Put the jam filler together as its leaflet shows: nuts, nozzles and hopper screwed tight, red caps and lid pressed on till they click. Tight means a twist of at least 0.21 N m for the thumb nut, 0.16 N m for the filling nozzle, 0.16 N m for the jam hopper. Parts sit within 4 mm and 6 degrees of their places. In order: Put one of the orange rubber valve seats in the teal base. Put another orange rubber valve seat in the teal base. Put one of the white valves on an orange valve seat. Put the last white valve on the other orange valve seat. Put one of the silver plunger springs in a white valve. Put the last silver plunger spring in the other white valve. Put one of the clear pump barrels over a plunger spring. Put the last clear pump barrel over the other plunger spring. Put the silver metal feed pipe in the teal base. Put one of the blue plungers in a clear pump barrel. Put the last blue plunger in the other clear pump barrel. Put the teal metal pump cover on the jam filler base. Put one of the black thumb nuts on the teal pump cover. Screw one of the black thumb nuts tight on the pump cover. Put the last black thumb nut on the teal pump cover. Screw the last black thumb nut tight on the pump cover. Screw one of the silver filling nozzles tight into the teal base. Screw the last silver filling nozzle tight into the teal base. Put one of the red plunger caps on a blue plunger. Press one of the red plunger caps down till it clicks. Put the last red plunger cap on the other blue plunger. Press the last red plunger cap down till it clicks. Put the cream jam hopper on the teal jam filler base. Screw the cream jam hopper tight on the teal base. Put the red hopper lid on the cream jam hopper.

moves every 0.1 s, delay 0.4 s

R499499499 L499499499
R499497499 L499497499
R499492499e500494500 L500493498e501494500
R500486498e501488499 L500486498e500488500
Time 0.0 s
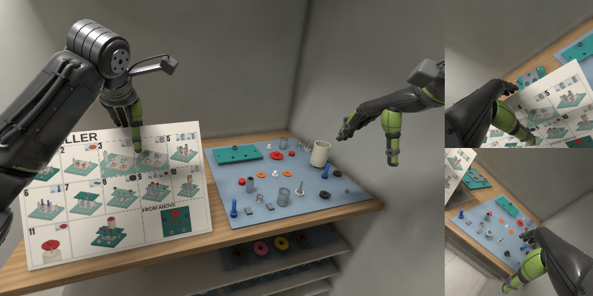C529 R578551346500600500466501594096t515488623i521606624m504606625r487607622l472604602e623532264 L449551360499600500535500406096t515512623i521394624m504394625r487393622l472396602e420547286 E480529

R500480498e501482499 L499480498e500481500
R499476499e500479500 L499477499e501478500
R499472499e499477501 L499473499e503475500
R499474499e499479501 L500474499e503476500
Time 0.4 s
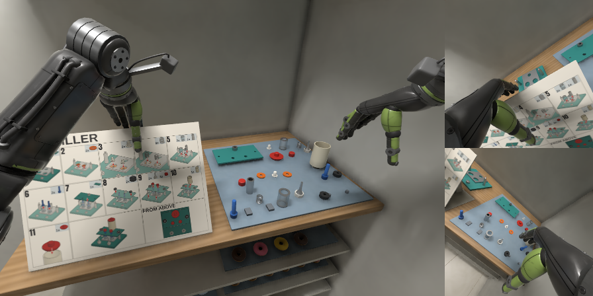C529 R578550346500600500466501594096t515488623i521606624m504606625r487607622l472604602e623532264 L449551360499600500535500406096t515512623i521394624m504394625r487393622l472396602e420547286 E480529

R499479499e500482500 L500479498e501480500
R499481498e501483500 L499481498e501482500
R499479498e501481500 L499479498e501480500
R499477499e500480500 L499478499e501479500
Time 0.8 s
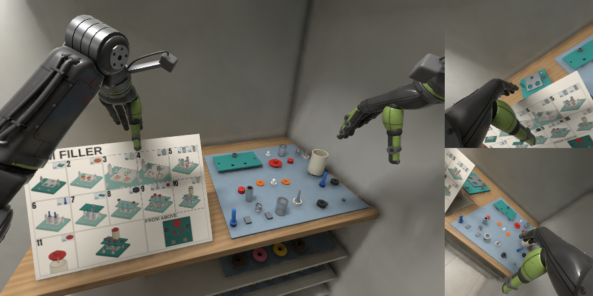C529 R578549346501600500466501594096t515488623i521606624m504606625r487607622l472604602e623531264 L449549360499600500535500406096t515512623i521394624m504394625r487393622l472396602e421546286 E480529

R499479499e500481500 L499480499e501480500
R500481498e501483500 L499481498e501482500
R500480498e501482500 L499480498e501481500
R499479499e500481500 L499480498e501481500
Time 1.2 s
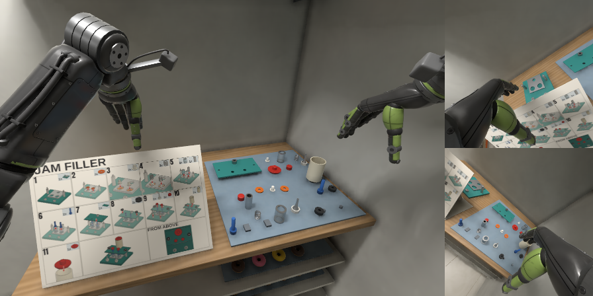C529 R578548346500600500466501594096t515488623i521606624m504606625r487607622l472604602e623531264 L449549360499600500535500406096t515512623i521394624m504394625r487393622l472396602e421546286 E480529

R499480499e500482501 L499480498e501481500
R499480498e500482501 L499480498e501481500
R499480498e501482500 L500480499e501481501
R499479498e501481500 L500480499e501480501
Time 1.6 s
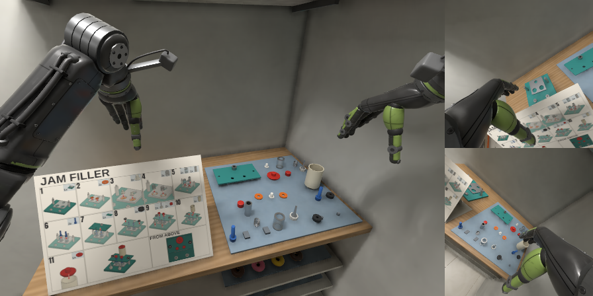C529 R578549346500600500466501594096t515488623i521606624m504606625r487607622l472604602e623531264 L449549360499600500535500406096t515512623i521394624m504394625r487393622l472396602e421546286 E480529

R499481499e501481500 L500481498e500481500
R499486499e501484500 L499485498e499485500
R499491498e501491500 L499492498
R500496498
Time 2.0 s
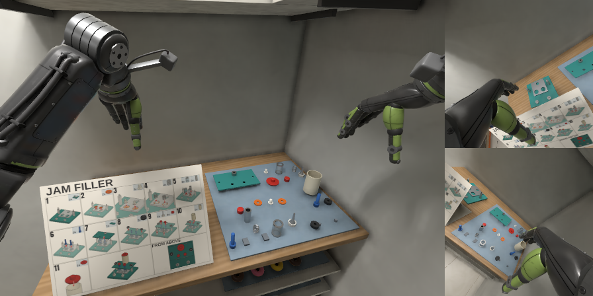C529 R578549346500600500466501594096t515488623i521606624m504606625r487607622l472604602e623531264 L449550360499600500535500406096t515512623i521394624m504394625r487393622l472396602e421546286 E480529

hold
hold
R499498498
hold
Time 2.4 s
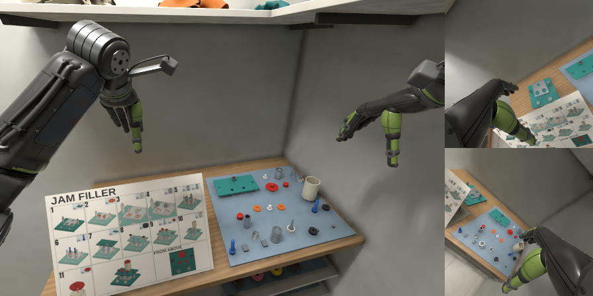C529 R578551346500600500465501594096t515488623i521606624m504606625r487607622l472604602e624532264 L449552359499600500535500406096t515512623i521394624m504394625r487393622l472396602e420548286 E480529

hold
R499502499
R497508499498501501500e502511507
R495515500497501502500e503519512
R492520501496502503500e503525516
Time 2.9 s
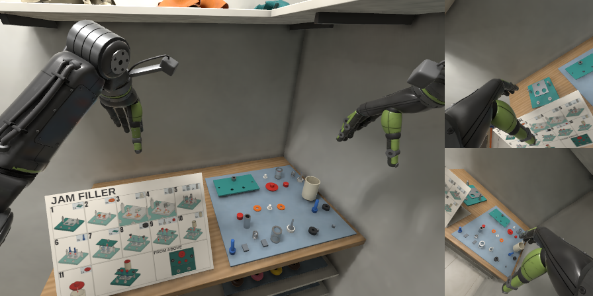C529 R578551346500600499466501594096t515488623i521606624m504606625r487607622l472604602e623532264 L449552359499600500535500406096t515512623i521394624m504394625r487393622l472396602e420548286 E480529

R487524502495502503500e502529520
R481526503495501502500e499534527
R474526503495500501500e495536532
R467525503496500501500e490536536
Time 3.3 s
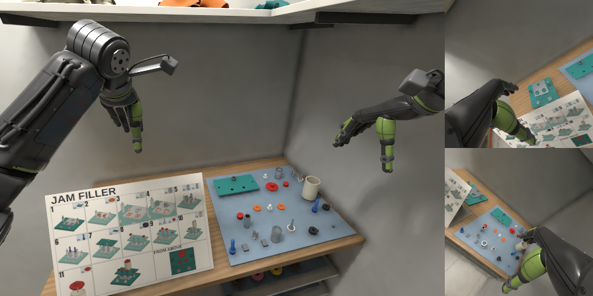C529 R577557346497600495467504594096t515488623i521606624m504606625r487607622l472604602e624539268 L449551360499600500535500406096t515512623i521394624m504394625r487393622l472396602e420548286 E480529

R462522504498500500500e484534538 Le502499500
R457516503499499499500e479530541
R453509502501498498500e474524542
R452505500503498498500e470518540
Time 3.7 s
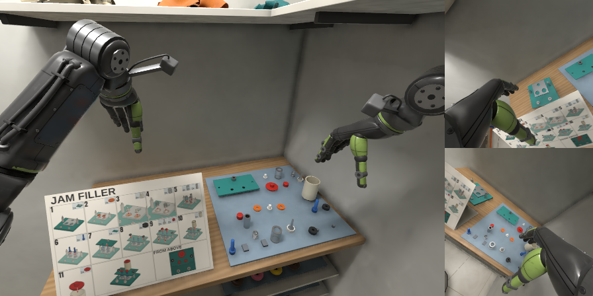C529 R566569348495599488468510594096t515488623i521606624m504606625r487607622l472604602e622554281 L449551359499600500535500406096t515512623i521394624m504394625r487393622l472396602e420548286 E480529

R453501498504499498500e470513536
R456496497505499498500
R461494496506499498500
R468493495506499499500
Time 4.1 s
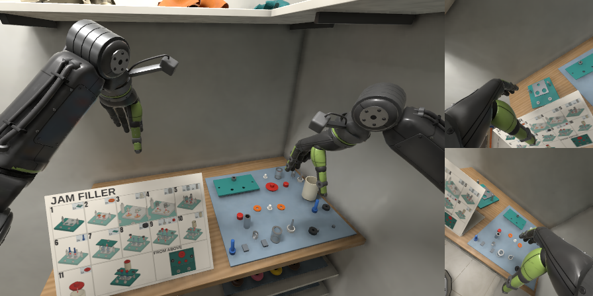C529 R546575349497599489466509594096t515488623i521606624m504606625r487607622l472604602e611565299 L449551359499600500535500406096t515512623i521394624m504394625r487393622l472396602e420548286 E480529

R476493495505499499500
R484494496
R491497497501499500500
R497498498
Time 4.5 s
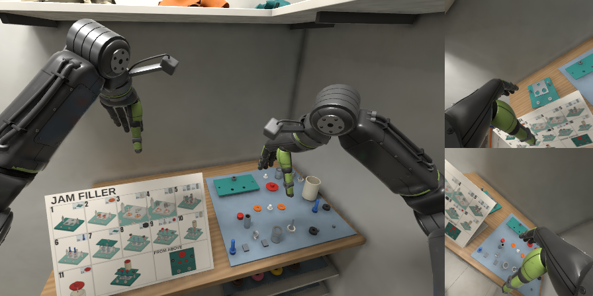C529 R529573349500600497465503594096t515488623i521606624m504606625r487607622l472604602e599567311 L449551359499600500535500406096t515512623i521394624m504394625r487393622l472396602e421547286 E480529

hold
hold
R499499498
B500499502
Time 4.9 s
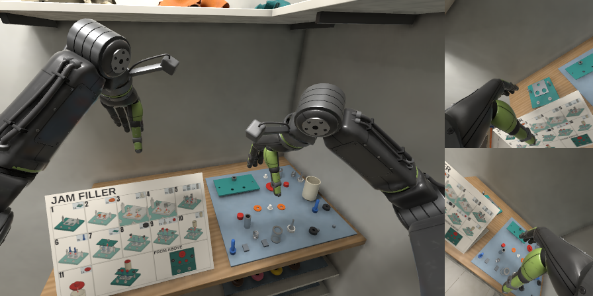C529 R525572348500600500464500593096t515488623i521606624m504606625r487607622l472604602e595567314 L450551359499600500535500406096t515512623i521394624m504394625r487393622l472396602e421547286 E480529

B502494510
B504486523
B506478537
B508472550
B510466559
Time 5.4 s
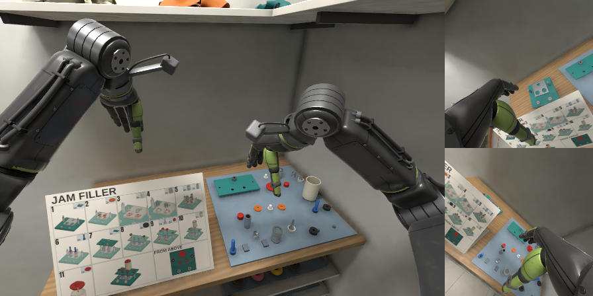C529 R525572348500600500464500593096t515488623i521606624m504606625r487607622l472604602e596567315 L450551359499600500535500406096t515512623i521394624m504394625r487393622l472396602e421547287 E480529

B512462566
B513460572
B514458574
B513458573
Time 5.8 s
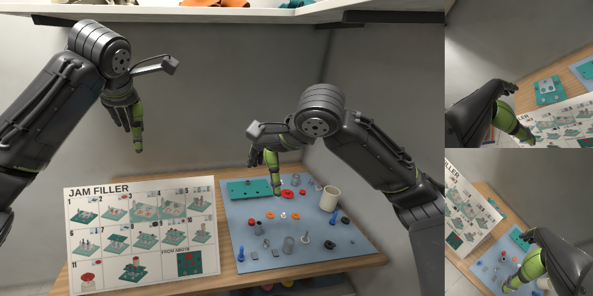C529 R525572348500600500464500593096t515488623i521606624m504606625r487607622l472604602e595567315 L450551360499600500535500406096t515512623i521394624m504394625r487393622l472396602e421547286 E480529

B513461570
B511464564
B509468555
B507475544
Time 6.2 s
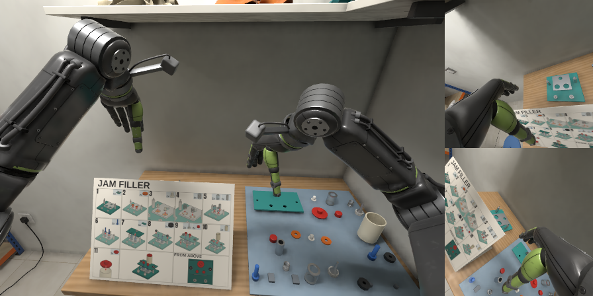C529 R525572348500600499464501593096t515488623i521606624m504606625r487607622l472604602e595567314 L449551359499600500535500406096t515512623i521394624m504394625r487393622l472396602e421547286 E480529

B506482532
B503489519
hold
hold
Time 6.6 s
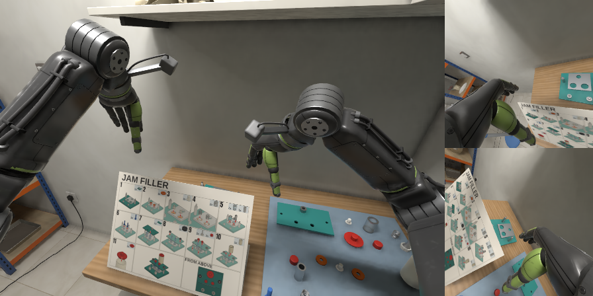C529 R524572348500600499464501593096t515488623i521606624m504606625r487607622l472604602e594567314 L449551359499600500535500406096t515512623i521394624m504394625r487393622l472396602e420548285 E480529

hold
hold
hold
hold
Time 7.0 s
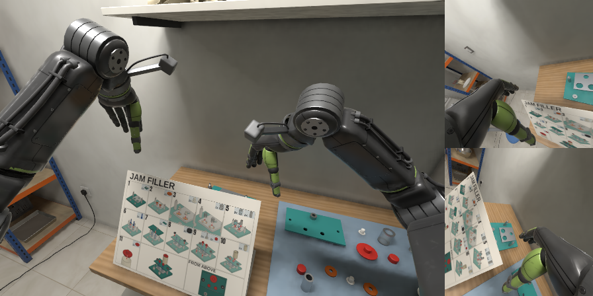C529 R524572348500600500464500593096t515488623i521606624m504606625r487607622l472604602e594567314 L449551359499600500535500406096t515512623i521394624m504394625r487393622l472396602e420548285 E480529

hold
hold
hold
L499499498 E494504
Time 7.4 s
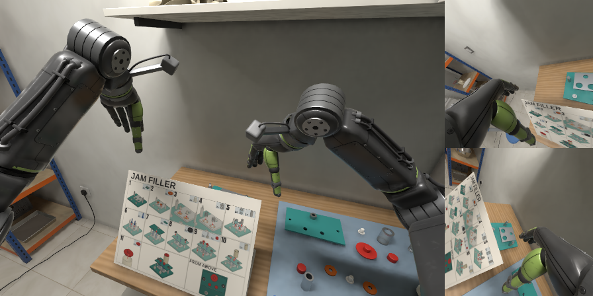C529 R525572348500600499464501593096t515488623i521606624m504606625r487607622l472604602e595567314 L450551359499600500535500406096t515512623i521394624m504394625r487393622l472396602e421547286 E480529

R500499499 E474520
E444543
E418563
E411569
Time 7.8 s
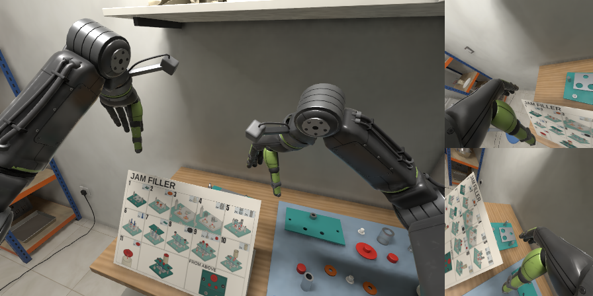C529 R524572348500600500464500593096t515488623i521606624m504606625r487607622l472604602e595567315 L449551359499600500536500407096t515512623i521394624m504394625r487393622l472396602e421547286 E479529

E426557
hold
hold
hold
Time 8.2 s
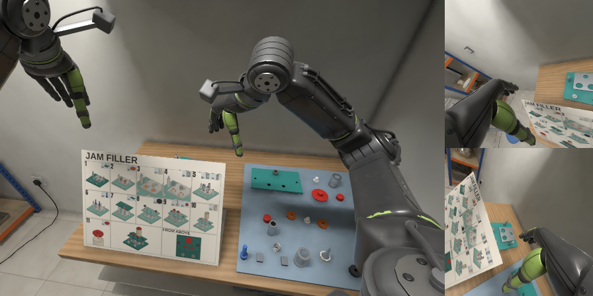C542 R489567353500600500439500579096t515488623i521606624m504606625r487607622l472604602e566562340 L414546342499600500561500420096t515512623i521394624m504394625r487393622l472396602e407542263 E463542

hold
hold
hold
hold
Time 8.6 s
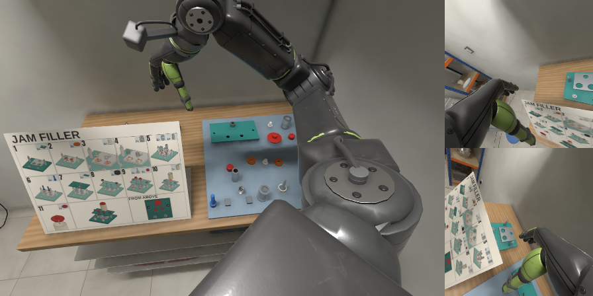C549 R470565351500600500428500569096t515488623i521606624m504606625r487607622l472604602e548560350 L398544329499600499572500431096t515512623i521394624m504394625r487393622l472396602e403540250 E454549

R498497498499503499500t500509501i500491501m500491500r500491500l500493504
R496495498497506497500t500512501i500488501m500488500r500488500l500491505e489492503
R495497499496508496500t500513501i500487501m500488500r500488500l501491504e490488503 L500499498
R495500499496509496500t500512500i500489500m500488500r500488500l501490504e491487502
R494503499496509497500t500512500i500489500m500488500r500488500l500492502e494490502
R495504499496509497500t500512500i500490500m500488500r500488500l500484502e492489501
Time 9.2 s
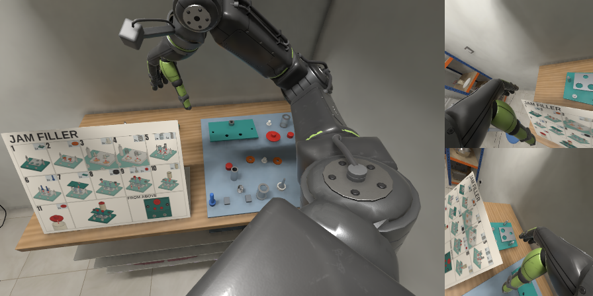C549 R469564351501600498430502571093t515493624i521600626m504601625r488601622l472601604e546558351 L397544329499600499572500431096t515512623i521394624m504394625r487393622l472396602e403540250 E454549

R495505499496509496500t500512500i500489500m500488500r500488500e492489501
R495504499496509497500t500510500i500488500m500488500r500488500l500489500e493489501
R494505498495509497500t500509500i500488500m500488500r500488500l500491500e494491501 Le501500501
R495504499495509497500t500509500i500494500m500495500r500495500l500497500e494491500
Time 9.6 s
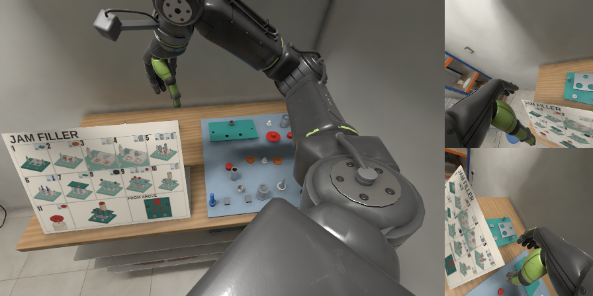C549 R467565351506599491440511579061t515509624i521584626m504585625r488585622l472588609e543553352 L397544329499600499572500431096t515512623i521394624m504394625r487393622l472396602e403540250 E454549

R495503499495509498500t500503500i500496500m500495500r500496500l500496500e495489500
R495505499495509498500t500503500e495491500
R495504499495509498500t500503499i500496499e495492500
R495505499495509498500t501512497i500493498m500496499e495492500
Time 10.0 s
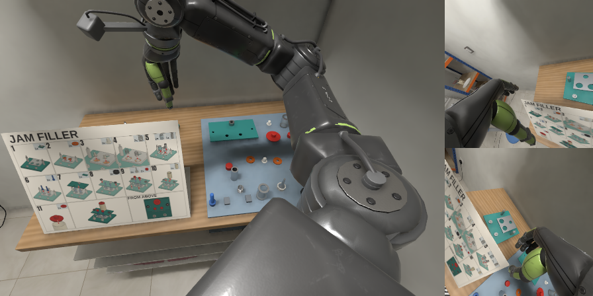C549 R465568351510598483452520586034t515521625i521570626m504571625r488571622l472572610e540548352 L398544329499600499572500431096t515512623i521394624m504394625r487393622l472396602e403540250 E454549

R495505499495509498500t500501500i500500499m500500499e494489499
R495504499495509498500i500502501m500501500e494489499
R496505499494509498500e495491499
R496504499494508499500e497490499
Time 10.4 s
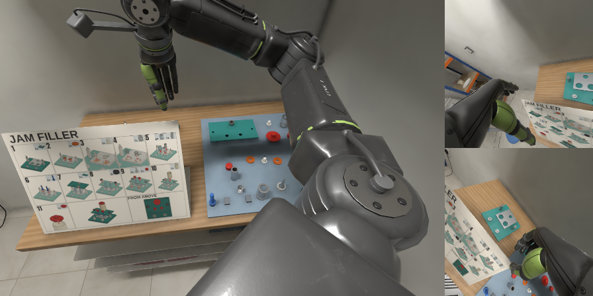C549 R463570351510596474465528590026t515526624i521566625m504567625r488568622l472570610e538544352 L398544329499600499572500431096t515512623i521394624m504394625r487393622l472396602e403540250 E454549

R495506499495508499500e495493499
R495506499495509499500
R497506499496507499500
R498505499497504500500
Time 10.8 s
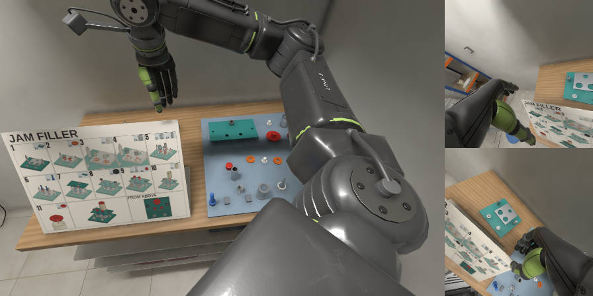C549 R461573351509593464479537591026t515527624i521567626m504567625r488568622l472570610e536540352 L398544329499600499572500431096t515512623i521394624m504394625r487393622l472396602e403540250 E454549

R499502498499502500500
R500500498
hold
hold
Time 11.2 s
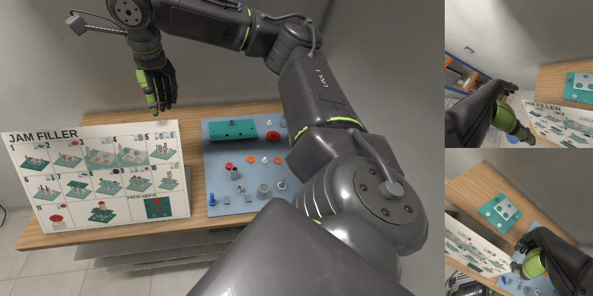C549 R459576351506590457489543590026t515526624i521567626m504567625r488568622l472570610e535539352 L398544329499600499572500431096t515512623i521394624m504394625r487393622l472396602e403540250 E454549

hold
hold
R500498497
hold
hold
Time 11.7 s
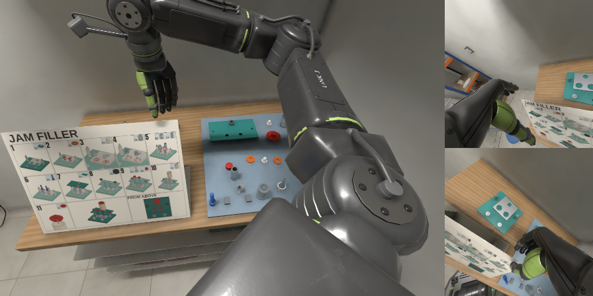C549 R459576351505590457490543590026t515526624i521567626m504567625r488568622l472570610e534540352 L398544329499600499572500431096t515512623i521394624m504394625r487393622l472396602e403540250 E454549

R500498498
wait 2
R500502497
R500505496
R501511493
R502515489
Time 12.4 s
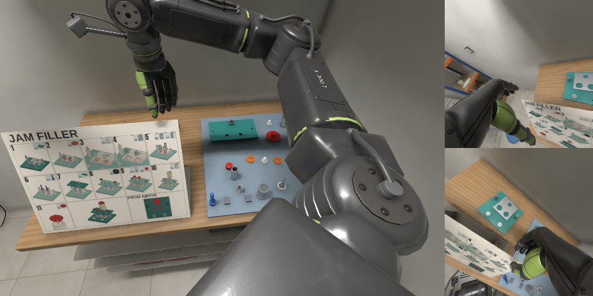C549 R459576350505590457490543590026t515526624i521567626m504567625r488568622l472570610e534539352 L398544329499600499572500431096t515512623i521394624m504394625r487393622l472396602e403540250 E454549

R502515489
R501513490t500505500i500494500m500495500r500495500l500495500
R501509492
R501505495t500505500i500493500m500495500r500494500l500494500
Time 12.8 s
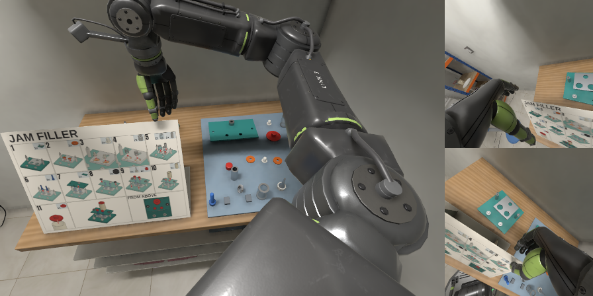C549 R459580348505590457490543590026t515526624i521567626m504567625r488568622l472570610e535542352 L398544329499600499572500431096t515512623i521394624m504394625r487393622l472396602e403540250 E454549

R500502497t500504500i500493500m500495500r500495500l500494500
Rt500504500i500493500m500495500r500495500l500494500
Rt500504500i500493499m500495500r500494500l500494500
Rt500504500i500498499m500495500r500494500l501494500
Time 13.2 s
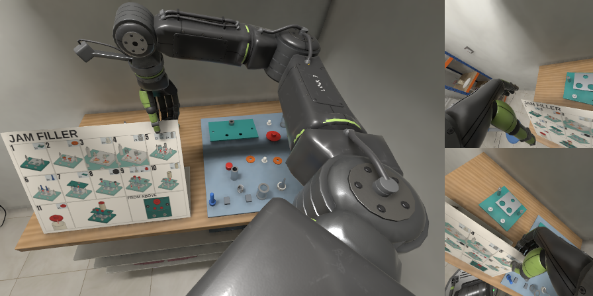C549 R460585345505590457490543590017t515531624i521562626m504563625r488564622l472566610e536544352 L398544329499600499572500431096t515512623i521394624m504394625r487393622l472396602e403540250 E454549

Rt500504500m500495500r500494500l501494499
Rt500505500m500495500r500495500
Rt500505500m500495500l500498500
Rt500505498i500498499m500499499r500498499l500497500
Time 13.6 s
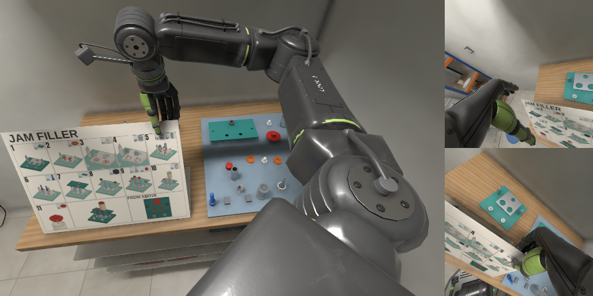C549 R459586345505590457490543590006t515535624i521555626m504557625r488557622l472558610e535544352 L398544329499600499572500431096t515512623i521394624m504394625r487393622l472396602e403540250 E454549

Rt501515494i499492497m500497497r501496498
Rt503525488i499488495m501494496r501495498l501498499
Rt503527487i499488495m501493496r501495498l501498499
Rm500493496
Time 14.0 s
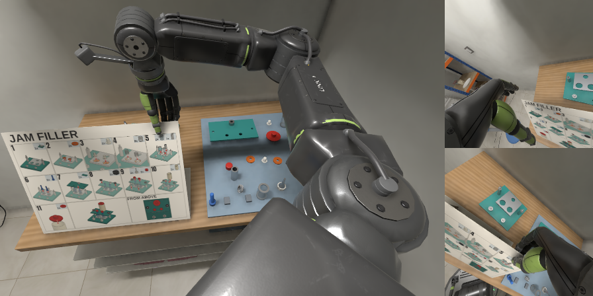C549 R459586345505590457490543590000t515538625i521554625m504553626r487553622l472553609e535544352 L398544329499600499572500431096t515512623i521394624m504394625r487393622l472396602e403540250 E454549

R500499498500501500500i499488495
R501499495500503500500m500493497
R503499491500505500500
R505499486501507500500
R506499480501509499500
R506499476500511499500
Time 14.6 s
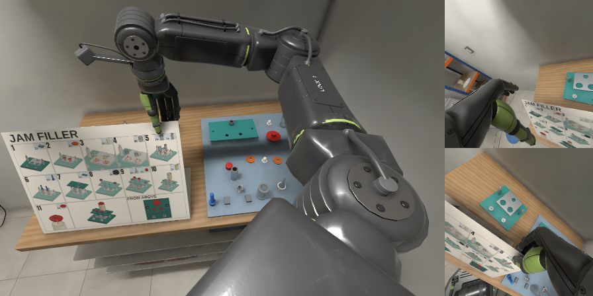C549 R459586345505590457490544589000t515540624i520552624m503553625r488552622l472553609e536544352 L398544329499600499572500431096t515512623i521394624m504394625r487393622l472396602e403540250 E454549

R505499474500512500500e497496500
R505499474500512500500e495491499
R505499474500512499500e494488499
R504499476500512499500e492491499
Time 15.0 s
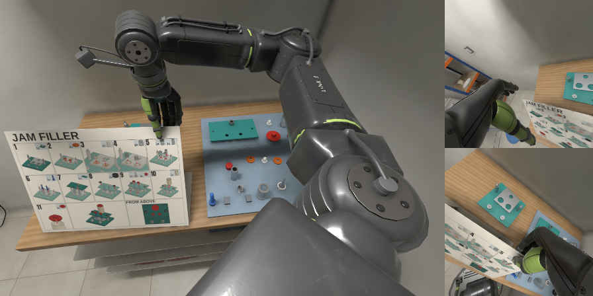C549 R461586338500590457500543590000t515540624i519552624m504552625r488552622l472553609e536544352 L398544329499600499572500431096t515512623i521394624m504394625r487393622l472396602e403540250 E454549

R503500478500511499500e493490499
R502500483499508499500e494488498
R501499488499505500500t502520492i500492497m501495498r500496498l500499500e495492498
R500499493500503500500t501507498i500497499m500498499r500499499e496496499
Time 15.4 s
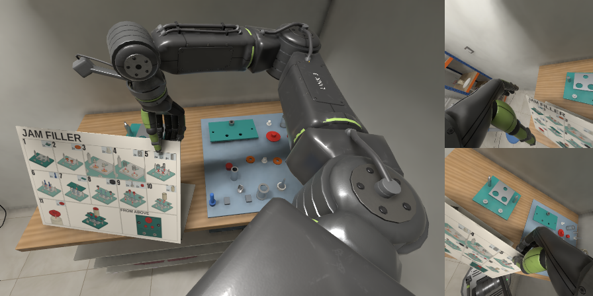C549 R463586328492590458515543589000t515540624i519552624m504552625r488552622l472553609e534540352 L398544329499600499572500431096t515512623i521394624m504394625r487393622l472396602e403540250 E454549

Rt500499500i500501500m500501500r500501500l500501500
Rt500497500i500503500m500503500r500503500l500502499
Rt500496500i500505500m500505500r500505500l500504500
Rt500491500i500511501m500511500r500512500l500511500
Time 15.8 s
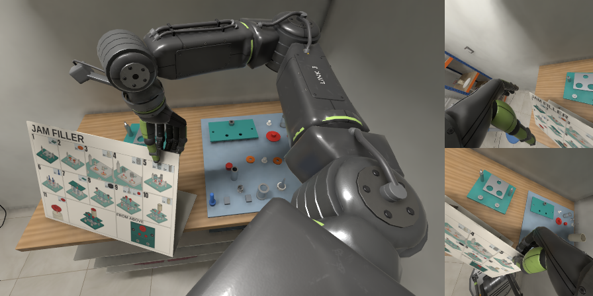C549 R463586322488590458524544587000t515540624i519552624m504553625r487552622l472553609e532536351 L398544329499600499572500431096t515512623i521394624m504394625r487393622l472396602e403540250 E454549

R500499498i501509501m500509500r500509500
Rt500495500r500506500l500508500
R500498499t500496500i501505500m500505500r500505500l500507500
R501495501
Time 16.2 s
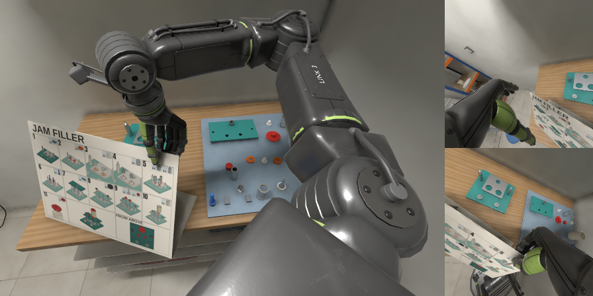C549 R463586322488590458525543587006t515535624i520556624m504557625r487557622l472556609e532536351 L398544329499600499572500431096t515512623i521394624m504394625r487393622l472396602e403540250 E454549

R502490504
R503481508
R505474512500499500500e512484497
R511479513500497500500e516485496
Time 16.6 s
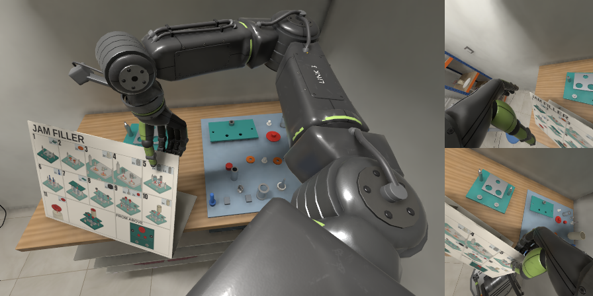C549 R463586322488590458525543587023t515528624i521566625m504566625r487566622l472568609e532536351 L398544329499600499572500431096t515512623i521394624m504394625r487393622l472396602e403540250 E454549

R517487513500494500500e523496498
R527489517500491500500e532504498
R535486523500488500500
R538485525501487500500
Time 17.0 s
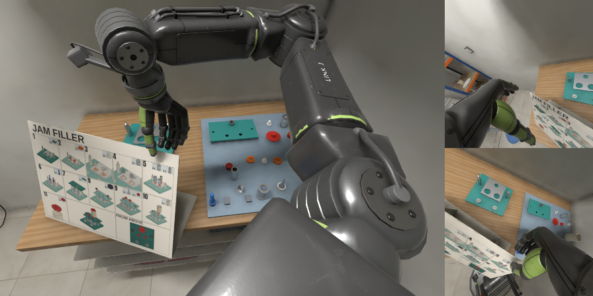C549 R465578326488590458524543587026t515526624i521567625m504568625r487568622l472569609e538531350 L398544329499600499572500431096t515512623i521394624m504394625r487393622l472396602e403540250 E454549

R536486523501487500500
R529488518500489500500
R520490513500493500500
R510494506501496500500
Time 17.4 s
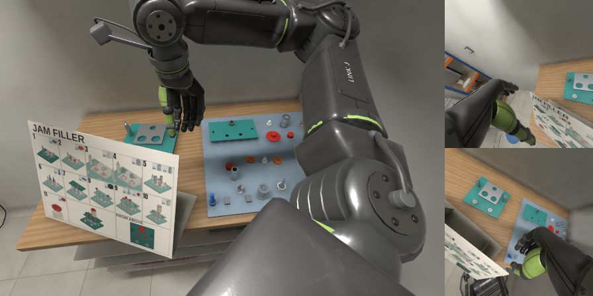C549 R478572336495590456511544589026t515526624i521567625m504568625r487568622l472570609e555534348 L398544329499600499572500431096t515512623i521394624m504394625r487393622l472396602e403540250 E454549

R503498500
hold
hold
Rt501500500
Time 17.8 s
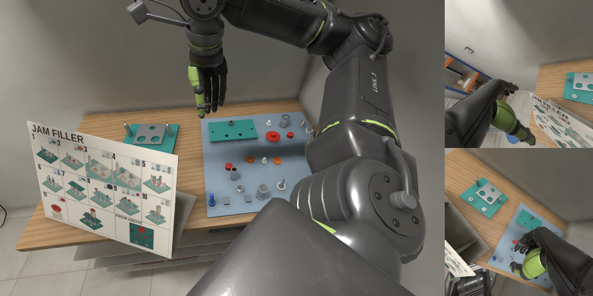C549 R490568343500590456498544590026t515526624i521567625m504568625r487568622l472570609e563537346 L397544329499600499572500431096t515512623i521394624m504394625r487393622l472396602e403540250 E454549

Rt515505500i501511501m500505502r500501500
Rt539523493i503536498m500522505r499512502l499505500
Rt549542478i504556486m500555498r497541499l494520498
Rt536556462i505560473m500567484r497557489l490536490
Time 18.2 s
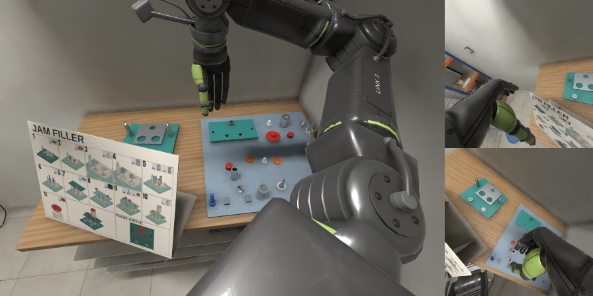C549 R490568344501590457498543590026t515526624i521567625m504568625r487568622l472570609e564537346 L397544329499600499572500431096t515512623i521394624m504394625r487393622l472396602e403540250 E454549

Rt503558456i503535480m501557474r496560474l490542480
Rt489538470i501515488r498537476
Rt489516488i500505495m500510491r500510492l499513490
Rt496500501i497493506m500497503r500499501l500504495
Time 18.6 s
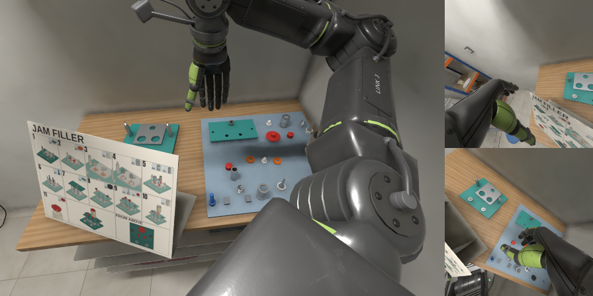C549 R490568344501590457498543590042t568565604i525624614m504620625r484607622l466590607e564537346 L397544329499600499572500431096t515512623i521394624m504394625r487393622l472396602e403540250 E454549

Rt497487509i491464523m499461520r501478514l500494504
Rt489473513i491430526m500413507r504429512l505459514
Rt478460508i495422514m502406470r507406478l513427496
Rt469458497i499447501m503439452r506429451l515432468
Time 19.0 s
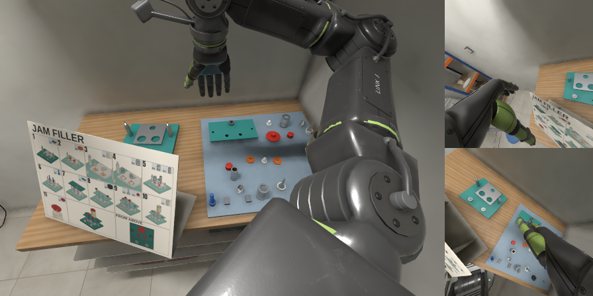C549 R490568344501590457498543590027t559602576i525639602m504648606r483640603l461619590e564537346 L397544329499600499572500431096t515512623i521394624m504394625r487393622l472396602e403540250 E454549

Rt477470493i501477497m502480465r503472456l504463458
Ri500495499
Rm500499494r500499493l503500491
Rt498498499i500498499m500500496r500500496
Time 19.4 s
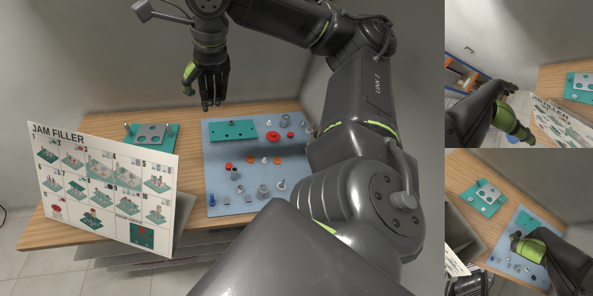C549 R490568344501590457498543590000t536563587i516557627m506547590r489544588l472547587e564537346 L397544329499600499572500431096t515512623i521394624m504394625r487393622l472396602e403540250 E454549

R498498500500499500500t498498499i500497499l501500499
R495496503501497501500t498497499i501496499
R491494507502494502500i501496499
R486493512502491503500t499499500i500498499
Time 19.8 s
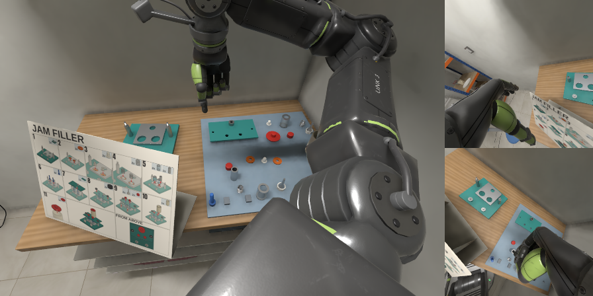C549 R490568344501590457498543590000t524547581i517552626m506543575r490540567l477538560e564537346 L397544329499600499572500431096t515512623i521394624m504394625r487393622l472396602e403540250 E454549

R481492516503488504500e486506506
R478491520504485505500e482509507
R475491524505483505500i500499500e481509507
R474491527507482505500i500498500e480511507
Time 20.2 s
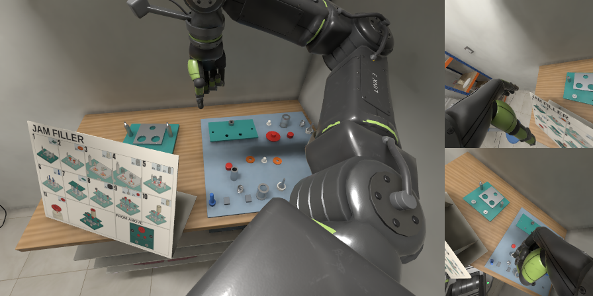C549 R486566347502591459489541590000t522544580i517547624m506544574r490540566l477538560e561536346 L397544329499600499572500431096t515512623i521394624m504394625r487393622l472396602e403540250 E454549

R474494530507481505500i500499500e478515507
R475498533507480505500i500501500e478518506
R477503536507480505500e475523506
R480510538507481504500e477526505
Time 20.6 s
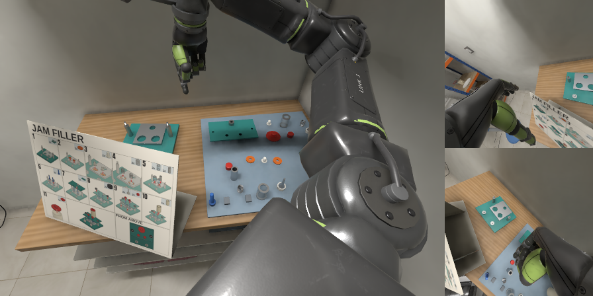C549 R476563359505594466464534587000t521544580i517547624m506544574r490540566l477538560e553540349 L397544329499600499572500431096t515512623i521394624m504394625r487393622l472396602e403540250 E454549

R485518539507482503500e478527502 Le502500502
R490525538506484501500i500502501e479530500
R495531536505485500500e480531498
R499538533505486499500e483532496
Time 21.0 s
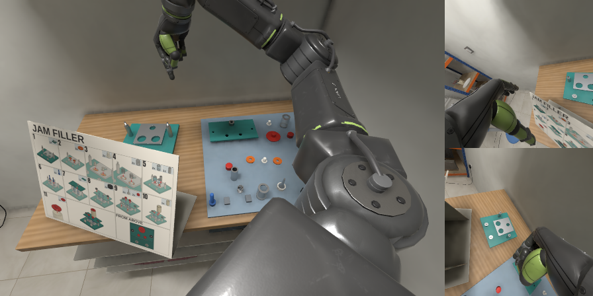C549 R466565375508597476438524574000t521544580i518546624m506544574r490540566l477538560e543549352 L397544329499600500572500431096t515512623i521394624m504394625r487393622l472396602e403540250 E454549

R503543528504488498500e486530495
R507544523502490497500e488527494
R509543518501491497500e490524494
R509539512501492497500e492521494
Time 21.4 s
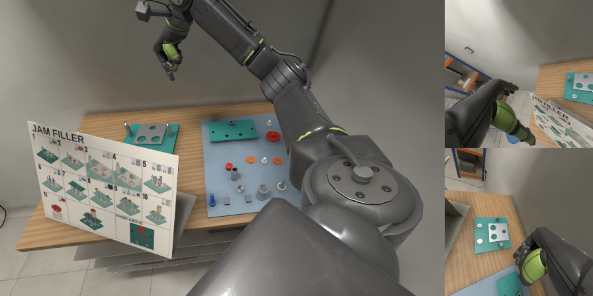C549 R464580392513598485422520559000t521544580i518547624m506544574r490540566l477538560e535562351 L398544328499600499572500431096t515512623i521394624m504394625r487393622l472396602e403540250 E454549

R509531508501494497500e494516495
R507523504500496498500e495511496
R504513501500498499500e496507497
R501504499
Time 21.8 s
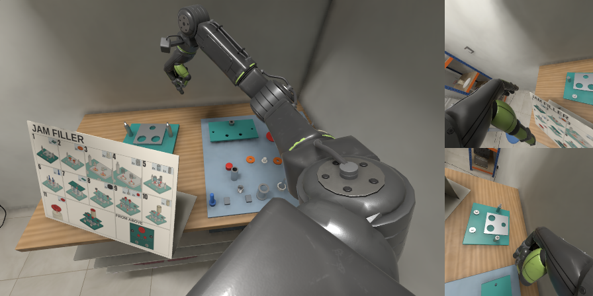C549 R468599400520597488415523547000t521544580i518548625m506544574r490540566l477538560e531573348 L398544328499600499572500431096t515512623i521394624m504394625r487393622l472396602e403540250 E454549

hold
hold
hold
hold
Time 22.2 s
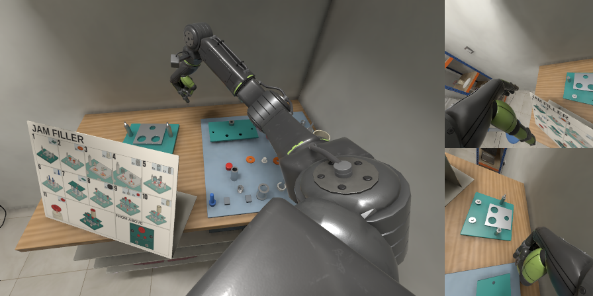C549 R470606402522597488414525544000t521544580i518548625m506544574r490540566l477538560e530576347 L398544328499600499572500431096t515512623i521394624m504394625r487393622l472396602e403540250 E454549

R501498498
hold
hold
R500498498
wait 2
B500500509
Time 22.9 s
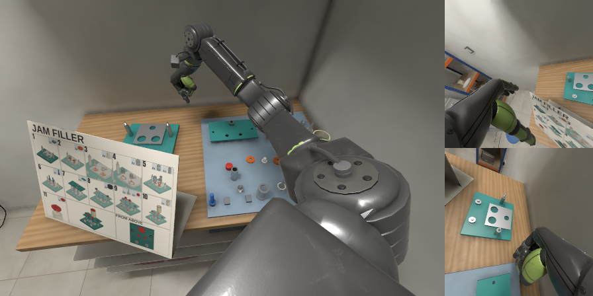C549 R470606402522597488414525544000t521544580i518548625m506544574r490540566l477538560e530576347 L398544328499600499572500431096t515512623i521394624m504394625r487393622l472396602e403540250 E454549

B500500526
B499500544
B499500553
B500500554
B500500546
B499500532
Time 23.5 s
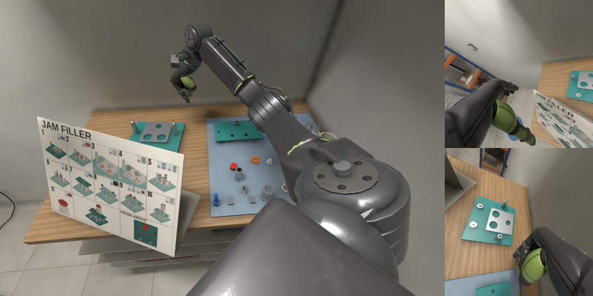C549 R470606402522597488414525544000t521544580i518548625m506544574r490540566l477538560e530576347 L397544328499600499572500431096t515512623i521394624m504394625r487393622l472396602e403540249 E454549

hold
hold
hold
hold
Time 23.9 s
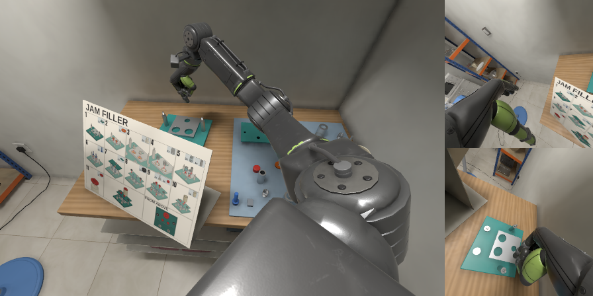C549 R470606402522597488414525544000t521544580i518548625m506544574r490540566l477538560e531576347 L398544328500600500572500431096t515512623i521394624m504394625r487393622l472396602e404540250 E454549

hold
hold
hold
hold
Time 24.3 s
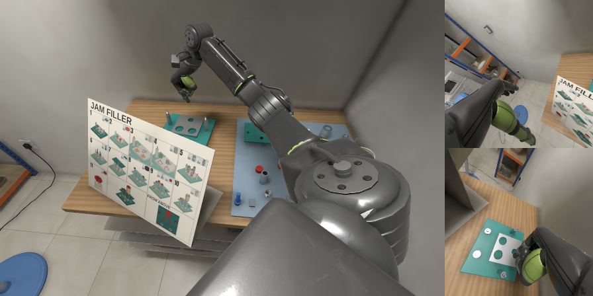C549 R470606402522597488414525544000t521544580i518548625m506544574r490540566l477538560e530576347 L398544328499600499572500431096t515512623i521394624m504394625r487393622l472396602e403540250 E454549

hold
hold
R501508496
R502519493
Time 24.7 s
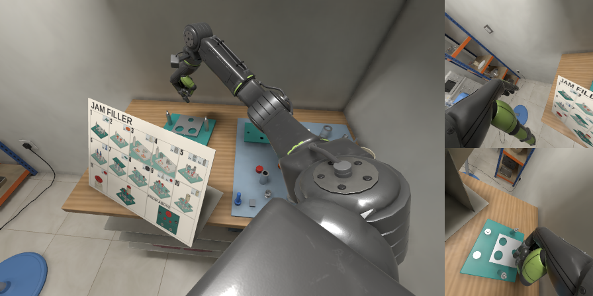C549 R470606402522597488414525544000t521544580i518548625m506544574r490540566l477538560e530576347 L398544328499600499572500431096t515512623i521394624m504394625r487393622l472396602e403540250 E454549

R502529493
R502532494
R501527496501500500500
R500518497
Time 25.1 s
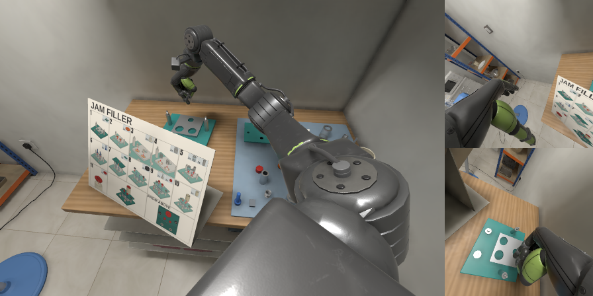C549 R470610401522597488414525544000t521544580i518548625m506544574r490540566l477538560e532579346 L398544328499600499572500431096t515512623i521394624m504394625r487393622l472396602e403540250 E454549

R500508498
R500501498
hold
hold
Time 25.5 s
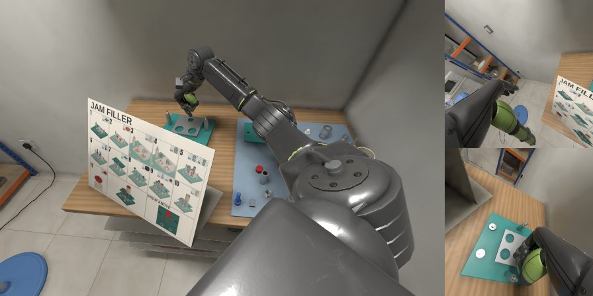C549 R471622400522597489414525544000t521544580i518548625m506544574r490540566l477538560e534584344 L398544328499600499572500431096t515512623i521394624m504394625r487393622l472396602e403540250 E454549

R500503499
R500509499
R500517499
R500522499
R500524499
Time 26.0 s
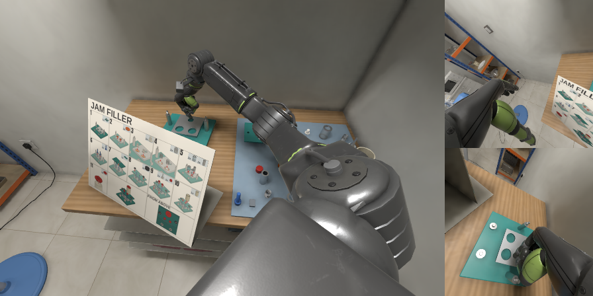C549 R471624400522597489414525544000t521544580i518548625m506544574r490540566l477538560e534585344 L398544328499600499572500431096t515512623i521394624m504394625r487393622l472396602e403540250 E454549

R500523498
R500518498
R500513498
R500509499
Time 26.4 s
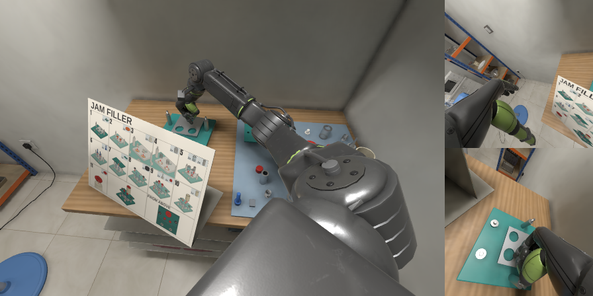C549 R471633400522597489414525544000t521544580i518548625m506544574r490540566l477538560e533588342 L398544328499600499572500431096t515512623i521394624m504394625r487393622l472396602e403540250 E454549

R500506499
R500503499
R500502498
hold
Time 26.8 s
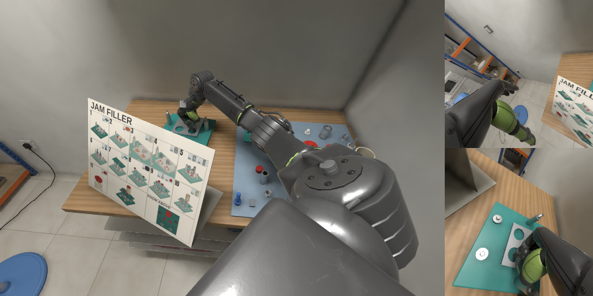C549 R471640400522597489414525544000t521544580i518548625m506544574r490540566l477538560e532590341 L398544328499600499572500431096t515512623i521394624m504394625r487393622l472396602e403540250 E454549

hold
hold
R502498498
R506500497
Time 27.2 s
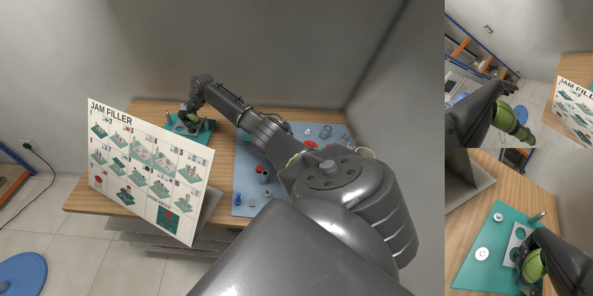C549 R471642400522597489414525544000t521544580i518548625m506544574r490540566l477538560e532591341 L398544328499600499572500431096t515512623i521394624m504394625r487393622l472396602e403540250 E454549

R511501495
R516501494
R519502493i499501500
R523503492
R527505492i500495499
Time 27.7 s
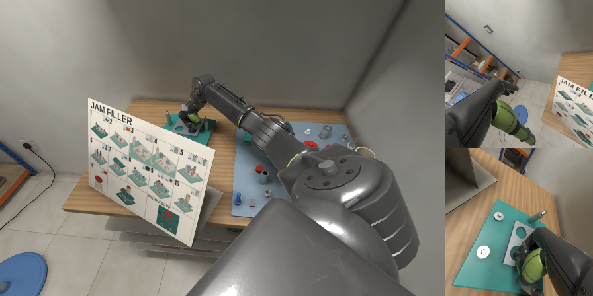C549 R473642399522597489414524544000t521544580i518547624m506544574r490540566l477538560e535591340 L398544328499600499572500431096t515512623i521394624m504394625r487393622l472396602e403540250 E454549

R530506493i502487497
R532507493i502483496
R534508493i503475494
R535507492498501496500i503471494
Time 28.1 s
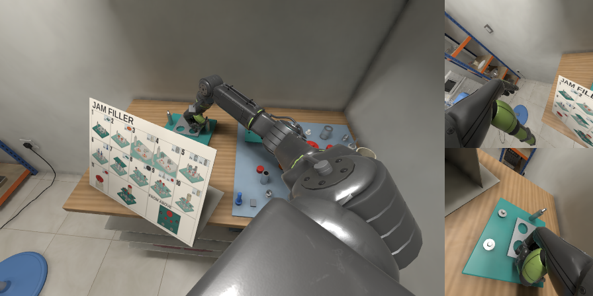C549 R479641397519598490413522544000t521544580i515563628m506544574r490540566l477538560e544593339 L398544329500600499572500431096t515512623i521394624m504394625r487393622l472396602e405540250 E454549

R535508492i505464491
R532508493i505461491
R527507493i505464490
R520506493
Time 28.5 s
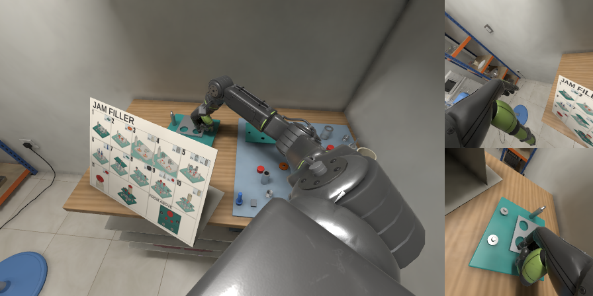C549 R486640394518598491412521544000t521544580i514574629m506544574r490540566l477538560e553593337 L398544328499600500572500431096t515512623i521394624m504394625r487393622l472396602e405540250 E454549

Ri498465488
R514505498i506465487
Ri507469487
Ri507472487
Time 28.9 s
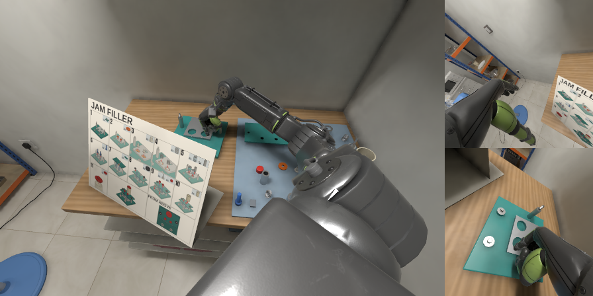C549 R492640392518598490413521544000t521544580i515563628m506544574r490540566l477538560e559592335 L398544328499600499572500431096t515512623i521394624m504394625r487393622l472396602e404540250 E454549

Ri507473487
hold
R501498499500500498500i506478488
R493498502499500497500i505481490
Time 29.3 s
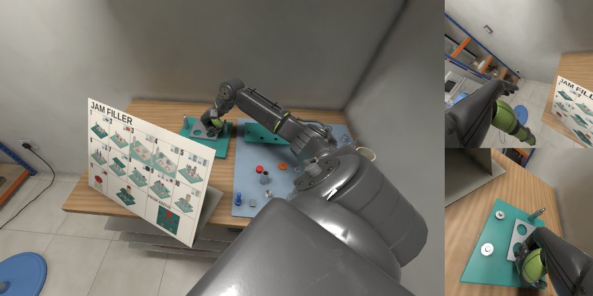C549 R494642392520597489413523544000t521544580i517549625m506544574r490540566l477538560e559592335 L398544328499600499572500431096t515512623i521394624m504394625r487393622l472396602e404540249 E454549

R492495502499500497500
R494490500i502493496
R498481500i499505502
R499473499i498509504
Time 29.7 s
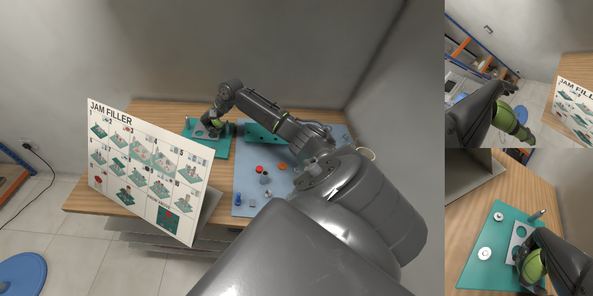C549 R492642393523597488414525544000t521542581i519536620m506544574r490540566l477538560e556592336 L398544328499600500572500431096t515512623i521394624m504394625r487393622l472396602e403540250 E454549

R499464498i499508503
R500457498
R500455499i499503501
R500459498
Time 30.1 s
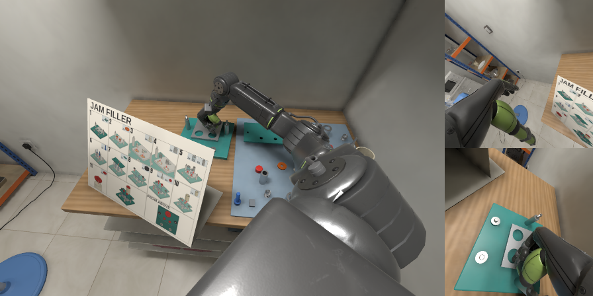C549 R491635394524596488414527544000t521544580i518542622m506544574r490540566l477538560e554590338 L397544328499600499572500431096t515512623i521394624m504394625r487393622l472396602e403540250 E454549

R500468498500500499500
R500477499
R500487499
hold
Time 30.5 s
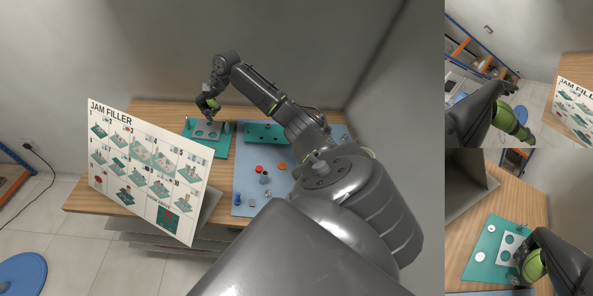C549 R490617394524596488414526544000t521544580i517547624m506544574r490540566l477538560e553584342 L397544328499600499572500431096t515512623i521394624m504394625r487393622l472396602e403540250 E454549

R500498498
hold
hold
Rt500500503i500504501
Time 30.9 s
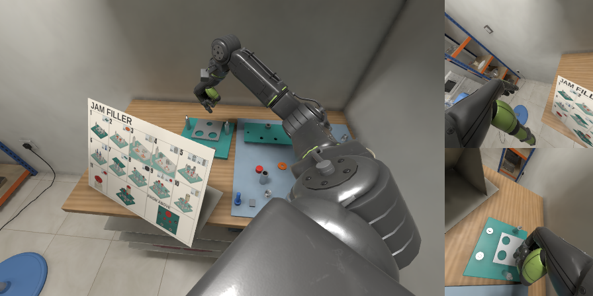C549 R490611394524596488414527544000t521544580i517548624m506544574r490540566l477538560e552582343 L397544328499600499572500431096t515512623i521394624m504394625r487393622l472396602e403540250 E454549

Rt499497520i498519504
Rt496478539i497539503l501500500
Rt495455539i498549499
Rt496451523i500538496
Rt498465505
Rt499483498i501507498
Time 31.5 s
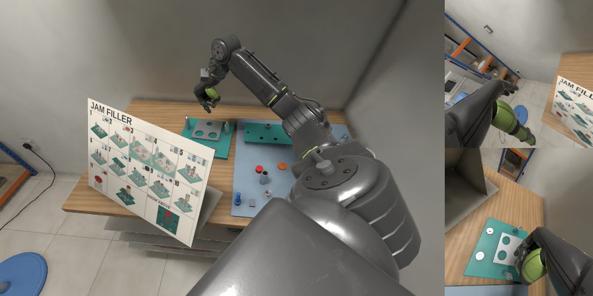C549 R490611394524596488414527544000t520540602i515567628m506544574r490540566l478538560e552582343 L397544328499600499572500431096t515512623i521394624m504394625r487393622l472396602e403540250 E454549

Rl501501500
hold
Rt500502500i500499500
R506499495500502501500t500511501i500489502
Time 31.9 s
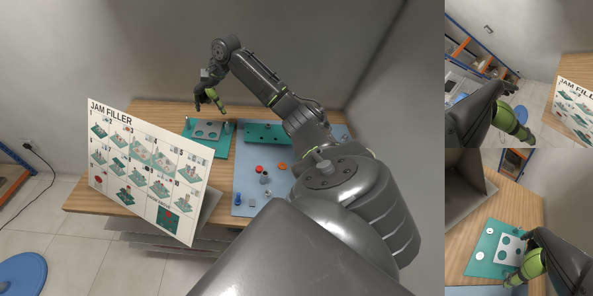C549 R490611394524596488414527544069t516491624i515605624m506544574r490540566l478538560e552582343 L397544328499600499572500431096t515512623i521394624m504394625r487393622l472396602e403540250 E454549

R516499490501505502500t500515500i500488502
R528504485502508502500t500514496i500485496
R536512480502511503500t499512489i499488491
R537516479502511504500t500512484i500487483e554490476
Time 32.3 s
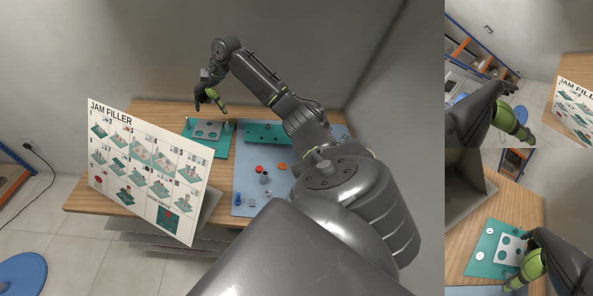C549 R491611393524596488415527545066t515492624i516602625m506544574r490540566l479539560e554582343 L397544328499600499572500431096t515512623i521394624m504394625r487393622l472396602e403540250 E454549

R533515480502510503500t501510487i501490487e543495475
R530515481501509502500t500504497i500498498e527515472
R532517480501510503500t500501498i500501499e517537462
R538519479503512503500t499502500i500498498e516541453
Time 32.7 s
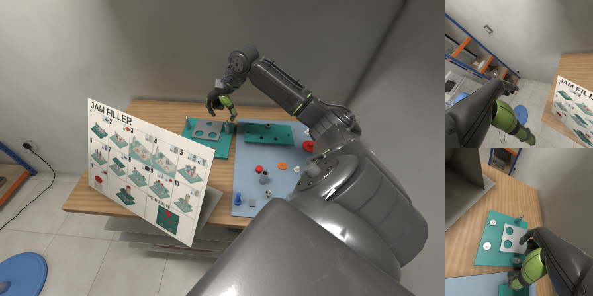C549 R505616386517598489421521558037t515511614i515582616m506544574r490540566l479539560e574580334 L397544328499600499572500431096t515512623i521394624m504394625r487393622l472396602e403540250 E454549

R543521477503513502500t500509498i501490495m500500497r500500497l500500498e518534448
R543521476503513502500t500500498i500500498m500500499r501500500l501500500
R542521476503512502500t501503498i501498499r501500500
R542521476503512502500t501497499i500503500m500500502r500500501l500500501
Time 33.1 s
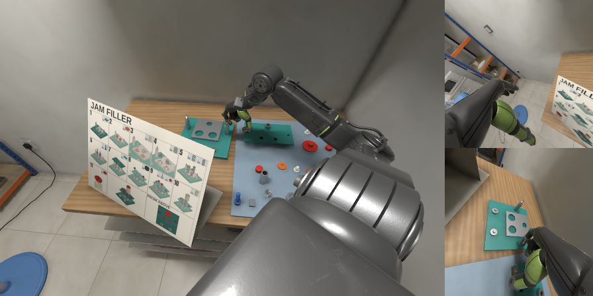C549 R519623378510599490431514571030t516516608i516578609m506544574r490540566l479539560e585592318 L397544329499600499572500431096t515512623i521394624m504394625r487393622l472396602e403540250 E454549

R542520476503513502500
R540520477504513501500t500498500
R535518479503511501500
R530516482503509501500
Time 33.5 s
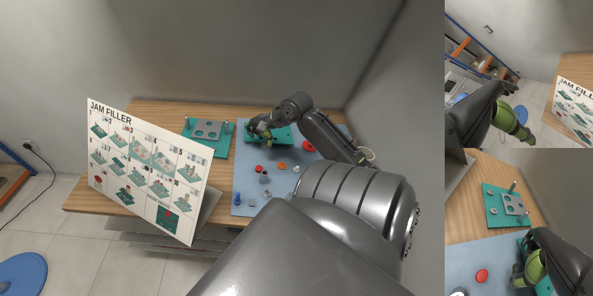C549 R538632369505600494445508583024t516520606i517574607m506544574r491540566l479539560e591602293 L397544329499600499572500431096t515512623i521394624m504394625r487393622l472396602e403540250 E454549

R522513487502507501500
R513510491501504500500
R506506496
R502502498
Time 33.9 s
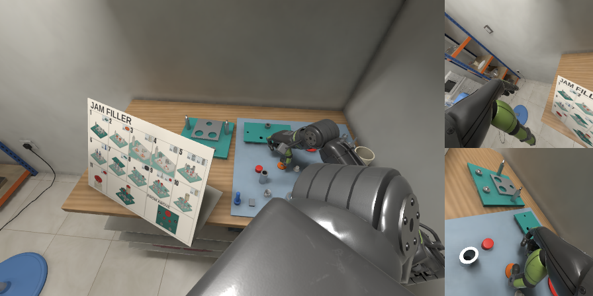C549 R553640360502600499460502592027t516518606i517576607m506544574r490540566l478539560e591606271 L397544329499600499572500431096t515512623i521394624m504394625r487393622l472396602e403540250 E454549

R500499499500501500500
hold
hold
hold
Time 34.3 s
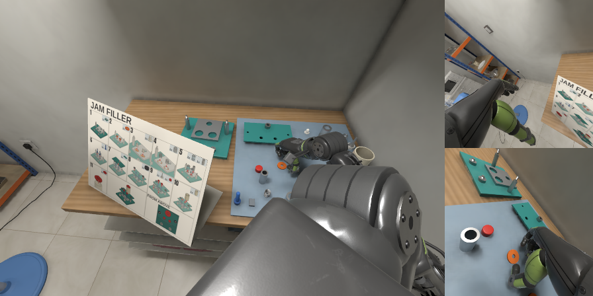C549 R557643358502600499463501593027t516518606i517576607m506544574r490540566l478539560e590606266 L397544329499600499572500431096t515512623i521394624m504394625r487393622l472396602e403540250 E454549

hold
R500499499
R499500500
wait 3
R500501498
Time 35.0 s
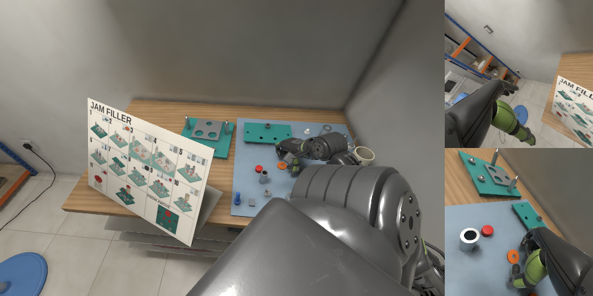C549 R557643358502600499464501593027t516518606i517576607m506544574r490540566l478539560e590606266 L397544329499600499572500431096t515512623i521394624m504394625r487393622l472396602e403540250 E454549

R500503498
R500506498
R500508499t500505500i500495500
R500508499
R500505499i500495500
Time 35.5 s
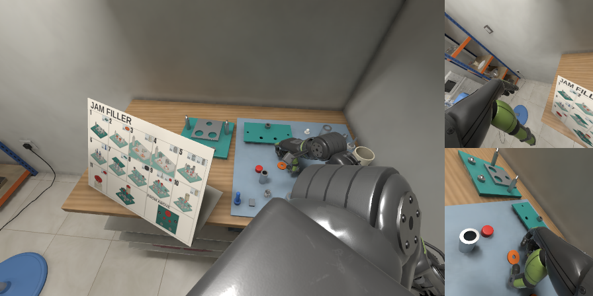C549 R557644358502600499464501593027t516518606i517576607m506544574r490540566l478539560e589607266 L397544329499600499572500431096t515512623i521394624m504394625r487393622l472396602e403540250 E454549

R500502499i500495500
Ri501495500
Rt501502500i501495500
Rt501503500i501495500
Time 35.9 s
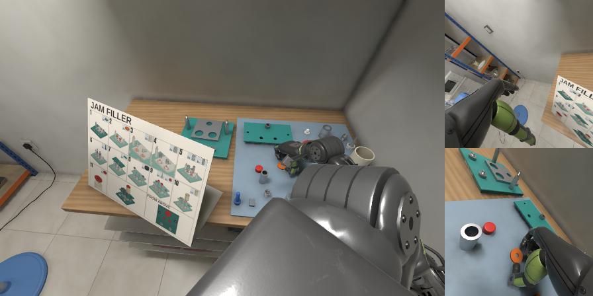C549 R557648358502600499464501593020t516522606i517571607m506544574r490540566l478539560e588607265 L397544329499600499572500431096t515512623i521394624m504394625r487393622l472396602e403540250 E454549

Rt500500499i500499500
Rt500502499i500498499m500500498r500500499l501500499
Rt500504498i500497498m500500497r500500497l501500497
Ri500496498m500500497
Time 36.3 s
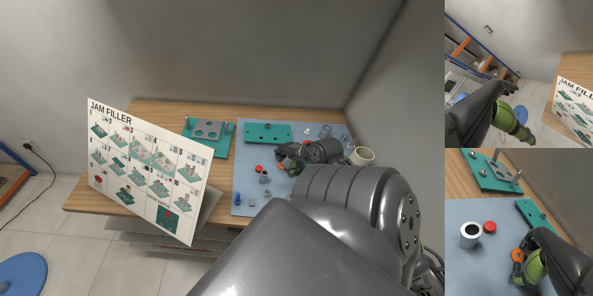C549 R557648358502600499464501593017t517523607i518566608m506544574r490540566l478539560e588607265 L397544329499600499572500431096t515512623i521394624m504394625r487393622l472396602e403540250 E454549

Rm500500497r500500497l501500497
Rm500500497r500500497l500500498
R500497499m500500497l500500498
R499490499m500500497r500500497l500500498
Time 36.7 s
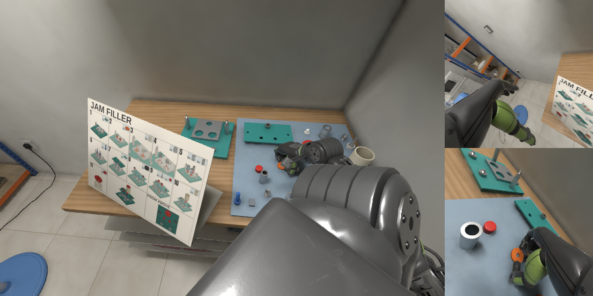C549 R557648358502600499464501593016t517524607i517567608m506544572r490540564l479539558e588607265 L397544329499600499572500431096t515512623i521394624m504394625r487393622l472396602e403540250 E454549

R494482499500499500500
R481478501500498500500m500500497r500501498l500501498
R467477503500497500500
R457481504500497500500
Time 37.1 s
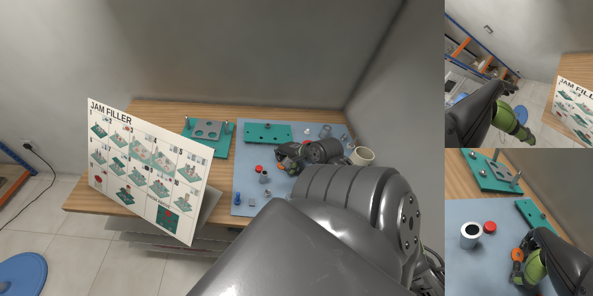C549 R557647358502600499464501593016t517525607i517567608m506544568r490540561l479539555e589607266 L397544329499600499572500431096t515512623i521394624m504394625r487393622l472396602e403540250 E454549

R453487505500496500500i501494498m500501499r500501499l500501499
R452491507500496500500
R453492509500496500500
R454492514500496501500
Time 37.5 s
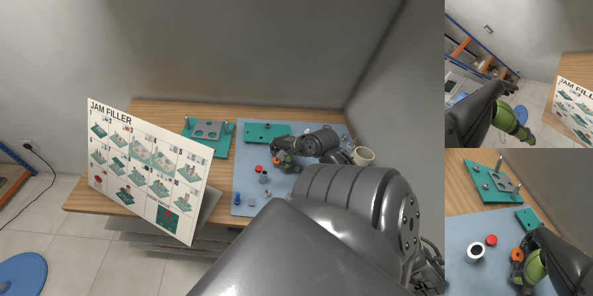C549 R546639360502600500461501592016t517525607i517567608m506544565r490541558l478540553e588608275 L397544329499600499572500431096t515512623i521394624m504394625r487393622l472396602e403540251 E454549

R456493519500496501500
R459492523500496500500
R462492527501497500500e471500540
R465492532501497501500e469498538
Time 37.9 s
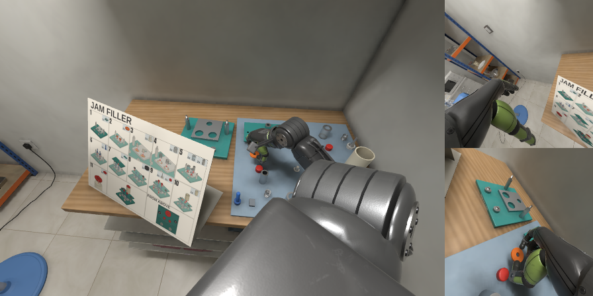C549 R526635364502600499456501590016t517525607i517567608m506545565r490541558l478541552e581612291 L397544329499600499572500431096t515512623i521394624m504394625r487393622l472396602e403540250 E454549

R467493534500496501500e470495536
R469498535500496501500
R472505534501497501500
R479514526501497501500
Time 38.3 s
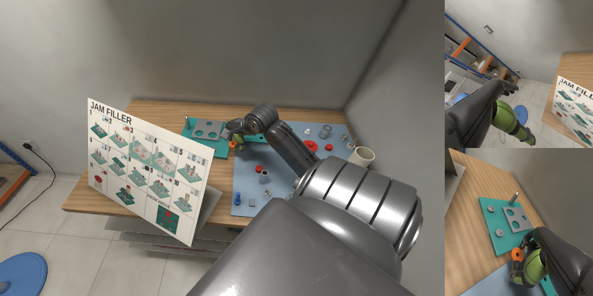C549 R508633375502600499451501587016t517525607i517567608m506545565r490541558l478541552e569612309 L397544329499600499572500431096t515512623i521394624m504394625r487393622l472396602e403540250 E454549

R486521516
R493520507
R498515501
R500508498
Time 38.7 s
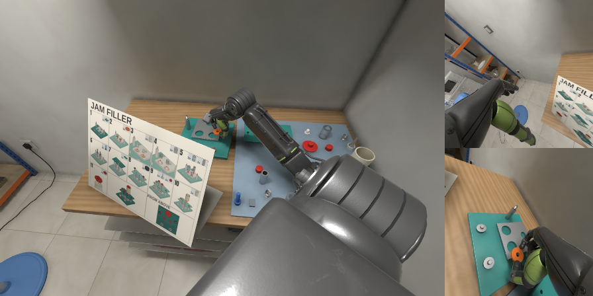C549 R495634391501600499446502584016t517525607i517567608m506545565r490541558l478541552e557609320 L397544329499600499572500431096t515512623i521394624m504394625r487393622l472396602e403540250 E454549

R500502498501500500500
hold
R500498499
Rt498502499r499501500
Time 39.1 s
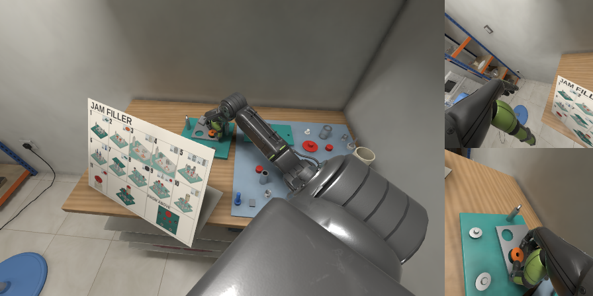C549 R492642394501600499445501584016t517525607i517567608m506545565r490541558l478541552e555611320 L397544328499600499572500431096t515512623i521394624m504394625r487393622l472396602e403540250 E454549

hold
hold
hold
hold
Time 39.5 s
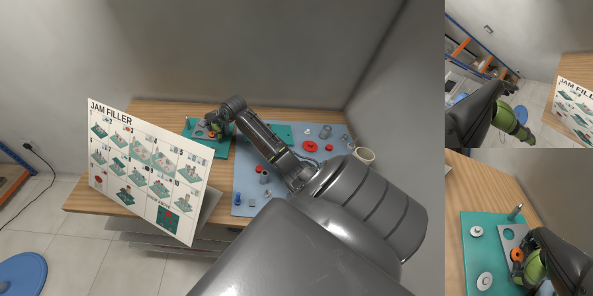C549 R492643394501600500445501584016t517525607i517567608m506545565r490541558l478541552e555611319 L397544329499600499572500431096t515512623i521394624m504394625r487393622l472396602e403540250 E454549

hold
R500500498
R500501498
R500502498
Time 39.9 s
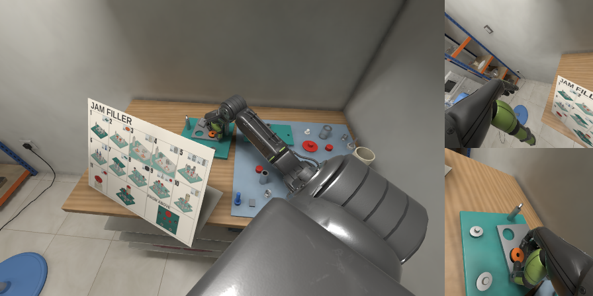C549 R492643394501600500445501584016t515525607i517567608m506545565r490542558l478541552e555611319 L397544329499600499572500431096t515512623i521394624m504394625r487393622l472396602e403540250 E454549

hold
hold
hold
hold
hold
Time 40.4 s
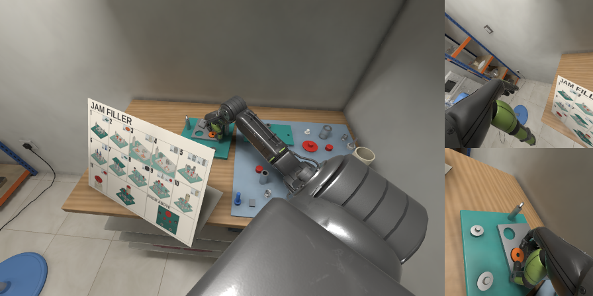C549 R492644394501600500445501584016t515525607i517567608m506545565r490542558l478541552e555611319 L397544329499600499572500431096t515512623i521394624m504394625r487393622l472396602e403540250 E454549

Rt501502499
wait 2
R500500499
R500501499i501496498
Rt500501500i500499500
Rt500499500i500501500
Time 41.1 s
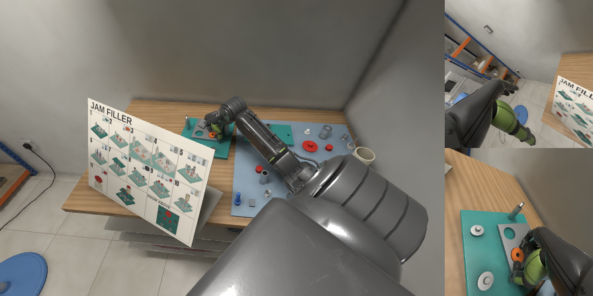C549 R492644394501600500445501584016t516525607i517567608m506545565r490542558l478541552e555611319 L397544329499600499572500431096t515512623i521394624m504394625r487393622l472396602e403540250 E454549

Rt499496500i499503500
R500498499t499494501i499505500
R500493498t499493500i499507500m500499504r500498503l500500502
R501485498t500494500i499507500m500500506l500500503
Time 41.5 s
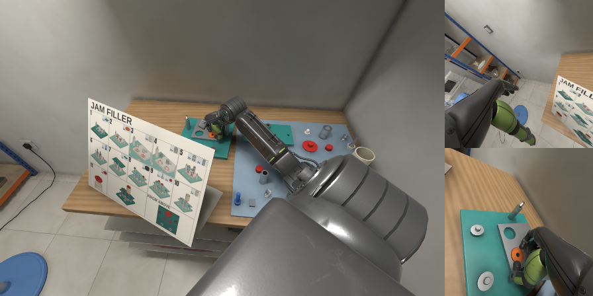C549 R492644394501600500445501584016t516525607i517567608m506545565r490542558l478541552e555611319 L397544329499600499572500431096t515512623i521394624m504394625r487393622l472396602e403540250 E454549

R502472498t501498499i500504499m500500506r501497504l500499503
R506461496500501500500m500500505r501498503l501498505
R516458491500503500500t500501500m500499504r500500502l501498503
R528463485500504500500t500501500i500499500r500500502l501499503
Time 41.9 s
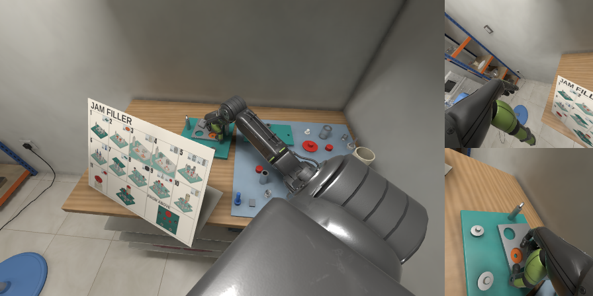C549 R492642394501600500445501584027t515518607i516575608m506544568r490541560l478541554e555611320 L397544329499600499572500431096t515512623i521394624m504394625r487393622l472396602e403540250 E454549

R538478480500506500500l500500502
R545493477500507500500r500500502
R547504476499508500500
R547510476499508500500r500501501
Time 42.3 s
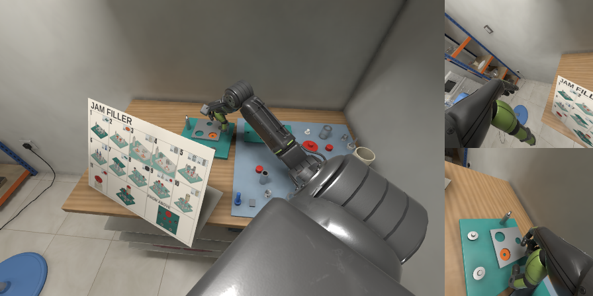C549 R499625391501600500449500586027t516518607i516576607m506543574r490539563l479539558e561607321 L397544329499600499572500431096t515512623i521394624m504394625r487393622l472396602e403540250 E454549

R546512476499508499500r500501501e521510459
R547512476500508499500
R547512477500508500500
R547513477500508500500
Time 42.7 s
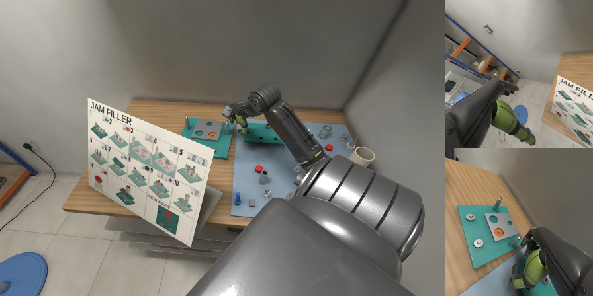C549 R519625381500600500459500591026t516518607i516575607m506543574r490539565l478539560e574609308 L397544329499600499572500431096t515512623i521394624m504394625r487393622l472396602e403540250 E454549

R547513476499508499500
R547512476499508499500
R546511477500507500500
R546511476500507500500
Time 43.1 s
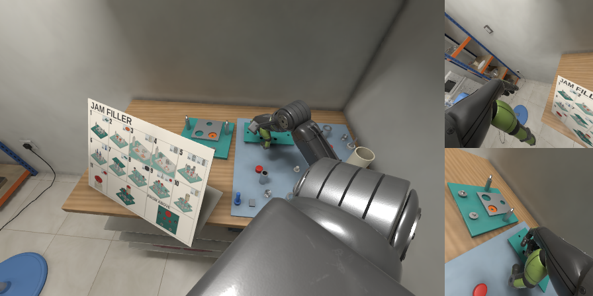C549 R539631371500600500470500595026t516518607i516575607m506543574r490540566l478539560e581612288 L397544329499600499572500431096t515512623i521394624m504394625r487393622l472396602e403540250 E454549

R546512476500508500500
R545512477500508500500
R540510480500507499500
R534509483500506499500
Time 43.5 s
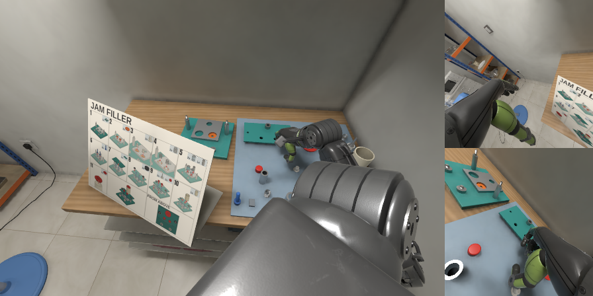C549 R560636361500600500481500598026t516518607i516575607m506543574r490540566l478539560e585611269 L397544329499600499572500431096t515512623i521394624m504394625r487393622l472396602e403540250 E454549

R524509487500504500500
R514508492500503500500
R506504496
hold
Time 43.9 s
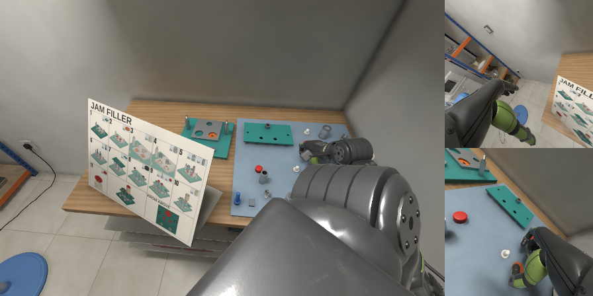C549 R577641353501600500492500600026t516518607i516575607m506543574r490540566l478539560e585608255 L397544329499600499572500431096t515512623i521394624m504394625r487393622l472396602e403540251 E454549

hold
hold
hold
hold
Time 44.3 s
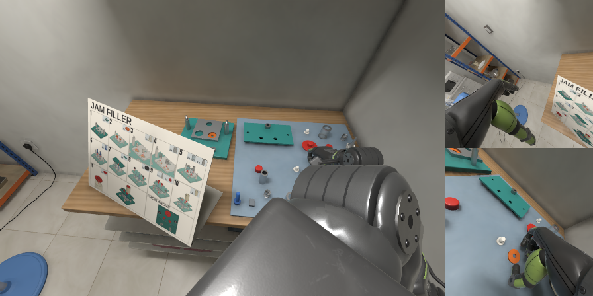C549 R581644350501600500494500600026t516518607i516575607m506543574r490540566l478539560e584608253 L397544329499600499572500431096t515512623i521394624m504394625r487393622l472396602e403540251 E454549

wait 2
R499501500
R499504501
R499506500
R500507499t501505500i501495501
R500507499
R500505499i500495500
R500502499i500495500
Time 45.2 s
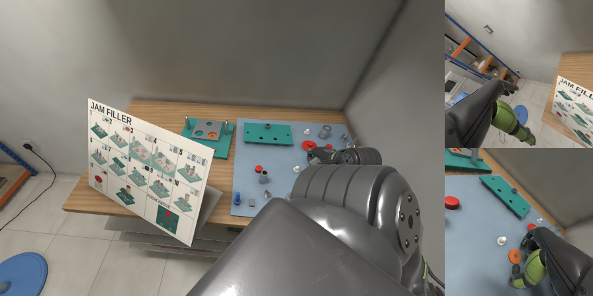C549 R581645351501600500494500600026t516518607i516575607m506543574r490540566l478539560e584608253 L397544329499600499572500431096t515512623i521394624m504394625r487393622l472396602e403540251 E454549

Ri500495500
Rt500502500i501495500
Rt500503500i501495500
Ri500499500
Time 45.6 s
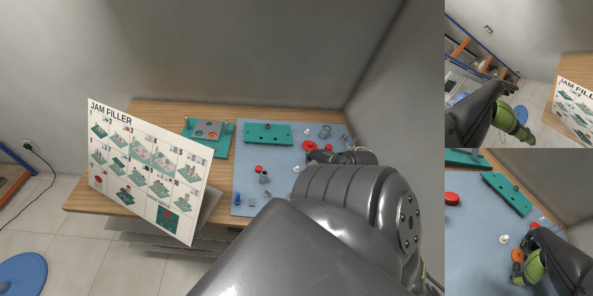C549 R581648351500600500494500600019t517523607i517570608m506543574r490540566l478539560e583609253 L397544329499600499572500431096t515512623i521394624m504394625r487393622l472396602e403540251 E454549

Rt500502499i500498499
Rt500504498i500496497m500500497r500500497l501500497
Rt500503498
Rt500504498i501494497m500500497r500500497
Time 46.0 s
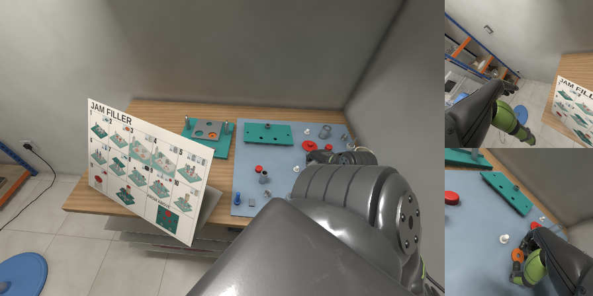C549 R581648351501600500494500600015t517524607i518565609m506543574r490540566l478539560e583609253 L397544329499600499572500431096t515512623i521394624m504394625r487393622l472396602e403540251 E454549

Ri501494498m500500497r500500497l500500498
R500498499m500500497l500500498
R500494499m500500497r500500497l500500498
R500490499m500500497l500501498
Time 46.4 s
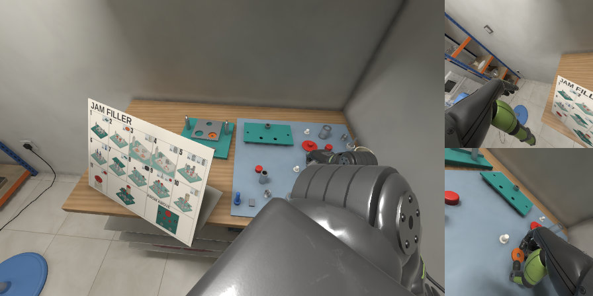C549 R581648351501600500494500600015t517525607i517566608m506543571r490540563l479539557e583609253 L397544329499600499572500431096t515512623i521394624m504394625r487393622l472396602e403540251 E454549

R500488498
R499488498m500501498r499501499l500501498
R499492499
hold
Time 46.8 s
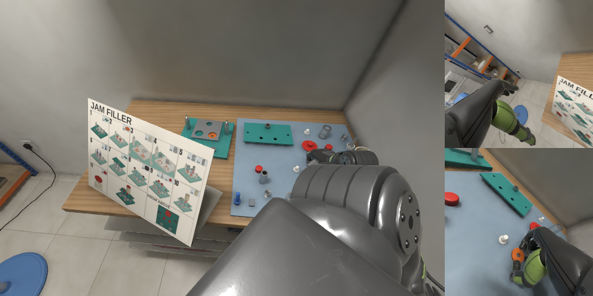C549 R581646351501600500494500600015t517525607i517566608m506543567r491540560l479540554e584609253 L397544329499600499572500431096t515512623i521394624m504394625r487393622l472396602e403540250 E454549

Rm500500499r500501499l500501499
hold
Re497503501
R500498499e483515505
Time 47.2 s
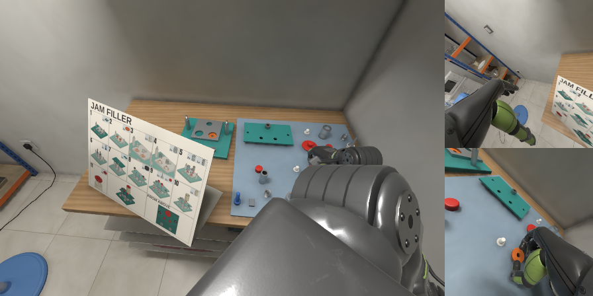C549 R581644351501600500494500600015t517525607i517566608m506544565r490541558l478541552e585608253 L397544329499600499572500431096t515512623i521394624m504394625r487393622l472396602e403540251 E454549

R501498500e468527509
Re461529514
R501498499500500499500e460527517
R501498499e459524520
R501499499e459521523
R501499499e460517526
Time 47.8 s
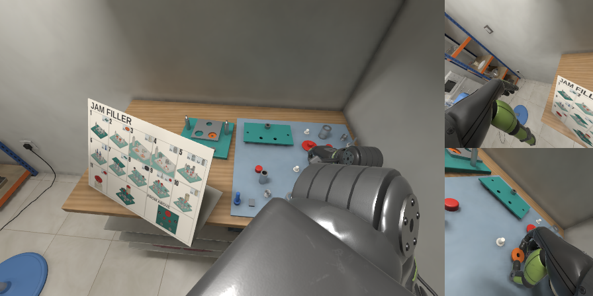C549 R581643351500600500494500600015t517526607i517566608m506544564r490541558l478541552e573617257 L397544329499600499572500431096t515512623i521394624m504394625r487393622l472396602e403540251 E454549

R501498499500500499500e461513528
R501498499e462509530
R501499499e463505532
R501499499500501500500e465502534
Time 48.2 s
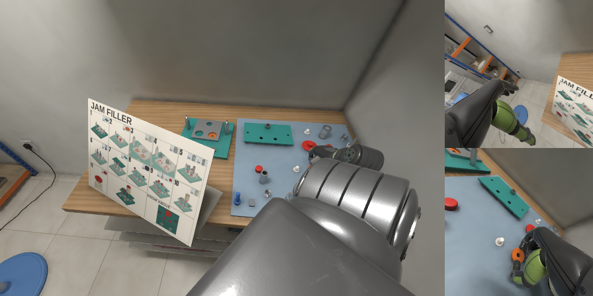C549 R581644351500600500494500600015t517526607i517566608m506544564r490541558l478541552e555626267 L397544329499600499572500431096t515512623i521394624m504394625r487393622l472396602e403540250 E454549

Re467499535
R502498498500500499500e469495537
R502498498500500499500e471491538
Re473488538
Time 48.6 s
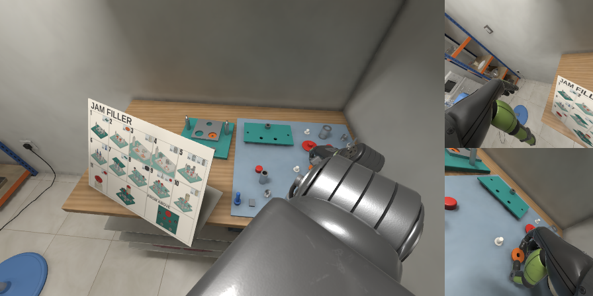C549 R581644351500600500494500600015t517526607i517566608m506544564r490541558l478541552e539629280 L397544329499600499572500431096t515512623i521394624m504394625r487393622l472396602e403540250 E454549

R501499499e475485538
R501499499499501499500e478482538
R501499498e480480537
Re483477537
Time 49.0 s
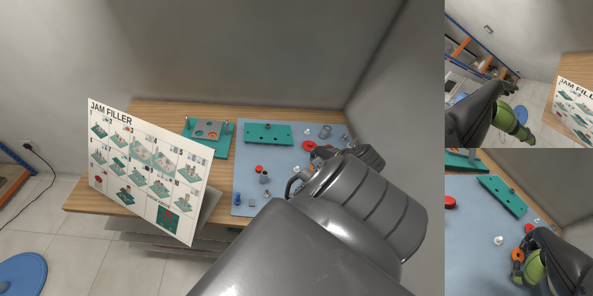C549 R581643351500600500494500600015t517526607i517566608m506544564r490541558l478541552e526625297 L397544329499600499572500431096t515512623i521394624m504394625r487393622l472396602e403540250 E454549

Re486474537
R501499498e489471536
Re492469535
Re494469532
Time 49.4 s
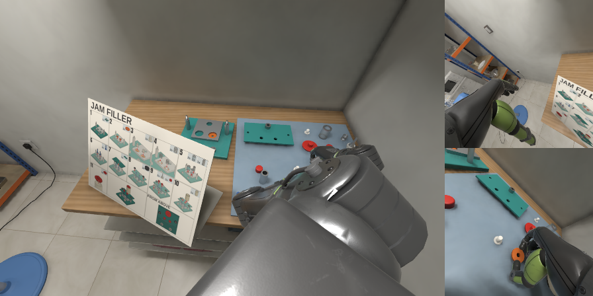C549 R581644351501600500494500600015t517526607i517566608m506544564r490541558l478541552e517616313 L397544329499600499572500431096t515512623i521394624m504394625r487393622l472396602e403540250 E454549

Re497480519
hold
hold
R500494498
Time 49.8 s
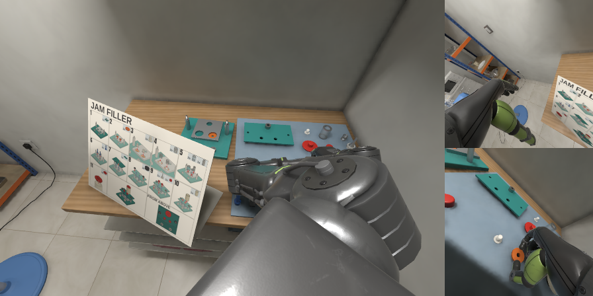C549 R581643351500600500494500600015t517526607i517566608m506544564r490541558l478541552e514603328 L397544329499600499572500431096t515512623i521394624m504394625r487393622l472396602e403540250 E454549

R500487498
R500480499500501500500
R499477499
R500479499
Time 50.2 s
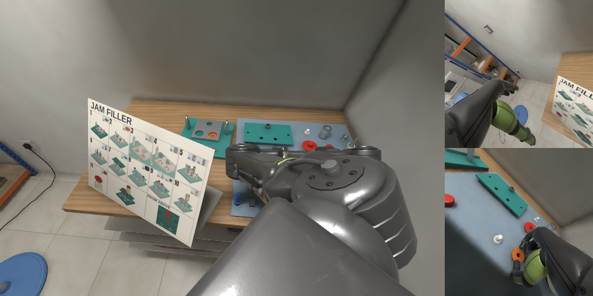C549 R581643351501600500494500600015t517526607i517566608m506544564r490541558l478541552e514601329 L397544329499600499572500431096t515512623i521394624m504394625r487393622l472396602e403540250 E454549

R500484498e503494506
R500491498
hold
hold
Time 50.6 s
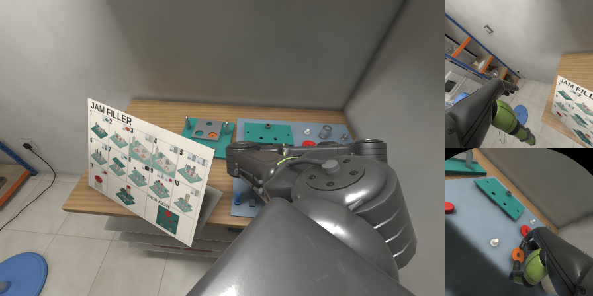C549 R581635351501600500495500600015t517526607i517566608m506544564r490541558l478541552e515600331 L397544329499600499572500431096t515512623i521394624m504394625r487393622l472396602e403540250 E454549

hold
R500493499
R500487499
R500481498
R500477498
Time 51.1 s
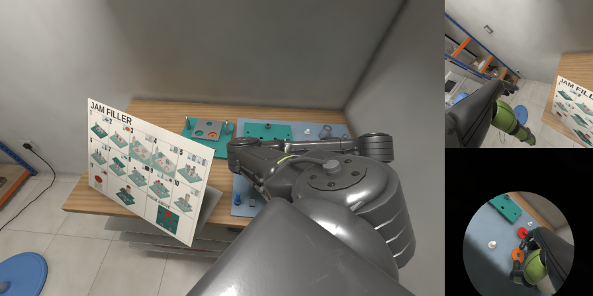C549 R581632350501600500495500600015t517526607i517566608m506544564r490541558l478541552e515599332 L397544329499600499572500431096t515512623i521394624m504394625r487393622l472396602e403540250 E454549

R500479499e504489509
R500485499e502486511
R501491498e501491507
R500496498
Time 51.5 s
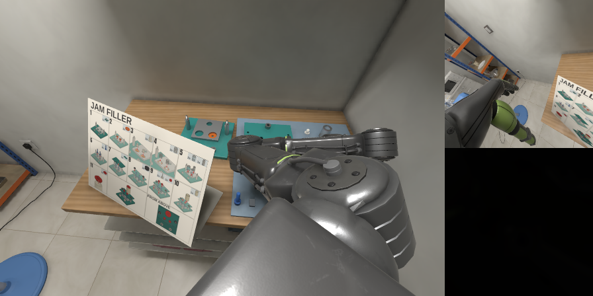C549 R581626350501600500495500600015t517526607i517566608m506544564r490541558l478541552e517597334 L397544329499600499572500431096t515512623i521394624m504394625r487393622l472396602e403540250 E454549

hold
hold
R500493499e499488507
R500486499e499475515
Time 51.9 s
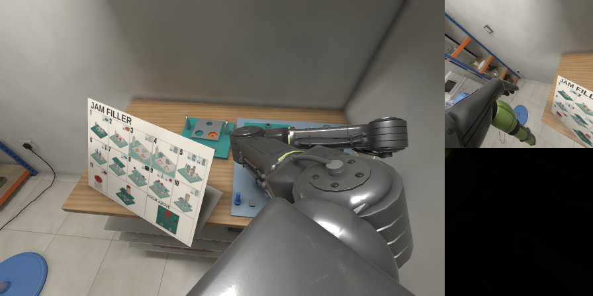C549 R581621350501600500495500600015t517526607i517566608m506544564r490541558l478541552e517593337 L397544329499600499572500431096t515512623i521394624m504394625r487393622l472396602e403540250 E454549

R501479498e501467519
R500475497e502464518
R500477498e502470513
R500483498e502478508
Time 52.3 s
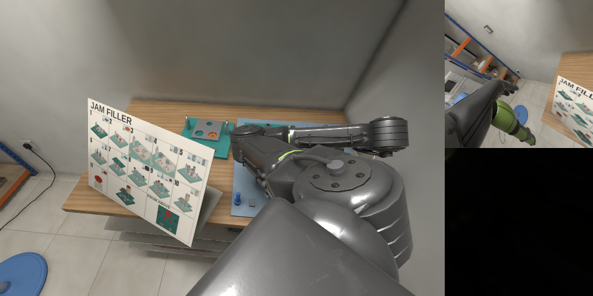C549 R581619351501600500495500600015t517526607i517566608m506544564r490541558l478541552e517588340 L397544329499600499572500431096t515512623i521394624m504394625r487393622l472396602e403540250 E454549

R500490498e500488504
hold
hold
hold
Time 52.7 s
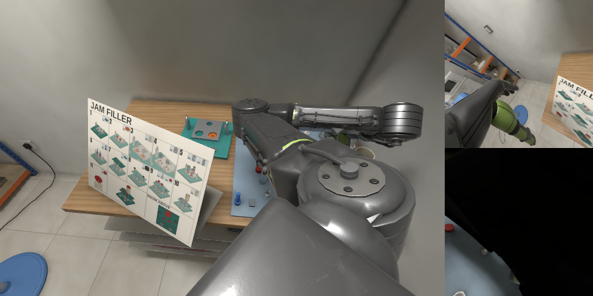C549 R581610351501600500494500600015t517526607i517567608m506544564r490541558l478541552e518575346 L397544329499600499572500431096t515512623i521394624m504394625r487393622l472396602e403540250 E454549

hold
hold
hold
R501499498
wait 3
R499500509502499500500e495490502
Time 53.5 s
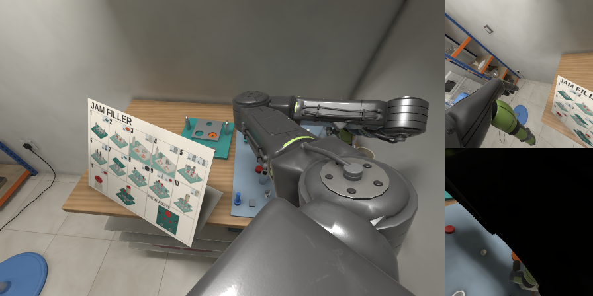C549 R581609350501600500494500600015t517526607i517566608m506544564r490541558l478541552e518575347 L397544329499600499572500431096t515512623i521394624m504394625r487393622l472396602e403540250 E454549

R498501520503499500500e490478504
R496501532505499500500e487466505
R496502541507498500500e489460505
R496502545508497500500e492470503
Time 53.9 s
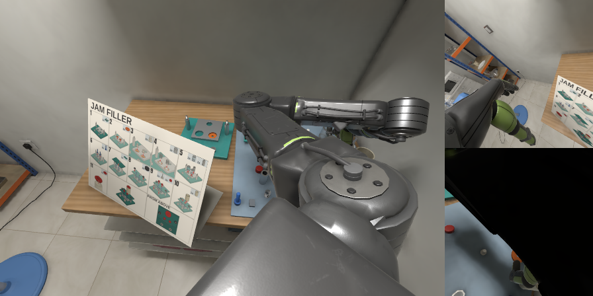C549 R581609352501600501494499600015t517526607i517566608m506544564r490541558l478541552e518573347 L397544329499600499572500431096t515512623i521394624m504394625r487393622l472396602e403540250 E454549

R497502545509498499500t498503498i501493497r500501499
R497502545509498499500
R496502546509498499500
R496502546509497499500e499506499
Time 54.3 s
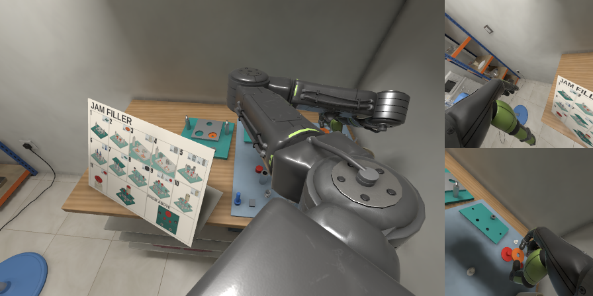C549 R580610370500599510490490599015t517526607i517566608m506544564r490541558l478541552e514559349 L397544329499600499572500431096t515512623i521394624m504394625r487393622l472396602e403540250 E454549

R496502544508497499500e501509499
R497502535507498500500e503506500
R498501525505499500500
R499499512503500500500
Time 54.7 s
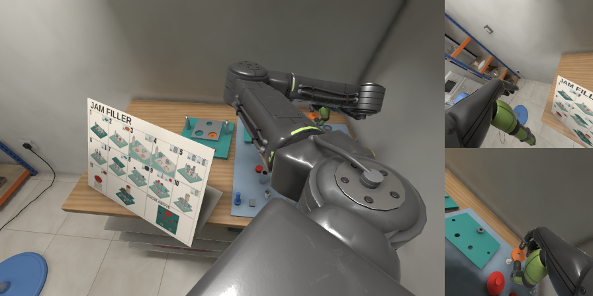C549 R578612391500597522486478597015t516526607i517567608m506544564r490542557l478542552e513559349 L397544329499600499572500431096t515512623i521394624m504394625r487393622l472396602e403540250 E454549

hold
hold
hold
hold
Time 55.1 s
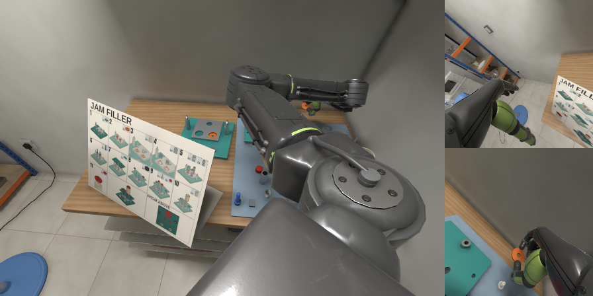C549 R577613403500596529484472595015t516526607i517567608m506544564r490542557l478542552e514560349 L397544328499600499572500431096t515512623i521394624m504394625r487393622l472396602e403540250 E454549

R502498499
R505494499500502500500e502504500
R510489499499503500500t500503499e503511499
R513484499499504500500e504517498
R514479501499505500500e508520498
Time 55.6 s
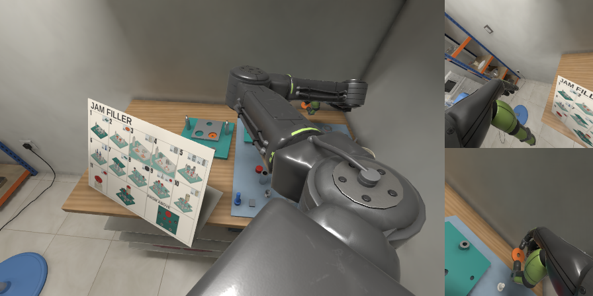C549 R577613403500596529485471594015t516526607i517567608m506544564r490542557l478542552e514560349 L397544328499600499572500431096t515512623i521394624m504394625r487393622l472396602e403540250 E454549

R513474503498505500500e511525497
R509470504497505501500e514529495
R500468507497503501500e517532493
R489469509496501501500e520534491
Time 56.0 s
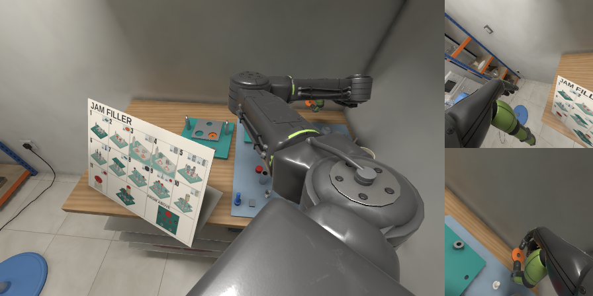C549 R581608403501596528489473596015t516525607i517566608m506544564r490542557l478542552e516567348 L397544328499600499572500431096t515512623i521394624m504394625r487393622l472396602e403540250 E454549

R477475510496499501500e521535488
R465484509496497501500e519534485
R458494506497495501500e518534483
R455504502497495501500e516533481
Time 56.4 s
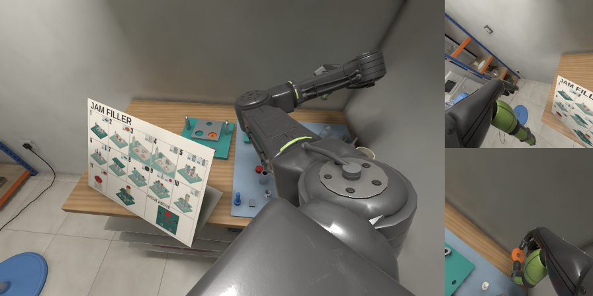C549 R583596406503598522496478597015t516525607i517566608m506544564r490542557l478541552e524580345 L397544328499600499572500431096t515512623i521394624m504394625r487393622l472396602e403540250 E454549

R456512499497495501500e514531479
R459517495498495501500e512528478
R465519493498496501500e510524479
R472518492498497501500e508519482
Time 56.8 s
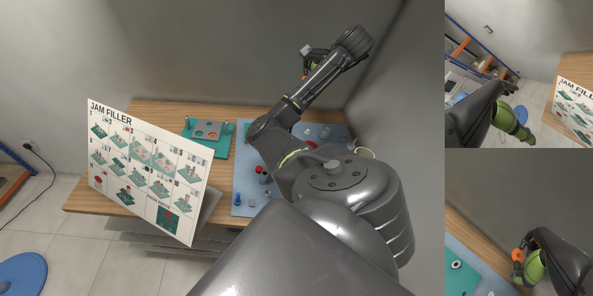C549 R568591409502599515492485598015t516525607i517566608m506544564r490542557l478542552e532595338 L397544328499600499572500431096t515512623i521394624m504394625r487393622l472396602e403540250 E454549

R480515492499498501500e507515485
R486511493e505511489
R493505496500499501500e503505494
R497501498
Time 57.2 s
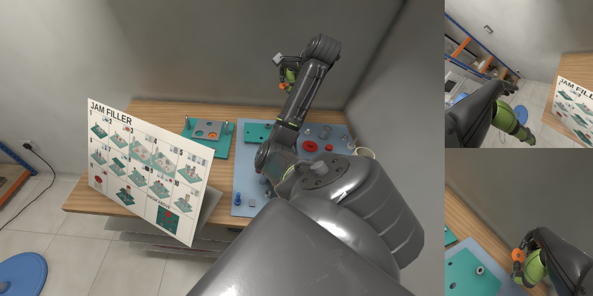C549 R552600407501599511486489598015t516525607i517566608m506544564r490542557l478542552e536606329 L397544328499600499572500431096t515512623i521394624m504394625r487393622l472396602e403540250 E454549

Rt501504497i501494498
hold
hold
R500498498
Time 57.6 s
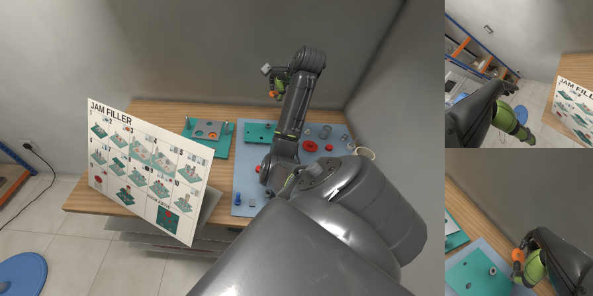C549 R547604406500599510484490598015t516525607i517566608m506544564r490542557l478542552e538609326 L397544329499600499572500431096t515512623i521394624m504394625r487393622l472396602e403540250 E454549

R498497499
R494494501e502497504
R487490503499499500500e505495506
R480486505499498500500e507491509
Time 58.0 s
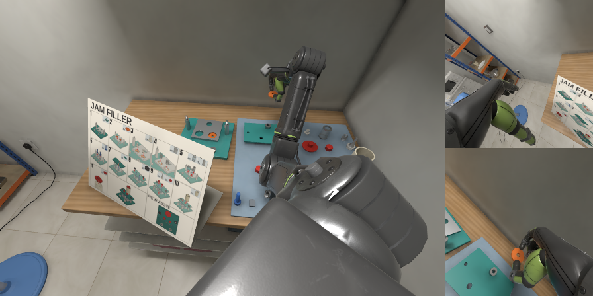C549 R547604406500599510484490598015t518526607i517566609m506544564r490542557l478542552e538609326 L397544329499600499572500431096t515512623i521394624m504394625r487393622l472396602e403540250 E454549

R473483506499497500500e507489510
R466483505499497500500e508488511
R459485504499496501500e508487512
R454487501498495501500e507486511
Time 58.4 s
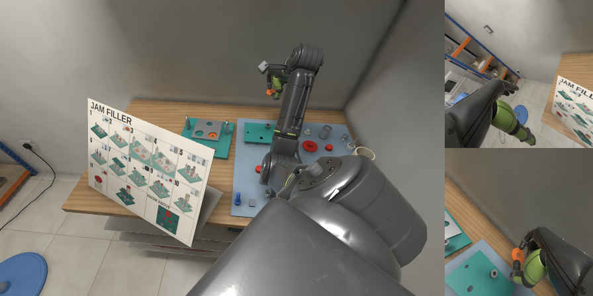C549 R543602407500600509483491598015t518526607i517566609m506544564r490542557l478541552e539607328 L397544329499600499572500431096t515512623i521394624m504394625r487393622l472396602e403540250 E454549

R451491497498495500500e507486510
R449498493498494500500e507489508
R448505489498494501500e508492506
R450513484498495501500e509494504
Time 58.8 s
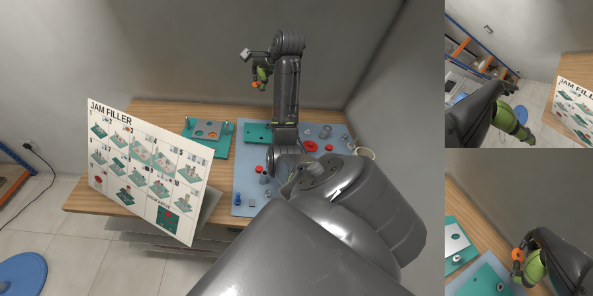C549 R527595410500600507478493597015t518526607i517566609m506544564r490542557l478542552e543601333 L397544328499600499572500431096t515512623i521394624m504394625r487393622l472396602e403540250 E454549

R454520480498496501500e511496501
R461526478498496501500t498503498e513497499
R469528477498497501500e514498498
R477529477e514499497
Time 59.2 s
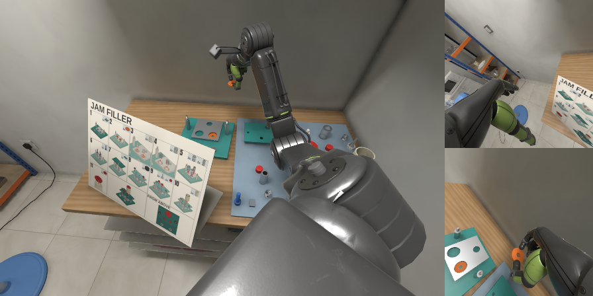C549 R505596407500600504471496596015t518526607i517566609m506544564r490542557l478542552e547597336 L397544328499600499572500431096t515512623i521394624m504394625r487393622l472396602e403540250 E454549

R484525480499499500500e512498498
R490519485e509498499
R495512489499500501500e506499499
R498505494e502500499
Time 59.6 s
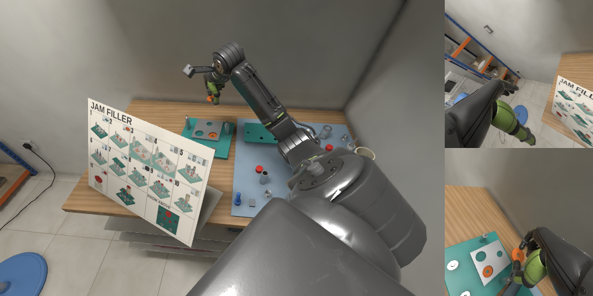C549 R489608398500600501467499594015t517526607i517567609m506544564r490542557l478542552e553596335 L397544328499600499572500431096t515512623i521394624m504394625r487393622l472396602e403540250 E454549

hold
hold
hold
R498497499
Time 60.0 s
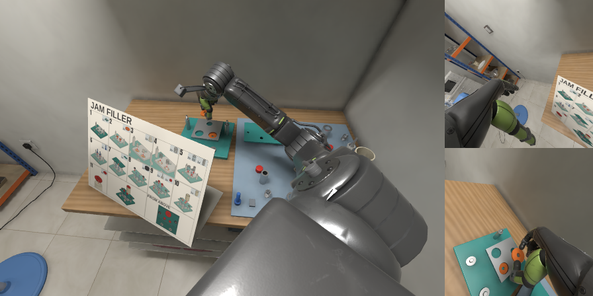C549 R486616393500600500466500594015t516526607i517567609m506544564r490542557l478542552e556595334 L397544329499600499572500431096t515512623i521394624m504394625r487393622l472396602e403540250 E454549

R496498501
R492513503500499500500
R489530505
R488539506500499500500t500503499i501493497
R488539505501499500500
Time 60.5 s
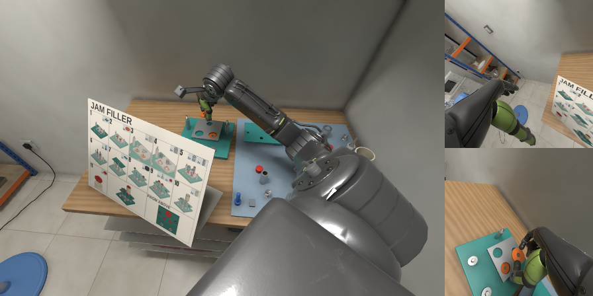C549 R485616393500600500466500594015t516526607i517567609m506544564r490542557l478542552e555595335 L397544329499600499572500431096t515512623i521394624m504394625r487393622l472396602e403540250 E454549

R492534503501499500500
R495528501
R498520500
R500513499
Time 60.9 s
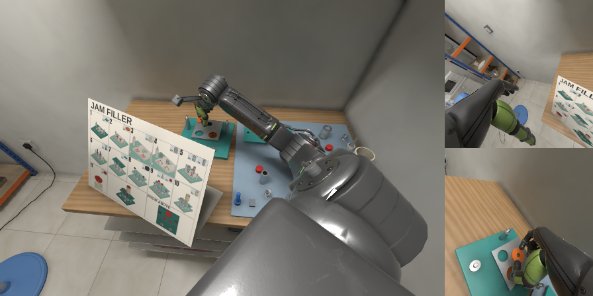C549 R480629396500600499465501594015t516526607i517566609m506544564r490542557l478542552e551600332 L397544329499600499572500431096t515512623i521394624m504394625r487393622l472396602e403540250 E454549

R500506498
hold
hold
hold
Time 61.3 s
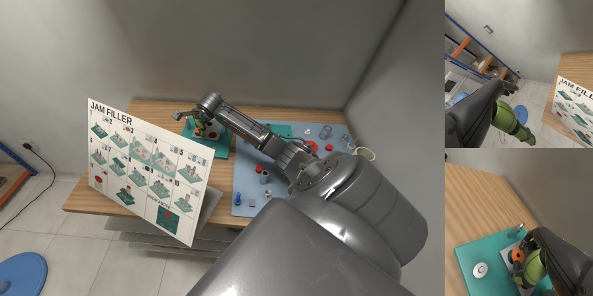C549 R478641397500600500464500593015t517525607i517566609m506544564r490542557l478542552e549603330 L397544328499600499572500431096t515512623i521394624m504394625r487393622l472396602e403540250 E454549

hold
R500499499
R499500500
R499501499
R500501499
hold
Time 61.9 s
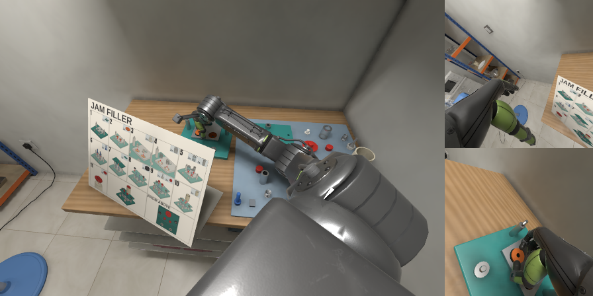C549 R478642396500600500464500593015t517525607i517566609m506544564r490542557l478542552e549604329 L397544329499600499572500431096t515512623i521394624m504394625r487393622l472396602e403540250 E454549

hold
hold
R500500498
R500501498t500503499i501495498
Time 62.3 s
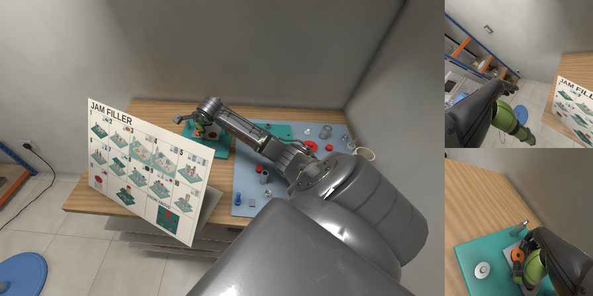C549 R478643397500600500464500593015t517525607i517566609m506544564r490542557l478542552e549604329 L397544329499600499572500431096t515512623i521394624m504394625r487393622l472396602e403540250 E454549

Rt500501499i500498499
Rt500499500i500501500
Rt500496500i500503500
R500498499t499494500i499506500
R500494499t499493501i499509499m500499504r500499504l500500502
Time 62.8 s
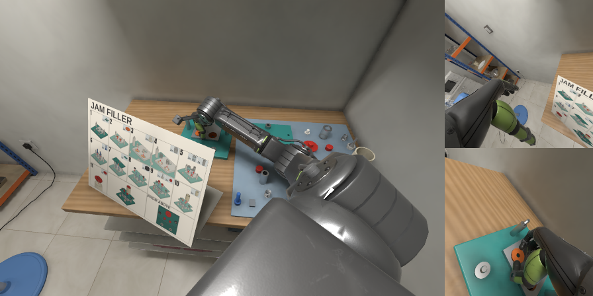C549 R478644396500600500464500593015t517525607i517566609m506544564r490542557l478542552e549604329 L397544329499600499572500431096t515512623i521394624m504394625r487393622l472396602e403540250 E454549

R501488498t499497499i499506499m500500506l501498505
R506481496t500500499i500502499m500499507l500499504
R512478493m500500505r500498504
R522480488500502500500m500500504l500500502
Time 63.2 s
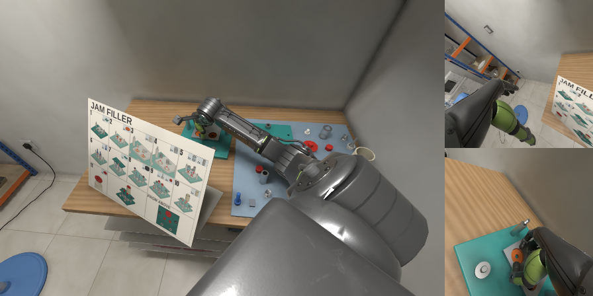C549 R478644396500600500464500593022t516521607i517571609m506544565r490542557l478542552e549604329 L397544329499600499572500431096t515512623i521394624m504394625r487393622l472396602e403540250 E454549

R531483484500503500500r500499503
R532487484500502500500r500500502
R526490487500502500500l500500501e528491494
R518495490r500501501
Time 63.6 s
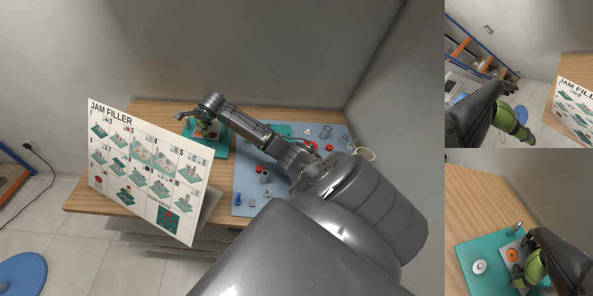C549 R482636395500600500464500593025t516519606i516574608m506543572r490540563l478540556e555602329 L398544328499600499572500431096t515512623i521394624m504394625r487393622l472396602e403540250 E454549

R511499494500501500500r500501501
R505500496l501499501
hold
hold
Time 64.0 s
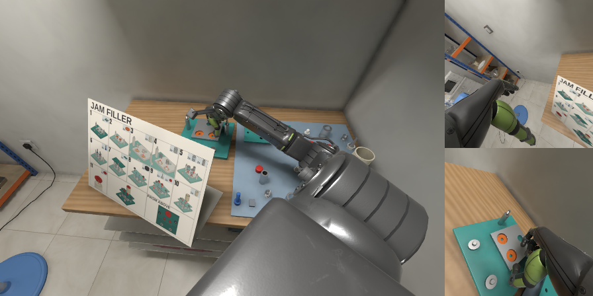C549 R494631389500600501468499595024t516520606i516574608m506544574r490539565l478540558e567598326 L397544329499600499572500431096t515512623i521394624m504394625r487393622l472396602e403540250 E454549

hold
Rt501498504i500503506m500500504
Rt502491513i501513515m499505523
Rt503480517i503524516m498522542
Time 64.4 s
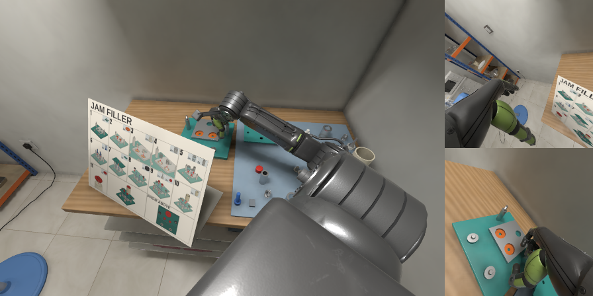C549 R496632388499600501468499595024t516520606i516574608m506544574r490540566l479539559e569598325 L397544329499600499572500431096t515512623i521394624m504394625r487393622l472396602e403540250 E454549

Rt499473512i506524510m499554544
Rt498479504i506516502m499552527
Rt497489499i504507499m502539507
Rt498495499m502517500
Ri501501500
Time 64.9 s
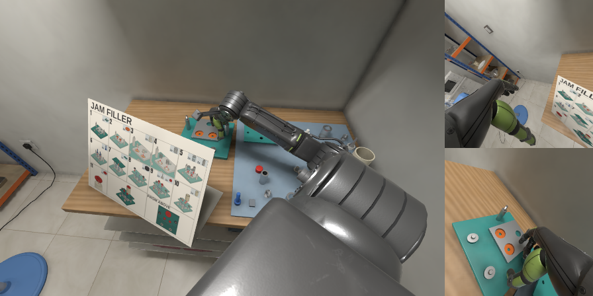C549 R496632388500600501468499595068t518500624i519599625m504566618r490540566l479539559e569598326 L397544329499600499572500431096t515512623i521394624m504394625r487393622l472396602e403540250 E454549

Rm501503500
hold
hold
hold
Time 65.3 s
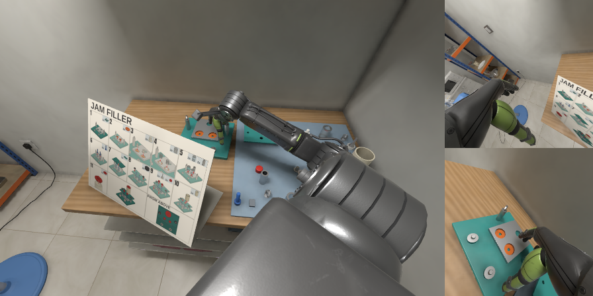C549 R496632388499600501468499595096t515488623i523606624m506606626r490540566l479539559e569598326 L397544329499600499572500431096t515512623i521394624m504394625r487393622l472396602e403540250 E454549

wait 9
R501489499t500515501i500488501m500490499
R502478498t500517501i500485501m500488499
R506468496t500515501i500487500m500488500
R512465492500501500500t500513500i500489499m500487500
R522471488500502500500t500514500i500488500m500487500
R531481484500502499500t500513500i500487500m500488500
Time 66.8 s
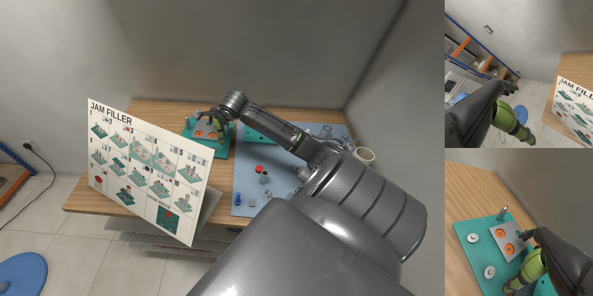C549 R496629388499600501468499595089t515496624i524598626m506601625r490540566l479539559e569597327 L397544329499600499572500431096t515512623i521394624m504394625r487393622l472396602e403540250 E454549

R536494482500503499500t500511500i500487500m500488500
R537504481499503500500t500509500i500488500m500488500
R537509481499503500500t500508500i500489500m500488500
R536511481500503500500t500507500i500496500m500490500
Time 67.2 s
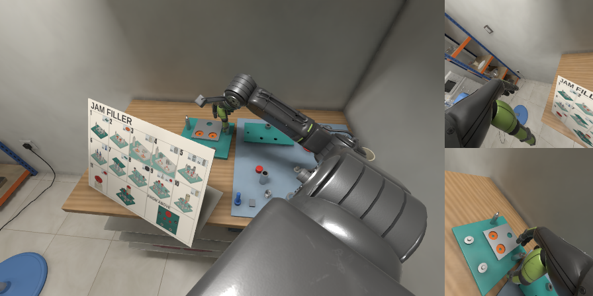C549 R503616385499600501470499596055t515514624i524582625m506584625r490540566l479539559e578591325 L397544329499600499572500431096t515512623i521394624m504394625r487393622l472396602e403540250 E454549

R536512481500503500500t500502500i500496500m500495500
R537512482500503499500t500503500m500497500
R537512482500503499500t501503500r500500499
R537512482499503499500t500502500r499500500
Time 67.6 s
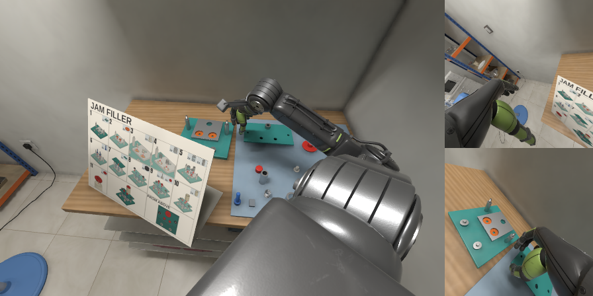C549 R519618377499600501475499597029t515525624i524567625m506570625r490540566l479539559e588595311 L397544329499600499572500431096t515512623i521394624m504394625r487393622l472396602e403540250 E454549

R536512481499503500500t501503499i500498499m500498499r500500499
R536512481500503500500t500499500i500500501m500499500r500500501
R536512481500503500500t500499500i500501500
R536511482500503499500m500501501
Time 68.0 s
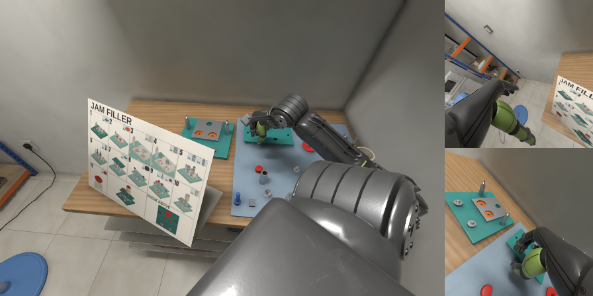C549 R536624370500600501479499598022t515529624i524565625m506565625r490540566l479539559e594599292 L397544329499600499572500431096t515512623i521394624m504394625r487393622l472396602e403540250 E454549

R535511483500504499500e506493463
R533510483500503500500e504492466
R528509485500502500500
R523508488500502500500e495503478
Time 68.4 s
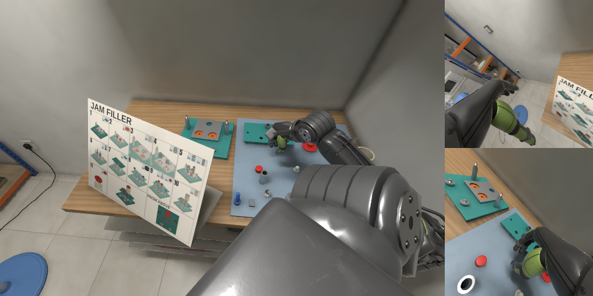C549 R552629362499600500484500599021t515529624i524565625m506564625r490540566l479539559e596599274 L397544329499600499572500431096t515512623i521394624m504394625r487393622l472396602e403540250 E454549

R515507492500502500500e491508485
R508506495e491509491
R503503498
R501501499
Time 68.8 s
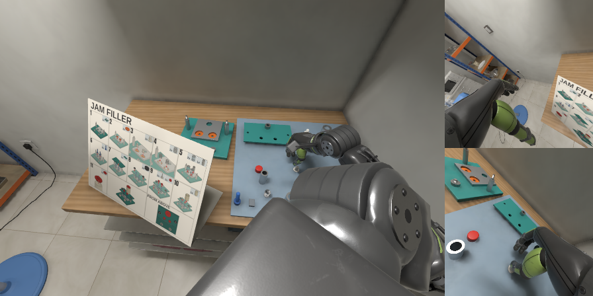C549 R565634355500600500488500599022t515529624i524565625m506565626r490540566l479539559e596598261 L397544329499600499572500431096t515512623i521394624m504394625r487393622l472396602e403540251 E454549

hold
hold
R500501499
R499504499
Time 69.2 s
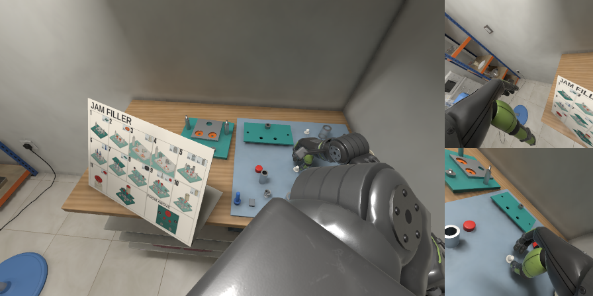C549 R569636354500600500489500599022t515529624i524565625m506565626r490540566l479539559e594600258 L397544329499600499572500431096t515512623i521394624m504394625r487393622l472396602e403540251 E454549

R499508499
R499510499t500505500i500496500m500494499
R500508499
R500505499i500496500m500495500
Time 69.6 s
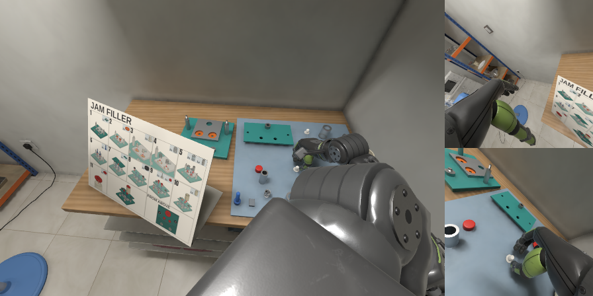C549 R569638354500600500489500599022t515529624i524565625m506565626r490540566l479539559e594600258 L397544329499600499572500431096t515512623i521394624m504394625r487393622l472396602e403540251 E454549

R500502499t500504500i500496500m500496500
Rt500504500i500496500m500496500
Rt500504500i500496500m500495500
Rt500504500i500496500m500495500
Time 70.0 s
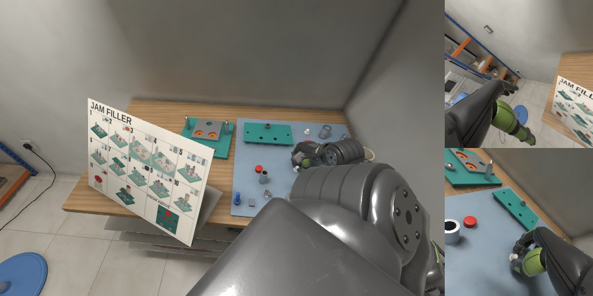C549 R569642353500600500489500599013t515533624i524561625m506559625r490540566l479539559e593601258 L397544329499600499572500431096t515512623i521394624m504394625r487393622l472396602e403540250 E454549

Rt500499500i500496500m500501500
R500499499i500495500
Rt500506498i499499499m500497498r500500499
Rt501512497i499498499m499494498r500500497l500500498
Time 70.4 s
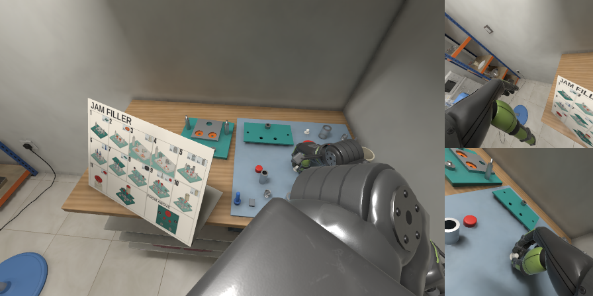C549 R569642354500600500489500599006t515535625i524557625m507556626r490540566l479539559e592601257 L397544329499600499572500431096t515512623i521394624m504394625r487393622l472396602e403540250 E454549

R499497499t501508498i499501499m500495499
R497489499t501507498i500498499r500500497l501500497
R492481500500499500500t500507498i499497499m500495498r500500497
R477479502500497500500t499508498i499496499r500500497l501501498
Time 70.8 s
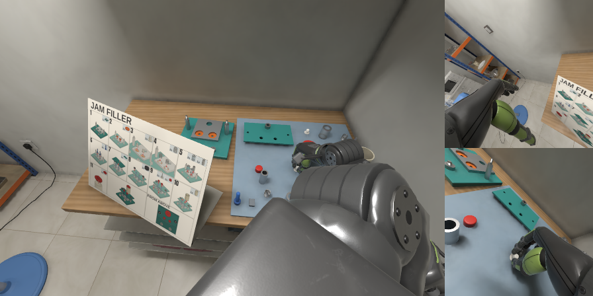C549 R569642354500600500489500599005t515536624i524556625m506556625r490540565l479539559e592601257 L397544329499600499572500431096t515512623i521394624m504394625r487393622l472396602e403540250 E454549

R461480505500495500500r500500497l500500498
R452486507500493500500m499494498r500500497l500500498
R449492507500493500500t500509497m499494497l500500498
R449495508500493500500t500508497r500501498l500501498
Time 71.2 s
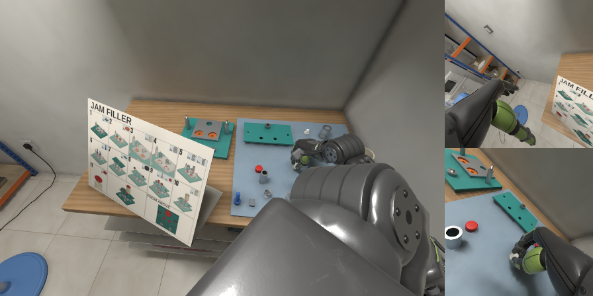C549 R564636354500600500487500599004t516537624i523556625m507556626r490540562l479539556e594601261 L397544329499600499572500431096t515512623i521394624m504394625r487393622l472396602e403540251 E454549

R449496510500493500500r500501498
R450496514500493500500m500495498l500501499
R452496518501493500500r499501499l500501499
R454496523501493500500t500510497
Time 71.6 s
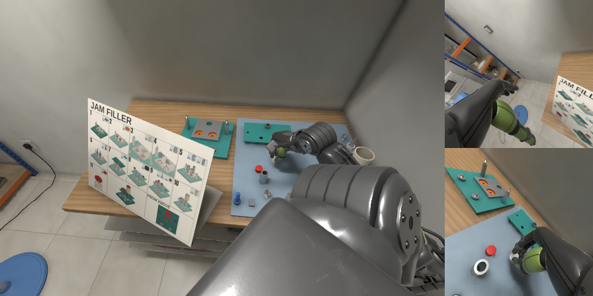C549 R542632358500600500477500597004t516537624i523556625m506555626r490540559l479540553e591605276 L397544329499600499572500431096t515512623i521394624m504394625r487393622l472396602e403540250 E454549

R456496526500493500500t500511496i499495498m500494497r500501499l500501499
R459496530500493501500m500493497r500501499
R462496533500493501500
R463497535501493501500t499511497r500501499
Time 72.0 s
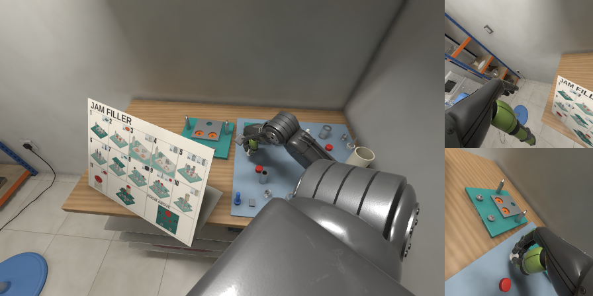C549 R521631367501600500467500594004t516537624i523556625m506555626r490541557l478541552e583607297 L397544329499600499572500431096t515512623i521394624m504394625r487393622l472396602e403540250 E454549

R464498535501493501500r500501499
R469502532501494501500
R475507525501495501500
R483511515
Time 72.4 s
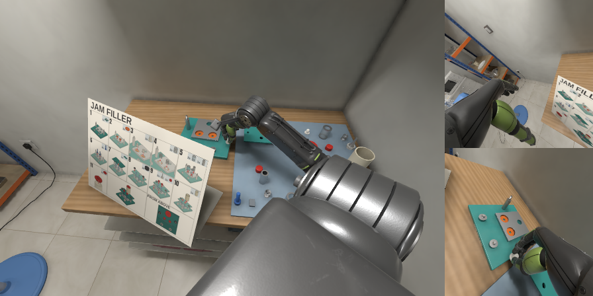C549 R503630381501600500457501590004t516537624i523555625m506555626r490542556l478542551e571605316 L397544329499600499572500431096t515512623i521394624m504394625r487393622l472396602e403540250 E454549

R491511506500498501500
R497507501t499510497i500497499m499494497
Rt499508497i500498499
hold
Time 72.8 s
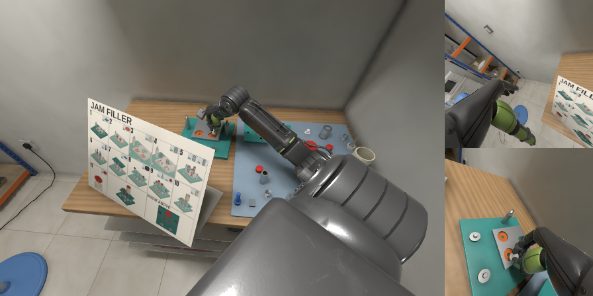C549 R492634393501600500451501587004t515537625i523555625m506555626r490543556l478542551e561604324 L397544329499600499572500431096t515512623i521394624m504394625r487393622l472396602e403540250 E454549

hold
R500501498501500500500
R500503498
R500504498
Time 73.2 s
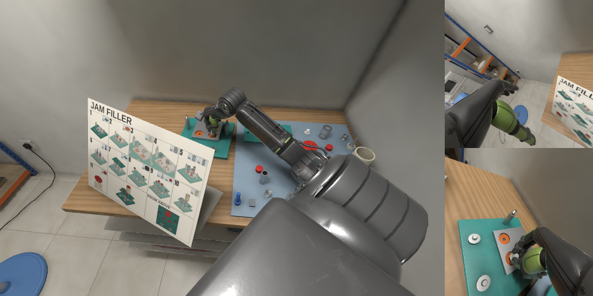C549 R492636394500600500450501586004t515537624i524556625m506555626r490543556l478542551e560605324 L397544328499600499572500431096t515512623i521394624m504394625r487393622l472396602e403540250 E454549

R501505499
Rt499509497i499497499
hold
hold
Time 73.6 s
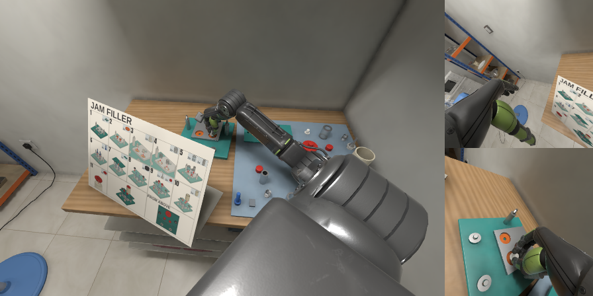C549 R491637393500600500449500586004t515537624i524556625m506555626r490543556l478542551e560606323 L397544329499600499572500431096t515512623i521394624m504394625r487393622l472396602e403540250 E454549

hold
Rm500493497
R500498499t499510497
hold
R500498499m500493496
Ri499496499
hold
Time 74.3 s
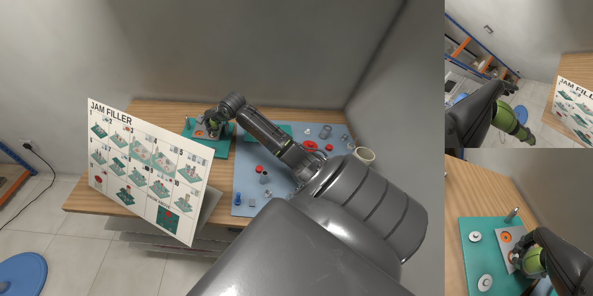C549 R492638393500600500449500586004t515537624i523556625m506555626r490543556l478542551e560606323 L397544329499600499572500431096t515512623i521394624m504394625r487393622l472396602e403540250 E454549

Rt499511497
R500500499
R500501499t499508497i500497499m499495497
Rt500503499i500499500m500498499
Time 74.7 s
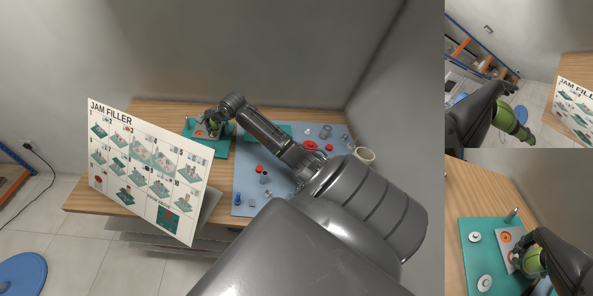C549 R492638394500600500449500586004t515537624i523556625m506555625r490543556l478542551e560606323 L397544329499600499572500431096t515512623i521394624m504394625r487393622l472396602e403540250 E454549

Rt500499500i500501500m500501500
Rt500497500i500503500m500503500
Rt500495500i500505500m500505500
Rt500494500i500507500m500508500r500498504l501498502
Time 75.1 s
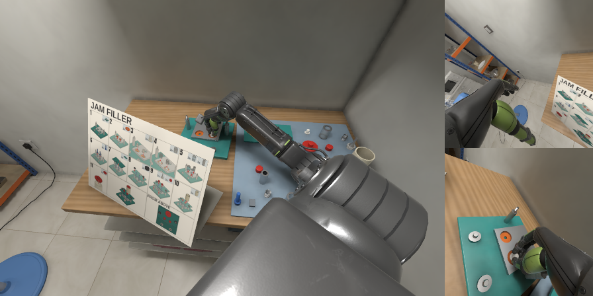C549 R492639394500600500450500586004t515537624i524555625m506555625r490543556l478542551e560606323 L397544329499600499572500431096t515512623i521394624m504394625r487393622l472396602e403540250 E454549

R500497498t500497500i500505500m500506500r500499504l500499503
R500492498i500502500m500503500r500498507l501498506
R501484499t500499500i500502500m500502500
R503472499r500500504l500500502
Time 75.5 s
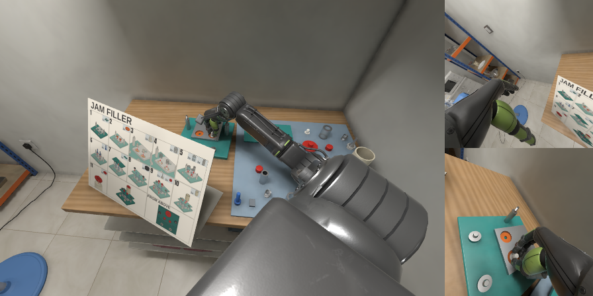C549 R492639394500600500449500586012t515533625i524559625m506559625r490543556l478542551e560606323 L397544329499600499572500431096t515512623i521394624m504394625r487393622l472396602e403540250 E454549

R507462499500501500500r500500502l500500502
R518459500500503500500r500500502
R531463501500505500500r500500502
R543477501499506500500l500500501
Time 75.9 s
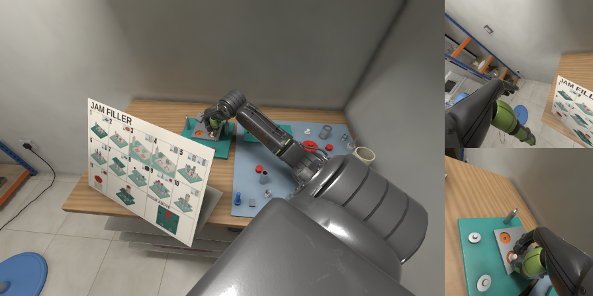C549 R492634394500600500450500586019t515530625i524564625m506564625r490540563l479539557e560604325 L397544329499600499572500431096t515512623i521394624m504394625r487393622l472396602e403540250 E454549

R550492502499507500500r500500501l500500501e526496487
R552503503500508500500
R551508503500508500500
R551510503500508499500
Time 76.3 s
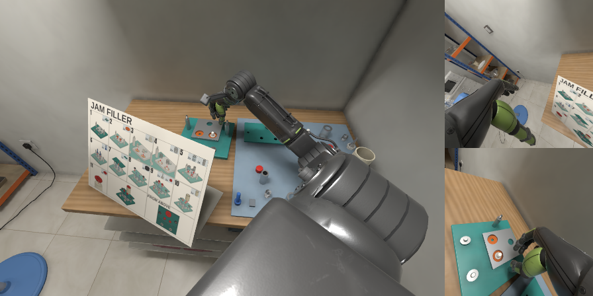C549 R502619395500600501455499589021t515529625i524565625m506565625r490540565l479539558e568598326 L397544329499600499572500431096t515512623i521394624m504394625r487393622l472396602e403540250 E454549

R551510503500508499500
R551510502500508500500
R552510502500508500500
R552510503501507499500
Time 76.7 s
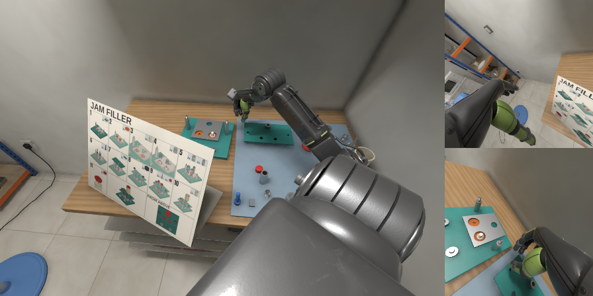C549 R525621396499600500466500594021t515529625i524565625m506565625r490540566l478539559e578600317 L397544329499600499572500431096t515512623i521394624m504394625r487393622l472396602e403540250 E454549

R551511503500507499500
R551510502500508500500
R551510502501508500500
R551510502500508499500
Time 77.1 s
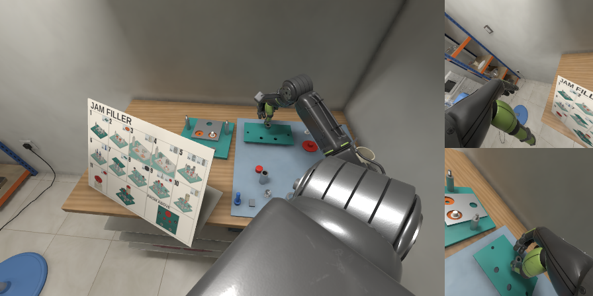C549 R548626398499600500477500597021t515529625i524565625m506565625r490540566l478539559e584601308 L397544329499600499572500431096t515512623i521394624m504394625r487393622l472396602e403540250 E454549

R550509503500508499500
R545508503501507499500
R538508501501506500500
R526507500500505500500
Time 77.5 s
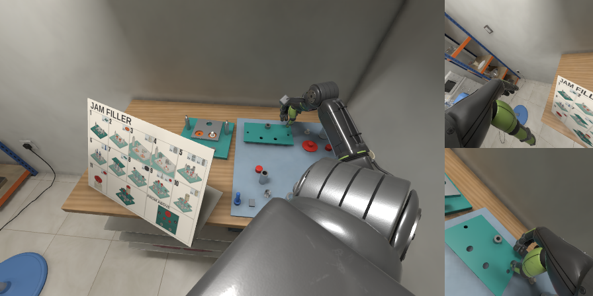C549 R570631399499600500488500599021t515529625i524565625m506565625r490540566l478539559e586602303 L397544329499600499572500431096t515512623i521394624m504394625r487393622l472396602e403540250 E454549

R515506500
R507503500
hold
hold
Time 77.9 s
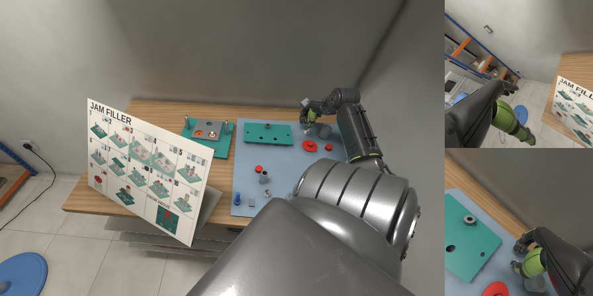C549 R588635400499600500498500600021t515529625i524565625m506565625r490540566l478539559e588601302 L397544329499600499572500431096t515512623i521394624m504394625r487393622l472396602e402540250 E454549

hold
R499501499
R499504499
R499508499
R500510499t500506500i500496500m500495500
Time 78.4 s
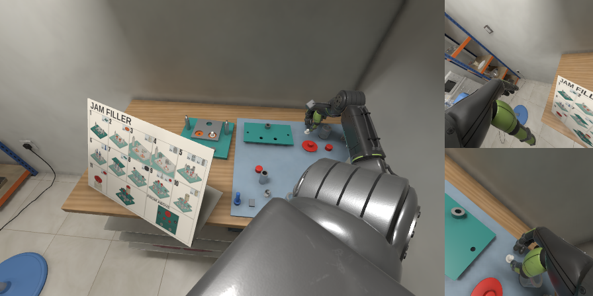C549 R591637400500600500499500600021t515529625i524565625m506565625r490540566l478539559e588601302 L397544329499600499572500431096t515512623i521394624m504394625r487393622l472396602e402540250 E454549

R500508499
R500505499t500506500i500495500m500495500
Rt500505500i500495500m500495500
Rt500505500i500495500m500495500
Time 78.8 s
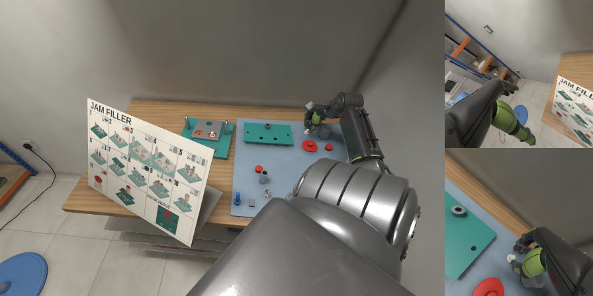C549 R591640400500600500499500600020t515529625i524565625m506565625r490540566l478539559e587602302 L397544329499600499572500431096t515512623i521394624m504394625r487393622l472396602e402540250 E454549

Rt500505500i500495500m500495500
R500499498t500500499i500494500m500500499
Rt500506498i499498499m500498498
Rt500510496i499498498m500496497r500500498l501500498
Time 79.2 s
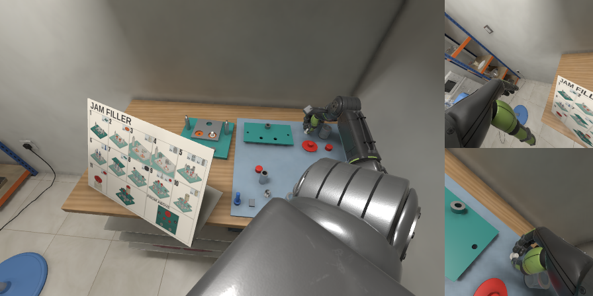C549 R591642400500600500499500600007t515536625i524558625m506558626r490540566l478539559e587602302 L397544329499600499572500431096t515512623i521394624m504394625r487393622l472396602e402540250 E454549

Rt501513496i499498498m500495498r500500497
Rt501509497l501500497
R499496499r500500497
R497489500r500500497l500500498
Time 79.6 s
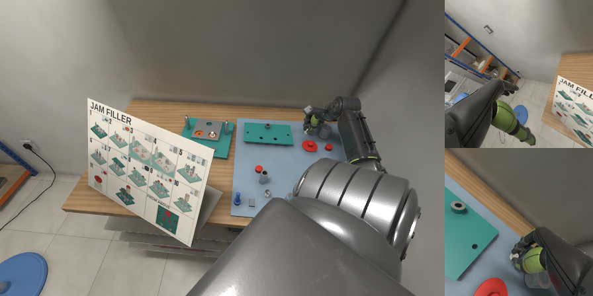C549 R591642400500600500499500600005t515537625i524556626m506557625r490540566l478539559e587602302 L397544329499600499572500431096t515512623i521394624m504394625r487393622l472396602e403540250 E454549

R493481502r500500497l500500498
R480478508500499500500t500509497i499496499r500500497l500500498
R465480515500498500500r500500497l500501498
R456486520500497500500m499494498l500501498
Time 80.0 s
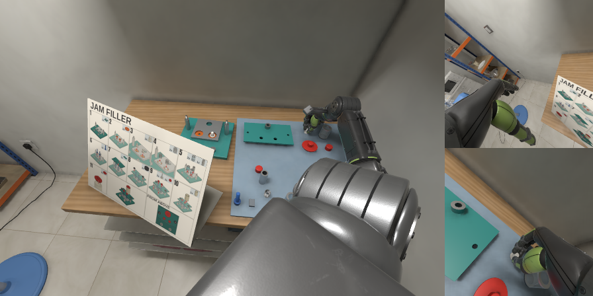C549 R591642400500600500499500600004t516538624i524556625m507557625r490540562l479539556e587602302 L397544329499600499572500431096t515512623i521394624m504394625r487393622l472396602e402540250 E454549

R453491521500497500500r500501498l500501498
R453495520500497500500t501510497l500501498
R453496520501497500500t501511497i499495498r499501498
R453496518501497500500t501511496m500494497r499501499l500501499
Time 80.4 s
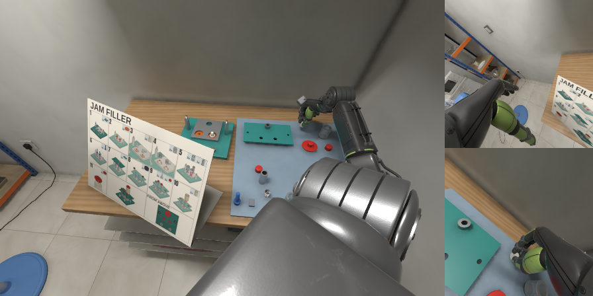C549 R580634406500600500497500600004t515539624i524556625m507557625r490540559l479540553e584599310 L397544329499600499572500431096t515512623i521394624m504394625r487393622l472396602e402540250 E454549

R452496515500497501500
R450496511500497501500r500502499
R449496507501496500500
R448497501501496500500
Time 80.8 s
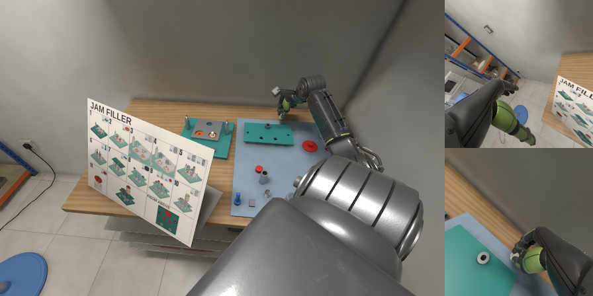C549 R559633416501600500492500600003t515539624i524556625m506557625r490541557l478541551e577597320 L397544329499600499572500431096t515512623i521394624m504394625r487393622l472396602e403540250 E454549

R448497496500497501500
R449497490500497501500
R450496486501497500500
R452496481500497500500
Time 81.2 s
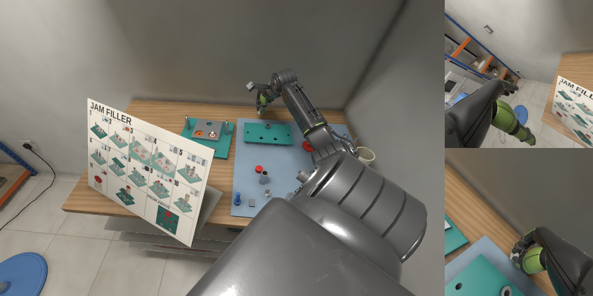C549 R537632421501600500487500599003t516539624i524556625m506557625r490543556l478542551e567597328 L397544328499600499572500431096t515512623i521394624m504394625r487393622l472396602e403540250 E454549

R453497477500497501500
R454497474500496501500
R456497472500496500500
R456498473500497500500
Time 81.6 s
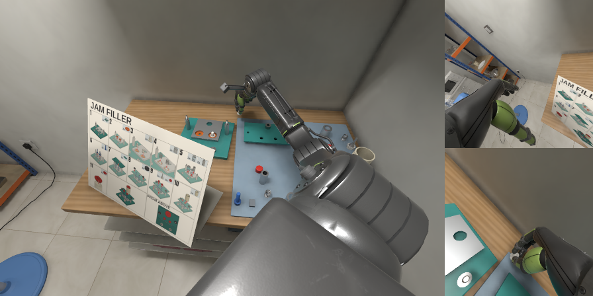C549 R514631417500600500483500599003t516539624i524556625m506557625r490543556l478542551e557601329 L397544328499600499572500431096t515512623i521394624m504394625r487393622l472396602e403540250 E454549

R457500473500497500500
R462504476500497500500
R469508480
R480511487499499500500
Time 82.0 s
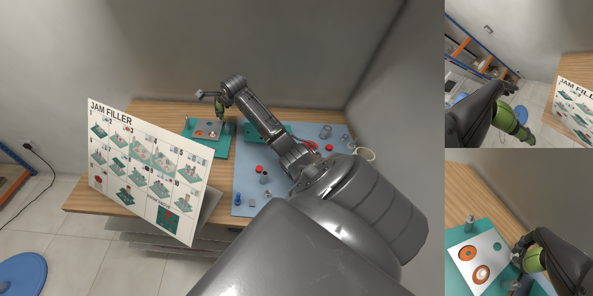C549 R494630406500600500478500597003t516539624i524556625m506557625r490543556l478542551e548605328 L397544328499600499572500431096t515512623i521394624m504394625r487393622l472396602e403540250 E454549

R491511493
R497506497500499501500
hold
hold
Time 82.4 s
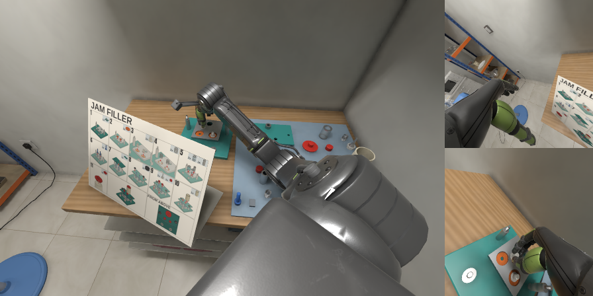C549 R479633397500600500475500597003t516539624i524556625m506557625r490543556l478542551e541608326 L397544329499600499572500431096t515512623i521394624m504394625r487393622l472396602e403540250 E454549

hold
R501501497
R501502497
R501501497
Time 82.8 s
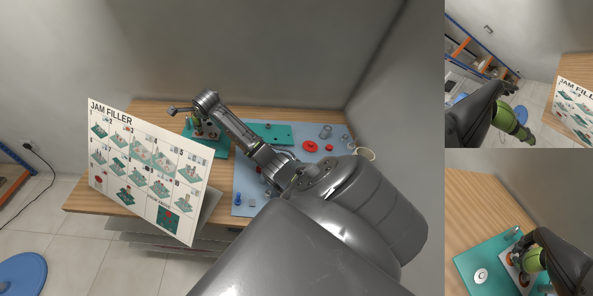C549 R477636396500600500473500596003t516539624i524556625m506557625r490543556l478542551e541609325 L398544329499600499572500431096t515512623i521394624m504394625r487393622l472396602e403540250 E454549

R501500498
R500502499t500510497i498494498
R500504499
R500503498
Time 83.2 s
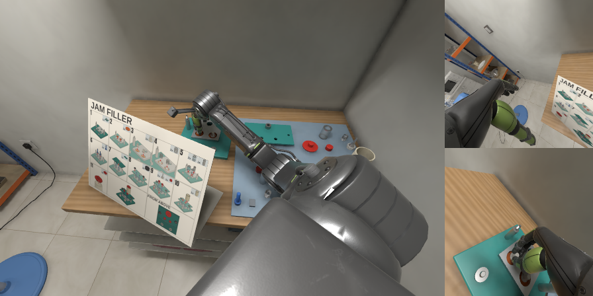C549 R478637395500600500473500596003t516539624i524556625m506557625r490543556l478542551e541610325 L397544329499600499572500431096t515512623i521394624m504394625r487393622l472396602e403540250 E454549

hold
hold
hold
R500500499
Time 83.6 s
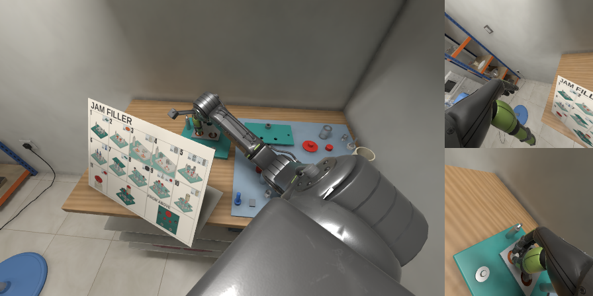C549 R478639395500600500473500596003t515538624i523556625m506556625r490543556l478542551e541610324 L397544329499600499572500431096t515512623i521394624m504394625r487393622l472396602e403540250 E454549

Rt500508497i499496498m500496498
R500500499t500503499i500499499m500499499
Rt500499500i500501500m500501500
Rt500497500i500503500m500503500
Rt500495500i500505500m500505500
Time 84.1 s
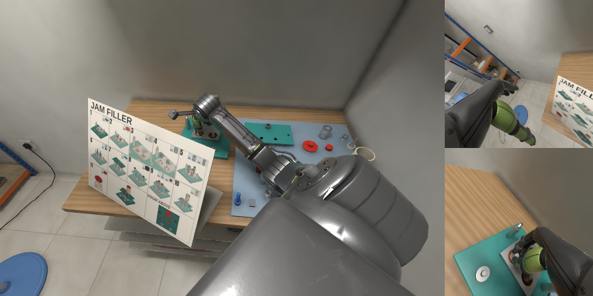C549 R478639395500600500473500596003t515538624i523556625m506556625r490543556l478542551e541610324 L397544329499600499572500431096t515512623i521394624m504394625r487393622l472396602e403540250 E454549

Rt500493500i500506500m500507500r500498504l500498504
R500497498t500495500m500504500r500499503l500499503
R500492498t500498500i500502500m500501500r500498507l501498506
R502486497t500494500i500506500m500505500r500500504l500500503
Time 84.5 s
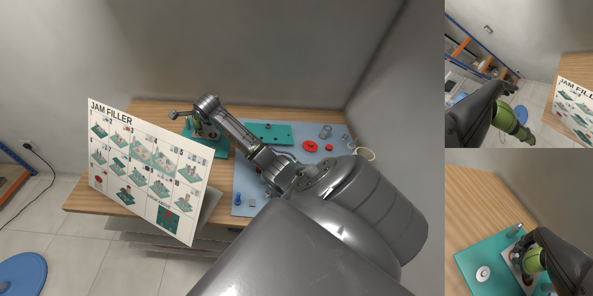C549 R478639395500600500473500596009t515535624i523559625m506560625r490543556l478542551e541610324 L397544329499600499572500431096t515512623i521394624m504394625r487393622l472396602e403540250 E454549

R509482489501495499500r500500504l500500503
R517482479501490499500r500500502l500500502
R524486471500485500500r500500502
R528491467499483500500
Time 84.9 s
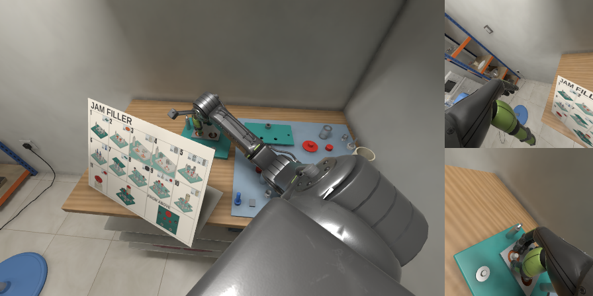C549 R478636395499600500473500596020t515530624i524564625m506564625r490541562l478540556e542610324 L398544329499600499572500431096t515512623i521394624m504394625r487393622l472396602e403540250 E454549

R530494466500482500500r500499501l501500501
R529495466500482500500r500499501
R529495465499482499500
R529495465499482499500r500500501l500499501
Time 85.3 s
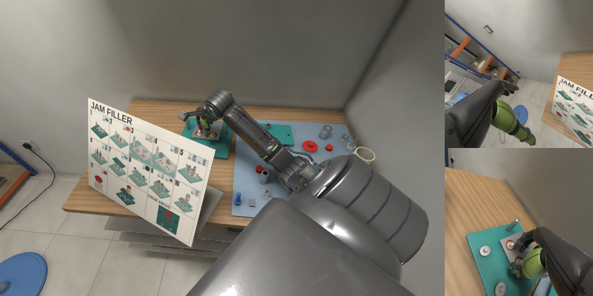C549 R488631385500600500455500589029t515525624i524569625m506569625r490541565l478540558e557609321 L398544329499600499572500431096t515512623i521394624m504394625r487393622l472396602e403540250 E454549

R529495465500482500500
R530495466500482500500
R530495466500482500500
R530495465499482500500
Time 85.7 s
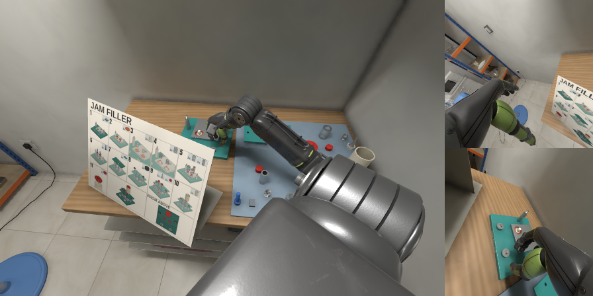C549 R500629370500600500433500574029t515525624i524569625m506569625r490540566l479539559e576605312 L397544329499600499572500431096t515512623i521394624m504394625r487393622l472396602e403540250 E454549

R530495465499482499500
R529495466500482499500
R529495466500482500500
R530496465499482500500
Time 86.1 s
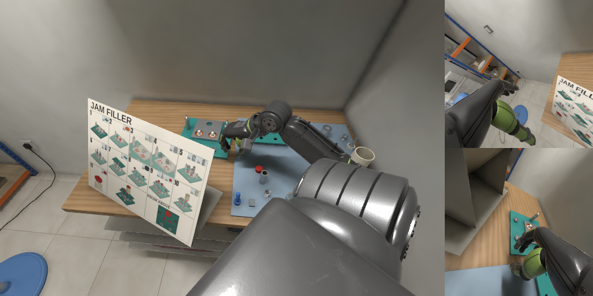C549 R513627356500600501416499554029t515525624i524569625m506569625r490540566l479539560e590600299 L397544329499600499572500431096t515512623i521394624m504394625r487393622l472396602e403540250 E454549

R530500465500482500500
R529506467500482500500
R524515472499485499500
R519522479499489499500e496505473
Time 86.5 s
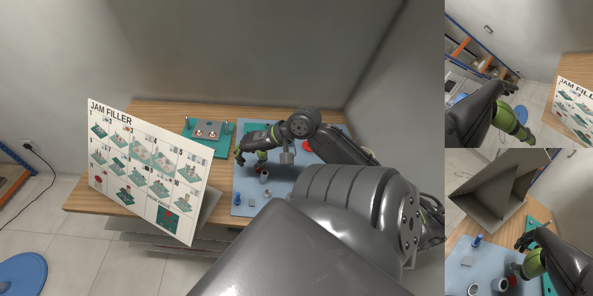C549 R526625341500600501404500529029t515525624i524569625m506569625r490540566l479539560e598596284 L397544329499600499572500431096t515512623i521394624m504394625r487393622l472396602e403540250 E454549

R511521488500494500500e488515479
R504516494e489513489
R501508497
hold
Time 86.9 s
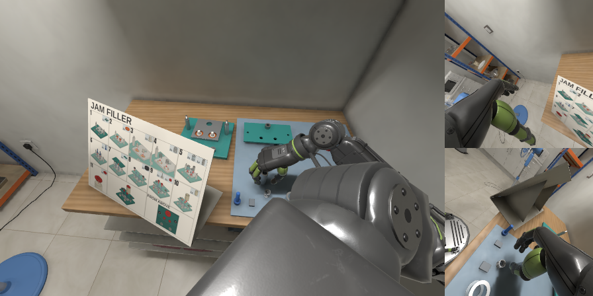C549 R537631330500600500400500507029t515525624i524569625m506569625r490540566l479539560e599595269 L397544329499600499572500431096t515512623i521394624m504394625r487393622l472396602e403540251 E454549

R500499499
hold
hold
hold
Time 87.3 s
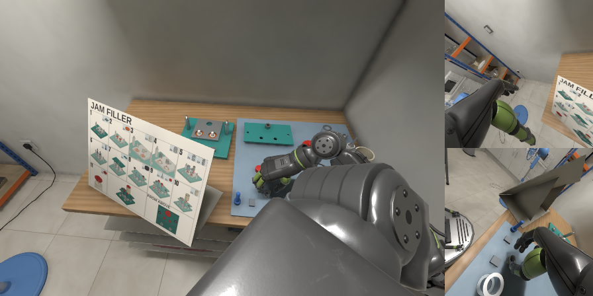C549 R538635328500600500400500505029t515525624i524569625m506569625r490540566l479539560e597598266 L397544329499600499572500431096t515512623i521394624m504394625r487393622l472396602e403540250 E454549

R501501500
R502505502
R501509501
R500511500t500505500i500496500m500496500
R500509499
R500505499t500505500i500496500m500496500
R500502499t500504500i500496500m500496500
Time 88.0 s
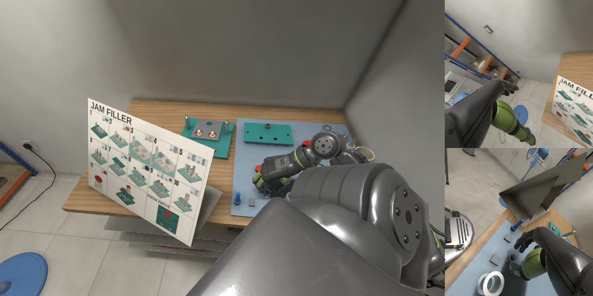C549 R538637329500600500400500505029t515525624i524569625m506569625r490540566l479539560e596599266 L397544329499600499572500431096t515512623i521394624m504394625r487393622l472396602e403540251 E454549

Rt500504500i500496500m500496500
Rt500504500i500496500m500496500
Rt500499500i500501500m500496500
Rt500501500i500499500m501500500
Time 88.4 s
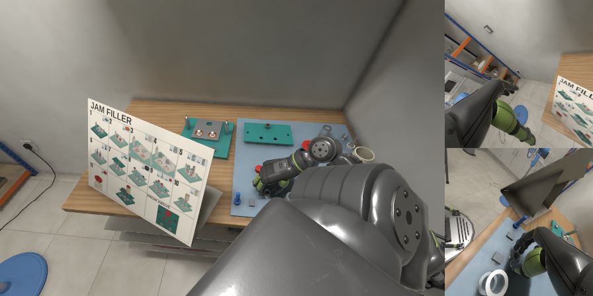C549 R538641329500600500400500505020t515530624i524565625m506564625r490540566l479539560e596600266 L397544329499600499572500431096t515512623i521394624m504394625r487393622l472396602e403540250 E454549

Rt500506498i500497499m500499499r500500499l500500499
Rt501511497i499495499m500498499r500500497l501500497
Rt501508498i499497499
Rt501508498i499496499m500497499r500500497l501501497
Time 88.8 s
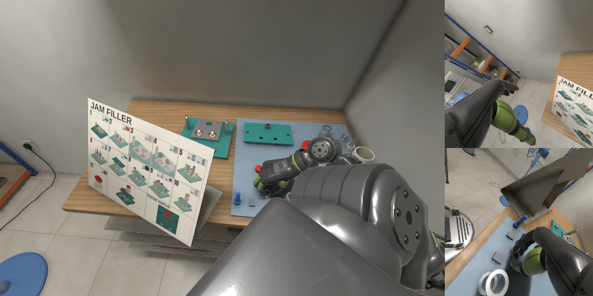C549 R538641329500600500400500505016t515531625i524563625m506560625r490540566l479539560e596600266 L397544329499600499572500431096t515512623i521394624m504394625r487393622l472396602e403540250 E454549

Rr500500497l501500497
Ri499495498r500500497l500500498
Rm500496498r500500497l500500498
Rr500500497l500500498
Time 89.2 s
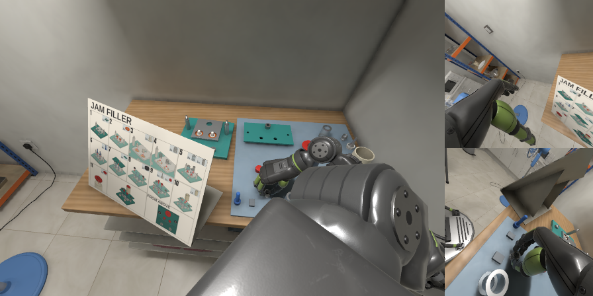C549 R538641329500600500400500505013t515533624i524563625m506561625r490540564l479539557e596600265 L397544329499600499572500431096t515512623i521394624m504394625r487393622l472396602e403540250 E454549

Rt501508498l500501498
Rr500501498l500501498
hold
R500494499t502509497r500501498l500501499
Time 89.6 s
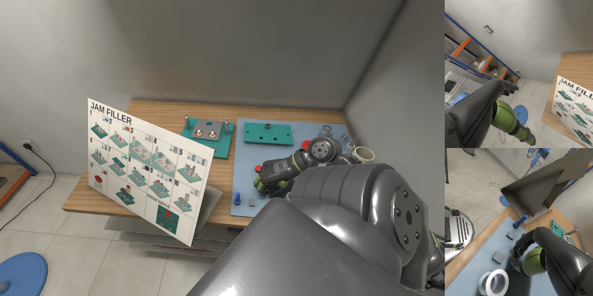C549 R538641329500600500400500505013t515533624i523562625m506560625r490540560l479539554e596600265 L397544329499600499572500431096t515512623i521394624m504394625r487393622l472396602e403540250 E454549

R500485499
R498472502
R494461506500502500500r499501499l500501499
R488460515500505500500
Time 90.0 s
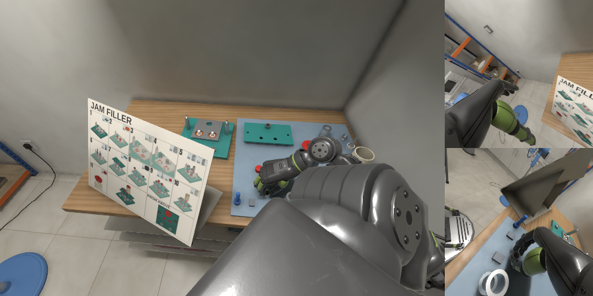C549 R538640329500600500400500505013t515533624i523562625m506560625r490541557l479540552e596600266 L397544329499600499572500431096t515512623i521394624m504394625r487393622l472396602e403540250 E454549

R480468526500508500500
R474481535499510500500t501509498i499494499r500501500
R471494539499512500500
R471502540500513500500t501510497
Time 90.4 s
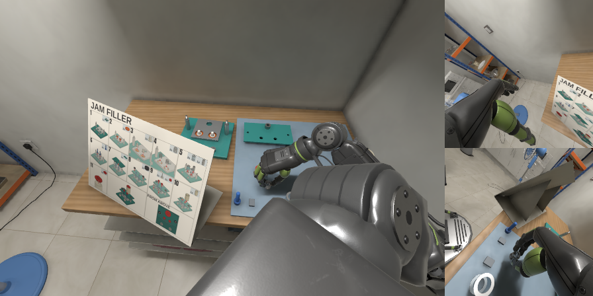C549 R535626333500600501400500509013t516534624i523562625m506560625r490542556l478542551e598597274 L397544329499600499572500431096t515512623i521394624m504394625r487393622l472396602e403540251 E454549

R471505540501513500500
R471506540501513500500
R470506540501513501500e480500537
R470507540501513501500e477501535
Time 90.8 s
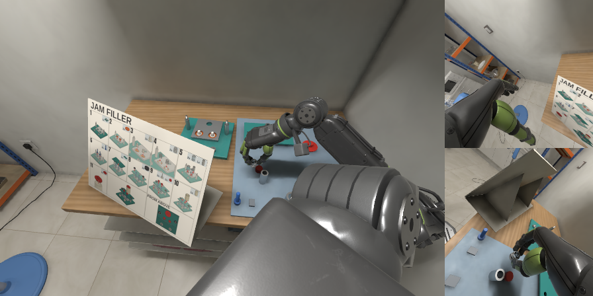C549 R523622350500600499403501526013t515534624i523562626m506560625r490543556l478542551e595596295 L397544329499600499572500431096t515512623i521394624m504394625r487393622l472396602e403540250 E454549

R470507540501513501500e474500533
R470507540501513500500e471501531
R470507540501512500500e467504529
R472507537501511501500
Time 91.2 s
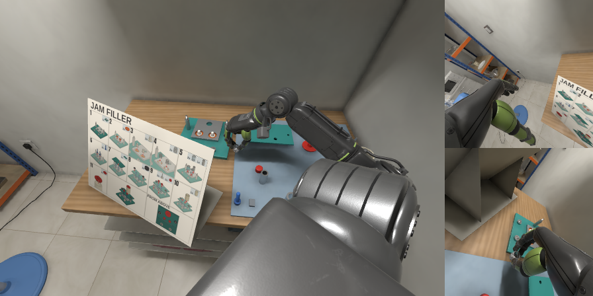C549 R510625368500600499410501544013t516534624i523563626m506560625r490543556l478542551e587595312 L397544329499600499572500431096t515512623i521394624m504394625r487393622l472396602e403540250 E454549

R475506532501510501500
R481506523501508501500
R487506514501505500500
R493505507501503500500
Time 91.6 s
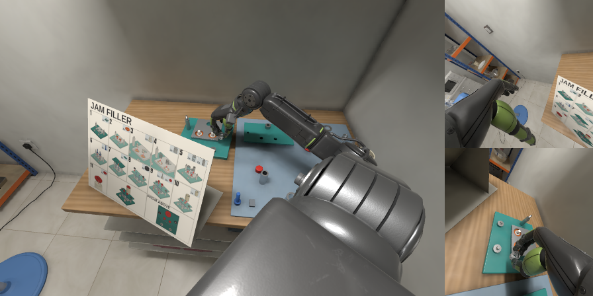C549 R498629386500600499420501560013t516534624i523563626m506560625r490543556l478542551e573596324 L397544329499600499572500431096t515512623i521394624m504394625r487393622l472396602e403540250 E454549

R497502502
hold
hold
R500500498
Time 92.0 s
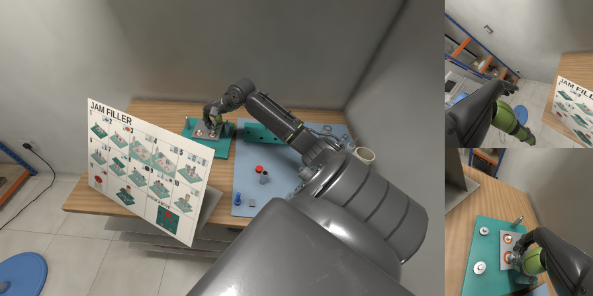C549 R492632394500600500425501566013t516534624i523563626m506560625r490543556l478542551e565598328 L397544328499600499572500431096t515512623i521394624m504394625r487393622l472396602e403540250 E454549

R500501498
R500502498
R501504499
R501504499
R500504498
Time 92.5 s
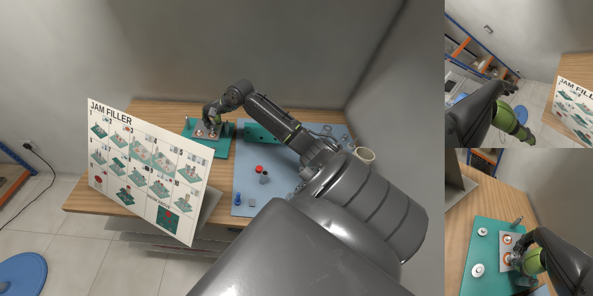C549 R492632394500600500425500567013t516534624i523563626m506560625r490543556l478542551e565598328 L397544328499600499572500431096t515512623i521394624m504394625r487393622l472396602e403540250 E454549

R500504498
R500505499
R500504499
R500504498t500509498i499493498
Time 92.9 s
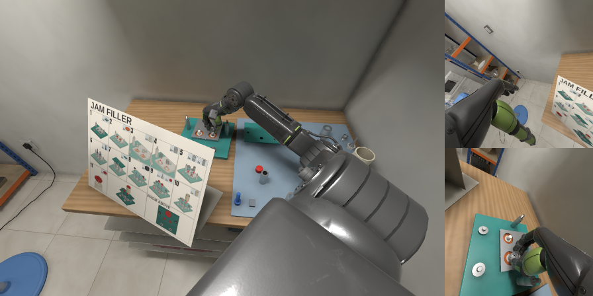C549 R492634394500600500425500566013t516534624i523563626m506560625r490543556l478542551e565599327 L397544329499600499572500431096t515512623i521394624m504394625r487393622l472396602e403540250 E454549

R500503498
R500501499
R500498499
hold
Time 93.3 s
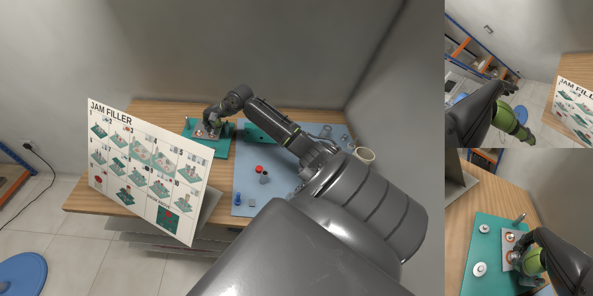C549 R492637394500600500425500566013t515534624i523562626m506560625r490543556l478542551e564600327 L397544329499600499572500431096t515512623i521394624m504394625r487393622l472396602e403540250 E454549

Rt501510497
hold
hold
hold
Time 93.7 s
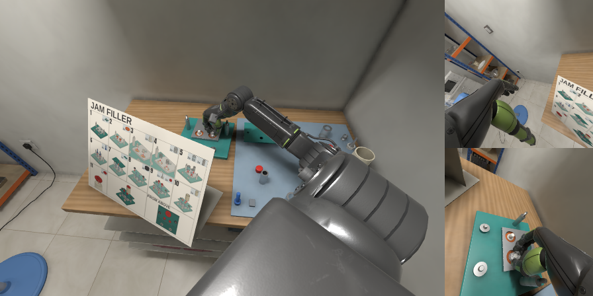C549 R492637394500600500425500566013t515533625i524562625m506560625r490543556l478542551e564600327 L397544329499600499572500431096t515512623i521394624m504394625r487393622l472396602e403540250 E454549

R500499498
Rt502508497i500495498
Rt501503499i500498499m500499499
Rt500499500i500501500m500501500
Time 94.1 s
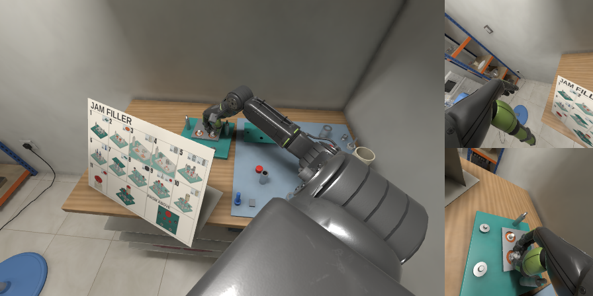C549 R492637394500600500425500566013t514533624i524562625m506560625r490543556l478542551e564600327 L397544329499600499572500431096t515512623i521394624m504394625r487393622l472396602e403540250 E454549

Rt500497500i499503500m500503500
R500498499t500495500i499505500m500505500
R500493499t500494500i500505500m500506500r500499504l500499501
R500486499t500495500i500504500m500505501l501498505
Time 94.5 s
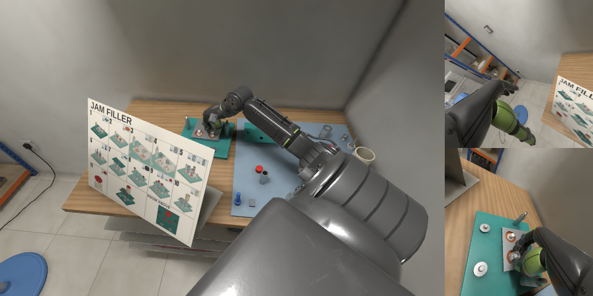C549 R492638394500600500425500566014t515533624i524562625m506561624r490543556l478542551e564600327 L397544329499600499572500431096t515512623i521394624m504394625r487393622l472396602e403540250 E454549

R502474498500501500500m500503501r500497504l500499504
R506463498500502500500i500501500r500499505l501498504
R518458498501505500500m500501500r500499505l501499504
R530460498501508500500r500501503l501499504
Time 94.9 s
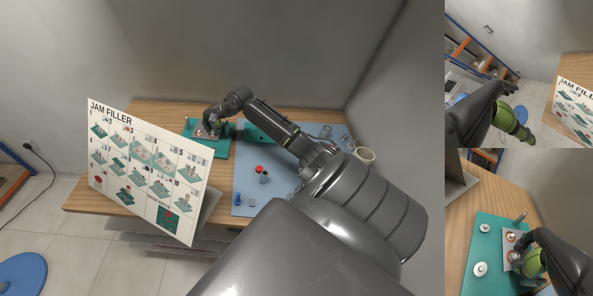C549 R492636394500600500425500566025t514527624i523567625m506566624r490542558l478541551e565599327 L397544329499600499572500431096t515512623i521394624m504394625r487393622l472396602e403540250 E454549

R541471497500511499500r500500502l500500502
R549482497500513499500l500500501
R552491497501515499500r500500501e525502478
R553498496501515499500l500500501
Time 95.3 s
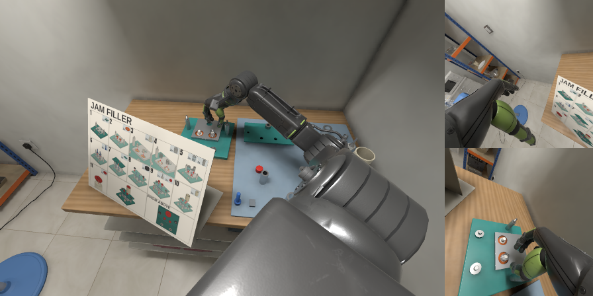C549 R497621394500600501429499571028t514525624i523569625m507569625r490540564l479539558e571593329 L397544328499600499572500431096t515512623i521394624m504394625r487393622l472396602e403540250 E454549

R553502497500515499500
R554504497500515499500
R554504497501516499500
R554505497501516499500
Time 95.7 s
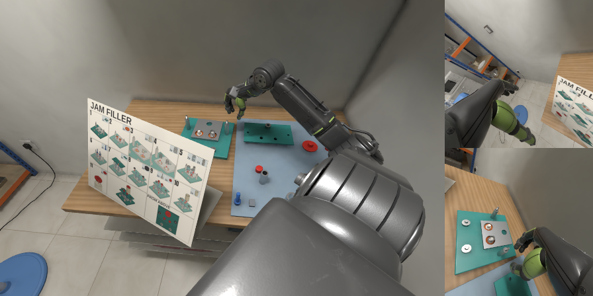C549 R518614393501600502445499584029t514525624i523569625m507569625r490540566l479539559e582593320 L397544329499600499572500431096t515512623i521394624m504394625r487393622l472396602e403540250 E454549

R554505498500515498500
R554505497500515498500
R554504497501516499500
R554504497501516499500
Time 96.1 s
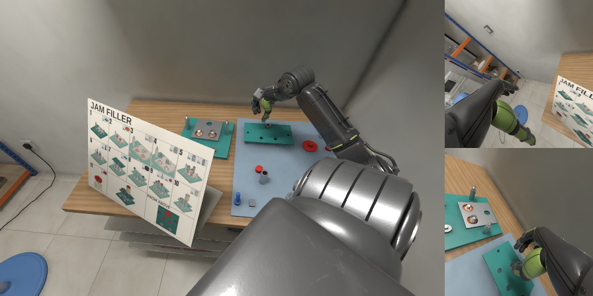C549 R542616392502600503466498594029t514525624i523569625m507569625r490540566l478539560e587598308 L397544329499600499572500431096t515512623i521394624m504394625r487393622l472396602e403540250 E454549

R553504497500515498500
R553504497500515498500
R553504497501515498500
R553504497501515498500
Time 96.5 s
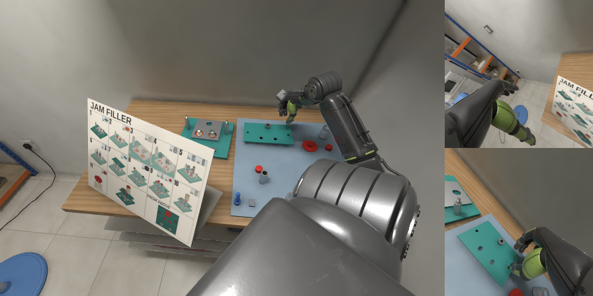C549 R566618391504600503489497599029t514525624i523569625m507569625r490540566l478539560e589601299 L397544329499600499572500431096t515512623i521394624m504394625r487393622l472396602e403540250 E454549

R553505497500516499500e505496496
R552506498500516499500
R551509498500515498500
R549514498500514498500
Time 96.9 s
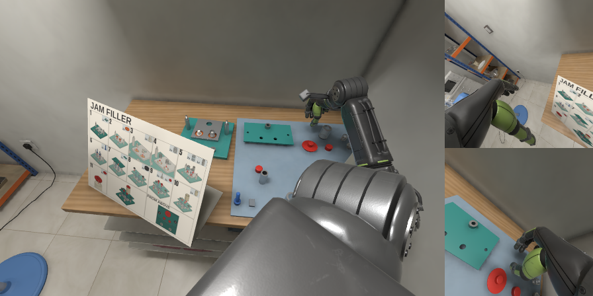C549 R589620390507600502511497599029t514525624i523569625m507569625r490540566l478539560e591601295 L397544329499600499572500431096t515512623i521394624m504394625r487393622l472396602e403540250 E454549

R541519498501512499500
R530523498501509499500
R518522498500505499500
R507517498500502499500
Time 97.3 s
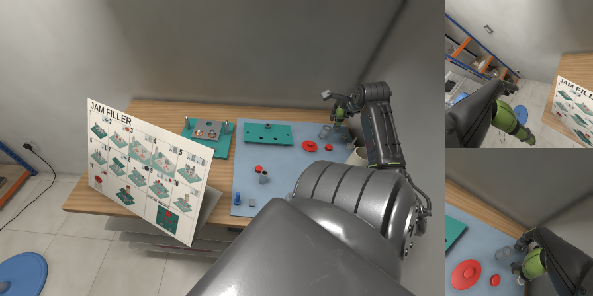C549 R612624389509600500534497594029t514525624i523569625m507569625r490540566l478539560e592600295 L397544329499600499572500431096t515512623i521394624m504394625r487393622l472396602e402540250 E454549

R501508499501501499500
R500502499
hold
hold
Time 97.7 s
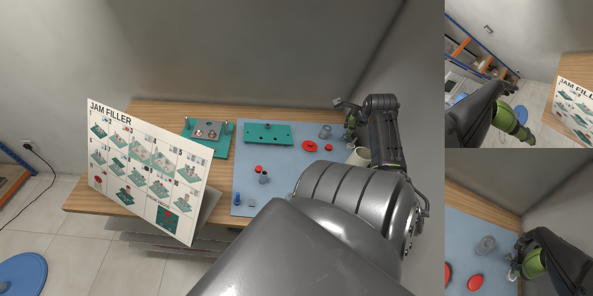C549 R623634388509600499544497590029t514525624i523569625m507569625r490540566l478539560e591601295 L397544329499600499572500431096t515512623i521394624m504394625r487393622l472396602e402540250 E454549

R502501502
R505503504
R504507503
R501510501t501505500i500496500m500495500
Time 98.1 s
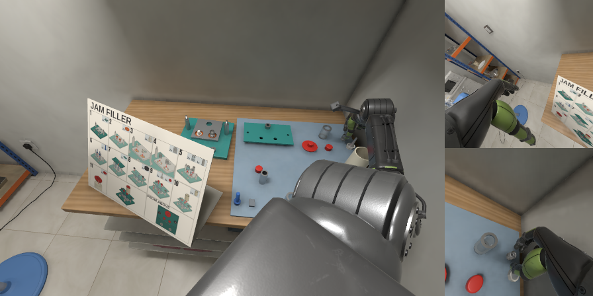C549 R624636388510599499545496589029t514525624i523569625m507569625r490540566l478539560e590602294 L397544329499600499572500431096t515512623i521394624m504394625r487393622l472396602e402540250 E454549

R500509499
R500505499i500496500m500495500
Rt500504500i500496500m500495500
Ri500496500m500495500
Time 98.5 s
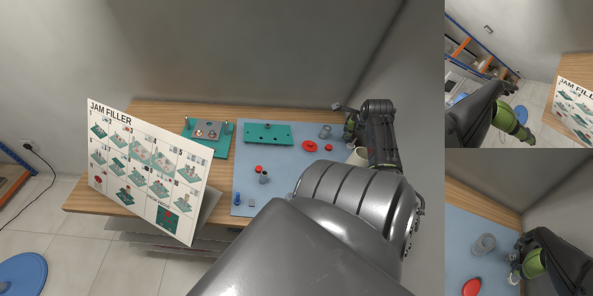C549 R625639390510599499545496589028t514525624i523569625m507569625r490540566l478539560e590602296 L397544329499600499572500431096t515512623i521394624m504394625r487393622l472396602e402540250 E454549

Rt500504500i500495500m500495500
Rt500499500i500495500m500499500
Rt500502499i500500499m500499499
R500499498t500507498i500499499m500497498r500500499l501501499
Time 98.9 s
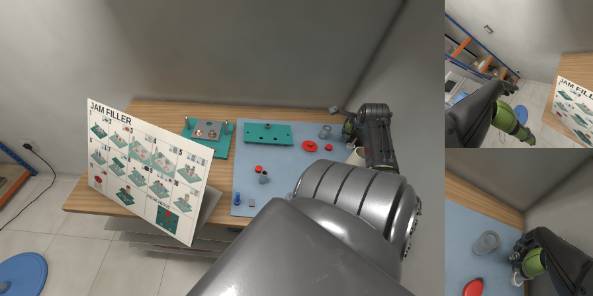C549 R625641390510599499545496589017t515531624i523563625m507562625r490540566l478539560e589602296 L397544329499600499572500431096t515512623i521394624m504394625r487393622l472396602e402540250 E454549

Rt501512497i499498499m499495498r500500497l501500497
Ri499496499l501500497
R499497499r500500497l501500497
R498489498i499495499m500495498r500500497l501500497
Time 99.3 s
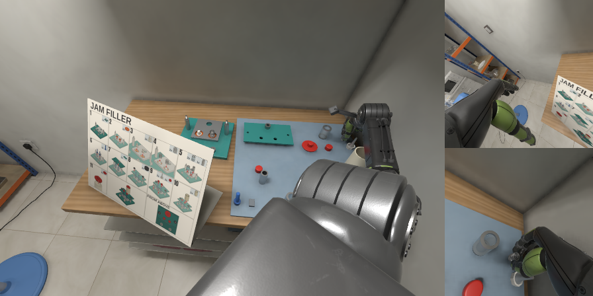C549 R625641390510599499545496589015t515531624i524561625m507560625r490540566l478539560e589602296 L397544329499600499572500431096t515512623i521394624m504394625r487393622l472396602e402540250 E454549

R495479497
R483472493500498500500r500500497l500500498
R470470487500496500500t501510497i499494498l500500498
R460476483500496500500m500494498r500501497e501504486
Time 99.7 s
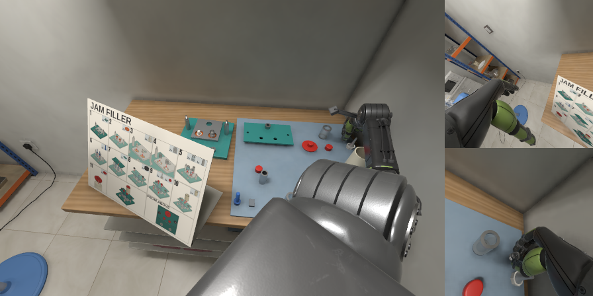C549 R625641390510599499545496589013t515533624i524561625m506560625r490540562l479539556e589602296 L397544329499600499572500431096t515512623i521394624m504394625r487393622l472396602e402540250 E454549

R454484481499495500500l500501498
R451491480499495501500
R451494481500495501500m500495498r499501498
R451497481500495501500
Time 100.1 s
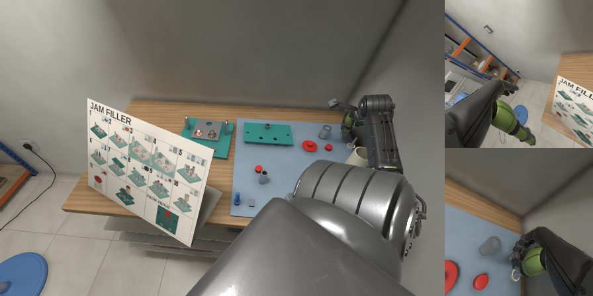C549 R616629387510599500542495591013t515533624i523561625m506560625r490540559l479539553e590603291 L397544329499600499572500431096t515512623i521394624m504394625r487393622l472396602e402540250 E454549

R450498481499495501500r499501499l500501499
R449499482499494500500
R449499484499494500500
R449499487499495501500
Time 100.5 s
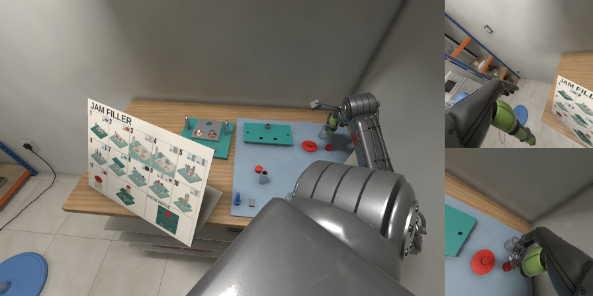C549 R595626379511599501535495593012t515533624i523561625m506559625r490541557l479540552e587607285 L397544329499600499572500431096t515512623i521394624m504394625r487393622l472396602e403540250 E454549

R448499490500495501500e492505509
R448499493500495500500
R448498497500495500500
R448498500499495501500
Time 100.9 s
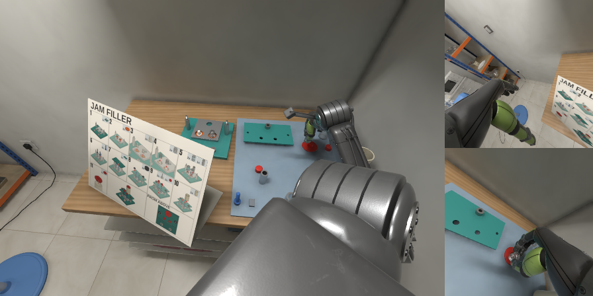C549 R573626373511599501527496596013t515533624i523561625m506559625r490542556l478541551e583611285 L397544329499600499572500431096t515512623i521394624m504394625r487393622l472396602e403540250 E454549

R448499502499495501500
R449498506500495500500
R449498509500494500500
R450498512500494501500
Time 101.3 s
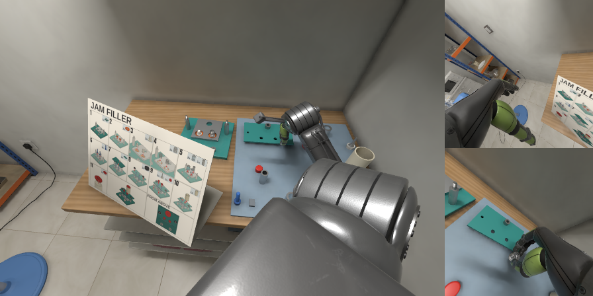C549 R550625371510599502520496598013t515533624i523561625m506559625r490542556l478541551e578613293 L397544329499600499572500431096t515512623i521394624m504394625r487393622l472396602e403540250 E454549

R451498514500495501500
R452498517500495501500
R452498519500495500500
R452498519501495500500
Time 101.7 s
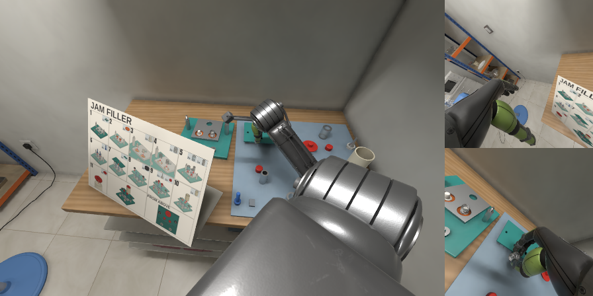C549 R527625375510599502512496599013t515533624i523561625m506559625r490542556l478541551e568614306 L397544329499600499572500431096t515512623i521394624m504394625r487393622l472396602e403540250 E454549

R452498519501495501500
R452500519500495501500
R454501519500495501500
R460505516501495501500
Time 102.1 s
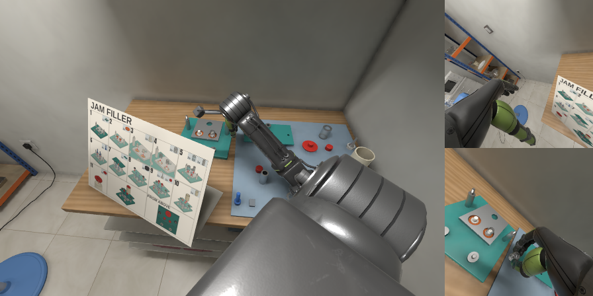C549 R506625383511599503505497600013t515533624i523561625m506559625r490542556l478541551e552613318 L397544329499600499572500431096t515512623i521394624m504394625r487393622l472396602e403540250 E454549

R467509512501496501500
R479512507
R490512503
R497507500
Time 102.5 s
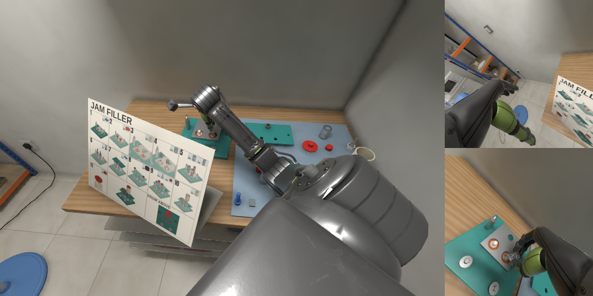C549 R485626392510599503497497600013t515533624i523561625m506559625r490542556l478541551e536610325 L397544329499600499572500431096t515512623i521394624m504394625r487393622l472396602e403540250 E454549

hold
hold
hold
R500500499
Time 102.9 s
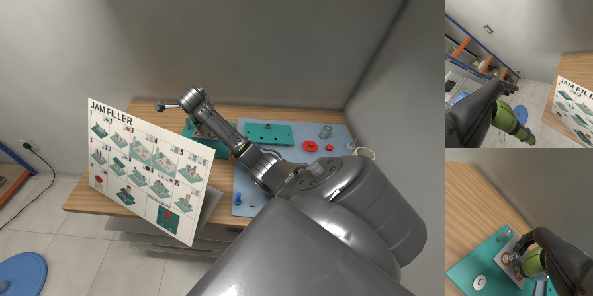C549 R478631396510599504495497600013t515533624i523561625m506559625r490542556l478541551e532610325 L398544329499600499572500431096t515512623i521394624m504394625r487393622l472396602e403540250 E454549

R501501499
R501502499
R500503499t500511497r500501499l500501500
R500504498
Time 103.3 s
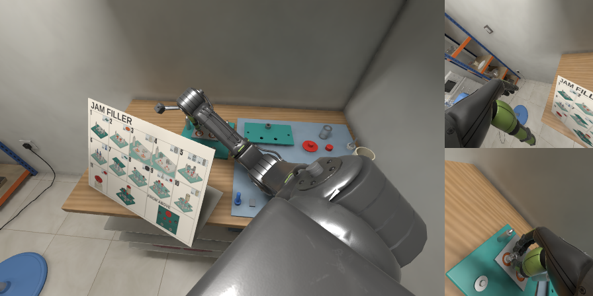C549 R477632396509599504495496600013t515533624i523561625m506559625r490542556l478541551e532610325 L398544329499600499572500431096t515512623i521394624m504394625r487393622l472396602e403540250 E454549

R500504498
R500504499
R500504499e503499501
R501504498
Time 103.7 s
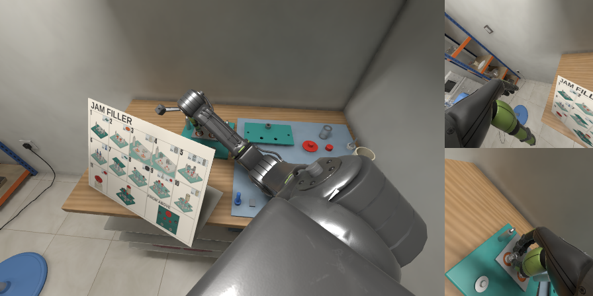C549 R478634396509599504495497600013t515533624i523560625m506559625r490543556l478542551e532610324 L398544329499600499572500431096t515512623i521394624m504394625r487393622l472396602e403540250 E454549

R501504499
R500503499
hold
R500499498
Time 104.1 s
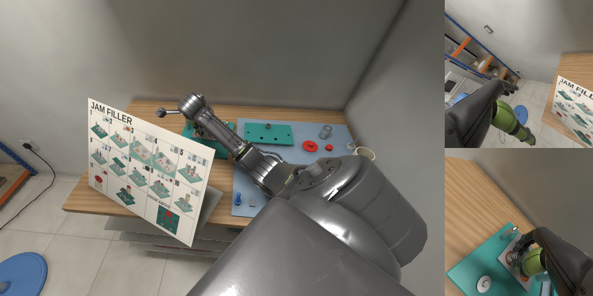C549 R478636396509599504495496600013t515533624i523560625m506559625r490543556l478542551e533610324 L398544329499600499572500431096t515512623i521394624m504394625r487393622l472396602e403540250 E454549

hold
Rt501509498i500496499m500496498
Rt500504499i500498499m500498499
Rt500499500i500501500m500501500
Rt500497500i499503500m500503500
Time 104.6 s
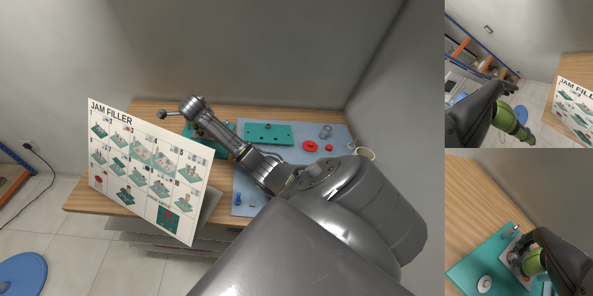C549 R478637396509599504495496600012t514533624i523560625m506559625r490543556l478542551e533611324 L398544329499600499572500431096t515512623i521394624m504394625r487393622l472396602e403540250 E454549

Rt500495500i499505500m500505500
R500494499t500495500i500506500m500507500r500499504l501498502
R500487498t501497500i501503500m500504500r500499503l500499503
R505479495500498500500t501490500i501510500m500511500r500498507l501498506
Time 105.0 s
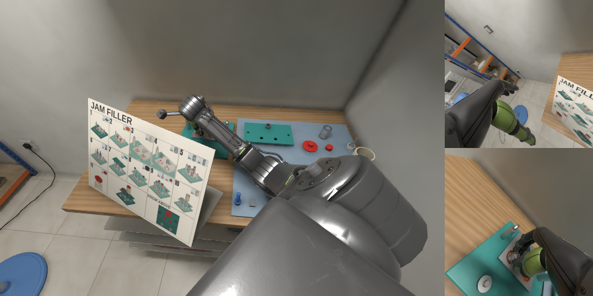C549 R478637396509599504495496600016t514531624i523562625m506561625r490543556l478542551e533611324 L398544329499600499572500431096t515512623i521394624m504394625r487393622l472396602e403540250 E454549

R512473491500495500500r500499504l500499504
R524475484500490500500
R535483476500486501500r500500502l500500502
R540490472499483501500
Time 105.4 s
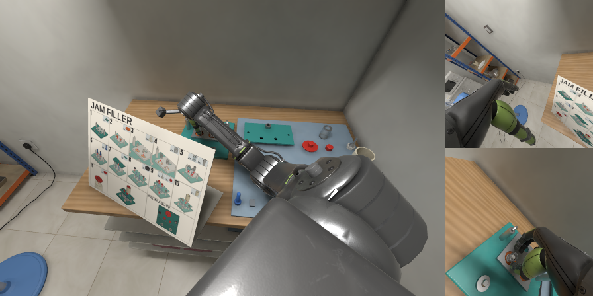C549 R478633395509600504493497600029t515525624i524569625m506569625r490541560l478540554e534610324 L398544329499600499572500431096t515512623i521394624m504394625r487393622l472396602e403540250 E454549

R541494471499482501500r500500502
R541497471499483501500r500500502l501500501
R540498471499483501500l501500501
R539498470499483500500
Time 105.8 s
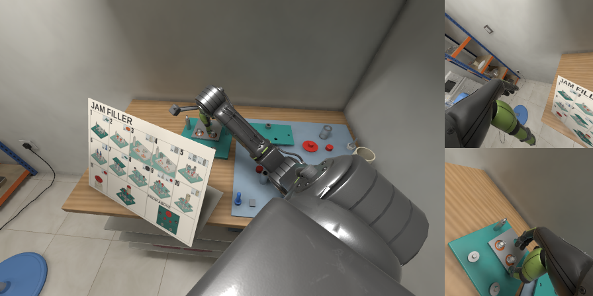C549 R492625386507600505475497597043t515518624i524575625m506576625r490541564l478540558e551611321 L398544329499600499572500431096t515512623i521394624m504394625r487393622l472396602e403540250 E454549

R538498468499483500500
R537498467499483500500
R537498466498483500500
R535498465498483500500
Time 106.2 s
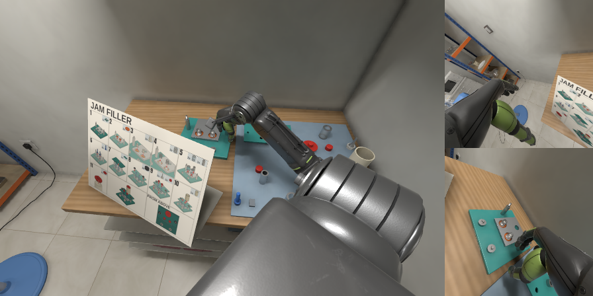C549 R509624374504600506451497587043t515518624i524575625m506576625r490541565l479540559e574609309 L397544329499600499572500431096t515512623i521394624m504394625r487393622l472396602e403540250 E454549

R533499464499483501500
R532499462499483501500
R531499461498483500500
R530499460498483499500e511490459
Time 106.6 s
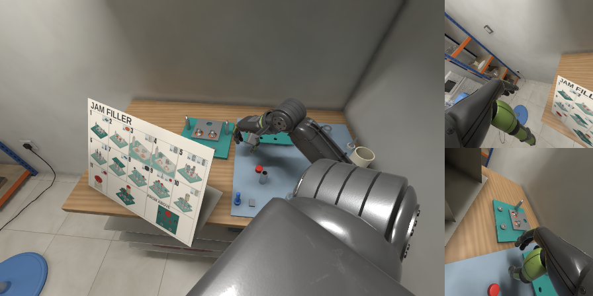C549 R525624360502600505430498571043t515518624i524575625m506576625r490541565l479540559e589605291 L397544329499600499572500431096t515512623i521394624m504394625r487393622l472396602e403540250 E454549

R529499460498483500500
R528500460498483500500e502493461
R528501460498483500500e494499463
R525505463498485500500e490502467
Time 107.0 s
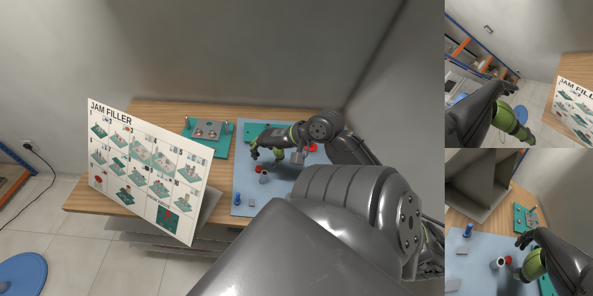C549 R538623343501600503414499551043t515518624i524575625m506576625r490541565l479540559e596600272 L397544329499600499572500431096t515512623i521394624m504394625r487393622l472396602e403540250 E454549

R521510469499488499500e486507474
R514513480499492499500e487509483
R507513489498496500500
R502509495
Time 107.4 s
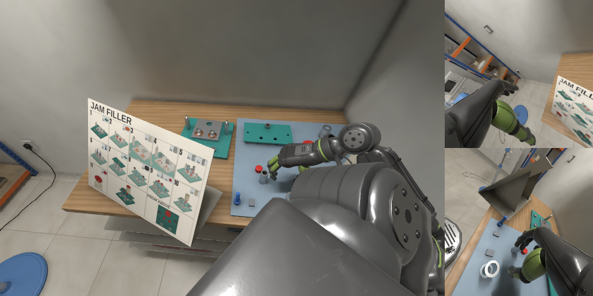C549 R550624327499600502404499528043t515518624i524575625m506576625r490541565l479540559e594599255 L397544329499600499572500431096t515512623i521394624m504394625r487393622l472396602e403540251 E454549

hold
R500500499500500500500
hold
hold
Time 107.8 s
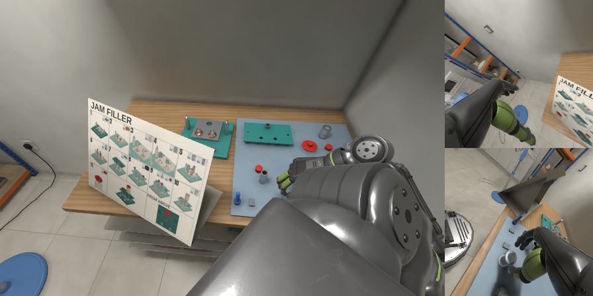C549 R554629321500600500402500521043t515518624i524575625m506576625r490541565l479540559e590601250 L397544329499600499572500431096t515512623i521394624m504394625r487393622l472396602e403540251 E454549

R499501499
R499504499
R499510499
R500514499t500505500i500496500m500495500
R500511499
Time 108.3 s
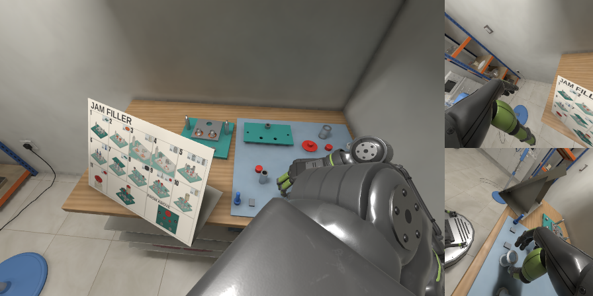C549 R554629321500600500402500521043t515518624i524575625m506576625r490541565l479540559e590601250 L397544329499600499572500431096t515512623i521394624m504394625r487393622l472396602e403540251 E454549

R500506499t500505500i500496500m500495500
Rt500504500i500496500m500495500
R500500499t500504500i500496500m500495500
Rt500504500i500496500m500495500
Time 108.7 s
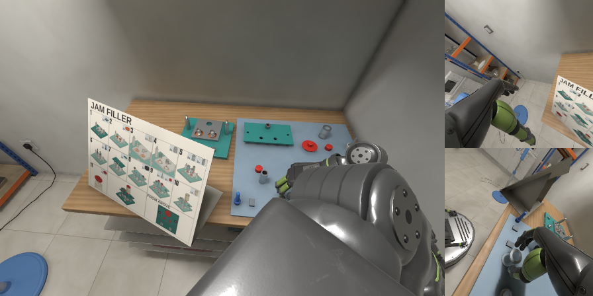C549 R554634321500600500402500520037t515521624i524573625m506572625r490541565l479540559e588602248 L397544329499600499572500431096t515512623i521394624m504394625r487393622l472396602e403540251 E454549

Rt500499500i500496500m500499500
Rt500504499i499499500m500498499
Rt500511497i499497499m500495498r500500498l500500499
Rt501517496i499495498m500493497r500500497l500500497
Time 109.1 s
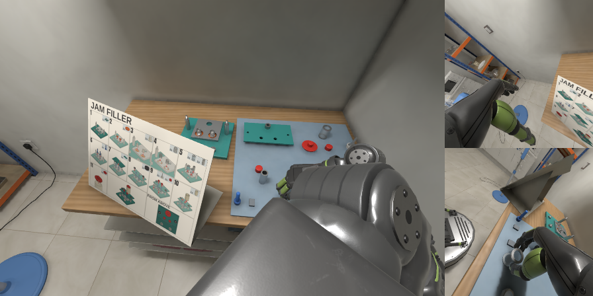C549 R554635321500600500402500521029t515524625i524568625m506568626r490541565l479540559e588603248 L397544329499600499572500431096t515512623i521394624m504394625r487393622l472396602e403540251 E454549

Rt501513497i499495499m500494498
R499497499r500500497l501501498
R499488499r500500497l501501498
R498477500m499493498l501501498
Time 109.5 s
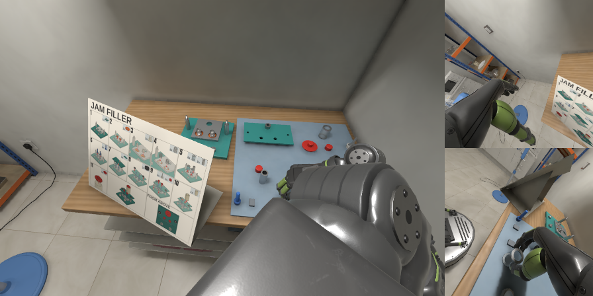C549 R554635321500600500402500521027t515525624i524568625m507567625r490541564l479540558e588602248 L397544329499600499572500431096t515512623i521394624m504394625r487393622l472396602e403540251 E454549

R494464505500501500500r500500497l500500498
R488457512500502500500
R480462523500505500500i500494498r500501497l500500498
R472472532500507500500t501514497i500493498m500493497l500501498e509501554
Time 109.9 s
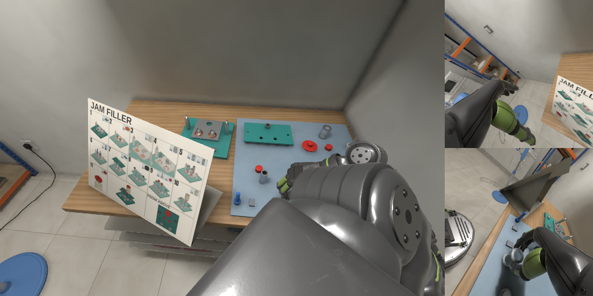C549 R554630321500600500402500521027t515526624i523568625m506567625r490541560l479541555e590601250 L397544329499600499572500431096t515512623i521394624m504394625r487393622l472396602e403540251 E454549

R467485538500508500500t501515496m500492497r500501498
R465495540500508500500t501516496r500501499l500501499
R465499539500508500500t501517495i499493498m500492497r500501499
R465501539500509501500t501517496r500501499
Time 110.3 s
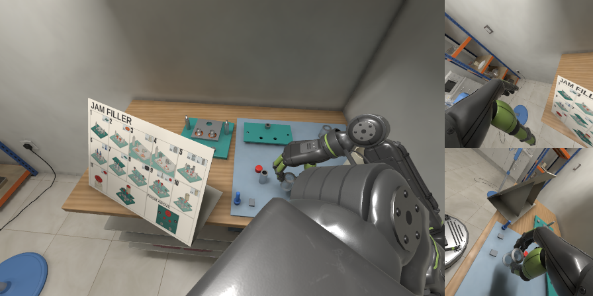C549 R545615331500600500404500527027t515526624i524567625m506567625r490541557l478541552e596600268 L397544329499600499572500431096t515512623i521394624m504394625r487393622l472396602e403540251 E454549

R465501540501509501500
R465501540501509501500
R465502540501509500500
R465502539501509500500
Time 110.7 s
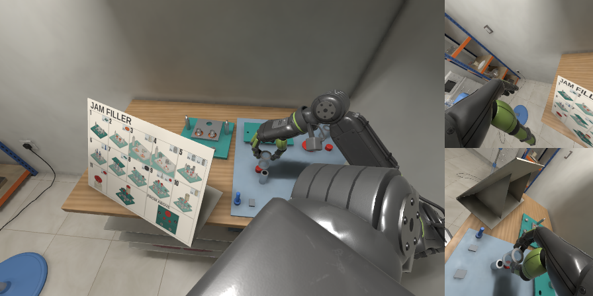C549 R530614349500600499408501539026t515526624i524567625m506567625r490542556l478542551e595598291 L397544329499600499572500431096t515512623i521394624m504394625r487393622l472396602e403540250 E454549

R464502539501509501500e479488542
R464502540501509501500e476489539
R465502540501509501500e471491537
R466504539501508501500e467497532
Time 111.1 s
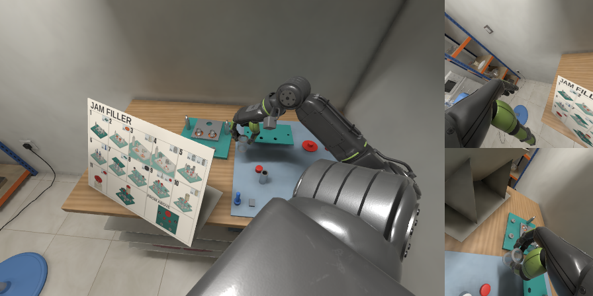C549 R515616367501600499414501551026t515526624i524567625m506567625r490543556l478542551e589593311 L397544329499600499572500431096t515512623i521394624m504394625r487393622l472396602e403540250 E454549

R469508534501507501500e465504524
R474511527501506501500
R483514516501504501500
R491514507
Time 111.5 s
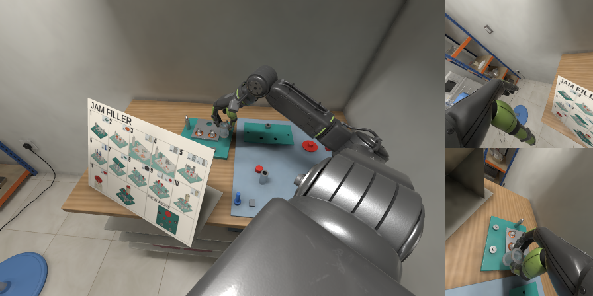C549 R500617385501600499421501561026t515526624i524567625m506567625r490543556l478542551e577588328 L397544329499600499572500431096t515512623i521394624m504394625r487393622l472396602e403540250 E454549

R497508501
R499502499
hold
R499499498500501500500
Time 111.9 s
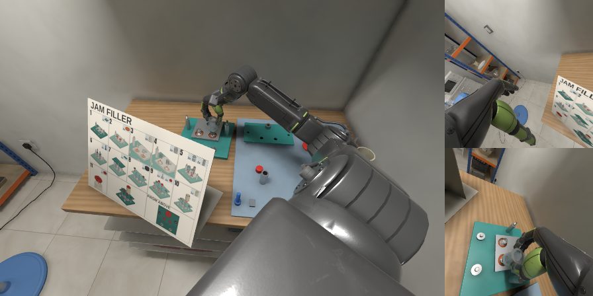C549 R492623394500600500425500566026t515526624i524567625m506567625r490543556l478542551e568592332 L397544328499600499572500431096t515512623i521394624m504394625r487393622l472396602e403540250 E454549

hold
hold
hold
R501500499
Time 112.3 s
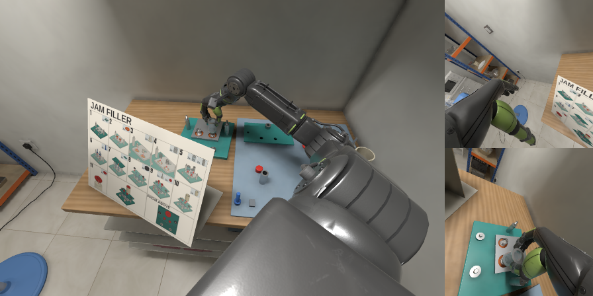C549 R492624394500600500425500567026t515526624i524567625m506567625r490543556l478542551e567592332 L397544328499600499572500431096t515512623i521394624m504394625r487393622l472396602e403540250 E454549

R500502500
R500503500
R500503499
R500504498
R500504498
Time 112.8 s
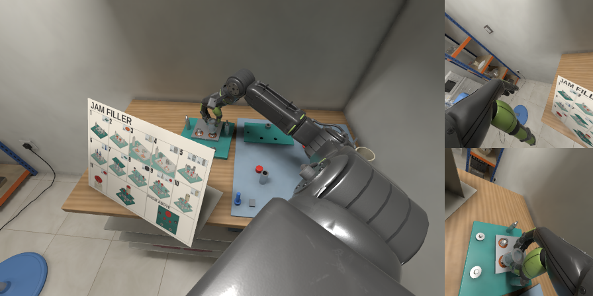C549 R492625394500600500426500567026t515526624i524567625m506567625r490543556l478542551e567593331 L397544328499600499572500431096t515512623i521394624m504394625r487393622l472396602e403540250 E454549

R500504499
R500504499
R500504498
R500504498
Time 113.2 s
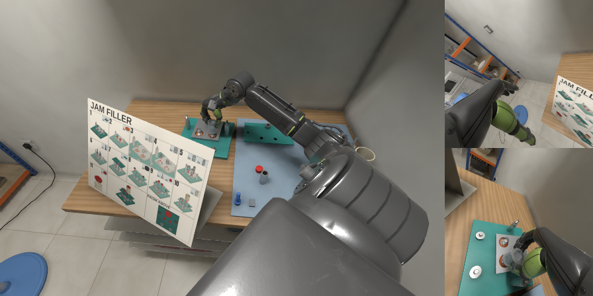C549 R492627394500600500426500567026t515526624i524567625m506567625r490543556l478542551e567593331 L397544328499600499572500431096t515512623i521394624m504394625r487393622l472396602e403540250 E454549

R500504499
R500505499
R500505499
R501504498
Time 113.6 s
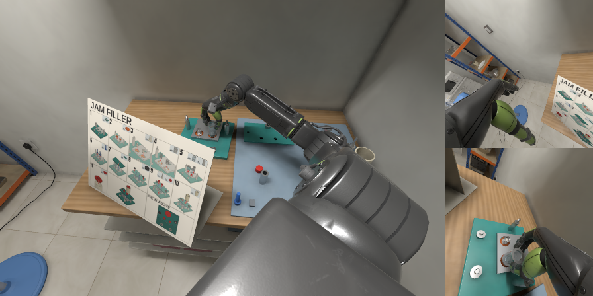C549 R492629394500600500426500567026t515526624i524567625m506567625r490543556l478542551e567594330 L397544328499600499572500431096t515512623i521394624m504394625r487393622l472396602e403540250 E454549

R501498498
hold
hold
hold
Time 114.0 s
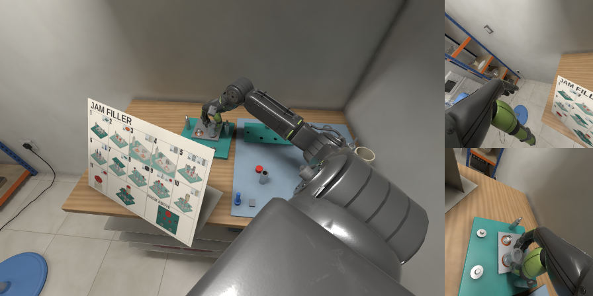C549 R491631394500600500426500567026t515526624i524567625m506566625r490543556l478542551e566595330 L397544329499600500572500431096t515512623i521394624m504394625r487393622l472396602e403540250 E454549

hold
hold
hold
R500498498
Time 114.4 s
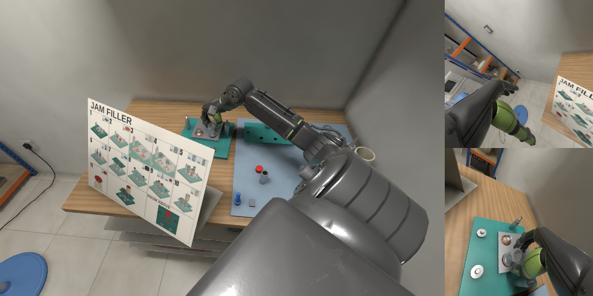C549 R491631394500600500426500567026t515526624i524567625m506566625r490543556l478542551e567595330 L397544329499600499572500431096t515512623i521394624m504394625r487393622l472396602e403540250 E454549

hold
hold
R500499499
R500501499
R500503498
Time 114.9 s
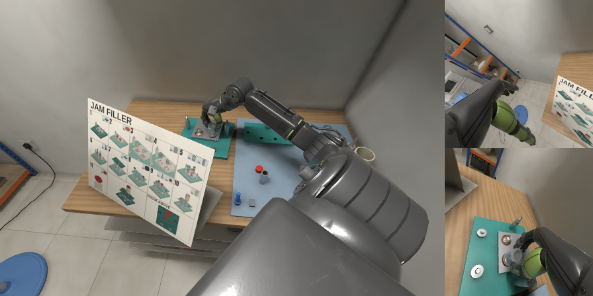C549 R492631394500600500426500567026t515526624i524567625m506566625r490543556l478542551e567595330 L397544329499600499572500431096t515512623i521394624m504394625r487393622l472396602e403540250 E454549

R500503498
R500501499
Rt500517495i498493498m500493498
hold
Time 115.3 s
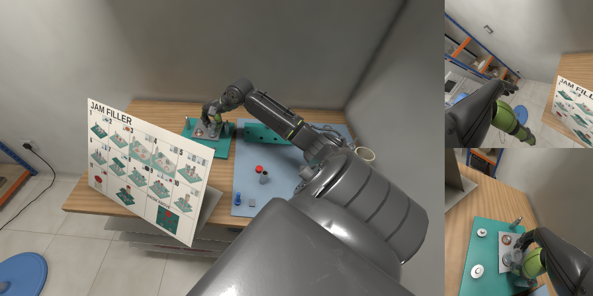C549 R492632394500600500426500567026t515526624i524567625m506566625r490543556l478542551e567595330 L397544328499600499572500431096t515512623i521394624m504394625r487393622l472396602e403540250 E454549

hold
Rt500510498i499495499m500495499
Rt500502500i500499500m500499500
Rt500498500i500502500m500501500
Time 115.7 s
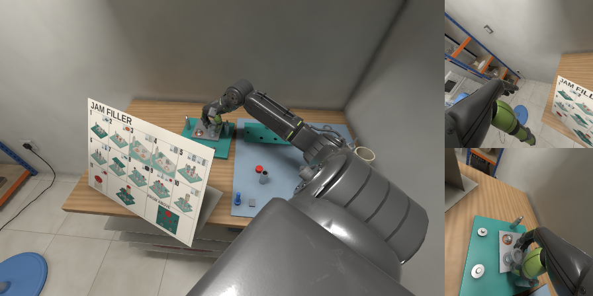C549 R492632394500600500426500567026t515526624i523567625m506567625r490543556l478542551e566595330 L397544329499600499572500431096t515512623i521394624m504394625r487393622l472396602e403540250 E454549

Rt500496500i500504500m500504500
R500494498t500495500i500505500m500506500r500499501l500499501
R501486498t500499500i500502500m500503500r500498502
R503475499t500496500i500504500m500505500r500498506l501498505
R508468499500501500500l500499504
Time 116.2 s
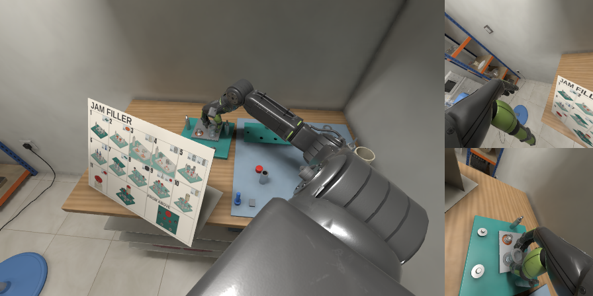C549 R492632394500600500426500567030t515524624i523569625m506568626r490543556l478542551e566595330 L397544329499600499572500431096t515512623i521394624m504394625r487393622l472396602e403540250 E454549

R523468499500505500500
R538473499500508500500r500500502l500500502
R548484499500510500500r500500502
R552494499500510500500r500500502l501500502e529496479
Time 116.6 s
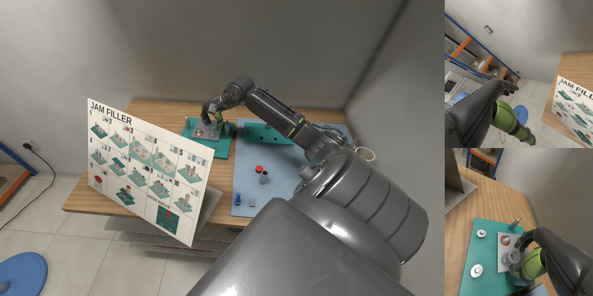C549 R492625394500600500426500567039t515520624i523574625m506574626r490540560l478540554e568592331 L397544328499600499572500431096t515512623i521394624m504394625r487393622l472396602e403540250 E454549

R553501499500511500500r500500502e523506475
R552505499500511500500r500500502l500500502
R552506500499511499500
R552506500499511499500
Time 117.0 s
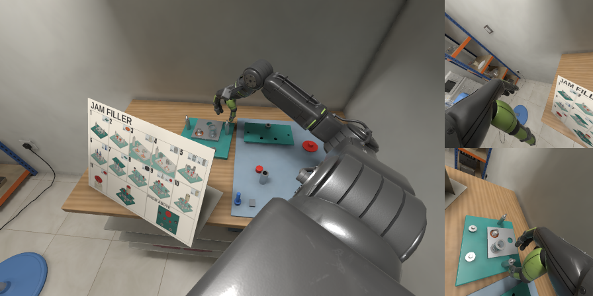C549 R510616395500600501435499576043t515518624i523575625m506576626r490540563l478540557e582586325 L397544328499600499572500431096t515512623i521394624m504394625r487393622l472396602e403540250 E454549

R553506500500511499500l501499501
R554506499500511500500
R553506499500511500500
R552507500500511499500
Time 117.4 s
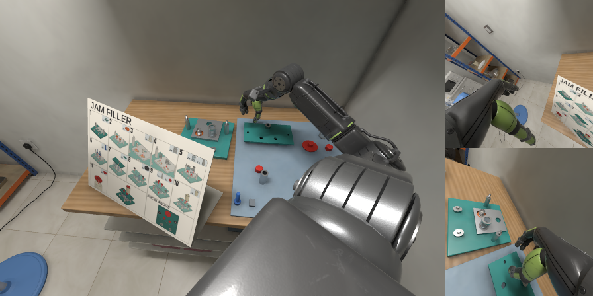C549 R533618395499600500448500586043t515518624i523575625m506576626r490540565l478540559e588591314 L397544329499600499572500431096t515512623i521394624m504394625r487393622l472396602e403540250 E454549

R552506500500511499500
R552505499500511500500
R552505499500511500500
R552506500500511499500
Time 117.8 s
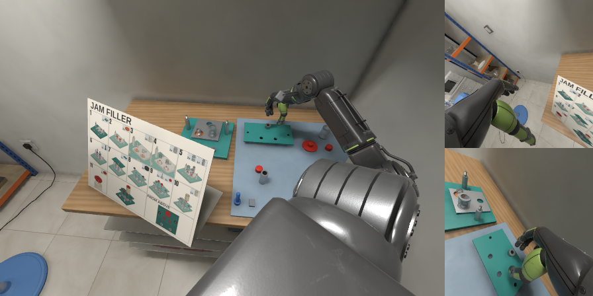C549 R556621395499600500463500593043t515518624i523575625m506576626r490540566l479539560e591595304 L397544329499600499572500431096t515512623i521394624m504394625r487393622l472396602e403540250 E454549

R552505500500511499500
R551505499500511499500
R546505499500510499500
R538504499501509500500
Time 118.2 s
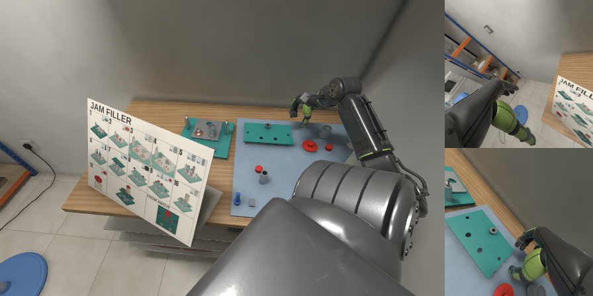C549 R579624395499600500479500598043t515518624i523575625m506576626r490540566l479539560e593596299 L397544329499600499572500431096t515512623i521394624m504394625r487393622l472396602e403540250 E454549

R527504500501506500500
R516505499500503499500
R507502499500502499500
hold
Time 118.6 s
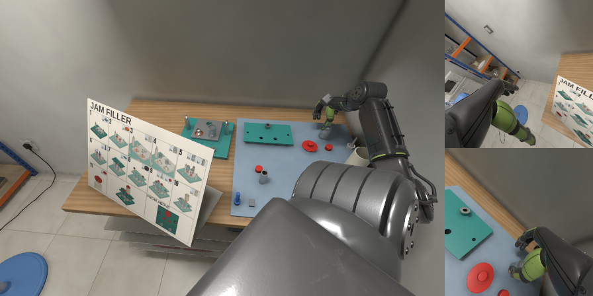C549 R600627395500600500495500600043t515518624i523575625m506576626r490540566l479539560e594595298 L397544329499600499572500431096t515512623i521394624m504394625r487393622l472396602e402540250 E454549

hold
hold
R499502499
R499505500
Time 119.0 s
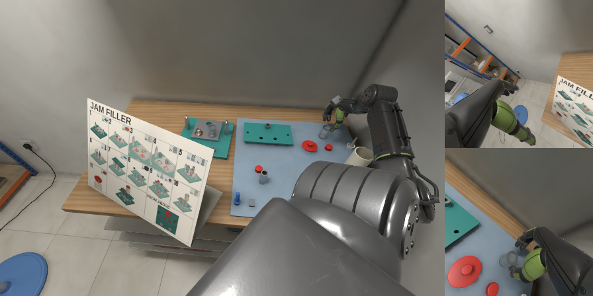C549 R606629395500600500500500600043t515518624i523575625m506576626r490540566l479539560e594595298 L397544329499600499572500431096t515512623i521394624m504394625r487393622l472396602e402540250 E454549

R500509500
R500513499t500505500i500496501m500494500
R500511498
R500506498t500505500i500496500m500494500
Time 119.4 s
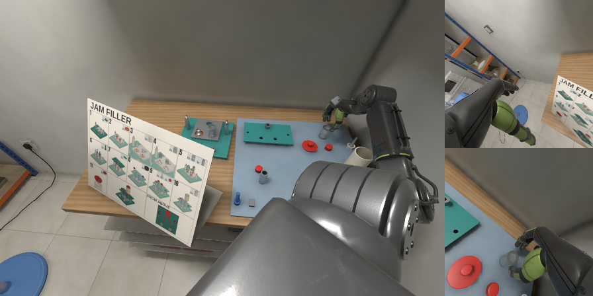C549 R606631395500600500500500600043t515518624i523575625m506576626r490540566l479539560e594595299 L397544329499600499572500431096t515512623i521394624m504394625r487393622l472396602e402540250 E454549

R500501499t500504500i500494500m500494500
Rt500504500i500494500m500494500
Rt500499500i500494500m500497500
Rt500502499i500498499m500498499
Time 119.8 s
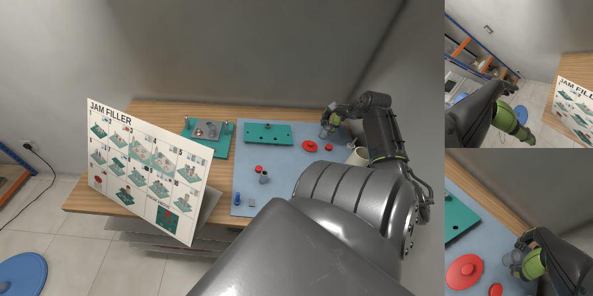C549 R606636395500600500500500600034t515522624i523572626m506570626r490540566l479539560e593597298 L397544329499600499572500431096t515512623i521394624m504394625r487393622l472396602e402540250 E454549

R500499498t501509498i500497499m500496498r500500499l500500499
Rt502517496i499495498m500494497r500500497l500500497
Rt502520495i499492498m500492497l501500497
Rt501518496r500500497
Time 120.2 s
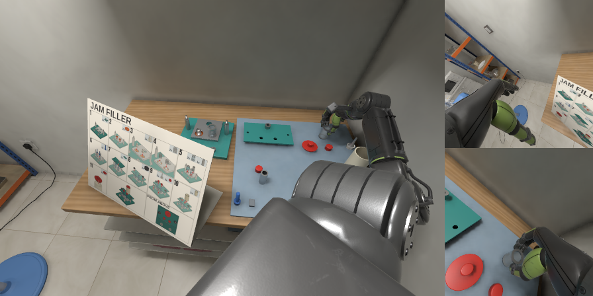C549 R606636395500600500500500600030t515522625i524566626m506566626r490540566l479539560e593597298 L397544329499600499572500431096t515512623i521394624m504394625r487393622l472396602e402540250 E454549

R499497499i499491498r500500497l501501497e503496500
R497489499e504495501
R493479499500499500500r500500497l500500498
R478474498500498500500r500500497l500500498
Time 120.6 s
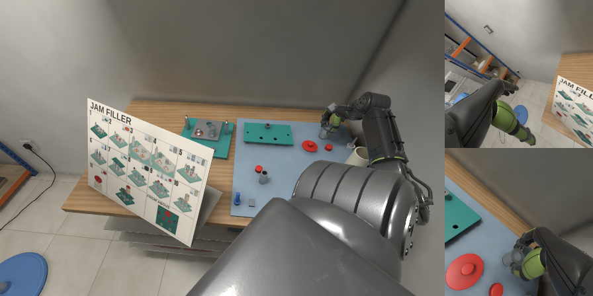C549 R606636395500600500500500600027t515525624i524567625m506566625r490540563l479539557e593597298 L397544329499600499572500431096t515512623i521394624m504394625r487393622l472396602e402540250 E454549

R462475498500497500500
R453480498500496500500r499501498l500501498
R449484499500495500500
R448487499500495500500
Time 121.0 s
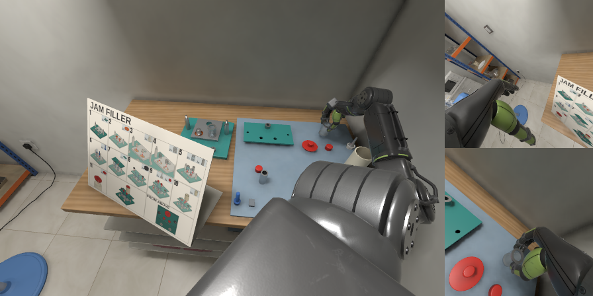C549 R601629395500600500498500600027t515525624i524567626m506566625r491540559l479539554e594595298 L397544329499600499572500431096t515512623i521394624m504394625r487393622l472396602e402540250 E454549

R448489499500496501500r500501499l500501499
R448490499500496501500
R448489499500495501500
R448489498500495500500r500501499l500501499
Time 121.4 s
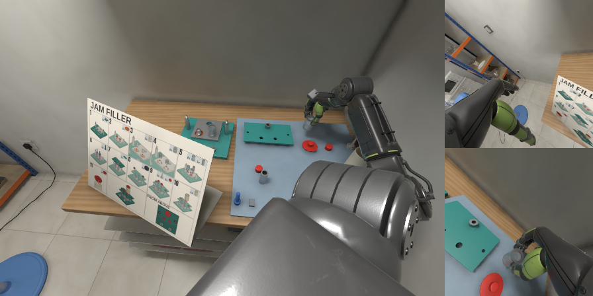C549 R580622396501600500492500600027t515525624i524567626m506566625r490541557l479540552e593596300 L397544329499600499572500431096t515512623i521394624m504394625r487393622l472396602e403540250 E454549

R448489498500496500500
R448489498500496501500
R448489499500495501500
R448489499499495500500
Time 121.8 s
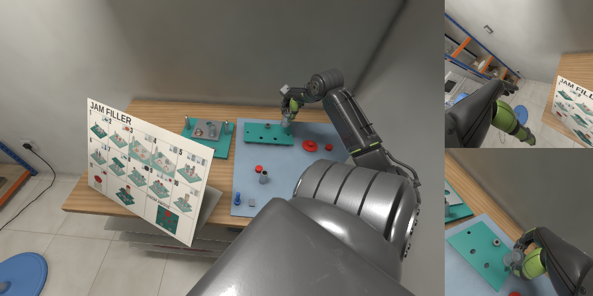C549 R557618396500600500485500599027t515525624i524567626m506566625r490542556l478542551e590595307 L397544329499600499572500431096t515512623i521394624m504394625r487393622l472396602e403540250 E454549

R448489498500496500500
R448489498500496501500
R448489498500496501500
R449489498500496501500
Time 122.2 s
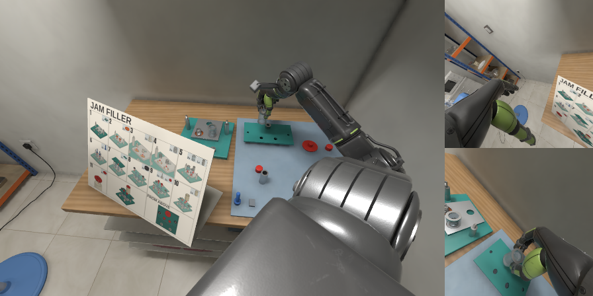C549 R534614396501600500479500598027t515525624i524567626m506566625r490542556l478542551e586590318 L397544329499600499572500431096t515512623i521394624m504394625r487393622l472396602e403540250 E454549

R449490499500496501500
R447493499500495501500
R447497499500495501500
R449506498501496501500
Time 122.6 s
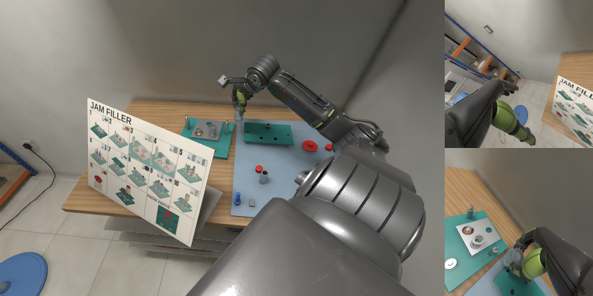C549 R511610396501600500473500596027t515525624i524567626m506566625r490542556l478542551e577584330 L397544329499600499572500431096t515512623i521394624m504394625r487393622l472396602e403540250 E454549

R453515498501496500500
R466524497
R480529498500498501500
R491526498
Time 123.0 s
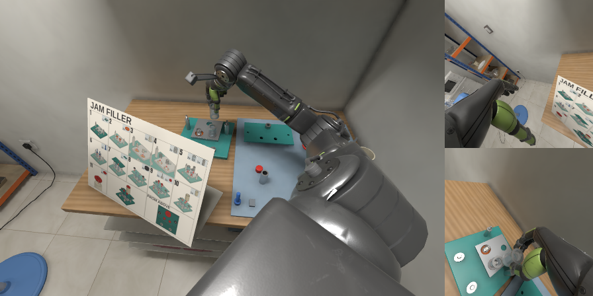C549 R488610396500600500467500594027t515525624i524567626m506566625r490542556l478542551e559588338 L397544328499600499572500431096t515512623i521394624m504394625r487393622l472396602e403540250 E454549

R497517498
R500507499
hold
R500499498
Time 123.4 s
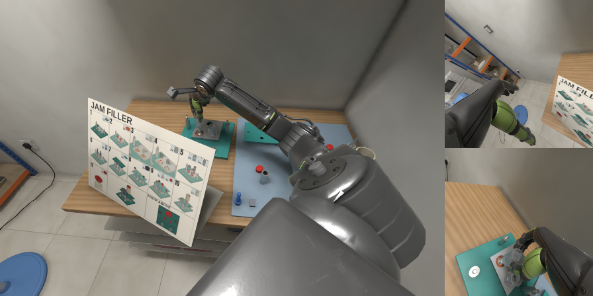C549 R478622396500600499463501593027t515525624i524567626m506566625r490542556l478542551e551594337 L398544328499600499572500431096t515512623i521394624m504394625r487393622l472396602e403540250 E454549

hold
hold
R500500500
R500501500
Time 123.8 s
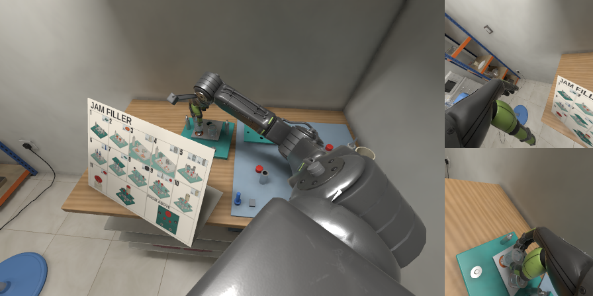C549 R478624396500600500464500593027t515525624i524567626m506566625r490542556l478542551e551595336 L397544328499600499572500431096t515512623i521394624m504394625r487393622l472396602e403540250 E454549

R499502499
R500504499
R500505499
R500504498
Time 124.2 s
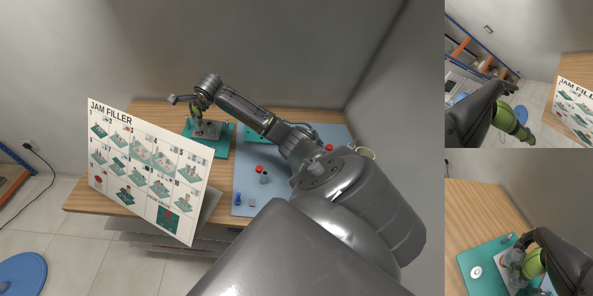C549 R478625396500600500464500593027t515525624i524567626m506566625r490542556l478542551e551595336 L397544328499600499572500431096t515512623i521394624m504394625r487393622l472396602e403540250 E454549

R500503498
R500504499
R500504499
R500504498
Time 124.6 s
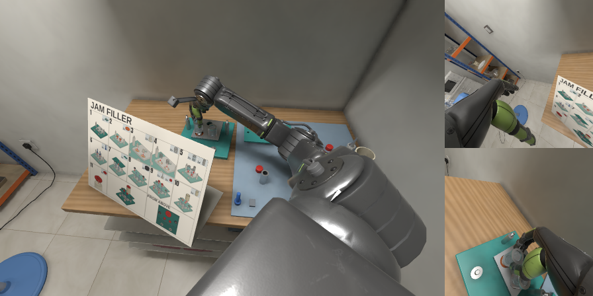C549 R477627396500600500464500593027t515525624i524567626m506566625r490542556l478542551e551596335 L397544328499600499572500431096t515512623i521394624m504394625r487393622l472396602e403540250 E454549

R500504498
R500504499
R500504499
R500504498
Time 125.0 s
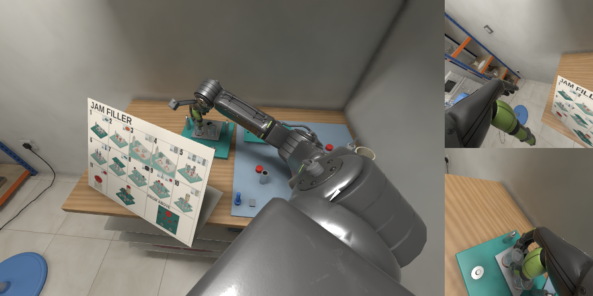C549 R477630396500600500463500593027t515525624i524567626m506566625r490542556l478542551e551596335 L397544328499600499572500431096t515512623i521394624m504394625r487393622l472396602e403540250 E454549

R500498498
hold
hold
hold
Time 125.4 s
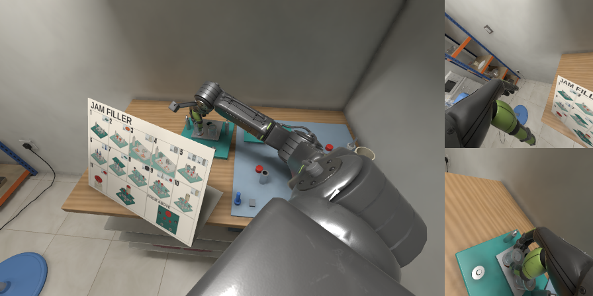C549 R477631397500600500463500593027t515525624i524567625m506566625r490542556l478542551e551597335 L397544329499600500572500431096t515512623i521394624m504394625r487393622l472396602e403540250 E454549

hold
hold
R501498499
R502498499
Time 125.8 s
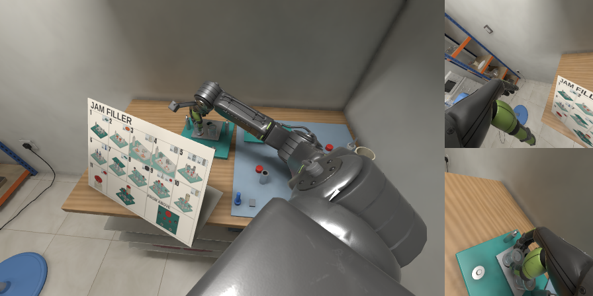C549 R477631396500600500463500593027t515525624i524567625m506566625r490542556l478542551e551597335 L397544329499600499572500431096t515512623i521394624m504394625r487393622l472396602e403540250 E454549

R502497498
hold
R500499499
R500502499
R500503498
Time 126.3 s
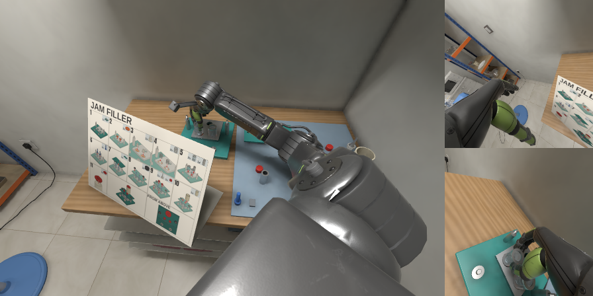C549 R478631396500600500463500593027t515525624i524567625m506566625r490542556l478542551e552597334 L397544329499600499572500431096t515512623i521394624m504394625r487393622l472396602e403540250 E454549

R500498499
hold
hold
R500499498
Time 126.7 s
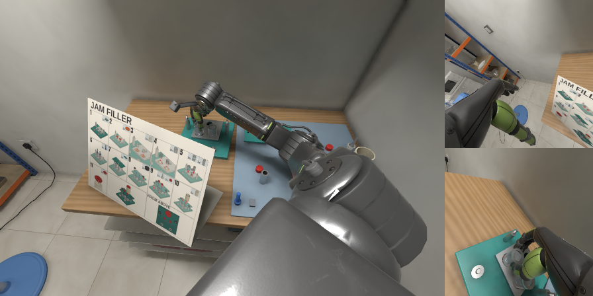C549 R478631396500600500463500593027t515525624i524567626m506566625r490542556l478542551e552597334 L397544328499600499572500431096t515512623i521394624m504394625r487393622l472396602e403540250 E454549

hold
hold
hold
R500500499
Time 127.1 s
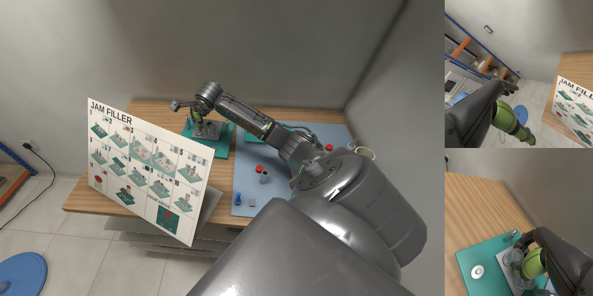C549 R478631396500600500463500593027t515525624i524567626m506566625r490542556l478542551e551597334 L397544329499600499572500431096t515512623i521394624m504394625r487393622l472396602e403540250 E454549

R500502499
R500502498
R500500498
hold
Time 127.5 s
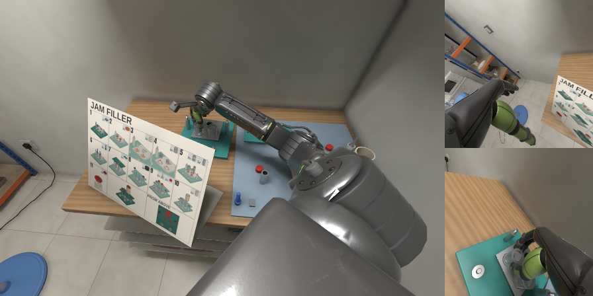C549 R478631396500600500463500593027t515525624i524567626m506566625r490542556l478542551e551597334 L397544328499600499572500431096t515512623i521394624m504394625r487393622l472396602e403540250 E454549

hold
Rt502512497i499494498m500495499r500501500
Rt500504500i500498500m500498500r500501500
Rt500499500i500501500m500501500r500499500
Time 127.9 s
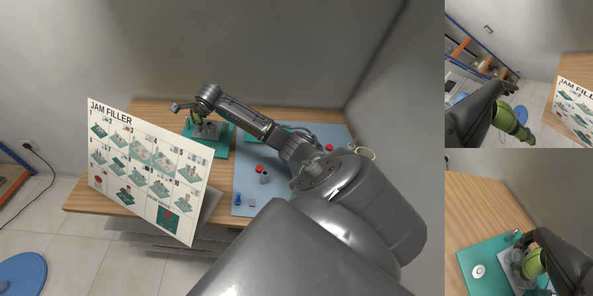C549 R478632396500600500463500593027t515525624i524567626m506566625r490542556l478542551e551597334 L397544328499600499572500431096t515512623i521394624m504394625r487393622l472396602e403540250 E454549

Rt500497500i500503500m500503500r500499500
R500493498t500495500i500506500m500507500
R500486498t500499500i500502500m500502500r500499502l500499501
R504477496501499500500t500501500i500501500m500501500r500499504
R509472490501496500500i500499500l501498505
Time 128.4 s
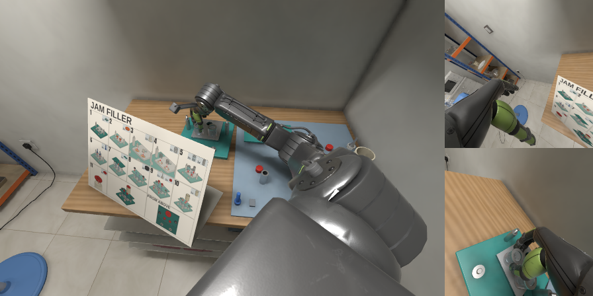C549 R478632396500600500463500593031t515523625i524569626m506568626r490542556l478542551e551597334 L397544328499600499572500431096t515512623i521394624m504394625r487393622l472396602e403540250 E454549

R521477479500491500500r500499506l501499503
R533485470499487500500l501499506
R537493465500485500500r500500504l500499504
R536497465500485500500r500500502l500499504
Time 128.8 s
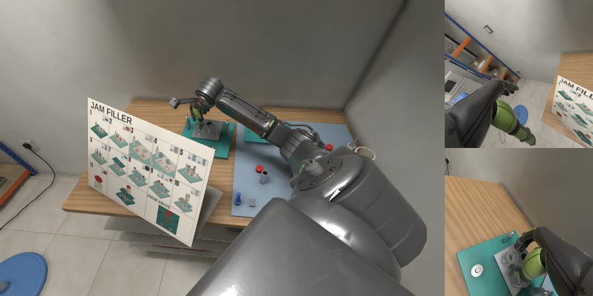C549 R479624395500600501461499592034t515522625i524571626m506571626r490541559l478541553e554595335 L397544328499600499572500431096t515512623i521394624m504394625r487393622l472396602e403540250 E454549

R534500466499486499500r500500502e544486477
R532500467499486499500e532508467
R534501466500485500500e527518459
R537501465500484500500e528514454
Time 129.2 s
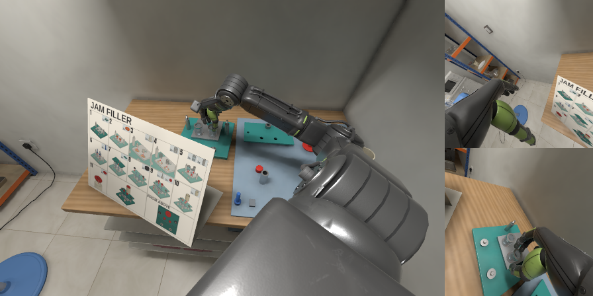C549 R494620382500600501443499582034t515522625i524571626m506571626r490540564l479539559e577586330 L397544328499600499572500431096t515512623i521394624m504394625r487393622l472396602e403540250 E454549

R540501463500484500500
R540501463500484499500
R540502463500484499500
R539503464500484500500
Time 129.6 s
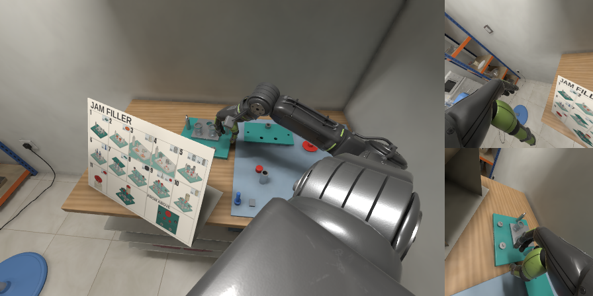C549 R509620367500600501426499568034t515522625i524571626m506571626r490540566l479539560e590590312 L397544329499600499572500431096t515512623i521394624m504394625r487393622l472396602e403540250 E454549

R536506467499486500500
R531510471499488499500
R523513479500491499500
R513514488500495500500
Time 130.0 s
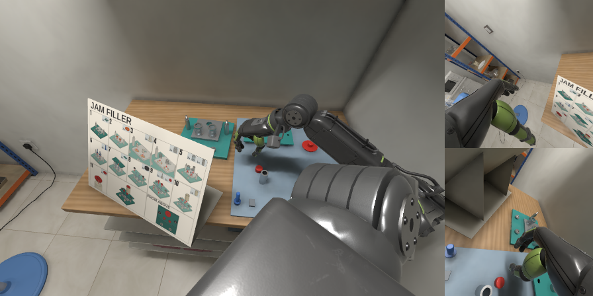C549 R526621352499600501412499548034t515522625i524571626m506571626r490540566l479539560e599593290 L397544329499600499572500431096t515512623i521394624m504394625r487393622l472396602e403540250 E454549

R505511494
hold
R501500498
hold
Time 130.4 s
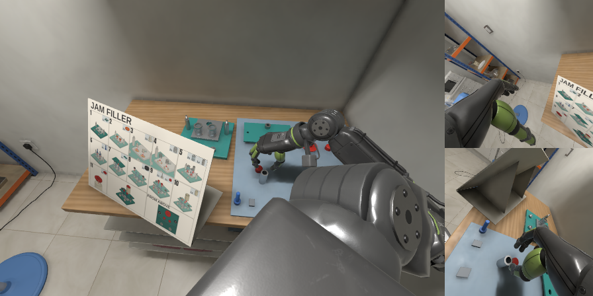C549 R536627343500600501407499536034t515522625i524571626m506571626r490540566l479539560e601593277 L397544329499600499572500431096t515512623i521394624m504394625r487393622l472396602e403540251 E454549

hold
R499501499
R498504499
R498510499
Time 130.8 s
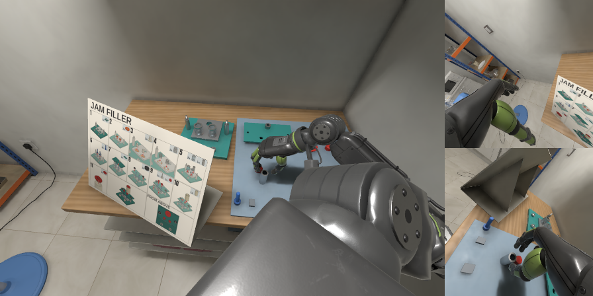C549 R537628342500600500407500536034t515522625i524571626m506571626r490540566l479539560e601593275 L397544329499600499572500431096t515512623i521394624m504394625r487393622l472396602e403540250 E454549

R499514499t500506500i500494500m500494500
R500512499
R501507499t500505500i500493500m500494500
Rt500505500i500493500m500494500
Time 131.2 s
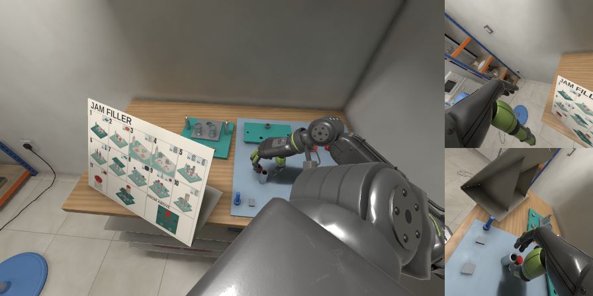C549 R536631342500600500407500536034t515522625i524571626m506571626r490540566l479539560e600594275 L397544329499600499572500431096t515512623i521394624m504394625r487393622l472396602e403540250 E454549

Rt500505500i500494500m500494500
Rt500502500i500498500m500494500
Rt500502499i499496499m500498499
Rt501509497i499494498m500496497r500500499l500500499
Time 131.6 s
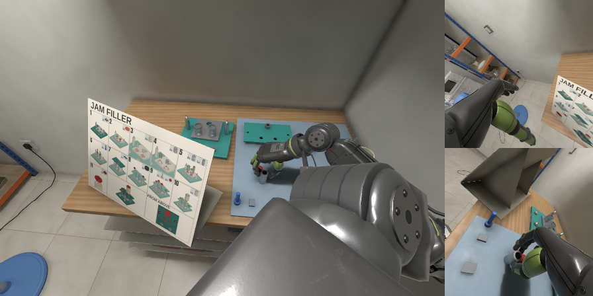C549 R536635342500600500407500536020t515529625i524563626m506563626r490540566l479539560e600595274 L397544329499600499572500431096t515512623i521394624m504394625r487393622l472396602e403540250 E454549

Rt501516495i498491497m500494496r500500497l501500497
Rt501517495
Ri498491497r500500497l501501497
R499497499t502516495r500500497l501500497
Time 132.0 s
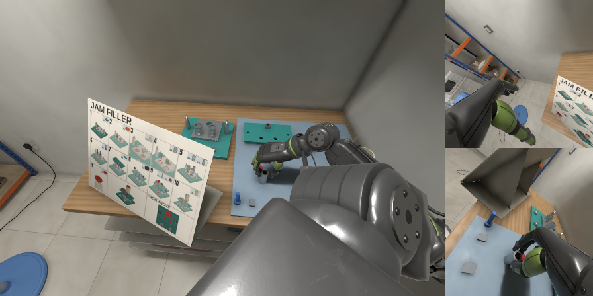C549 R536635342500600500407500536017t515529625i524561626m506560626r490540566l479539559e600595274 L397544329499600499572500431096t515512623i521394624m504394625r487393622l472396602e403540250 E454549

R499489499l500500498
R498479501r500500497l500500498
R493469509500501500500
R486463519500504500500t502517495i499490497m499493497r499501497l500501498
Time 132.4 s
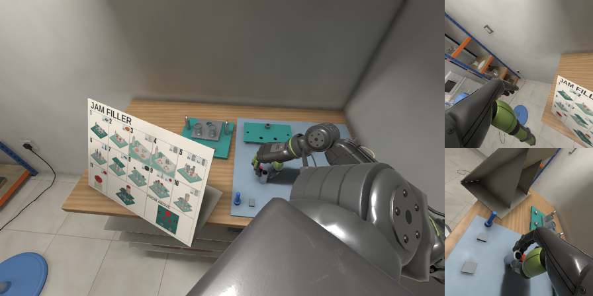C549 R536634342500600500407500536016t514530624i524561626m506560625r491540562l479540556e600595274 L397544329499600499572500431096t515512623i521394624m504394625r487393622l472396602e403540250 E454549

R479468529500506499500t503518495l500501498
R474477536500507500500
R471485539500508500500r500501499l500501499
R471489539500508500500i497489496l500501499
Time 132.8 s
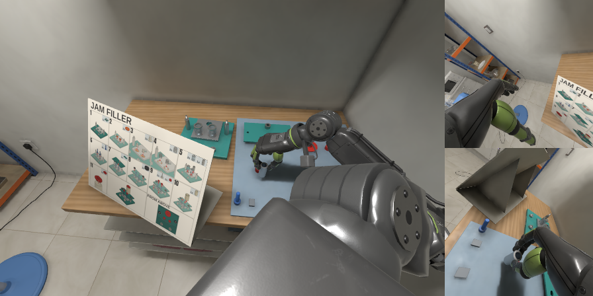C549 R533623347500600500408500538015t515530624i524561626m506560625r491540559l479540553e600593284 L397544329499600499572500431096t515512623i521394624m504394625r487393622l472396602e403540251 E454549

R471491540500508500500
R470492540500508500500r500502499
R470492540501509501500
R471492538501508501500e485454541
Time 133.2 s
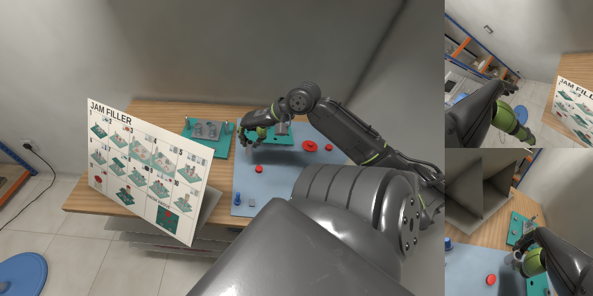C549 R521616364500600500413501548015t515531624i525561626m506560625r490541557l478541552e596586306 L397544329499600499572500431096t515512623i521394624m504394625r487393622l472396602e403540250 E454549

R479493528501506501500e488451532
R486495517501504500500e490445523
R490498511500503501500e487428519
R494496511500504501500
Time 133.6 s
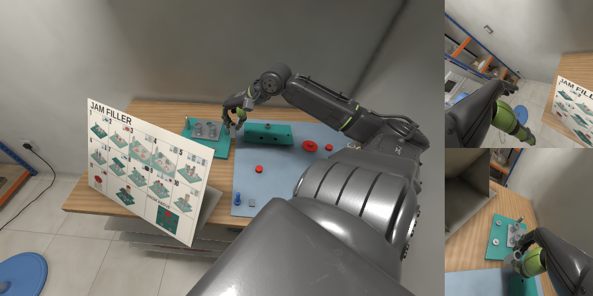C549 R508613382500600499419501558015t515531624i524561626m506560625r490543556l478542551e590570326 L397544329499600499572500431096t515512623i521394624m504394625r487393622l472396602e403540250 E454549

R493497511500504500500e477447512
R489498511500503500500e474464512
R483497521501504500500e466472515
R476498532501506501500e453478520
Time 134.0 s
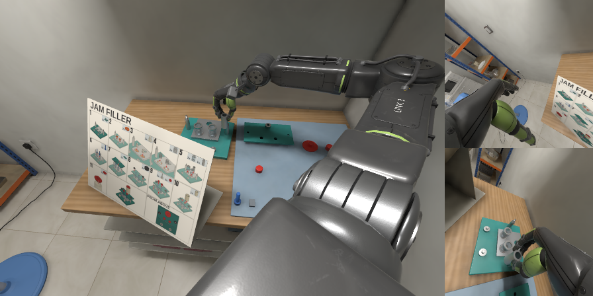C549 R503611389500600500422501563015t515531624i524561626m506560625r490543556l478542551e584542335 L397544328499600499572500431096t515512623i521394624m504394625r487393622l472396602e403540250 E454549

R472508534500507501500
R474520532500507500500
R482529523501505500500
R490532512501503501500
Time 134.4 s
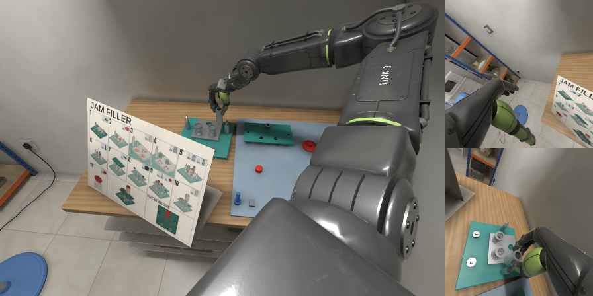C549 R496611400500600500427500568015t515531624i524561626m506560625r490543556l478541551e568529342 L397544329499600499572500431096t515512623i521394624m504394625r487393622l472396602e403540250 E454549

R497527504501502501500
R501519500e486507504
R501509499t501517494m500494498e488501502
hold
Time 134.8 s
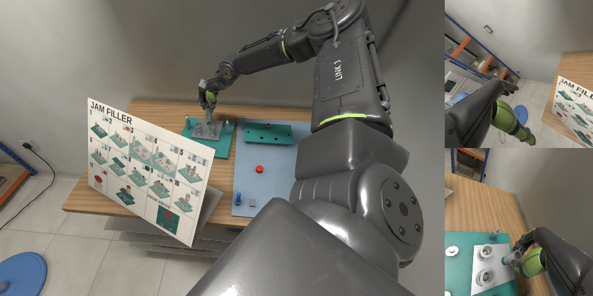C549 R488623410500600499432501573015t515531624i524561626m506560625r490543556l478542551e551533348 L397544328499600499572500431096t515512623i521394624m504394625r487393622l472396602e403540249 E454549

hold
hold
hold
hold
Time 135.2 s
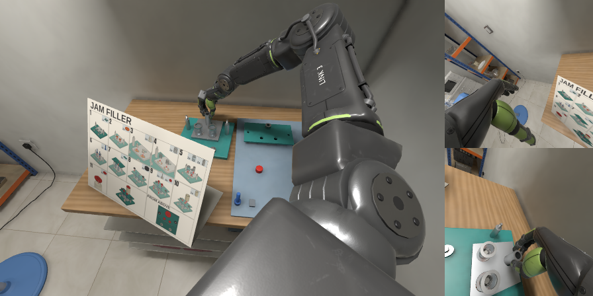C549 R487628411500600500433500574015t515531624i524561626m506560625r490543556l478541551e546534350 L397544328499600499572500431096t515512623i521394624m504394625r487393622l472396602e403540250 E454549

R501498497
hold
hold
hold
R502498498502500500500
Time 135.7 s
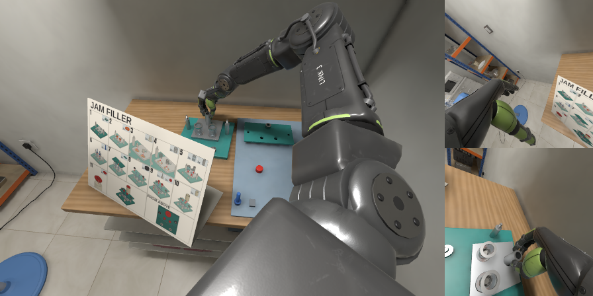C549 R487628411500600500432500574015t514531624i524561626m506560625r490543556l478541551e547534349 L397544328499600499572500431096t515512623i521394624m504394625r487393622l472396602e403540250 E454549

R504498499504500501500
R503497499504500502500
hold
R500500498
R500502498
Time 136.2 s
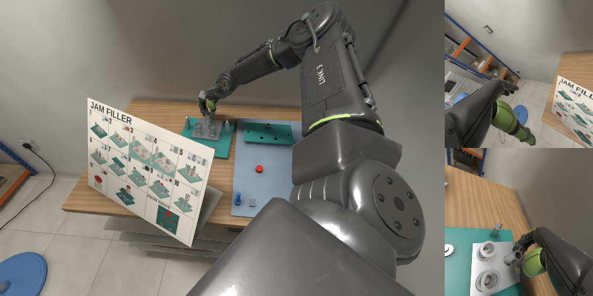C549 R488628411500600502432498574015t514531624i524561626m506560625r490543556l478542551e546532349 L397544328499600499572500431096t515512623i521394624m504394625r487393622l472396602e403540250 E454549

R500504497
R500504497
R501497498
hold
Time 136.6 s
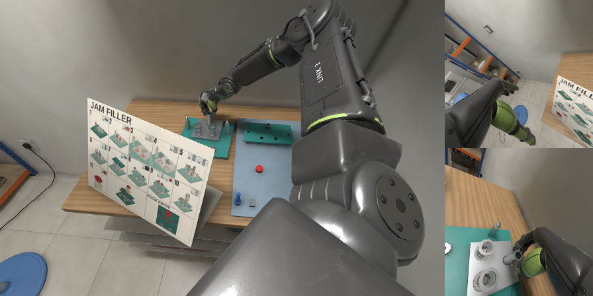C549 R488629411498600505432495573015t514531624i524561626m506560625r490543556l478542551e545532349 L397544328499600499572500431096t515512623i521394624m504394625r487393622l472396602e403540250 E454549

hold
R500499497t503516495i498488496m500493497
hold
hold
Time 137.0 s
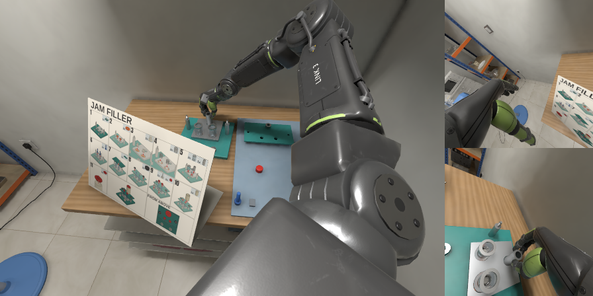C549 R488629412498600505432495574015t514531624i524562626m506560626r490543556l478541551e546532350 L397544328499600499572500431096t515512623i521394624m504394625r487393622l472396602e403540250 E454549

hold
hold
R499497497
hold
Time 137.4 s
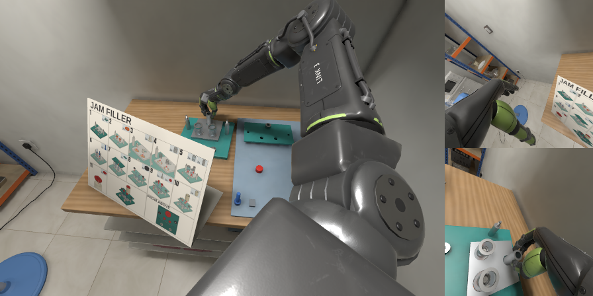C549 R488629411498600505432495574015t515531624i524562626m506560625r490543556l478542551e545532349 L397544328499600499572500431096t515512623i521394624m504394625r487393622l472396602e403540250 E454549

hold
R500500498
R500503498
R501505498
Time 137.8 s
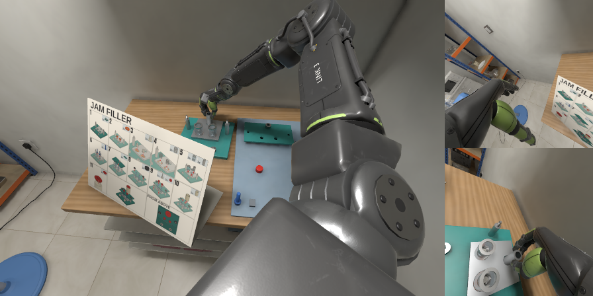C549 R488629411498600504432495573015t515531624i524562626m506560625r490543556l478542551e545531349 L397544328499600499572500431096t515512623i521394624m504394625r487393622l472396602e403540250 E454549

R501497497
hold
hold
hold
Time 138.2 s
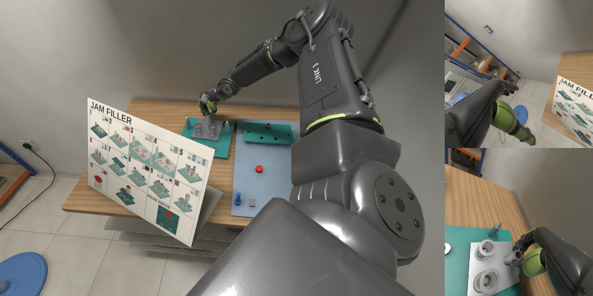C549 R488629412498600505432495573015t515531624i524562626m506560625r490543556l478541551e545532350 L397544328499600499572500431096t515512623i521394624m504394625r487393622l472396602e403540250 E454549

hold
R499498497
hold
R500498498
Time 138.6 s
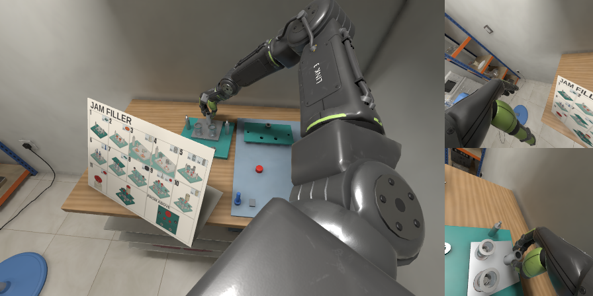C549 R488629411498600504432495574015t515531624i524562626m506560625r490543556l478542551e545532349 L397544328499600499572500431096t515512623i521394624m504394625r487393622l472396602e403540250 E454549

R500497499
hold
R500499498
R500502497
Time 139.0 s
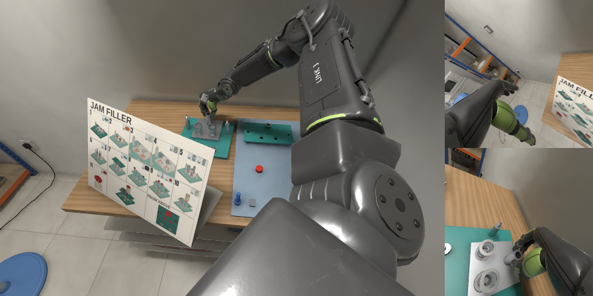C549 R488629411498600505432495573015t515531624i524562626m506560625r490543556l478541551e545532349 L397544328499600499572500431096t515512623i521394624m504394625r487393622l472396602e403540250 E454549

R499503497
R500503498i497487495
R500504498
hold
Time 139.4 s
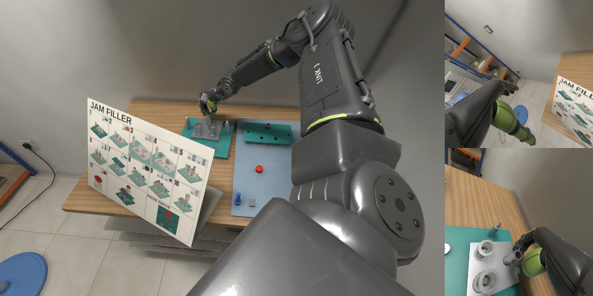C549 R488629411498600504432495574015t515531624i524562626m506560625r490543556l478542551e545532349 L397544328499600499572500431096t515512623i521394624m504394625r487393622l472396602e403540250 E454549

hold
hold
hold
hold
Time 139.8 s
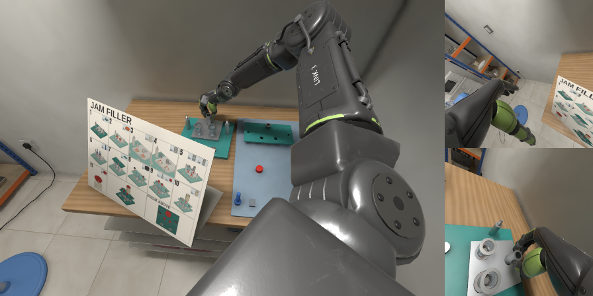C549 R488631411498600504432495574015t515531624i523561626m506560625r490543556l478541551e544534350 L397544328499600499572500431096t515512623i521394624m504394625r487393622l472396602e403540250 E454549

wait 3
Rt502509498i499494498m500497499
Rt500501500i500499500m500499500
Rt500498500i500502500m500502500
R500498497t500496500i500504500m500504500
R500494497t500494500i500508500m500509500r500499502l500499501
R500487498i500506500m500508500r500497503l500499504
R501480497t500499500m500505500r500498506l500499503
R503474495t501503500i500498500m500499500r500499508l501498507
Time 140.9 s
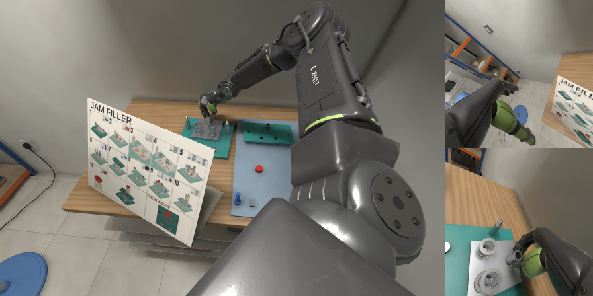C549 R488631411498600504432495574019t514528624i524563626m506561625r490543556l478542551e544533350 L397544328499600499572500431096t515512623i521394624m504394625r487393622l472396602e403540250 E454549

R510467493499498499500t501508499i500495499m500496499r500500506l501499505
R516462490497497499500t500504500i500496500m500496500r500500504l501499504e537495490
R518464490497496499500t500505499i500497499m500498499r500500501l500500501
R515471491498496499500t500498500i500501500m500501500
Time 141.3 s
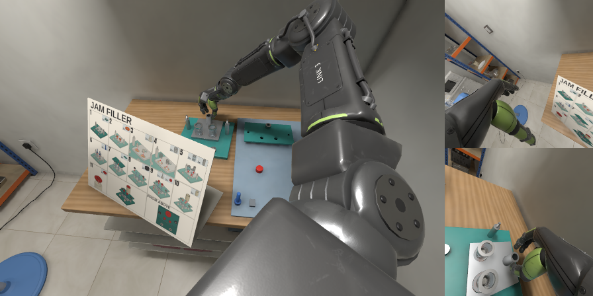C549 R488625411498600505432495574030t514524624i523569626m506569625r490540561l478540554e547529348 L397544328499600499572500431096t515512623i521394624m504394625r487393622l472396602e403540250 E454549

R511481492t501505499i500497499m500497499r500500499
R507489494499499499500t500498501i500501501m500501501r499500500
R503495496499499499500t500504500i500498500m500498500r500500499
R501497498t500497501i500501501m500501501r500500501
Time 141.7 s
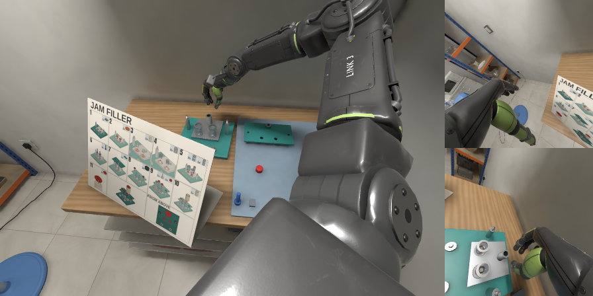C549 R495611408499600502429498571020t515530624i523564625m506565625r490540566l479539559e562527344 L397544328499600499572500431096t515512623i521394624m504394625r487393622l472396602e403540250 E454549

hold
Ri500501500
hold
R501499496
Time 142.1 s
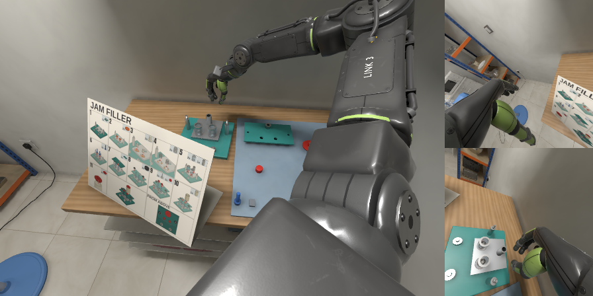C549 R497607407500600500428500569018t515531624i524564625m506564625r490540565l479539559e565527343 L397544328499600499572500431096t515512623i521394624m504394625r487393622l472396602e403540250 E454549

R503503491498498499500
R506507484496496498500
R509511476495494498500
R511514469494492497500e519518495
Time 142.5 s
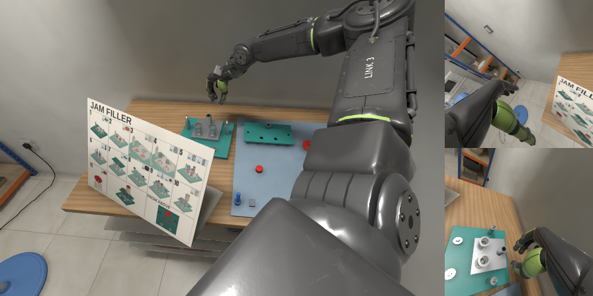C549 R497607407500600500428500569021t515529624i524565625m506565626r490540566l479539559e566527342 L397544328499600499572500431096t515512623i521394624m504394625r487393622l472396602e403540250 E454549

R512515462493489497500e522524494
R512515456492486498500e525528491
R511514451491484499500e526530488
R511512446492482500500
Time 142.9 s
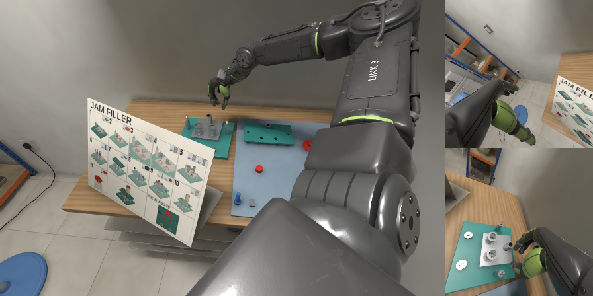C549 R500612399503600494423506564021t515529624i524565625m506565626r490540566l479539559e572532341 L397544328499600499572500431096t515512623i521394624m504394625r487393622l472396602e403540250 E454549

R510509443493479501500
R508506442494477502500
R507503443496476503500
R507501445498475504500
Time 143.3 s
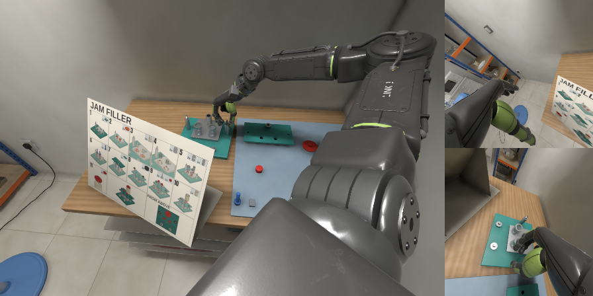C549 R505619379508598483412515545021t515529625i524565625m506565626r490540566l479539559e584546335 L397544328499600499572500431096t515512623i521394624m504394625r487393622l472396602e403540250 E454549

R507499448500475505500e511539476
R506497453502476506500e507540475
R505496457503478506500e502541475
R504495462504479506500e498539476
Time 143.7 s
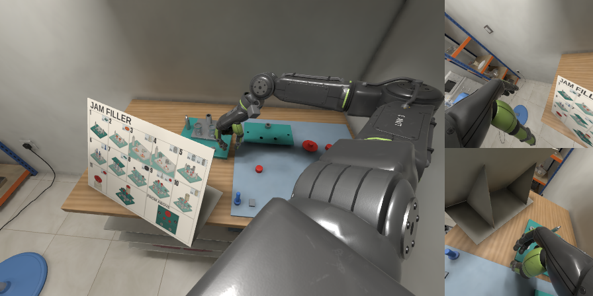C549 R509622355511597480402513511021t515529625i524565625m506565626r490540566l479539559e592565325 L397544328499600499572500431096t515512623i521394624m504394625r487393622l472396602e403540250 E454549

R504495467505481506500e496535477
R503496472506484505500e494531479
R503496477506487504500e493527481
R503496481505489503500e493521485
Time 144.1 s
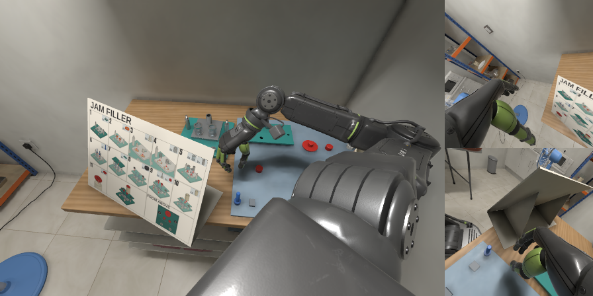C549 R511621336508599487403505477021t515529625i524565625m506565626r490540566l479539559e594583314 L397544329499600499572500431096t515512623i521394624m504394625r487393622l472396602e403540250 E454549

R502497486503492503500e494515488
R501498490502495502500e495511492
R501499494502497501500e497506496
R500499497
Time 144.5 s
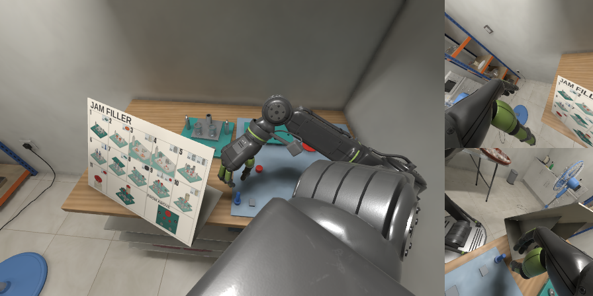C549 R512619326502600497410501456021t515529625i524565625m506565626r490540566l479539559e591595305 L397544329499600499572500431096t515512623i521394624m504394625r487393622l472396602e403540250 E454549

hold
hold
hold
hold
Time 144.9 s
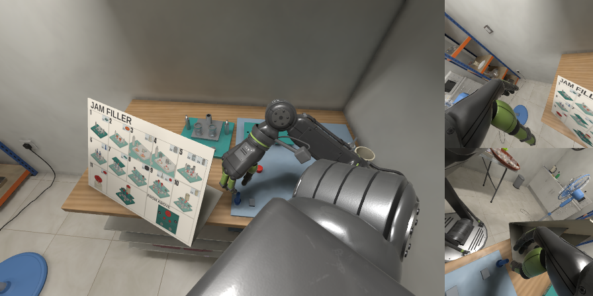C549 R512619323500600501414500450021t515529625i524565625m506565626r490540566l479539559e590598303 L397544329499600499572500431096t515512623i521394624m504394625r487393622l472396602e403540250 E454549

R500499499
hold
R499499499
hold
R500499499
hold
R501503499
R503509500
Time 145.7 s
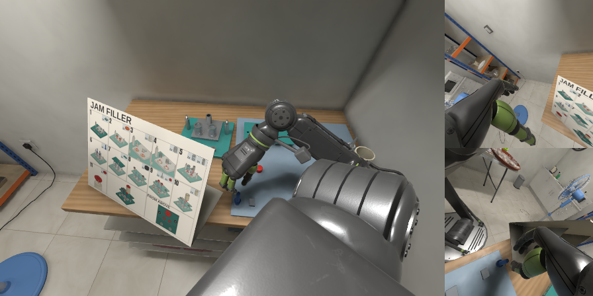C549 R512619323500600500414500450021t515529625i524565625m506565626r490540566l479539559e590598303 L397544329499600499572500431096t515512623i521394624m504394625r487393622l472396602e403540250 E454549

R504513500
R503514500
R501510500
hold
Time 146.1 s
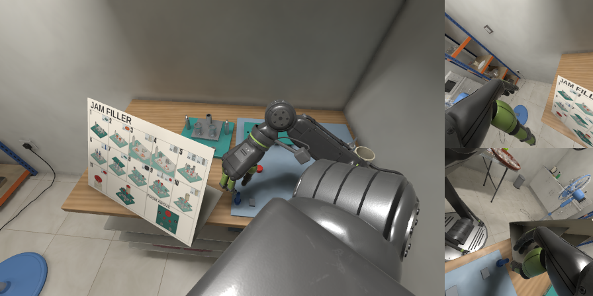C549 R512621323500600500414500450021t515529625i524565625m506565626r490540566l479539559e590599301 L397544329499600499572500431096t515512623i521394624m504394625r487393622l472396602e403540250 E454549

hold
R500499498
R499501498
R499504497
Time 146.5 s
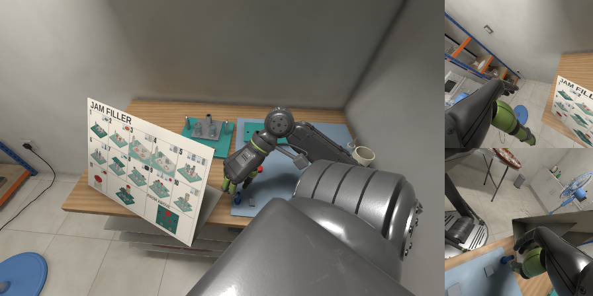C549 R513626323500600500414500450021t515529625i524565625m506565626r490540566l479539559e590600299 L397544329499600499572500431096t515512623i521394624m504394625r487393622l472396602e403540250 E454549

R499509498
R499513499
R500515499
R500514498500500500500t500506500i500495500m500495500
R500511499
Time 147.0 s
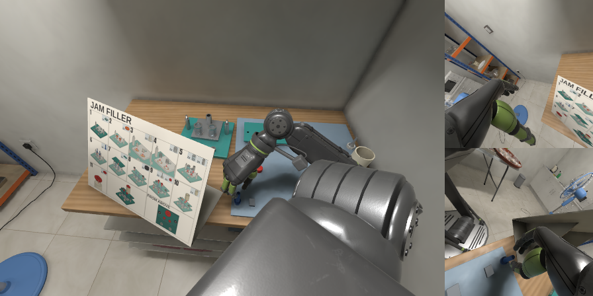C549 R513627323500600500414500450021t515529625i524565625m506565626r490540566l479539559e590600298 L397544329499600499572500431096t515512623i521394624m504394625r487393622l472396602e403540250 E454549

R500506499t500506500i500495500m500494500
R500502499t500505500i500495500m500494500
Rt500505500i500495500m500494500
Rt500505500i500494500m500494500
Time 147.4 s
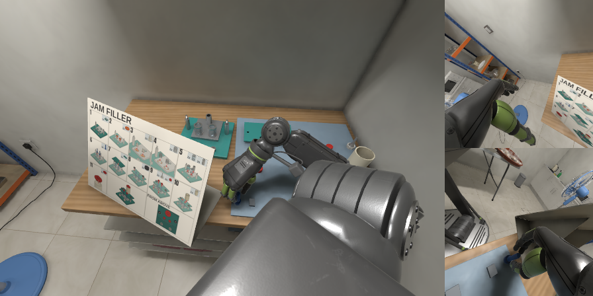C549 R513634323500600500414500450016t515531625i524562626m506563626r490540566l479539559e590602296 L397544329499600499572500431096t515512623i521394624m504394625r487393622l472396602e403540250 E454549

Rt500502499i500498499m500499499
Rt500507497i499497498m500498498r500500499
Rt501513495i499495498m500496497r500500497l501500498
Rt501516495i498493498m500493497
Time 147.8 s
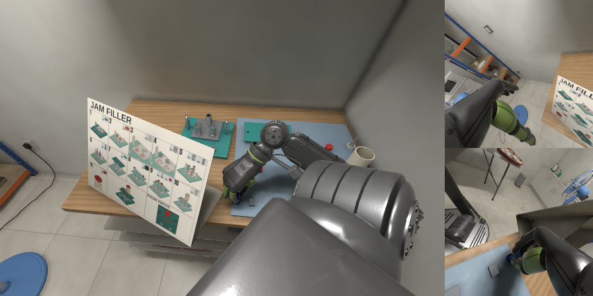C549 R513635323500600500414500450006t515536625i524557626m506556626r490540566l479539559e590602295 L397544329499600499572500431096t515512623i521394624m504394625r487393622l472396602e403540250 E454549

Rt501514495i498493497r500500497l501501497
R500498499i498492497r500500497
R499491502500501500500r500500497l501500498
R497485508500504500500r500500497l500500498
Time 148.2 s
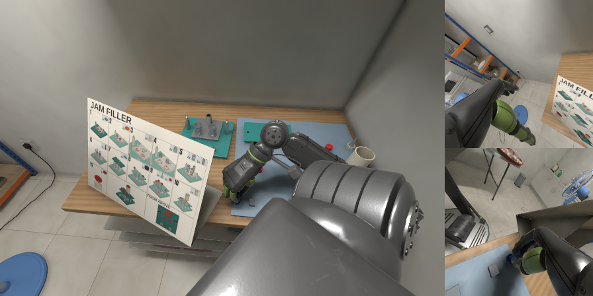C549 R513635323500600500414500450003t515538624i524556626m506555625r490540564l479539558e590602295 L397544329499600499572500431096t515512623i521394624m504394625r487393622l472396602e403540250 E454549

R493483520500509500500
R490485532500514500500i498493497r500500497l500500498
R489486538500517500500
R488487538500517500500r500501498l500501498
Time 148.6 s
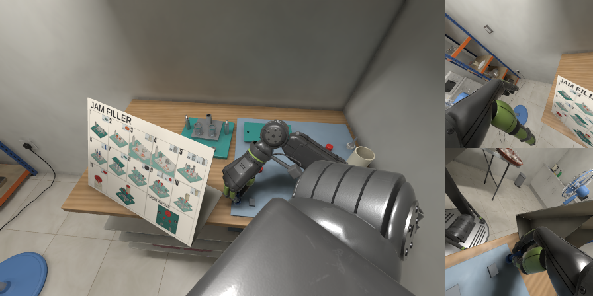C549 R513633324500600500413500451002t515539624i524556625m506555625r490540561l479539555e590601298 L397544329499600499572500431096t515512623i521394624m504394625r487393622l472396602e403540250 E454549

R488487538500517500500e486499521
R488488538500517500500
R488488538501517500500r499501499l500501499
R488488538501517500500
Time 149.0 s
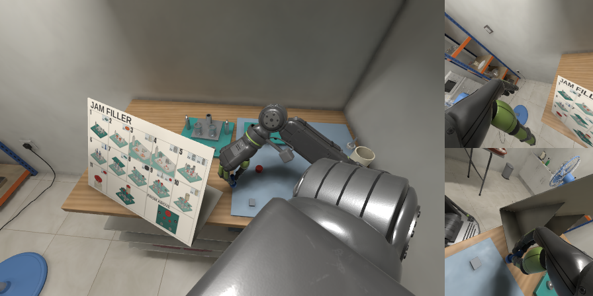C549 R508627338500600499404500470002t515539624i524556625m506555625r490540558l479540553e585600307 L397544329499600499572500431096t515512623i521394624m504394625r487393622l472396602e403540250 E454549

R488487539501517501500
R488487539501517501500i499493498r500501499
R488488538501517500500
R488488538501517500500
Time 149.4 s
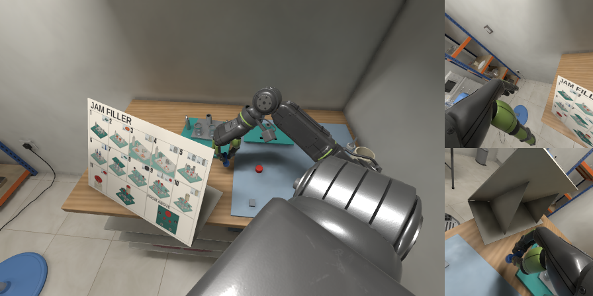C549 R503623356501600499400501496002t515539624i524557625m506555625r490541557l478541552e579599317 L397544329499600499572500431096t515512623i521394624m504394625r487393622l472396602e403540250 E454549

R488488538501517501500e478496519
R488490537500516501500
R489495534500515500500
R490500530501514500500
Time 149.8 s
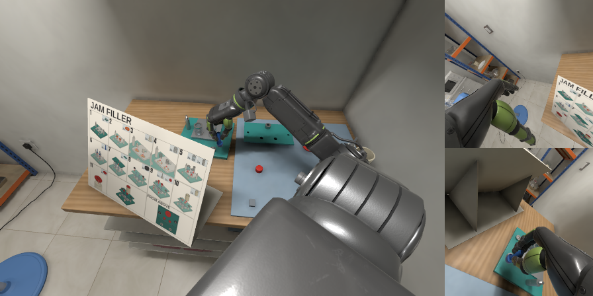C549 R498618373500600499402501521002t515539624i524556626m506555625r490542556l478541551e572595326 L397544329499600499572500431096t515512623i521394624m504394625r487393622l472396602e403540250 E454549

R493506519501509500500
R496509508501504500500
R499506501
hold
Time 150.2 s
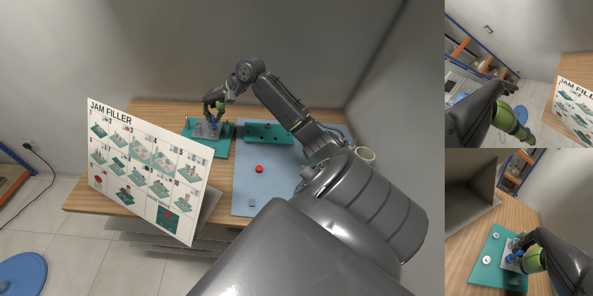C549 R493615390500600499410501544002t515539624i524556626m506555625r490542556l478541551e563594332 L397544329499600499572500431096t515512623i521394624m504394625r487393622l472396602e403540250 E454549

hold
hold
R501500498502500502500
R502502498504500506500
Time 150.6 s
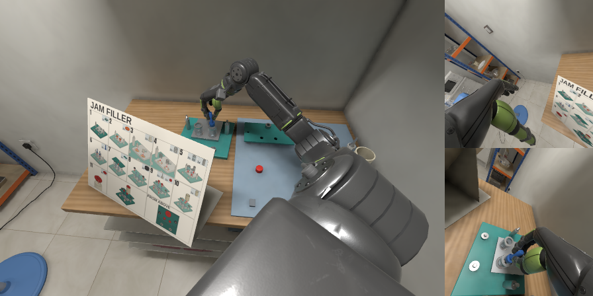C549 R491619394500600499413500549002t515539624i524556626m506555625r490542556l478541551e562595332 L397544328499600499572500431096t515512623i521394624m504394625r487393622l472396602e403540250 E454549

R503502497504500507500
hold
R500500498
R499502499
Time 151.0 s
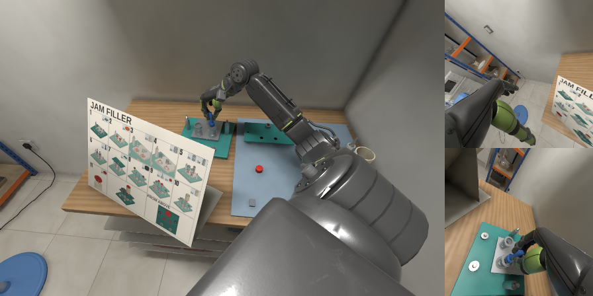C549 R492619394498600501413497549002t515539624i524556626m506555625r490542556l478541551e563596330 L397544328499600499572500431096t515512623i521394624m504394625r487393622l472396602e403540250 E454549

R500504499
R501504498
R501504498
R500504499
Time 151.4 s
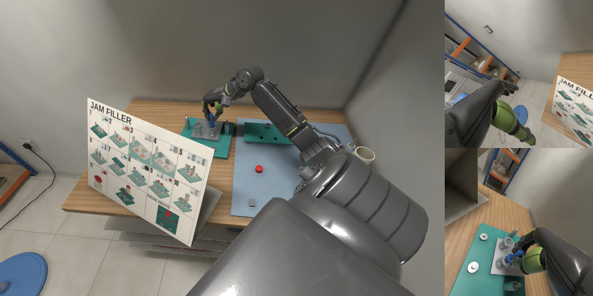C549 R492620394493600504413492549002t515539624i524556626m506555625r490542556l478541551e564598329 L397544329499600499572500431096t515512623i521394624m504394625r487393622l472396602e403540250 E454549

R500504499
R500504499
R500504498
R500504498
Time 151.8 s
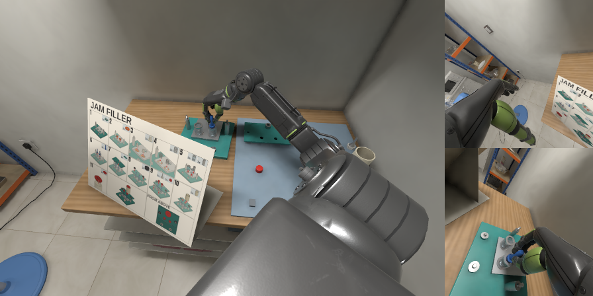C549 R492623394493600504413492549002t515539624i524556626m506555625r490542556l478541551e564599328 L397544328499600499572500431096t515512623i521394624m504394625r487393622l472396602e403540250 E454549

R500504499
R500503499
R500500498
hold
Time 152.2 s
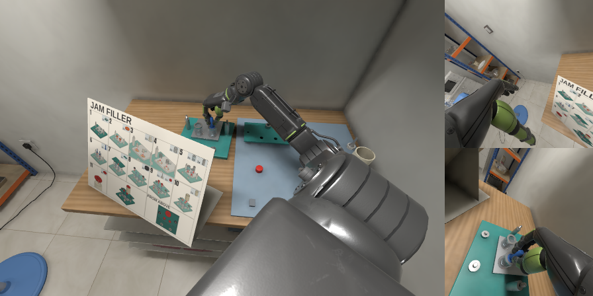C549 R492625393493600504413492549002t515539624i524556626m506555625r490542556l478541551e564599327 L397544329499600499572500431096t515512623i521394624m504394625r487393622l472396602e403540250 E454549

hold
Rt501511496i498494498m500494497r500501500
Rt500505499i499497499m500498499
Rt500499500i500501500m500501500r500499500
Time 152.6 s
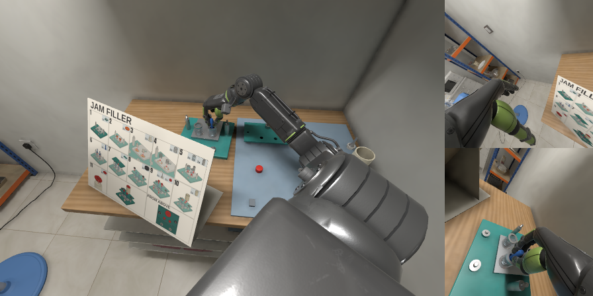C549 R492626394493600504413492549002t515539624i524556626m506555625r490542556l478541551e564600327 L397544329499600499572500431096t515512623i521394624m504394625r487393622l472396602e403540250 E454549

Rt500497500i500503500m500503500r500499500
Rt500496500i500505500m500505500
R500498499t500493500i500506500m500507500r500500503l500500502
R500493499t500495500i500504500r500499504l500499503
R500487498r500497504l501498506
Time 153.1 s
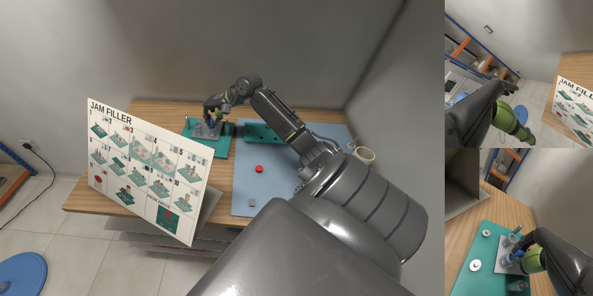C549 R492626394493600504413492549006t516537624i524558626m506557625r490542556l478541551e564600327 L397544329499600499572500431096t515512623i521394624m504394625r487393622l472396602e403540250 E454549

R500482498i499500500m500501500r500499506
R502479498500501500500t500498500i499501500m500501500l500500503
R512473495500506500500i500501500m500501500l500500502
R524469491500513500500r500500502l500500502
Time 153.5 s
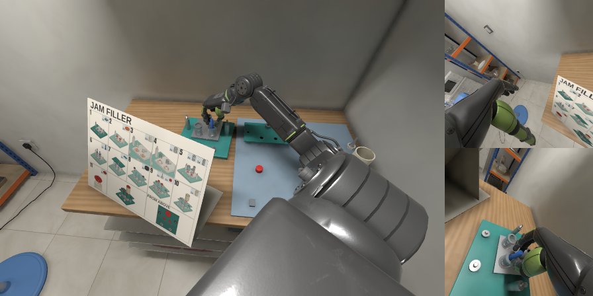C549 R492624393493600504413492549018t515531624i524563626m506563625r490540560l478540555e564599327 L397544329499600499572500431096t515512623i521394624m504394625r487393622l472396602e403540250 E454549

R538477486499519500500e524500485
R547488482499524499500e525508475
R550497481498527499500
R551500482498527499500
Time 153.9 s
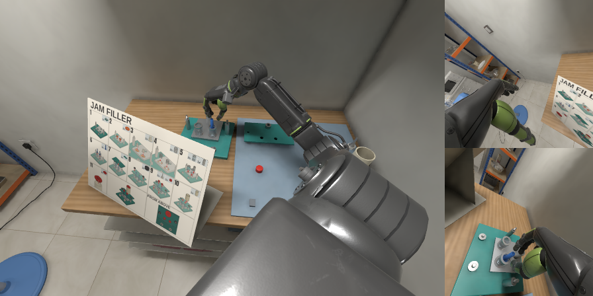C549 R497613392493600505419492558020t515530624i524564626m506565625r490540565l478540559e569596327 L397544328499600499572500431096t515512623i521394624m504394625r487393622l472396602e403540250 E454549

R551501482499527499500
R551501481499528499500
R551501480498528499500
R550501479498527499500
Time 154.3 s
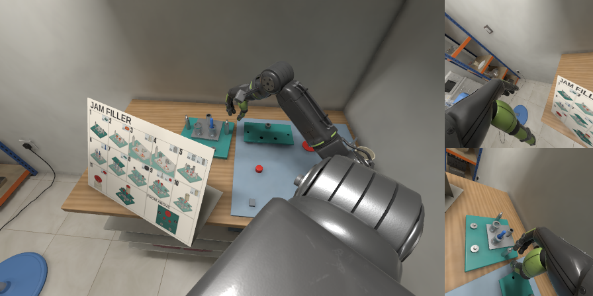C549 R519610385496600505446493584020t515529624i524564626m506565626r490540566l479540559e579600315 L397543329499600499572500431096t515512623i521394624m504394625r487393622l472396602e403540250 E454549

R550502477498527499500
R549502476498528500500
R549502475498528500500
R548502473498527499500
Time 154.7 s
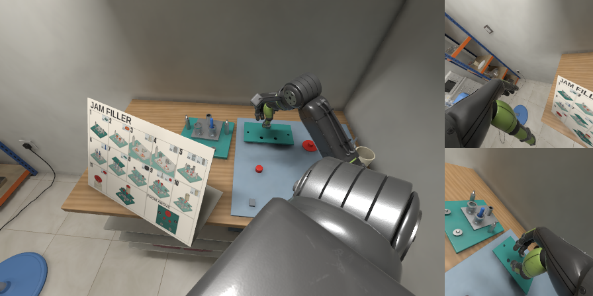C549 R541611377498600505485494599020t515529624i524564626m506565626r490540566l479540559e583606300 L397543329499600499572500431096t515512623i521394624m504394625r487393622l472396602e403540250 E454549

R547501471498527499500
R547501471498528500500
R546502470498528500500
R545502469499527500500e499502476
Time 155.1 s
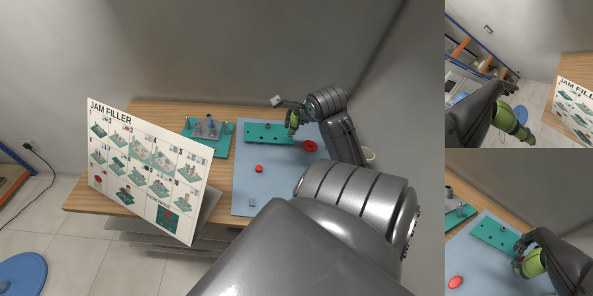C549 R562611366500600504526496596020t515529624i524564626m506565626r490540566l479540559e583610288 L397544329499600499572500431096t515512623i521394624m504394625r487393622l472396602e403540250 E454549

R545503468499527501500e499501477
R544504467498527501500e497502480
R544508467498527501500e495503480
R542513469499526500500e494504480
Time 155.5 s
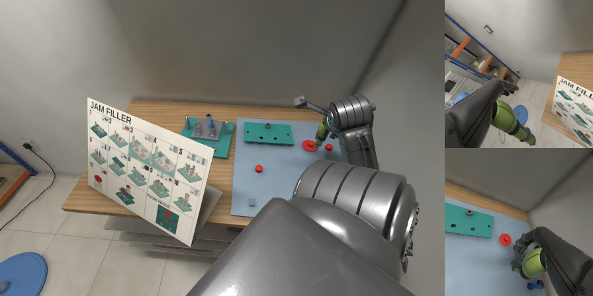C549 R582612353501600502563498578020t515529624i524564626m506565626r490540566l479540559e582613277 L397544329499600499572500431096t515512623i521394624m504394625r487393622l472396602e403540250 E454549

R535520474499522500500e491505480
R526524480499517501500e489505482
R515522488499510500500
R506517494
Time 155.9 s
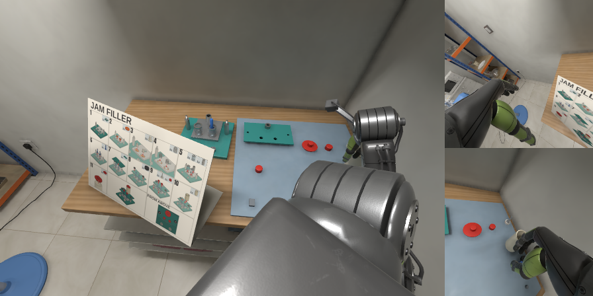C549 R601615340500600501588499547020t515529624i524564626m506565626r490540566l479540559e580614268 L397544329499600499572500431096t515512623i521394624m504394625r487393622l472396602e403540250 E454549

R501509498500501500500
hold
hold
hold
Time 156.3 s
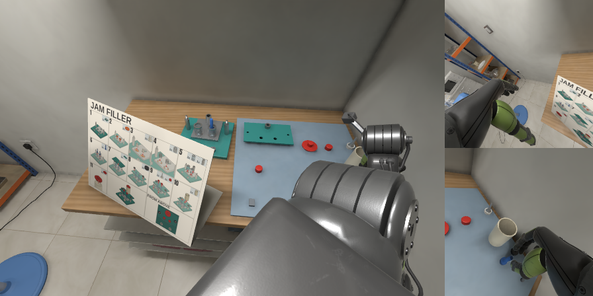C549 R608625334500600500595500532020t515529624i524564626m506565626r490540566l479540559e576616262 L397544329499600499572500431096t515512623i521394624m504394625r487393622l472396602e403540251 E454549

R500501499
R501504499
R500509499
R500514499
R500516499
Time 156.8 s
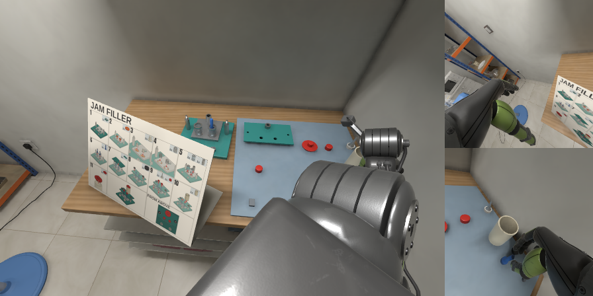C549 R608626334500600500595500531020t515529624i524564626m506565626r490540566l479540559e576617261 L397544329499600499572500431096t515512623i521394624m504394625r487393622l472396602e403540251 E454549

R500514499t500504501i500494500m500494500
R500510499
R499506500t500505500i500493500m500494500
R499503499t500506500i500493500m500494500
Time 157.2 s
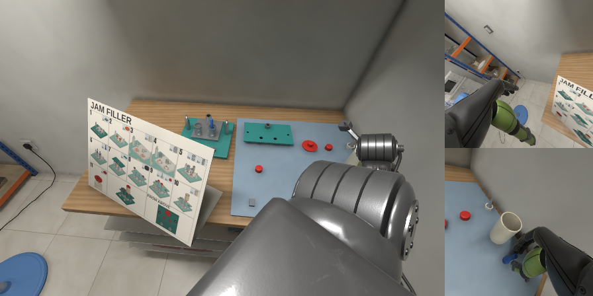C549 R609632334500600500595500531020t515529624i524564626m506565626r490540566l479540559e573618259 L397544329499600499572500431096t515512623i521394624m504394625r487393622l472396602e403540251 E454549

Rt500506500i500493500m500494500
Rt500506499i499494499m500494499
Rt500505498i499497498m500498498
R500499499t501511496i498495498m499496497r500501498l500500498
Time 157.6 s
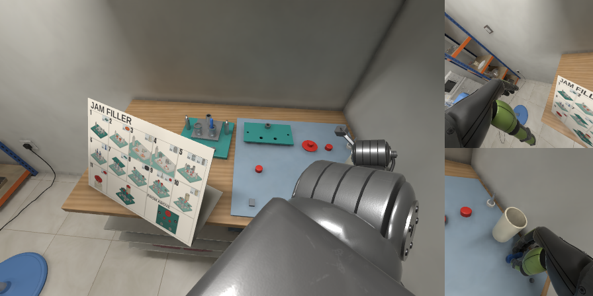C549 R608636334500600500595500531008t515535625i524557626m506557626r490540566l479540559e571618258 L397544329499600499572500431096t515512623i521394624m504394625r487393622l472396602e403540251 E454549

Rt501516494i498493497m499494496r500500497
Rr500500497l501500497
Ri498492497m500492497r500500497
R500497499r500500497l501501498
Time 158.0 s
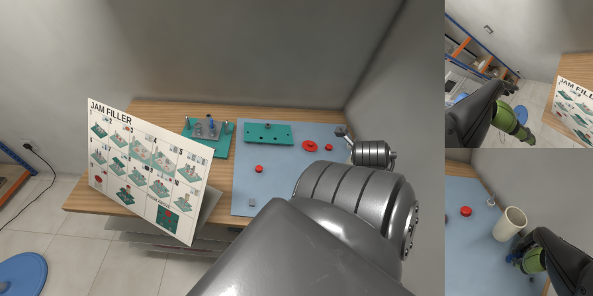C549 R609636334500600500595500531004t515536625i524554626m506556625r490540565l478540559e571618258 L397544329499600499572500431096t515512623i521394624m504394625r487393622l472396602e403540251 E454549

R500488499r500500497l500500498
R499476500
R496462503500498500500r500501497l500500498e519492517
R493454507500497500500e524489526
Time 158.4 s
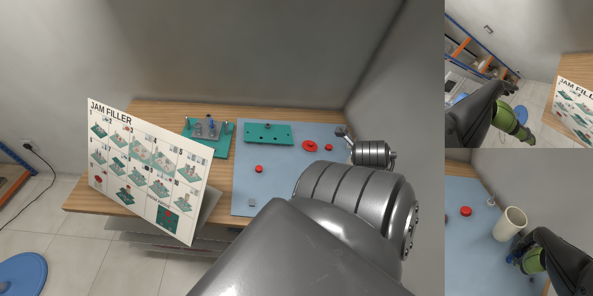C549 R609635334500600500595500531002t515538624i524554626m506555626r490540561l479540556e571618258 L397544329499600499572500431096t515512623i521394624m504394625r487393622l472396602e403540251 E454549

R486458515500494500500m499492496l500501498e523489531
R479466522500491500500r499501498l500501498e536475524
R472478529499488500500e542465519
R466488534499486500500e527474527
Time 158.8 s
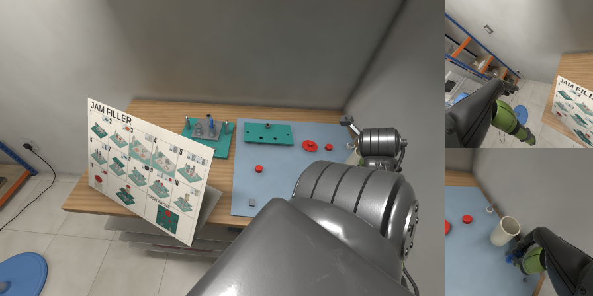C549 R607621336500600500594500533002t515538624i524554626m506555626r490541558l479540553e578615265 L397544329499600499572500431096t515512623i521394624m504394625r487393622l472396602e403540251 E454549

R463493537500486500500r500502499l500501499e510488535
R463494539501485500500e502493538
R463494539501485501500e499492538
R462493537500485501500e498490538
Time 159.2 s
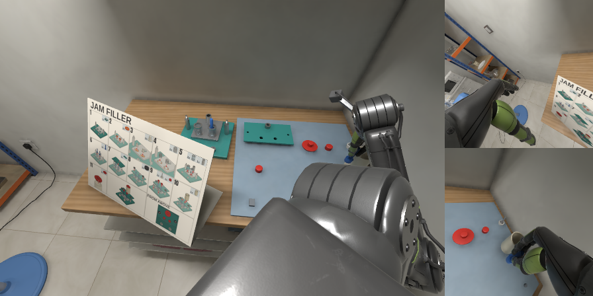C549 R595611349500600499587500549002t515538624i524554626m506555625r490542556l478541551e592604276 L397544329499600499572500431096t515512623i521394624m504394625r487393622l472396602e403540251 E454549

R461493535500485500500e496489538
R460493534501485500500e495488536
R458493531501485500500e494486535
R455493529501485501500e492485534
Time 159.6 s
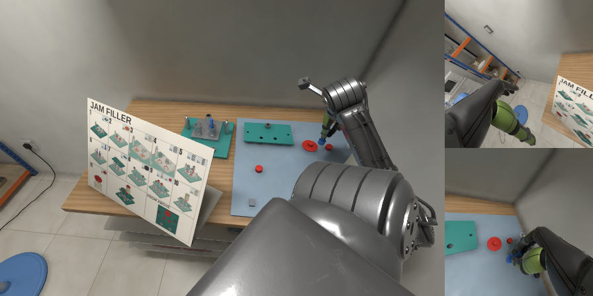C549 R579609366500600499574500567002t515538624i524554626m506555625r490543556l478542551e592600293 L397544329499600499572500431096t515512623i521394624m504394625r487393622l472396602e403540250 E454549

R454493526501485501500e491484533
R452493522501485501500e490482532
R450493518501485501500
R448493516500485501500
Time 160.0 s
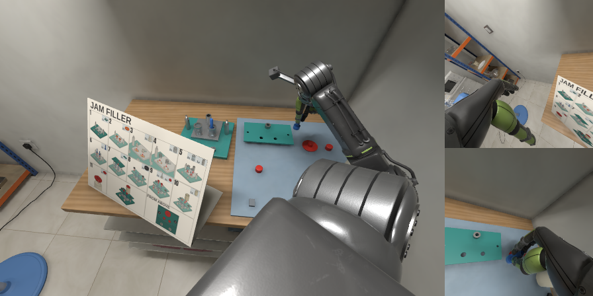C549 R561607381501600499557500582002t515538624i524554626m506555625r490543556l478542551e589594309 L397544329499600499572500431096t515512623i521394624m504394625r487393622l472396602e403540250 E454549

R447493512500485501500
R447493509501485501500
R447493506501485501500
R446493503500485501500
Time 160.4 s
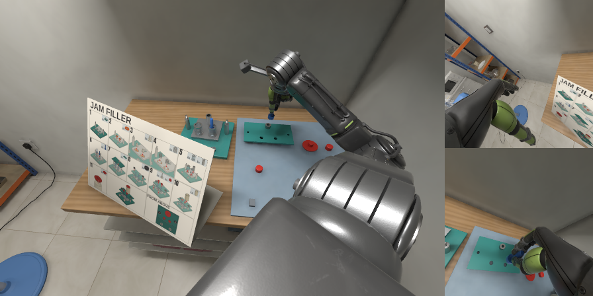C549 R539604391501600499537500593002t515538624i524554626m506555625r490543556l478542551e585585323 L397544329499600499572500431096t515512623i521394624m504394625r487393622l472396602e403540250 E454549

R445493502500485501500t500513496i498492497
R444493501501484501500
R443493500501484501500
R444494500501485501500
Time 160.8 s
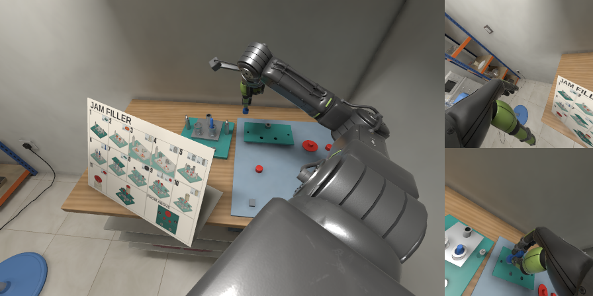C549 R516602394501600499516500599002t515538624i524554626m506555625r490543556l478542551e575578335 L397544329499600499572500431096t515512623i521394624m504394625r487393622l472396602e403540250 E454549

R449504500501486501500
R456519500501488501500
R469530499500491501500
R484535499500495501500e491520491
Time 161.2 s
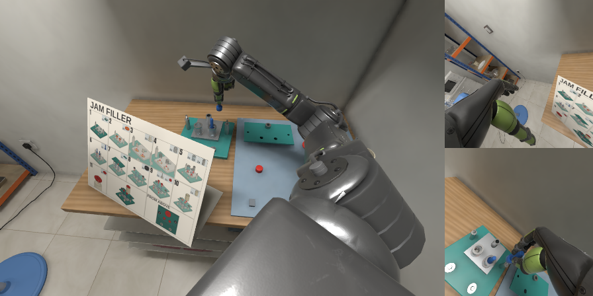C549 R492600396501600500493501600002t515538624i524553626m506555625r490543556l478542551e557583342 L397544328499600499572500431096t515512623i521394624m504394625r487393622l472396602e403540250 E454549

R494531499
R499523498
R500512498
hold
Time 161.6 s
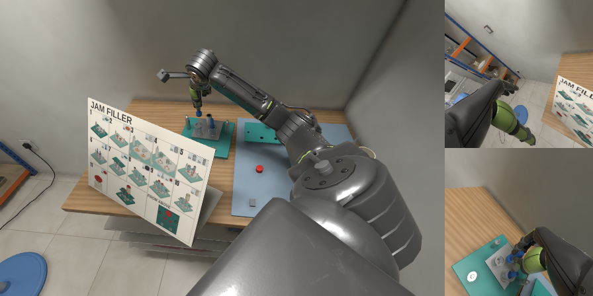C549 R478612396501600499479501598002t515538624i524553626m506555625r490543556l478542551e548589340 L398544328499600499572500431096t515512623i521394624m504394625r487393622l472396602e403540250 E454549

hold
hold
hold
R500500498503500500500
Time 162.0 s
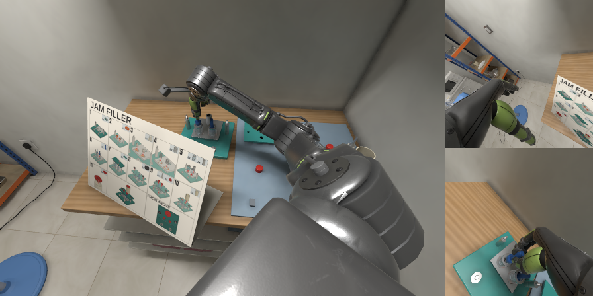C549 R477618396500600500479500598002t515538624i524553626m506555625r490543556l478542551e548592339 L398543328499600499572500431096t515512623i521394624m504394625r487393622l472396602e403540250 E454549

R500501497505500500500
R499503497504500500500
R500504498
R500504499
R500504499
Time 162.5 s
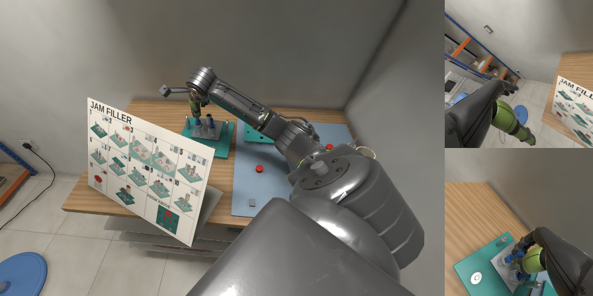C549 R477619396500600502479498598002t515538624i524553626m506555625r490543556l478542551e549593338 L397543328499600499572500431096t515512623i521394624m504394625r487393622l472396602e403540250 E454549

R500504498
R500504498
R500504499
R500505499
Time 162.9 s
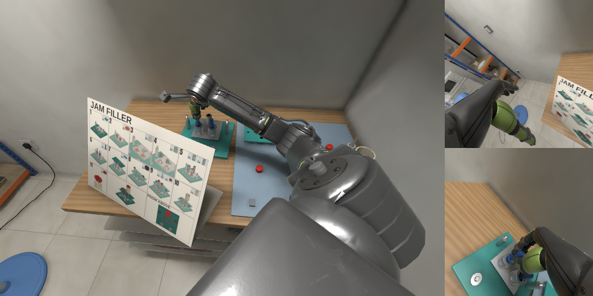C549 R477621396500600505479496598002t515538624i524553626m506555625r490543556l478542551e550594337 L397543328499600499572500431096t515512623i521394624m504394625r487393622l472396602e403540250 E454549

R500505498
R500504498t499513495
R500502499
hold
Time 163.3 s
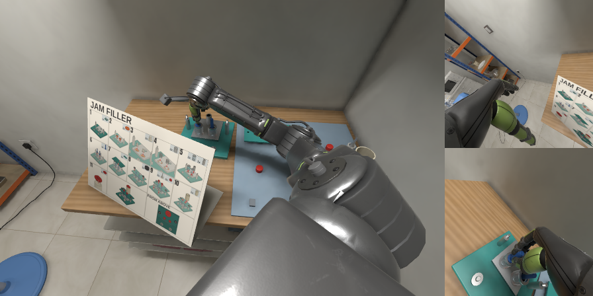C549 R477624396500600505479496598002t515538624i524553626m506555625r490543556l478542551e550594337 L397543329499600499572500431096t515512623i521394624m504394625r487393622l472396602e403540250 E454549

hold
R500499498t500511497i498494498m500493497
Rt500505499i499498499m500497499
Rt500499500i500501500m500501500
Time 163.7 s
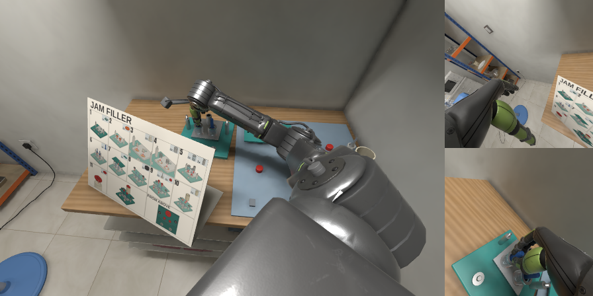C549 R477626396500600505479496598002t514538624i524553626m506555625r490543556l478542551e550595336 L397543329499600499572500431096t515512623i521394624m504394625r487393622l472396602e403540250 E454549

Rt500498500i500503500m500503500
Rt500496500i500504500m500505500
R500498499t500493500i500509500m500507500r500498504l500498503
R500493499i500509500m500506500l500499503
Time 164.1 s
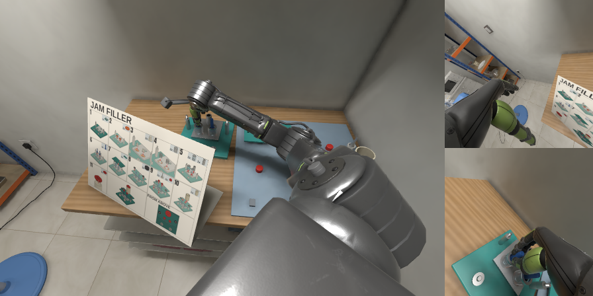C549 R477626396500600505479495598003t514537625i524554626m506555626r490543556l478542551e550595336 L397543329499600499572500431096t515512623i521394624m504394625r487393622l472396602e403540250 E454549

R500487499t500498500i500505500m501503500r500498507l501498506
R501482499i500501500l501500503
R503479499t501496500i500504500m500505500l500500503
R513475500499502500500t501487500i500513500m500513500r500500502l500500502
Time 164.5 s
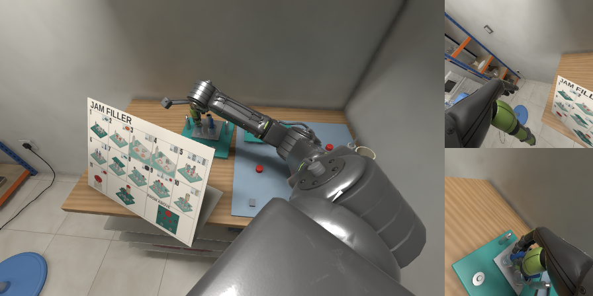C549 R477626396501600504479496598015t514531625i524561626m506562626r490542558l478541552e550595336 L397543329499600499572500431096t515512623i521394624m504394625r487393622l472396602e403540250 E454549

R526474503497503500500r500500502
R539486506495505499500t500491500r500500502
R548501507494506499500l500500501
R552509507494506499500
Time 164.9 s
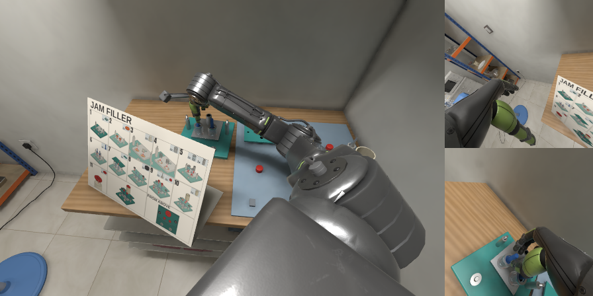C549 R478618396500600504479496598023t515528625i524566626m506566626r490541563l478540557e551592338 L397543328499600499572500431096t515512623i521394624m504394625r487393622l472396602e403540250 E454549

R553511508494506500500
R552511508493507500500l501499501
R551511507493507499500
R551512507494506499500e527484490
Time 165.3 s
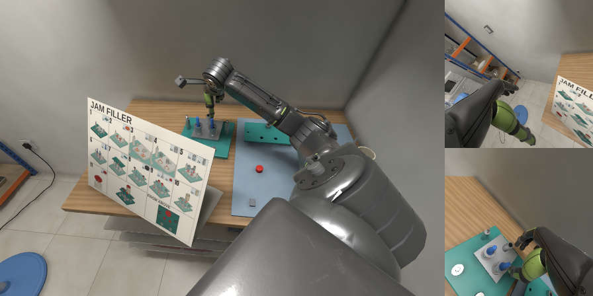C549 R496615399501600497487503599045t515517625i524577626m506576626r490541565l478540558e564587337 L398543329499600499572500431096t515512623i521394624m504394625r487393622l472396602e403540250 E454549

R552512507494506500500
R552512508494507500500
R550515507494507500500
R544517506495505500500
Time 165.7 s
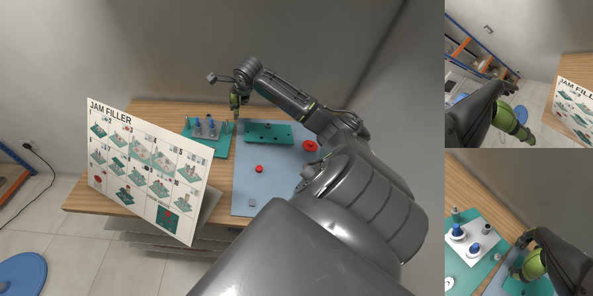C549 R519620402501599487497513599045t515517625i524577626m506576626r490541566l479539560e577581332 L397543328499600499572500431096t515512623i521394624m504394625r487393622l472396602e403540250 E454549

R535518504496504500500
R521517501498503500500
R510513500
R504507499
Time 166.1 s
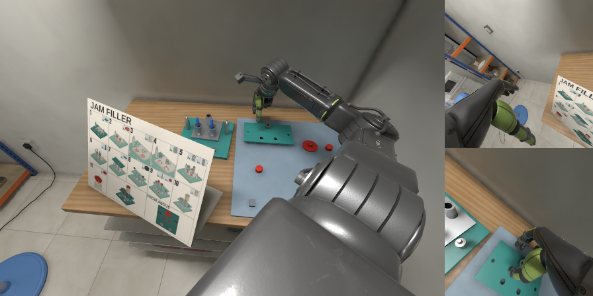C549 R541627405498597478507523597045t515517625i524577626m506576626r490541566l479539560e584578328 L397544328499600499572500431096t515512623i521394624m504394625r487393622l472396602e403540250 E454549

hold
hold
hold
R500501498499501500500
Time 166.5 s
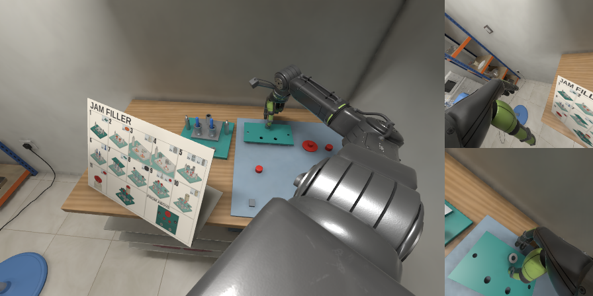C549 R549635406497597475510525596045t515517625i524577626m506576626r490541566l479539560e584580327 L397544328499600499572500431096t515512623i521394624m504394625r487393622l472396602e403540250 E454549

R500504499499501499500
R500509499
R500512499t500506500i500494500m500494500
R500510498
R500506499t500506500i500494500m500494500
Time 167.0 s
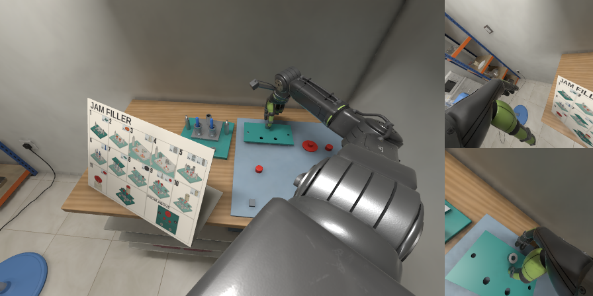C549 R549636406497597474510526596045t515517625i524577626m506576626r490541566l479539560e583581327 L397544328499600499572500431096t515512623i521394624m504394625r487393622l472396602e403540250 E454549

Rt500505500i500499500m500500499
Rt500505499i500497499m500497499
Rt501514496i499492498m500493497r500500498l500500498
Rt502522493i499488497m500488496r500500497
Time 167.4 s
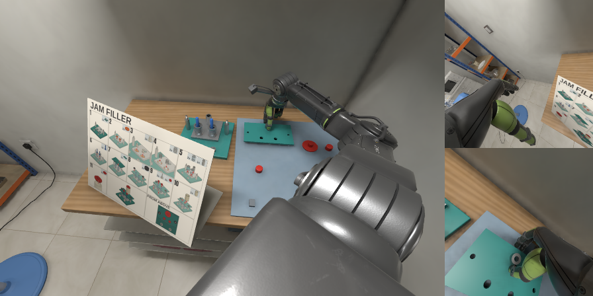C549 R549640407498597474511526596036t515521625i524572626m506572626r490541566l479539560e582583327 L397544328499600499572500431096t515512623i521394624m504394625r487393622l472396602e403540250 E454549

Rt502524493i498487497m499487496l501500497
Rr500500497
Rt501520495i499489498m499490498r500500497l501501497
Rt500516496i500492498m500492498
R501498498499501500500r500500497l500500498
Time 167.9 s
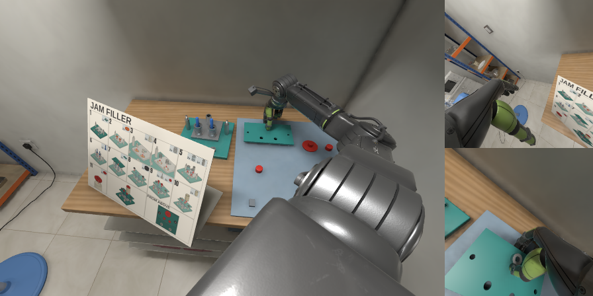C549 R549641407498597474511526596032t516523624i524570625m507570625r490541563l479539557e582583327 L397544328499600499572500431096t515512623i521394624m504394625r487393622l472396602e403540250 E454549

Ri499492498l500500498
R500498498r500501497l500500498
hold
Rl500501498
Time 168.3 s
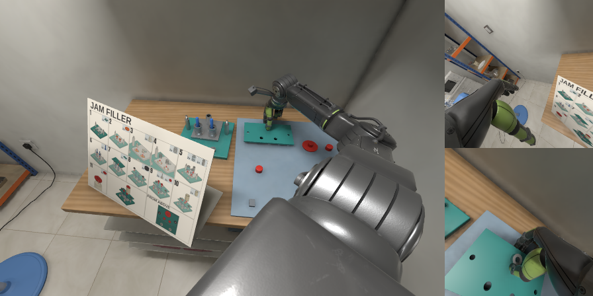C549 R549641407498597474511526596033t516523624i524570625m506570625r490540560l479540554e582583327 L397544328499600499572500431096t515512623i521394624m504394625r487393622l472396602e403540250 E454549

Rr499501499l500501499
R500498497
hold
Rr500501499l500501499
hold
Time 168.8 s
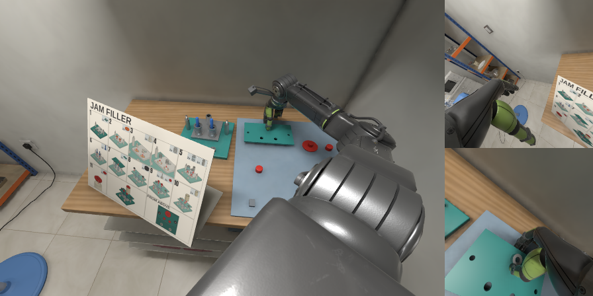C549 R549641407498596474512526596033t515523624i524570625m506570625r490541557l479541552e582583327 L397544328499600499572500431096t515512623i521394624m504394625r487393622l472396602e403540250 E454549

hold
R500491498
R500482498
R498467499t501518495
R495455499t501521495i499490498m500490497
R486450500t501523494i499490498m500489497
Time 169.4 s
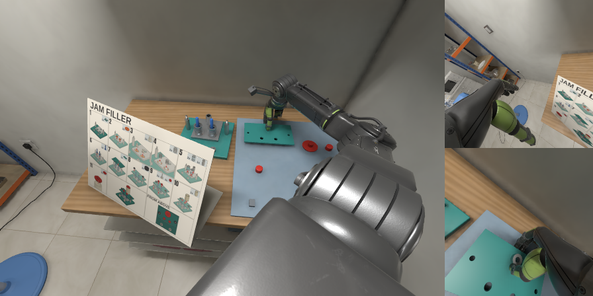C549 R549641406498596474512526596033t515523624i524570625m506570625r490543556l478542551e582583327 L397544328499600499572500431096t515512623i521394624m504394625r487393622l472396602e403540250 E454549

R477453501i499490498m499487496
R466466501499501500500t502523493
R457479502499502500500i499489497m499487495
R451487502500503500500
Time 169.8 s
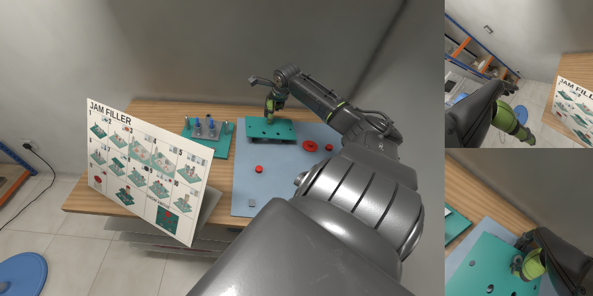C549 R547627407498597474512526596032t515524624i524569625m507571625r490543556l478542551e583576329 L397544328499600499572500431096t515512623i521394624m504394625r487393622l472396602e402540249 E454549

R448490503
R447491503501502501500
R446491503501502501500
R447492502500502501500
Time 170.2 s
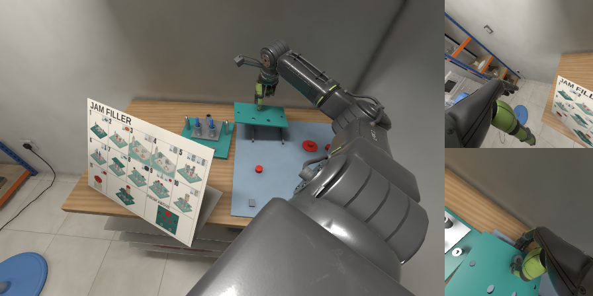C549 R531615408498596474514527595031t515524624i524569625m506571626r490543556l478542551e572576337 L397544328499600499572500431096t515512623i521394624m504394625r487393622l472396602e403540250 E454549

R448493502500502501500
R454498502500502500500
R462504501
R476508500500501501500
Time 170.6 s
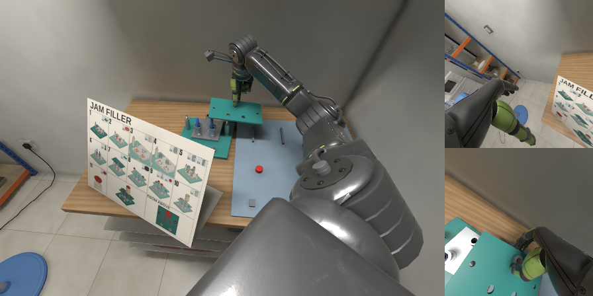C549 R508612410496597475517526595031t515524624i524569625m506571625r490543556l478542551e552580344 L397544328499600499572500431096t515512623i521394624m504394625r487393622l472396602e403540249 E454549

R489510499
R497506499
hold
hold
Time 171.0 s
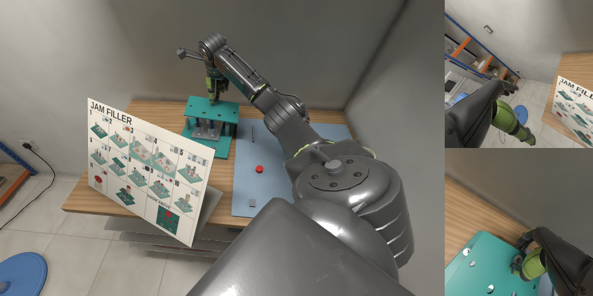C549 R489614411496597474519526595031t515524624i524569625m506571625r490543556l478542551e538581346 L397544328499600499572500431096t515512623i521394624m504394625r487393622l472396602e403540249 E454549

hold
R500498499499502498500
R499498499498503497500
R498497500498504495500
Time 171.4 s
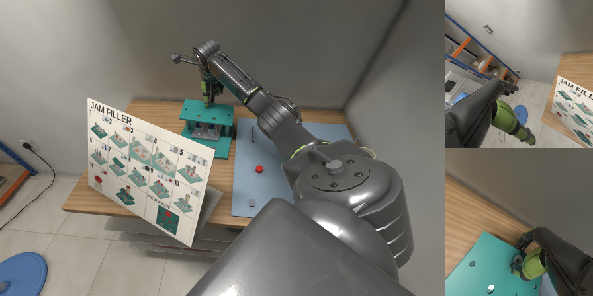C549 R487617412495597475519526595031t515524624i524569625m506571625r490543556l478542551e536581345 L398544328499600499572500431096t515512623i521394624m504394625r487393622l472396602e403540249 E454549

R498497500497505494500
R498497500497505494500
R499498500498503496500
R500498499499502498500
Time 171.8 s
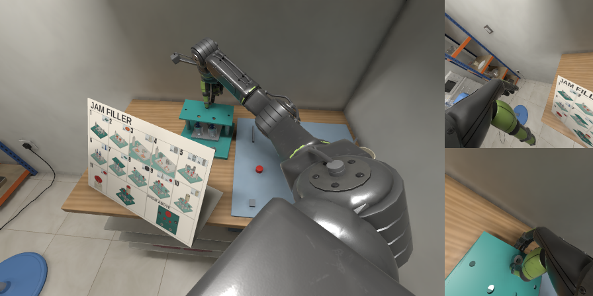C549 R487617412497596473523527594031t515524624i524569625m506571625r490543556l478542551e533580346 L397544328499600499572500431096t515512623i521394624m504394625r487393622l472396602e403540249 E454549

hold
hold
hold
R500498498499499498500
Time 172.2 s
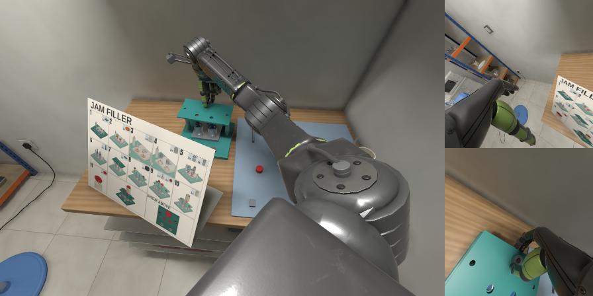C549 R487617413503595470530528591031t515524624i524569625m506571625r490543556l478542551e528577346 L398544328499600499572500431096t515512623i521394624m504394625r487393622l472396602e403540249 E454549

R499498498498498497500
R499497498498499498500
R500497498
R501500498
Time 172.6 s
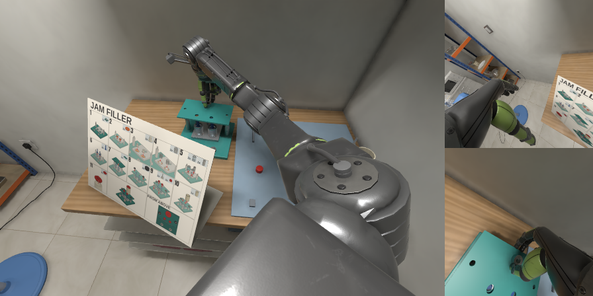C549 R487617412503595470531528591031t515524624i524569625m506571625r490543556l478542551e527577347 L398544328499600499572500431096t515512623i521394624m504394625r487393622l472396602e403540249 E454549

R501502498
R500503498
R500503498
hold
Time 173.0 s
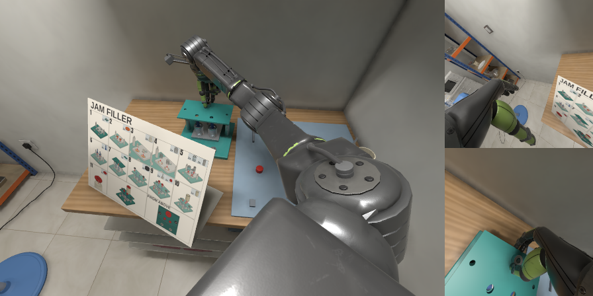C549 R487617412506595468530529591031t515524624i524569625m506571625r490543556l478542551e526576347 L398544328499600499572500431096t515512623i521394624m504394625r487393622l472396602e403540249 E454549

hold
R500497498
hold
hold
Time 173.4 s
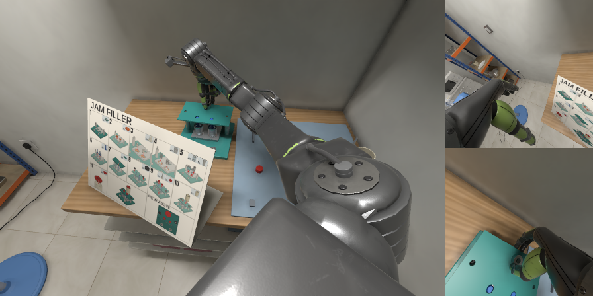C549 R487620412506595468530529591031t515524624i524569625m506571625r490543556l478542551e526577346 L398544328499600499572500431096t515512623i521394624m504394625r487393622l472396602e403540249 E454549

R501499498
R501501498
R501502498
R500502498
R500503498
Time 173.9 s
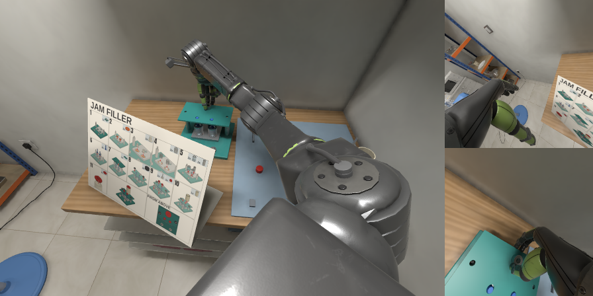C549 R487620412506595468530528591031t515524624i524569625m506571625r490543556l478542551e526577346 L398544328499600499572500431096t515512623i521394624m504394625r487393622l472396602e403540249 E454549

R500503497
R501503497
R500503498
R500503499
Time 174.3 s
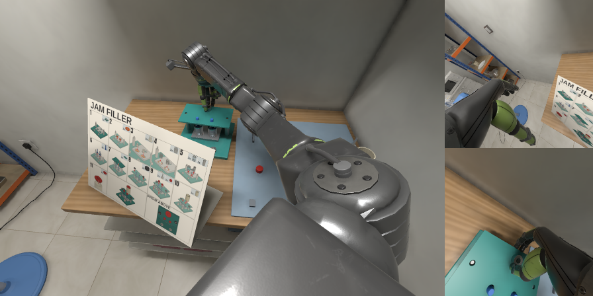C549 R487622412506595468530528591031t515524624i524569625m506571625r490543556l478542551e526578346 L398544328499600499572500431096t515512623i521394624m504394625r487393622l472396602e403540249 E454549

R500502498
R501502498
R500502498
R500503498
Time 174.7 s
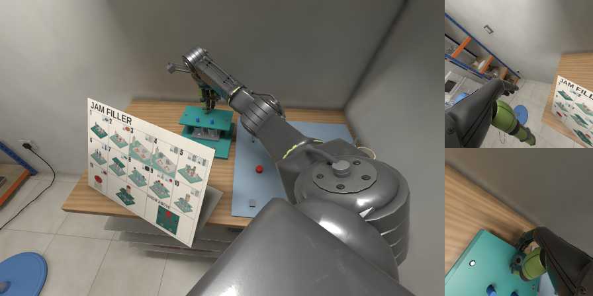C549 R487625412506595468530529591031t515524624i524569625m506571625r490543556l478542551e525579346 L398544328499600499572500431096t515512623i521394624m504394625r487393622l472396602e403540249 E454549

hold
R501496498
hold
hold
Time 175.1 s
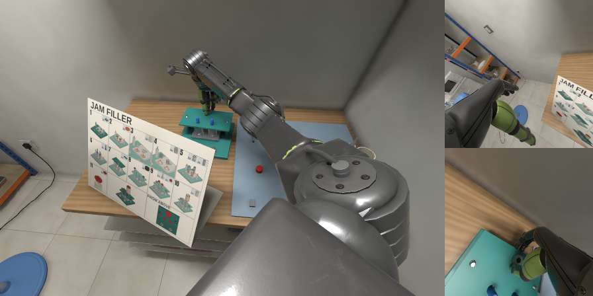C549 R487627412506595468530529591030t515525624i524569625m506571625r490543556l478542551e525580345 L398544328499600499572500431096t515512623i521394624m504394625r487393622l472396602e403540250 E454549

hold
R500496498
hold
R500497498
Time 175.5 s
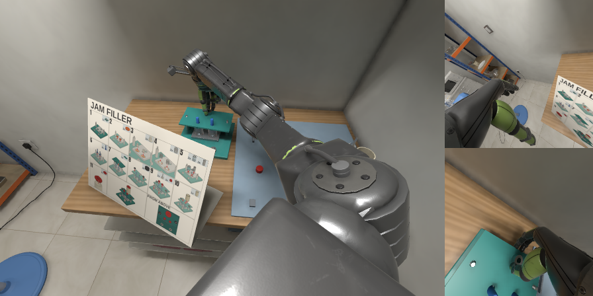C549 R487627412506595468530529591030t515525624i524569625m506571625r490543556l478542551e525580345 L398544328499600499572500431096t515512623i521394624m504394625r487393622l472396602e403540249 E454549

R500499498
R500501498t501512497i499494499m500493498
Rt500501500i500499500m500499500
Rt500498500i500502500m500502500
Rt500497500i500504500m500504500
Rt500495500i500506500m500506500r500499502l500499501
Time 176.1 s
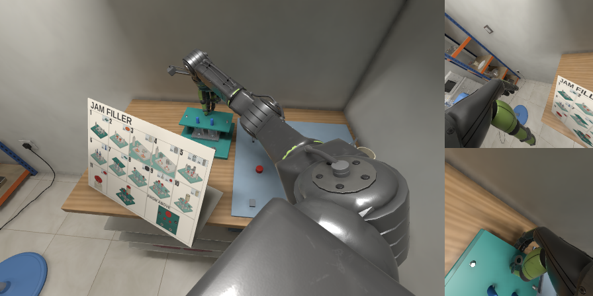C549 R487627412506595468530528591030t515524624i524569625m506571625r490543556l478542551e525580345 L398544328499600499572500431096t515512623i521394624m504394625r487393622l472396602e403540249 E454549

Rt499495500i500505500r500499504l500499504
R500497498m500502500l501498506
R500492498t500499500r500499506l500500504
R501485498m500499500l500500503
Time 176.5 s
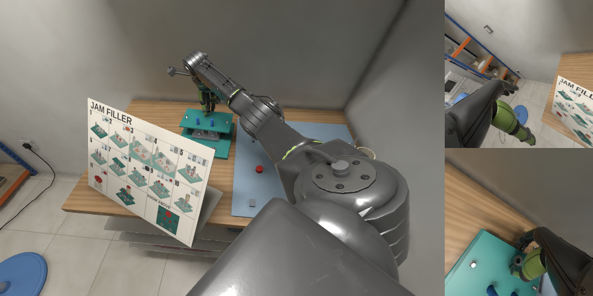C549 R487627412506595468530529591037t516521624i524572625m506574625r490543556l478542551e525580345 L398544328499600499572500431096t515512623i521394624m504394625r487393622l472396602e403540250 E454549

R501479498r500499505l500500502
R500478498r500500502
R500482498r500500502l501500501
R501487498l501500501
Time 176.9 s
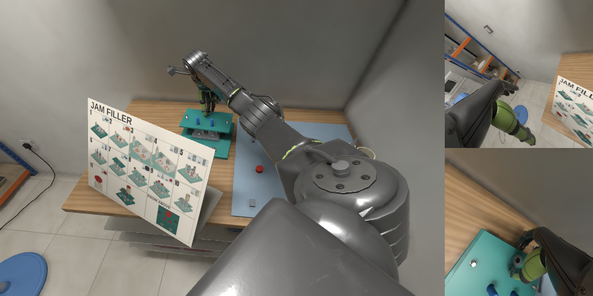C549 R487625412506594468530529591045t515517624i524576625m506577626r490541562l478540556e525579346 L398544328499600499572500431096t515512623i521394624m504394625r487393622l472396602e403540250 E454549

hold
hold
Rl500499501
hold
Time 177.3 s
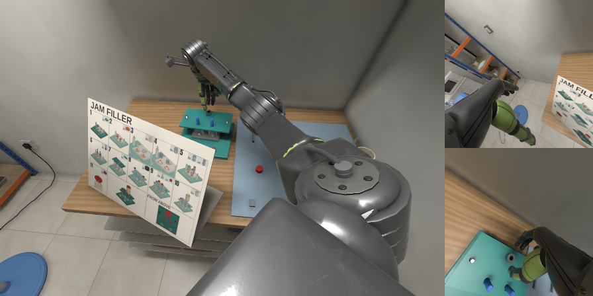C549 R487618412506595468530529591044t515517624i524576625m506576626r490540565l478540558e525576347 L398544328499600499572500431096t515512623i521394624m504394625r487393622l472396602e403540250 E454549

R499498498
R499497499501499500500
R498495500502499500500e492503498
R498495500e486507495
R498497499501499500500e483509494
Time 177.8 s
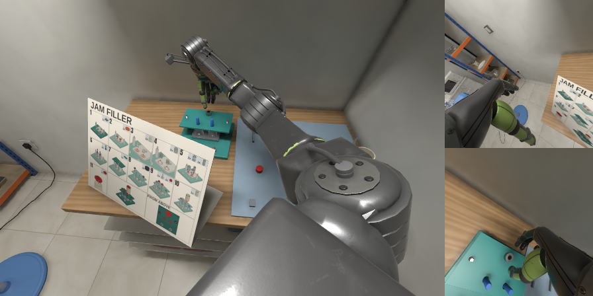C549 R487617412506594468530529591044t515517624i524576625m506576626r490540566l479539559e525576347 L398544328499600499572500431096t515512623i521394624m504394625r487393622l472396602e403540250 E454549

R500498498500500500500e484508493
R502500497e485508493
R504502497e488507495
R503502497500501499500e492503497
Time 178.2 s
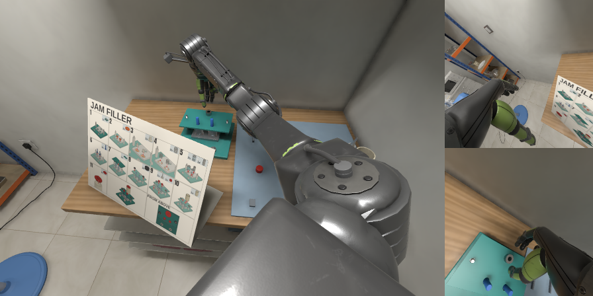C549 R486616413506595470529527592044t515517624i524576625m506576626r490540566l478539559e521579345 L398544328499600499572500431096t515512623i521394624m504394625r487393622l472396602e403540250 E454549

Re495499500
R500499498500500500500
R500498498
hold
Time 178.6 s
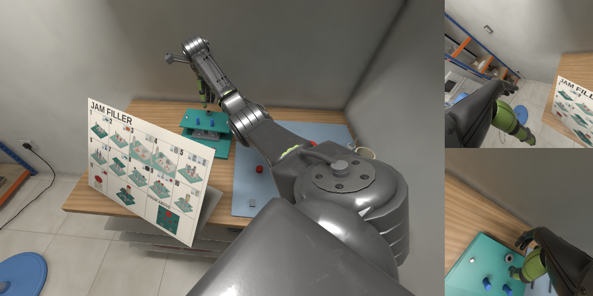C549 R487617413506595469530528591044t515517624i524576625m506576626r490540566l478539559e517583343 L398544328499600499572500431096t515512623i521394624m504394625r487393622l472396602e403540250 E454549

R502497498m500499500
R512495495501498500500t500507499i499497500m500496499r500500499
R525493491501496500500t500503500i500498500m500498500r500499500
R539496487502494500500t500509499i499496500m500496499r500500499l500500499
R547501484503492501500t500499500i500499500m500500501r500500501l501500500
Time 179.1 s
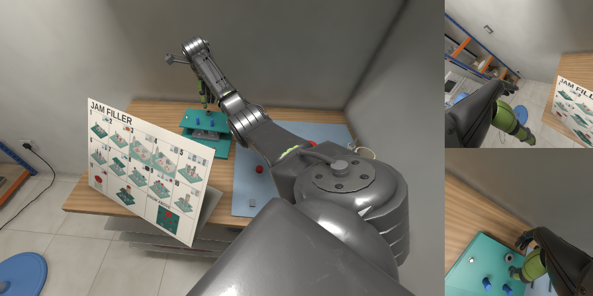C549 R487617412506595469530528591044t515517624i524576625m506576626r490540566l478539559e517583343 L398544328499600499572500431096t515512623i521394624m504394625r487393622l472396602e403540250 E454549

R551504483503492501500m500501500
R551503483503492501500i500501500l500500501
R550503484503492501500
R550504483502492500500
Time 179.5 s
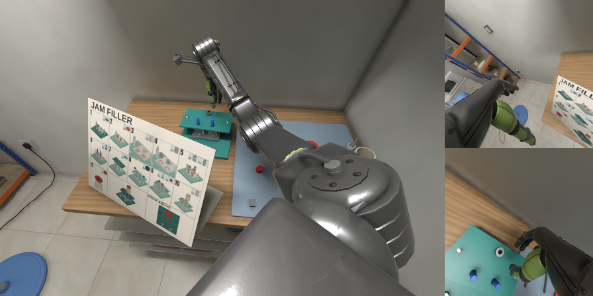C549 R500616409508596472523526594034t515523624i523573625m506573625r490540565l478539559e533592340 L398544328499600499572500431096t515512623i521394624m504394625r487393622l472396602e404540250 E454549

R549504482502491500500
R549504480503491501500
R548504477503492501500
R547504473503492501500
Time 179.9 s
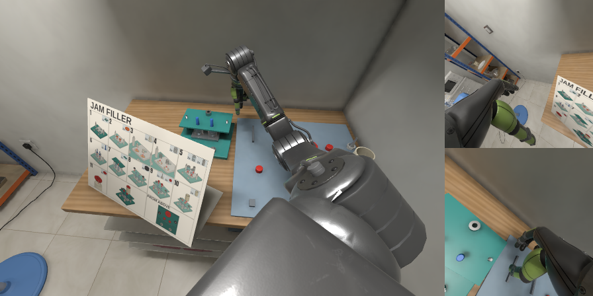C549 R522618403509597477511522597039t515520624i523573625m506574625r490540567l478539560e554600331 L397544328499600499572500431096t515512623i521394624m504394625r487393622l472396602e403540250 E454549

R544505470502492502500
R542505467502492501500
R539505463502492501500
R536505460502492501500
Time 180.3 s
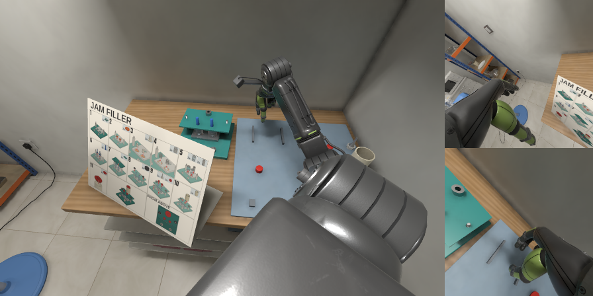C549 R543620394510598483498517599039t515520624i523573625m506574625r490540567l478539560e571605317 L397544328499600499572500431096t515512623i521394624m504394625r487393622l472396602e403540250 E454549

R532505457502492502500
R529505455502492502500
R526505453502492502500
R523504451502492502500
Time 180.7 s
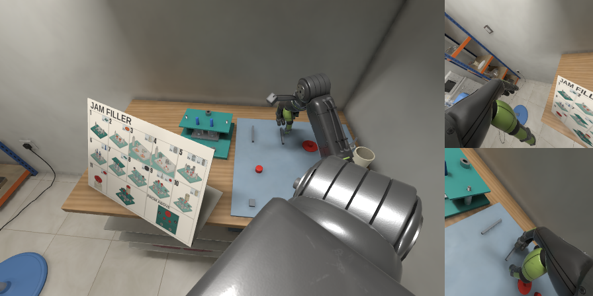C549 R561623379509599488486513598039t515520624i523574625m506574625r490540567l478539560e579610297 L397544329499600499572500431096t515512623i521394624m504394625r487393622l472396602e403540250 E454549

R520504450502492502500
R518505449502492502500
R517505449502492502500
R517505449501492502500e489496452
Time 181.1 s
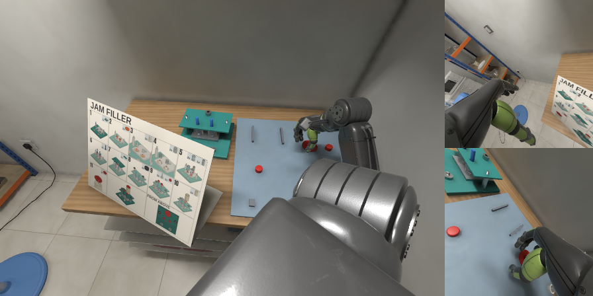C549 R574626360507599493473509596039t515520624i523573625m506574625r490540567l478539560e581614275 L397544329499600499572500431096t515512623i521394624m504394625r487393622l472396602e403540250 E454549

R517506449501492502500e486494455
R517507450501492503500
R515510457501493503500
R512514466501495502500e481500479
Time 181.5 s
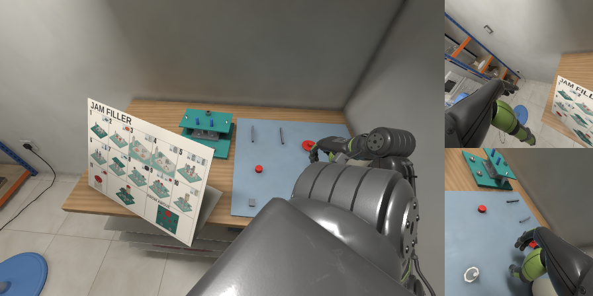C549 R581628338505600497461504592039t515520624i523573625m506574625r490540567l478539560e577613252 L397544329499600499572500431096t515512623i521394624m504394625r487393622l472396602e403540251 E454549

R507515478e479509494
R503513489500498500500e482512504
R501507496e491508505
hold
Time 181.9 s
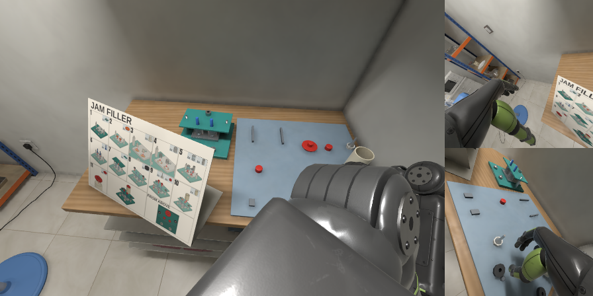C549 R588632318501600500451501587039t515520624i523573625m506574625r490540567l478539560e570611237 L397544329499600499572500431096t515512623i521394624m504394625r487393622l472396602e403540251 E454549

R499499499
hold
hold
hold
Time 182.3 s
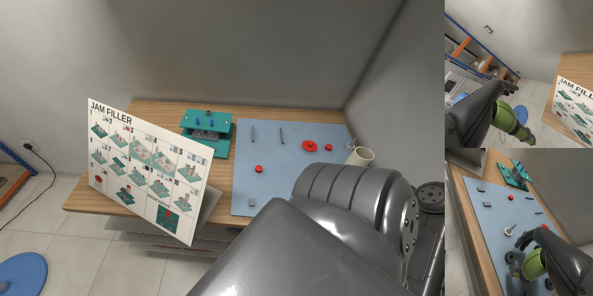C549 R590636314500600500449500586039t515520624i523573625m506574625r490540567l478539560e565614238 L397544329499600499572500431096t515512623i521394624m504394625r487393622l472396602e403540251 E454549

R500500500
hold
R499499500
hold
hold
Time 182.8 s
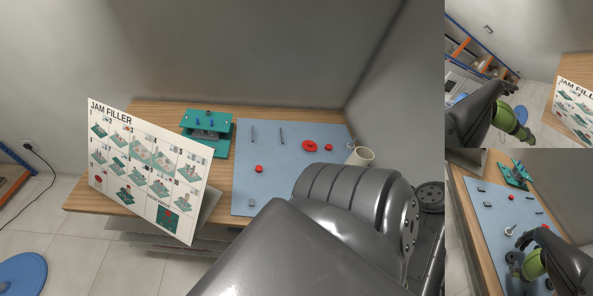C549 R589636314500600500449500586039t515520624i523573625m506574625r490540567l478539560e565614238 L397544329499600499572500431096t515512623i521394624m504394625r487393622l472396602e403540251 E454549

hold
R499502499e496503503
R499505499e491507506
R499510499e487510509
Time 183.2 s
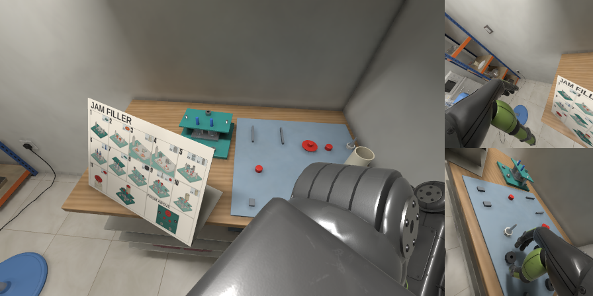C549 R589636314501600500449500586039t515520624i523573625m506574625r490540567l478539560e565614238 L397544329499600499572500431096t515512623i521394624m504394625r487393622l472396602e403540251 E454549

R499513499t500504500i500496500m500495500e485511510
R500511499e487510510
R500506499t500504500i500496500m500495500e491507508
R500502499t500503500i500495500m500495500e493505507
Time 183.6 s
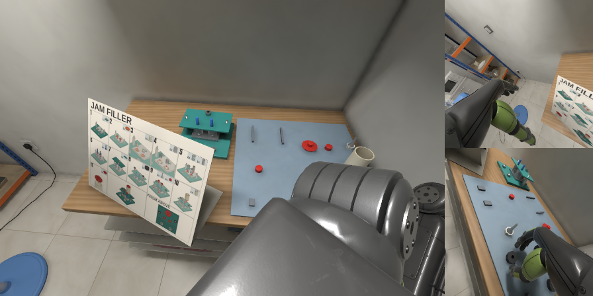C549 R589639314500600500449500586039t515520624i523573625m506574625r490540567l478539560e562617241 L397544329499600499572500431096t515512623i521394624m504394625r487393622l472396602e403540251 E454549

Rt500503500m500495500e494505507
Rt500503500i500495500m500495500
Rt500503500i500495500m500495500e496504506
Rt500498500i501500500m500495500
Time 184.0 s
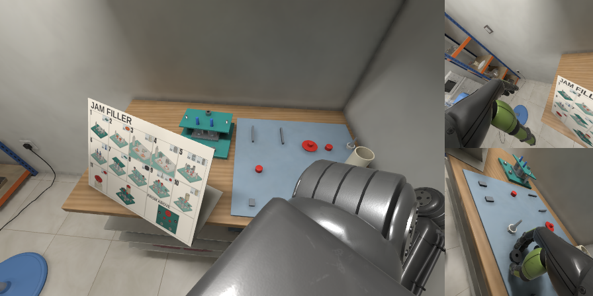C549 R589643314500600500449500586029t515525624i523568625m506568625r490540567l478539560e557620244 L397544329499600499572500431096t515512623i521394624m504394625r487393622l472396602e403540251 E454549

Rt500504499i500498499m500499499r500500499l501500499
Rt501511498i499496499m500498498r500500497l501500497
Ri499496499
R500498500m500498499r500500497l501500497
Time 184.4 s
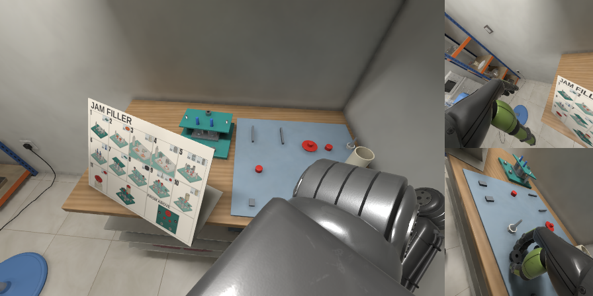C549 R589643314500600500449500586024t515525624i524565626m506563626r490540567l478539560e556621247 L397544329499600499572500431096t515512623i521394624m504394625r487393622l472396602e403540251 E454549

R498491503t500509498i499493498m500495499r500500497l501500497e499504511
R495485509500499500500t500510498i499492498r500500497e498508523
R488484523500497500500r500500497l500500498e505507526
R481485537500495500500t501511497r500500497l500500498e519499518
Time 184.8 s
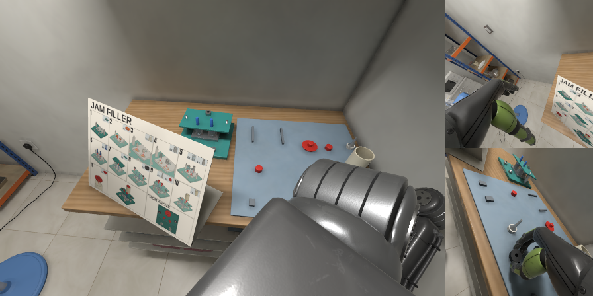C549 R589643314500600500449500586022t515528624i524566626m506563625r490540563l479539557e556621247 L397544329499600499572500431096t515512623i521394624m504394625r487393622l472396602e403540251 E454549

R478487543500494500500l500501498e531492511
R477488543500494500500t502513497r500501497l500501498e537487511
R476489543500494501500t502514497i499492498m500495498e537486517
R476489543501493501500l500501499e528490529
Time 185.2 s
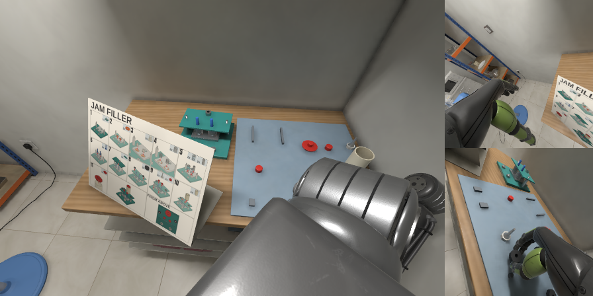C549 R584637324500600500446500584021t515527624i524564625m506562625r490540560l479539554e559623256 L397544329499600499572500431096t515512623i521394624m504394625r487393622l472396602e403540251 E454549

R475489543501493500500r499501499e515496539
R473489543501494500500m499494498l500501499
R471488540501494500500
R469488538501494500500t502514496r500502499l500501499
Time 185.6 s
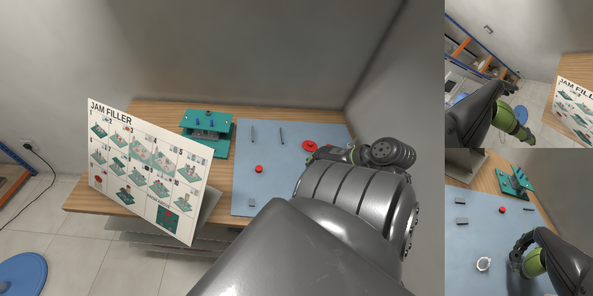C549 R574633344500600499438501578021t515528624i524565626m507562625r491541557l479540552e574618265 L397544329499600499572500431096t515512623i521394624m504394625r487393622l472396602e403540251 E454549

R466488536501494500500
R465488534501494501500
R462488531501494501500e491494540
R460488528500494500500e488493538
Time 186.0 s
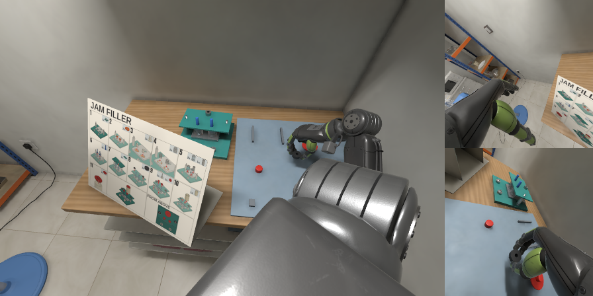C549 R562629362501600499430501572021t515528624i524565626m506562625r490542556l478541551e576616284 L397544329499600499572500431096t515512623i521394624m504394625r487393622l472396602e403540250 E454549

R458488526500494500500
R457488524501494500500
R456488522501494500500
R456488521501494501500
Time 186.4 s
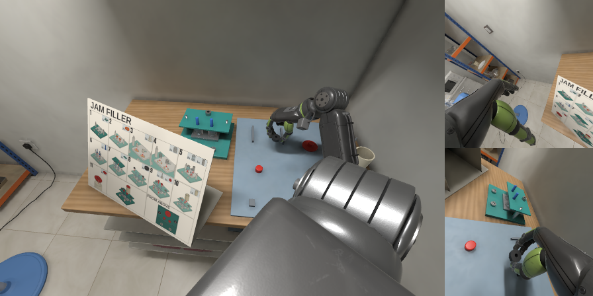C549 R545624377501600499424501565021t515528624i524565626m506562625r490543556l478542550e573613301 L397544329499600499572500431096t515512623i521394624m504394625r487393622l472396602e403540250 E454549

R455489521501494501500
R456491520501494501500e475490529
R460496517501495501500
R467502514501496501500
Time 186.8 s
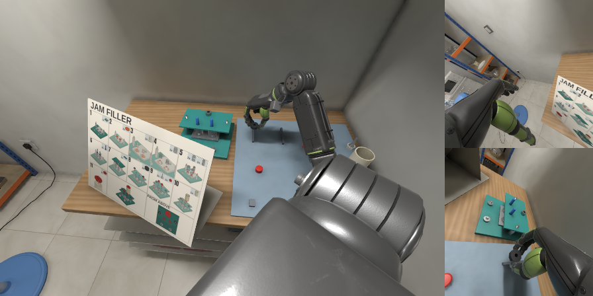C549 R526620388501600499418501557021t515528624i524565626m506562625r490543556l478542550e567608316 L397544329499600499572500431096t515512623i521394624m504394625r487393622l472396602e403540250 E454549

R479507508
R489509503500499501500
R496506500
hold
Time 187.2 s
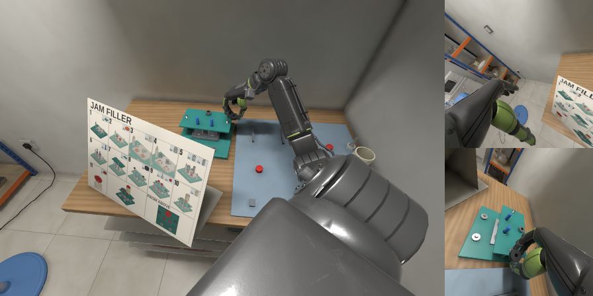C549 R509619396501600500414501551021t515528624i524565626m506562625r490543556l478542550e558603326 L397544329499600499572500431096t515512623i521394624m504394625r487393622l472396602e403540250 E454549

R500499498501500500500
hold
hold
R501500500499500502500
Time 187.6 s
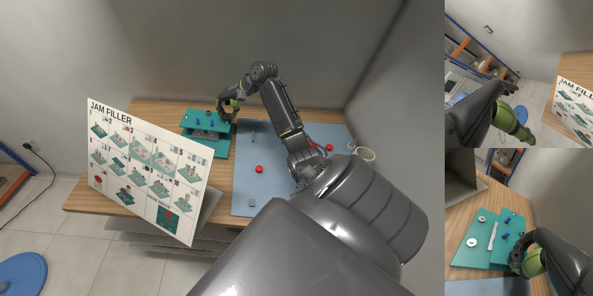C549 R506622398500600499413500550021t515528624i524565626m506562625r490543556l478542550e556604327 L397544328499600499572500431096t515512623i521394624m504394625r487393622l472396602e403540250 E454549

R501501500498500503500t500513496i499491497m500495498
R501502500
R500503499499500500500
R500504499
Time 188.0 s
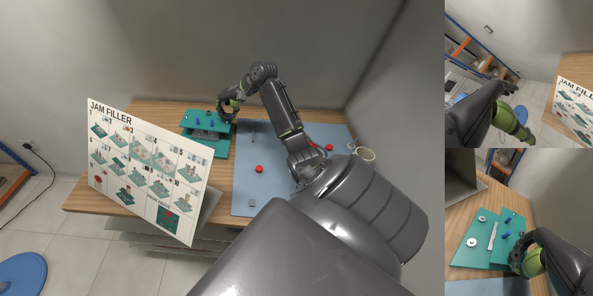C549 R506622398499600499413500550021t515528624i524565626m506562625r490543556l478542550e556604327 L397544328499600499572500431096t515512623i521394624m504394625r487393622l472396602e403540250 E454549

R500504499
R500504498
R500504498t503514496
hold
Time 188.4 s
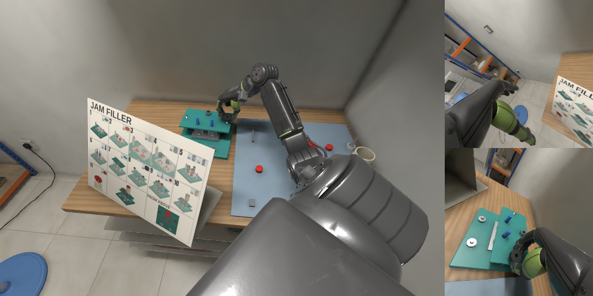C549 R506624398498600497413500550021t514528624i524564625m506562625r490543556l478542550e556604327 L397544328499600499572500431096t515512623i521394624m504394625r487393622l472396602e403540250 E454549

R500498499
hold
hold
hold
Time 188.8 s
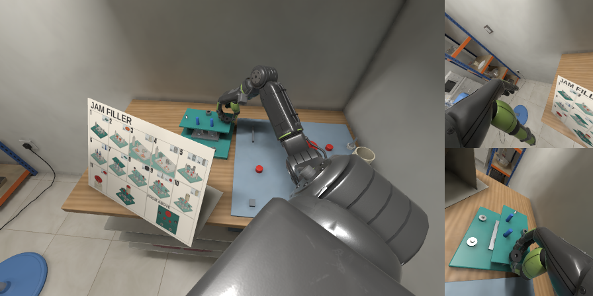C549 R506625398498600498413499550020t514528624i524564625m506562625r490543556l478542550e556605326 L397544329499600499572500431096t515512623i521394624m504394625r487393622l472396602e403540250 E454549

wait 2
R501499498500520500500
R501499498500539501500
R501499497500546501500e486520481
R501499497500546501500
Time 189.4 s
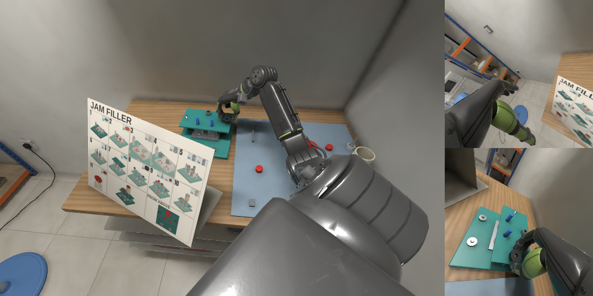C549 R506625398498600497413500550020t515528624i524564625m506562625r490543556l478542550e556605326 L397544329499600499572500431096t515512623i521394624m504394625r487393622l472396602e403540250 E454549

R500499497499547500500
R500499497499547500500
R500499497500547500500
R499499497500543500500t502510498i498493499m500497499
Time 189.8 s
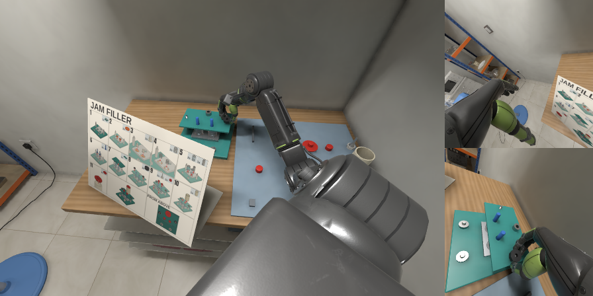C549 R506625398497600499452499588020t515528624i524564625m506562625r490543556l478542550e551613319 L397544329499600499572500431096t515512623i521394624m504394625r487393622l472396602e403540250 E454549

R497499498499527498500t501504500i499498500m500499500
R496499498498506497500t500499500i500501500m500501500
R497499498498479497500t501497500i501503500m500503500
R498500498499457498500t501495499i501505499m500505499
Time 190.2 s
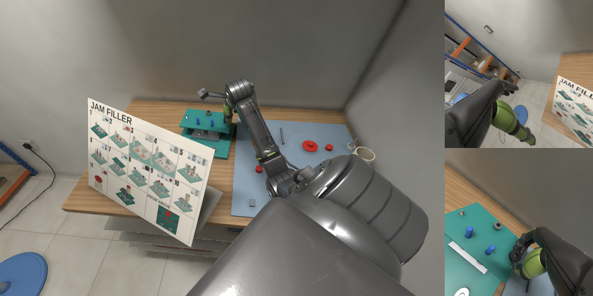C549 R507625397497600502520499598020t515528624i524564625m506562625r490543556l478542550e537616317 L397544329499600499572500431096t515512623i521394624m504394625r487393622l472396602e403540250 E454549

R499499498501447499500t501494500i500506500m500508500r500498504l500498504
R500498498501445500500t500498501i499504500m500508500r500499504l500499503
R501498498501446500500t500500501m501505500r500498507l501498506
R501498499501446500500t500501500i499500500m501500500l501499502
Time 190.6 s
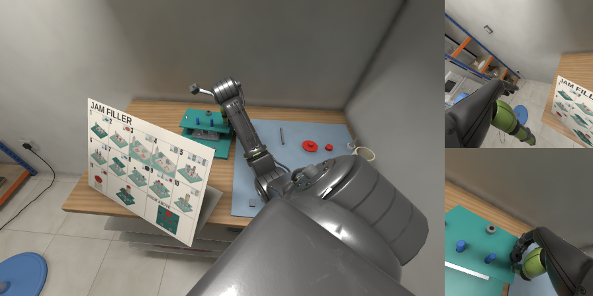C549 R506625397500600500513500599026t514526624i525567626m506565625r490543556l478542550e541615318 L398544329499600499572500431096t515512623i521394624m504394625r487393622l472396602e403540250 E454549

R501498500501446500500m500498500r500500503l500500502e514476523
R501498500500446500500t500506500i500494500m500495500r500500503l500500504
R501498500500446500500t500505500m500495500
R501497500501450500500i500494500m500495500
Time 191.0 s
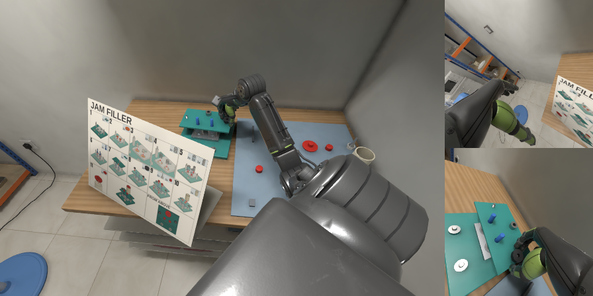C549 R506626397501600500437500578036t515522625i524572626m506573625r490541562l478540555e556608322 L397544329499600499572500431096t515512623i521394624m504394625r487393622l472396602e403540250 E454549

R501497499501469501500t500505500i500494500m500495500
R501497498500489500500t500499500i500499500m500495500
R501498498500498500500t500501499i500497499m500499499
Rt500507498i499495498m500497498r500500499l501500499
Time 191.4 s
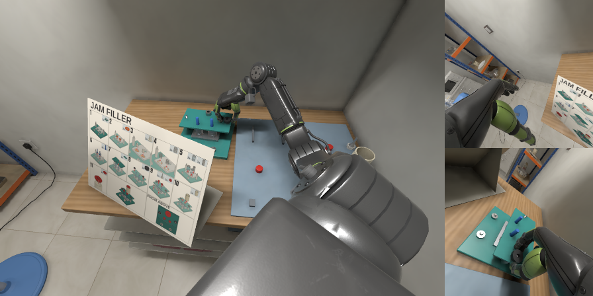C549 R506626397501600500400501508026t515527624i524567626m507568625r490541565l478539559e555596334 L397544329499600499572500431096t515512623i521394624m504394625r487393622l472396602e403540250 E454549

Rt501513497i499493498m500495498r500500497l501500497
R501498498500504500500t501515497i499492498m500493498
R500498498500523500500r500500497l501500497e505515487
R500498498499543500500i498491498m499492497r500500497l500500498
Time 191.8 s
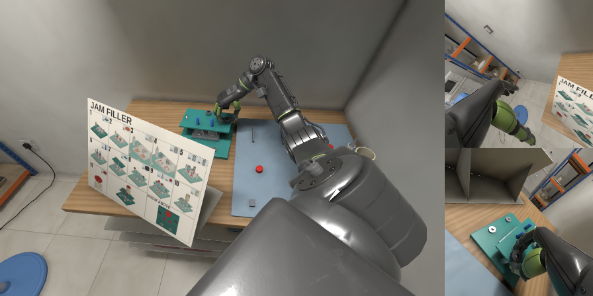C549 R506625397500600500401500489025t515526624i524566626m506566626r490541566l478539560e554594336 L397544328499600499572500431096t515512623i521394624m504394625r487393622l472396602e403540250 E454549

R500498497499552500500l500500498
R500499498500553501500r500500497l500500498e501527474
R500499498500554501500
R500499498499554501500t502513496r500501497l500501498
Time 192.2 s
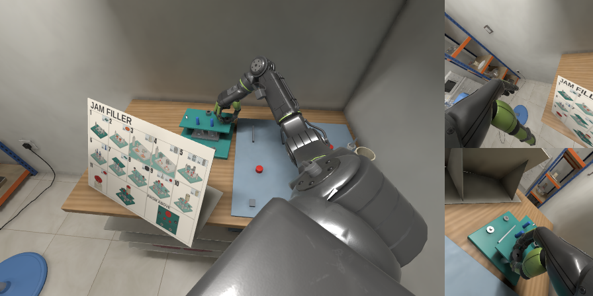C549 R506626397500600500401500513022t515529624i525565626m507566625r490540562l479540556e557600330 L397544328499600499572500431096t515512623i521394624m504394625r487393622l472396602e403540250 E454549

R499499498499554500500e470517488
R499499498499554500500
R499499499500554500500r499501498l500501498
R499499498500551500500t502509498i499493498m500494498r500501499
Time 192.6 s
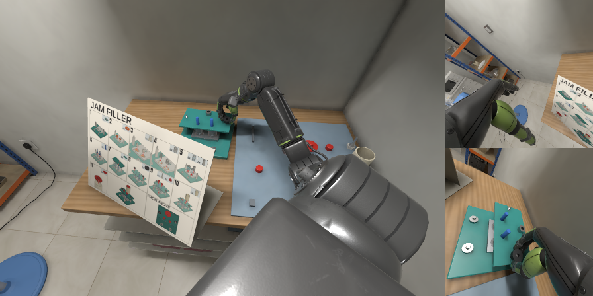C549 R506625397500600500441500581022t514529624i524565626m506566625r490540559l479540554e555610320 L397544328499600499572500431096t515512623i521394624m504394625r487393622l472396602e403540250 E454549

R500498498500532500500t501504499i500498499m500498499r500500501l501500500
R500498498499507499500t500499500i500501500m500501500r500499501l500499501
R500499498499479499500t500497500i500504500m500503500
R501499498500457499500t500495500i500505500m500505500l500500501
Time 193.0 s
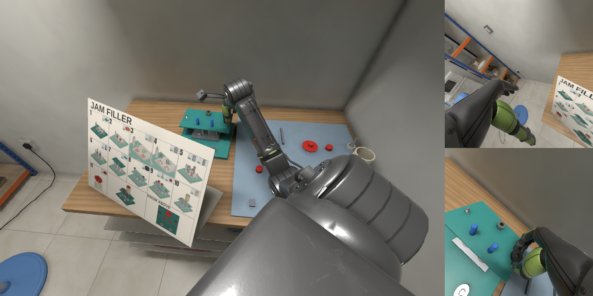C549 R506626397499600500517500598022t515529624i524565626m506566625r490542557l478541552e537615318 L397544329499600499572500431096t515512623i521394624m504394625r487393622l472396602e403540250 E454549

R501498499501447499500t500494500i500506500m500506500r500500502l501499503
R501498499501445499500t500496500i500504500m500502500r500501505l501499504
R500499499501445500500t500499500i500501500r500499505l500499502
R500498499500445500500r500499504l500500502
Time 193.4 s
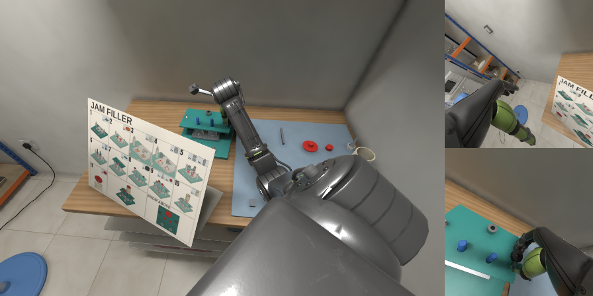C549 R506626397500600499513501599027t515526624i524568626m506568625r490541557l478540552e543615318 L398544329499600499572500431096t515512623i521394624m504394625r487393622l472396602e403540250 E454549

R500498500500445500500r500499503l500500502
R501497500501446501500t500505500i500493499m501495500r500500503l501500504e503474526
R501497500501446501500
R500497499501449501500t500505500i500494500m500495500
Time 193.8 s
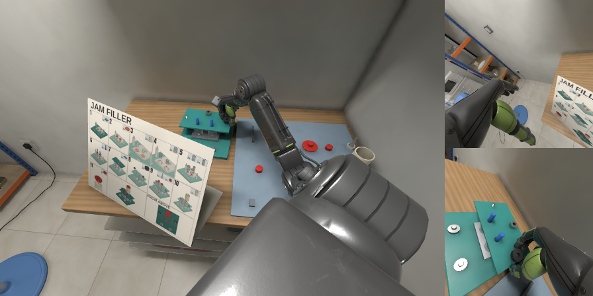C549 R506626397501600500437501578035t515522624i524572626m506571625r490540562l478539556e557607322 L397544329499600499572500431096t515512623i521394624m504394625r487393622l472396602e403540250 E454549

R500497499500469501500t500504500i499495500m500495500
R500498498500489500500t500499500i499500500m500495500
R501498498t500501500i499498500m500499500
R502498498500504500500t501507499i500496499m500498499l500500499
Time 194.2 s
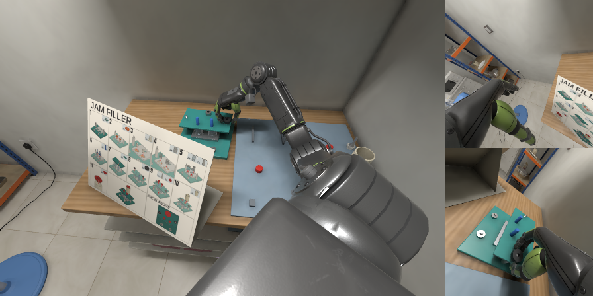C549 R506626397501600500400501507026t515526624i524566625m507567625r490540566l479539560e556595334 L397544329499600499572500431096t515512623i521394624m504394625r487393622l472396602e403540250 E454549

R501499498500523500500t501512497i499492498m500495497r500500497l500500497
R500499498499543500500t501515496i499490497m500492496e513525475
R500499497499552501500r500500497l501500497
R500499497500554501500t503513496r500500497l501501498
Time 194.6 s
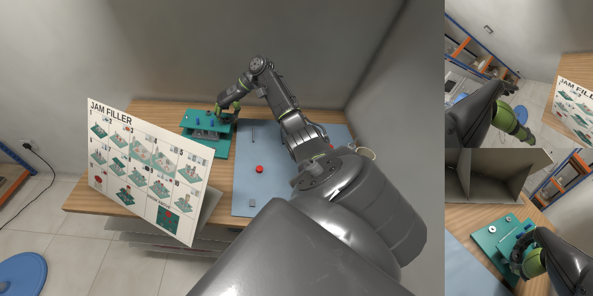C549 R506625397500600500401500489025t515526625i524566626m506565626r490540566l479539560e555594335 L397544328499600499572500431096t515512623i521394624m504394625r487393622l472396602e403540250 E454549

R500499497500554501500r500500497l501501498e492525477
R499499498500554501500r500500497l500500498
R499499498500554500500
R499498498500555500500t504513497r500501497l500500498
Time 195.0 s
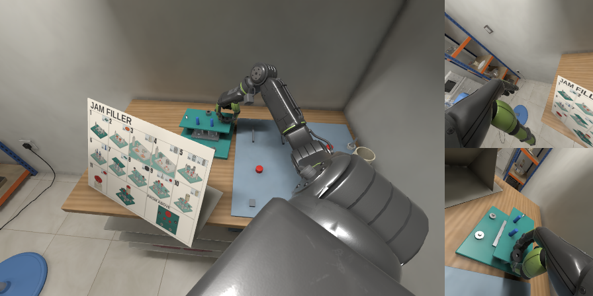C549 R506626397501600499413501550021t513529624i524565626m507565625r490540563l479539556e560604324 L397544328499600499572500431096t515512623i521394624m504394625r487393622l472396602e403540250 E454549

R499498498499555501500
R498498498499551500500t502510498i499493498m499494498r500500499
R498498498500532499500t500504499i500498499m500498499r500499501
R499498498500508499500t499499500i500501500m500501500l500500501
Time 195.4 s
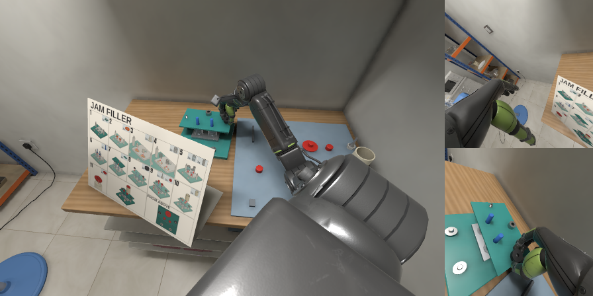C549 R506626397500600500477500597021t514529624i524565626m507565625r490540559l479540554e549613319 L397544328499600499572500431096t515512623i521394624m504394625r487393622l472396602e403540250 E454549

R500498498500479499500t500497500i500504500m500503500r500500501
R500499498500456499500t501495500i500505500m500505500
R500499498501447500500
R501498499501446500500t500498500
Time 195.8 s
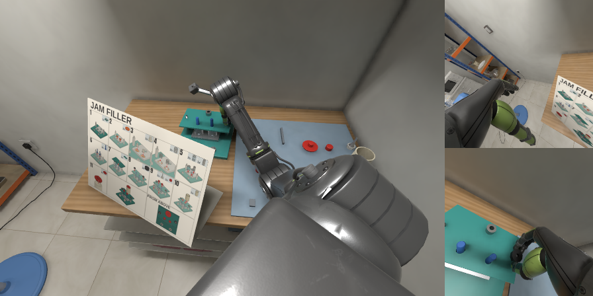C549 R506625397500600500535500594023t514528624i525566625m507566625r491540558l479540553e538614320 L397544329499600499572500431096t515512623i521394624m504394625r487393622l472396602e403540250 E454549

R501498500501446500500t500499500i500502500r500500502l500500502
R500498500500446500500i499501500l500500503
R500498499500446500500t501499500l500500503e511477521
R500497500501446500500t501505500i499494500m500495500r499500505l500499504
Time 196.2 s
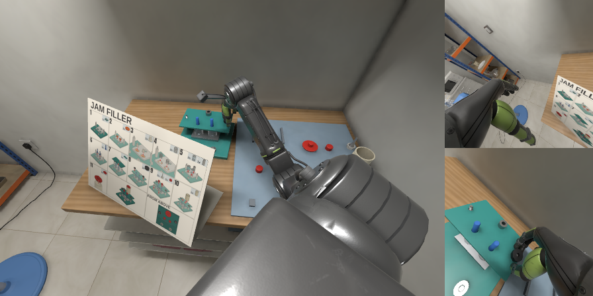C549 R506626397501600500473500596032t514523624i525571626m507571625r491540559l479540554e554611320 L398544329499600499572500431096t515512623i521394624m504394625r487393622l472396602e403540250 E454549

R500498500501446501500t501505500
R501497500500450501500i500494500m500495500
R501497499500469501500t500504500i500494500m500495500
R501497498501489500500t500501500i500498500m500499500
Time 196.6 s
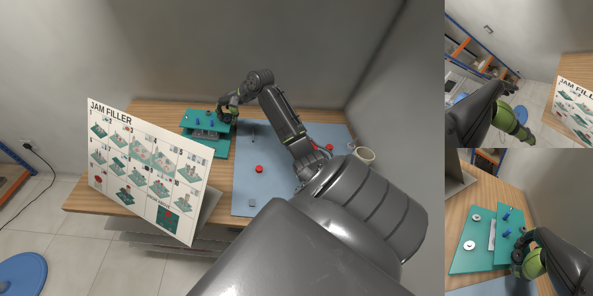C549 R506626397501600500411501546034t515523624i524572626m507571625r491540561l478540557e560601328 L397544329499600499572500431096t515512623i521394624m504394625r487393622l472396602e403540250 E454549

Rt500506498i499496498m499497498r500501499l501500499
R501498498500500500500t500510498i499495498m499496498r500500497l501501497
Rt500509498
Rt500509498i499494499m500494498r500500497l501500497
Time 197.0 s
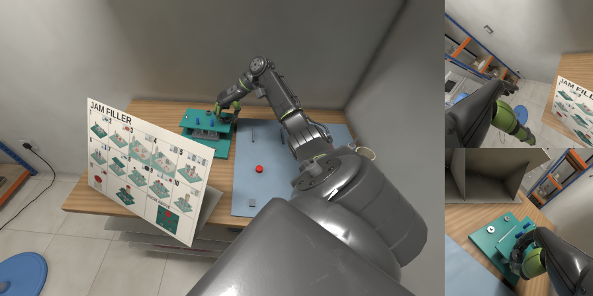C549 R506625397500600500401500490024t516527624i524566626m507566626r490540566l478539559e556593336 L397544328499600499572500431096t515512623i521394624m504394625r487393622l472396602e403540249 E454549

Rt500507498r500500497l501500498
Rl500500498
R500498498i499495498m500495498r500501497l500500498
R501498498l500500498
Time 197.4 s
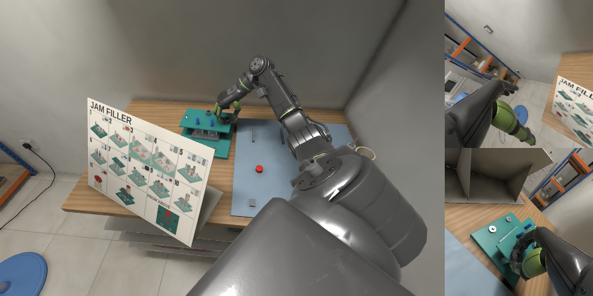C549 R506625397500600500401500489023t515529624i524566626m506567625r490540563l479540557e556593336 L397544328499600499572500431096t515512623i521394624m504394625r487393622l472396602e403540250 E454549

hold
Rr500501498l500501498
Rt500509498i499494499m500494498r500501498
Rt500510498
R500497498500512500500t501511497i499493498m500493497r500501499l500501499
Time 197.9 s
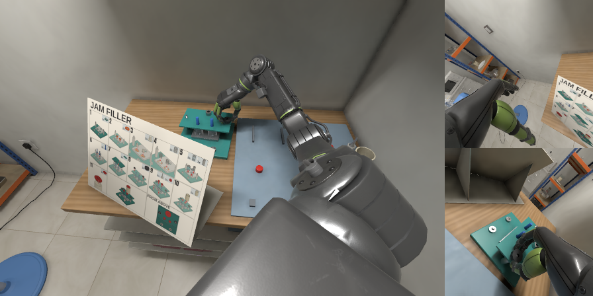C549 R506625397500600500401500489023t515529624i523566625m506566625r490541558l478540552e556593336 L397544328499600499572500431096t515512623i521394624m504394625r487393622l472396602e403540250 E454549

R500497498500534500500t500509497i499494498e512519481
R501498497500549501500t501507498i500495499m500495498r500501499
R501497497500553501500t501508498m500495498
R500497497499553501500t501509498i499494499m500493498e498523478
R499498498499554501500t502510498i498493498m500492497
R499498498500554500500i498492498m500491497
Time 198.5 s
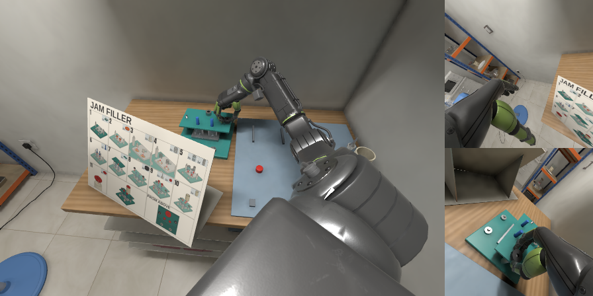C549 R506626397501600500403501522022t515529624i523566625m506566625r490542556l478542551e561600328 L397544328499600499572500431096t515512623i521394624m504394625r487393622l472396602e403540249 E454549

R499498498500554500500t502510497e467517493
R500498498499554500500
R499498498499554500500t501511497
R499498498500543500500t500505499i499496499m500496499
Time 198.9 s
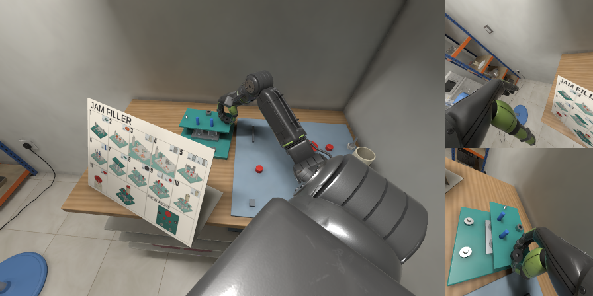C549 R506626397500600500449500586022t515529624i524566626m507567625r490543556l478542551e557609320 L397544328499600499572500431096t515512623i521394624m504394625r487393622l472396602e403540250 E454549

R499497498500521499500t499500500i500501500m500501500
R500498498500493499500t500498500i500503500m500503500
R501498498500466499500t500496500i500504500m500504500
R502498498500451499500t500496500i500504500m500504500
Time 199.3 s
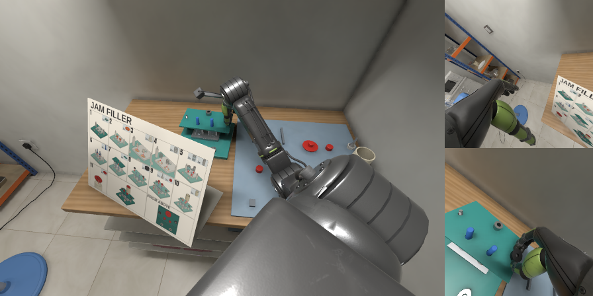C549 R506625397499600500526500597022t515529624i524566626m507566625r490543556l478542551e540613320 L397544328499600499572500431096t515512623i521394624m504394625r487393622l472396602e403540250 E454549

R501499498500446499500m500502500
R500499499501445500500t500498500i500502500r500500503l501498502
R500499499501445500500r500499504l501497503
R500498499500445500500r500497505l501498505
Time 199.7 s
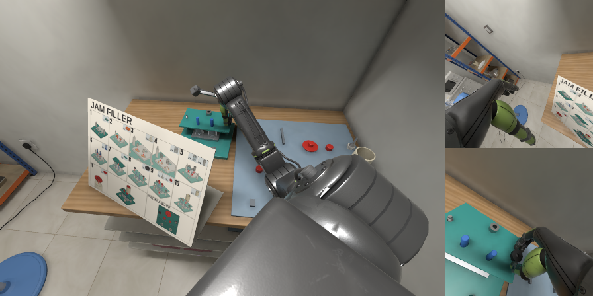C549 R506625397500600500504500600029t515526624i524569626m507570625r490543556l478542551e549612320 L398544328499600499572500431096t515512623i521394624m504394625r487393622l472396602e403540250 E454549

R500498499500446500500r500498505l500499504e505475523
R500497500501446501500t500504501i500493500m500495500r500499506l500500505
R500498500501446501500i500494500
R501498499500458501500t500505500i500493500m500495500
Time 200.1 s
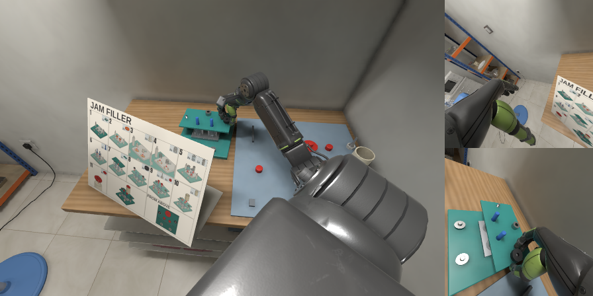C549 R506626397502600500430501571033t515523624i524572626m507571625r490542559l479539554e562604324 L397544329499600499572500431096t515512623i521394624m504394625r487393622l472396602e403540250 E454549

R500497498500479501500t500506500i500498500m500494500
Rt500503500m500499500
R501498498t500506498i499495498m499498498
R501499498500513500500t501511497i499492498m499496498r500500497l500501498
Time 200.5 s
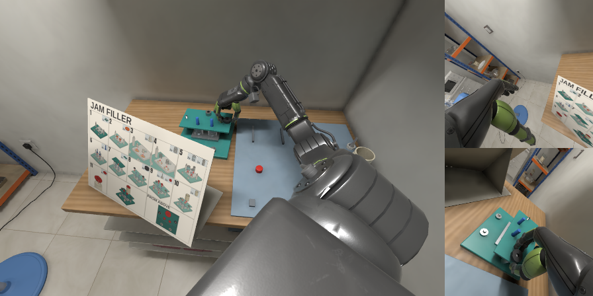C549 R506626397500600500400500499026t515526625i524567626m507567626r490540566l479539559e557593335 L397544328499600499572500431096t515512623i521394624m504394625r487393622l472396602e403540250 E454549

R500499498499534500500m500494498l501500497e514519481
R500498497499549500500r500500497l501501497
R500498497500553500500t502511497i499492498r500500497l501501498e511525473
R500499497500554501500t503513497m500493498r500500497l500500498
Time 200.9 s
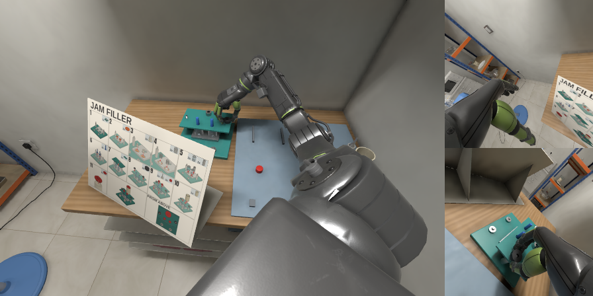C549 R506625397500600500400500491023t515528625i524566626m506566625r490540566l479539559e558593335 L397544328499600499572500431096t515512623i521394624m504394625r487393622l472396602e403540250 E454549

R500499498500554501500t504514496i498491497m499492497r500500497l500500498
R499499498499554500500r500500497l500500498e477520488
R499499498499554500500i498490497l500501498
R499498498500554500500r500501498l500501498
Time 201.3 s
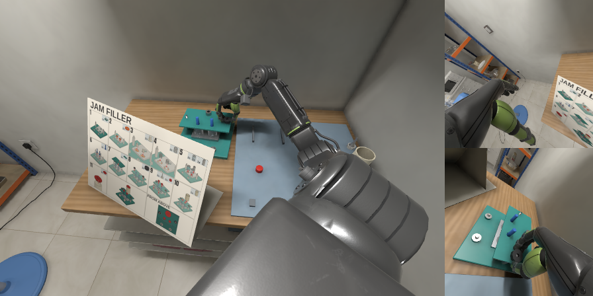C549 R506625397500600500419500559022t513529624i524565626m507566626r490540562l479540556e563604324 L397544328499600499572500431096t515512623i521394624m504394625r487393622l472396602e403540250 E454549

R499498498500554500500
R499498498499543500500t501507498i499495499m500497499
R499498498499521499500t499500500i499500500m500501500r500499501l500499501
R500498498500493499500t500498500i500502500m500503500
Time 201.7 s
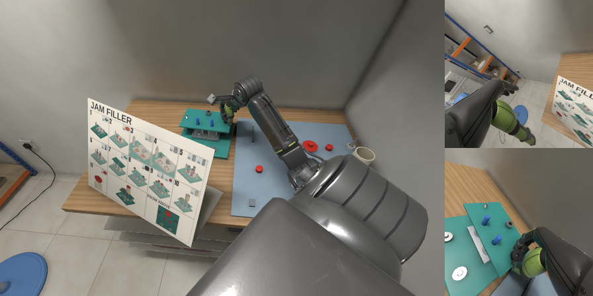C549 R506626397499600500487500599021t515529624i524566626m506565625r491540559l479541553e551611320 L397544328499600499572500431096t515512623i521394624m504394625r487393622l472396602e403540250 E454549

R501498498500466499500t500496500i500504500m500504500
R501499498500451499500t500494500i500505500m500506500r500500502l500500502
R501499499501446499500i500504499r500500503l501499502
R500498499501445500500t500498500i500502499m500502500r500500503l501498503
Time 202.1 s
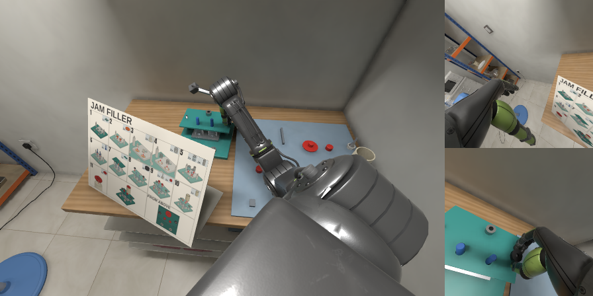C549 R506625397500600500533500594024t514528624i524567626m506566625r491540558l478540553e543612321 L398544328499600499572500431096t515512623i521394624m504394625r487393622l472396602e403540250 E454549

R500498499501446500500i500500499l501499503
R500498500501446500500i500499500r500500502l500500502
R500498500500446500500r499500502l500500502e504476522
R501497500500446501500t500505500i500496500m501495500r499501504l500500503
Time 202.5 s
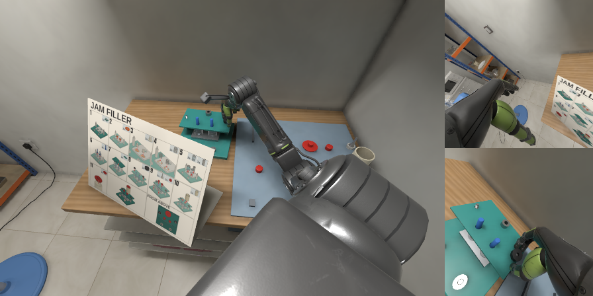C549 R506626397501600500463501593035t515522624i524572625m506572625r491540561l479539555e559608321 L397544329499600499572500431096t515512623i521394624m504394625r487393622l472396602e403540250 E454549

R500497499501446501500i500496500
R500497499501458501500t500505500i500496500m500495500
R500497499500479501500t500504500i500496500m499500500
R501498498t500501500i500496500m500501500
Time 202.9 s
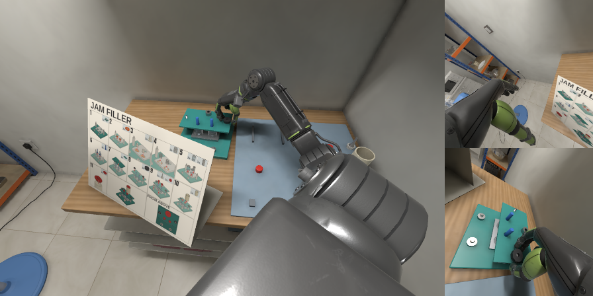C549 R506626397501600500407501537034t515523624i524571625m506572625r490540564l479539558e562597330 L397544329499600499572500431096t515512623i521394624m504394625r487393622l472396602e403540250 E454549

Rt500499500i500496500
Rt500504499i500499500m500497499r500500499l500500499
Rt501508498i499497499m500495499r500500497l500500498
R500499499500504500500t501507498i499498499l501500497
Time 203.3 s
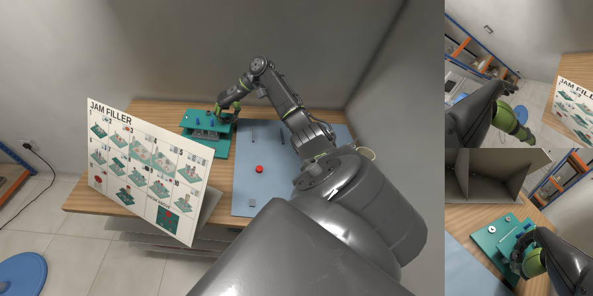C549 R506625397500600500401500488025t515528625i524567625m506568626r490540566l479539560e558591336 L397544328499600499572500431096t515512623i521394624m504394625r487393622l472396602e403540249 E454549

R500499498500523500500t500507499i499497499r500500497
R500499498500543500500t500508498i499496499m500495498r500500497l501501497e518522476
R500499498500552500500t500510498
R500499498499554500500t501511497i499495499m499494498r500500497l500500498
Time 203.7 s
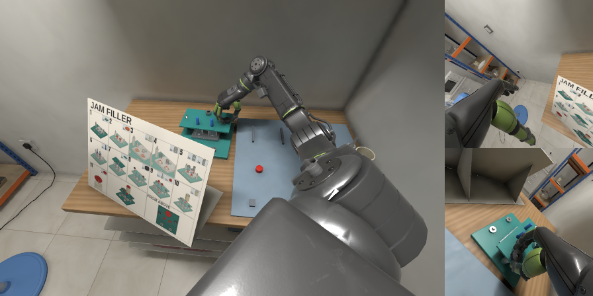C549 R506625397500600500401500489023t515529624i524566625m506567625r490540564l479539559e558592336 L397544328499600499572500431096t515512623i521394624m504394625r487393622l472396602e403540250 E454549

R500499498499554501500t501512497i499494499m499493498l500500498e497522481
R500499499500554501500i499493498m500492497r500501497l500500498
R500499499500554500500l500501498
R500499499499554500500r500501498l500501498
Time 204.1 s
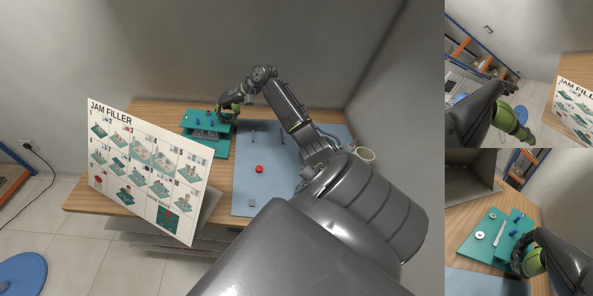C549 R506626397501600500414501550022t515530624i523566625m507568625r490540561l479540555e565601326 L397544328499600499572500431096t515512623i521394624m504394625r487393622l472396602e403540250 E454549

R500499499499554500500r500501498
R500499499500551500500t500509498i499495499m499494499
R501498499501532500500t500503500i500498500m500498500r500500501
R501498498500508499500t500499500i500501500m500501500l500500501
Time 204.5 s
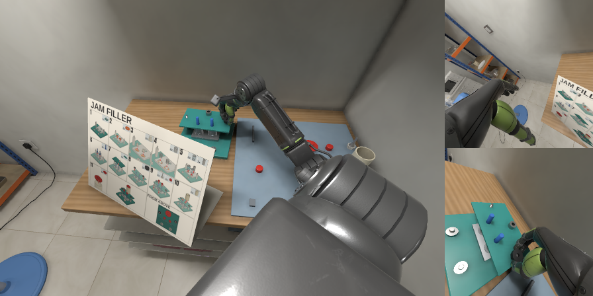C549 R506625397500600500477500597022t515530624i524566625m507567625r490541558l479540553e556609322 L397544329499600499572500431096t515512623i521394624m504394625r487393622l472396602e403540250 E454549

R502499498500479499500t500497500i500503500m500503500
R502500499500456499500t500496500i500505500m500505500
R502499499501447500500m500504500
R501497499501445500500t500497500i500502500m500501500l500499501
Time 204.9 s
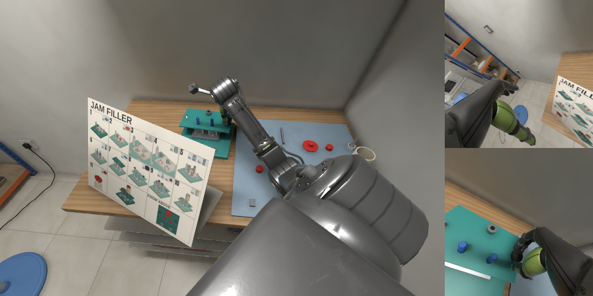C549 R506625397500600500535500594023t515529625i524566626m507568626r490541557l478540552e544611323 L398544329499600499572500431096t515512623i521394624m504394625r487393622l472396602e404540250 E454549

R500497499501445500500t500497500r500498503l500500502
R499497499501445501500l500500503e520479511
R499497500501445501500r500498503l500500503
R500496500501445501500t500506500i500494500m500495500r500501505l501499505
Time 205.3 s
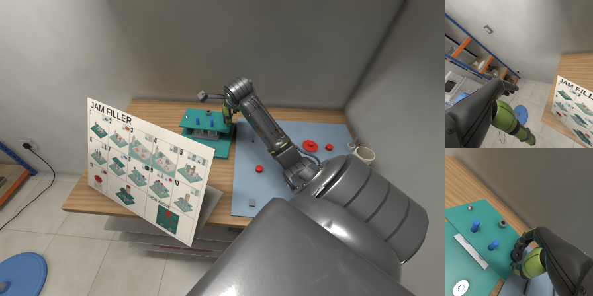C549 R506626397501600499474501596032t515525625i524571626m507572625r490541558l478540553e560607322 L398543329499600499572500431096t515512623i521394624m504394625r487393622l472396602e403540250 E454549

R501496500501445501500r500501505e485476527
R501496500502449502500t500506500i500494500m500494500
R500496500501468502500t500505500i500499500m500500499
Rt500504499i500497499m500498499
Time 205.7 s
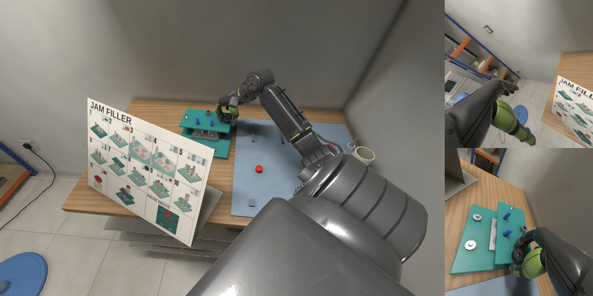C549 R506626397502600499412502547033t515523625i524571626m507571625r490539562l478540556e565597329 L397544329499600499572500431096t515512623i521394624m504394625r487393622l472396602e403540250 E454549

Rt500510497i499494498m500496498r500500498l500500498
R500498498501504500500t500514496i499492498m499493498r500500497
R500498498500523500500t500514496i499492498l501500497
R500498498499543500500t501515496i499491498m500492498r500500497
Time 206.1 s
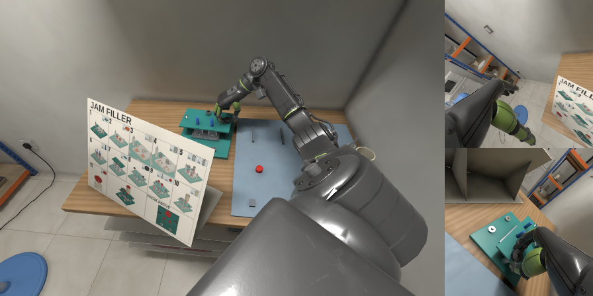C549 R506626397500600500401500489025t516528625i524567626m507568625r490540566l479539560e559591336 L397544328499600499572500431096t515512623i521394624m504394625r487393622l472396602e403540249 E454549

R500498498500552501500m500493498r500500497l501501497e519521474
R500498498500554501500r500500497
R499498498499554501500e498521481
R499498498499554501500r500500497l500500498
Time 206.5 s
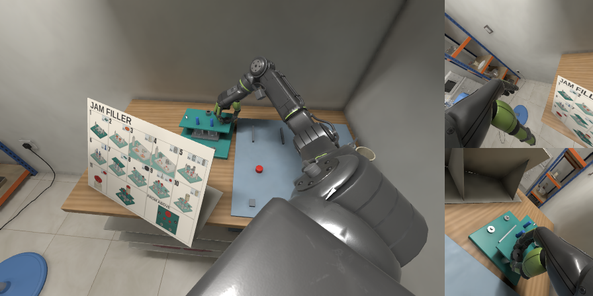C549 R506626397501600500401501513022t514529624i524566626m506567625r490540563l479539557e564594331 L397544328499600499572500431096t515512623i521394624m504394625r487393622l472396602e403540249 E454549

R499498498500554500500
R499499499500554500500
R500498499499554500500t503514496r499501498l500501498
R500498499499551500500t502511497i498494498m500495498r500501499
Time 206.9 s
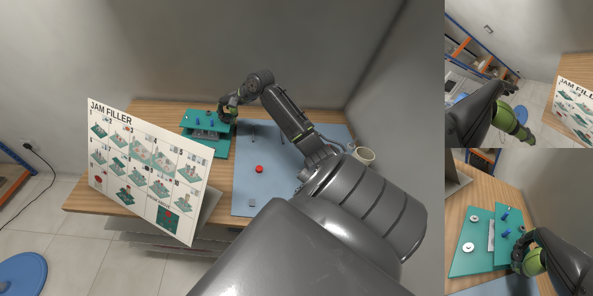C549 R506626397500600500441500580022t514529625i525566626m506567625r491540560l479540554e564604323 L397544328499600499572500431096t515512623i521394624m504394625r487393622l472396602e403540250 E454549

R500498499500532500500t500504499i499498499m500498499l501500500
R500498498500508499500t499499500i500501500m500501500r500499501l500499501
R502498498500479499500t500497500i501503500m500503500r500499501
R502498498500457499500t500495500i500505500m500505500
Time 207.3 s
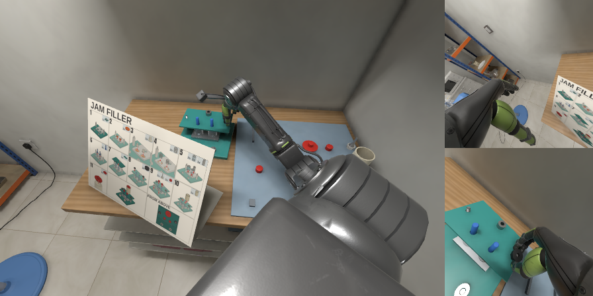C549 R506626397499600500517500599022t515529625i525566626m506566625r490541557l479541552e548609323 L397544329499600499572500431096t515512623i521394624m504394625r487393622l472396602e403540250 E454549

R501498498501447499500t500494500i500505500m500505500r500500503l500500503
R500499499501445500500i499504500m500502500r500500504
R500499499500445500500t501498500i499501500r500499503
R500498499500446500500t501500500i499499500r500500502l500500502e518479511
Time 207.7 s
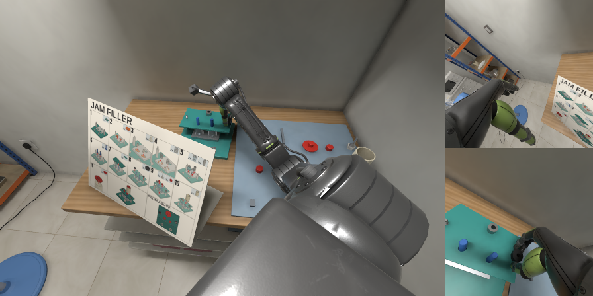C549 R506626397500600500513500599027t514527625i525568626m506569625r490540558l478540553e554609322 L398544328499600499572500431096t515512623i521394624m504394625r487393622l472396602e403540250 E454549

R500498499501446501500r500500502
R500497500501445501500t500507500i500494500m500495500r499501504l501499504
R501497500501445501500t500506500i500494500
R501497500501450501500t500506500i500494500m500495500
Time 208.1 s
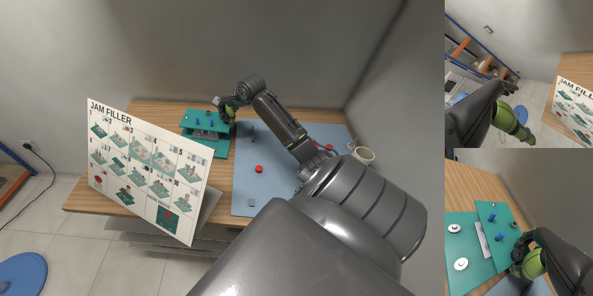C549 R506626397502600499437502578036t515522625i524573626m506572625r491539562l478540555e567600325 L397544329499600499572500431096t515512623i521394624m504394625r487393622l472396602e403540250 E454549

R500497499500469501500t500505500i500499500m500499500
R500497498500489501500t500502500m500501500
Rt500505498i500495498m500498499l500500499
Rt501511497i499492498m500494498r500500497l500500498
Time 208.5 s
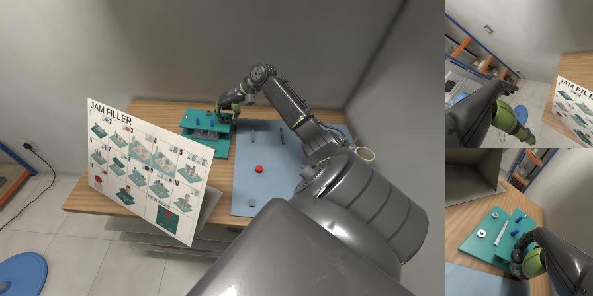C549 R506626397501600500400501508026t515527625i524568626m506568625r490540566l479539559e562591335 L397544329499600499572500431096t515512623i521394624m504394625r487393622l472396602e403540250 E454549

R500498498500504500500t501515495i499491497m500491497l501500497
R500499498500523499500t501509498i499494499m500494498r500500497e511511488
R501498498500543500500r500500497l501501497
R501498498500552501500t502510497
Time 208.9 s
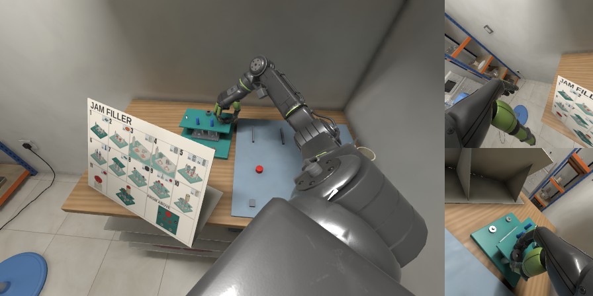C549 R506626397500600500401500489024t515529625i524567626m506568625r490540566l479539559e560589336 L397544328499600499572500431096t515512623i521394624m504394625r487393622l472396602e403540250 E454549

R501499498499553501500t502511497i499493498m500493498r500500497l500500498e511519478
R500499498499554501500t502512496i498492498m500492497r500501497l500500498
R499499498499554500500t502512497l500500498
R499499498500554500500r500501497l500501498e475520495
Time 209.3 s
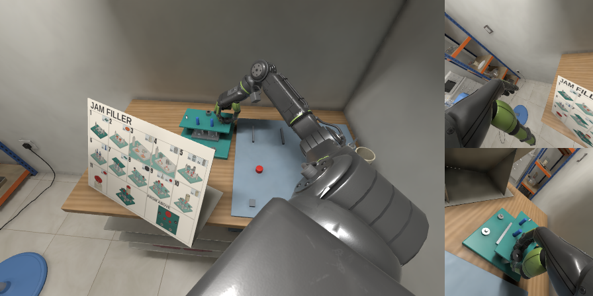C549 R506626397501600500405500532022t514530624i524566626m506567625r490540562l479540556e568595328 L397544328499600499572500431096t515512623i521394624m504394625r487393622l472396602e403540250 E454549

R500499498500554500500r500501498l500501498
R500499498499555500500r500501498
R500498499499551500500t501510497i499493498m500494498
R500498498500532499500t500503499i500498499m500498499r500500501
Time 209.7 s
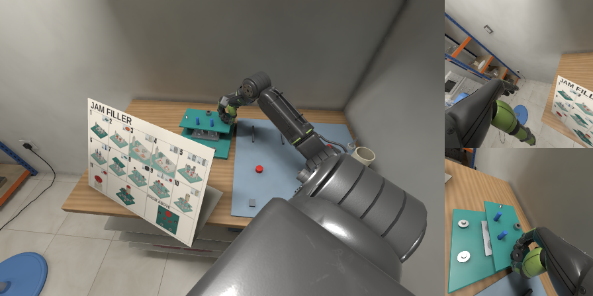C549 R506626397500600500458500591022t515530624i524566626m506567625r490541559l479540553e564604323 L397544328499600499572500431096t515512623i521394624m504394625r487393622l472396602e403540250 E454549

R500498498500508499500t499499500i500501500m500501500l500500501
R501498498500479499500t500497500i500504500m500504500
R501499498500456499500t500495500i499505500m500505500
R501499498500447500500t499494500i499505500m500505500r500500502l501499503
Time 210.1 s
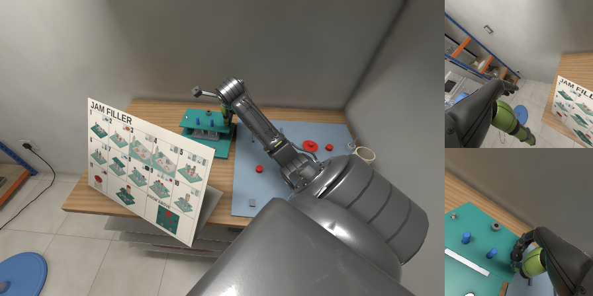C549 R506625397499600500532500595022t516529624i524566626m506567625r490541557l478541551e548608324 L397544329499600499572500431096t515512623i521394624m504394625r487393622l472396602e403540250 E454549

R501498499501445500500i500502500m500501500l501499504
R500497499501445500500t500498500r500499506l500499503
R499497500501445501500i500499500l500500503
R500497500501446501500r500499504l500500502e506478516
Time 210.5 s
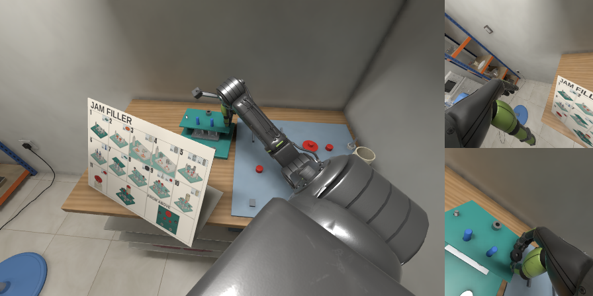C549 R506626397501600499493501600031t516525624i524571626m506571625r490541558l478541552e560606323 L398543328499600500572500431096t515512623i521394624m504394625r487393622l472396602e403540250 E454549

R501497500501446501500t500505500i500494500m500496500r500500503l501499503
R500497500501446501500
R500497500501450501500i500494500m500496500
R500497499500468501500t500504500i500499500m500501500
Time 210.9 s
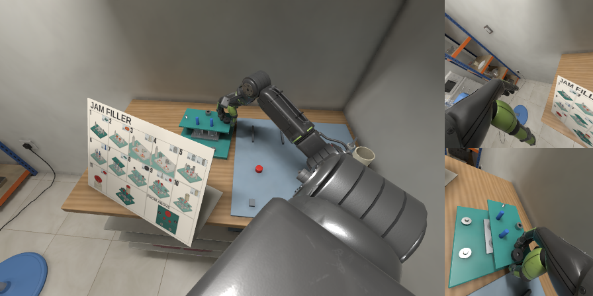C549 R506626397502600500423501563035t515522624i524572626m506572625r490540564l478540557e569596327 L397544329499600499572500431096t515512623i521394624m504394625r487393622l472396602e403540250 E454549

Rt500504500
Rt500503499i499496499m500499500
R501498498501504500500t500507498i499493498m500495499r500500498l500501499
R500499498500523500500t501512496i499490497m500492498r500500497l500500497
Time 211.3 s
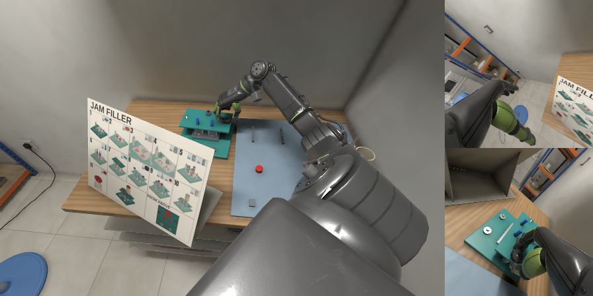C549 R506626397500600500400500493026t515527624i524567626m506568625r490540566l479539559e561588337 L397544328499600499572500431096t515512623i521394624m504394625r487393622l472396602e403540250 E454549

R500499498499543500500t501513497l501500497e524516478
R500498498500551500500i499491498r500500497l501500497
R500498498500552500500t502513497r500500497e514516479
R500499498500551501500m499494498r500500497l500500498
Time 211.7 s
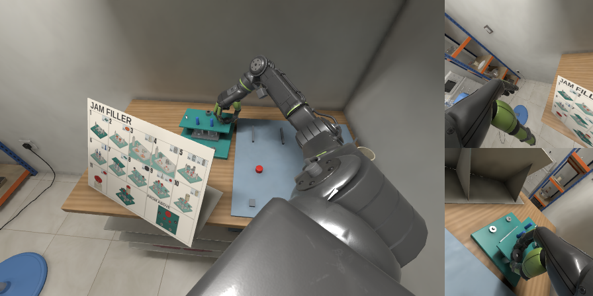C549 R506626397500600500400500496024t515528624i524566626m506567625r490540565l479539559e564590335 L397544328499600499572500431096t515512623i521394624m504394625r487393622l472396602e403540250 E454549

R500499498500551501500t503512497m499493498r500500497l500500498e490520488
R500499498499553501500
R500499499499554500500r500501497l500501498
R500499499499554500500
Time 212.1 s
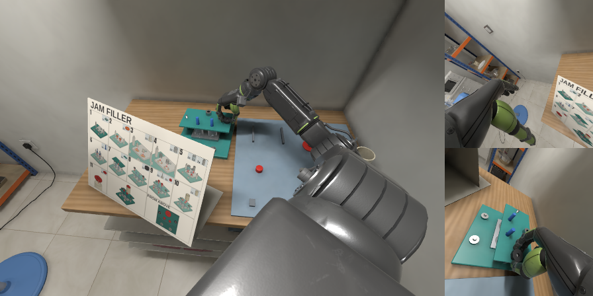C549 R506626397501600500424501565022t514529624i525565626m507567625r491540561l479539555e571597326 L397544328499600499572500431096t515512623i521394624m504394625r487393622l472396602e403540250 E454549

R500499499500553500500t502510497i498492498m500495498
R500499498500536499500t501504499i499497499m500498499r500500501
Rt499500500i500501500m500501500r500499501l500499501
R501499498500485499500t500497500i500503500m500503500r500499501
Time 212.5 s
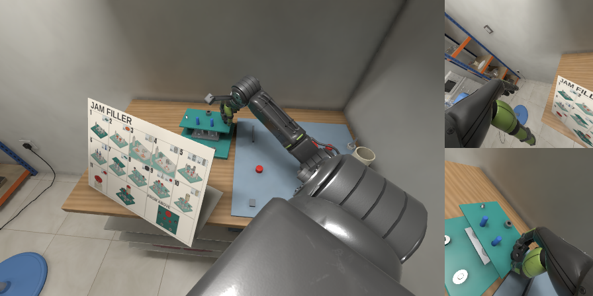C549 R506626397500600500493500600022t515529624i525565626m506567625r491540558l479540553e558605324 L397544329499600499572500431096t515512623i521394624m504394625r487393622l472396602e403540250 E454549

R502499499500460500500t500496500i500504500m500505500
R502498499501448500500t500494500i500505500m500505500r500500502l500500502
R501497499501445500500t500496500i499504499m500502500
R500498499501446500500i499501499r499501505l500501504
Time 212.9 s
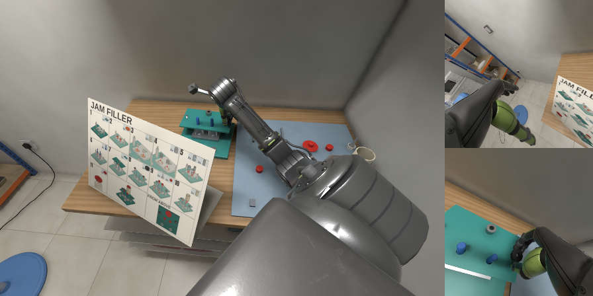C549 R506626397500600500532500595024t515528624i525567626m506568625r491540559l479540553e553607325 L398544328499600499572500431096t515512623i521394624m504394625r487393622l472396602e404540250 E454549

R500497499501447501500i499500500m500499500r499500504l500500503
R500497499501448501500i500499500r500501503l500500503
R500496501501448501500t500501500r500500503l501499503e495482518
R500497501501448501500t500505500i500495500m500495500e481485522
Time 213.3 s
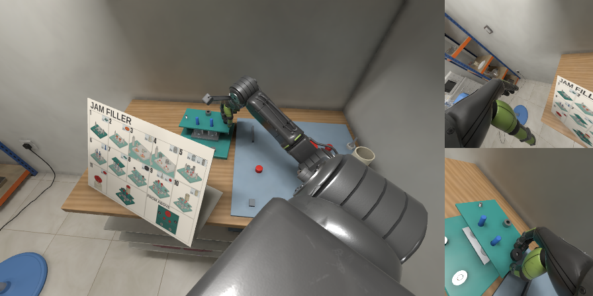C549 R506626397501600499458501591035t515523624i524572625m506572625r491540561l478539555e569599325 L397544329499600499572500431096t515512623i521394624m504394625r487393622l472396602e403540250 E454549

R500497500501447501500
R500496499501460501500t500504500i500496500m500495500
R500496499501482501500t500504500i499500500m500501500
Ri500501500
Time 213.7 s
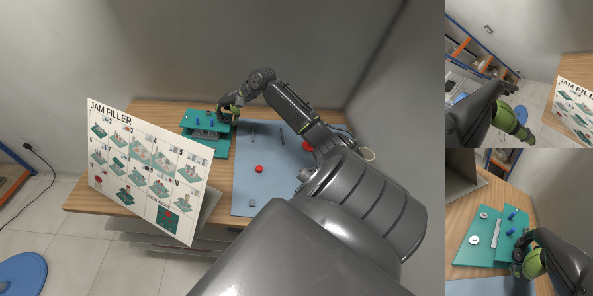C549 R506626397502600500406502534033t515523624i524571625m506571625r490540565l479539559e568591332 L397544329499600499572500431096t515512623i521394624m504394625r487393622l472396602e403540250 E454549

R501498498500500500500t500502499i500498499m500498499
Rt500507498i500495499m500494499r500500498l500501498
Rt501512497i499492499m500491498r500500497l500500497
R500499499500514500500t502521493i498489498m500488496r500500497
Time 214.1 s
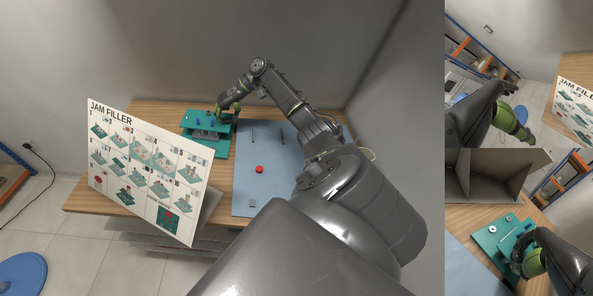C549 R506626397500600500401500489026t515528624i524568625m506568625r490540566l479539560e562588337 L397544328499600499572500431096t515512623i521394624m504394625r487393622l472396602e403540249 E454549

R500499498500536500500t504531487i498485495m500484493r500500497l501500497
R501499498500550500500t503532486m499484493r500500497e528514476
R500499498500552501500t503532486i498484495m499482493r500500497l501501498e513523476
R500499498500552501500i497484495r500500497l500500498e499527479
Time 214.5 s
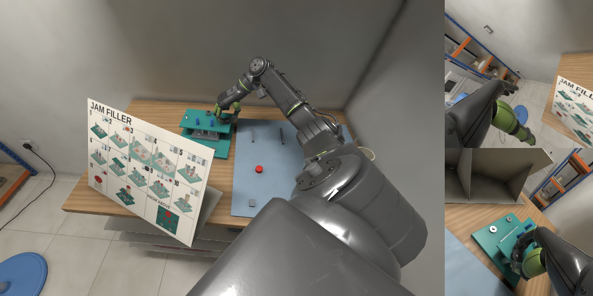C549 R506626397500600500400500491022t515529624i524565625m506567625r490540564l479539558e563588336 L397544328499600499572500431096t515512623i521394624m504394625r487393622l472396602e403540250 E454549

R499499498499553501500l500500498
R499499499499554500500i497483494m500482492r500501497l500500498
R500499499499554500500e469521498
R500499499500554500500
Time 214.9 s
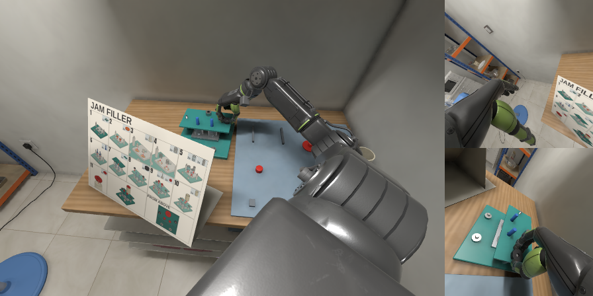C549 R506626397500600500419500559020t515531623i525565625m505567625r490540560l479540555e570597326 L397544328499600499572500431096t515512623i521394624m504394625r487393622l472396602e403540250 E454549

R500499499500555500500r500501499l500501499
R500499499500543500500t502517495i498492498m500491497
R501499499500521499500t500501500i499500500m500500501r500500501l500500501
R501499499500493499500t500498500i500502500m500502500r500499501l500499501
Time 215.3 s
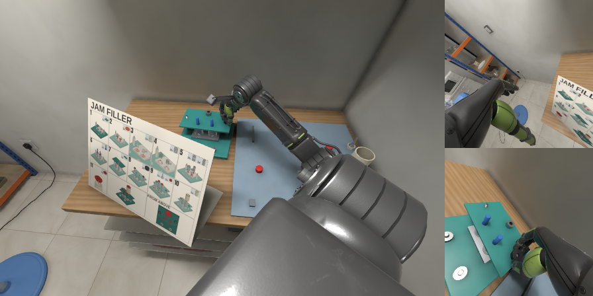C549 R506626397500600500487500599020t515531623i525565625m505566625r490541558l479540552e559606324 L397544329499600499572500431096t515512623i521394624m504394625r487393622l472396602e403540250 E454549

R502499498500466499500t500497500i500504500m500504500
R502499498500450499500t500494500i500506500m500506500r500500502l500500502
R501498499500445500500t500493500i499506500m501504500r500500504l501500504
R500498499501445501500t500495500i499502500m501501500l501499503
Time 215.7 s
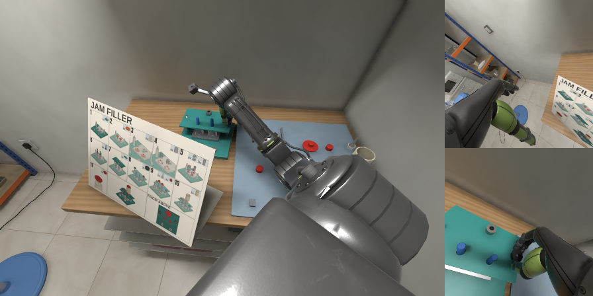C549 R506626397500600500534499594023t515529624i525566625m505567626r490541558l479540552e551607325 L398544329499600499572500431096t515512623i521394624m504394625r487393622l472396602e404540250 E454549

R500497499501445501500t500498500l501499503
R500497500501446501500r500500502l500500502
R500497500501447501500l500500502
R500497500501448501500t500504500i500495500m500494500r499500504l500500502e485483522
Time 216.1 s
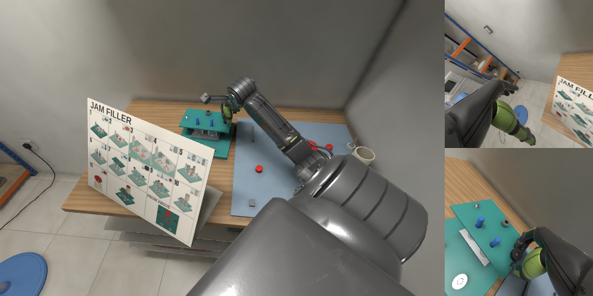C549 R506626397501600499464501593035t515523624i524572625m506573626r491540561l479539555e567601324 L397543329499600499572500431096t515512623i521394624m504394625r487393622l472396602e403540250 E454549

R500497500501447501500l500500502
R499496500501456501500t500504500i500495500m500494499
R500496499501478501500t500503500i500495500m500500499
Rt500503501i500495500
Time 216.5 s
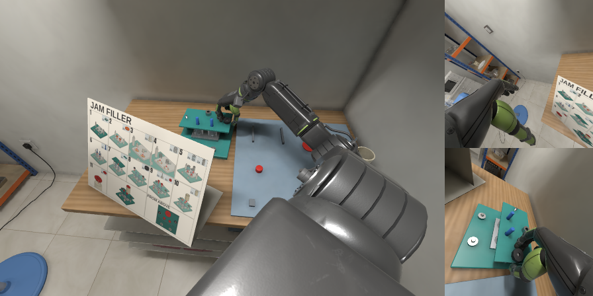C549 R506626397502600499408502538035t515522624i524571625m506572626r491540564l479539558e568592331 L397544329499600499572500431096t515512623i521394624m504394625r487393622l472396602e403540250 E454549

Rt500499500i500499500m500499500
R501498498500500500500t501511497i499494498m500493498r500500498l500500499
Rt502524492i498487496m499487496r500500497l501500497
Rt504532487i497482494m499483493
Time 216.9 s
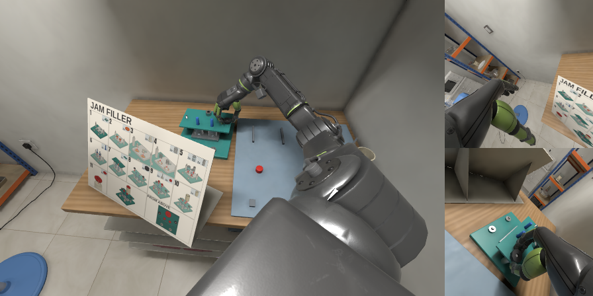C549 R506626397500600500401500489026t515526624i524566626m506567625r490540566l479539560e562588337 L397544328499600499572500431096t515512623i521394624m504394625r487393622l472396602e403540249 E454549

R500499499500508500500t502525491i498486495m499487495r500500497l501501497
R500499498500524500500t502521493i498488496m500489496r500500497l501500497
R500498498500533500500t502523492l501500498
R500498499500528500500t503526490i498487495m500487494r500500497l500500498
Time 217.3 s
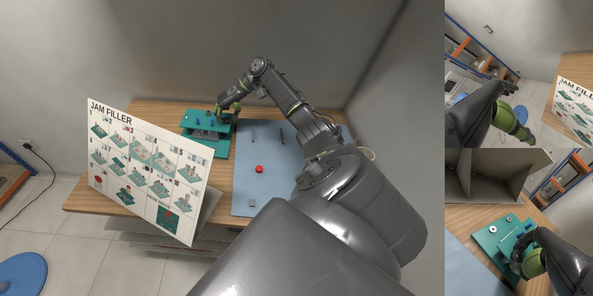C549 R506626397500600500401500489022t515529624i524565625m506565625r490540564l479539558e561588337 L397544328499600499572500431096t515512623i521394624m504394625r487393622l472396602e403540250 E454549

R500499499500522500500t504529488i498485494m499484493l500500498
R500498499500520500500r500501497l500500498
R500498499500520501500t505530488r500501497l500501498
R500498499500520501500m500483493
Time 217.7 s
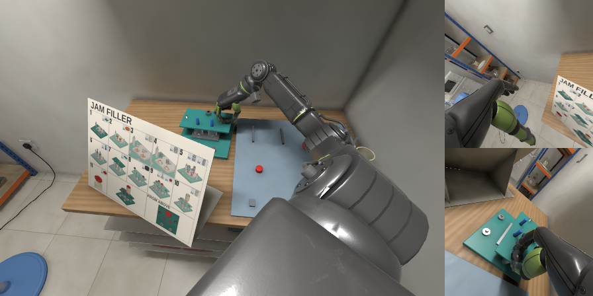C549 R506626397500600500403501524021t514529624i524564625m506566625r490540561l479539555e569591332 L397544328499600499572500431096t515512623i521394624m504394625r487393622l472396602e403540250 E454549

R501498499500520500500
R501498499500520500500t505530487r500501499l500501499
R501499499500520500500
R501499499500520500500
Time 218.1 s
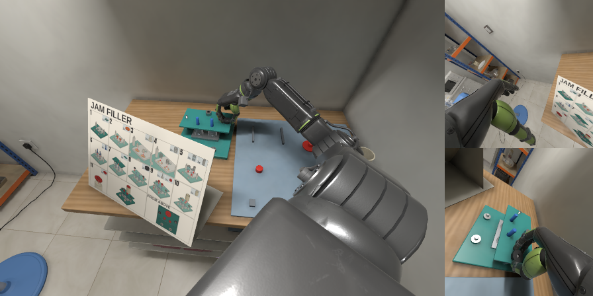C549 R506626397500600500414500552020t514530624i525563625m505565625r490541557l479540552e572593328 L397544329499600499572500431096t515512623i521394624m504394625r487393622l472396602e403540250 E454549

R501499499500520500500t507530487r500502499l500501500
R501499499500520500500
R501499499500520499500
R501499499499520499500t509529488m499481492
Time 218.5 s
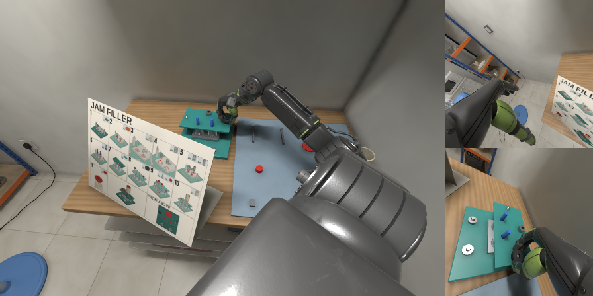C549 R506626397500600500434500575020t512530623i525563625m507566625r490542556l478541551e573596326 L397544329499600499572500431096t515512623i521394624m504394625r487393622l472396602e403540250 E454549

R502499499499518500500
R502499499500513500500
R502499499500509499500t511529488i497488496m497481491
R502499499499507499500
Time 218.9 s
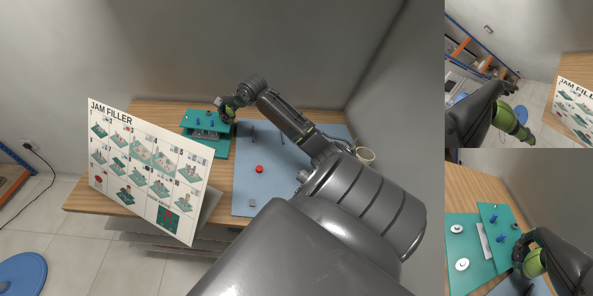C549 R506626397500600501458499591019t511530623i525562624m507567625r490543556l478542551e569599325 L397544329499600499572500431096t515512623i521394624m504394625r487393622l472396602e403540250 E454549

R501498498500498500500
Rt512529487
hold
hold
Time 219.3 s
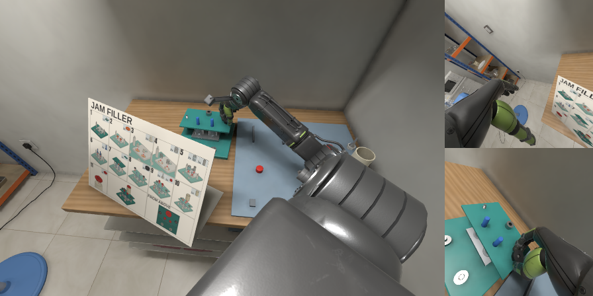C549 R506626397500600501474499597019t511530623i525561624m507567625r490544556l478542551e567601325 L398544329499600499572500431096t515512623i521394624m504394625r487393622l472396602e403540250 E454549

hold
R500498498500500500500
hold
hold
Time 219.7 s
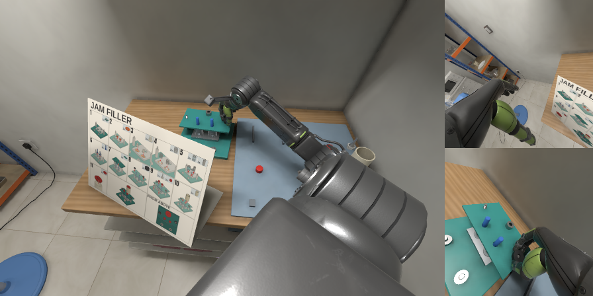C549 R505626397499600501471499596019t514531623i524561625m506567625r490544556l478542551e568600324 L398544328499600499572500431096t515512623i521394624m504394625r487393622l472396602e403540250 E454549

hold
R500498498500500500500
hold
hold
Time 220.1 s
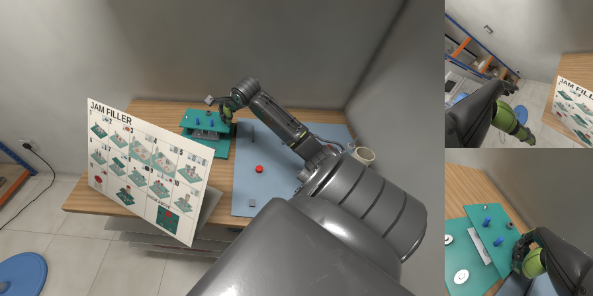C549 R505626397499600501470499595018t515531623i524561625m505567625r490544556l478542551e568600324 L397544328499600499572500431096t515512623i521394624m504394625r487393622l472396602e403540250 E454549

hold
R501498499500502500500t506524491i497489496m500483493
Rt503510497i499496498m500493497
Rt500499500i500501500m500501500
Rt500498500i501503500m499503500
Rt501496500i500504500m499504500
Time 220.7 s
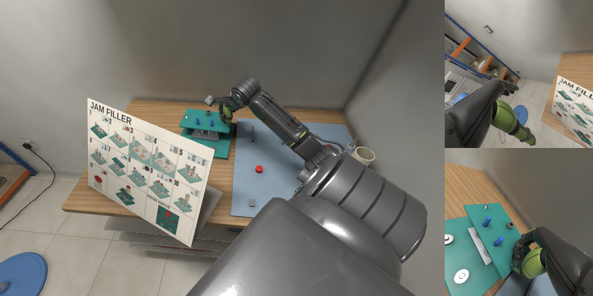C549 R505626397499600501470499595018t515531623i524561625m505567625r490544556l478542551e567600324 L397544328499600499572500431096t515512623i521394624m504394625r487393622l472396602e403540250 E454549

R501498499500501500500t501493500i500509500m500506500r500498504l501498502
R500493499t500493501m501504500r500499503l500499503
R501487497t500494501i500507501r500498507l501498505
R510482492500503499500r500499504l500499504
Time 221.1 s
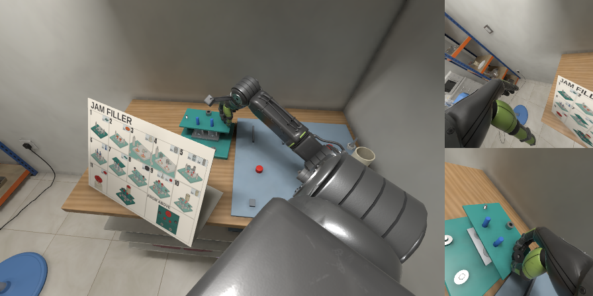C549 R505626397499600501471499596024t515528623i524564625m505569625r490544556l478542551e567600324 L397544328499600499572500431096t515512623i521394624m504394625r487393622l472396602e403540250 E454549

R521480487500507498500r500500504
R533484481501510498500r500500502l500500502
R542491475501513498500r500500502
R546494473500514497500l501500502
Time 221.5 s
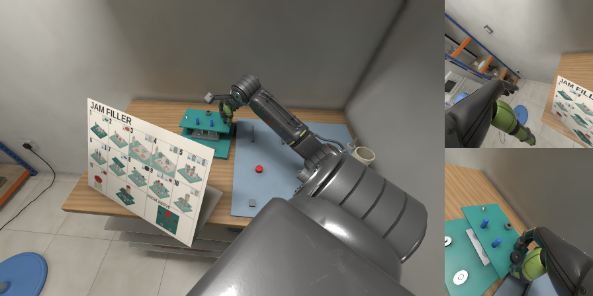C549 R506622397499600501472499596038t515521624i524573625m506574625r490541561l478540555e569599325 L397544329499600499572500431096t515512623i521394624m504394625r487393622l472396602e403540250 E454549

R546495473499514497500r500499502
R545495474499515497500
R545495474500515496500
R545495474499514496500
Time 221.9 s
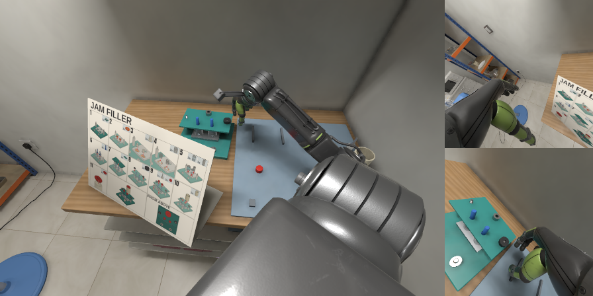C549 R522617388502600502489498599039t515520624i524574626m506574625r490541564l478540558e579599316 L397544328499600499572500431096t515512623i521394624m504394625r487393622l472396602e403540250 E454549

R546495474499514497500
R546495474499515497500
R546495473499515496500e511502472
R546495474499515496500e510500472
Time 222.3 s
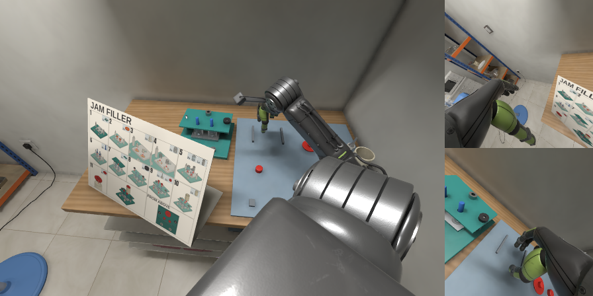C549 R542615377507600501511498599039t515520624i524574626m506574625r490540566l479540559e585602304 L397544329499600499572500431096t515512623i521394624m504394625r487393622l472396602e403540250 E454549

R546495474499515497500e508501472
R547495474498515497500e506501473
R546495474498514497500e506500474
R546495474498514497500e505499475
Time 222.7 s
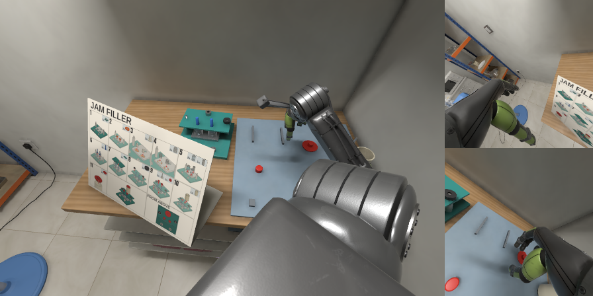C549 R562613366511599498532498595039t515520624i524574626m506574625r490540566l479540559e589604291 L397544329499600499572500431096t515512623i521394624m504394625r487393622l472396602e403540250 E454549

R546495474498515497500e504498476
R546495474498515497500e504497477
R546495474498515497500e504496479
R546494474498515498500e504496481
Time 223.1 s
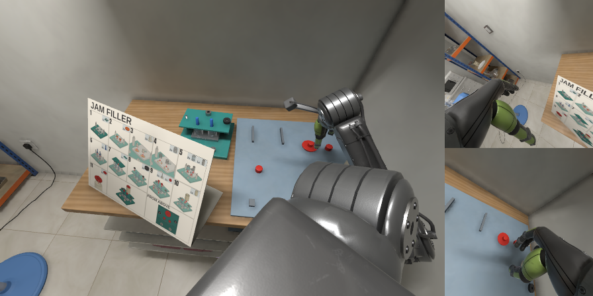C549 R582610355514599494552498585039t515520624i524574626m506574625r490540566l479540559e592604279 L397544329499600499572500431096t515512623i521394624m504394625r487393622l472396602e403540250 E454549

R545496475498514498500e503495482
R541508477498513498500e499499479
R535522480499511498500e494503477
R524536486499508498500
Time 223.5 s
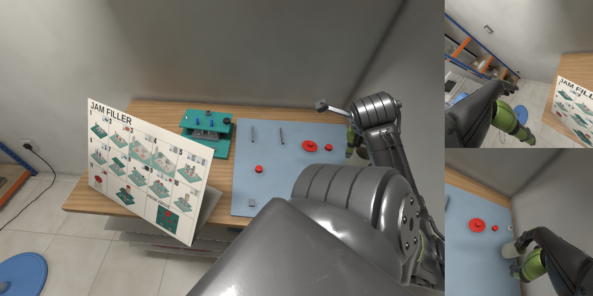C549 R602609344515598488570498571039t515520624i524574626m506574625r490540566l479540559e593603270 L397544329499600499572500431096t515512623i521394624m504394625r487393622l472396602e403540250 E454549

R514544492
R506544496500502499500
R502539498
R500528499
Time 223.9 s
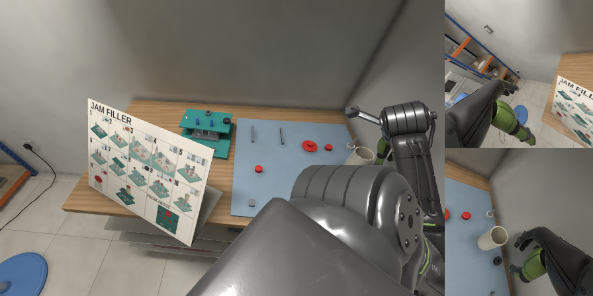C549 R619615334515597482582498558039t515520624i524574626m506574625r490540566l479540559e590604260 L397544329499600499572500431096t515512623i521394624m504394625r487393622l472396602e403540250 E454549

R499518499
R499508499
hold
hold
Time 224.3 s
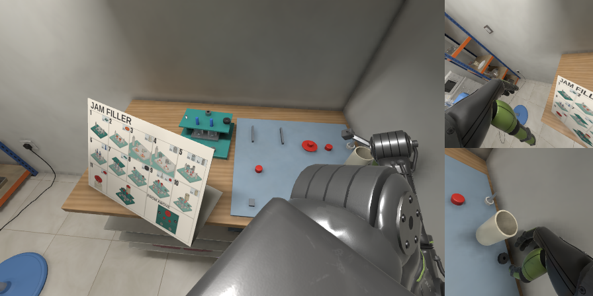C549 R622633333515597481583498555039t515520624i524574626m506574625r490540566l479540559e584609255 L397544329499600499572500431096t515512623i521394624m504394625r487393622l472396602e403540251 E454549

R500501499
R500504499
R500508499
R499510499t500505500i499494500m500495500
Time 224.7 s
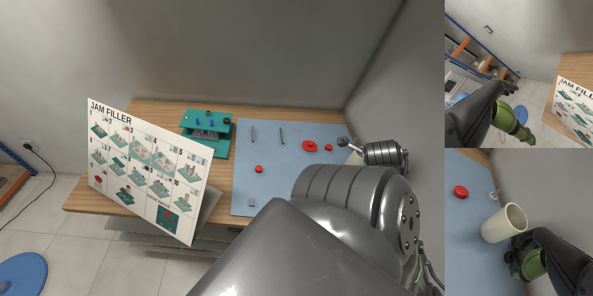C549 R622637333516597481583497555039t515520624i524574626m506574625r490540566l479540559e583610255 L397544329499600499572500431096t515512623i521394624m504394625r487393622l472396602e403540251 E454549

R499509499
R500506499i500494500m500495500e500500499
R500502499t500504500i500494500m500495500e502499500
Ri500494500m500495500e501499501
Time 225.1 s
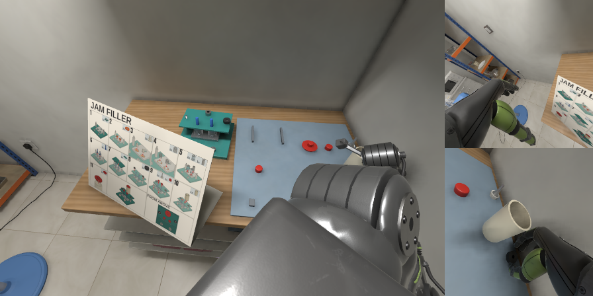C549 R622640333516597481583497556037t515521624i524573626m506573625r490540566l479540559e582610254 L397544329499600499572500431096t515512623i521394624m504394625r487393622l472396602e403540251 E454549

Rt500504500i500494500m500495500
Rt500499500i500499499m500495500
Rt500501500i500497499m501500500
Rt500507499i499495499m500499499r500500499
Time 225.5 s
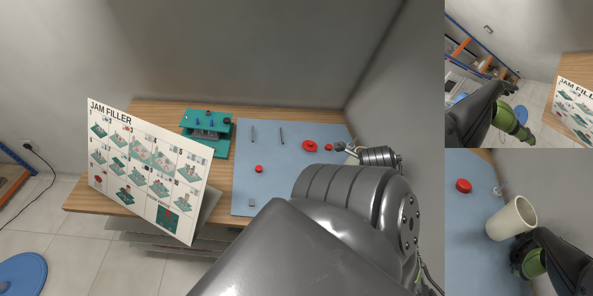C549 R622642333516597481583497556025t515525624i524565626m506566625r490540566l479540559e582610254 L397544329499600499572500431096t515512623i521394624m504394625r487393622l472396602e403540251 E454549

Rt501514497i499493499m500497498r500500497l500500498
Rt501515496i499493498m499495498
Rt502515496i499491497m500494498r500500497l501500497
Rr500500497
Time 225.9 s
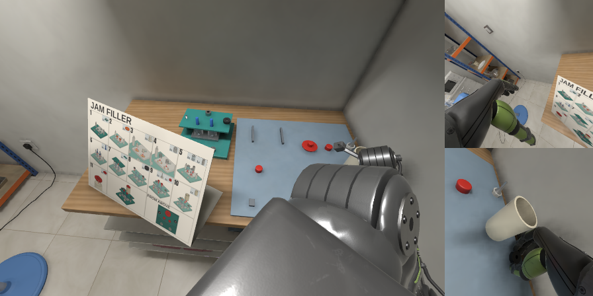C549 R622642333516597481583497556024t515524625i524563626m506564625r490540566l479540559e582610254 L397544329499600499572500431096t515512623i521394624m504394625r487393622l472396602e403540251 E454549

R500499499m500494498l501501498
Rr500500497l500500498
hold
Rr500500497l500500498
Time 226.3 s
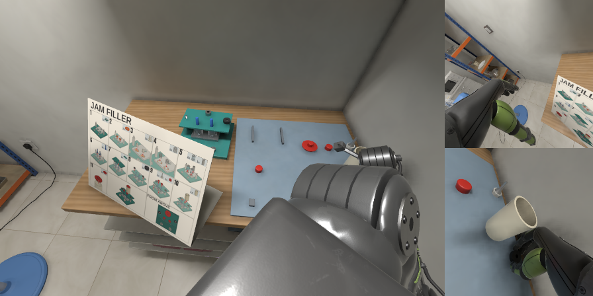C549 R622642333516597481583497556022t515527624i524563626m506563625r491540562l479540556e582610254 L397544329499600499572500431096t515512623i521394624m504394625r487393622l472396602e403540251 E454549

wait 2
R499489500r499501499l500501498
R499476500
R498462500
R495452501500498500500r500501499l500501499
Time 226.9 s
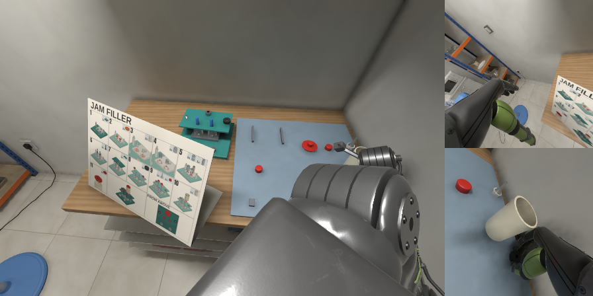C549 R622642333516597481583497556022t515527624i525563626m506563625r491540558l479540553e582610254 L397544329499600499572500431096t515512623i521394624m504394625r487393622l472396602e403540251 E454549

R490449505500496500500t503515496i498490497e520486517
R484451509500494500500m500494498r500501499e521485522
R473462516499490500500r500502499e516489525
R464476522499486500500e509494527
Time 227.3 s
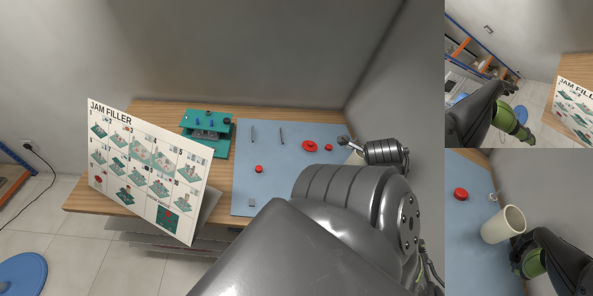C549 R621630333516597482583497556022t515527624i525563626m506563625r490541557l478541551e586608257 L397544329499600499572500431096t515512623i521394624m504394625r487393622l472396602e403540251 E454549

R458488526500484500500e505497526
R455495527500483501500e503499526
R454497527500483500500e501499527
R454498527500483500500e500498529
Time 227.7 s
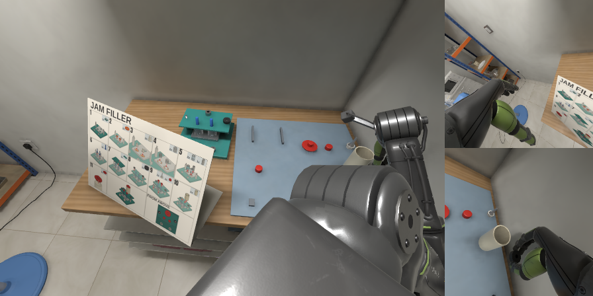C549 R612612339518597484575497566022t516526624i524563626m506563625r490543556l478542551e593603267 L397544329499600499572500431096t515512623i521394624m504394625r487393622l472396602e403540251 E454549

R455498527500483501500e500497530
R455498527501483501500e499496531
R455497526501483500500e497495531
R454497525500483500500e496493533
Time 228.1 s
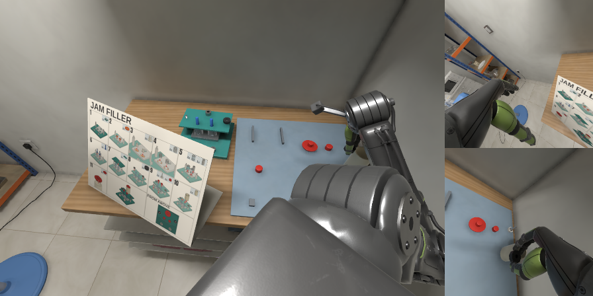C549 R593610352522597488557497582022t516526624i524563626m507563625r490543556l478542551e594602279 L397544329499600499572500431096t515512623i521394624m504394625r487393622l472396602e403540250 E454549

R453497524500483501500e495492533
R453498523501483501500e494491532
R453498522501483501500e494489532
R452497521500482501500
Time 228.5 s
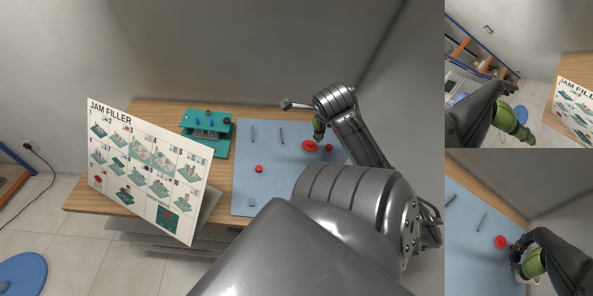C549 R573610365524597494533497594022t516526624i524563626m507563625r490543556l478542551e593599293 L397544329499600499572500431096t515512623i521394624m504394625r487393622l472396602e403540250 E454549

R452497520500482501500
R452497519501483501500
R451497518501483501500
R450497517500483501500
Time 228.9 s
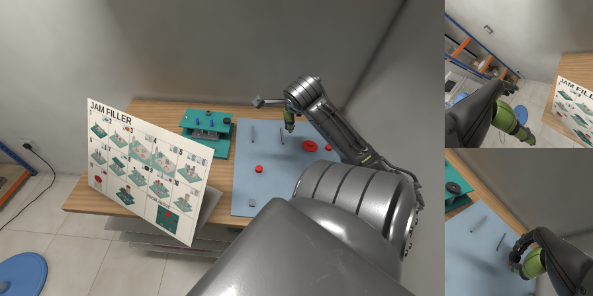C549 R552609376525597500508498600022t516526624i524563626m507563625r490543556l478542551e590594308 L397544329499600499572500431096t515512623i521394624m504394625r487393622l472396602e403540250 E454549

R449497516500483501500
R449497516501483501500t501516496
R450497515501482501500
R449497514501482502500
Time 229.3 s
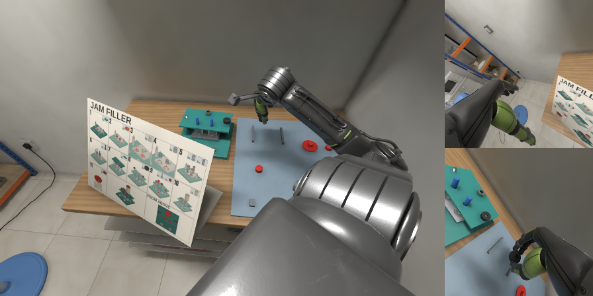C549 R531609385524597506482498598022t516526624i524563626m507563625r490543556l478542551e585586323 L397544329499600499572500431096t515512623i521394624m504394625r487393622l472396602e403540250 E454549

R448498513501483502500
R447498513501483501500
R447497513501482501500
R447497513500482501500
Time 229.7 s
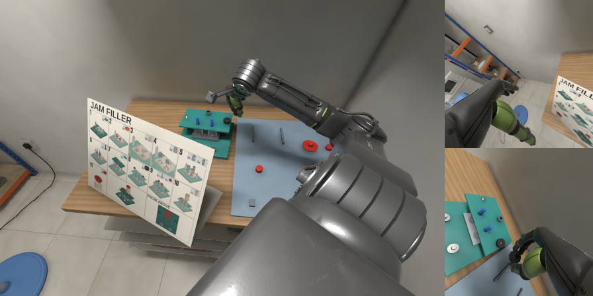C549 R509608393522597512457498590022t516526624i524563626m507563625r490543556l478542551e573583334 L397544329499600499572500431096t515512623i521394624m504394625r487393622l472396602e403540250 E454549

R448500513500482501500
R451506512501483502500
R462516508501487502500
R474524505501492501500
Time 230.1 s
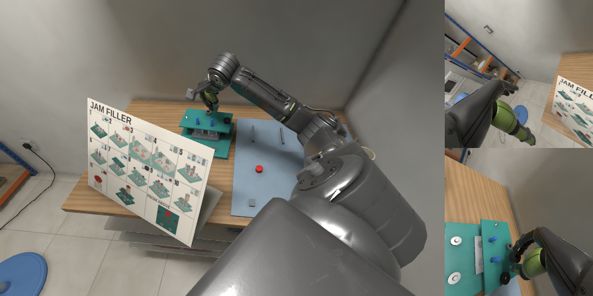C549 R486608400518597517435499576022t516526624i524563626m507563625r490543556l478542551e555586340 L397544328499600499572500431096t515512623i521394624m504394625r487393622l472396602e403540250 E454549

R486523502501495501500
R494517499
R499508498
R499502498
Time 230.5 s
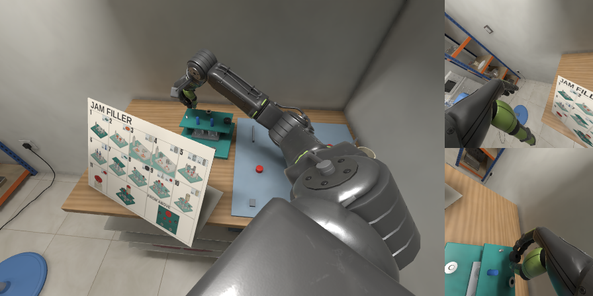C549 R468614405513597519421499561022t516526624i524563626m507563625r490543556l478542551e542589342 L397544328499600499572500431096t515512623i521394624m504394625r487393622l472396602e403540250 E454549

hold
hold
hold
R500499499498500502500
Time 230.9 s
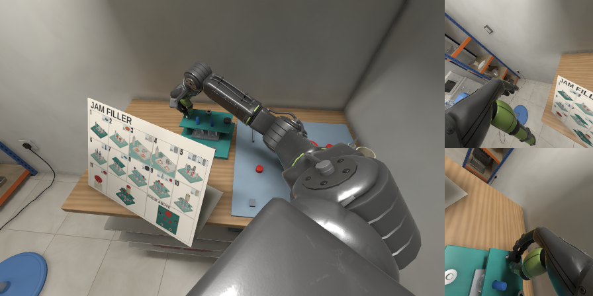C549 R466620405512597520419498558022t516526624i524563626m507563625r490543556l478542551e541590341 L398544328499600499572500431096t515512623i521394624m504394625r487393622l472396602e403540250 E454549

R500501500497500503500
R500503500498500502500
R500504498
R500504498
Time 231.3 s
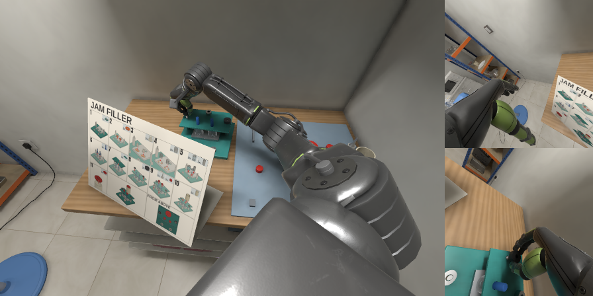C549 R465621405511598519419497558022t516526624i524563626m507563625r490543556l478542551e541591341 L398544328499600499572500431096t515512623i521394624m504394625r487393622l472396602e403540250 E454549

R501505498
R500498498
hold
hold
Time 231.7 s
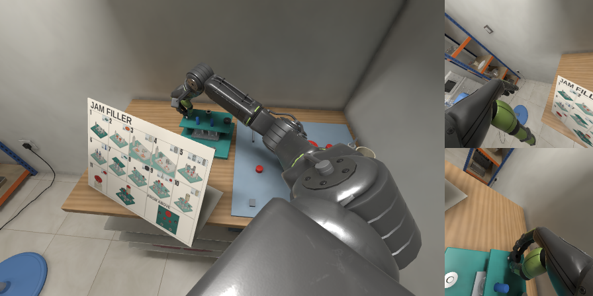C549 R465622406509598518419497558022t515527624i524563626m507563625r490543556l478542551e541591340 L398544328499600499572500431096t515512623i521394624m504394625r487393622l472396602e403540250 E454549

hold
hold
hold
R501498499
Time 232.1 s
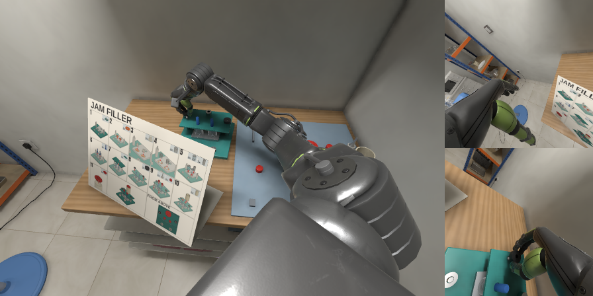C549 R465622405509598517419497558022t515526624i524563626m506563625r490543556l478542551e541591340 L397544329499600499572500431096t515512623i521394624m504394625r487393622l472396602e403540250 E454549

hold
hold
hold
R500499498
R500501498
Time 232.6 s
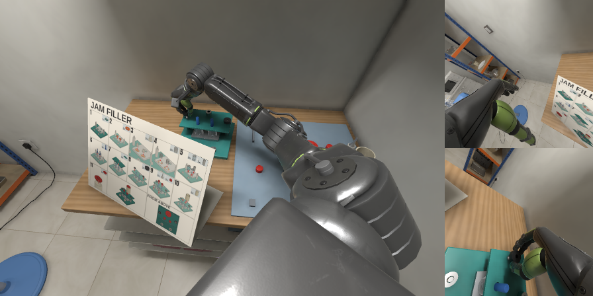C549 R465622406509598517419497558022t515526624i524563626m507563625r490543556l478542551e541591340 L398544328499600499572500431096t515512623i521394624m504394625r487393622l472396602e403540250 E454549

R500503498
R500505499
R500505499
R500504499
hold
R500498499
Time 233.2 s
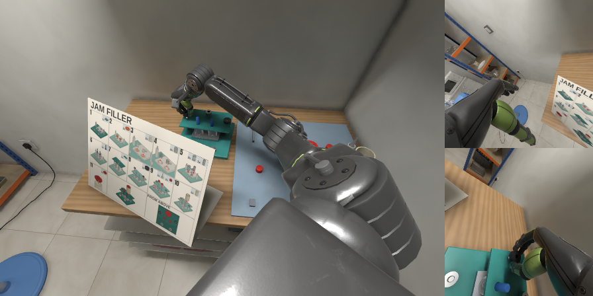C549 R465623405509598517419497558022t515526624i524563626m506563625r490543556l478542551e541591340 L398544328499600499572500431096t515512623i521394624m504394625r487393622l472396602e403540250 E454549

hold
hold
hold
hold
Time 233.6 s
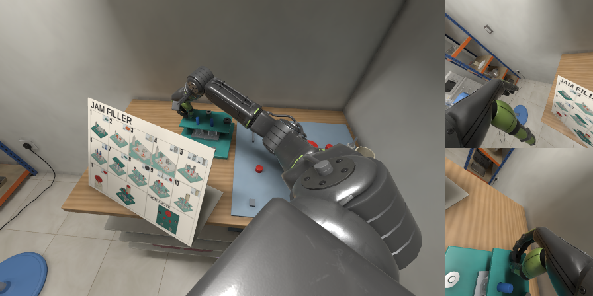C549 R465624406509598518419497558022t516526624i524563626m506563625r490543556l478542551e541592340 L397544329499600500572500431096t515512623i521394624m504394625r487393622l472396602e403540250 E454549

hold
R500499500500521500500
R500499500499541500500
R500499501500548500500
R500499501500549500500
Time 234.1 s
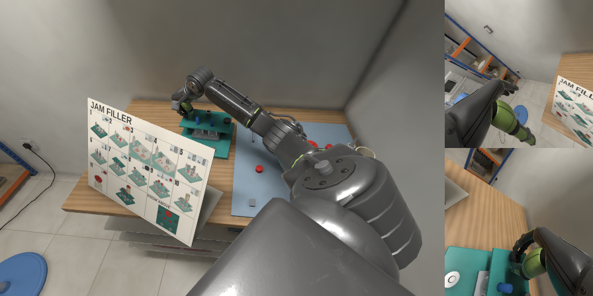C549 R465624405509598517419497558022t516526624i524563626m506562625r490543556l478542551e541592340 L397544329499600499572500431096t515512623i521394624m504394625r487393622l472396602e403540250 E454549

R500499501500549500500
R501499501500549500500
R501499501500549500500t503517496i498492498
R501499500500546501500t503513497i499494498m500497499
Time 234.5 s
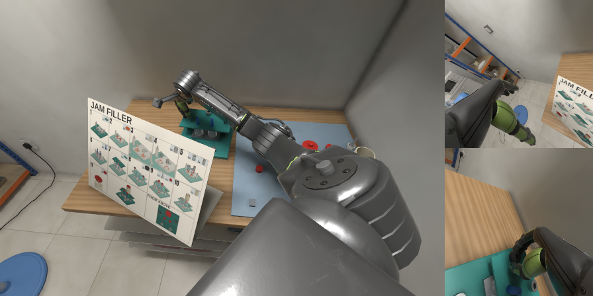C549 R465624406517598509463497593022t515526624i524563626m507562625r490543556l478542551e527594338 L397544329499600499572500431096t515512623i521394624m504394625r487393622l472396602e403540250 E454549

R502500498502529510500t501505499i500498500m500499500
R502501496506507517500t500499500i500501500m500501500
R502501497504479513500t501497500i500503500m500503500e542525498
R501500497501456505500t501495500i500505500m500505500
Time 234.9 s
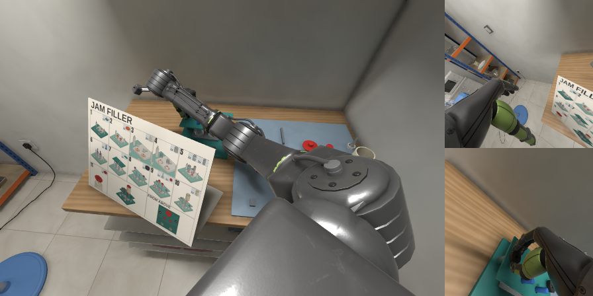C549 R466624406518598496534498594022t514525625i524562626m506562625r490543556l478542551e506588337 L398544329499600499572500431096t515512623i521394624m504394625r487393622l472396602e404540250 E454549

R500499497501447501500t501494500i500509499m500508500r500498504l500498504
R500498498501445500500t500499500i499508499m500506500l500499503
R501498498501445500500i499504500m500503500r500498507l501498505
R501497499501446501500i499500500r500500504l500499503
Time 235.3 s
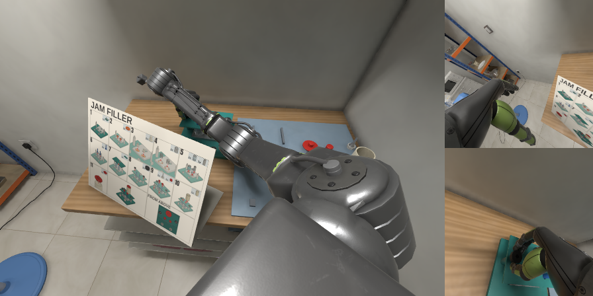C549 R466625405501600500529500596027t514523625i524565626m506565625r490543556l478542551e521596336 L398544329499600499572500431096t515512623i521394624m504394625r487393622l472396602e403540250 E454549

R501497499501447501500i500498500r500500504
R501497499501449501500t500505500i500496500m500497500r500499504l500500504e508477514
R501498499501451501500t500506500i500495500m500495500r500499503e498472517
R501497501501453501500t500506500i500495500
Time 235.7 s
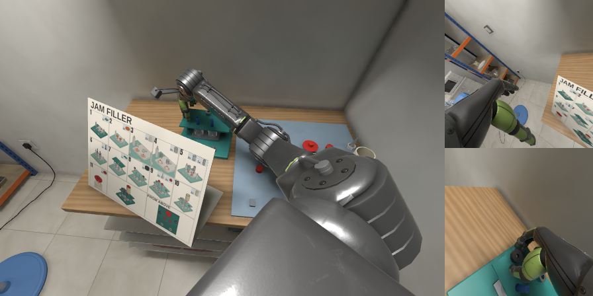C549 R466625405501600500450501587036t515521625i524573625m507572625r490541562l479540555e537595338 L398544328499600499572500431096t515512623i521394624m504394625r487393622l472396602e403540250 E454549

R500497500501464501500t500505500i500495500m500495500
R499497498500482501500t500505500i500499500m500495500
Rt500500499m500495500
Rt500506498i500496499m500499499
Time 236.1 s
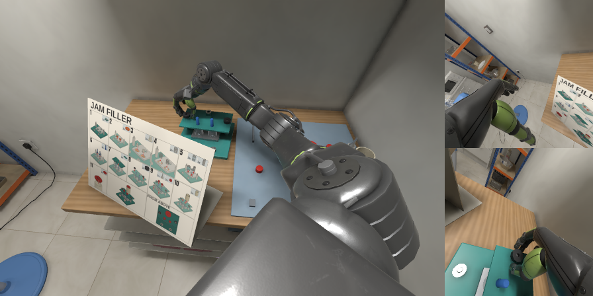C549 R466626405501600500404501529028t515526625i523569625m507568625r490540566l478539559e536584344 L397544328499600499572500431096t515512623i521394624m504394625r487393622l472396602e403540250 E454549

Rt501511497i499493498m500497498r500500497l501500498
R501498497500511500500t501510498i499494499e504509496
R500498497500530500500t501510497i499494498m500496498r500500497l501500497e510527487
R500497497500544500500t502511497m500495498r500500497e503538479
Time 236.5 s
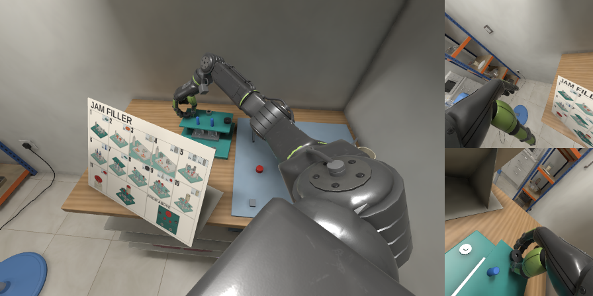C549 R466625405500600500400500505025t515527625i524568626m506565626r490540566l478539560e532582345 L398544328499600499572500431096t515512623i521394624m504394625r487393622l472396602e403540250 E454549

R500497498500550501500t503512497i499493498r500500497l500500498e494535478
R500497499499552501500t504513497i499492499m499493498r500500497l500500498
R499497498499553500500r500500497l500500498
R498497499500554500500i499492498l500501498
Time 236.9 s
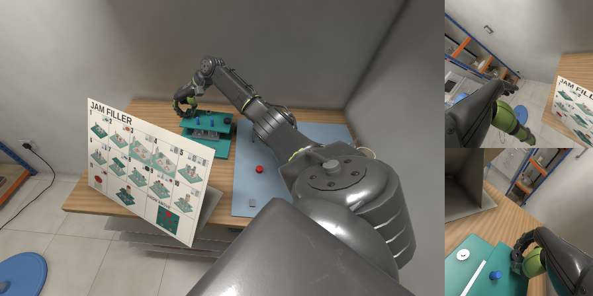C549 R466625405500600500406500534022t514529624i524567625m507566625r490540563l479540557e535592340 L398544328499600499572500431096t515512623i521394624m504394625r487393622l472396602e403540249 E454549

R498497499500555500500i498491497m500495498r500501498l500501498
R498497499500555500500
R498497499499554500500t504515496i499493498r499501498l500501498
R498497499500547500500t502510498i499496499m500498499r500500499
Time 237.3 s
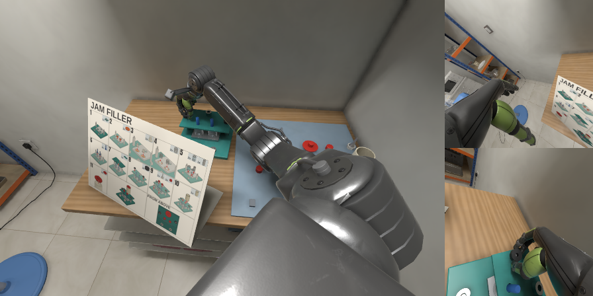C549 R466626405500600499458501591021t514529624i524567626m506564625r491540559l479540554e529600333 L397544328499600499572500431096t515512623i521394624m504394625r487393622l472396602e403540250 E454549

R498497499500528499500t501503500i500499500m500499500r500500501l500500501
R499497499500502499500t501499500i500502500m500502500
R500497499501474499500t502497500i500504500m500503500
R500498499501454499500t502494500i500506500m500506500l500499501
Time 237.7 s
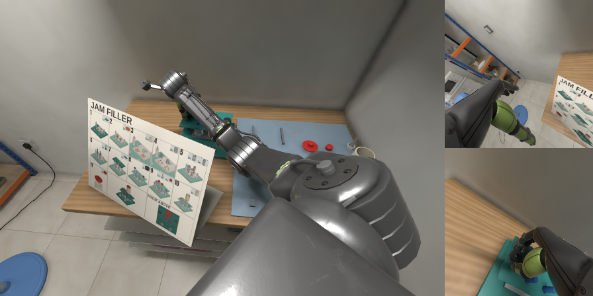C549 R466625405499600499536501593021t513528624i524565625m506563624r490541557l478541552e510597331 L398544329499600499572500431096t515512623i521394624m504394625r487393622l472396602e403540250 E454549

R500498499501446499500i500504500m500506500r500499504l501498503
R501498499501445500500l501499504
R501498498501445500500t501500500
R500498498501446500500r500500502l500500503
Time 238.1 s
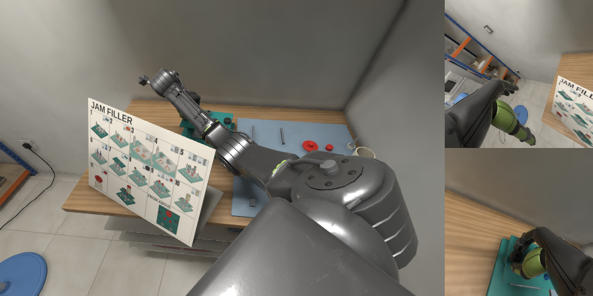C549 R466625405500600500525500597027t514525625i524568625m506566625r490541558l478541553e517600331 L398544329499600499572500431096t515512623i521394624m504394625r487393622l472396602e404540250 E454549

R500498499501447500500r500500502
R500498500501448500500t500507500i500495500m501496501r500501503l500500502
R501498500501448501500l500500501
R501498499500452501500i500495500m500496500
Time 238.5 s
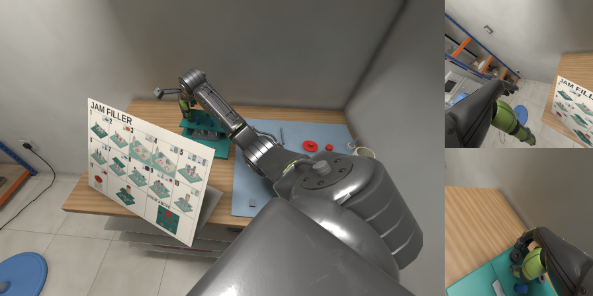C549 R466625405501600500447500585035t515522625i524572625m506572625r491540562l479539557e532599335 L398544329499600499572500431096t515512623i521394624m504394625r487393622l472396602e403540250 E454549

R500497498500470501500t500505500i500499500m500494500
R500497498500489501500t500500499m500494500
Rm500498500
R500498498500503500500t500507498i499495499m500498498
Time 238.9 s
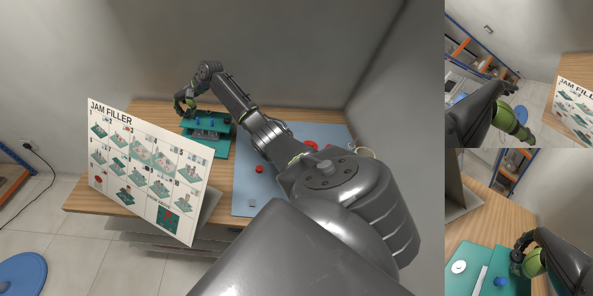C549 R466626405501600500403500523026t515528625i524569626m507568626r491540565l479539559e529588342 L397544328499600499572500431096t515512623i521394624m504394625r487393622l472396602e403540250 E454549

R500498497500521500500t501513497i499493498m500495497r499500497l500500498e507518492
R500498498499539500500t502517496i499492498m500493497l501500497e511530483
R500498498499549500500r500500497
R499498498499553500500r500500497l501501497
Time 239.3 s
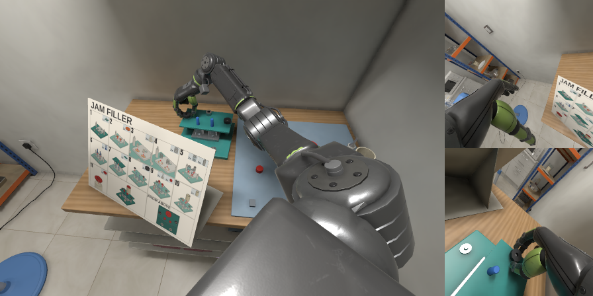C549 R466625405500600500400500505025t515527624i524568626m506566626r491541566l479539559e528586343 L398544328499600499572500431096t515512623i521394624m504394625r487393622l472396602e403540250 E454549

R499498498500554501500e488519484
R498498498500554501500r500500497l500500498
R498498499500554500500r500501497l500500498
R498498500499554500500
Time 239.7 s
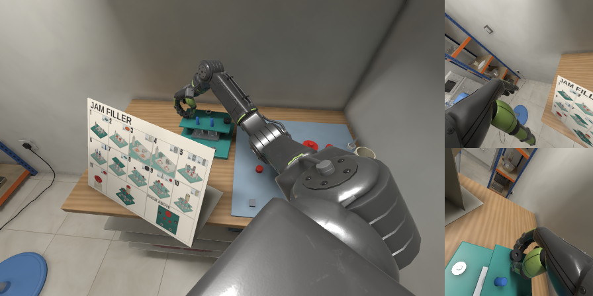C549 R466625405501600499420501560022t515529624i524567625m507566625r490540562l479539557e532598336 L398544328499600499572500431096t515512623i521394624m504394625r487393622l472396602e403540250 E454549

R498498500499555500500r500501497l500501498
R498498500500553500500t503514497i499495499m499495498
R498498500500536499500t502506499i500498500m500498500r499500500
Rt501500500i500501500m500501500r500500502l500499501
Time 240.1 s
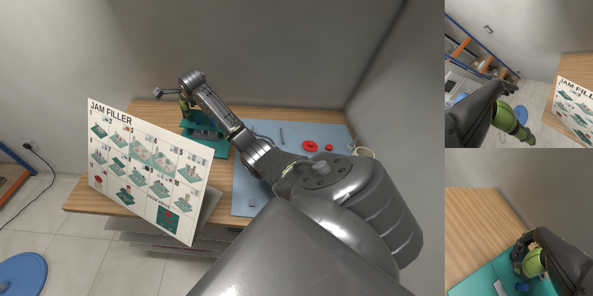C549 R466625405499600500489500599022t514528624i524566625m507565625r490541559l479540554e519602331 L397544329499600499572500431096t515512623i521394624m504394625r487393622l472396602e403540250 E454549

R500498500500485499500t502498500i500504500m501503500
R501498499501460499500t502496500i500506500m500505500e535515503
R502499498501448499500t501495499i500504500m500505500r500500502l500500502
R502499498501445499500i500502500r500499505l501500504
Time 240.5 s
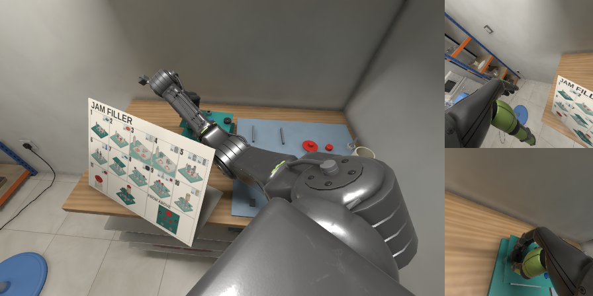C549 R466625405499600500549500587024t512527625i524565625m506566625r490541557l478541552e506597330 L398544329499600499572500431096t515512623i521394624m504394625r487393622l472396602e404540250 E454549

R501498498501445500500t501499500
R500498498501445500500r500499504l501499504
R500498499501445499500l500500502
R501498500500445500500t500504500i500497500m500496500r500500502l500500502
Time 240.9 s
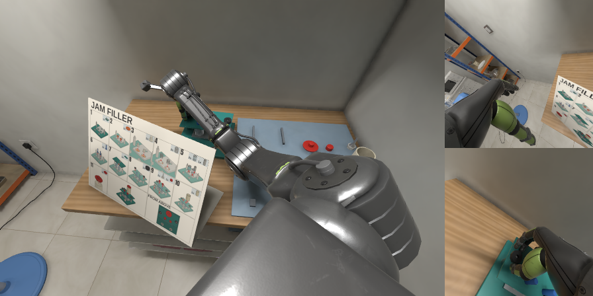C549 R466625405500600500494500600034t514522624i524571625m507571625r490541560l478540554e523602331 L398544329499600499572500431096t515512623i521394624m504394625r487393622l472396602e404540250 E454549

R501498500500446500500t500506500i500495500m500495500l500500501
R501498499501448501500t500506500m500495500
R501497499501463501500t500505500i500495500m500495500
R500497498500484501500t500505500i500499500m500495500
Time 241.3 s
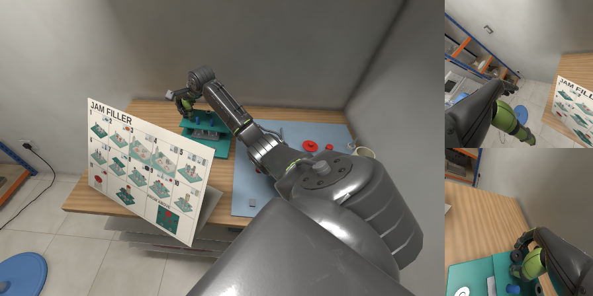C549 R466626405501600500423501563034t515522625i524571625m507572625r490540565l479539559e532596337 L397544329499600499572500431096t515512623i521394624m504394625r487393622l472396602e403540250 E454549

Rt499500500m500495500
Rt500503499i500497499m500499499
R501498498500501500500t501509497i499494498m500497498r500500499l500500499
R501499497500515500500t501515496i499492498m499494497r500500497l501500497
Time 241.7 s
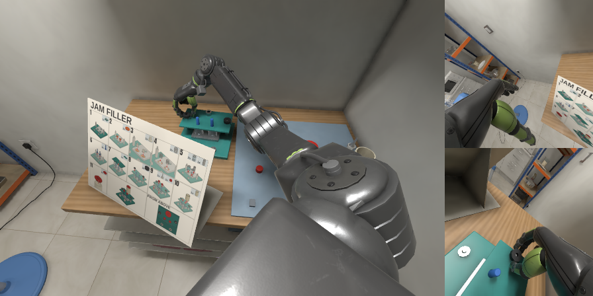C549 R466625405500600500400500505024t515528625i524567626m507565626r490540566l479539559e527586342 L397544328499600499572500431096t515512623i521394624m504394625r487393622l472396602e403540249 E454549

R501499496500535500500t501515496i499491498m499493497
R501498496499547500500t503514496r500500497l501500497e514529483
R500498497499550501500m500492497r500500497l500500498
R499499497499551501500l500500498
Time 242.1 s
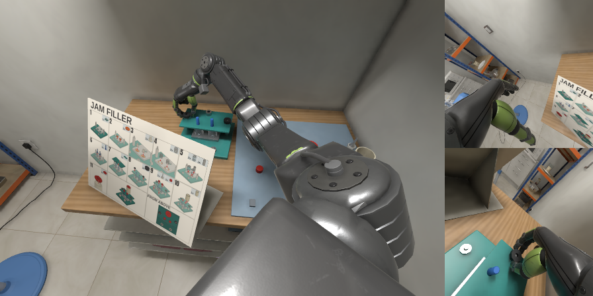C549 R466625405500600500400500508022t515529624i524566625m507565625r490540565l479539559e529588341 L398544328499600499572500431096t515512623i521394624m504394625r487393622l472396602e403540249 E454549

R498499497499553501500r500500497l500500498
R498499497499554500500
R498499498499555500500i498491498r500501497l500501498
R498499498499555500500
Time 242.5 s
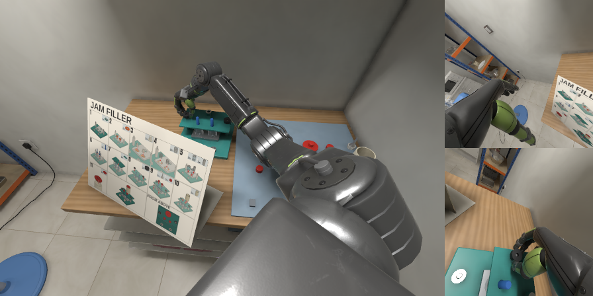C549 R466625405500600500428500570021t514530624i525566626m506565625r490540561l479539555e532599334 L398543328499600499572500431096t515512623i521394624m504394625r487393622l472396602e403540250 E454549

R498498498499555499500
R498498498500544499500t503508498i499496499m500496499
R498498498500523499500t500501500i501500500m500499500r500500501l500500501
R499498498500496499500t500499500i500502500m500502500
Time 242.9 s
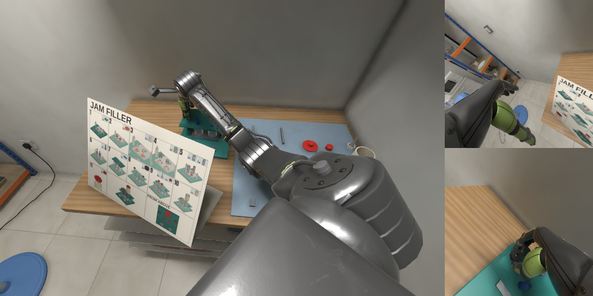C549 R466625405499600500501500600021t514529624i524565626m506564625r491541558l479540553e518601331 L397543328499600499572500431096t515512623i521394624m504394625r487393622l472396602e403540250 E454549

R500498499500469499500t501497500i500504500m500504500
R500499499501452499500t501495500i500506500m500507500r500499502l500499501
R500499498501446500500t501494500i500505500m500507500r500500503l500499504
R501498498501445500500t501497500i500502500m500504500r499500504
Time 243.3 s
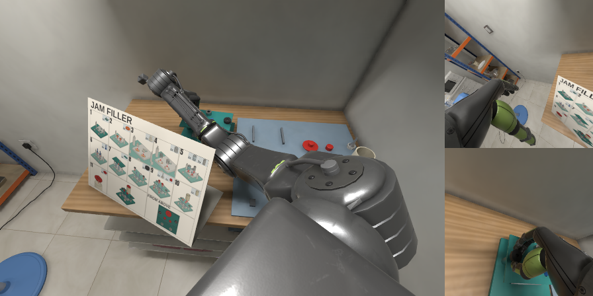C549 R466625404500600500549500587023t513528624i524566626m506564625r491541558l479540553e509598330 L398544329499600499572500431096t515512623i521394624m504394625r487393622l472396602e404540250 E454549

R501498499501446500500m500501500r499500504l500500503
R501498499501447500500m500499500r500500504
R501498499500447500500r500500502l501500502
R501498500500448500500t500505500i500494500m500495500r500500502l501500502
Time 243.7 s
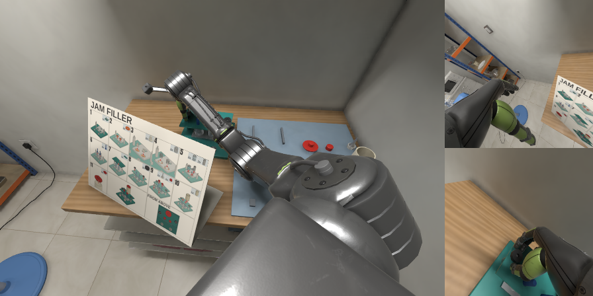C549 R466625404500600500480500598035t514522624i524572626m506572625r491540561l478539556e525602332 L398543329499600499572500431096t515512623i521394624m504394625r487393622l472396602e403540250 E454549

R501498500501449500500m500495500
R500497499501455501500t500505500i500494500m500495500
R500497498500474501500t500504500i499498500m500499500
Rt500504500
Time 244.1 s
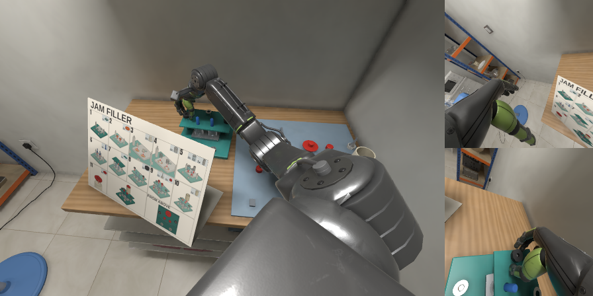C549 R466626404501600500416501554034t515522624i524572626m506571625r490540565l479539558e532595338 L397543328499600499572500431096t515512623i521394624m504394625r487393622l472396602e403540250 E454549

R501498498t500504499i499496499m500498499
R501498499500506500500t501508498i500494498m500495498r500500497l500500498
R500499499500525500500t501511497i499491498m500492498
R500499498500542500500m500493498r500500497l501500497
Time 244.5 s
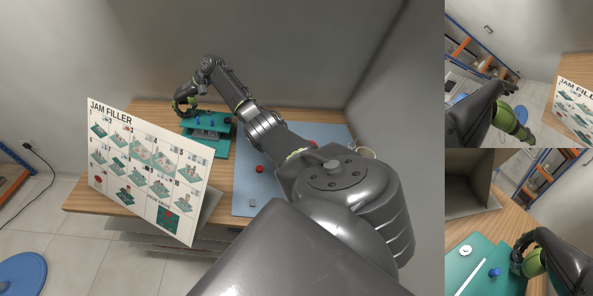C549 R466626404500600500400500505025t515527625i524566626m506567626r490540566l479539559e528587342 L398544328499600499572500431096t515512623i521394624m504394625r487393622l472396602e403540250 E454549

R501498497499549501500t501513496i499492498m500493498r500500497
R500498498499551501500m500492497r500500497l501501498
R500499498499552501500r500500497l500500498e486517486
R500499498499553500500r500500497l500500498
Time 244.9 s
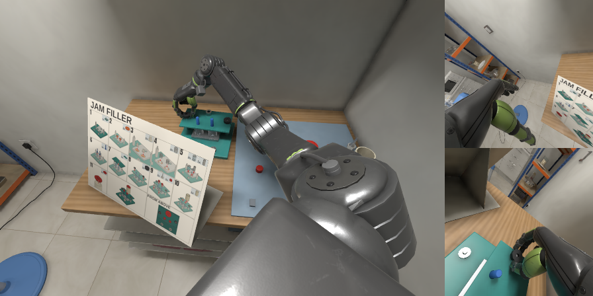C549 R466626405501600500404501530022t515529624i524565626m506566625r490540564l479539558e533593339 L398544328499600499572500431096t515512623i521394624m504394625r487393622l472396602e403540250 E454549

R499498498499554500500
R499498498499555500500r500501497l500501498
R499498498499555500500
R499498498499552500500t502511497i499494498m499494498
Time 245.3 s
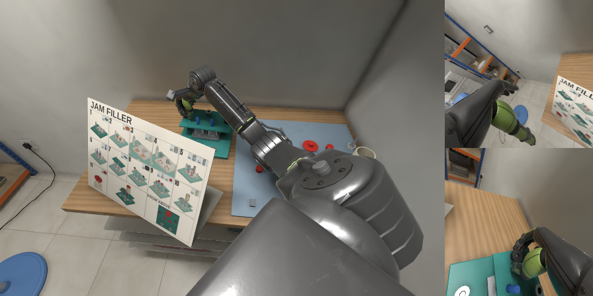C549 R466626404499600500452500588022t515529624i525565626m507566625r490540560l479540555e529601333 L398544328499600499572500431096t515512623i521394624m504394625r487393622l472396602e403540250 E454549

R500498498500534499500t501504499i500498499m500498499r500500501l500499500
R500498498500511499500t500499500i500501500m500501500l500499501
R500498498500482499500t500497500i500503500m500503500r500499501
R501498498500458499500t500496500i500505500m500505500
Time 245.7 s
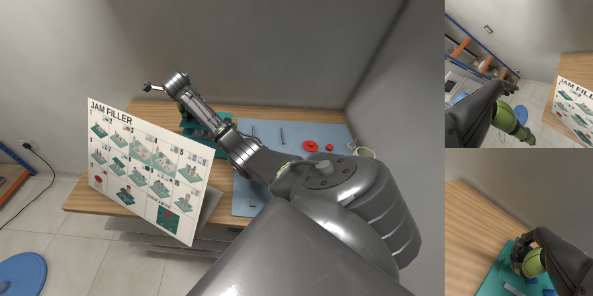C549 R466626404499600500531500595022t515528624i524564625m507566625r490541557l479540552e510598330 L398544328499600499572500431096t515512623i521394624m504394625r487393622l472396602e404540250 E454549

R502499498500447499500t500496500e545512505
R501499498500445500500t500498500i500505500r500500502l501500502
R500499498501445500500i499503500l501500504
R500498498501445500500t500499500i499501500r500501504
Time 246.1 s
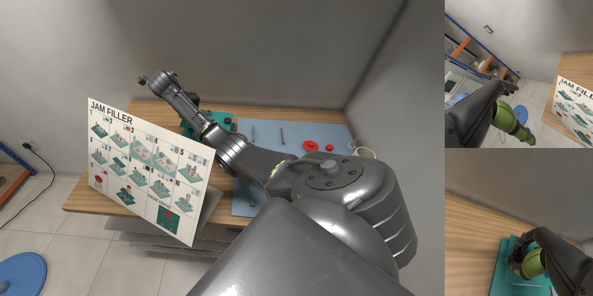C549 R466625404500600500531500595027t515526624i525566625m506568625r490540559l478539553e515600330 L398544328499600499572500431096t515512623i521394624m504394625r487393622l472396602e404540250 E454549

R500498499501447500500r500500504l500500503
R500498499501448501500r500500504
R501498499500448501500l500500502
R501498500500449500500r500500502
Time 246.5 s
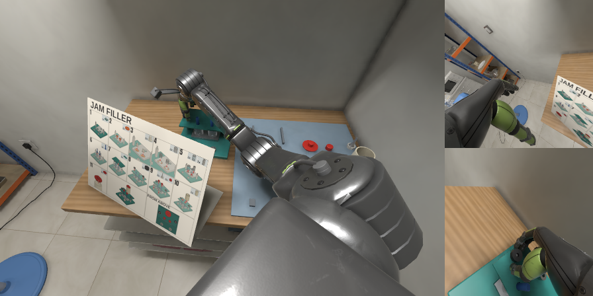C549 R466626404501600500452500588034t514523624i524572625m507571625r490540561l479539556e531600334 L398543329499600499572500431096t515512623i521394624m504394625r487393622l472396602e403540250 E454549

R499497499501464501500
R499497498500484502500
hold
hold
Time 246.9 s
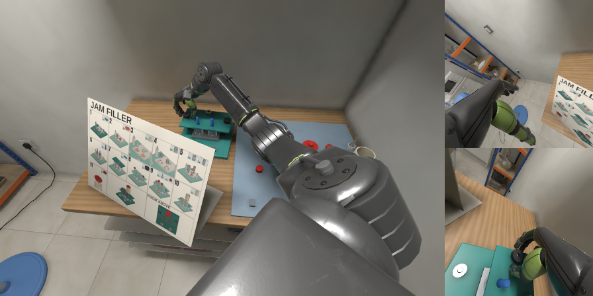C549 R466626405501600500404501528034t514522624i524571625m507571625r490540565l479539559e530589341 L397543328499600499572500431096t515512623i521394624m504394625r487393622l472396602e403540250 E454549

hold
R500498498
R500497498
R500494498
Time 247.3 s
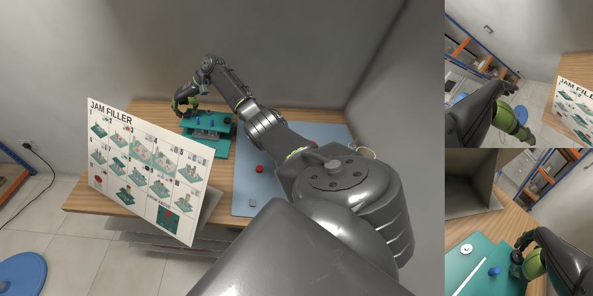C549 R466626404499600500400499504034t514522624i524571625m507571625r491540566l479539559e528586343 L398544328499600499572500431096t515512623i521394624m504394625r487393622l472396602e403540250 E454549

R500490498
R500485498
R501484498
R501486498
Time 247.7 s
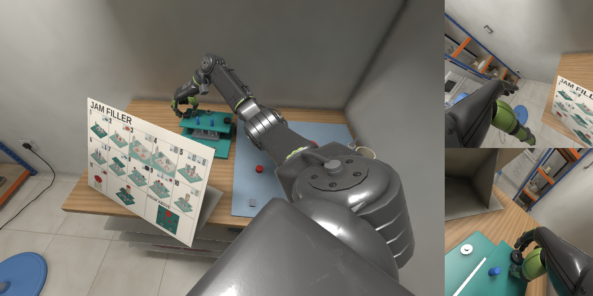C549 R466625404499600500400499505034t514522624i524571625m507571625r491540566l479539559e528586343 L398544328499600499572500431096t515512623i521394624m504394625r487393622l472396602e403540250 E454549

R500490498
R500494498
hold
hold
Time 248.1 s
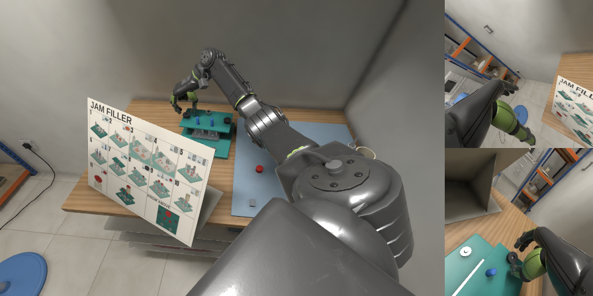C549 R466619404499600500400499505034t514522624i524571625m507571625r491540566l479539559e528584344 L398543328499600499572500431096t515512623i521394624m504394625r487393622l472396602e403540250 E454549

hold
hold
hold
R501498498
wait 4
R499498498e501495502
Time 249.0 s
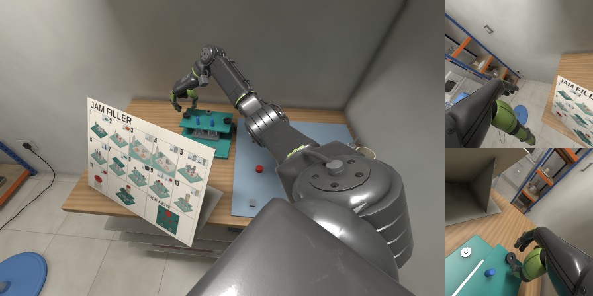C549 R466618404499600500400499505034t514522624i524571625m507571625r491540566l479539559e528584344 L398543328499600499572500431096t515512623i521394624m504394625r487393622l472396602e403540250 E454549

Re505492504
Re507490505
R501499498
R501499498500500500500e502495502
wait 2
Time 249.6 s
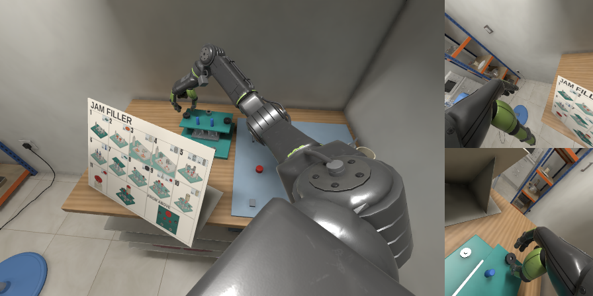C549 R466618404500600500400500505034t514522624i524571625m507571625r491540566l479539559e531582345 L398544328499600499572500431096t515512623i521394624m504394625r487393622l472396602e403540250 E454549

hold
R500500498
R499502498
R499506499500500499500
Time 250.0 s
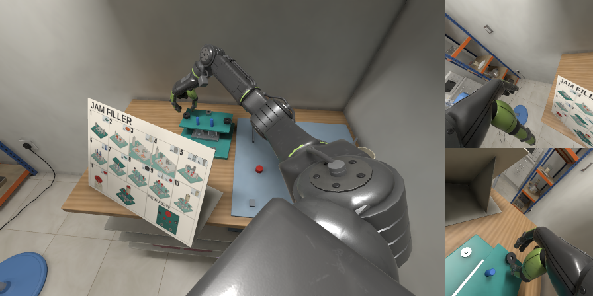C549 R466618404500600500400500505034t514522624i524571625m507571625r491540566l479539559e532581346 L398544328499600499572500431096t515512623i521394624m504394625r487393622l472396602e403540250 E454549

R500510499
R501512498
R501512498t501504500i500495500m500495500
R500508498
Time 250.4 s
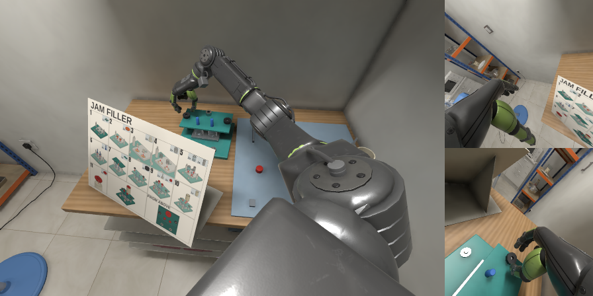C549 R466620405500600500400500505034t514522624i524571625m507571625r491540566l479539559e531581345 L398544328499600499572500431096t515512623i521394624m504394625r487393622l472396602e403540250 E454549

R500503498i500495500m500495500
R500500498t500503500i500495500m500495500
Rt500503500i499500500m500501500
Rt500499500i500499500m500499500
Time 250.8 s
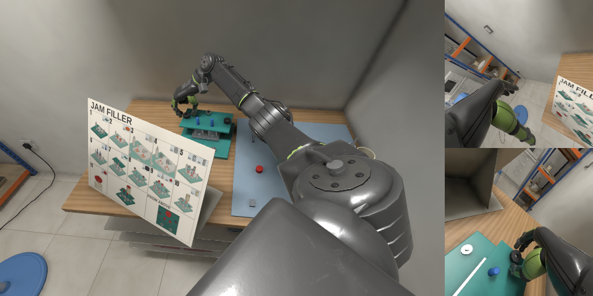C549 R466625404500600499400501505028t515525624i524568625m506568625r491540566l479539559e531583345 L398544328499600499572500431096t515512623i521394624m504394625r487393622l472396602e403540250 E454549

Rt500505499i499497499m500497499r500500499
Rt501510498i499493498m500494498r500500497l500500497
Rt501513497i499492498m499493498
R500499498500503500500r500500497l501500497
R500499497500521500500t501513497i499492498m500493498r500500497l501501498e507521490
R500499498500540500500l501501498e507537480
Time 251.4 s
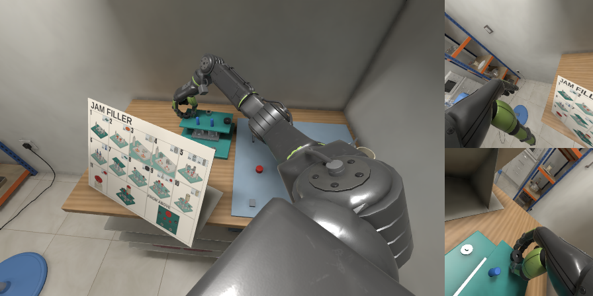C549 R466626405500600500400500505023t515528624i523566625m507566625r491540565l479539559e531583345 L398544328499600499572500431096t515512623i521394624m504394625r487393622l472396602e403540250 E454549

R501498498500550501500r499500497l500500498e503536478
R501498498500552501500l500500498
R500499498500553500500t503512497r500501497l500500498
R500499498499554500500
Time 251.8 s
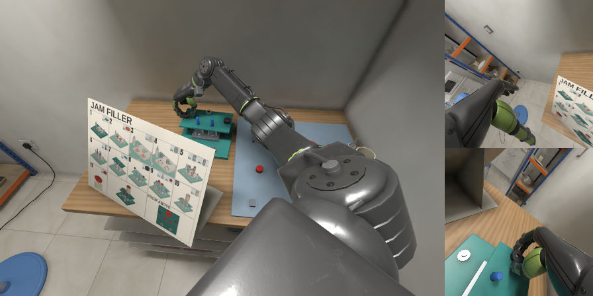C549 R466626404501600500406501534022t514528624i524565625m506565625r491540561l479540555e534591340 L398544328499600499572500431096t515512623i521394624m504394625r487393622l472396602e403540250 E454549

R500499498499554500500i499492498m499492497r500501498l500501498
R499499498499554500500
R499499498500555500500
R499499498500554499500t502511497i499493498m500494498r500501499l500501499
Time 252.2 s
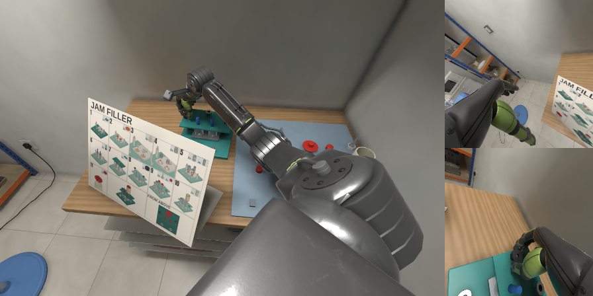C549 R466626405500600500459500591022t514529624i524565625m507565626r490541558l479540553e530600334 L398544328499600499572500431096t515512623i521394624m504394625r487393622l472396602e403540250 E454549

R500498498500537499500t501505499i499497499m500498499l500501500
R500498498500513499500t500499500i500501500m500501500r500500501l500500501
R500498498500485499500t500497500i500503500m500503500r500499501l500499501
R501498498500460499500t500496500i500505500m500505500
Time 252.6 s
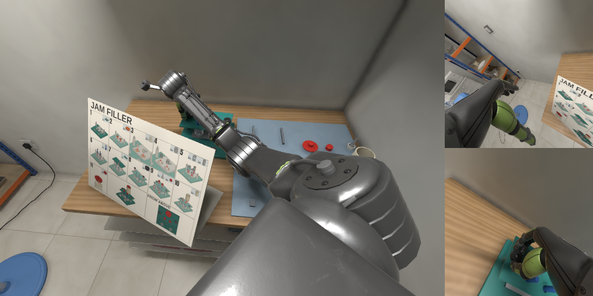C549 R465626405499600500538500593022t515528624i524565625m506564625r490541557l478541551e511598331 L398544329499600499572500431096t515512623i521394624m504394625r487393622l472396602e403540250 E454549

R501499498500448500500t500495500i500505500m500506500r500500502l500500501
R501498498501446500500t500497500r500499506l500500503e544505507
R500498498501446500500i500501500m500501500l501498505
R500498499501446500500r500500503l500499503
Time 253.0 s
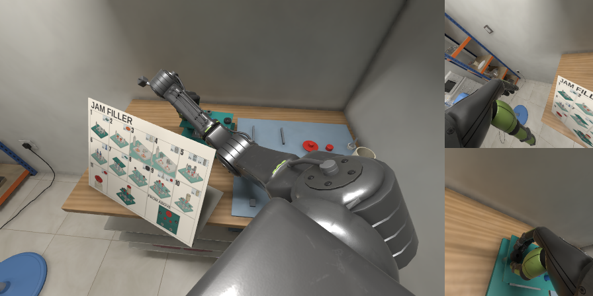C549 R466626404501600500522500597028t514525624i524568625m506568625r490541557l478541552e515600331 L398544328499600499572500431096t515512623i521394624m504394625r487393622l472396602e404540250 E454549

R501498500500447501500r500500502
R501498500500448501500t501502500i500497500m500498500r500500503l501499503
R501497500501448501500t501505500i500494500m500495500
R501497499501449501500
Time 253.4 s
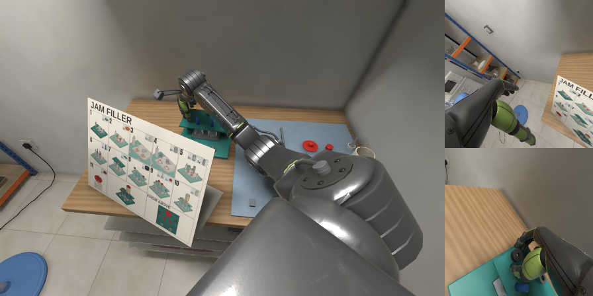C549 R466626404501600500445501583034t514522624i524571626m506572625r490540563l478540556e532599335 L398544329499600499572500431096t515512623i521394624m504394625r487393622l472396602e403540250 E454549

R500497499500462501500t500504500i500494500m500495500l500500501
R500497498500482501500t500503501i499499500m501500500
Rt500499500i499498500m500499500
R501498498t500505499i499496499m500497499
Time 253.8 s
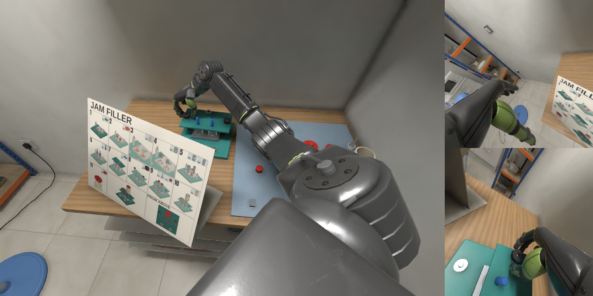C549 R466626405501600500402501520027t515526624i524568626m506568626r491540566l479539559e531589341 L397544328499600499572500431096t515512623i521394624m504394625r487393622l472396602e403540250 E454549

R500498498500513500500t501510497i499493498m500494498r500500497l500500498e501511494
R500498498500533500500t501513496i499491497m500492497l501500497e508527485
R500498498499546500500r500500497
R501498498499550500500t501513496i499492498m500492497r500500497l501501497
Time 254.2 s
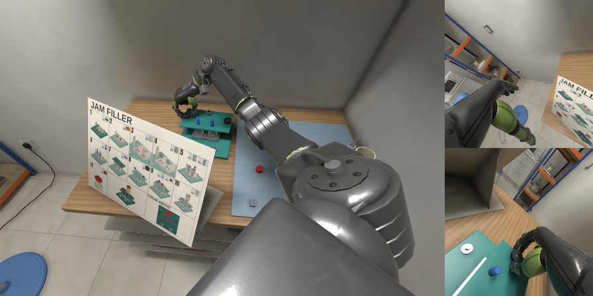C549 R466626404500600500400500504024t515527624i524566626m506567626r491540566l479539559e528586343 L398544328499600499572500431096t515512623i521394624m504394625r487393622l472396602e403540250 E454549

R500498498500552500500
R500498498500553501500r500500497l500500498e481517486
R500498498499554501500t502512497r499500497l500500498
R500498499499554500500
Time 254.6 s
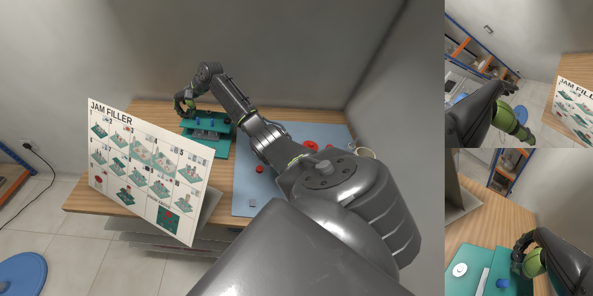C549 R466626404501600500420501560022t515529624i524565625m507566625r491540562l479539556e533597336 L398544328499600499572500431096t515512623i521394624m504394625r487393622l472396602e403540250 E454549

R499498499499554499500r500501498l500501498
R500498498499555499500
R500498498500546500500t501508498i499495499m499496499
R500498498500525499500t500502500i500499500m500499500r500499501l500499501
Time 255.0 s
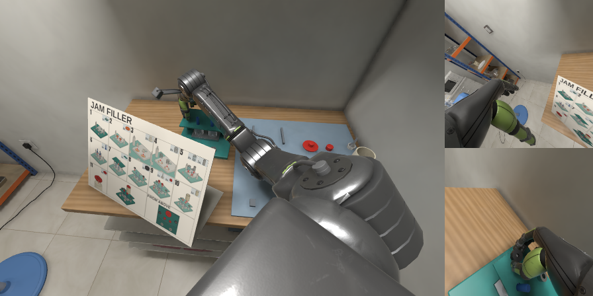C549 R466626404499600500488500599022t516529624i524564626m507566625r490540559l479540553e522602331 L398544328499600499572500431096t515512623i521394624m504394625r487393622l472396602e403540250 E454549

R500498498500499499500t500498500i500502500m500502500
R501498498500472499500t500497500i500504500m501504500
R501498498500453499500t500496500i500505500m500505500e541514504
R501498498501446500500m500503500
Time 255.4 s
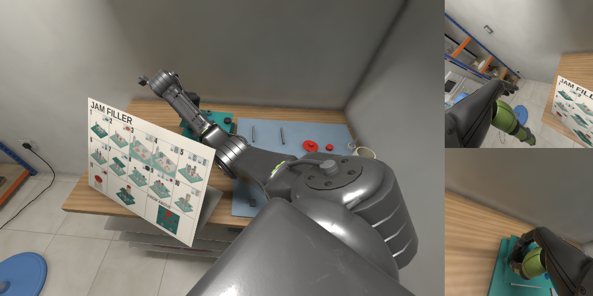C549 R466625404500600500549500587023t515528624i524564626m506566625r491540558l479540552e507597329 L398544328499600499572500431096t515512623i521394624m504394625r487393622l472396602e404540250 E454549

R501499498501445500500i500504500r500500502l500500502
R501499499501445500500t500499500i500502500l500500503
R500498499500445500500t500499500r499501504l500500503
R500498499500445500500i499500500r500501504l501500504
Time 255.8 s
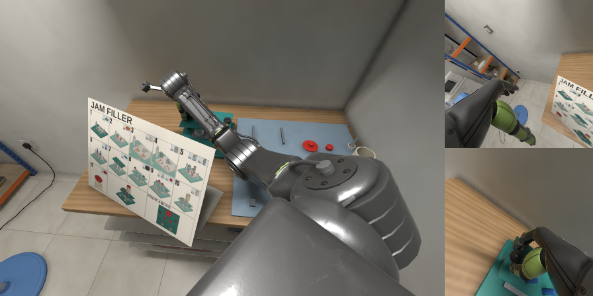C549 R466625404501600500493500600031t515524624i524570626m507571625r491539559l479539553e521602331 L398543328499600499572500431096t515512623i521394624m504394625r487393622l472396602e403540250 E454549

R501497500501446501500t500505500i499493500m499495500r500501505l501500504
R501497500501448501500
R501497499500455501500i500493499m500495500l500500501
R500497498500474502500t500504500i500498499m501500500
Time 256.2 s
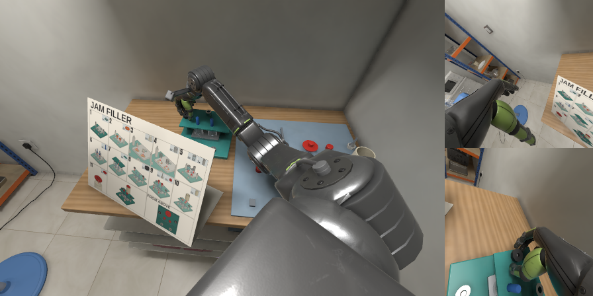C549 R466626404502600500422502562033t515523624i524572626m507571625r490540563l479539557e532597336 L397543328499600499572500431096t515512623i521394624m504394625r487393622l472396602e403540250 E454549

R500498497500491501500t500503499i500495499m500498499
Rt500509497i499494498m500496498r500500497l500500498
Ri499493498l501500497
R501498498500507500500t501510497i499492498m500494498r500500497
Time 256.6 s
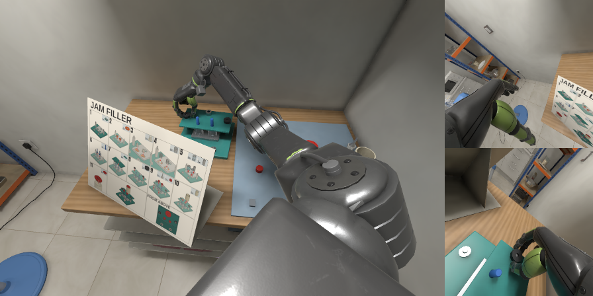C549 R466626404500600500400500506025t516527625i524566626m507566626r490540566l479539560e528587342 L398544328499600499572500431096t515512623i521394624m504394625r487393622l472396602e403540249 E454549

R501498498500526500500t502511497i499492498r500500497l501501497
R501498497500544500500t502508499i499494499m499496499e516528484
R500498497499550501500r500500497l500500498
R500498497499551501500t503510498i499492498m500494498r500500497l500500498
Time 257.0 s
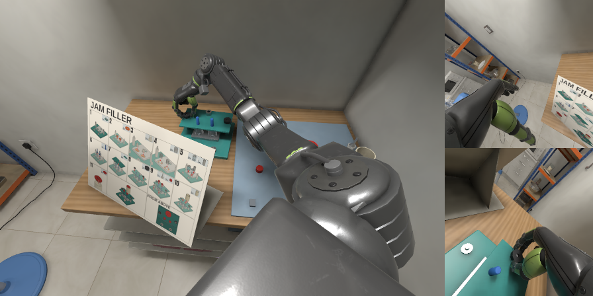C549 R466626404500600500400500508023t515528624i524566625m507566625r490540563l479539557e528587342 L398544328499600499572500431096t515512623i521394624m504394625r487393622l472396602e403540249 E454549

R499499498499553500500t503511497i499491498l500500498
R499499498500554500500i499490497m500493497r499501497l500501498
R499499497500554500500t503511497l500501498
R499499498499555500500
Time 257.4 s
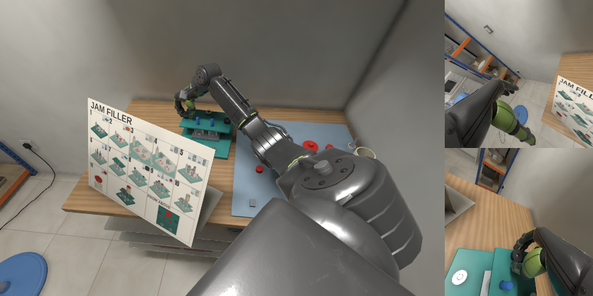C549 R466626404500600499429500570022t514529624i524566626m506566625r491540560l479540554e533599335 L398544328499600499572500431096t515512623i521394624m504394625r487393622l472396602e403540250 E454549

R499498498499555500500
R499498498500551499500t502509498i499494499m500496499r500501499l500501499
R499498498500532499500t500503500i499498500m500499500r500501500l500501500
R499498498500508499500t500499500i500501500m500502500r500500501l500500501
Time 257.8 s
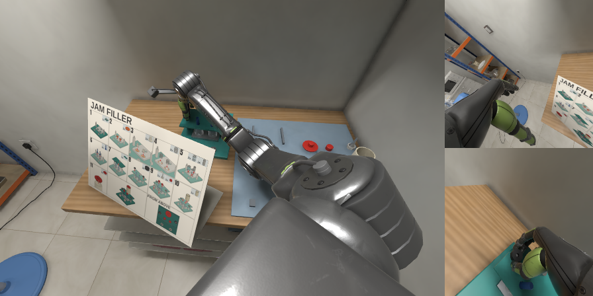C549 R466626404499600500503500600022t515529624i524565626m506565624r490541557l479541552e520602331 L398544328499600499572500431096t515512623i521394624m504394625r487393622l472396602e403540250 E454549

R500499498500479499500t500497500i500503500m500503500r500499501l500499501
R501499498500457499500t501496500i500505500m500505500
R501498498501448499500
R501498498501446500500i500503500m500502500
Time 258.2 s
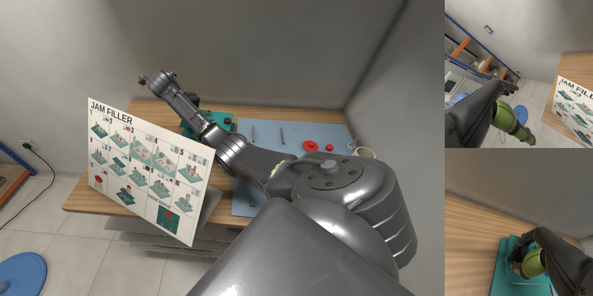C549 R466626404500600500548500588024t514528624i524566626m506566625r490542557l478542552e508597330 L398544328499600499572500431096t515512623i521394624m504394625r487393622l472396602e404540250 E454549

R501498498500445500500t500498500r500500502l500500502
R501498499500446500500r500501505
R501498500501447500500i499500499r500499506l501499505
R500498500501448501500t500505500i499493499m500496500r500499506l501498506
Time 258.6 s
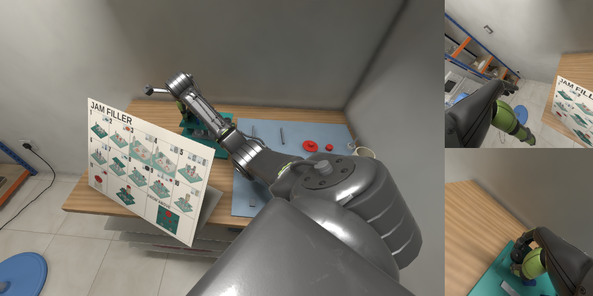C549 R466626404501600500478500598032t515524624i524571626m506571625r490541558l478541552e524602331 L398544329499600499572500431096t515512623i521394624m504394625r487393622l472396602e403540250 E454549

R501498500500449501500
R501498500500450501500t500505500i500495500m500496500
R500497499500466501500t500504500i500501500m500501500
R500497497500486501500t500504500
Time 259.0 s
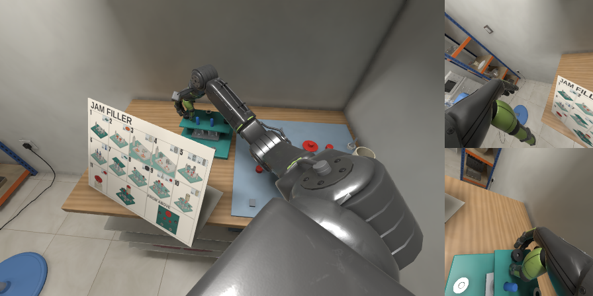C549 R466626404501600500415501552032t515524624i524570625m506570625r490540564l479539558e533596337 L397544328499600499572500431096t515512623i521394624m504394625r487393622l472396602e403540250 E454549

Rt500504499i500497500m500498500
R501498498500501500500t500509497i499494499m500495499r500501498l501501498
R500499498500517500500t501513496i499492498m500492498r500500497
R499499498499536500500r500500497l501500497
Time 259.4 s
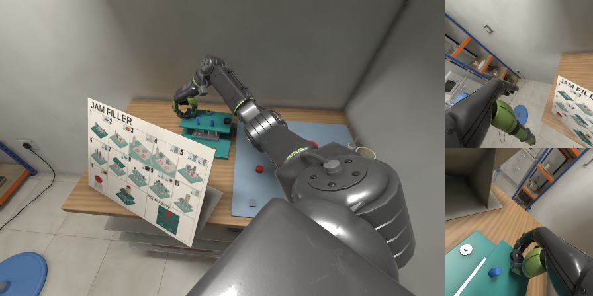C549 R466626404500600500400500505026t515528625i524568625m506569625r490540566l479539560e528587342 L398544328499600499572500431096t515512623i521394624m504394625r487393622l472396602e403540249 E454549

R500498498499547500500t501513496r500500497l500500497
R500498498500551500500m500493498r500500497
R499499498500552501500i499493499r500500497l500500498
R499499498499553501500r500500497l501501498e479515487
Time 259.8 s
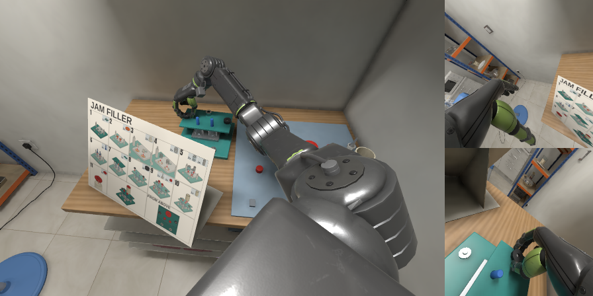C549 R466626404500600500405501530022t515530624i524566625m506567625r490540563l479539558e532592340 L398544328499600499572500431096t515512623i521394624m504394625r487393622l472396602e403540250 E454549

R500499498499554500500
R500499499499555500500t502513497m499492497r500501497l500501498
R500499499499555500500
R500499499499554500500
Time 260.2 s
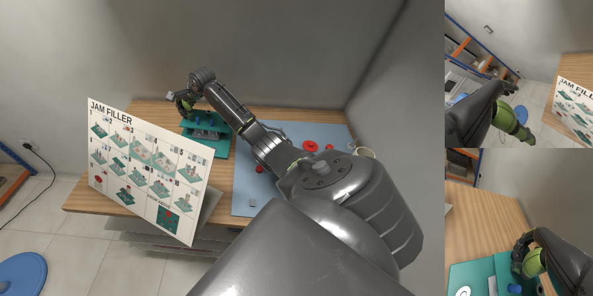C549 R466626404500600500453500588022t515530624i524566626m507567625r490540560l479540554e531601334 L398544328499600499572500431096t515512623i521394624m504394625r487393622l472396602e403540250 E454549

R500498498499542499500t501507498i499497499m500497499
R500498498500521499500t500500499i500501500m501500500r500500501l500500501
R501499498500493499500t500498500i500502500m500503500
R501499498500466499500t500496500i500504500m500504500
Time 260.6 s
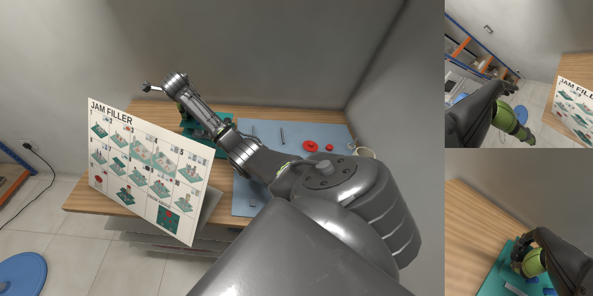C549 R466626404499600500533500594022t516529624i524565626m506566625r490541557l479541552e513599331 L398544329499600499572500431096t515512623i521394624m504394625r487393622l472396602e404540250 E454549

R502499498501451500500t499496500i500504500m500505500e543514504
R502498498501446500500m500502500
R501498498501444500500t500498500i500502500r500500502l501499502
R500498499501445500500t500498500l501498503
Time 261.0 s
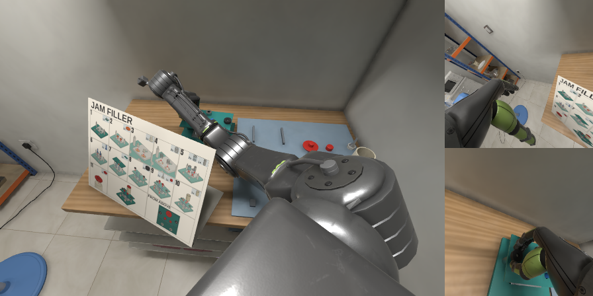C549 R466626404501600500528500596027t516527624i524568626m506569625r490541558l478541553e513600330 L398544328499600499572500431096t515512623i521394624m504394625r487393622l472396602e404540250 E454549

R500498499501446500500
R500497499500447501500r500500502l500499502
R500497500500448501500l500500502
R500497500501448501500r500500502l500500502
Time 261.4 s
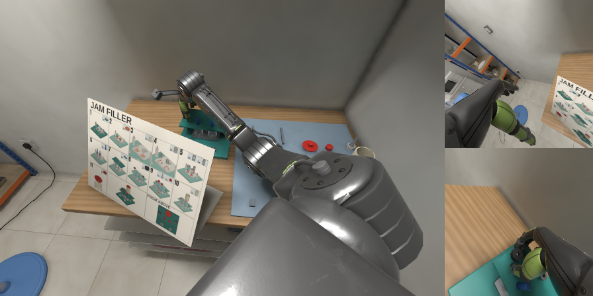C549 R466626404502600500450501587033t515524624i524571626m506572625r490541560l479540555e530600334 L398544329499600499572500431096t515512623i521394624m504394625r487393622l472396602e403540250 E454549

R500497499501456502500r500500502
R500496499501476502500l500500502
Rr500500502
hold
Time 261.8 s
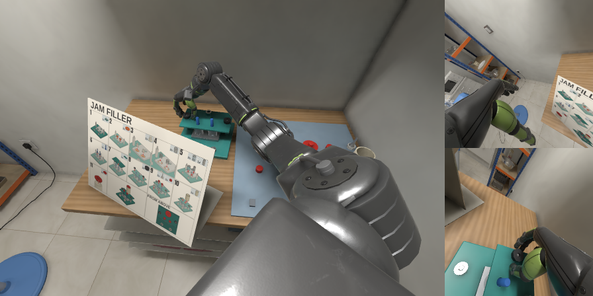C549 R466627404502600500403502525034t515523624i524571626m506572625r491540562l479539557e531591341 L397544328499600499572500431096t515512623i521394624m504394625r487393622l472396602e403540250 E454549

Rr499500502
R500497498
R500494499r500500501
R500490499
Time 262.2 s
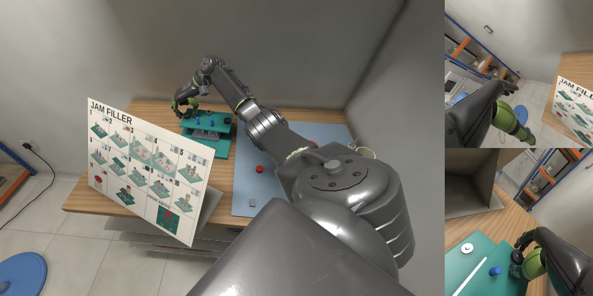C549 R466626404500600500400500504034t515523624i524571626m506572625r491540564l479539559e528586343 L398544328499600499572500431096t515512623i521394624m504394625r487393622l472396602e403540250 E454549

R500485498
R500483497
R501486498
R501490498
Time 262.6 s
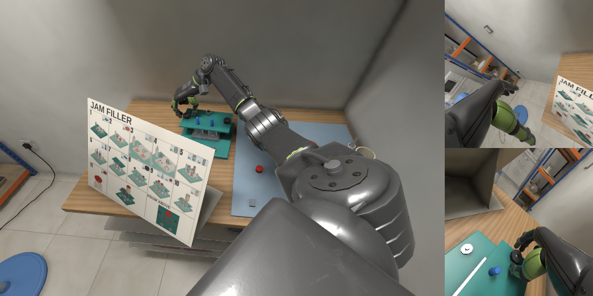C549 R466624404500600500400500504034t515523624i524571626m506572625r490540566l479539559e528586343 L398544328499600499572500431096t515512623i521394624m504394625r487393622l472396602e403540250 E454549

hold
hold
hold
R500498499
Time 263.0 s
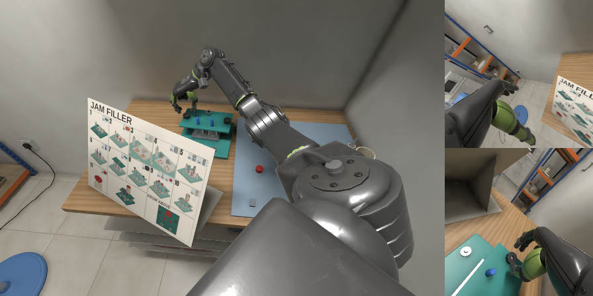C549 R466619404500600501400500504034t515523624i524571626m506572625r490540566l479539559e529584344 L398544328499600499572500431096t515512623i521394624m504394625r487393622l472396602e403540250 E454549

hold
R499498498e502493504
Re507491505
R501498498500500500500e508491505
Re504494503
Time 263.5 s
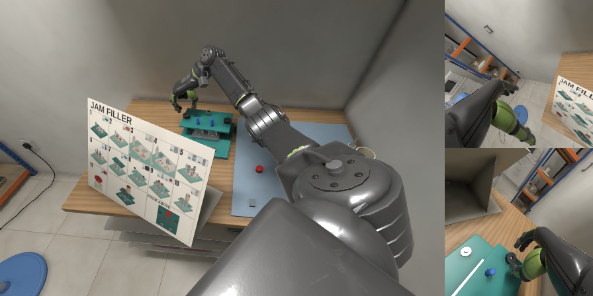C549 R466619404500600500400500505034t515523624i524571626m506572625r490540566l479539559e528584344 L398544328499600499572500431096t515512623i521394624m504394625r487393622l472396602e403540250 E454549

R501499498
hold
hold
hold
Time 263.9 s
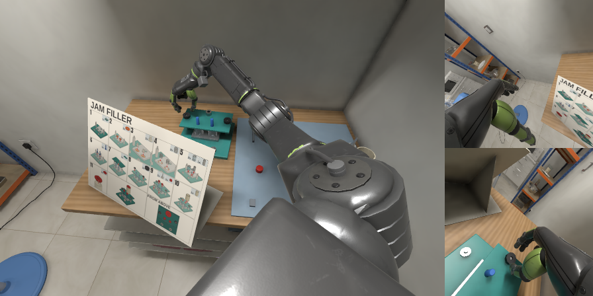C549 R466618404500600500400500504034t515523624i524571626m506572625r490540566l479539559e532581346 L398544328499600499572500431096t515512623i521394624m504394625r487393622l472396602e403540250 E454549

R500500498
R499501499
R500505499
R500510498500500500500
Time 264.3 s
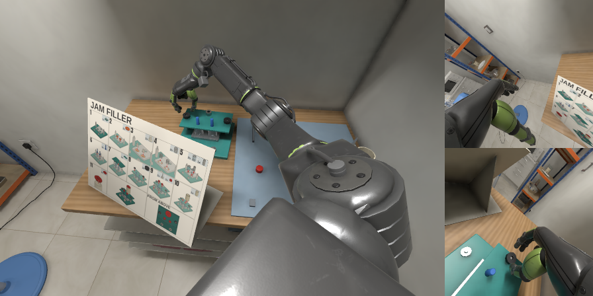C549 R466619404500600500400500504034t515523624i524571626m506572625r490540566l479539559e532581346 L398544328499600499572500431096t515512623i521394624m504394625r487393622l472396602e403540250 E454549

R500512498
R500511499t500504500i500494499m500496500
R500508499
R500504498t500504500i500494500m500496500
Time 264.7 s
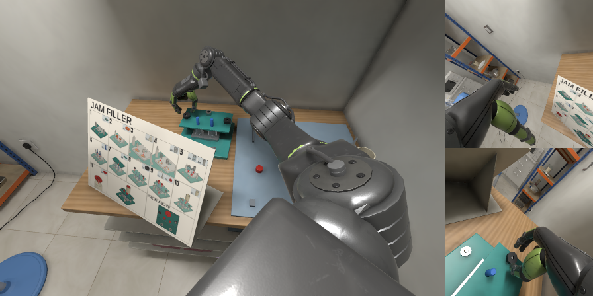C549 R466622405500600500400500504034t515523624i524571626m506572625r490540566l479539559e532582345 L398544328499600499572500431096t515512623i521394624m504394625r487393622l472396602e403540250 E454549

Rt500503500i500496500m500496500
R501499498500501500500t500501500i500502500m500496500
Rt500498500m500495500
Rt500503499i499497499m500499499
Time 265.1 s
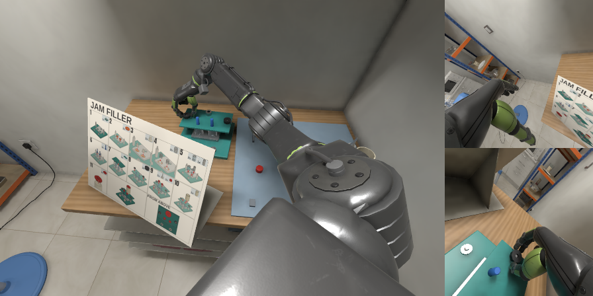C549 R466626405500600500400500504026t515526624i524566625m506568625r490540566l479539559e531583345 L398544328499600499572500431096t515512623i521394624m504394625r487393622l472396602e403540250 E454549

Rt501509498i499493499m500497498r500500498l500501498
Rt501514497i499491499m500495498r500500497l501500497
R500498498500503500500t501512497m500494498l501501497
R500498497500521500500t502519495i499489497m499490497r500500497l501501497e506519491
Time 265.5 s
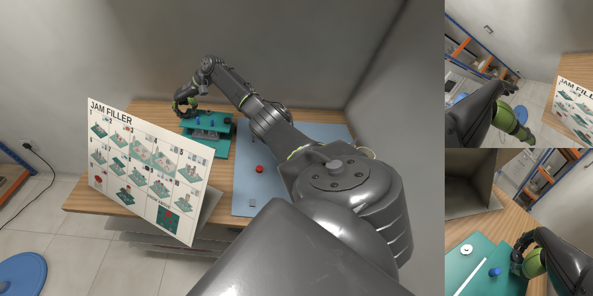C549 R466626405500600500400500505026t515526624i524567625m506566626r490540566l479539559e531583344 L398544328499600499572500431096t515512623i521394624m504394625r487393622l472396602e403540250 E454549

R500498497500540500500t503524492i498487495m499488495r500500497e507536480
R501498498499549500500t504526491i498486495m499488495l500500498e503534479
R501498498499552500500t506530487i497484494m500486493r500500497l500500498
R500498498500553500500t506531487i497482494m500485493l500500498
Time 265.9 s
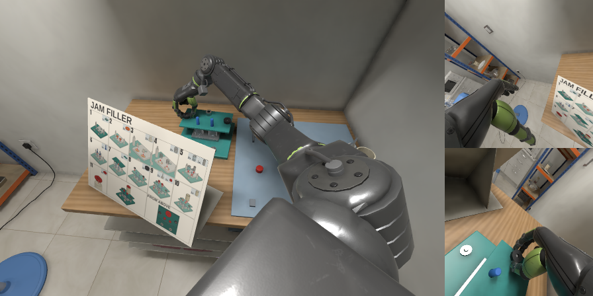C549 R466626404500600500402500518022t514528624i524565626m506565625r490540562l479540556e533587343 L398544328499600499572500431096t515512623i521394624m504394625r487393622l472396602e403540250 E454549

R499498498500554500500r500501497l500501498
R499498498499554500500l500501498
R499498498499554500500
R499498499500555500500r499501499l500501499
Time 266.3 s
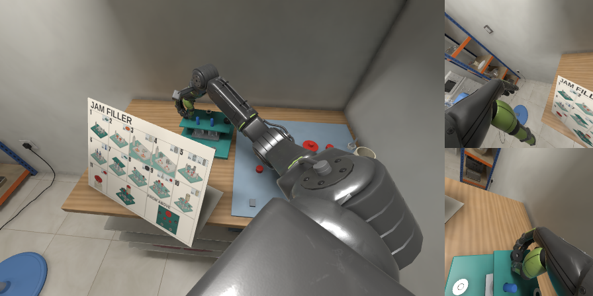C549 R466626405500600499442501581020t514530624i524565625m507565625r491540559l479540553e533599335 L398544328499600499572500431096t515512623i521394624m504394625r487393622l472396602e403540250 E454549

R499498499500554499500t504526490i497484495m499487495
R499498498499536499500t502512497i499494498m499495498r500501500
Rt500499500i500501500m500501500r501499501l500499500
R500498498500485500500t500498500i500503500m501503500
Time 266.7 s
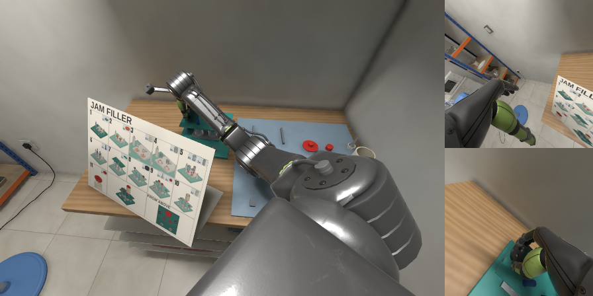C549 R466626405499600500519500598020t514529624i524565625m507564624r490541557l478541551e517600332 L398544328499600499572500431096t515512623i521394624m504394625r487393622l472396602e403540250 E454549

R501498498501460499500t501496500i500505500m501504500
R501498498501448499500t501494500i500506500m500506500r500499502l501499503
R501498498501446500500i500504500m500506500r499499506
R500498499501446500500t500497500i500501500m499502500l500499503
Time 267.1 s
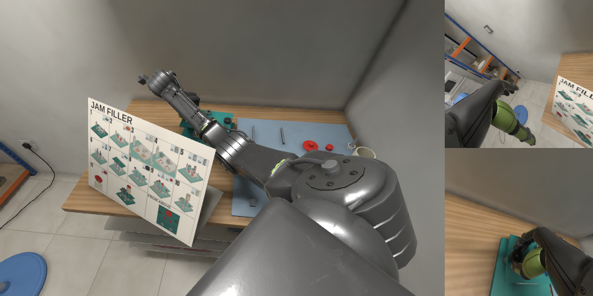C549 R466626404500600500540501592025t514527624i524567626m506566625r491541557l478541551e511597331 L398544329499600499572500431096t515512623i521394624m504394625r487393622l472396602e404540250 E454549

R500498499501446500500l500499505
R501498499500447500500r500500502
R501498500500448501500t500502501i500497500m500499501r500500503l501500504
R501498500501448501500t500504501i500494500m500496501
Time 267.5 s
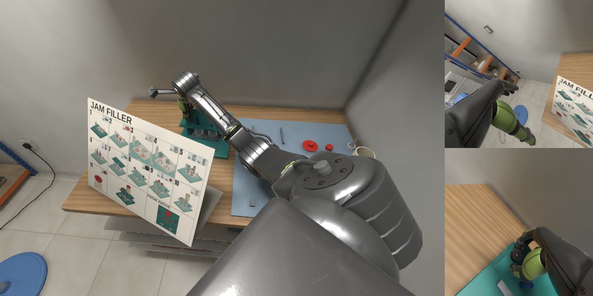C549 R466626404501600500463500593036t515522624i524572626m507573625r490540562l479540554e528601333 L398543329499600499572500431096t515512623i521394624m504394625r487393622l472396602e403540250 E454549

R501498499501449501500t500505500l500500501
R500497499500462501500t500506500i500494500m500494500
R500497498500483501500t500506500i499499500m500497500
Rt500505500m500500499
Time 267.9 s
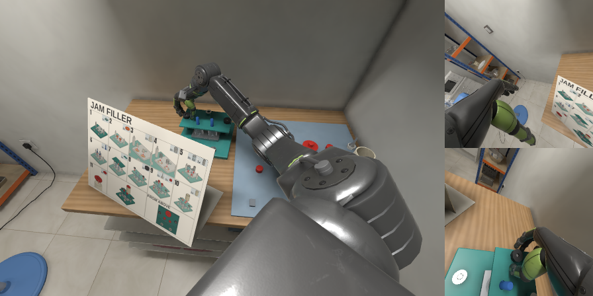C549 R466626405501600500408501538032t515523625i524569626m506571626r490540566l479539559e533593339 L397544328499600499572500431096t515512623i521394624m504394625r487393622l472396602e403540250 E454549

Rt501509497i499494498m500496498
R500498498500500500500t502520493i499486496m500488495r500501498l501501498
Rt504531486i498480493m499482492r500500497
R500497498500509500500t504532486i497481493m499482492r500500497l501500497
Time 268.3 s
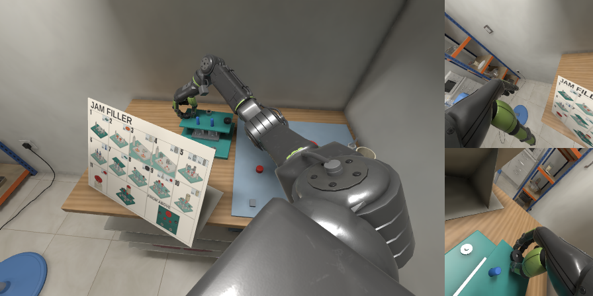C549 R466626404500600500400500505024t515528625i524567626m506568626r490540566l478539559e529586343 L398544328499600499572500431096t515512623i521394624m504394625r487393622l472396602e403540250 E454549

R500497498500522500500m499482493r500500497l500500498
R500497498500527500500r500500497l500500498
R500497498500524500500t503532486i497482494r500500497l500500498
R500497498500521500500r500500497l500501498
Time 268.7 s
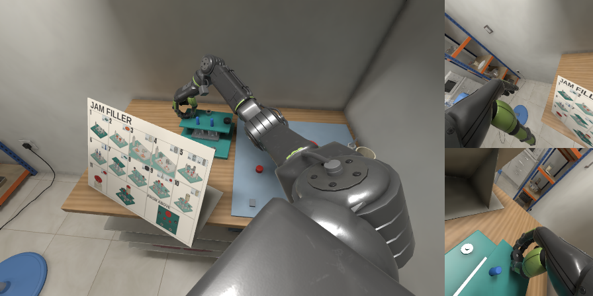C549 R466626404500600500401500510020t515530624i525564625m505566625r490540563l479540557e530587342 L398544328499600499572500431096t515512623i521394624m504394625r487393622l472396602e403540250 E454549

R500498498500520501500
R500498498500520501500r500501497l500501498
R500498498499520500500
R500498499499520500500
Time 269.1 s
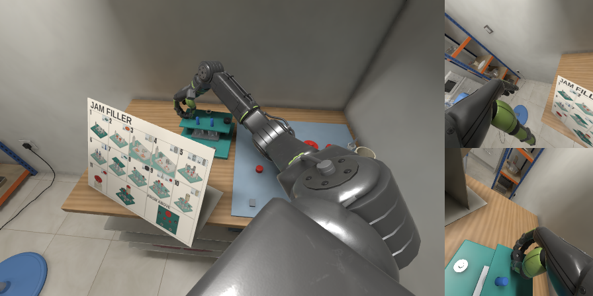C549 R466626404500600500411500545020t515530624i524564625m505566625r490540560l479540554e535594339 L398544328499600499572500431096t515512623i521394624m504394625r487393622l472396602e403540250 E454549

R501498499500520500500m501482492r500501499l500501498
R501498498500519500500
R501498499500519499500t505529488i497485494m500484493r499501499
R501498499500520499500t506531487i497484494m499482492r499501499
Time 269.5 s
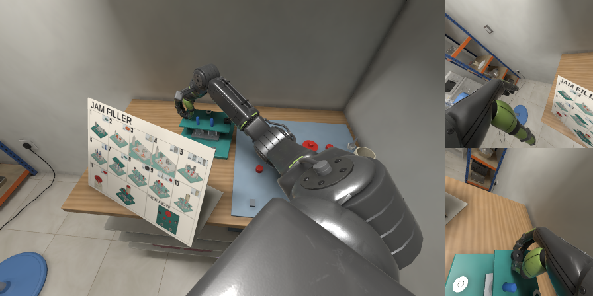C549 R466626404500600500428500570020t514530624i524564625m505566625r490541557l478541553e535597336 L398544328499600499572500431096t515512623i521394624m504394625r487393622l472396602e403540250 E454549

R501498499500520500500t506533486i497483494r500502499
R501498499500520500500
R501498499499520500500t507533486r500501500
R501498499499520500500
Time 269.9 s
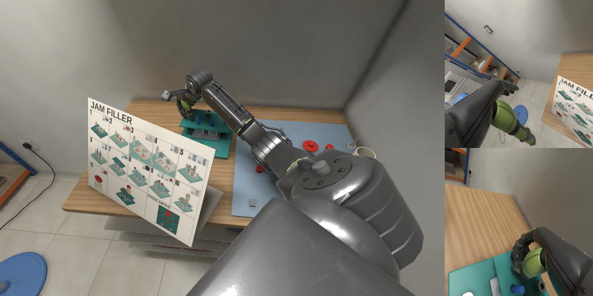C549 R466626404500600500452500588020t513530624i524563625m506566625r490542556l478542551e533599335 L398544328499600499572500431096t515512623i521394624m504394625r487393622l472396602e404540250 E454549

R501498499500520500500t510532486
R502498499500517499500
R502498499500511499500
R501498499500508499500t512532486m499482492
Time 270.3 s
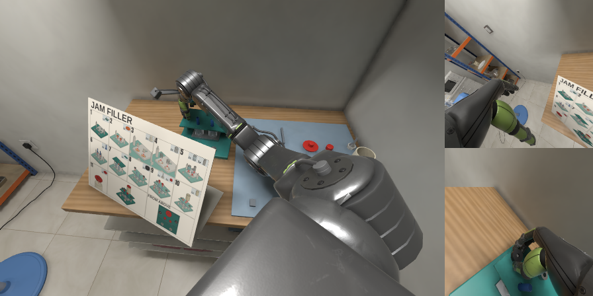C549 R466626404499600500480500598019t510531624i525563625m506566625r490543556l478542551e527601333 L398544329499600499572500431096t515512623i521394624m504394625r487393622l472396602e404540250 E454549

R501498499500507500500
R502498499500507500500t513533486i495484494
R502498499499507500500
R501498499499507500500t514533485i495483493
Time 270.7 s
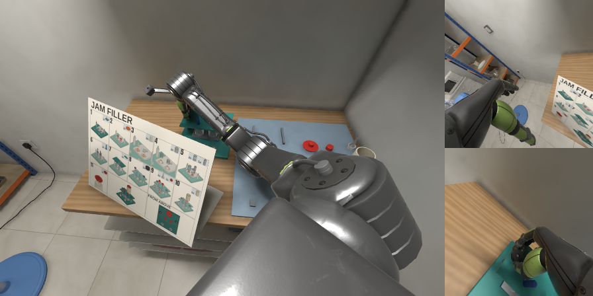C549 R466626404500600500498500600019t510531624i526562625m506566625r490543556l478542551e523601332 L398544328499600499572500431096t515512623i521394624m504394625r487393622l472396602e404540250 E454549

R501498499500507499500
R501498498500499500500
hold
Rt515533485
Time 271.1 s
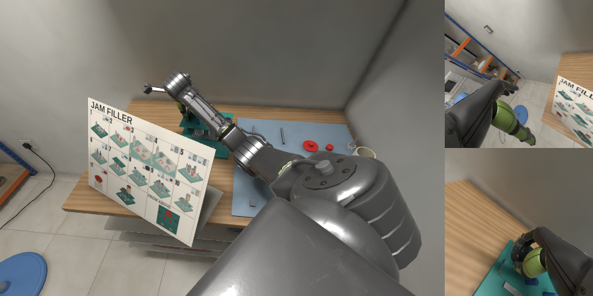C549 R465626404499600500508500600019t510531624i525563625m505565625r490543556l478542551e521600332 L398544328499600499572500431096t515512623i521394624m504394625r487393622l472396602e404540250 E454549

hold
hold
R501498499500501500500t513529488i497484494m501485494
Rt506512497i498493498m501494498
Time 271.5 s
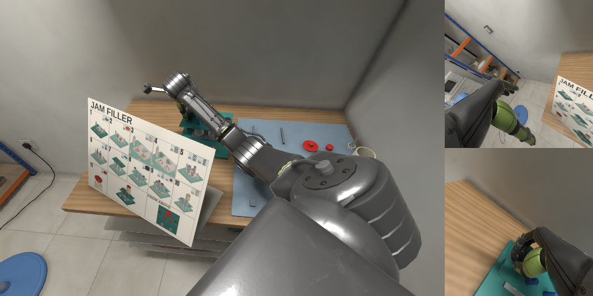C549 R465626404499600500507500600019t511531624i524563625m504565625r490543556l478542551e521600332 L398544328499600499572500431096t515512623i521394624m504394625r487393622l472396602e404540250 E454549

Rt500499500i500501500m500501500
Rt500497500i499503500m499503500
Rt500496500i499505500m499504500
R500498498t502492500i499508500m500508500r500498503l500499503
R499493497t503492500i499508500m501504500r500497504
R500486497t503495500i499505500m502503500r500498507l501498506
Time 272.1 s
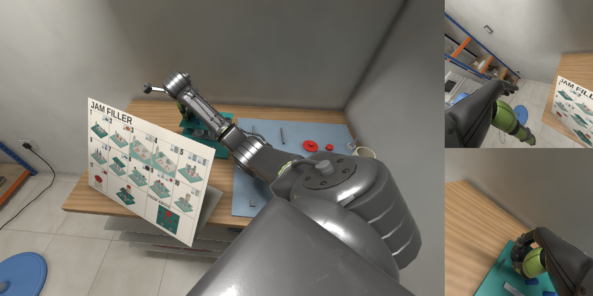C549 R465626405499600500507500600022t511528624i525564625m505567625r490543556l478542551e521600332 L398544328499600499572500431096t515512623i521394624m504394625r487393622l472396602e404540250 E454549

R504475496500499500500l500499503
R512467495500497500500m501500500r500499503l500500503
R527470491500494500500i500499500r500500502l500500502
R541479487500491499500r500500502
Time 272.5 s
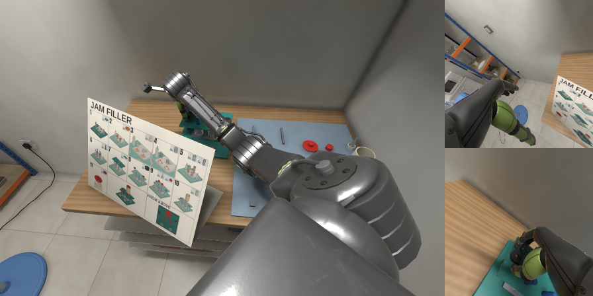C549 R465624404499600500508500600038t513520624i524573626m505573625r490541559l478541554e520600333 L398544328499600499572500431096t515512623i521394624m504394625r487393622l472396602e403540250 E454549

R549489485500490499500r500500502
R552496484500489500500l501500501
R552502483500489500500r500500501
R551504483500489499500
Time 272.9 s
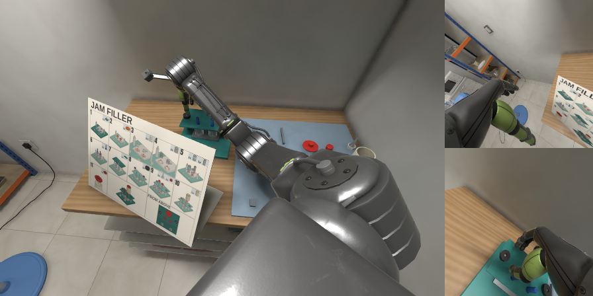C549 R474612402499600500502500600039t514520624i523573625m506573625r490540564l478540558e530600334 L398544328499600499572500431096t515512623i521394624m504394625r487393622l472396602e404540250 E454549

R549505482499489499500l500499501
R549505480499489499500
R548506478500489500500
R547506476500490500500
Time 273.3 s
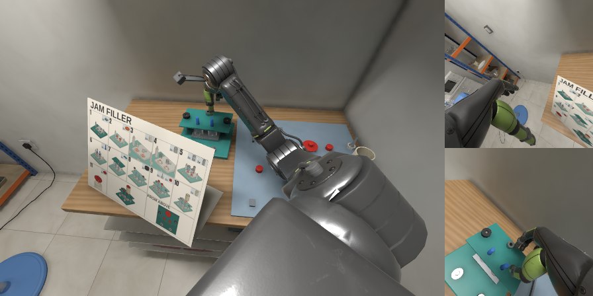C549 R496612396499600501486499599038t514520624i523573625m506573625r490540566l479540559e552604328 L398543328499600499572500431096t515512623i521394624m504394625r487393622l472396602e403540250 E454549

R546506473500490499500
R544506470500489499500
R541506467500489500500
R539507465500490500500
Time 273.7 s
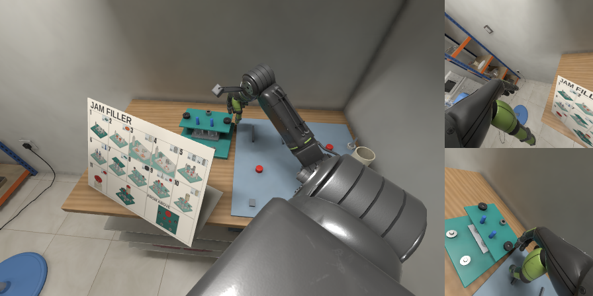C549 R517615387499600500470500595038t514520624i523573625m506573625r490540566l479539560e571606315 L397544329499600499572500431096t515512623i521394624m504394625r487393622l472396602e403540250 E454549

R538507463500490499500
R536506461499490499500
R533506458499490499500
R530507456499489500500
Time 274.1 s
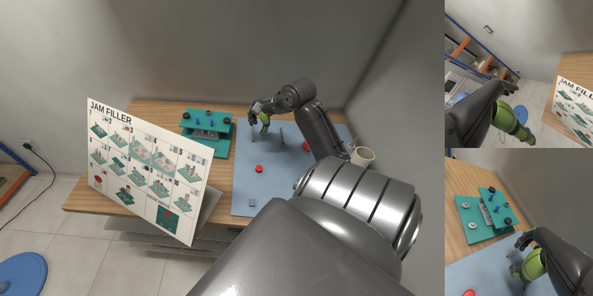C549 R536618374499600501455499589038t514520624i523573625m506573625r490540566l478539560e582609296 L397544329499600499572500431096t515512623i521394624m504394625r487393622l472396602e403540250 E454549

R529507455499489500500
R528507455500490500500
R528507455500490500500
R527506456499490499500
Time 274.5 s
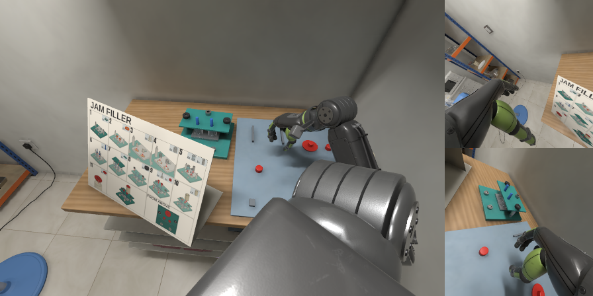C549 R552620357500600500442500581038t514520624i523573625m506573625r490540566l478539560e586610275 L397544329499600499572500431096t515512623i521394624m504394625r487393622l472396602e403540250 E454549

R524506460499490499500
R520506466499492500500e494493471
R515506476499495500500
R509507486500497500500
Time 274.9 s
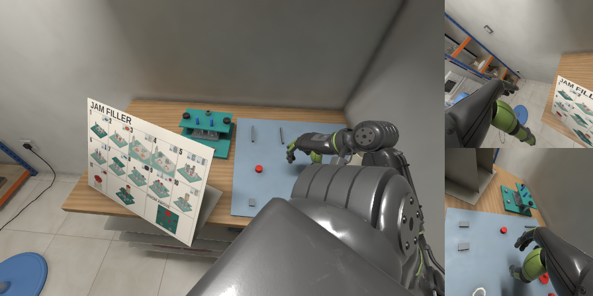C549 R564623338500600501430499571038t514520624i523573625m506573625r490540566l478539560e586606253 L397544329499600499572500431096t515512623i521394624m504394625r487393622l472396602e403540251 E454549

R504504493
hold
hold
hold
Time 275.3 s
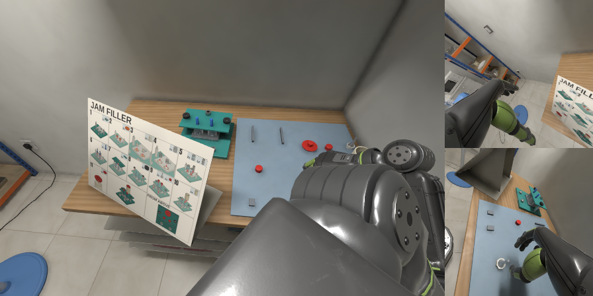C549 R572626325500600500423500563038t514520624i523573625m506573625r490540566l478539560e584604244 L397544329499600499572500431096t515512623i521394624m504394625r487393622l472396602e403540251 E454549

hold
R499499499
R499500500
R499500500
hold
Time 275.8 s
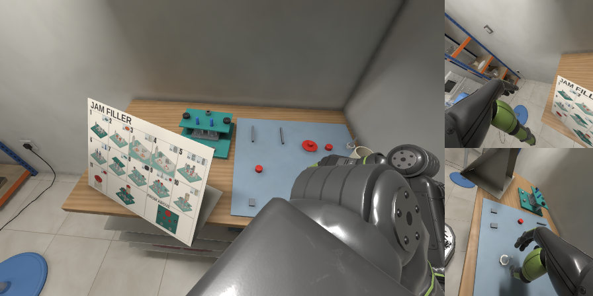C549 R573627324500600500422500563038t514520624i523573625m506573625r490540566l478539560e583604243 L397544329499600499572500431096t515512623i521394624m504394625r487393622l472396602e403540251 E454549

hold
R498501499
R498504499
R499511499
R499517500
R500519500
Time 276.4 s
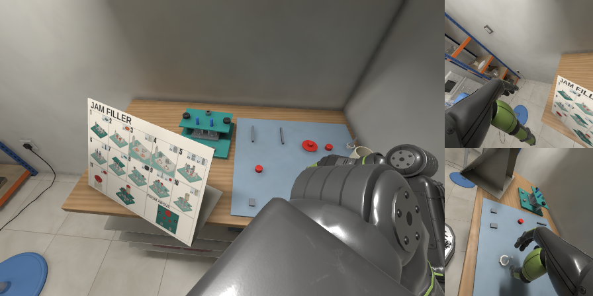C549 R572627324500600500422500563038t514520624i523573625m506573625r490540566l478539560e583604243 L397544329499600499572500431096t515512623i521394624m504394625r487393622l472396602e403540251 E454549

R500519499
R500519499
R500517499t501504500i500495500m500495500
R500512499
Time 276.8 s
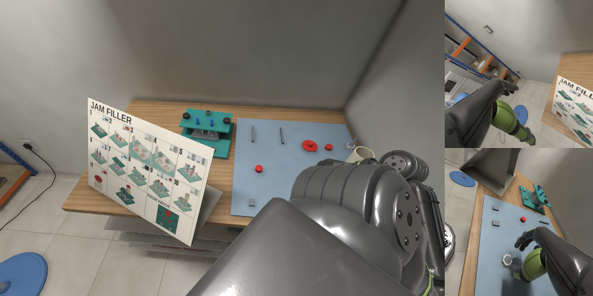C549 R572634324500600500422500563038t514520624i523573625m506573625r490540566l478539560e580606242 L397544329499600499572500431096t515512623i521394624m504394625r487393622l472396602e403540251 E454549

R500507499t500504500i500495500m500495500
Rt500504500i500495500m500495500
Ri500495500m500495500
Rt500503500i500494500m500495500
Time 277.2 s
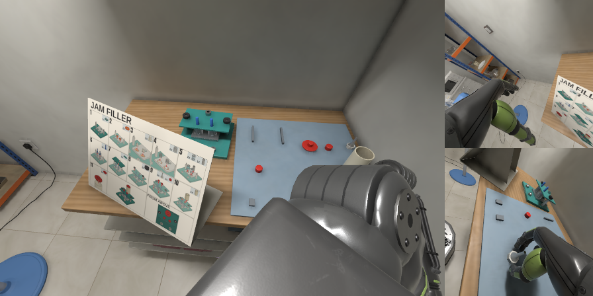C549 R572642324500600500422500563032t515523624i523569626m506570625r490540566l478539560e578608241 L397544329499600499572500431096t515512623i521394624m504394625r487393622l472396602e403540251 E454549

Rt500501500i500499500m500495500
Rt500499500m500495500
Rt500501500i500497500m500499500
Rt501508499i500494499m500498499r500500499l500500499
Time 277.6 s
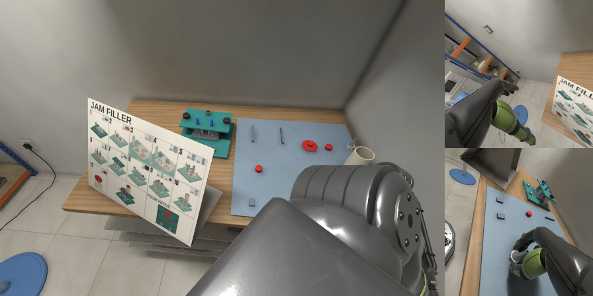C549 R572643324500600500422500563024t515525624i524564626m506564625r490540566l478539560e577608241 L397544329499600499572500431096t515512623i521394624m504394625r487393622l472396602e403540251 E454549

Rt501513497i499493498m500497498r500500497l501500497
R499498500
R495492501500498500500t501512497i499493498m500495498r500500497l501501497
R489486502500496500500t501511498i499492498r500500497l501501497
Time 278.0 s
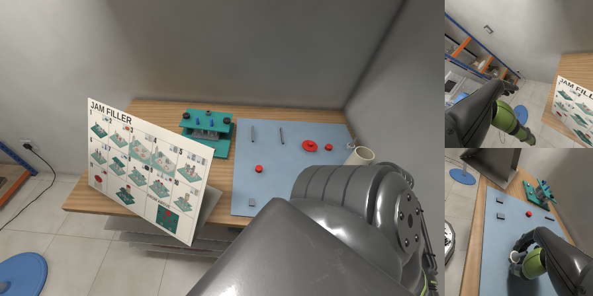C549 R572643324500600500422500563022t515525624i524563626m506561626r490540566l478539559e577608241 L397544329499600499572500431096t515512623i521394624m504394625r487393622l472396602e403540251 E454549

R475486506500492500500e505504514
R461489511500488500500r500500497l500500498e504508523
R454492514500485500500t502513497r500500497l500500498e505509529
R453493514500485500500l500500498e504509534
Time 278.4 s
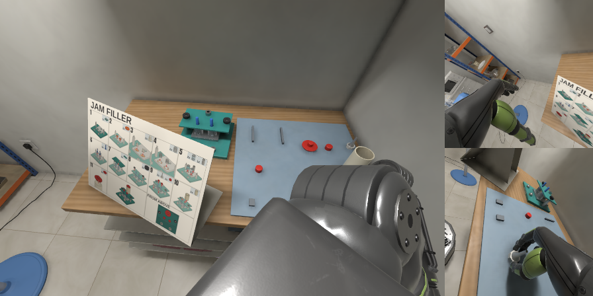C549 R570640325500600500420500560020t515527624i524563626m507561625r490540562l479540556e579608242 L397544329499600499572500431096t515512623i521394624m504394625r487393622l472396602e403540251 E454549

R453493515500485500500t502514496i498492497m499495498r500501498l500501498
R453493516500485501500t502515496i498491497
R455493518500484501500t502516496m499494498
R456492520500484500500t502515496i499490497r499501499l500501499
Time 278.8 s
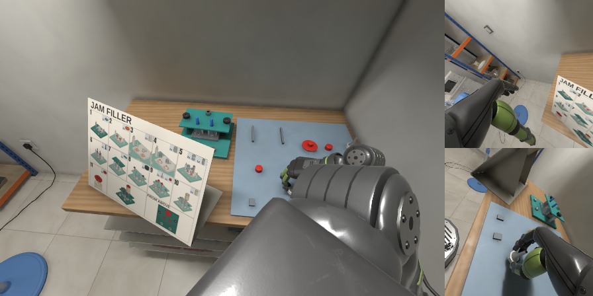C549 R552637331500600500410501543020t515526624i524562626m507560625r490540559l479540553e581611254 L397544329499600499572500431096t515512623i521394624m504394625r487393622l472396602e403540251 E454549

R457492523501485500500e491504554
R459493525501485501500r500501499e486502555
R460493527500485501500e484497556
R462492530500485500500e482492556
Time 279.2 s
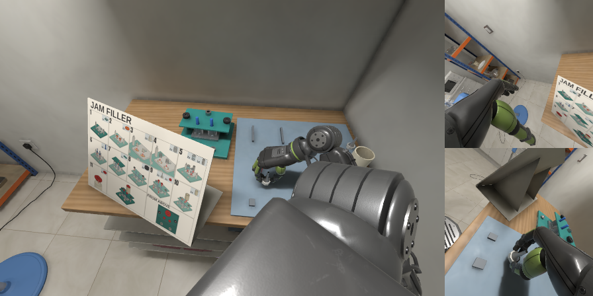C549 R531634340500600499402501520019t515527624i524563626m506560625r490541557l478541551e581614276 L397544329499600499572500431096t515512623i521394624m504394625r487393622l472396602e403540251 E454549

R464492532501485500500r499502499e478489554
R465493533501485501500e474488551
R466494534501485501500e470486548
R467496533501486501500
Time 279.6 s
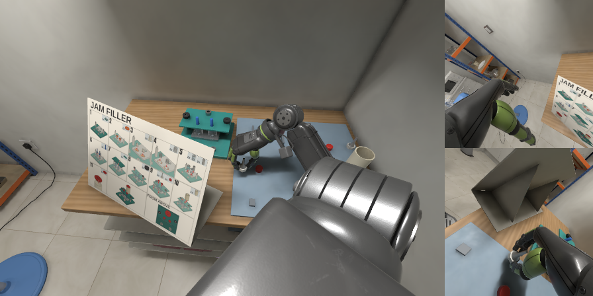C549 R514632352501600499400501497019t515527624i524562626m506560625r490542556l478542551e575613300 L397544329499600499572500431096t515512623i521394624m504394625r487393622l472396602e403540250 E454549

R471500529501488501500
R477505523501490501500
R485509514501493501500
R492510505
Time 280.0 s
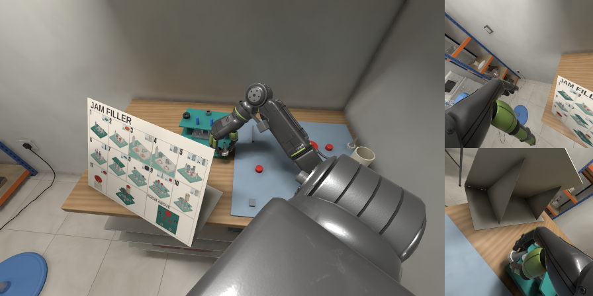C549 R499630367501600499403501474019t515527624i524562626m506560625r489543556l478542551e562606321 L397544329499600499572500431096t515512623i521394624m504394625r487393622l472396602e403540250 E454549

R497505500501499501500
hold
R500499499
hold
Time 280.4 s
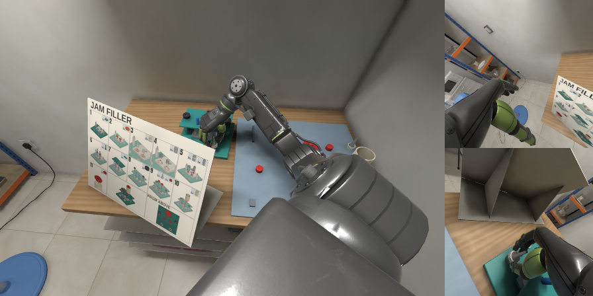C549 R492634375500600500407500464019t515527624i524562626m506560625r489543556l478542551e554603328 L397544328499600499572500431096t515512623i521394624m504394625r487393622l472396602e403540250 E454549

hold
R499500499
R499502499
R499504499
R500505499
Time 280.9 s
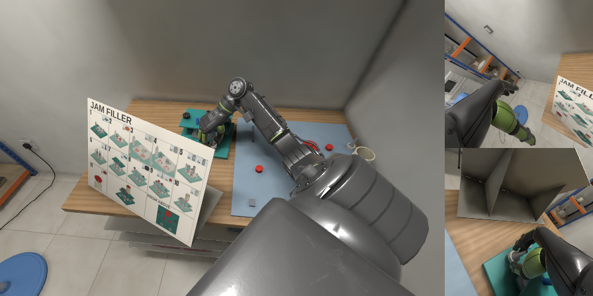C549 R491635375500600500407500464019t515527624i524562626m506560625r489543556l478542551e553604328 L397544329499600499572500431096t515512623i521394624m504394625r487393622l472396602e403540250 E454549

R500504499
R500504499
R500499499i498490497m500496498
hold
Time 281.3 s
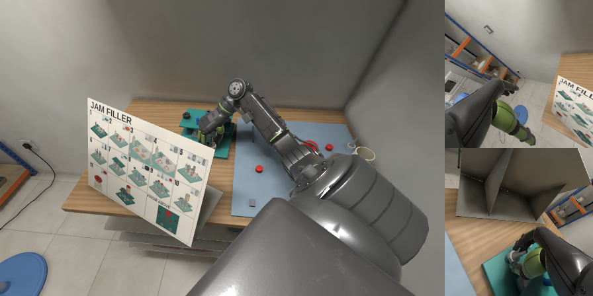C549 R491637375500600500407500464019t515527624i524562626m506560625r489543556l478542551e553604328 L397544329499600499572500431096t515512623i521394624m504394625r487393622l472396602e403540250 E454549

hold
hold
hold
hold
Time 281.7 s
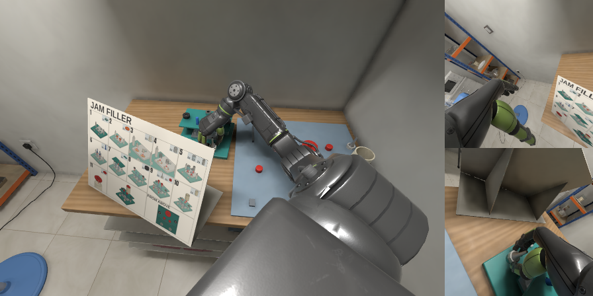C549 R491637375500600500407500464019t515527624i525562626m506559625r489543556l478542551e553604328 L397544329499600499572500431096t515512623i521394624m504394625r487393622l472396602e403540250 E454549

R499499499500504500500
R500499499500522500500
R500499499500542500500
R501499499499551501500e511523467
R501499499499553501500
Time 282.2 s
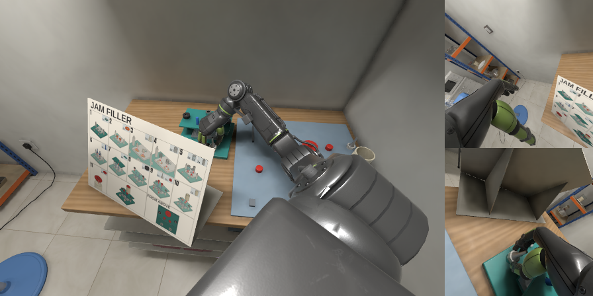C549 R491637375500600500406500466019t515527624i525562626m506559625r489543556l478542551e553604327 L397544329499600499572500431096t515512623i521394624m504394625r487393622l472396602e403540250 E454549

R501499499500554501500e493524467
R501499498500550501500t502512497i498492498m500497499
R500500496500531501500t501504499i499498499m500499499
R499501494500508500500t501499500i500501500m500501500
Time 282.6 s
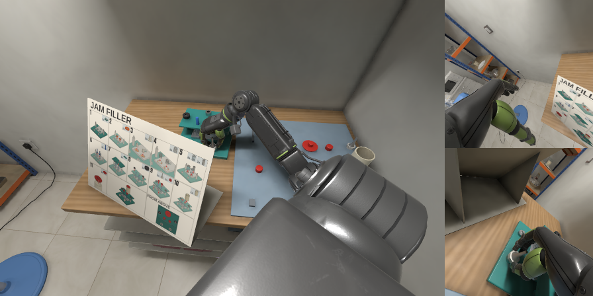C549 R492638376500600499406500534019t514527624i525562626m506560625r489543556l478542551e558613315 L397544329499600499572500431096t515512623i521394624m504394625r487393622l472396602e403540250 E454549

R499502495500480499500t501497500i500503500m500503500
R500502496500458499500t502495500i500505500m500504500e516482523
R501499498501449499500t501494500i500509499m500509499r500498504l500498504e511477532
R500498499501446500500t501506501i499499500m501501500r501497510l501497509
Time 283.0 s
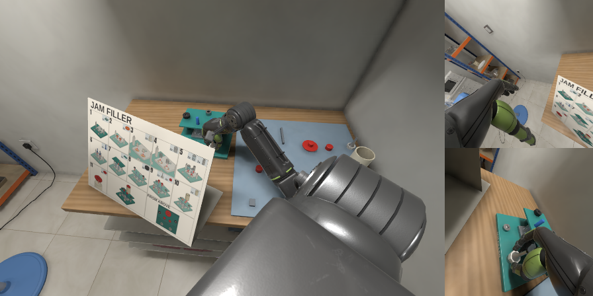C549 R492638375499600500431499572021t512526624i524563626m506562625r489543556l478542551e555619306 L397544329499600499572500431096t515512623i521394624m504394625r487393622l472396602e403540250 E454549

R500498499500446500500t501507500i499499500m501500500
R501497500500450500500t501507500i499500500m500501500
R501497500500469501500i500498499m500499500
R500497499500489501500t501507498i500496499m500497499l500501499
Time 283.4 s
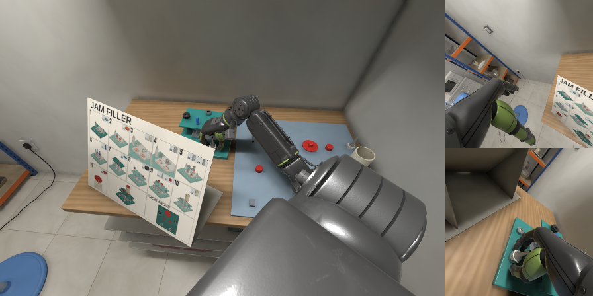C549 R492638375501600500401501511033t514522624i524570625m506569625r490541560l478540555e559610318 L397543329499600499572500431096t515512623i521394624m504394625r487393622l472396602e403540250 E454549

Rt501511497i500493499m500494499r500500497l500500498
Rt501515496i499492499m500494498l501500497
Ri499493498l501500497
Ri499493498r500500497
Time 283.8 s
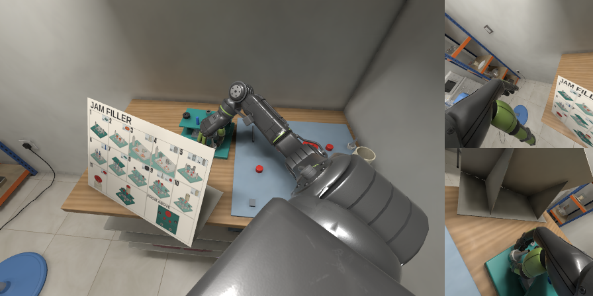C549 R492638375500600500407500463024t515528625i524567625m506567625r490540566l479539559e556603328 L397544328499600499572500431096t515512623i521394624m504394625r487393622l472396602e403540250 E454549

Rt501514496i499493498m500494498l500500498
R500497498r499500497l500500498
Rr499500497l500500498
hold
Rt501510498i499495499m500497499r500501498l500501498
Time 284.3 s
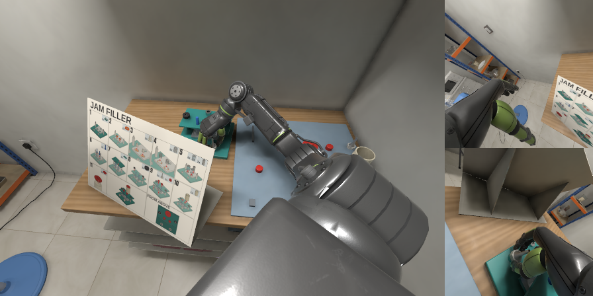C549 R492638375500600500407500463021t515529624i524565625m506565625r491540562l479539556e556603328 L397543328499600499572500431096t515512623i521394624m504394625r487393622l472396602e403540250 E454549

Rr500501498
R500498498500512500500l500501498e502507492
R500498497500533500500r500501499l500501499
R500498497500548500500t502511497l500501499
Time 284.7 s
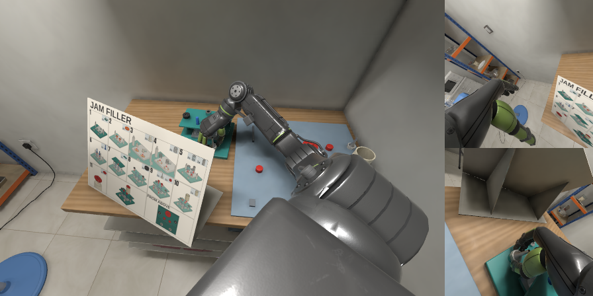C549 R492638374500600500407500463022t515529624i524565625m507565625r490540558l479540553e556603328 L397543328499600499572500431096t515512623i521394624m504394625r487393622l472396602e403540250 E454549

R500498497500553500500t504513496i499494498m499496498r500502499l500501499e508523466
R499498498499553501500t505514496i499493498m499495498
R499498498499553501500t505514496m500494498e485524468
R499497498500541500500t502507498i499496499m500497499
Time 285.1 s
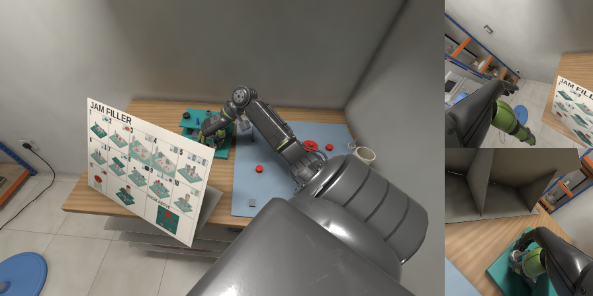C549 R492638374500600500400500505022t513529624i524565625m507566625r490541557l478541551e560608319 L397543328499600499572500431096t515512623i521394624m504394625r487393622l472396602e403540250 E454549

R499497498501521500500t499500500i499500500m501500500r500499500
R499498498501494500500t499498500i500502500m500503500
R500498498501467499500t500496500i500504500m500505500
R501499499501451499500t501496500i500505500m500505500e516477531
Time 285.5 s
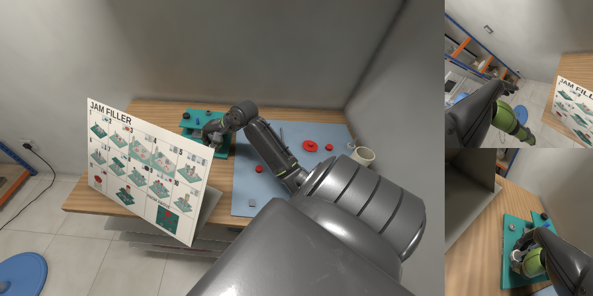C549 R492638374500600499429500570021t514530624i524566625m506566625r490543556l478542551e556618307 L397544328499600499572500431096t515512623i521394624m504394625r487393622l472396602e403540250 E454549

R501499500500447500500t500496500m500502500r500500501l500500501
R500499500500447500500t502506500i500495500m500496500r500498510l501497509
R500498500501447500500t502506500i500495500e484476536
R500498500501459500500i500494500m500496500
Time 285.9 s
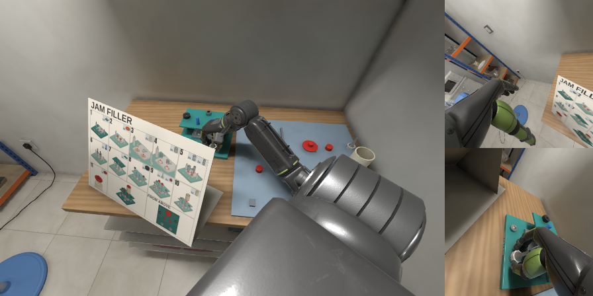C549 R492638374500600500408500539030t513525624i524569625m506571625r490542556l478542551e561613313 L397544329499600499572500431096t515512623i521394624m504394625r487393622l472396602e403540250 E454549

R500497499500480501500t500499500i500494500m500496500
R500498499t499500500i500494500m500496501
Ri500500499m500495500
R500499499500512499500t499504499i499497499m500499500
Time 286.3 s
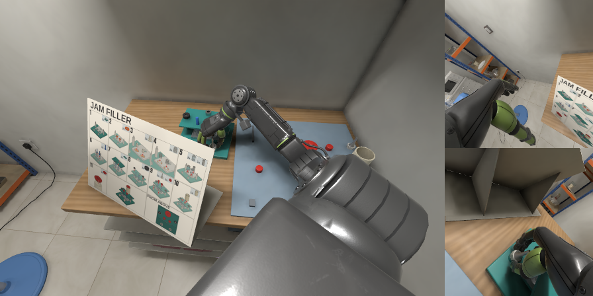C549 R492638374500600500405500468024t516527625i524566626m506567625r490540566l479539559e557603327 L397544329499600499572500431096t515512623i521394624m504394625r487393622l472396602e403540250 E454549

R500500498500533499500t500510497i499494498m500498498r500501499l500501499
R501499498500548500500t500513497i499492499m500496498r500500497l501500497e517521469
R501499498500553501500t502513497m500495498l501500497
R500499497499553501500t503513497i498492498m500494497r500500497l501500497e499523467
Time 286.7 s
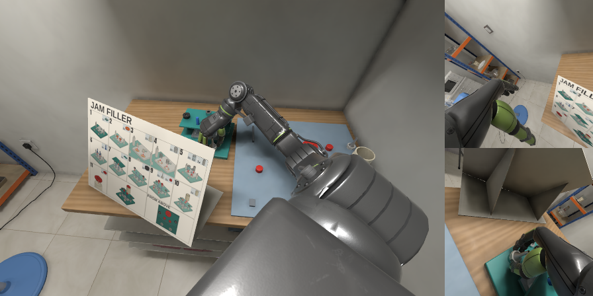C549 R492638375500600500405500470023t516526625i524564625m506564626r490540566l479539560e557604327 L397544329499600499572500431096t515512623i521394624m504394625r487393622l472396602e403540250 E454549

R499499497499552500500t503514496i498491497m499492497r500500497l501500497
R499499498500541500500t502507499i499495499m500496499r500500499l500500499
R500498498500520500500t500499500i501500500m500500501r500500502l500500502
R500499498500493500500t500498500i500503500m500502500r500500502l500500502
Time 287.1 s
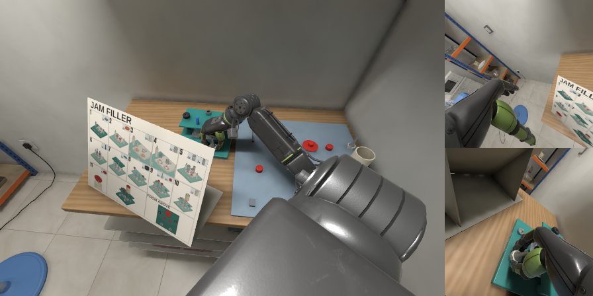C549 R492638375500600500410500544021t514529624i524563626m506566626r490540563l479539556e561613313 L397543329499600499572500431096t515512623i521394624m504394625r487393622l472396602e403540250 E454549

R500500498500467499500t500496500i500504500m500504500e513486519
R501499499501452499500t500494499i500510499m500506499r500500501l500500501
R501498500501447500500t501496500i500507500r500500502l500500502e505475534
R500498500501447500500t501506500i499493499m500494499r500500503l500500503
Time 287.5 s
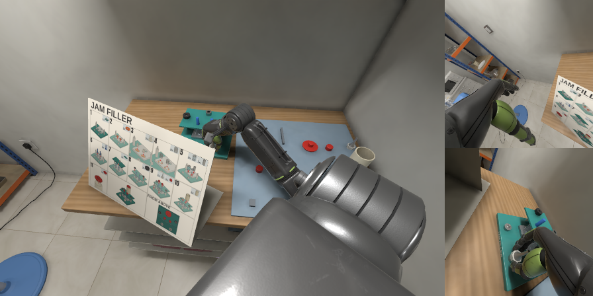C549 R492638374499600500428500569023t514527625i525564626m506567626r491540563l479539557e559617308 L397544329499600499572500431096t515512623i521394624m504394625r487393622l472396602e403540250 E454549

R499498500501447500500t501506501i499494500m500495500l500500502
R499497500500458500500t501506500i500493499m500495500
R500496499500480501500t500500499i500499500m500495500
R500497498500495501500t500501499
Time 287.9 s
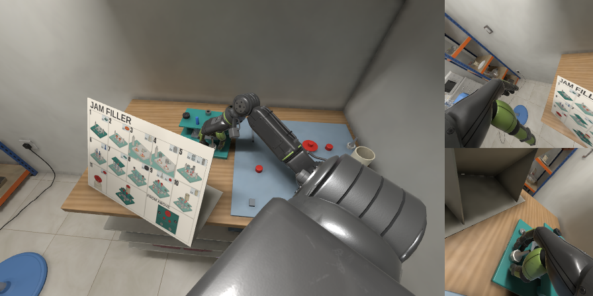C549 R492638374501600500400501501032t514524624i524570626m506570625r491540565l479539559e561607321 L397543329499600499572500431096t515512623i521394624m504394625r487393622l472396602e403540250 E454549

R501498498m500495500
Rt500505499i499497499m500499499
R501499498500512500500t501511498i499495498m500497498r500500498l500501498
R501499498499533500500t501516497i499492498m500494497r500500497l501500497e513514479
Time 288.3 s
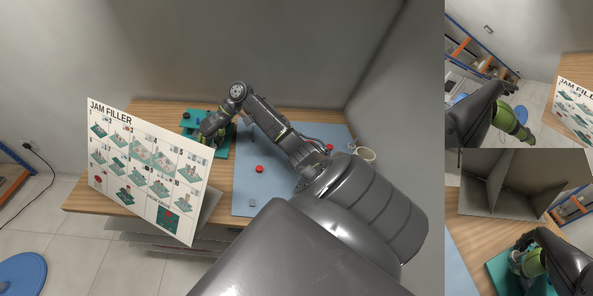C549 R492638374500600500407500464024t515526624i524565626m506564626r491540566l479539560e558602328 L397544328499600499572500431096t515512623i521394624m504394625r487393622l472396602e403540250 E454549

R500499498499548500500t502515496l501500497
R500499497499553500500m499492497r500500497l501500497e510522467
R500499497500553500500i499492498r500500497
R499499497500553500500t504513497l500500498e489525470
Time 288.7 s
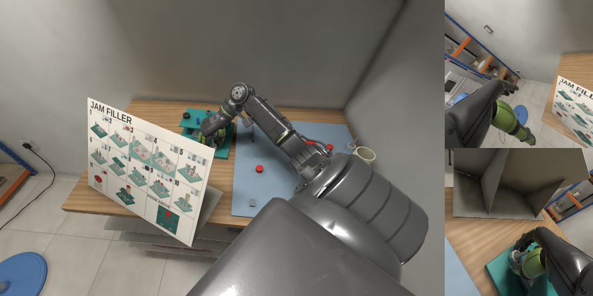C549 R492638374500600500401500486021t514528624i524564625m506564625r491540565l479539558e561604324 L397544328499600499572500431096t515512623i521394624m504394625r487393622l472396602e403540250 E454549

R499499498500541501500t502507499i499496499m500496499r500500499
R499499498500520501500t499500500i499500500m501500500r500500502l500500501
R500499498500494499500t500498500i500502500m501502500r500500502
R500499498500467499500t500496500i500504500m500504500
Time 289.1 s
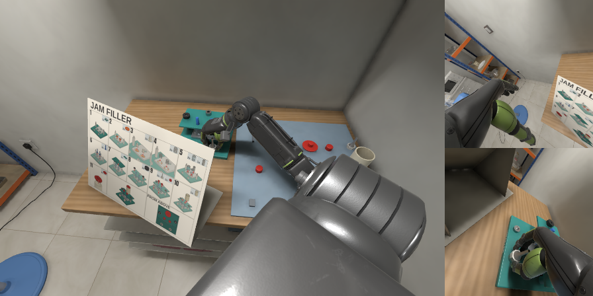C549 R492638375500600500420500561021t514529624i524564626m506564625r491540561l479539555e561614311 L397544328499600499572500431096t515512623i521394624m504394625r487393622l472396602e403540250 E454549

R500499499501452499500t501495500i500506500m500506500r500500501l500500501e514476529
R501498500501447500500t501497500m500505499r500500502l500500502
R500498499501447500500t502506500i500494499m500499499r499501503l500500503e491477534
R500498500501447500500t501506500i500493500m500499500l500500503
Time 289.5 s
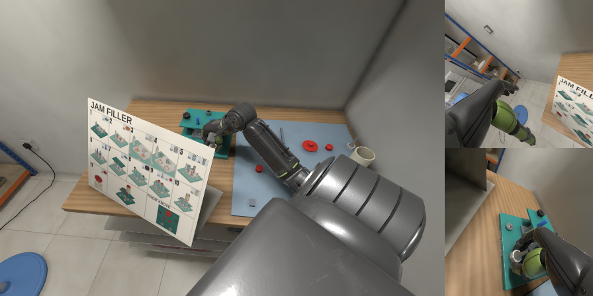C549 R492638375500600499418501557026t513526624i524567626m506567626r491540563l479539556e563613312 L397544329499600499572500431096t515512623i521394624m504394625r487393622l472396602e403540250 E454549

R499497499500458501500t501506500i500494500m500501500
R500497499500480501500t500501500i500499500m501500500
R500498499500495500500t500506498i499497498m500497499r500500499l500500499
Rt500512497i499495498m500494499r500500497l500500497
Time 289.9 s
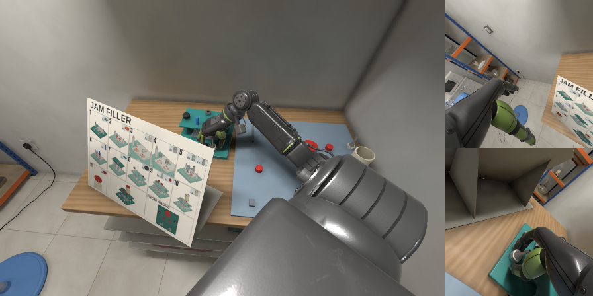C549 R492639374501600500402501481026t515527624i524566626m506569625r490540565l479539559e560603326 L397544329499600499572500431096t515512623i521394624m504394625r487393622l472396602e403540250 E454549

R500498498500512500500t500515496i499493498m499494498l501500497
R500498498500534500500t501513496r500500497
R500498498500548500500t501513496i499492498m500495498r500500497l501501498e519519470
R499498498500552501500m500496499l500500498
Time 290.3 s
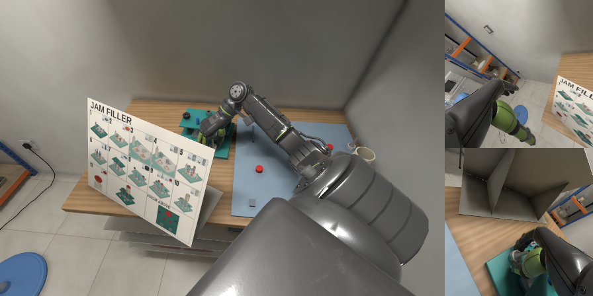C549 R492638375500600500407500463023t515529624i524565625m506568625r490540565l479539558e558601329 L397544328499600499572500431096t515512623i521394624m504394625r487393622l472396602e403540250 E454549

R499498498499553501500t502513497m500495499r500500497l500500498e501523469
R499498498499553501500l500500498
R499498499500542500500t502506498i499496499m500498499r500500499l500500499
R499498499500521500500t501500500i499500500m500500499r500500501l500500501
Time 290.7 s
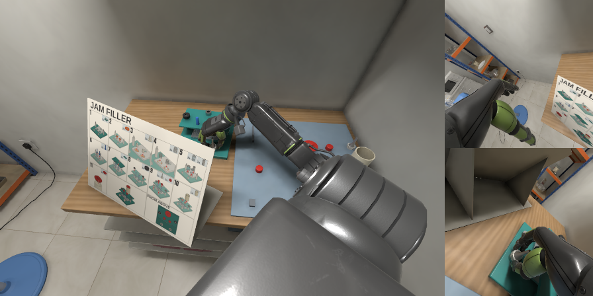C549 R492638374500600500403500525021t514530624i524565625m506567624r490540561l479540555e565608318 L397544328499600499572500431096t515512623i521394624m504394625r487393622l472396602e403540250 E454549

R500498499500493499500t500498500i500502500m500502500
R501499499501467499500t500496500i500504500m500504500e513483518
R501499499501452499500
R500499500501447500500t500498500m500501500e503475532
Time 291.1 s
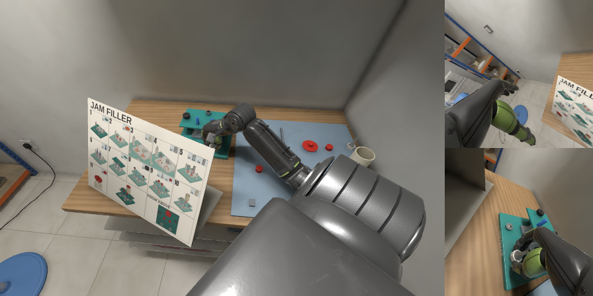C549 R492638374499600500433500574023t513529624i524565625m506567624r490540560l478540554e561615309 L397544329499600499572500431096t515512623i521394624m504394625r487393622l472396602e403540250 E454549

R500498500501446500500t502505500i500495500m500497501r500500505l501499505
R500498499500446500500t502505500i500495500
R500497499500459501500i500495500m500496501
R500497499500480501500t500499500i499500500m500495500
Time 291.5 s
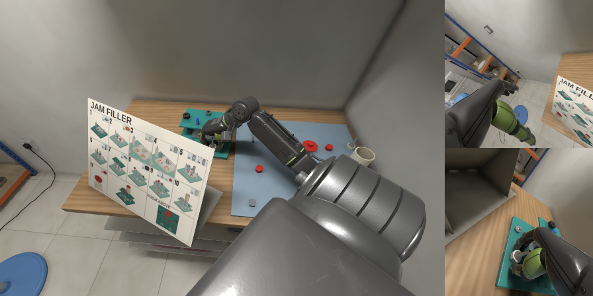C549 R492639375501600500402501521030t513525624i524569625m506571624r490540561l478540555e565606319 L397544329499600499572500431096t515512623i521394624m504394625r487393622l472396602e403540250 E454549

Rm500495500
Ri500501500m500495500
Rt500504499i500497499m500499499
Rt501510498i500494499m500497498r500500498l500501498
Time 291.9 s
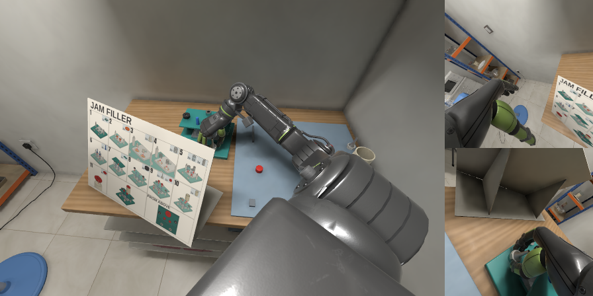C549 R492638375500600500407500464024t516527625i524565626m506566626r490540566l479539560e560600329 L397544328499600499572500431096t515512623i521394624m504394625r487393622l472396602e403540250 E454549

Rt501512497i499494498m500496497r500500497l500500497
R501500499i499495499m500495498l501500497
Rr500500497l501500497
R501500498r500500497
Rt500509498i499494498l500500498
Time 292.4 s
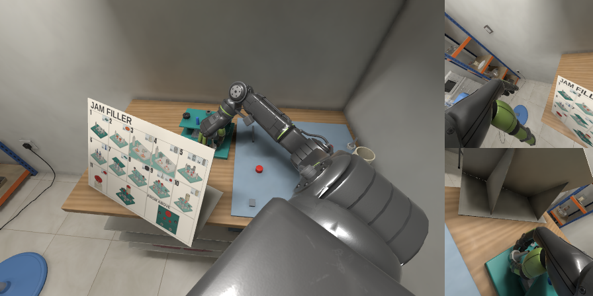C549 R492638375500600500407500464022t516528624i524564625m506564625r490540564l479539558e559600329 L397544329499600499572500431096t515512623i521394624m504394625r487393622l472396602e403540250 E454549

Rt500510498m500494498r500500497l500500498
R501500499500503500500t501512497i499493498m500493498l500501498
R501500498500522500500t501514496i499492498r500501497l500501498e509510487
R501500498500542499500l500501498
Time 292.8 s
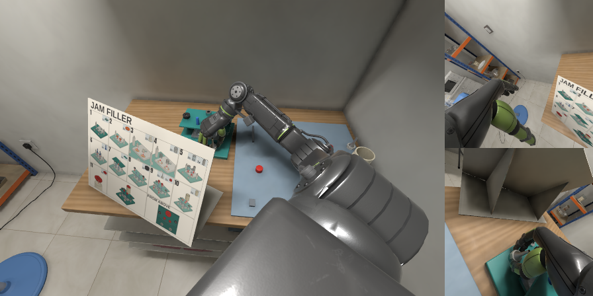C549 R492638375500600500407500464021t516528624i523564625m506565625r490540561l479539555e559600329 L397544329499600499572500431096t515512623i521394624m504394625r487393622l472396602e403540250 E454549

R501500498499552500500
R500500498499553501500t502513497m499492497r499501499l500501499e509521469
R500500498500553500500
R500500498500550500500t502510498i499494499m500494498e486525473
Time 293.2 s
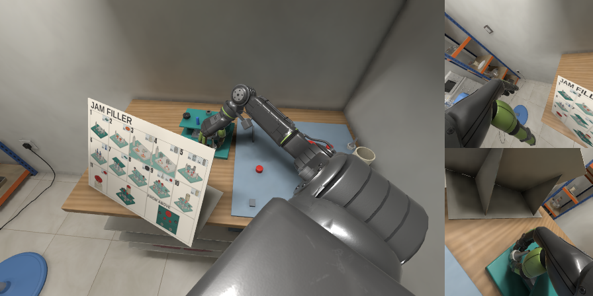C549 R493638375500600500400500495021t515529624i524564625m506565625r490541558l479540552e564603324 L397544329499600499572500431096t515512623i521394624m504394625r487393622l472396602e403540250 E454549

R500500498500532501500t501503499i500498499m500498499r501500500
R501500498500509500500t500499500i500501500m501501500l500499500
R501500499500480499500t500497500i500504500m500503500
R501500499500458499500t500495500i500505500m500505500
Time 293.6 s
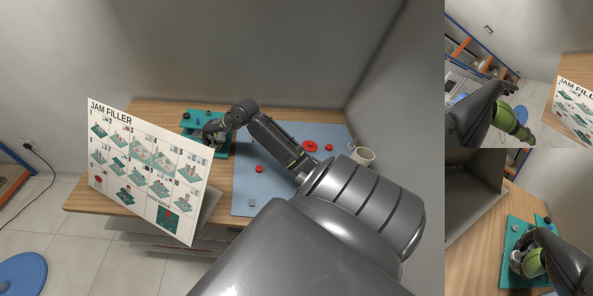C549 R492638375500600500425500566021t515529624i524564625m506565625r490541557l478541551e564613312 L397544329499600499572500431096t515512623i521394624m504394625r487393622l472396602e403540250 E454549

R501499500501449500500e508475530
R500497500501447501500t500505500i500495500m500495500r499499509l501499508
R499497500501447501500t500505500i500495500m500495500
R500496500501451501500t500505500i500495500m500495500
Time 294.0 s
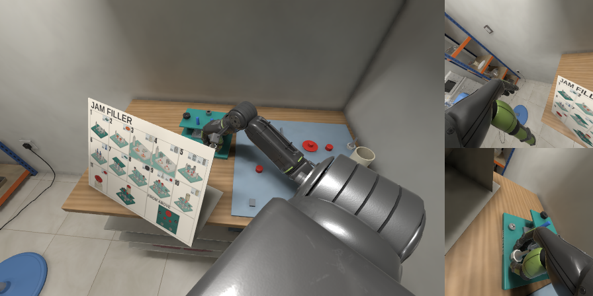C549 R493639375501600499412501548028t515526624i524568625m506568625r491541557l478540551e567609315 L397544329499600499572500431096t515512623i521394624m504394625r487393622l472396602e403540250 E454549

R500497499500469501500t501500500i499498500m500499500
R500497499500489500500t501506499i499496499m500497499
Rt501511497i499493498m500495498r500500497l500500497
R501498498500504500500i499494498m500496498
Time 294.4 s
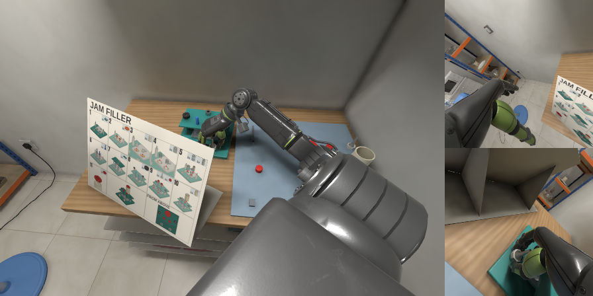C549 R492639375500600500404500473024t515527624i524566626m506566626r490540565l479539559e562600328 L397544329499600499572500431096t515512623i521394624m504394625r487393622l472396602e403540250 E454549

R501498498500522500500i499493498m500495498r500500497l501500497e510509487
R500498498500542500500t501511497i499492498r500500497l501501498
R500498497500551500500t501509498i499493498l501501498
R500498497499553501500t502511497i499492498m500494498r500500497l500500498e511519471
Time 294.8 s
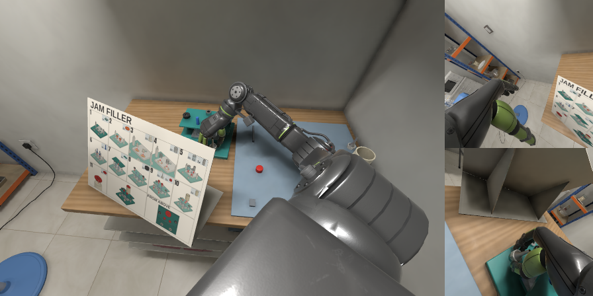C549 R492639375500600500406500466021t515529624i524565626m506565625r490540563l479539557e561599329 L397543328499600499572500431096t515512623i521394624m504394625r487393622l472396602e403540250 E454549

R500498498499553501500t503512497r500501497l500500498
R499498498500550501500t503510498i499493498m500494498r500500498e486525475
R500498498501531500500t501503499i499498499m500498499r500500501l500501500
R500498498500508500500t500499500i500501500m500501500l500500501
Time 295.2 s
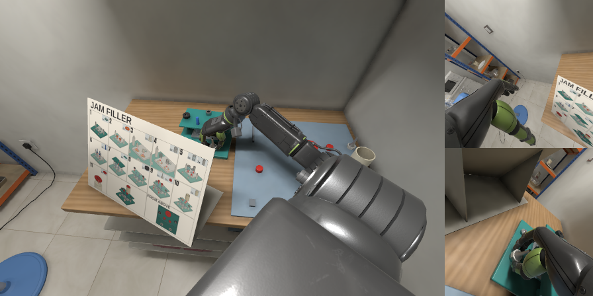C549 R493639374500600499406501534021t513529624i524565626m506566625r490540560l479540554e568606318 L397543328499600499572500431096t515512623i521394624m504394625r487393622l472396602e403540250 E454549

R500498499500480499500t500497500i500503500m500503500
R500498499501458499500t500495500i500505500m500505500r500500501
R501499499501448500500e506474529
R501498500500447500500t502505501i499494500m500499500r500500506l501499505
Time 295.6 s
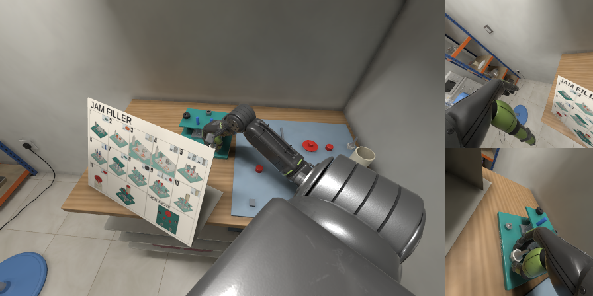C549 R493639374500600500431500573023t513529624i524566626m507567626r490540560l478541554e565612311 L397544329499600499572500431096t515512623i521394624m504394625r487393622l472396602e403540250 E454549

R499498500501447500500t502505501i499494500m500499500
R499498500501450501500t502505500i500493499l500499504
R500497499500468501500i500497499m500499499
Rt500507498i499495499m500496499r500500499
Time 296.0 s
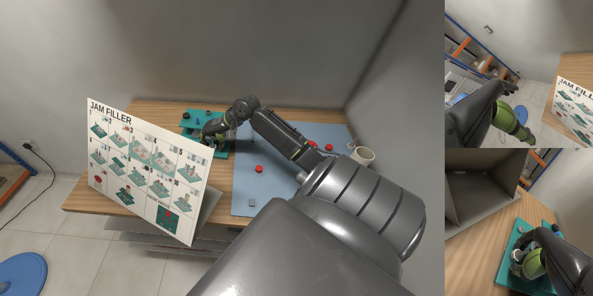C549 R492639375501600500401501511030t513525624i524569626m507571626r490540562l479540555e567602322 L397544329499600499572500431096t515512623i521394624m504394625r487393622l472396602e403540250 E454549

Rt500513496i499494498m500494498r500500497l501500498
R501498499500500500500t500509498i499495499m500497500
R500498499r500500497l501501497
R499498499500504500500t500509498i499494499m499496499r500500497l501500497
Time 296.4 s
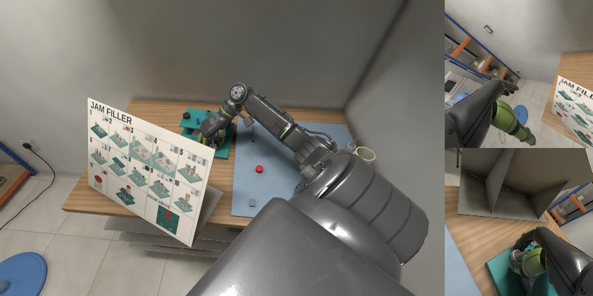C549 R493639375500600500407500464023t515528625i524565626m507568625r490540566l478539559e562598330 L397544328499600499572500431096t515512623i521394624m504394625r487393622l472396602e403540250 E454549

R500498498500522500500r500500497e511508487
R500498498500542500500t500510497r500500497l500500498
R500498498500551500500t500511497i499494498r500500497l500500498
R500498498499553500500t501512496i499493498m500496498l500500498e512518473
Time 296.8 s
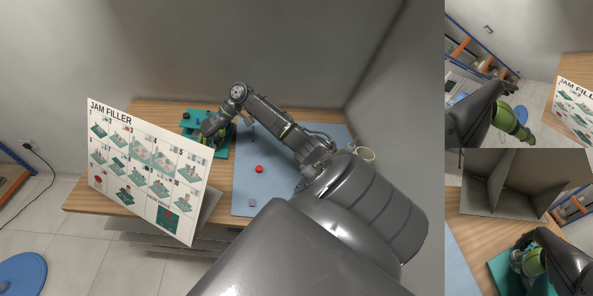C549 R492639375500600500406500466022t515530624i524565626m506567625r490540562l479539556e561598330 L397544328499600499572500431096t515512623i521394624m504394625r487393622l472396602e403540250 E454549

R500498498499553501500t502513496m500494498r500501498l500501498
R499498499500549501500t502510497i499494498m500495498e488525476
R500497499500531500500t501503500i499498500m500498500r500500501l500500501
R500497499500508500500t500499500i500501500m500501500
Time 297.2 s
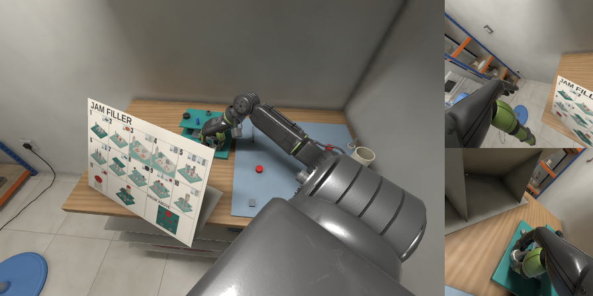C549 R493639375501600499406501535021t513530624i524565626m506568625r490540559l479539553e569604319 L397544329499600499572500431096t515512623i521394624m504394625r487393622l472396602e403540250 E454549

R500498499501480499500t500497500i500504500m500503500
R501499499501458499500t500495500i500505500m500505500
R502499500500448499500t501494500i500506500m500505500r500500502l500500502e506474529
R501499500500447500500t502505500i499493499m500496500r499500507l500500506
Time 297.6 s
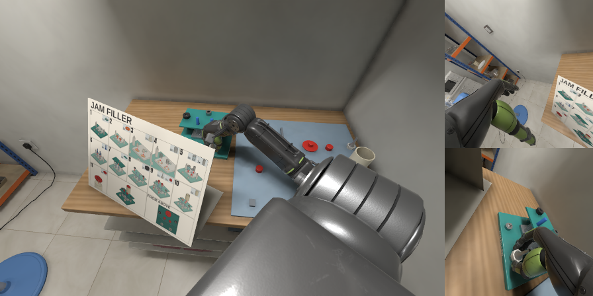C549 R493639374499600500431500572023t513529624i524565626m506568625r491540559l479540553e567611312 L397544329499600499572500431096t515512623i521394624m504394625r487393622l472396602e403540250 E454549

R499498500501446501500t501506500i499493499m500495500
R500498499501450501500t501506500
R500497499500468500500t500500499i500501500m500495500
R500498499t499500500
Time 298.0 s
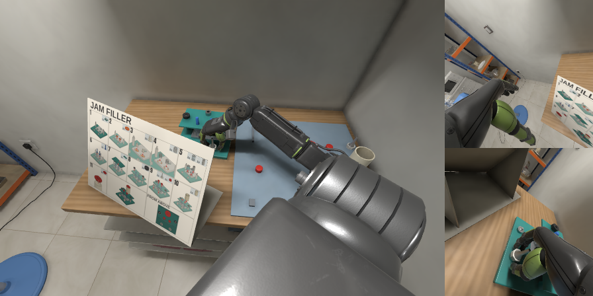C549 R492639375501600500401501511031t514525624i524569626m506572625r490540562l479539556e569601323 L397544329499600499572500431096t515512623i521394624m504394625r487393622l472396602e403540250 E454549

Rm500495500
R501499498500503501500t500504499i500497499m500499499
R501499498500522500500t501509498i499495499m500497498r500500498l501500498
R501499498499542500500r500500497e523511477
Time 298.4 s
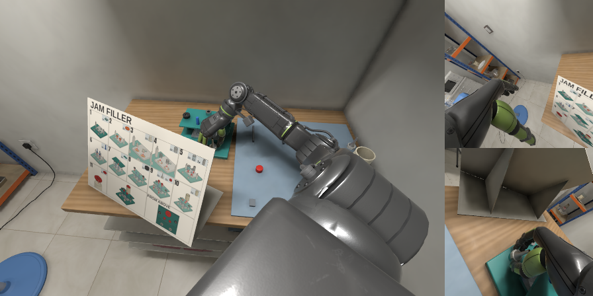C549 R492638375500600500407500464024t516527624i524567626m506566626r490540566l478539560e562596331 L397544328499600499572500431096t515512623i521394624m504394625r487393622l472396602e403540250 E454549

R500499497499551500500t501509498i499496499m500495498l501500497
R500499497500553500500t501510497i499495499m500494498r500500497e514517473
R500499497500553500500t502511497i499494499m500493498r500500497l501500498
R499499498500549501500t502508498i499495499m500494498r500500498l500500498e489525477
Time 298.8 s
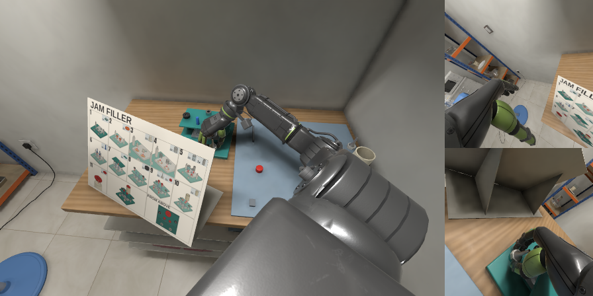C549 R493639375500600500400500495022t515529624i524565625m506566625r490540564l479539558e568599326 L397544328499600499572500431096t515512623i521394624m504394625r487393622l472396602e403540250 E454549

R499498498500531501500t500502499i500498499m500498499r500500501l500500501
R500498498500508500500t500499500i500501500m500501500
R500499499500480499500t500497500i500504500m500503500
R501499499500458499500t500496500i500505500m500504500e512475523
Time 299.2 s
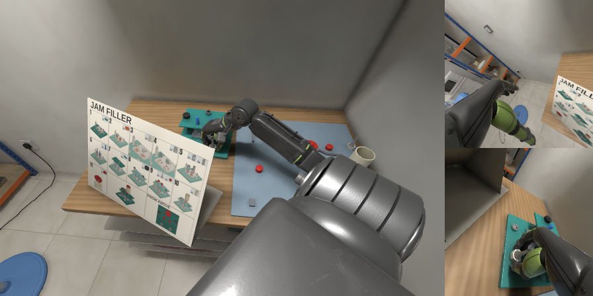C549 R493639375500600500425500567021t515530624i524565626m506566625r490540561l479539555e570607315 L397544329499600499572500431096t515512623i521394624m504394625r487393622l472396602e403540250 E454549

R501499500500448499500t500496500
R500499500501446500500t500505500i500495500m500495500r500500503l500500503e490479529
R500498500501447501500t500505500i500495500m500495500
R499497499500450501500i500495500m500495500
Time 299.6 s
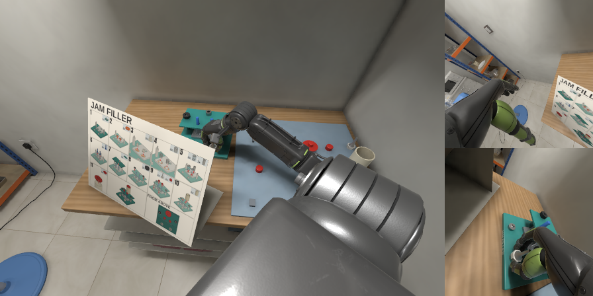C549 R493639375500600500413501549028t515526624i524569625m506569625r490540563l479539557e572604318 L397544329499600499572500431096t515512623i521394624m504394625r487393622l472396602e403540250 E454549

R500497499500469501500t500501500i500499500m500499500
R500497499500489501500t500506498i499497499m500497498r500500499l500500499
R501498498500498500500t500513497i499495499m500495498r500500497l501500497
Rt500513496i499494498
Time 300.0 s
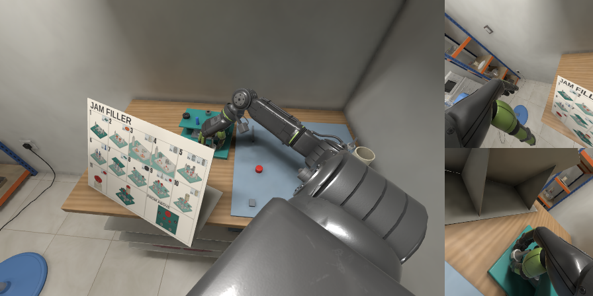C549 R492639375500600500404500473023t516528624i524566626m506566626r490540566l479539560e564596330 L397544329499600499572500431096t515512623i521394624m504394625r487393622l472396602e403540250 E454549

Rt499510498i500495499m500496499r500500497l501501497
Rr500500497
R499497498l500500498
Rr500500497l500500498
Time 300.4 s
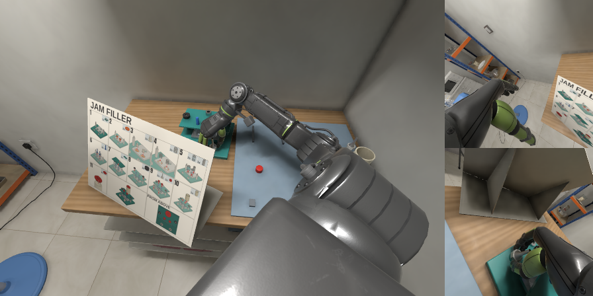C549 R493639375500600500407499463022t516529624i524566626m506566625r490540563l479539557e563596331 L397544328499600499572500431096t515512623i521394624m504394625r487393622l472396602e403540250 E454549

hold
Rt500510497r500501497l500501498
hold
Rt500511497r500501498l500501498
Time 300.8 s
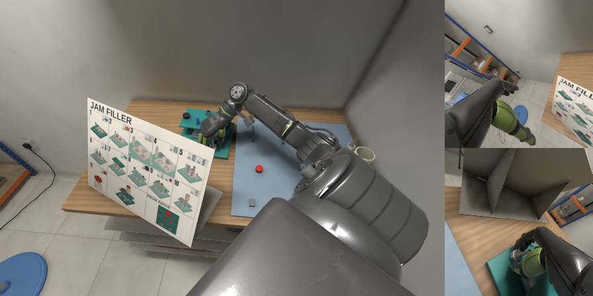C549 R492639375500600499407500464022t515529625i524565626m506566625r490540560l479540554e563596331 L397544328499600499572500431096t515512623i521394624m504394625r487393622l472396602e403540250 E454549

R500497499500512500500t500513496i499495498m500495498l500501498
R500497498500533500500t500510497i499496498m500497498r500501499
R500497498500547500500t501511497i499496499m500496498e526510476
R500497498500551500500t501512497m500495498r500501499
R499498498499551500500t502513497i499494499m500493498r499501499e509516477
R499498499499552501500t502513496r499502499
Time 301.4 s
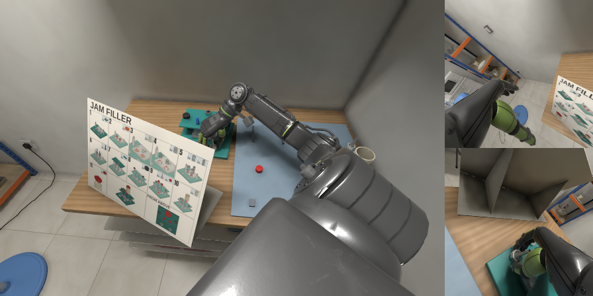C549 R493639374500600499403500477021t515529624i524565625m506566625r490541557l478542552e567596328 L397544328499600499572500431096t515512623i521394624m504394625r487393622l472396602e403540250 E454549

R499497499500543501500t501507498i499497499m500496499r500501500
R500497499501523500500t500501500i500501500m499500500r501499500
R500498499500497499500t500498500i500503500m500502500
R501499499500469499500t500496500i500505500m500504500r500499500e509483515
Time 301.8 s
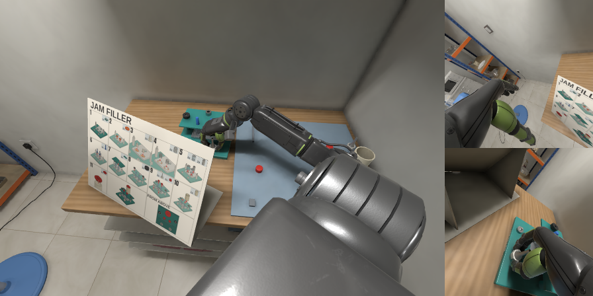C549 R492639375500600499414501550021t514530624i524564625m507566625r490542556l478542551e572604318 L397544329499600499572500431096t515512623i521394624m504394625r487393622l472396602e403540250 E454549

R501499499500453499500t500496500i500505500m500505500
R501499500501449500500m500502500
R501499500501449501500t501505500i500495500m500494500r500499510l501497509e485485525
R500499499500448500500i500495500m500494500
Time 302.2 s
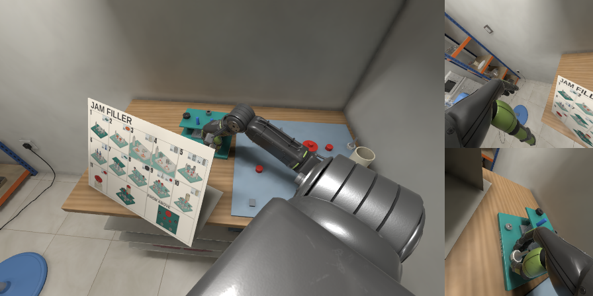C549 R492638375500600500424500565025t514528624i524566625m506568626r491542556l478542551e573603318 L397544329499600499572500431096t515512623i521394624m504394625r487393622l472396602e403540250 E454549

R499498498500455500500i500495500m500494500
R500497499500475501500t500501500i499499500m500498499
Rt500507498i499497499m500497498r500500499l500500499
Rt500511497i499495498m500496498r500500497l500500497
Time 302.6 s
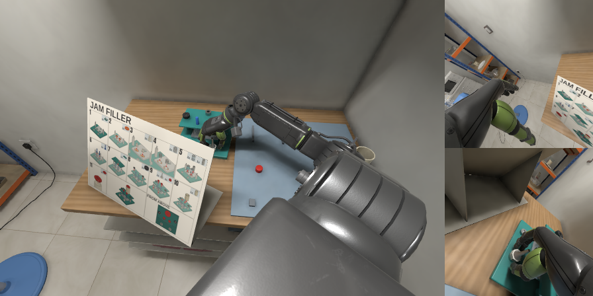C549 R492639375500600500400501495026t514527624i524567625m506568626r490540561l479539556e567595329 L397543329499600499572500431096t515512623i521394624m504394625r487393622l472396602e403540250 E454549

R501498498500509500500l501500497
R500499498500529500500t501510497i499494498m500495498r500500497l501501497
R500498497499545500500t502509498i499494499m500495499r500500497l501501497e527506479
R500498497499550500500t502510498e522510476
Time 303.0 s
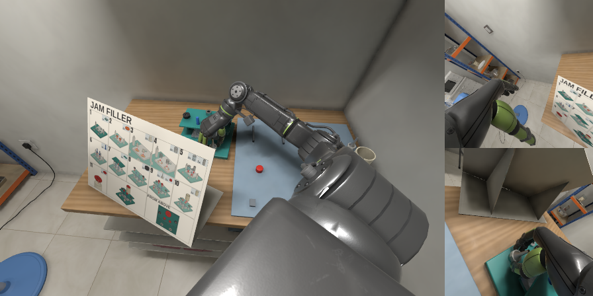C549 R492638375500600500407500463022t515529624i524566625m506565625r490541565l479539559e564594332 L397543328499600499572500431096t515512623i521394624m504394625r487393622l472396602e403540250 E454549

R499499497499551500500t503512497i499493499m499494498r500500497l500500498e509519474
R499499497500551500500t504513496i499493498m499493497l500500498
R499498498500546500500t503510497i499495498m500495498e489526479
R499498498500528501500t501503500i500499500m501499500r500500501l500500501
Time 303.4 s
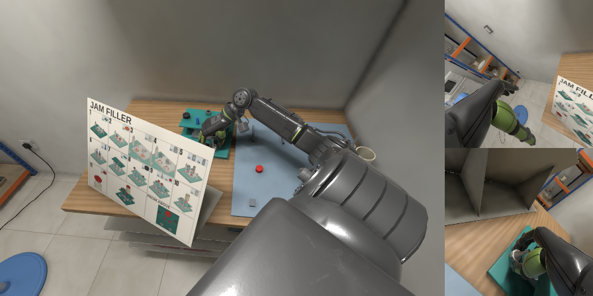C549 R493638375500600500401500510021t513530624i524566625m507566625r490541561l479540555e573597324 L397543328499600499572500431096t515512623i521394624m504394625r487393622l472396602e403540250 E454549

R499498498500505500500t500498500i500501500m501502500
R500499498501477499500t500497500i500504500m500504500
R500499499501456499500t501495500i500506500m500505500r500500501e511474522
R501499500500449499500t501495500m500504500r500500502l500500502
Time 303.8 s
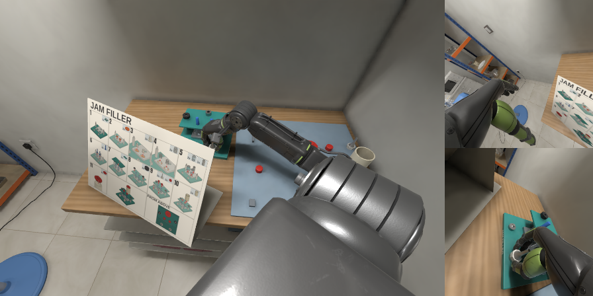C549 R492639375500600500430500572021t513529624i524566625m506565625r491540559l479540553e571606315 L397544328499600499572500431096t515512623i521394624m504394625r487393622l472396602e403540250 E454549

R501498500501449500500t502505500i500495500m500495500r499500506l500499505e488483525
R501498500501448501500t502506500i500494500m500494500
R499498500500451501500i500494500m500494500
R500497499500469501500t501500500i500499500m500499500r500500501
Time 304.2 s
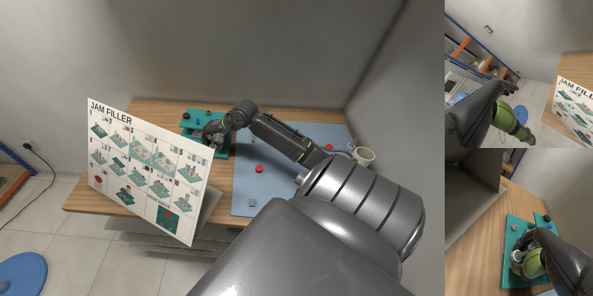C549 R492639375501600500408501538030t513525624i524571625m507570626r491540561l479540555e573598323 L397544329499600499572500431096t515512623i521394624m504394625r487393622l472396602e403540250 E454549

R500497498t500505499i499496499m500497499r500500499
R501498498500498500500t499512497i499494498m500496498r500500497l501500497
Rt499511497i499495499
Rt500511497i500495499m500494498r500500497
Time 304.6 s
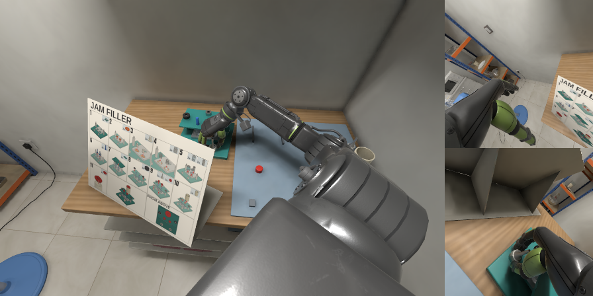C549 R492639375500600500405500468024t516528625i524567626m506566626r490540566l478539559e564594332 L397544329499600499572500431096t515512623i521394624m504394625r487393622l472396602e403540250 E454549

R500498499500504500500r500500497l501501497
R500498498500522499500
R500499498500542499500r500500497l501501498
R500498498500550500500r500501497l500500498e526510476
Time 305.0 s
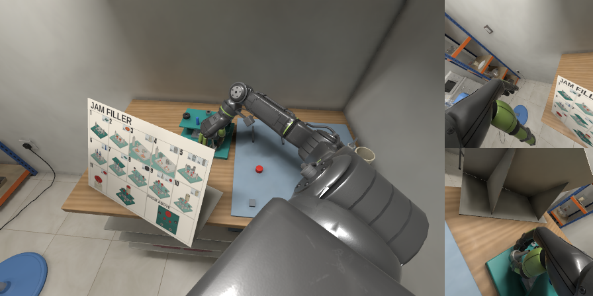C549 R492639375500600499407499463022t515529624i524565626m506566626r490540563l479539557e563594332 L397544328499600499572500431096t515512623i521394624m504394625r487393622l472396602e403540250 E454549

R500498498500551501500t501512496i498494498m499493497l500500498e510524471
R500499498500552501500t502513496i498493498m499492497r500501497l500500498e497530471
R500498498500550500500t502511497i499494498m500493497
R500498499500533500500t501504499i500498499m501498499r500500501l500500501
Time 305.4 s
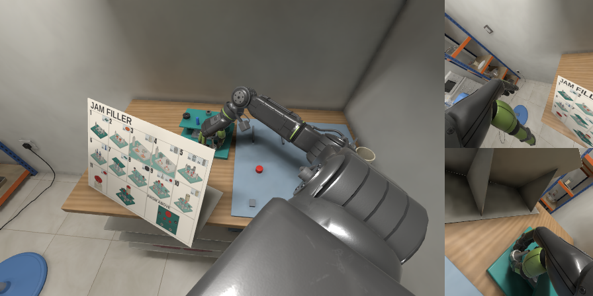C549 R493639375501600500400501505021t514529624i524565626m507566626r490540560l479540554e573596325 L397544328499600499572500431096t515512623i521394624m504394625r487393622l472396602e403540250 E454549

R500498499500511500500t500499500i500501500m501501500
R500498499500483499500t500497500i500503500m500503500
R500499499500459499500t500495500i500505500m500505500e510477520
R501499499500449500500t501495500i500505500r500500502l500500502
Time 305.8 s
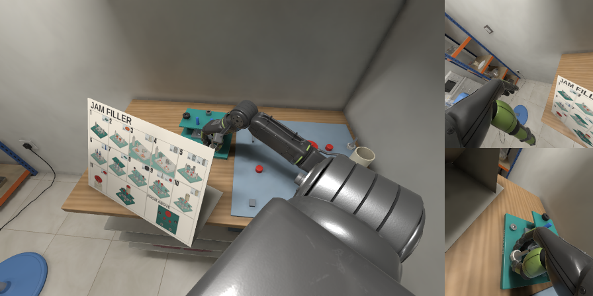C549 R493639375500600500429500570021t514530624i524565625m506566626r490541557l479540552e571607315 L397544329499600499572500431096t515512623i521394624m504394625r487393622l472396602e403540250 E454549

R501498500501447500500t502504500i499495500m500494499r500499507l500499506e491481526
R500498500501446500500t501505500i499495500m500494499
R499498499500449501500i500495500m500494500
R500498499500467501500t500501500i500501500m500501500
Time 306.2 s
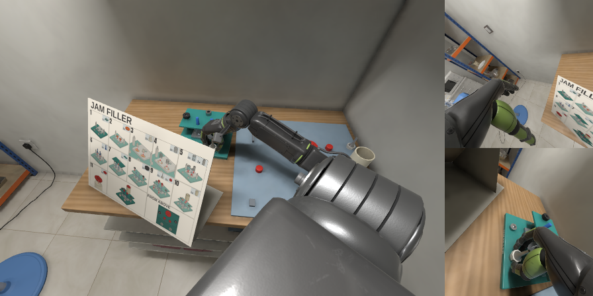C549 R492639375501600500409501542030t513525624i524569625m507570626r490541559l478540553e573599322 L397544329499600499572500431096t515512623i521394624m504394625r487393622l472396602e403540250 E454549

R501498498500487501500t500504499i500497499m500498499
Rt501510497i499494498m499496498r500500497l501501498
R501498498500502500500
R500499498500520499500t501508498i499495499m500494498r500500497l501501497
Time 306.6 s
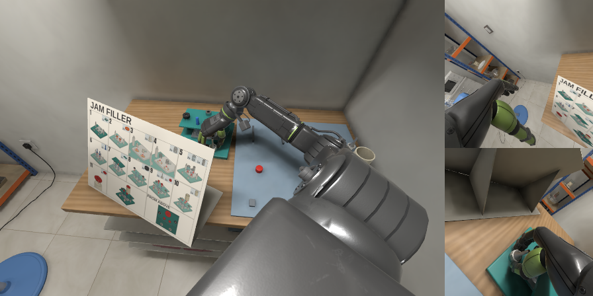C549 R492639375500600500405500469024t515528624i524567626m507566626r490540566l478539559e564595331 L397544329499600499572500431096t515512623i521394624m504394625r487393622l472396602e403540250 E454549

R500499498500541499500r500500497
R500498498500550500500t501509498r500500497l500500498e527508476
R500498498500551501500t502511497i499495499m500494498r500500497l500500498
R500499498499551501500t502512497i499494499m499493498r500500497l500500498e506518478
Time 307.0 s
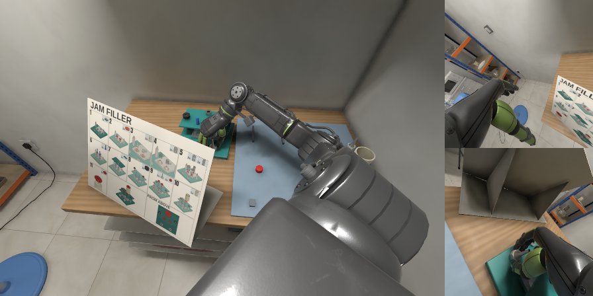C549 R492639375500600500405500468022t515529624i524565625m506566625r490540563l479540557e566595330 L397544328499600499572500431096t515512623i521394624m504394625r487393622l472396602e403540250 E454549

R499499498499550500500t502511498
R499498498500536500500t501505499i500497499m500497499r500501500
Rt500499500i500501500m501501500r500500502l500500501
R500499498501489500500t500497500i500503500m501503500
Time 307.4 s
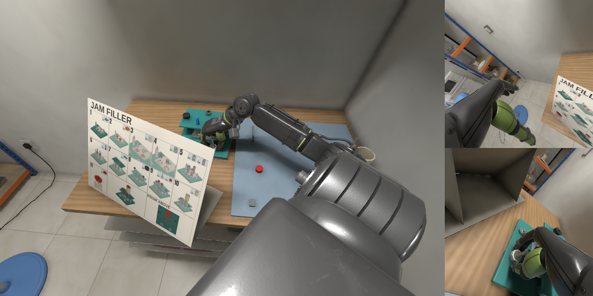C549 R493639375500600500408500540021t514530624i524565625m506566625r490540560l479540555e574600320 L397544328499600499572500431096t515512623i521394624m504394625r487393622l472396602e403540250 E454549

R501499499501465499500t501496500i500505500m500504500e510479516
R502499500501453499500i500504500
R501498501500450500500r500500501l500500501e493480524
R500498501500449500500t501505500i500495500m500495500r500500505l501499505
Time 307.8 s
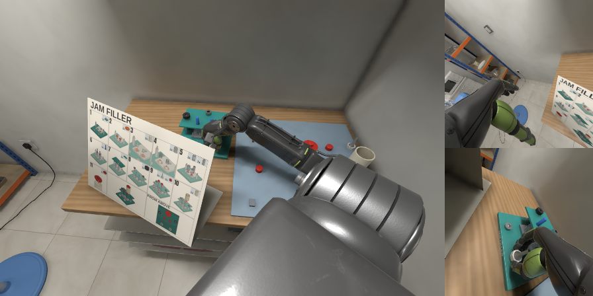C549 R492639375500600500430500572024t513528624i524566625m506567625r491540560l479540554e573603318 L397544329499600499572500431096t515512623i521394624m504394625r487393622l472396602e403540250 E454549

R499498500501447501500t501505500
R499497499501459501500i500495500m500495500
R500497498500480501500t500499500i499499500m500499500l500500501
Rt499506498i499498499m500498499l500500499
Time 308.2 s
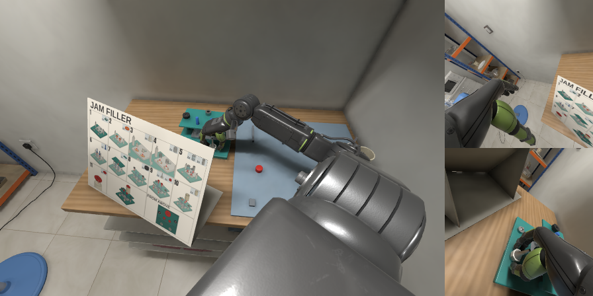C549 R493639375501600500401501511030t514525624i524570625m506571625r491540561l478540555e571595327 L397544329499600499572500431096t515512623i521394624m504394625r487393622l472396602e403540250 E454549

Rt499512497i499495498m500496498r500500497l500500497
Rt500511497
R500498499500512500500r500500497l501500497
R500498498500533499500t500509498r500500497l501501497
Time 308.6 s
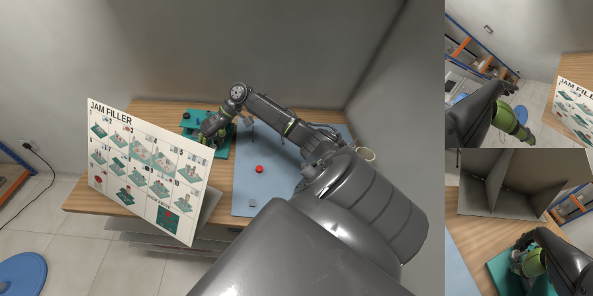C549 R493639375500600500407499464024t516527624i524566626m506566626r491540566l479539560e564593332 L397544328499600499572500431096t515512623i521394624m504394625r487393622l472396602e403540250 E454549

R500498498500547500500e528506479
R500498498500550501500r499500497l500500498e516519473
R499498498499551501500t502512497i499495499m500494498r499500497l500500498e504526472
R499498499499551500500t503513497i499494499m499493498l500500498
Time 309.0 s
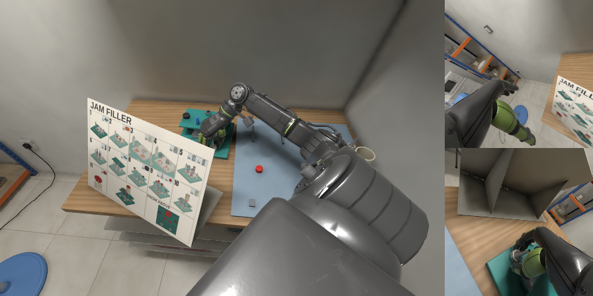C549 R493639375500600499403500477022t515529624i524565625m506566625r491540562l479539556e569593329 L397544328499600499572500431096t515512623i521394624m504394625r487393622l472396602e403540250 E454549

R499498499500543500500t502508498i499496499m500496498
R500498499501524500500t500501500i500499500m500499500r500500501l500500501
R500498499500499500500t499498500i500502500m500502500
R500499499500473499500t500496500i500504500m500504500e507485513
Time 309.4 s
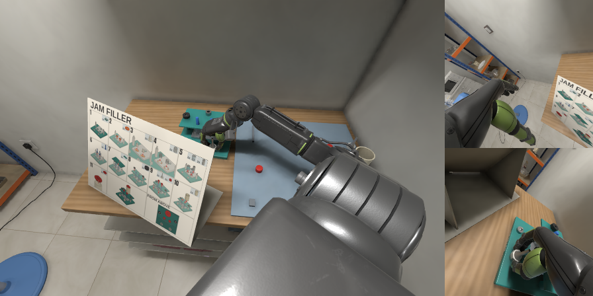C549 R492639375500600499414500550022t514529624i524565625m507566625r490540559l479540553e573602318 L397544329499600499572500431096t515512623i521394624m504394625r487393622l472396602e403540250 E454549

R501499499500456499500i500504500m500504500r500500501
R501499500501450500500e499477524
R500498500501449500500t501505500i500495500m500495500r500501507l501499506
R500498499500448500500i500495500m500495500
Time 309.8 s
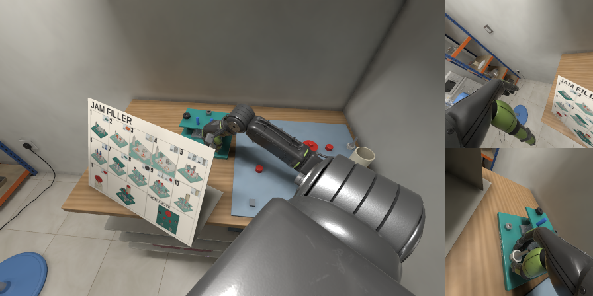C549 R492639375500600500425500567025t514527624i524566625m506567625r490540559l478540554e573603318 L397544329499600499572500431096t515512623i521394624m504394625r487393622l472396602e403540250 E454549

R500497499500453501500i500495500m500495500
R500498499500471501500t501500500i499498500m500499500l500500501
Rt501505499i499496499m500498499r500500499l500500499
Rt500512497i499493498m500496498r500500497l500500497
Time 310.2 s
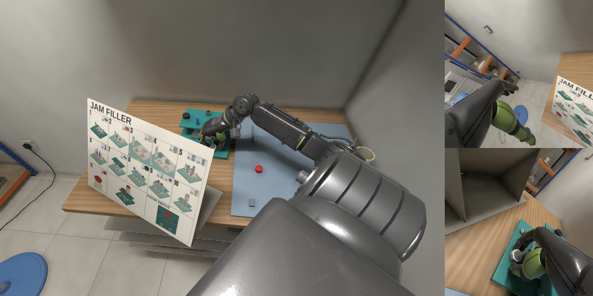C549 R492639375501600500400501498025t514527624i524567625m506568625r490540563l479539557e568595329 L397544329499600499572500431096t515512623i521394624m504394625r487393622l472396602e403540250 E454549

R501498498500505500500t500515496i499492498m500495498l501500497
R501499498500524500500i499492497r500500497
R500499498500543500500t502514496i499491497m500494498r500500497l501501497e527507479
R500498497500550500500t503511497i499492498e523512475
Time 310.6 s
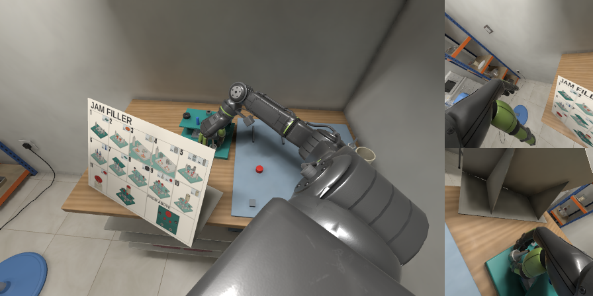C549 R493639375500600500407500463023t515528624i524566626m506565625r490540566l479539559e564594332 L397544328499600499572500431096t515512623i521394624m504394625r487393622l472396602e403540250 E454549

R500498497499551500500t504513496i498491498r500500497l500500498e509523472
R499498498499552501500m499493498r500500497l500500498e497529472
R499498498500549501500t503510497i499493498m499495498r500500498
R499498498500531500500t501504499i500498499m500499499r500500501l500501500
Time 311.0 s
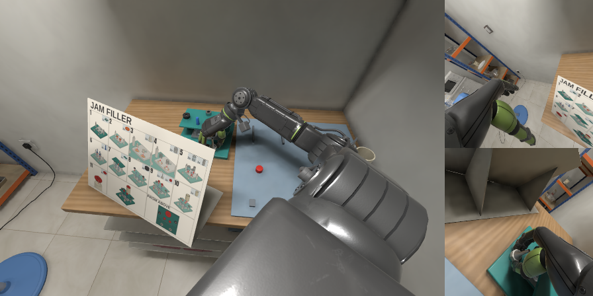C549 R493639375501600500400501506020t513530624i524565625m507565625r490540562l479539555e573596325 L397544328499600499572500431096t515512623i521394624m504394625r487393622l472396602e403540250 E454549

R500498498500508500500t500499500i501501500m501502500l500500501
R500498499501480499500t500497500i500504500m501504500
R500499499501458499500t500495500i500505500m500505500e510476521
R501499499501450500500t500496500
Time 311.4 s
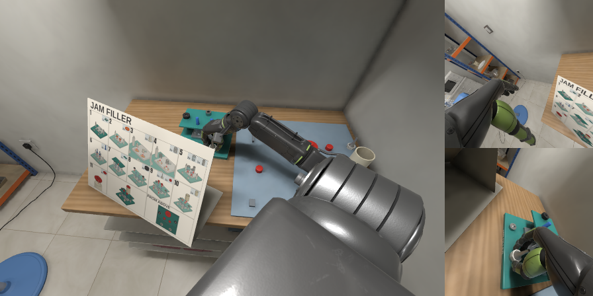C549 R493639375499600500429500571021t513530624i524565626m506565625r490540559l479540553e570606315 L397544329499600499572500431096t515512623i521394624m504394625r487393622l472396602e403540250 E454549

R500498500501449500500t503504501i499494500m500495501r500500506l500499506e490482525
R500498500501448500500t503505501i499494500m500496501
R499498500500449500500t502505500i499494500m500495500l500500504
R500497499500467501500t501501499i500498499
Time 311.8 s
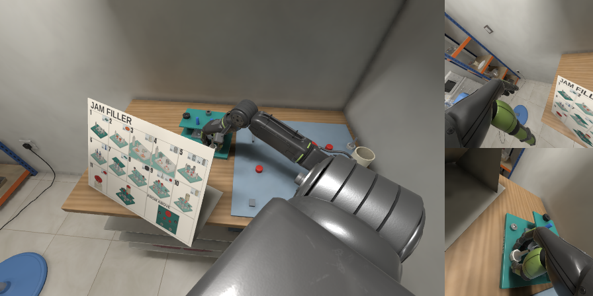C549 R493639375501600500408501540029t512526624i525570625m507570625r490540560l479540554e573598322 L397544329499600499572500431096t515512623i521394624m504394625r487393622l472396602e403540250 E454549

R500497498500488501500t500506498i499495498m500496498r500500499
R501498498500498500500t500513497i499493498m500495498r500500497l501500497
Rt500516495i499493498m500493497
R501498499500502500500t500515496r500500497
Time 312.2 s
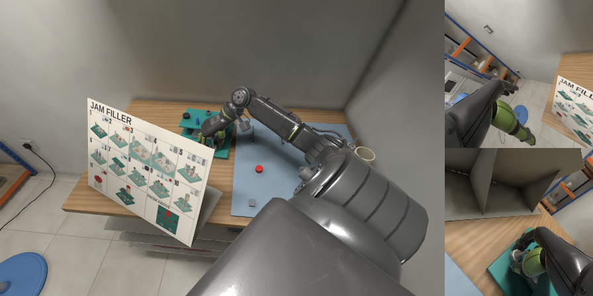C549 R492639375500600500405500468024t515528625i524566626m506566626r490540566l479539560e564594332 L397544329499600499572500431096t515512623i521394624m504394625r487393622l472396602e403540250 E454549

R500498498500520500500i499493498r500500497l501500497
R500499498500541499500e526506480
R501498498500550500500r500500497
R500498498500551501500t502514496r499500497l500500498e516516475
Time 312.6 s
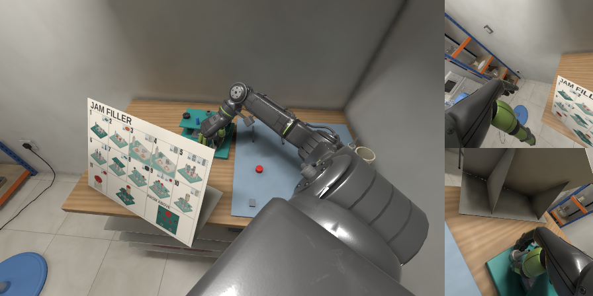C549 R492639375500600500407500464021t515530624i524565625m507566625r491540564l479539557e564594332 L397544328499600499572500431096t515512623i521394624m504394625r487393622l472396602e403540250 E454549

R500499498499550501500e502524475
R499498498499550500500t502512497r500500498
R499498499500536500500t501505499i499497499m500496499r500501500
Rt500499500i500501500m500501500r500500501l500500501
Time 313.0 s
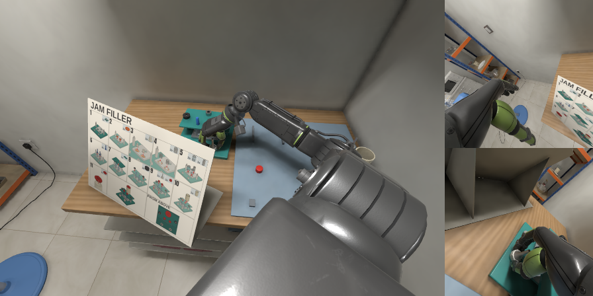C549 R493639375501600500402501522021t513530624i524565625m507567625r491540560l480539554e574598322 L397544328499600499572500431096t515512623i521394624m504394625r487393622l472396602e403540250 E454549

R500498499500488499500t500498500i500503500m500503500
R501499499500463499500t500496500i500505500m500505500r500500501e510479517
R501499499501451500500m500504500
R501498500501449500500t501499500i499500500m500499500r500500503l501500502e494480524
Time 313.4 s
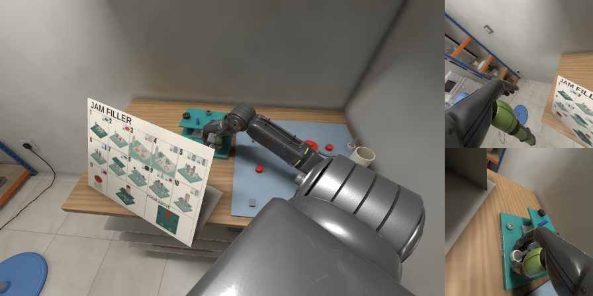C549 R492639375499600500432500573022t513529624i524565625m507567625r490540559l479539553e571606316 L397544329499600499572500431096t515512623i521394624m504394625r487393622l472396602e403540250 E454549

R500498500501448500500t502506500i500496500m500494500r500501506l500500506
R499498499500447500500t502506500i500496500
R500498499500461501500t501505500i500496500m500494500
R500498499500482501500t500501499i499500500m500499499
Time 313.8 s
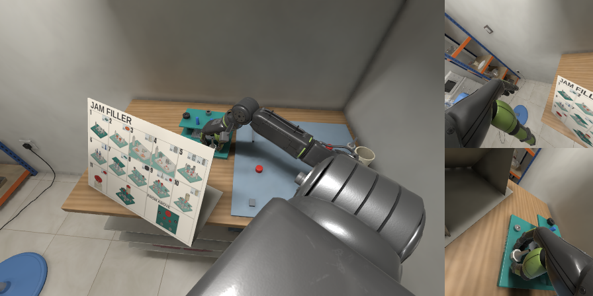C549 R493639375501600500404501528030t513525624i524570625m507572626r490540560l479539554e572597324 L397544329499600499572500431096t515512623i521394624m504394625r487393622l472396602e403540250 E454549

Rt499507498i499498500m499497499r500500499l500500499
Rt499513496i499496499m499495498r500500497l501500497
R500498498500514500500t499515495i500494498m499493497
R500499498500536500500t499514496i500494498m500493497r500500497l501501497
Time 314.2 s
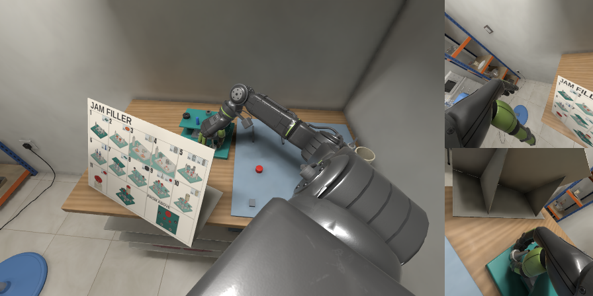C549 R493639375500600500406500465023t516528625i524566625m507566626r490541566l478539560e564594332 L397544329499600499572500431096t515512623i521394624m504394625r487393622l472396602e403540250 E454549

R500498498500548500500r500500497e528507478
R499498498500550501500l500500498e515519473
R499498498499551501500r499500497l500500498e502528471
R499498499499553500500
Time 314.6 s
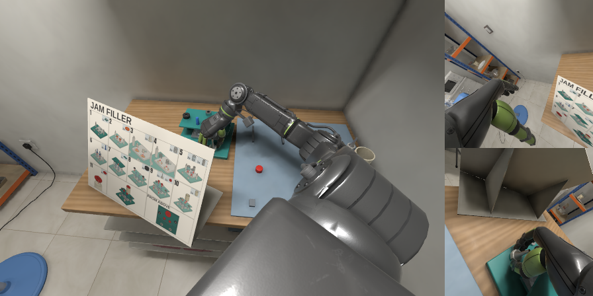C549 R493639375500600500402500478021t515530624i524565625m506566625r491541563l479539557e569594329 L397544328499600499572500431096t515512623i521394624m504394625r487393622l472396602e403540250 E454549

R499498499500542500500t501507499i499497500m500496499r500500499
R500498499501520500500t501500500i499500500m500499500r501500502l500500501
R500498500500493500500t500498500i500502500m500502500
R501499499500467499500t500496500i500505500m500504500r500500501e509481515
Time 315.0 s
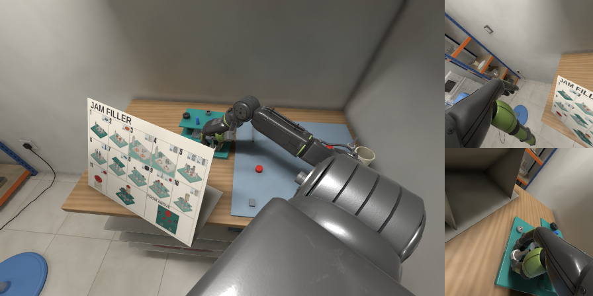C549 R492639375500600499415500552021t514530624i524565625m506567625r490541560l479540554e572604317 L397544329499600499572500431096t515512623i521394624m504394625r487393622l472396602e403540250 E454549

R501499499500453499500m500504500
R501499500500449500500i500502500e497478526
R500498500501448501500t501506500i500496500m500494500r499500505l500499505
R499498499501447501500t501506500m500494500
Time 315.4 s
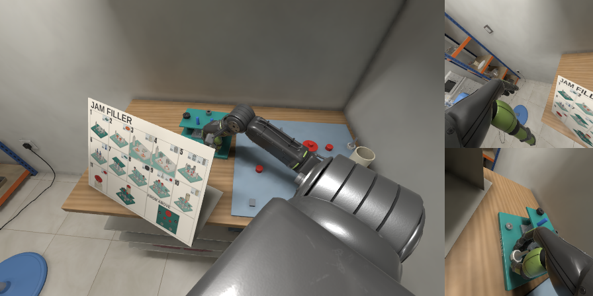C549 R493639375500600500423500564025t514527624i524566625m506568625r491540561l479540555e573603318 L397544329499600499572500431096t515512623i521394624m504394625r487393622l472396602e403540250 E454549

R500497499500457500500t501506500i500496500m500494500
R500497499500478500500t500502499i500499500m500499499
Rt500507498i499497499m500497498r500500499l501500499
Rt501511497i499495499m500496498r500500497l501500497
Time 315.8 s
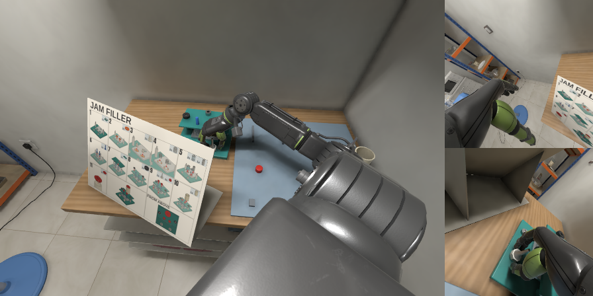C549 R492639375500600500400501493025t514528625i524567625m507568626r490540563l479539558e567595329 L397544329499600499572500431096t515512623i521394624m504394625r487393622l472396602e403540250 E454549

hold
Ri499494498m500495498r500500497l501500497
R500498498500501500500t501513496i499492498m500493498r500500497l501501497
R500499497499515500500t502522492i499488496m499489496
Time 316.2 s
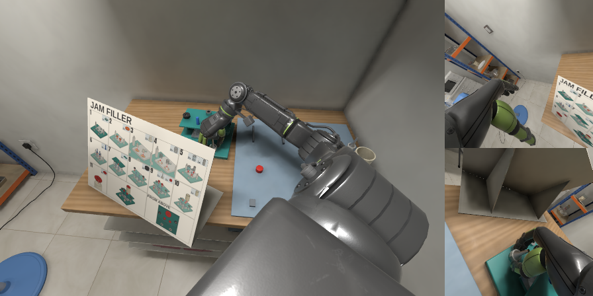C549 R493639375500600500407500464022t515529624i524567625m506565625r490540565l479539559e564594332 L397544328499600499572500431096t515512623i521394624m504394625r487393622l472396602e403540250 E454549

R500498497499532500500t502521493i499489497m499491497r500500497l500500498
R500498497500540500500t504523492i499489497m499490496r500501497l500500498e523507480
R500498498500542501500t505526490i498488496m500488495l500500498
R500498498500542501500t506529489i498486496m500486495r500501498l500501498
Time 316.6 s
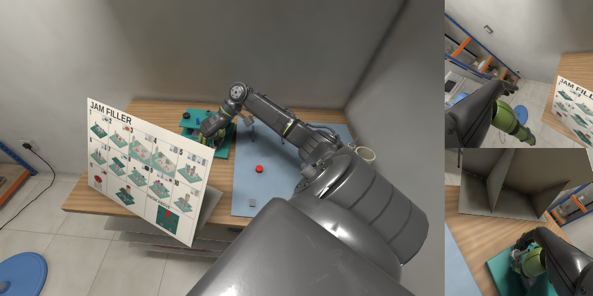C549 R493639375500600500406500467021t514530624i523566625m507565625r490540561l479540555e566595330 L397544328499600499572500431096t515512623i521394624m504394625r487393622l472396602e403540250 E454549

R499498498500540500500t505524491i498488496m500488495e504514483
R499498498500526500500t502509498i499495499m499495499l500500501
R499498498500508501500t500499500i500501500m499501500r500500501
R499498498500486500500t500497500i500503500m499503500
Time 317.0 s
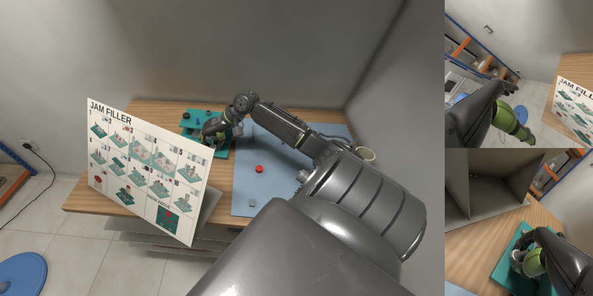C549 R493639375500600500403500526019t513531624i524565625m506565625r490541558l479540553e574597322 L397544328499600499572500431096t515512623i521394624m504394625r487393622l472396602e403540250 E454549

R500499499500468499500t500496500i500505500m500505500
R500499499501460500500t501494500i500506500m501505500r500499503l501499502
R501498500501459500500t503505500i500496500m501496500r500499508l501499506
R501498500501459500500t503506500i500495500m501495500
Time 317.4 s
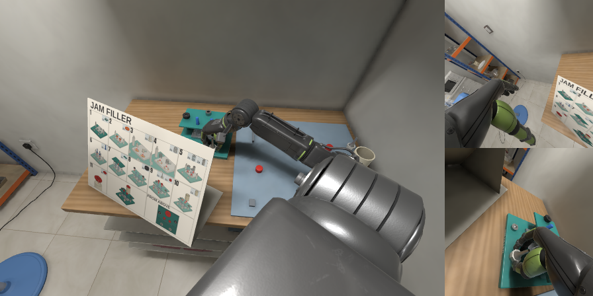C549 R492639375500600500414500550022t512529624i524566625m505566626r490541558l478540553e574599321 L397544329499600499572500431096t515512623i521394624m504394625r487393622l472396602e403540250 E454549

R500498499501461500500m500494500l500500504
R499498498500474501500t500501500i499500500m500499500
R500498498500490500500t500511497i499495499m500495498r500500499l500500499
R500499498500498500500t501523492i498489497m500490495r500500497l501500497
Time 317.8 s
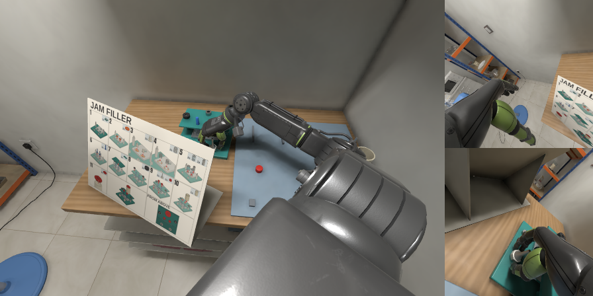C549 R493639375501600500400501494026t514528624i524568625m506568626r490540564l479539557e569594329 L397544329499600499572500431096t515512623i521394624m504394625r487393622l472396602e403540250 E454549

hold
R500498498t501522492i499489497m499490496r500500497l501501497
Rt502526490i499487496m499488495r500500497
Rt503529488i498485495m499486494r500500497l500500498
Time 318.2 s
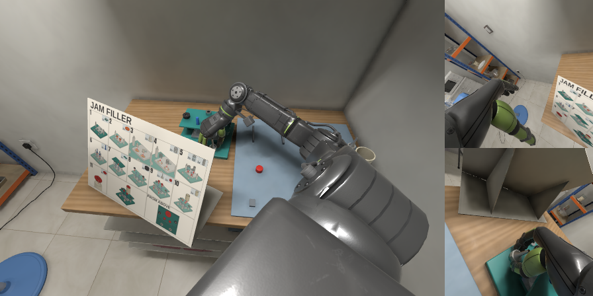C549 R493639375500600500407500463022t515529625i524566625m506565626r490540566l479539559e564593332 L397544328499600499572500431096t515512623i521394624m504394625r487393622l472396602e403540250 E454549

R500498498500501500500t503530488r500500497l500500498
R500498498500508500500r500500497l500500498
R500498498500515500500i498485495l500501498
R500498498500519500500r500501498l500501498
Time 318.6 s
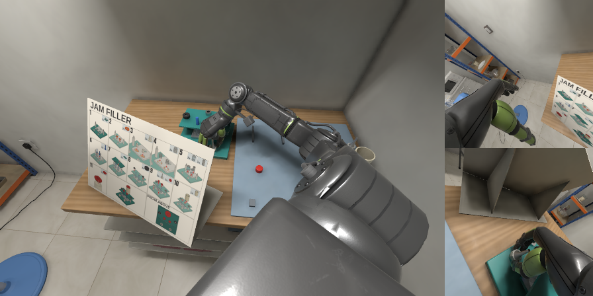C549 R492639375500600500407500463020t515531624i524566625m506564625r490540562l479540555e564593332 L397544328499600499572500431096t515512623i521394624m504394625r487393622l472396602e403540250 E454549

R499498498500520500500
R499498498500520500500
R499498498500520500500t506530487r499501499l500501499
R499498499500520500500
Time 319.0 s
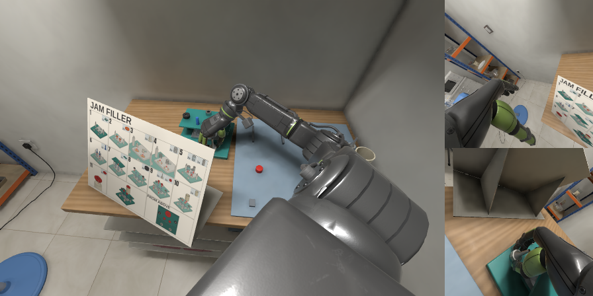C549 R493639375500600499402500478019t513531624i524565625m506564625r490540559l479540553e568594330 L397544328499600499572500431096t515512623i521394624m504394625r487393622l472396602e403540250 E454549

R500498499500519500500
R500498499500519500500t509530487m500486494r500501499
R499498499501520500500
R499498499501520500500
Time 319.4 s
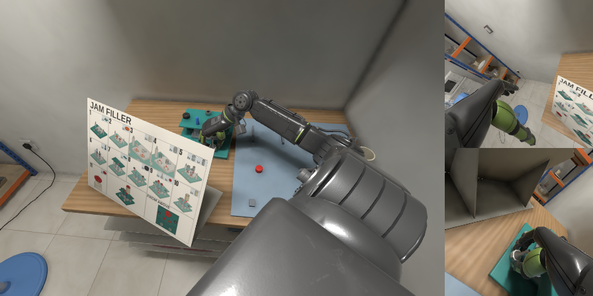C549 R492639375500600499400500508019t511531624i524564625m506564625r490541557l478541551e573594326 L397544328499600499572500431096t515512623i521394624m504394625r487393622l472396602e403540250 E454549

R500498499500520500500
R500498499500520500500t512530488m499485494r500501499
R500498500500520500500
R500498500500516500500t515530488
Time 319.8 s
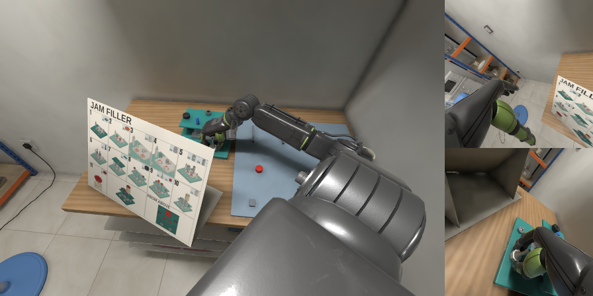C549 R492639375500600500407500536019t510531624i525563625m506565625r490542556l478542551e576595323 L397544329499600499572500431096t515512623i521394624m504394625r487393622l472396602e403540250 E454549

R500499498500493500500
Rt516531487m499484493
R500499498500496500500
hold
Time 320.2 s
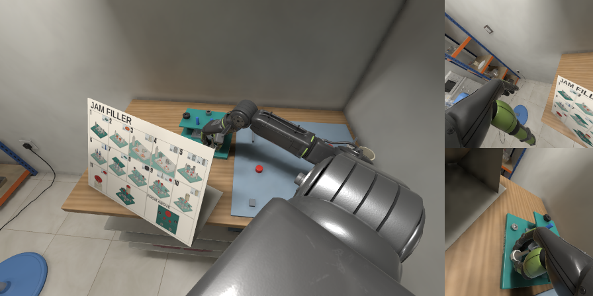C549 R492639375500600500421500561018t508531623i525563625m507565625r490543556l478542551e575599320 L397544329499600499572500431096t515512623i521394624m504394625r487393622l472396602e403540250 E454549

Rt515531487
R500499498500502500500
R500499498500505500500
R499499498500507500500
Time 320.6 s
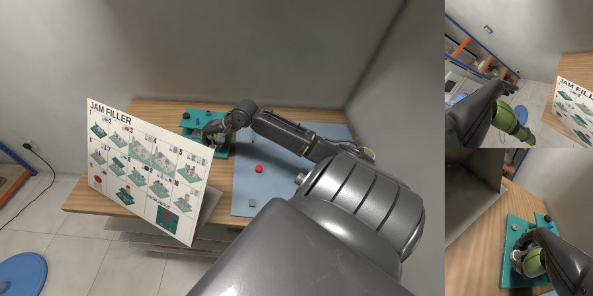C549 R492639375500600500416500553019t510531624i525563625m507565625r490543556l478542551e576596321 L397544329499600499572500431096t515512623i521394624m504394625r487393622l472396602e403540250 E454549

R499499498500508500500t516531486i496486495
R500499498500507500500
hold
Rt517532486
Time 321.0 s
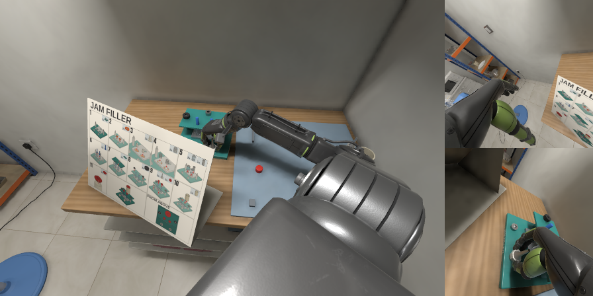C549 R492639375500600500418500557019t511531624i525563625m507565625r490543556l478542551e576597321 L397544328499600499572500431096t515512623i521394624m504394625r487393622l472396602e403540250 E454549

hold
hold
Rt511518495i498492498m499491497
Rt501502500i500499500m500499500
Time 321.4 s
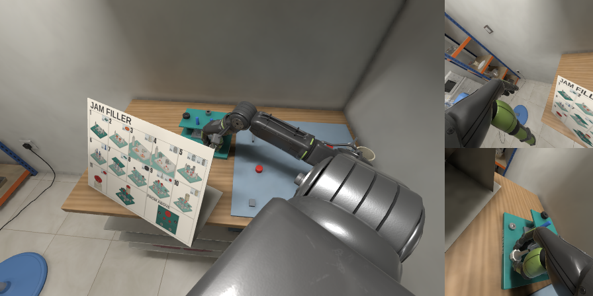C549 R493639375500600500422500562019t511531624i524564625m507565625r490543556l478542551e576598320 L397544329499600499572500431096t515512623i521394624m504394625r487393622l472396602e403540250 E454549

Rt500498500i500502500m500502500
R500499498t500496500i500504500m500504500
Rt502491500i500508500m500507500r500499502l500499501
R500498499t505492500i500508500m500507500r500498504l500499504
R500493499t504495500i500503500m500503500l500499503
R500486499t503500500m499500500r500499506l501499505
R501479498l500500503
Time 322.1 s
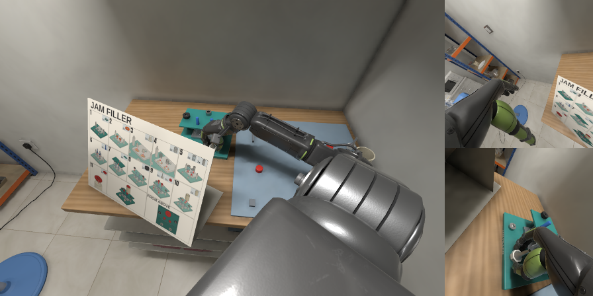C549 R492639375500600500422500563029t510525624i524569625m507570626r490543556l478541551e576598320 L397544329499600499572500431096t515512623i521394624m504394625r487393622l472396602e403540250 E454549

R501474498r500499504l500500503
R500471498r500500502
R500472499r500500502l500500501
R500477499r500500502l501500501
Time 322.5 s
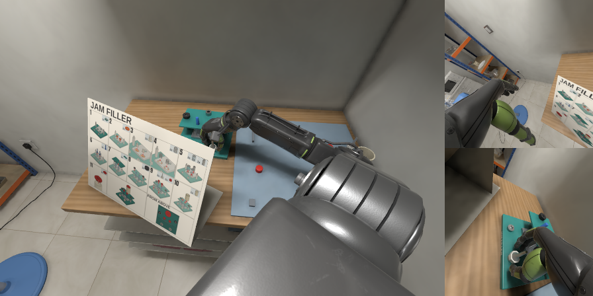C549 R493634375500600500422500563036t514521624i524572625m506573626r490541563l478540557e576597322 L397544329499600499572500431096t515512623i521394624m504394625r487393622l472396602e403540250 E454549

R500483499
hold
R500496498l500499501
hold
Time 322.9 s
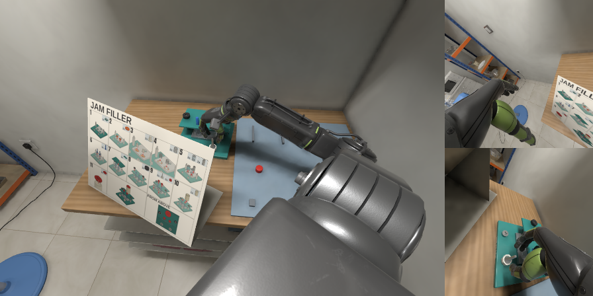C549 R492623375500600500422500563036t514522624i524572625m506573626r490540565l478540558e577592325 L397544329499600499572500431096t515512623i521394624m504394625r487393622l472396602e403540250 E454549

hold
hold
R502498501
R505494505501502500500e497505499
R510488511503504500500e494510496
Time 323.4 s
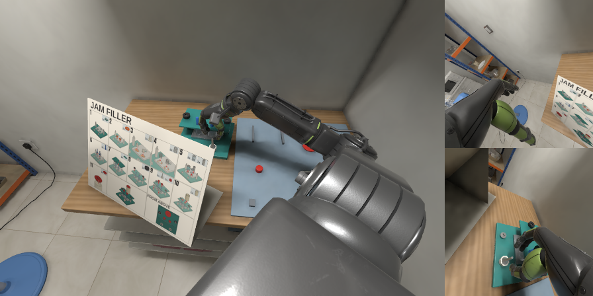C549 R492621375500600500422500563036t514522624i524572625m506573626r490540566l478539559e577591326 L397544329499600499572500431096t515512623i521394624m504394625r487393622l472396602e403540250 E454549

R517484517504506501500e494513493
R525482521504508501500e494515491
R534483521503509500500e493518490
R542485520503511500500e492518488
R549489517501513500500e492518486
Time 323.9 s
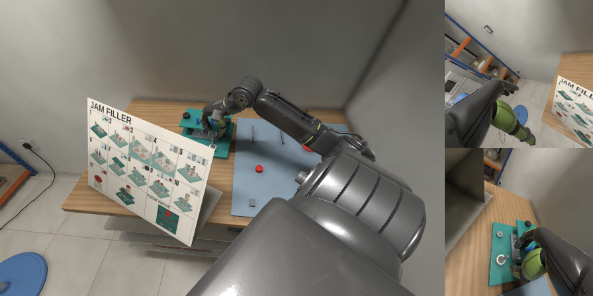C549 R496618379500600503425498566036t514522624i524572625m506573626r490540566l478539559e575595324 L397544329499600499572500431096t515512623i521394624m504394625r487393622l472396602e403540250 E454549

R552494511499513500500e492518486
R552500505498513499500e492517486
R549504500497512499500e493514487
R542505497496510499500e494511489
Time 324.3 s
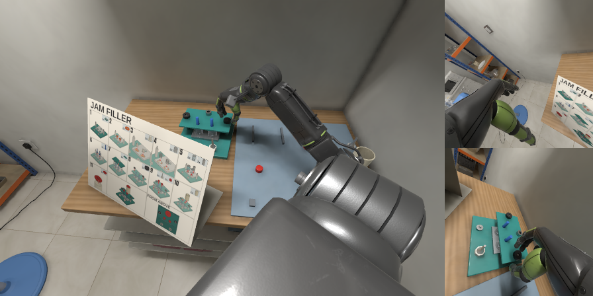C549 R512612388499600507436494576036t514522624i524572625m506573626r490540566l478539559e572603318 L397544329499600499572500431096t515512623i521394624m504394625r487393622l472396602e403540250 E454549

R532505495497507499500e495508493
R520503496498504499500e497504496
R508501497499502500500
R502499498
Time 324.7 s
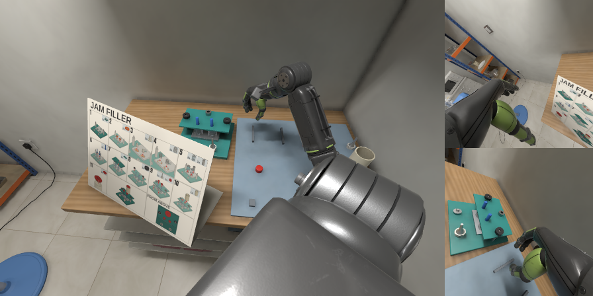C549 R534613390499600503451497587036t514522624i524572625m506573626r490540566l478539559e569609312 L397544329499600499572500431096t515512623i521394624m504394625r487393622l472396602e403540250 E454549

hold
hold
R512495497500502499500t501499500i500501500m500501499
R526494496501504498500
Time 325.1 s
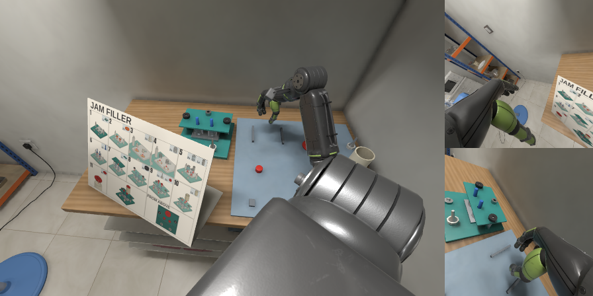C549 R541615389499600500456500590036t514522624i524572625m506573626r490540566l478539559e568611311 L397544329499600499572500431096t515512623i521394624m504394625r487393622l472396602e403540250 E454549

R539498495501506497500m500501500
R548504494501507497500t500499500i500501500
R552507493501508497500
R552507494501508497500
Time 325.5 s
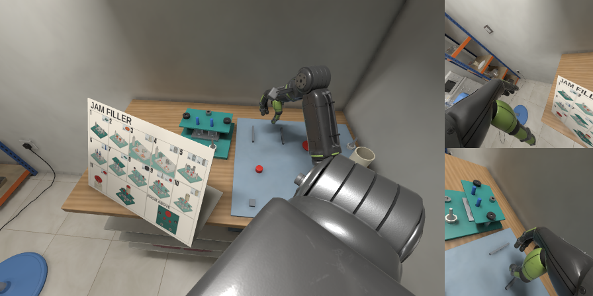C549 R547613388501600500459500591037t515521624i524572625m506573625r490540566l478539559e570610309 L397544329499600499572500431096t515512623i521394624m504394625r487393622l472396602e403540250 E454549

R551507494501508497500
R551507494501508496500
R552507493500508496500
R552507493500508496500
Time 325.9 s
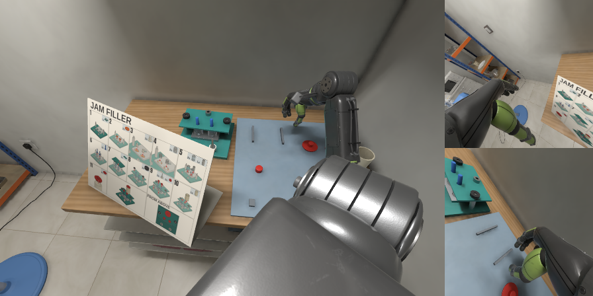C549 R568616386505600501469500595038t515520624i524573625m506574625r490540566l478539559e575611303 L397544329499600499572500431096t515512623i521394624m504394625r487393622l472396602e403540250 E454549

R552507494501508496500
R551507494501508496500
R551507494500508496500
R550507494500508496500
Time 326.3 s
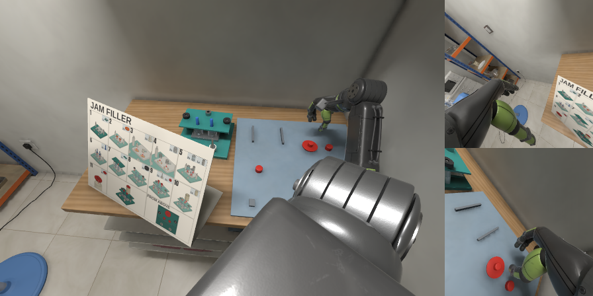C549 R591620383510599500481502598038t515520624i524573625m506574625r490540566l478539559e580610298 L397544329499600499572500431096t515512623i521394624m504394625r487393622l472396602e403540250 E454549

R545506494500507497500
R538506495500506497500
R527505496501504498500
R516506497
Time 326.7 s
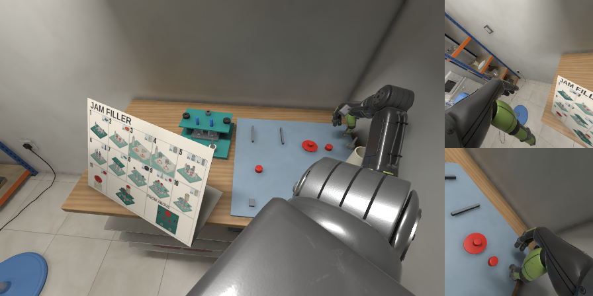C549 R614624381515599499493502600038t515520624i524573625m506574625r490540566l478539559e584607296 L397544329499600499572500431096t515512623i521394624m504394625r487393622l472396602e403540250 E454549

R507503498500501499500
hold
hold
hold
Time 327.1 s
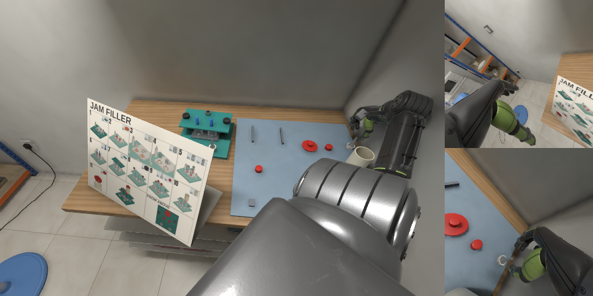C549 R627627379517598498499502600038t515520624i524573625m506574625r490540566l478539559e586605296 L397544329499600499572500431096t515512623i521394624m504394625r487393622l472396602e402540250 E454549

R500502499
R499505500
R499511500
R500516499
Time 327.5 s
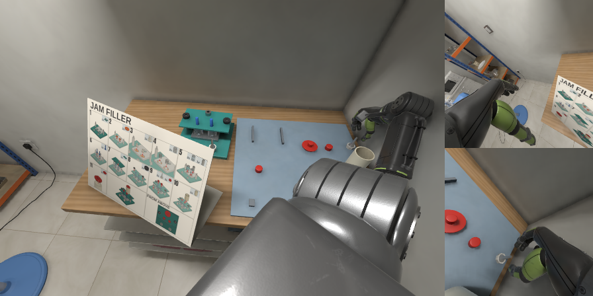C549 R627627379518598498500502600038t515520624i524573625m506574625r490540566l478539559e587605296 L397544329499600499572500431096t515512623i521394624m504394625r487393622l472396602e402540250 E454549

R500519499
R500518499
R500518499
R500518499t500504500i500496500m500495500
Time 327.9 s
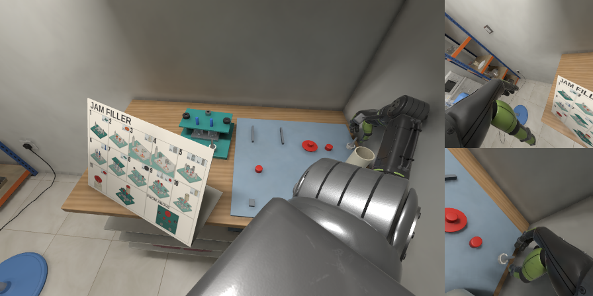C549 R627632380518598498500502600038t515520624i524573625m506574625r490540566l478539559e585606295 L397544329499600499572500431096t515512623i521394624m504394625r487393622l472396602e402540250 E454549

R500513499
R500506499t500504500i500496500m500495500
R500501499t500503500i500496500m500495500
Rt500503500i500496500m500495500
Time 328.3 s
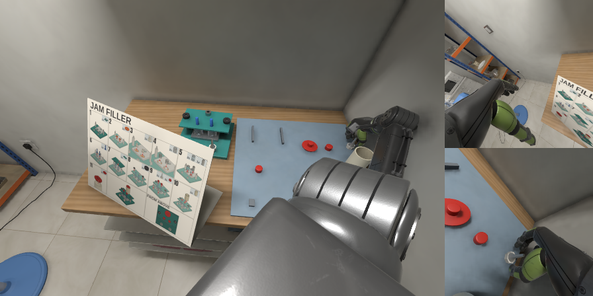C549 R627641380518598498499502600037t515521624i524573625m506573625r490540566l478539559e583608294 L397544329499600499572500431096t515512623i521394624m504394625r487393622l472396602e402540250 E454549

Rt500503500i500496500m500495500
Rt500503500i500496500m500495500
Rt500499500i500495500m501500500
Rt500501500i499500500m500499499
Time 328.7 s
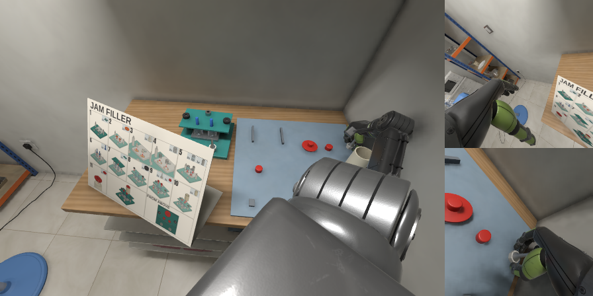C549 R627643380518598498499502600026t515525624i524567625m506566625r490540566l478539559e583609294 L397544329499600499572500431096t515512623i521394624m504394625r487393622l472396602e402540250 E454549

R500499498t500507498i499499499m500497498r500500499l501500499
Rt501513497i499497499m500494498r500500497l501500497
R500497499t501511498m500495499
R497489499i500495499r500500497l501500497
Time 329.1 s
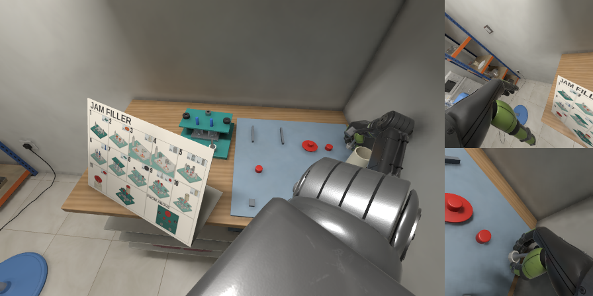C549 R627643380518598498499502600024t515525624i524564626m506564625r490540566l478539559e583609294 L397544329499600499572500431096t515512623i521394624m504394625r487393622l472396602e403540250 E454549

R491480500500497500500m500495498r500500497l500500498
R477476502500491500500t500510497i499493498m500493497r500500497l500500498
R462477504500486500500t500506498i499496499m500496499r500500497l500500498
R453482505500483500500t500505498i499497499m500497499r500500497l500501498
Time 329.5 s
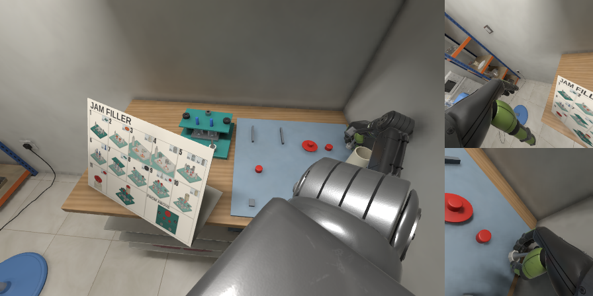C549 R626642380518598498499502600021t516528624i524565626m506563625r490540563l479539556e583609294 L397544329499600499572500431096t515512623i521394624m504394625r487393622l472396602e402540250 E454549

R460489504500486500500t499496503i501500502m500499503r500500506l500500505
R480496501500493500500t499495503m500499502
Rt499497503i501499502m500498502
Rt500503501i500495500m500495500
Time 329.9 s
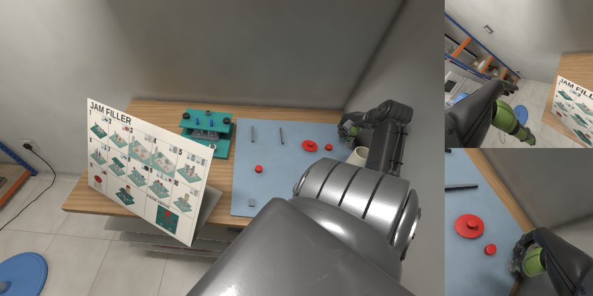C549 R612633382519598501481502598003t516539621i523558624m506556623r490540559l479540554e583609294 L397544329499600499572500431096t515512623i521394624m504394625r487393622l472396602e402540250 E454549

Rt500505500i500493499
Rt500506500i500493500
Rt500502500i500499500m500504500
R502490498500501500500t500486500i500515500m500518500
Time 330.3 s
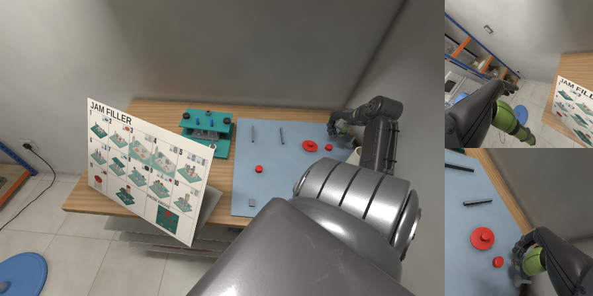C549 R607632383519598502475502597005t515536625i524557626m506553626r490540566l479539559e583609294 L397544329499600499572500431096t515512623i521394624m504394625r487393622l472396602e403540250 E454549

R505479498500502501500t500480500i501521500m500521500
R515479497500507502500i500519500
R527489495500513504500m500508500
R533498494500515505500i499503500
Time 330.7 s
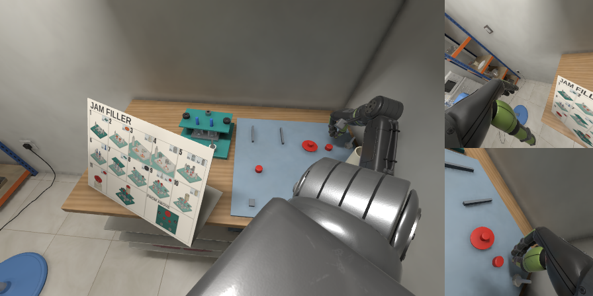C549 R608631383518598502476502597004t515537625i524555626m507557625r490540566l479539559e583609294 L397544329499600499572500431096t515512623i521394624m504394625r487393622l472396602e403540250 E454549

R532501495501515504500m500501500
R525503495501512503500
R516505496501508502500
R509504497500504501500
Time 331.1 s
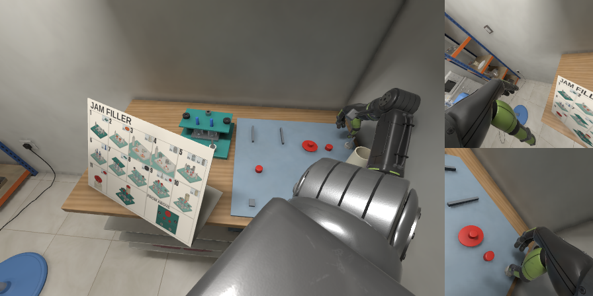C549 R617626381513599500491501600038t515520625i524573626m507573625r490540566l479539559e585606296 L397544329499600499572500431096t515512623i521394624m504394625r487393622l472396602e403540250 E454549

R503501498
hold
hold
R500501500
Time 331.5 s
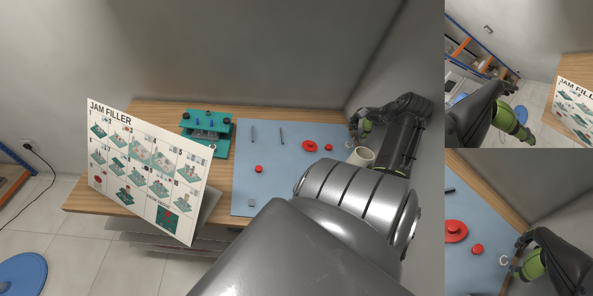C549 R625628380509600499505501600039t515520625i524573626m507574625r490540566l479539559e586605297 L397544329499600499572500431096t515512623i521394624m504394625r487393622l472396602e402540250 E454549

R500504501
R500510500
R500516499
R500519499
R500518499
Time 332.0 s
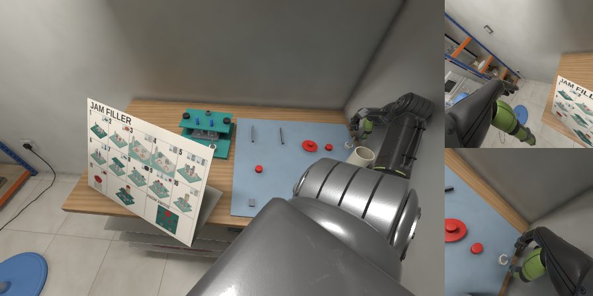C549 R625629380510600499505501600039t515520625i524573626m507574625r490540566l479539559e586605297 L397544329499600499572500431096t515512623i521394624m504394625r487393622l472396602e402540250 E454549

R500517499
R500517498t500506500i500494500m500495500
R500513498
R500507499t500506500i500494500m500495500
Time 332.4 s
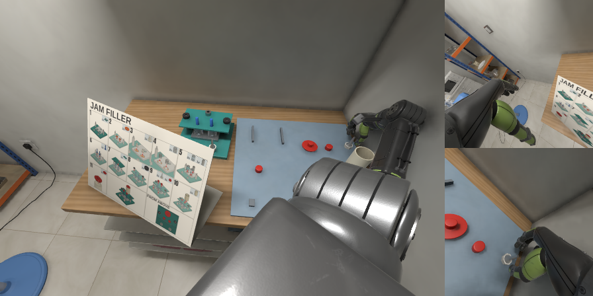C549 R625636381510600499504501600039t515520625i524573626m507574625r490540566l479539559e584607296 L397544329499600499572500431096t515512623i521394624m504394625r487393622l472396602e402540250 E454549

Rt500505500i500493500m500495500
R499499499t500505500i500494500m500495500
Rt500500499i500498500m500495500
Ri500499499m500495500
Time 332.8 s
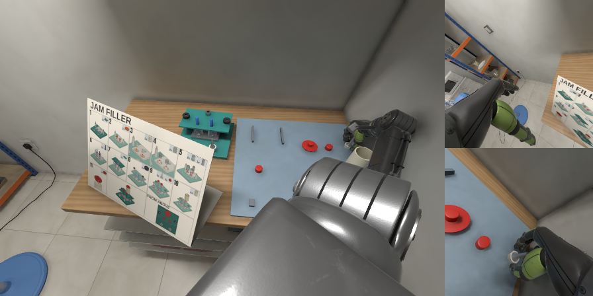C549 R625643380510600499504501600029t515525625i524568626m507569625r490540566l479539559e582609295 L397544329499600499572500431096t515512623i521394624m504394625r487393622l472396602e402540250 E454549

Rt500506499i500495499m500498499
Rt501514497i499492498m500497498r500501498l500500498
Rt501516497i499492498m500497498r500500497
Rm499496498l501500497
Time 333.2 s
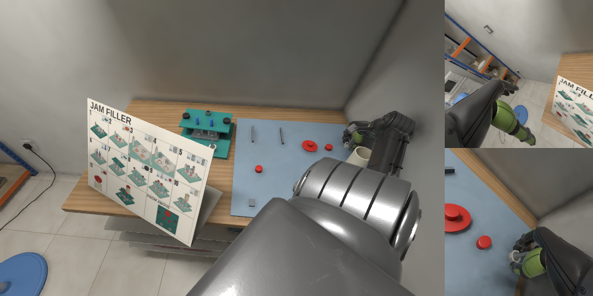C549 R625644381510600499504501600024t515526625i524565626m507564626r490540566l479539559e582609295 L397544329499600499572500431096t515512623i521394624m504394625r487393622l472396602e403540250 E454549

R500497499i499492497m499495498r500500497
R498489499i498491497r500500497l501501498
R493480498500498500500t502514496r500500497l500500498
R479477498500492500500t502515496r500500497l500500498
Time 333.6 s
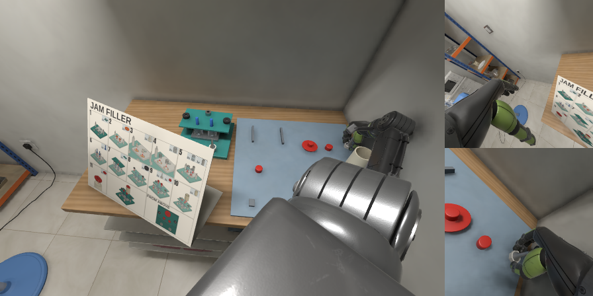C549 R625644381510600499504501600021t514528624i524563626m507564625r490540564l479539557e582609295 L397544329499600499572500431096t515512623i521394624m504394625r487393622l472396602e402540250 E454549

R464477498500486500500r500500497l500500498
R456482497500483500500t502516496i499490498m500494498l500501498
R454488497500483500500t503518495i499489497r499501498l500501498
R454492497500483500500
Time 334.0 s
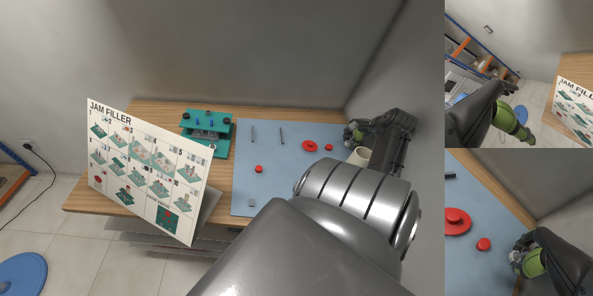C549 R623638380510600499502501600021t514528624i524564626m506563625r491540561l479540555e583608295 L397544329499600499572500431096t515512623i521394624m504394625r487393622l472396602e402540250 E454549

R454493497500482500500i498488496m500493497l500501499
R454494497500482500500r500501499l500501499
R454493498500482501500e493504504
R454493498500482501500
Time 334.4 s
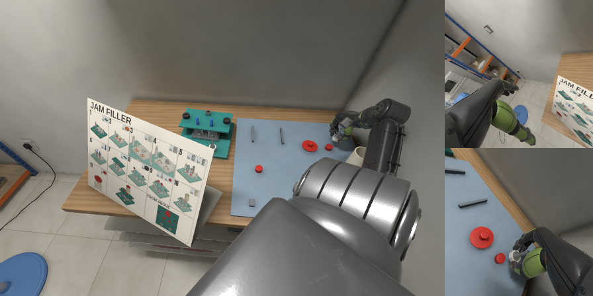C549 R604632381510599502477501597020t515529624i525564626m506563625r490540558l479541552e581611293 L397544329499600499572500431096t515512623i521394624m504394625r487393622l472396602e403540250 E454549

R453493497500483500500r500501499
R454493497500483500500
R454493498500482501500
R454492498500482501500
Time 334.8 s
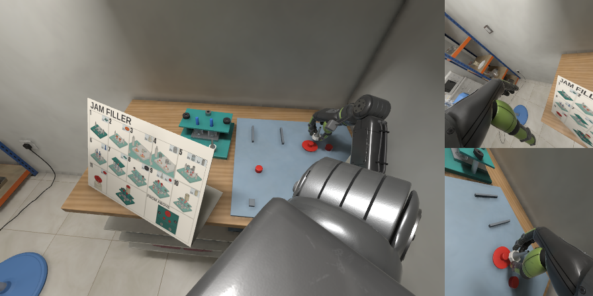C549 R584629380509599505452501588020t515528624i525563626m506563625r490541557l478542551e579612293 L397544329499600499572500431096t515512623i521394624m504394625r487393622l472396602e403540250 E454549

R454493497500483500500
R455493498500483500500
R455493498500483501500
R454492497500483501500e490498519
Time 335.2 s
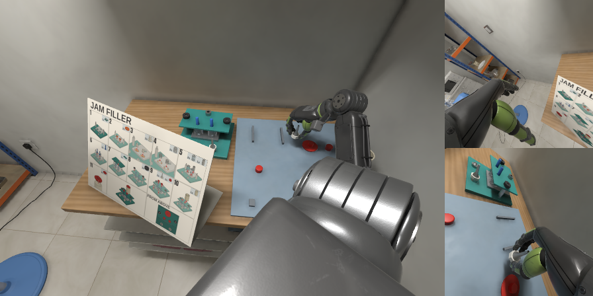C549 R564627380508599507431501572020t515528624i525563626m506563625r490542556l478542551e577612297 L397544329499600499572500431096t515512623i521394624m504394625r487393622l472396602e403540250 E454549

R454492497500482500500e488497520
R454493497500482500500
R455493498500483500500
R455493498500483501500
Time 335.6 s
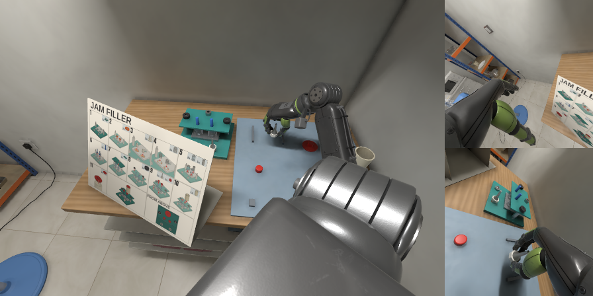C549 R543624380506599508414501552020t515528624i525563626m506563625r490542556l478542551e574611304 L397544329499600499572500431096t515512623i521394624m504394625r487393622l472396602e403540250 E454549

R454492498501483501500
R454493497501483501500
R454493498500483500500
R454494498500483500500e472493524
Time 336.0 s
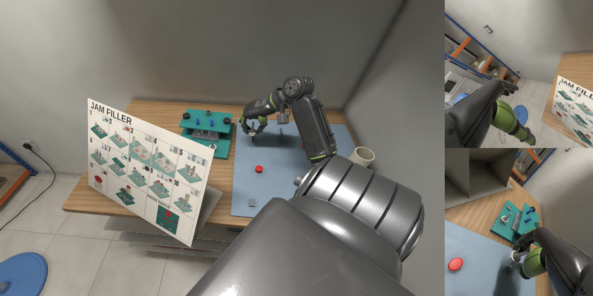C549 R523622380504599509404502527020t515528624i525563626m506563625r490542556l478542551e569608314 L397544329499600499572500431096t515512623i521394624m504394625r487393622l472396602e403540250 E454549

R455495498500483501500
R454499497500483501500
R454503497501483501500
R455510497501483501500
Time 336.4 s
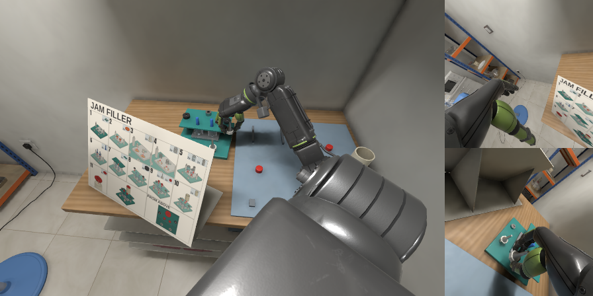C549 R502620379502599510400502501020t515528624i525563626m506563625r490542556l478542551e560605324 L397544329499600499572500431096t515512623i521394624m504394625r487393622l472396602e403540250 E454549

R458517498500484501500
R469524498500489500500i497488496m500495498r500501500
R480528498501493500500
R490524498501496501500
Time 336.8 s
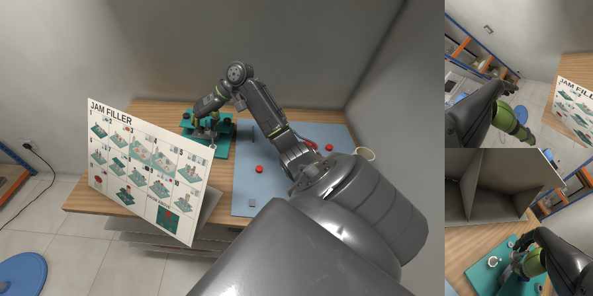C549 R482621379499599510403501475020t515528624i525563626m506563625r490542556l478542551e546602331 L397544329499600499572500431096t515512623i521394624m504394625r487393622l472396602e403540250 E454549

R497516499
R500507498
hold
hold
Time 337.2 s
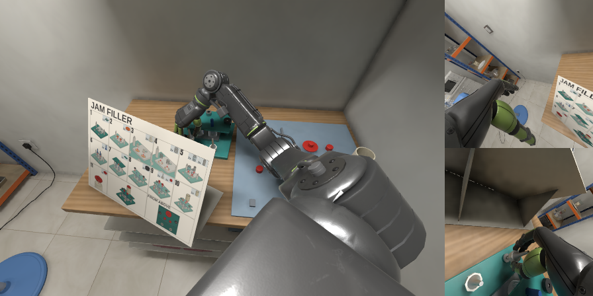C549 R470632378497600509409501459020t515528624i524564626m506563625r490543556l478542551e538603332 L398544328499600499572500431096t515512623i521394624m504394625r487393622l472396602e403540250 E454549

hold
R500499499
R501500501496500499500
R501501502493500498500
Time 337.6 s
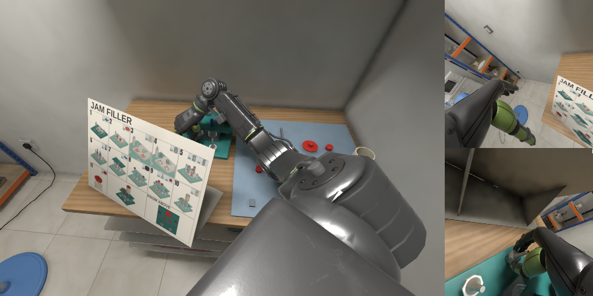C549 R470635378496599510409501459020t515528624i524564626m506563625r490543556l478542551e538603331 L398544328499600499572500431096t515512623i521394624m504394625r487393622l472396602e403540250 E454549

R500502501
R500504500
R500504499
R500498498
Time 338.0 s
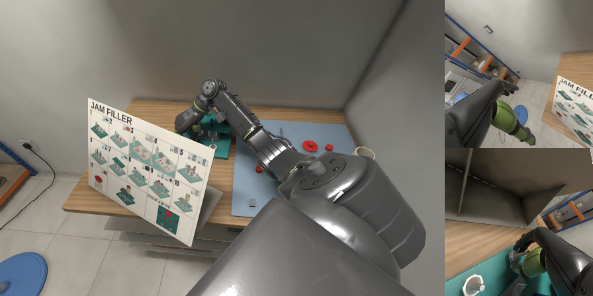C549 R470636379498600504409500459020t515528624i524564626m506563625r490543556l478542551e536602333 L397544329499600499572500431096t515512623i521394624m504394625r487393622l472396602e403540250 E454549

R500495499
hold
hold
hold
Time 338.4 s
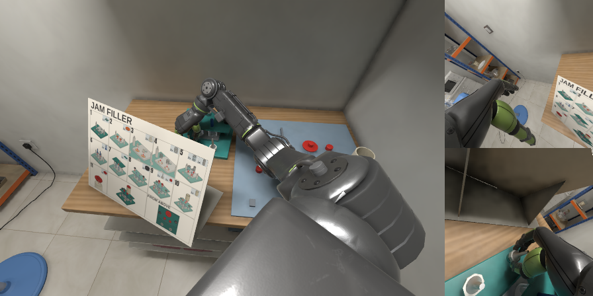C549 R470637379498600503409500459020t515528625i524564626m506563624r490543556l478542551e535602333 L398544329499600499572500431096t515512623i521394624m504394625r487393622l472396602e403540250 E454549

hold
hold
hold
R500501499
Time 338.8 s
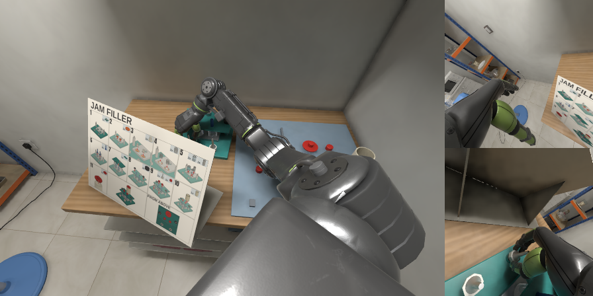C549 R470637379498600503409500459020t515528625i524564626m506563624r490543556l478542551e535602333 L398544328499600499572500431096t515512623i521394624m504394625r487393622l472396602e403540250 E454549

R500503499
R500504499
hold
R500498499
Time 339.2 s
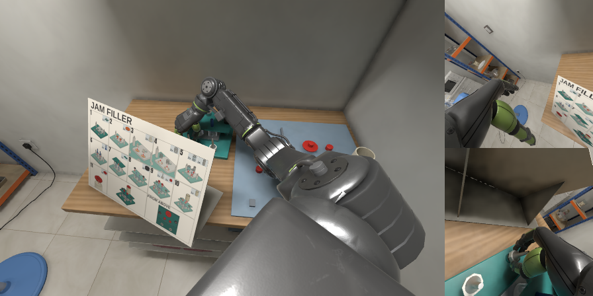C549 R470637379498600503409500459020t515528625i524564626m506563624r490543556l478542551e535602333 L397544328499600499572500431096t515512623i521394624m504394625r487393622l472396602e403540250 E454549

Rt501518494m500497499
hold
hold
hold
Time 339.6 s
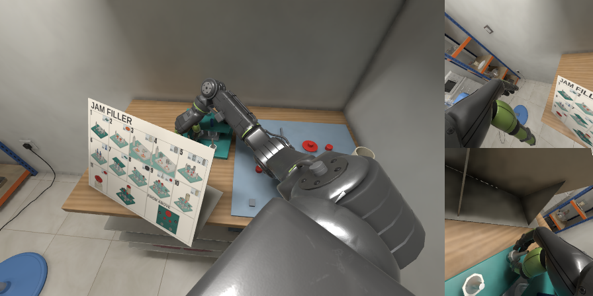C549 R470638379498600503409500459020t516528625i524564626m506562624r490543556l478542551e535602333 L397544329499600499572500431096t515512623i521394624m504394625r487393622l472396602e403540250 E454549

hold
R500499499499522500500
R501499499499544500500t501516495m500497499
R501499498500553501500e516527470
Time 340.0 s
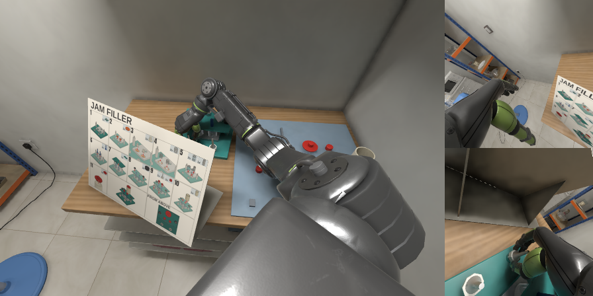C549 R470638379498600503409500459020t515529624i524564626m506563624r490543556l478542551e535602333 L397544329499600499572500431096t515512623i521394624m504394625r487393622l472396602e403540250 E454549

R500499498500554501500
R500499499500553501500t502516496i498489497m500497500e494523470
R500499499499549501500t502512497i499491498m500498500
R500500498498531501500t501504499i500497499m500499500
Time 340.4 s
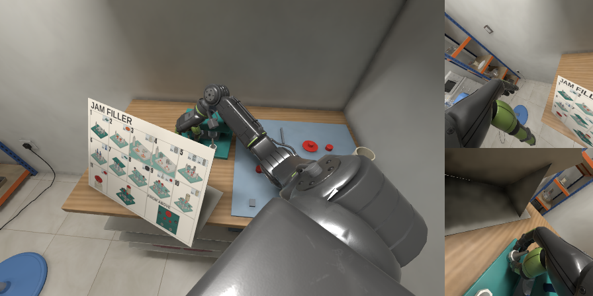C549 R470638379500600503401500510020t514528624i524564626m506563624r490543556l478542551e541610324 L397544329499600499572500431096t515512623i521394624m504394625r487393622l472396602e403540250 E454549

R500502498498508501500t500499500i500501500m500501500
R500502498498479500500t501497500i499504500m500503500
R501502498499457499500t501496500i499506500m500505500
R501499499500448500500t501495500i500508499m500507499r500499502l501498502e507478531
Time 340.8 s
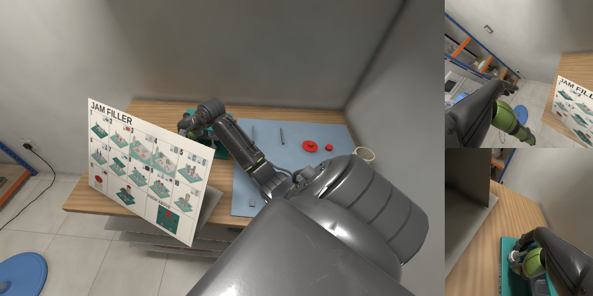C549 R470638379501600502428499570021t513528624i524563626m506563625r490543556l478542551e538618314 L397544329499600499572500431096t515512623i521394624m504394625r487393622l472396602e403540250 E454549

R501498499501447500500t501506500i500493499m500496500r500497510l501497509
R500497499501446500500t501506500i500494499m500496500
R500497499500450500500t501506500i500495500
R500497499500469501500t501500500m500501500
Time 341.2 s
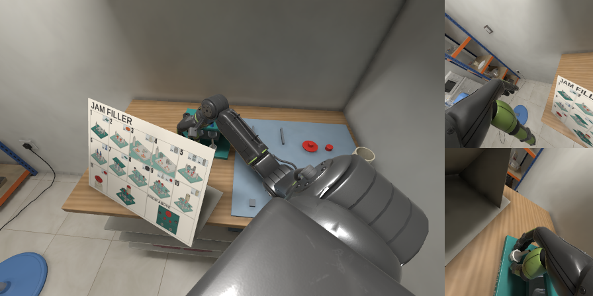C549 R470639379501600500403501526031t514524624i524570626m506569625r490542557l478541551e541612322 L398544329499600499572500431096t515512623i521394624m504394625r487393622l472396602e403540250 E454549

R501497499500488501500t501505499i499496499m500498500r500501500l500501499
Rt500511497i499493498m500495498r500500497l500500498
R501498498t500515496i499491498m500493498l501500497
R501498498500504500500t500513496i499490497r500500497l501500497
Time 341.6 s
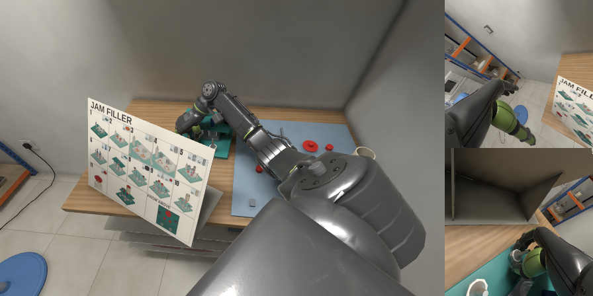C549 R470639379500600500408500461024t515528625i524566626m506565625r490540566l479539560e536601333 L397544328499600499572500431096t515512623i521394624m504394625r487393622l472396602e404540250 E454549

R500498498500523500500r500500497
R501498497500542500500t502513496r500500497l500500497e518524476
R501498497499551500500t503511497i499493498m499495498r500500497
R500498498499553501500t504512497i498492498m499494498r500500497l500500498
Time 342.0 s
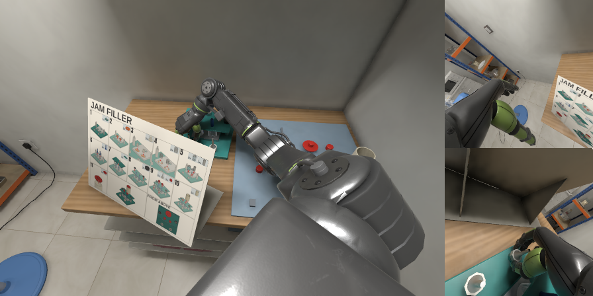C549 R470639379500600500408500461021t514530624i524566626m507565625r490540563l479539557e536601333 L398544328499600499572500431096t515512623i521394624m504394625r487393622l472396602e403540250 E454549

R500498497500553501500t505512497i498491498m500493497r500501497l500501498e496524469
R499498498500550501500t503509498i499493498m500495498
R499498498500531500500t501503499i500497499m500498499r500500501l500500501
R499497498500508500500t499499500i500501500m500501500
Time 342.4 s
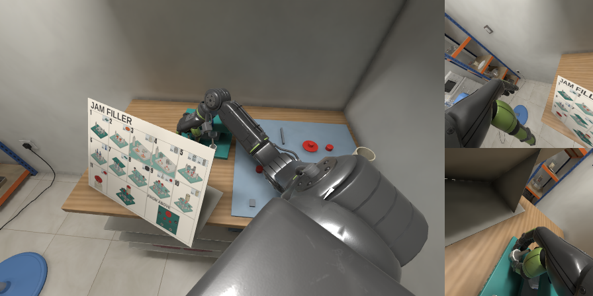C549 R470639379500600500405501530020t513530624i524565625m506564625r491540559l479539554e543612322 L398544328499600499572500431096t515512623i521394624m504394625r487393622l472396602e403540250 E454549

R500498498500480499500t500497500i500503500m500504500
R500498499501457499500t500496500i500505500m500505500
R501499499501448499500e506476531
R501499500501447500500t503505500i499494499m501500500r499500507l500500505
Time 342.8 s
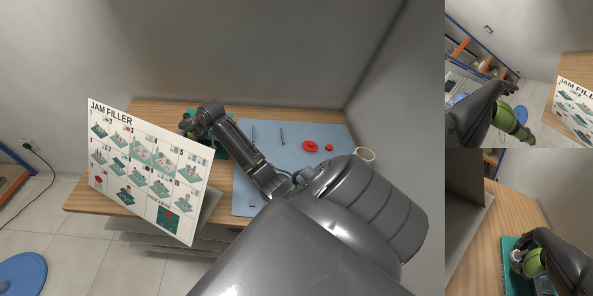C549 R471639379500600500428500569022t512529624i524566626m506565625r491540559l479540554e539617314 L397544329499600499572500431096t515512623i521394624m504394625r487393622l472396602e403540250 E454549

R499498500500447500500t503505500i499494499m501500500
R499497499500450500500i500495500l500500504
R500497499500468501500t501500500i500499500
Rt499506498i499498499m499497499r500501499l501500500
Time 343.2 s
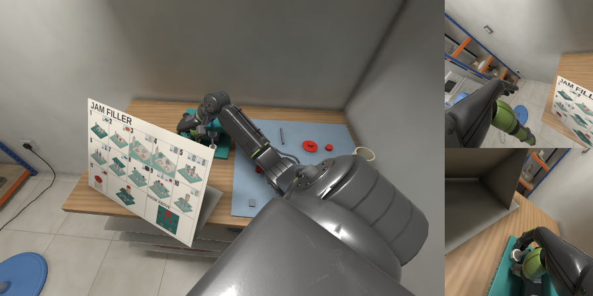C549 R470639379501600500400501506028t513526624i524569625m506570625r490540561l479539555e542608326 L397544329499600499572500431096t515512623i521394624m504394625r487393622l472396602e403540250 E454549

Rt499511497i499496499m499494499r500500497l501500497
R501498498500504500500t499508498i499497499m499497499
R500498498500522500500t499505499m500499500r500500497
R500499498500542500500t500506499i500497499m500498499r500500497l500500498e518524477
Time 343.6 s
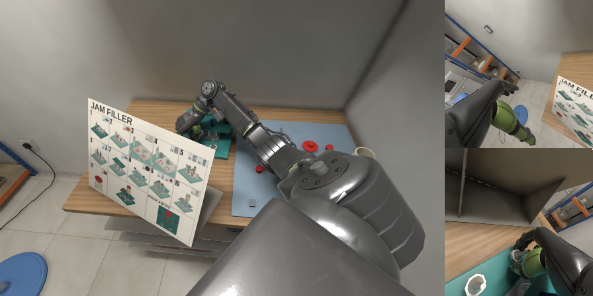C549 R470639379500600500409500459025t516528624i524566625m507569625r490540566l478539559e536600334 L398544328499600499572500431096t515512623i521394624m504394625r487393622l472396602e403540250 E454549

R500498498500551500500t501508498i500497499l501501498
R500498498500553501500t501509498i500496499m500496499r500500497l501501498
R499499498499553501500t501510497i499495499r500501497l500501498e498523471
R499499499499549501500t501508498i499496499m500496499r500500498
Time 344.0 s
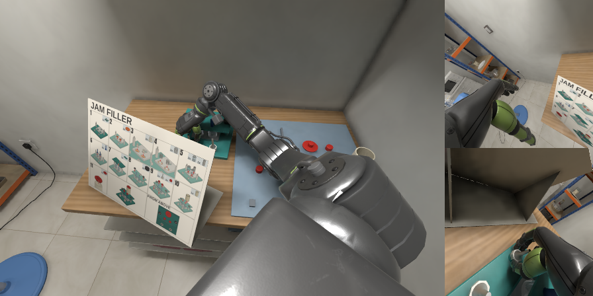C549 R471639378501600500400501491022t514530624i524566625m506568625r490540562l479539556e541606328 L398544328499600499572500431096t515512623i521394624m504394625r487393622l472396602e403540250 E454549

R499498499500531500500t501503500i500499500m500499500r500500501l500500501
R499498499501508500500t500499500i500502500m500502500
R500499499500480499500t500497500i500504500m500504500
R501499499500458499500i500504500e511482525
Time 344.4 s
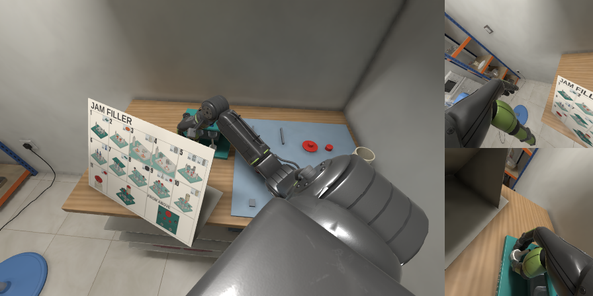C549 R470639379500600500422500563022t514530624i524566625m506567625r490540559l478541553e541616316 L397544329499600499572500431096t515512623i521394624m504394625r487393622l472396602e403540250 E454549

R501499500501448499500t500498500i500502500m500501500
R500499500501446500500t501505500i500496500m500496500r500500505l500499505
R500498500500446500500t501505500e481472531
R500497499500450500500m500496500
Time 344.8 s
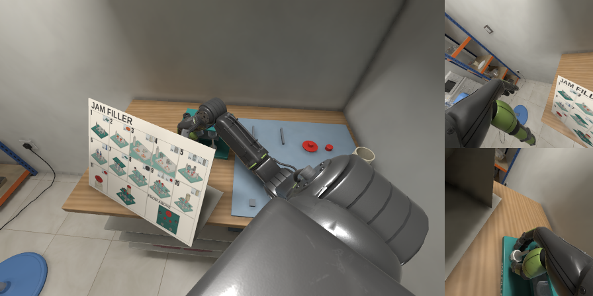C549 R470639379501600500411500545028t514527624i524569625m506571625r490540561l479540555e544613320 L398544329499600499572500431096t515512623i521394624m504394625r487393622l472396602e403540250 E454549

R500497498500469501500t500499500i499501500m500496500
R500497498500488501500m500496500
Rt499501499i499500500m500501500
Rt500508498i500496499m500499499l501500499
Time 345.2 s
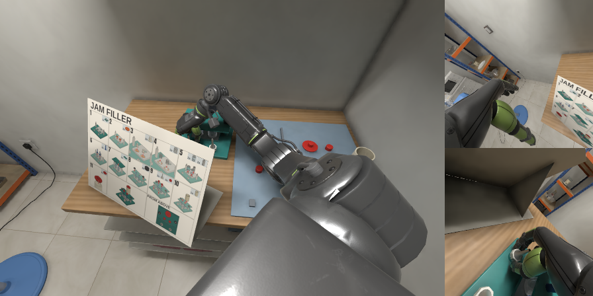C549 R470639379501600500405501469024t515528625i524566625m506567625r490540566l478539559e538602332 L397544329499600499572500431096t515512623i521394624m504394625r487393622l472396602e403540250 E454549

R501498499500504500500t501511498i500495499m500498499r500500497l501500497
R500499498500522500500t501508498
R500499498499542500500t501508499m500496499r500500497
R500498497499551500500t501509498r500500497l500500498e519525473
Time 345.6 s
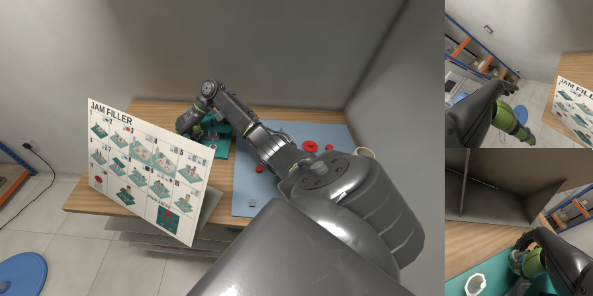C549 R470639379500600500409500459024t515528624i523567625m506566625r490540566l479539559e536600334 L398544328499600499572500431096t515512623i521394624m504394625r487393622l472396602e403540250 E454549

R500499497499553500500t501511497i499495499m500495498l500500498
R499499498500553501500t502512497m500494498r500500497l501501498
R499498498500549501500t501509498i499496499m500495498l500500499e488521474
R499498499500531501500t501503500i500499500m500498500r500500501
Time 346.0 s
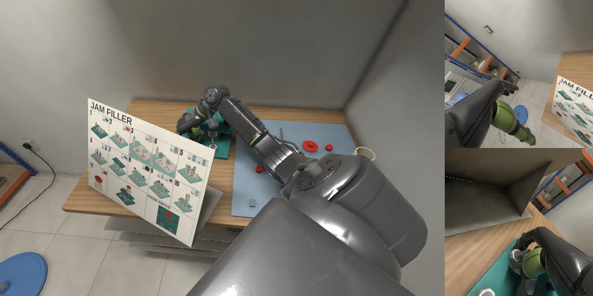C549 R470639379501600500401501510022t515529624i524566625m506566625r490540562l479540556e544608326 L398544328499600499572500431096t515512623i521394624m504394625r487393622l472396602e403540250 E454549

R499498499500508500500t500499500i500502500m500501500l500499501
R500499499500480499500t501497500i500504500m500504500
R501500499500458498500t501496500i500505500m500505500l500500501
R501499500501448499500i500502500m500503500e505476530
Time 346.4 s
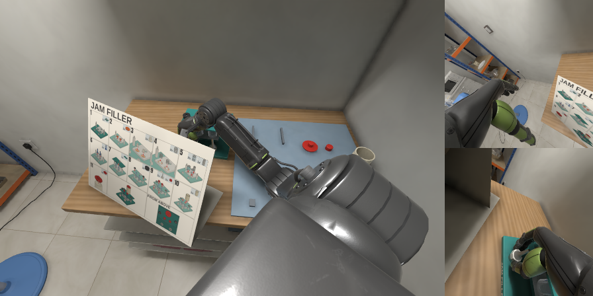C549 R470639379499600500428499569022t514529625i524565625m507566625r490540560l479540554e542616316 L397544329499600499572500431096t515512623i521394624m504394625r487393622l472396602e403540250 E454549

R500498500501446500500t500506500i500496500m500495500r500500505l500500504
R500498499500446500500i500496500m500495500
R500498499500450500500i500496500m500495500
R500497499500469501500t500503499i499500500m500499499
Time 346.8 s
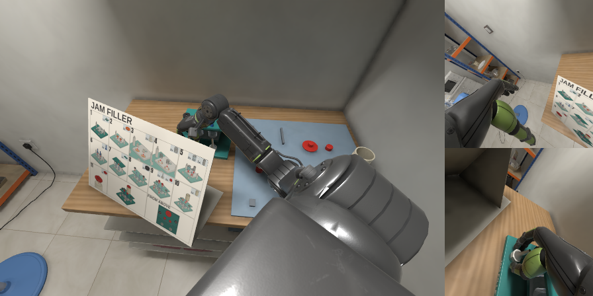C549 R470639379501600500403501526031t515525625i524570625m507571625r490540561l478539556e545609324 L398544329499600499572500431096t515512623i521394624m504394625r487393622l472396602e403540250 E454549

R500497499500488501500t499508497i499498499m500497498r500501499l501500499
R500498498t499514496i499495499m499495498r500500497l501500497
R500498498500503500500t499516495i499493498m499493498
R499498498500522500500r500500497l501500497
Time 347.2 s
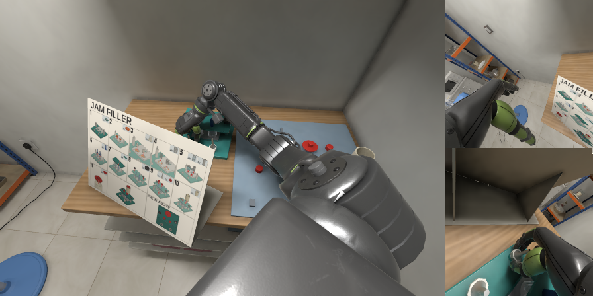C549 R470639379500600500408500461023t516528625i524567625m507567626r490540566l478539559e538600334 L397544328499600499572500431096t515512623i521394624m504394625r487393622l472396602e403540250 E454549

R499498498500542500500r500500497e520522478
R500498498500552501500m500494498r500500497l500500498
R500498498499553501500i500495499r500500497l500500498
R499498499499553501500e499523473
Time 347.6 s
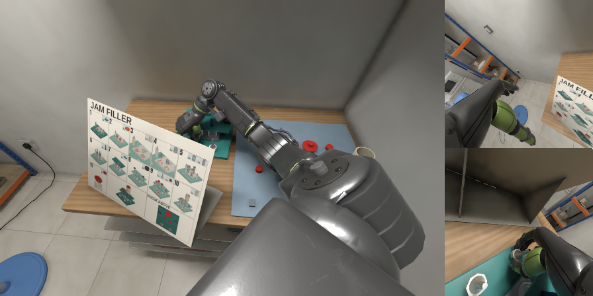C549 R470639378501600500404501472021t515530624i523566625m506566625r491540563l479539556e540601333 L398544328499600499572500431096t515512623i521394624m504394625r487393622l472396602e403540250 E454549

R499498499500550501500t501511497i500496499m500495498l500500499
R499497499500531500500t500504499i499499499m500498499r500500501
R500498499500508500500t500499500i499502500m500501500l500500501
R500498500501480499500t501497500i499504500m500503500
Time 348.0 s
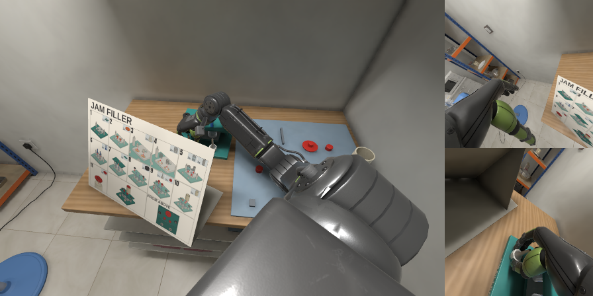C549 R470639379500600499412500548021t514530624i524565625m506566625r491540560l479539554e545612321 L397544329499600499572500431096t515512623i521394624m504394625r487393622l472396602e403540250 E454549

R501499500501457499500t501497500i500505500m500505500
R501499500500448499500i500502500m500503500e503476529
R501499499500447500500t500502500i501497501m500495500r499501505l500500505
R500498499500446500500t500501500i500497501m500495500
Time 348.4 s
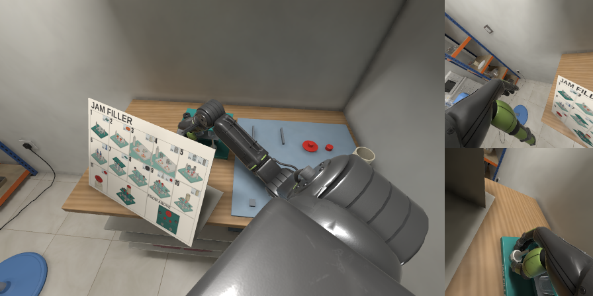C549 R470639379500600500420500560025t514527625i523567625m506568625r491540561l479539554e545614319 L398544329499600499572500431096t515512623i521394624m504394625r487393622l472396602e404540250 E454549

R500498499501450500500i500496500m500495500
R500497498500469501500i500494500m500495500
R501498498499489501500i500499500m500495500
R502498498500498500500m500498500
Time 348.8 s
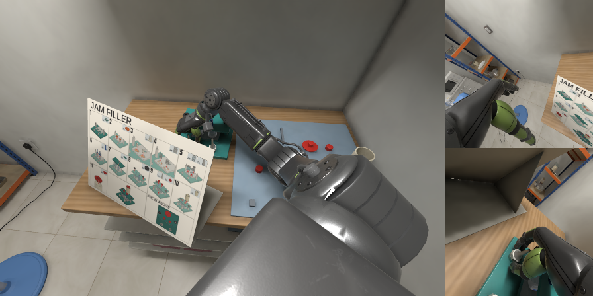C549 R470639379501600500401501486025t515527625i524567626m506567625r490540564l479539558e542603331 L397544329499600499572500431096t515512623i521394624m504394625r487393622l472396602e403540250 E454549

Rt501506499i499497499m500498499
Rt501512497i499493498m500495497r500500497l500500498
R501499499500504500500t501515496i499491498m500493497l501500497
R501499498499523499500r500500497
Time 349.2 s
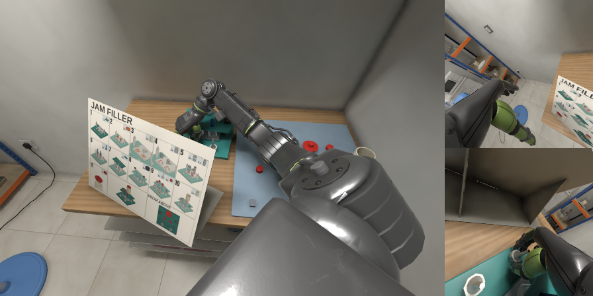C549 R470639379500600500409500459024t515526625i524566626m506564626r490541566l479539559e538599335 L398544328499600499572500431096t515512623i521394624m504394625r487393622l472396602e403540250 E454549

R501499498499543499500i499492498m500493497r500500497l501501498e522521479
R501499498500551500500l501500498
R501499498500553501500t503512497r500500497l500500498e513524473
R500499498500553501500l500500498
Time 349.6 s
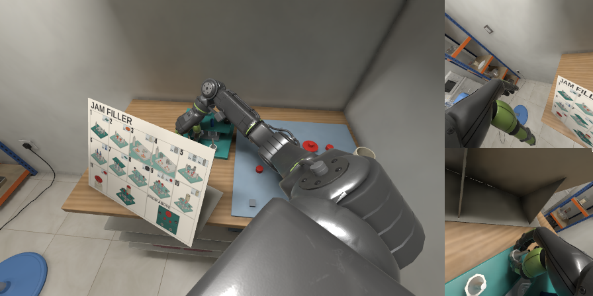C549 R471639379500600500404500472020t514529624i524565626m506564625r490541563l479539557e541601333 L398544328499600499572500431096t515512623i521394624m504394625r487393622l472396602e404540250 E454549

R500499498500550501500t502509498i499494498m500494498
R500498498500532501500t500503499i500498499m500498499r500500501l501500500
R500498498500508500500t499499500i500501500m500501500l501500501
R500499498500480499500t500497500i500503500m500503500
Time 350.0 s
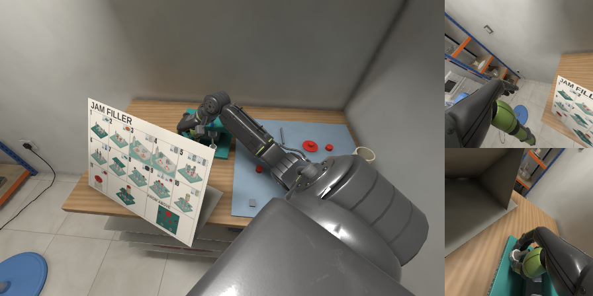C549 R470639379500600500412500548020t514530624i524565626m506564625r490540560l479540554e547611322 L398544328499600499572500431096t515512623i521394624m504394625r487393622l472396602e403540250 E454549

R500499499501458499500t500495500i500505500m500505500l500500501e508482521
R501499499501449499500t501494500i500505500m500506500r500500502l500500502
R500498499501447500500t502505501i499499500m500500499r500500505l500499505
R500498500500447500500t501505501i499499500m500499500r500500505
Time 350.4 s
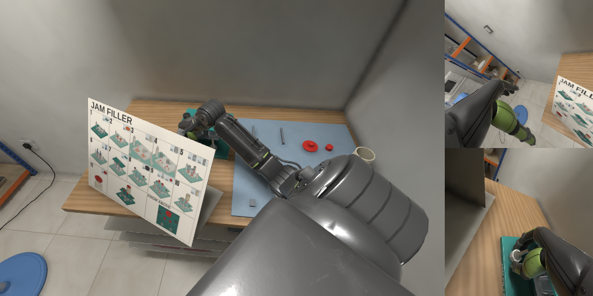C549 R471639379500600500420500560024t513528624i524567626m506567626r490540561l479540555e547612320 L398544329499600499572500431096t515512623i521394624m504394625r487393622l472396602e403540250 E454549

R499498500500450501500t501506500i500499500m500499500
R499497499500468501500t500507499
Rt500502500i500499500m500499500
Rt500507498i500496499m500497499r500500499l500500499
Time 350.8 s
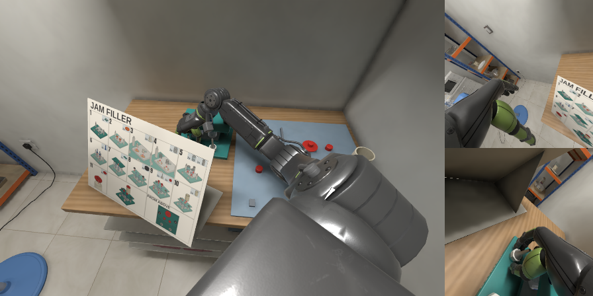C549 R470639379501600500401501486027t515528625i523569626m506569625r490540565l479539559e544602332 L397544329499600499572500431096t515512623i521394624m504394625r487393622l472396602e403540250 E454549

R500498498500504500500t501512496i499493498m500494498r500500497l500500497
R500499498500522500500t501514496l501500497e511513489
R500498498500542500500m500495498r500500497
R500498498500552501500i499495499m499495498r500500497l501501497
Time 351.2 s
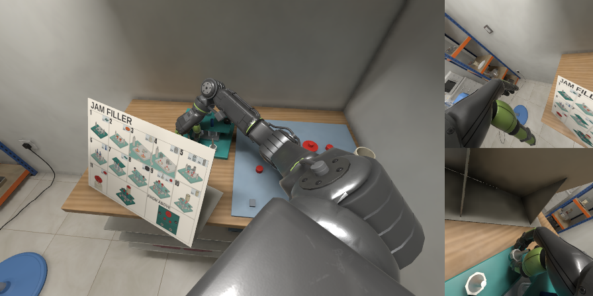C549 R470639379500600500409500459024t515530625i524568626m506569625r490540566l479539560e539598336 L398544328499600499572500431096t515512623i521394624m504394625r487393622l472396602e403540250 E454549

R499498498500553501500t502514496m499494498e514522474
R499498498499553501500r500500497l500500498
R499498499499550501500t501511497i500496499m500495499l500500499
R499498499500531500500t500504499i500499500m500499500r500500501l500500501
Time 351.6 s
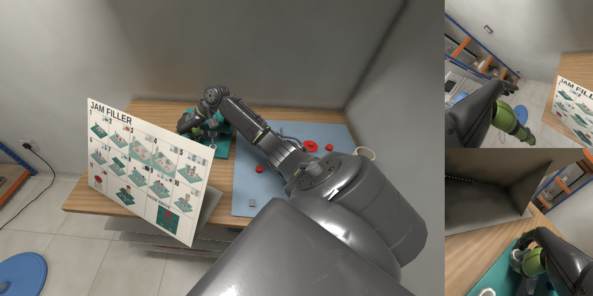C549 R471639379501600500401501511021t515531624i524567625m506568625r490540562l479539556e547605328 L397544328499600499572500431096t515512623i521394624m504394625r487393622l472396602e403540250 E454549

R499498499501507500500t500499500i500501500m500501500
R500498500500479499500t500497500i500504500m500504500
R501499500500458499500t501497500i500505500m500505500e507481522
R501499500501449499500i500502500m500503500
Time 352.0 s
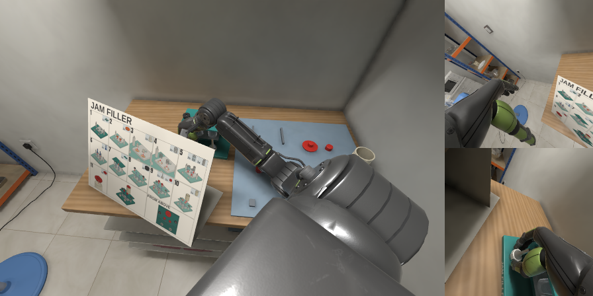C549 R471639379500600500428500569022t514531625i524567625m506568625r490540560l479540554e546613319 L397544329499600499572500431096t515512623i521394624m504394625r487393622l472396602e403540250 E454549

R500499499501447500500t500502499i500496500m500496500r500500505l500499504
R500498500500446500500t500502499i500496500m500496500
R500497499500450500500t500501500i500496500m500496500
R500497499500469501500t500499500i500496500m500496500
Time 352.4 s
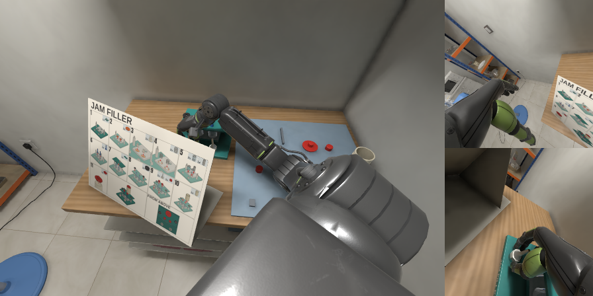C549 R470639379501600500403501526030t515527625i524571625m506572625r490540561l479540555e548607326 L397544329499600499572500431096t515512623i521394624m504394625r487393622l472396602e403540250 E454549

R500498498500488501500t500499500i500501500m500496500
Rm500496500
Rm500495500
Rt501503500i500498500m500499500
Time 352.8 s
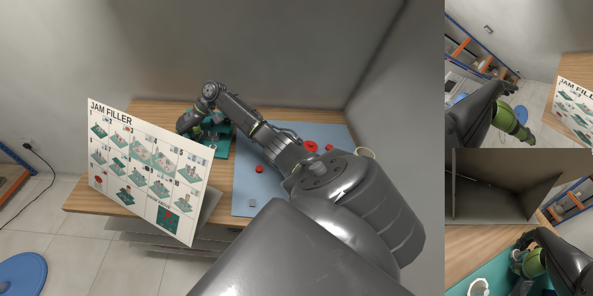C549 R470639379500600500408500461025t515527624i524566625m506567625r490540566l479539559e540598336 L397544328499600499572500431096t515512623i521394624m504394625r487393622l472396602e403540250 E454549

Rt501507498i499495499m500497498r500500498l500501498
R501499499500512499500t501510498i499494499m500496498r500500497l501500497
R501499498499534499500l501501497e519517484
R501499498499548500500m500495498r500500497l501501497
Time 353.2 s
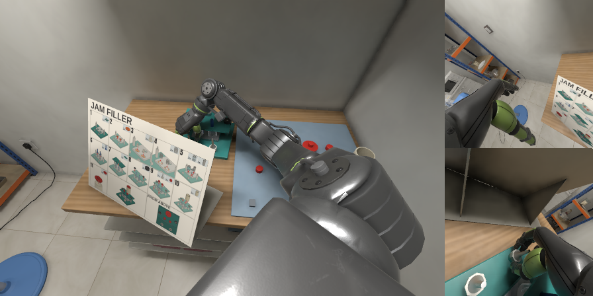C549 R470639379499600500409500459025t515527624i524568625m506565626r490540566l479539559e539598336 L398544328499600499572500431096t515512623i521394624m504394625r487393622l472396602e403540250 E454549

R500499497500552501500t501509498i499495499m500494498r500500497
R500499497500553501500t502511497i499494498r500500497l500500498e510522475
R499499497500553501500t502512497i499493498m500493497r500500497l500500498
R499498498500541500500t501506499i500497500m500496499r500500499l500500499
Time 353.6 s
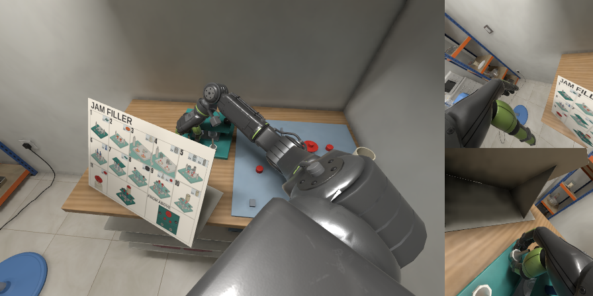C549 R471639379501600500400501500022t514529624i524566625m506565625r490540563l479540556e547603330 L398544328499600499572500431096t515512623i521394624m504394625r487393622l472396602e403540250 E454549

R499498498500520500500t500499500i500500501m499500500r500500502l500500501
R500499498500494500500t500498500i500502500m500502500r500500502
R500499499500467499500t500496500i500505500m500504500
R500499499501452499500m500504500e505478524
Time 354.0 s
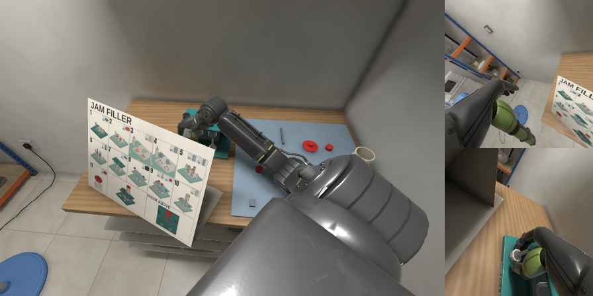C549 R471639379500600500426500567021t514529624i524566625m506565625r491540560l479540553e548612321 L397544329499600499572500431096t515512623i521394624m504394625r487393622l472396602e403540250 E454549

R501498500501447500500i500502500
R500498499501446500500t501505500i500494500m500495500r499500505l500499505
R500497500501447500500i500494500m501495500
R499497499500459501500i500494500m501495500
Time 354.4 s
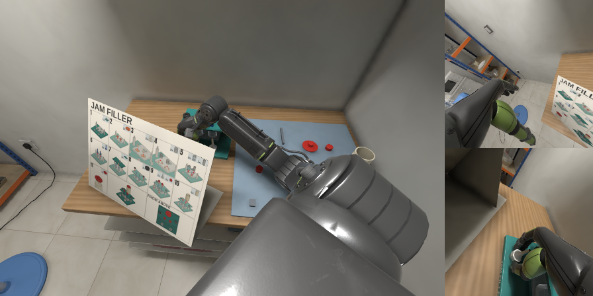C549 R470639379501600500407501536029t514525624i524570626m506569625r491540561l479540555e550607326 L398544329499600499572500431096t515512623i521394624m504394625r487393622l472396602e403540250 E454549

R500497499499480501500t500501500i500499499m500500499r500500501
R501498498500494500500t500505499i499496499m500497499r500500499
Rt501511497i499493498m500495498r500500497l501500498
R501498498500512500500t501514496i499491498m500493498
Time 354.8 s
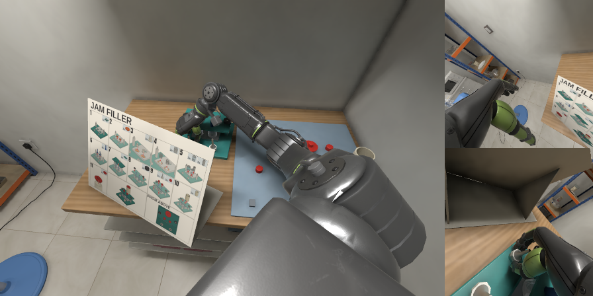C549 R470639379500600500407500464023t515528624i524567626m506566626r490540566l478539559e541597336 L397544328499600499572500431096t515512623i521394624m504394625r487393622l472396602e403540250 E454549

R501499498500534500500m500493497r500500497l501501497e520516485
R501499498500548500500t502513496i499491498m500492497r500500497l501500497
R501499498499553500500l501500497
R500499498499554501500r500500497l500500498e510521477
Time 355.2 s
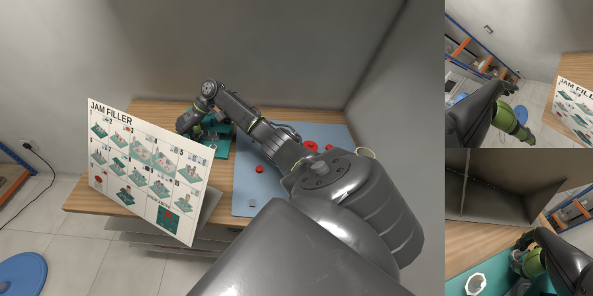C549 R470639379500600500406500465021t514530624i524566626m506565625r490540564l479539558e542598336 L398544328499600499572500431096t515512623i521394624m504394625r487393622l472396602e403540250 E454549

R499499497500553501500t504513497l500500498
R500498498500542500500t502507499i499496499m500496499r500500499l500500499
R500498498500521500500t500501500i500501500m499500500r500500501l500500501
R500499498501494500500t500498500i500502500m500502500
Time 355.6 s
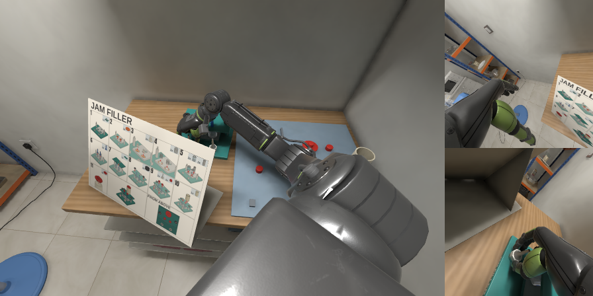C549 R470639379500600500408501539020t513530624i525565626m507565625r490540561l479539555e551607326 L397544328499600499572500431096t515512623i521394624m504394625r487393622l472396602e403540250 E454549

R500499498501467499500t500496500i500504500m500504500
R500499499500452499500t501495500i500505500m501505500r500500502l501500501e504479523
R500498500500448500500t501495500i499504499m500504499l500500502
R500498500501447501500t502505500i499493499m500499499r500500505l500500504
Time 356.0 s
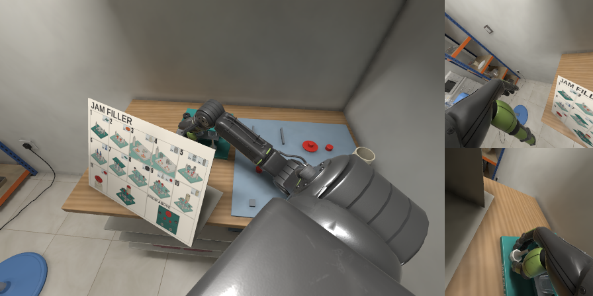C549 R471639379500600500425500566023t513529624i525567626m506566626r490540561l478539555e550610322 L398544329499600499572500431096t515512623i521394624m504394625r487393622l472396602e403540250 E454549

R500497501501447500500t501506500i499494500m500499500
R499497499500458501500t501505500m500501500
R500497499500479501500t500504500i500501500m500502500
Rt500504499i500497499m500498500r500501499
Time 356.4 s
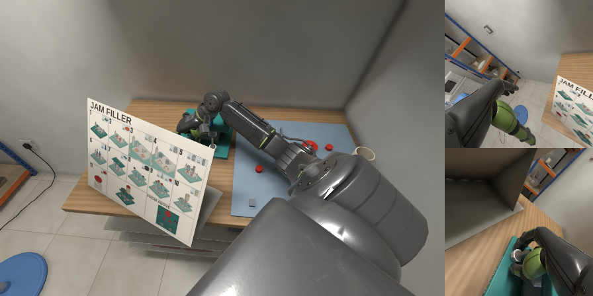C549 R470639379501600500400501496031t514525624i524570625m507571625r490540563l478539557e548601332 L397544329499600499572500431096t515512623i521394624m504394625r487393622l472396602e403540250 E454549

Rt500510497i499494498m499494499r500500497l501500498
R500498498t501514496i499492498m499492498
Rr500500497l501500497
Ri499492498r500500497
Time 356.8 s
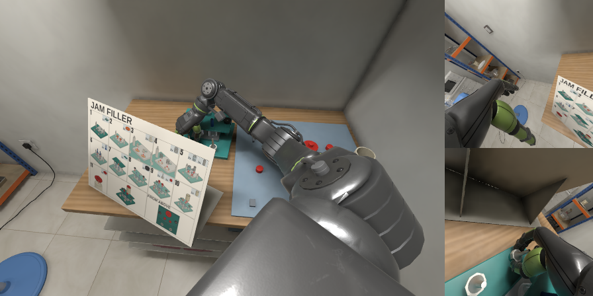C549 R471639379500600500409500459025t516529625i524567626m507571625r490540566l478539559e541596337 L398544328499600499572500431096t515512623i521394624m504394625r487393622l472396602e403540250 E454549

R499498499500512500500r500500497l500500498
R499498498500533500500t501513496r500500497l500500498e520515486
R500498498500548500500r500500497l500501498
R500498498500553500500
R499498498500553501500r500501498l500501498e511519478
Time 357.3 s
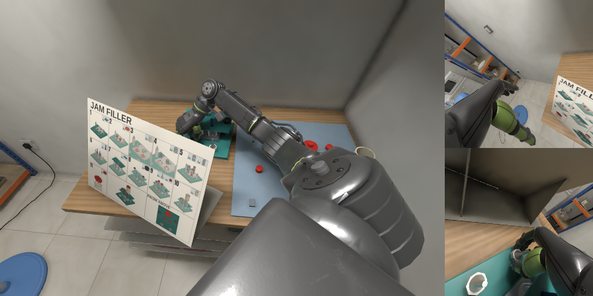C549 R470639379500600500408500461021t516530624i524565625m506567624r490540562l479539556e542597336 L397544328499600499572500431096t515512623i521394624m504394625r487393622l472396602e403540250 E454549

R499498499499553501500
R499498499500542501500t501507498i499497499m500498499
R499498499501521500500t501500500i500501500m500500501r500499501l500500501
R500498500500494500500t500498500i500503500m500502500
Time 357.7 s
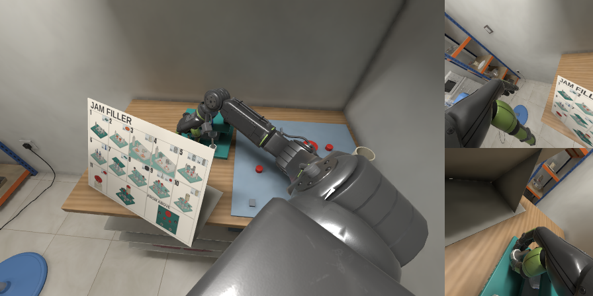C549 R470639379501600500404501530021t515531624i524565625m506567624r490540559l479540554e552605327 L397544328499600499572500431096t515512623i521394624m504394625r487393622l472396602e403540250 E454549

R500498500500467499500t500497500i500504500m500504500
R501499500500451499500t500498500i500504500e504479522
R502499500500447500500m500499500
R500499499500446500500t500501500i500496500m501497501r500501507l501498506
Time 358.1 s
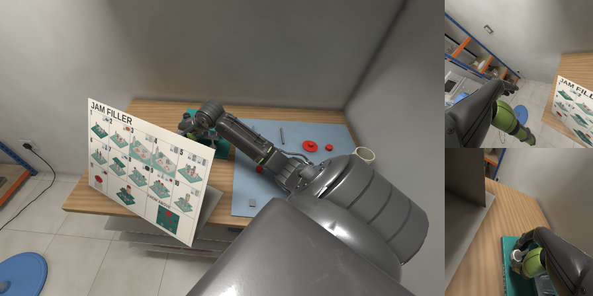C549 R470639379500600500428500569023t515529624i524566625m506568625r490540558l478541553e551609323 L397544329499600499572500431096t515512623i521394624m504394625r487393622l472396602e403540250 E454549

R500497499501446500500
R500497499500458501500m500496500
R500497498500480501500i499500500m500495500
Rm500495500
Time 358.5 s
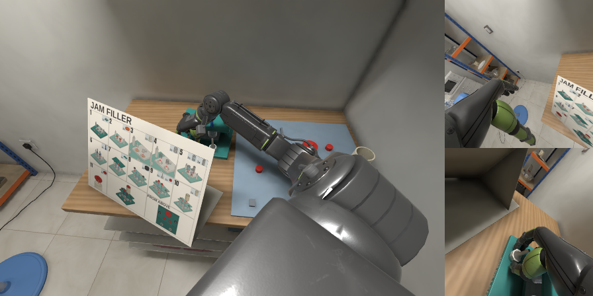C549 R470639379501600500400501506029t515526624i524570625m506570625r490539559l478541554e548600333 L397544329499600499572500431096t515512623i521394624m504394625r487393622l472396602e403540250 E454549

Rm500495500
R501499499500512500500t500504499i500498500m500499499
R501500499499533500500t501508498i500496499m500497498r500500498l500501499
R501499498499549500500t501513497i500494499m499494497r500500497l500500497e529518480
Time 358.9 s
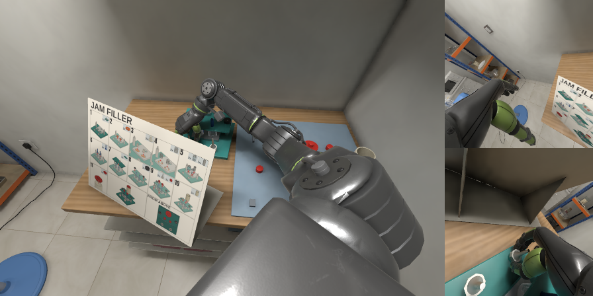C549 R470639379500600500409500459024t515527624i524567625m506565625r490540566l479539559e542596337 L397544328499600499572500431096t515512623i521394624m504394625r487393622l472396602e404540250 E454549

R501499497499553500500t502514496i499493498m499493497
R500499497500553501500t503513497m500492497r500500497l501500497
R499499497500554501500i499492498r500500497e499522478
R499498497500542501500t501506499i500496499m500496499r500500499l500500499
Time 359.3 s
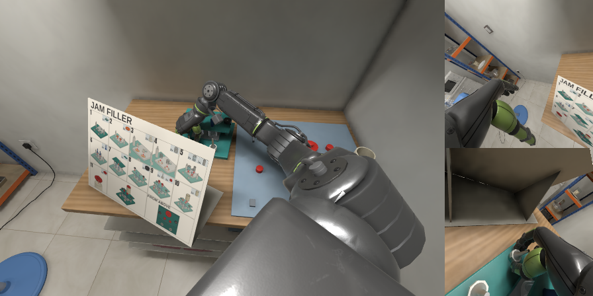C549 R471639379501600500401501490022t514529624i524566625m507565625r490540565l479539559e549600332 L398544328499600499572500431096t515512623i521394624m504394625r487393622l472396602e403540250 E454549

R499498498500521501500t499500500i500501500m499500500r500500502l499500501
R499499498500494500500t500498500i500503500m499502500r500500502
R500499498501467499500t501496500i500505500m500504500
R501499499501452499500m500504500e504479521
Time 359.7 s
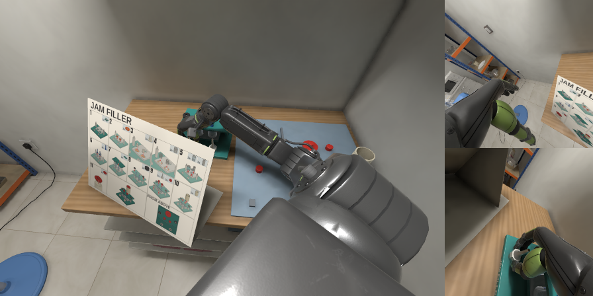C549 R470639379500600500422500563021t514530624i524566625m507565625r491540561l479539555e551608324 L397544328499600499572500431096t515512623i521394624m504394625r487393622l472396602e403540250 E454549

R501498500500448500500
R500498500500447500500t501505500i500495500m500499500r499500503l501500503
R499497500501447501500i500495500m501499500
R499497499501459501500i500495500
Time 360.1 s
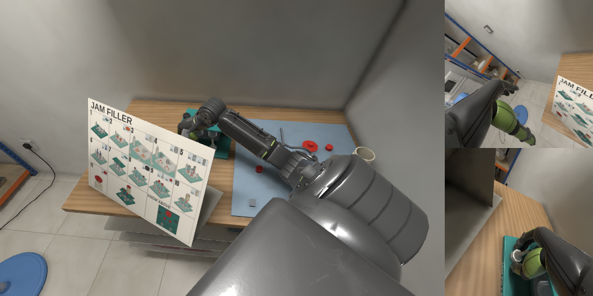C549 R471639379501600500410501544028t514526624i524569625m506568625r491540563l478539557e553603329 L397544329499600499572500431096t515512623i521394624m504394625r487393622l472396602e403540250 E454549

R500497498500480501500t501501500i499500500r500500501
Rt500505499i499497499m500497499
R500498499t501510497i499495498m499495498r500500497l500500498
Rt500508498i500496499
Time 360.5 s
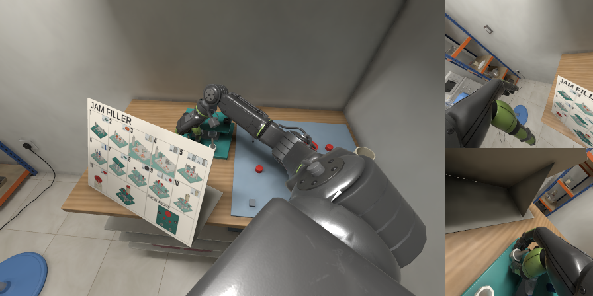C549 R470639379500600500405500468025t515528624i524567626m506569626r490540566l479539559e543595337 L397544328499600499572500431096t515512623i521394624m504394625r487393622l472396602e403540250 E454549

Rt500506498m500497499r500500497l501500497
Rt500507498r500500497l501501497
Rt500509498i499495499m500497499
R500498499r500500497l500500498
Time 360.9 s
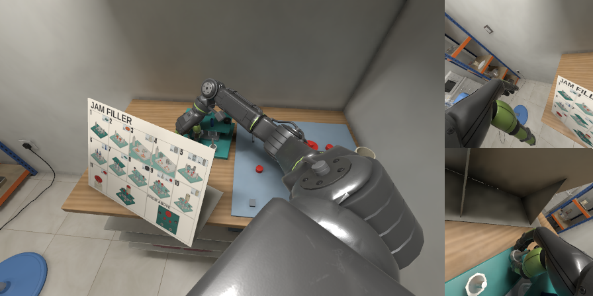C549 R470639379500600500409500459022t515530624i524566625m506567625r490540565l479539558e541595338 L398544328499600499572500431096t515512623i521394624m504394625r487393622l472396602e403540250 E454549

Rt500510497m500496499r500501497l500500498
Rt500511497i499494499l500500498
Rt500512497m500495499r500501497l500501498
Rl500501498
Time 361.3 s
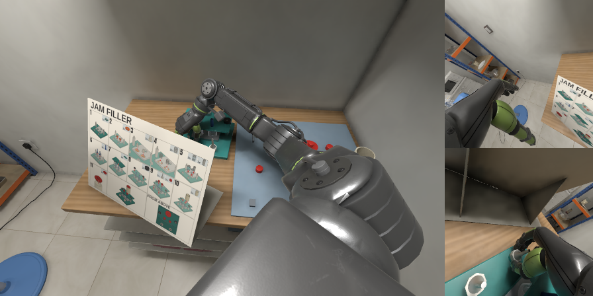C549 R470639379500600500409500459022t515529624i524566625m506567625r490540561l479540555e541595338 L397544328499600499572500431096t515512623i521394624m504394625r487393622l472396602e403540250 E454549

R500498499500503500500t500513496i499493498r500501498
R500499499500522500500l500501499
R500499499500542499500r500501499
R500498498500550500500r499501499e528516481
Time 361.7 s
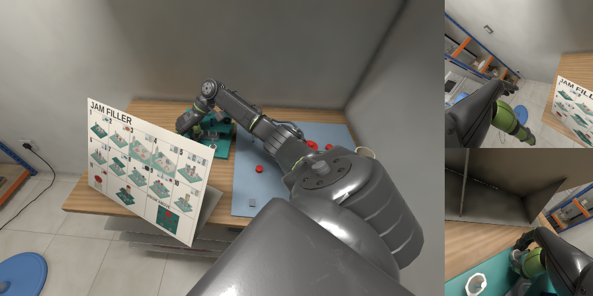C549 R470639379500600500409500459022t515530624i524566626m506566625r490541558l478540553e541595338 L397544328499600499572500431096t515512623i521394624m504394625r487393622l472396602e403540250 E454549

R500499498500551501500
R499499499500551501500e507518481
R499499499499549500500t501511497i499494499m500497499
R499498499500534500500t501505499i499498500m500499500
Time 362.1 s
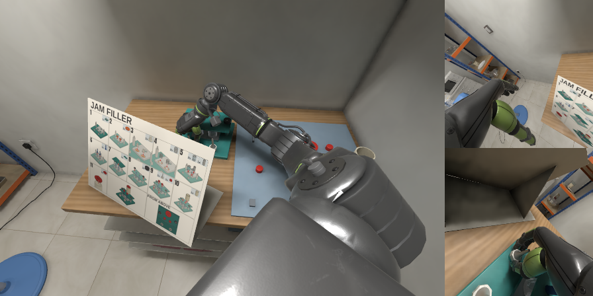C549 R470639379501600500400501500021t514530624i524566625m506566625r490542556l478542551e551600332 L397544329499600499572500431096t515512623i521394624m504394625r487393622l472396602e403540250 E454549

R499498499500513500500t501500500i500501500m500501500
R500499499500486500500t501498500i500504500m500503500
R501499499500463499500t501496500i500505500m500505500
R501499500501452499500e500480520
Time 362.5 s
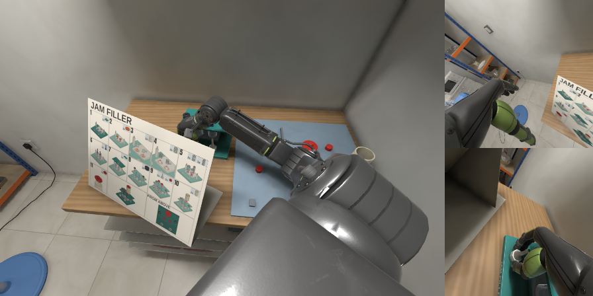C549 R470639379500600500425500566021t513530624i524565625m506566625r489543556l478542551e552607325 L397544329499600499572500431096t515512623i521394624m504394625r487393622l472396602e403540250 E454549

R501498500501449500500t501500500i500499500m500499500r500499502l500499502
R500499499500448500500t501505500i500494500m500495500r501498510l501497508
R500498499500448500500
R499498498500461500500t501505500m500495500l501499506
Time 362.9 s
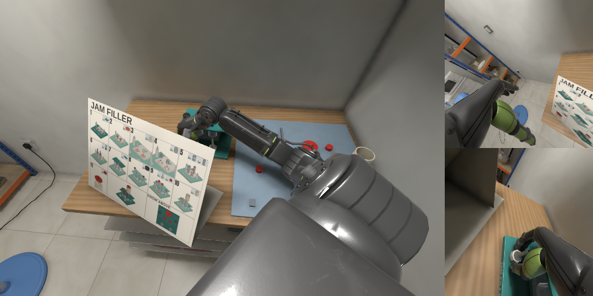C549 R470639379501600500409501541029t514526624i524570626m506569625r489543556l478542551e554601330 L397544329499600499572500431096t515512623i521394624m504394625r487393622l472396602e403540250 E454549

R500497498500482500500t501500500m501500500
R501498498500495500500t500506498i499496499m500498499l500501500
Rt500512496i499494498m500496498r500500497l500500497
R501499499500514500500t500515496i499492498m499493498l501500497
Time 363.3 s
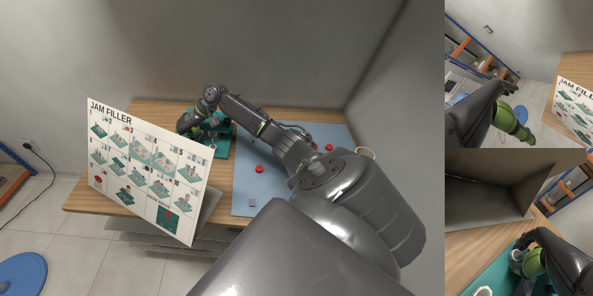C549 R470639379500600500405500467024t515528625i524567626m506566625r490540565l479539558e543594338 L397544328499600499572500431096t515512623i521394624m504394625r487393622l472396602e403540250 E454549

R500499499500536500500l501500497
R501498498500549500500r500500497l501501498e531515482
R500498497500551501500i498493498l500500498e519522477
R499499498499551501500m500493497r500500497l500500498e505526475
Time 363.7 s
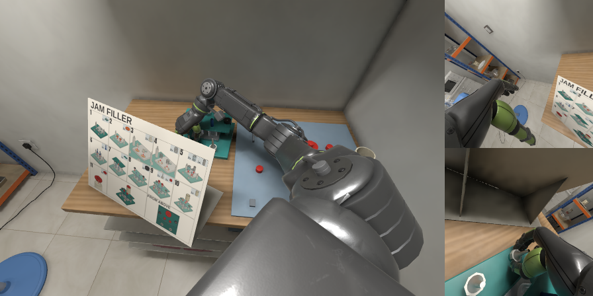C549 R470639379500600500408500461022t515529624i524565626m506565625r490541564l479539558e544595337 L398544328499600499572500431096t515512623i521394624m504394625r487393622l472396602e403540250 E454549

R499499498499552501500
R499498499500541500500t502507498i499496499m500497499r500500499
R499498499500520500500t501500500i501500500m500500501r500500501l500500501
R499498499500494499500t500498500i500503500m500503500
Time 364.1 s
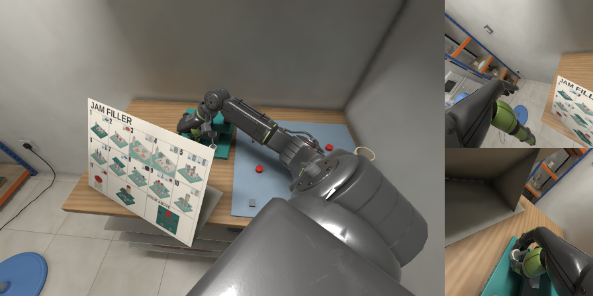C549 R470639379500600500405500530021t513530624i525565626m506565625r491540561l479540555e553604328 L397544329499600499572500431096t515512623i521394624m504394625r487393622l472396602e403540250 E454549

R500499499501467499500t500497500i500505500m500505500
R501499499501452499500t501496500i500506500m500506500r500500502l500500502e503480519
R501498500500448500500t501496500i500504500m500504500
R500498499500447500500t502501500i499494500m501494500r499500505l500499504
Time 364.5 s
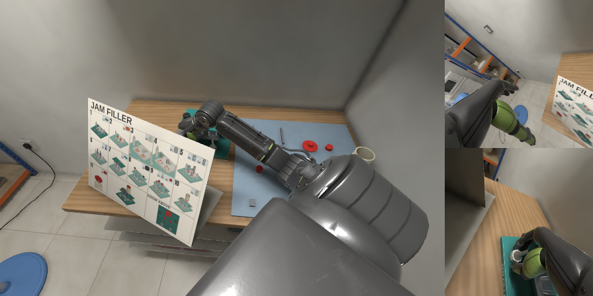C549 R470639379500600500428500569023t513528624i525565626m506565626r491540560l479540555e552607325 L397544329499600499572500431096t515512623i521394624m504394625r487393622l472396602e403540250 E454549

R500498500501446500500t501501500i499494500m501494500
R499498499500458501500i499494500m500494500
R500497498500480501500t500502500i499497499m500499499
R501498498500495500500t501506499i499496499m500498499r500500499l500501499
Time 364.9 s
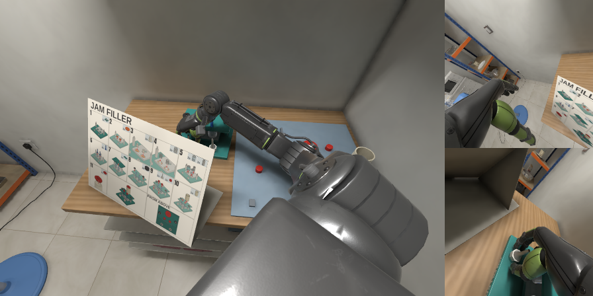C549 R470639379501600500400501507033t514523624i525571626m506571626r491540563l479539557e549599334 L397544329499600499572500431096t515512623i521394624m504394625r487393622l472396602e403540250 E454549

Rt501511498i499494498m500496498r500500497l501501498
Rt501511497m500495498l501501497
R501499498500512500500t501507498m500496498r500500497
R501499498500533500500t501508498r500500497l501500498
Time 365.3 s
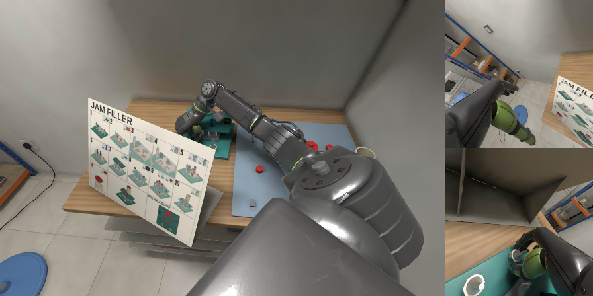C549 R470639379500600500409500459025t515526624i524566626m506565625r490540566l478539559e542595338 L398544328499600499572500431096t515512623i521394624m504394625r487393622l472396602e404540250 E454549

R501499498500547500500t501506499m500497499l500500498e530517482
R501498497499551500500t502508498m500496499r500500497l500500498
R500499497499551501500t502510497i499493498m499495498l500500498
R500499498500551501500t503511497r500501497l500501498e501519480
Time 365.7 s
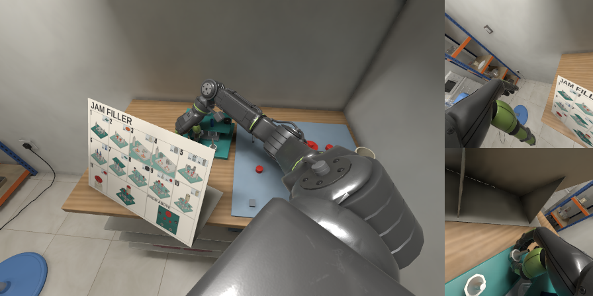C549 R470639379500600500404500472021t514528624i523565625m506564625r490540563l479540556e547597335 L398544328499600499572500431096t515512623i521394624m504394625r487393622l472396602e403540250 E454549

R499498498500544500500t502506499i500496499m500497499r500500499l500500499
R499498498500524500500t500501500i500499500m501500500r500500501l500500501
R499498498501500500500t500498500i500502500m501502500
R500499498501474500500t500496500i500504500m500504500
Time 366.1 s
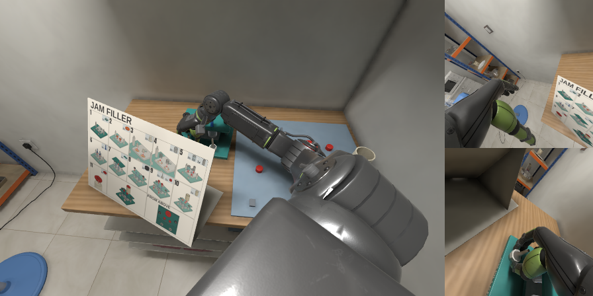C549 R470639379500600500411500545021t514529623i523565625m506564624r490540559l479540554e554604327 L397544328499600499572500431096t515512623i521394624m504394625r487393622l472396602e403540250 E454549

R501499499500456500500i500504500m500504500
R501498500500450500500t500498500e495480521
R500498500501449500500t502504501i500495500r500500506l501499505
R500498500501448500500i500495500
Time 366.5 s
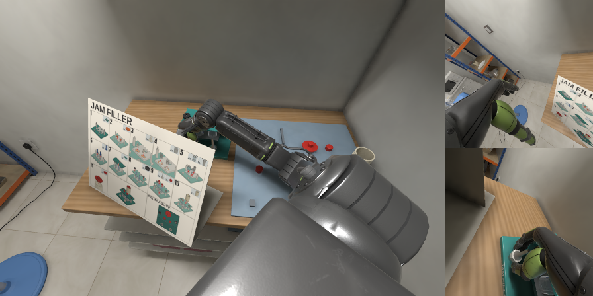C549 R470639379500600500422500563025t513526624i524566625m507566625r490540560l478540554e554605327 L397544329499600499572500431096t515512623i521394624m504394625r487393622l472396602e403540250 E454549

R500498499501453500500i500495500
R500498498500471501500t500505500i500499500
Rt500501499i500497499
R501498499t500507498i499495499m500498500r500500499
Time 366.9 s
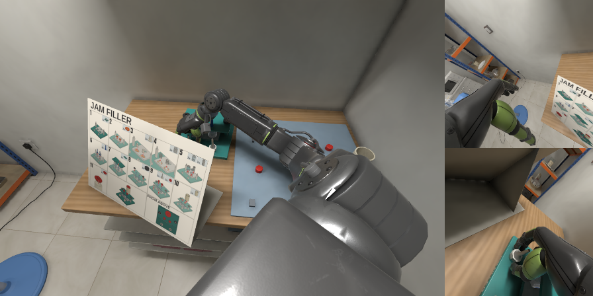C549 R470639379501600500400501493027t514526624i524567626m507569625r490540563l479539557e547597336 L397544329499600499572500431096t515512623i521394624m504394625r487393622l472396602e403540250 E454549

R501498499500505500500t501512497i499493498m499495499r500500497l500500498
R500498499500525499500t501512497i499492498l501500497
R500499499500544499500t501507498i499494498m500499499r500500497
R500498498500550501500t501508498i498493498m500499499r500500497l501501497e527518480
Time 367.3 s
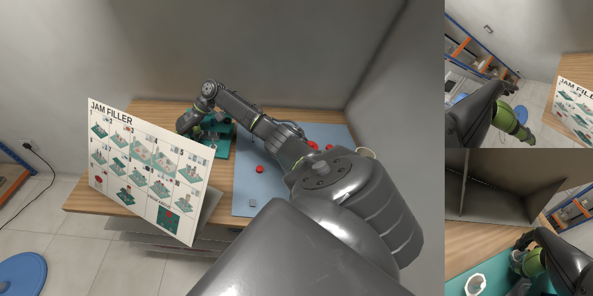C549 R470639379500600500409500459025t515528625i524566626m507569625r490540566l479539559e542594338 L398544328499600499572500431096t515512623i521394624m504394625r487393622l472396602e403540250 E454549

R499498498500550501500t501510497i498492498m500498499r500500497e512525475
R499498498500552501500t502511497i498491498m500497499r500500497l500500498
R499498499500550500500t502509497i499493498l500500499e491523479
R499498500500531500500t501503499i500498499m500499500r500500501
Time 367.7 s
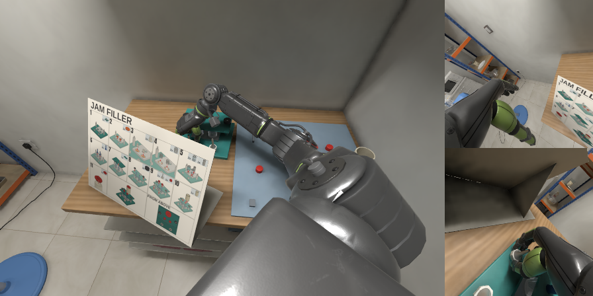C549 R471639379501600500400501502022t515530624i525566626m506567624r490540562l479539556e552599332 L398544328499600499572500431096t515512623i521394624m504394625r487393622l472396602e403540250 E454549

R499498499500508500500t500499500i500502500m500502500l500500501
R500498499500480500500t501498500i500504500m500504500
R501499499500458499500t501497500i500505500m500505500
R501499500501449499500m500503500
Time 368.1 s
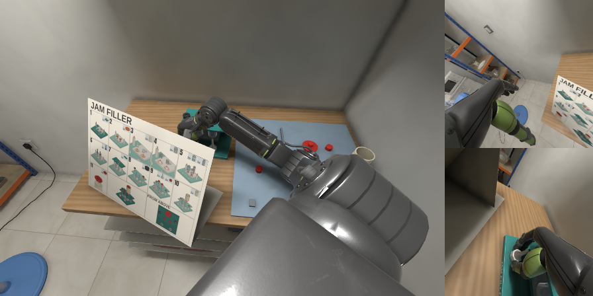C549 R470639379500600500426500567022t514529624i524565625m506566624r490540559l479540554e551609324 L397544329499600499572500431096t515512623i521394624m504394625r487393622l472396602e403540250 E454549

R501498500501448500500t501505500i499495500m500497501r500500505l500499505e485482521
R500498499500448500500t501505500i499495500m500497501
R499498498500450500500i499495500m500497501
R500498498500467501500t500499500i500500499m500496500
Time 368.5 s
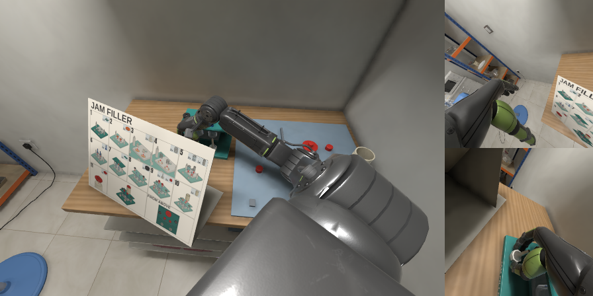C549 R470639379501600500407501536029t514526624i524570625m506571624r490540561l479540555e553601330 L397544329499600499572500431096t515512623i521394624m504394625r487393622l472396602e403540250 E454549

R500498499500487501500m500495500
Rm500495500
Rt499504499i500498500m500500499
Rt500509498i499496500m500498499r500500498l500501498
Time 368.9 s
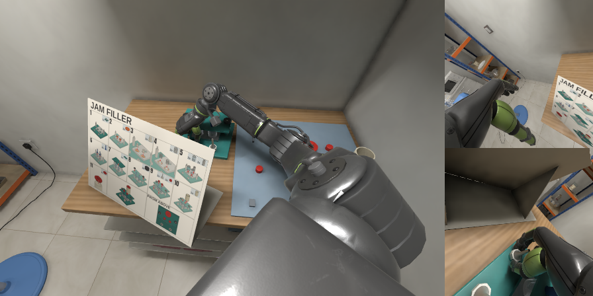C549 R470639379501600500407501464024t516528625i524566626m506568625r490540566l478539560e542595337 L397544328499600499572500431096t515512623i521394624m504394625r487393622l472396602e403540250 E454549

Rt501514496i499493499m500495497r500500497l501500497
Rt501512497i499494499l501501497
R501499498t500509498i500496499m500495498r500500497l501501497
Rr500500497
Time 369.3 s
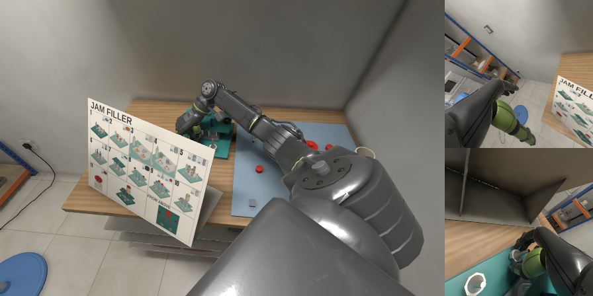C549 R470639379500600500409500459023t516528624i524567625m506566625r490540566l478539559e541595338 L398544328499600499572500431096t515512623i521394624m504394625r487393622l472396602e403540250 E454549

Rl500500498
Ri499496499r500500497l500500498
hold
R500499498500510500500r500501497l500501498
R501499498500531500500
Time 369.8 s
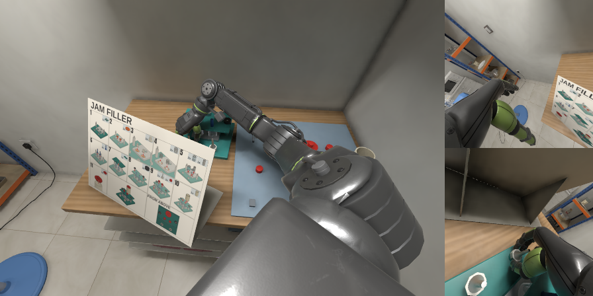C549 R470639379500600500409500459022t516529624i524566625m506565625r491540561l479540555e542595338 L398544328499600499572500431096t515512623i521394624m504394625r487393622l472396602e403540250 E454549

R501499498499546500500
R501499498499551500500t502511498i499495499r499501499l500501498
R500499498500551500500t503512497i499494499m500493498r499501499e515517481
R499500498500551500500t503513496i499493498
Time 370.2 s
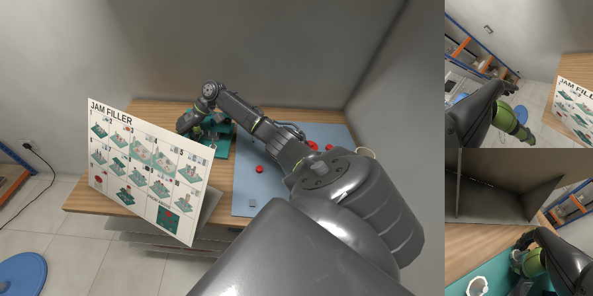C549 R471639379500600500402500479022t515529624i524566625m506566625r491541558l479541553e547597335 L398544328499600499572500431096t515512623i521394624m504394625r487393622l472396602e403540250 E454549

R499499498500545501500t501508498i499495499m500495499
R500499499500526501500t500502500i500499500m500499500l500500501
R500499499500502500500t500499500i500502500m500502500
R500500499501476499500t500497500i500504500m500504500
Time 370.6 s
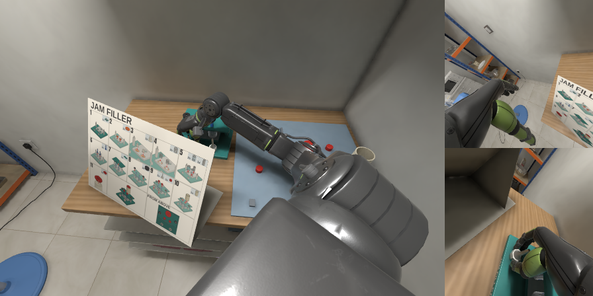C549 R470639379501600500415501552021t516530624i524566625m506566625r490542557l478542551e554604328 L397544329499600499572500431096t515512623i521394624m504394625r487393622l472396602e403540250 E454549

R501500499501458499500t500496500i500505500m500505500
R501498500501451500500i500503500m500503500e495481519
R500498501500449500500t500506500i500495500m500495500r500498509l501497508
R499499500500448500500t500506500i500495500m500495500
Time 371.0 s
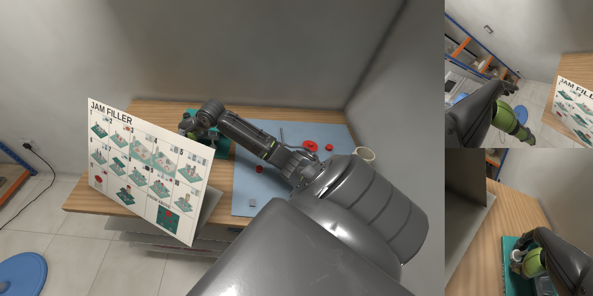C549 R470640379500600500418500558025t515528625i524568625m506568625r490542557l478542552e554605327 L397544329499600499572500431096t515512623i521394624m504394625r487393622l472396602e403540250 E454549

R499498499501451501500t500506500i500495500m500495500
R500497498500469501500t500502499i500498499m500499499
R500497498500488500500t500508498i499496499m500497499r500501499l500501499
Rt501513496i499494498m500496498r500500497l501500497
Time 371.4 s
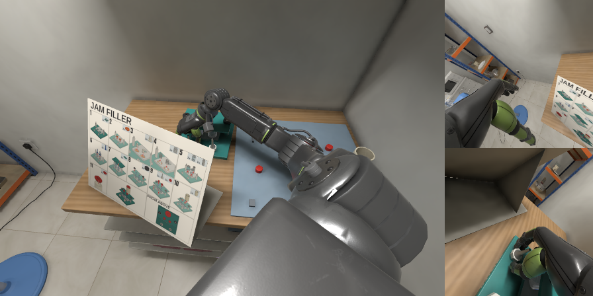C549 R470640379501600500401501486024t515529625i524568626m506567626r490540564l479539558e548597335 L397544329499600499572500431096t515512623i521394624m504394625r487393622l472396602e403540250 E454549

R501498498500504500500t501511497i499495499m500497499l501500497
R501498498500523500500i500494499m500496499r500500497l501501497
R501498498500542500500t501511497r500500497l501501497
R500498497500550501500t501510498e528516481
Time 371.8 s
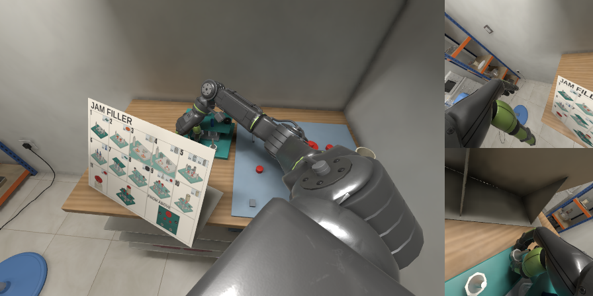C549 R471640379500600500409500459022t515530624i524567625m506566625r490540564l479539558e542594338 L398544328499600499572500431096t515512623i521394624m504394625r487393622l472396602e403540250 E454549

R499498497500551501500t502512497i498493498m500494498r500501497l500500498e513524476
R499498498499552501500t504513496i498492498l500500498
R499498499499551501500t504512497i499494498r500500498e491524479
R500498500500534500500t502504499i500498499m500498499r500499500l500500501
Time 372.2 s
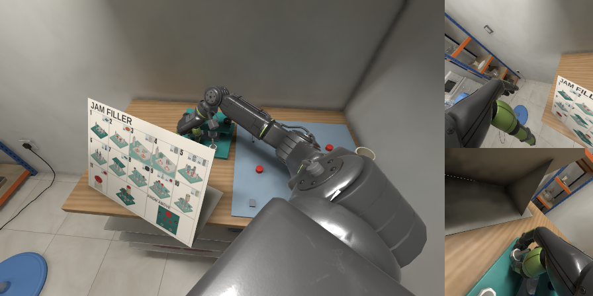C549 R471640379501600500400501509021t513531624i524566626m506566625r490540560l479540554e553599332 L398544328499600499572500431096t515512623i521394624m504394625r487393622l472396602e403540250 E454549

R500498499500511500500t500499500i501501500m500501500r500499502
R500498499500482500500t499497500i500503500m500504500
R500498499501459499500t500496500i500505500m500506500
R501499500501450499500t501493500i500505500m500506500r500500502l500500502e499479521
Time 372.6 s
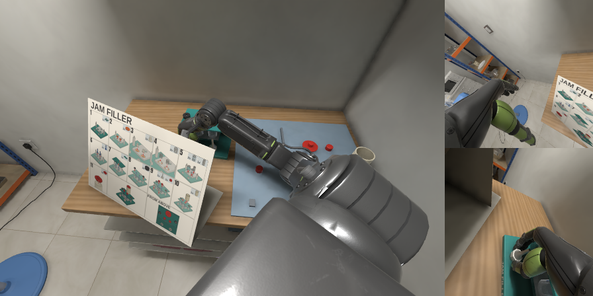C549 R471640379500600500428500569021t514530624i524566625m507566625r490540558l479540553e552608324 L397544329499600499572500431096t515512623i521394624m504394625r487393622l472396602e403540250 E454549

R501499501500449500500t502504500i499496500m500496500r500501506l500499506
R500499500500449500500i499495500m500495500
R500499500500449500500i500494500m500495500
R500498499500464501500t500505500i500499500m500495500
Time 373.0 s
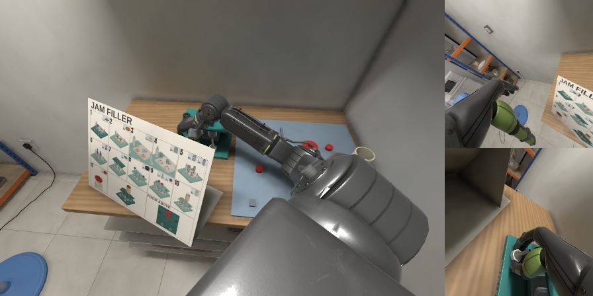C549 R470640379501600500404501528031t513525625i524571625m507572625r490540561l479540554e553602330 L397544329499600499572500431096t515512623i521394624m504394625r487393622l472396602e403540250 E454549

R500497498500485501500t500503499i500496499m500498499
Rt501509497i499494498m500497498r500500498l500501498
Rt501514495i499492497m500495497r500500497l501500497
R500498498500502500500t501516495i499491498m500493498l501500497
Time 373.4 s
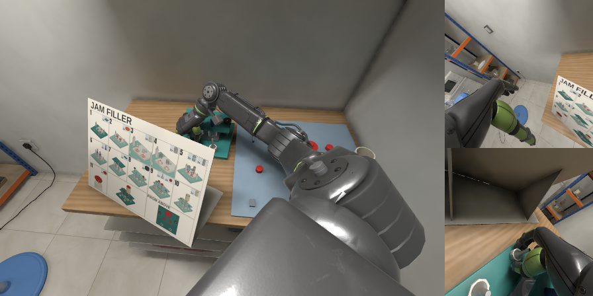C549 R471640379500600500408500461023t515529625i524568626m506566626r490541566l479539560e542595337 L397544328499600499572500431096t515512623i521394624m504394625r487393622l472396602e403540250 E454549

R500498498500517500500t503524491i498486496m499489496r500500497l501501497
R501498498500537500500t504529488i497484495m499487494r500500497l501500497
R501498497500547500500t505530488i497484495m499487495l500500498e529515482
R500498497499548500500t504525491i498486496m500489496r500500498l500500498
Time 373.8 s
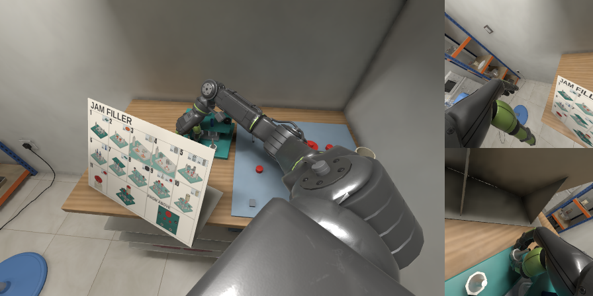C549 R470640379500600500408500460021t515531624i524567625m506566625r490541563l479539557e542595337 L398544328499600499572500431096t515512623i521394624m504394625r487393622l472396602e403540250 E454549

R500497498500533501500t502511497i500494499m500495499r500501500l500501500
R500498499500513501500t502499500i500501500m500501500r500500501l500500501
R500498499500492500500t502497500i500504500m500502500
R500498500500476500500t502496500i500505500m500504499
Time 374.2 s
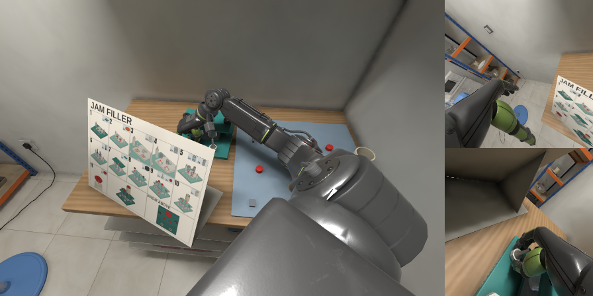C549 R471640379501600500402501521019t512532624i524566625m506565625r490540560l479539554e553601331 L398544328499600499572500431096t515512623i521394624m504394625r487393622l472396602e403540250 E454549

R500499500500468500500t501497500i500504500
R500499499500467500500t502503500i499496500m501497500r499500505l500500505
R500499498500467500500t502505500m501497501
R500498498500468500500i500494500m500496501
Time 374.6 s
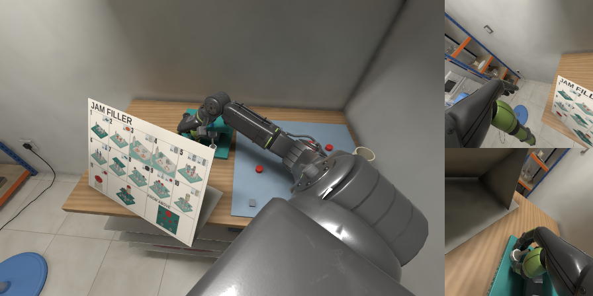C549 R471640379500600501401500515025t513528624i524570625m506568625r491540561l479539555e553600332 L397544329499600499572500431096t515512623i521394624m504394625r487393622l472396602e403540250 E454549

R500498499500478500500t501502500i500498500m500499500r500500501
Rt500513496i499493498m500493497r500500498l500500498
Rt501525491i498488496m500489495r500500497
R500498498501500500500t502531487i498485495m499486494l501500497
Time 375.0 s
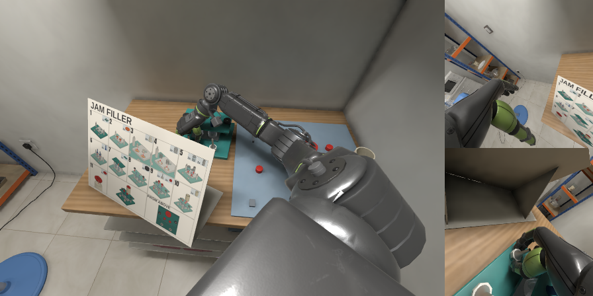C549 R471640379500600500406500466023t515529625i524567626m506567626r490540566l479539560e544595337 L397544328499600499572500431096t515512623i521394624m504394625r487393622l472396602e403540250 E454549

Rt502524491i498488496m499489495r500500497l501500497
Rt502520493i499490497m500491496r500500497
Rl500500498
R500498498500501500500r500500497l500500498
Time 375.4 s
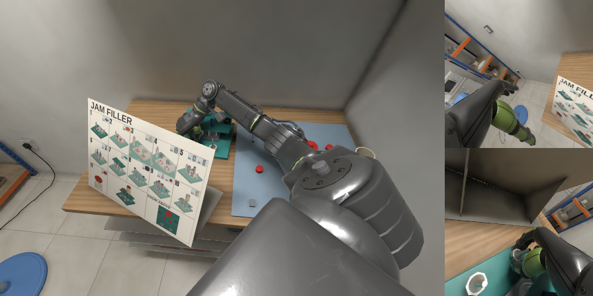C549 R471640379500600500409500459020t515531624i524566625m506565625r490540564l479539558e542594338 L398544328499600499572500431096t515512623i521394624m504394625r487393622l472396602e403540250 E454549

R500498498500507500500
R500497498500514500500t502523491i498489496m499490496r500501497l500501498
R500497498500518500500l500501498
R500498498500520500500t503520493i498491497m499491497r500501498l500501498
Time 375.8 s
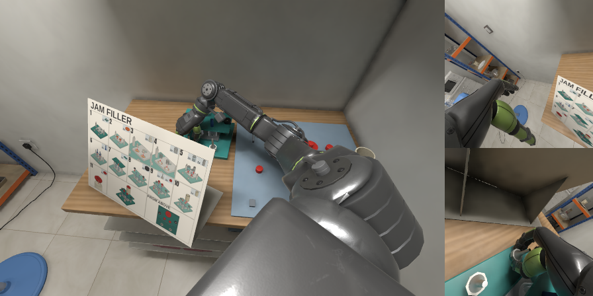C549 R470640379500600500409500460020t515531624i524566625m507565625r490540560l479540555e542595338 L397544328499600499572500431096t515512623i521394624m504394625r487393622l472396602e403540250 E454549

R500497498500520500500r500501498
R500497498500520500500l500501499
R499498499500520500500t504521492i499490497m500490496r500501499
R499497499500519500500t503520493m500491496r500502499
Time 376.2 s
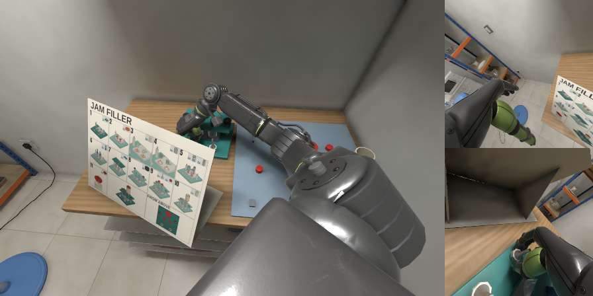C549 R470640379500600500401500484020t514531624i524566625m506565625r490541558l478541552e548597335 L397544328499600499572500431096t515512623i521394624m504394625r487393622l472396602e403540250 E454549

R500497498500519501500t503523492i498489497m500490496
R500498498500520501500t504526490i498488496m500489495
R499498499500520500500
R499498499500520500500
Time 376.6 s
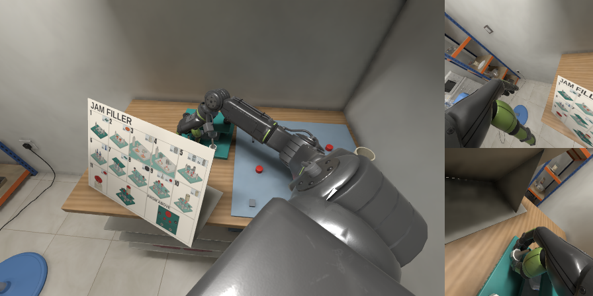C549 R470640379501600500401501513020t514530624i524566625m506565625r490542556l478542551e553599332 L397544328499600499572500431096t515512623i521394624m504394625r487393622l472396602e403540250 E454549

R500498499499520500500t506529488i498487496m499487495
R500498499499520500500
R500498499500520500500
R500498500500520500500t509529488m499486494
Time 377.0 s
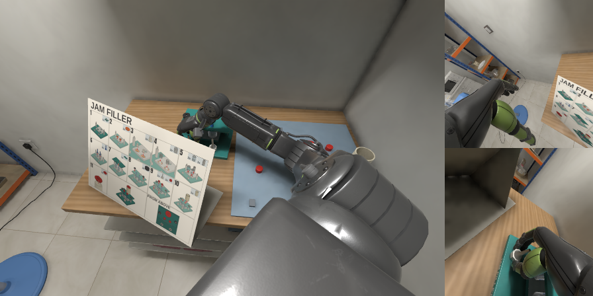C549 R470640379500600501409500542020t512531624i524565625m507565625r490543556l478542551e555601329 L397544329499600499572500431096t515512623i521394624m504394625r487393622l472396602e403540250 E454549

R500498500500514500500
hold
hold
Rt511530488
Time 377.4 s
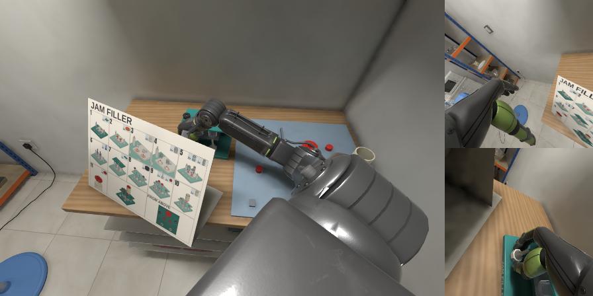C549 R470640379500600500425500567019t510531624i524564625m506566625r490543556l478542551e554605327 L397544329499600499572500431096t515512623i521394624m504394625r487393622l472396602e403540250 E454549

R501498501500503500500
R501498500500506500500
R501498500500507500500
R501498500500507500500
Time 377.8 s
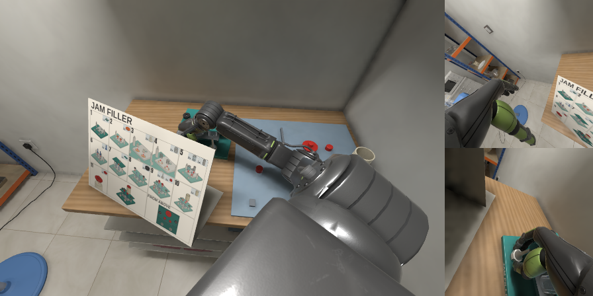C549 R470640379500600500428500570019t510531624i524564625m506566625r490543556l478542551e553606326 L397544329499600499572500431096t515512623i521394624m504394625r487393622l472396602e403540250 E454549

R501498500500505499500
R501498500500503499500
hold
hold
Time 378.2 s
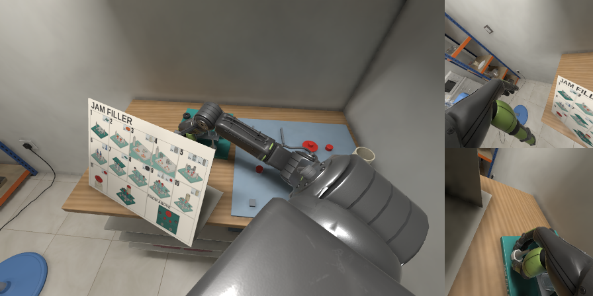C549 R470640378499600500435500576019t513531624i524563624m506566625r490543556l478542551e553607325 L398544329499600499572500431096t515512623i521394624m504394625r487393622l472396602e403540250 E454549

Rt510534484i497487495m500482491
R502498500501503500500t510535483
R502498500500505500500m499481491
R502498500500505499500i497486495
R501498501500504499500
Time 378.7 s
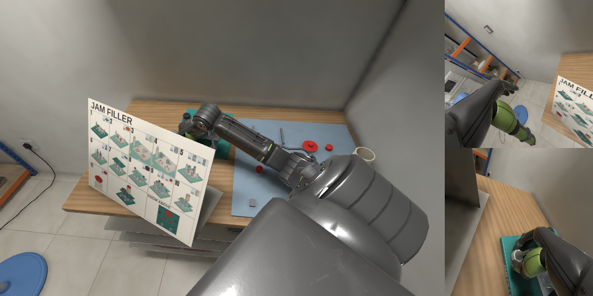C549 R470640378500600500436500577019t513531624i524563624m506566625r490543556l478542551e552607325 L398544329499600499572500431096t515512623i521394624m504394625r487393622l472396602e403540250 E454549

hold
hold
hold
R500499499500500500500
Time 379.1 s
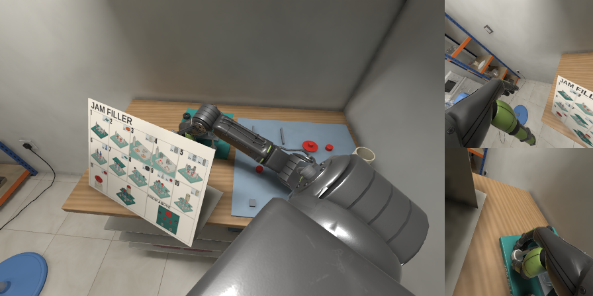C549 R470640378500600500441500580018t515532624i524563624m506567625r490543556l478542551e551608324 L398544329499600499572500431096t515512623i521394624m504394625r487393622l472396602e403540250 E454549

hold
hold
hold
R500499499500500500500
hold
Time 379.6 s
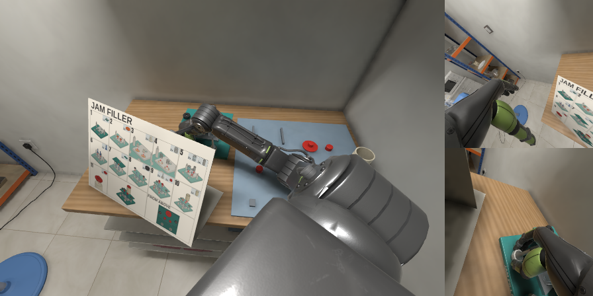C549 R470640378499600500441500581018t515532624i524563624m506567625r490543556l478542551e551608324 L398544329499600499572500431096t515512623i521394624m504394625r487393622l472396602e403540250 E454549

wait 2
R501498500500501499500t506528488i498489496m500484493
R502498501501502499500t502511497i499496499m500494498
R502498501501502499500t500499500i500501500m500501500
Rt500498500i500503500m499503500
Rt500496500i500505500m499505500
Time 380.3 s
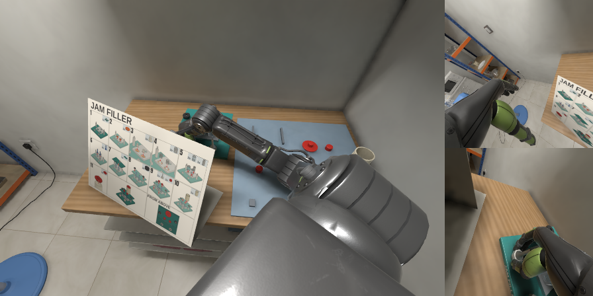C549 R470640378499600500441500580018t515532624i524563624m506567625r490543556l478542551e551608324 L397544329499600499572500431096t515512623i521394624m504394625r487393622l472396602e403540250 E454549

R501498499500499500500t500492500i500508500m500507500r500499502l500500502
R501495498500492500500t500492500i500508500m501503500r500498506l500499504
R500491498500485499500t500495500i500503500m501500500r500498504l501498506
R500486498500482499500t500499500r500497504l500499504
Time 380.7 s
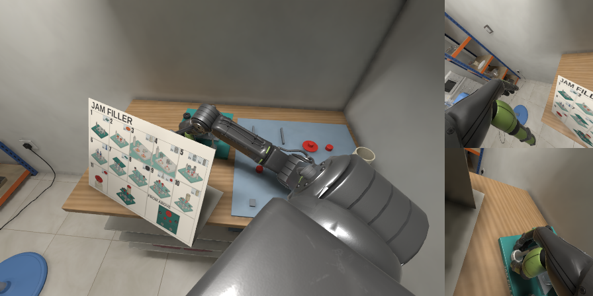C549 R470640379500600500442500581024t515528624i524566625m505569625r490543556l478542551e551608324 L397544329499600499572500431096t515512623i521394624m504394625r487393622l472396602e403540250 E454549

R500483498500483500500r500498504l500500503
R501482499500490501500l500500502
R501484499500496500500
R500485499r500501502l501499502
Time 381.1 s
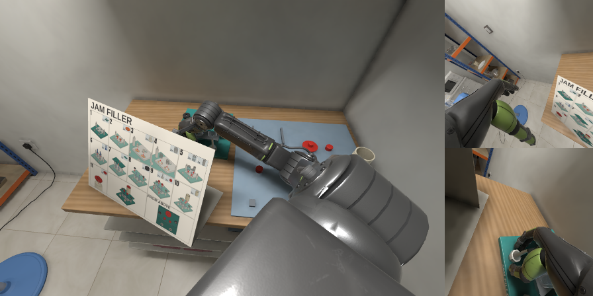C549 R470637379501600500431500572037t515521624i524573625m506572625r490541561l478540556e553605327 L397544329499600499572500431096t515512623i521394624m504394625r487393622l472396602e403540250 E454549

R500482499l501499501
R504472499500502500500
R511463500500504500500
R526467503500508500500
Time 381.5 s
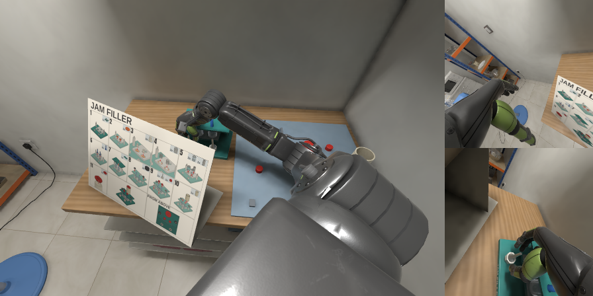C549 R470631379500600500422500562036t515521624i524572625m506572625r490539564l478540558e554601330 L397544329499600499572500431096t515512623i521394624m504394625r487393622l472396602e403540250 E454549

R541477506500512500500
R550488508500514500500
R552496508500515500500
R552502508499516500500
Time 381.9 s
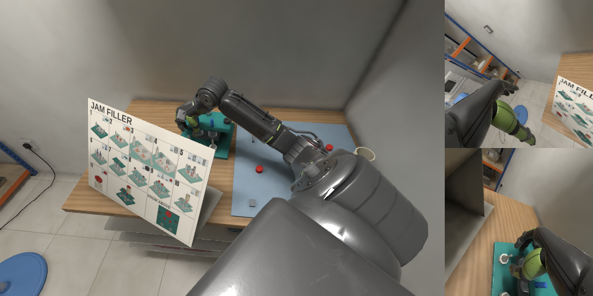C549 R474618379500600500424500566036t515521624i524572625m506572625r490540566l479539559e558597333 L397544329499600499572500431096t515512623i521394624m504394625r487393622l472396602e403540250 E454549

R551505508499516500500
R551506507500516500500e524504477
R552507507500516499500e519508475
R552508505500515499500
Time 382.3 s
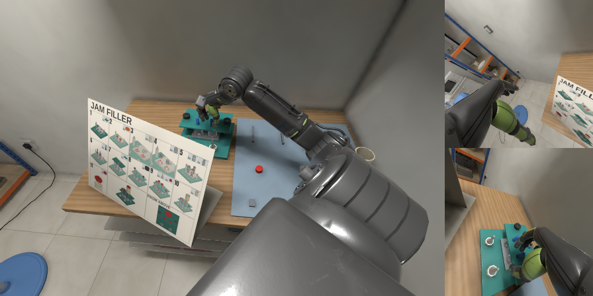C549 R495614383500600501441499580036t515521624i524572625m506572625r490540566l479539559e573593327 L397544329499600499572500431096t515512623i521394624m504394625r487393622l472396602e403540250 E454549

R553508504500515499500
R553508501500516500500
R553508500500516500500
R552508498500516499500
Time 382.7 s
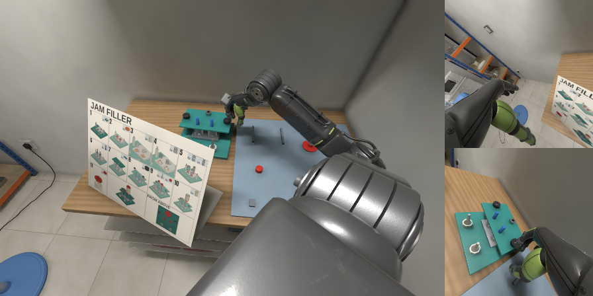C549 R518617387500600500462500592036t515521624i524572625m506572625r490540566l479539559e583595316 L397544329499600499572500431096t515512623i521394624m504394625r487393622l472396602e403540250 E454549

R552508497500516499500
R553508495500516499500
R553507494500516500500
R552507492500516500500
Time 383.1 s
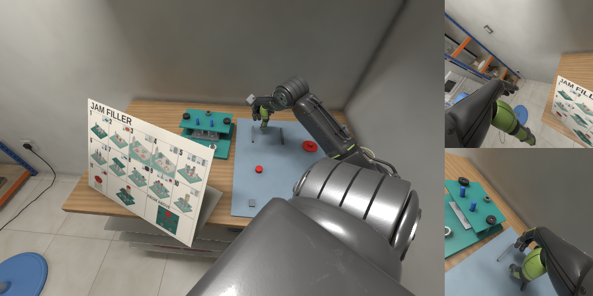C549 R541621388499600500484500599036t515521624i524572625m506572625r490540566l479539559e587600304 L397544329499600499572500431096t515512623i521394624m504394625r487393622l472396602e403540250 E454549

R551507490500516499500
R552507490500516499500e505502481
R551507489500515500500e505501483
R551508489500515500500e503501485
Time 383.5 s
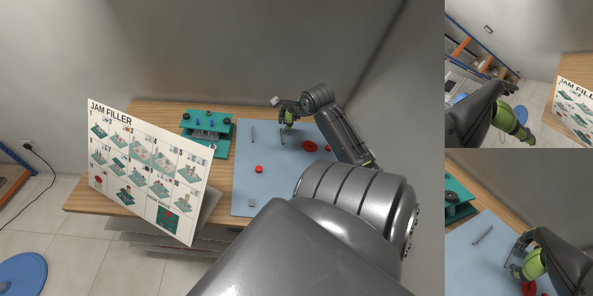C549 R565624386499600501508500600036t515521624i524572625m506572625r490540566l479539559e589603294 L397544329499600499572500431096t515512623i521394624m504394625r487393622l472396602e403540250 E454549

R549509490500515500500
R543512491500513499500
R534515492500511499500
R522515495500507500500
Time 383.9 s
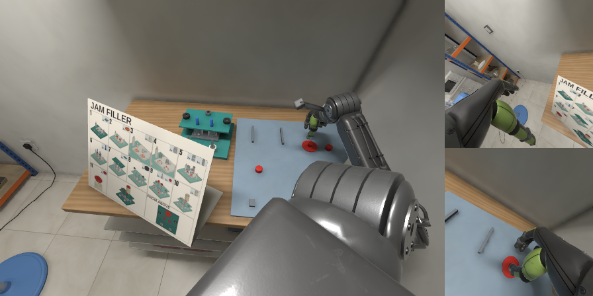C549 R587628381499600500531500595036t515521624i524572625m506572625r490540566l479539559e591604286 L397544329499600499572500431096t515512623i521394624m504394625r487393622l472396602e403540250 E454549

R511513497501503500500
R503507498
R500501499500501499500
hold
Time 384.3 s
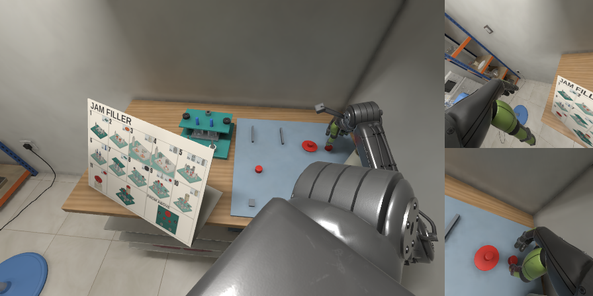C549 R604634378500600500548500588036t515521624i524572625m506572625r490540566l479539559e590605283 L397544329499600499572500431096t515512623i521394624m504394625r487393622l472396602e402540250 E454549

R500498499500500500500
hold
hold
R500501499
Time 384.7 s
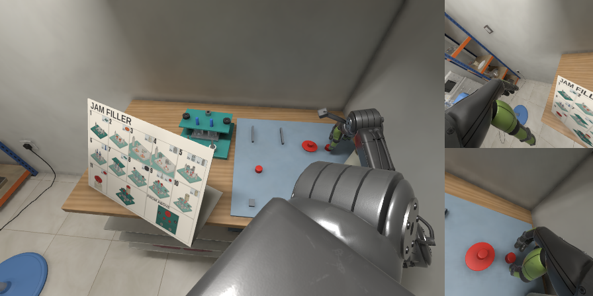C549 R606637378500600500550500587036t515521624i524572625m506572625r490540566l479539559e590606282 L397544329499600499572500431096t515512623i521394624m504394625r487393622l472396602e403540250 E454549

R500504500
R500509500
R500512500t500504500i500497500m500496500
R500511499
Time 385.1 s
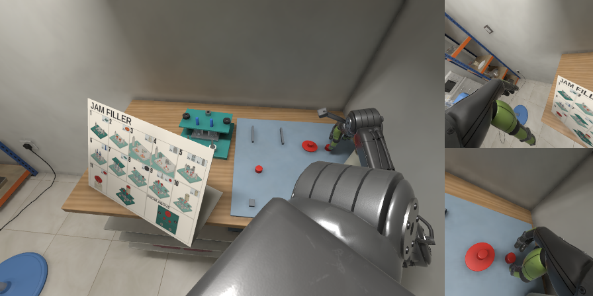C549 R606637378500600500550500587036t515521624i524572625m506572625r490540566l479539559e590606282 L397544329499600499572500431096t515512623i521394624m504394625r487393622l472396602e402540250 E454549

R500507499t500504500m500496500
Rt500504500i500497500m500496500
Rm500496500
Rt500503500i500497500m500496500
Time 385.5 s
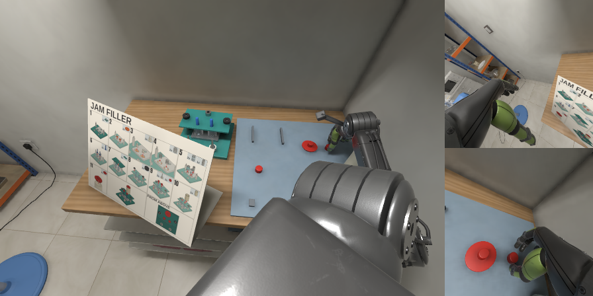C549 R606642378500600500550500587032t515523624i524570625m506570625r490540566l479539559e588607282 L397544329499600499572500431096t515512623i521394624m504394625r487393622l472396602e403540250 E454549

Rt500503500i500497500m500495500
Rt500499500i500497501m500501500
Ri500497501m500501500
Ri500496500
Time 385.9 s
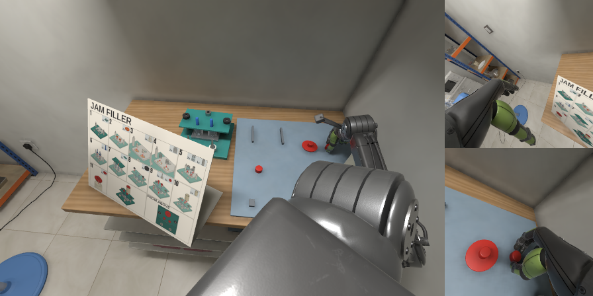C549 R606643378500600500550500587024t515527624i524567625m506565625r490540566l479539559e588607282 L397544329499600499572500431096t515512623i521394624m504394625r487393622l472396602e403540250 E454549

Ri500494500
Rt500504499i500498499m500498499
Rt501508499i499498499m500497499r500500498l500500498
Rm500497499r500500497
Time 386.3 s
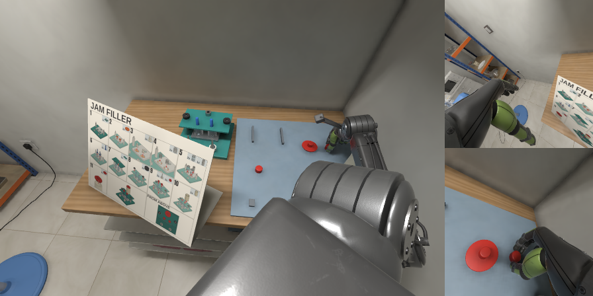C549 R606643378500600500550500587023t515526624i524564626m506565625r490540566l479539559e588607282 L397544329499600499572500431096t515512623i521394624m504394625r487393622l472396602e403540250 E454549

Rt501507499i499497499l500500497
Rt501507498i499495499m500497499r500500497
Rt501509498i499494499m500496499r500500497l501501498
Rl501501498
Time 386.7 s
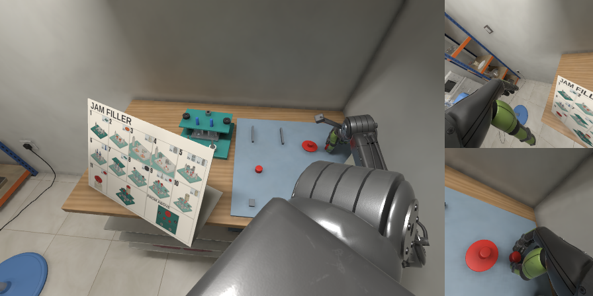C549 R606643378500600500550500587021t515528624i524563625m506563625r490540565l479539558e588607282 L397544329499600499572500431096t515512623i521394624m504394625r487393622l472396602e403540250 E454549

R499497498i499494498r500500497l501501498
R497490498l500500498
R494481498500499500500
R480475497500495500500r499501498l500500498
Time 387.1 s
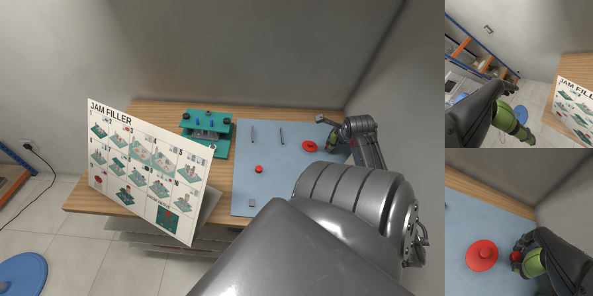C549 R606643378500600500550500587020t515528624i524563626m506563625r491540561l479540555e588607282 L397544329499600499572500431096t515512623i521394624m504394625r487393622l472396602e403540250 E454549

R465475496500492500500
R456479495500490500500
R453483495500489500500t501511497m500496498r500501499l500501499e502498502
R451487495500488500500t501512497i499494498m500495498
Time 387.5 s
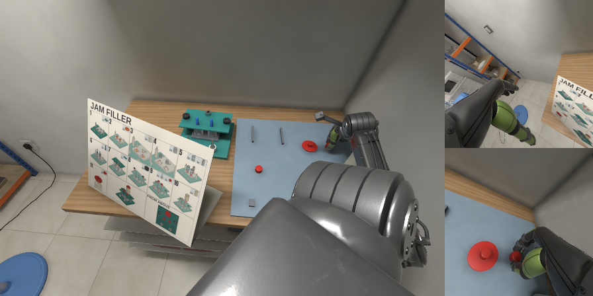C549 R604638378500600500549500587020t515528624i524562625m506563625r491540559l479540553e589607282 L397544329499600499572500431096t515512623i521394624m504394625r487393622l472396602e402540250 E454549

R451488495500488500500t501514496i499493498r500501499
R450488496500488501500r500502499l500501499
R450488497499488501500
R451488499499488500500m499494498
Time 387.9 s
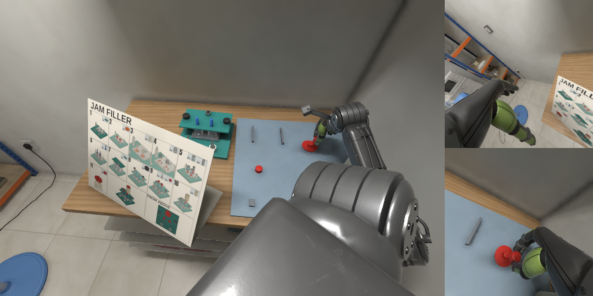C549 R585630377501600501535499594019t515528624i524562625m506563625r490541557l478541552e589606283 L397544329499600499572500431096t515512623i521394624m504394625r487393622l472396602e403540250 E454549

R451488501500488500500
R451488502500489500500
R451488504500489501500
R451488507500488501500
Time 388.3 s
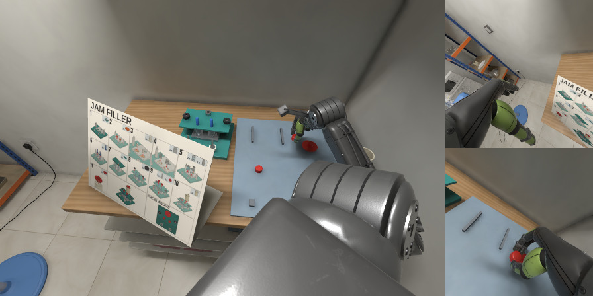C549 R563625376500600500517500599019t515529624i524562625m506563625r490543556l478542551e588606290 L397544329499600499572500431096t515512623i521394624m504394625r487393622l472396602e403540250 E454549

R452489509500488500500
R452488510500489500500
R452488512500489501500
R453488514500488501500
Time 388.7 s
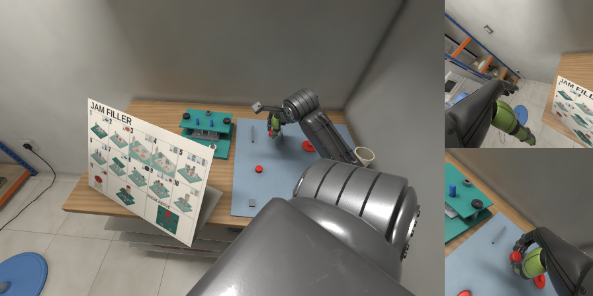C549 R541621378500600500500500600019t515529624i524562625m505562625r490543556l478542551e584604303 L397544329499600499572500431096t515512623i521394624m504394625r487393622l472396602e403540250 E454549

R453488515501488501500
R454489515501489501500
R454491514500489501500
R459496513500490501500
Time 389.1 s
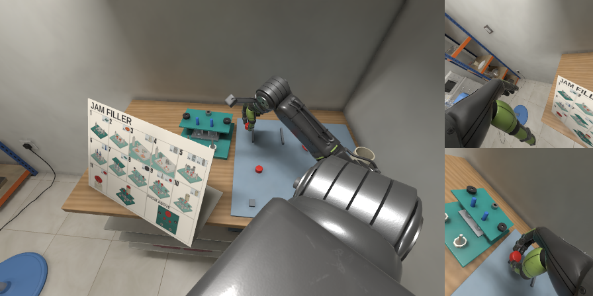C549 R520617384501600500482500598019t515529624i524562625m505562625r490543556l478542551e577599319 L397544329499600499572500431096t515512623i521394624m504394625r487393622l472396602e403540250 E454549

R466501511501492501500
R478507506501494501500
R489509502
R496506500t500510497m501495498
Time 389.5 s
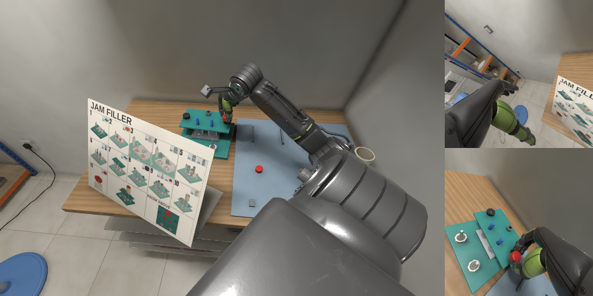C549 R500613391501600499466501594019t515529624i524563625m505562625r490543556l478542551e564595331 L397544329499600499572500431096t515512623i521394624m504394625r487393622l472396602e403540250 E454549

Rt500508498i499495498m501496498
hold
hold
R500499498
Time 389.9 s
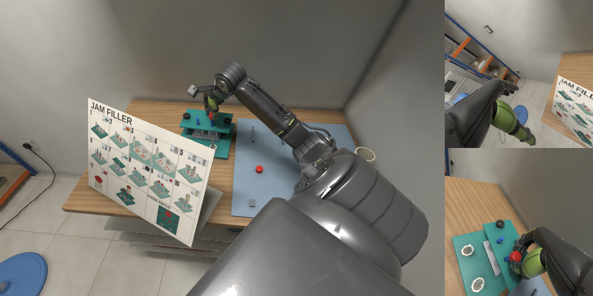C549 R491616394500600500459500591019t515529624i524562625m506562625r490543556l478542551e560597332 L397544328499600499572500431096t515512623i521394624m504394625r487393622l472396602e403540250 E454549

R500500498
R500502499
R500504499
R500504498
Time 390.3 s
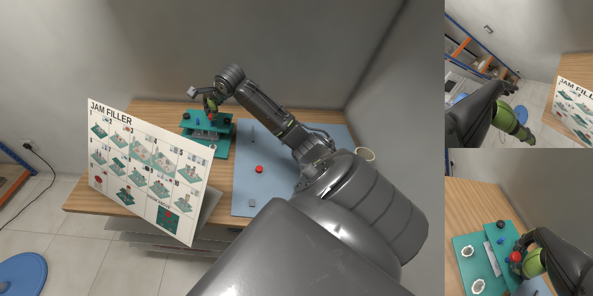C549 R491617394500600500459500591019t515528624i524562625m507563624r490543556l478542551e560597332 L397544329499600499572500431096t515512623i521394624m504394625r487393622l472396602e403540250 E454549

R500504498
R500504499
R500502499
hold
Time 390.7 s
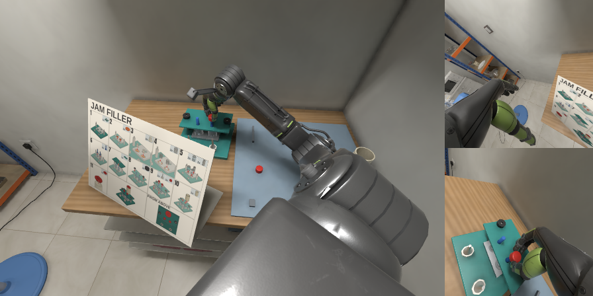C549 R491618394500600500459500591019t515528624i524562625m507563624r490543556l478542551e560597331 L397544329499600499572500431096t515512623i521394624m504394625r487393622l472396602e403540250 E454549

Rt502511497i499495499
Rt502510498i499496499
Rt501508498m500497499
Rt500503500i500498500m500499500
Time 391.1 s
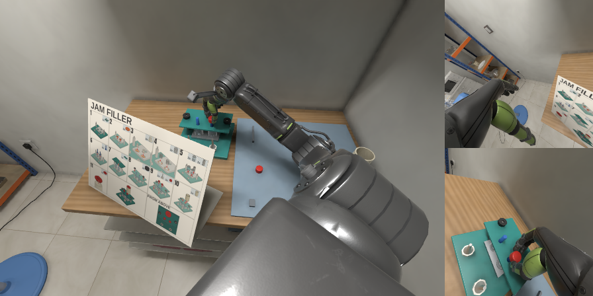C549 R491620394500600500459500591019t515528624i524562625m507562624r490543556l478542551e560598331 L397544329499600499572500431096t515512623i521394624m504394625r487393622l472396602e403540250 E454549

Rt499499500i500501500m500501500
Rt500497500i500503500m500503500
Rt500495500i500505500m500505500
R500493499t500495500i500507500m500507500r500499502l500499501
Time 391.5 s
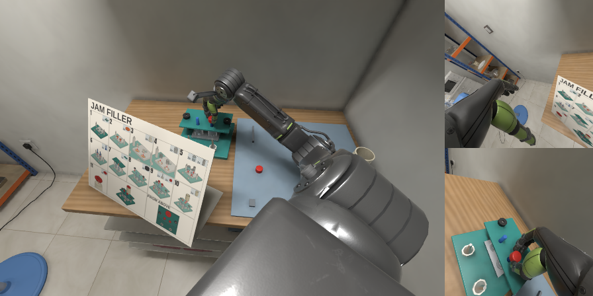C549 R491620394500600500459500591021t515527624i524563626m507563625r490543556l478542551e560598331 L397544329499600499572500431096t515512623i521394624m504394625r487393622l472396602e403540250 E454549

R500485499t500497500i500505500r500498506l501498505
R500484499501500500500t500499500r500499505l500498504
R499488500502500501500m500501501r500499503l501498506
R498492505504500502500r500498504
R497495510507500503500l501500504
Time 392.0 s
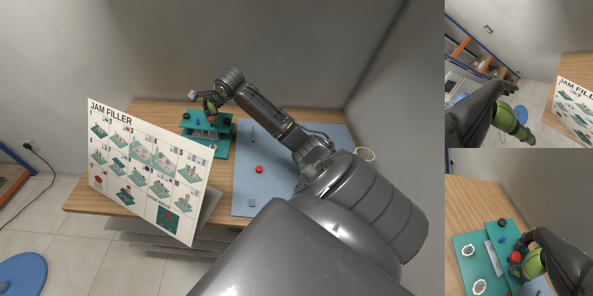C549 R491617394500600500459500591033t515522624i524570625m507570625r490542558l478541552e560597331 L397544329499600499572500431096t515512623i521394624m504394625r487393622l472396602e403540250 E454549

R496498509507500503500l500500502
R497500506505500502500r500500502
R499500503503500501500
R500500500r500501501
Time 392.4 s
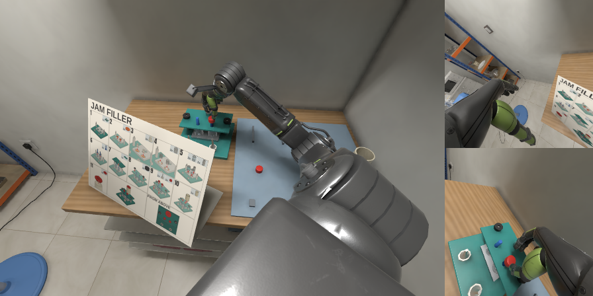C549 R490614397497600506459493591034t515522624i524571625m507571626r490540564l479539558e560597332 L397544329499600499572500431096t515512623i521394624m504394625r487393622l472396602e403540250 E454549

hold
hold
hold
R500501498
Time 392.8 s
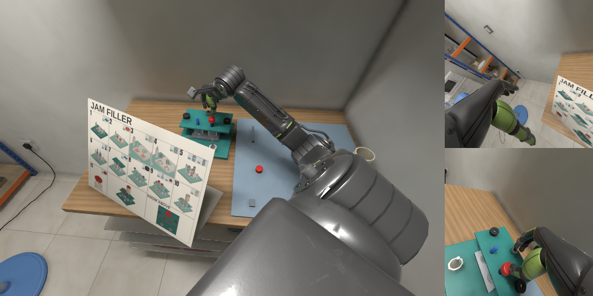C549 R489615399496599511459488591034t515522624i524571625m507571626r490540566l479539559e560598331 L397544329499600499572500431096t515512623i521394624m504394625r487393622l472396602e403540250 E454549

R500503498
R500504499
R500505499
R500507499500500500500t500501500
R500509499
R500512499
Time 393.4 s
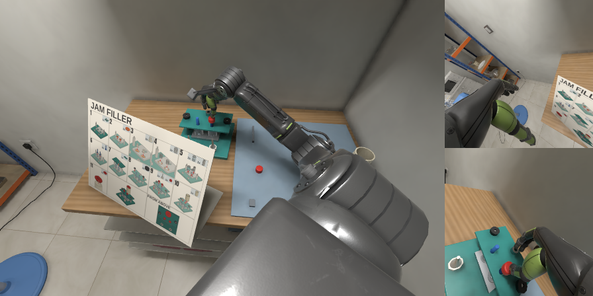C549 R489616399495599511459488591034t515522624i524571625m507571626r490540566l479539559e560598331 L397544329499600499572500431096t515512623i521394624m504394625r487393622l472396602e403540250 E454549

R500514500t500499501
R500500500500500500500
Rt500498501
hold
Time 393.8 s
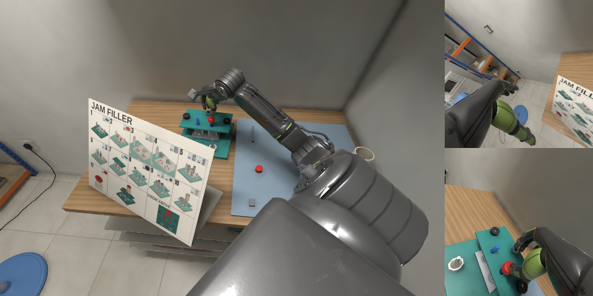C548 R489616400495599511460488591032t515524624i524571625m507571626r490540566l479539559e559598332 L397544329499600500572500431096t515512623i521394624m504394625r487393622l472396602e403540251 E454549

hold
hold
hold
Rt499500500
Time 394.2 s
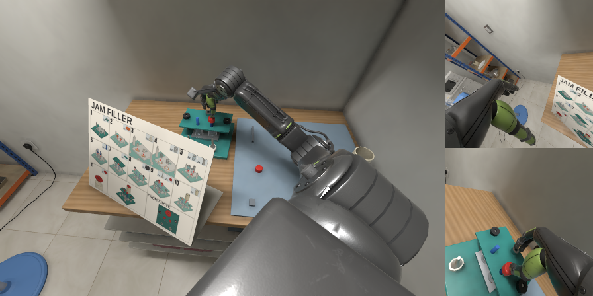C549 R489616400495599510460488591034t516522625i524571625m507571626r490540566l479539559e559598331 L397544329499600499572500431096t515512623i521394624m504394625r487393622l472396602e403540250 E454549

hold
R501499498
R501497498
R501491499
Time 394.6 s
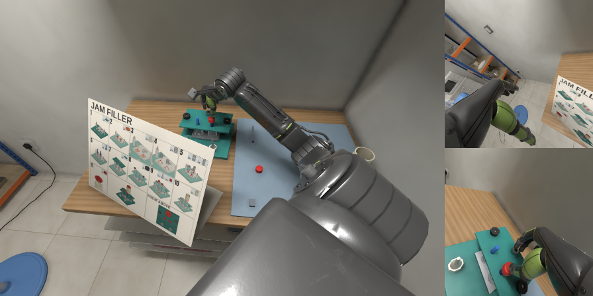C549 R489616400495599511460488591033t516523624i524571625m507571626r490540566l479539559e559598331 L397544329499600500572500431096t515512623i521394624m504394625r487393622l472396602e403540250 E454549

R501484498t499498500i500501500m500501500
R509483488500498499500t500499500
R520486477499497499500
R529497470498496499500
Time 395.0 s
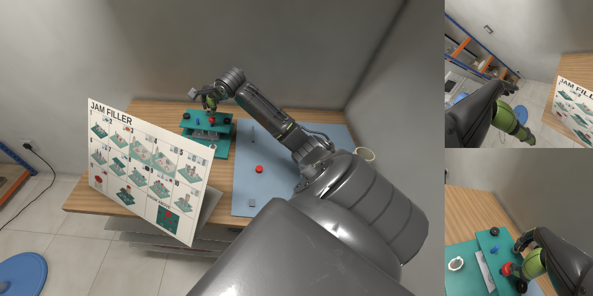C549 R489615400495599511460488591033t515523624i524571625m507571626r490540566l479539559e560598331 L397544329499600499572500431096t515512623i521394624m504394625r487393622l472396602e403540250 E454549

R532509467497496499500
R532516466497495498500
R532517466498495498500
R532518466498496499500
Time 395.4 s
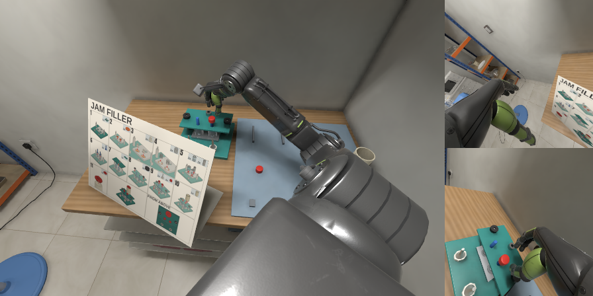C549 R497610392495599510456489589035t515522624i524571625m507572626r490540566l479539559e569596328 L397544328499600499572500431096t515512623i521394624m504394625r487393622l472396602e403540250 E454549

R532518466497496499500
R532518466497495498500
R532518466498495498500
R531519467498496498500
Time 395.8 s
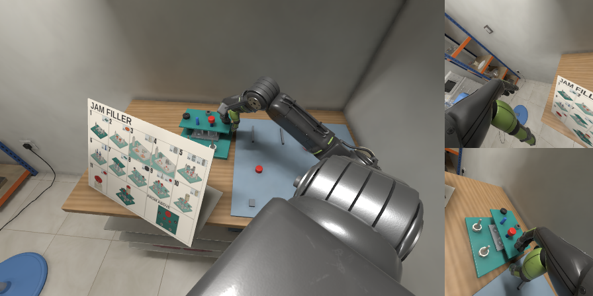C549 R511618377496600506450493587035t515522624i524571625m507572626r490540566l479539559e583599312 L397544329499600499572500431096t515512623i521394624m504394625r487393622l472396602e403540250 E454549

R530520468498496498500
R526521473498497499500
R520521480498498499500
R512518487499498499500
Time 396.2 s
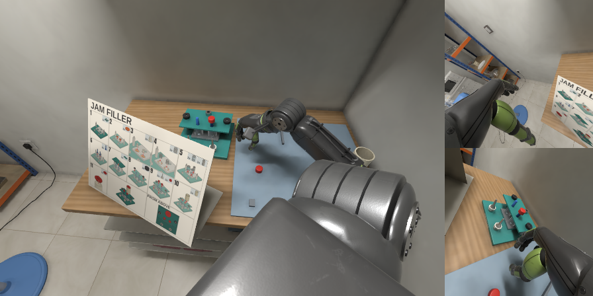C549 R525626363498600503444497583035t515522624i524571625m507572626r490540566l479539559e591602292 L397544329499600499572500431096t515512623i521394624m504394625r487393622l472396602e403540250 E454549

R505514493
R502509496
hold
hold
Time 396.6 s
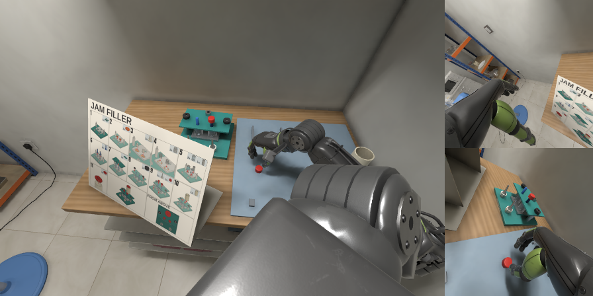C549 R534635354500600500441500581035t515522624i524571625m507572626r490540566l479539559e595601277 L397544329499600499572500431096t515512623i521394624m504394625r487393622l472396602e403540251 E454549

hold
hold
hold
hold
R499498500
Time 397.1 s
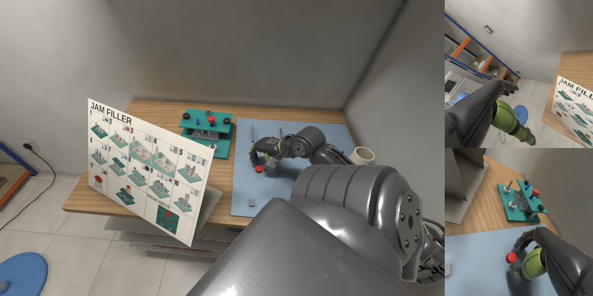C549 R535638353500600500441500581035t515522624i524571625m507572626r490540566l479539559e595601275 L397544329499600499572500431096t515512623i521394624m504394625r487393622l472396602e403540250 E454549

hold
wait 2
R500501499
R500504500
R500509500
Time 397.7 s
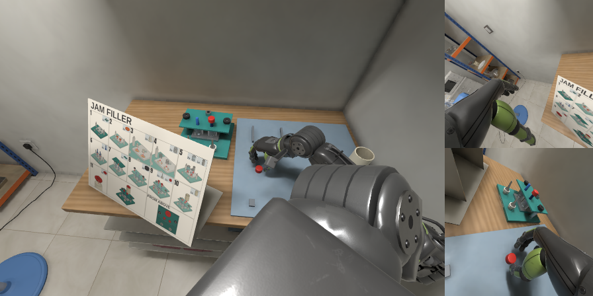C549 R535637354500600500441500581035t515522624i524571625m507572626r490540566l479539559e595602276 L397544329499600499572500431096t515512623i521394624m504394625r487393622l472396602e403540250 E454549

R500512499t500505500i500495500m500494500
R500510499
R499506499t500505500i500495500m500494500
R500502499t500505500i500495500m500494500
Rt500504500i500495500m500494500
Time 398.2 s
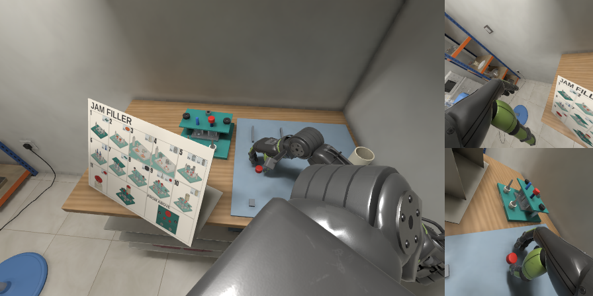C549 R535641354500600500441500581035t515522624i524571625m507572626r490540566l479539559e594603275 L397544329499600499572500431096t515512623i521394624m504394625r487393622l472396602e403540250 E454549

Rt500499500i500495500m500497500
Rt500503499i500499500m499498499
Rt501510498i499497499m499496498r500500499l500500499
Rt501516496i499496498m499494497r500500497l501500497
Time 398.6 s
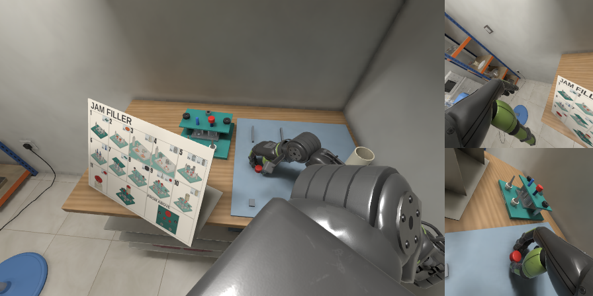C549 R534643354500600500441500581022t515528625i524565626m507564626r490540566l479539559e593603275 L397544329499600499572500431096t515512623i521394624m504394625r487393622l472396602e403540250 E454549

Rt501516496i499494498m500493497
Ri499493498m500492497r500500497l501501497
R500497499i499492498r500500497l501501497
R498489499
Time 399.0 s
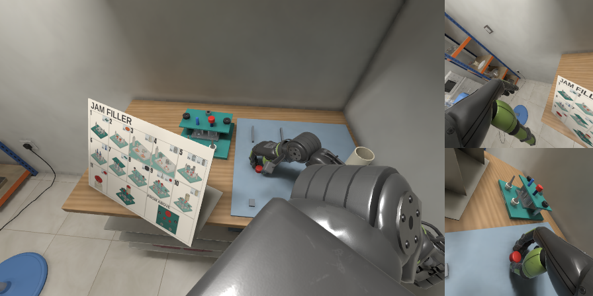C549 R534643354500600500441500581020t515528625i524563626m506563626r490540565l478539559e593603275 L397544329499600499572500431096t515512623i521394624m504394625r487393622l472396602e403540250 E454549

R494480500r499500497l500500498
R481473505500499500500
R468471509i498493498r500501497l500500498
R459474512500498500500
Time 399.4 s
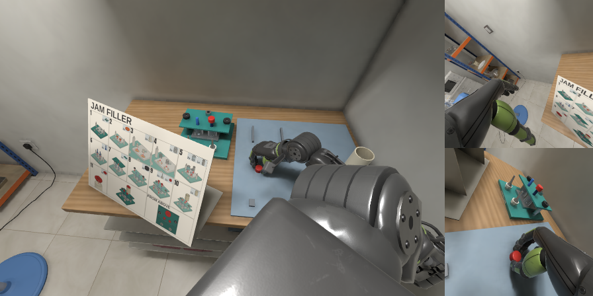C549 R534643354500600500441500581019t515529624i524562625m506563626r491540561l479540555e594603275 L397544329499600499572500431096t515512623i521394624m504394625r487393622l472396602e403540250 E454549

R455478514500498500500
R454481516500498500500r499501499l500501499
R455481519500498500500
R458481523500498500500e468495549
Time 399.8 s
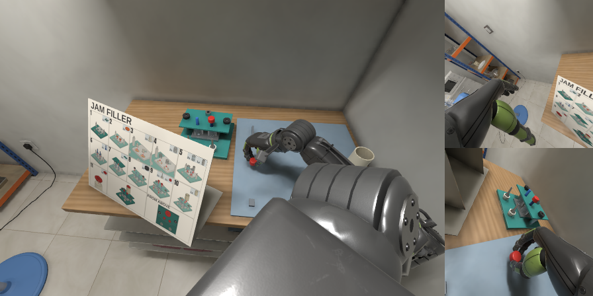C549 R524632357500600500440500580019t515529624i524562625m506563626r490540558l479540553e590603291 L397544329499600499572500431096t515512623i521394624m504394625r487393622l472396602e403540250 E454549

R461481527500498500500r500501499l500501499
R463481531501498501500
R466482535501498501500
R469483537501498501500
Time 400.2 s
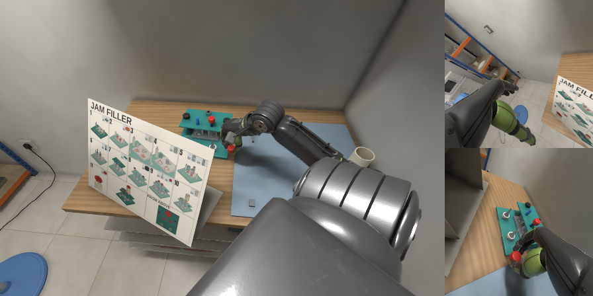C549 R504624366501600500437501578019t515529624i524563625m506563626r490541557l479541551e579601314 L397544329499600499572500431096t515512623i521394624m504394625r487393622l472396602e403540250 E454549

R472484538501498501500
R475490535
R479496529501498501500
R486504518
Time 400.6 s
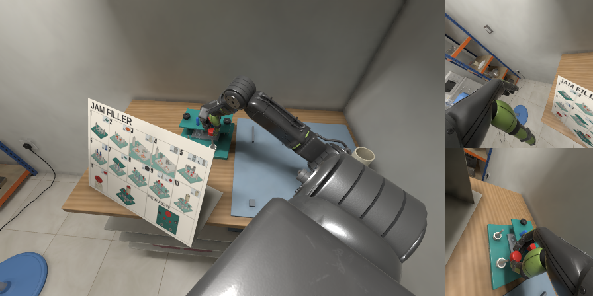C549 R488617381501600500435501576019t515529624i524563625m506563626r490542556l478542551e563597330 L397544329499600499572500431096t515512623i521394624m504394625r487393622l472396602e403540250 E454549

R493508508
R497507502
hold
hold
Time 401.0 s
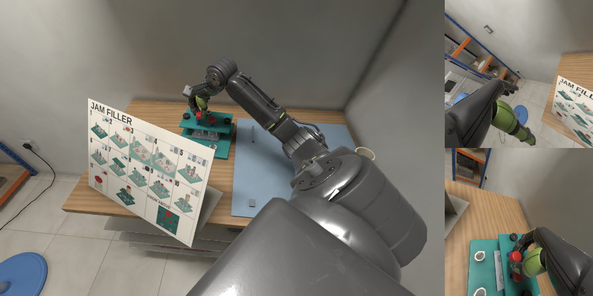C549 R479614395501600500433501574019t515529624i524563625m506563626r490542556l478542551e551594336 L397544328499600499572500431096t515512623i521394624m504394625r487393622l472396602e403540250 E454549

Rt500515496r500501500
hold
R500500497
R500501497
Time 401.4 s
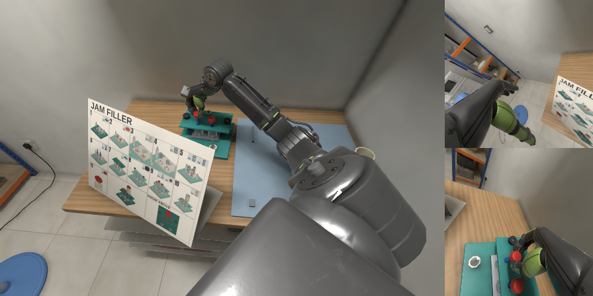C549 R477617397500600500433500574019t515529624i524563625m506563626r490542556l478542551e550595336 L397544328499600499572500431096t515512623i521394624m504394625r487393622l472396602e403540250 E454549

R500502497
R500503498
R500504499
R500505499
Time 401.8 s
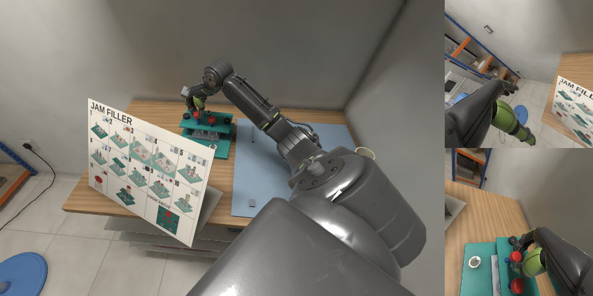C549 R477617396500600500433500574019t514529624i524562625m506563626r490543556l478542551e551596336 L397544328499600499572500431096t515512623i521394624m504394625r487393622l472396602e403540250 E454549

R500504498
hold
hold
hold
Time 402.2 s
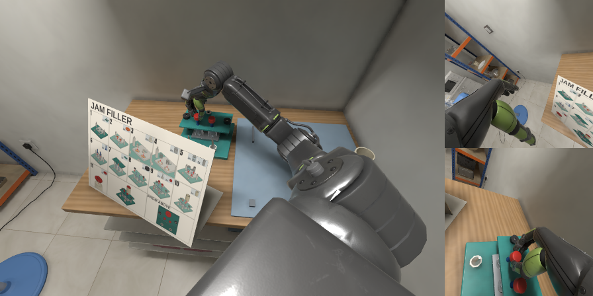C549 R477619396500600501433500574019t514529624i524562625m506563626r490543556l478542551e551596335 L397544328499600499572500431096t515512623i521394624m504394625r487393622l472396602e403540250 E454549

Rt501512497i499494498m500494498
Rt500505499i500498499m500498499
Rt500499500i500501500m500501500
R500498499t500497500i500503500m500503500
R500493498t500495500i500505500m500505500
R500486498t500493500i500508500m500508500r500500503l500499501
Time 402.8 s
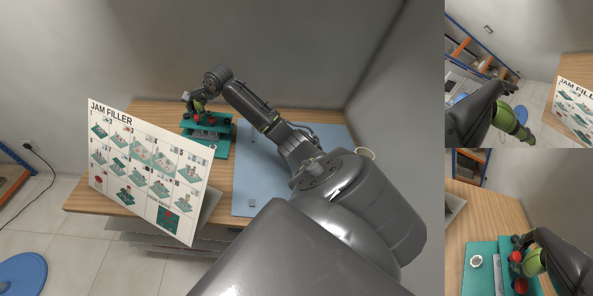C549 R477620396500600501433500574020t514529625i524563625m506563626r490543556l478542551e551597335 L397544329499600499572500431096t515512623i521394624m504394625r487393622l472396602e403540250 E454549

R499485500t501496500i500506500m500505500r500499504l500498505
R498488501501500502500t501499500i500503500r500498507l500499504
R496493505504500504500r500499504l501499506
R494495508506500505500r500500503
R494498507505500504500r500500502l501499504
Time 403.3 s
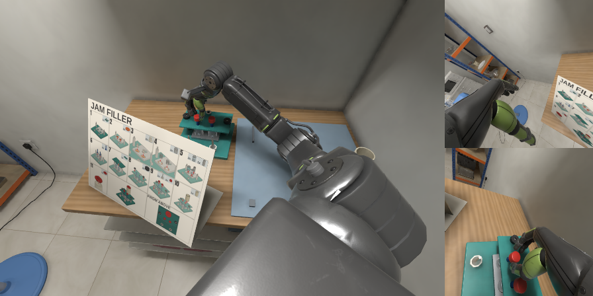C549 R477617396500600500433500574033t514522625i524570625m506570626r490543558l478541551e550595336 L397544329499600499572500431096t515512623i521394624m504394625r487393622l472396602e403540250 E454549

R495500505504500504500l500500502
R497500502r500500502
Rr500499501
Rr500499501
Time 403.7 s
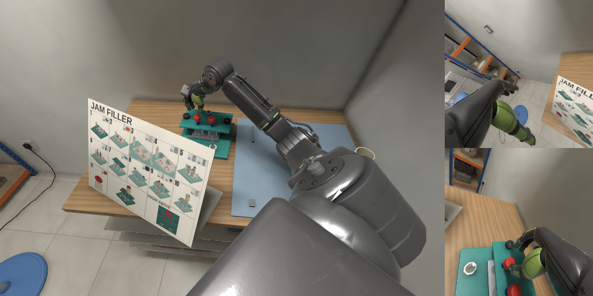C549 R475614399495600506433492574034t515522625i524571625m506571626r490542563l479539558e550596336 L397544328499600499572500431096t515512623i521394624m504394625r487393622l472396602e403540250 E454549

Rr500499501
R500499499
R500501499
R500503499
R500505498
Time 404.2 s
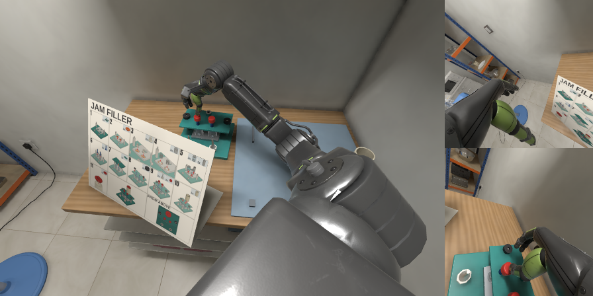C549 R474615401492599509433488573034t515523625i524571625m506571626r490540566l478539559e550597335 L397544328499600499572500431096t515512623i521394624m504394625r487393622l472396602e403540250 E454549

R500505498
R500507498
R500510499
R500512499
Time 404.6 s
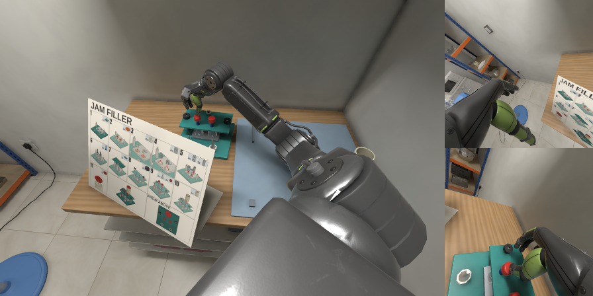C549 R474616401492599509433488573033t515523624i524571625m506571626r490540566l479539559e550597335 L397544328499600499572500431096t515512623i521394624m504394625r487393622l472396602e403540250 E454549

R500514499t499497500
R500515499t499496501
R500500499t499495501
hold
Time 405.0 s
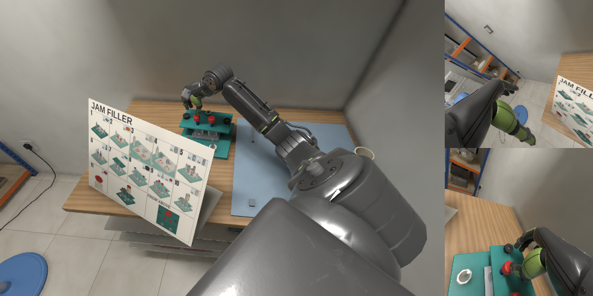C549 R473617402491599509433488574031t516525624i524571625m506571626r490540566l479539559e549597336 L397544329499600500572500431096t515512623i521394624m504394625r487393622l472396602e403540251 E454549

Rt499496501
Rt500499500
hold
hold
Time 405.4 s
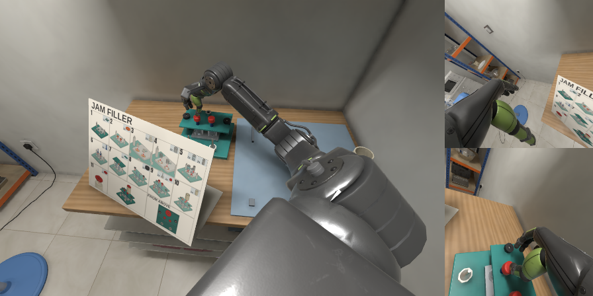C549 R473616402492599508433489574034t515522624i524571625m506571626r490540566l479539559e549597335 L397544329499600499572500431096t515512623i521394624m504394625r487393622l472396602e403540250 E454549

Rt500500501
R500499499
R500497498
R501493498
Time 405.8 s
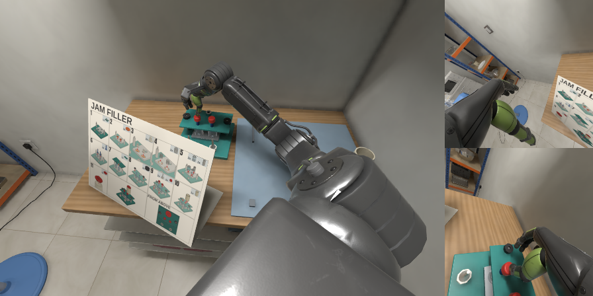C549 R474616401492599508433488574034t515522624i524571625m506571626r490540566l479539559e549597335 L397544329499600500572500431096t515512623i521394624m504394625r487393622l472396602e403540250 E454549

R504486498501501500500
R512483496501504500500t500492499i500508500m500508499
R529487493500509500500t500484499i500517500m500517499
R545493491499514499500i500515500m500515500
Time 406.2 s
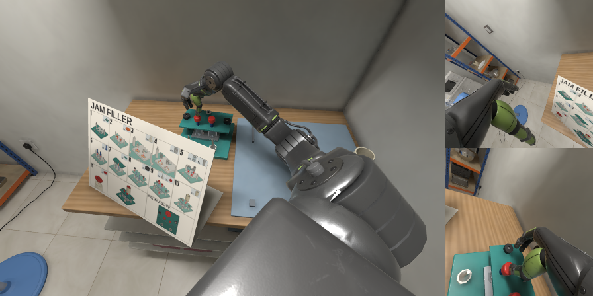C549 R474615401492599508433489573034t515522625i524571625m506571626r490540566l479539559e550597335 L397544329499600499572500431096t515512623i521394624m504394625r487393622l472396602e403540250 E454549

R551496490498516499500
R552498490498517500500
R553499490499517499500
R553499489499517499500
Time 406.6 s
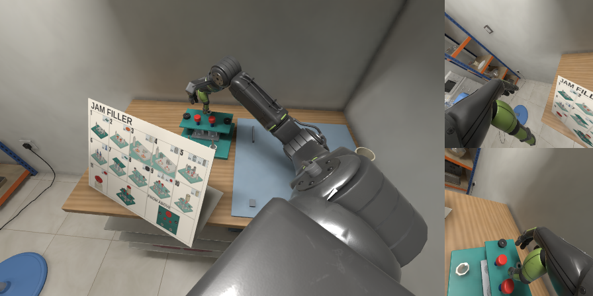C549 R486610399494599510443488582061t515509624i524586626m506585625r490540566l479539559e559595333 L398544328499600499572500431096t515512623i521394624m504394625r487393622l472396602e403540250 E454549

R553499489498517499500
R553499489498517499500
R552500488498518499500
R552500486498518499500
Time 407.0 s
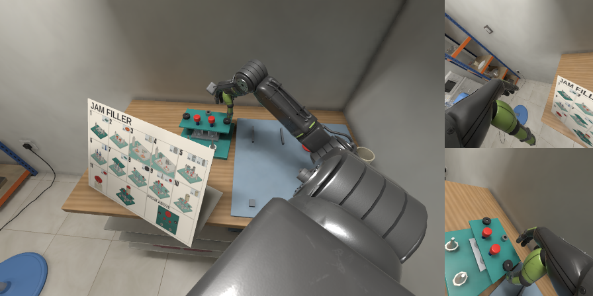C549 R509610395496599510466490593067t515506624i524588625m506588626r490540566l479539559e574595325 L397544328499600499572500431096t515512623i521394624m504394625r487393622l472396602e403540250 E454549

R552499485498517500500
R552499484498517500500
R552500482498517499500
R551500481498518499500
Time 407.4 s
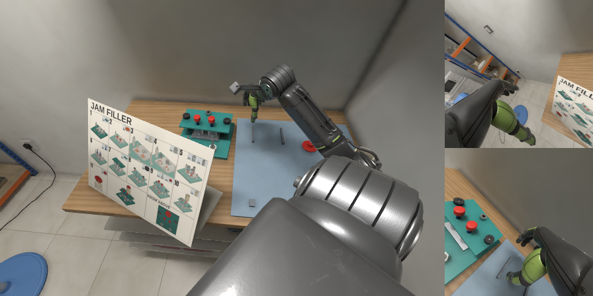C549 R532610390499600508492492599067t515506624i524588625m506588626r490540566l479539559e582599314 L397544329499600499572500431096t515512623i521394624m504394625r487393622l472396602e403540250 E454549

R551500480498518500500
R550500478498517500500
R550500477499517500500
R549500476499517500500
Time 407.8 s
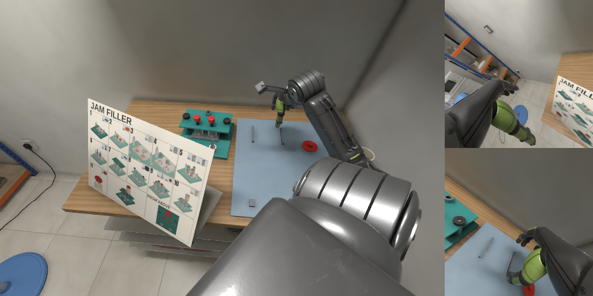C549 R554610383501600506517494598067t515506624i524588625m506588626r490540566l479539559e585603302 L397544329499600499572500431096t515512623i521394624m504394625r487393622l472396602e403540250 E454549

R549500474498517500500e505503477
R548499473498518500500e505501478
R548499473498518501500e503501480
R547500474499517501500e502501481
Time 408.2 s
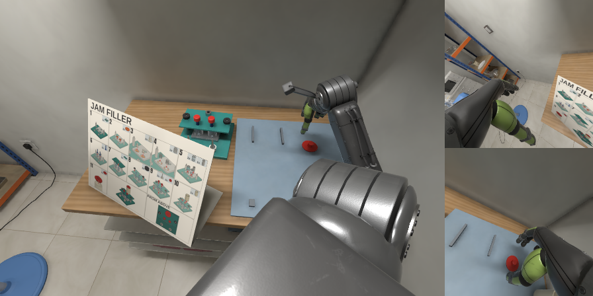C549 R576610374501600504542496591067t515506624i524588625m506588626r490540566l479539559e587607291 L397544329499600499572500431096t515512623i521394624m504394625r487393622l472396602e403540250 E454549

R547501474499517500500
R545503474499516500500
R539507477499514501500
R530510483499511500500
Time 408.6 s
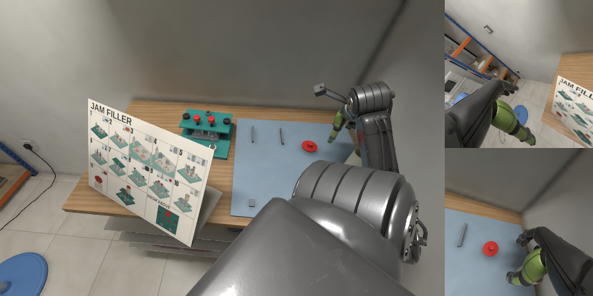C549 R597610362500600502564498577067t515506624i524588625m506588626r490540566l479539559e588608282 L397544329499600499572500431096t515512623i521394624m504394625r487393622l472396602e403540250 E454549

R518512489499507500500
R508511494
R502505498500501499500
R500500499
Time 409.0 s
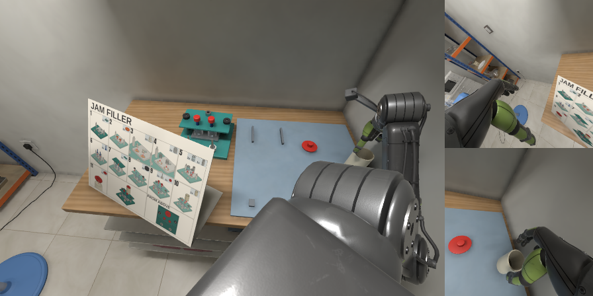C549 R613613353500600500579500562067t515506624i524588625m506588626r490540566l479539559e587609276 L397544329499600499572500431096t515512623i521394624m504394625r487393622l472396602e402540250 E454549

hold
hold
R500501499
R500505500
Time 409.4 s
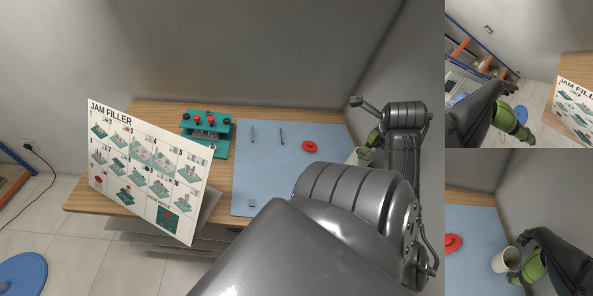C549 R616616351500600500581500559067t515506624i524588625m506588626r490540566l479539559e587609274 L397544329499600499572500431096t515512623i521394624m504394625r487393622l472396602e403540250 E454549

R500513500
R500518499t500506500i500495500m500495500
R500515499
R500508499t500506500i500495500m500495500
Rt500505500i500495500m500495500
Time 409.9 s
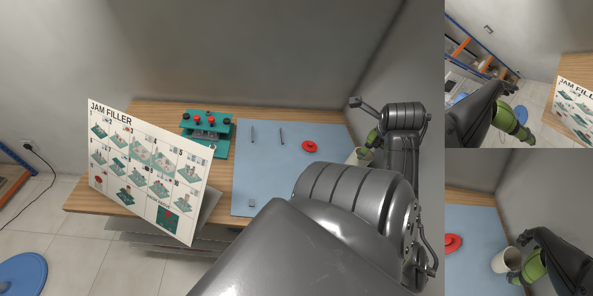C549 R616618352500600500580500559067t515506624i524588625m506588626r490540566l479539559e585610273 L397544329499600499572500431096t515512623i521394624m504394625r487393622l472396602e403540250 E454549

Rt500504500i500495500m500495500
Rt500499500i500495500m500498500
Rt500505500i500499500m500498499
Rt501512499i499497500m500496499r500500497l500500498
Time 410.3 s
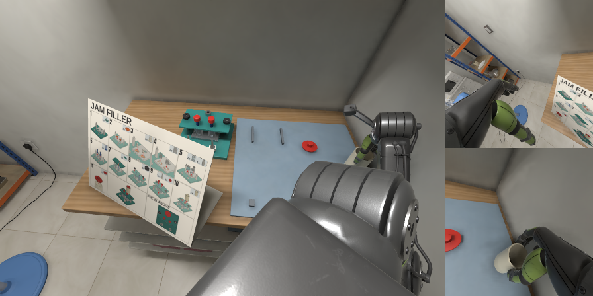C549 R616624352500600500580500559056t515512624i524582625m506582626r490540566l479539559e584612271 L397544329499600499572500431096t515512623i521394624m504394625r487393622l472396602e403540250 E454549

Rt501517498i499495499m500494498l501500497
Ri499494499r500500497
Rt501515498i499492499m500492498r500500497l501501497
R499497499m500492499r500500497
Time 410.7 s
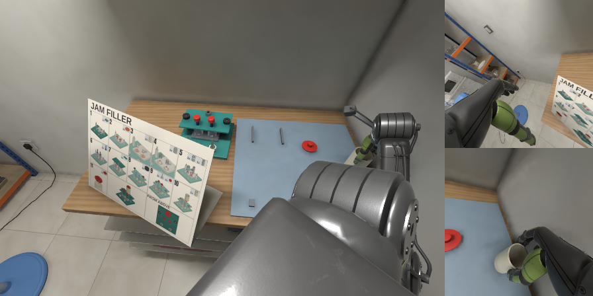C549 R616624352500600500580500559053t515512624i524580626m506580625r490540565l478539559e584612271 L397544329499600499572500431096t515512623i521394624m504394625r487393622l472396602e403540250 E454549

R496491501500498500500r500500497l500500498e505496502
R491485505500495500500r500500497l500500498e508494506
R479485513500488500500e507495511
R466486522500481500500t500515498r500501498l500501498e505496516
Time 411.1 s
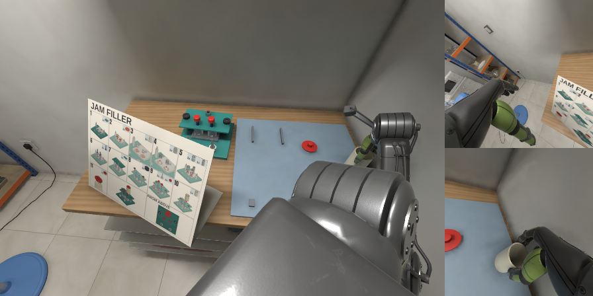C549 R616624352500600500580500559052t515514624i524580625m506580625r490540561l479540555e584612271 L397544329499600499572500431096t515512623i521394624m504394625r487393622l472396602e403540250 E454549

R460488526501478500500e505495518
R458489527501477500500e505494519
R458490527500477500500i500492499r499501498l500501499
R458489526500477500500
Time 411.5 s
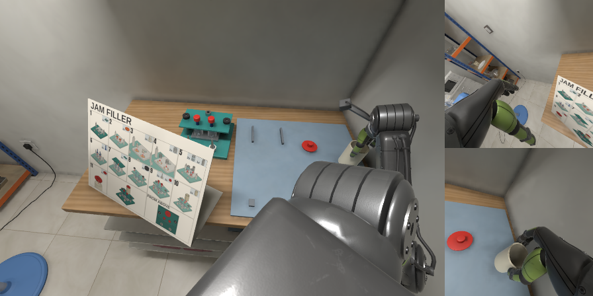C549 R607618358500600500569500572052t515514624i523580625m506580625r490540558l479540553e586610276 L397544329499600499572500431096t515512623i521394624m504394625r487393622l472396602e402540250 E454549

R459490526501477500500
R458490526501476500500r500502499l500500499
R458489524500476501500
R457489523500477501500
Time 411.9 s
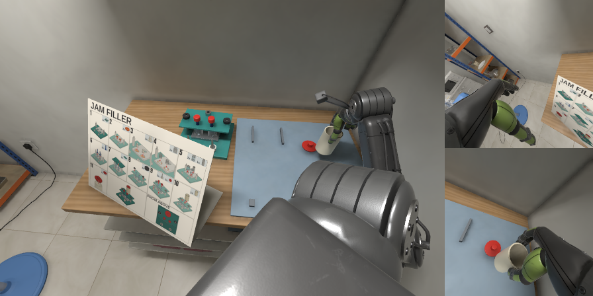C549 R589614371501600500540500592051t515514624i524580625m506580625r490541556l478542552e588606285 L397544329499600499572500431096t515512623i521394624m504394625r487393622l472396602e403540250 E454549

R456490523501477500500
R456490521501477500500
R456489520501477501500
R455489519501477501500
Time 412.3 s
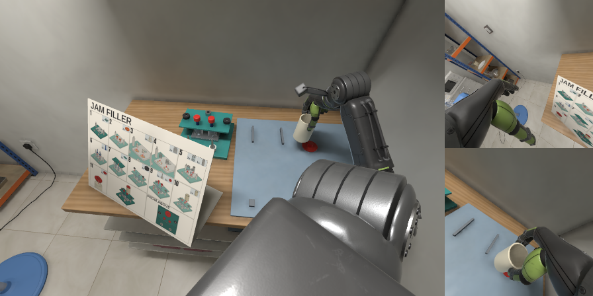C549 R570611382500600499505501600051t515514624i524580625m506580625r490543556l478542551e589602297 L397544329499600499572500431096t515512623i521394624m504394625r487393622l472396602e403540250 E454549

R454489517501477500500
R453489516501477500500e495475531
R452489515501477501500
R452489514500477501500
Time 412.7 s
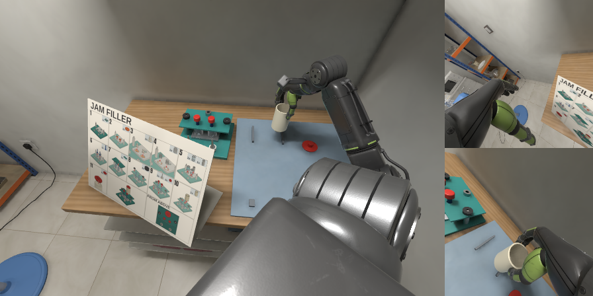C549 R550607392500600500470500595051t515514624i524580625m506580625r490543556l478542551e588595311 L397544329499600499572500431096t515512623i521394624m504394625r487393622l472396602e403540250 E454549

R453490512500477501500
R454490511501478501500
R459490510501481501500e478481526
R463491509501483501500e470495523
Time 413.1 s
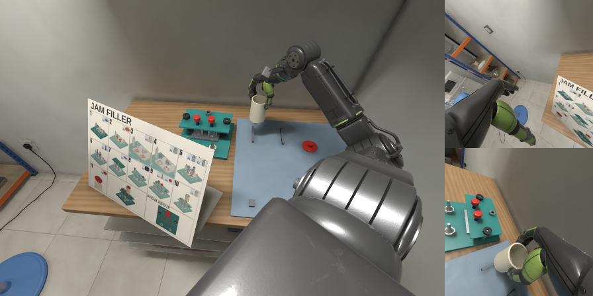C549 R529604400501600499439501579051t515514624i524580625m506580625r490543556l478542551e585583325 L397544329499600499572500431096t515512623i521394624m504394625r487393622l472396602e403540250 E454549

R462492508501482501500
R457492509501480501500
R454493510501479501500
R458497509501481501500
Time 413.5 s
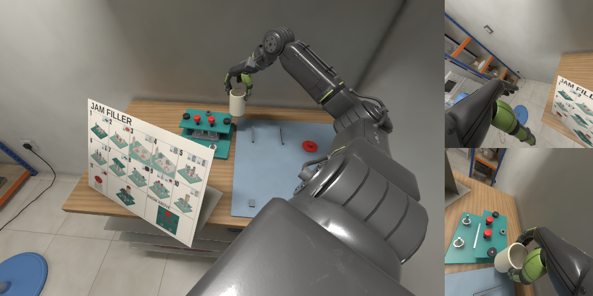C549 R511600405501600500418501557051t515514624i524580625m506580625r490543556l478542551e576574336 L397544328499600499572500431096t515512623i521394624m504394625r487393622l472396602e403540250 E454549

R467502506501485500500
R480507502501491500500
R492508500501496500500
R498504499
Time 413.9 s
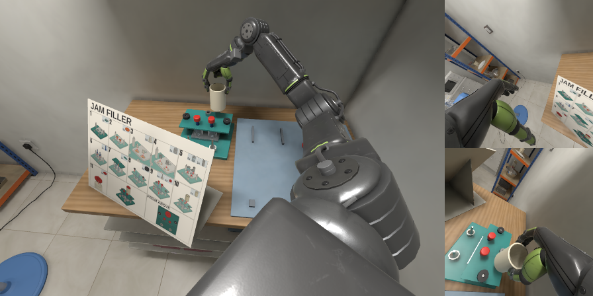C549 R492599409500600499404500530051t515514624i524580625m506580625r490543556l478542551e554575345 L397544328499600499572500431096t515512623i521394624m504394625r487393622l472396602e403540249 E454549

Rt502515498
hold
hold
hold
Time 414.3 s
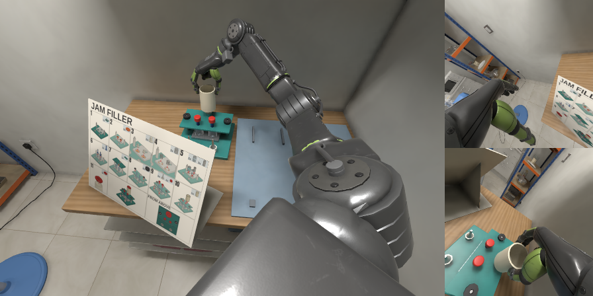C549 R487602410500600500402500521051t515514624i524580625m506580625r490543556l478542551e547575347 L398544328499600499572500431096t515512623i521394624m504394625r487393622l472396602e403540249 E454549

hold
R501498498
hold
hold
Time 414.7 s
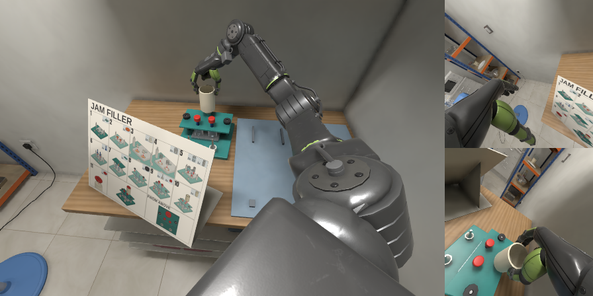C549 R487603410500600500402500521051t516514624i524580625m506580625r490543556l478542551e547576347 L397544328499600499572500431096t515512623i521394624m504394625r487393622l472396602e403540249 E454549

hold
R500500498
R500502499
R500503499
R500504499
R500504498
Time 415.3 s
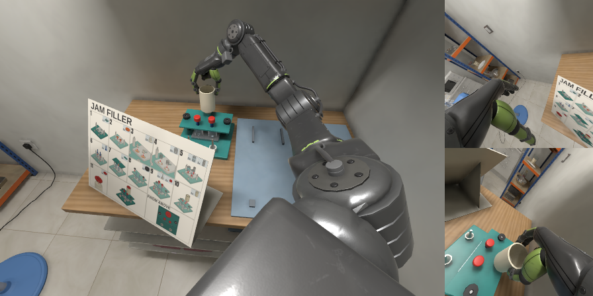C549 R487603410500600500402500521051t516514624i524580625m506580625r490543556l478542551e547576347 L397544328499600499572500431096t515512623i521394624m504394625r487393622l472396602e403540249 E454549

R500505498500499500500
R501498498500500500500
hold
R500499499
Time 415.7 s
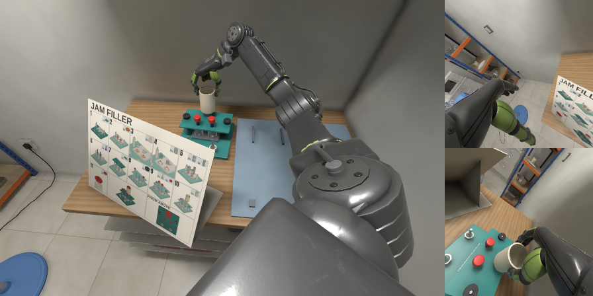C549 R487604411500600500402500521051t516514624i524580625m506580625r490543556l478542551e547576346 L397544328499600499572500431096t515512623i521394624m504394625r487393622l472396602e403540250 E454549

Rt500515498
hold
hold
R500498498500499500500
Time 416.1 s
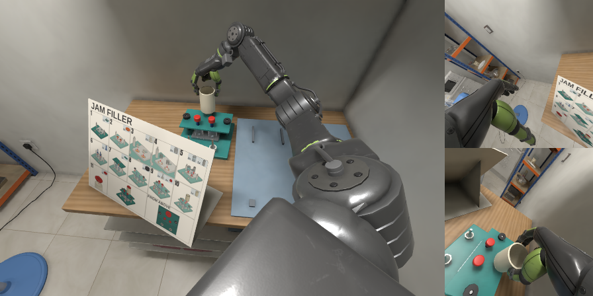C549 R487604411500600500402500521051t516514624i524580625m506580625r490543556l478542551e547576346 L397544329499600499572500431096t515512623i521394624m504394625r487393622l472396602e403540250 E454549

R500498499
R500497500
hold
R500499498
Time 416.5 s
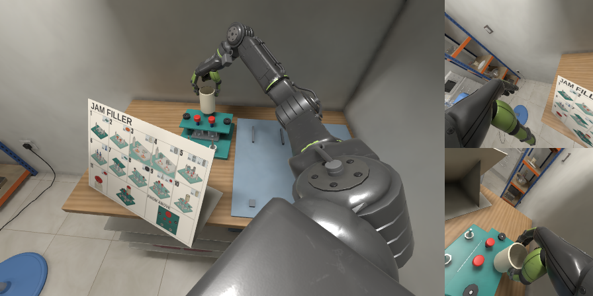C549 R487604411500600500402500521051t515514624i524580625m506580625r490543556l478542551e547576347 L397544328499600499572500431096t515512623i521394624m504394625r487393622l472396602e403540250 E454549

R500501498
R500503498
R500505498
R500498498
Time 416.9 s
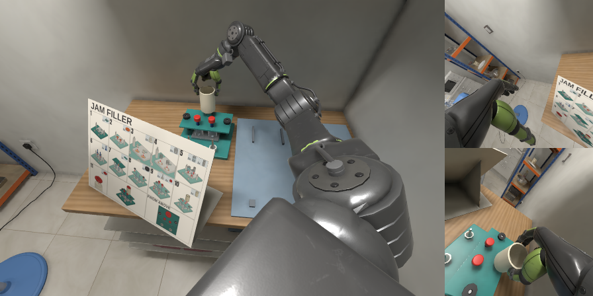C549 R487604411500600500402500520051t515514624i524580625m506580625r490543556l478542551e547576347 L397544328499600499572500431096t515512623i521394624m504394625r487393622l472396602e403540249 E454549

hold
R500499499
hold
hold
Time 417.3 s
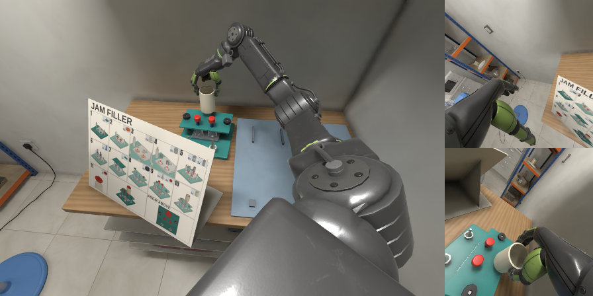C549 R487604411500600500402500520051t515514624i524580625m506580625r490543556l478542551e546576347 L397544328499600500572500431096t515512623i521394624m504394625r487393622l472396602e403540250 E454549

hold
hold
R500498498
hold
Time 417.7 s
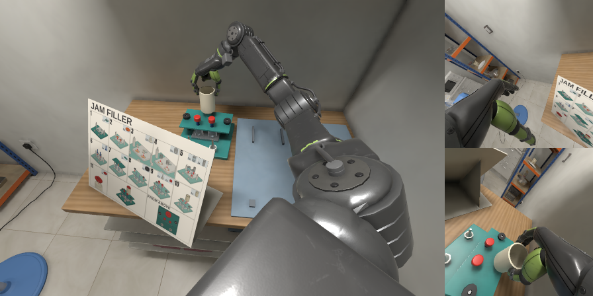C549 R487604411500600500402500520051t515514624i524580625m506580625r490543556l478542551e547576347 L397544328499600499572500431096t515512623i521394624m504394625r487393622l472396602e403540250 E454549

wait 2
R500501498
R500503498
R500505498
R500498498
hold
R500499499
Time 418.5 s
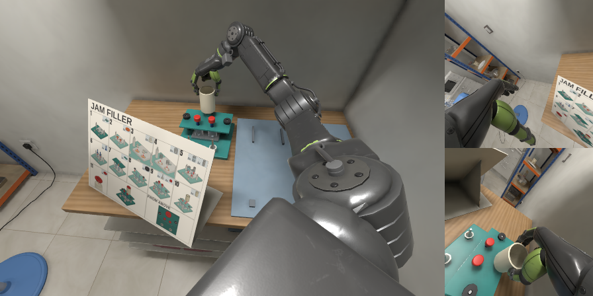C549 R487604411500600500402500520051t515514624i524580625m506580625r490543556l478542551e547576347 L397544328499600499572500431096t515512623i521394624m504394625r487393622l472396602e403540250 E454549

hold
hold
hold
R501498498
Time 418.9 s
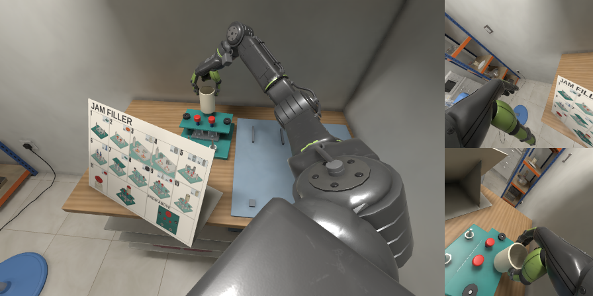C549 R487604411500600500402500520051t515514624i524580625m506580625r490543556l478542551e546576347 L397544329499600499572500431096t515512623i521394624m504394625r487393622l472396602e403540250 E454549

R501498498
hold
hold
R500499497
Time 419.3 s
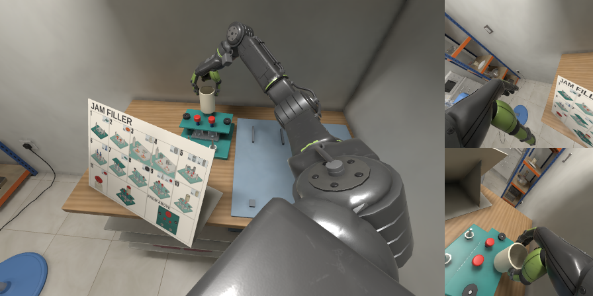C549 R487604411500600500402500520051t515514624i524580625m506580625r490543556l478542551e547576347 L397544328499600499572500431096t515512623i521394624m504394625r487393622l472396602e403540250 E454549

R500501497
R500504498
R500498498
hold
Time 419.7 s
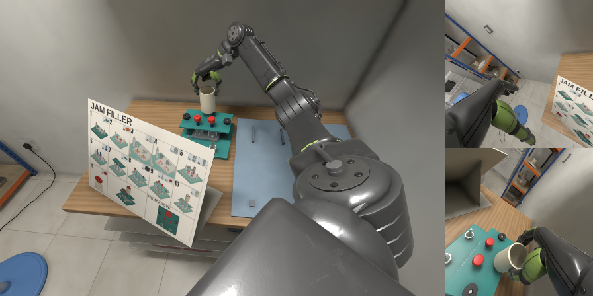C549 R487604411500600500402500520051t515514624i524580625m506580625r490543556l478542551e547576346 L397544328499600499572500431096t515512623i521394624m504394625r487393622l472396602e403540249 E454549

R500499499
Rt502515498i498492499
hold
hold
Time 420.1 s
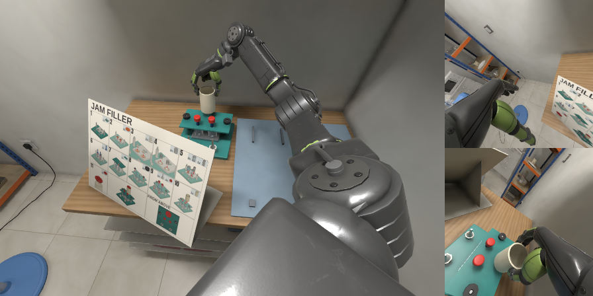C549 R487604411500600500402500520051t515514624i524580625m506580625r490543556l478542551e547576347 L397544328499600499572500431096t515512623i521394624m504394625r487393622l472396602e403540250 E454549

hold
hold
R500498499
hold
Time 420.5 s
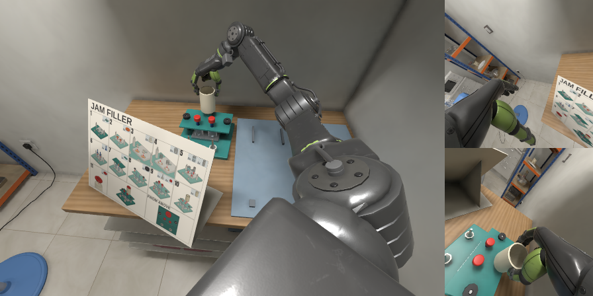C549 R487604411500600500402500520052t515513624i523580625m506580625r490543556l478542551e547576347 L397544328499600499572500431096t515512623i521394624m504394625r487393622l472396602e403540250 E454549

hold
R500499498
R500501498
R500504498
R500506498500501500500
R500498498500500500500
hold
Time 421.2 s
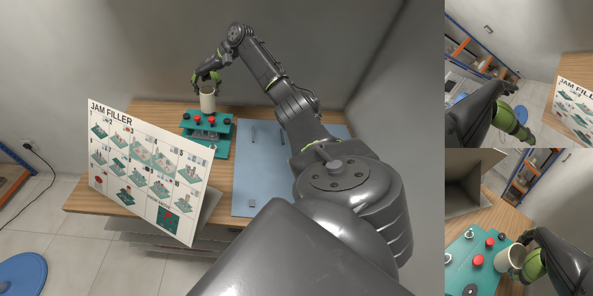C549 R487604411500600500402500520052t516513624i523580625m506580625r490543556l478542551e547576347 L397544328499600499572500431096t515512623i521394624m504394625r487393622l472396602e403540250 E454549

R500499499500500500500t500516499i500493500
hold
hold
hold
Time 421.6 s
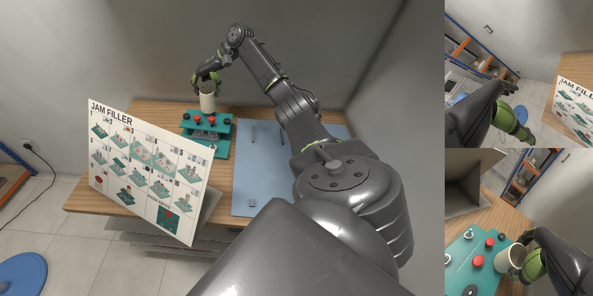C549 R487604411500600500402500520052t516513624i523580625m506580625r490543556l478542551e547576347 L397544329499600499572500431096t515512623i521394624m504394625r487393622l472396602e403540250 E454549

R500499498
R499498498
hold
hold
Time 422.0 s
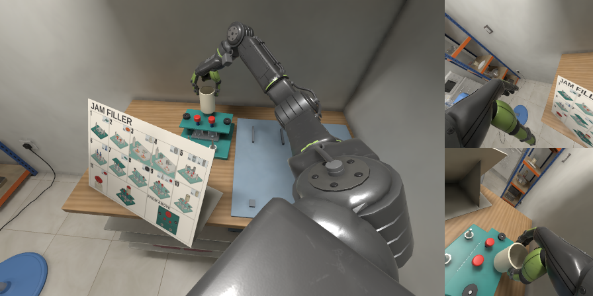C549 R487604411500600500402500521052t515514625i524580625m506580625r490543556l478542551e547576347 L397544328499600499572500431096t515512623i521394624m504394625r487393622l472396602e403540250 E454549

R500499498
R500502498
R500504499
R500498498
hold
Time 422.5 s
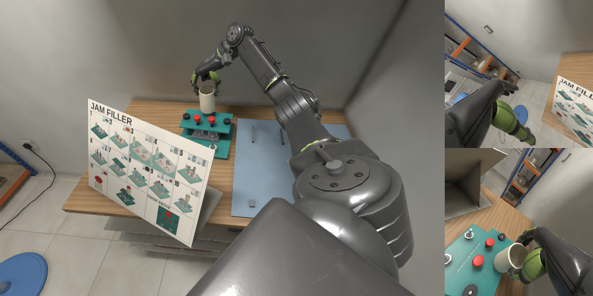C549 R486604411500600500402500521052t515514625i524580626m506580625r490543556l478542551e547576347 L397544328499600499572500431096t515512623i521394624m504394625r487393622l472396602e403540250 E454549

R500499499
hold
hold
hold
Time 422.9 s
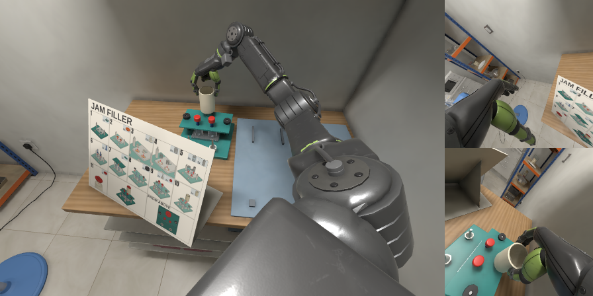C549 R486604411500600500402500521052t515514625i524580626m506580625r490543556l478542551e547576347 L397544328499600499572500431096t515512623i521394624m504394625r487393622l472396602e403540250 E454549

hold
R501498498
R502498497
hold
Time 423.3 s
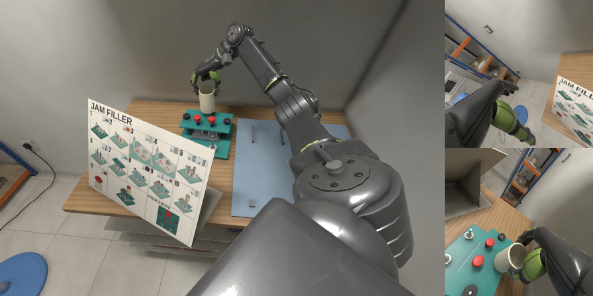C549 R486604411500600500402500521052t515514625i524580626m506580625r490543556l478542551e547576347 L397544328499600499572500431096t515512623i521394624m504394625r487393622l472396602e403540250 E454549

hold
R500500498
R500502498
R500504498
R500498498
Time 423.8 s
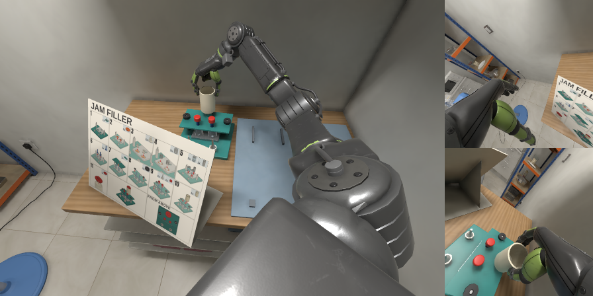C549 R487604410500600500402500521052t515514625i524580626m506580625r490543556l478542551e547576346 L397544328499600499572500431096t515512623i521394624m504394625r487393622l472396602e403540250 E454549

hold
hold
hold
hold
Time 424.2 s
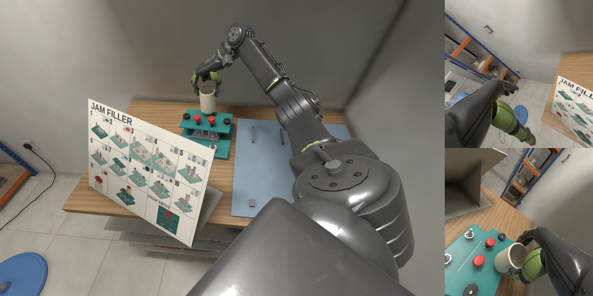C549 R487604411500600500402500521052t515514625i524580626m506580625r490543556l478542551e547576347 L397544328499600500572500431096t515512623i521394624m504394625r487393622l472396602e403540250 E454549

hold
hold
hold
R500498499
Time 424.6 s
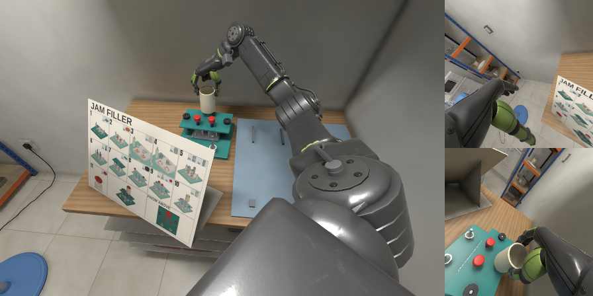C549 R487604410500600500402500521052t514514625i524580626m506580625r490543556l478542551e547576346 L397544328499600499572500431096t515512623i521394624m504394625r487393622l472396602e403540250 E454549

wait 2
R500500498500501500500
R500502498
R500505498
R500498498
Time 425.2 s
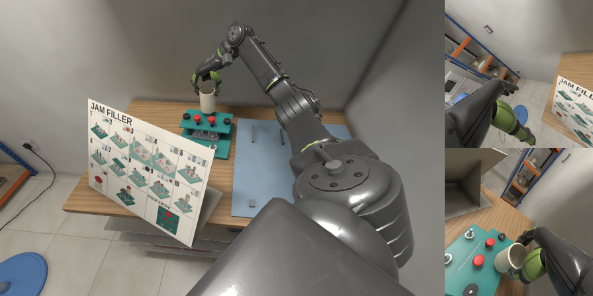C549 R487604411500600500402500521052t514514625i524580626m506580625r490543556l478542551e547576346 L397544328499600499572500431096t515512623i521394624m504394625r487393622l472396602e403540249 E454549

hold
hold
hold
hold
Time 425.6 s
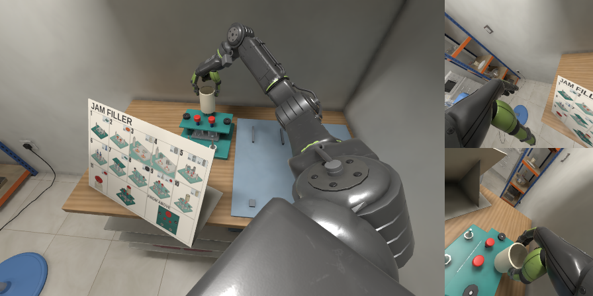C549 R487604411500600500402500521052t514514625i524580626m506580625r490543556l478542551e547576347 L397544328499600500572500431096t515512623i521394624m504394625r487393622l472396602e403540250 E454549

hold
hold
R499498498
R499498497
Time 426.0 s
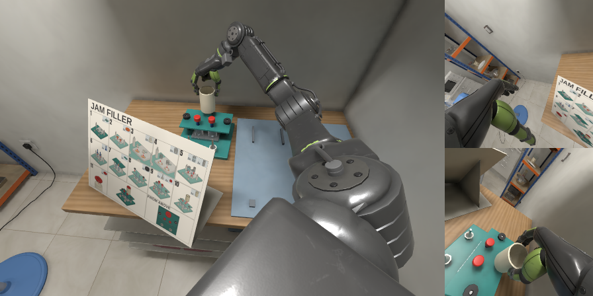C549 R487604411500600500402500521052t514514625i524580626m506580625r490543556l478542551e547576346 L397544328499600499572500431096t515512623i521394624m504394625r487393622l472396602e403540250 E454549

hold
hold
R500501498
R500503498
R500498498
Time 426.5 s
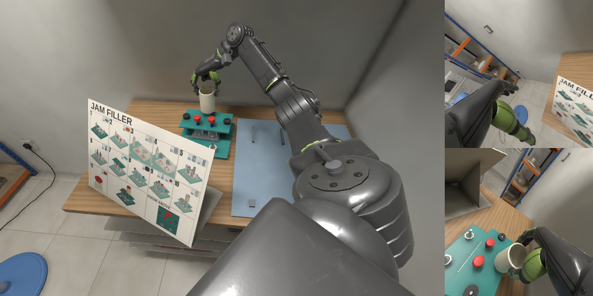C549 R486604410500600500402500521052t514514625i524580626m506580625r490543556l478542551e547576346 L397544328499600499572500431096t515512623i521394624m504394625r487393622l472396602e403540249 E454549

Rt502515498m500493499
hold
hold
hold
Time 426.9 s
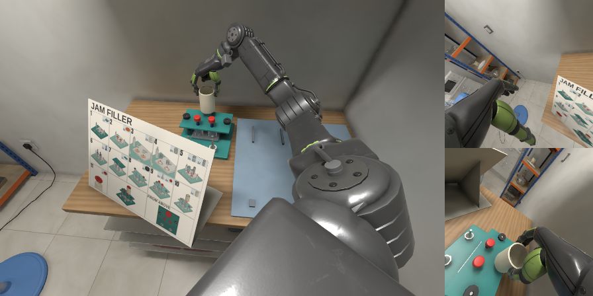C549 R486604410500600500402500521052t514514625i524580626m506580625r490543556l478542551e547577347 L397544328499600499572500431096t515512623i521394624m504394625r487393622l472396602e403540250 E454549

hold
hold
R501498498
R502498497
hold
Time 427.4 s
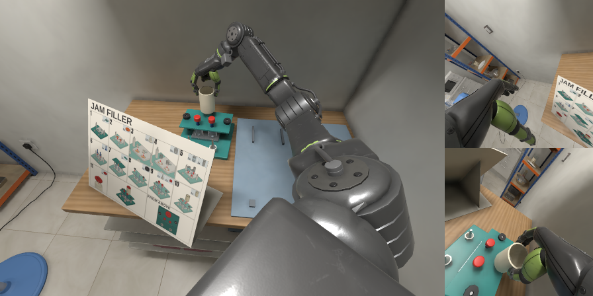C549 R486604410500600500402500521052t515514625i524580626m506580626r490543556l478542551e547576346 L397544328499600499572500431096t515512623i521394624m504394625r487393622l472396602e403540250 E454549

hold
R501499498
R501501498
R500503498
R500505498
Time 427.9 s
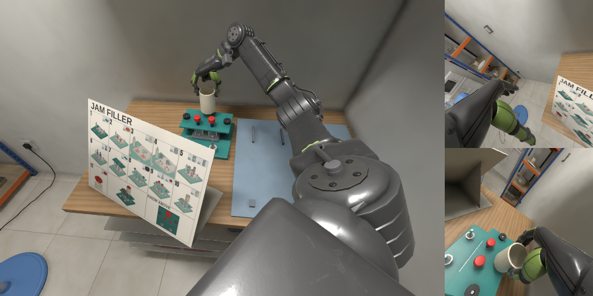C549 R487604410500600500402500521052t515514625i524580626m506580626r490543556l478542551e548577346 L397544328499600499572500431096t515512623i521394624m504394625r487393622l472396602e403540249 E454549

R501498499
R501498499
R500499499
hold
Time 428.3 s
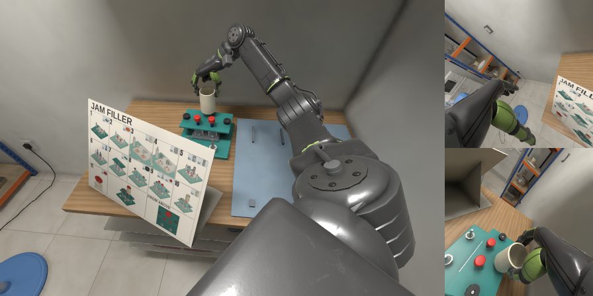C549 R487604410499600500402499521051t515514625i524580626m506580626r490543556l478542551e548577346 L397544328499600500572500431096t515512623i521394624m504394625r487393622l472396602e403540250 E454549

hold
hold
hold
R500498499
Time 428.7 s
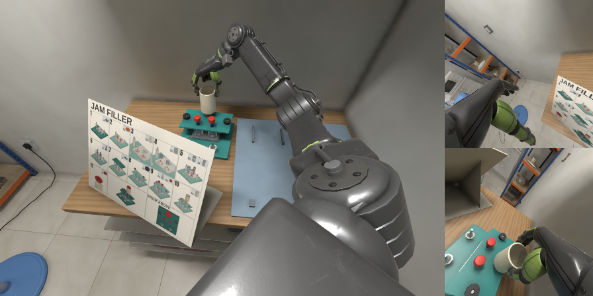C549 R487604410500600500402500521052t515514625i524580626m506580626r490543556l478542551e548577346 L397544329499600499572500431096t515512623i521394624m504394625r487393622l472396602e403540250 E454549

R500497499
hold
R500499499t500515497i499492499
R500501498
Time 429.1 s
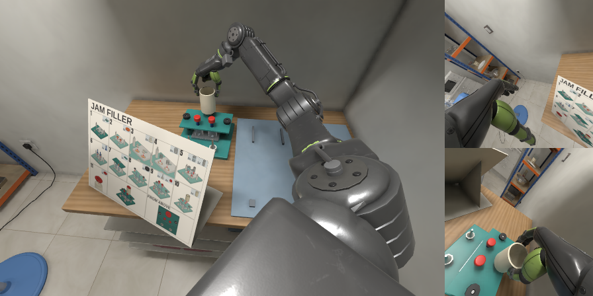C549 R487604410500600500402500521052t515514625i524580626m506580626r490543556l478542551e548577346 L397544328499600499572500431096t515512623i521394624m504394625r487393622l472396602e403540250 E454549

R500503498
R500504498
hold
hold
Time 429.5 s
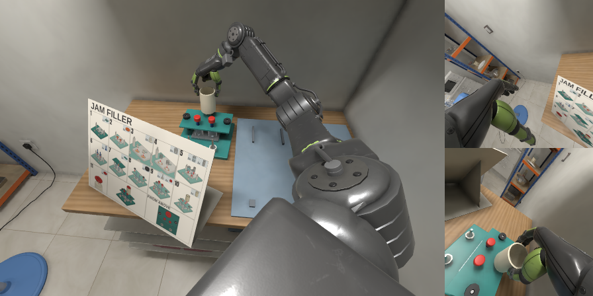C549 R487605410500600500402500521052t515514624i524580625m506580626r490543556l478542551e548577346 L397544328499600499572500431096t515512623i521394624m504394625r487393622l472396602e403540249 E454549

R500498498
hold
hold
hold
hold
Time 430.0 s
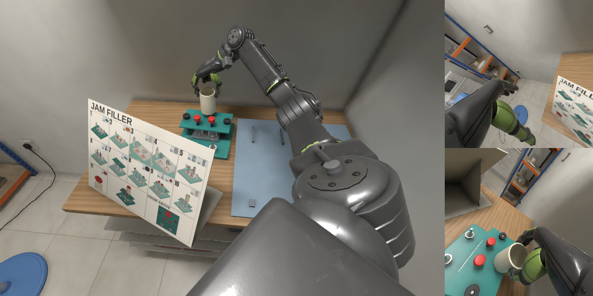C549 R487605410500600500402500522051t515514624i524580625m506580626r490543556l478542551e548577346 L397544328499600499572500431096t515512623i521394624m504394625r487393622l472396602e403540250 E454549

hold
R501499498500520500500
R501499497499540500500
R501499497499547500500
R500499498499548500500
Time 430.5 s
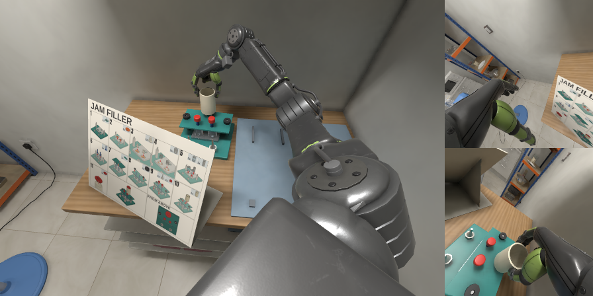C549 R487605410500600500402500521052t515514624i524580625m506580626r490543556l478542551e548577346 L397544328499600499572500431096t515512623i521394624m504394625r487393622l472396602e403540249 E454549

R500499498500549500500
R500499497500549500500
R500499498499549500500
R500499498499549500500
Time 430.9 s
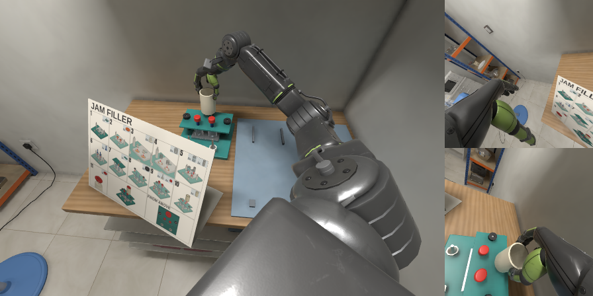C549 R487605410500600500435500576051t514514624i524580625m506581626r490543556l478542551e555581343 L397544328499600499572500431096t515512623i521394624m504394625r487393622l472396602e403540249 E454549

R500499498499549500500
R499499498499545500500t502511499i499494500m500494499
R499499497499529499500t500504500i500498500m500498500
R500498497499507499500t500499500i500501500m500501500
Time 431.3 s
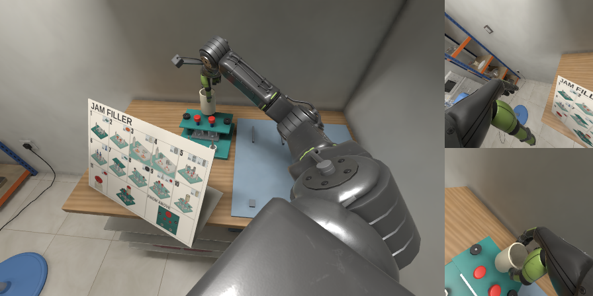C549 R487605410499600500503500600051t514514624i524581625m506581626r490543556l478542551e546584343 L397544328499600499572500431096t515512623i521394624m504394625r487393622l472396602e403540250 E454549

R500499497500479499500t500497500i500503500m500503500
R501499498500457499500t500495500i500505500m500505500
R501498498500448499500t500494500i500505500m500505500r500498504l500499504
R501498498501446500500i500502500l500499503
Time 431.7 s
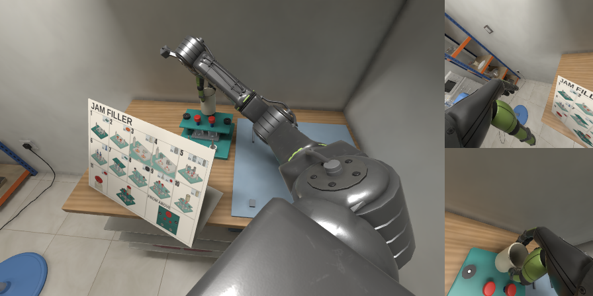C549 R487605410500600501543500590054t514514624i524582625m506582626r490543556l478542551e535584344 L398544328499600499572500431096t515512623i521394624m504394625r487393622l472396602e403540250 E454549

R501498499501446500500m500501500r500498507l501498505
R501498500501448500500t501499501m500499500r500500504l501499502
R500498500500450501500r500500502l500500502e506487504
R501497500500451501500t501504501i500498500m500498500r500499504l500499504
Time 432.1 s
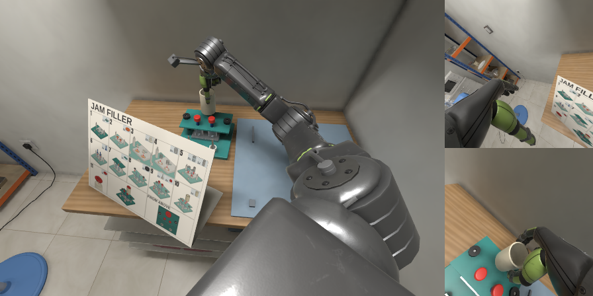C549 R487606410501600500474500596065t514508624i524587625m506587626r490541559l478541553e550584343 L398544328499600499572500431096t515512623i521394624m504394625r487393622l472396602e403540250 E454549

R501497500501451501500t500504500i500495500m500495500
R500498499501451500500m500495500
R500498499501462500500t500502500i500495500m500495500
R500497498501481501500t500503500i500495500m500500499
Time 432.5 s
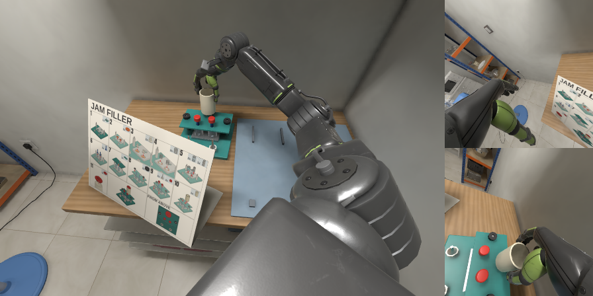C549 R487606410501600500414501551064t515508625i524586626m506586626r490541563l478540557e554579344 L397544328499600499572500431096t515512623i521394624m504394625r487393622l472396602e403540250 E454549

Rt500503500i500495500
Rt500500499i500499500m500499500
Rt500505500i499497500m500495500r500501499l501501499
Rt501510499i499494499m500492499r500500497l501501497
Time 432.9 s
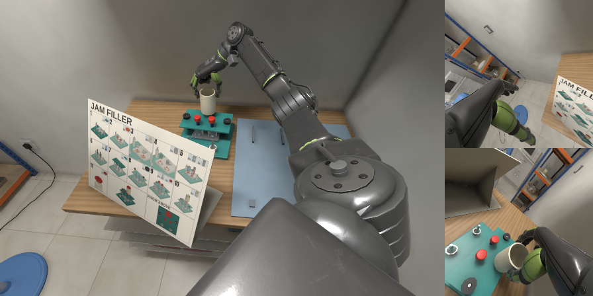C549 R487606410500600500400500500055t515511625i524581626m506581626r490540566l478539559e544573348 L397544328499600499572500431096t515512623i521394624m504394625r487393622l472396602e403540249 E454549

R500499498500504499500t501513499i499492499m500492499
R501499498500522500500r500500497l501500497
R501499498499540500500t501514498i500491499m500491498r500500497
R501498498499548501500r500500497l500500498e526516488
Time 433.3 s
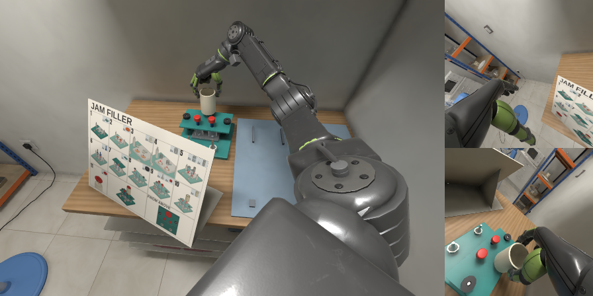C549 R487606410499600500400499500053t515513624i523581626m506581625r490540565l479539558e544573348 L397544328499600499572500431096t515512623i521394624m504394625r487393622l472396602e403540249 E454549

R501498498499550501500r500500497l500500498
R500499497499551500500
R500499497500551500500r500501497l500501498
R500499497500552500500
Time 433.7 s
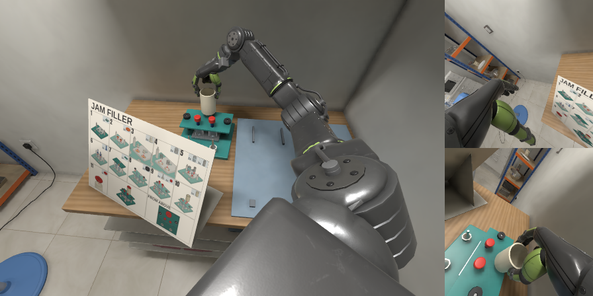C549 R487606410500600500412500548052t515514624i524580625m506580625r490540561l479539555e554579344 L398544328499600499572500431096t515512623i521394624m504394625r487393622l472396602e403540250 E454549

R500498497499554500500
R499498498499555500500r500501498l500501498
R499499498499554500500
R499498497500540500500t500506500i499496500m500496500r500501500l500500499
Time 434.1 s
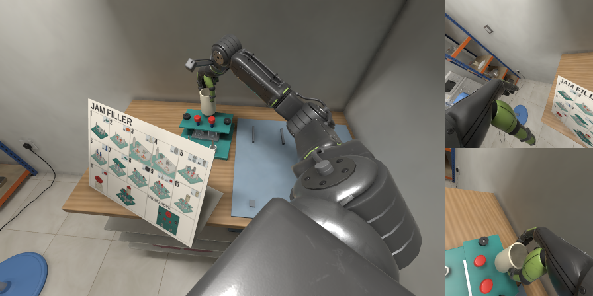C549 R487606410500600500470500595052t515514624i525580625m506581625r490541558l479540553e553582343 L397544328499600499572500431096t515512623i521394624m504394625r487393622l472396602e403541249 E454549

R500498497500519499500t500501500i500501500m500501500r500499501l500499501
R500498497500491499500t500498500i500503500m500503500
R501498497500464499500t500496500i500505500m500504500
R502499498500450499500t500494500i500505500m500505500r500500502l500500502
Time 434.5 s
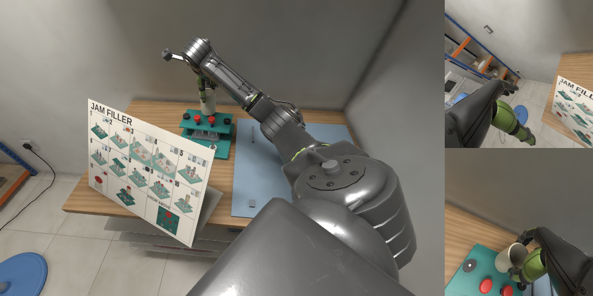C549 R487605410499600501541500591052t515513624i524580625m506580625r490542556l478541551e536584344 L398544328499600499572500431096t515512623i521394624m504394625r487393622l472396602e403541249 E454549

R501498498500446500500m500504500r500500504l501498503
R500498499500446500500t500498500m500502500r500499504l501499505
R500498499501447500500i499500500r500500505l500500503
R500498499501449501500m500499500r499500504l500500502e513486503
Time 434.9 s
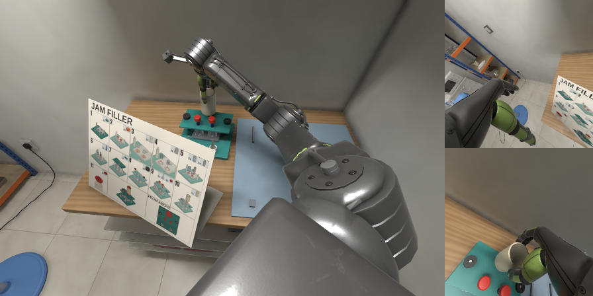C549 R487606410501600500502500600061t515509624i524585626m506585625r491540558l478540552e546584343 L398544328499600499572500431096t515512623i521394624m504394625r487393622l472396602e403541250 E454549

R500498499501450501500r499501503l500500502
R501497500501451501500t500505500i500495500m500495500r500500502l501500503
R500498500501451501500m500495500
R500498500501456500500t500505500i500495500m500495500r500500501l500500501
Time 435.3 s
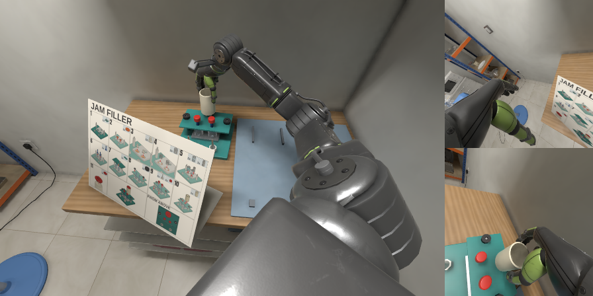C549 R487606410501600500430501571065t515507624i524587625m506587625r490540564l478539557e556580343 L397544328499600499572500431096t515512623i521394624m504394625r487393622l472396602e403540250 E454549

R500498498501473500500t500504500i500501500m500499500
Rt500504500i500501500m500501500
Rt500503500i500498500m500499500
R501498498500505500500t500508499i500494499m500495499r500500498l501500498
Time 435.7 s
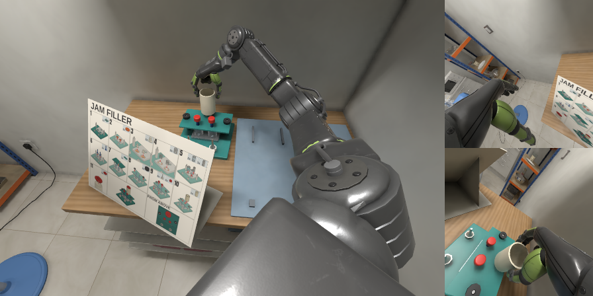C549 R487606410500600500400500508056t515512624i524582625m506582625r490540566l479539559e545574347 L397544328499600499572500431096t515512623i521394624m504394625r487393622l472396602e403540249 E454549

R500499498500523500500t501513499i500492500m500492499r500500497
R500499498500540500500t501513499l501501497
R500499498499548500500t501515498i499492500m500492499r500500497e526515488
R500499498499549501500m500491499r500500497l501500498
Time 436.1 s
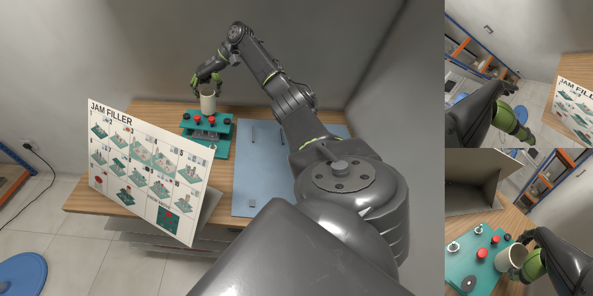C549 R487606410500600500400500502054t515514624i524582625m506582625r490540566l479539559e544573348 L397544328499600499572500431096t515512623i521394624m504394625r487393622l472396602e403540249 E454549

R499499498499550501500r500500497l500500498
R499499498499551501500t502514498i499492499r500500497l500500498
R499499498499552500500
R499499498499553500500m499491498r500501497l500501498
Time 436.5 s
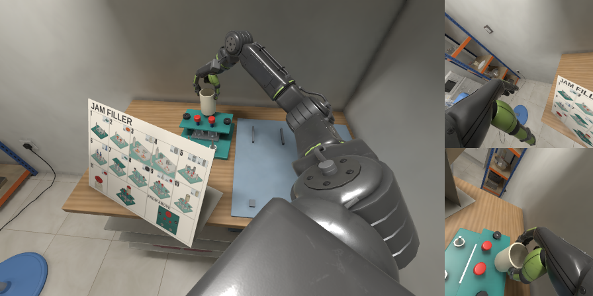C549 R487606410500600500423500563052t515515624i524581626m507582625r490540562l479540556e556579343 L397544328499600499572500431096t515512623i521394624m504394625r487393622l472396602e403540250 E454549

R499499498499554500500
R499499498499554500500t501514498i499493499m499492498
R499498498499541500500t500507500i499497500m500496500
R500498497499519499500t499500500i500501500m501501500r500499501l500499501
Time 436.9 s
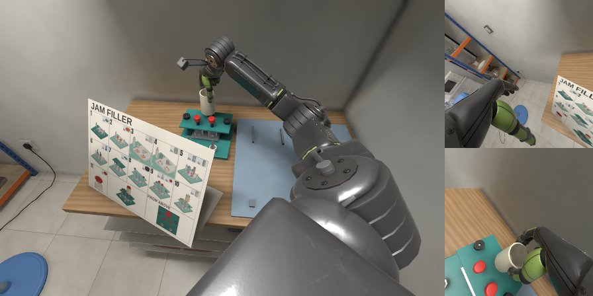C549 R487606410500600500490500599052t515514624i524580626m507581625r490540559l479540554e549583343 L397544328499600499572500431096t515512623i521394624m504394625r487393622l472396602e403541250 E454549

R501499497500490499500t500498500i500503500m501503500
R501499498500464500500t501496500i500504500m500504500
R501499498500450500500t500494500i500505500m500505500r500500502l500500502
R501498498500446500500m500503500r500500503
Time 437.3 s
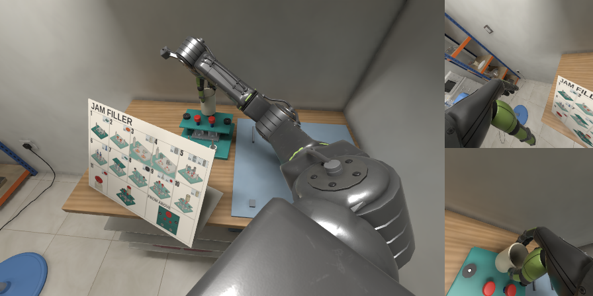C549 R487606410500600501545500589053t515514625i524581626m506582625r490541558l478541553e535583344 L398545328499600499572500431096t515512623i521394624m504394625r487393622l472396602e403540249 E454549

R500498498501446500500i500501500m500501500r500499503
R500498499501447500500r500500502l500500502
R500498499501449500500r500500502e512486503
R501497500501450501500r500500502
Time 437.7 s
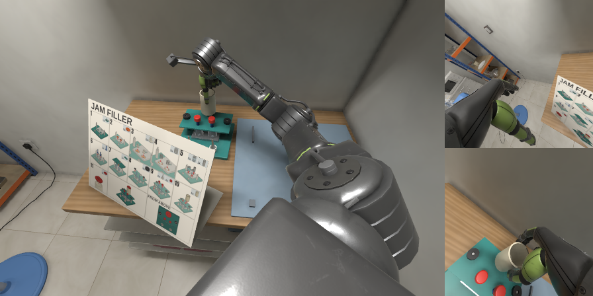C549 R487606410500600500482500598064t515508625i524587626m507587625r490540560l478540555e550583343 L398544328499600500572500431096t515512623i521394624m504394625r487393622l472396602e403540250 E454549

R501497500501451501500t500504500i500496500m500495500r500501504l501499503
R500498499500451501500l501499503
R500498499501455500500t500504500i500495500m500495500
R499498498501473501500t500504500i499500500m499500500
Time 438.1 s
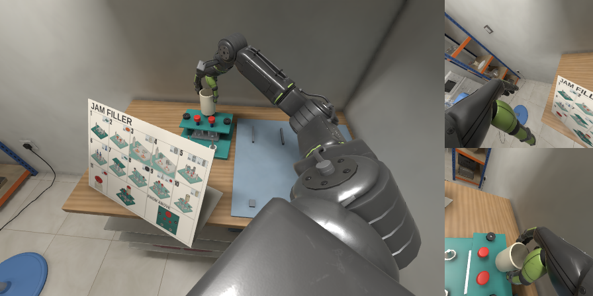C549 R487606410501600500418501557065t515507625i524586626m507587625r490540563l478540557e556578344 L397544328499600499572500431096t515512623i521394624m504394625r487393622l472396602e403540250 E454549

Rt500504500i500501500m500501500
Rt500501500i500499500m500499500
Rt500505500i500496500m500496500r500500499l500500499
Rt501509499i500493499m500493499r500500497l500500498
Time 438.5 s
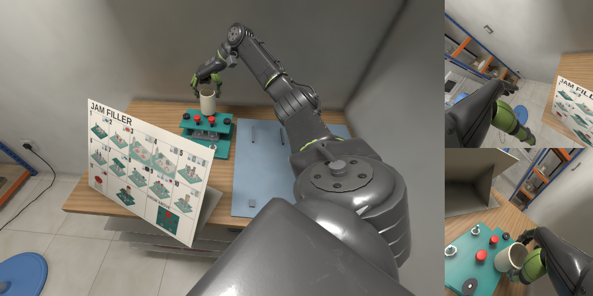C549 R487606410500600500400500501056t515511625i524582626m506582625r490541566l479539559e545573348 L397544328499600499572500431096t515512623i521394624m504394625r487393622l472396602e403540249 E454549

R500499499500504499500t501514498i499492499m500492498l501500497
R500499499500522499500r500500497
R501498498500540500500t501515498i499492499m500492498r500500497l501501497
R501498498500548501500t500515498m500492499e528515488
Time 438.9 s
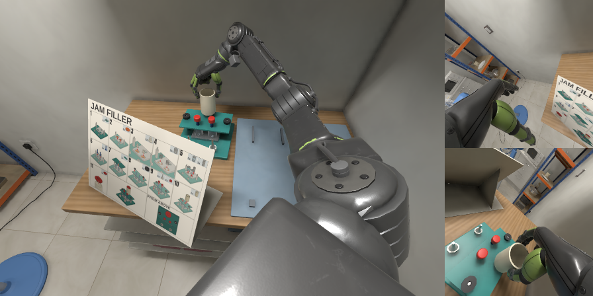C549 R487606410499600500400499500053t515513625i524581625m506581626r490541565l479539559e544573348 L397544328499600499572500431096t515512623i521394624m504394625r487393622l472396602e403540250 E454549

R500498498499549501500r499500497l500500498
R500498498499550501500r499500497l500500498
R500498498499551501500
R500498498499552500500r500501497l500501498
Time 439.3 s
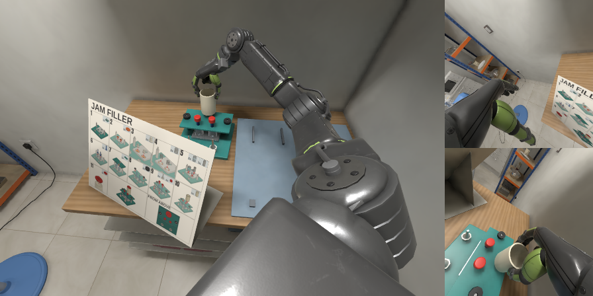C549 R487606410501600500412500548052t515514624i524580625m507581625r491540561l479540555e555578344 L398544328499600499572500431096t515512623i521394624m504394625r487393622l472396602e403540250 E454549

R500498498499553500500
R500498498500554500500
R500498498499555500500t501513499r500501499l500501499
R499498498499541500500t500506500i500496500m500496500
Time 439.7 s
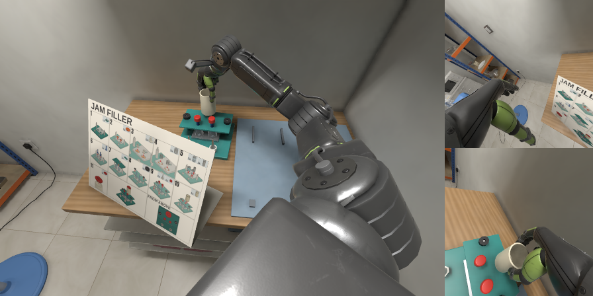C549 R487606410500600500470500595052t515514624i524580625m507581625r490540558l479540553e553581343 L397544328499600499572500431096t515512623i521394624m504394625r487393622l472396602e403540249 E454549

R499498497500518499500t499500500i500501500m500501500r500500501l500500501
R500498497500499500500t500498500i500503500m500503500r500499501l500499501
R501498497500488500500t500496500i500504500m500504500
R501498498500483500500t500494500i500505500m500505500r500500502l500500502
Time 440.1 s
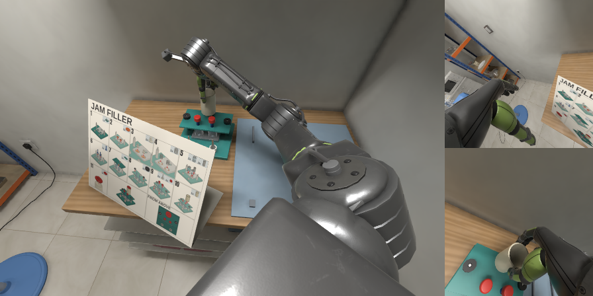C549 R487606410500600500542500591052t515513625i524580625m507581625r490542557l478541551e536583344 L398545328499600499572500431096t515512623i521394624m504394625r487393622l472396602e403540249 E454549

R500499499500482500500m500503500r500500504l500500502
R500499499500482500500i499502500l501499505
R500499498500481500500
R500499498500472500500r500500502l501499504
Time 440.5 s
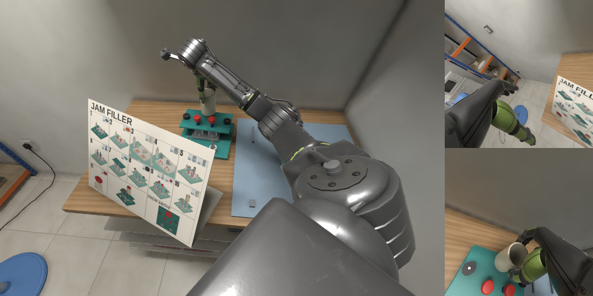C549 R487606410500600501531499595061t514510625i524585625m507585626r490541558l478540553e539583345 L398544328499600499572500431096t515512623i521394624m504394625r487393622l472396602e403540250 E454549

R501498499500458500500r500500502l500500502
R502498499501450500500r500500502l500500502
R502498499501448500500r500500502e524488499
R501498499501450500500r500500502
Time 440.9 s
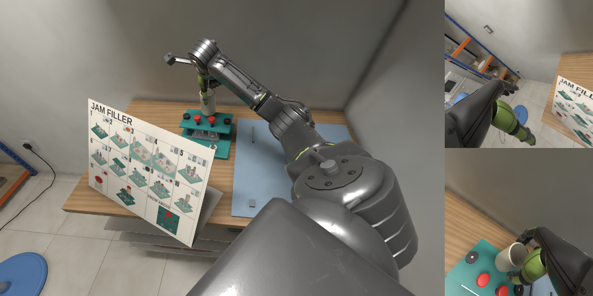C549 R487606410500600500498500600065t515507625i523587625m507587625r490541562l479539558e547583344 L398544328499600499572500431096t515512623i521394624m504394625r487393622l472396602e403540250 E454549

R500498499501452501500
R499498499501453501500t500504500i500494500m500495500
R500499500501452500500
R500498500501454500500t500504500i500495500m500495500
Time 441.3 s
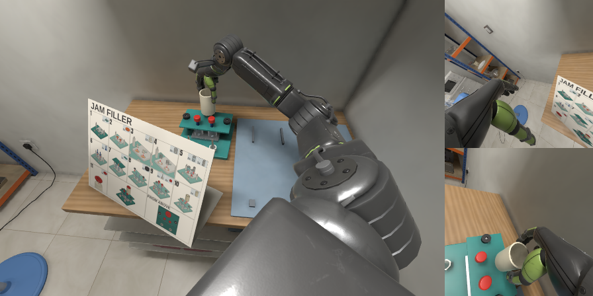C549 R487606410501600500430501571065t515507625i523587625m507587625r490541565l479539560e556578343 L397544328499600499572500431096t515512623i521394624m504394625r487393622l472396602e403540250 E454549

R500498498501471500500t500504500i501500500m500495500
R500498497501490500500t500504500m500495500
Rt500499500i500501500m500494500
R502498498500504500500t500504500i500497500m500498499
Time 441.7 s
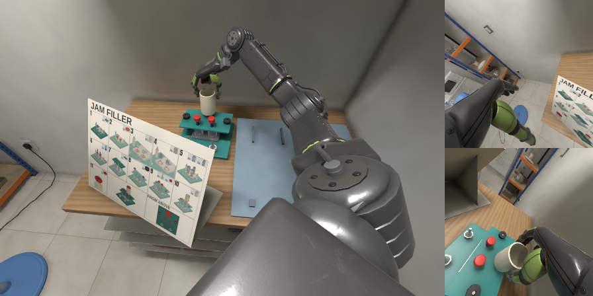C549 R487606411500600500400500509057t515510625i523582625m507582626r490541566l479539560e546574347 L397544328499600499572500431096t515512623i521394624m504394625r487393622l472396602e403540249 E454549

R502499498500521500500t501510499i499494500m500495498r500500498l500500498
R501499498499539500500t501515499i499492500m499493498r500500497l501500497
R501498497499547500500m499492498
R500498497500549501500t502514498i500491499m499490498r500500497l501501497
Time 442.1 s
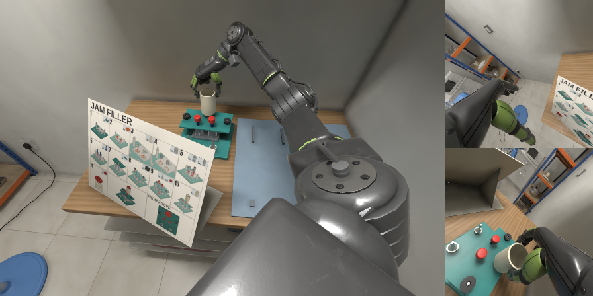C549 R487606410500600500400500502055t514511625i524582625m507580626r490541566l479539560e544573348 L398544328499600499572500431096t515512623i521394624m504394625r487393622l472396602e403540249 E454549

R499499497500550501500r500500497
R499499497499550501500m500489498l500500498
R499498497499550500500r500500497l500500498
R499498497500552500500
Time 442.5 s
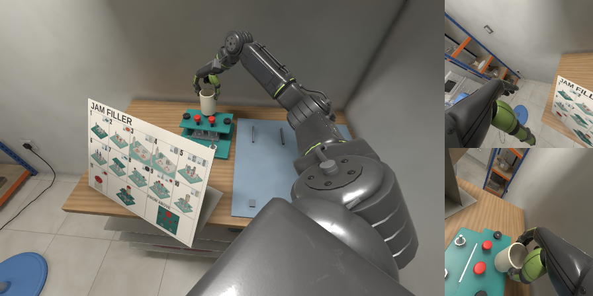C549 R487606410500600500421500562052t514514625i524581626m506580625r490541562l479540556e557578344 L397544328499600499572500431096t515512623i521394624m504394625r487393622l472396602e403540249 E454549

R499498497500554500500m500490498r500501497l500501498
R499498497499555500500
R498498497499545500500t500508499i499496499m500495499r500500499l500500499
R498498497500523499500t500501500i500499500m500499500r500499501l500499501
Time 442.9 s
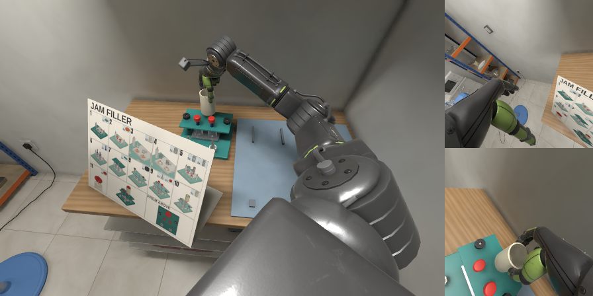C549 R487606410500600500485500599051t515514624i524580625m506580625r490541559l479540554e552581344 L397544328499600499572500431096t515512623i521394624m504394625r487393622l472396602e403540249 E454549

R499498497500496499500t500498500i500502500m500502500
R500498498500469500500t501496500i500504500m500503500
R501498498500452500500t501494500i500506500m500505500r500500502l500500502
R501498498501447500500m500505500r500500503l501500504
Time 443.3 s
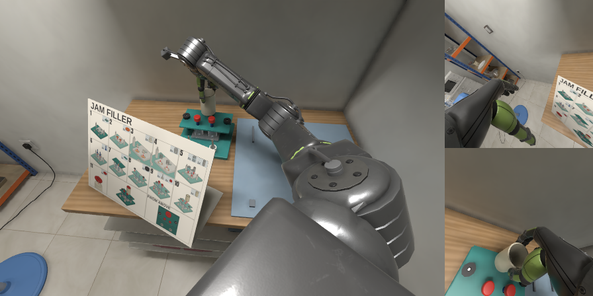C549 R487606410500600500545500590053t514513624i524581625m507581625r491541558l478540553e536582345 L397544328499600499572500431096t515512623i521394624m504394625r487393622l472396602e403540249 E454549

R500498498501446500500t500498500i500502500r500499503
R500498499501447500500m500501500r500500502l500499504
R500498500501449501500r500500502l500500502e514487501
R501498500501451501500m500499500r500500502l500500502
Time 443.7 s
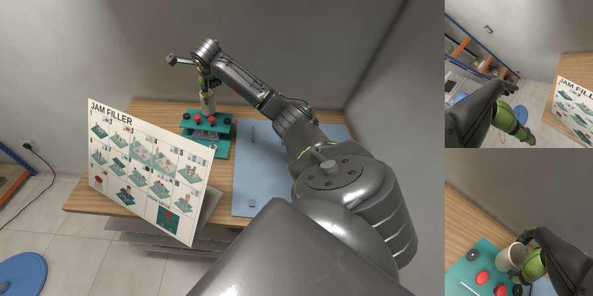C549 R487606410500600500485500599064t515508624i524587625m507586625r491540560l479540555e550581344 L398544328499600499572500431096t515512623i521394624m504394625r487393622l472396602e403540250 E454549

R501497500501453501500t500506500i500494500m500495500r499500504
R500498499501453501500
R500498499501453500500i500494500m500495500
R500498499501467500500t500504500i500499500m500495500
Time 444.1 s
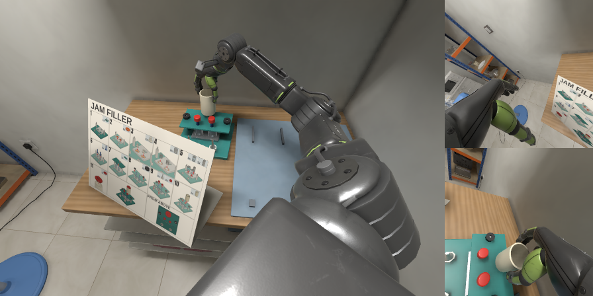C549 R487607410501600500420501560065t515507624i524587625m507587625r491540563l479539559e557577344 L397544328499600499572500431096t515512623i521394624m504394625r487393622l472396602e403540250 E454549

R500498498501486500500t500504500m499500500
Ri499498500m500499500r500500499
Rt499510499i499495500m500496499r500500497l500500498
R500499498500502500500t500514498i499492499m500493498
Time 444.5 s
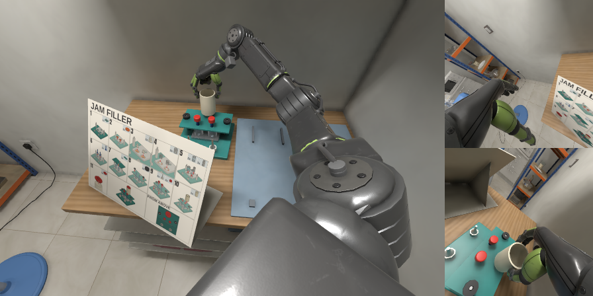C549 R487606410500600499400500502054t516512624i524581625m507581625r490540566l479539559e545572348 L397544328499600499572500431096t515512623i521394624m504394625r487393622l472396602e403540249 E454549

R500499498500517500500m500492498r500500497l501500497
R501499498500536500500t500514498i499492499m500492498r500500497
R501498498500546500500t500515498m500492499l501501498
R501498498499547501500r500500497l501500498e521509491
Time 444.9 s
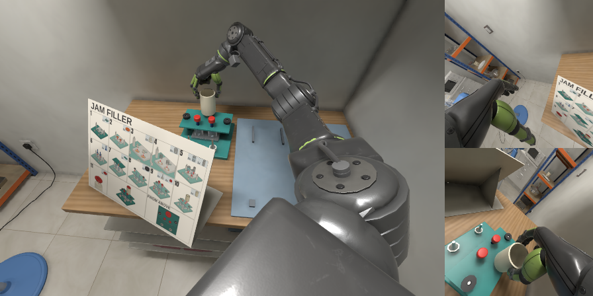C549 R487606410500600500400500500052t515514624i524581625m506581625r490540564l478540558e544572348 L397544328499600499572500431096t515512623i521394624m504394625r487393622l472396602e403540250 E454549

R500498498499547501500l500500498
R500499498499549500500r500501497l500500498
R500499498500550500500
R500498498500552500500r500501498l500501498
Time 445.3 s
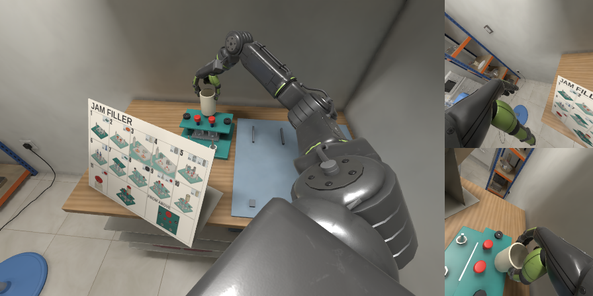C549 R487607410500600500418500558051t514515624i524580625m506581625r490540561l479540555e557577344 L397544328499600499572500431096t515512623i521394624m504394625r487393622l472396602e403540250 E454549

R500499498499553501500
R500499498499554501500
R500498498499549500500t501510499i500494500m500494499r500501499
R499498498500530499500t500503500i500498500m500498500r500501500
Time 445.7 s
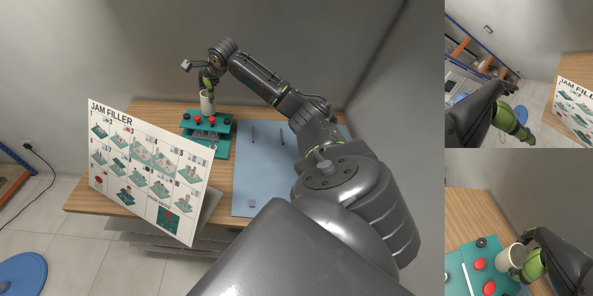C549 R487606410500600500480500598051t515515624i524580625m507581625r490540558l478540553e553580344 L397544328499600499572500431096t515512623i521394624m504394625r487393622l472396602e403540250 E454549

R500498498500505499500t500499500i500501500m500501500r500500501l500500501
R501498498500476500500t500497500i499504500m500503500r500499501
R501499498500455500500t500494500i500505500m500505500
R502499498500447500500t500494500i500505500m500505500r500499503l501498502
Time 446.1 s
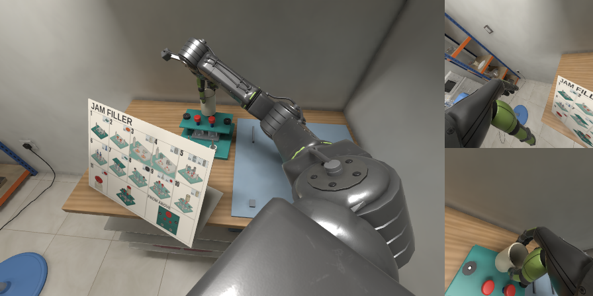C549 R487606410500600501545499590052t515514624i524581625m507581625r490541557l478541552e537582345 L398545328499600499572500431096t515512623i521394624m504394625r487393622l472396602e403540249 E454549

R501498498501445500500t500496500i500502500m500502500r500500506l501498503
R500498499501446500500r500500505l500499502
R499498499501448500500l500500502e517486501
R500497500501450501500r500500502l500500502
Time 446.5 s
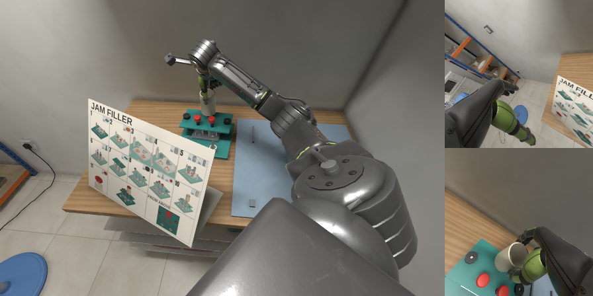C549 R487607410500600500492500600063t515508624i524586625m507586625r490540559l478540553e550582344 L398544328499600500572500431096t515512623i521394624m504394625r487393622l472396602e403540250 E454549

R501496500501452502500t500503500i500497500m500498500r500500503l501500504
R500497499501452501500t500506500i500495500m500495500
R501498500501452500500i500495500m500495500
R500498499501462501500t500505500i500495500m500495500
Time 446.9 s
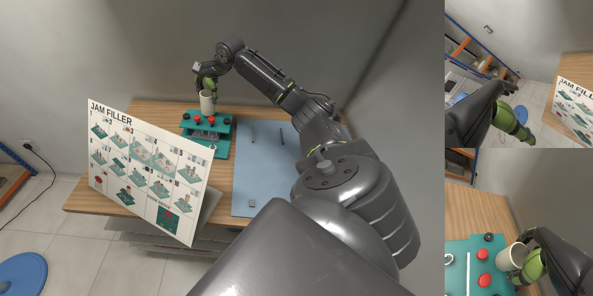C549 R487607410502600500424501565065t515507624i524586625m507587625r490540564l478539557e558576344 L397544328499600499572500431096t515512623i521394624m504394625r487393622l472396602e403540250 E454549

R499498497501481501500t500504500i500499500m499500500
Rt500499500i500501500m500501500
Rt500505500i500498500m500498500r500500499l500500499
R501499499500512500500t501510499i499494500m500494499r500500497l500500498
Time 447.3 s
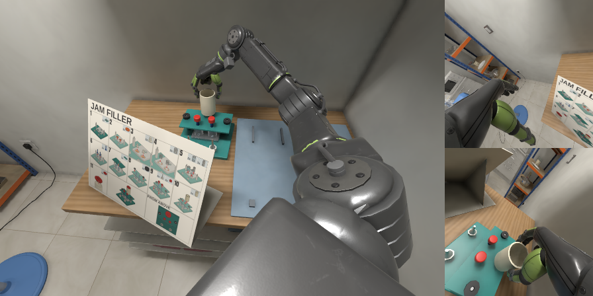C549 R487607410500600500400500504055t515512624i524582625m506582625r490540566l479539560e546573348 L397544328499600499572500431096t515512623i521394624m504394625r487393622l472396602e403540249 E454549

R501499499499531500500t501514498i499492499m500491498l500500497
R501499498499544500500r500500497
R500499497500547500500t500514498i499492499m500491498r500500497l501501497
R500498497500547500500r500500497
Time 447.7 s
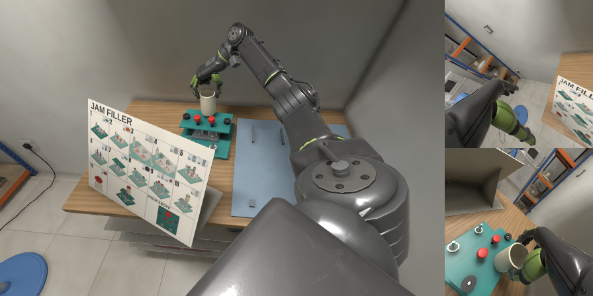C549 R487607410500600500400500506053t515514624i524581625m506582626r490540565l479539559e547573348 L397544328499600499572500431096t515512623i521394624m504394625r487393622l472396602e403540249 E454549

R500499498499548501500r500500497l501501498e502507497
R500499498499549501500t502513499m500491499r500500497l500500498
R500499498500551500500
R499499498500553499500r500501497l500500498
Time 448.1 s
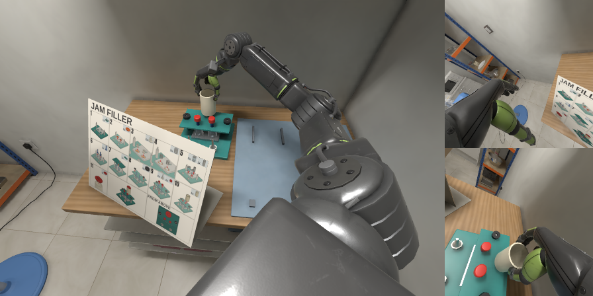C549 R487607410500600500426500568051t514515624i524581625m506581625r490540561l479540555e559576344 L397544328499600499572500431096t515512623i521394624m504394625r487393622l472396602e403540249 E454549

R499499498499555500500
R499499498499553500500t500512499i499493500m500493499
R499498498500536499500t500505500i500497500m500497500r500500501
Rt500499500i500501500m500501500r500499501l500500501
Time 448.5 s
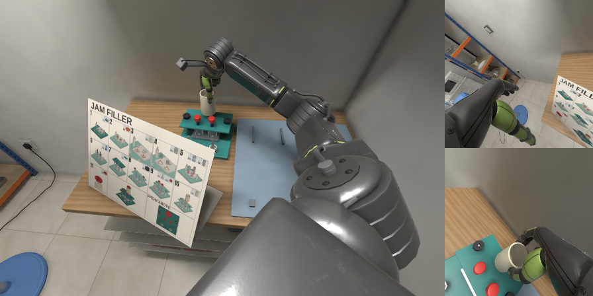C549 R487606410500600500494500600051t515515624i524581625m506581625r491540558l479540553e551580344 L397544328499600499572500431096t515512623i521394624m504394625r487393622l472396602e403540250 E454549

R501499498500485499500t501498500i500503500m500503500
R502499498500460500500t501496500i500505500m500505500
R502499498500448500500t500493500i500506500m500505500r500500503l500500502
R501498498500445500500t500495500i500502500m500502500r500500504l500500503e541489496
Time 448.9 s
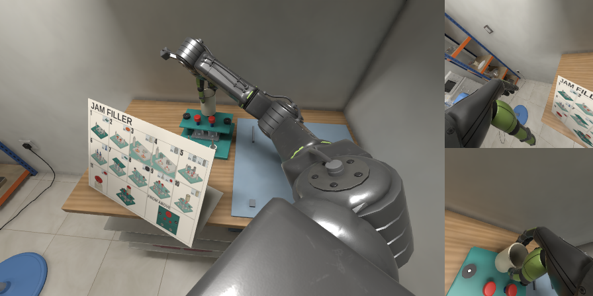C549 R487606410500600501545499589053t514514625i524581625m506582626r491540558l479540552e537581345 L398544328499600499572500431096t515512623i521394624m504394625r487393622l472396602e403540250 E454549

R500498498501446500500r500499503l500499503
R500497499501448500500r499500502l500500503
R500498499501449500500r499500502l500500503e507490502
R501497500501451501500r500500502l500500502
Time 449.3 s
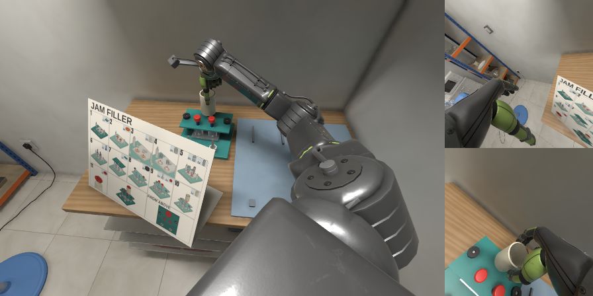C549 R487607410501600500477501597065t515508625i524587625m506587626r491540561l479540555e553580344 L398544328499600499572500431096t515512623i521394624m504394625r487393622l472396602e403540250 E454549

R501497500501452501500t500504500i500495500m500495500r500501503l500499502
R500498500501452501500
R500498499501458501500i500495500m500495500
R500498498501475500500t500504500i499500500m500500499
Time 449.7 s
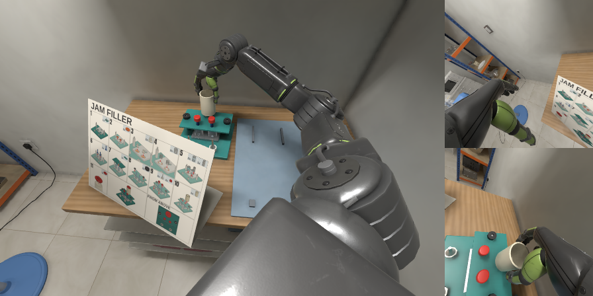C549 R488607410501600500416501555064t515507625i524586625m506586626r490539564l478540558e558575344 L397544328499600499572500431096t515512623i521394624m504394625r487393622l472396602e403540250 E454549

hold
Rt500504500i500501500m500502500
R501498498t500504500
R500498498500506500500t499504500
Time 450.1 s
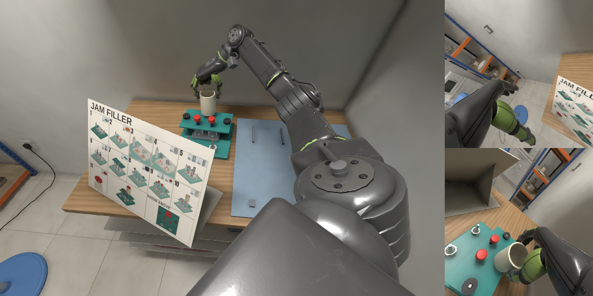C549 R487607410500600500400500501056t515511625i524582625m506582626r490540566l478539559e546572348 L397544328499600499572500431096t515512623i521394624m504394625r487393622l472396602e403540249 E454549

R500499498499525500500t499499500
R500499497499541500500t500506499i500497500m500497499l501500500
R500498496500547501500t502515498i499492500m500492499r500500497l501501498
R500497497500547501500t503525495i499487499m500488498
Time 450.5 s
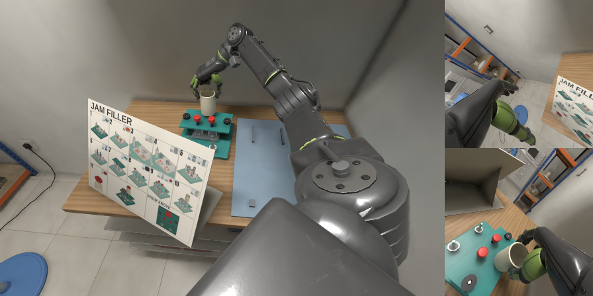C549 R487607410500600500400500503055t515514625i524584625m506584625r490540566l478539559e546572348 L397544328499600499572500431096t515512623i521394624m504394625r487393622l472396602e403540250 E454549

R499498498499548501500t503524495i498487499m500487498r500500497l501500497e505506496
R499498498499549501500t503525494i498485498m500485497r500500497l501500498
R498498498500550501500l500500498
R499498499499552500500r500500497l500500498
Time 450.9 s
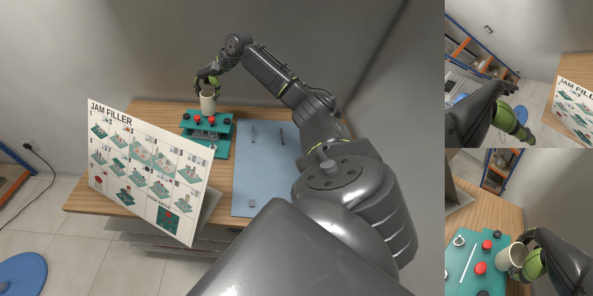C549 R488607410501600500423500564051t514517624i524583626m506583625r490540564l479540558e559575344 L397544328499600499572500431096t515512623i521394624m504394625r487393622l472396602e403540250 E454549

R499498499499554500500l500500498
R499498499500555500500t503526494m500487497r500501497l500501498
R499498498500543500500t501514498i499493500m500494499r500500499l500500499
R500497498500521500500t500501500i500501500m500501500r500500501l500500501
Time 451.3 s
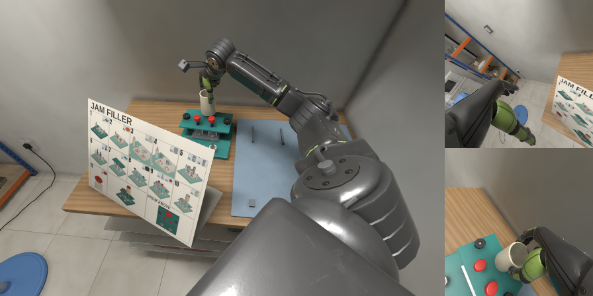C549 R487607410500600500487500599050t515516624i524582625m506582625r490540561l479540555e552579344 L397544328499600499572500431096t515512623i521394624m504394625r487393622l472396602e403540250 E454549

R501498498499493499500t500498500i500503500m500503500
R501498498500467499500t501496500i500504500m500504500
R502498498500451500500t500492500i500506500m500506500r500500502l500500502
R502499498500446500500t500492500i500503500m501503500r500500503l501499503
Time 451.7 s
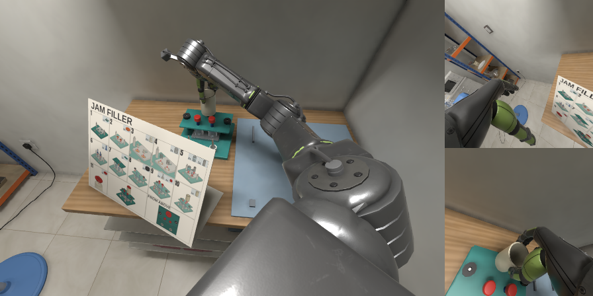C549 R487607410500600501545499589052t514515624i524582626m506582625r490540559l479540554e538581345 L398544328499600499572500431096t515512623i521394624m504394625r487393622l472396602e403540250 E454549

R501499498500446500500t500496500i499500500m501500500r500500503e535488496
R500499498501448500500i500499500r500500503l501499502
R500498499501451501500i500499500l500500502e512488501
R500498499500452501500r500500502
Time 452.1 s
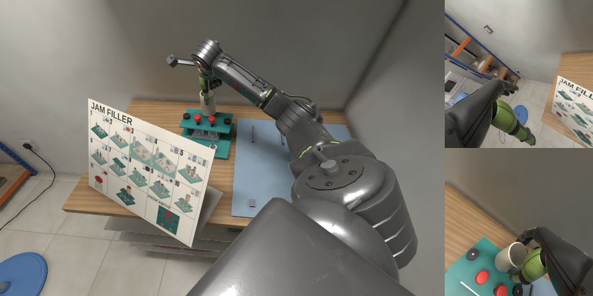C549 R487607410500600500484500599065t515508625i524588626m506588625r490540562l478540556e552580344 L398544328499600500572500431096t515512623i521394624m504394625r487393622l472396602e403540250 E454549

R501497500501453501500t500505500i500496500m500495500r500500502
R501498500501452501500l500500501
R501499500501453500500i500495500m500495500
R499499498501467500500t500504500i500501500m500501500
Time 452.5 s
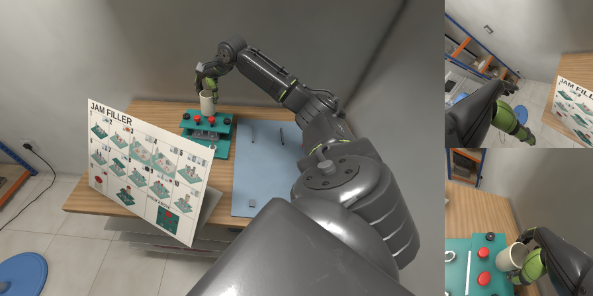C549 R487607410501600500421501561065t515507625i524587626m506587625r490540565l479539559e559575344 L397544328499600499572500431096t515512623i521394624m504394625r487393622l472396602e403540250 E454549

R499498497501486500500t500504500m500501500
Rt500504500i500501500
R502498497500502500500t500506500i500496500m500496500r500500499
R501498498500517500500t501515498i499491499m500491498r500500497l500500498
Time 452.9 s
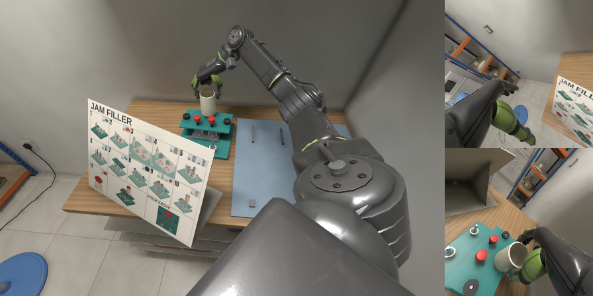C549 R487607410500600500400500502056t515512625i524583626m506583626r490540566l479539560e546572348 L397545328499600499572500431096t515512623i521394624m504394625r487393622l472396602e403540249 E454549

R500499498499535500500t502523495i499487499m500486497l501500497
R500499498499544500500t502524495i499488499m499486497r500500497
R500498498500546501500t502525494i499486498m499484497r500500497l501501497
R500498498500547501500
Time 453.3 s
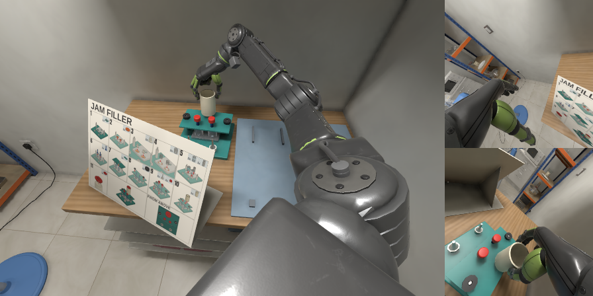C549 R487607410500600500400500510053t515515625i524582625m506583625r490540565l479539559e549573347 L397544328499600499572500431096t515512623i521394624m504394625r487393622l472396602e403540249 E454549

R500498498499548501500r500500497l500500498e499507498
R499499498499550501500r499500497l500500498
R499499498499552500500
R500498498499553500500m500485497r500501497l500501498
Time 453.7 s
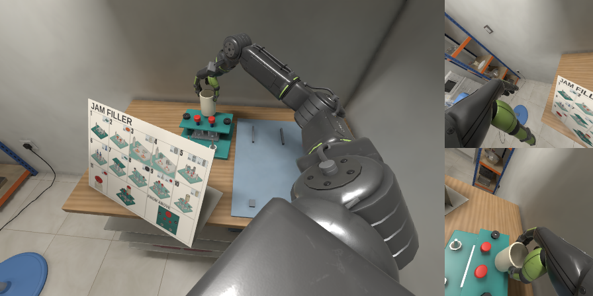C549 R487607410500600501429500570050t515517624i524581625m506582625r491540561l479540555e560575344 L397544328499600499572500431096t515512623i521394624m504394625r487393622l472396602e403540250 E454549

R500498499499554500500
R500498499499551500500t501519497i499490499m500489498r500501499
R500498498500532500500t500507499i499497500m500497499r500500501
R500498498500508499500t500499500i500502500m500502500l500499501
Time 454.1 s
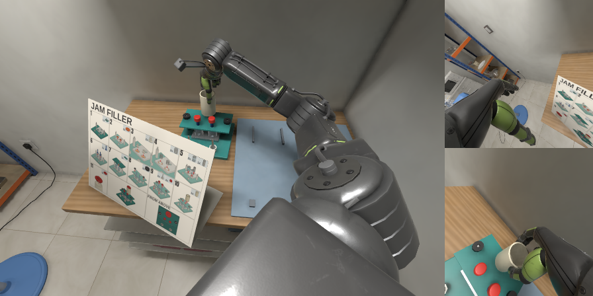C549 R487607410500600500498500600050t516516624i524581625m506582625r490540558l479540553e551579345 L397544328499600499572500431096t515512623i521394624m504394625r487393622l472396602e403540250 E454549

R501498498500479499500t500498500i500504500m500503500r500499501
R502498498500456500500t500496500i500505500m500505500e541495498
R502499498500447500500t499492500i500506500m500506500r499500503l500500502
R501499498501446500500i500502500m500502500r500500504
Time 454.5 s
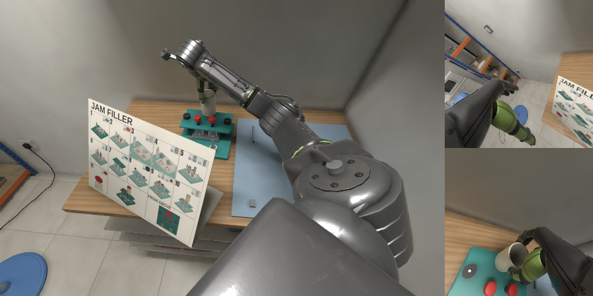C549 R487607410500600500544500590053t516514624i524582625m506582625r490541558l479540553e538581346 L398544328499600499572500431096t515512623i521394624m504394625r487393622l472396602e404540249 E454549

R500498498501448501500t500496500r500499504l500501504
R499498498501451501500t500499500i499499500r500500502l500500503e519488498
R500498499501453501500t500501500r500500502l500500503
R501497500501454501500r500500502
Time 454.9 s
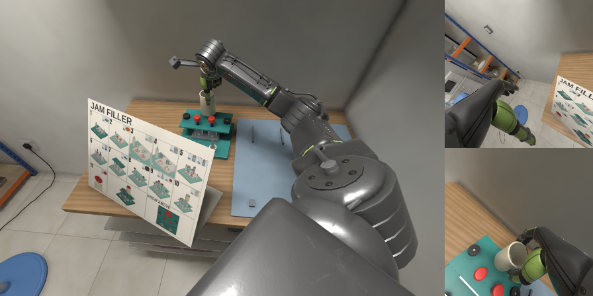C549 R487607410501600500474500597066t515507624i524588625m506588625r490540561l478540555e555578344 L398544328499600499572500431096t515512623i521394624m504394625r487393622l472396602e403540250 E454549

R500497500501454501500t500505500i500494500m500495500r500501503l501499502
R500498499501454501500
R500498499501456500500t500505500i500495500m500495500
R500498498501472500500t500504500i500500501m501500500
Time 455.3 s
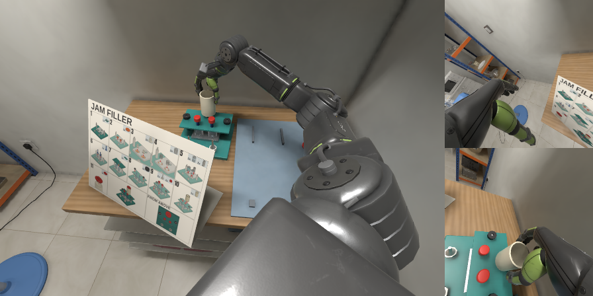C549 R488608410501600500417501556065t515507624i523587625m506587625r490540564l478540558e559574344 L397545328499600499572500431096t515512623i521394624m504394625r487393622l472396602e403541250 E454549

Rt500504500i500501500
Rt500504500i500501500m500502500
Ri500498500m500497500
Rt501513499i500492500m500491499r500500498l500501498
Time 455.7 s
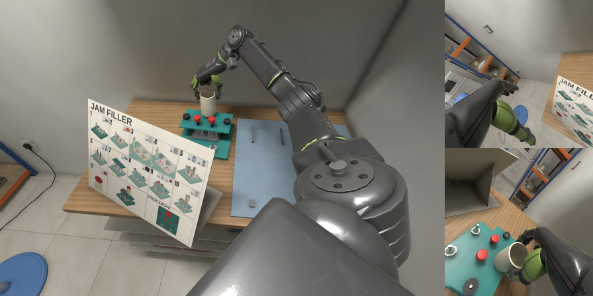C549 R487608410500600500400500501056t515512624i524583626m506582625r490541566l479539560e546572348 L397545328499600499572500431096t515512623i521394624m504394625r487393622l472396602e403541249 E454549

R499498499500500500500t501522496i499487499m500486497r500500497l501500497
R500499498500508500500t501524495i499487498m499486497l501500497
R500499498500522500500t501526494i499486498m499485497r500500497l501500497
R501498498500528500500t502526494r500500497
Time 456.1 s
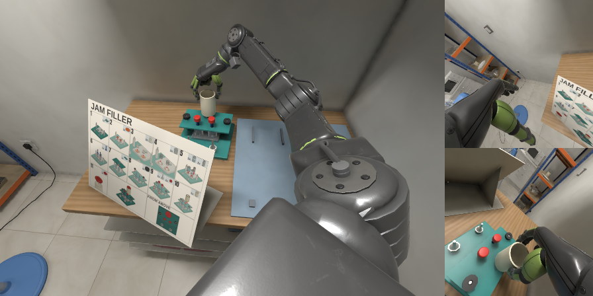C549 R487607410500600500400500500053t515515625i524583626m506583626r490541566l479539559e546572348 L397544328499600499572500431096t515512623i521394624m504394625r487393622l472396602e403541249 E454549

R501498498500525501500m500486497l500500498
R500498498500522501500r500500497l500500498
R500498498500520500500
R500498498500520500500i498487498r500501497l500501498
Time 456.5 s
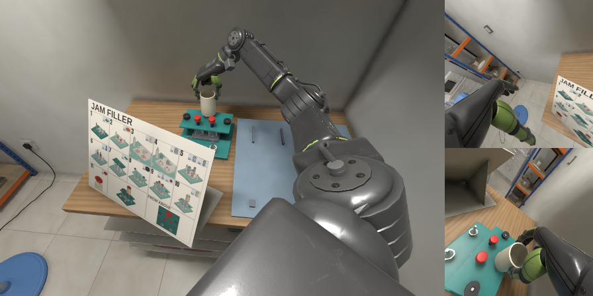C549 R487608410500600500403500526050t515516624i524581625m506582625r490540562l479539555e553574346 L397544328499600499572500431096t515512623i521394624m504394625r487393622l472396602e403541250 E454549

R500499498500520500500
R500499498499519500500
R501499498499519500500r499501498l500501499
R501499498500520500500
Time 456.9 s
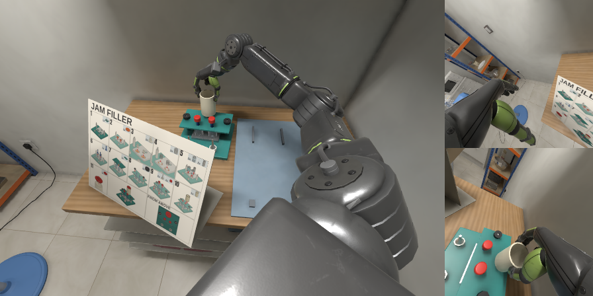C549 R487608410500600500416500555050t515516624i525581625m506582625r491540559l479540553e559575344 L397545328499600499572500431096t515512623i521394624m504394625r487393622l472396602e403541249 E454549

R501499498500520500500
R501499498500520500500r500502499l500501499
R500499498500520500500
R500499498500520500500
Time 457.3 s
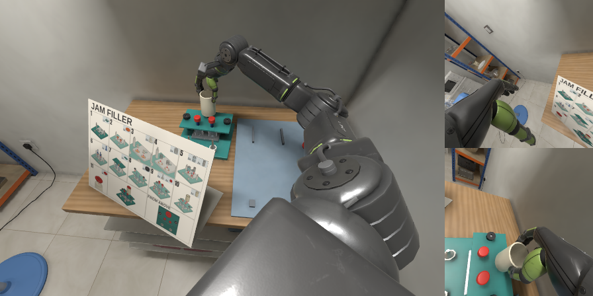C549 R487607410500600500436500577050t515517624i524581625m506582625r490542556l478541552e560575344 L397545328499600499572500431096t515512623i521394624m504394625r487393622l472396602e403541250 E454549

R501499498499519500500
R501499499499519500500
R501499499500520500500
R501499498500520500500
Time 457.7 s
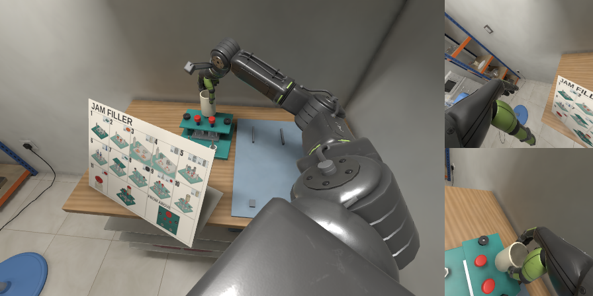C549 R487607410500600501462499592050t516517624i524582625m506582625r490543556l478542551e558576344 L397545328499600499572500431096t515512623i521394624m504394625r487393622l472396602e403541250 E454549

R501499499500520500500
R501499499500520500500
R501499499500519500500
R501499499499519500500t499526494m500486497
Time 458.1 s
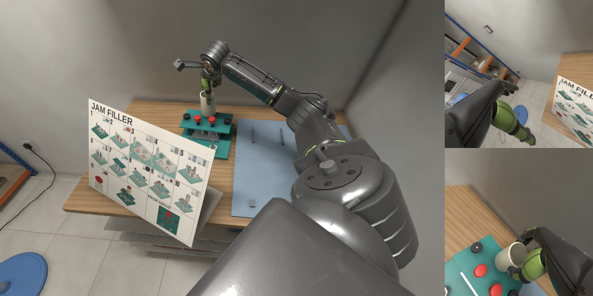C549 R487607410500600500491500600050t517516624i524581625m506582625r490543556l478542551e553578345 L398545328499600499572500431096t515512623i521394624m504394625r487393622l472396602e403541250 E454549

R502499499499520500500
R502499499500516500500
R502499498500508499500
Rt503526494
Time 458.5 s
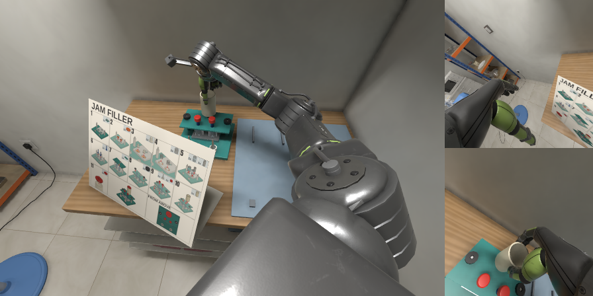C549 R487607410499600500520500598050t516516624i525581625m506581625r490543556l478542551e546580346 L398545328499600499572500431096t515512623i521394624m504394625r487393622l472396602e403541250 E454549

R501498498500500500500
hold
Rt505526494
hold
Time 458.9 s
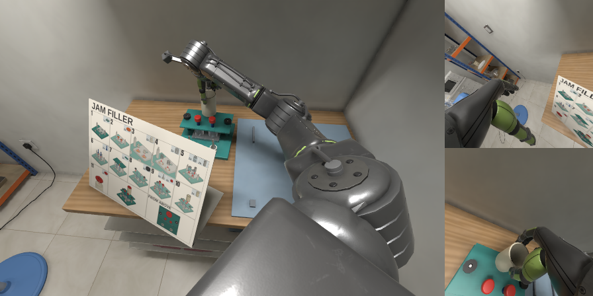C549 R487607410500600501534500594050t513516624i525581625m507581625r490543556l478542551e542580346 L398545328499600499572500431096t515512623i521394624m504394625r487393622l472396602e404540250 E454549

hold
hold
R501498498500501500500
R501498498500503500500
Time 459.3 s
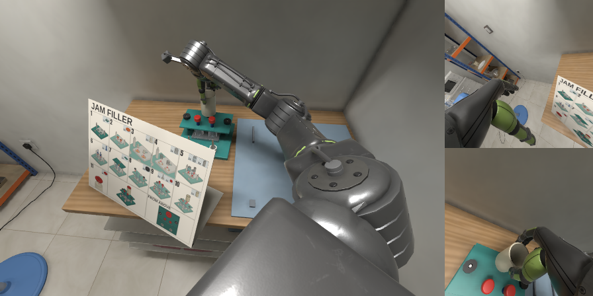C549 R487607410500600501533499594050t514516624i525581625m507581625r490543556l478542551e542580346 L398544328499600499572500431096t515512623i521394624m504394625r487393622l472396602e403540249 E454549

R501498499500504500500
R501498499500504500500
R501498498500503500500t505526494i497487498
hold
hold
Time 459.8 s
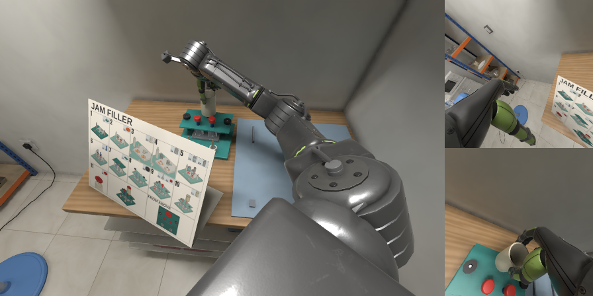C549 R487607410500600501536499593050t514516624i525581625m507581625r490543556l478542551e541580346 L398545328499600499572500431096t515512623i521394624m504394625r487393622l472396602e403541249 E454549

Rt504516498i498492500m500492499
Rt500503500i500499500m500499500
Rt500498500i500502500m500502500
Rt500497500i500504500m500504500
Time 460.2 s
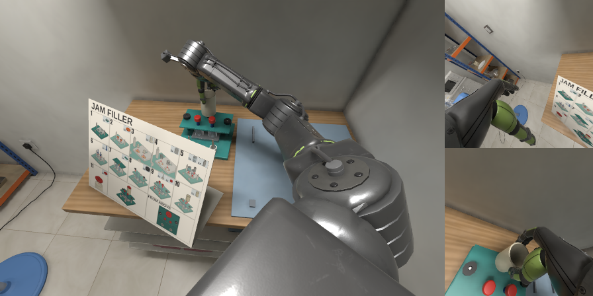C549 R487607410500600501539499592051t514516624i524581625m507581625r490543556l478542551e540580346 L398545328499600499572500431096t515512623i521394624m504394625r487393622l472396602e403541249 E454549

Rt500491500i500507500m500507500r500499501l500499501
Rt500491500i499506500m500505500r500499502
R499493499t500495500i499502500m499501500r500498506l501498505
R500487498i499499500r500499504l501499504
R503481497t501501500r500499506l501499506
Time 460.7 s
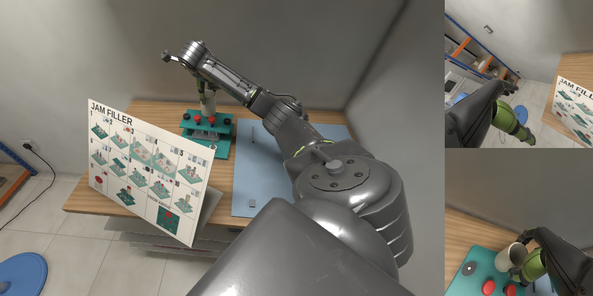C549 R487607410500600501539499592060t514511624i525585625m507586625r490543556l478542551e540580346 L398544328499600499572500431096t515512623i521394624m504394625r487393622l472396602e403541250 E454549

R509480496t501506500i500494500m500494500r500499506l500499505
R525489491t500512500i500488500m500488500
R541501487t500511500i500488500m500488500
R549509485500499500500t500511500i500488500m500488500
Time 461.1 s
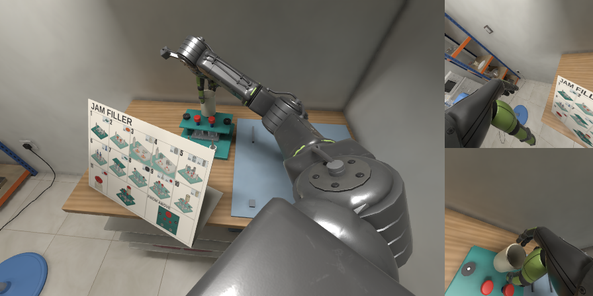C549 R488603410500600501539499592067t515506624i524587625m506587625r490541561l479540556e540579346 L398545328499600499572500431096t515512623i521394624m504394625r487393622l472396602e403541250 E454549

R546510485t500509500i500495500m500495500
R527505490t500503500i500495500m500495500
R508500496t500503500
Rt500503499i500497499m500497499r500500499
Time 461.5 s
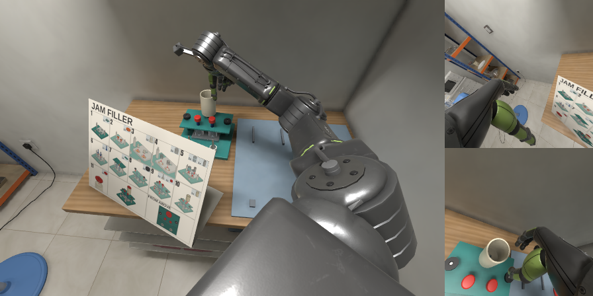C549 R503602406500600501538499592041t515518625i524574625m506574625r490540566l478539560e556578344 L398545328499600499572500431096t515512623i521394624m504394625r487393622l472396602e403541250 E454549

Rt501512498i499494499m500494498r500500498l501500498
Rt500504499i500498499m500498499r500500499l501500500
Rt501509498i499496499m500496499r500500498l501500498
Rt499495501i500503501m500503501r500500501l500500501
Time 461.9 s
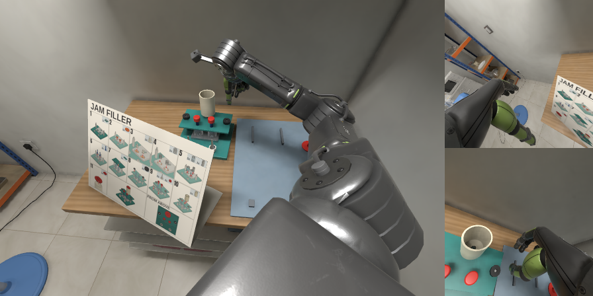C549 R510604404499600501538499592031t515523624i524569625m506569625r490540566l478539560e564577341 L397545328499600499572500431096t515512623i521394624m504394625r487393622l472396602e403541250 E454549

R501498498
hold
hold
Rt500499500
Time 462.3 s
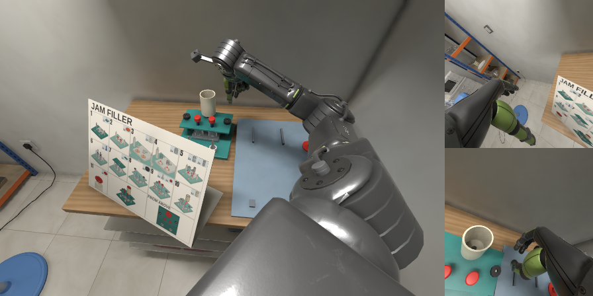C549 R510604404500600501538499592019t516531623i523565624m506565624r490540564l479539558e564577341 L397544328499600499572500431096t515512623i521394624m504394625r487393622l472396602e403541250 E454549

hold
hold
R499500498499499501500
R498501497499498501500
R496503496499496502500e499506498
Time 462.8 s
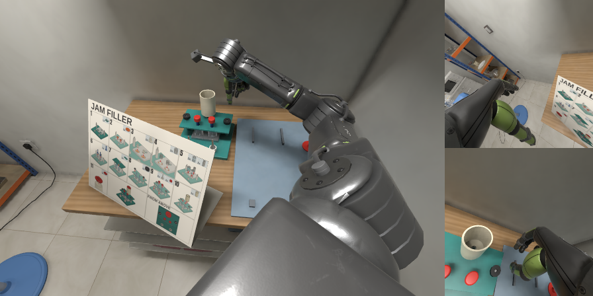C549 R510604404500600501538499592028t515525624i523568625m506568625r490540566l479539560e564577341 L397545328499600499572500431096t515512623i521394624m504394625r487393622l472396602e403541250 E454549

R495505496499495503500e498512496
R496507495498494504500e498517493
R498509494498494504500e498519491
R500511494498494504500e500521489
R504512494498494505500e501523486
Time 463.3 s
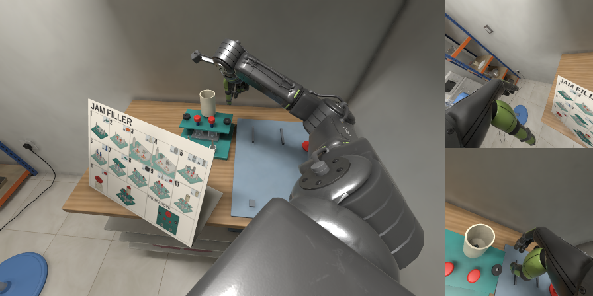C549 R509605403497600499534502594028t515525624i523568625m506568625r490540566l479539560e564580340 L397545328499600499572500431096t515512623i521394624m504394625r487393622l472396602e403541250 E454549

R509514494499494505500e503525483
R515515495499495505500e505525480
R523517495499497505500e507526477
R531518494500499504500e509525473
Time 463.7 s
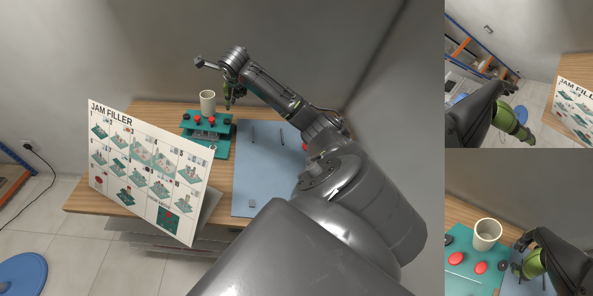C549 R508610401491599495525507596028t515525624i523568625m506568625r490540566l479539560e564589335 L397545328499600499572500431096t515512623i521394624m504394625r487393622l472396602e403541250 E454549

R539519493501500502500e511523470
R547518493501501501500e513520469
R553518491501503499500e514517468
R558516489502504497500e515514467
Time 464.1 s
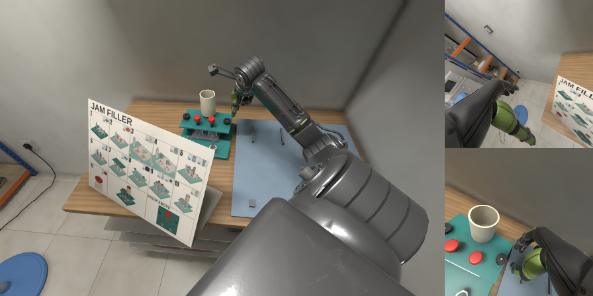C549 R516618399483598492519511598028t515525624i523568625m506568625r490540566l479539560e568600325 L397544328499600499572500431096t515512623i521394624m504394625r487393622l472396602e403540250 E454549

R562513487503504496500e515511466
R563511484502505495500e515508467
R562508482502506494500e515505469
R558505482502506493500e514502472
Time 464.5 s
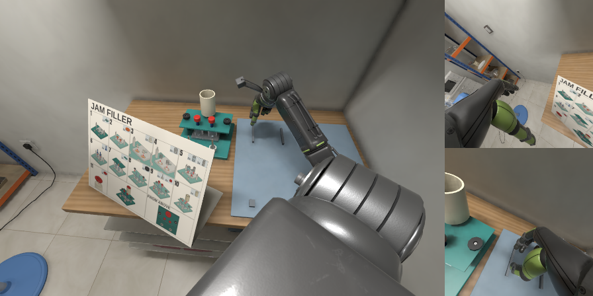C549 R537627396483598494521510597028t515525624i523568625m506568625r490540566l479539560e574608310 L397544329499600499572500431096t515512623i521394624m504394625r487393622l472396602e403541250 E454549

R552502482501505493500e512500476
R545499483501504494500e510499480
R536498485501503494500e508499483
R526497488501502495500
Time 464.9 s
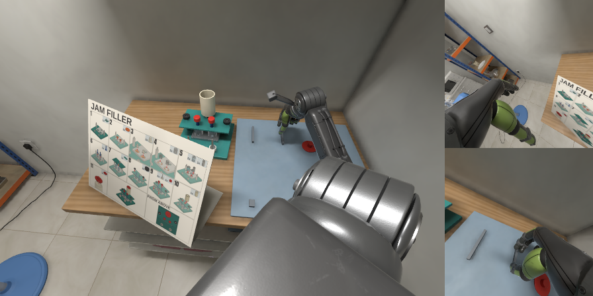C549 R565632389490599498529505596028t515525624i523568625m506568625r490540566l479539560e580610296 L397544329499600499572500431096t515512623i521394624m504394625r487393622l472396602e402541250 E454549

R516498492500502497500
R507498496
hold
hold
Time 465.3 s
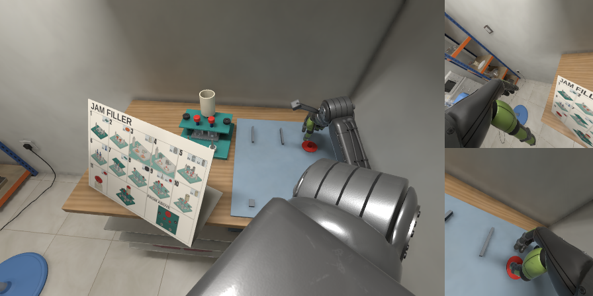C549 R584632382498600500534501594028t515525624i523568625m506568625r490540566l479539560e584610288 L397544329499600499572500431096t515512623i521394624m504394625r487393622l472396602e402541250 E454549

hold
hold
R499499499
R498499499
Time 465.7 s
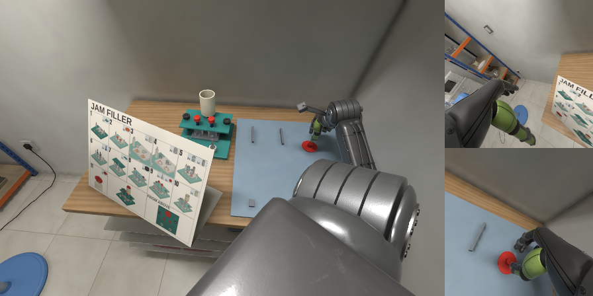C549 R587631381500600500536500593028t515525624i523568625m506568625r490540566l479539560e584610288 L397545329499600499572500431096t515512623i521394624m504394625r487393622l472396602e403541250 E454549

hold
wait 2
R502501497
R504503495
R503506495
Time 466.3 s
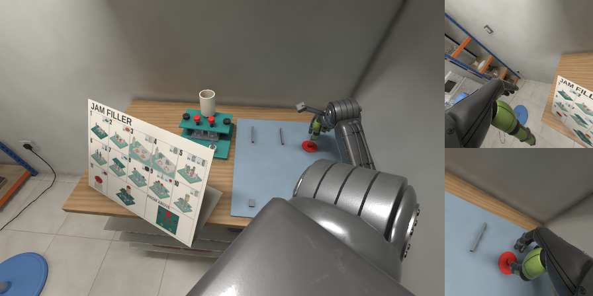C549 R586632381500600500536500593028t515525624i523568625m506568625r490540566l479539560e584610288 L397545329499600499572500431096t515512623i521394624m504394625r487393622l472396602e403541250 E454549

R502508497
R501506498
hold
hold
hold
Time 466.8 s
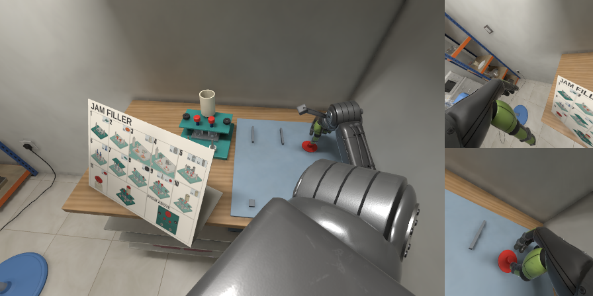C549 R587634380500600500536500593028t515525624i523568625m506568625r490540566l479539560e584611286 L397544329499600499572500431096t515512623i521394624m504394625r487393622l472396602e402541250 E454549

R500501499
R500504499
R500509499
R500512499501500500500t500504500i500495500m500496500
R500511499
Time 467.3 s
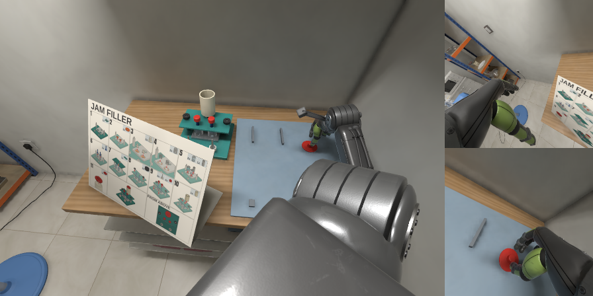C549 R587635380500600500536500593028t515525624i523568625m506568625r490540566l479539560e584611285 L397545329499600499572500431096t515512623i521394624m504394625r487393622l472396602e403541250 E454549

R500506498t500504500i500495500m500496500
R500502498t500504500i500494500m500496500
Ri500495500m500496500
Rt500503500i500494500m500496500
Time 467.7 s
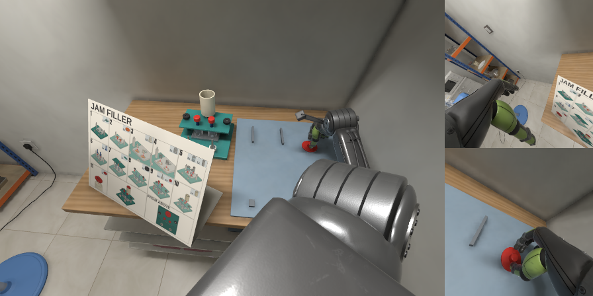C549 R587640380500600500536500593025t515527624i523566626m506566625r490540566l479539560e582612284 L397545329499600499572500431096t515512623i521394624m504394625r487393622l472396602e402541250 E454549

Rt500499500i500499499m500495500
Rm500495500
Rt501506499i500496499m500499499
Rt502516495i499492498m500497497r500500498l500500498
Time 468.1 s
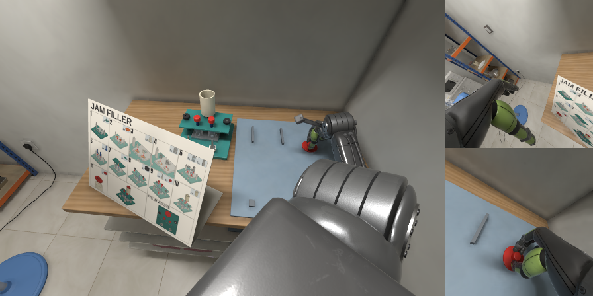C549 R587642380500600500535500594015t515531624i523560626m506562625r490540566l479539560e582612284 L397545329499600499572500431096t515512623i521394624m504394625r487393622l472396602e403541250 E454549

Rt501515496m500497498r500500497l501500497
R500497499t501516495i498491497m500494497
R499488499r500500497l501501497
R497477500500499500500t502516495m499493497r500500497
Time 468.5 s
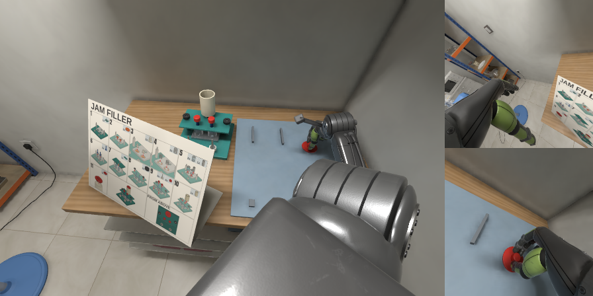C549 R587641380500600500535500593014t515530624i524558625m506559625r490540566l479539560e582612284 L397545329499600499572500431096t515512623i521394624m504394625r487393622l472396602e403541250 E454549

R487467503500497500500t503516495i498490497l500500498
R476461505500495500500t503517495m499493497r500500497l500500498
R466462509500492500500i498490496l500500498
R459468511500491500500t503519494i498489496m500492497r500501497l500501498
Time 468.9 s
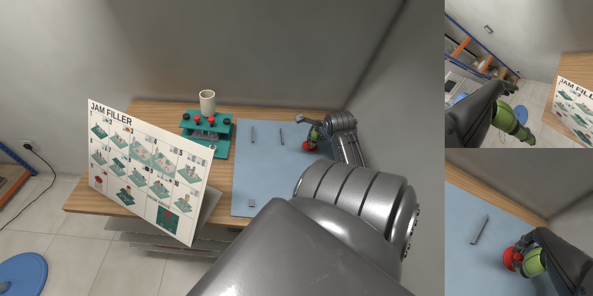C549 R587638380500600500535500594012t514532624i524558625m507560625r490540562l479540556e583611285 L397545329499600499572500431096t515512623i521394624m504394625r487393622l472396602e402541250 E454549

R454475512500490500500t504520493i498489495l500501498
R453479512500490500500t504521492i498488495m500491496
R453480512500490500500i497488495r499501499l500501499
R452481512500490500500
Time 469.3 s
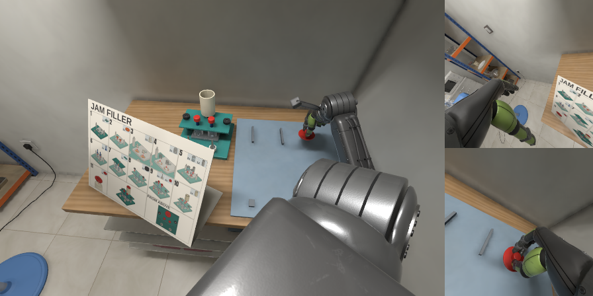C549 R575623384500600500527500596011t514532624i524557626m506559625r490540559l479540553e584608295 L397544329499600499572500431096t515512623i521394624m504394625r487393622l472396602e402541250 E454549

R452482512500490501500
R452481513500490501500r500501499e491482533
R452481513500490500500
R452481512500490500500
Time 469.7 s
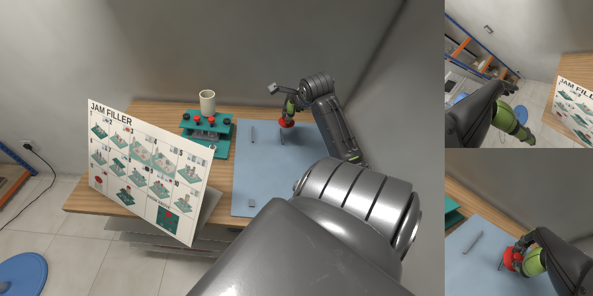C549 R555615390501600500512500599011t515533624i524557625m506559625r490541557l478541551e581603309 L397545329499600499572500431096t515512623i521394624m504394625r487393622l472396602e403541250 E454549

R452481512500489501500
R452481513501490501500
R451481513501490501500
R451481512501490501500
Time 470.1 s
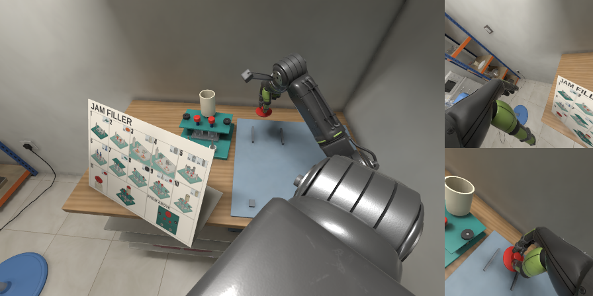C549 R533607397501600500497500600011t515533624i524557625m506559625r490542556l478541551e576595323 L397545329499600499572500431096t515512623i521394624m504394625r487393622l472396602e403541250 E454549

R451482512501490501500
R451484512500489501500
R455488511500490501500
R462495509501492501500
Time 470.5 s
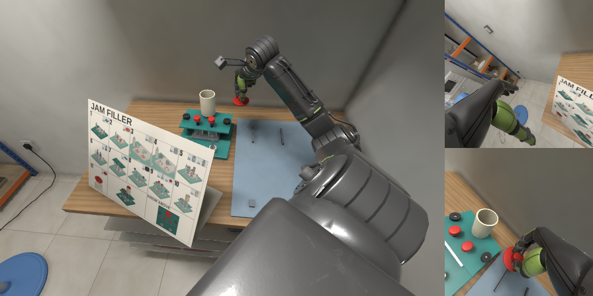C549 R512600403501600500481500598011t515533624i524557625m506559625r490542556l478541551e565587336 L397545328499600499572500431096t515512623i521394624m504394625r487393622l472396602e403541250 E454549

R474503506501495501500
R487507502501497501500
R495505500
R499501499
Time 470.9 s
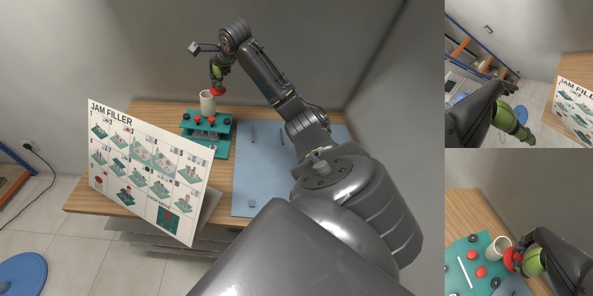C549 R492595409501600499467501595011t515533624i524557625m506559625r490542556l478541551e549584343 L397545328499600499572500431096t515512623i521394624m504394625r487393622l472396602e403541250 E454549

R500499498
hold
hold
hold
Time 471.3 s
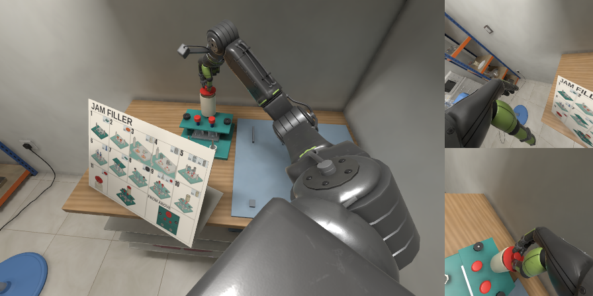C549 R487597410500600500464500593011t515533624i524557625m506559625r490542556l478541551e546585343 L398545328499600499572500431096t515512623i521394624m504394625r487393622l472396602e403541250 E454549

R499500499i497487495r500501500
R498501499
R498501499
hold
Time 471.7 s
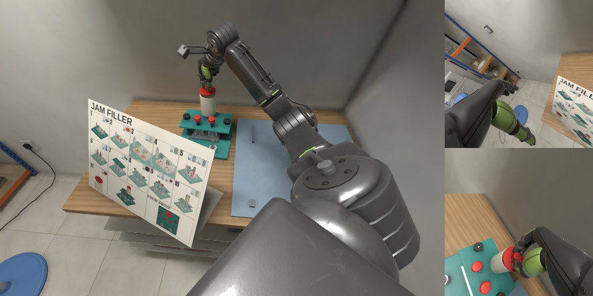C549 R487597410500600500464500593011t515533624i524557625m506559625r490542556l478541551e547585343 L397545328499600499572500431096t515512623i521394624m504394625r487393622l472396602e403541250 E454549

R500500499
R501502499
R501504498
R500504498
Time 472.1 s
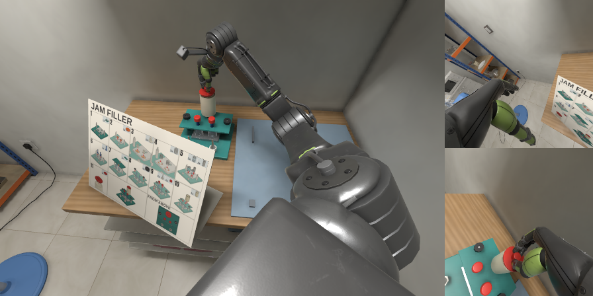C549 R486598410500600500464500593011t515533624i523558626m506559625r490543556l478541551e546585343 L397545328499600499572500431096t515512623i521394624m504394625r487393622l472396602e403541250 E454549

R500502498
hold
hold
hold
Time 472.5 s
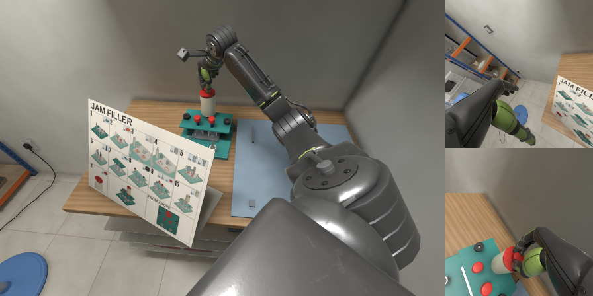C549 R486600410500600500464500593011t515533624i523558626m506559625r490543556l478541551e546586342 L397545328499600499572500431096t515512623i521394624m504394625r487393622l472396602e403541250 E454549

R500501499
R500504499
R500506498
R500507498
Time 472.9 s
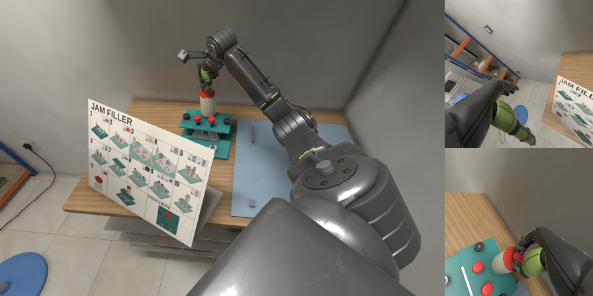C549 R486600410500600500464500593011t515533624i523558625m506559625r490543556l478541551e547586342 L397545328499600499572500431096t515512623i521394624m504394625r487393622l472396602e403541250 E454549

R499510499
R500512499t503521493i498486494m500492497
R499513498
R499515498t503522492i499489496m500492496
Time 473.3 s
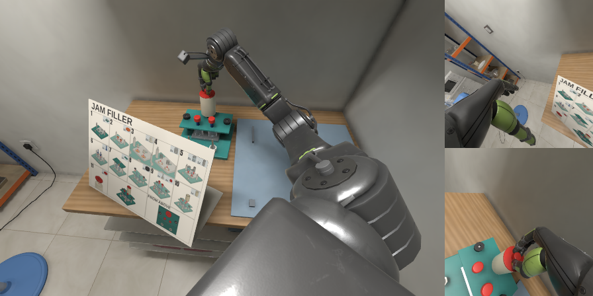C549 R486601411499600501464499593011t515533624i523558625m506559624r490543556l478541551e547587343 L397545329499600500572500431096t515512623i521394624m504394625r487393622l472396602e403541250 E454549

R499499499499500499500
hold
hold
hold
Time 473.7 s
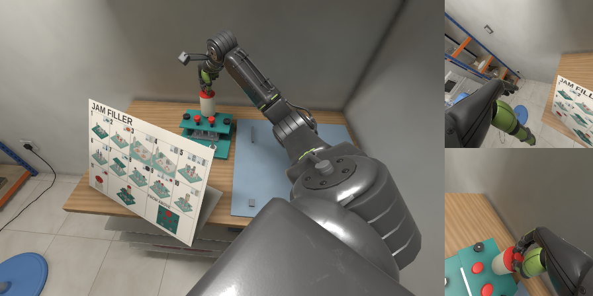C548 R486601412499600502464498593011t514532624i523556625m506559624r490543556l478541551e546587343 L397544329499600500572500431096t515512623i521394624m504394625r487393622l472396602e403541251 E454549

hold
hold
R499500497
R499499497t502517495i498492498m499494498
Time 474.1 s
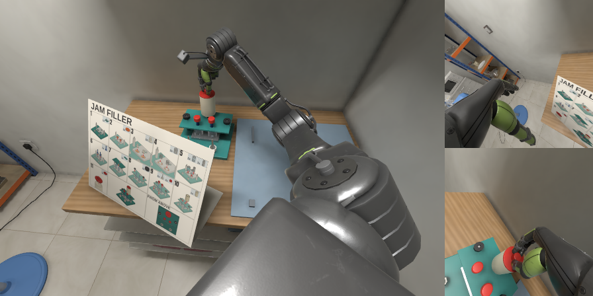C549 R486601411500600500464500593011t514532624i524556625m506559624r490543556l478541551e546586342 L397544329499600499572500431096t515512623i521394624m504394625r487393622l472396602e403541250 E454549

Rt501506499i499497499m500498499
Rt500499500i500501500m500501500
Rt500496500i500503500m501503500
Rt500495500i500505500m500505500
Rt501493500i500511499m500508500r500498503l500499501
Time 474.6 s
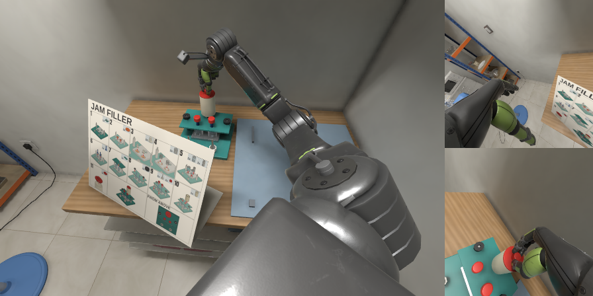C549 R486601411500600501464499593011t514532624i524557626m506559624r490543556l478541551e546586342 L397545329499600499572500431096t515512623i521394624m504394625r487393622l472396602e403541250 E454549

R500497499t501495500r500499503l500498505
R501493499i500506500r500498507l500499504
R501487497t501495501i500507501m500506501r500499505
R505481492t500484501i500517501m500517501r500500504l501500502
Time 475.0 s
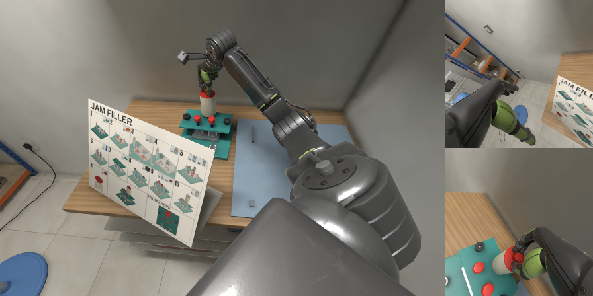C549 R486601410500600500464499593022t514527624i524562625m506565624r490543557l478541551e547587342 L397545328499600499572500431096t515512623i521394624m504394625r487393622l472396602e403541250 E454549

R509478485t500481500i500520500m500519500r500500502
R518482473m500514500r500500502l500500502
R525488463l500500502
R528492459500499500500t500498500r500499501
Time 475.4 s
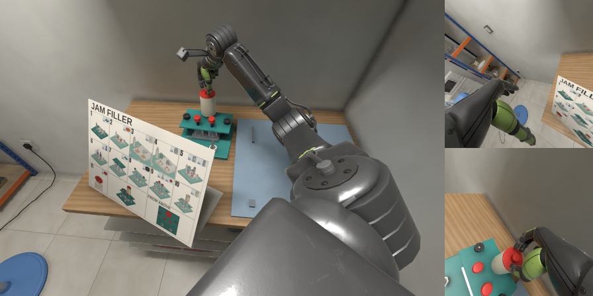C549 R487597409499600501464499593042t515518625i524575626m506575625r490541563l478540556e547585343 L397545328499600499572500431096t515512623i521394624m504394625r487393622l472396602e403541249 E454549

R529493458
R528493458r500500501l500500501
R527493459e532499484
R524494464e534492485
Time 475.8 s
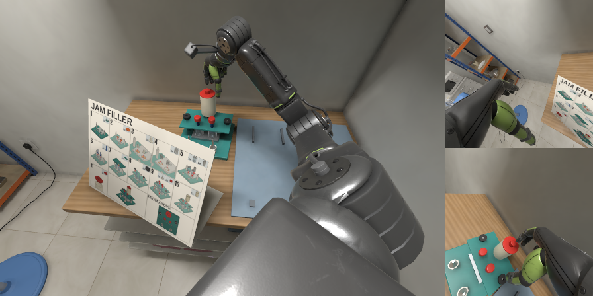C549 R496591396499600502464498593070t515504624i524589625m506589625r490541565l478540558e559586339 L398544328499600499572500431096t515512623i521394624m504394625r487393622l472396602e403541250 E454549

R520496469l501499501e530490486
R514499478e517497489
R509501486e508504491
R504501493
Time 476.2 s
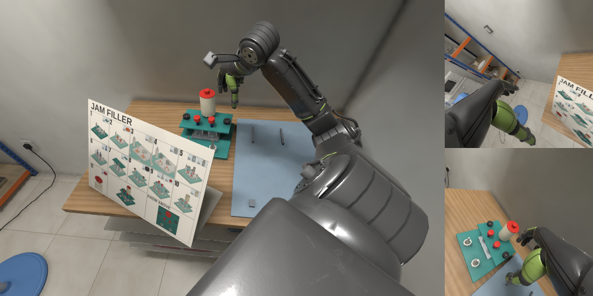C549 R508588380499600502464498593070t515504624i524589625m506589625r490540566l478540559e574586332 L397545329499600499572500431096t515512623i521394624m504394625r487393622l472396602e403541250 E454549

R501500497
hold
hold
hold
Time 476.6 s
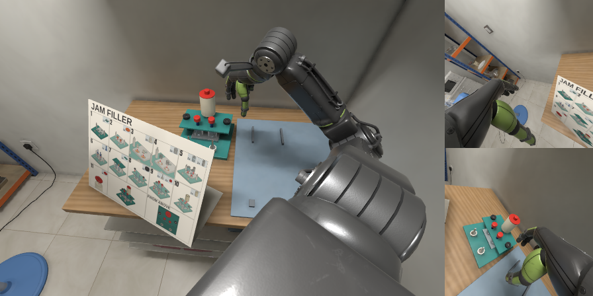C549 R512589373498600501464498593070t515504624i524589625m506589625r490540566l479539560e579586328 L397545329499600499572500431096t515512623i521394624m504394625r487393622l472396602e403541250 E454549

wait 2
R501499498
hold
R500499498501499500500
hold
R500498499500500500500
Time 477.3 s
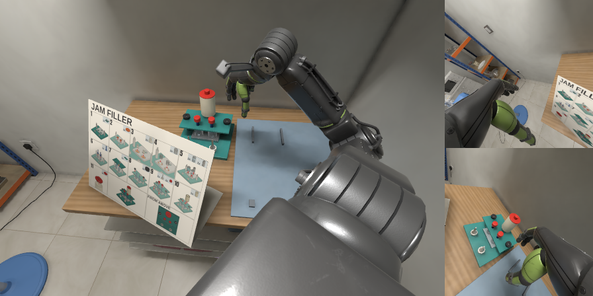C549 R512589373499600501464499593070t515504624i524589625m506589625r490540566l479539560e579586328 L397545329499600499572500431096t515512623i521394624m504394625r487393622l472396602e403541250 E454549

hold
hold
R500499498
hold
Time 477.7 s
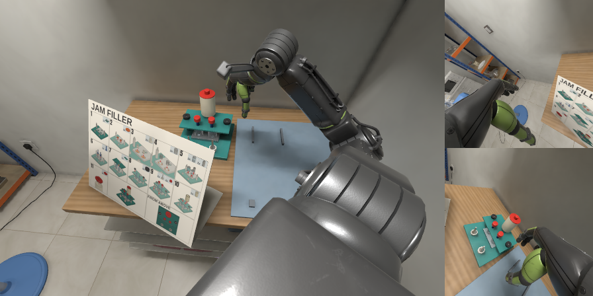C549 R513589373499600502463498593070t515504624i524589625m506589625r490540566l479539560e579586328 L397545329499600499572500431096t515512623i521394624m504394625r487393622l472396602e403541250 E454549

hold
hold
hold
hold
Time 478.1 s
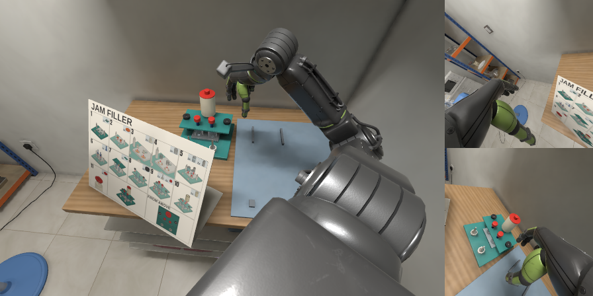C549 R513589373499600501463498593070t515504624i524589625m506589625r490540566l479539560e579586328 L397545329499600499572500431096t515512623i521394624m504394625r487393622l472396602e403541250 E454549

hold
hold
hold
hold
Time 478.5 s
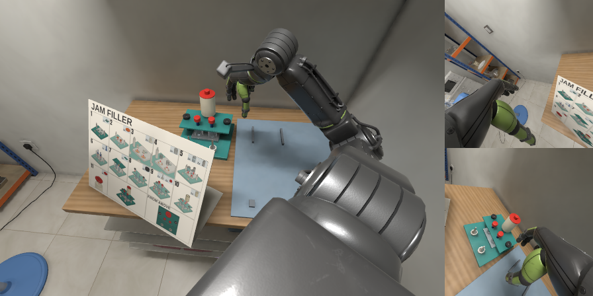C549 R513589373499600501463498593070t515504624i524589625m506589625r490540566l479539560e579586328 L397545329499600499572500431096t515512623i521394624m504394625r487393622l472396602e403541250 E454549

done
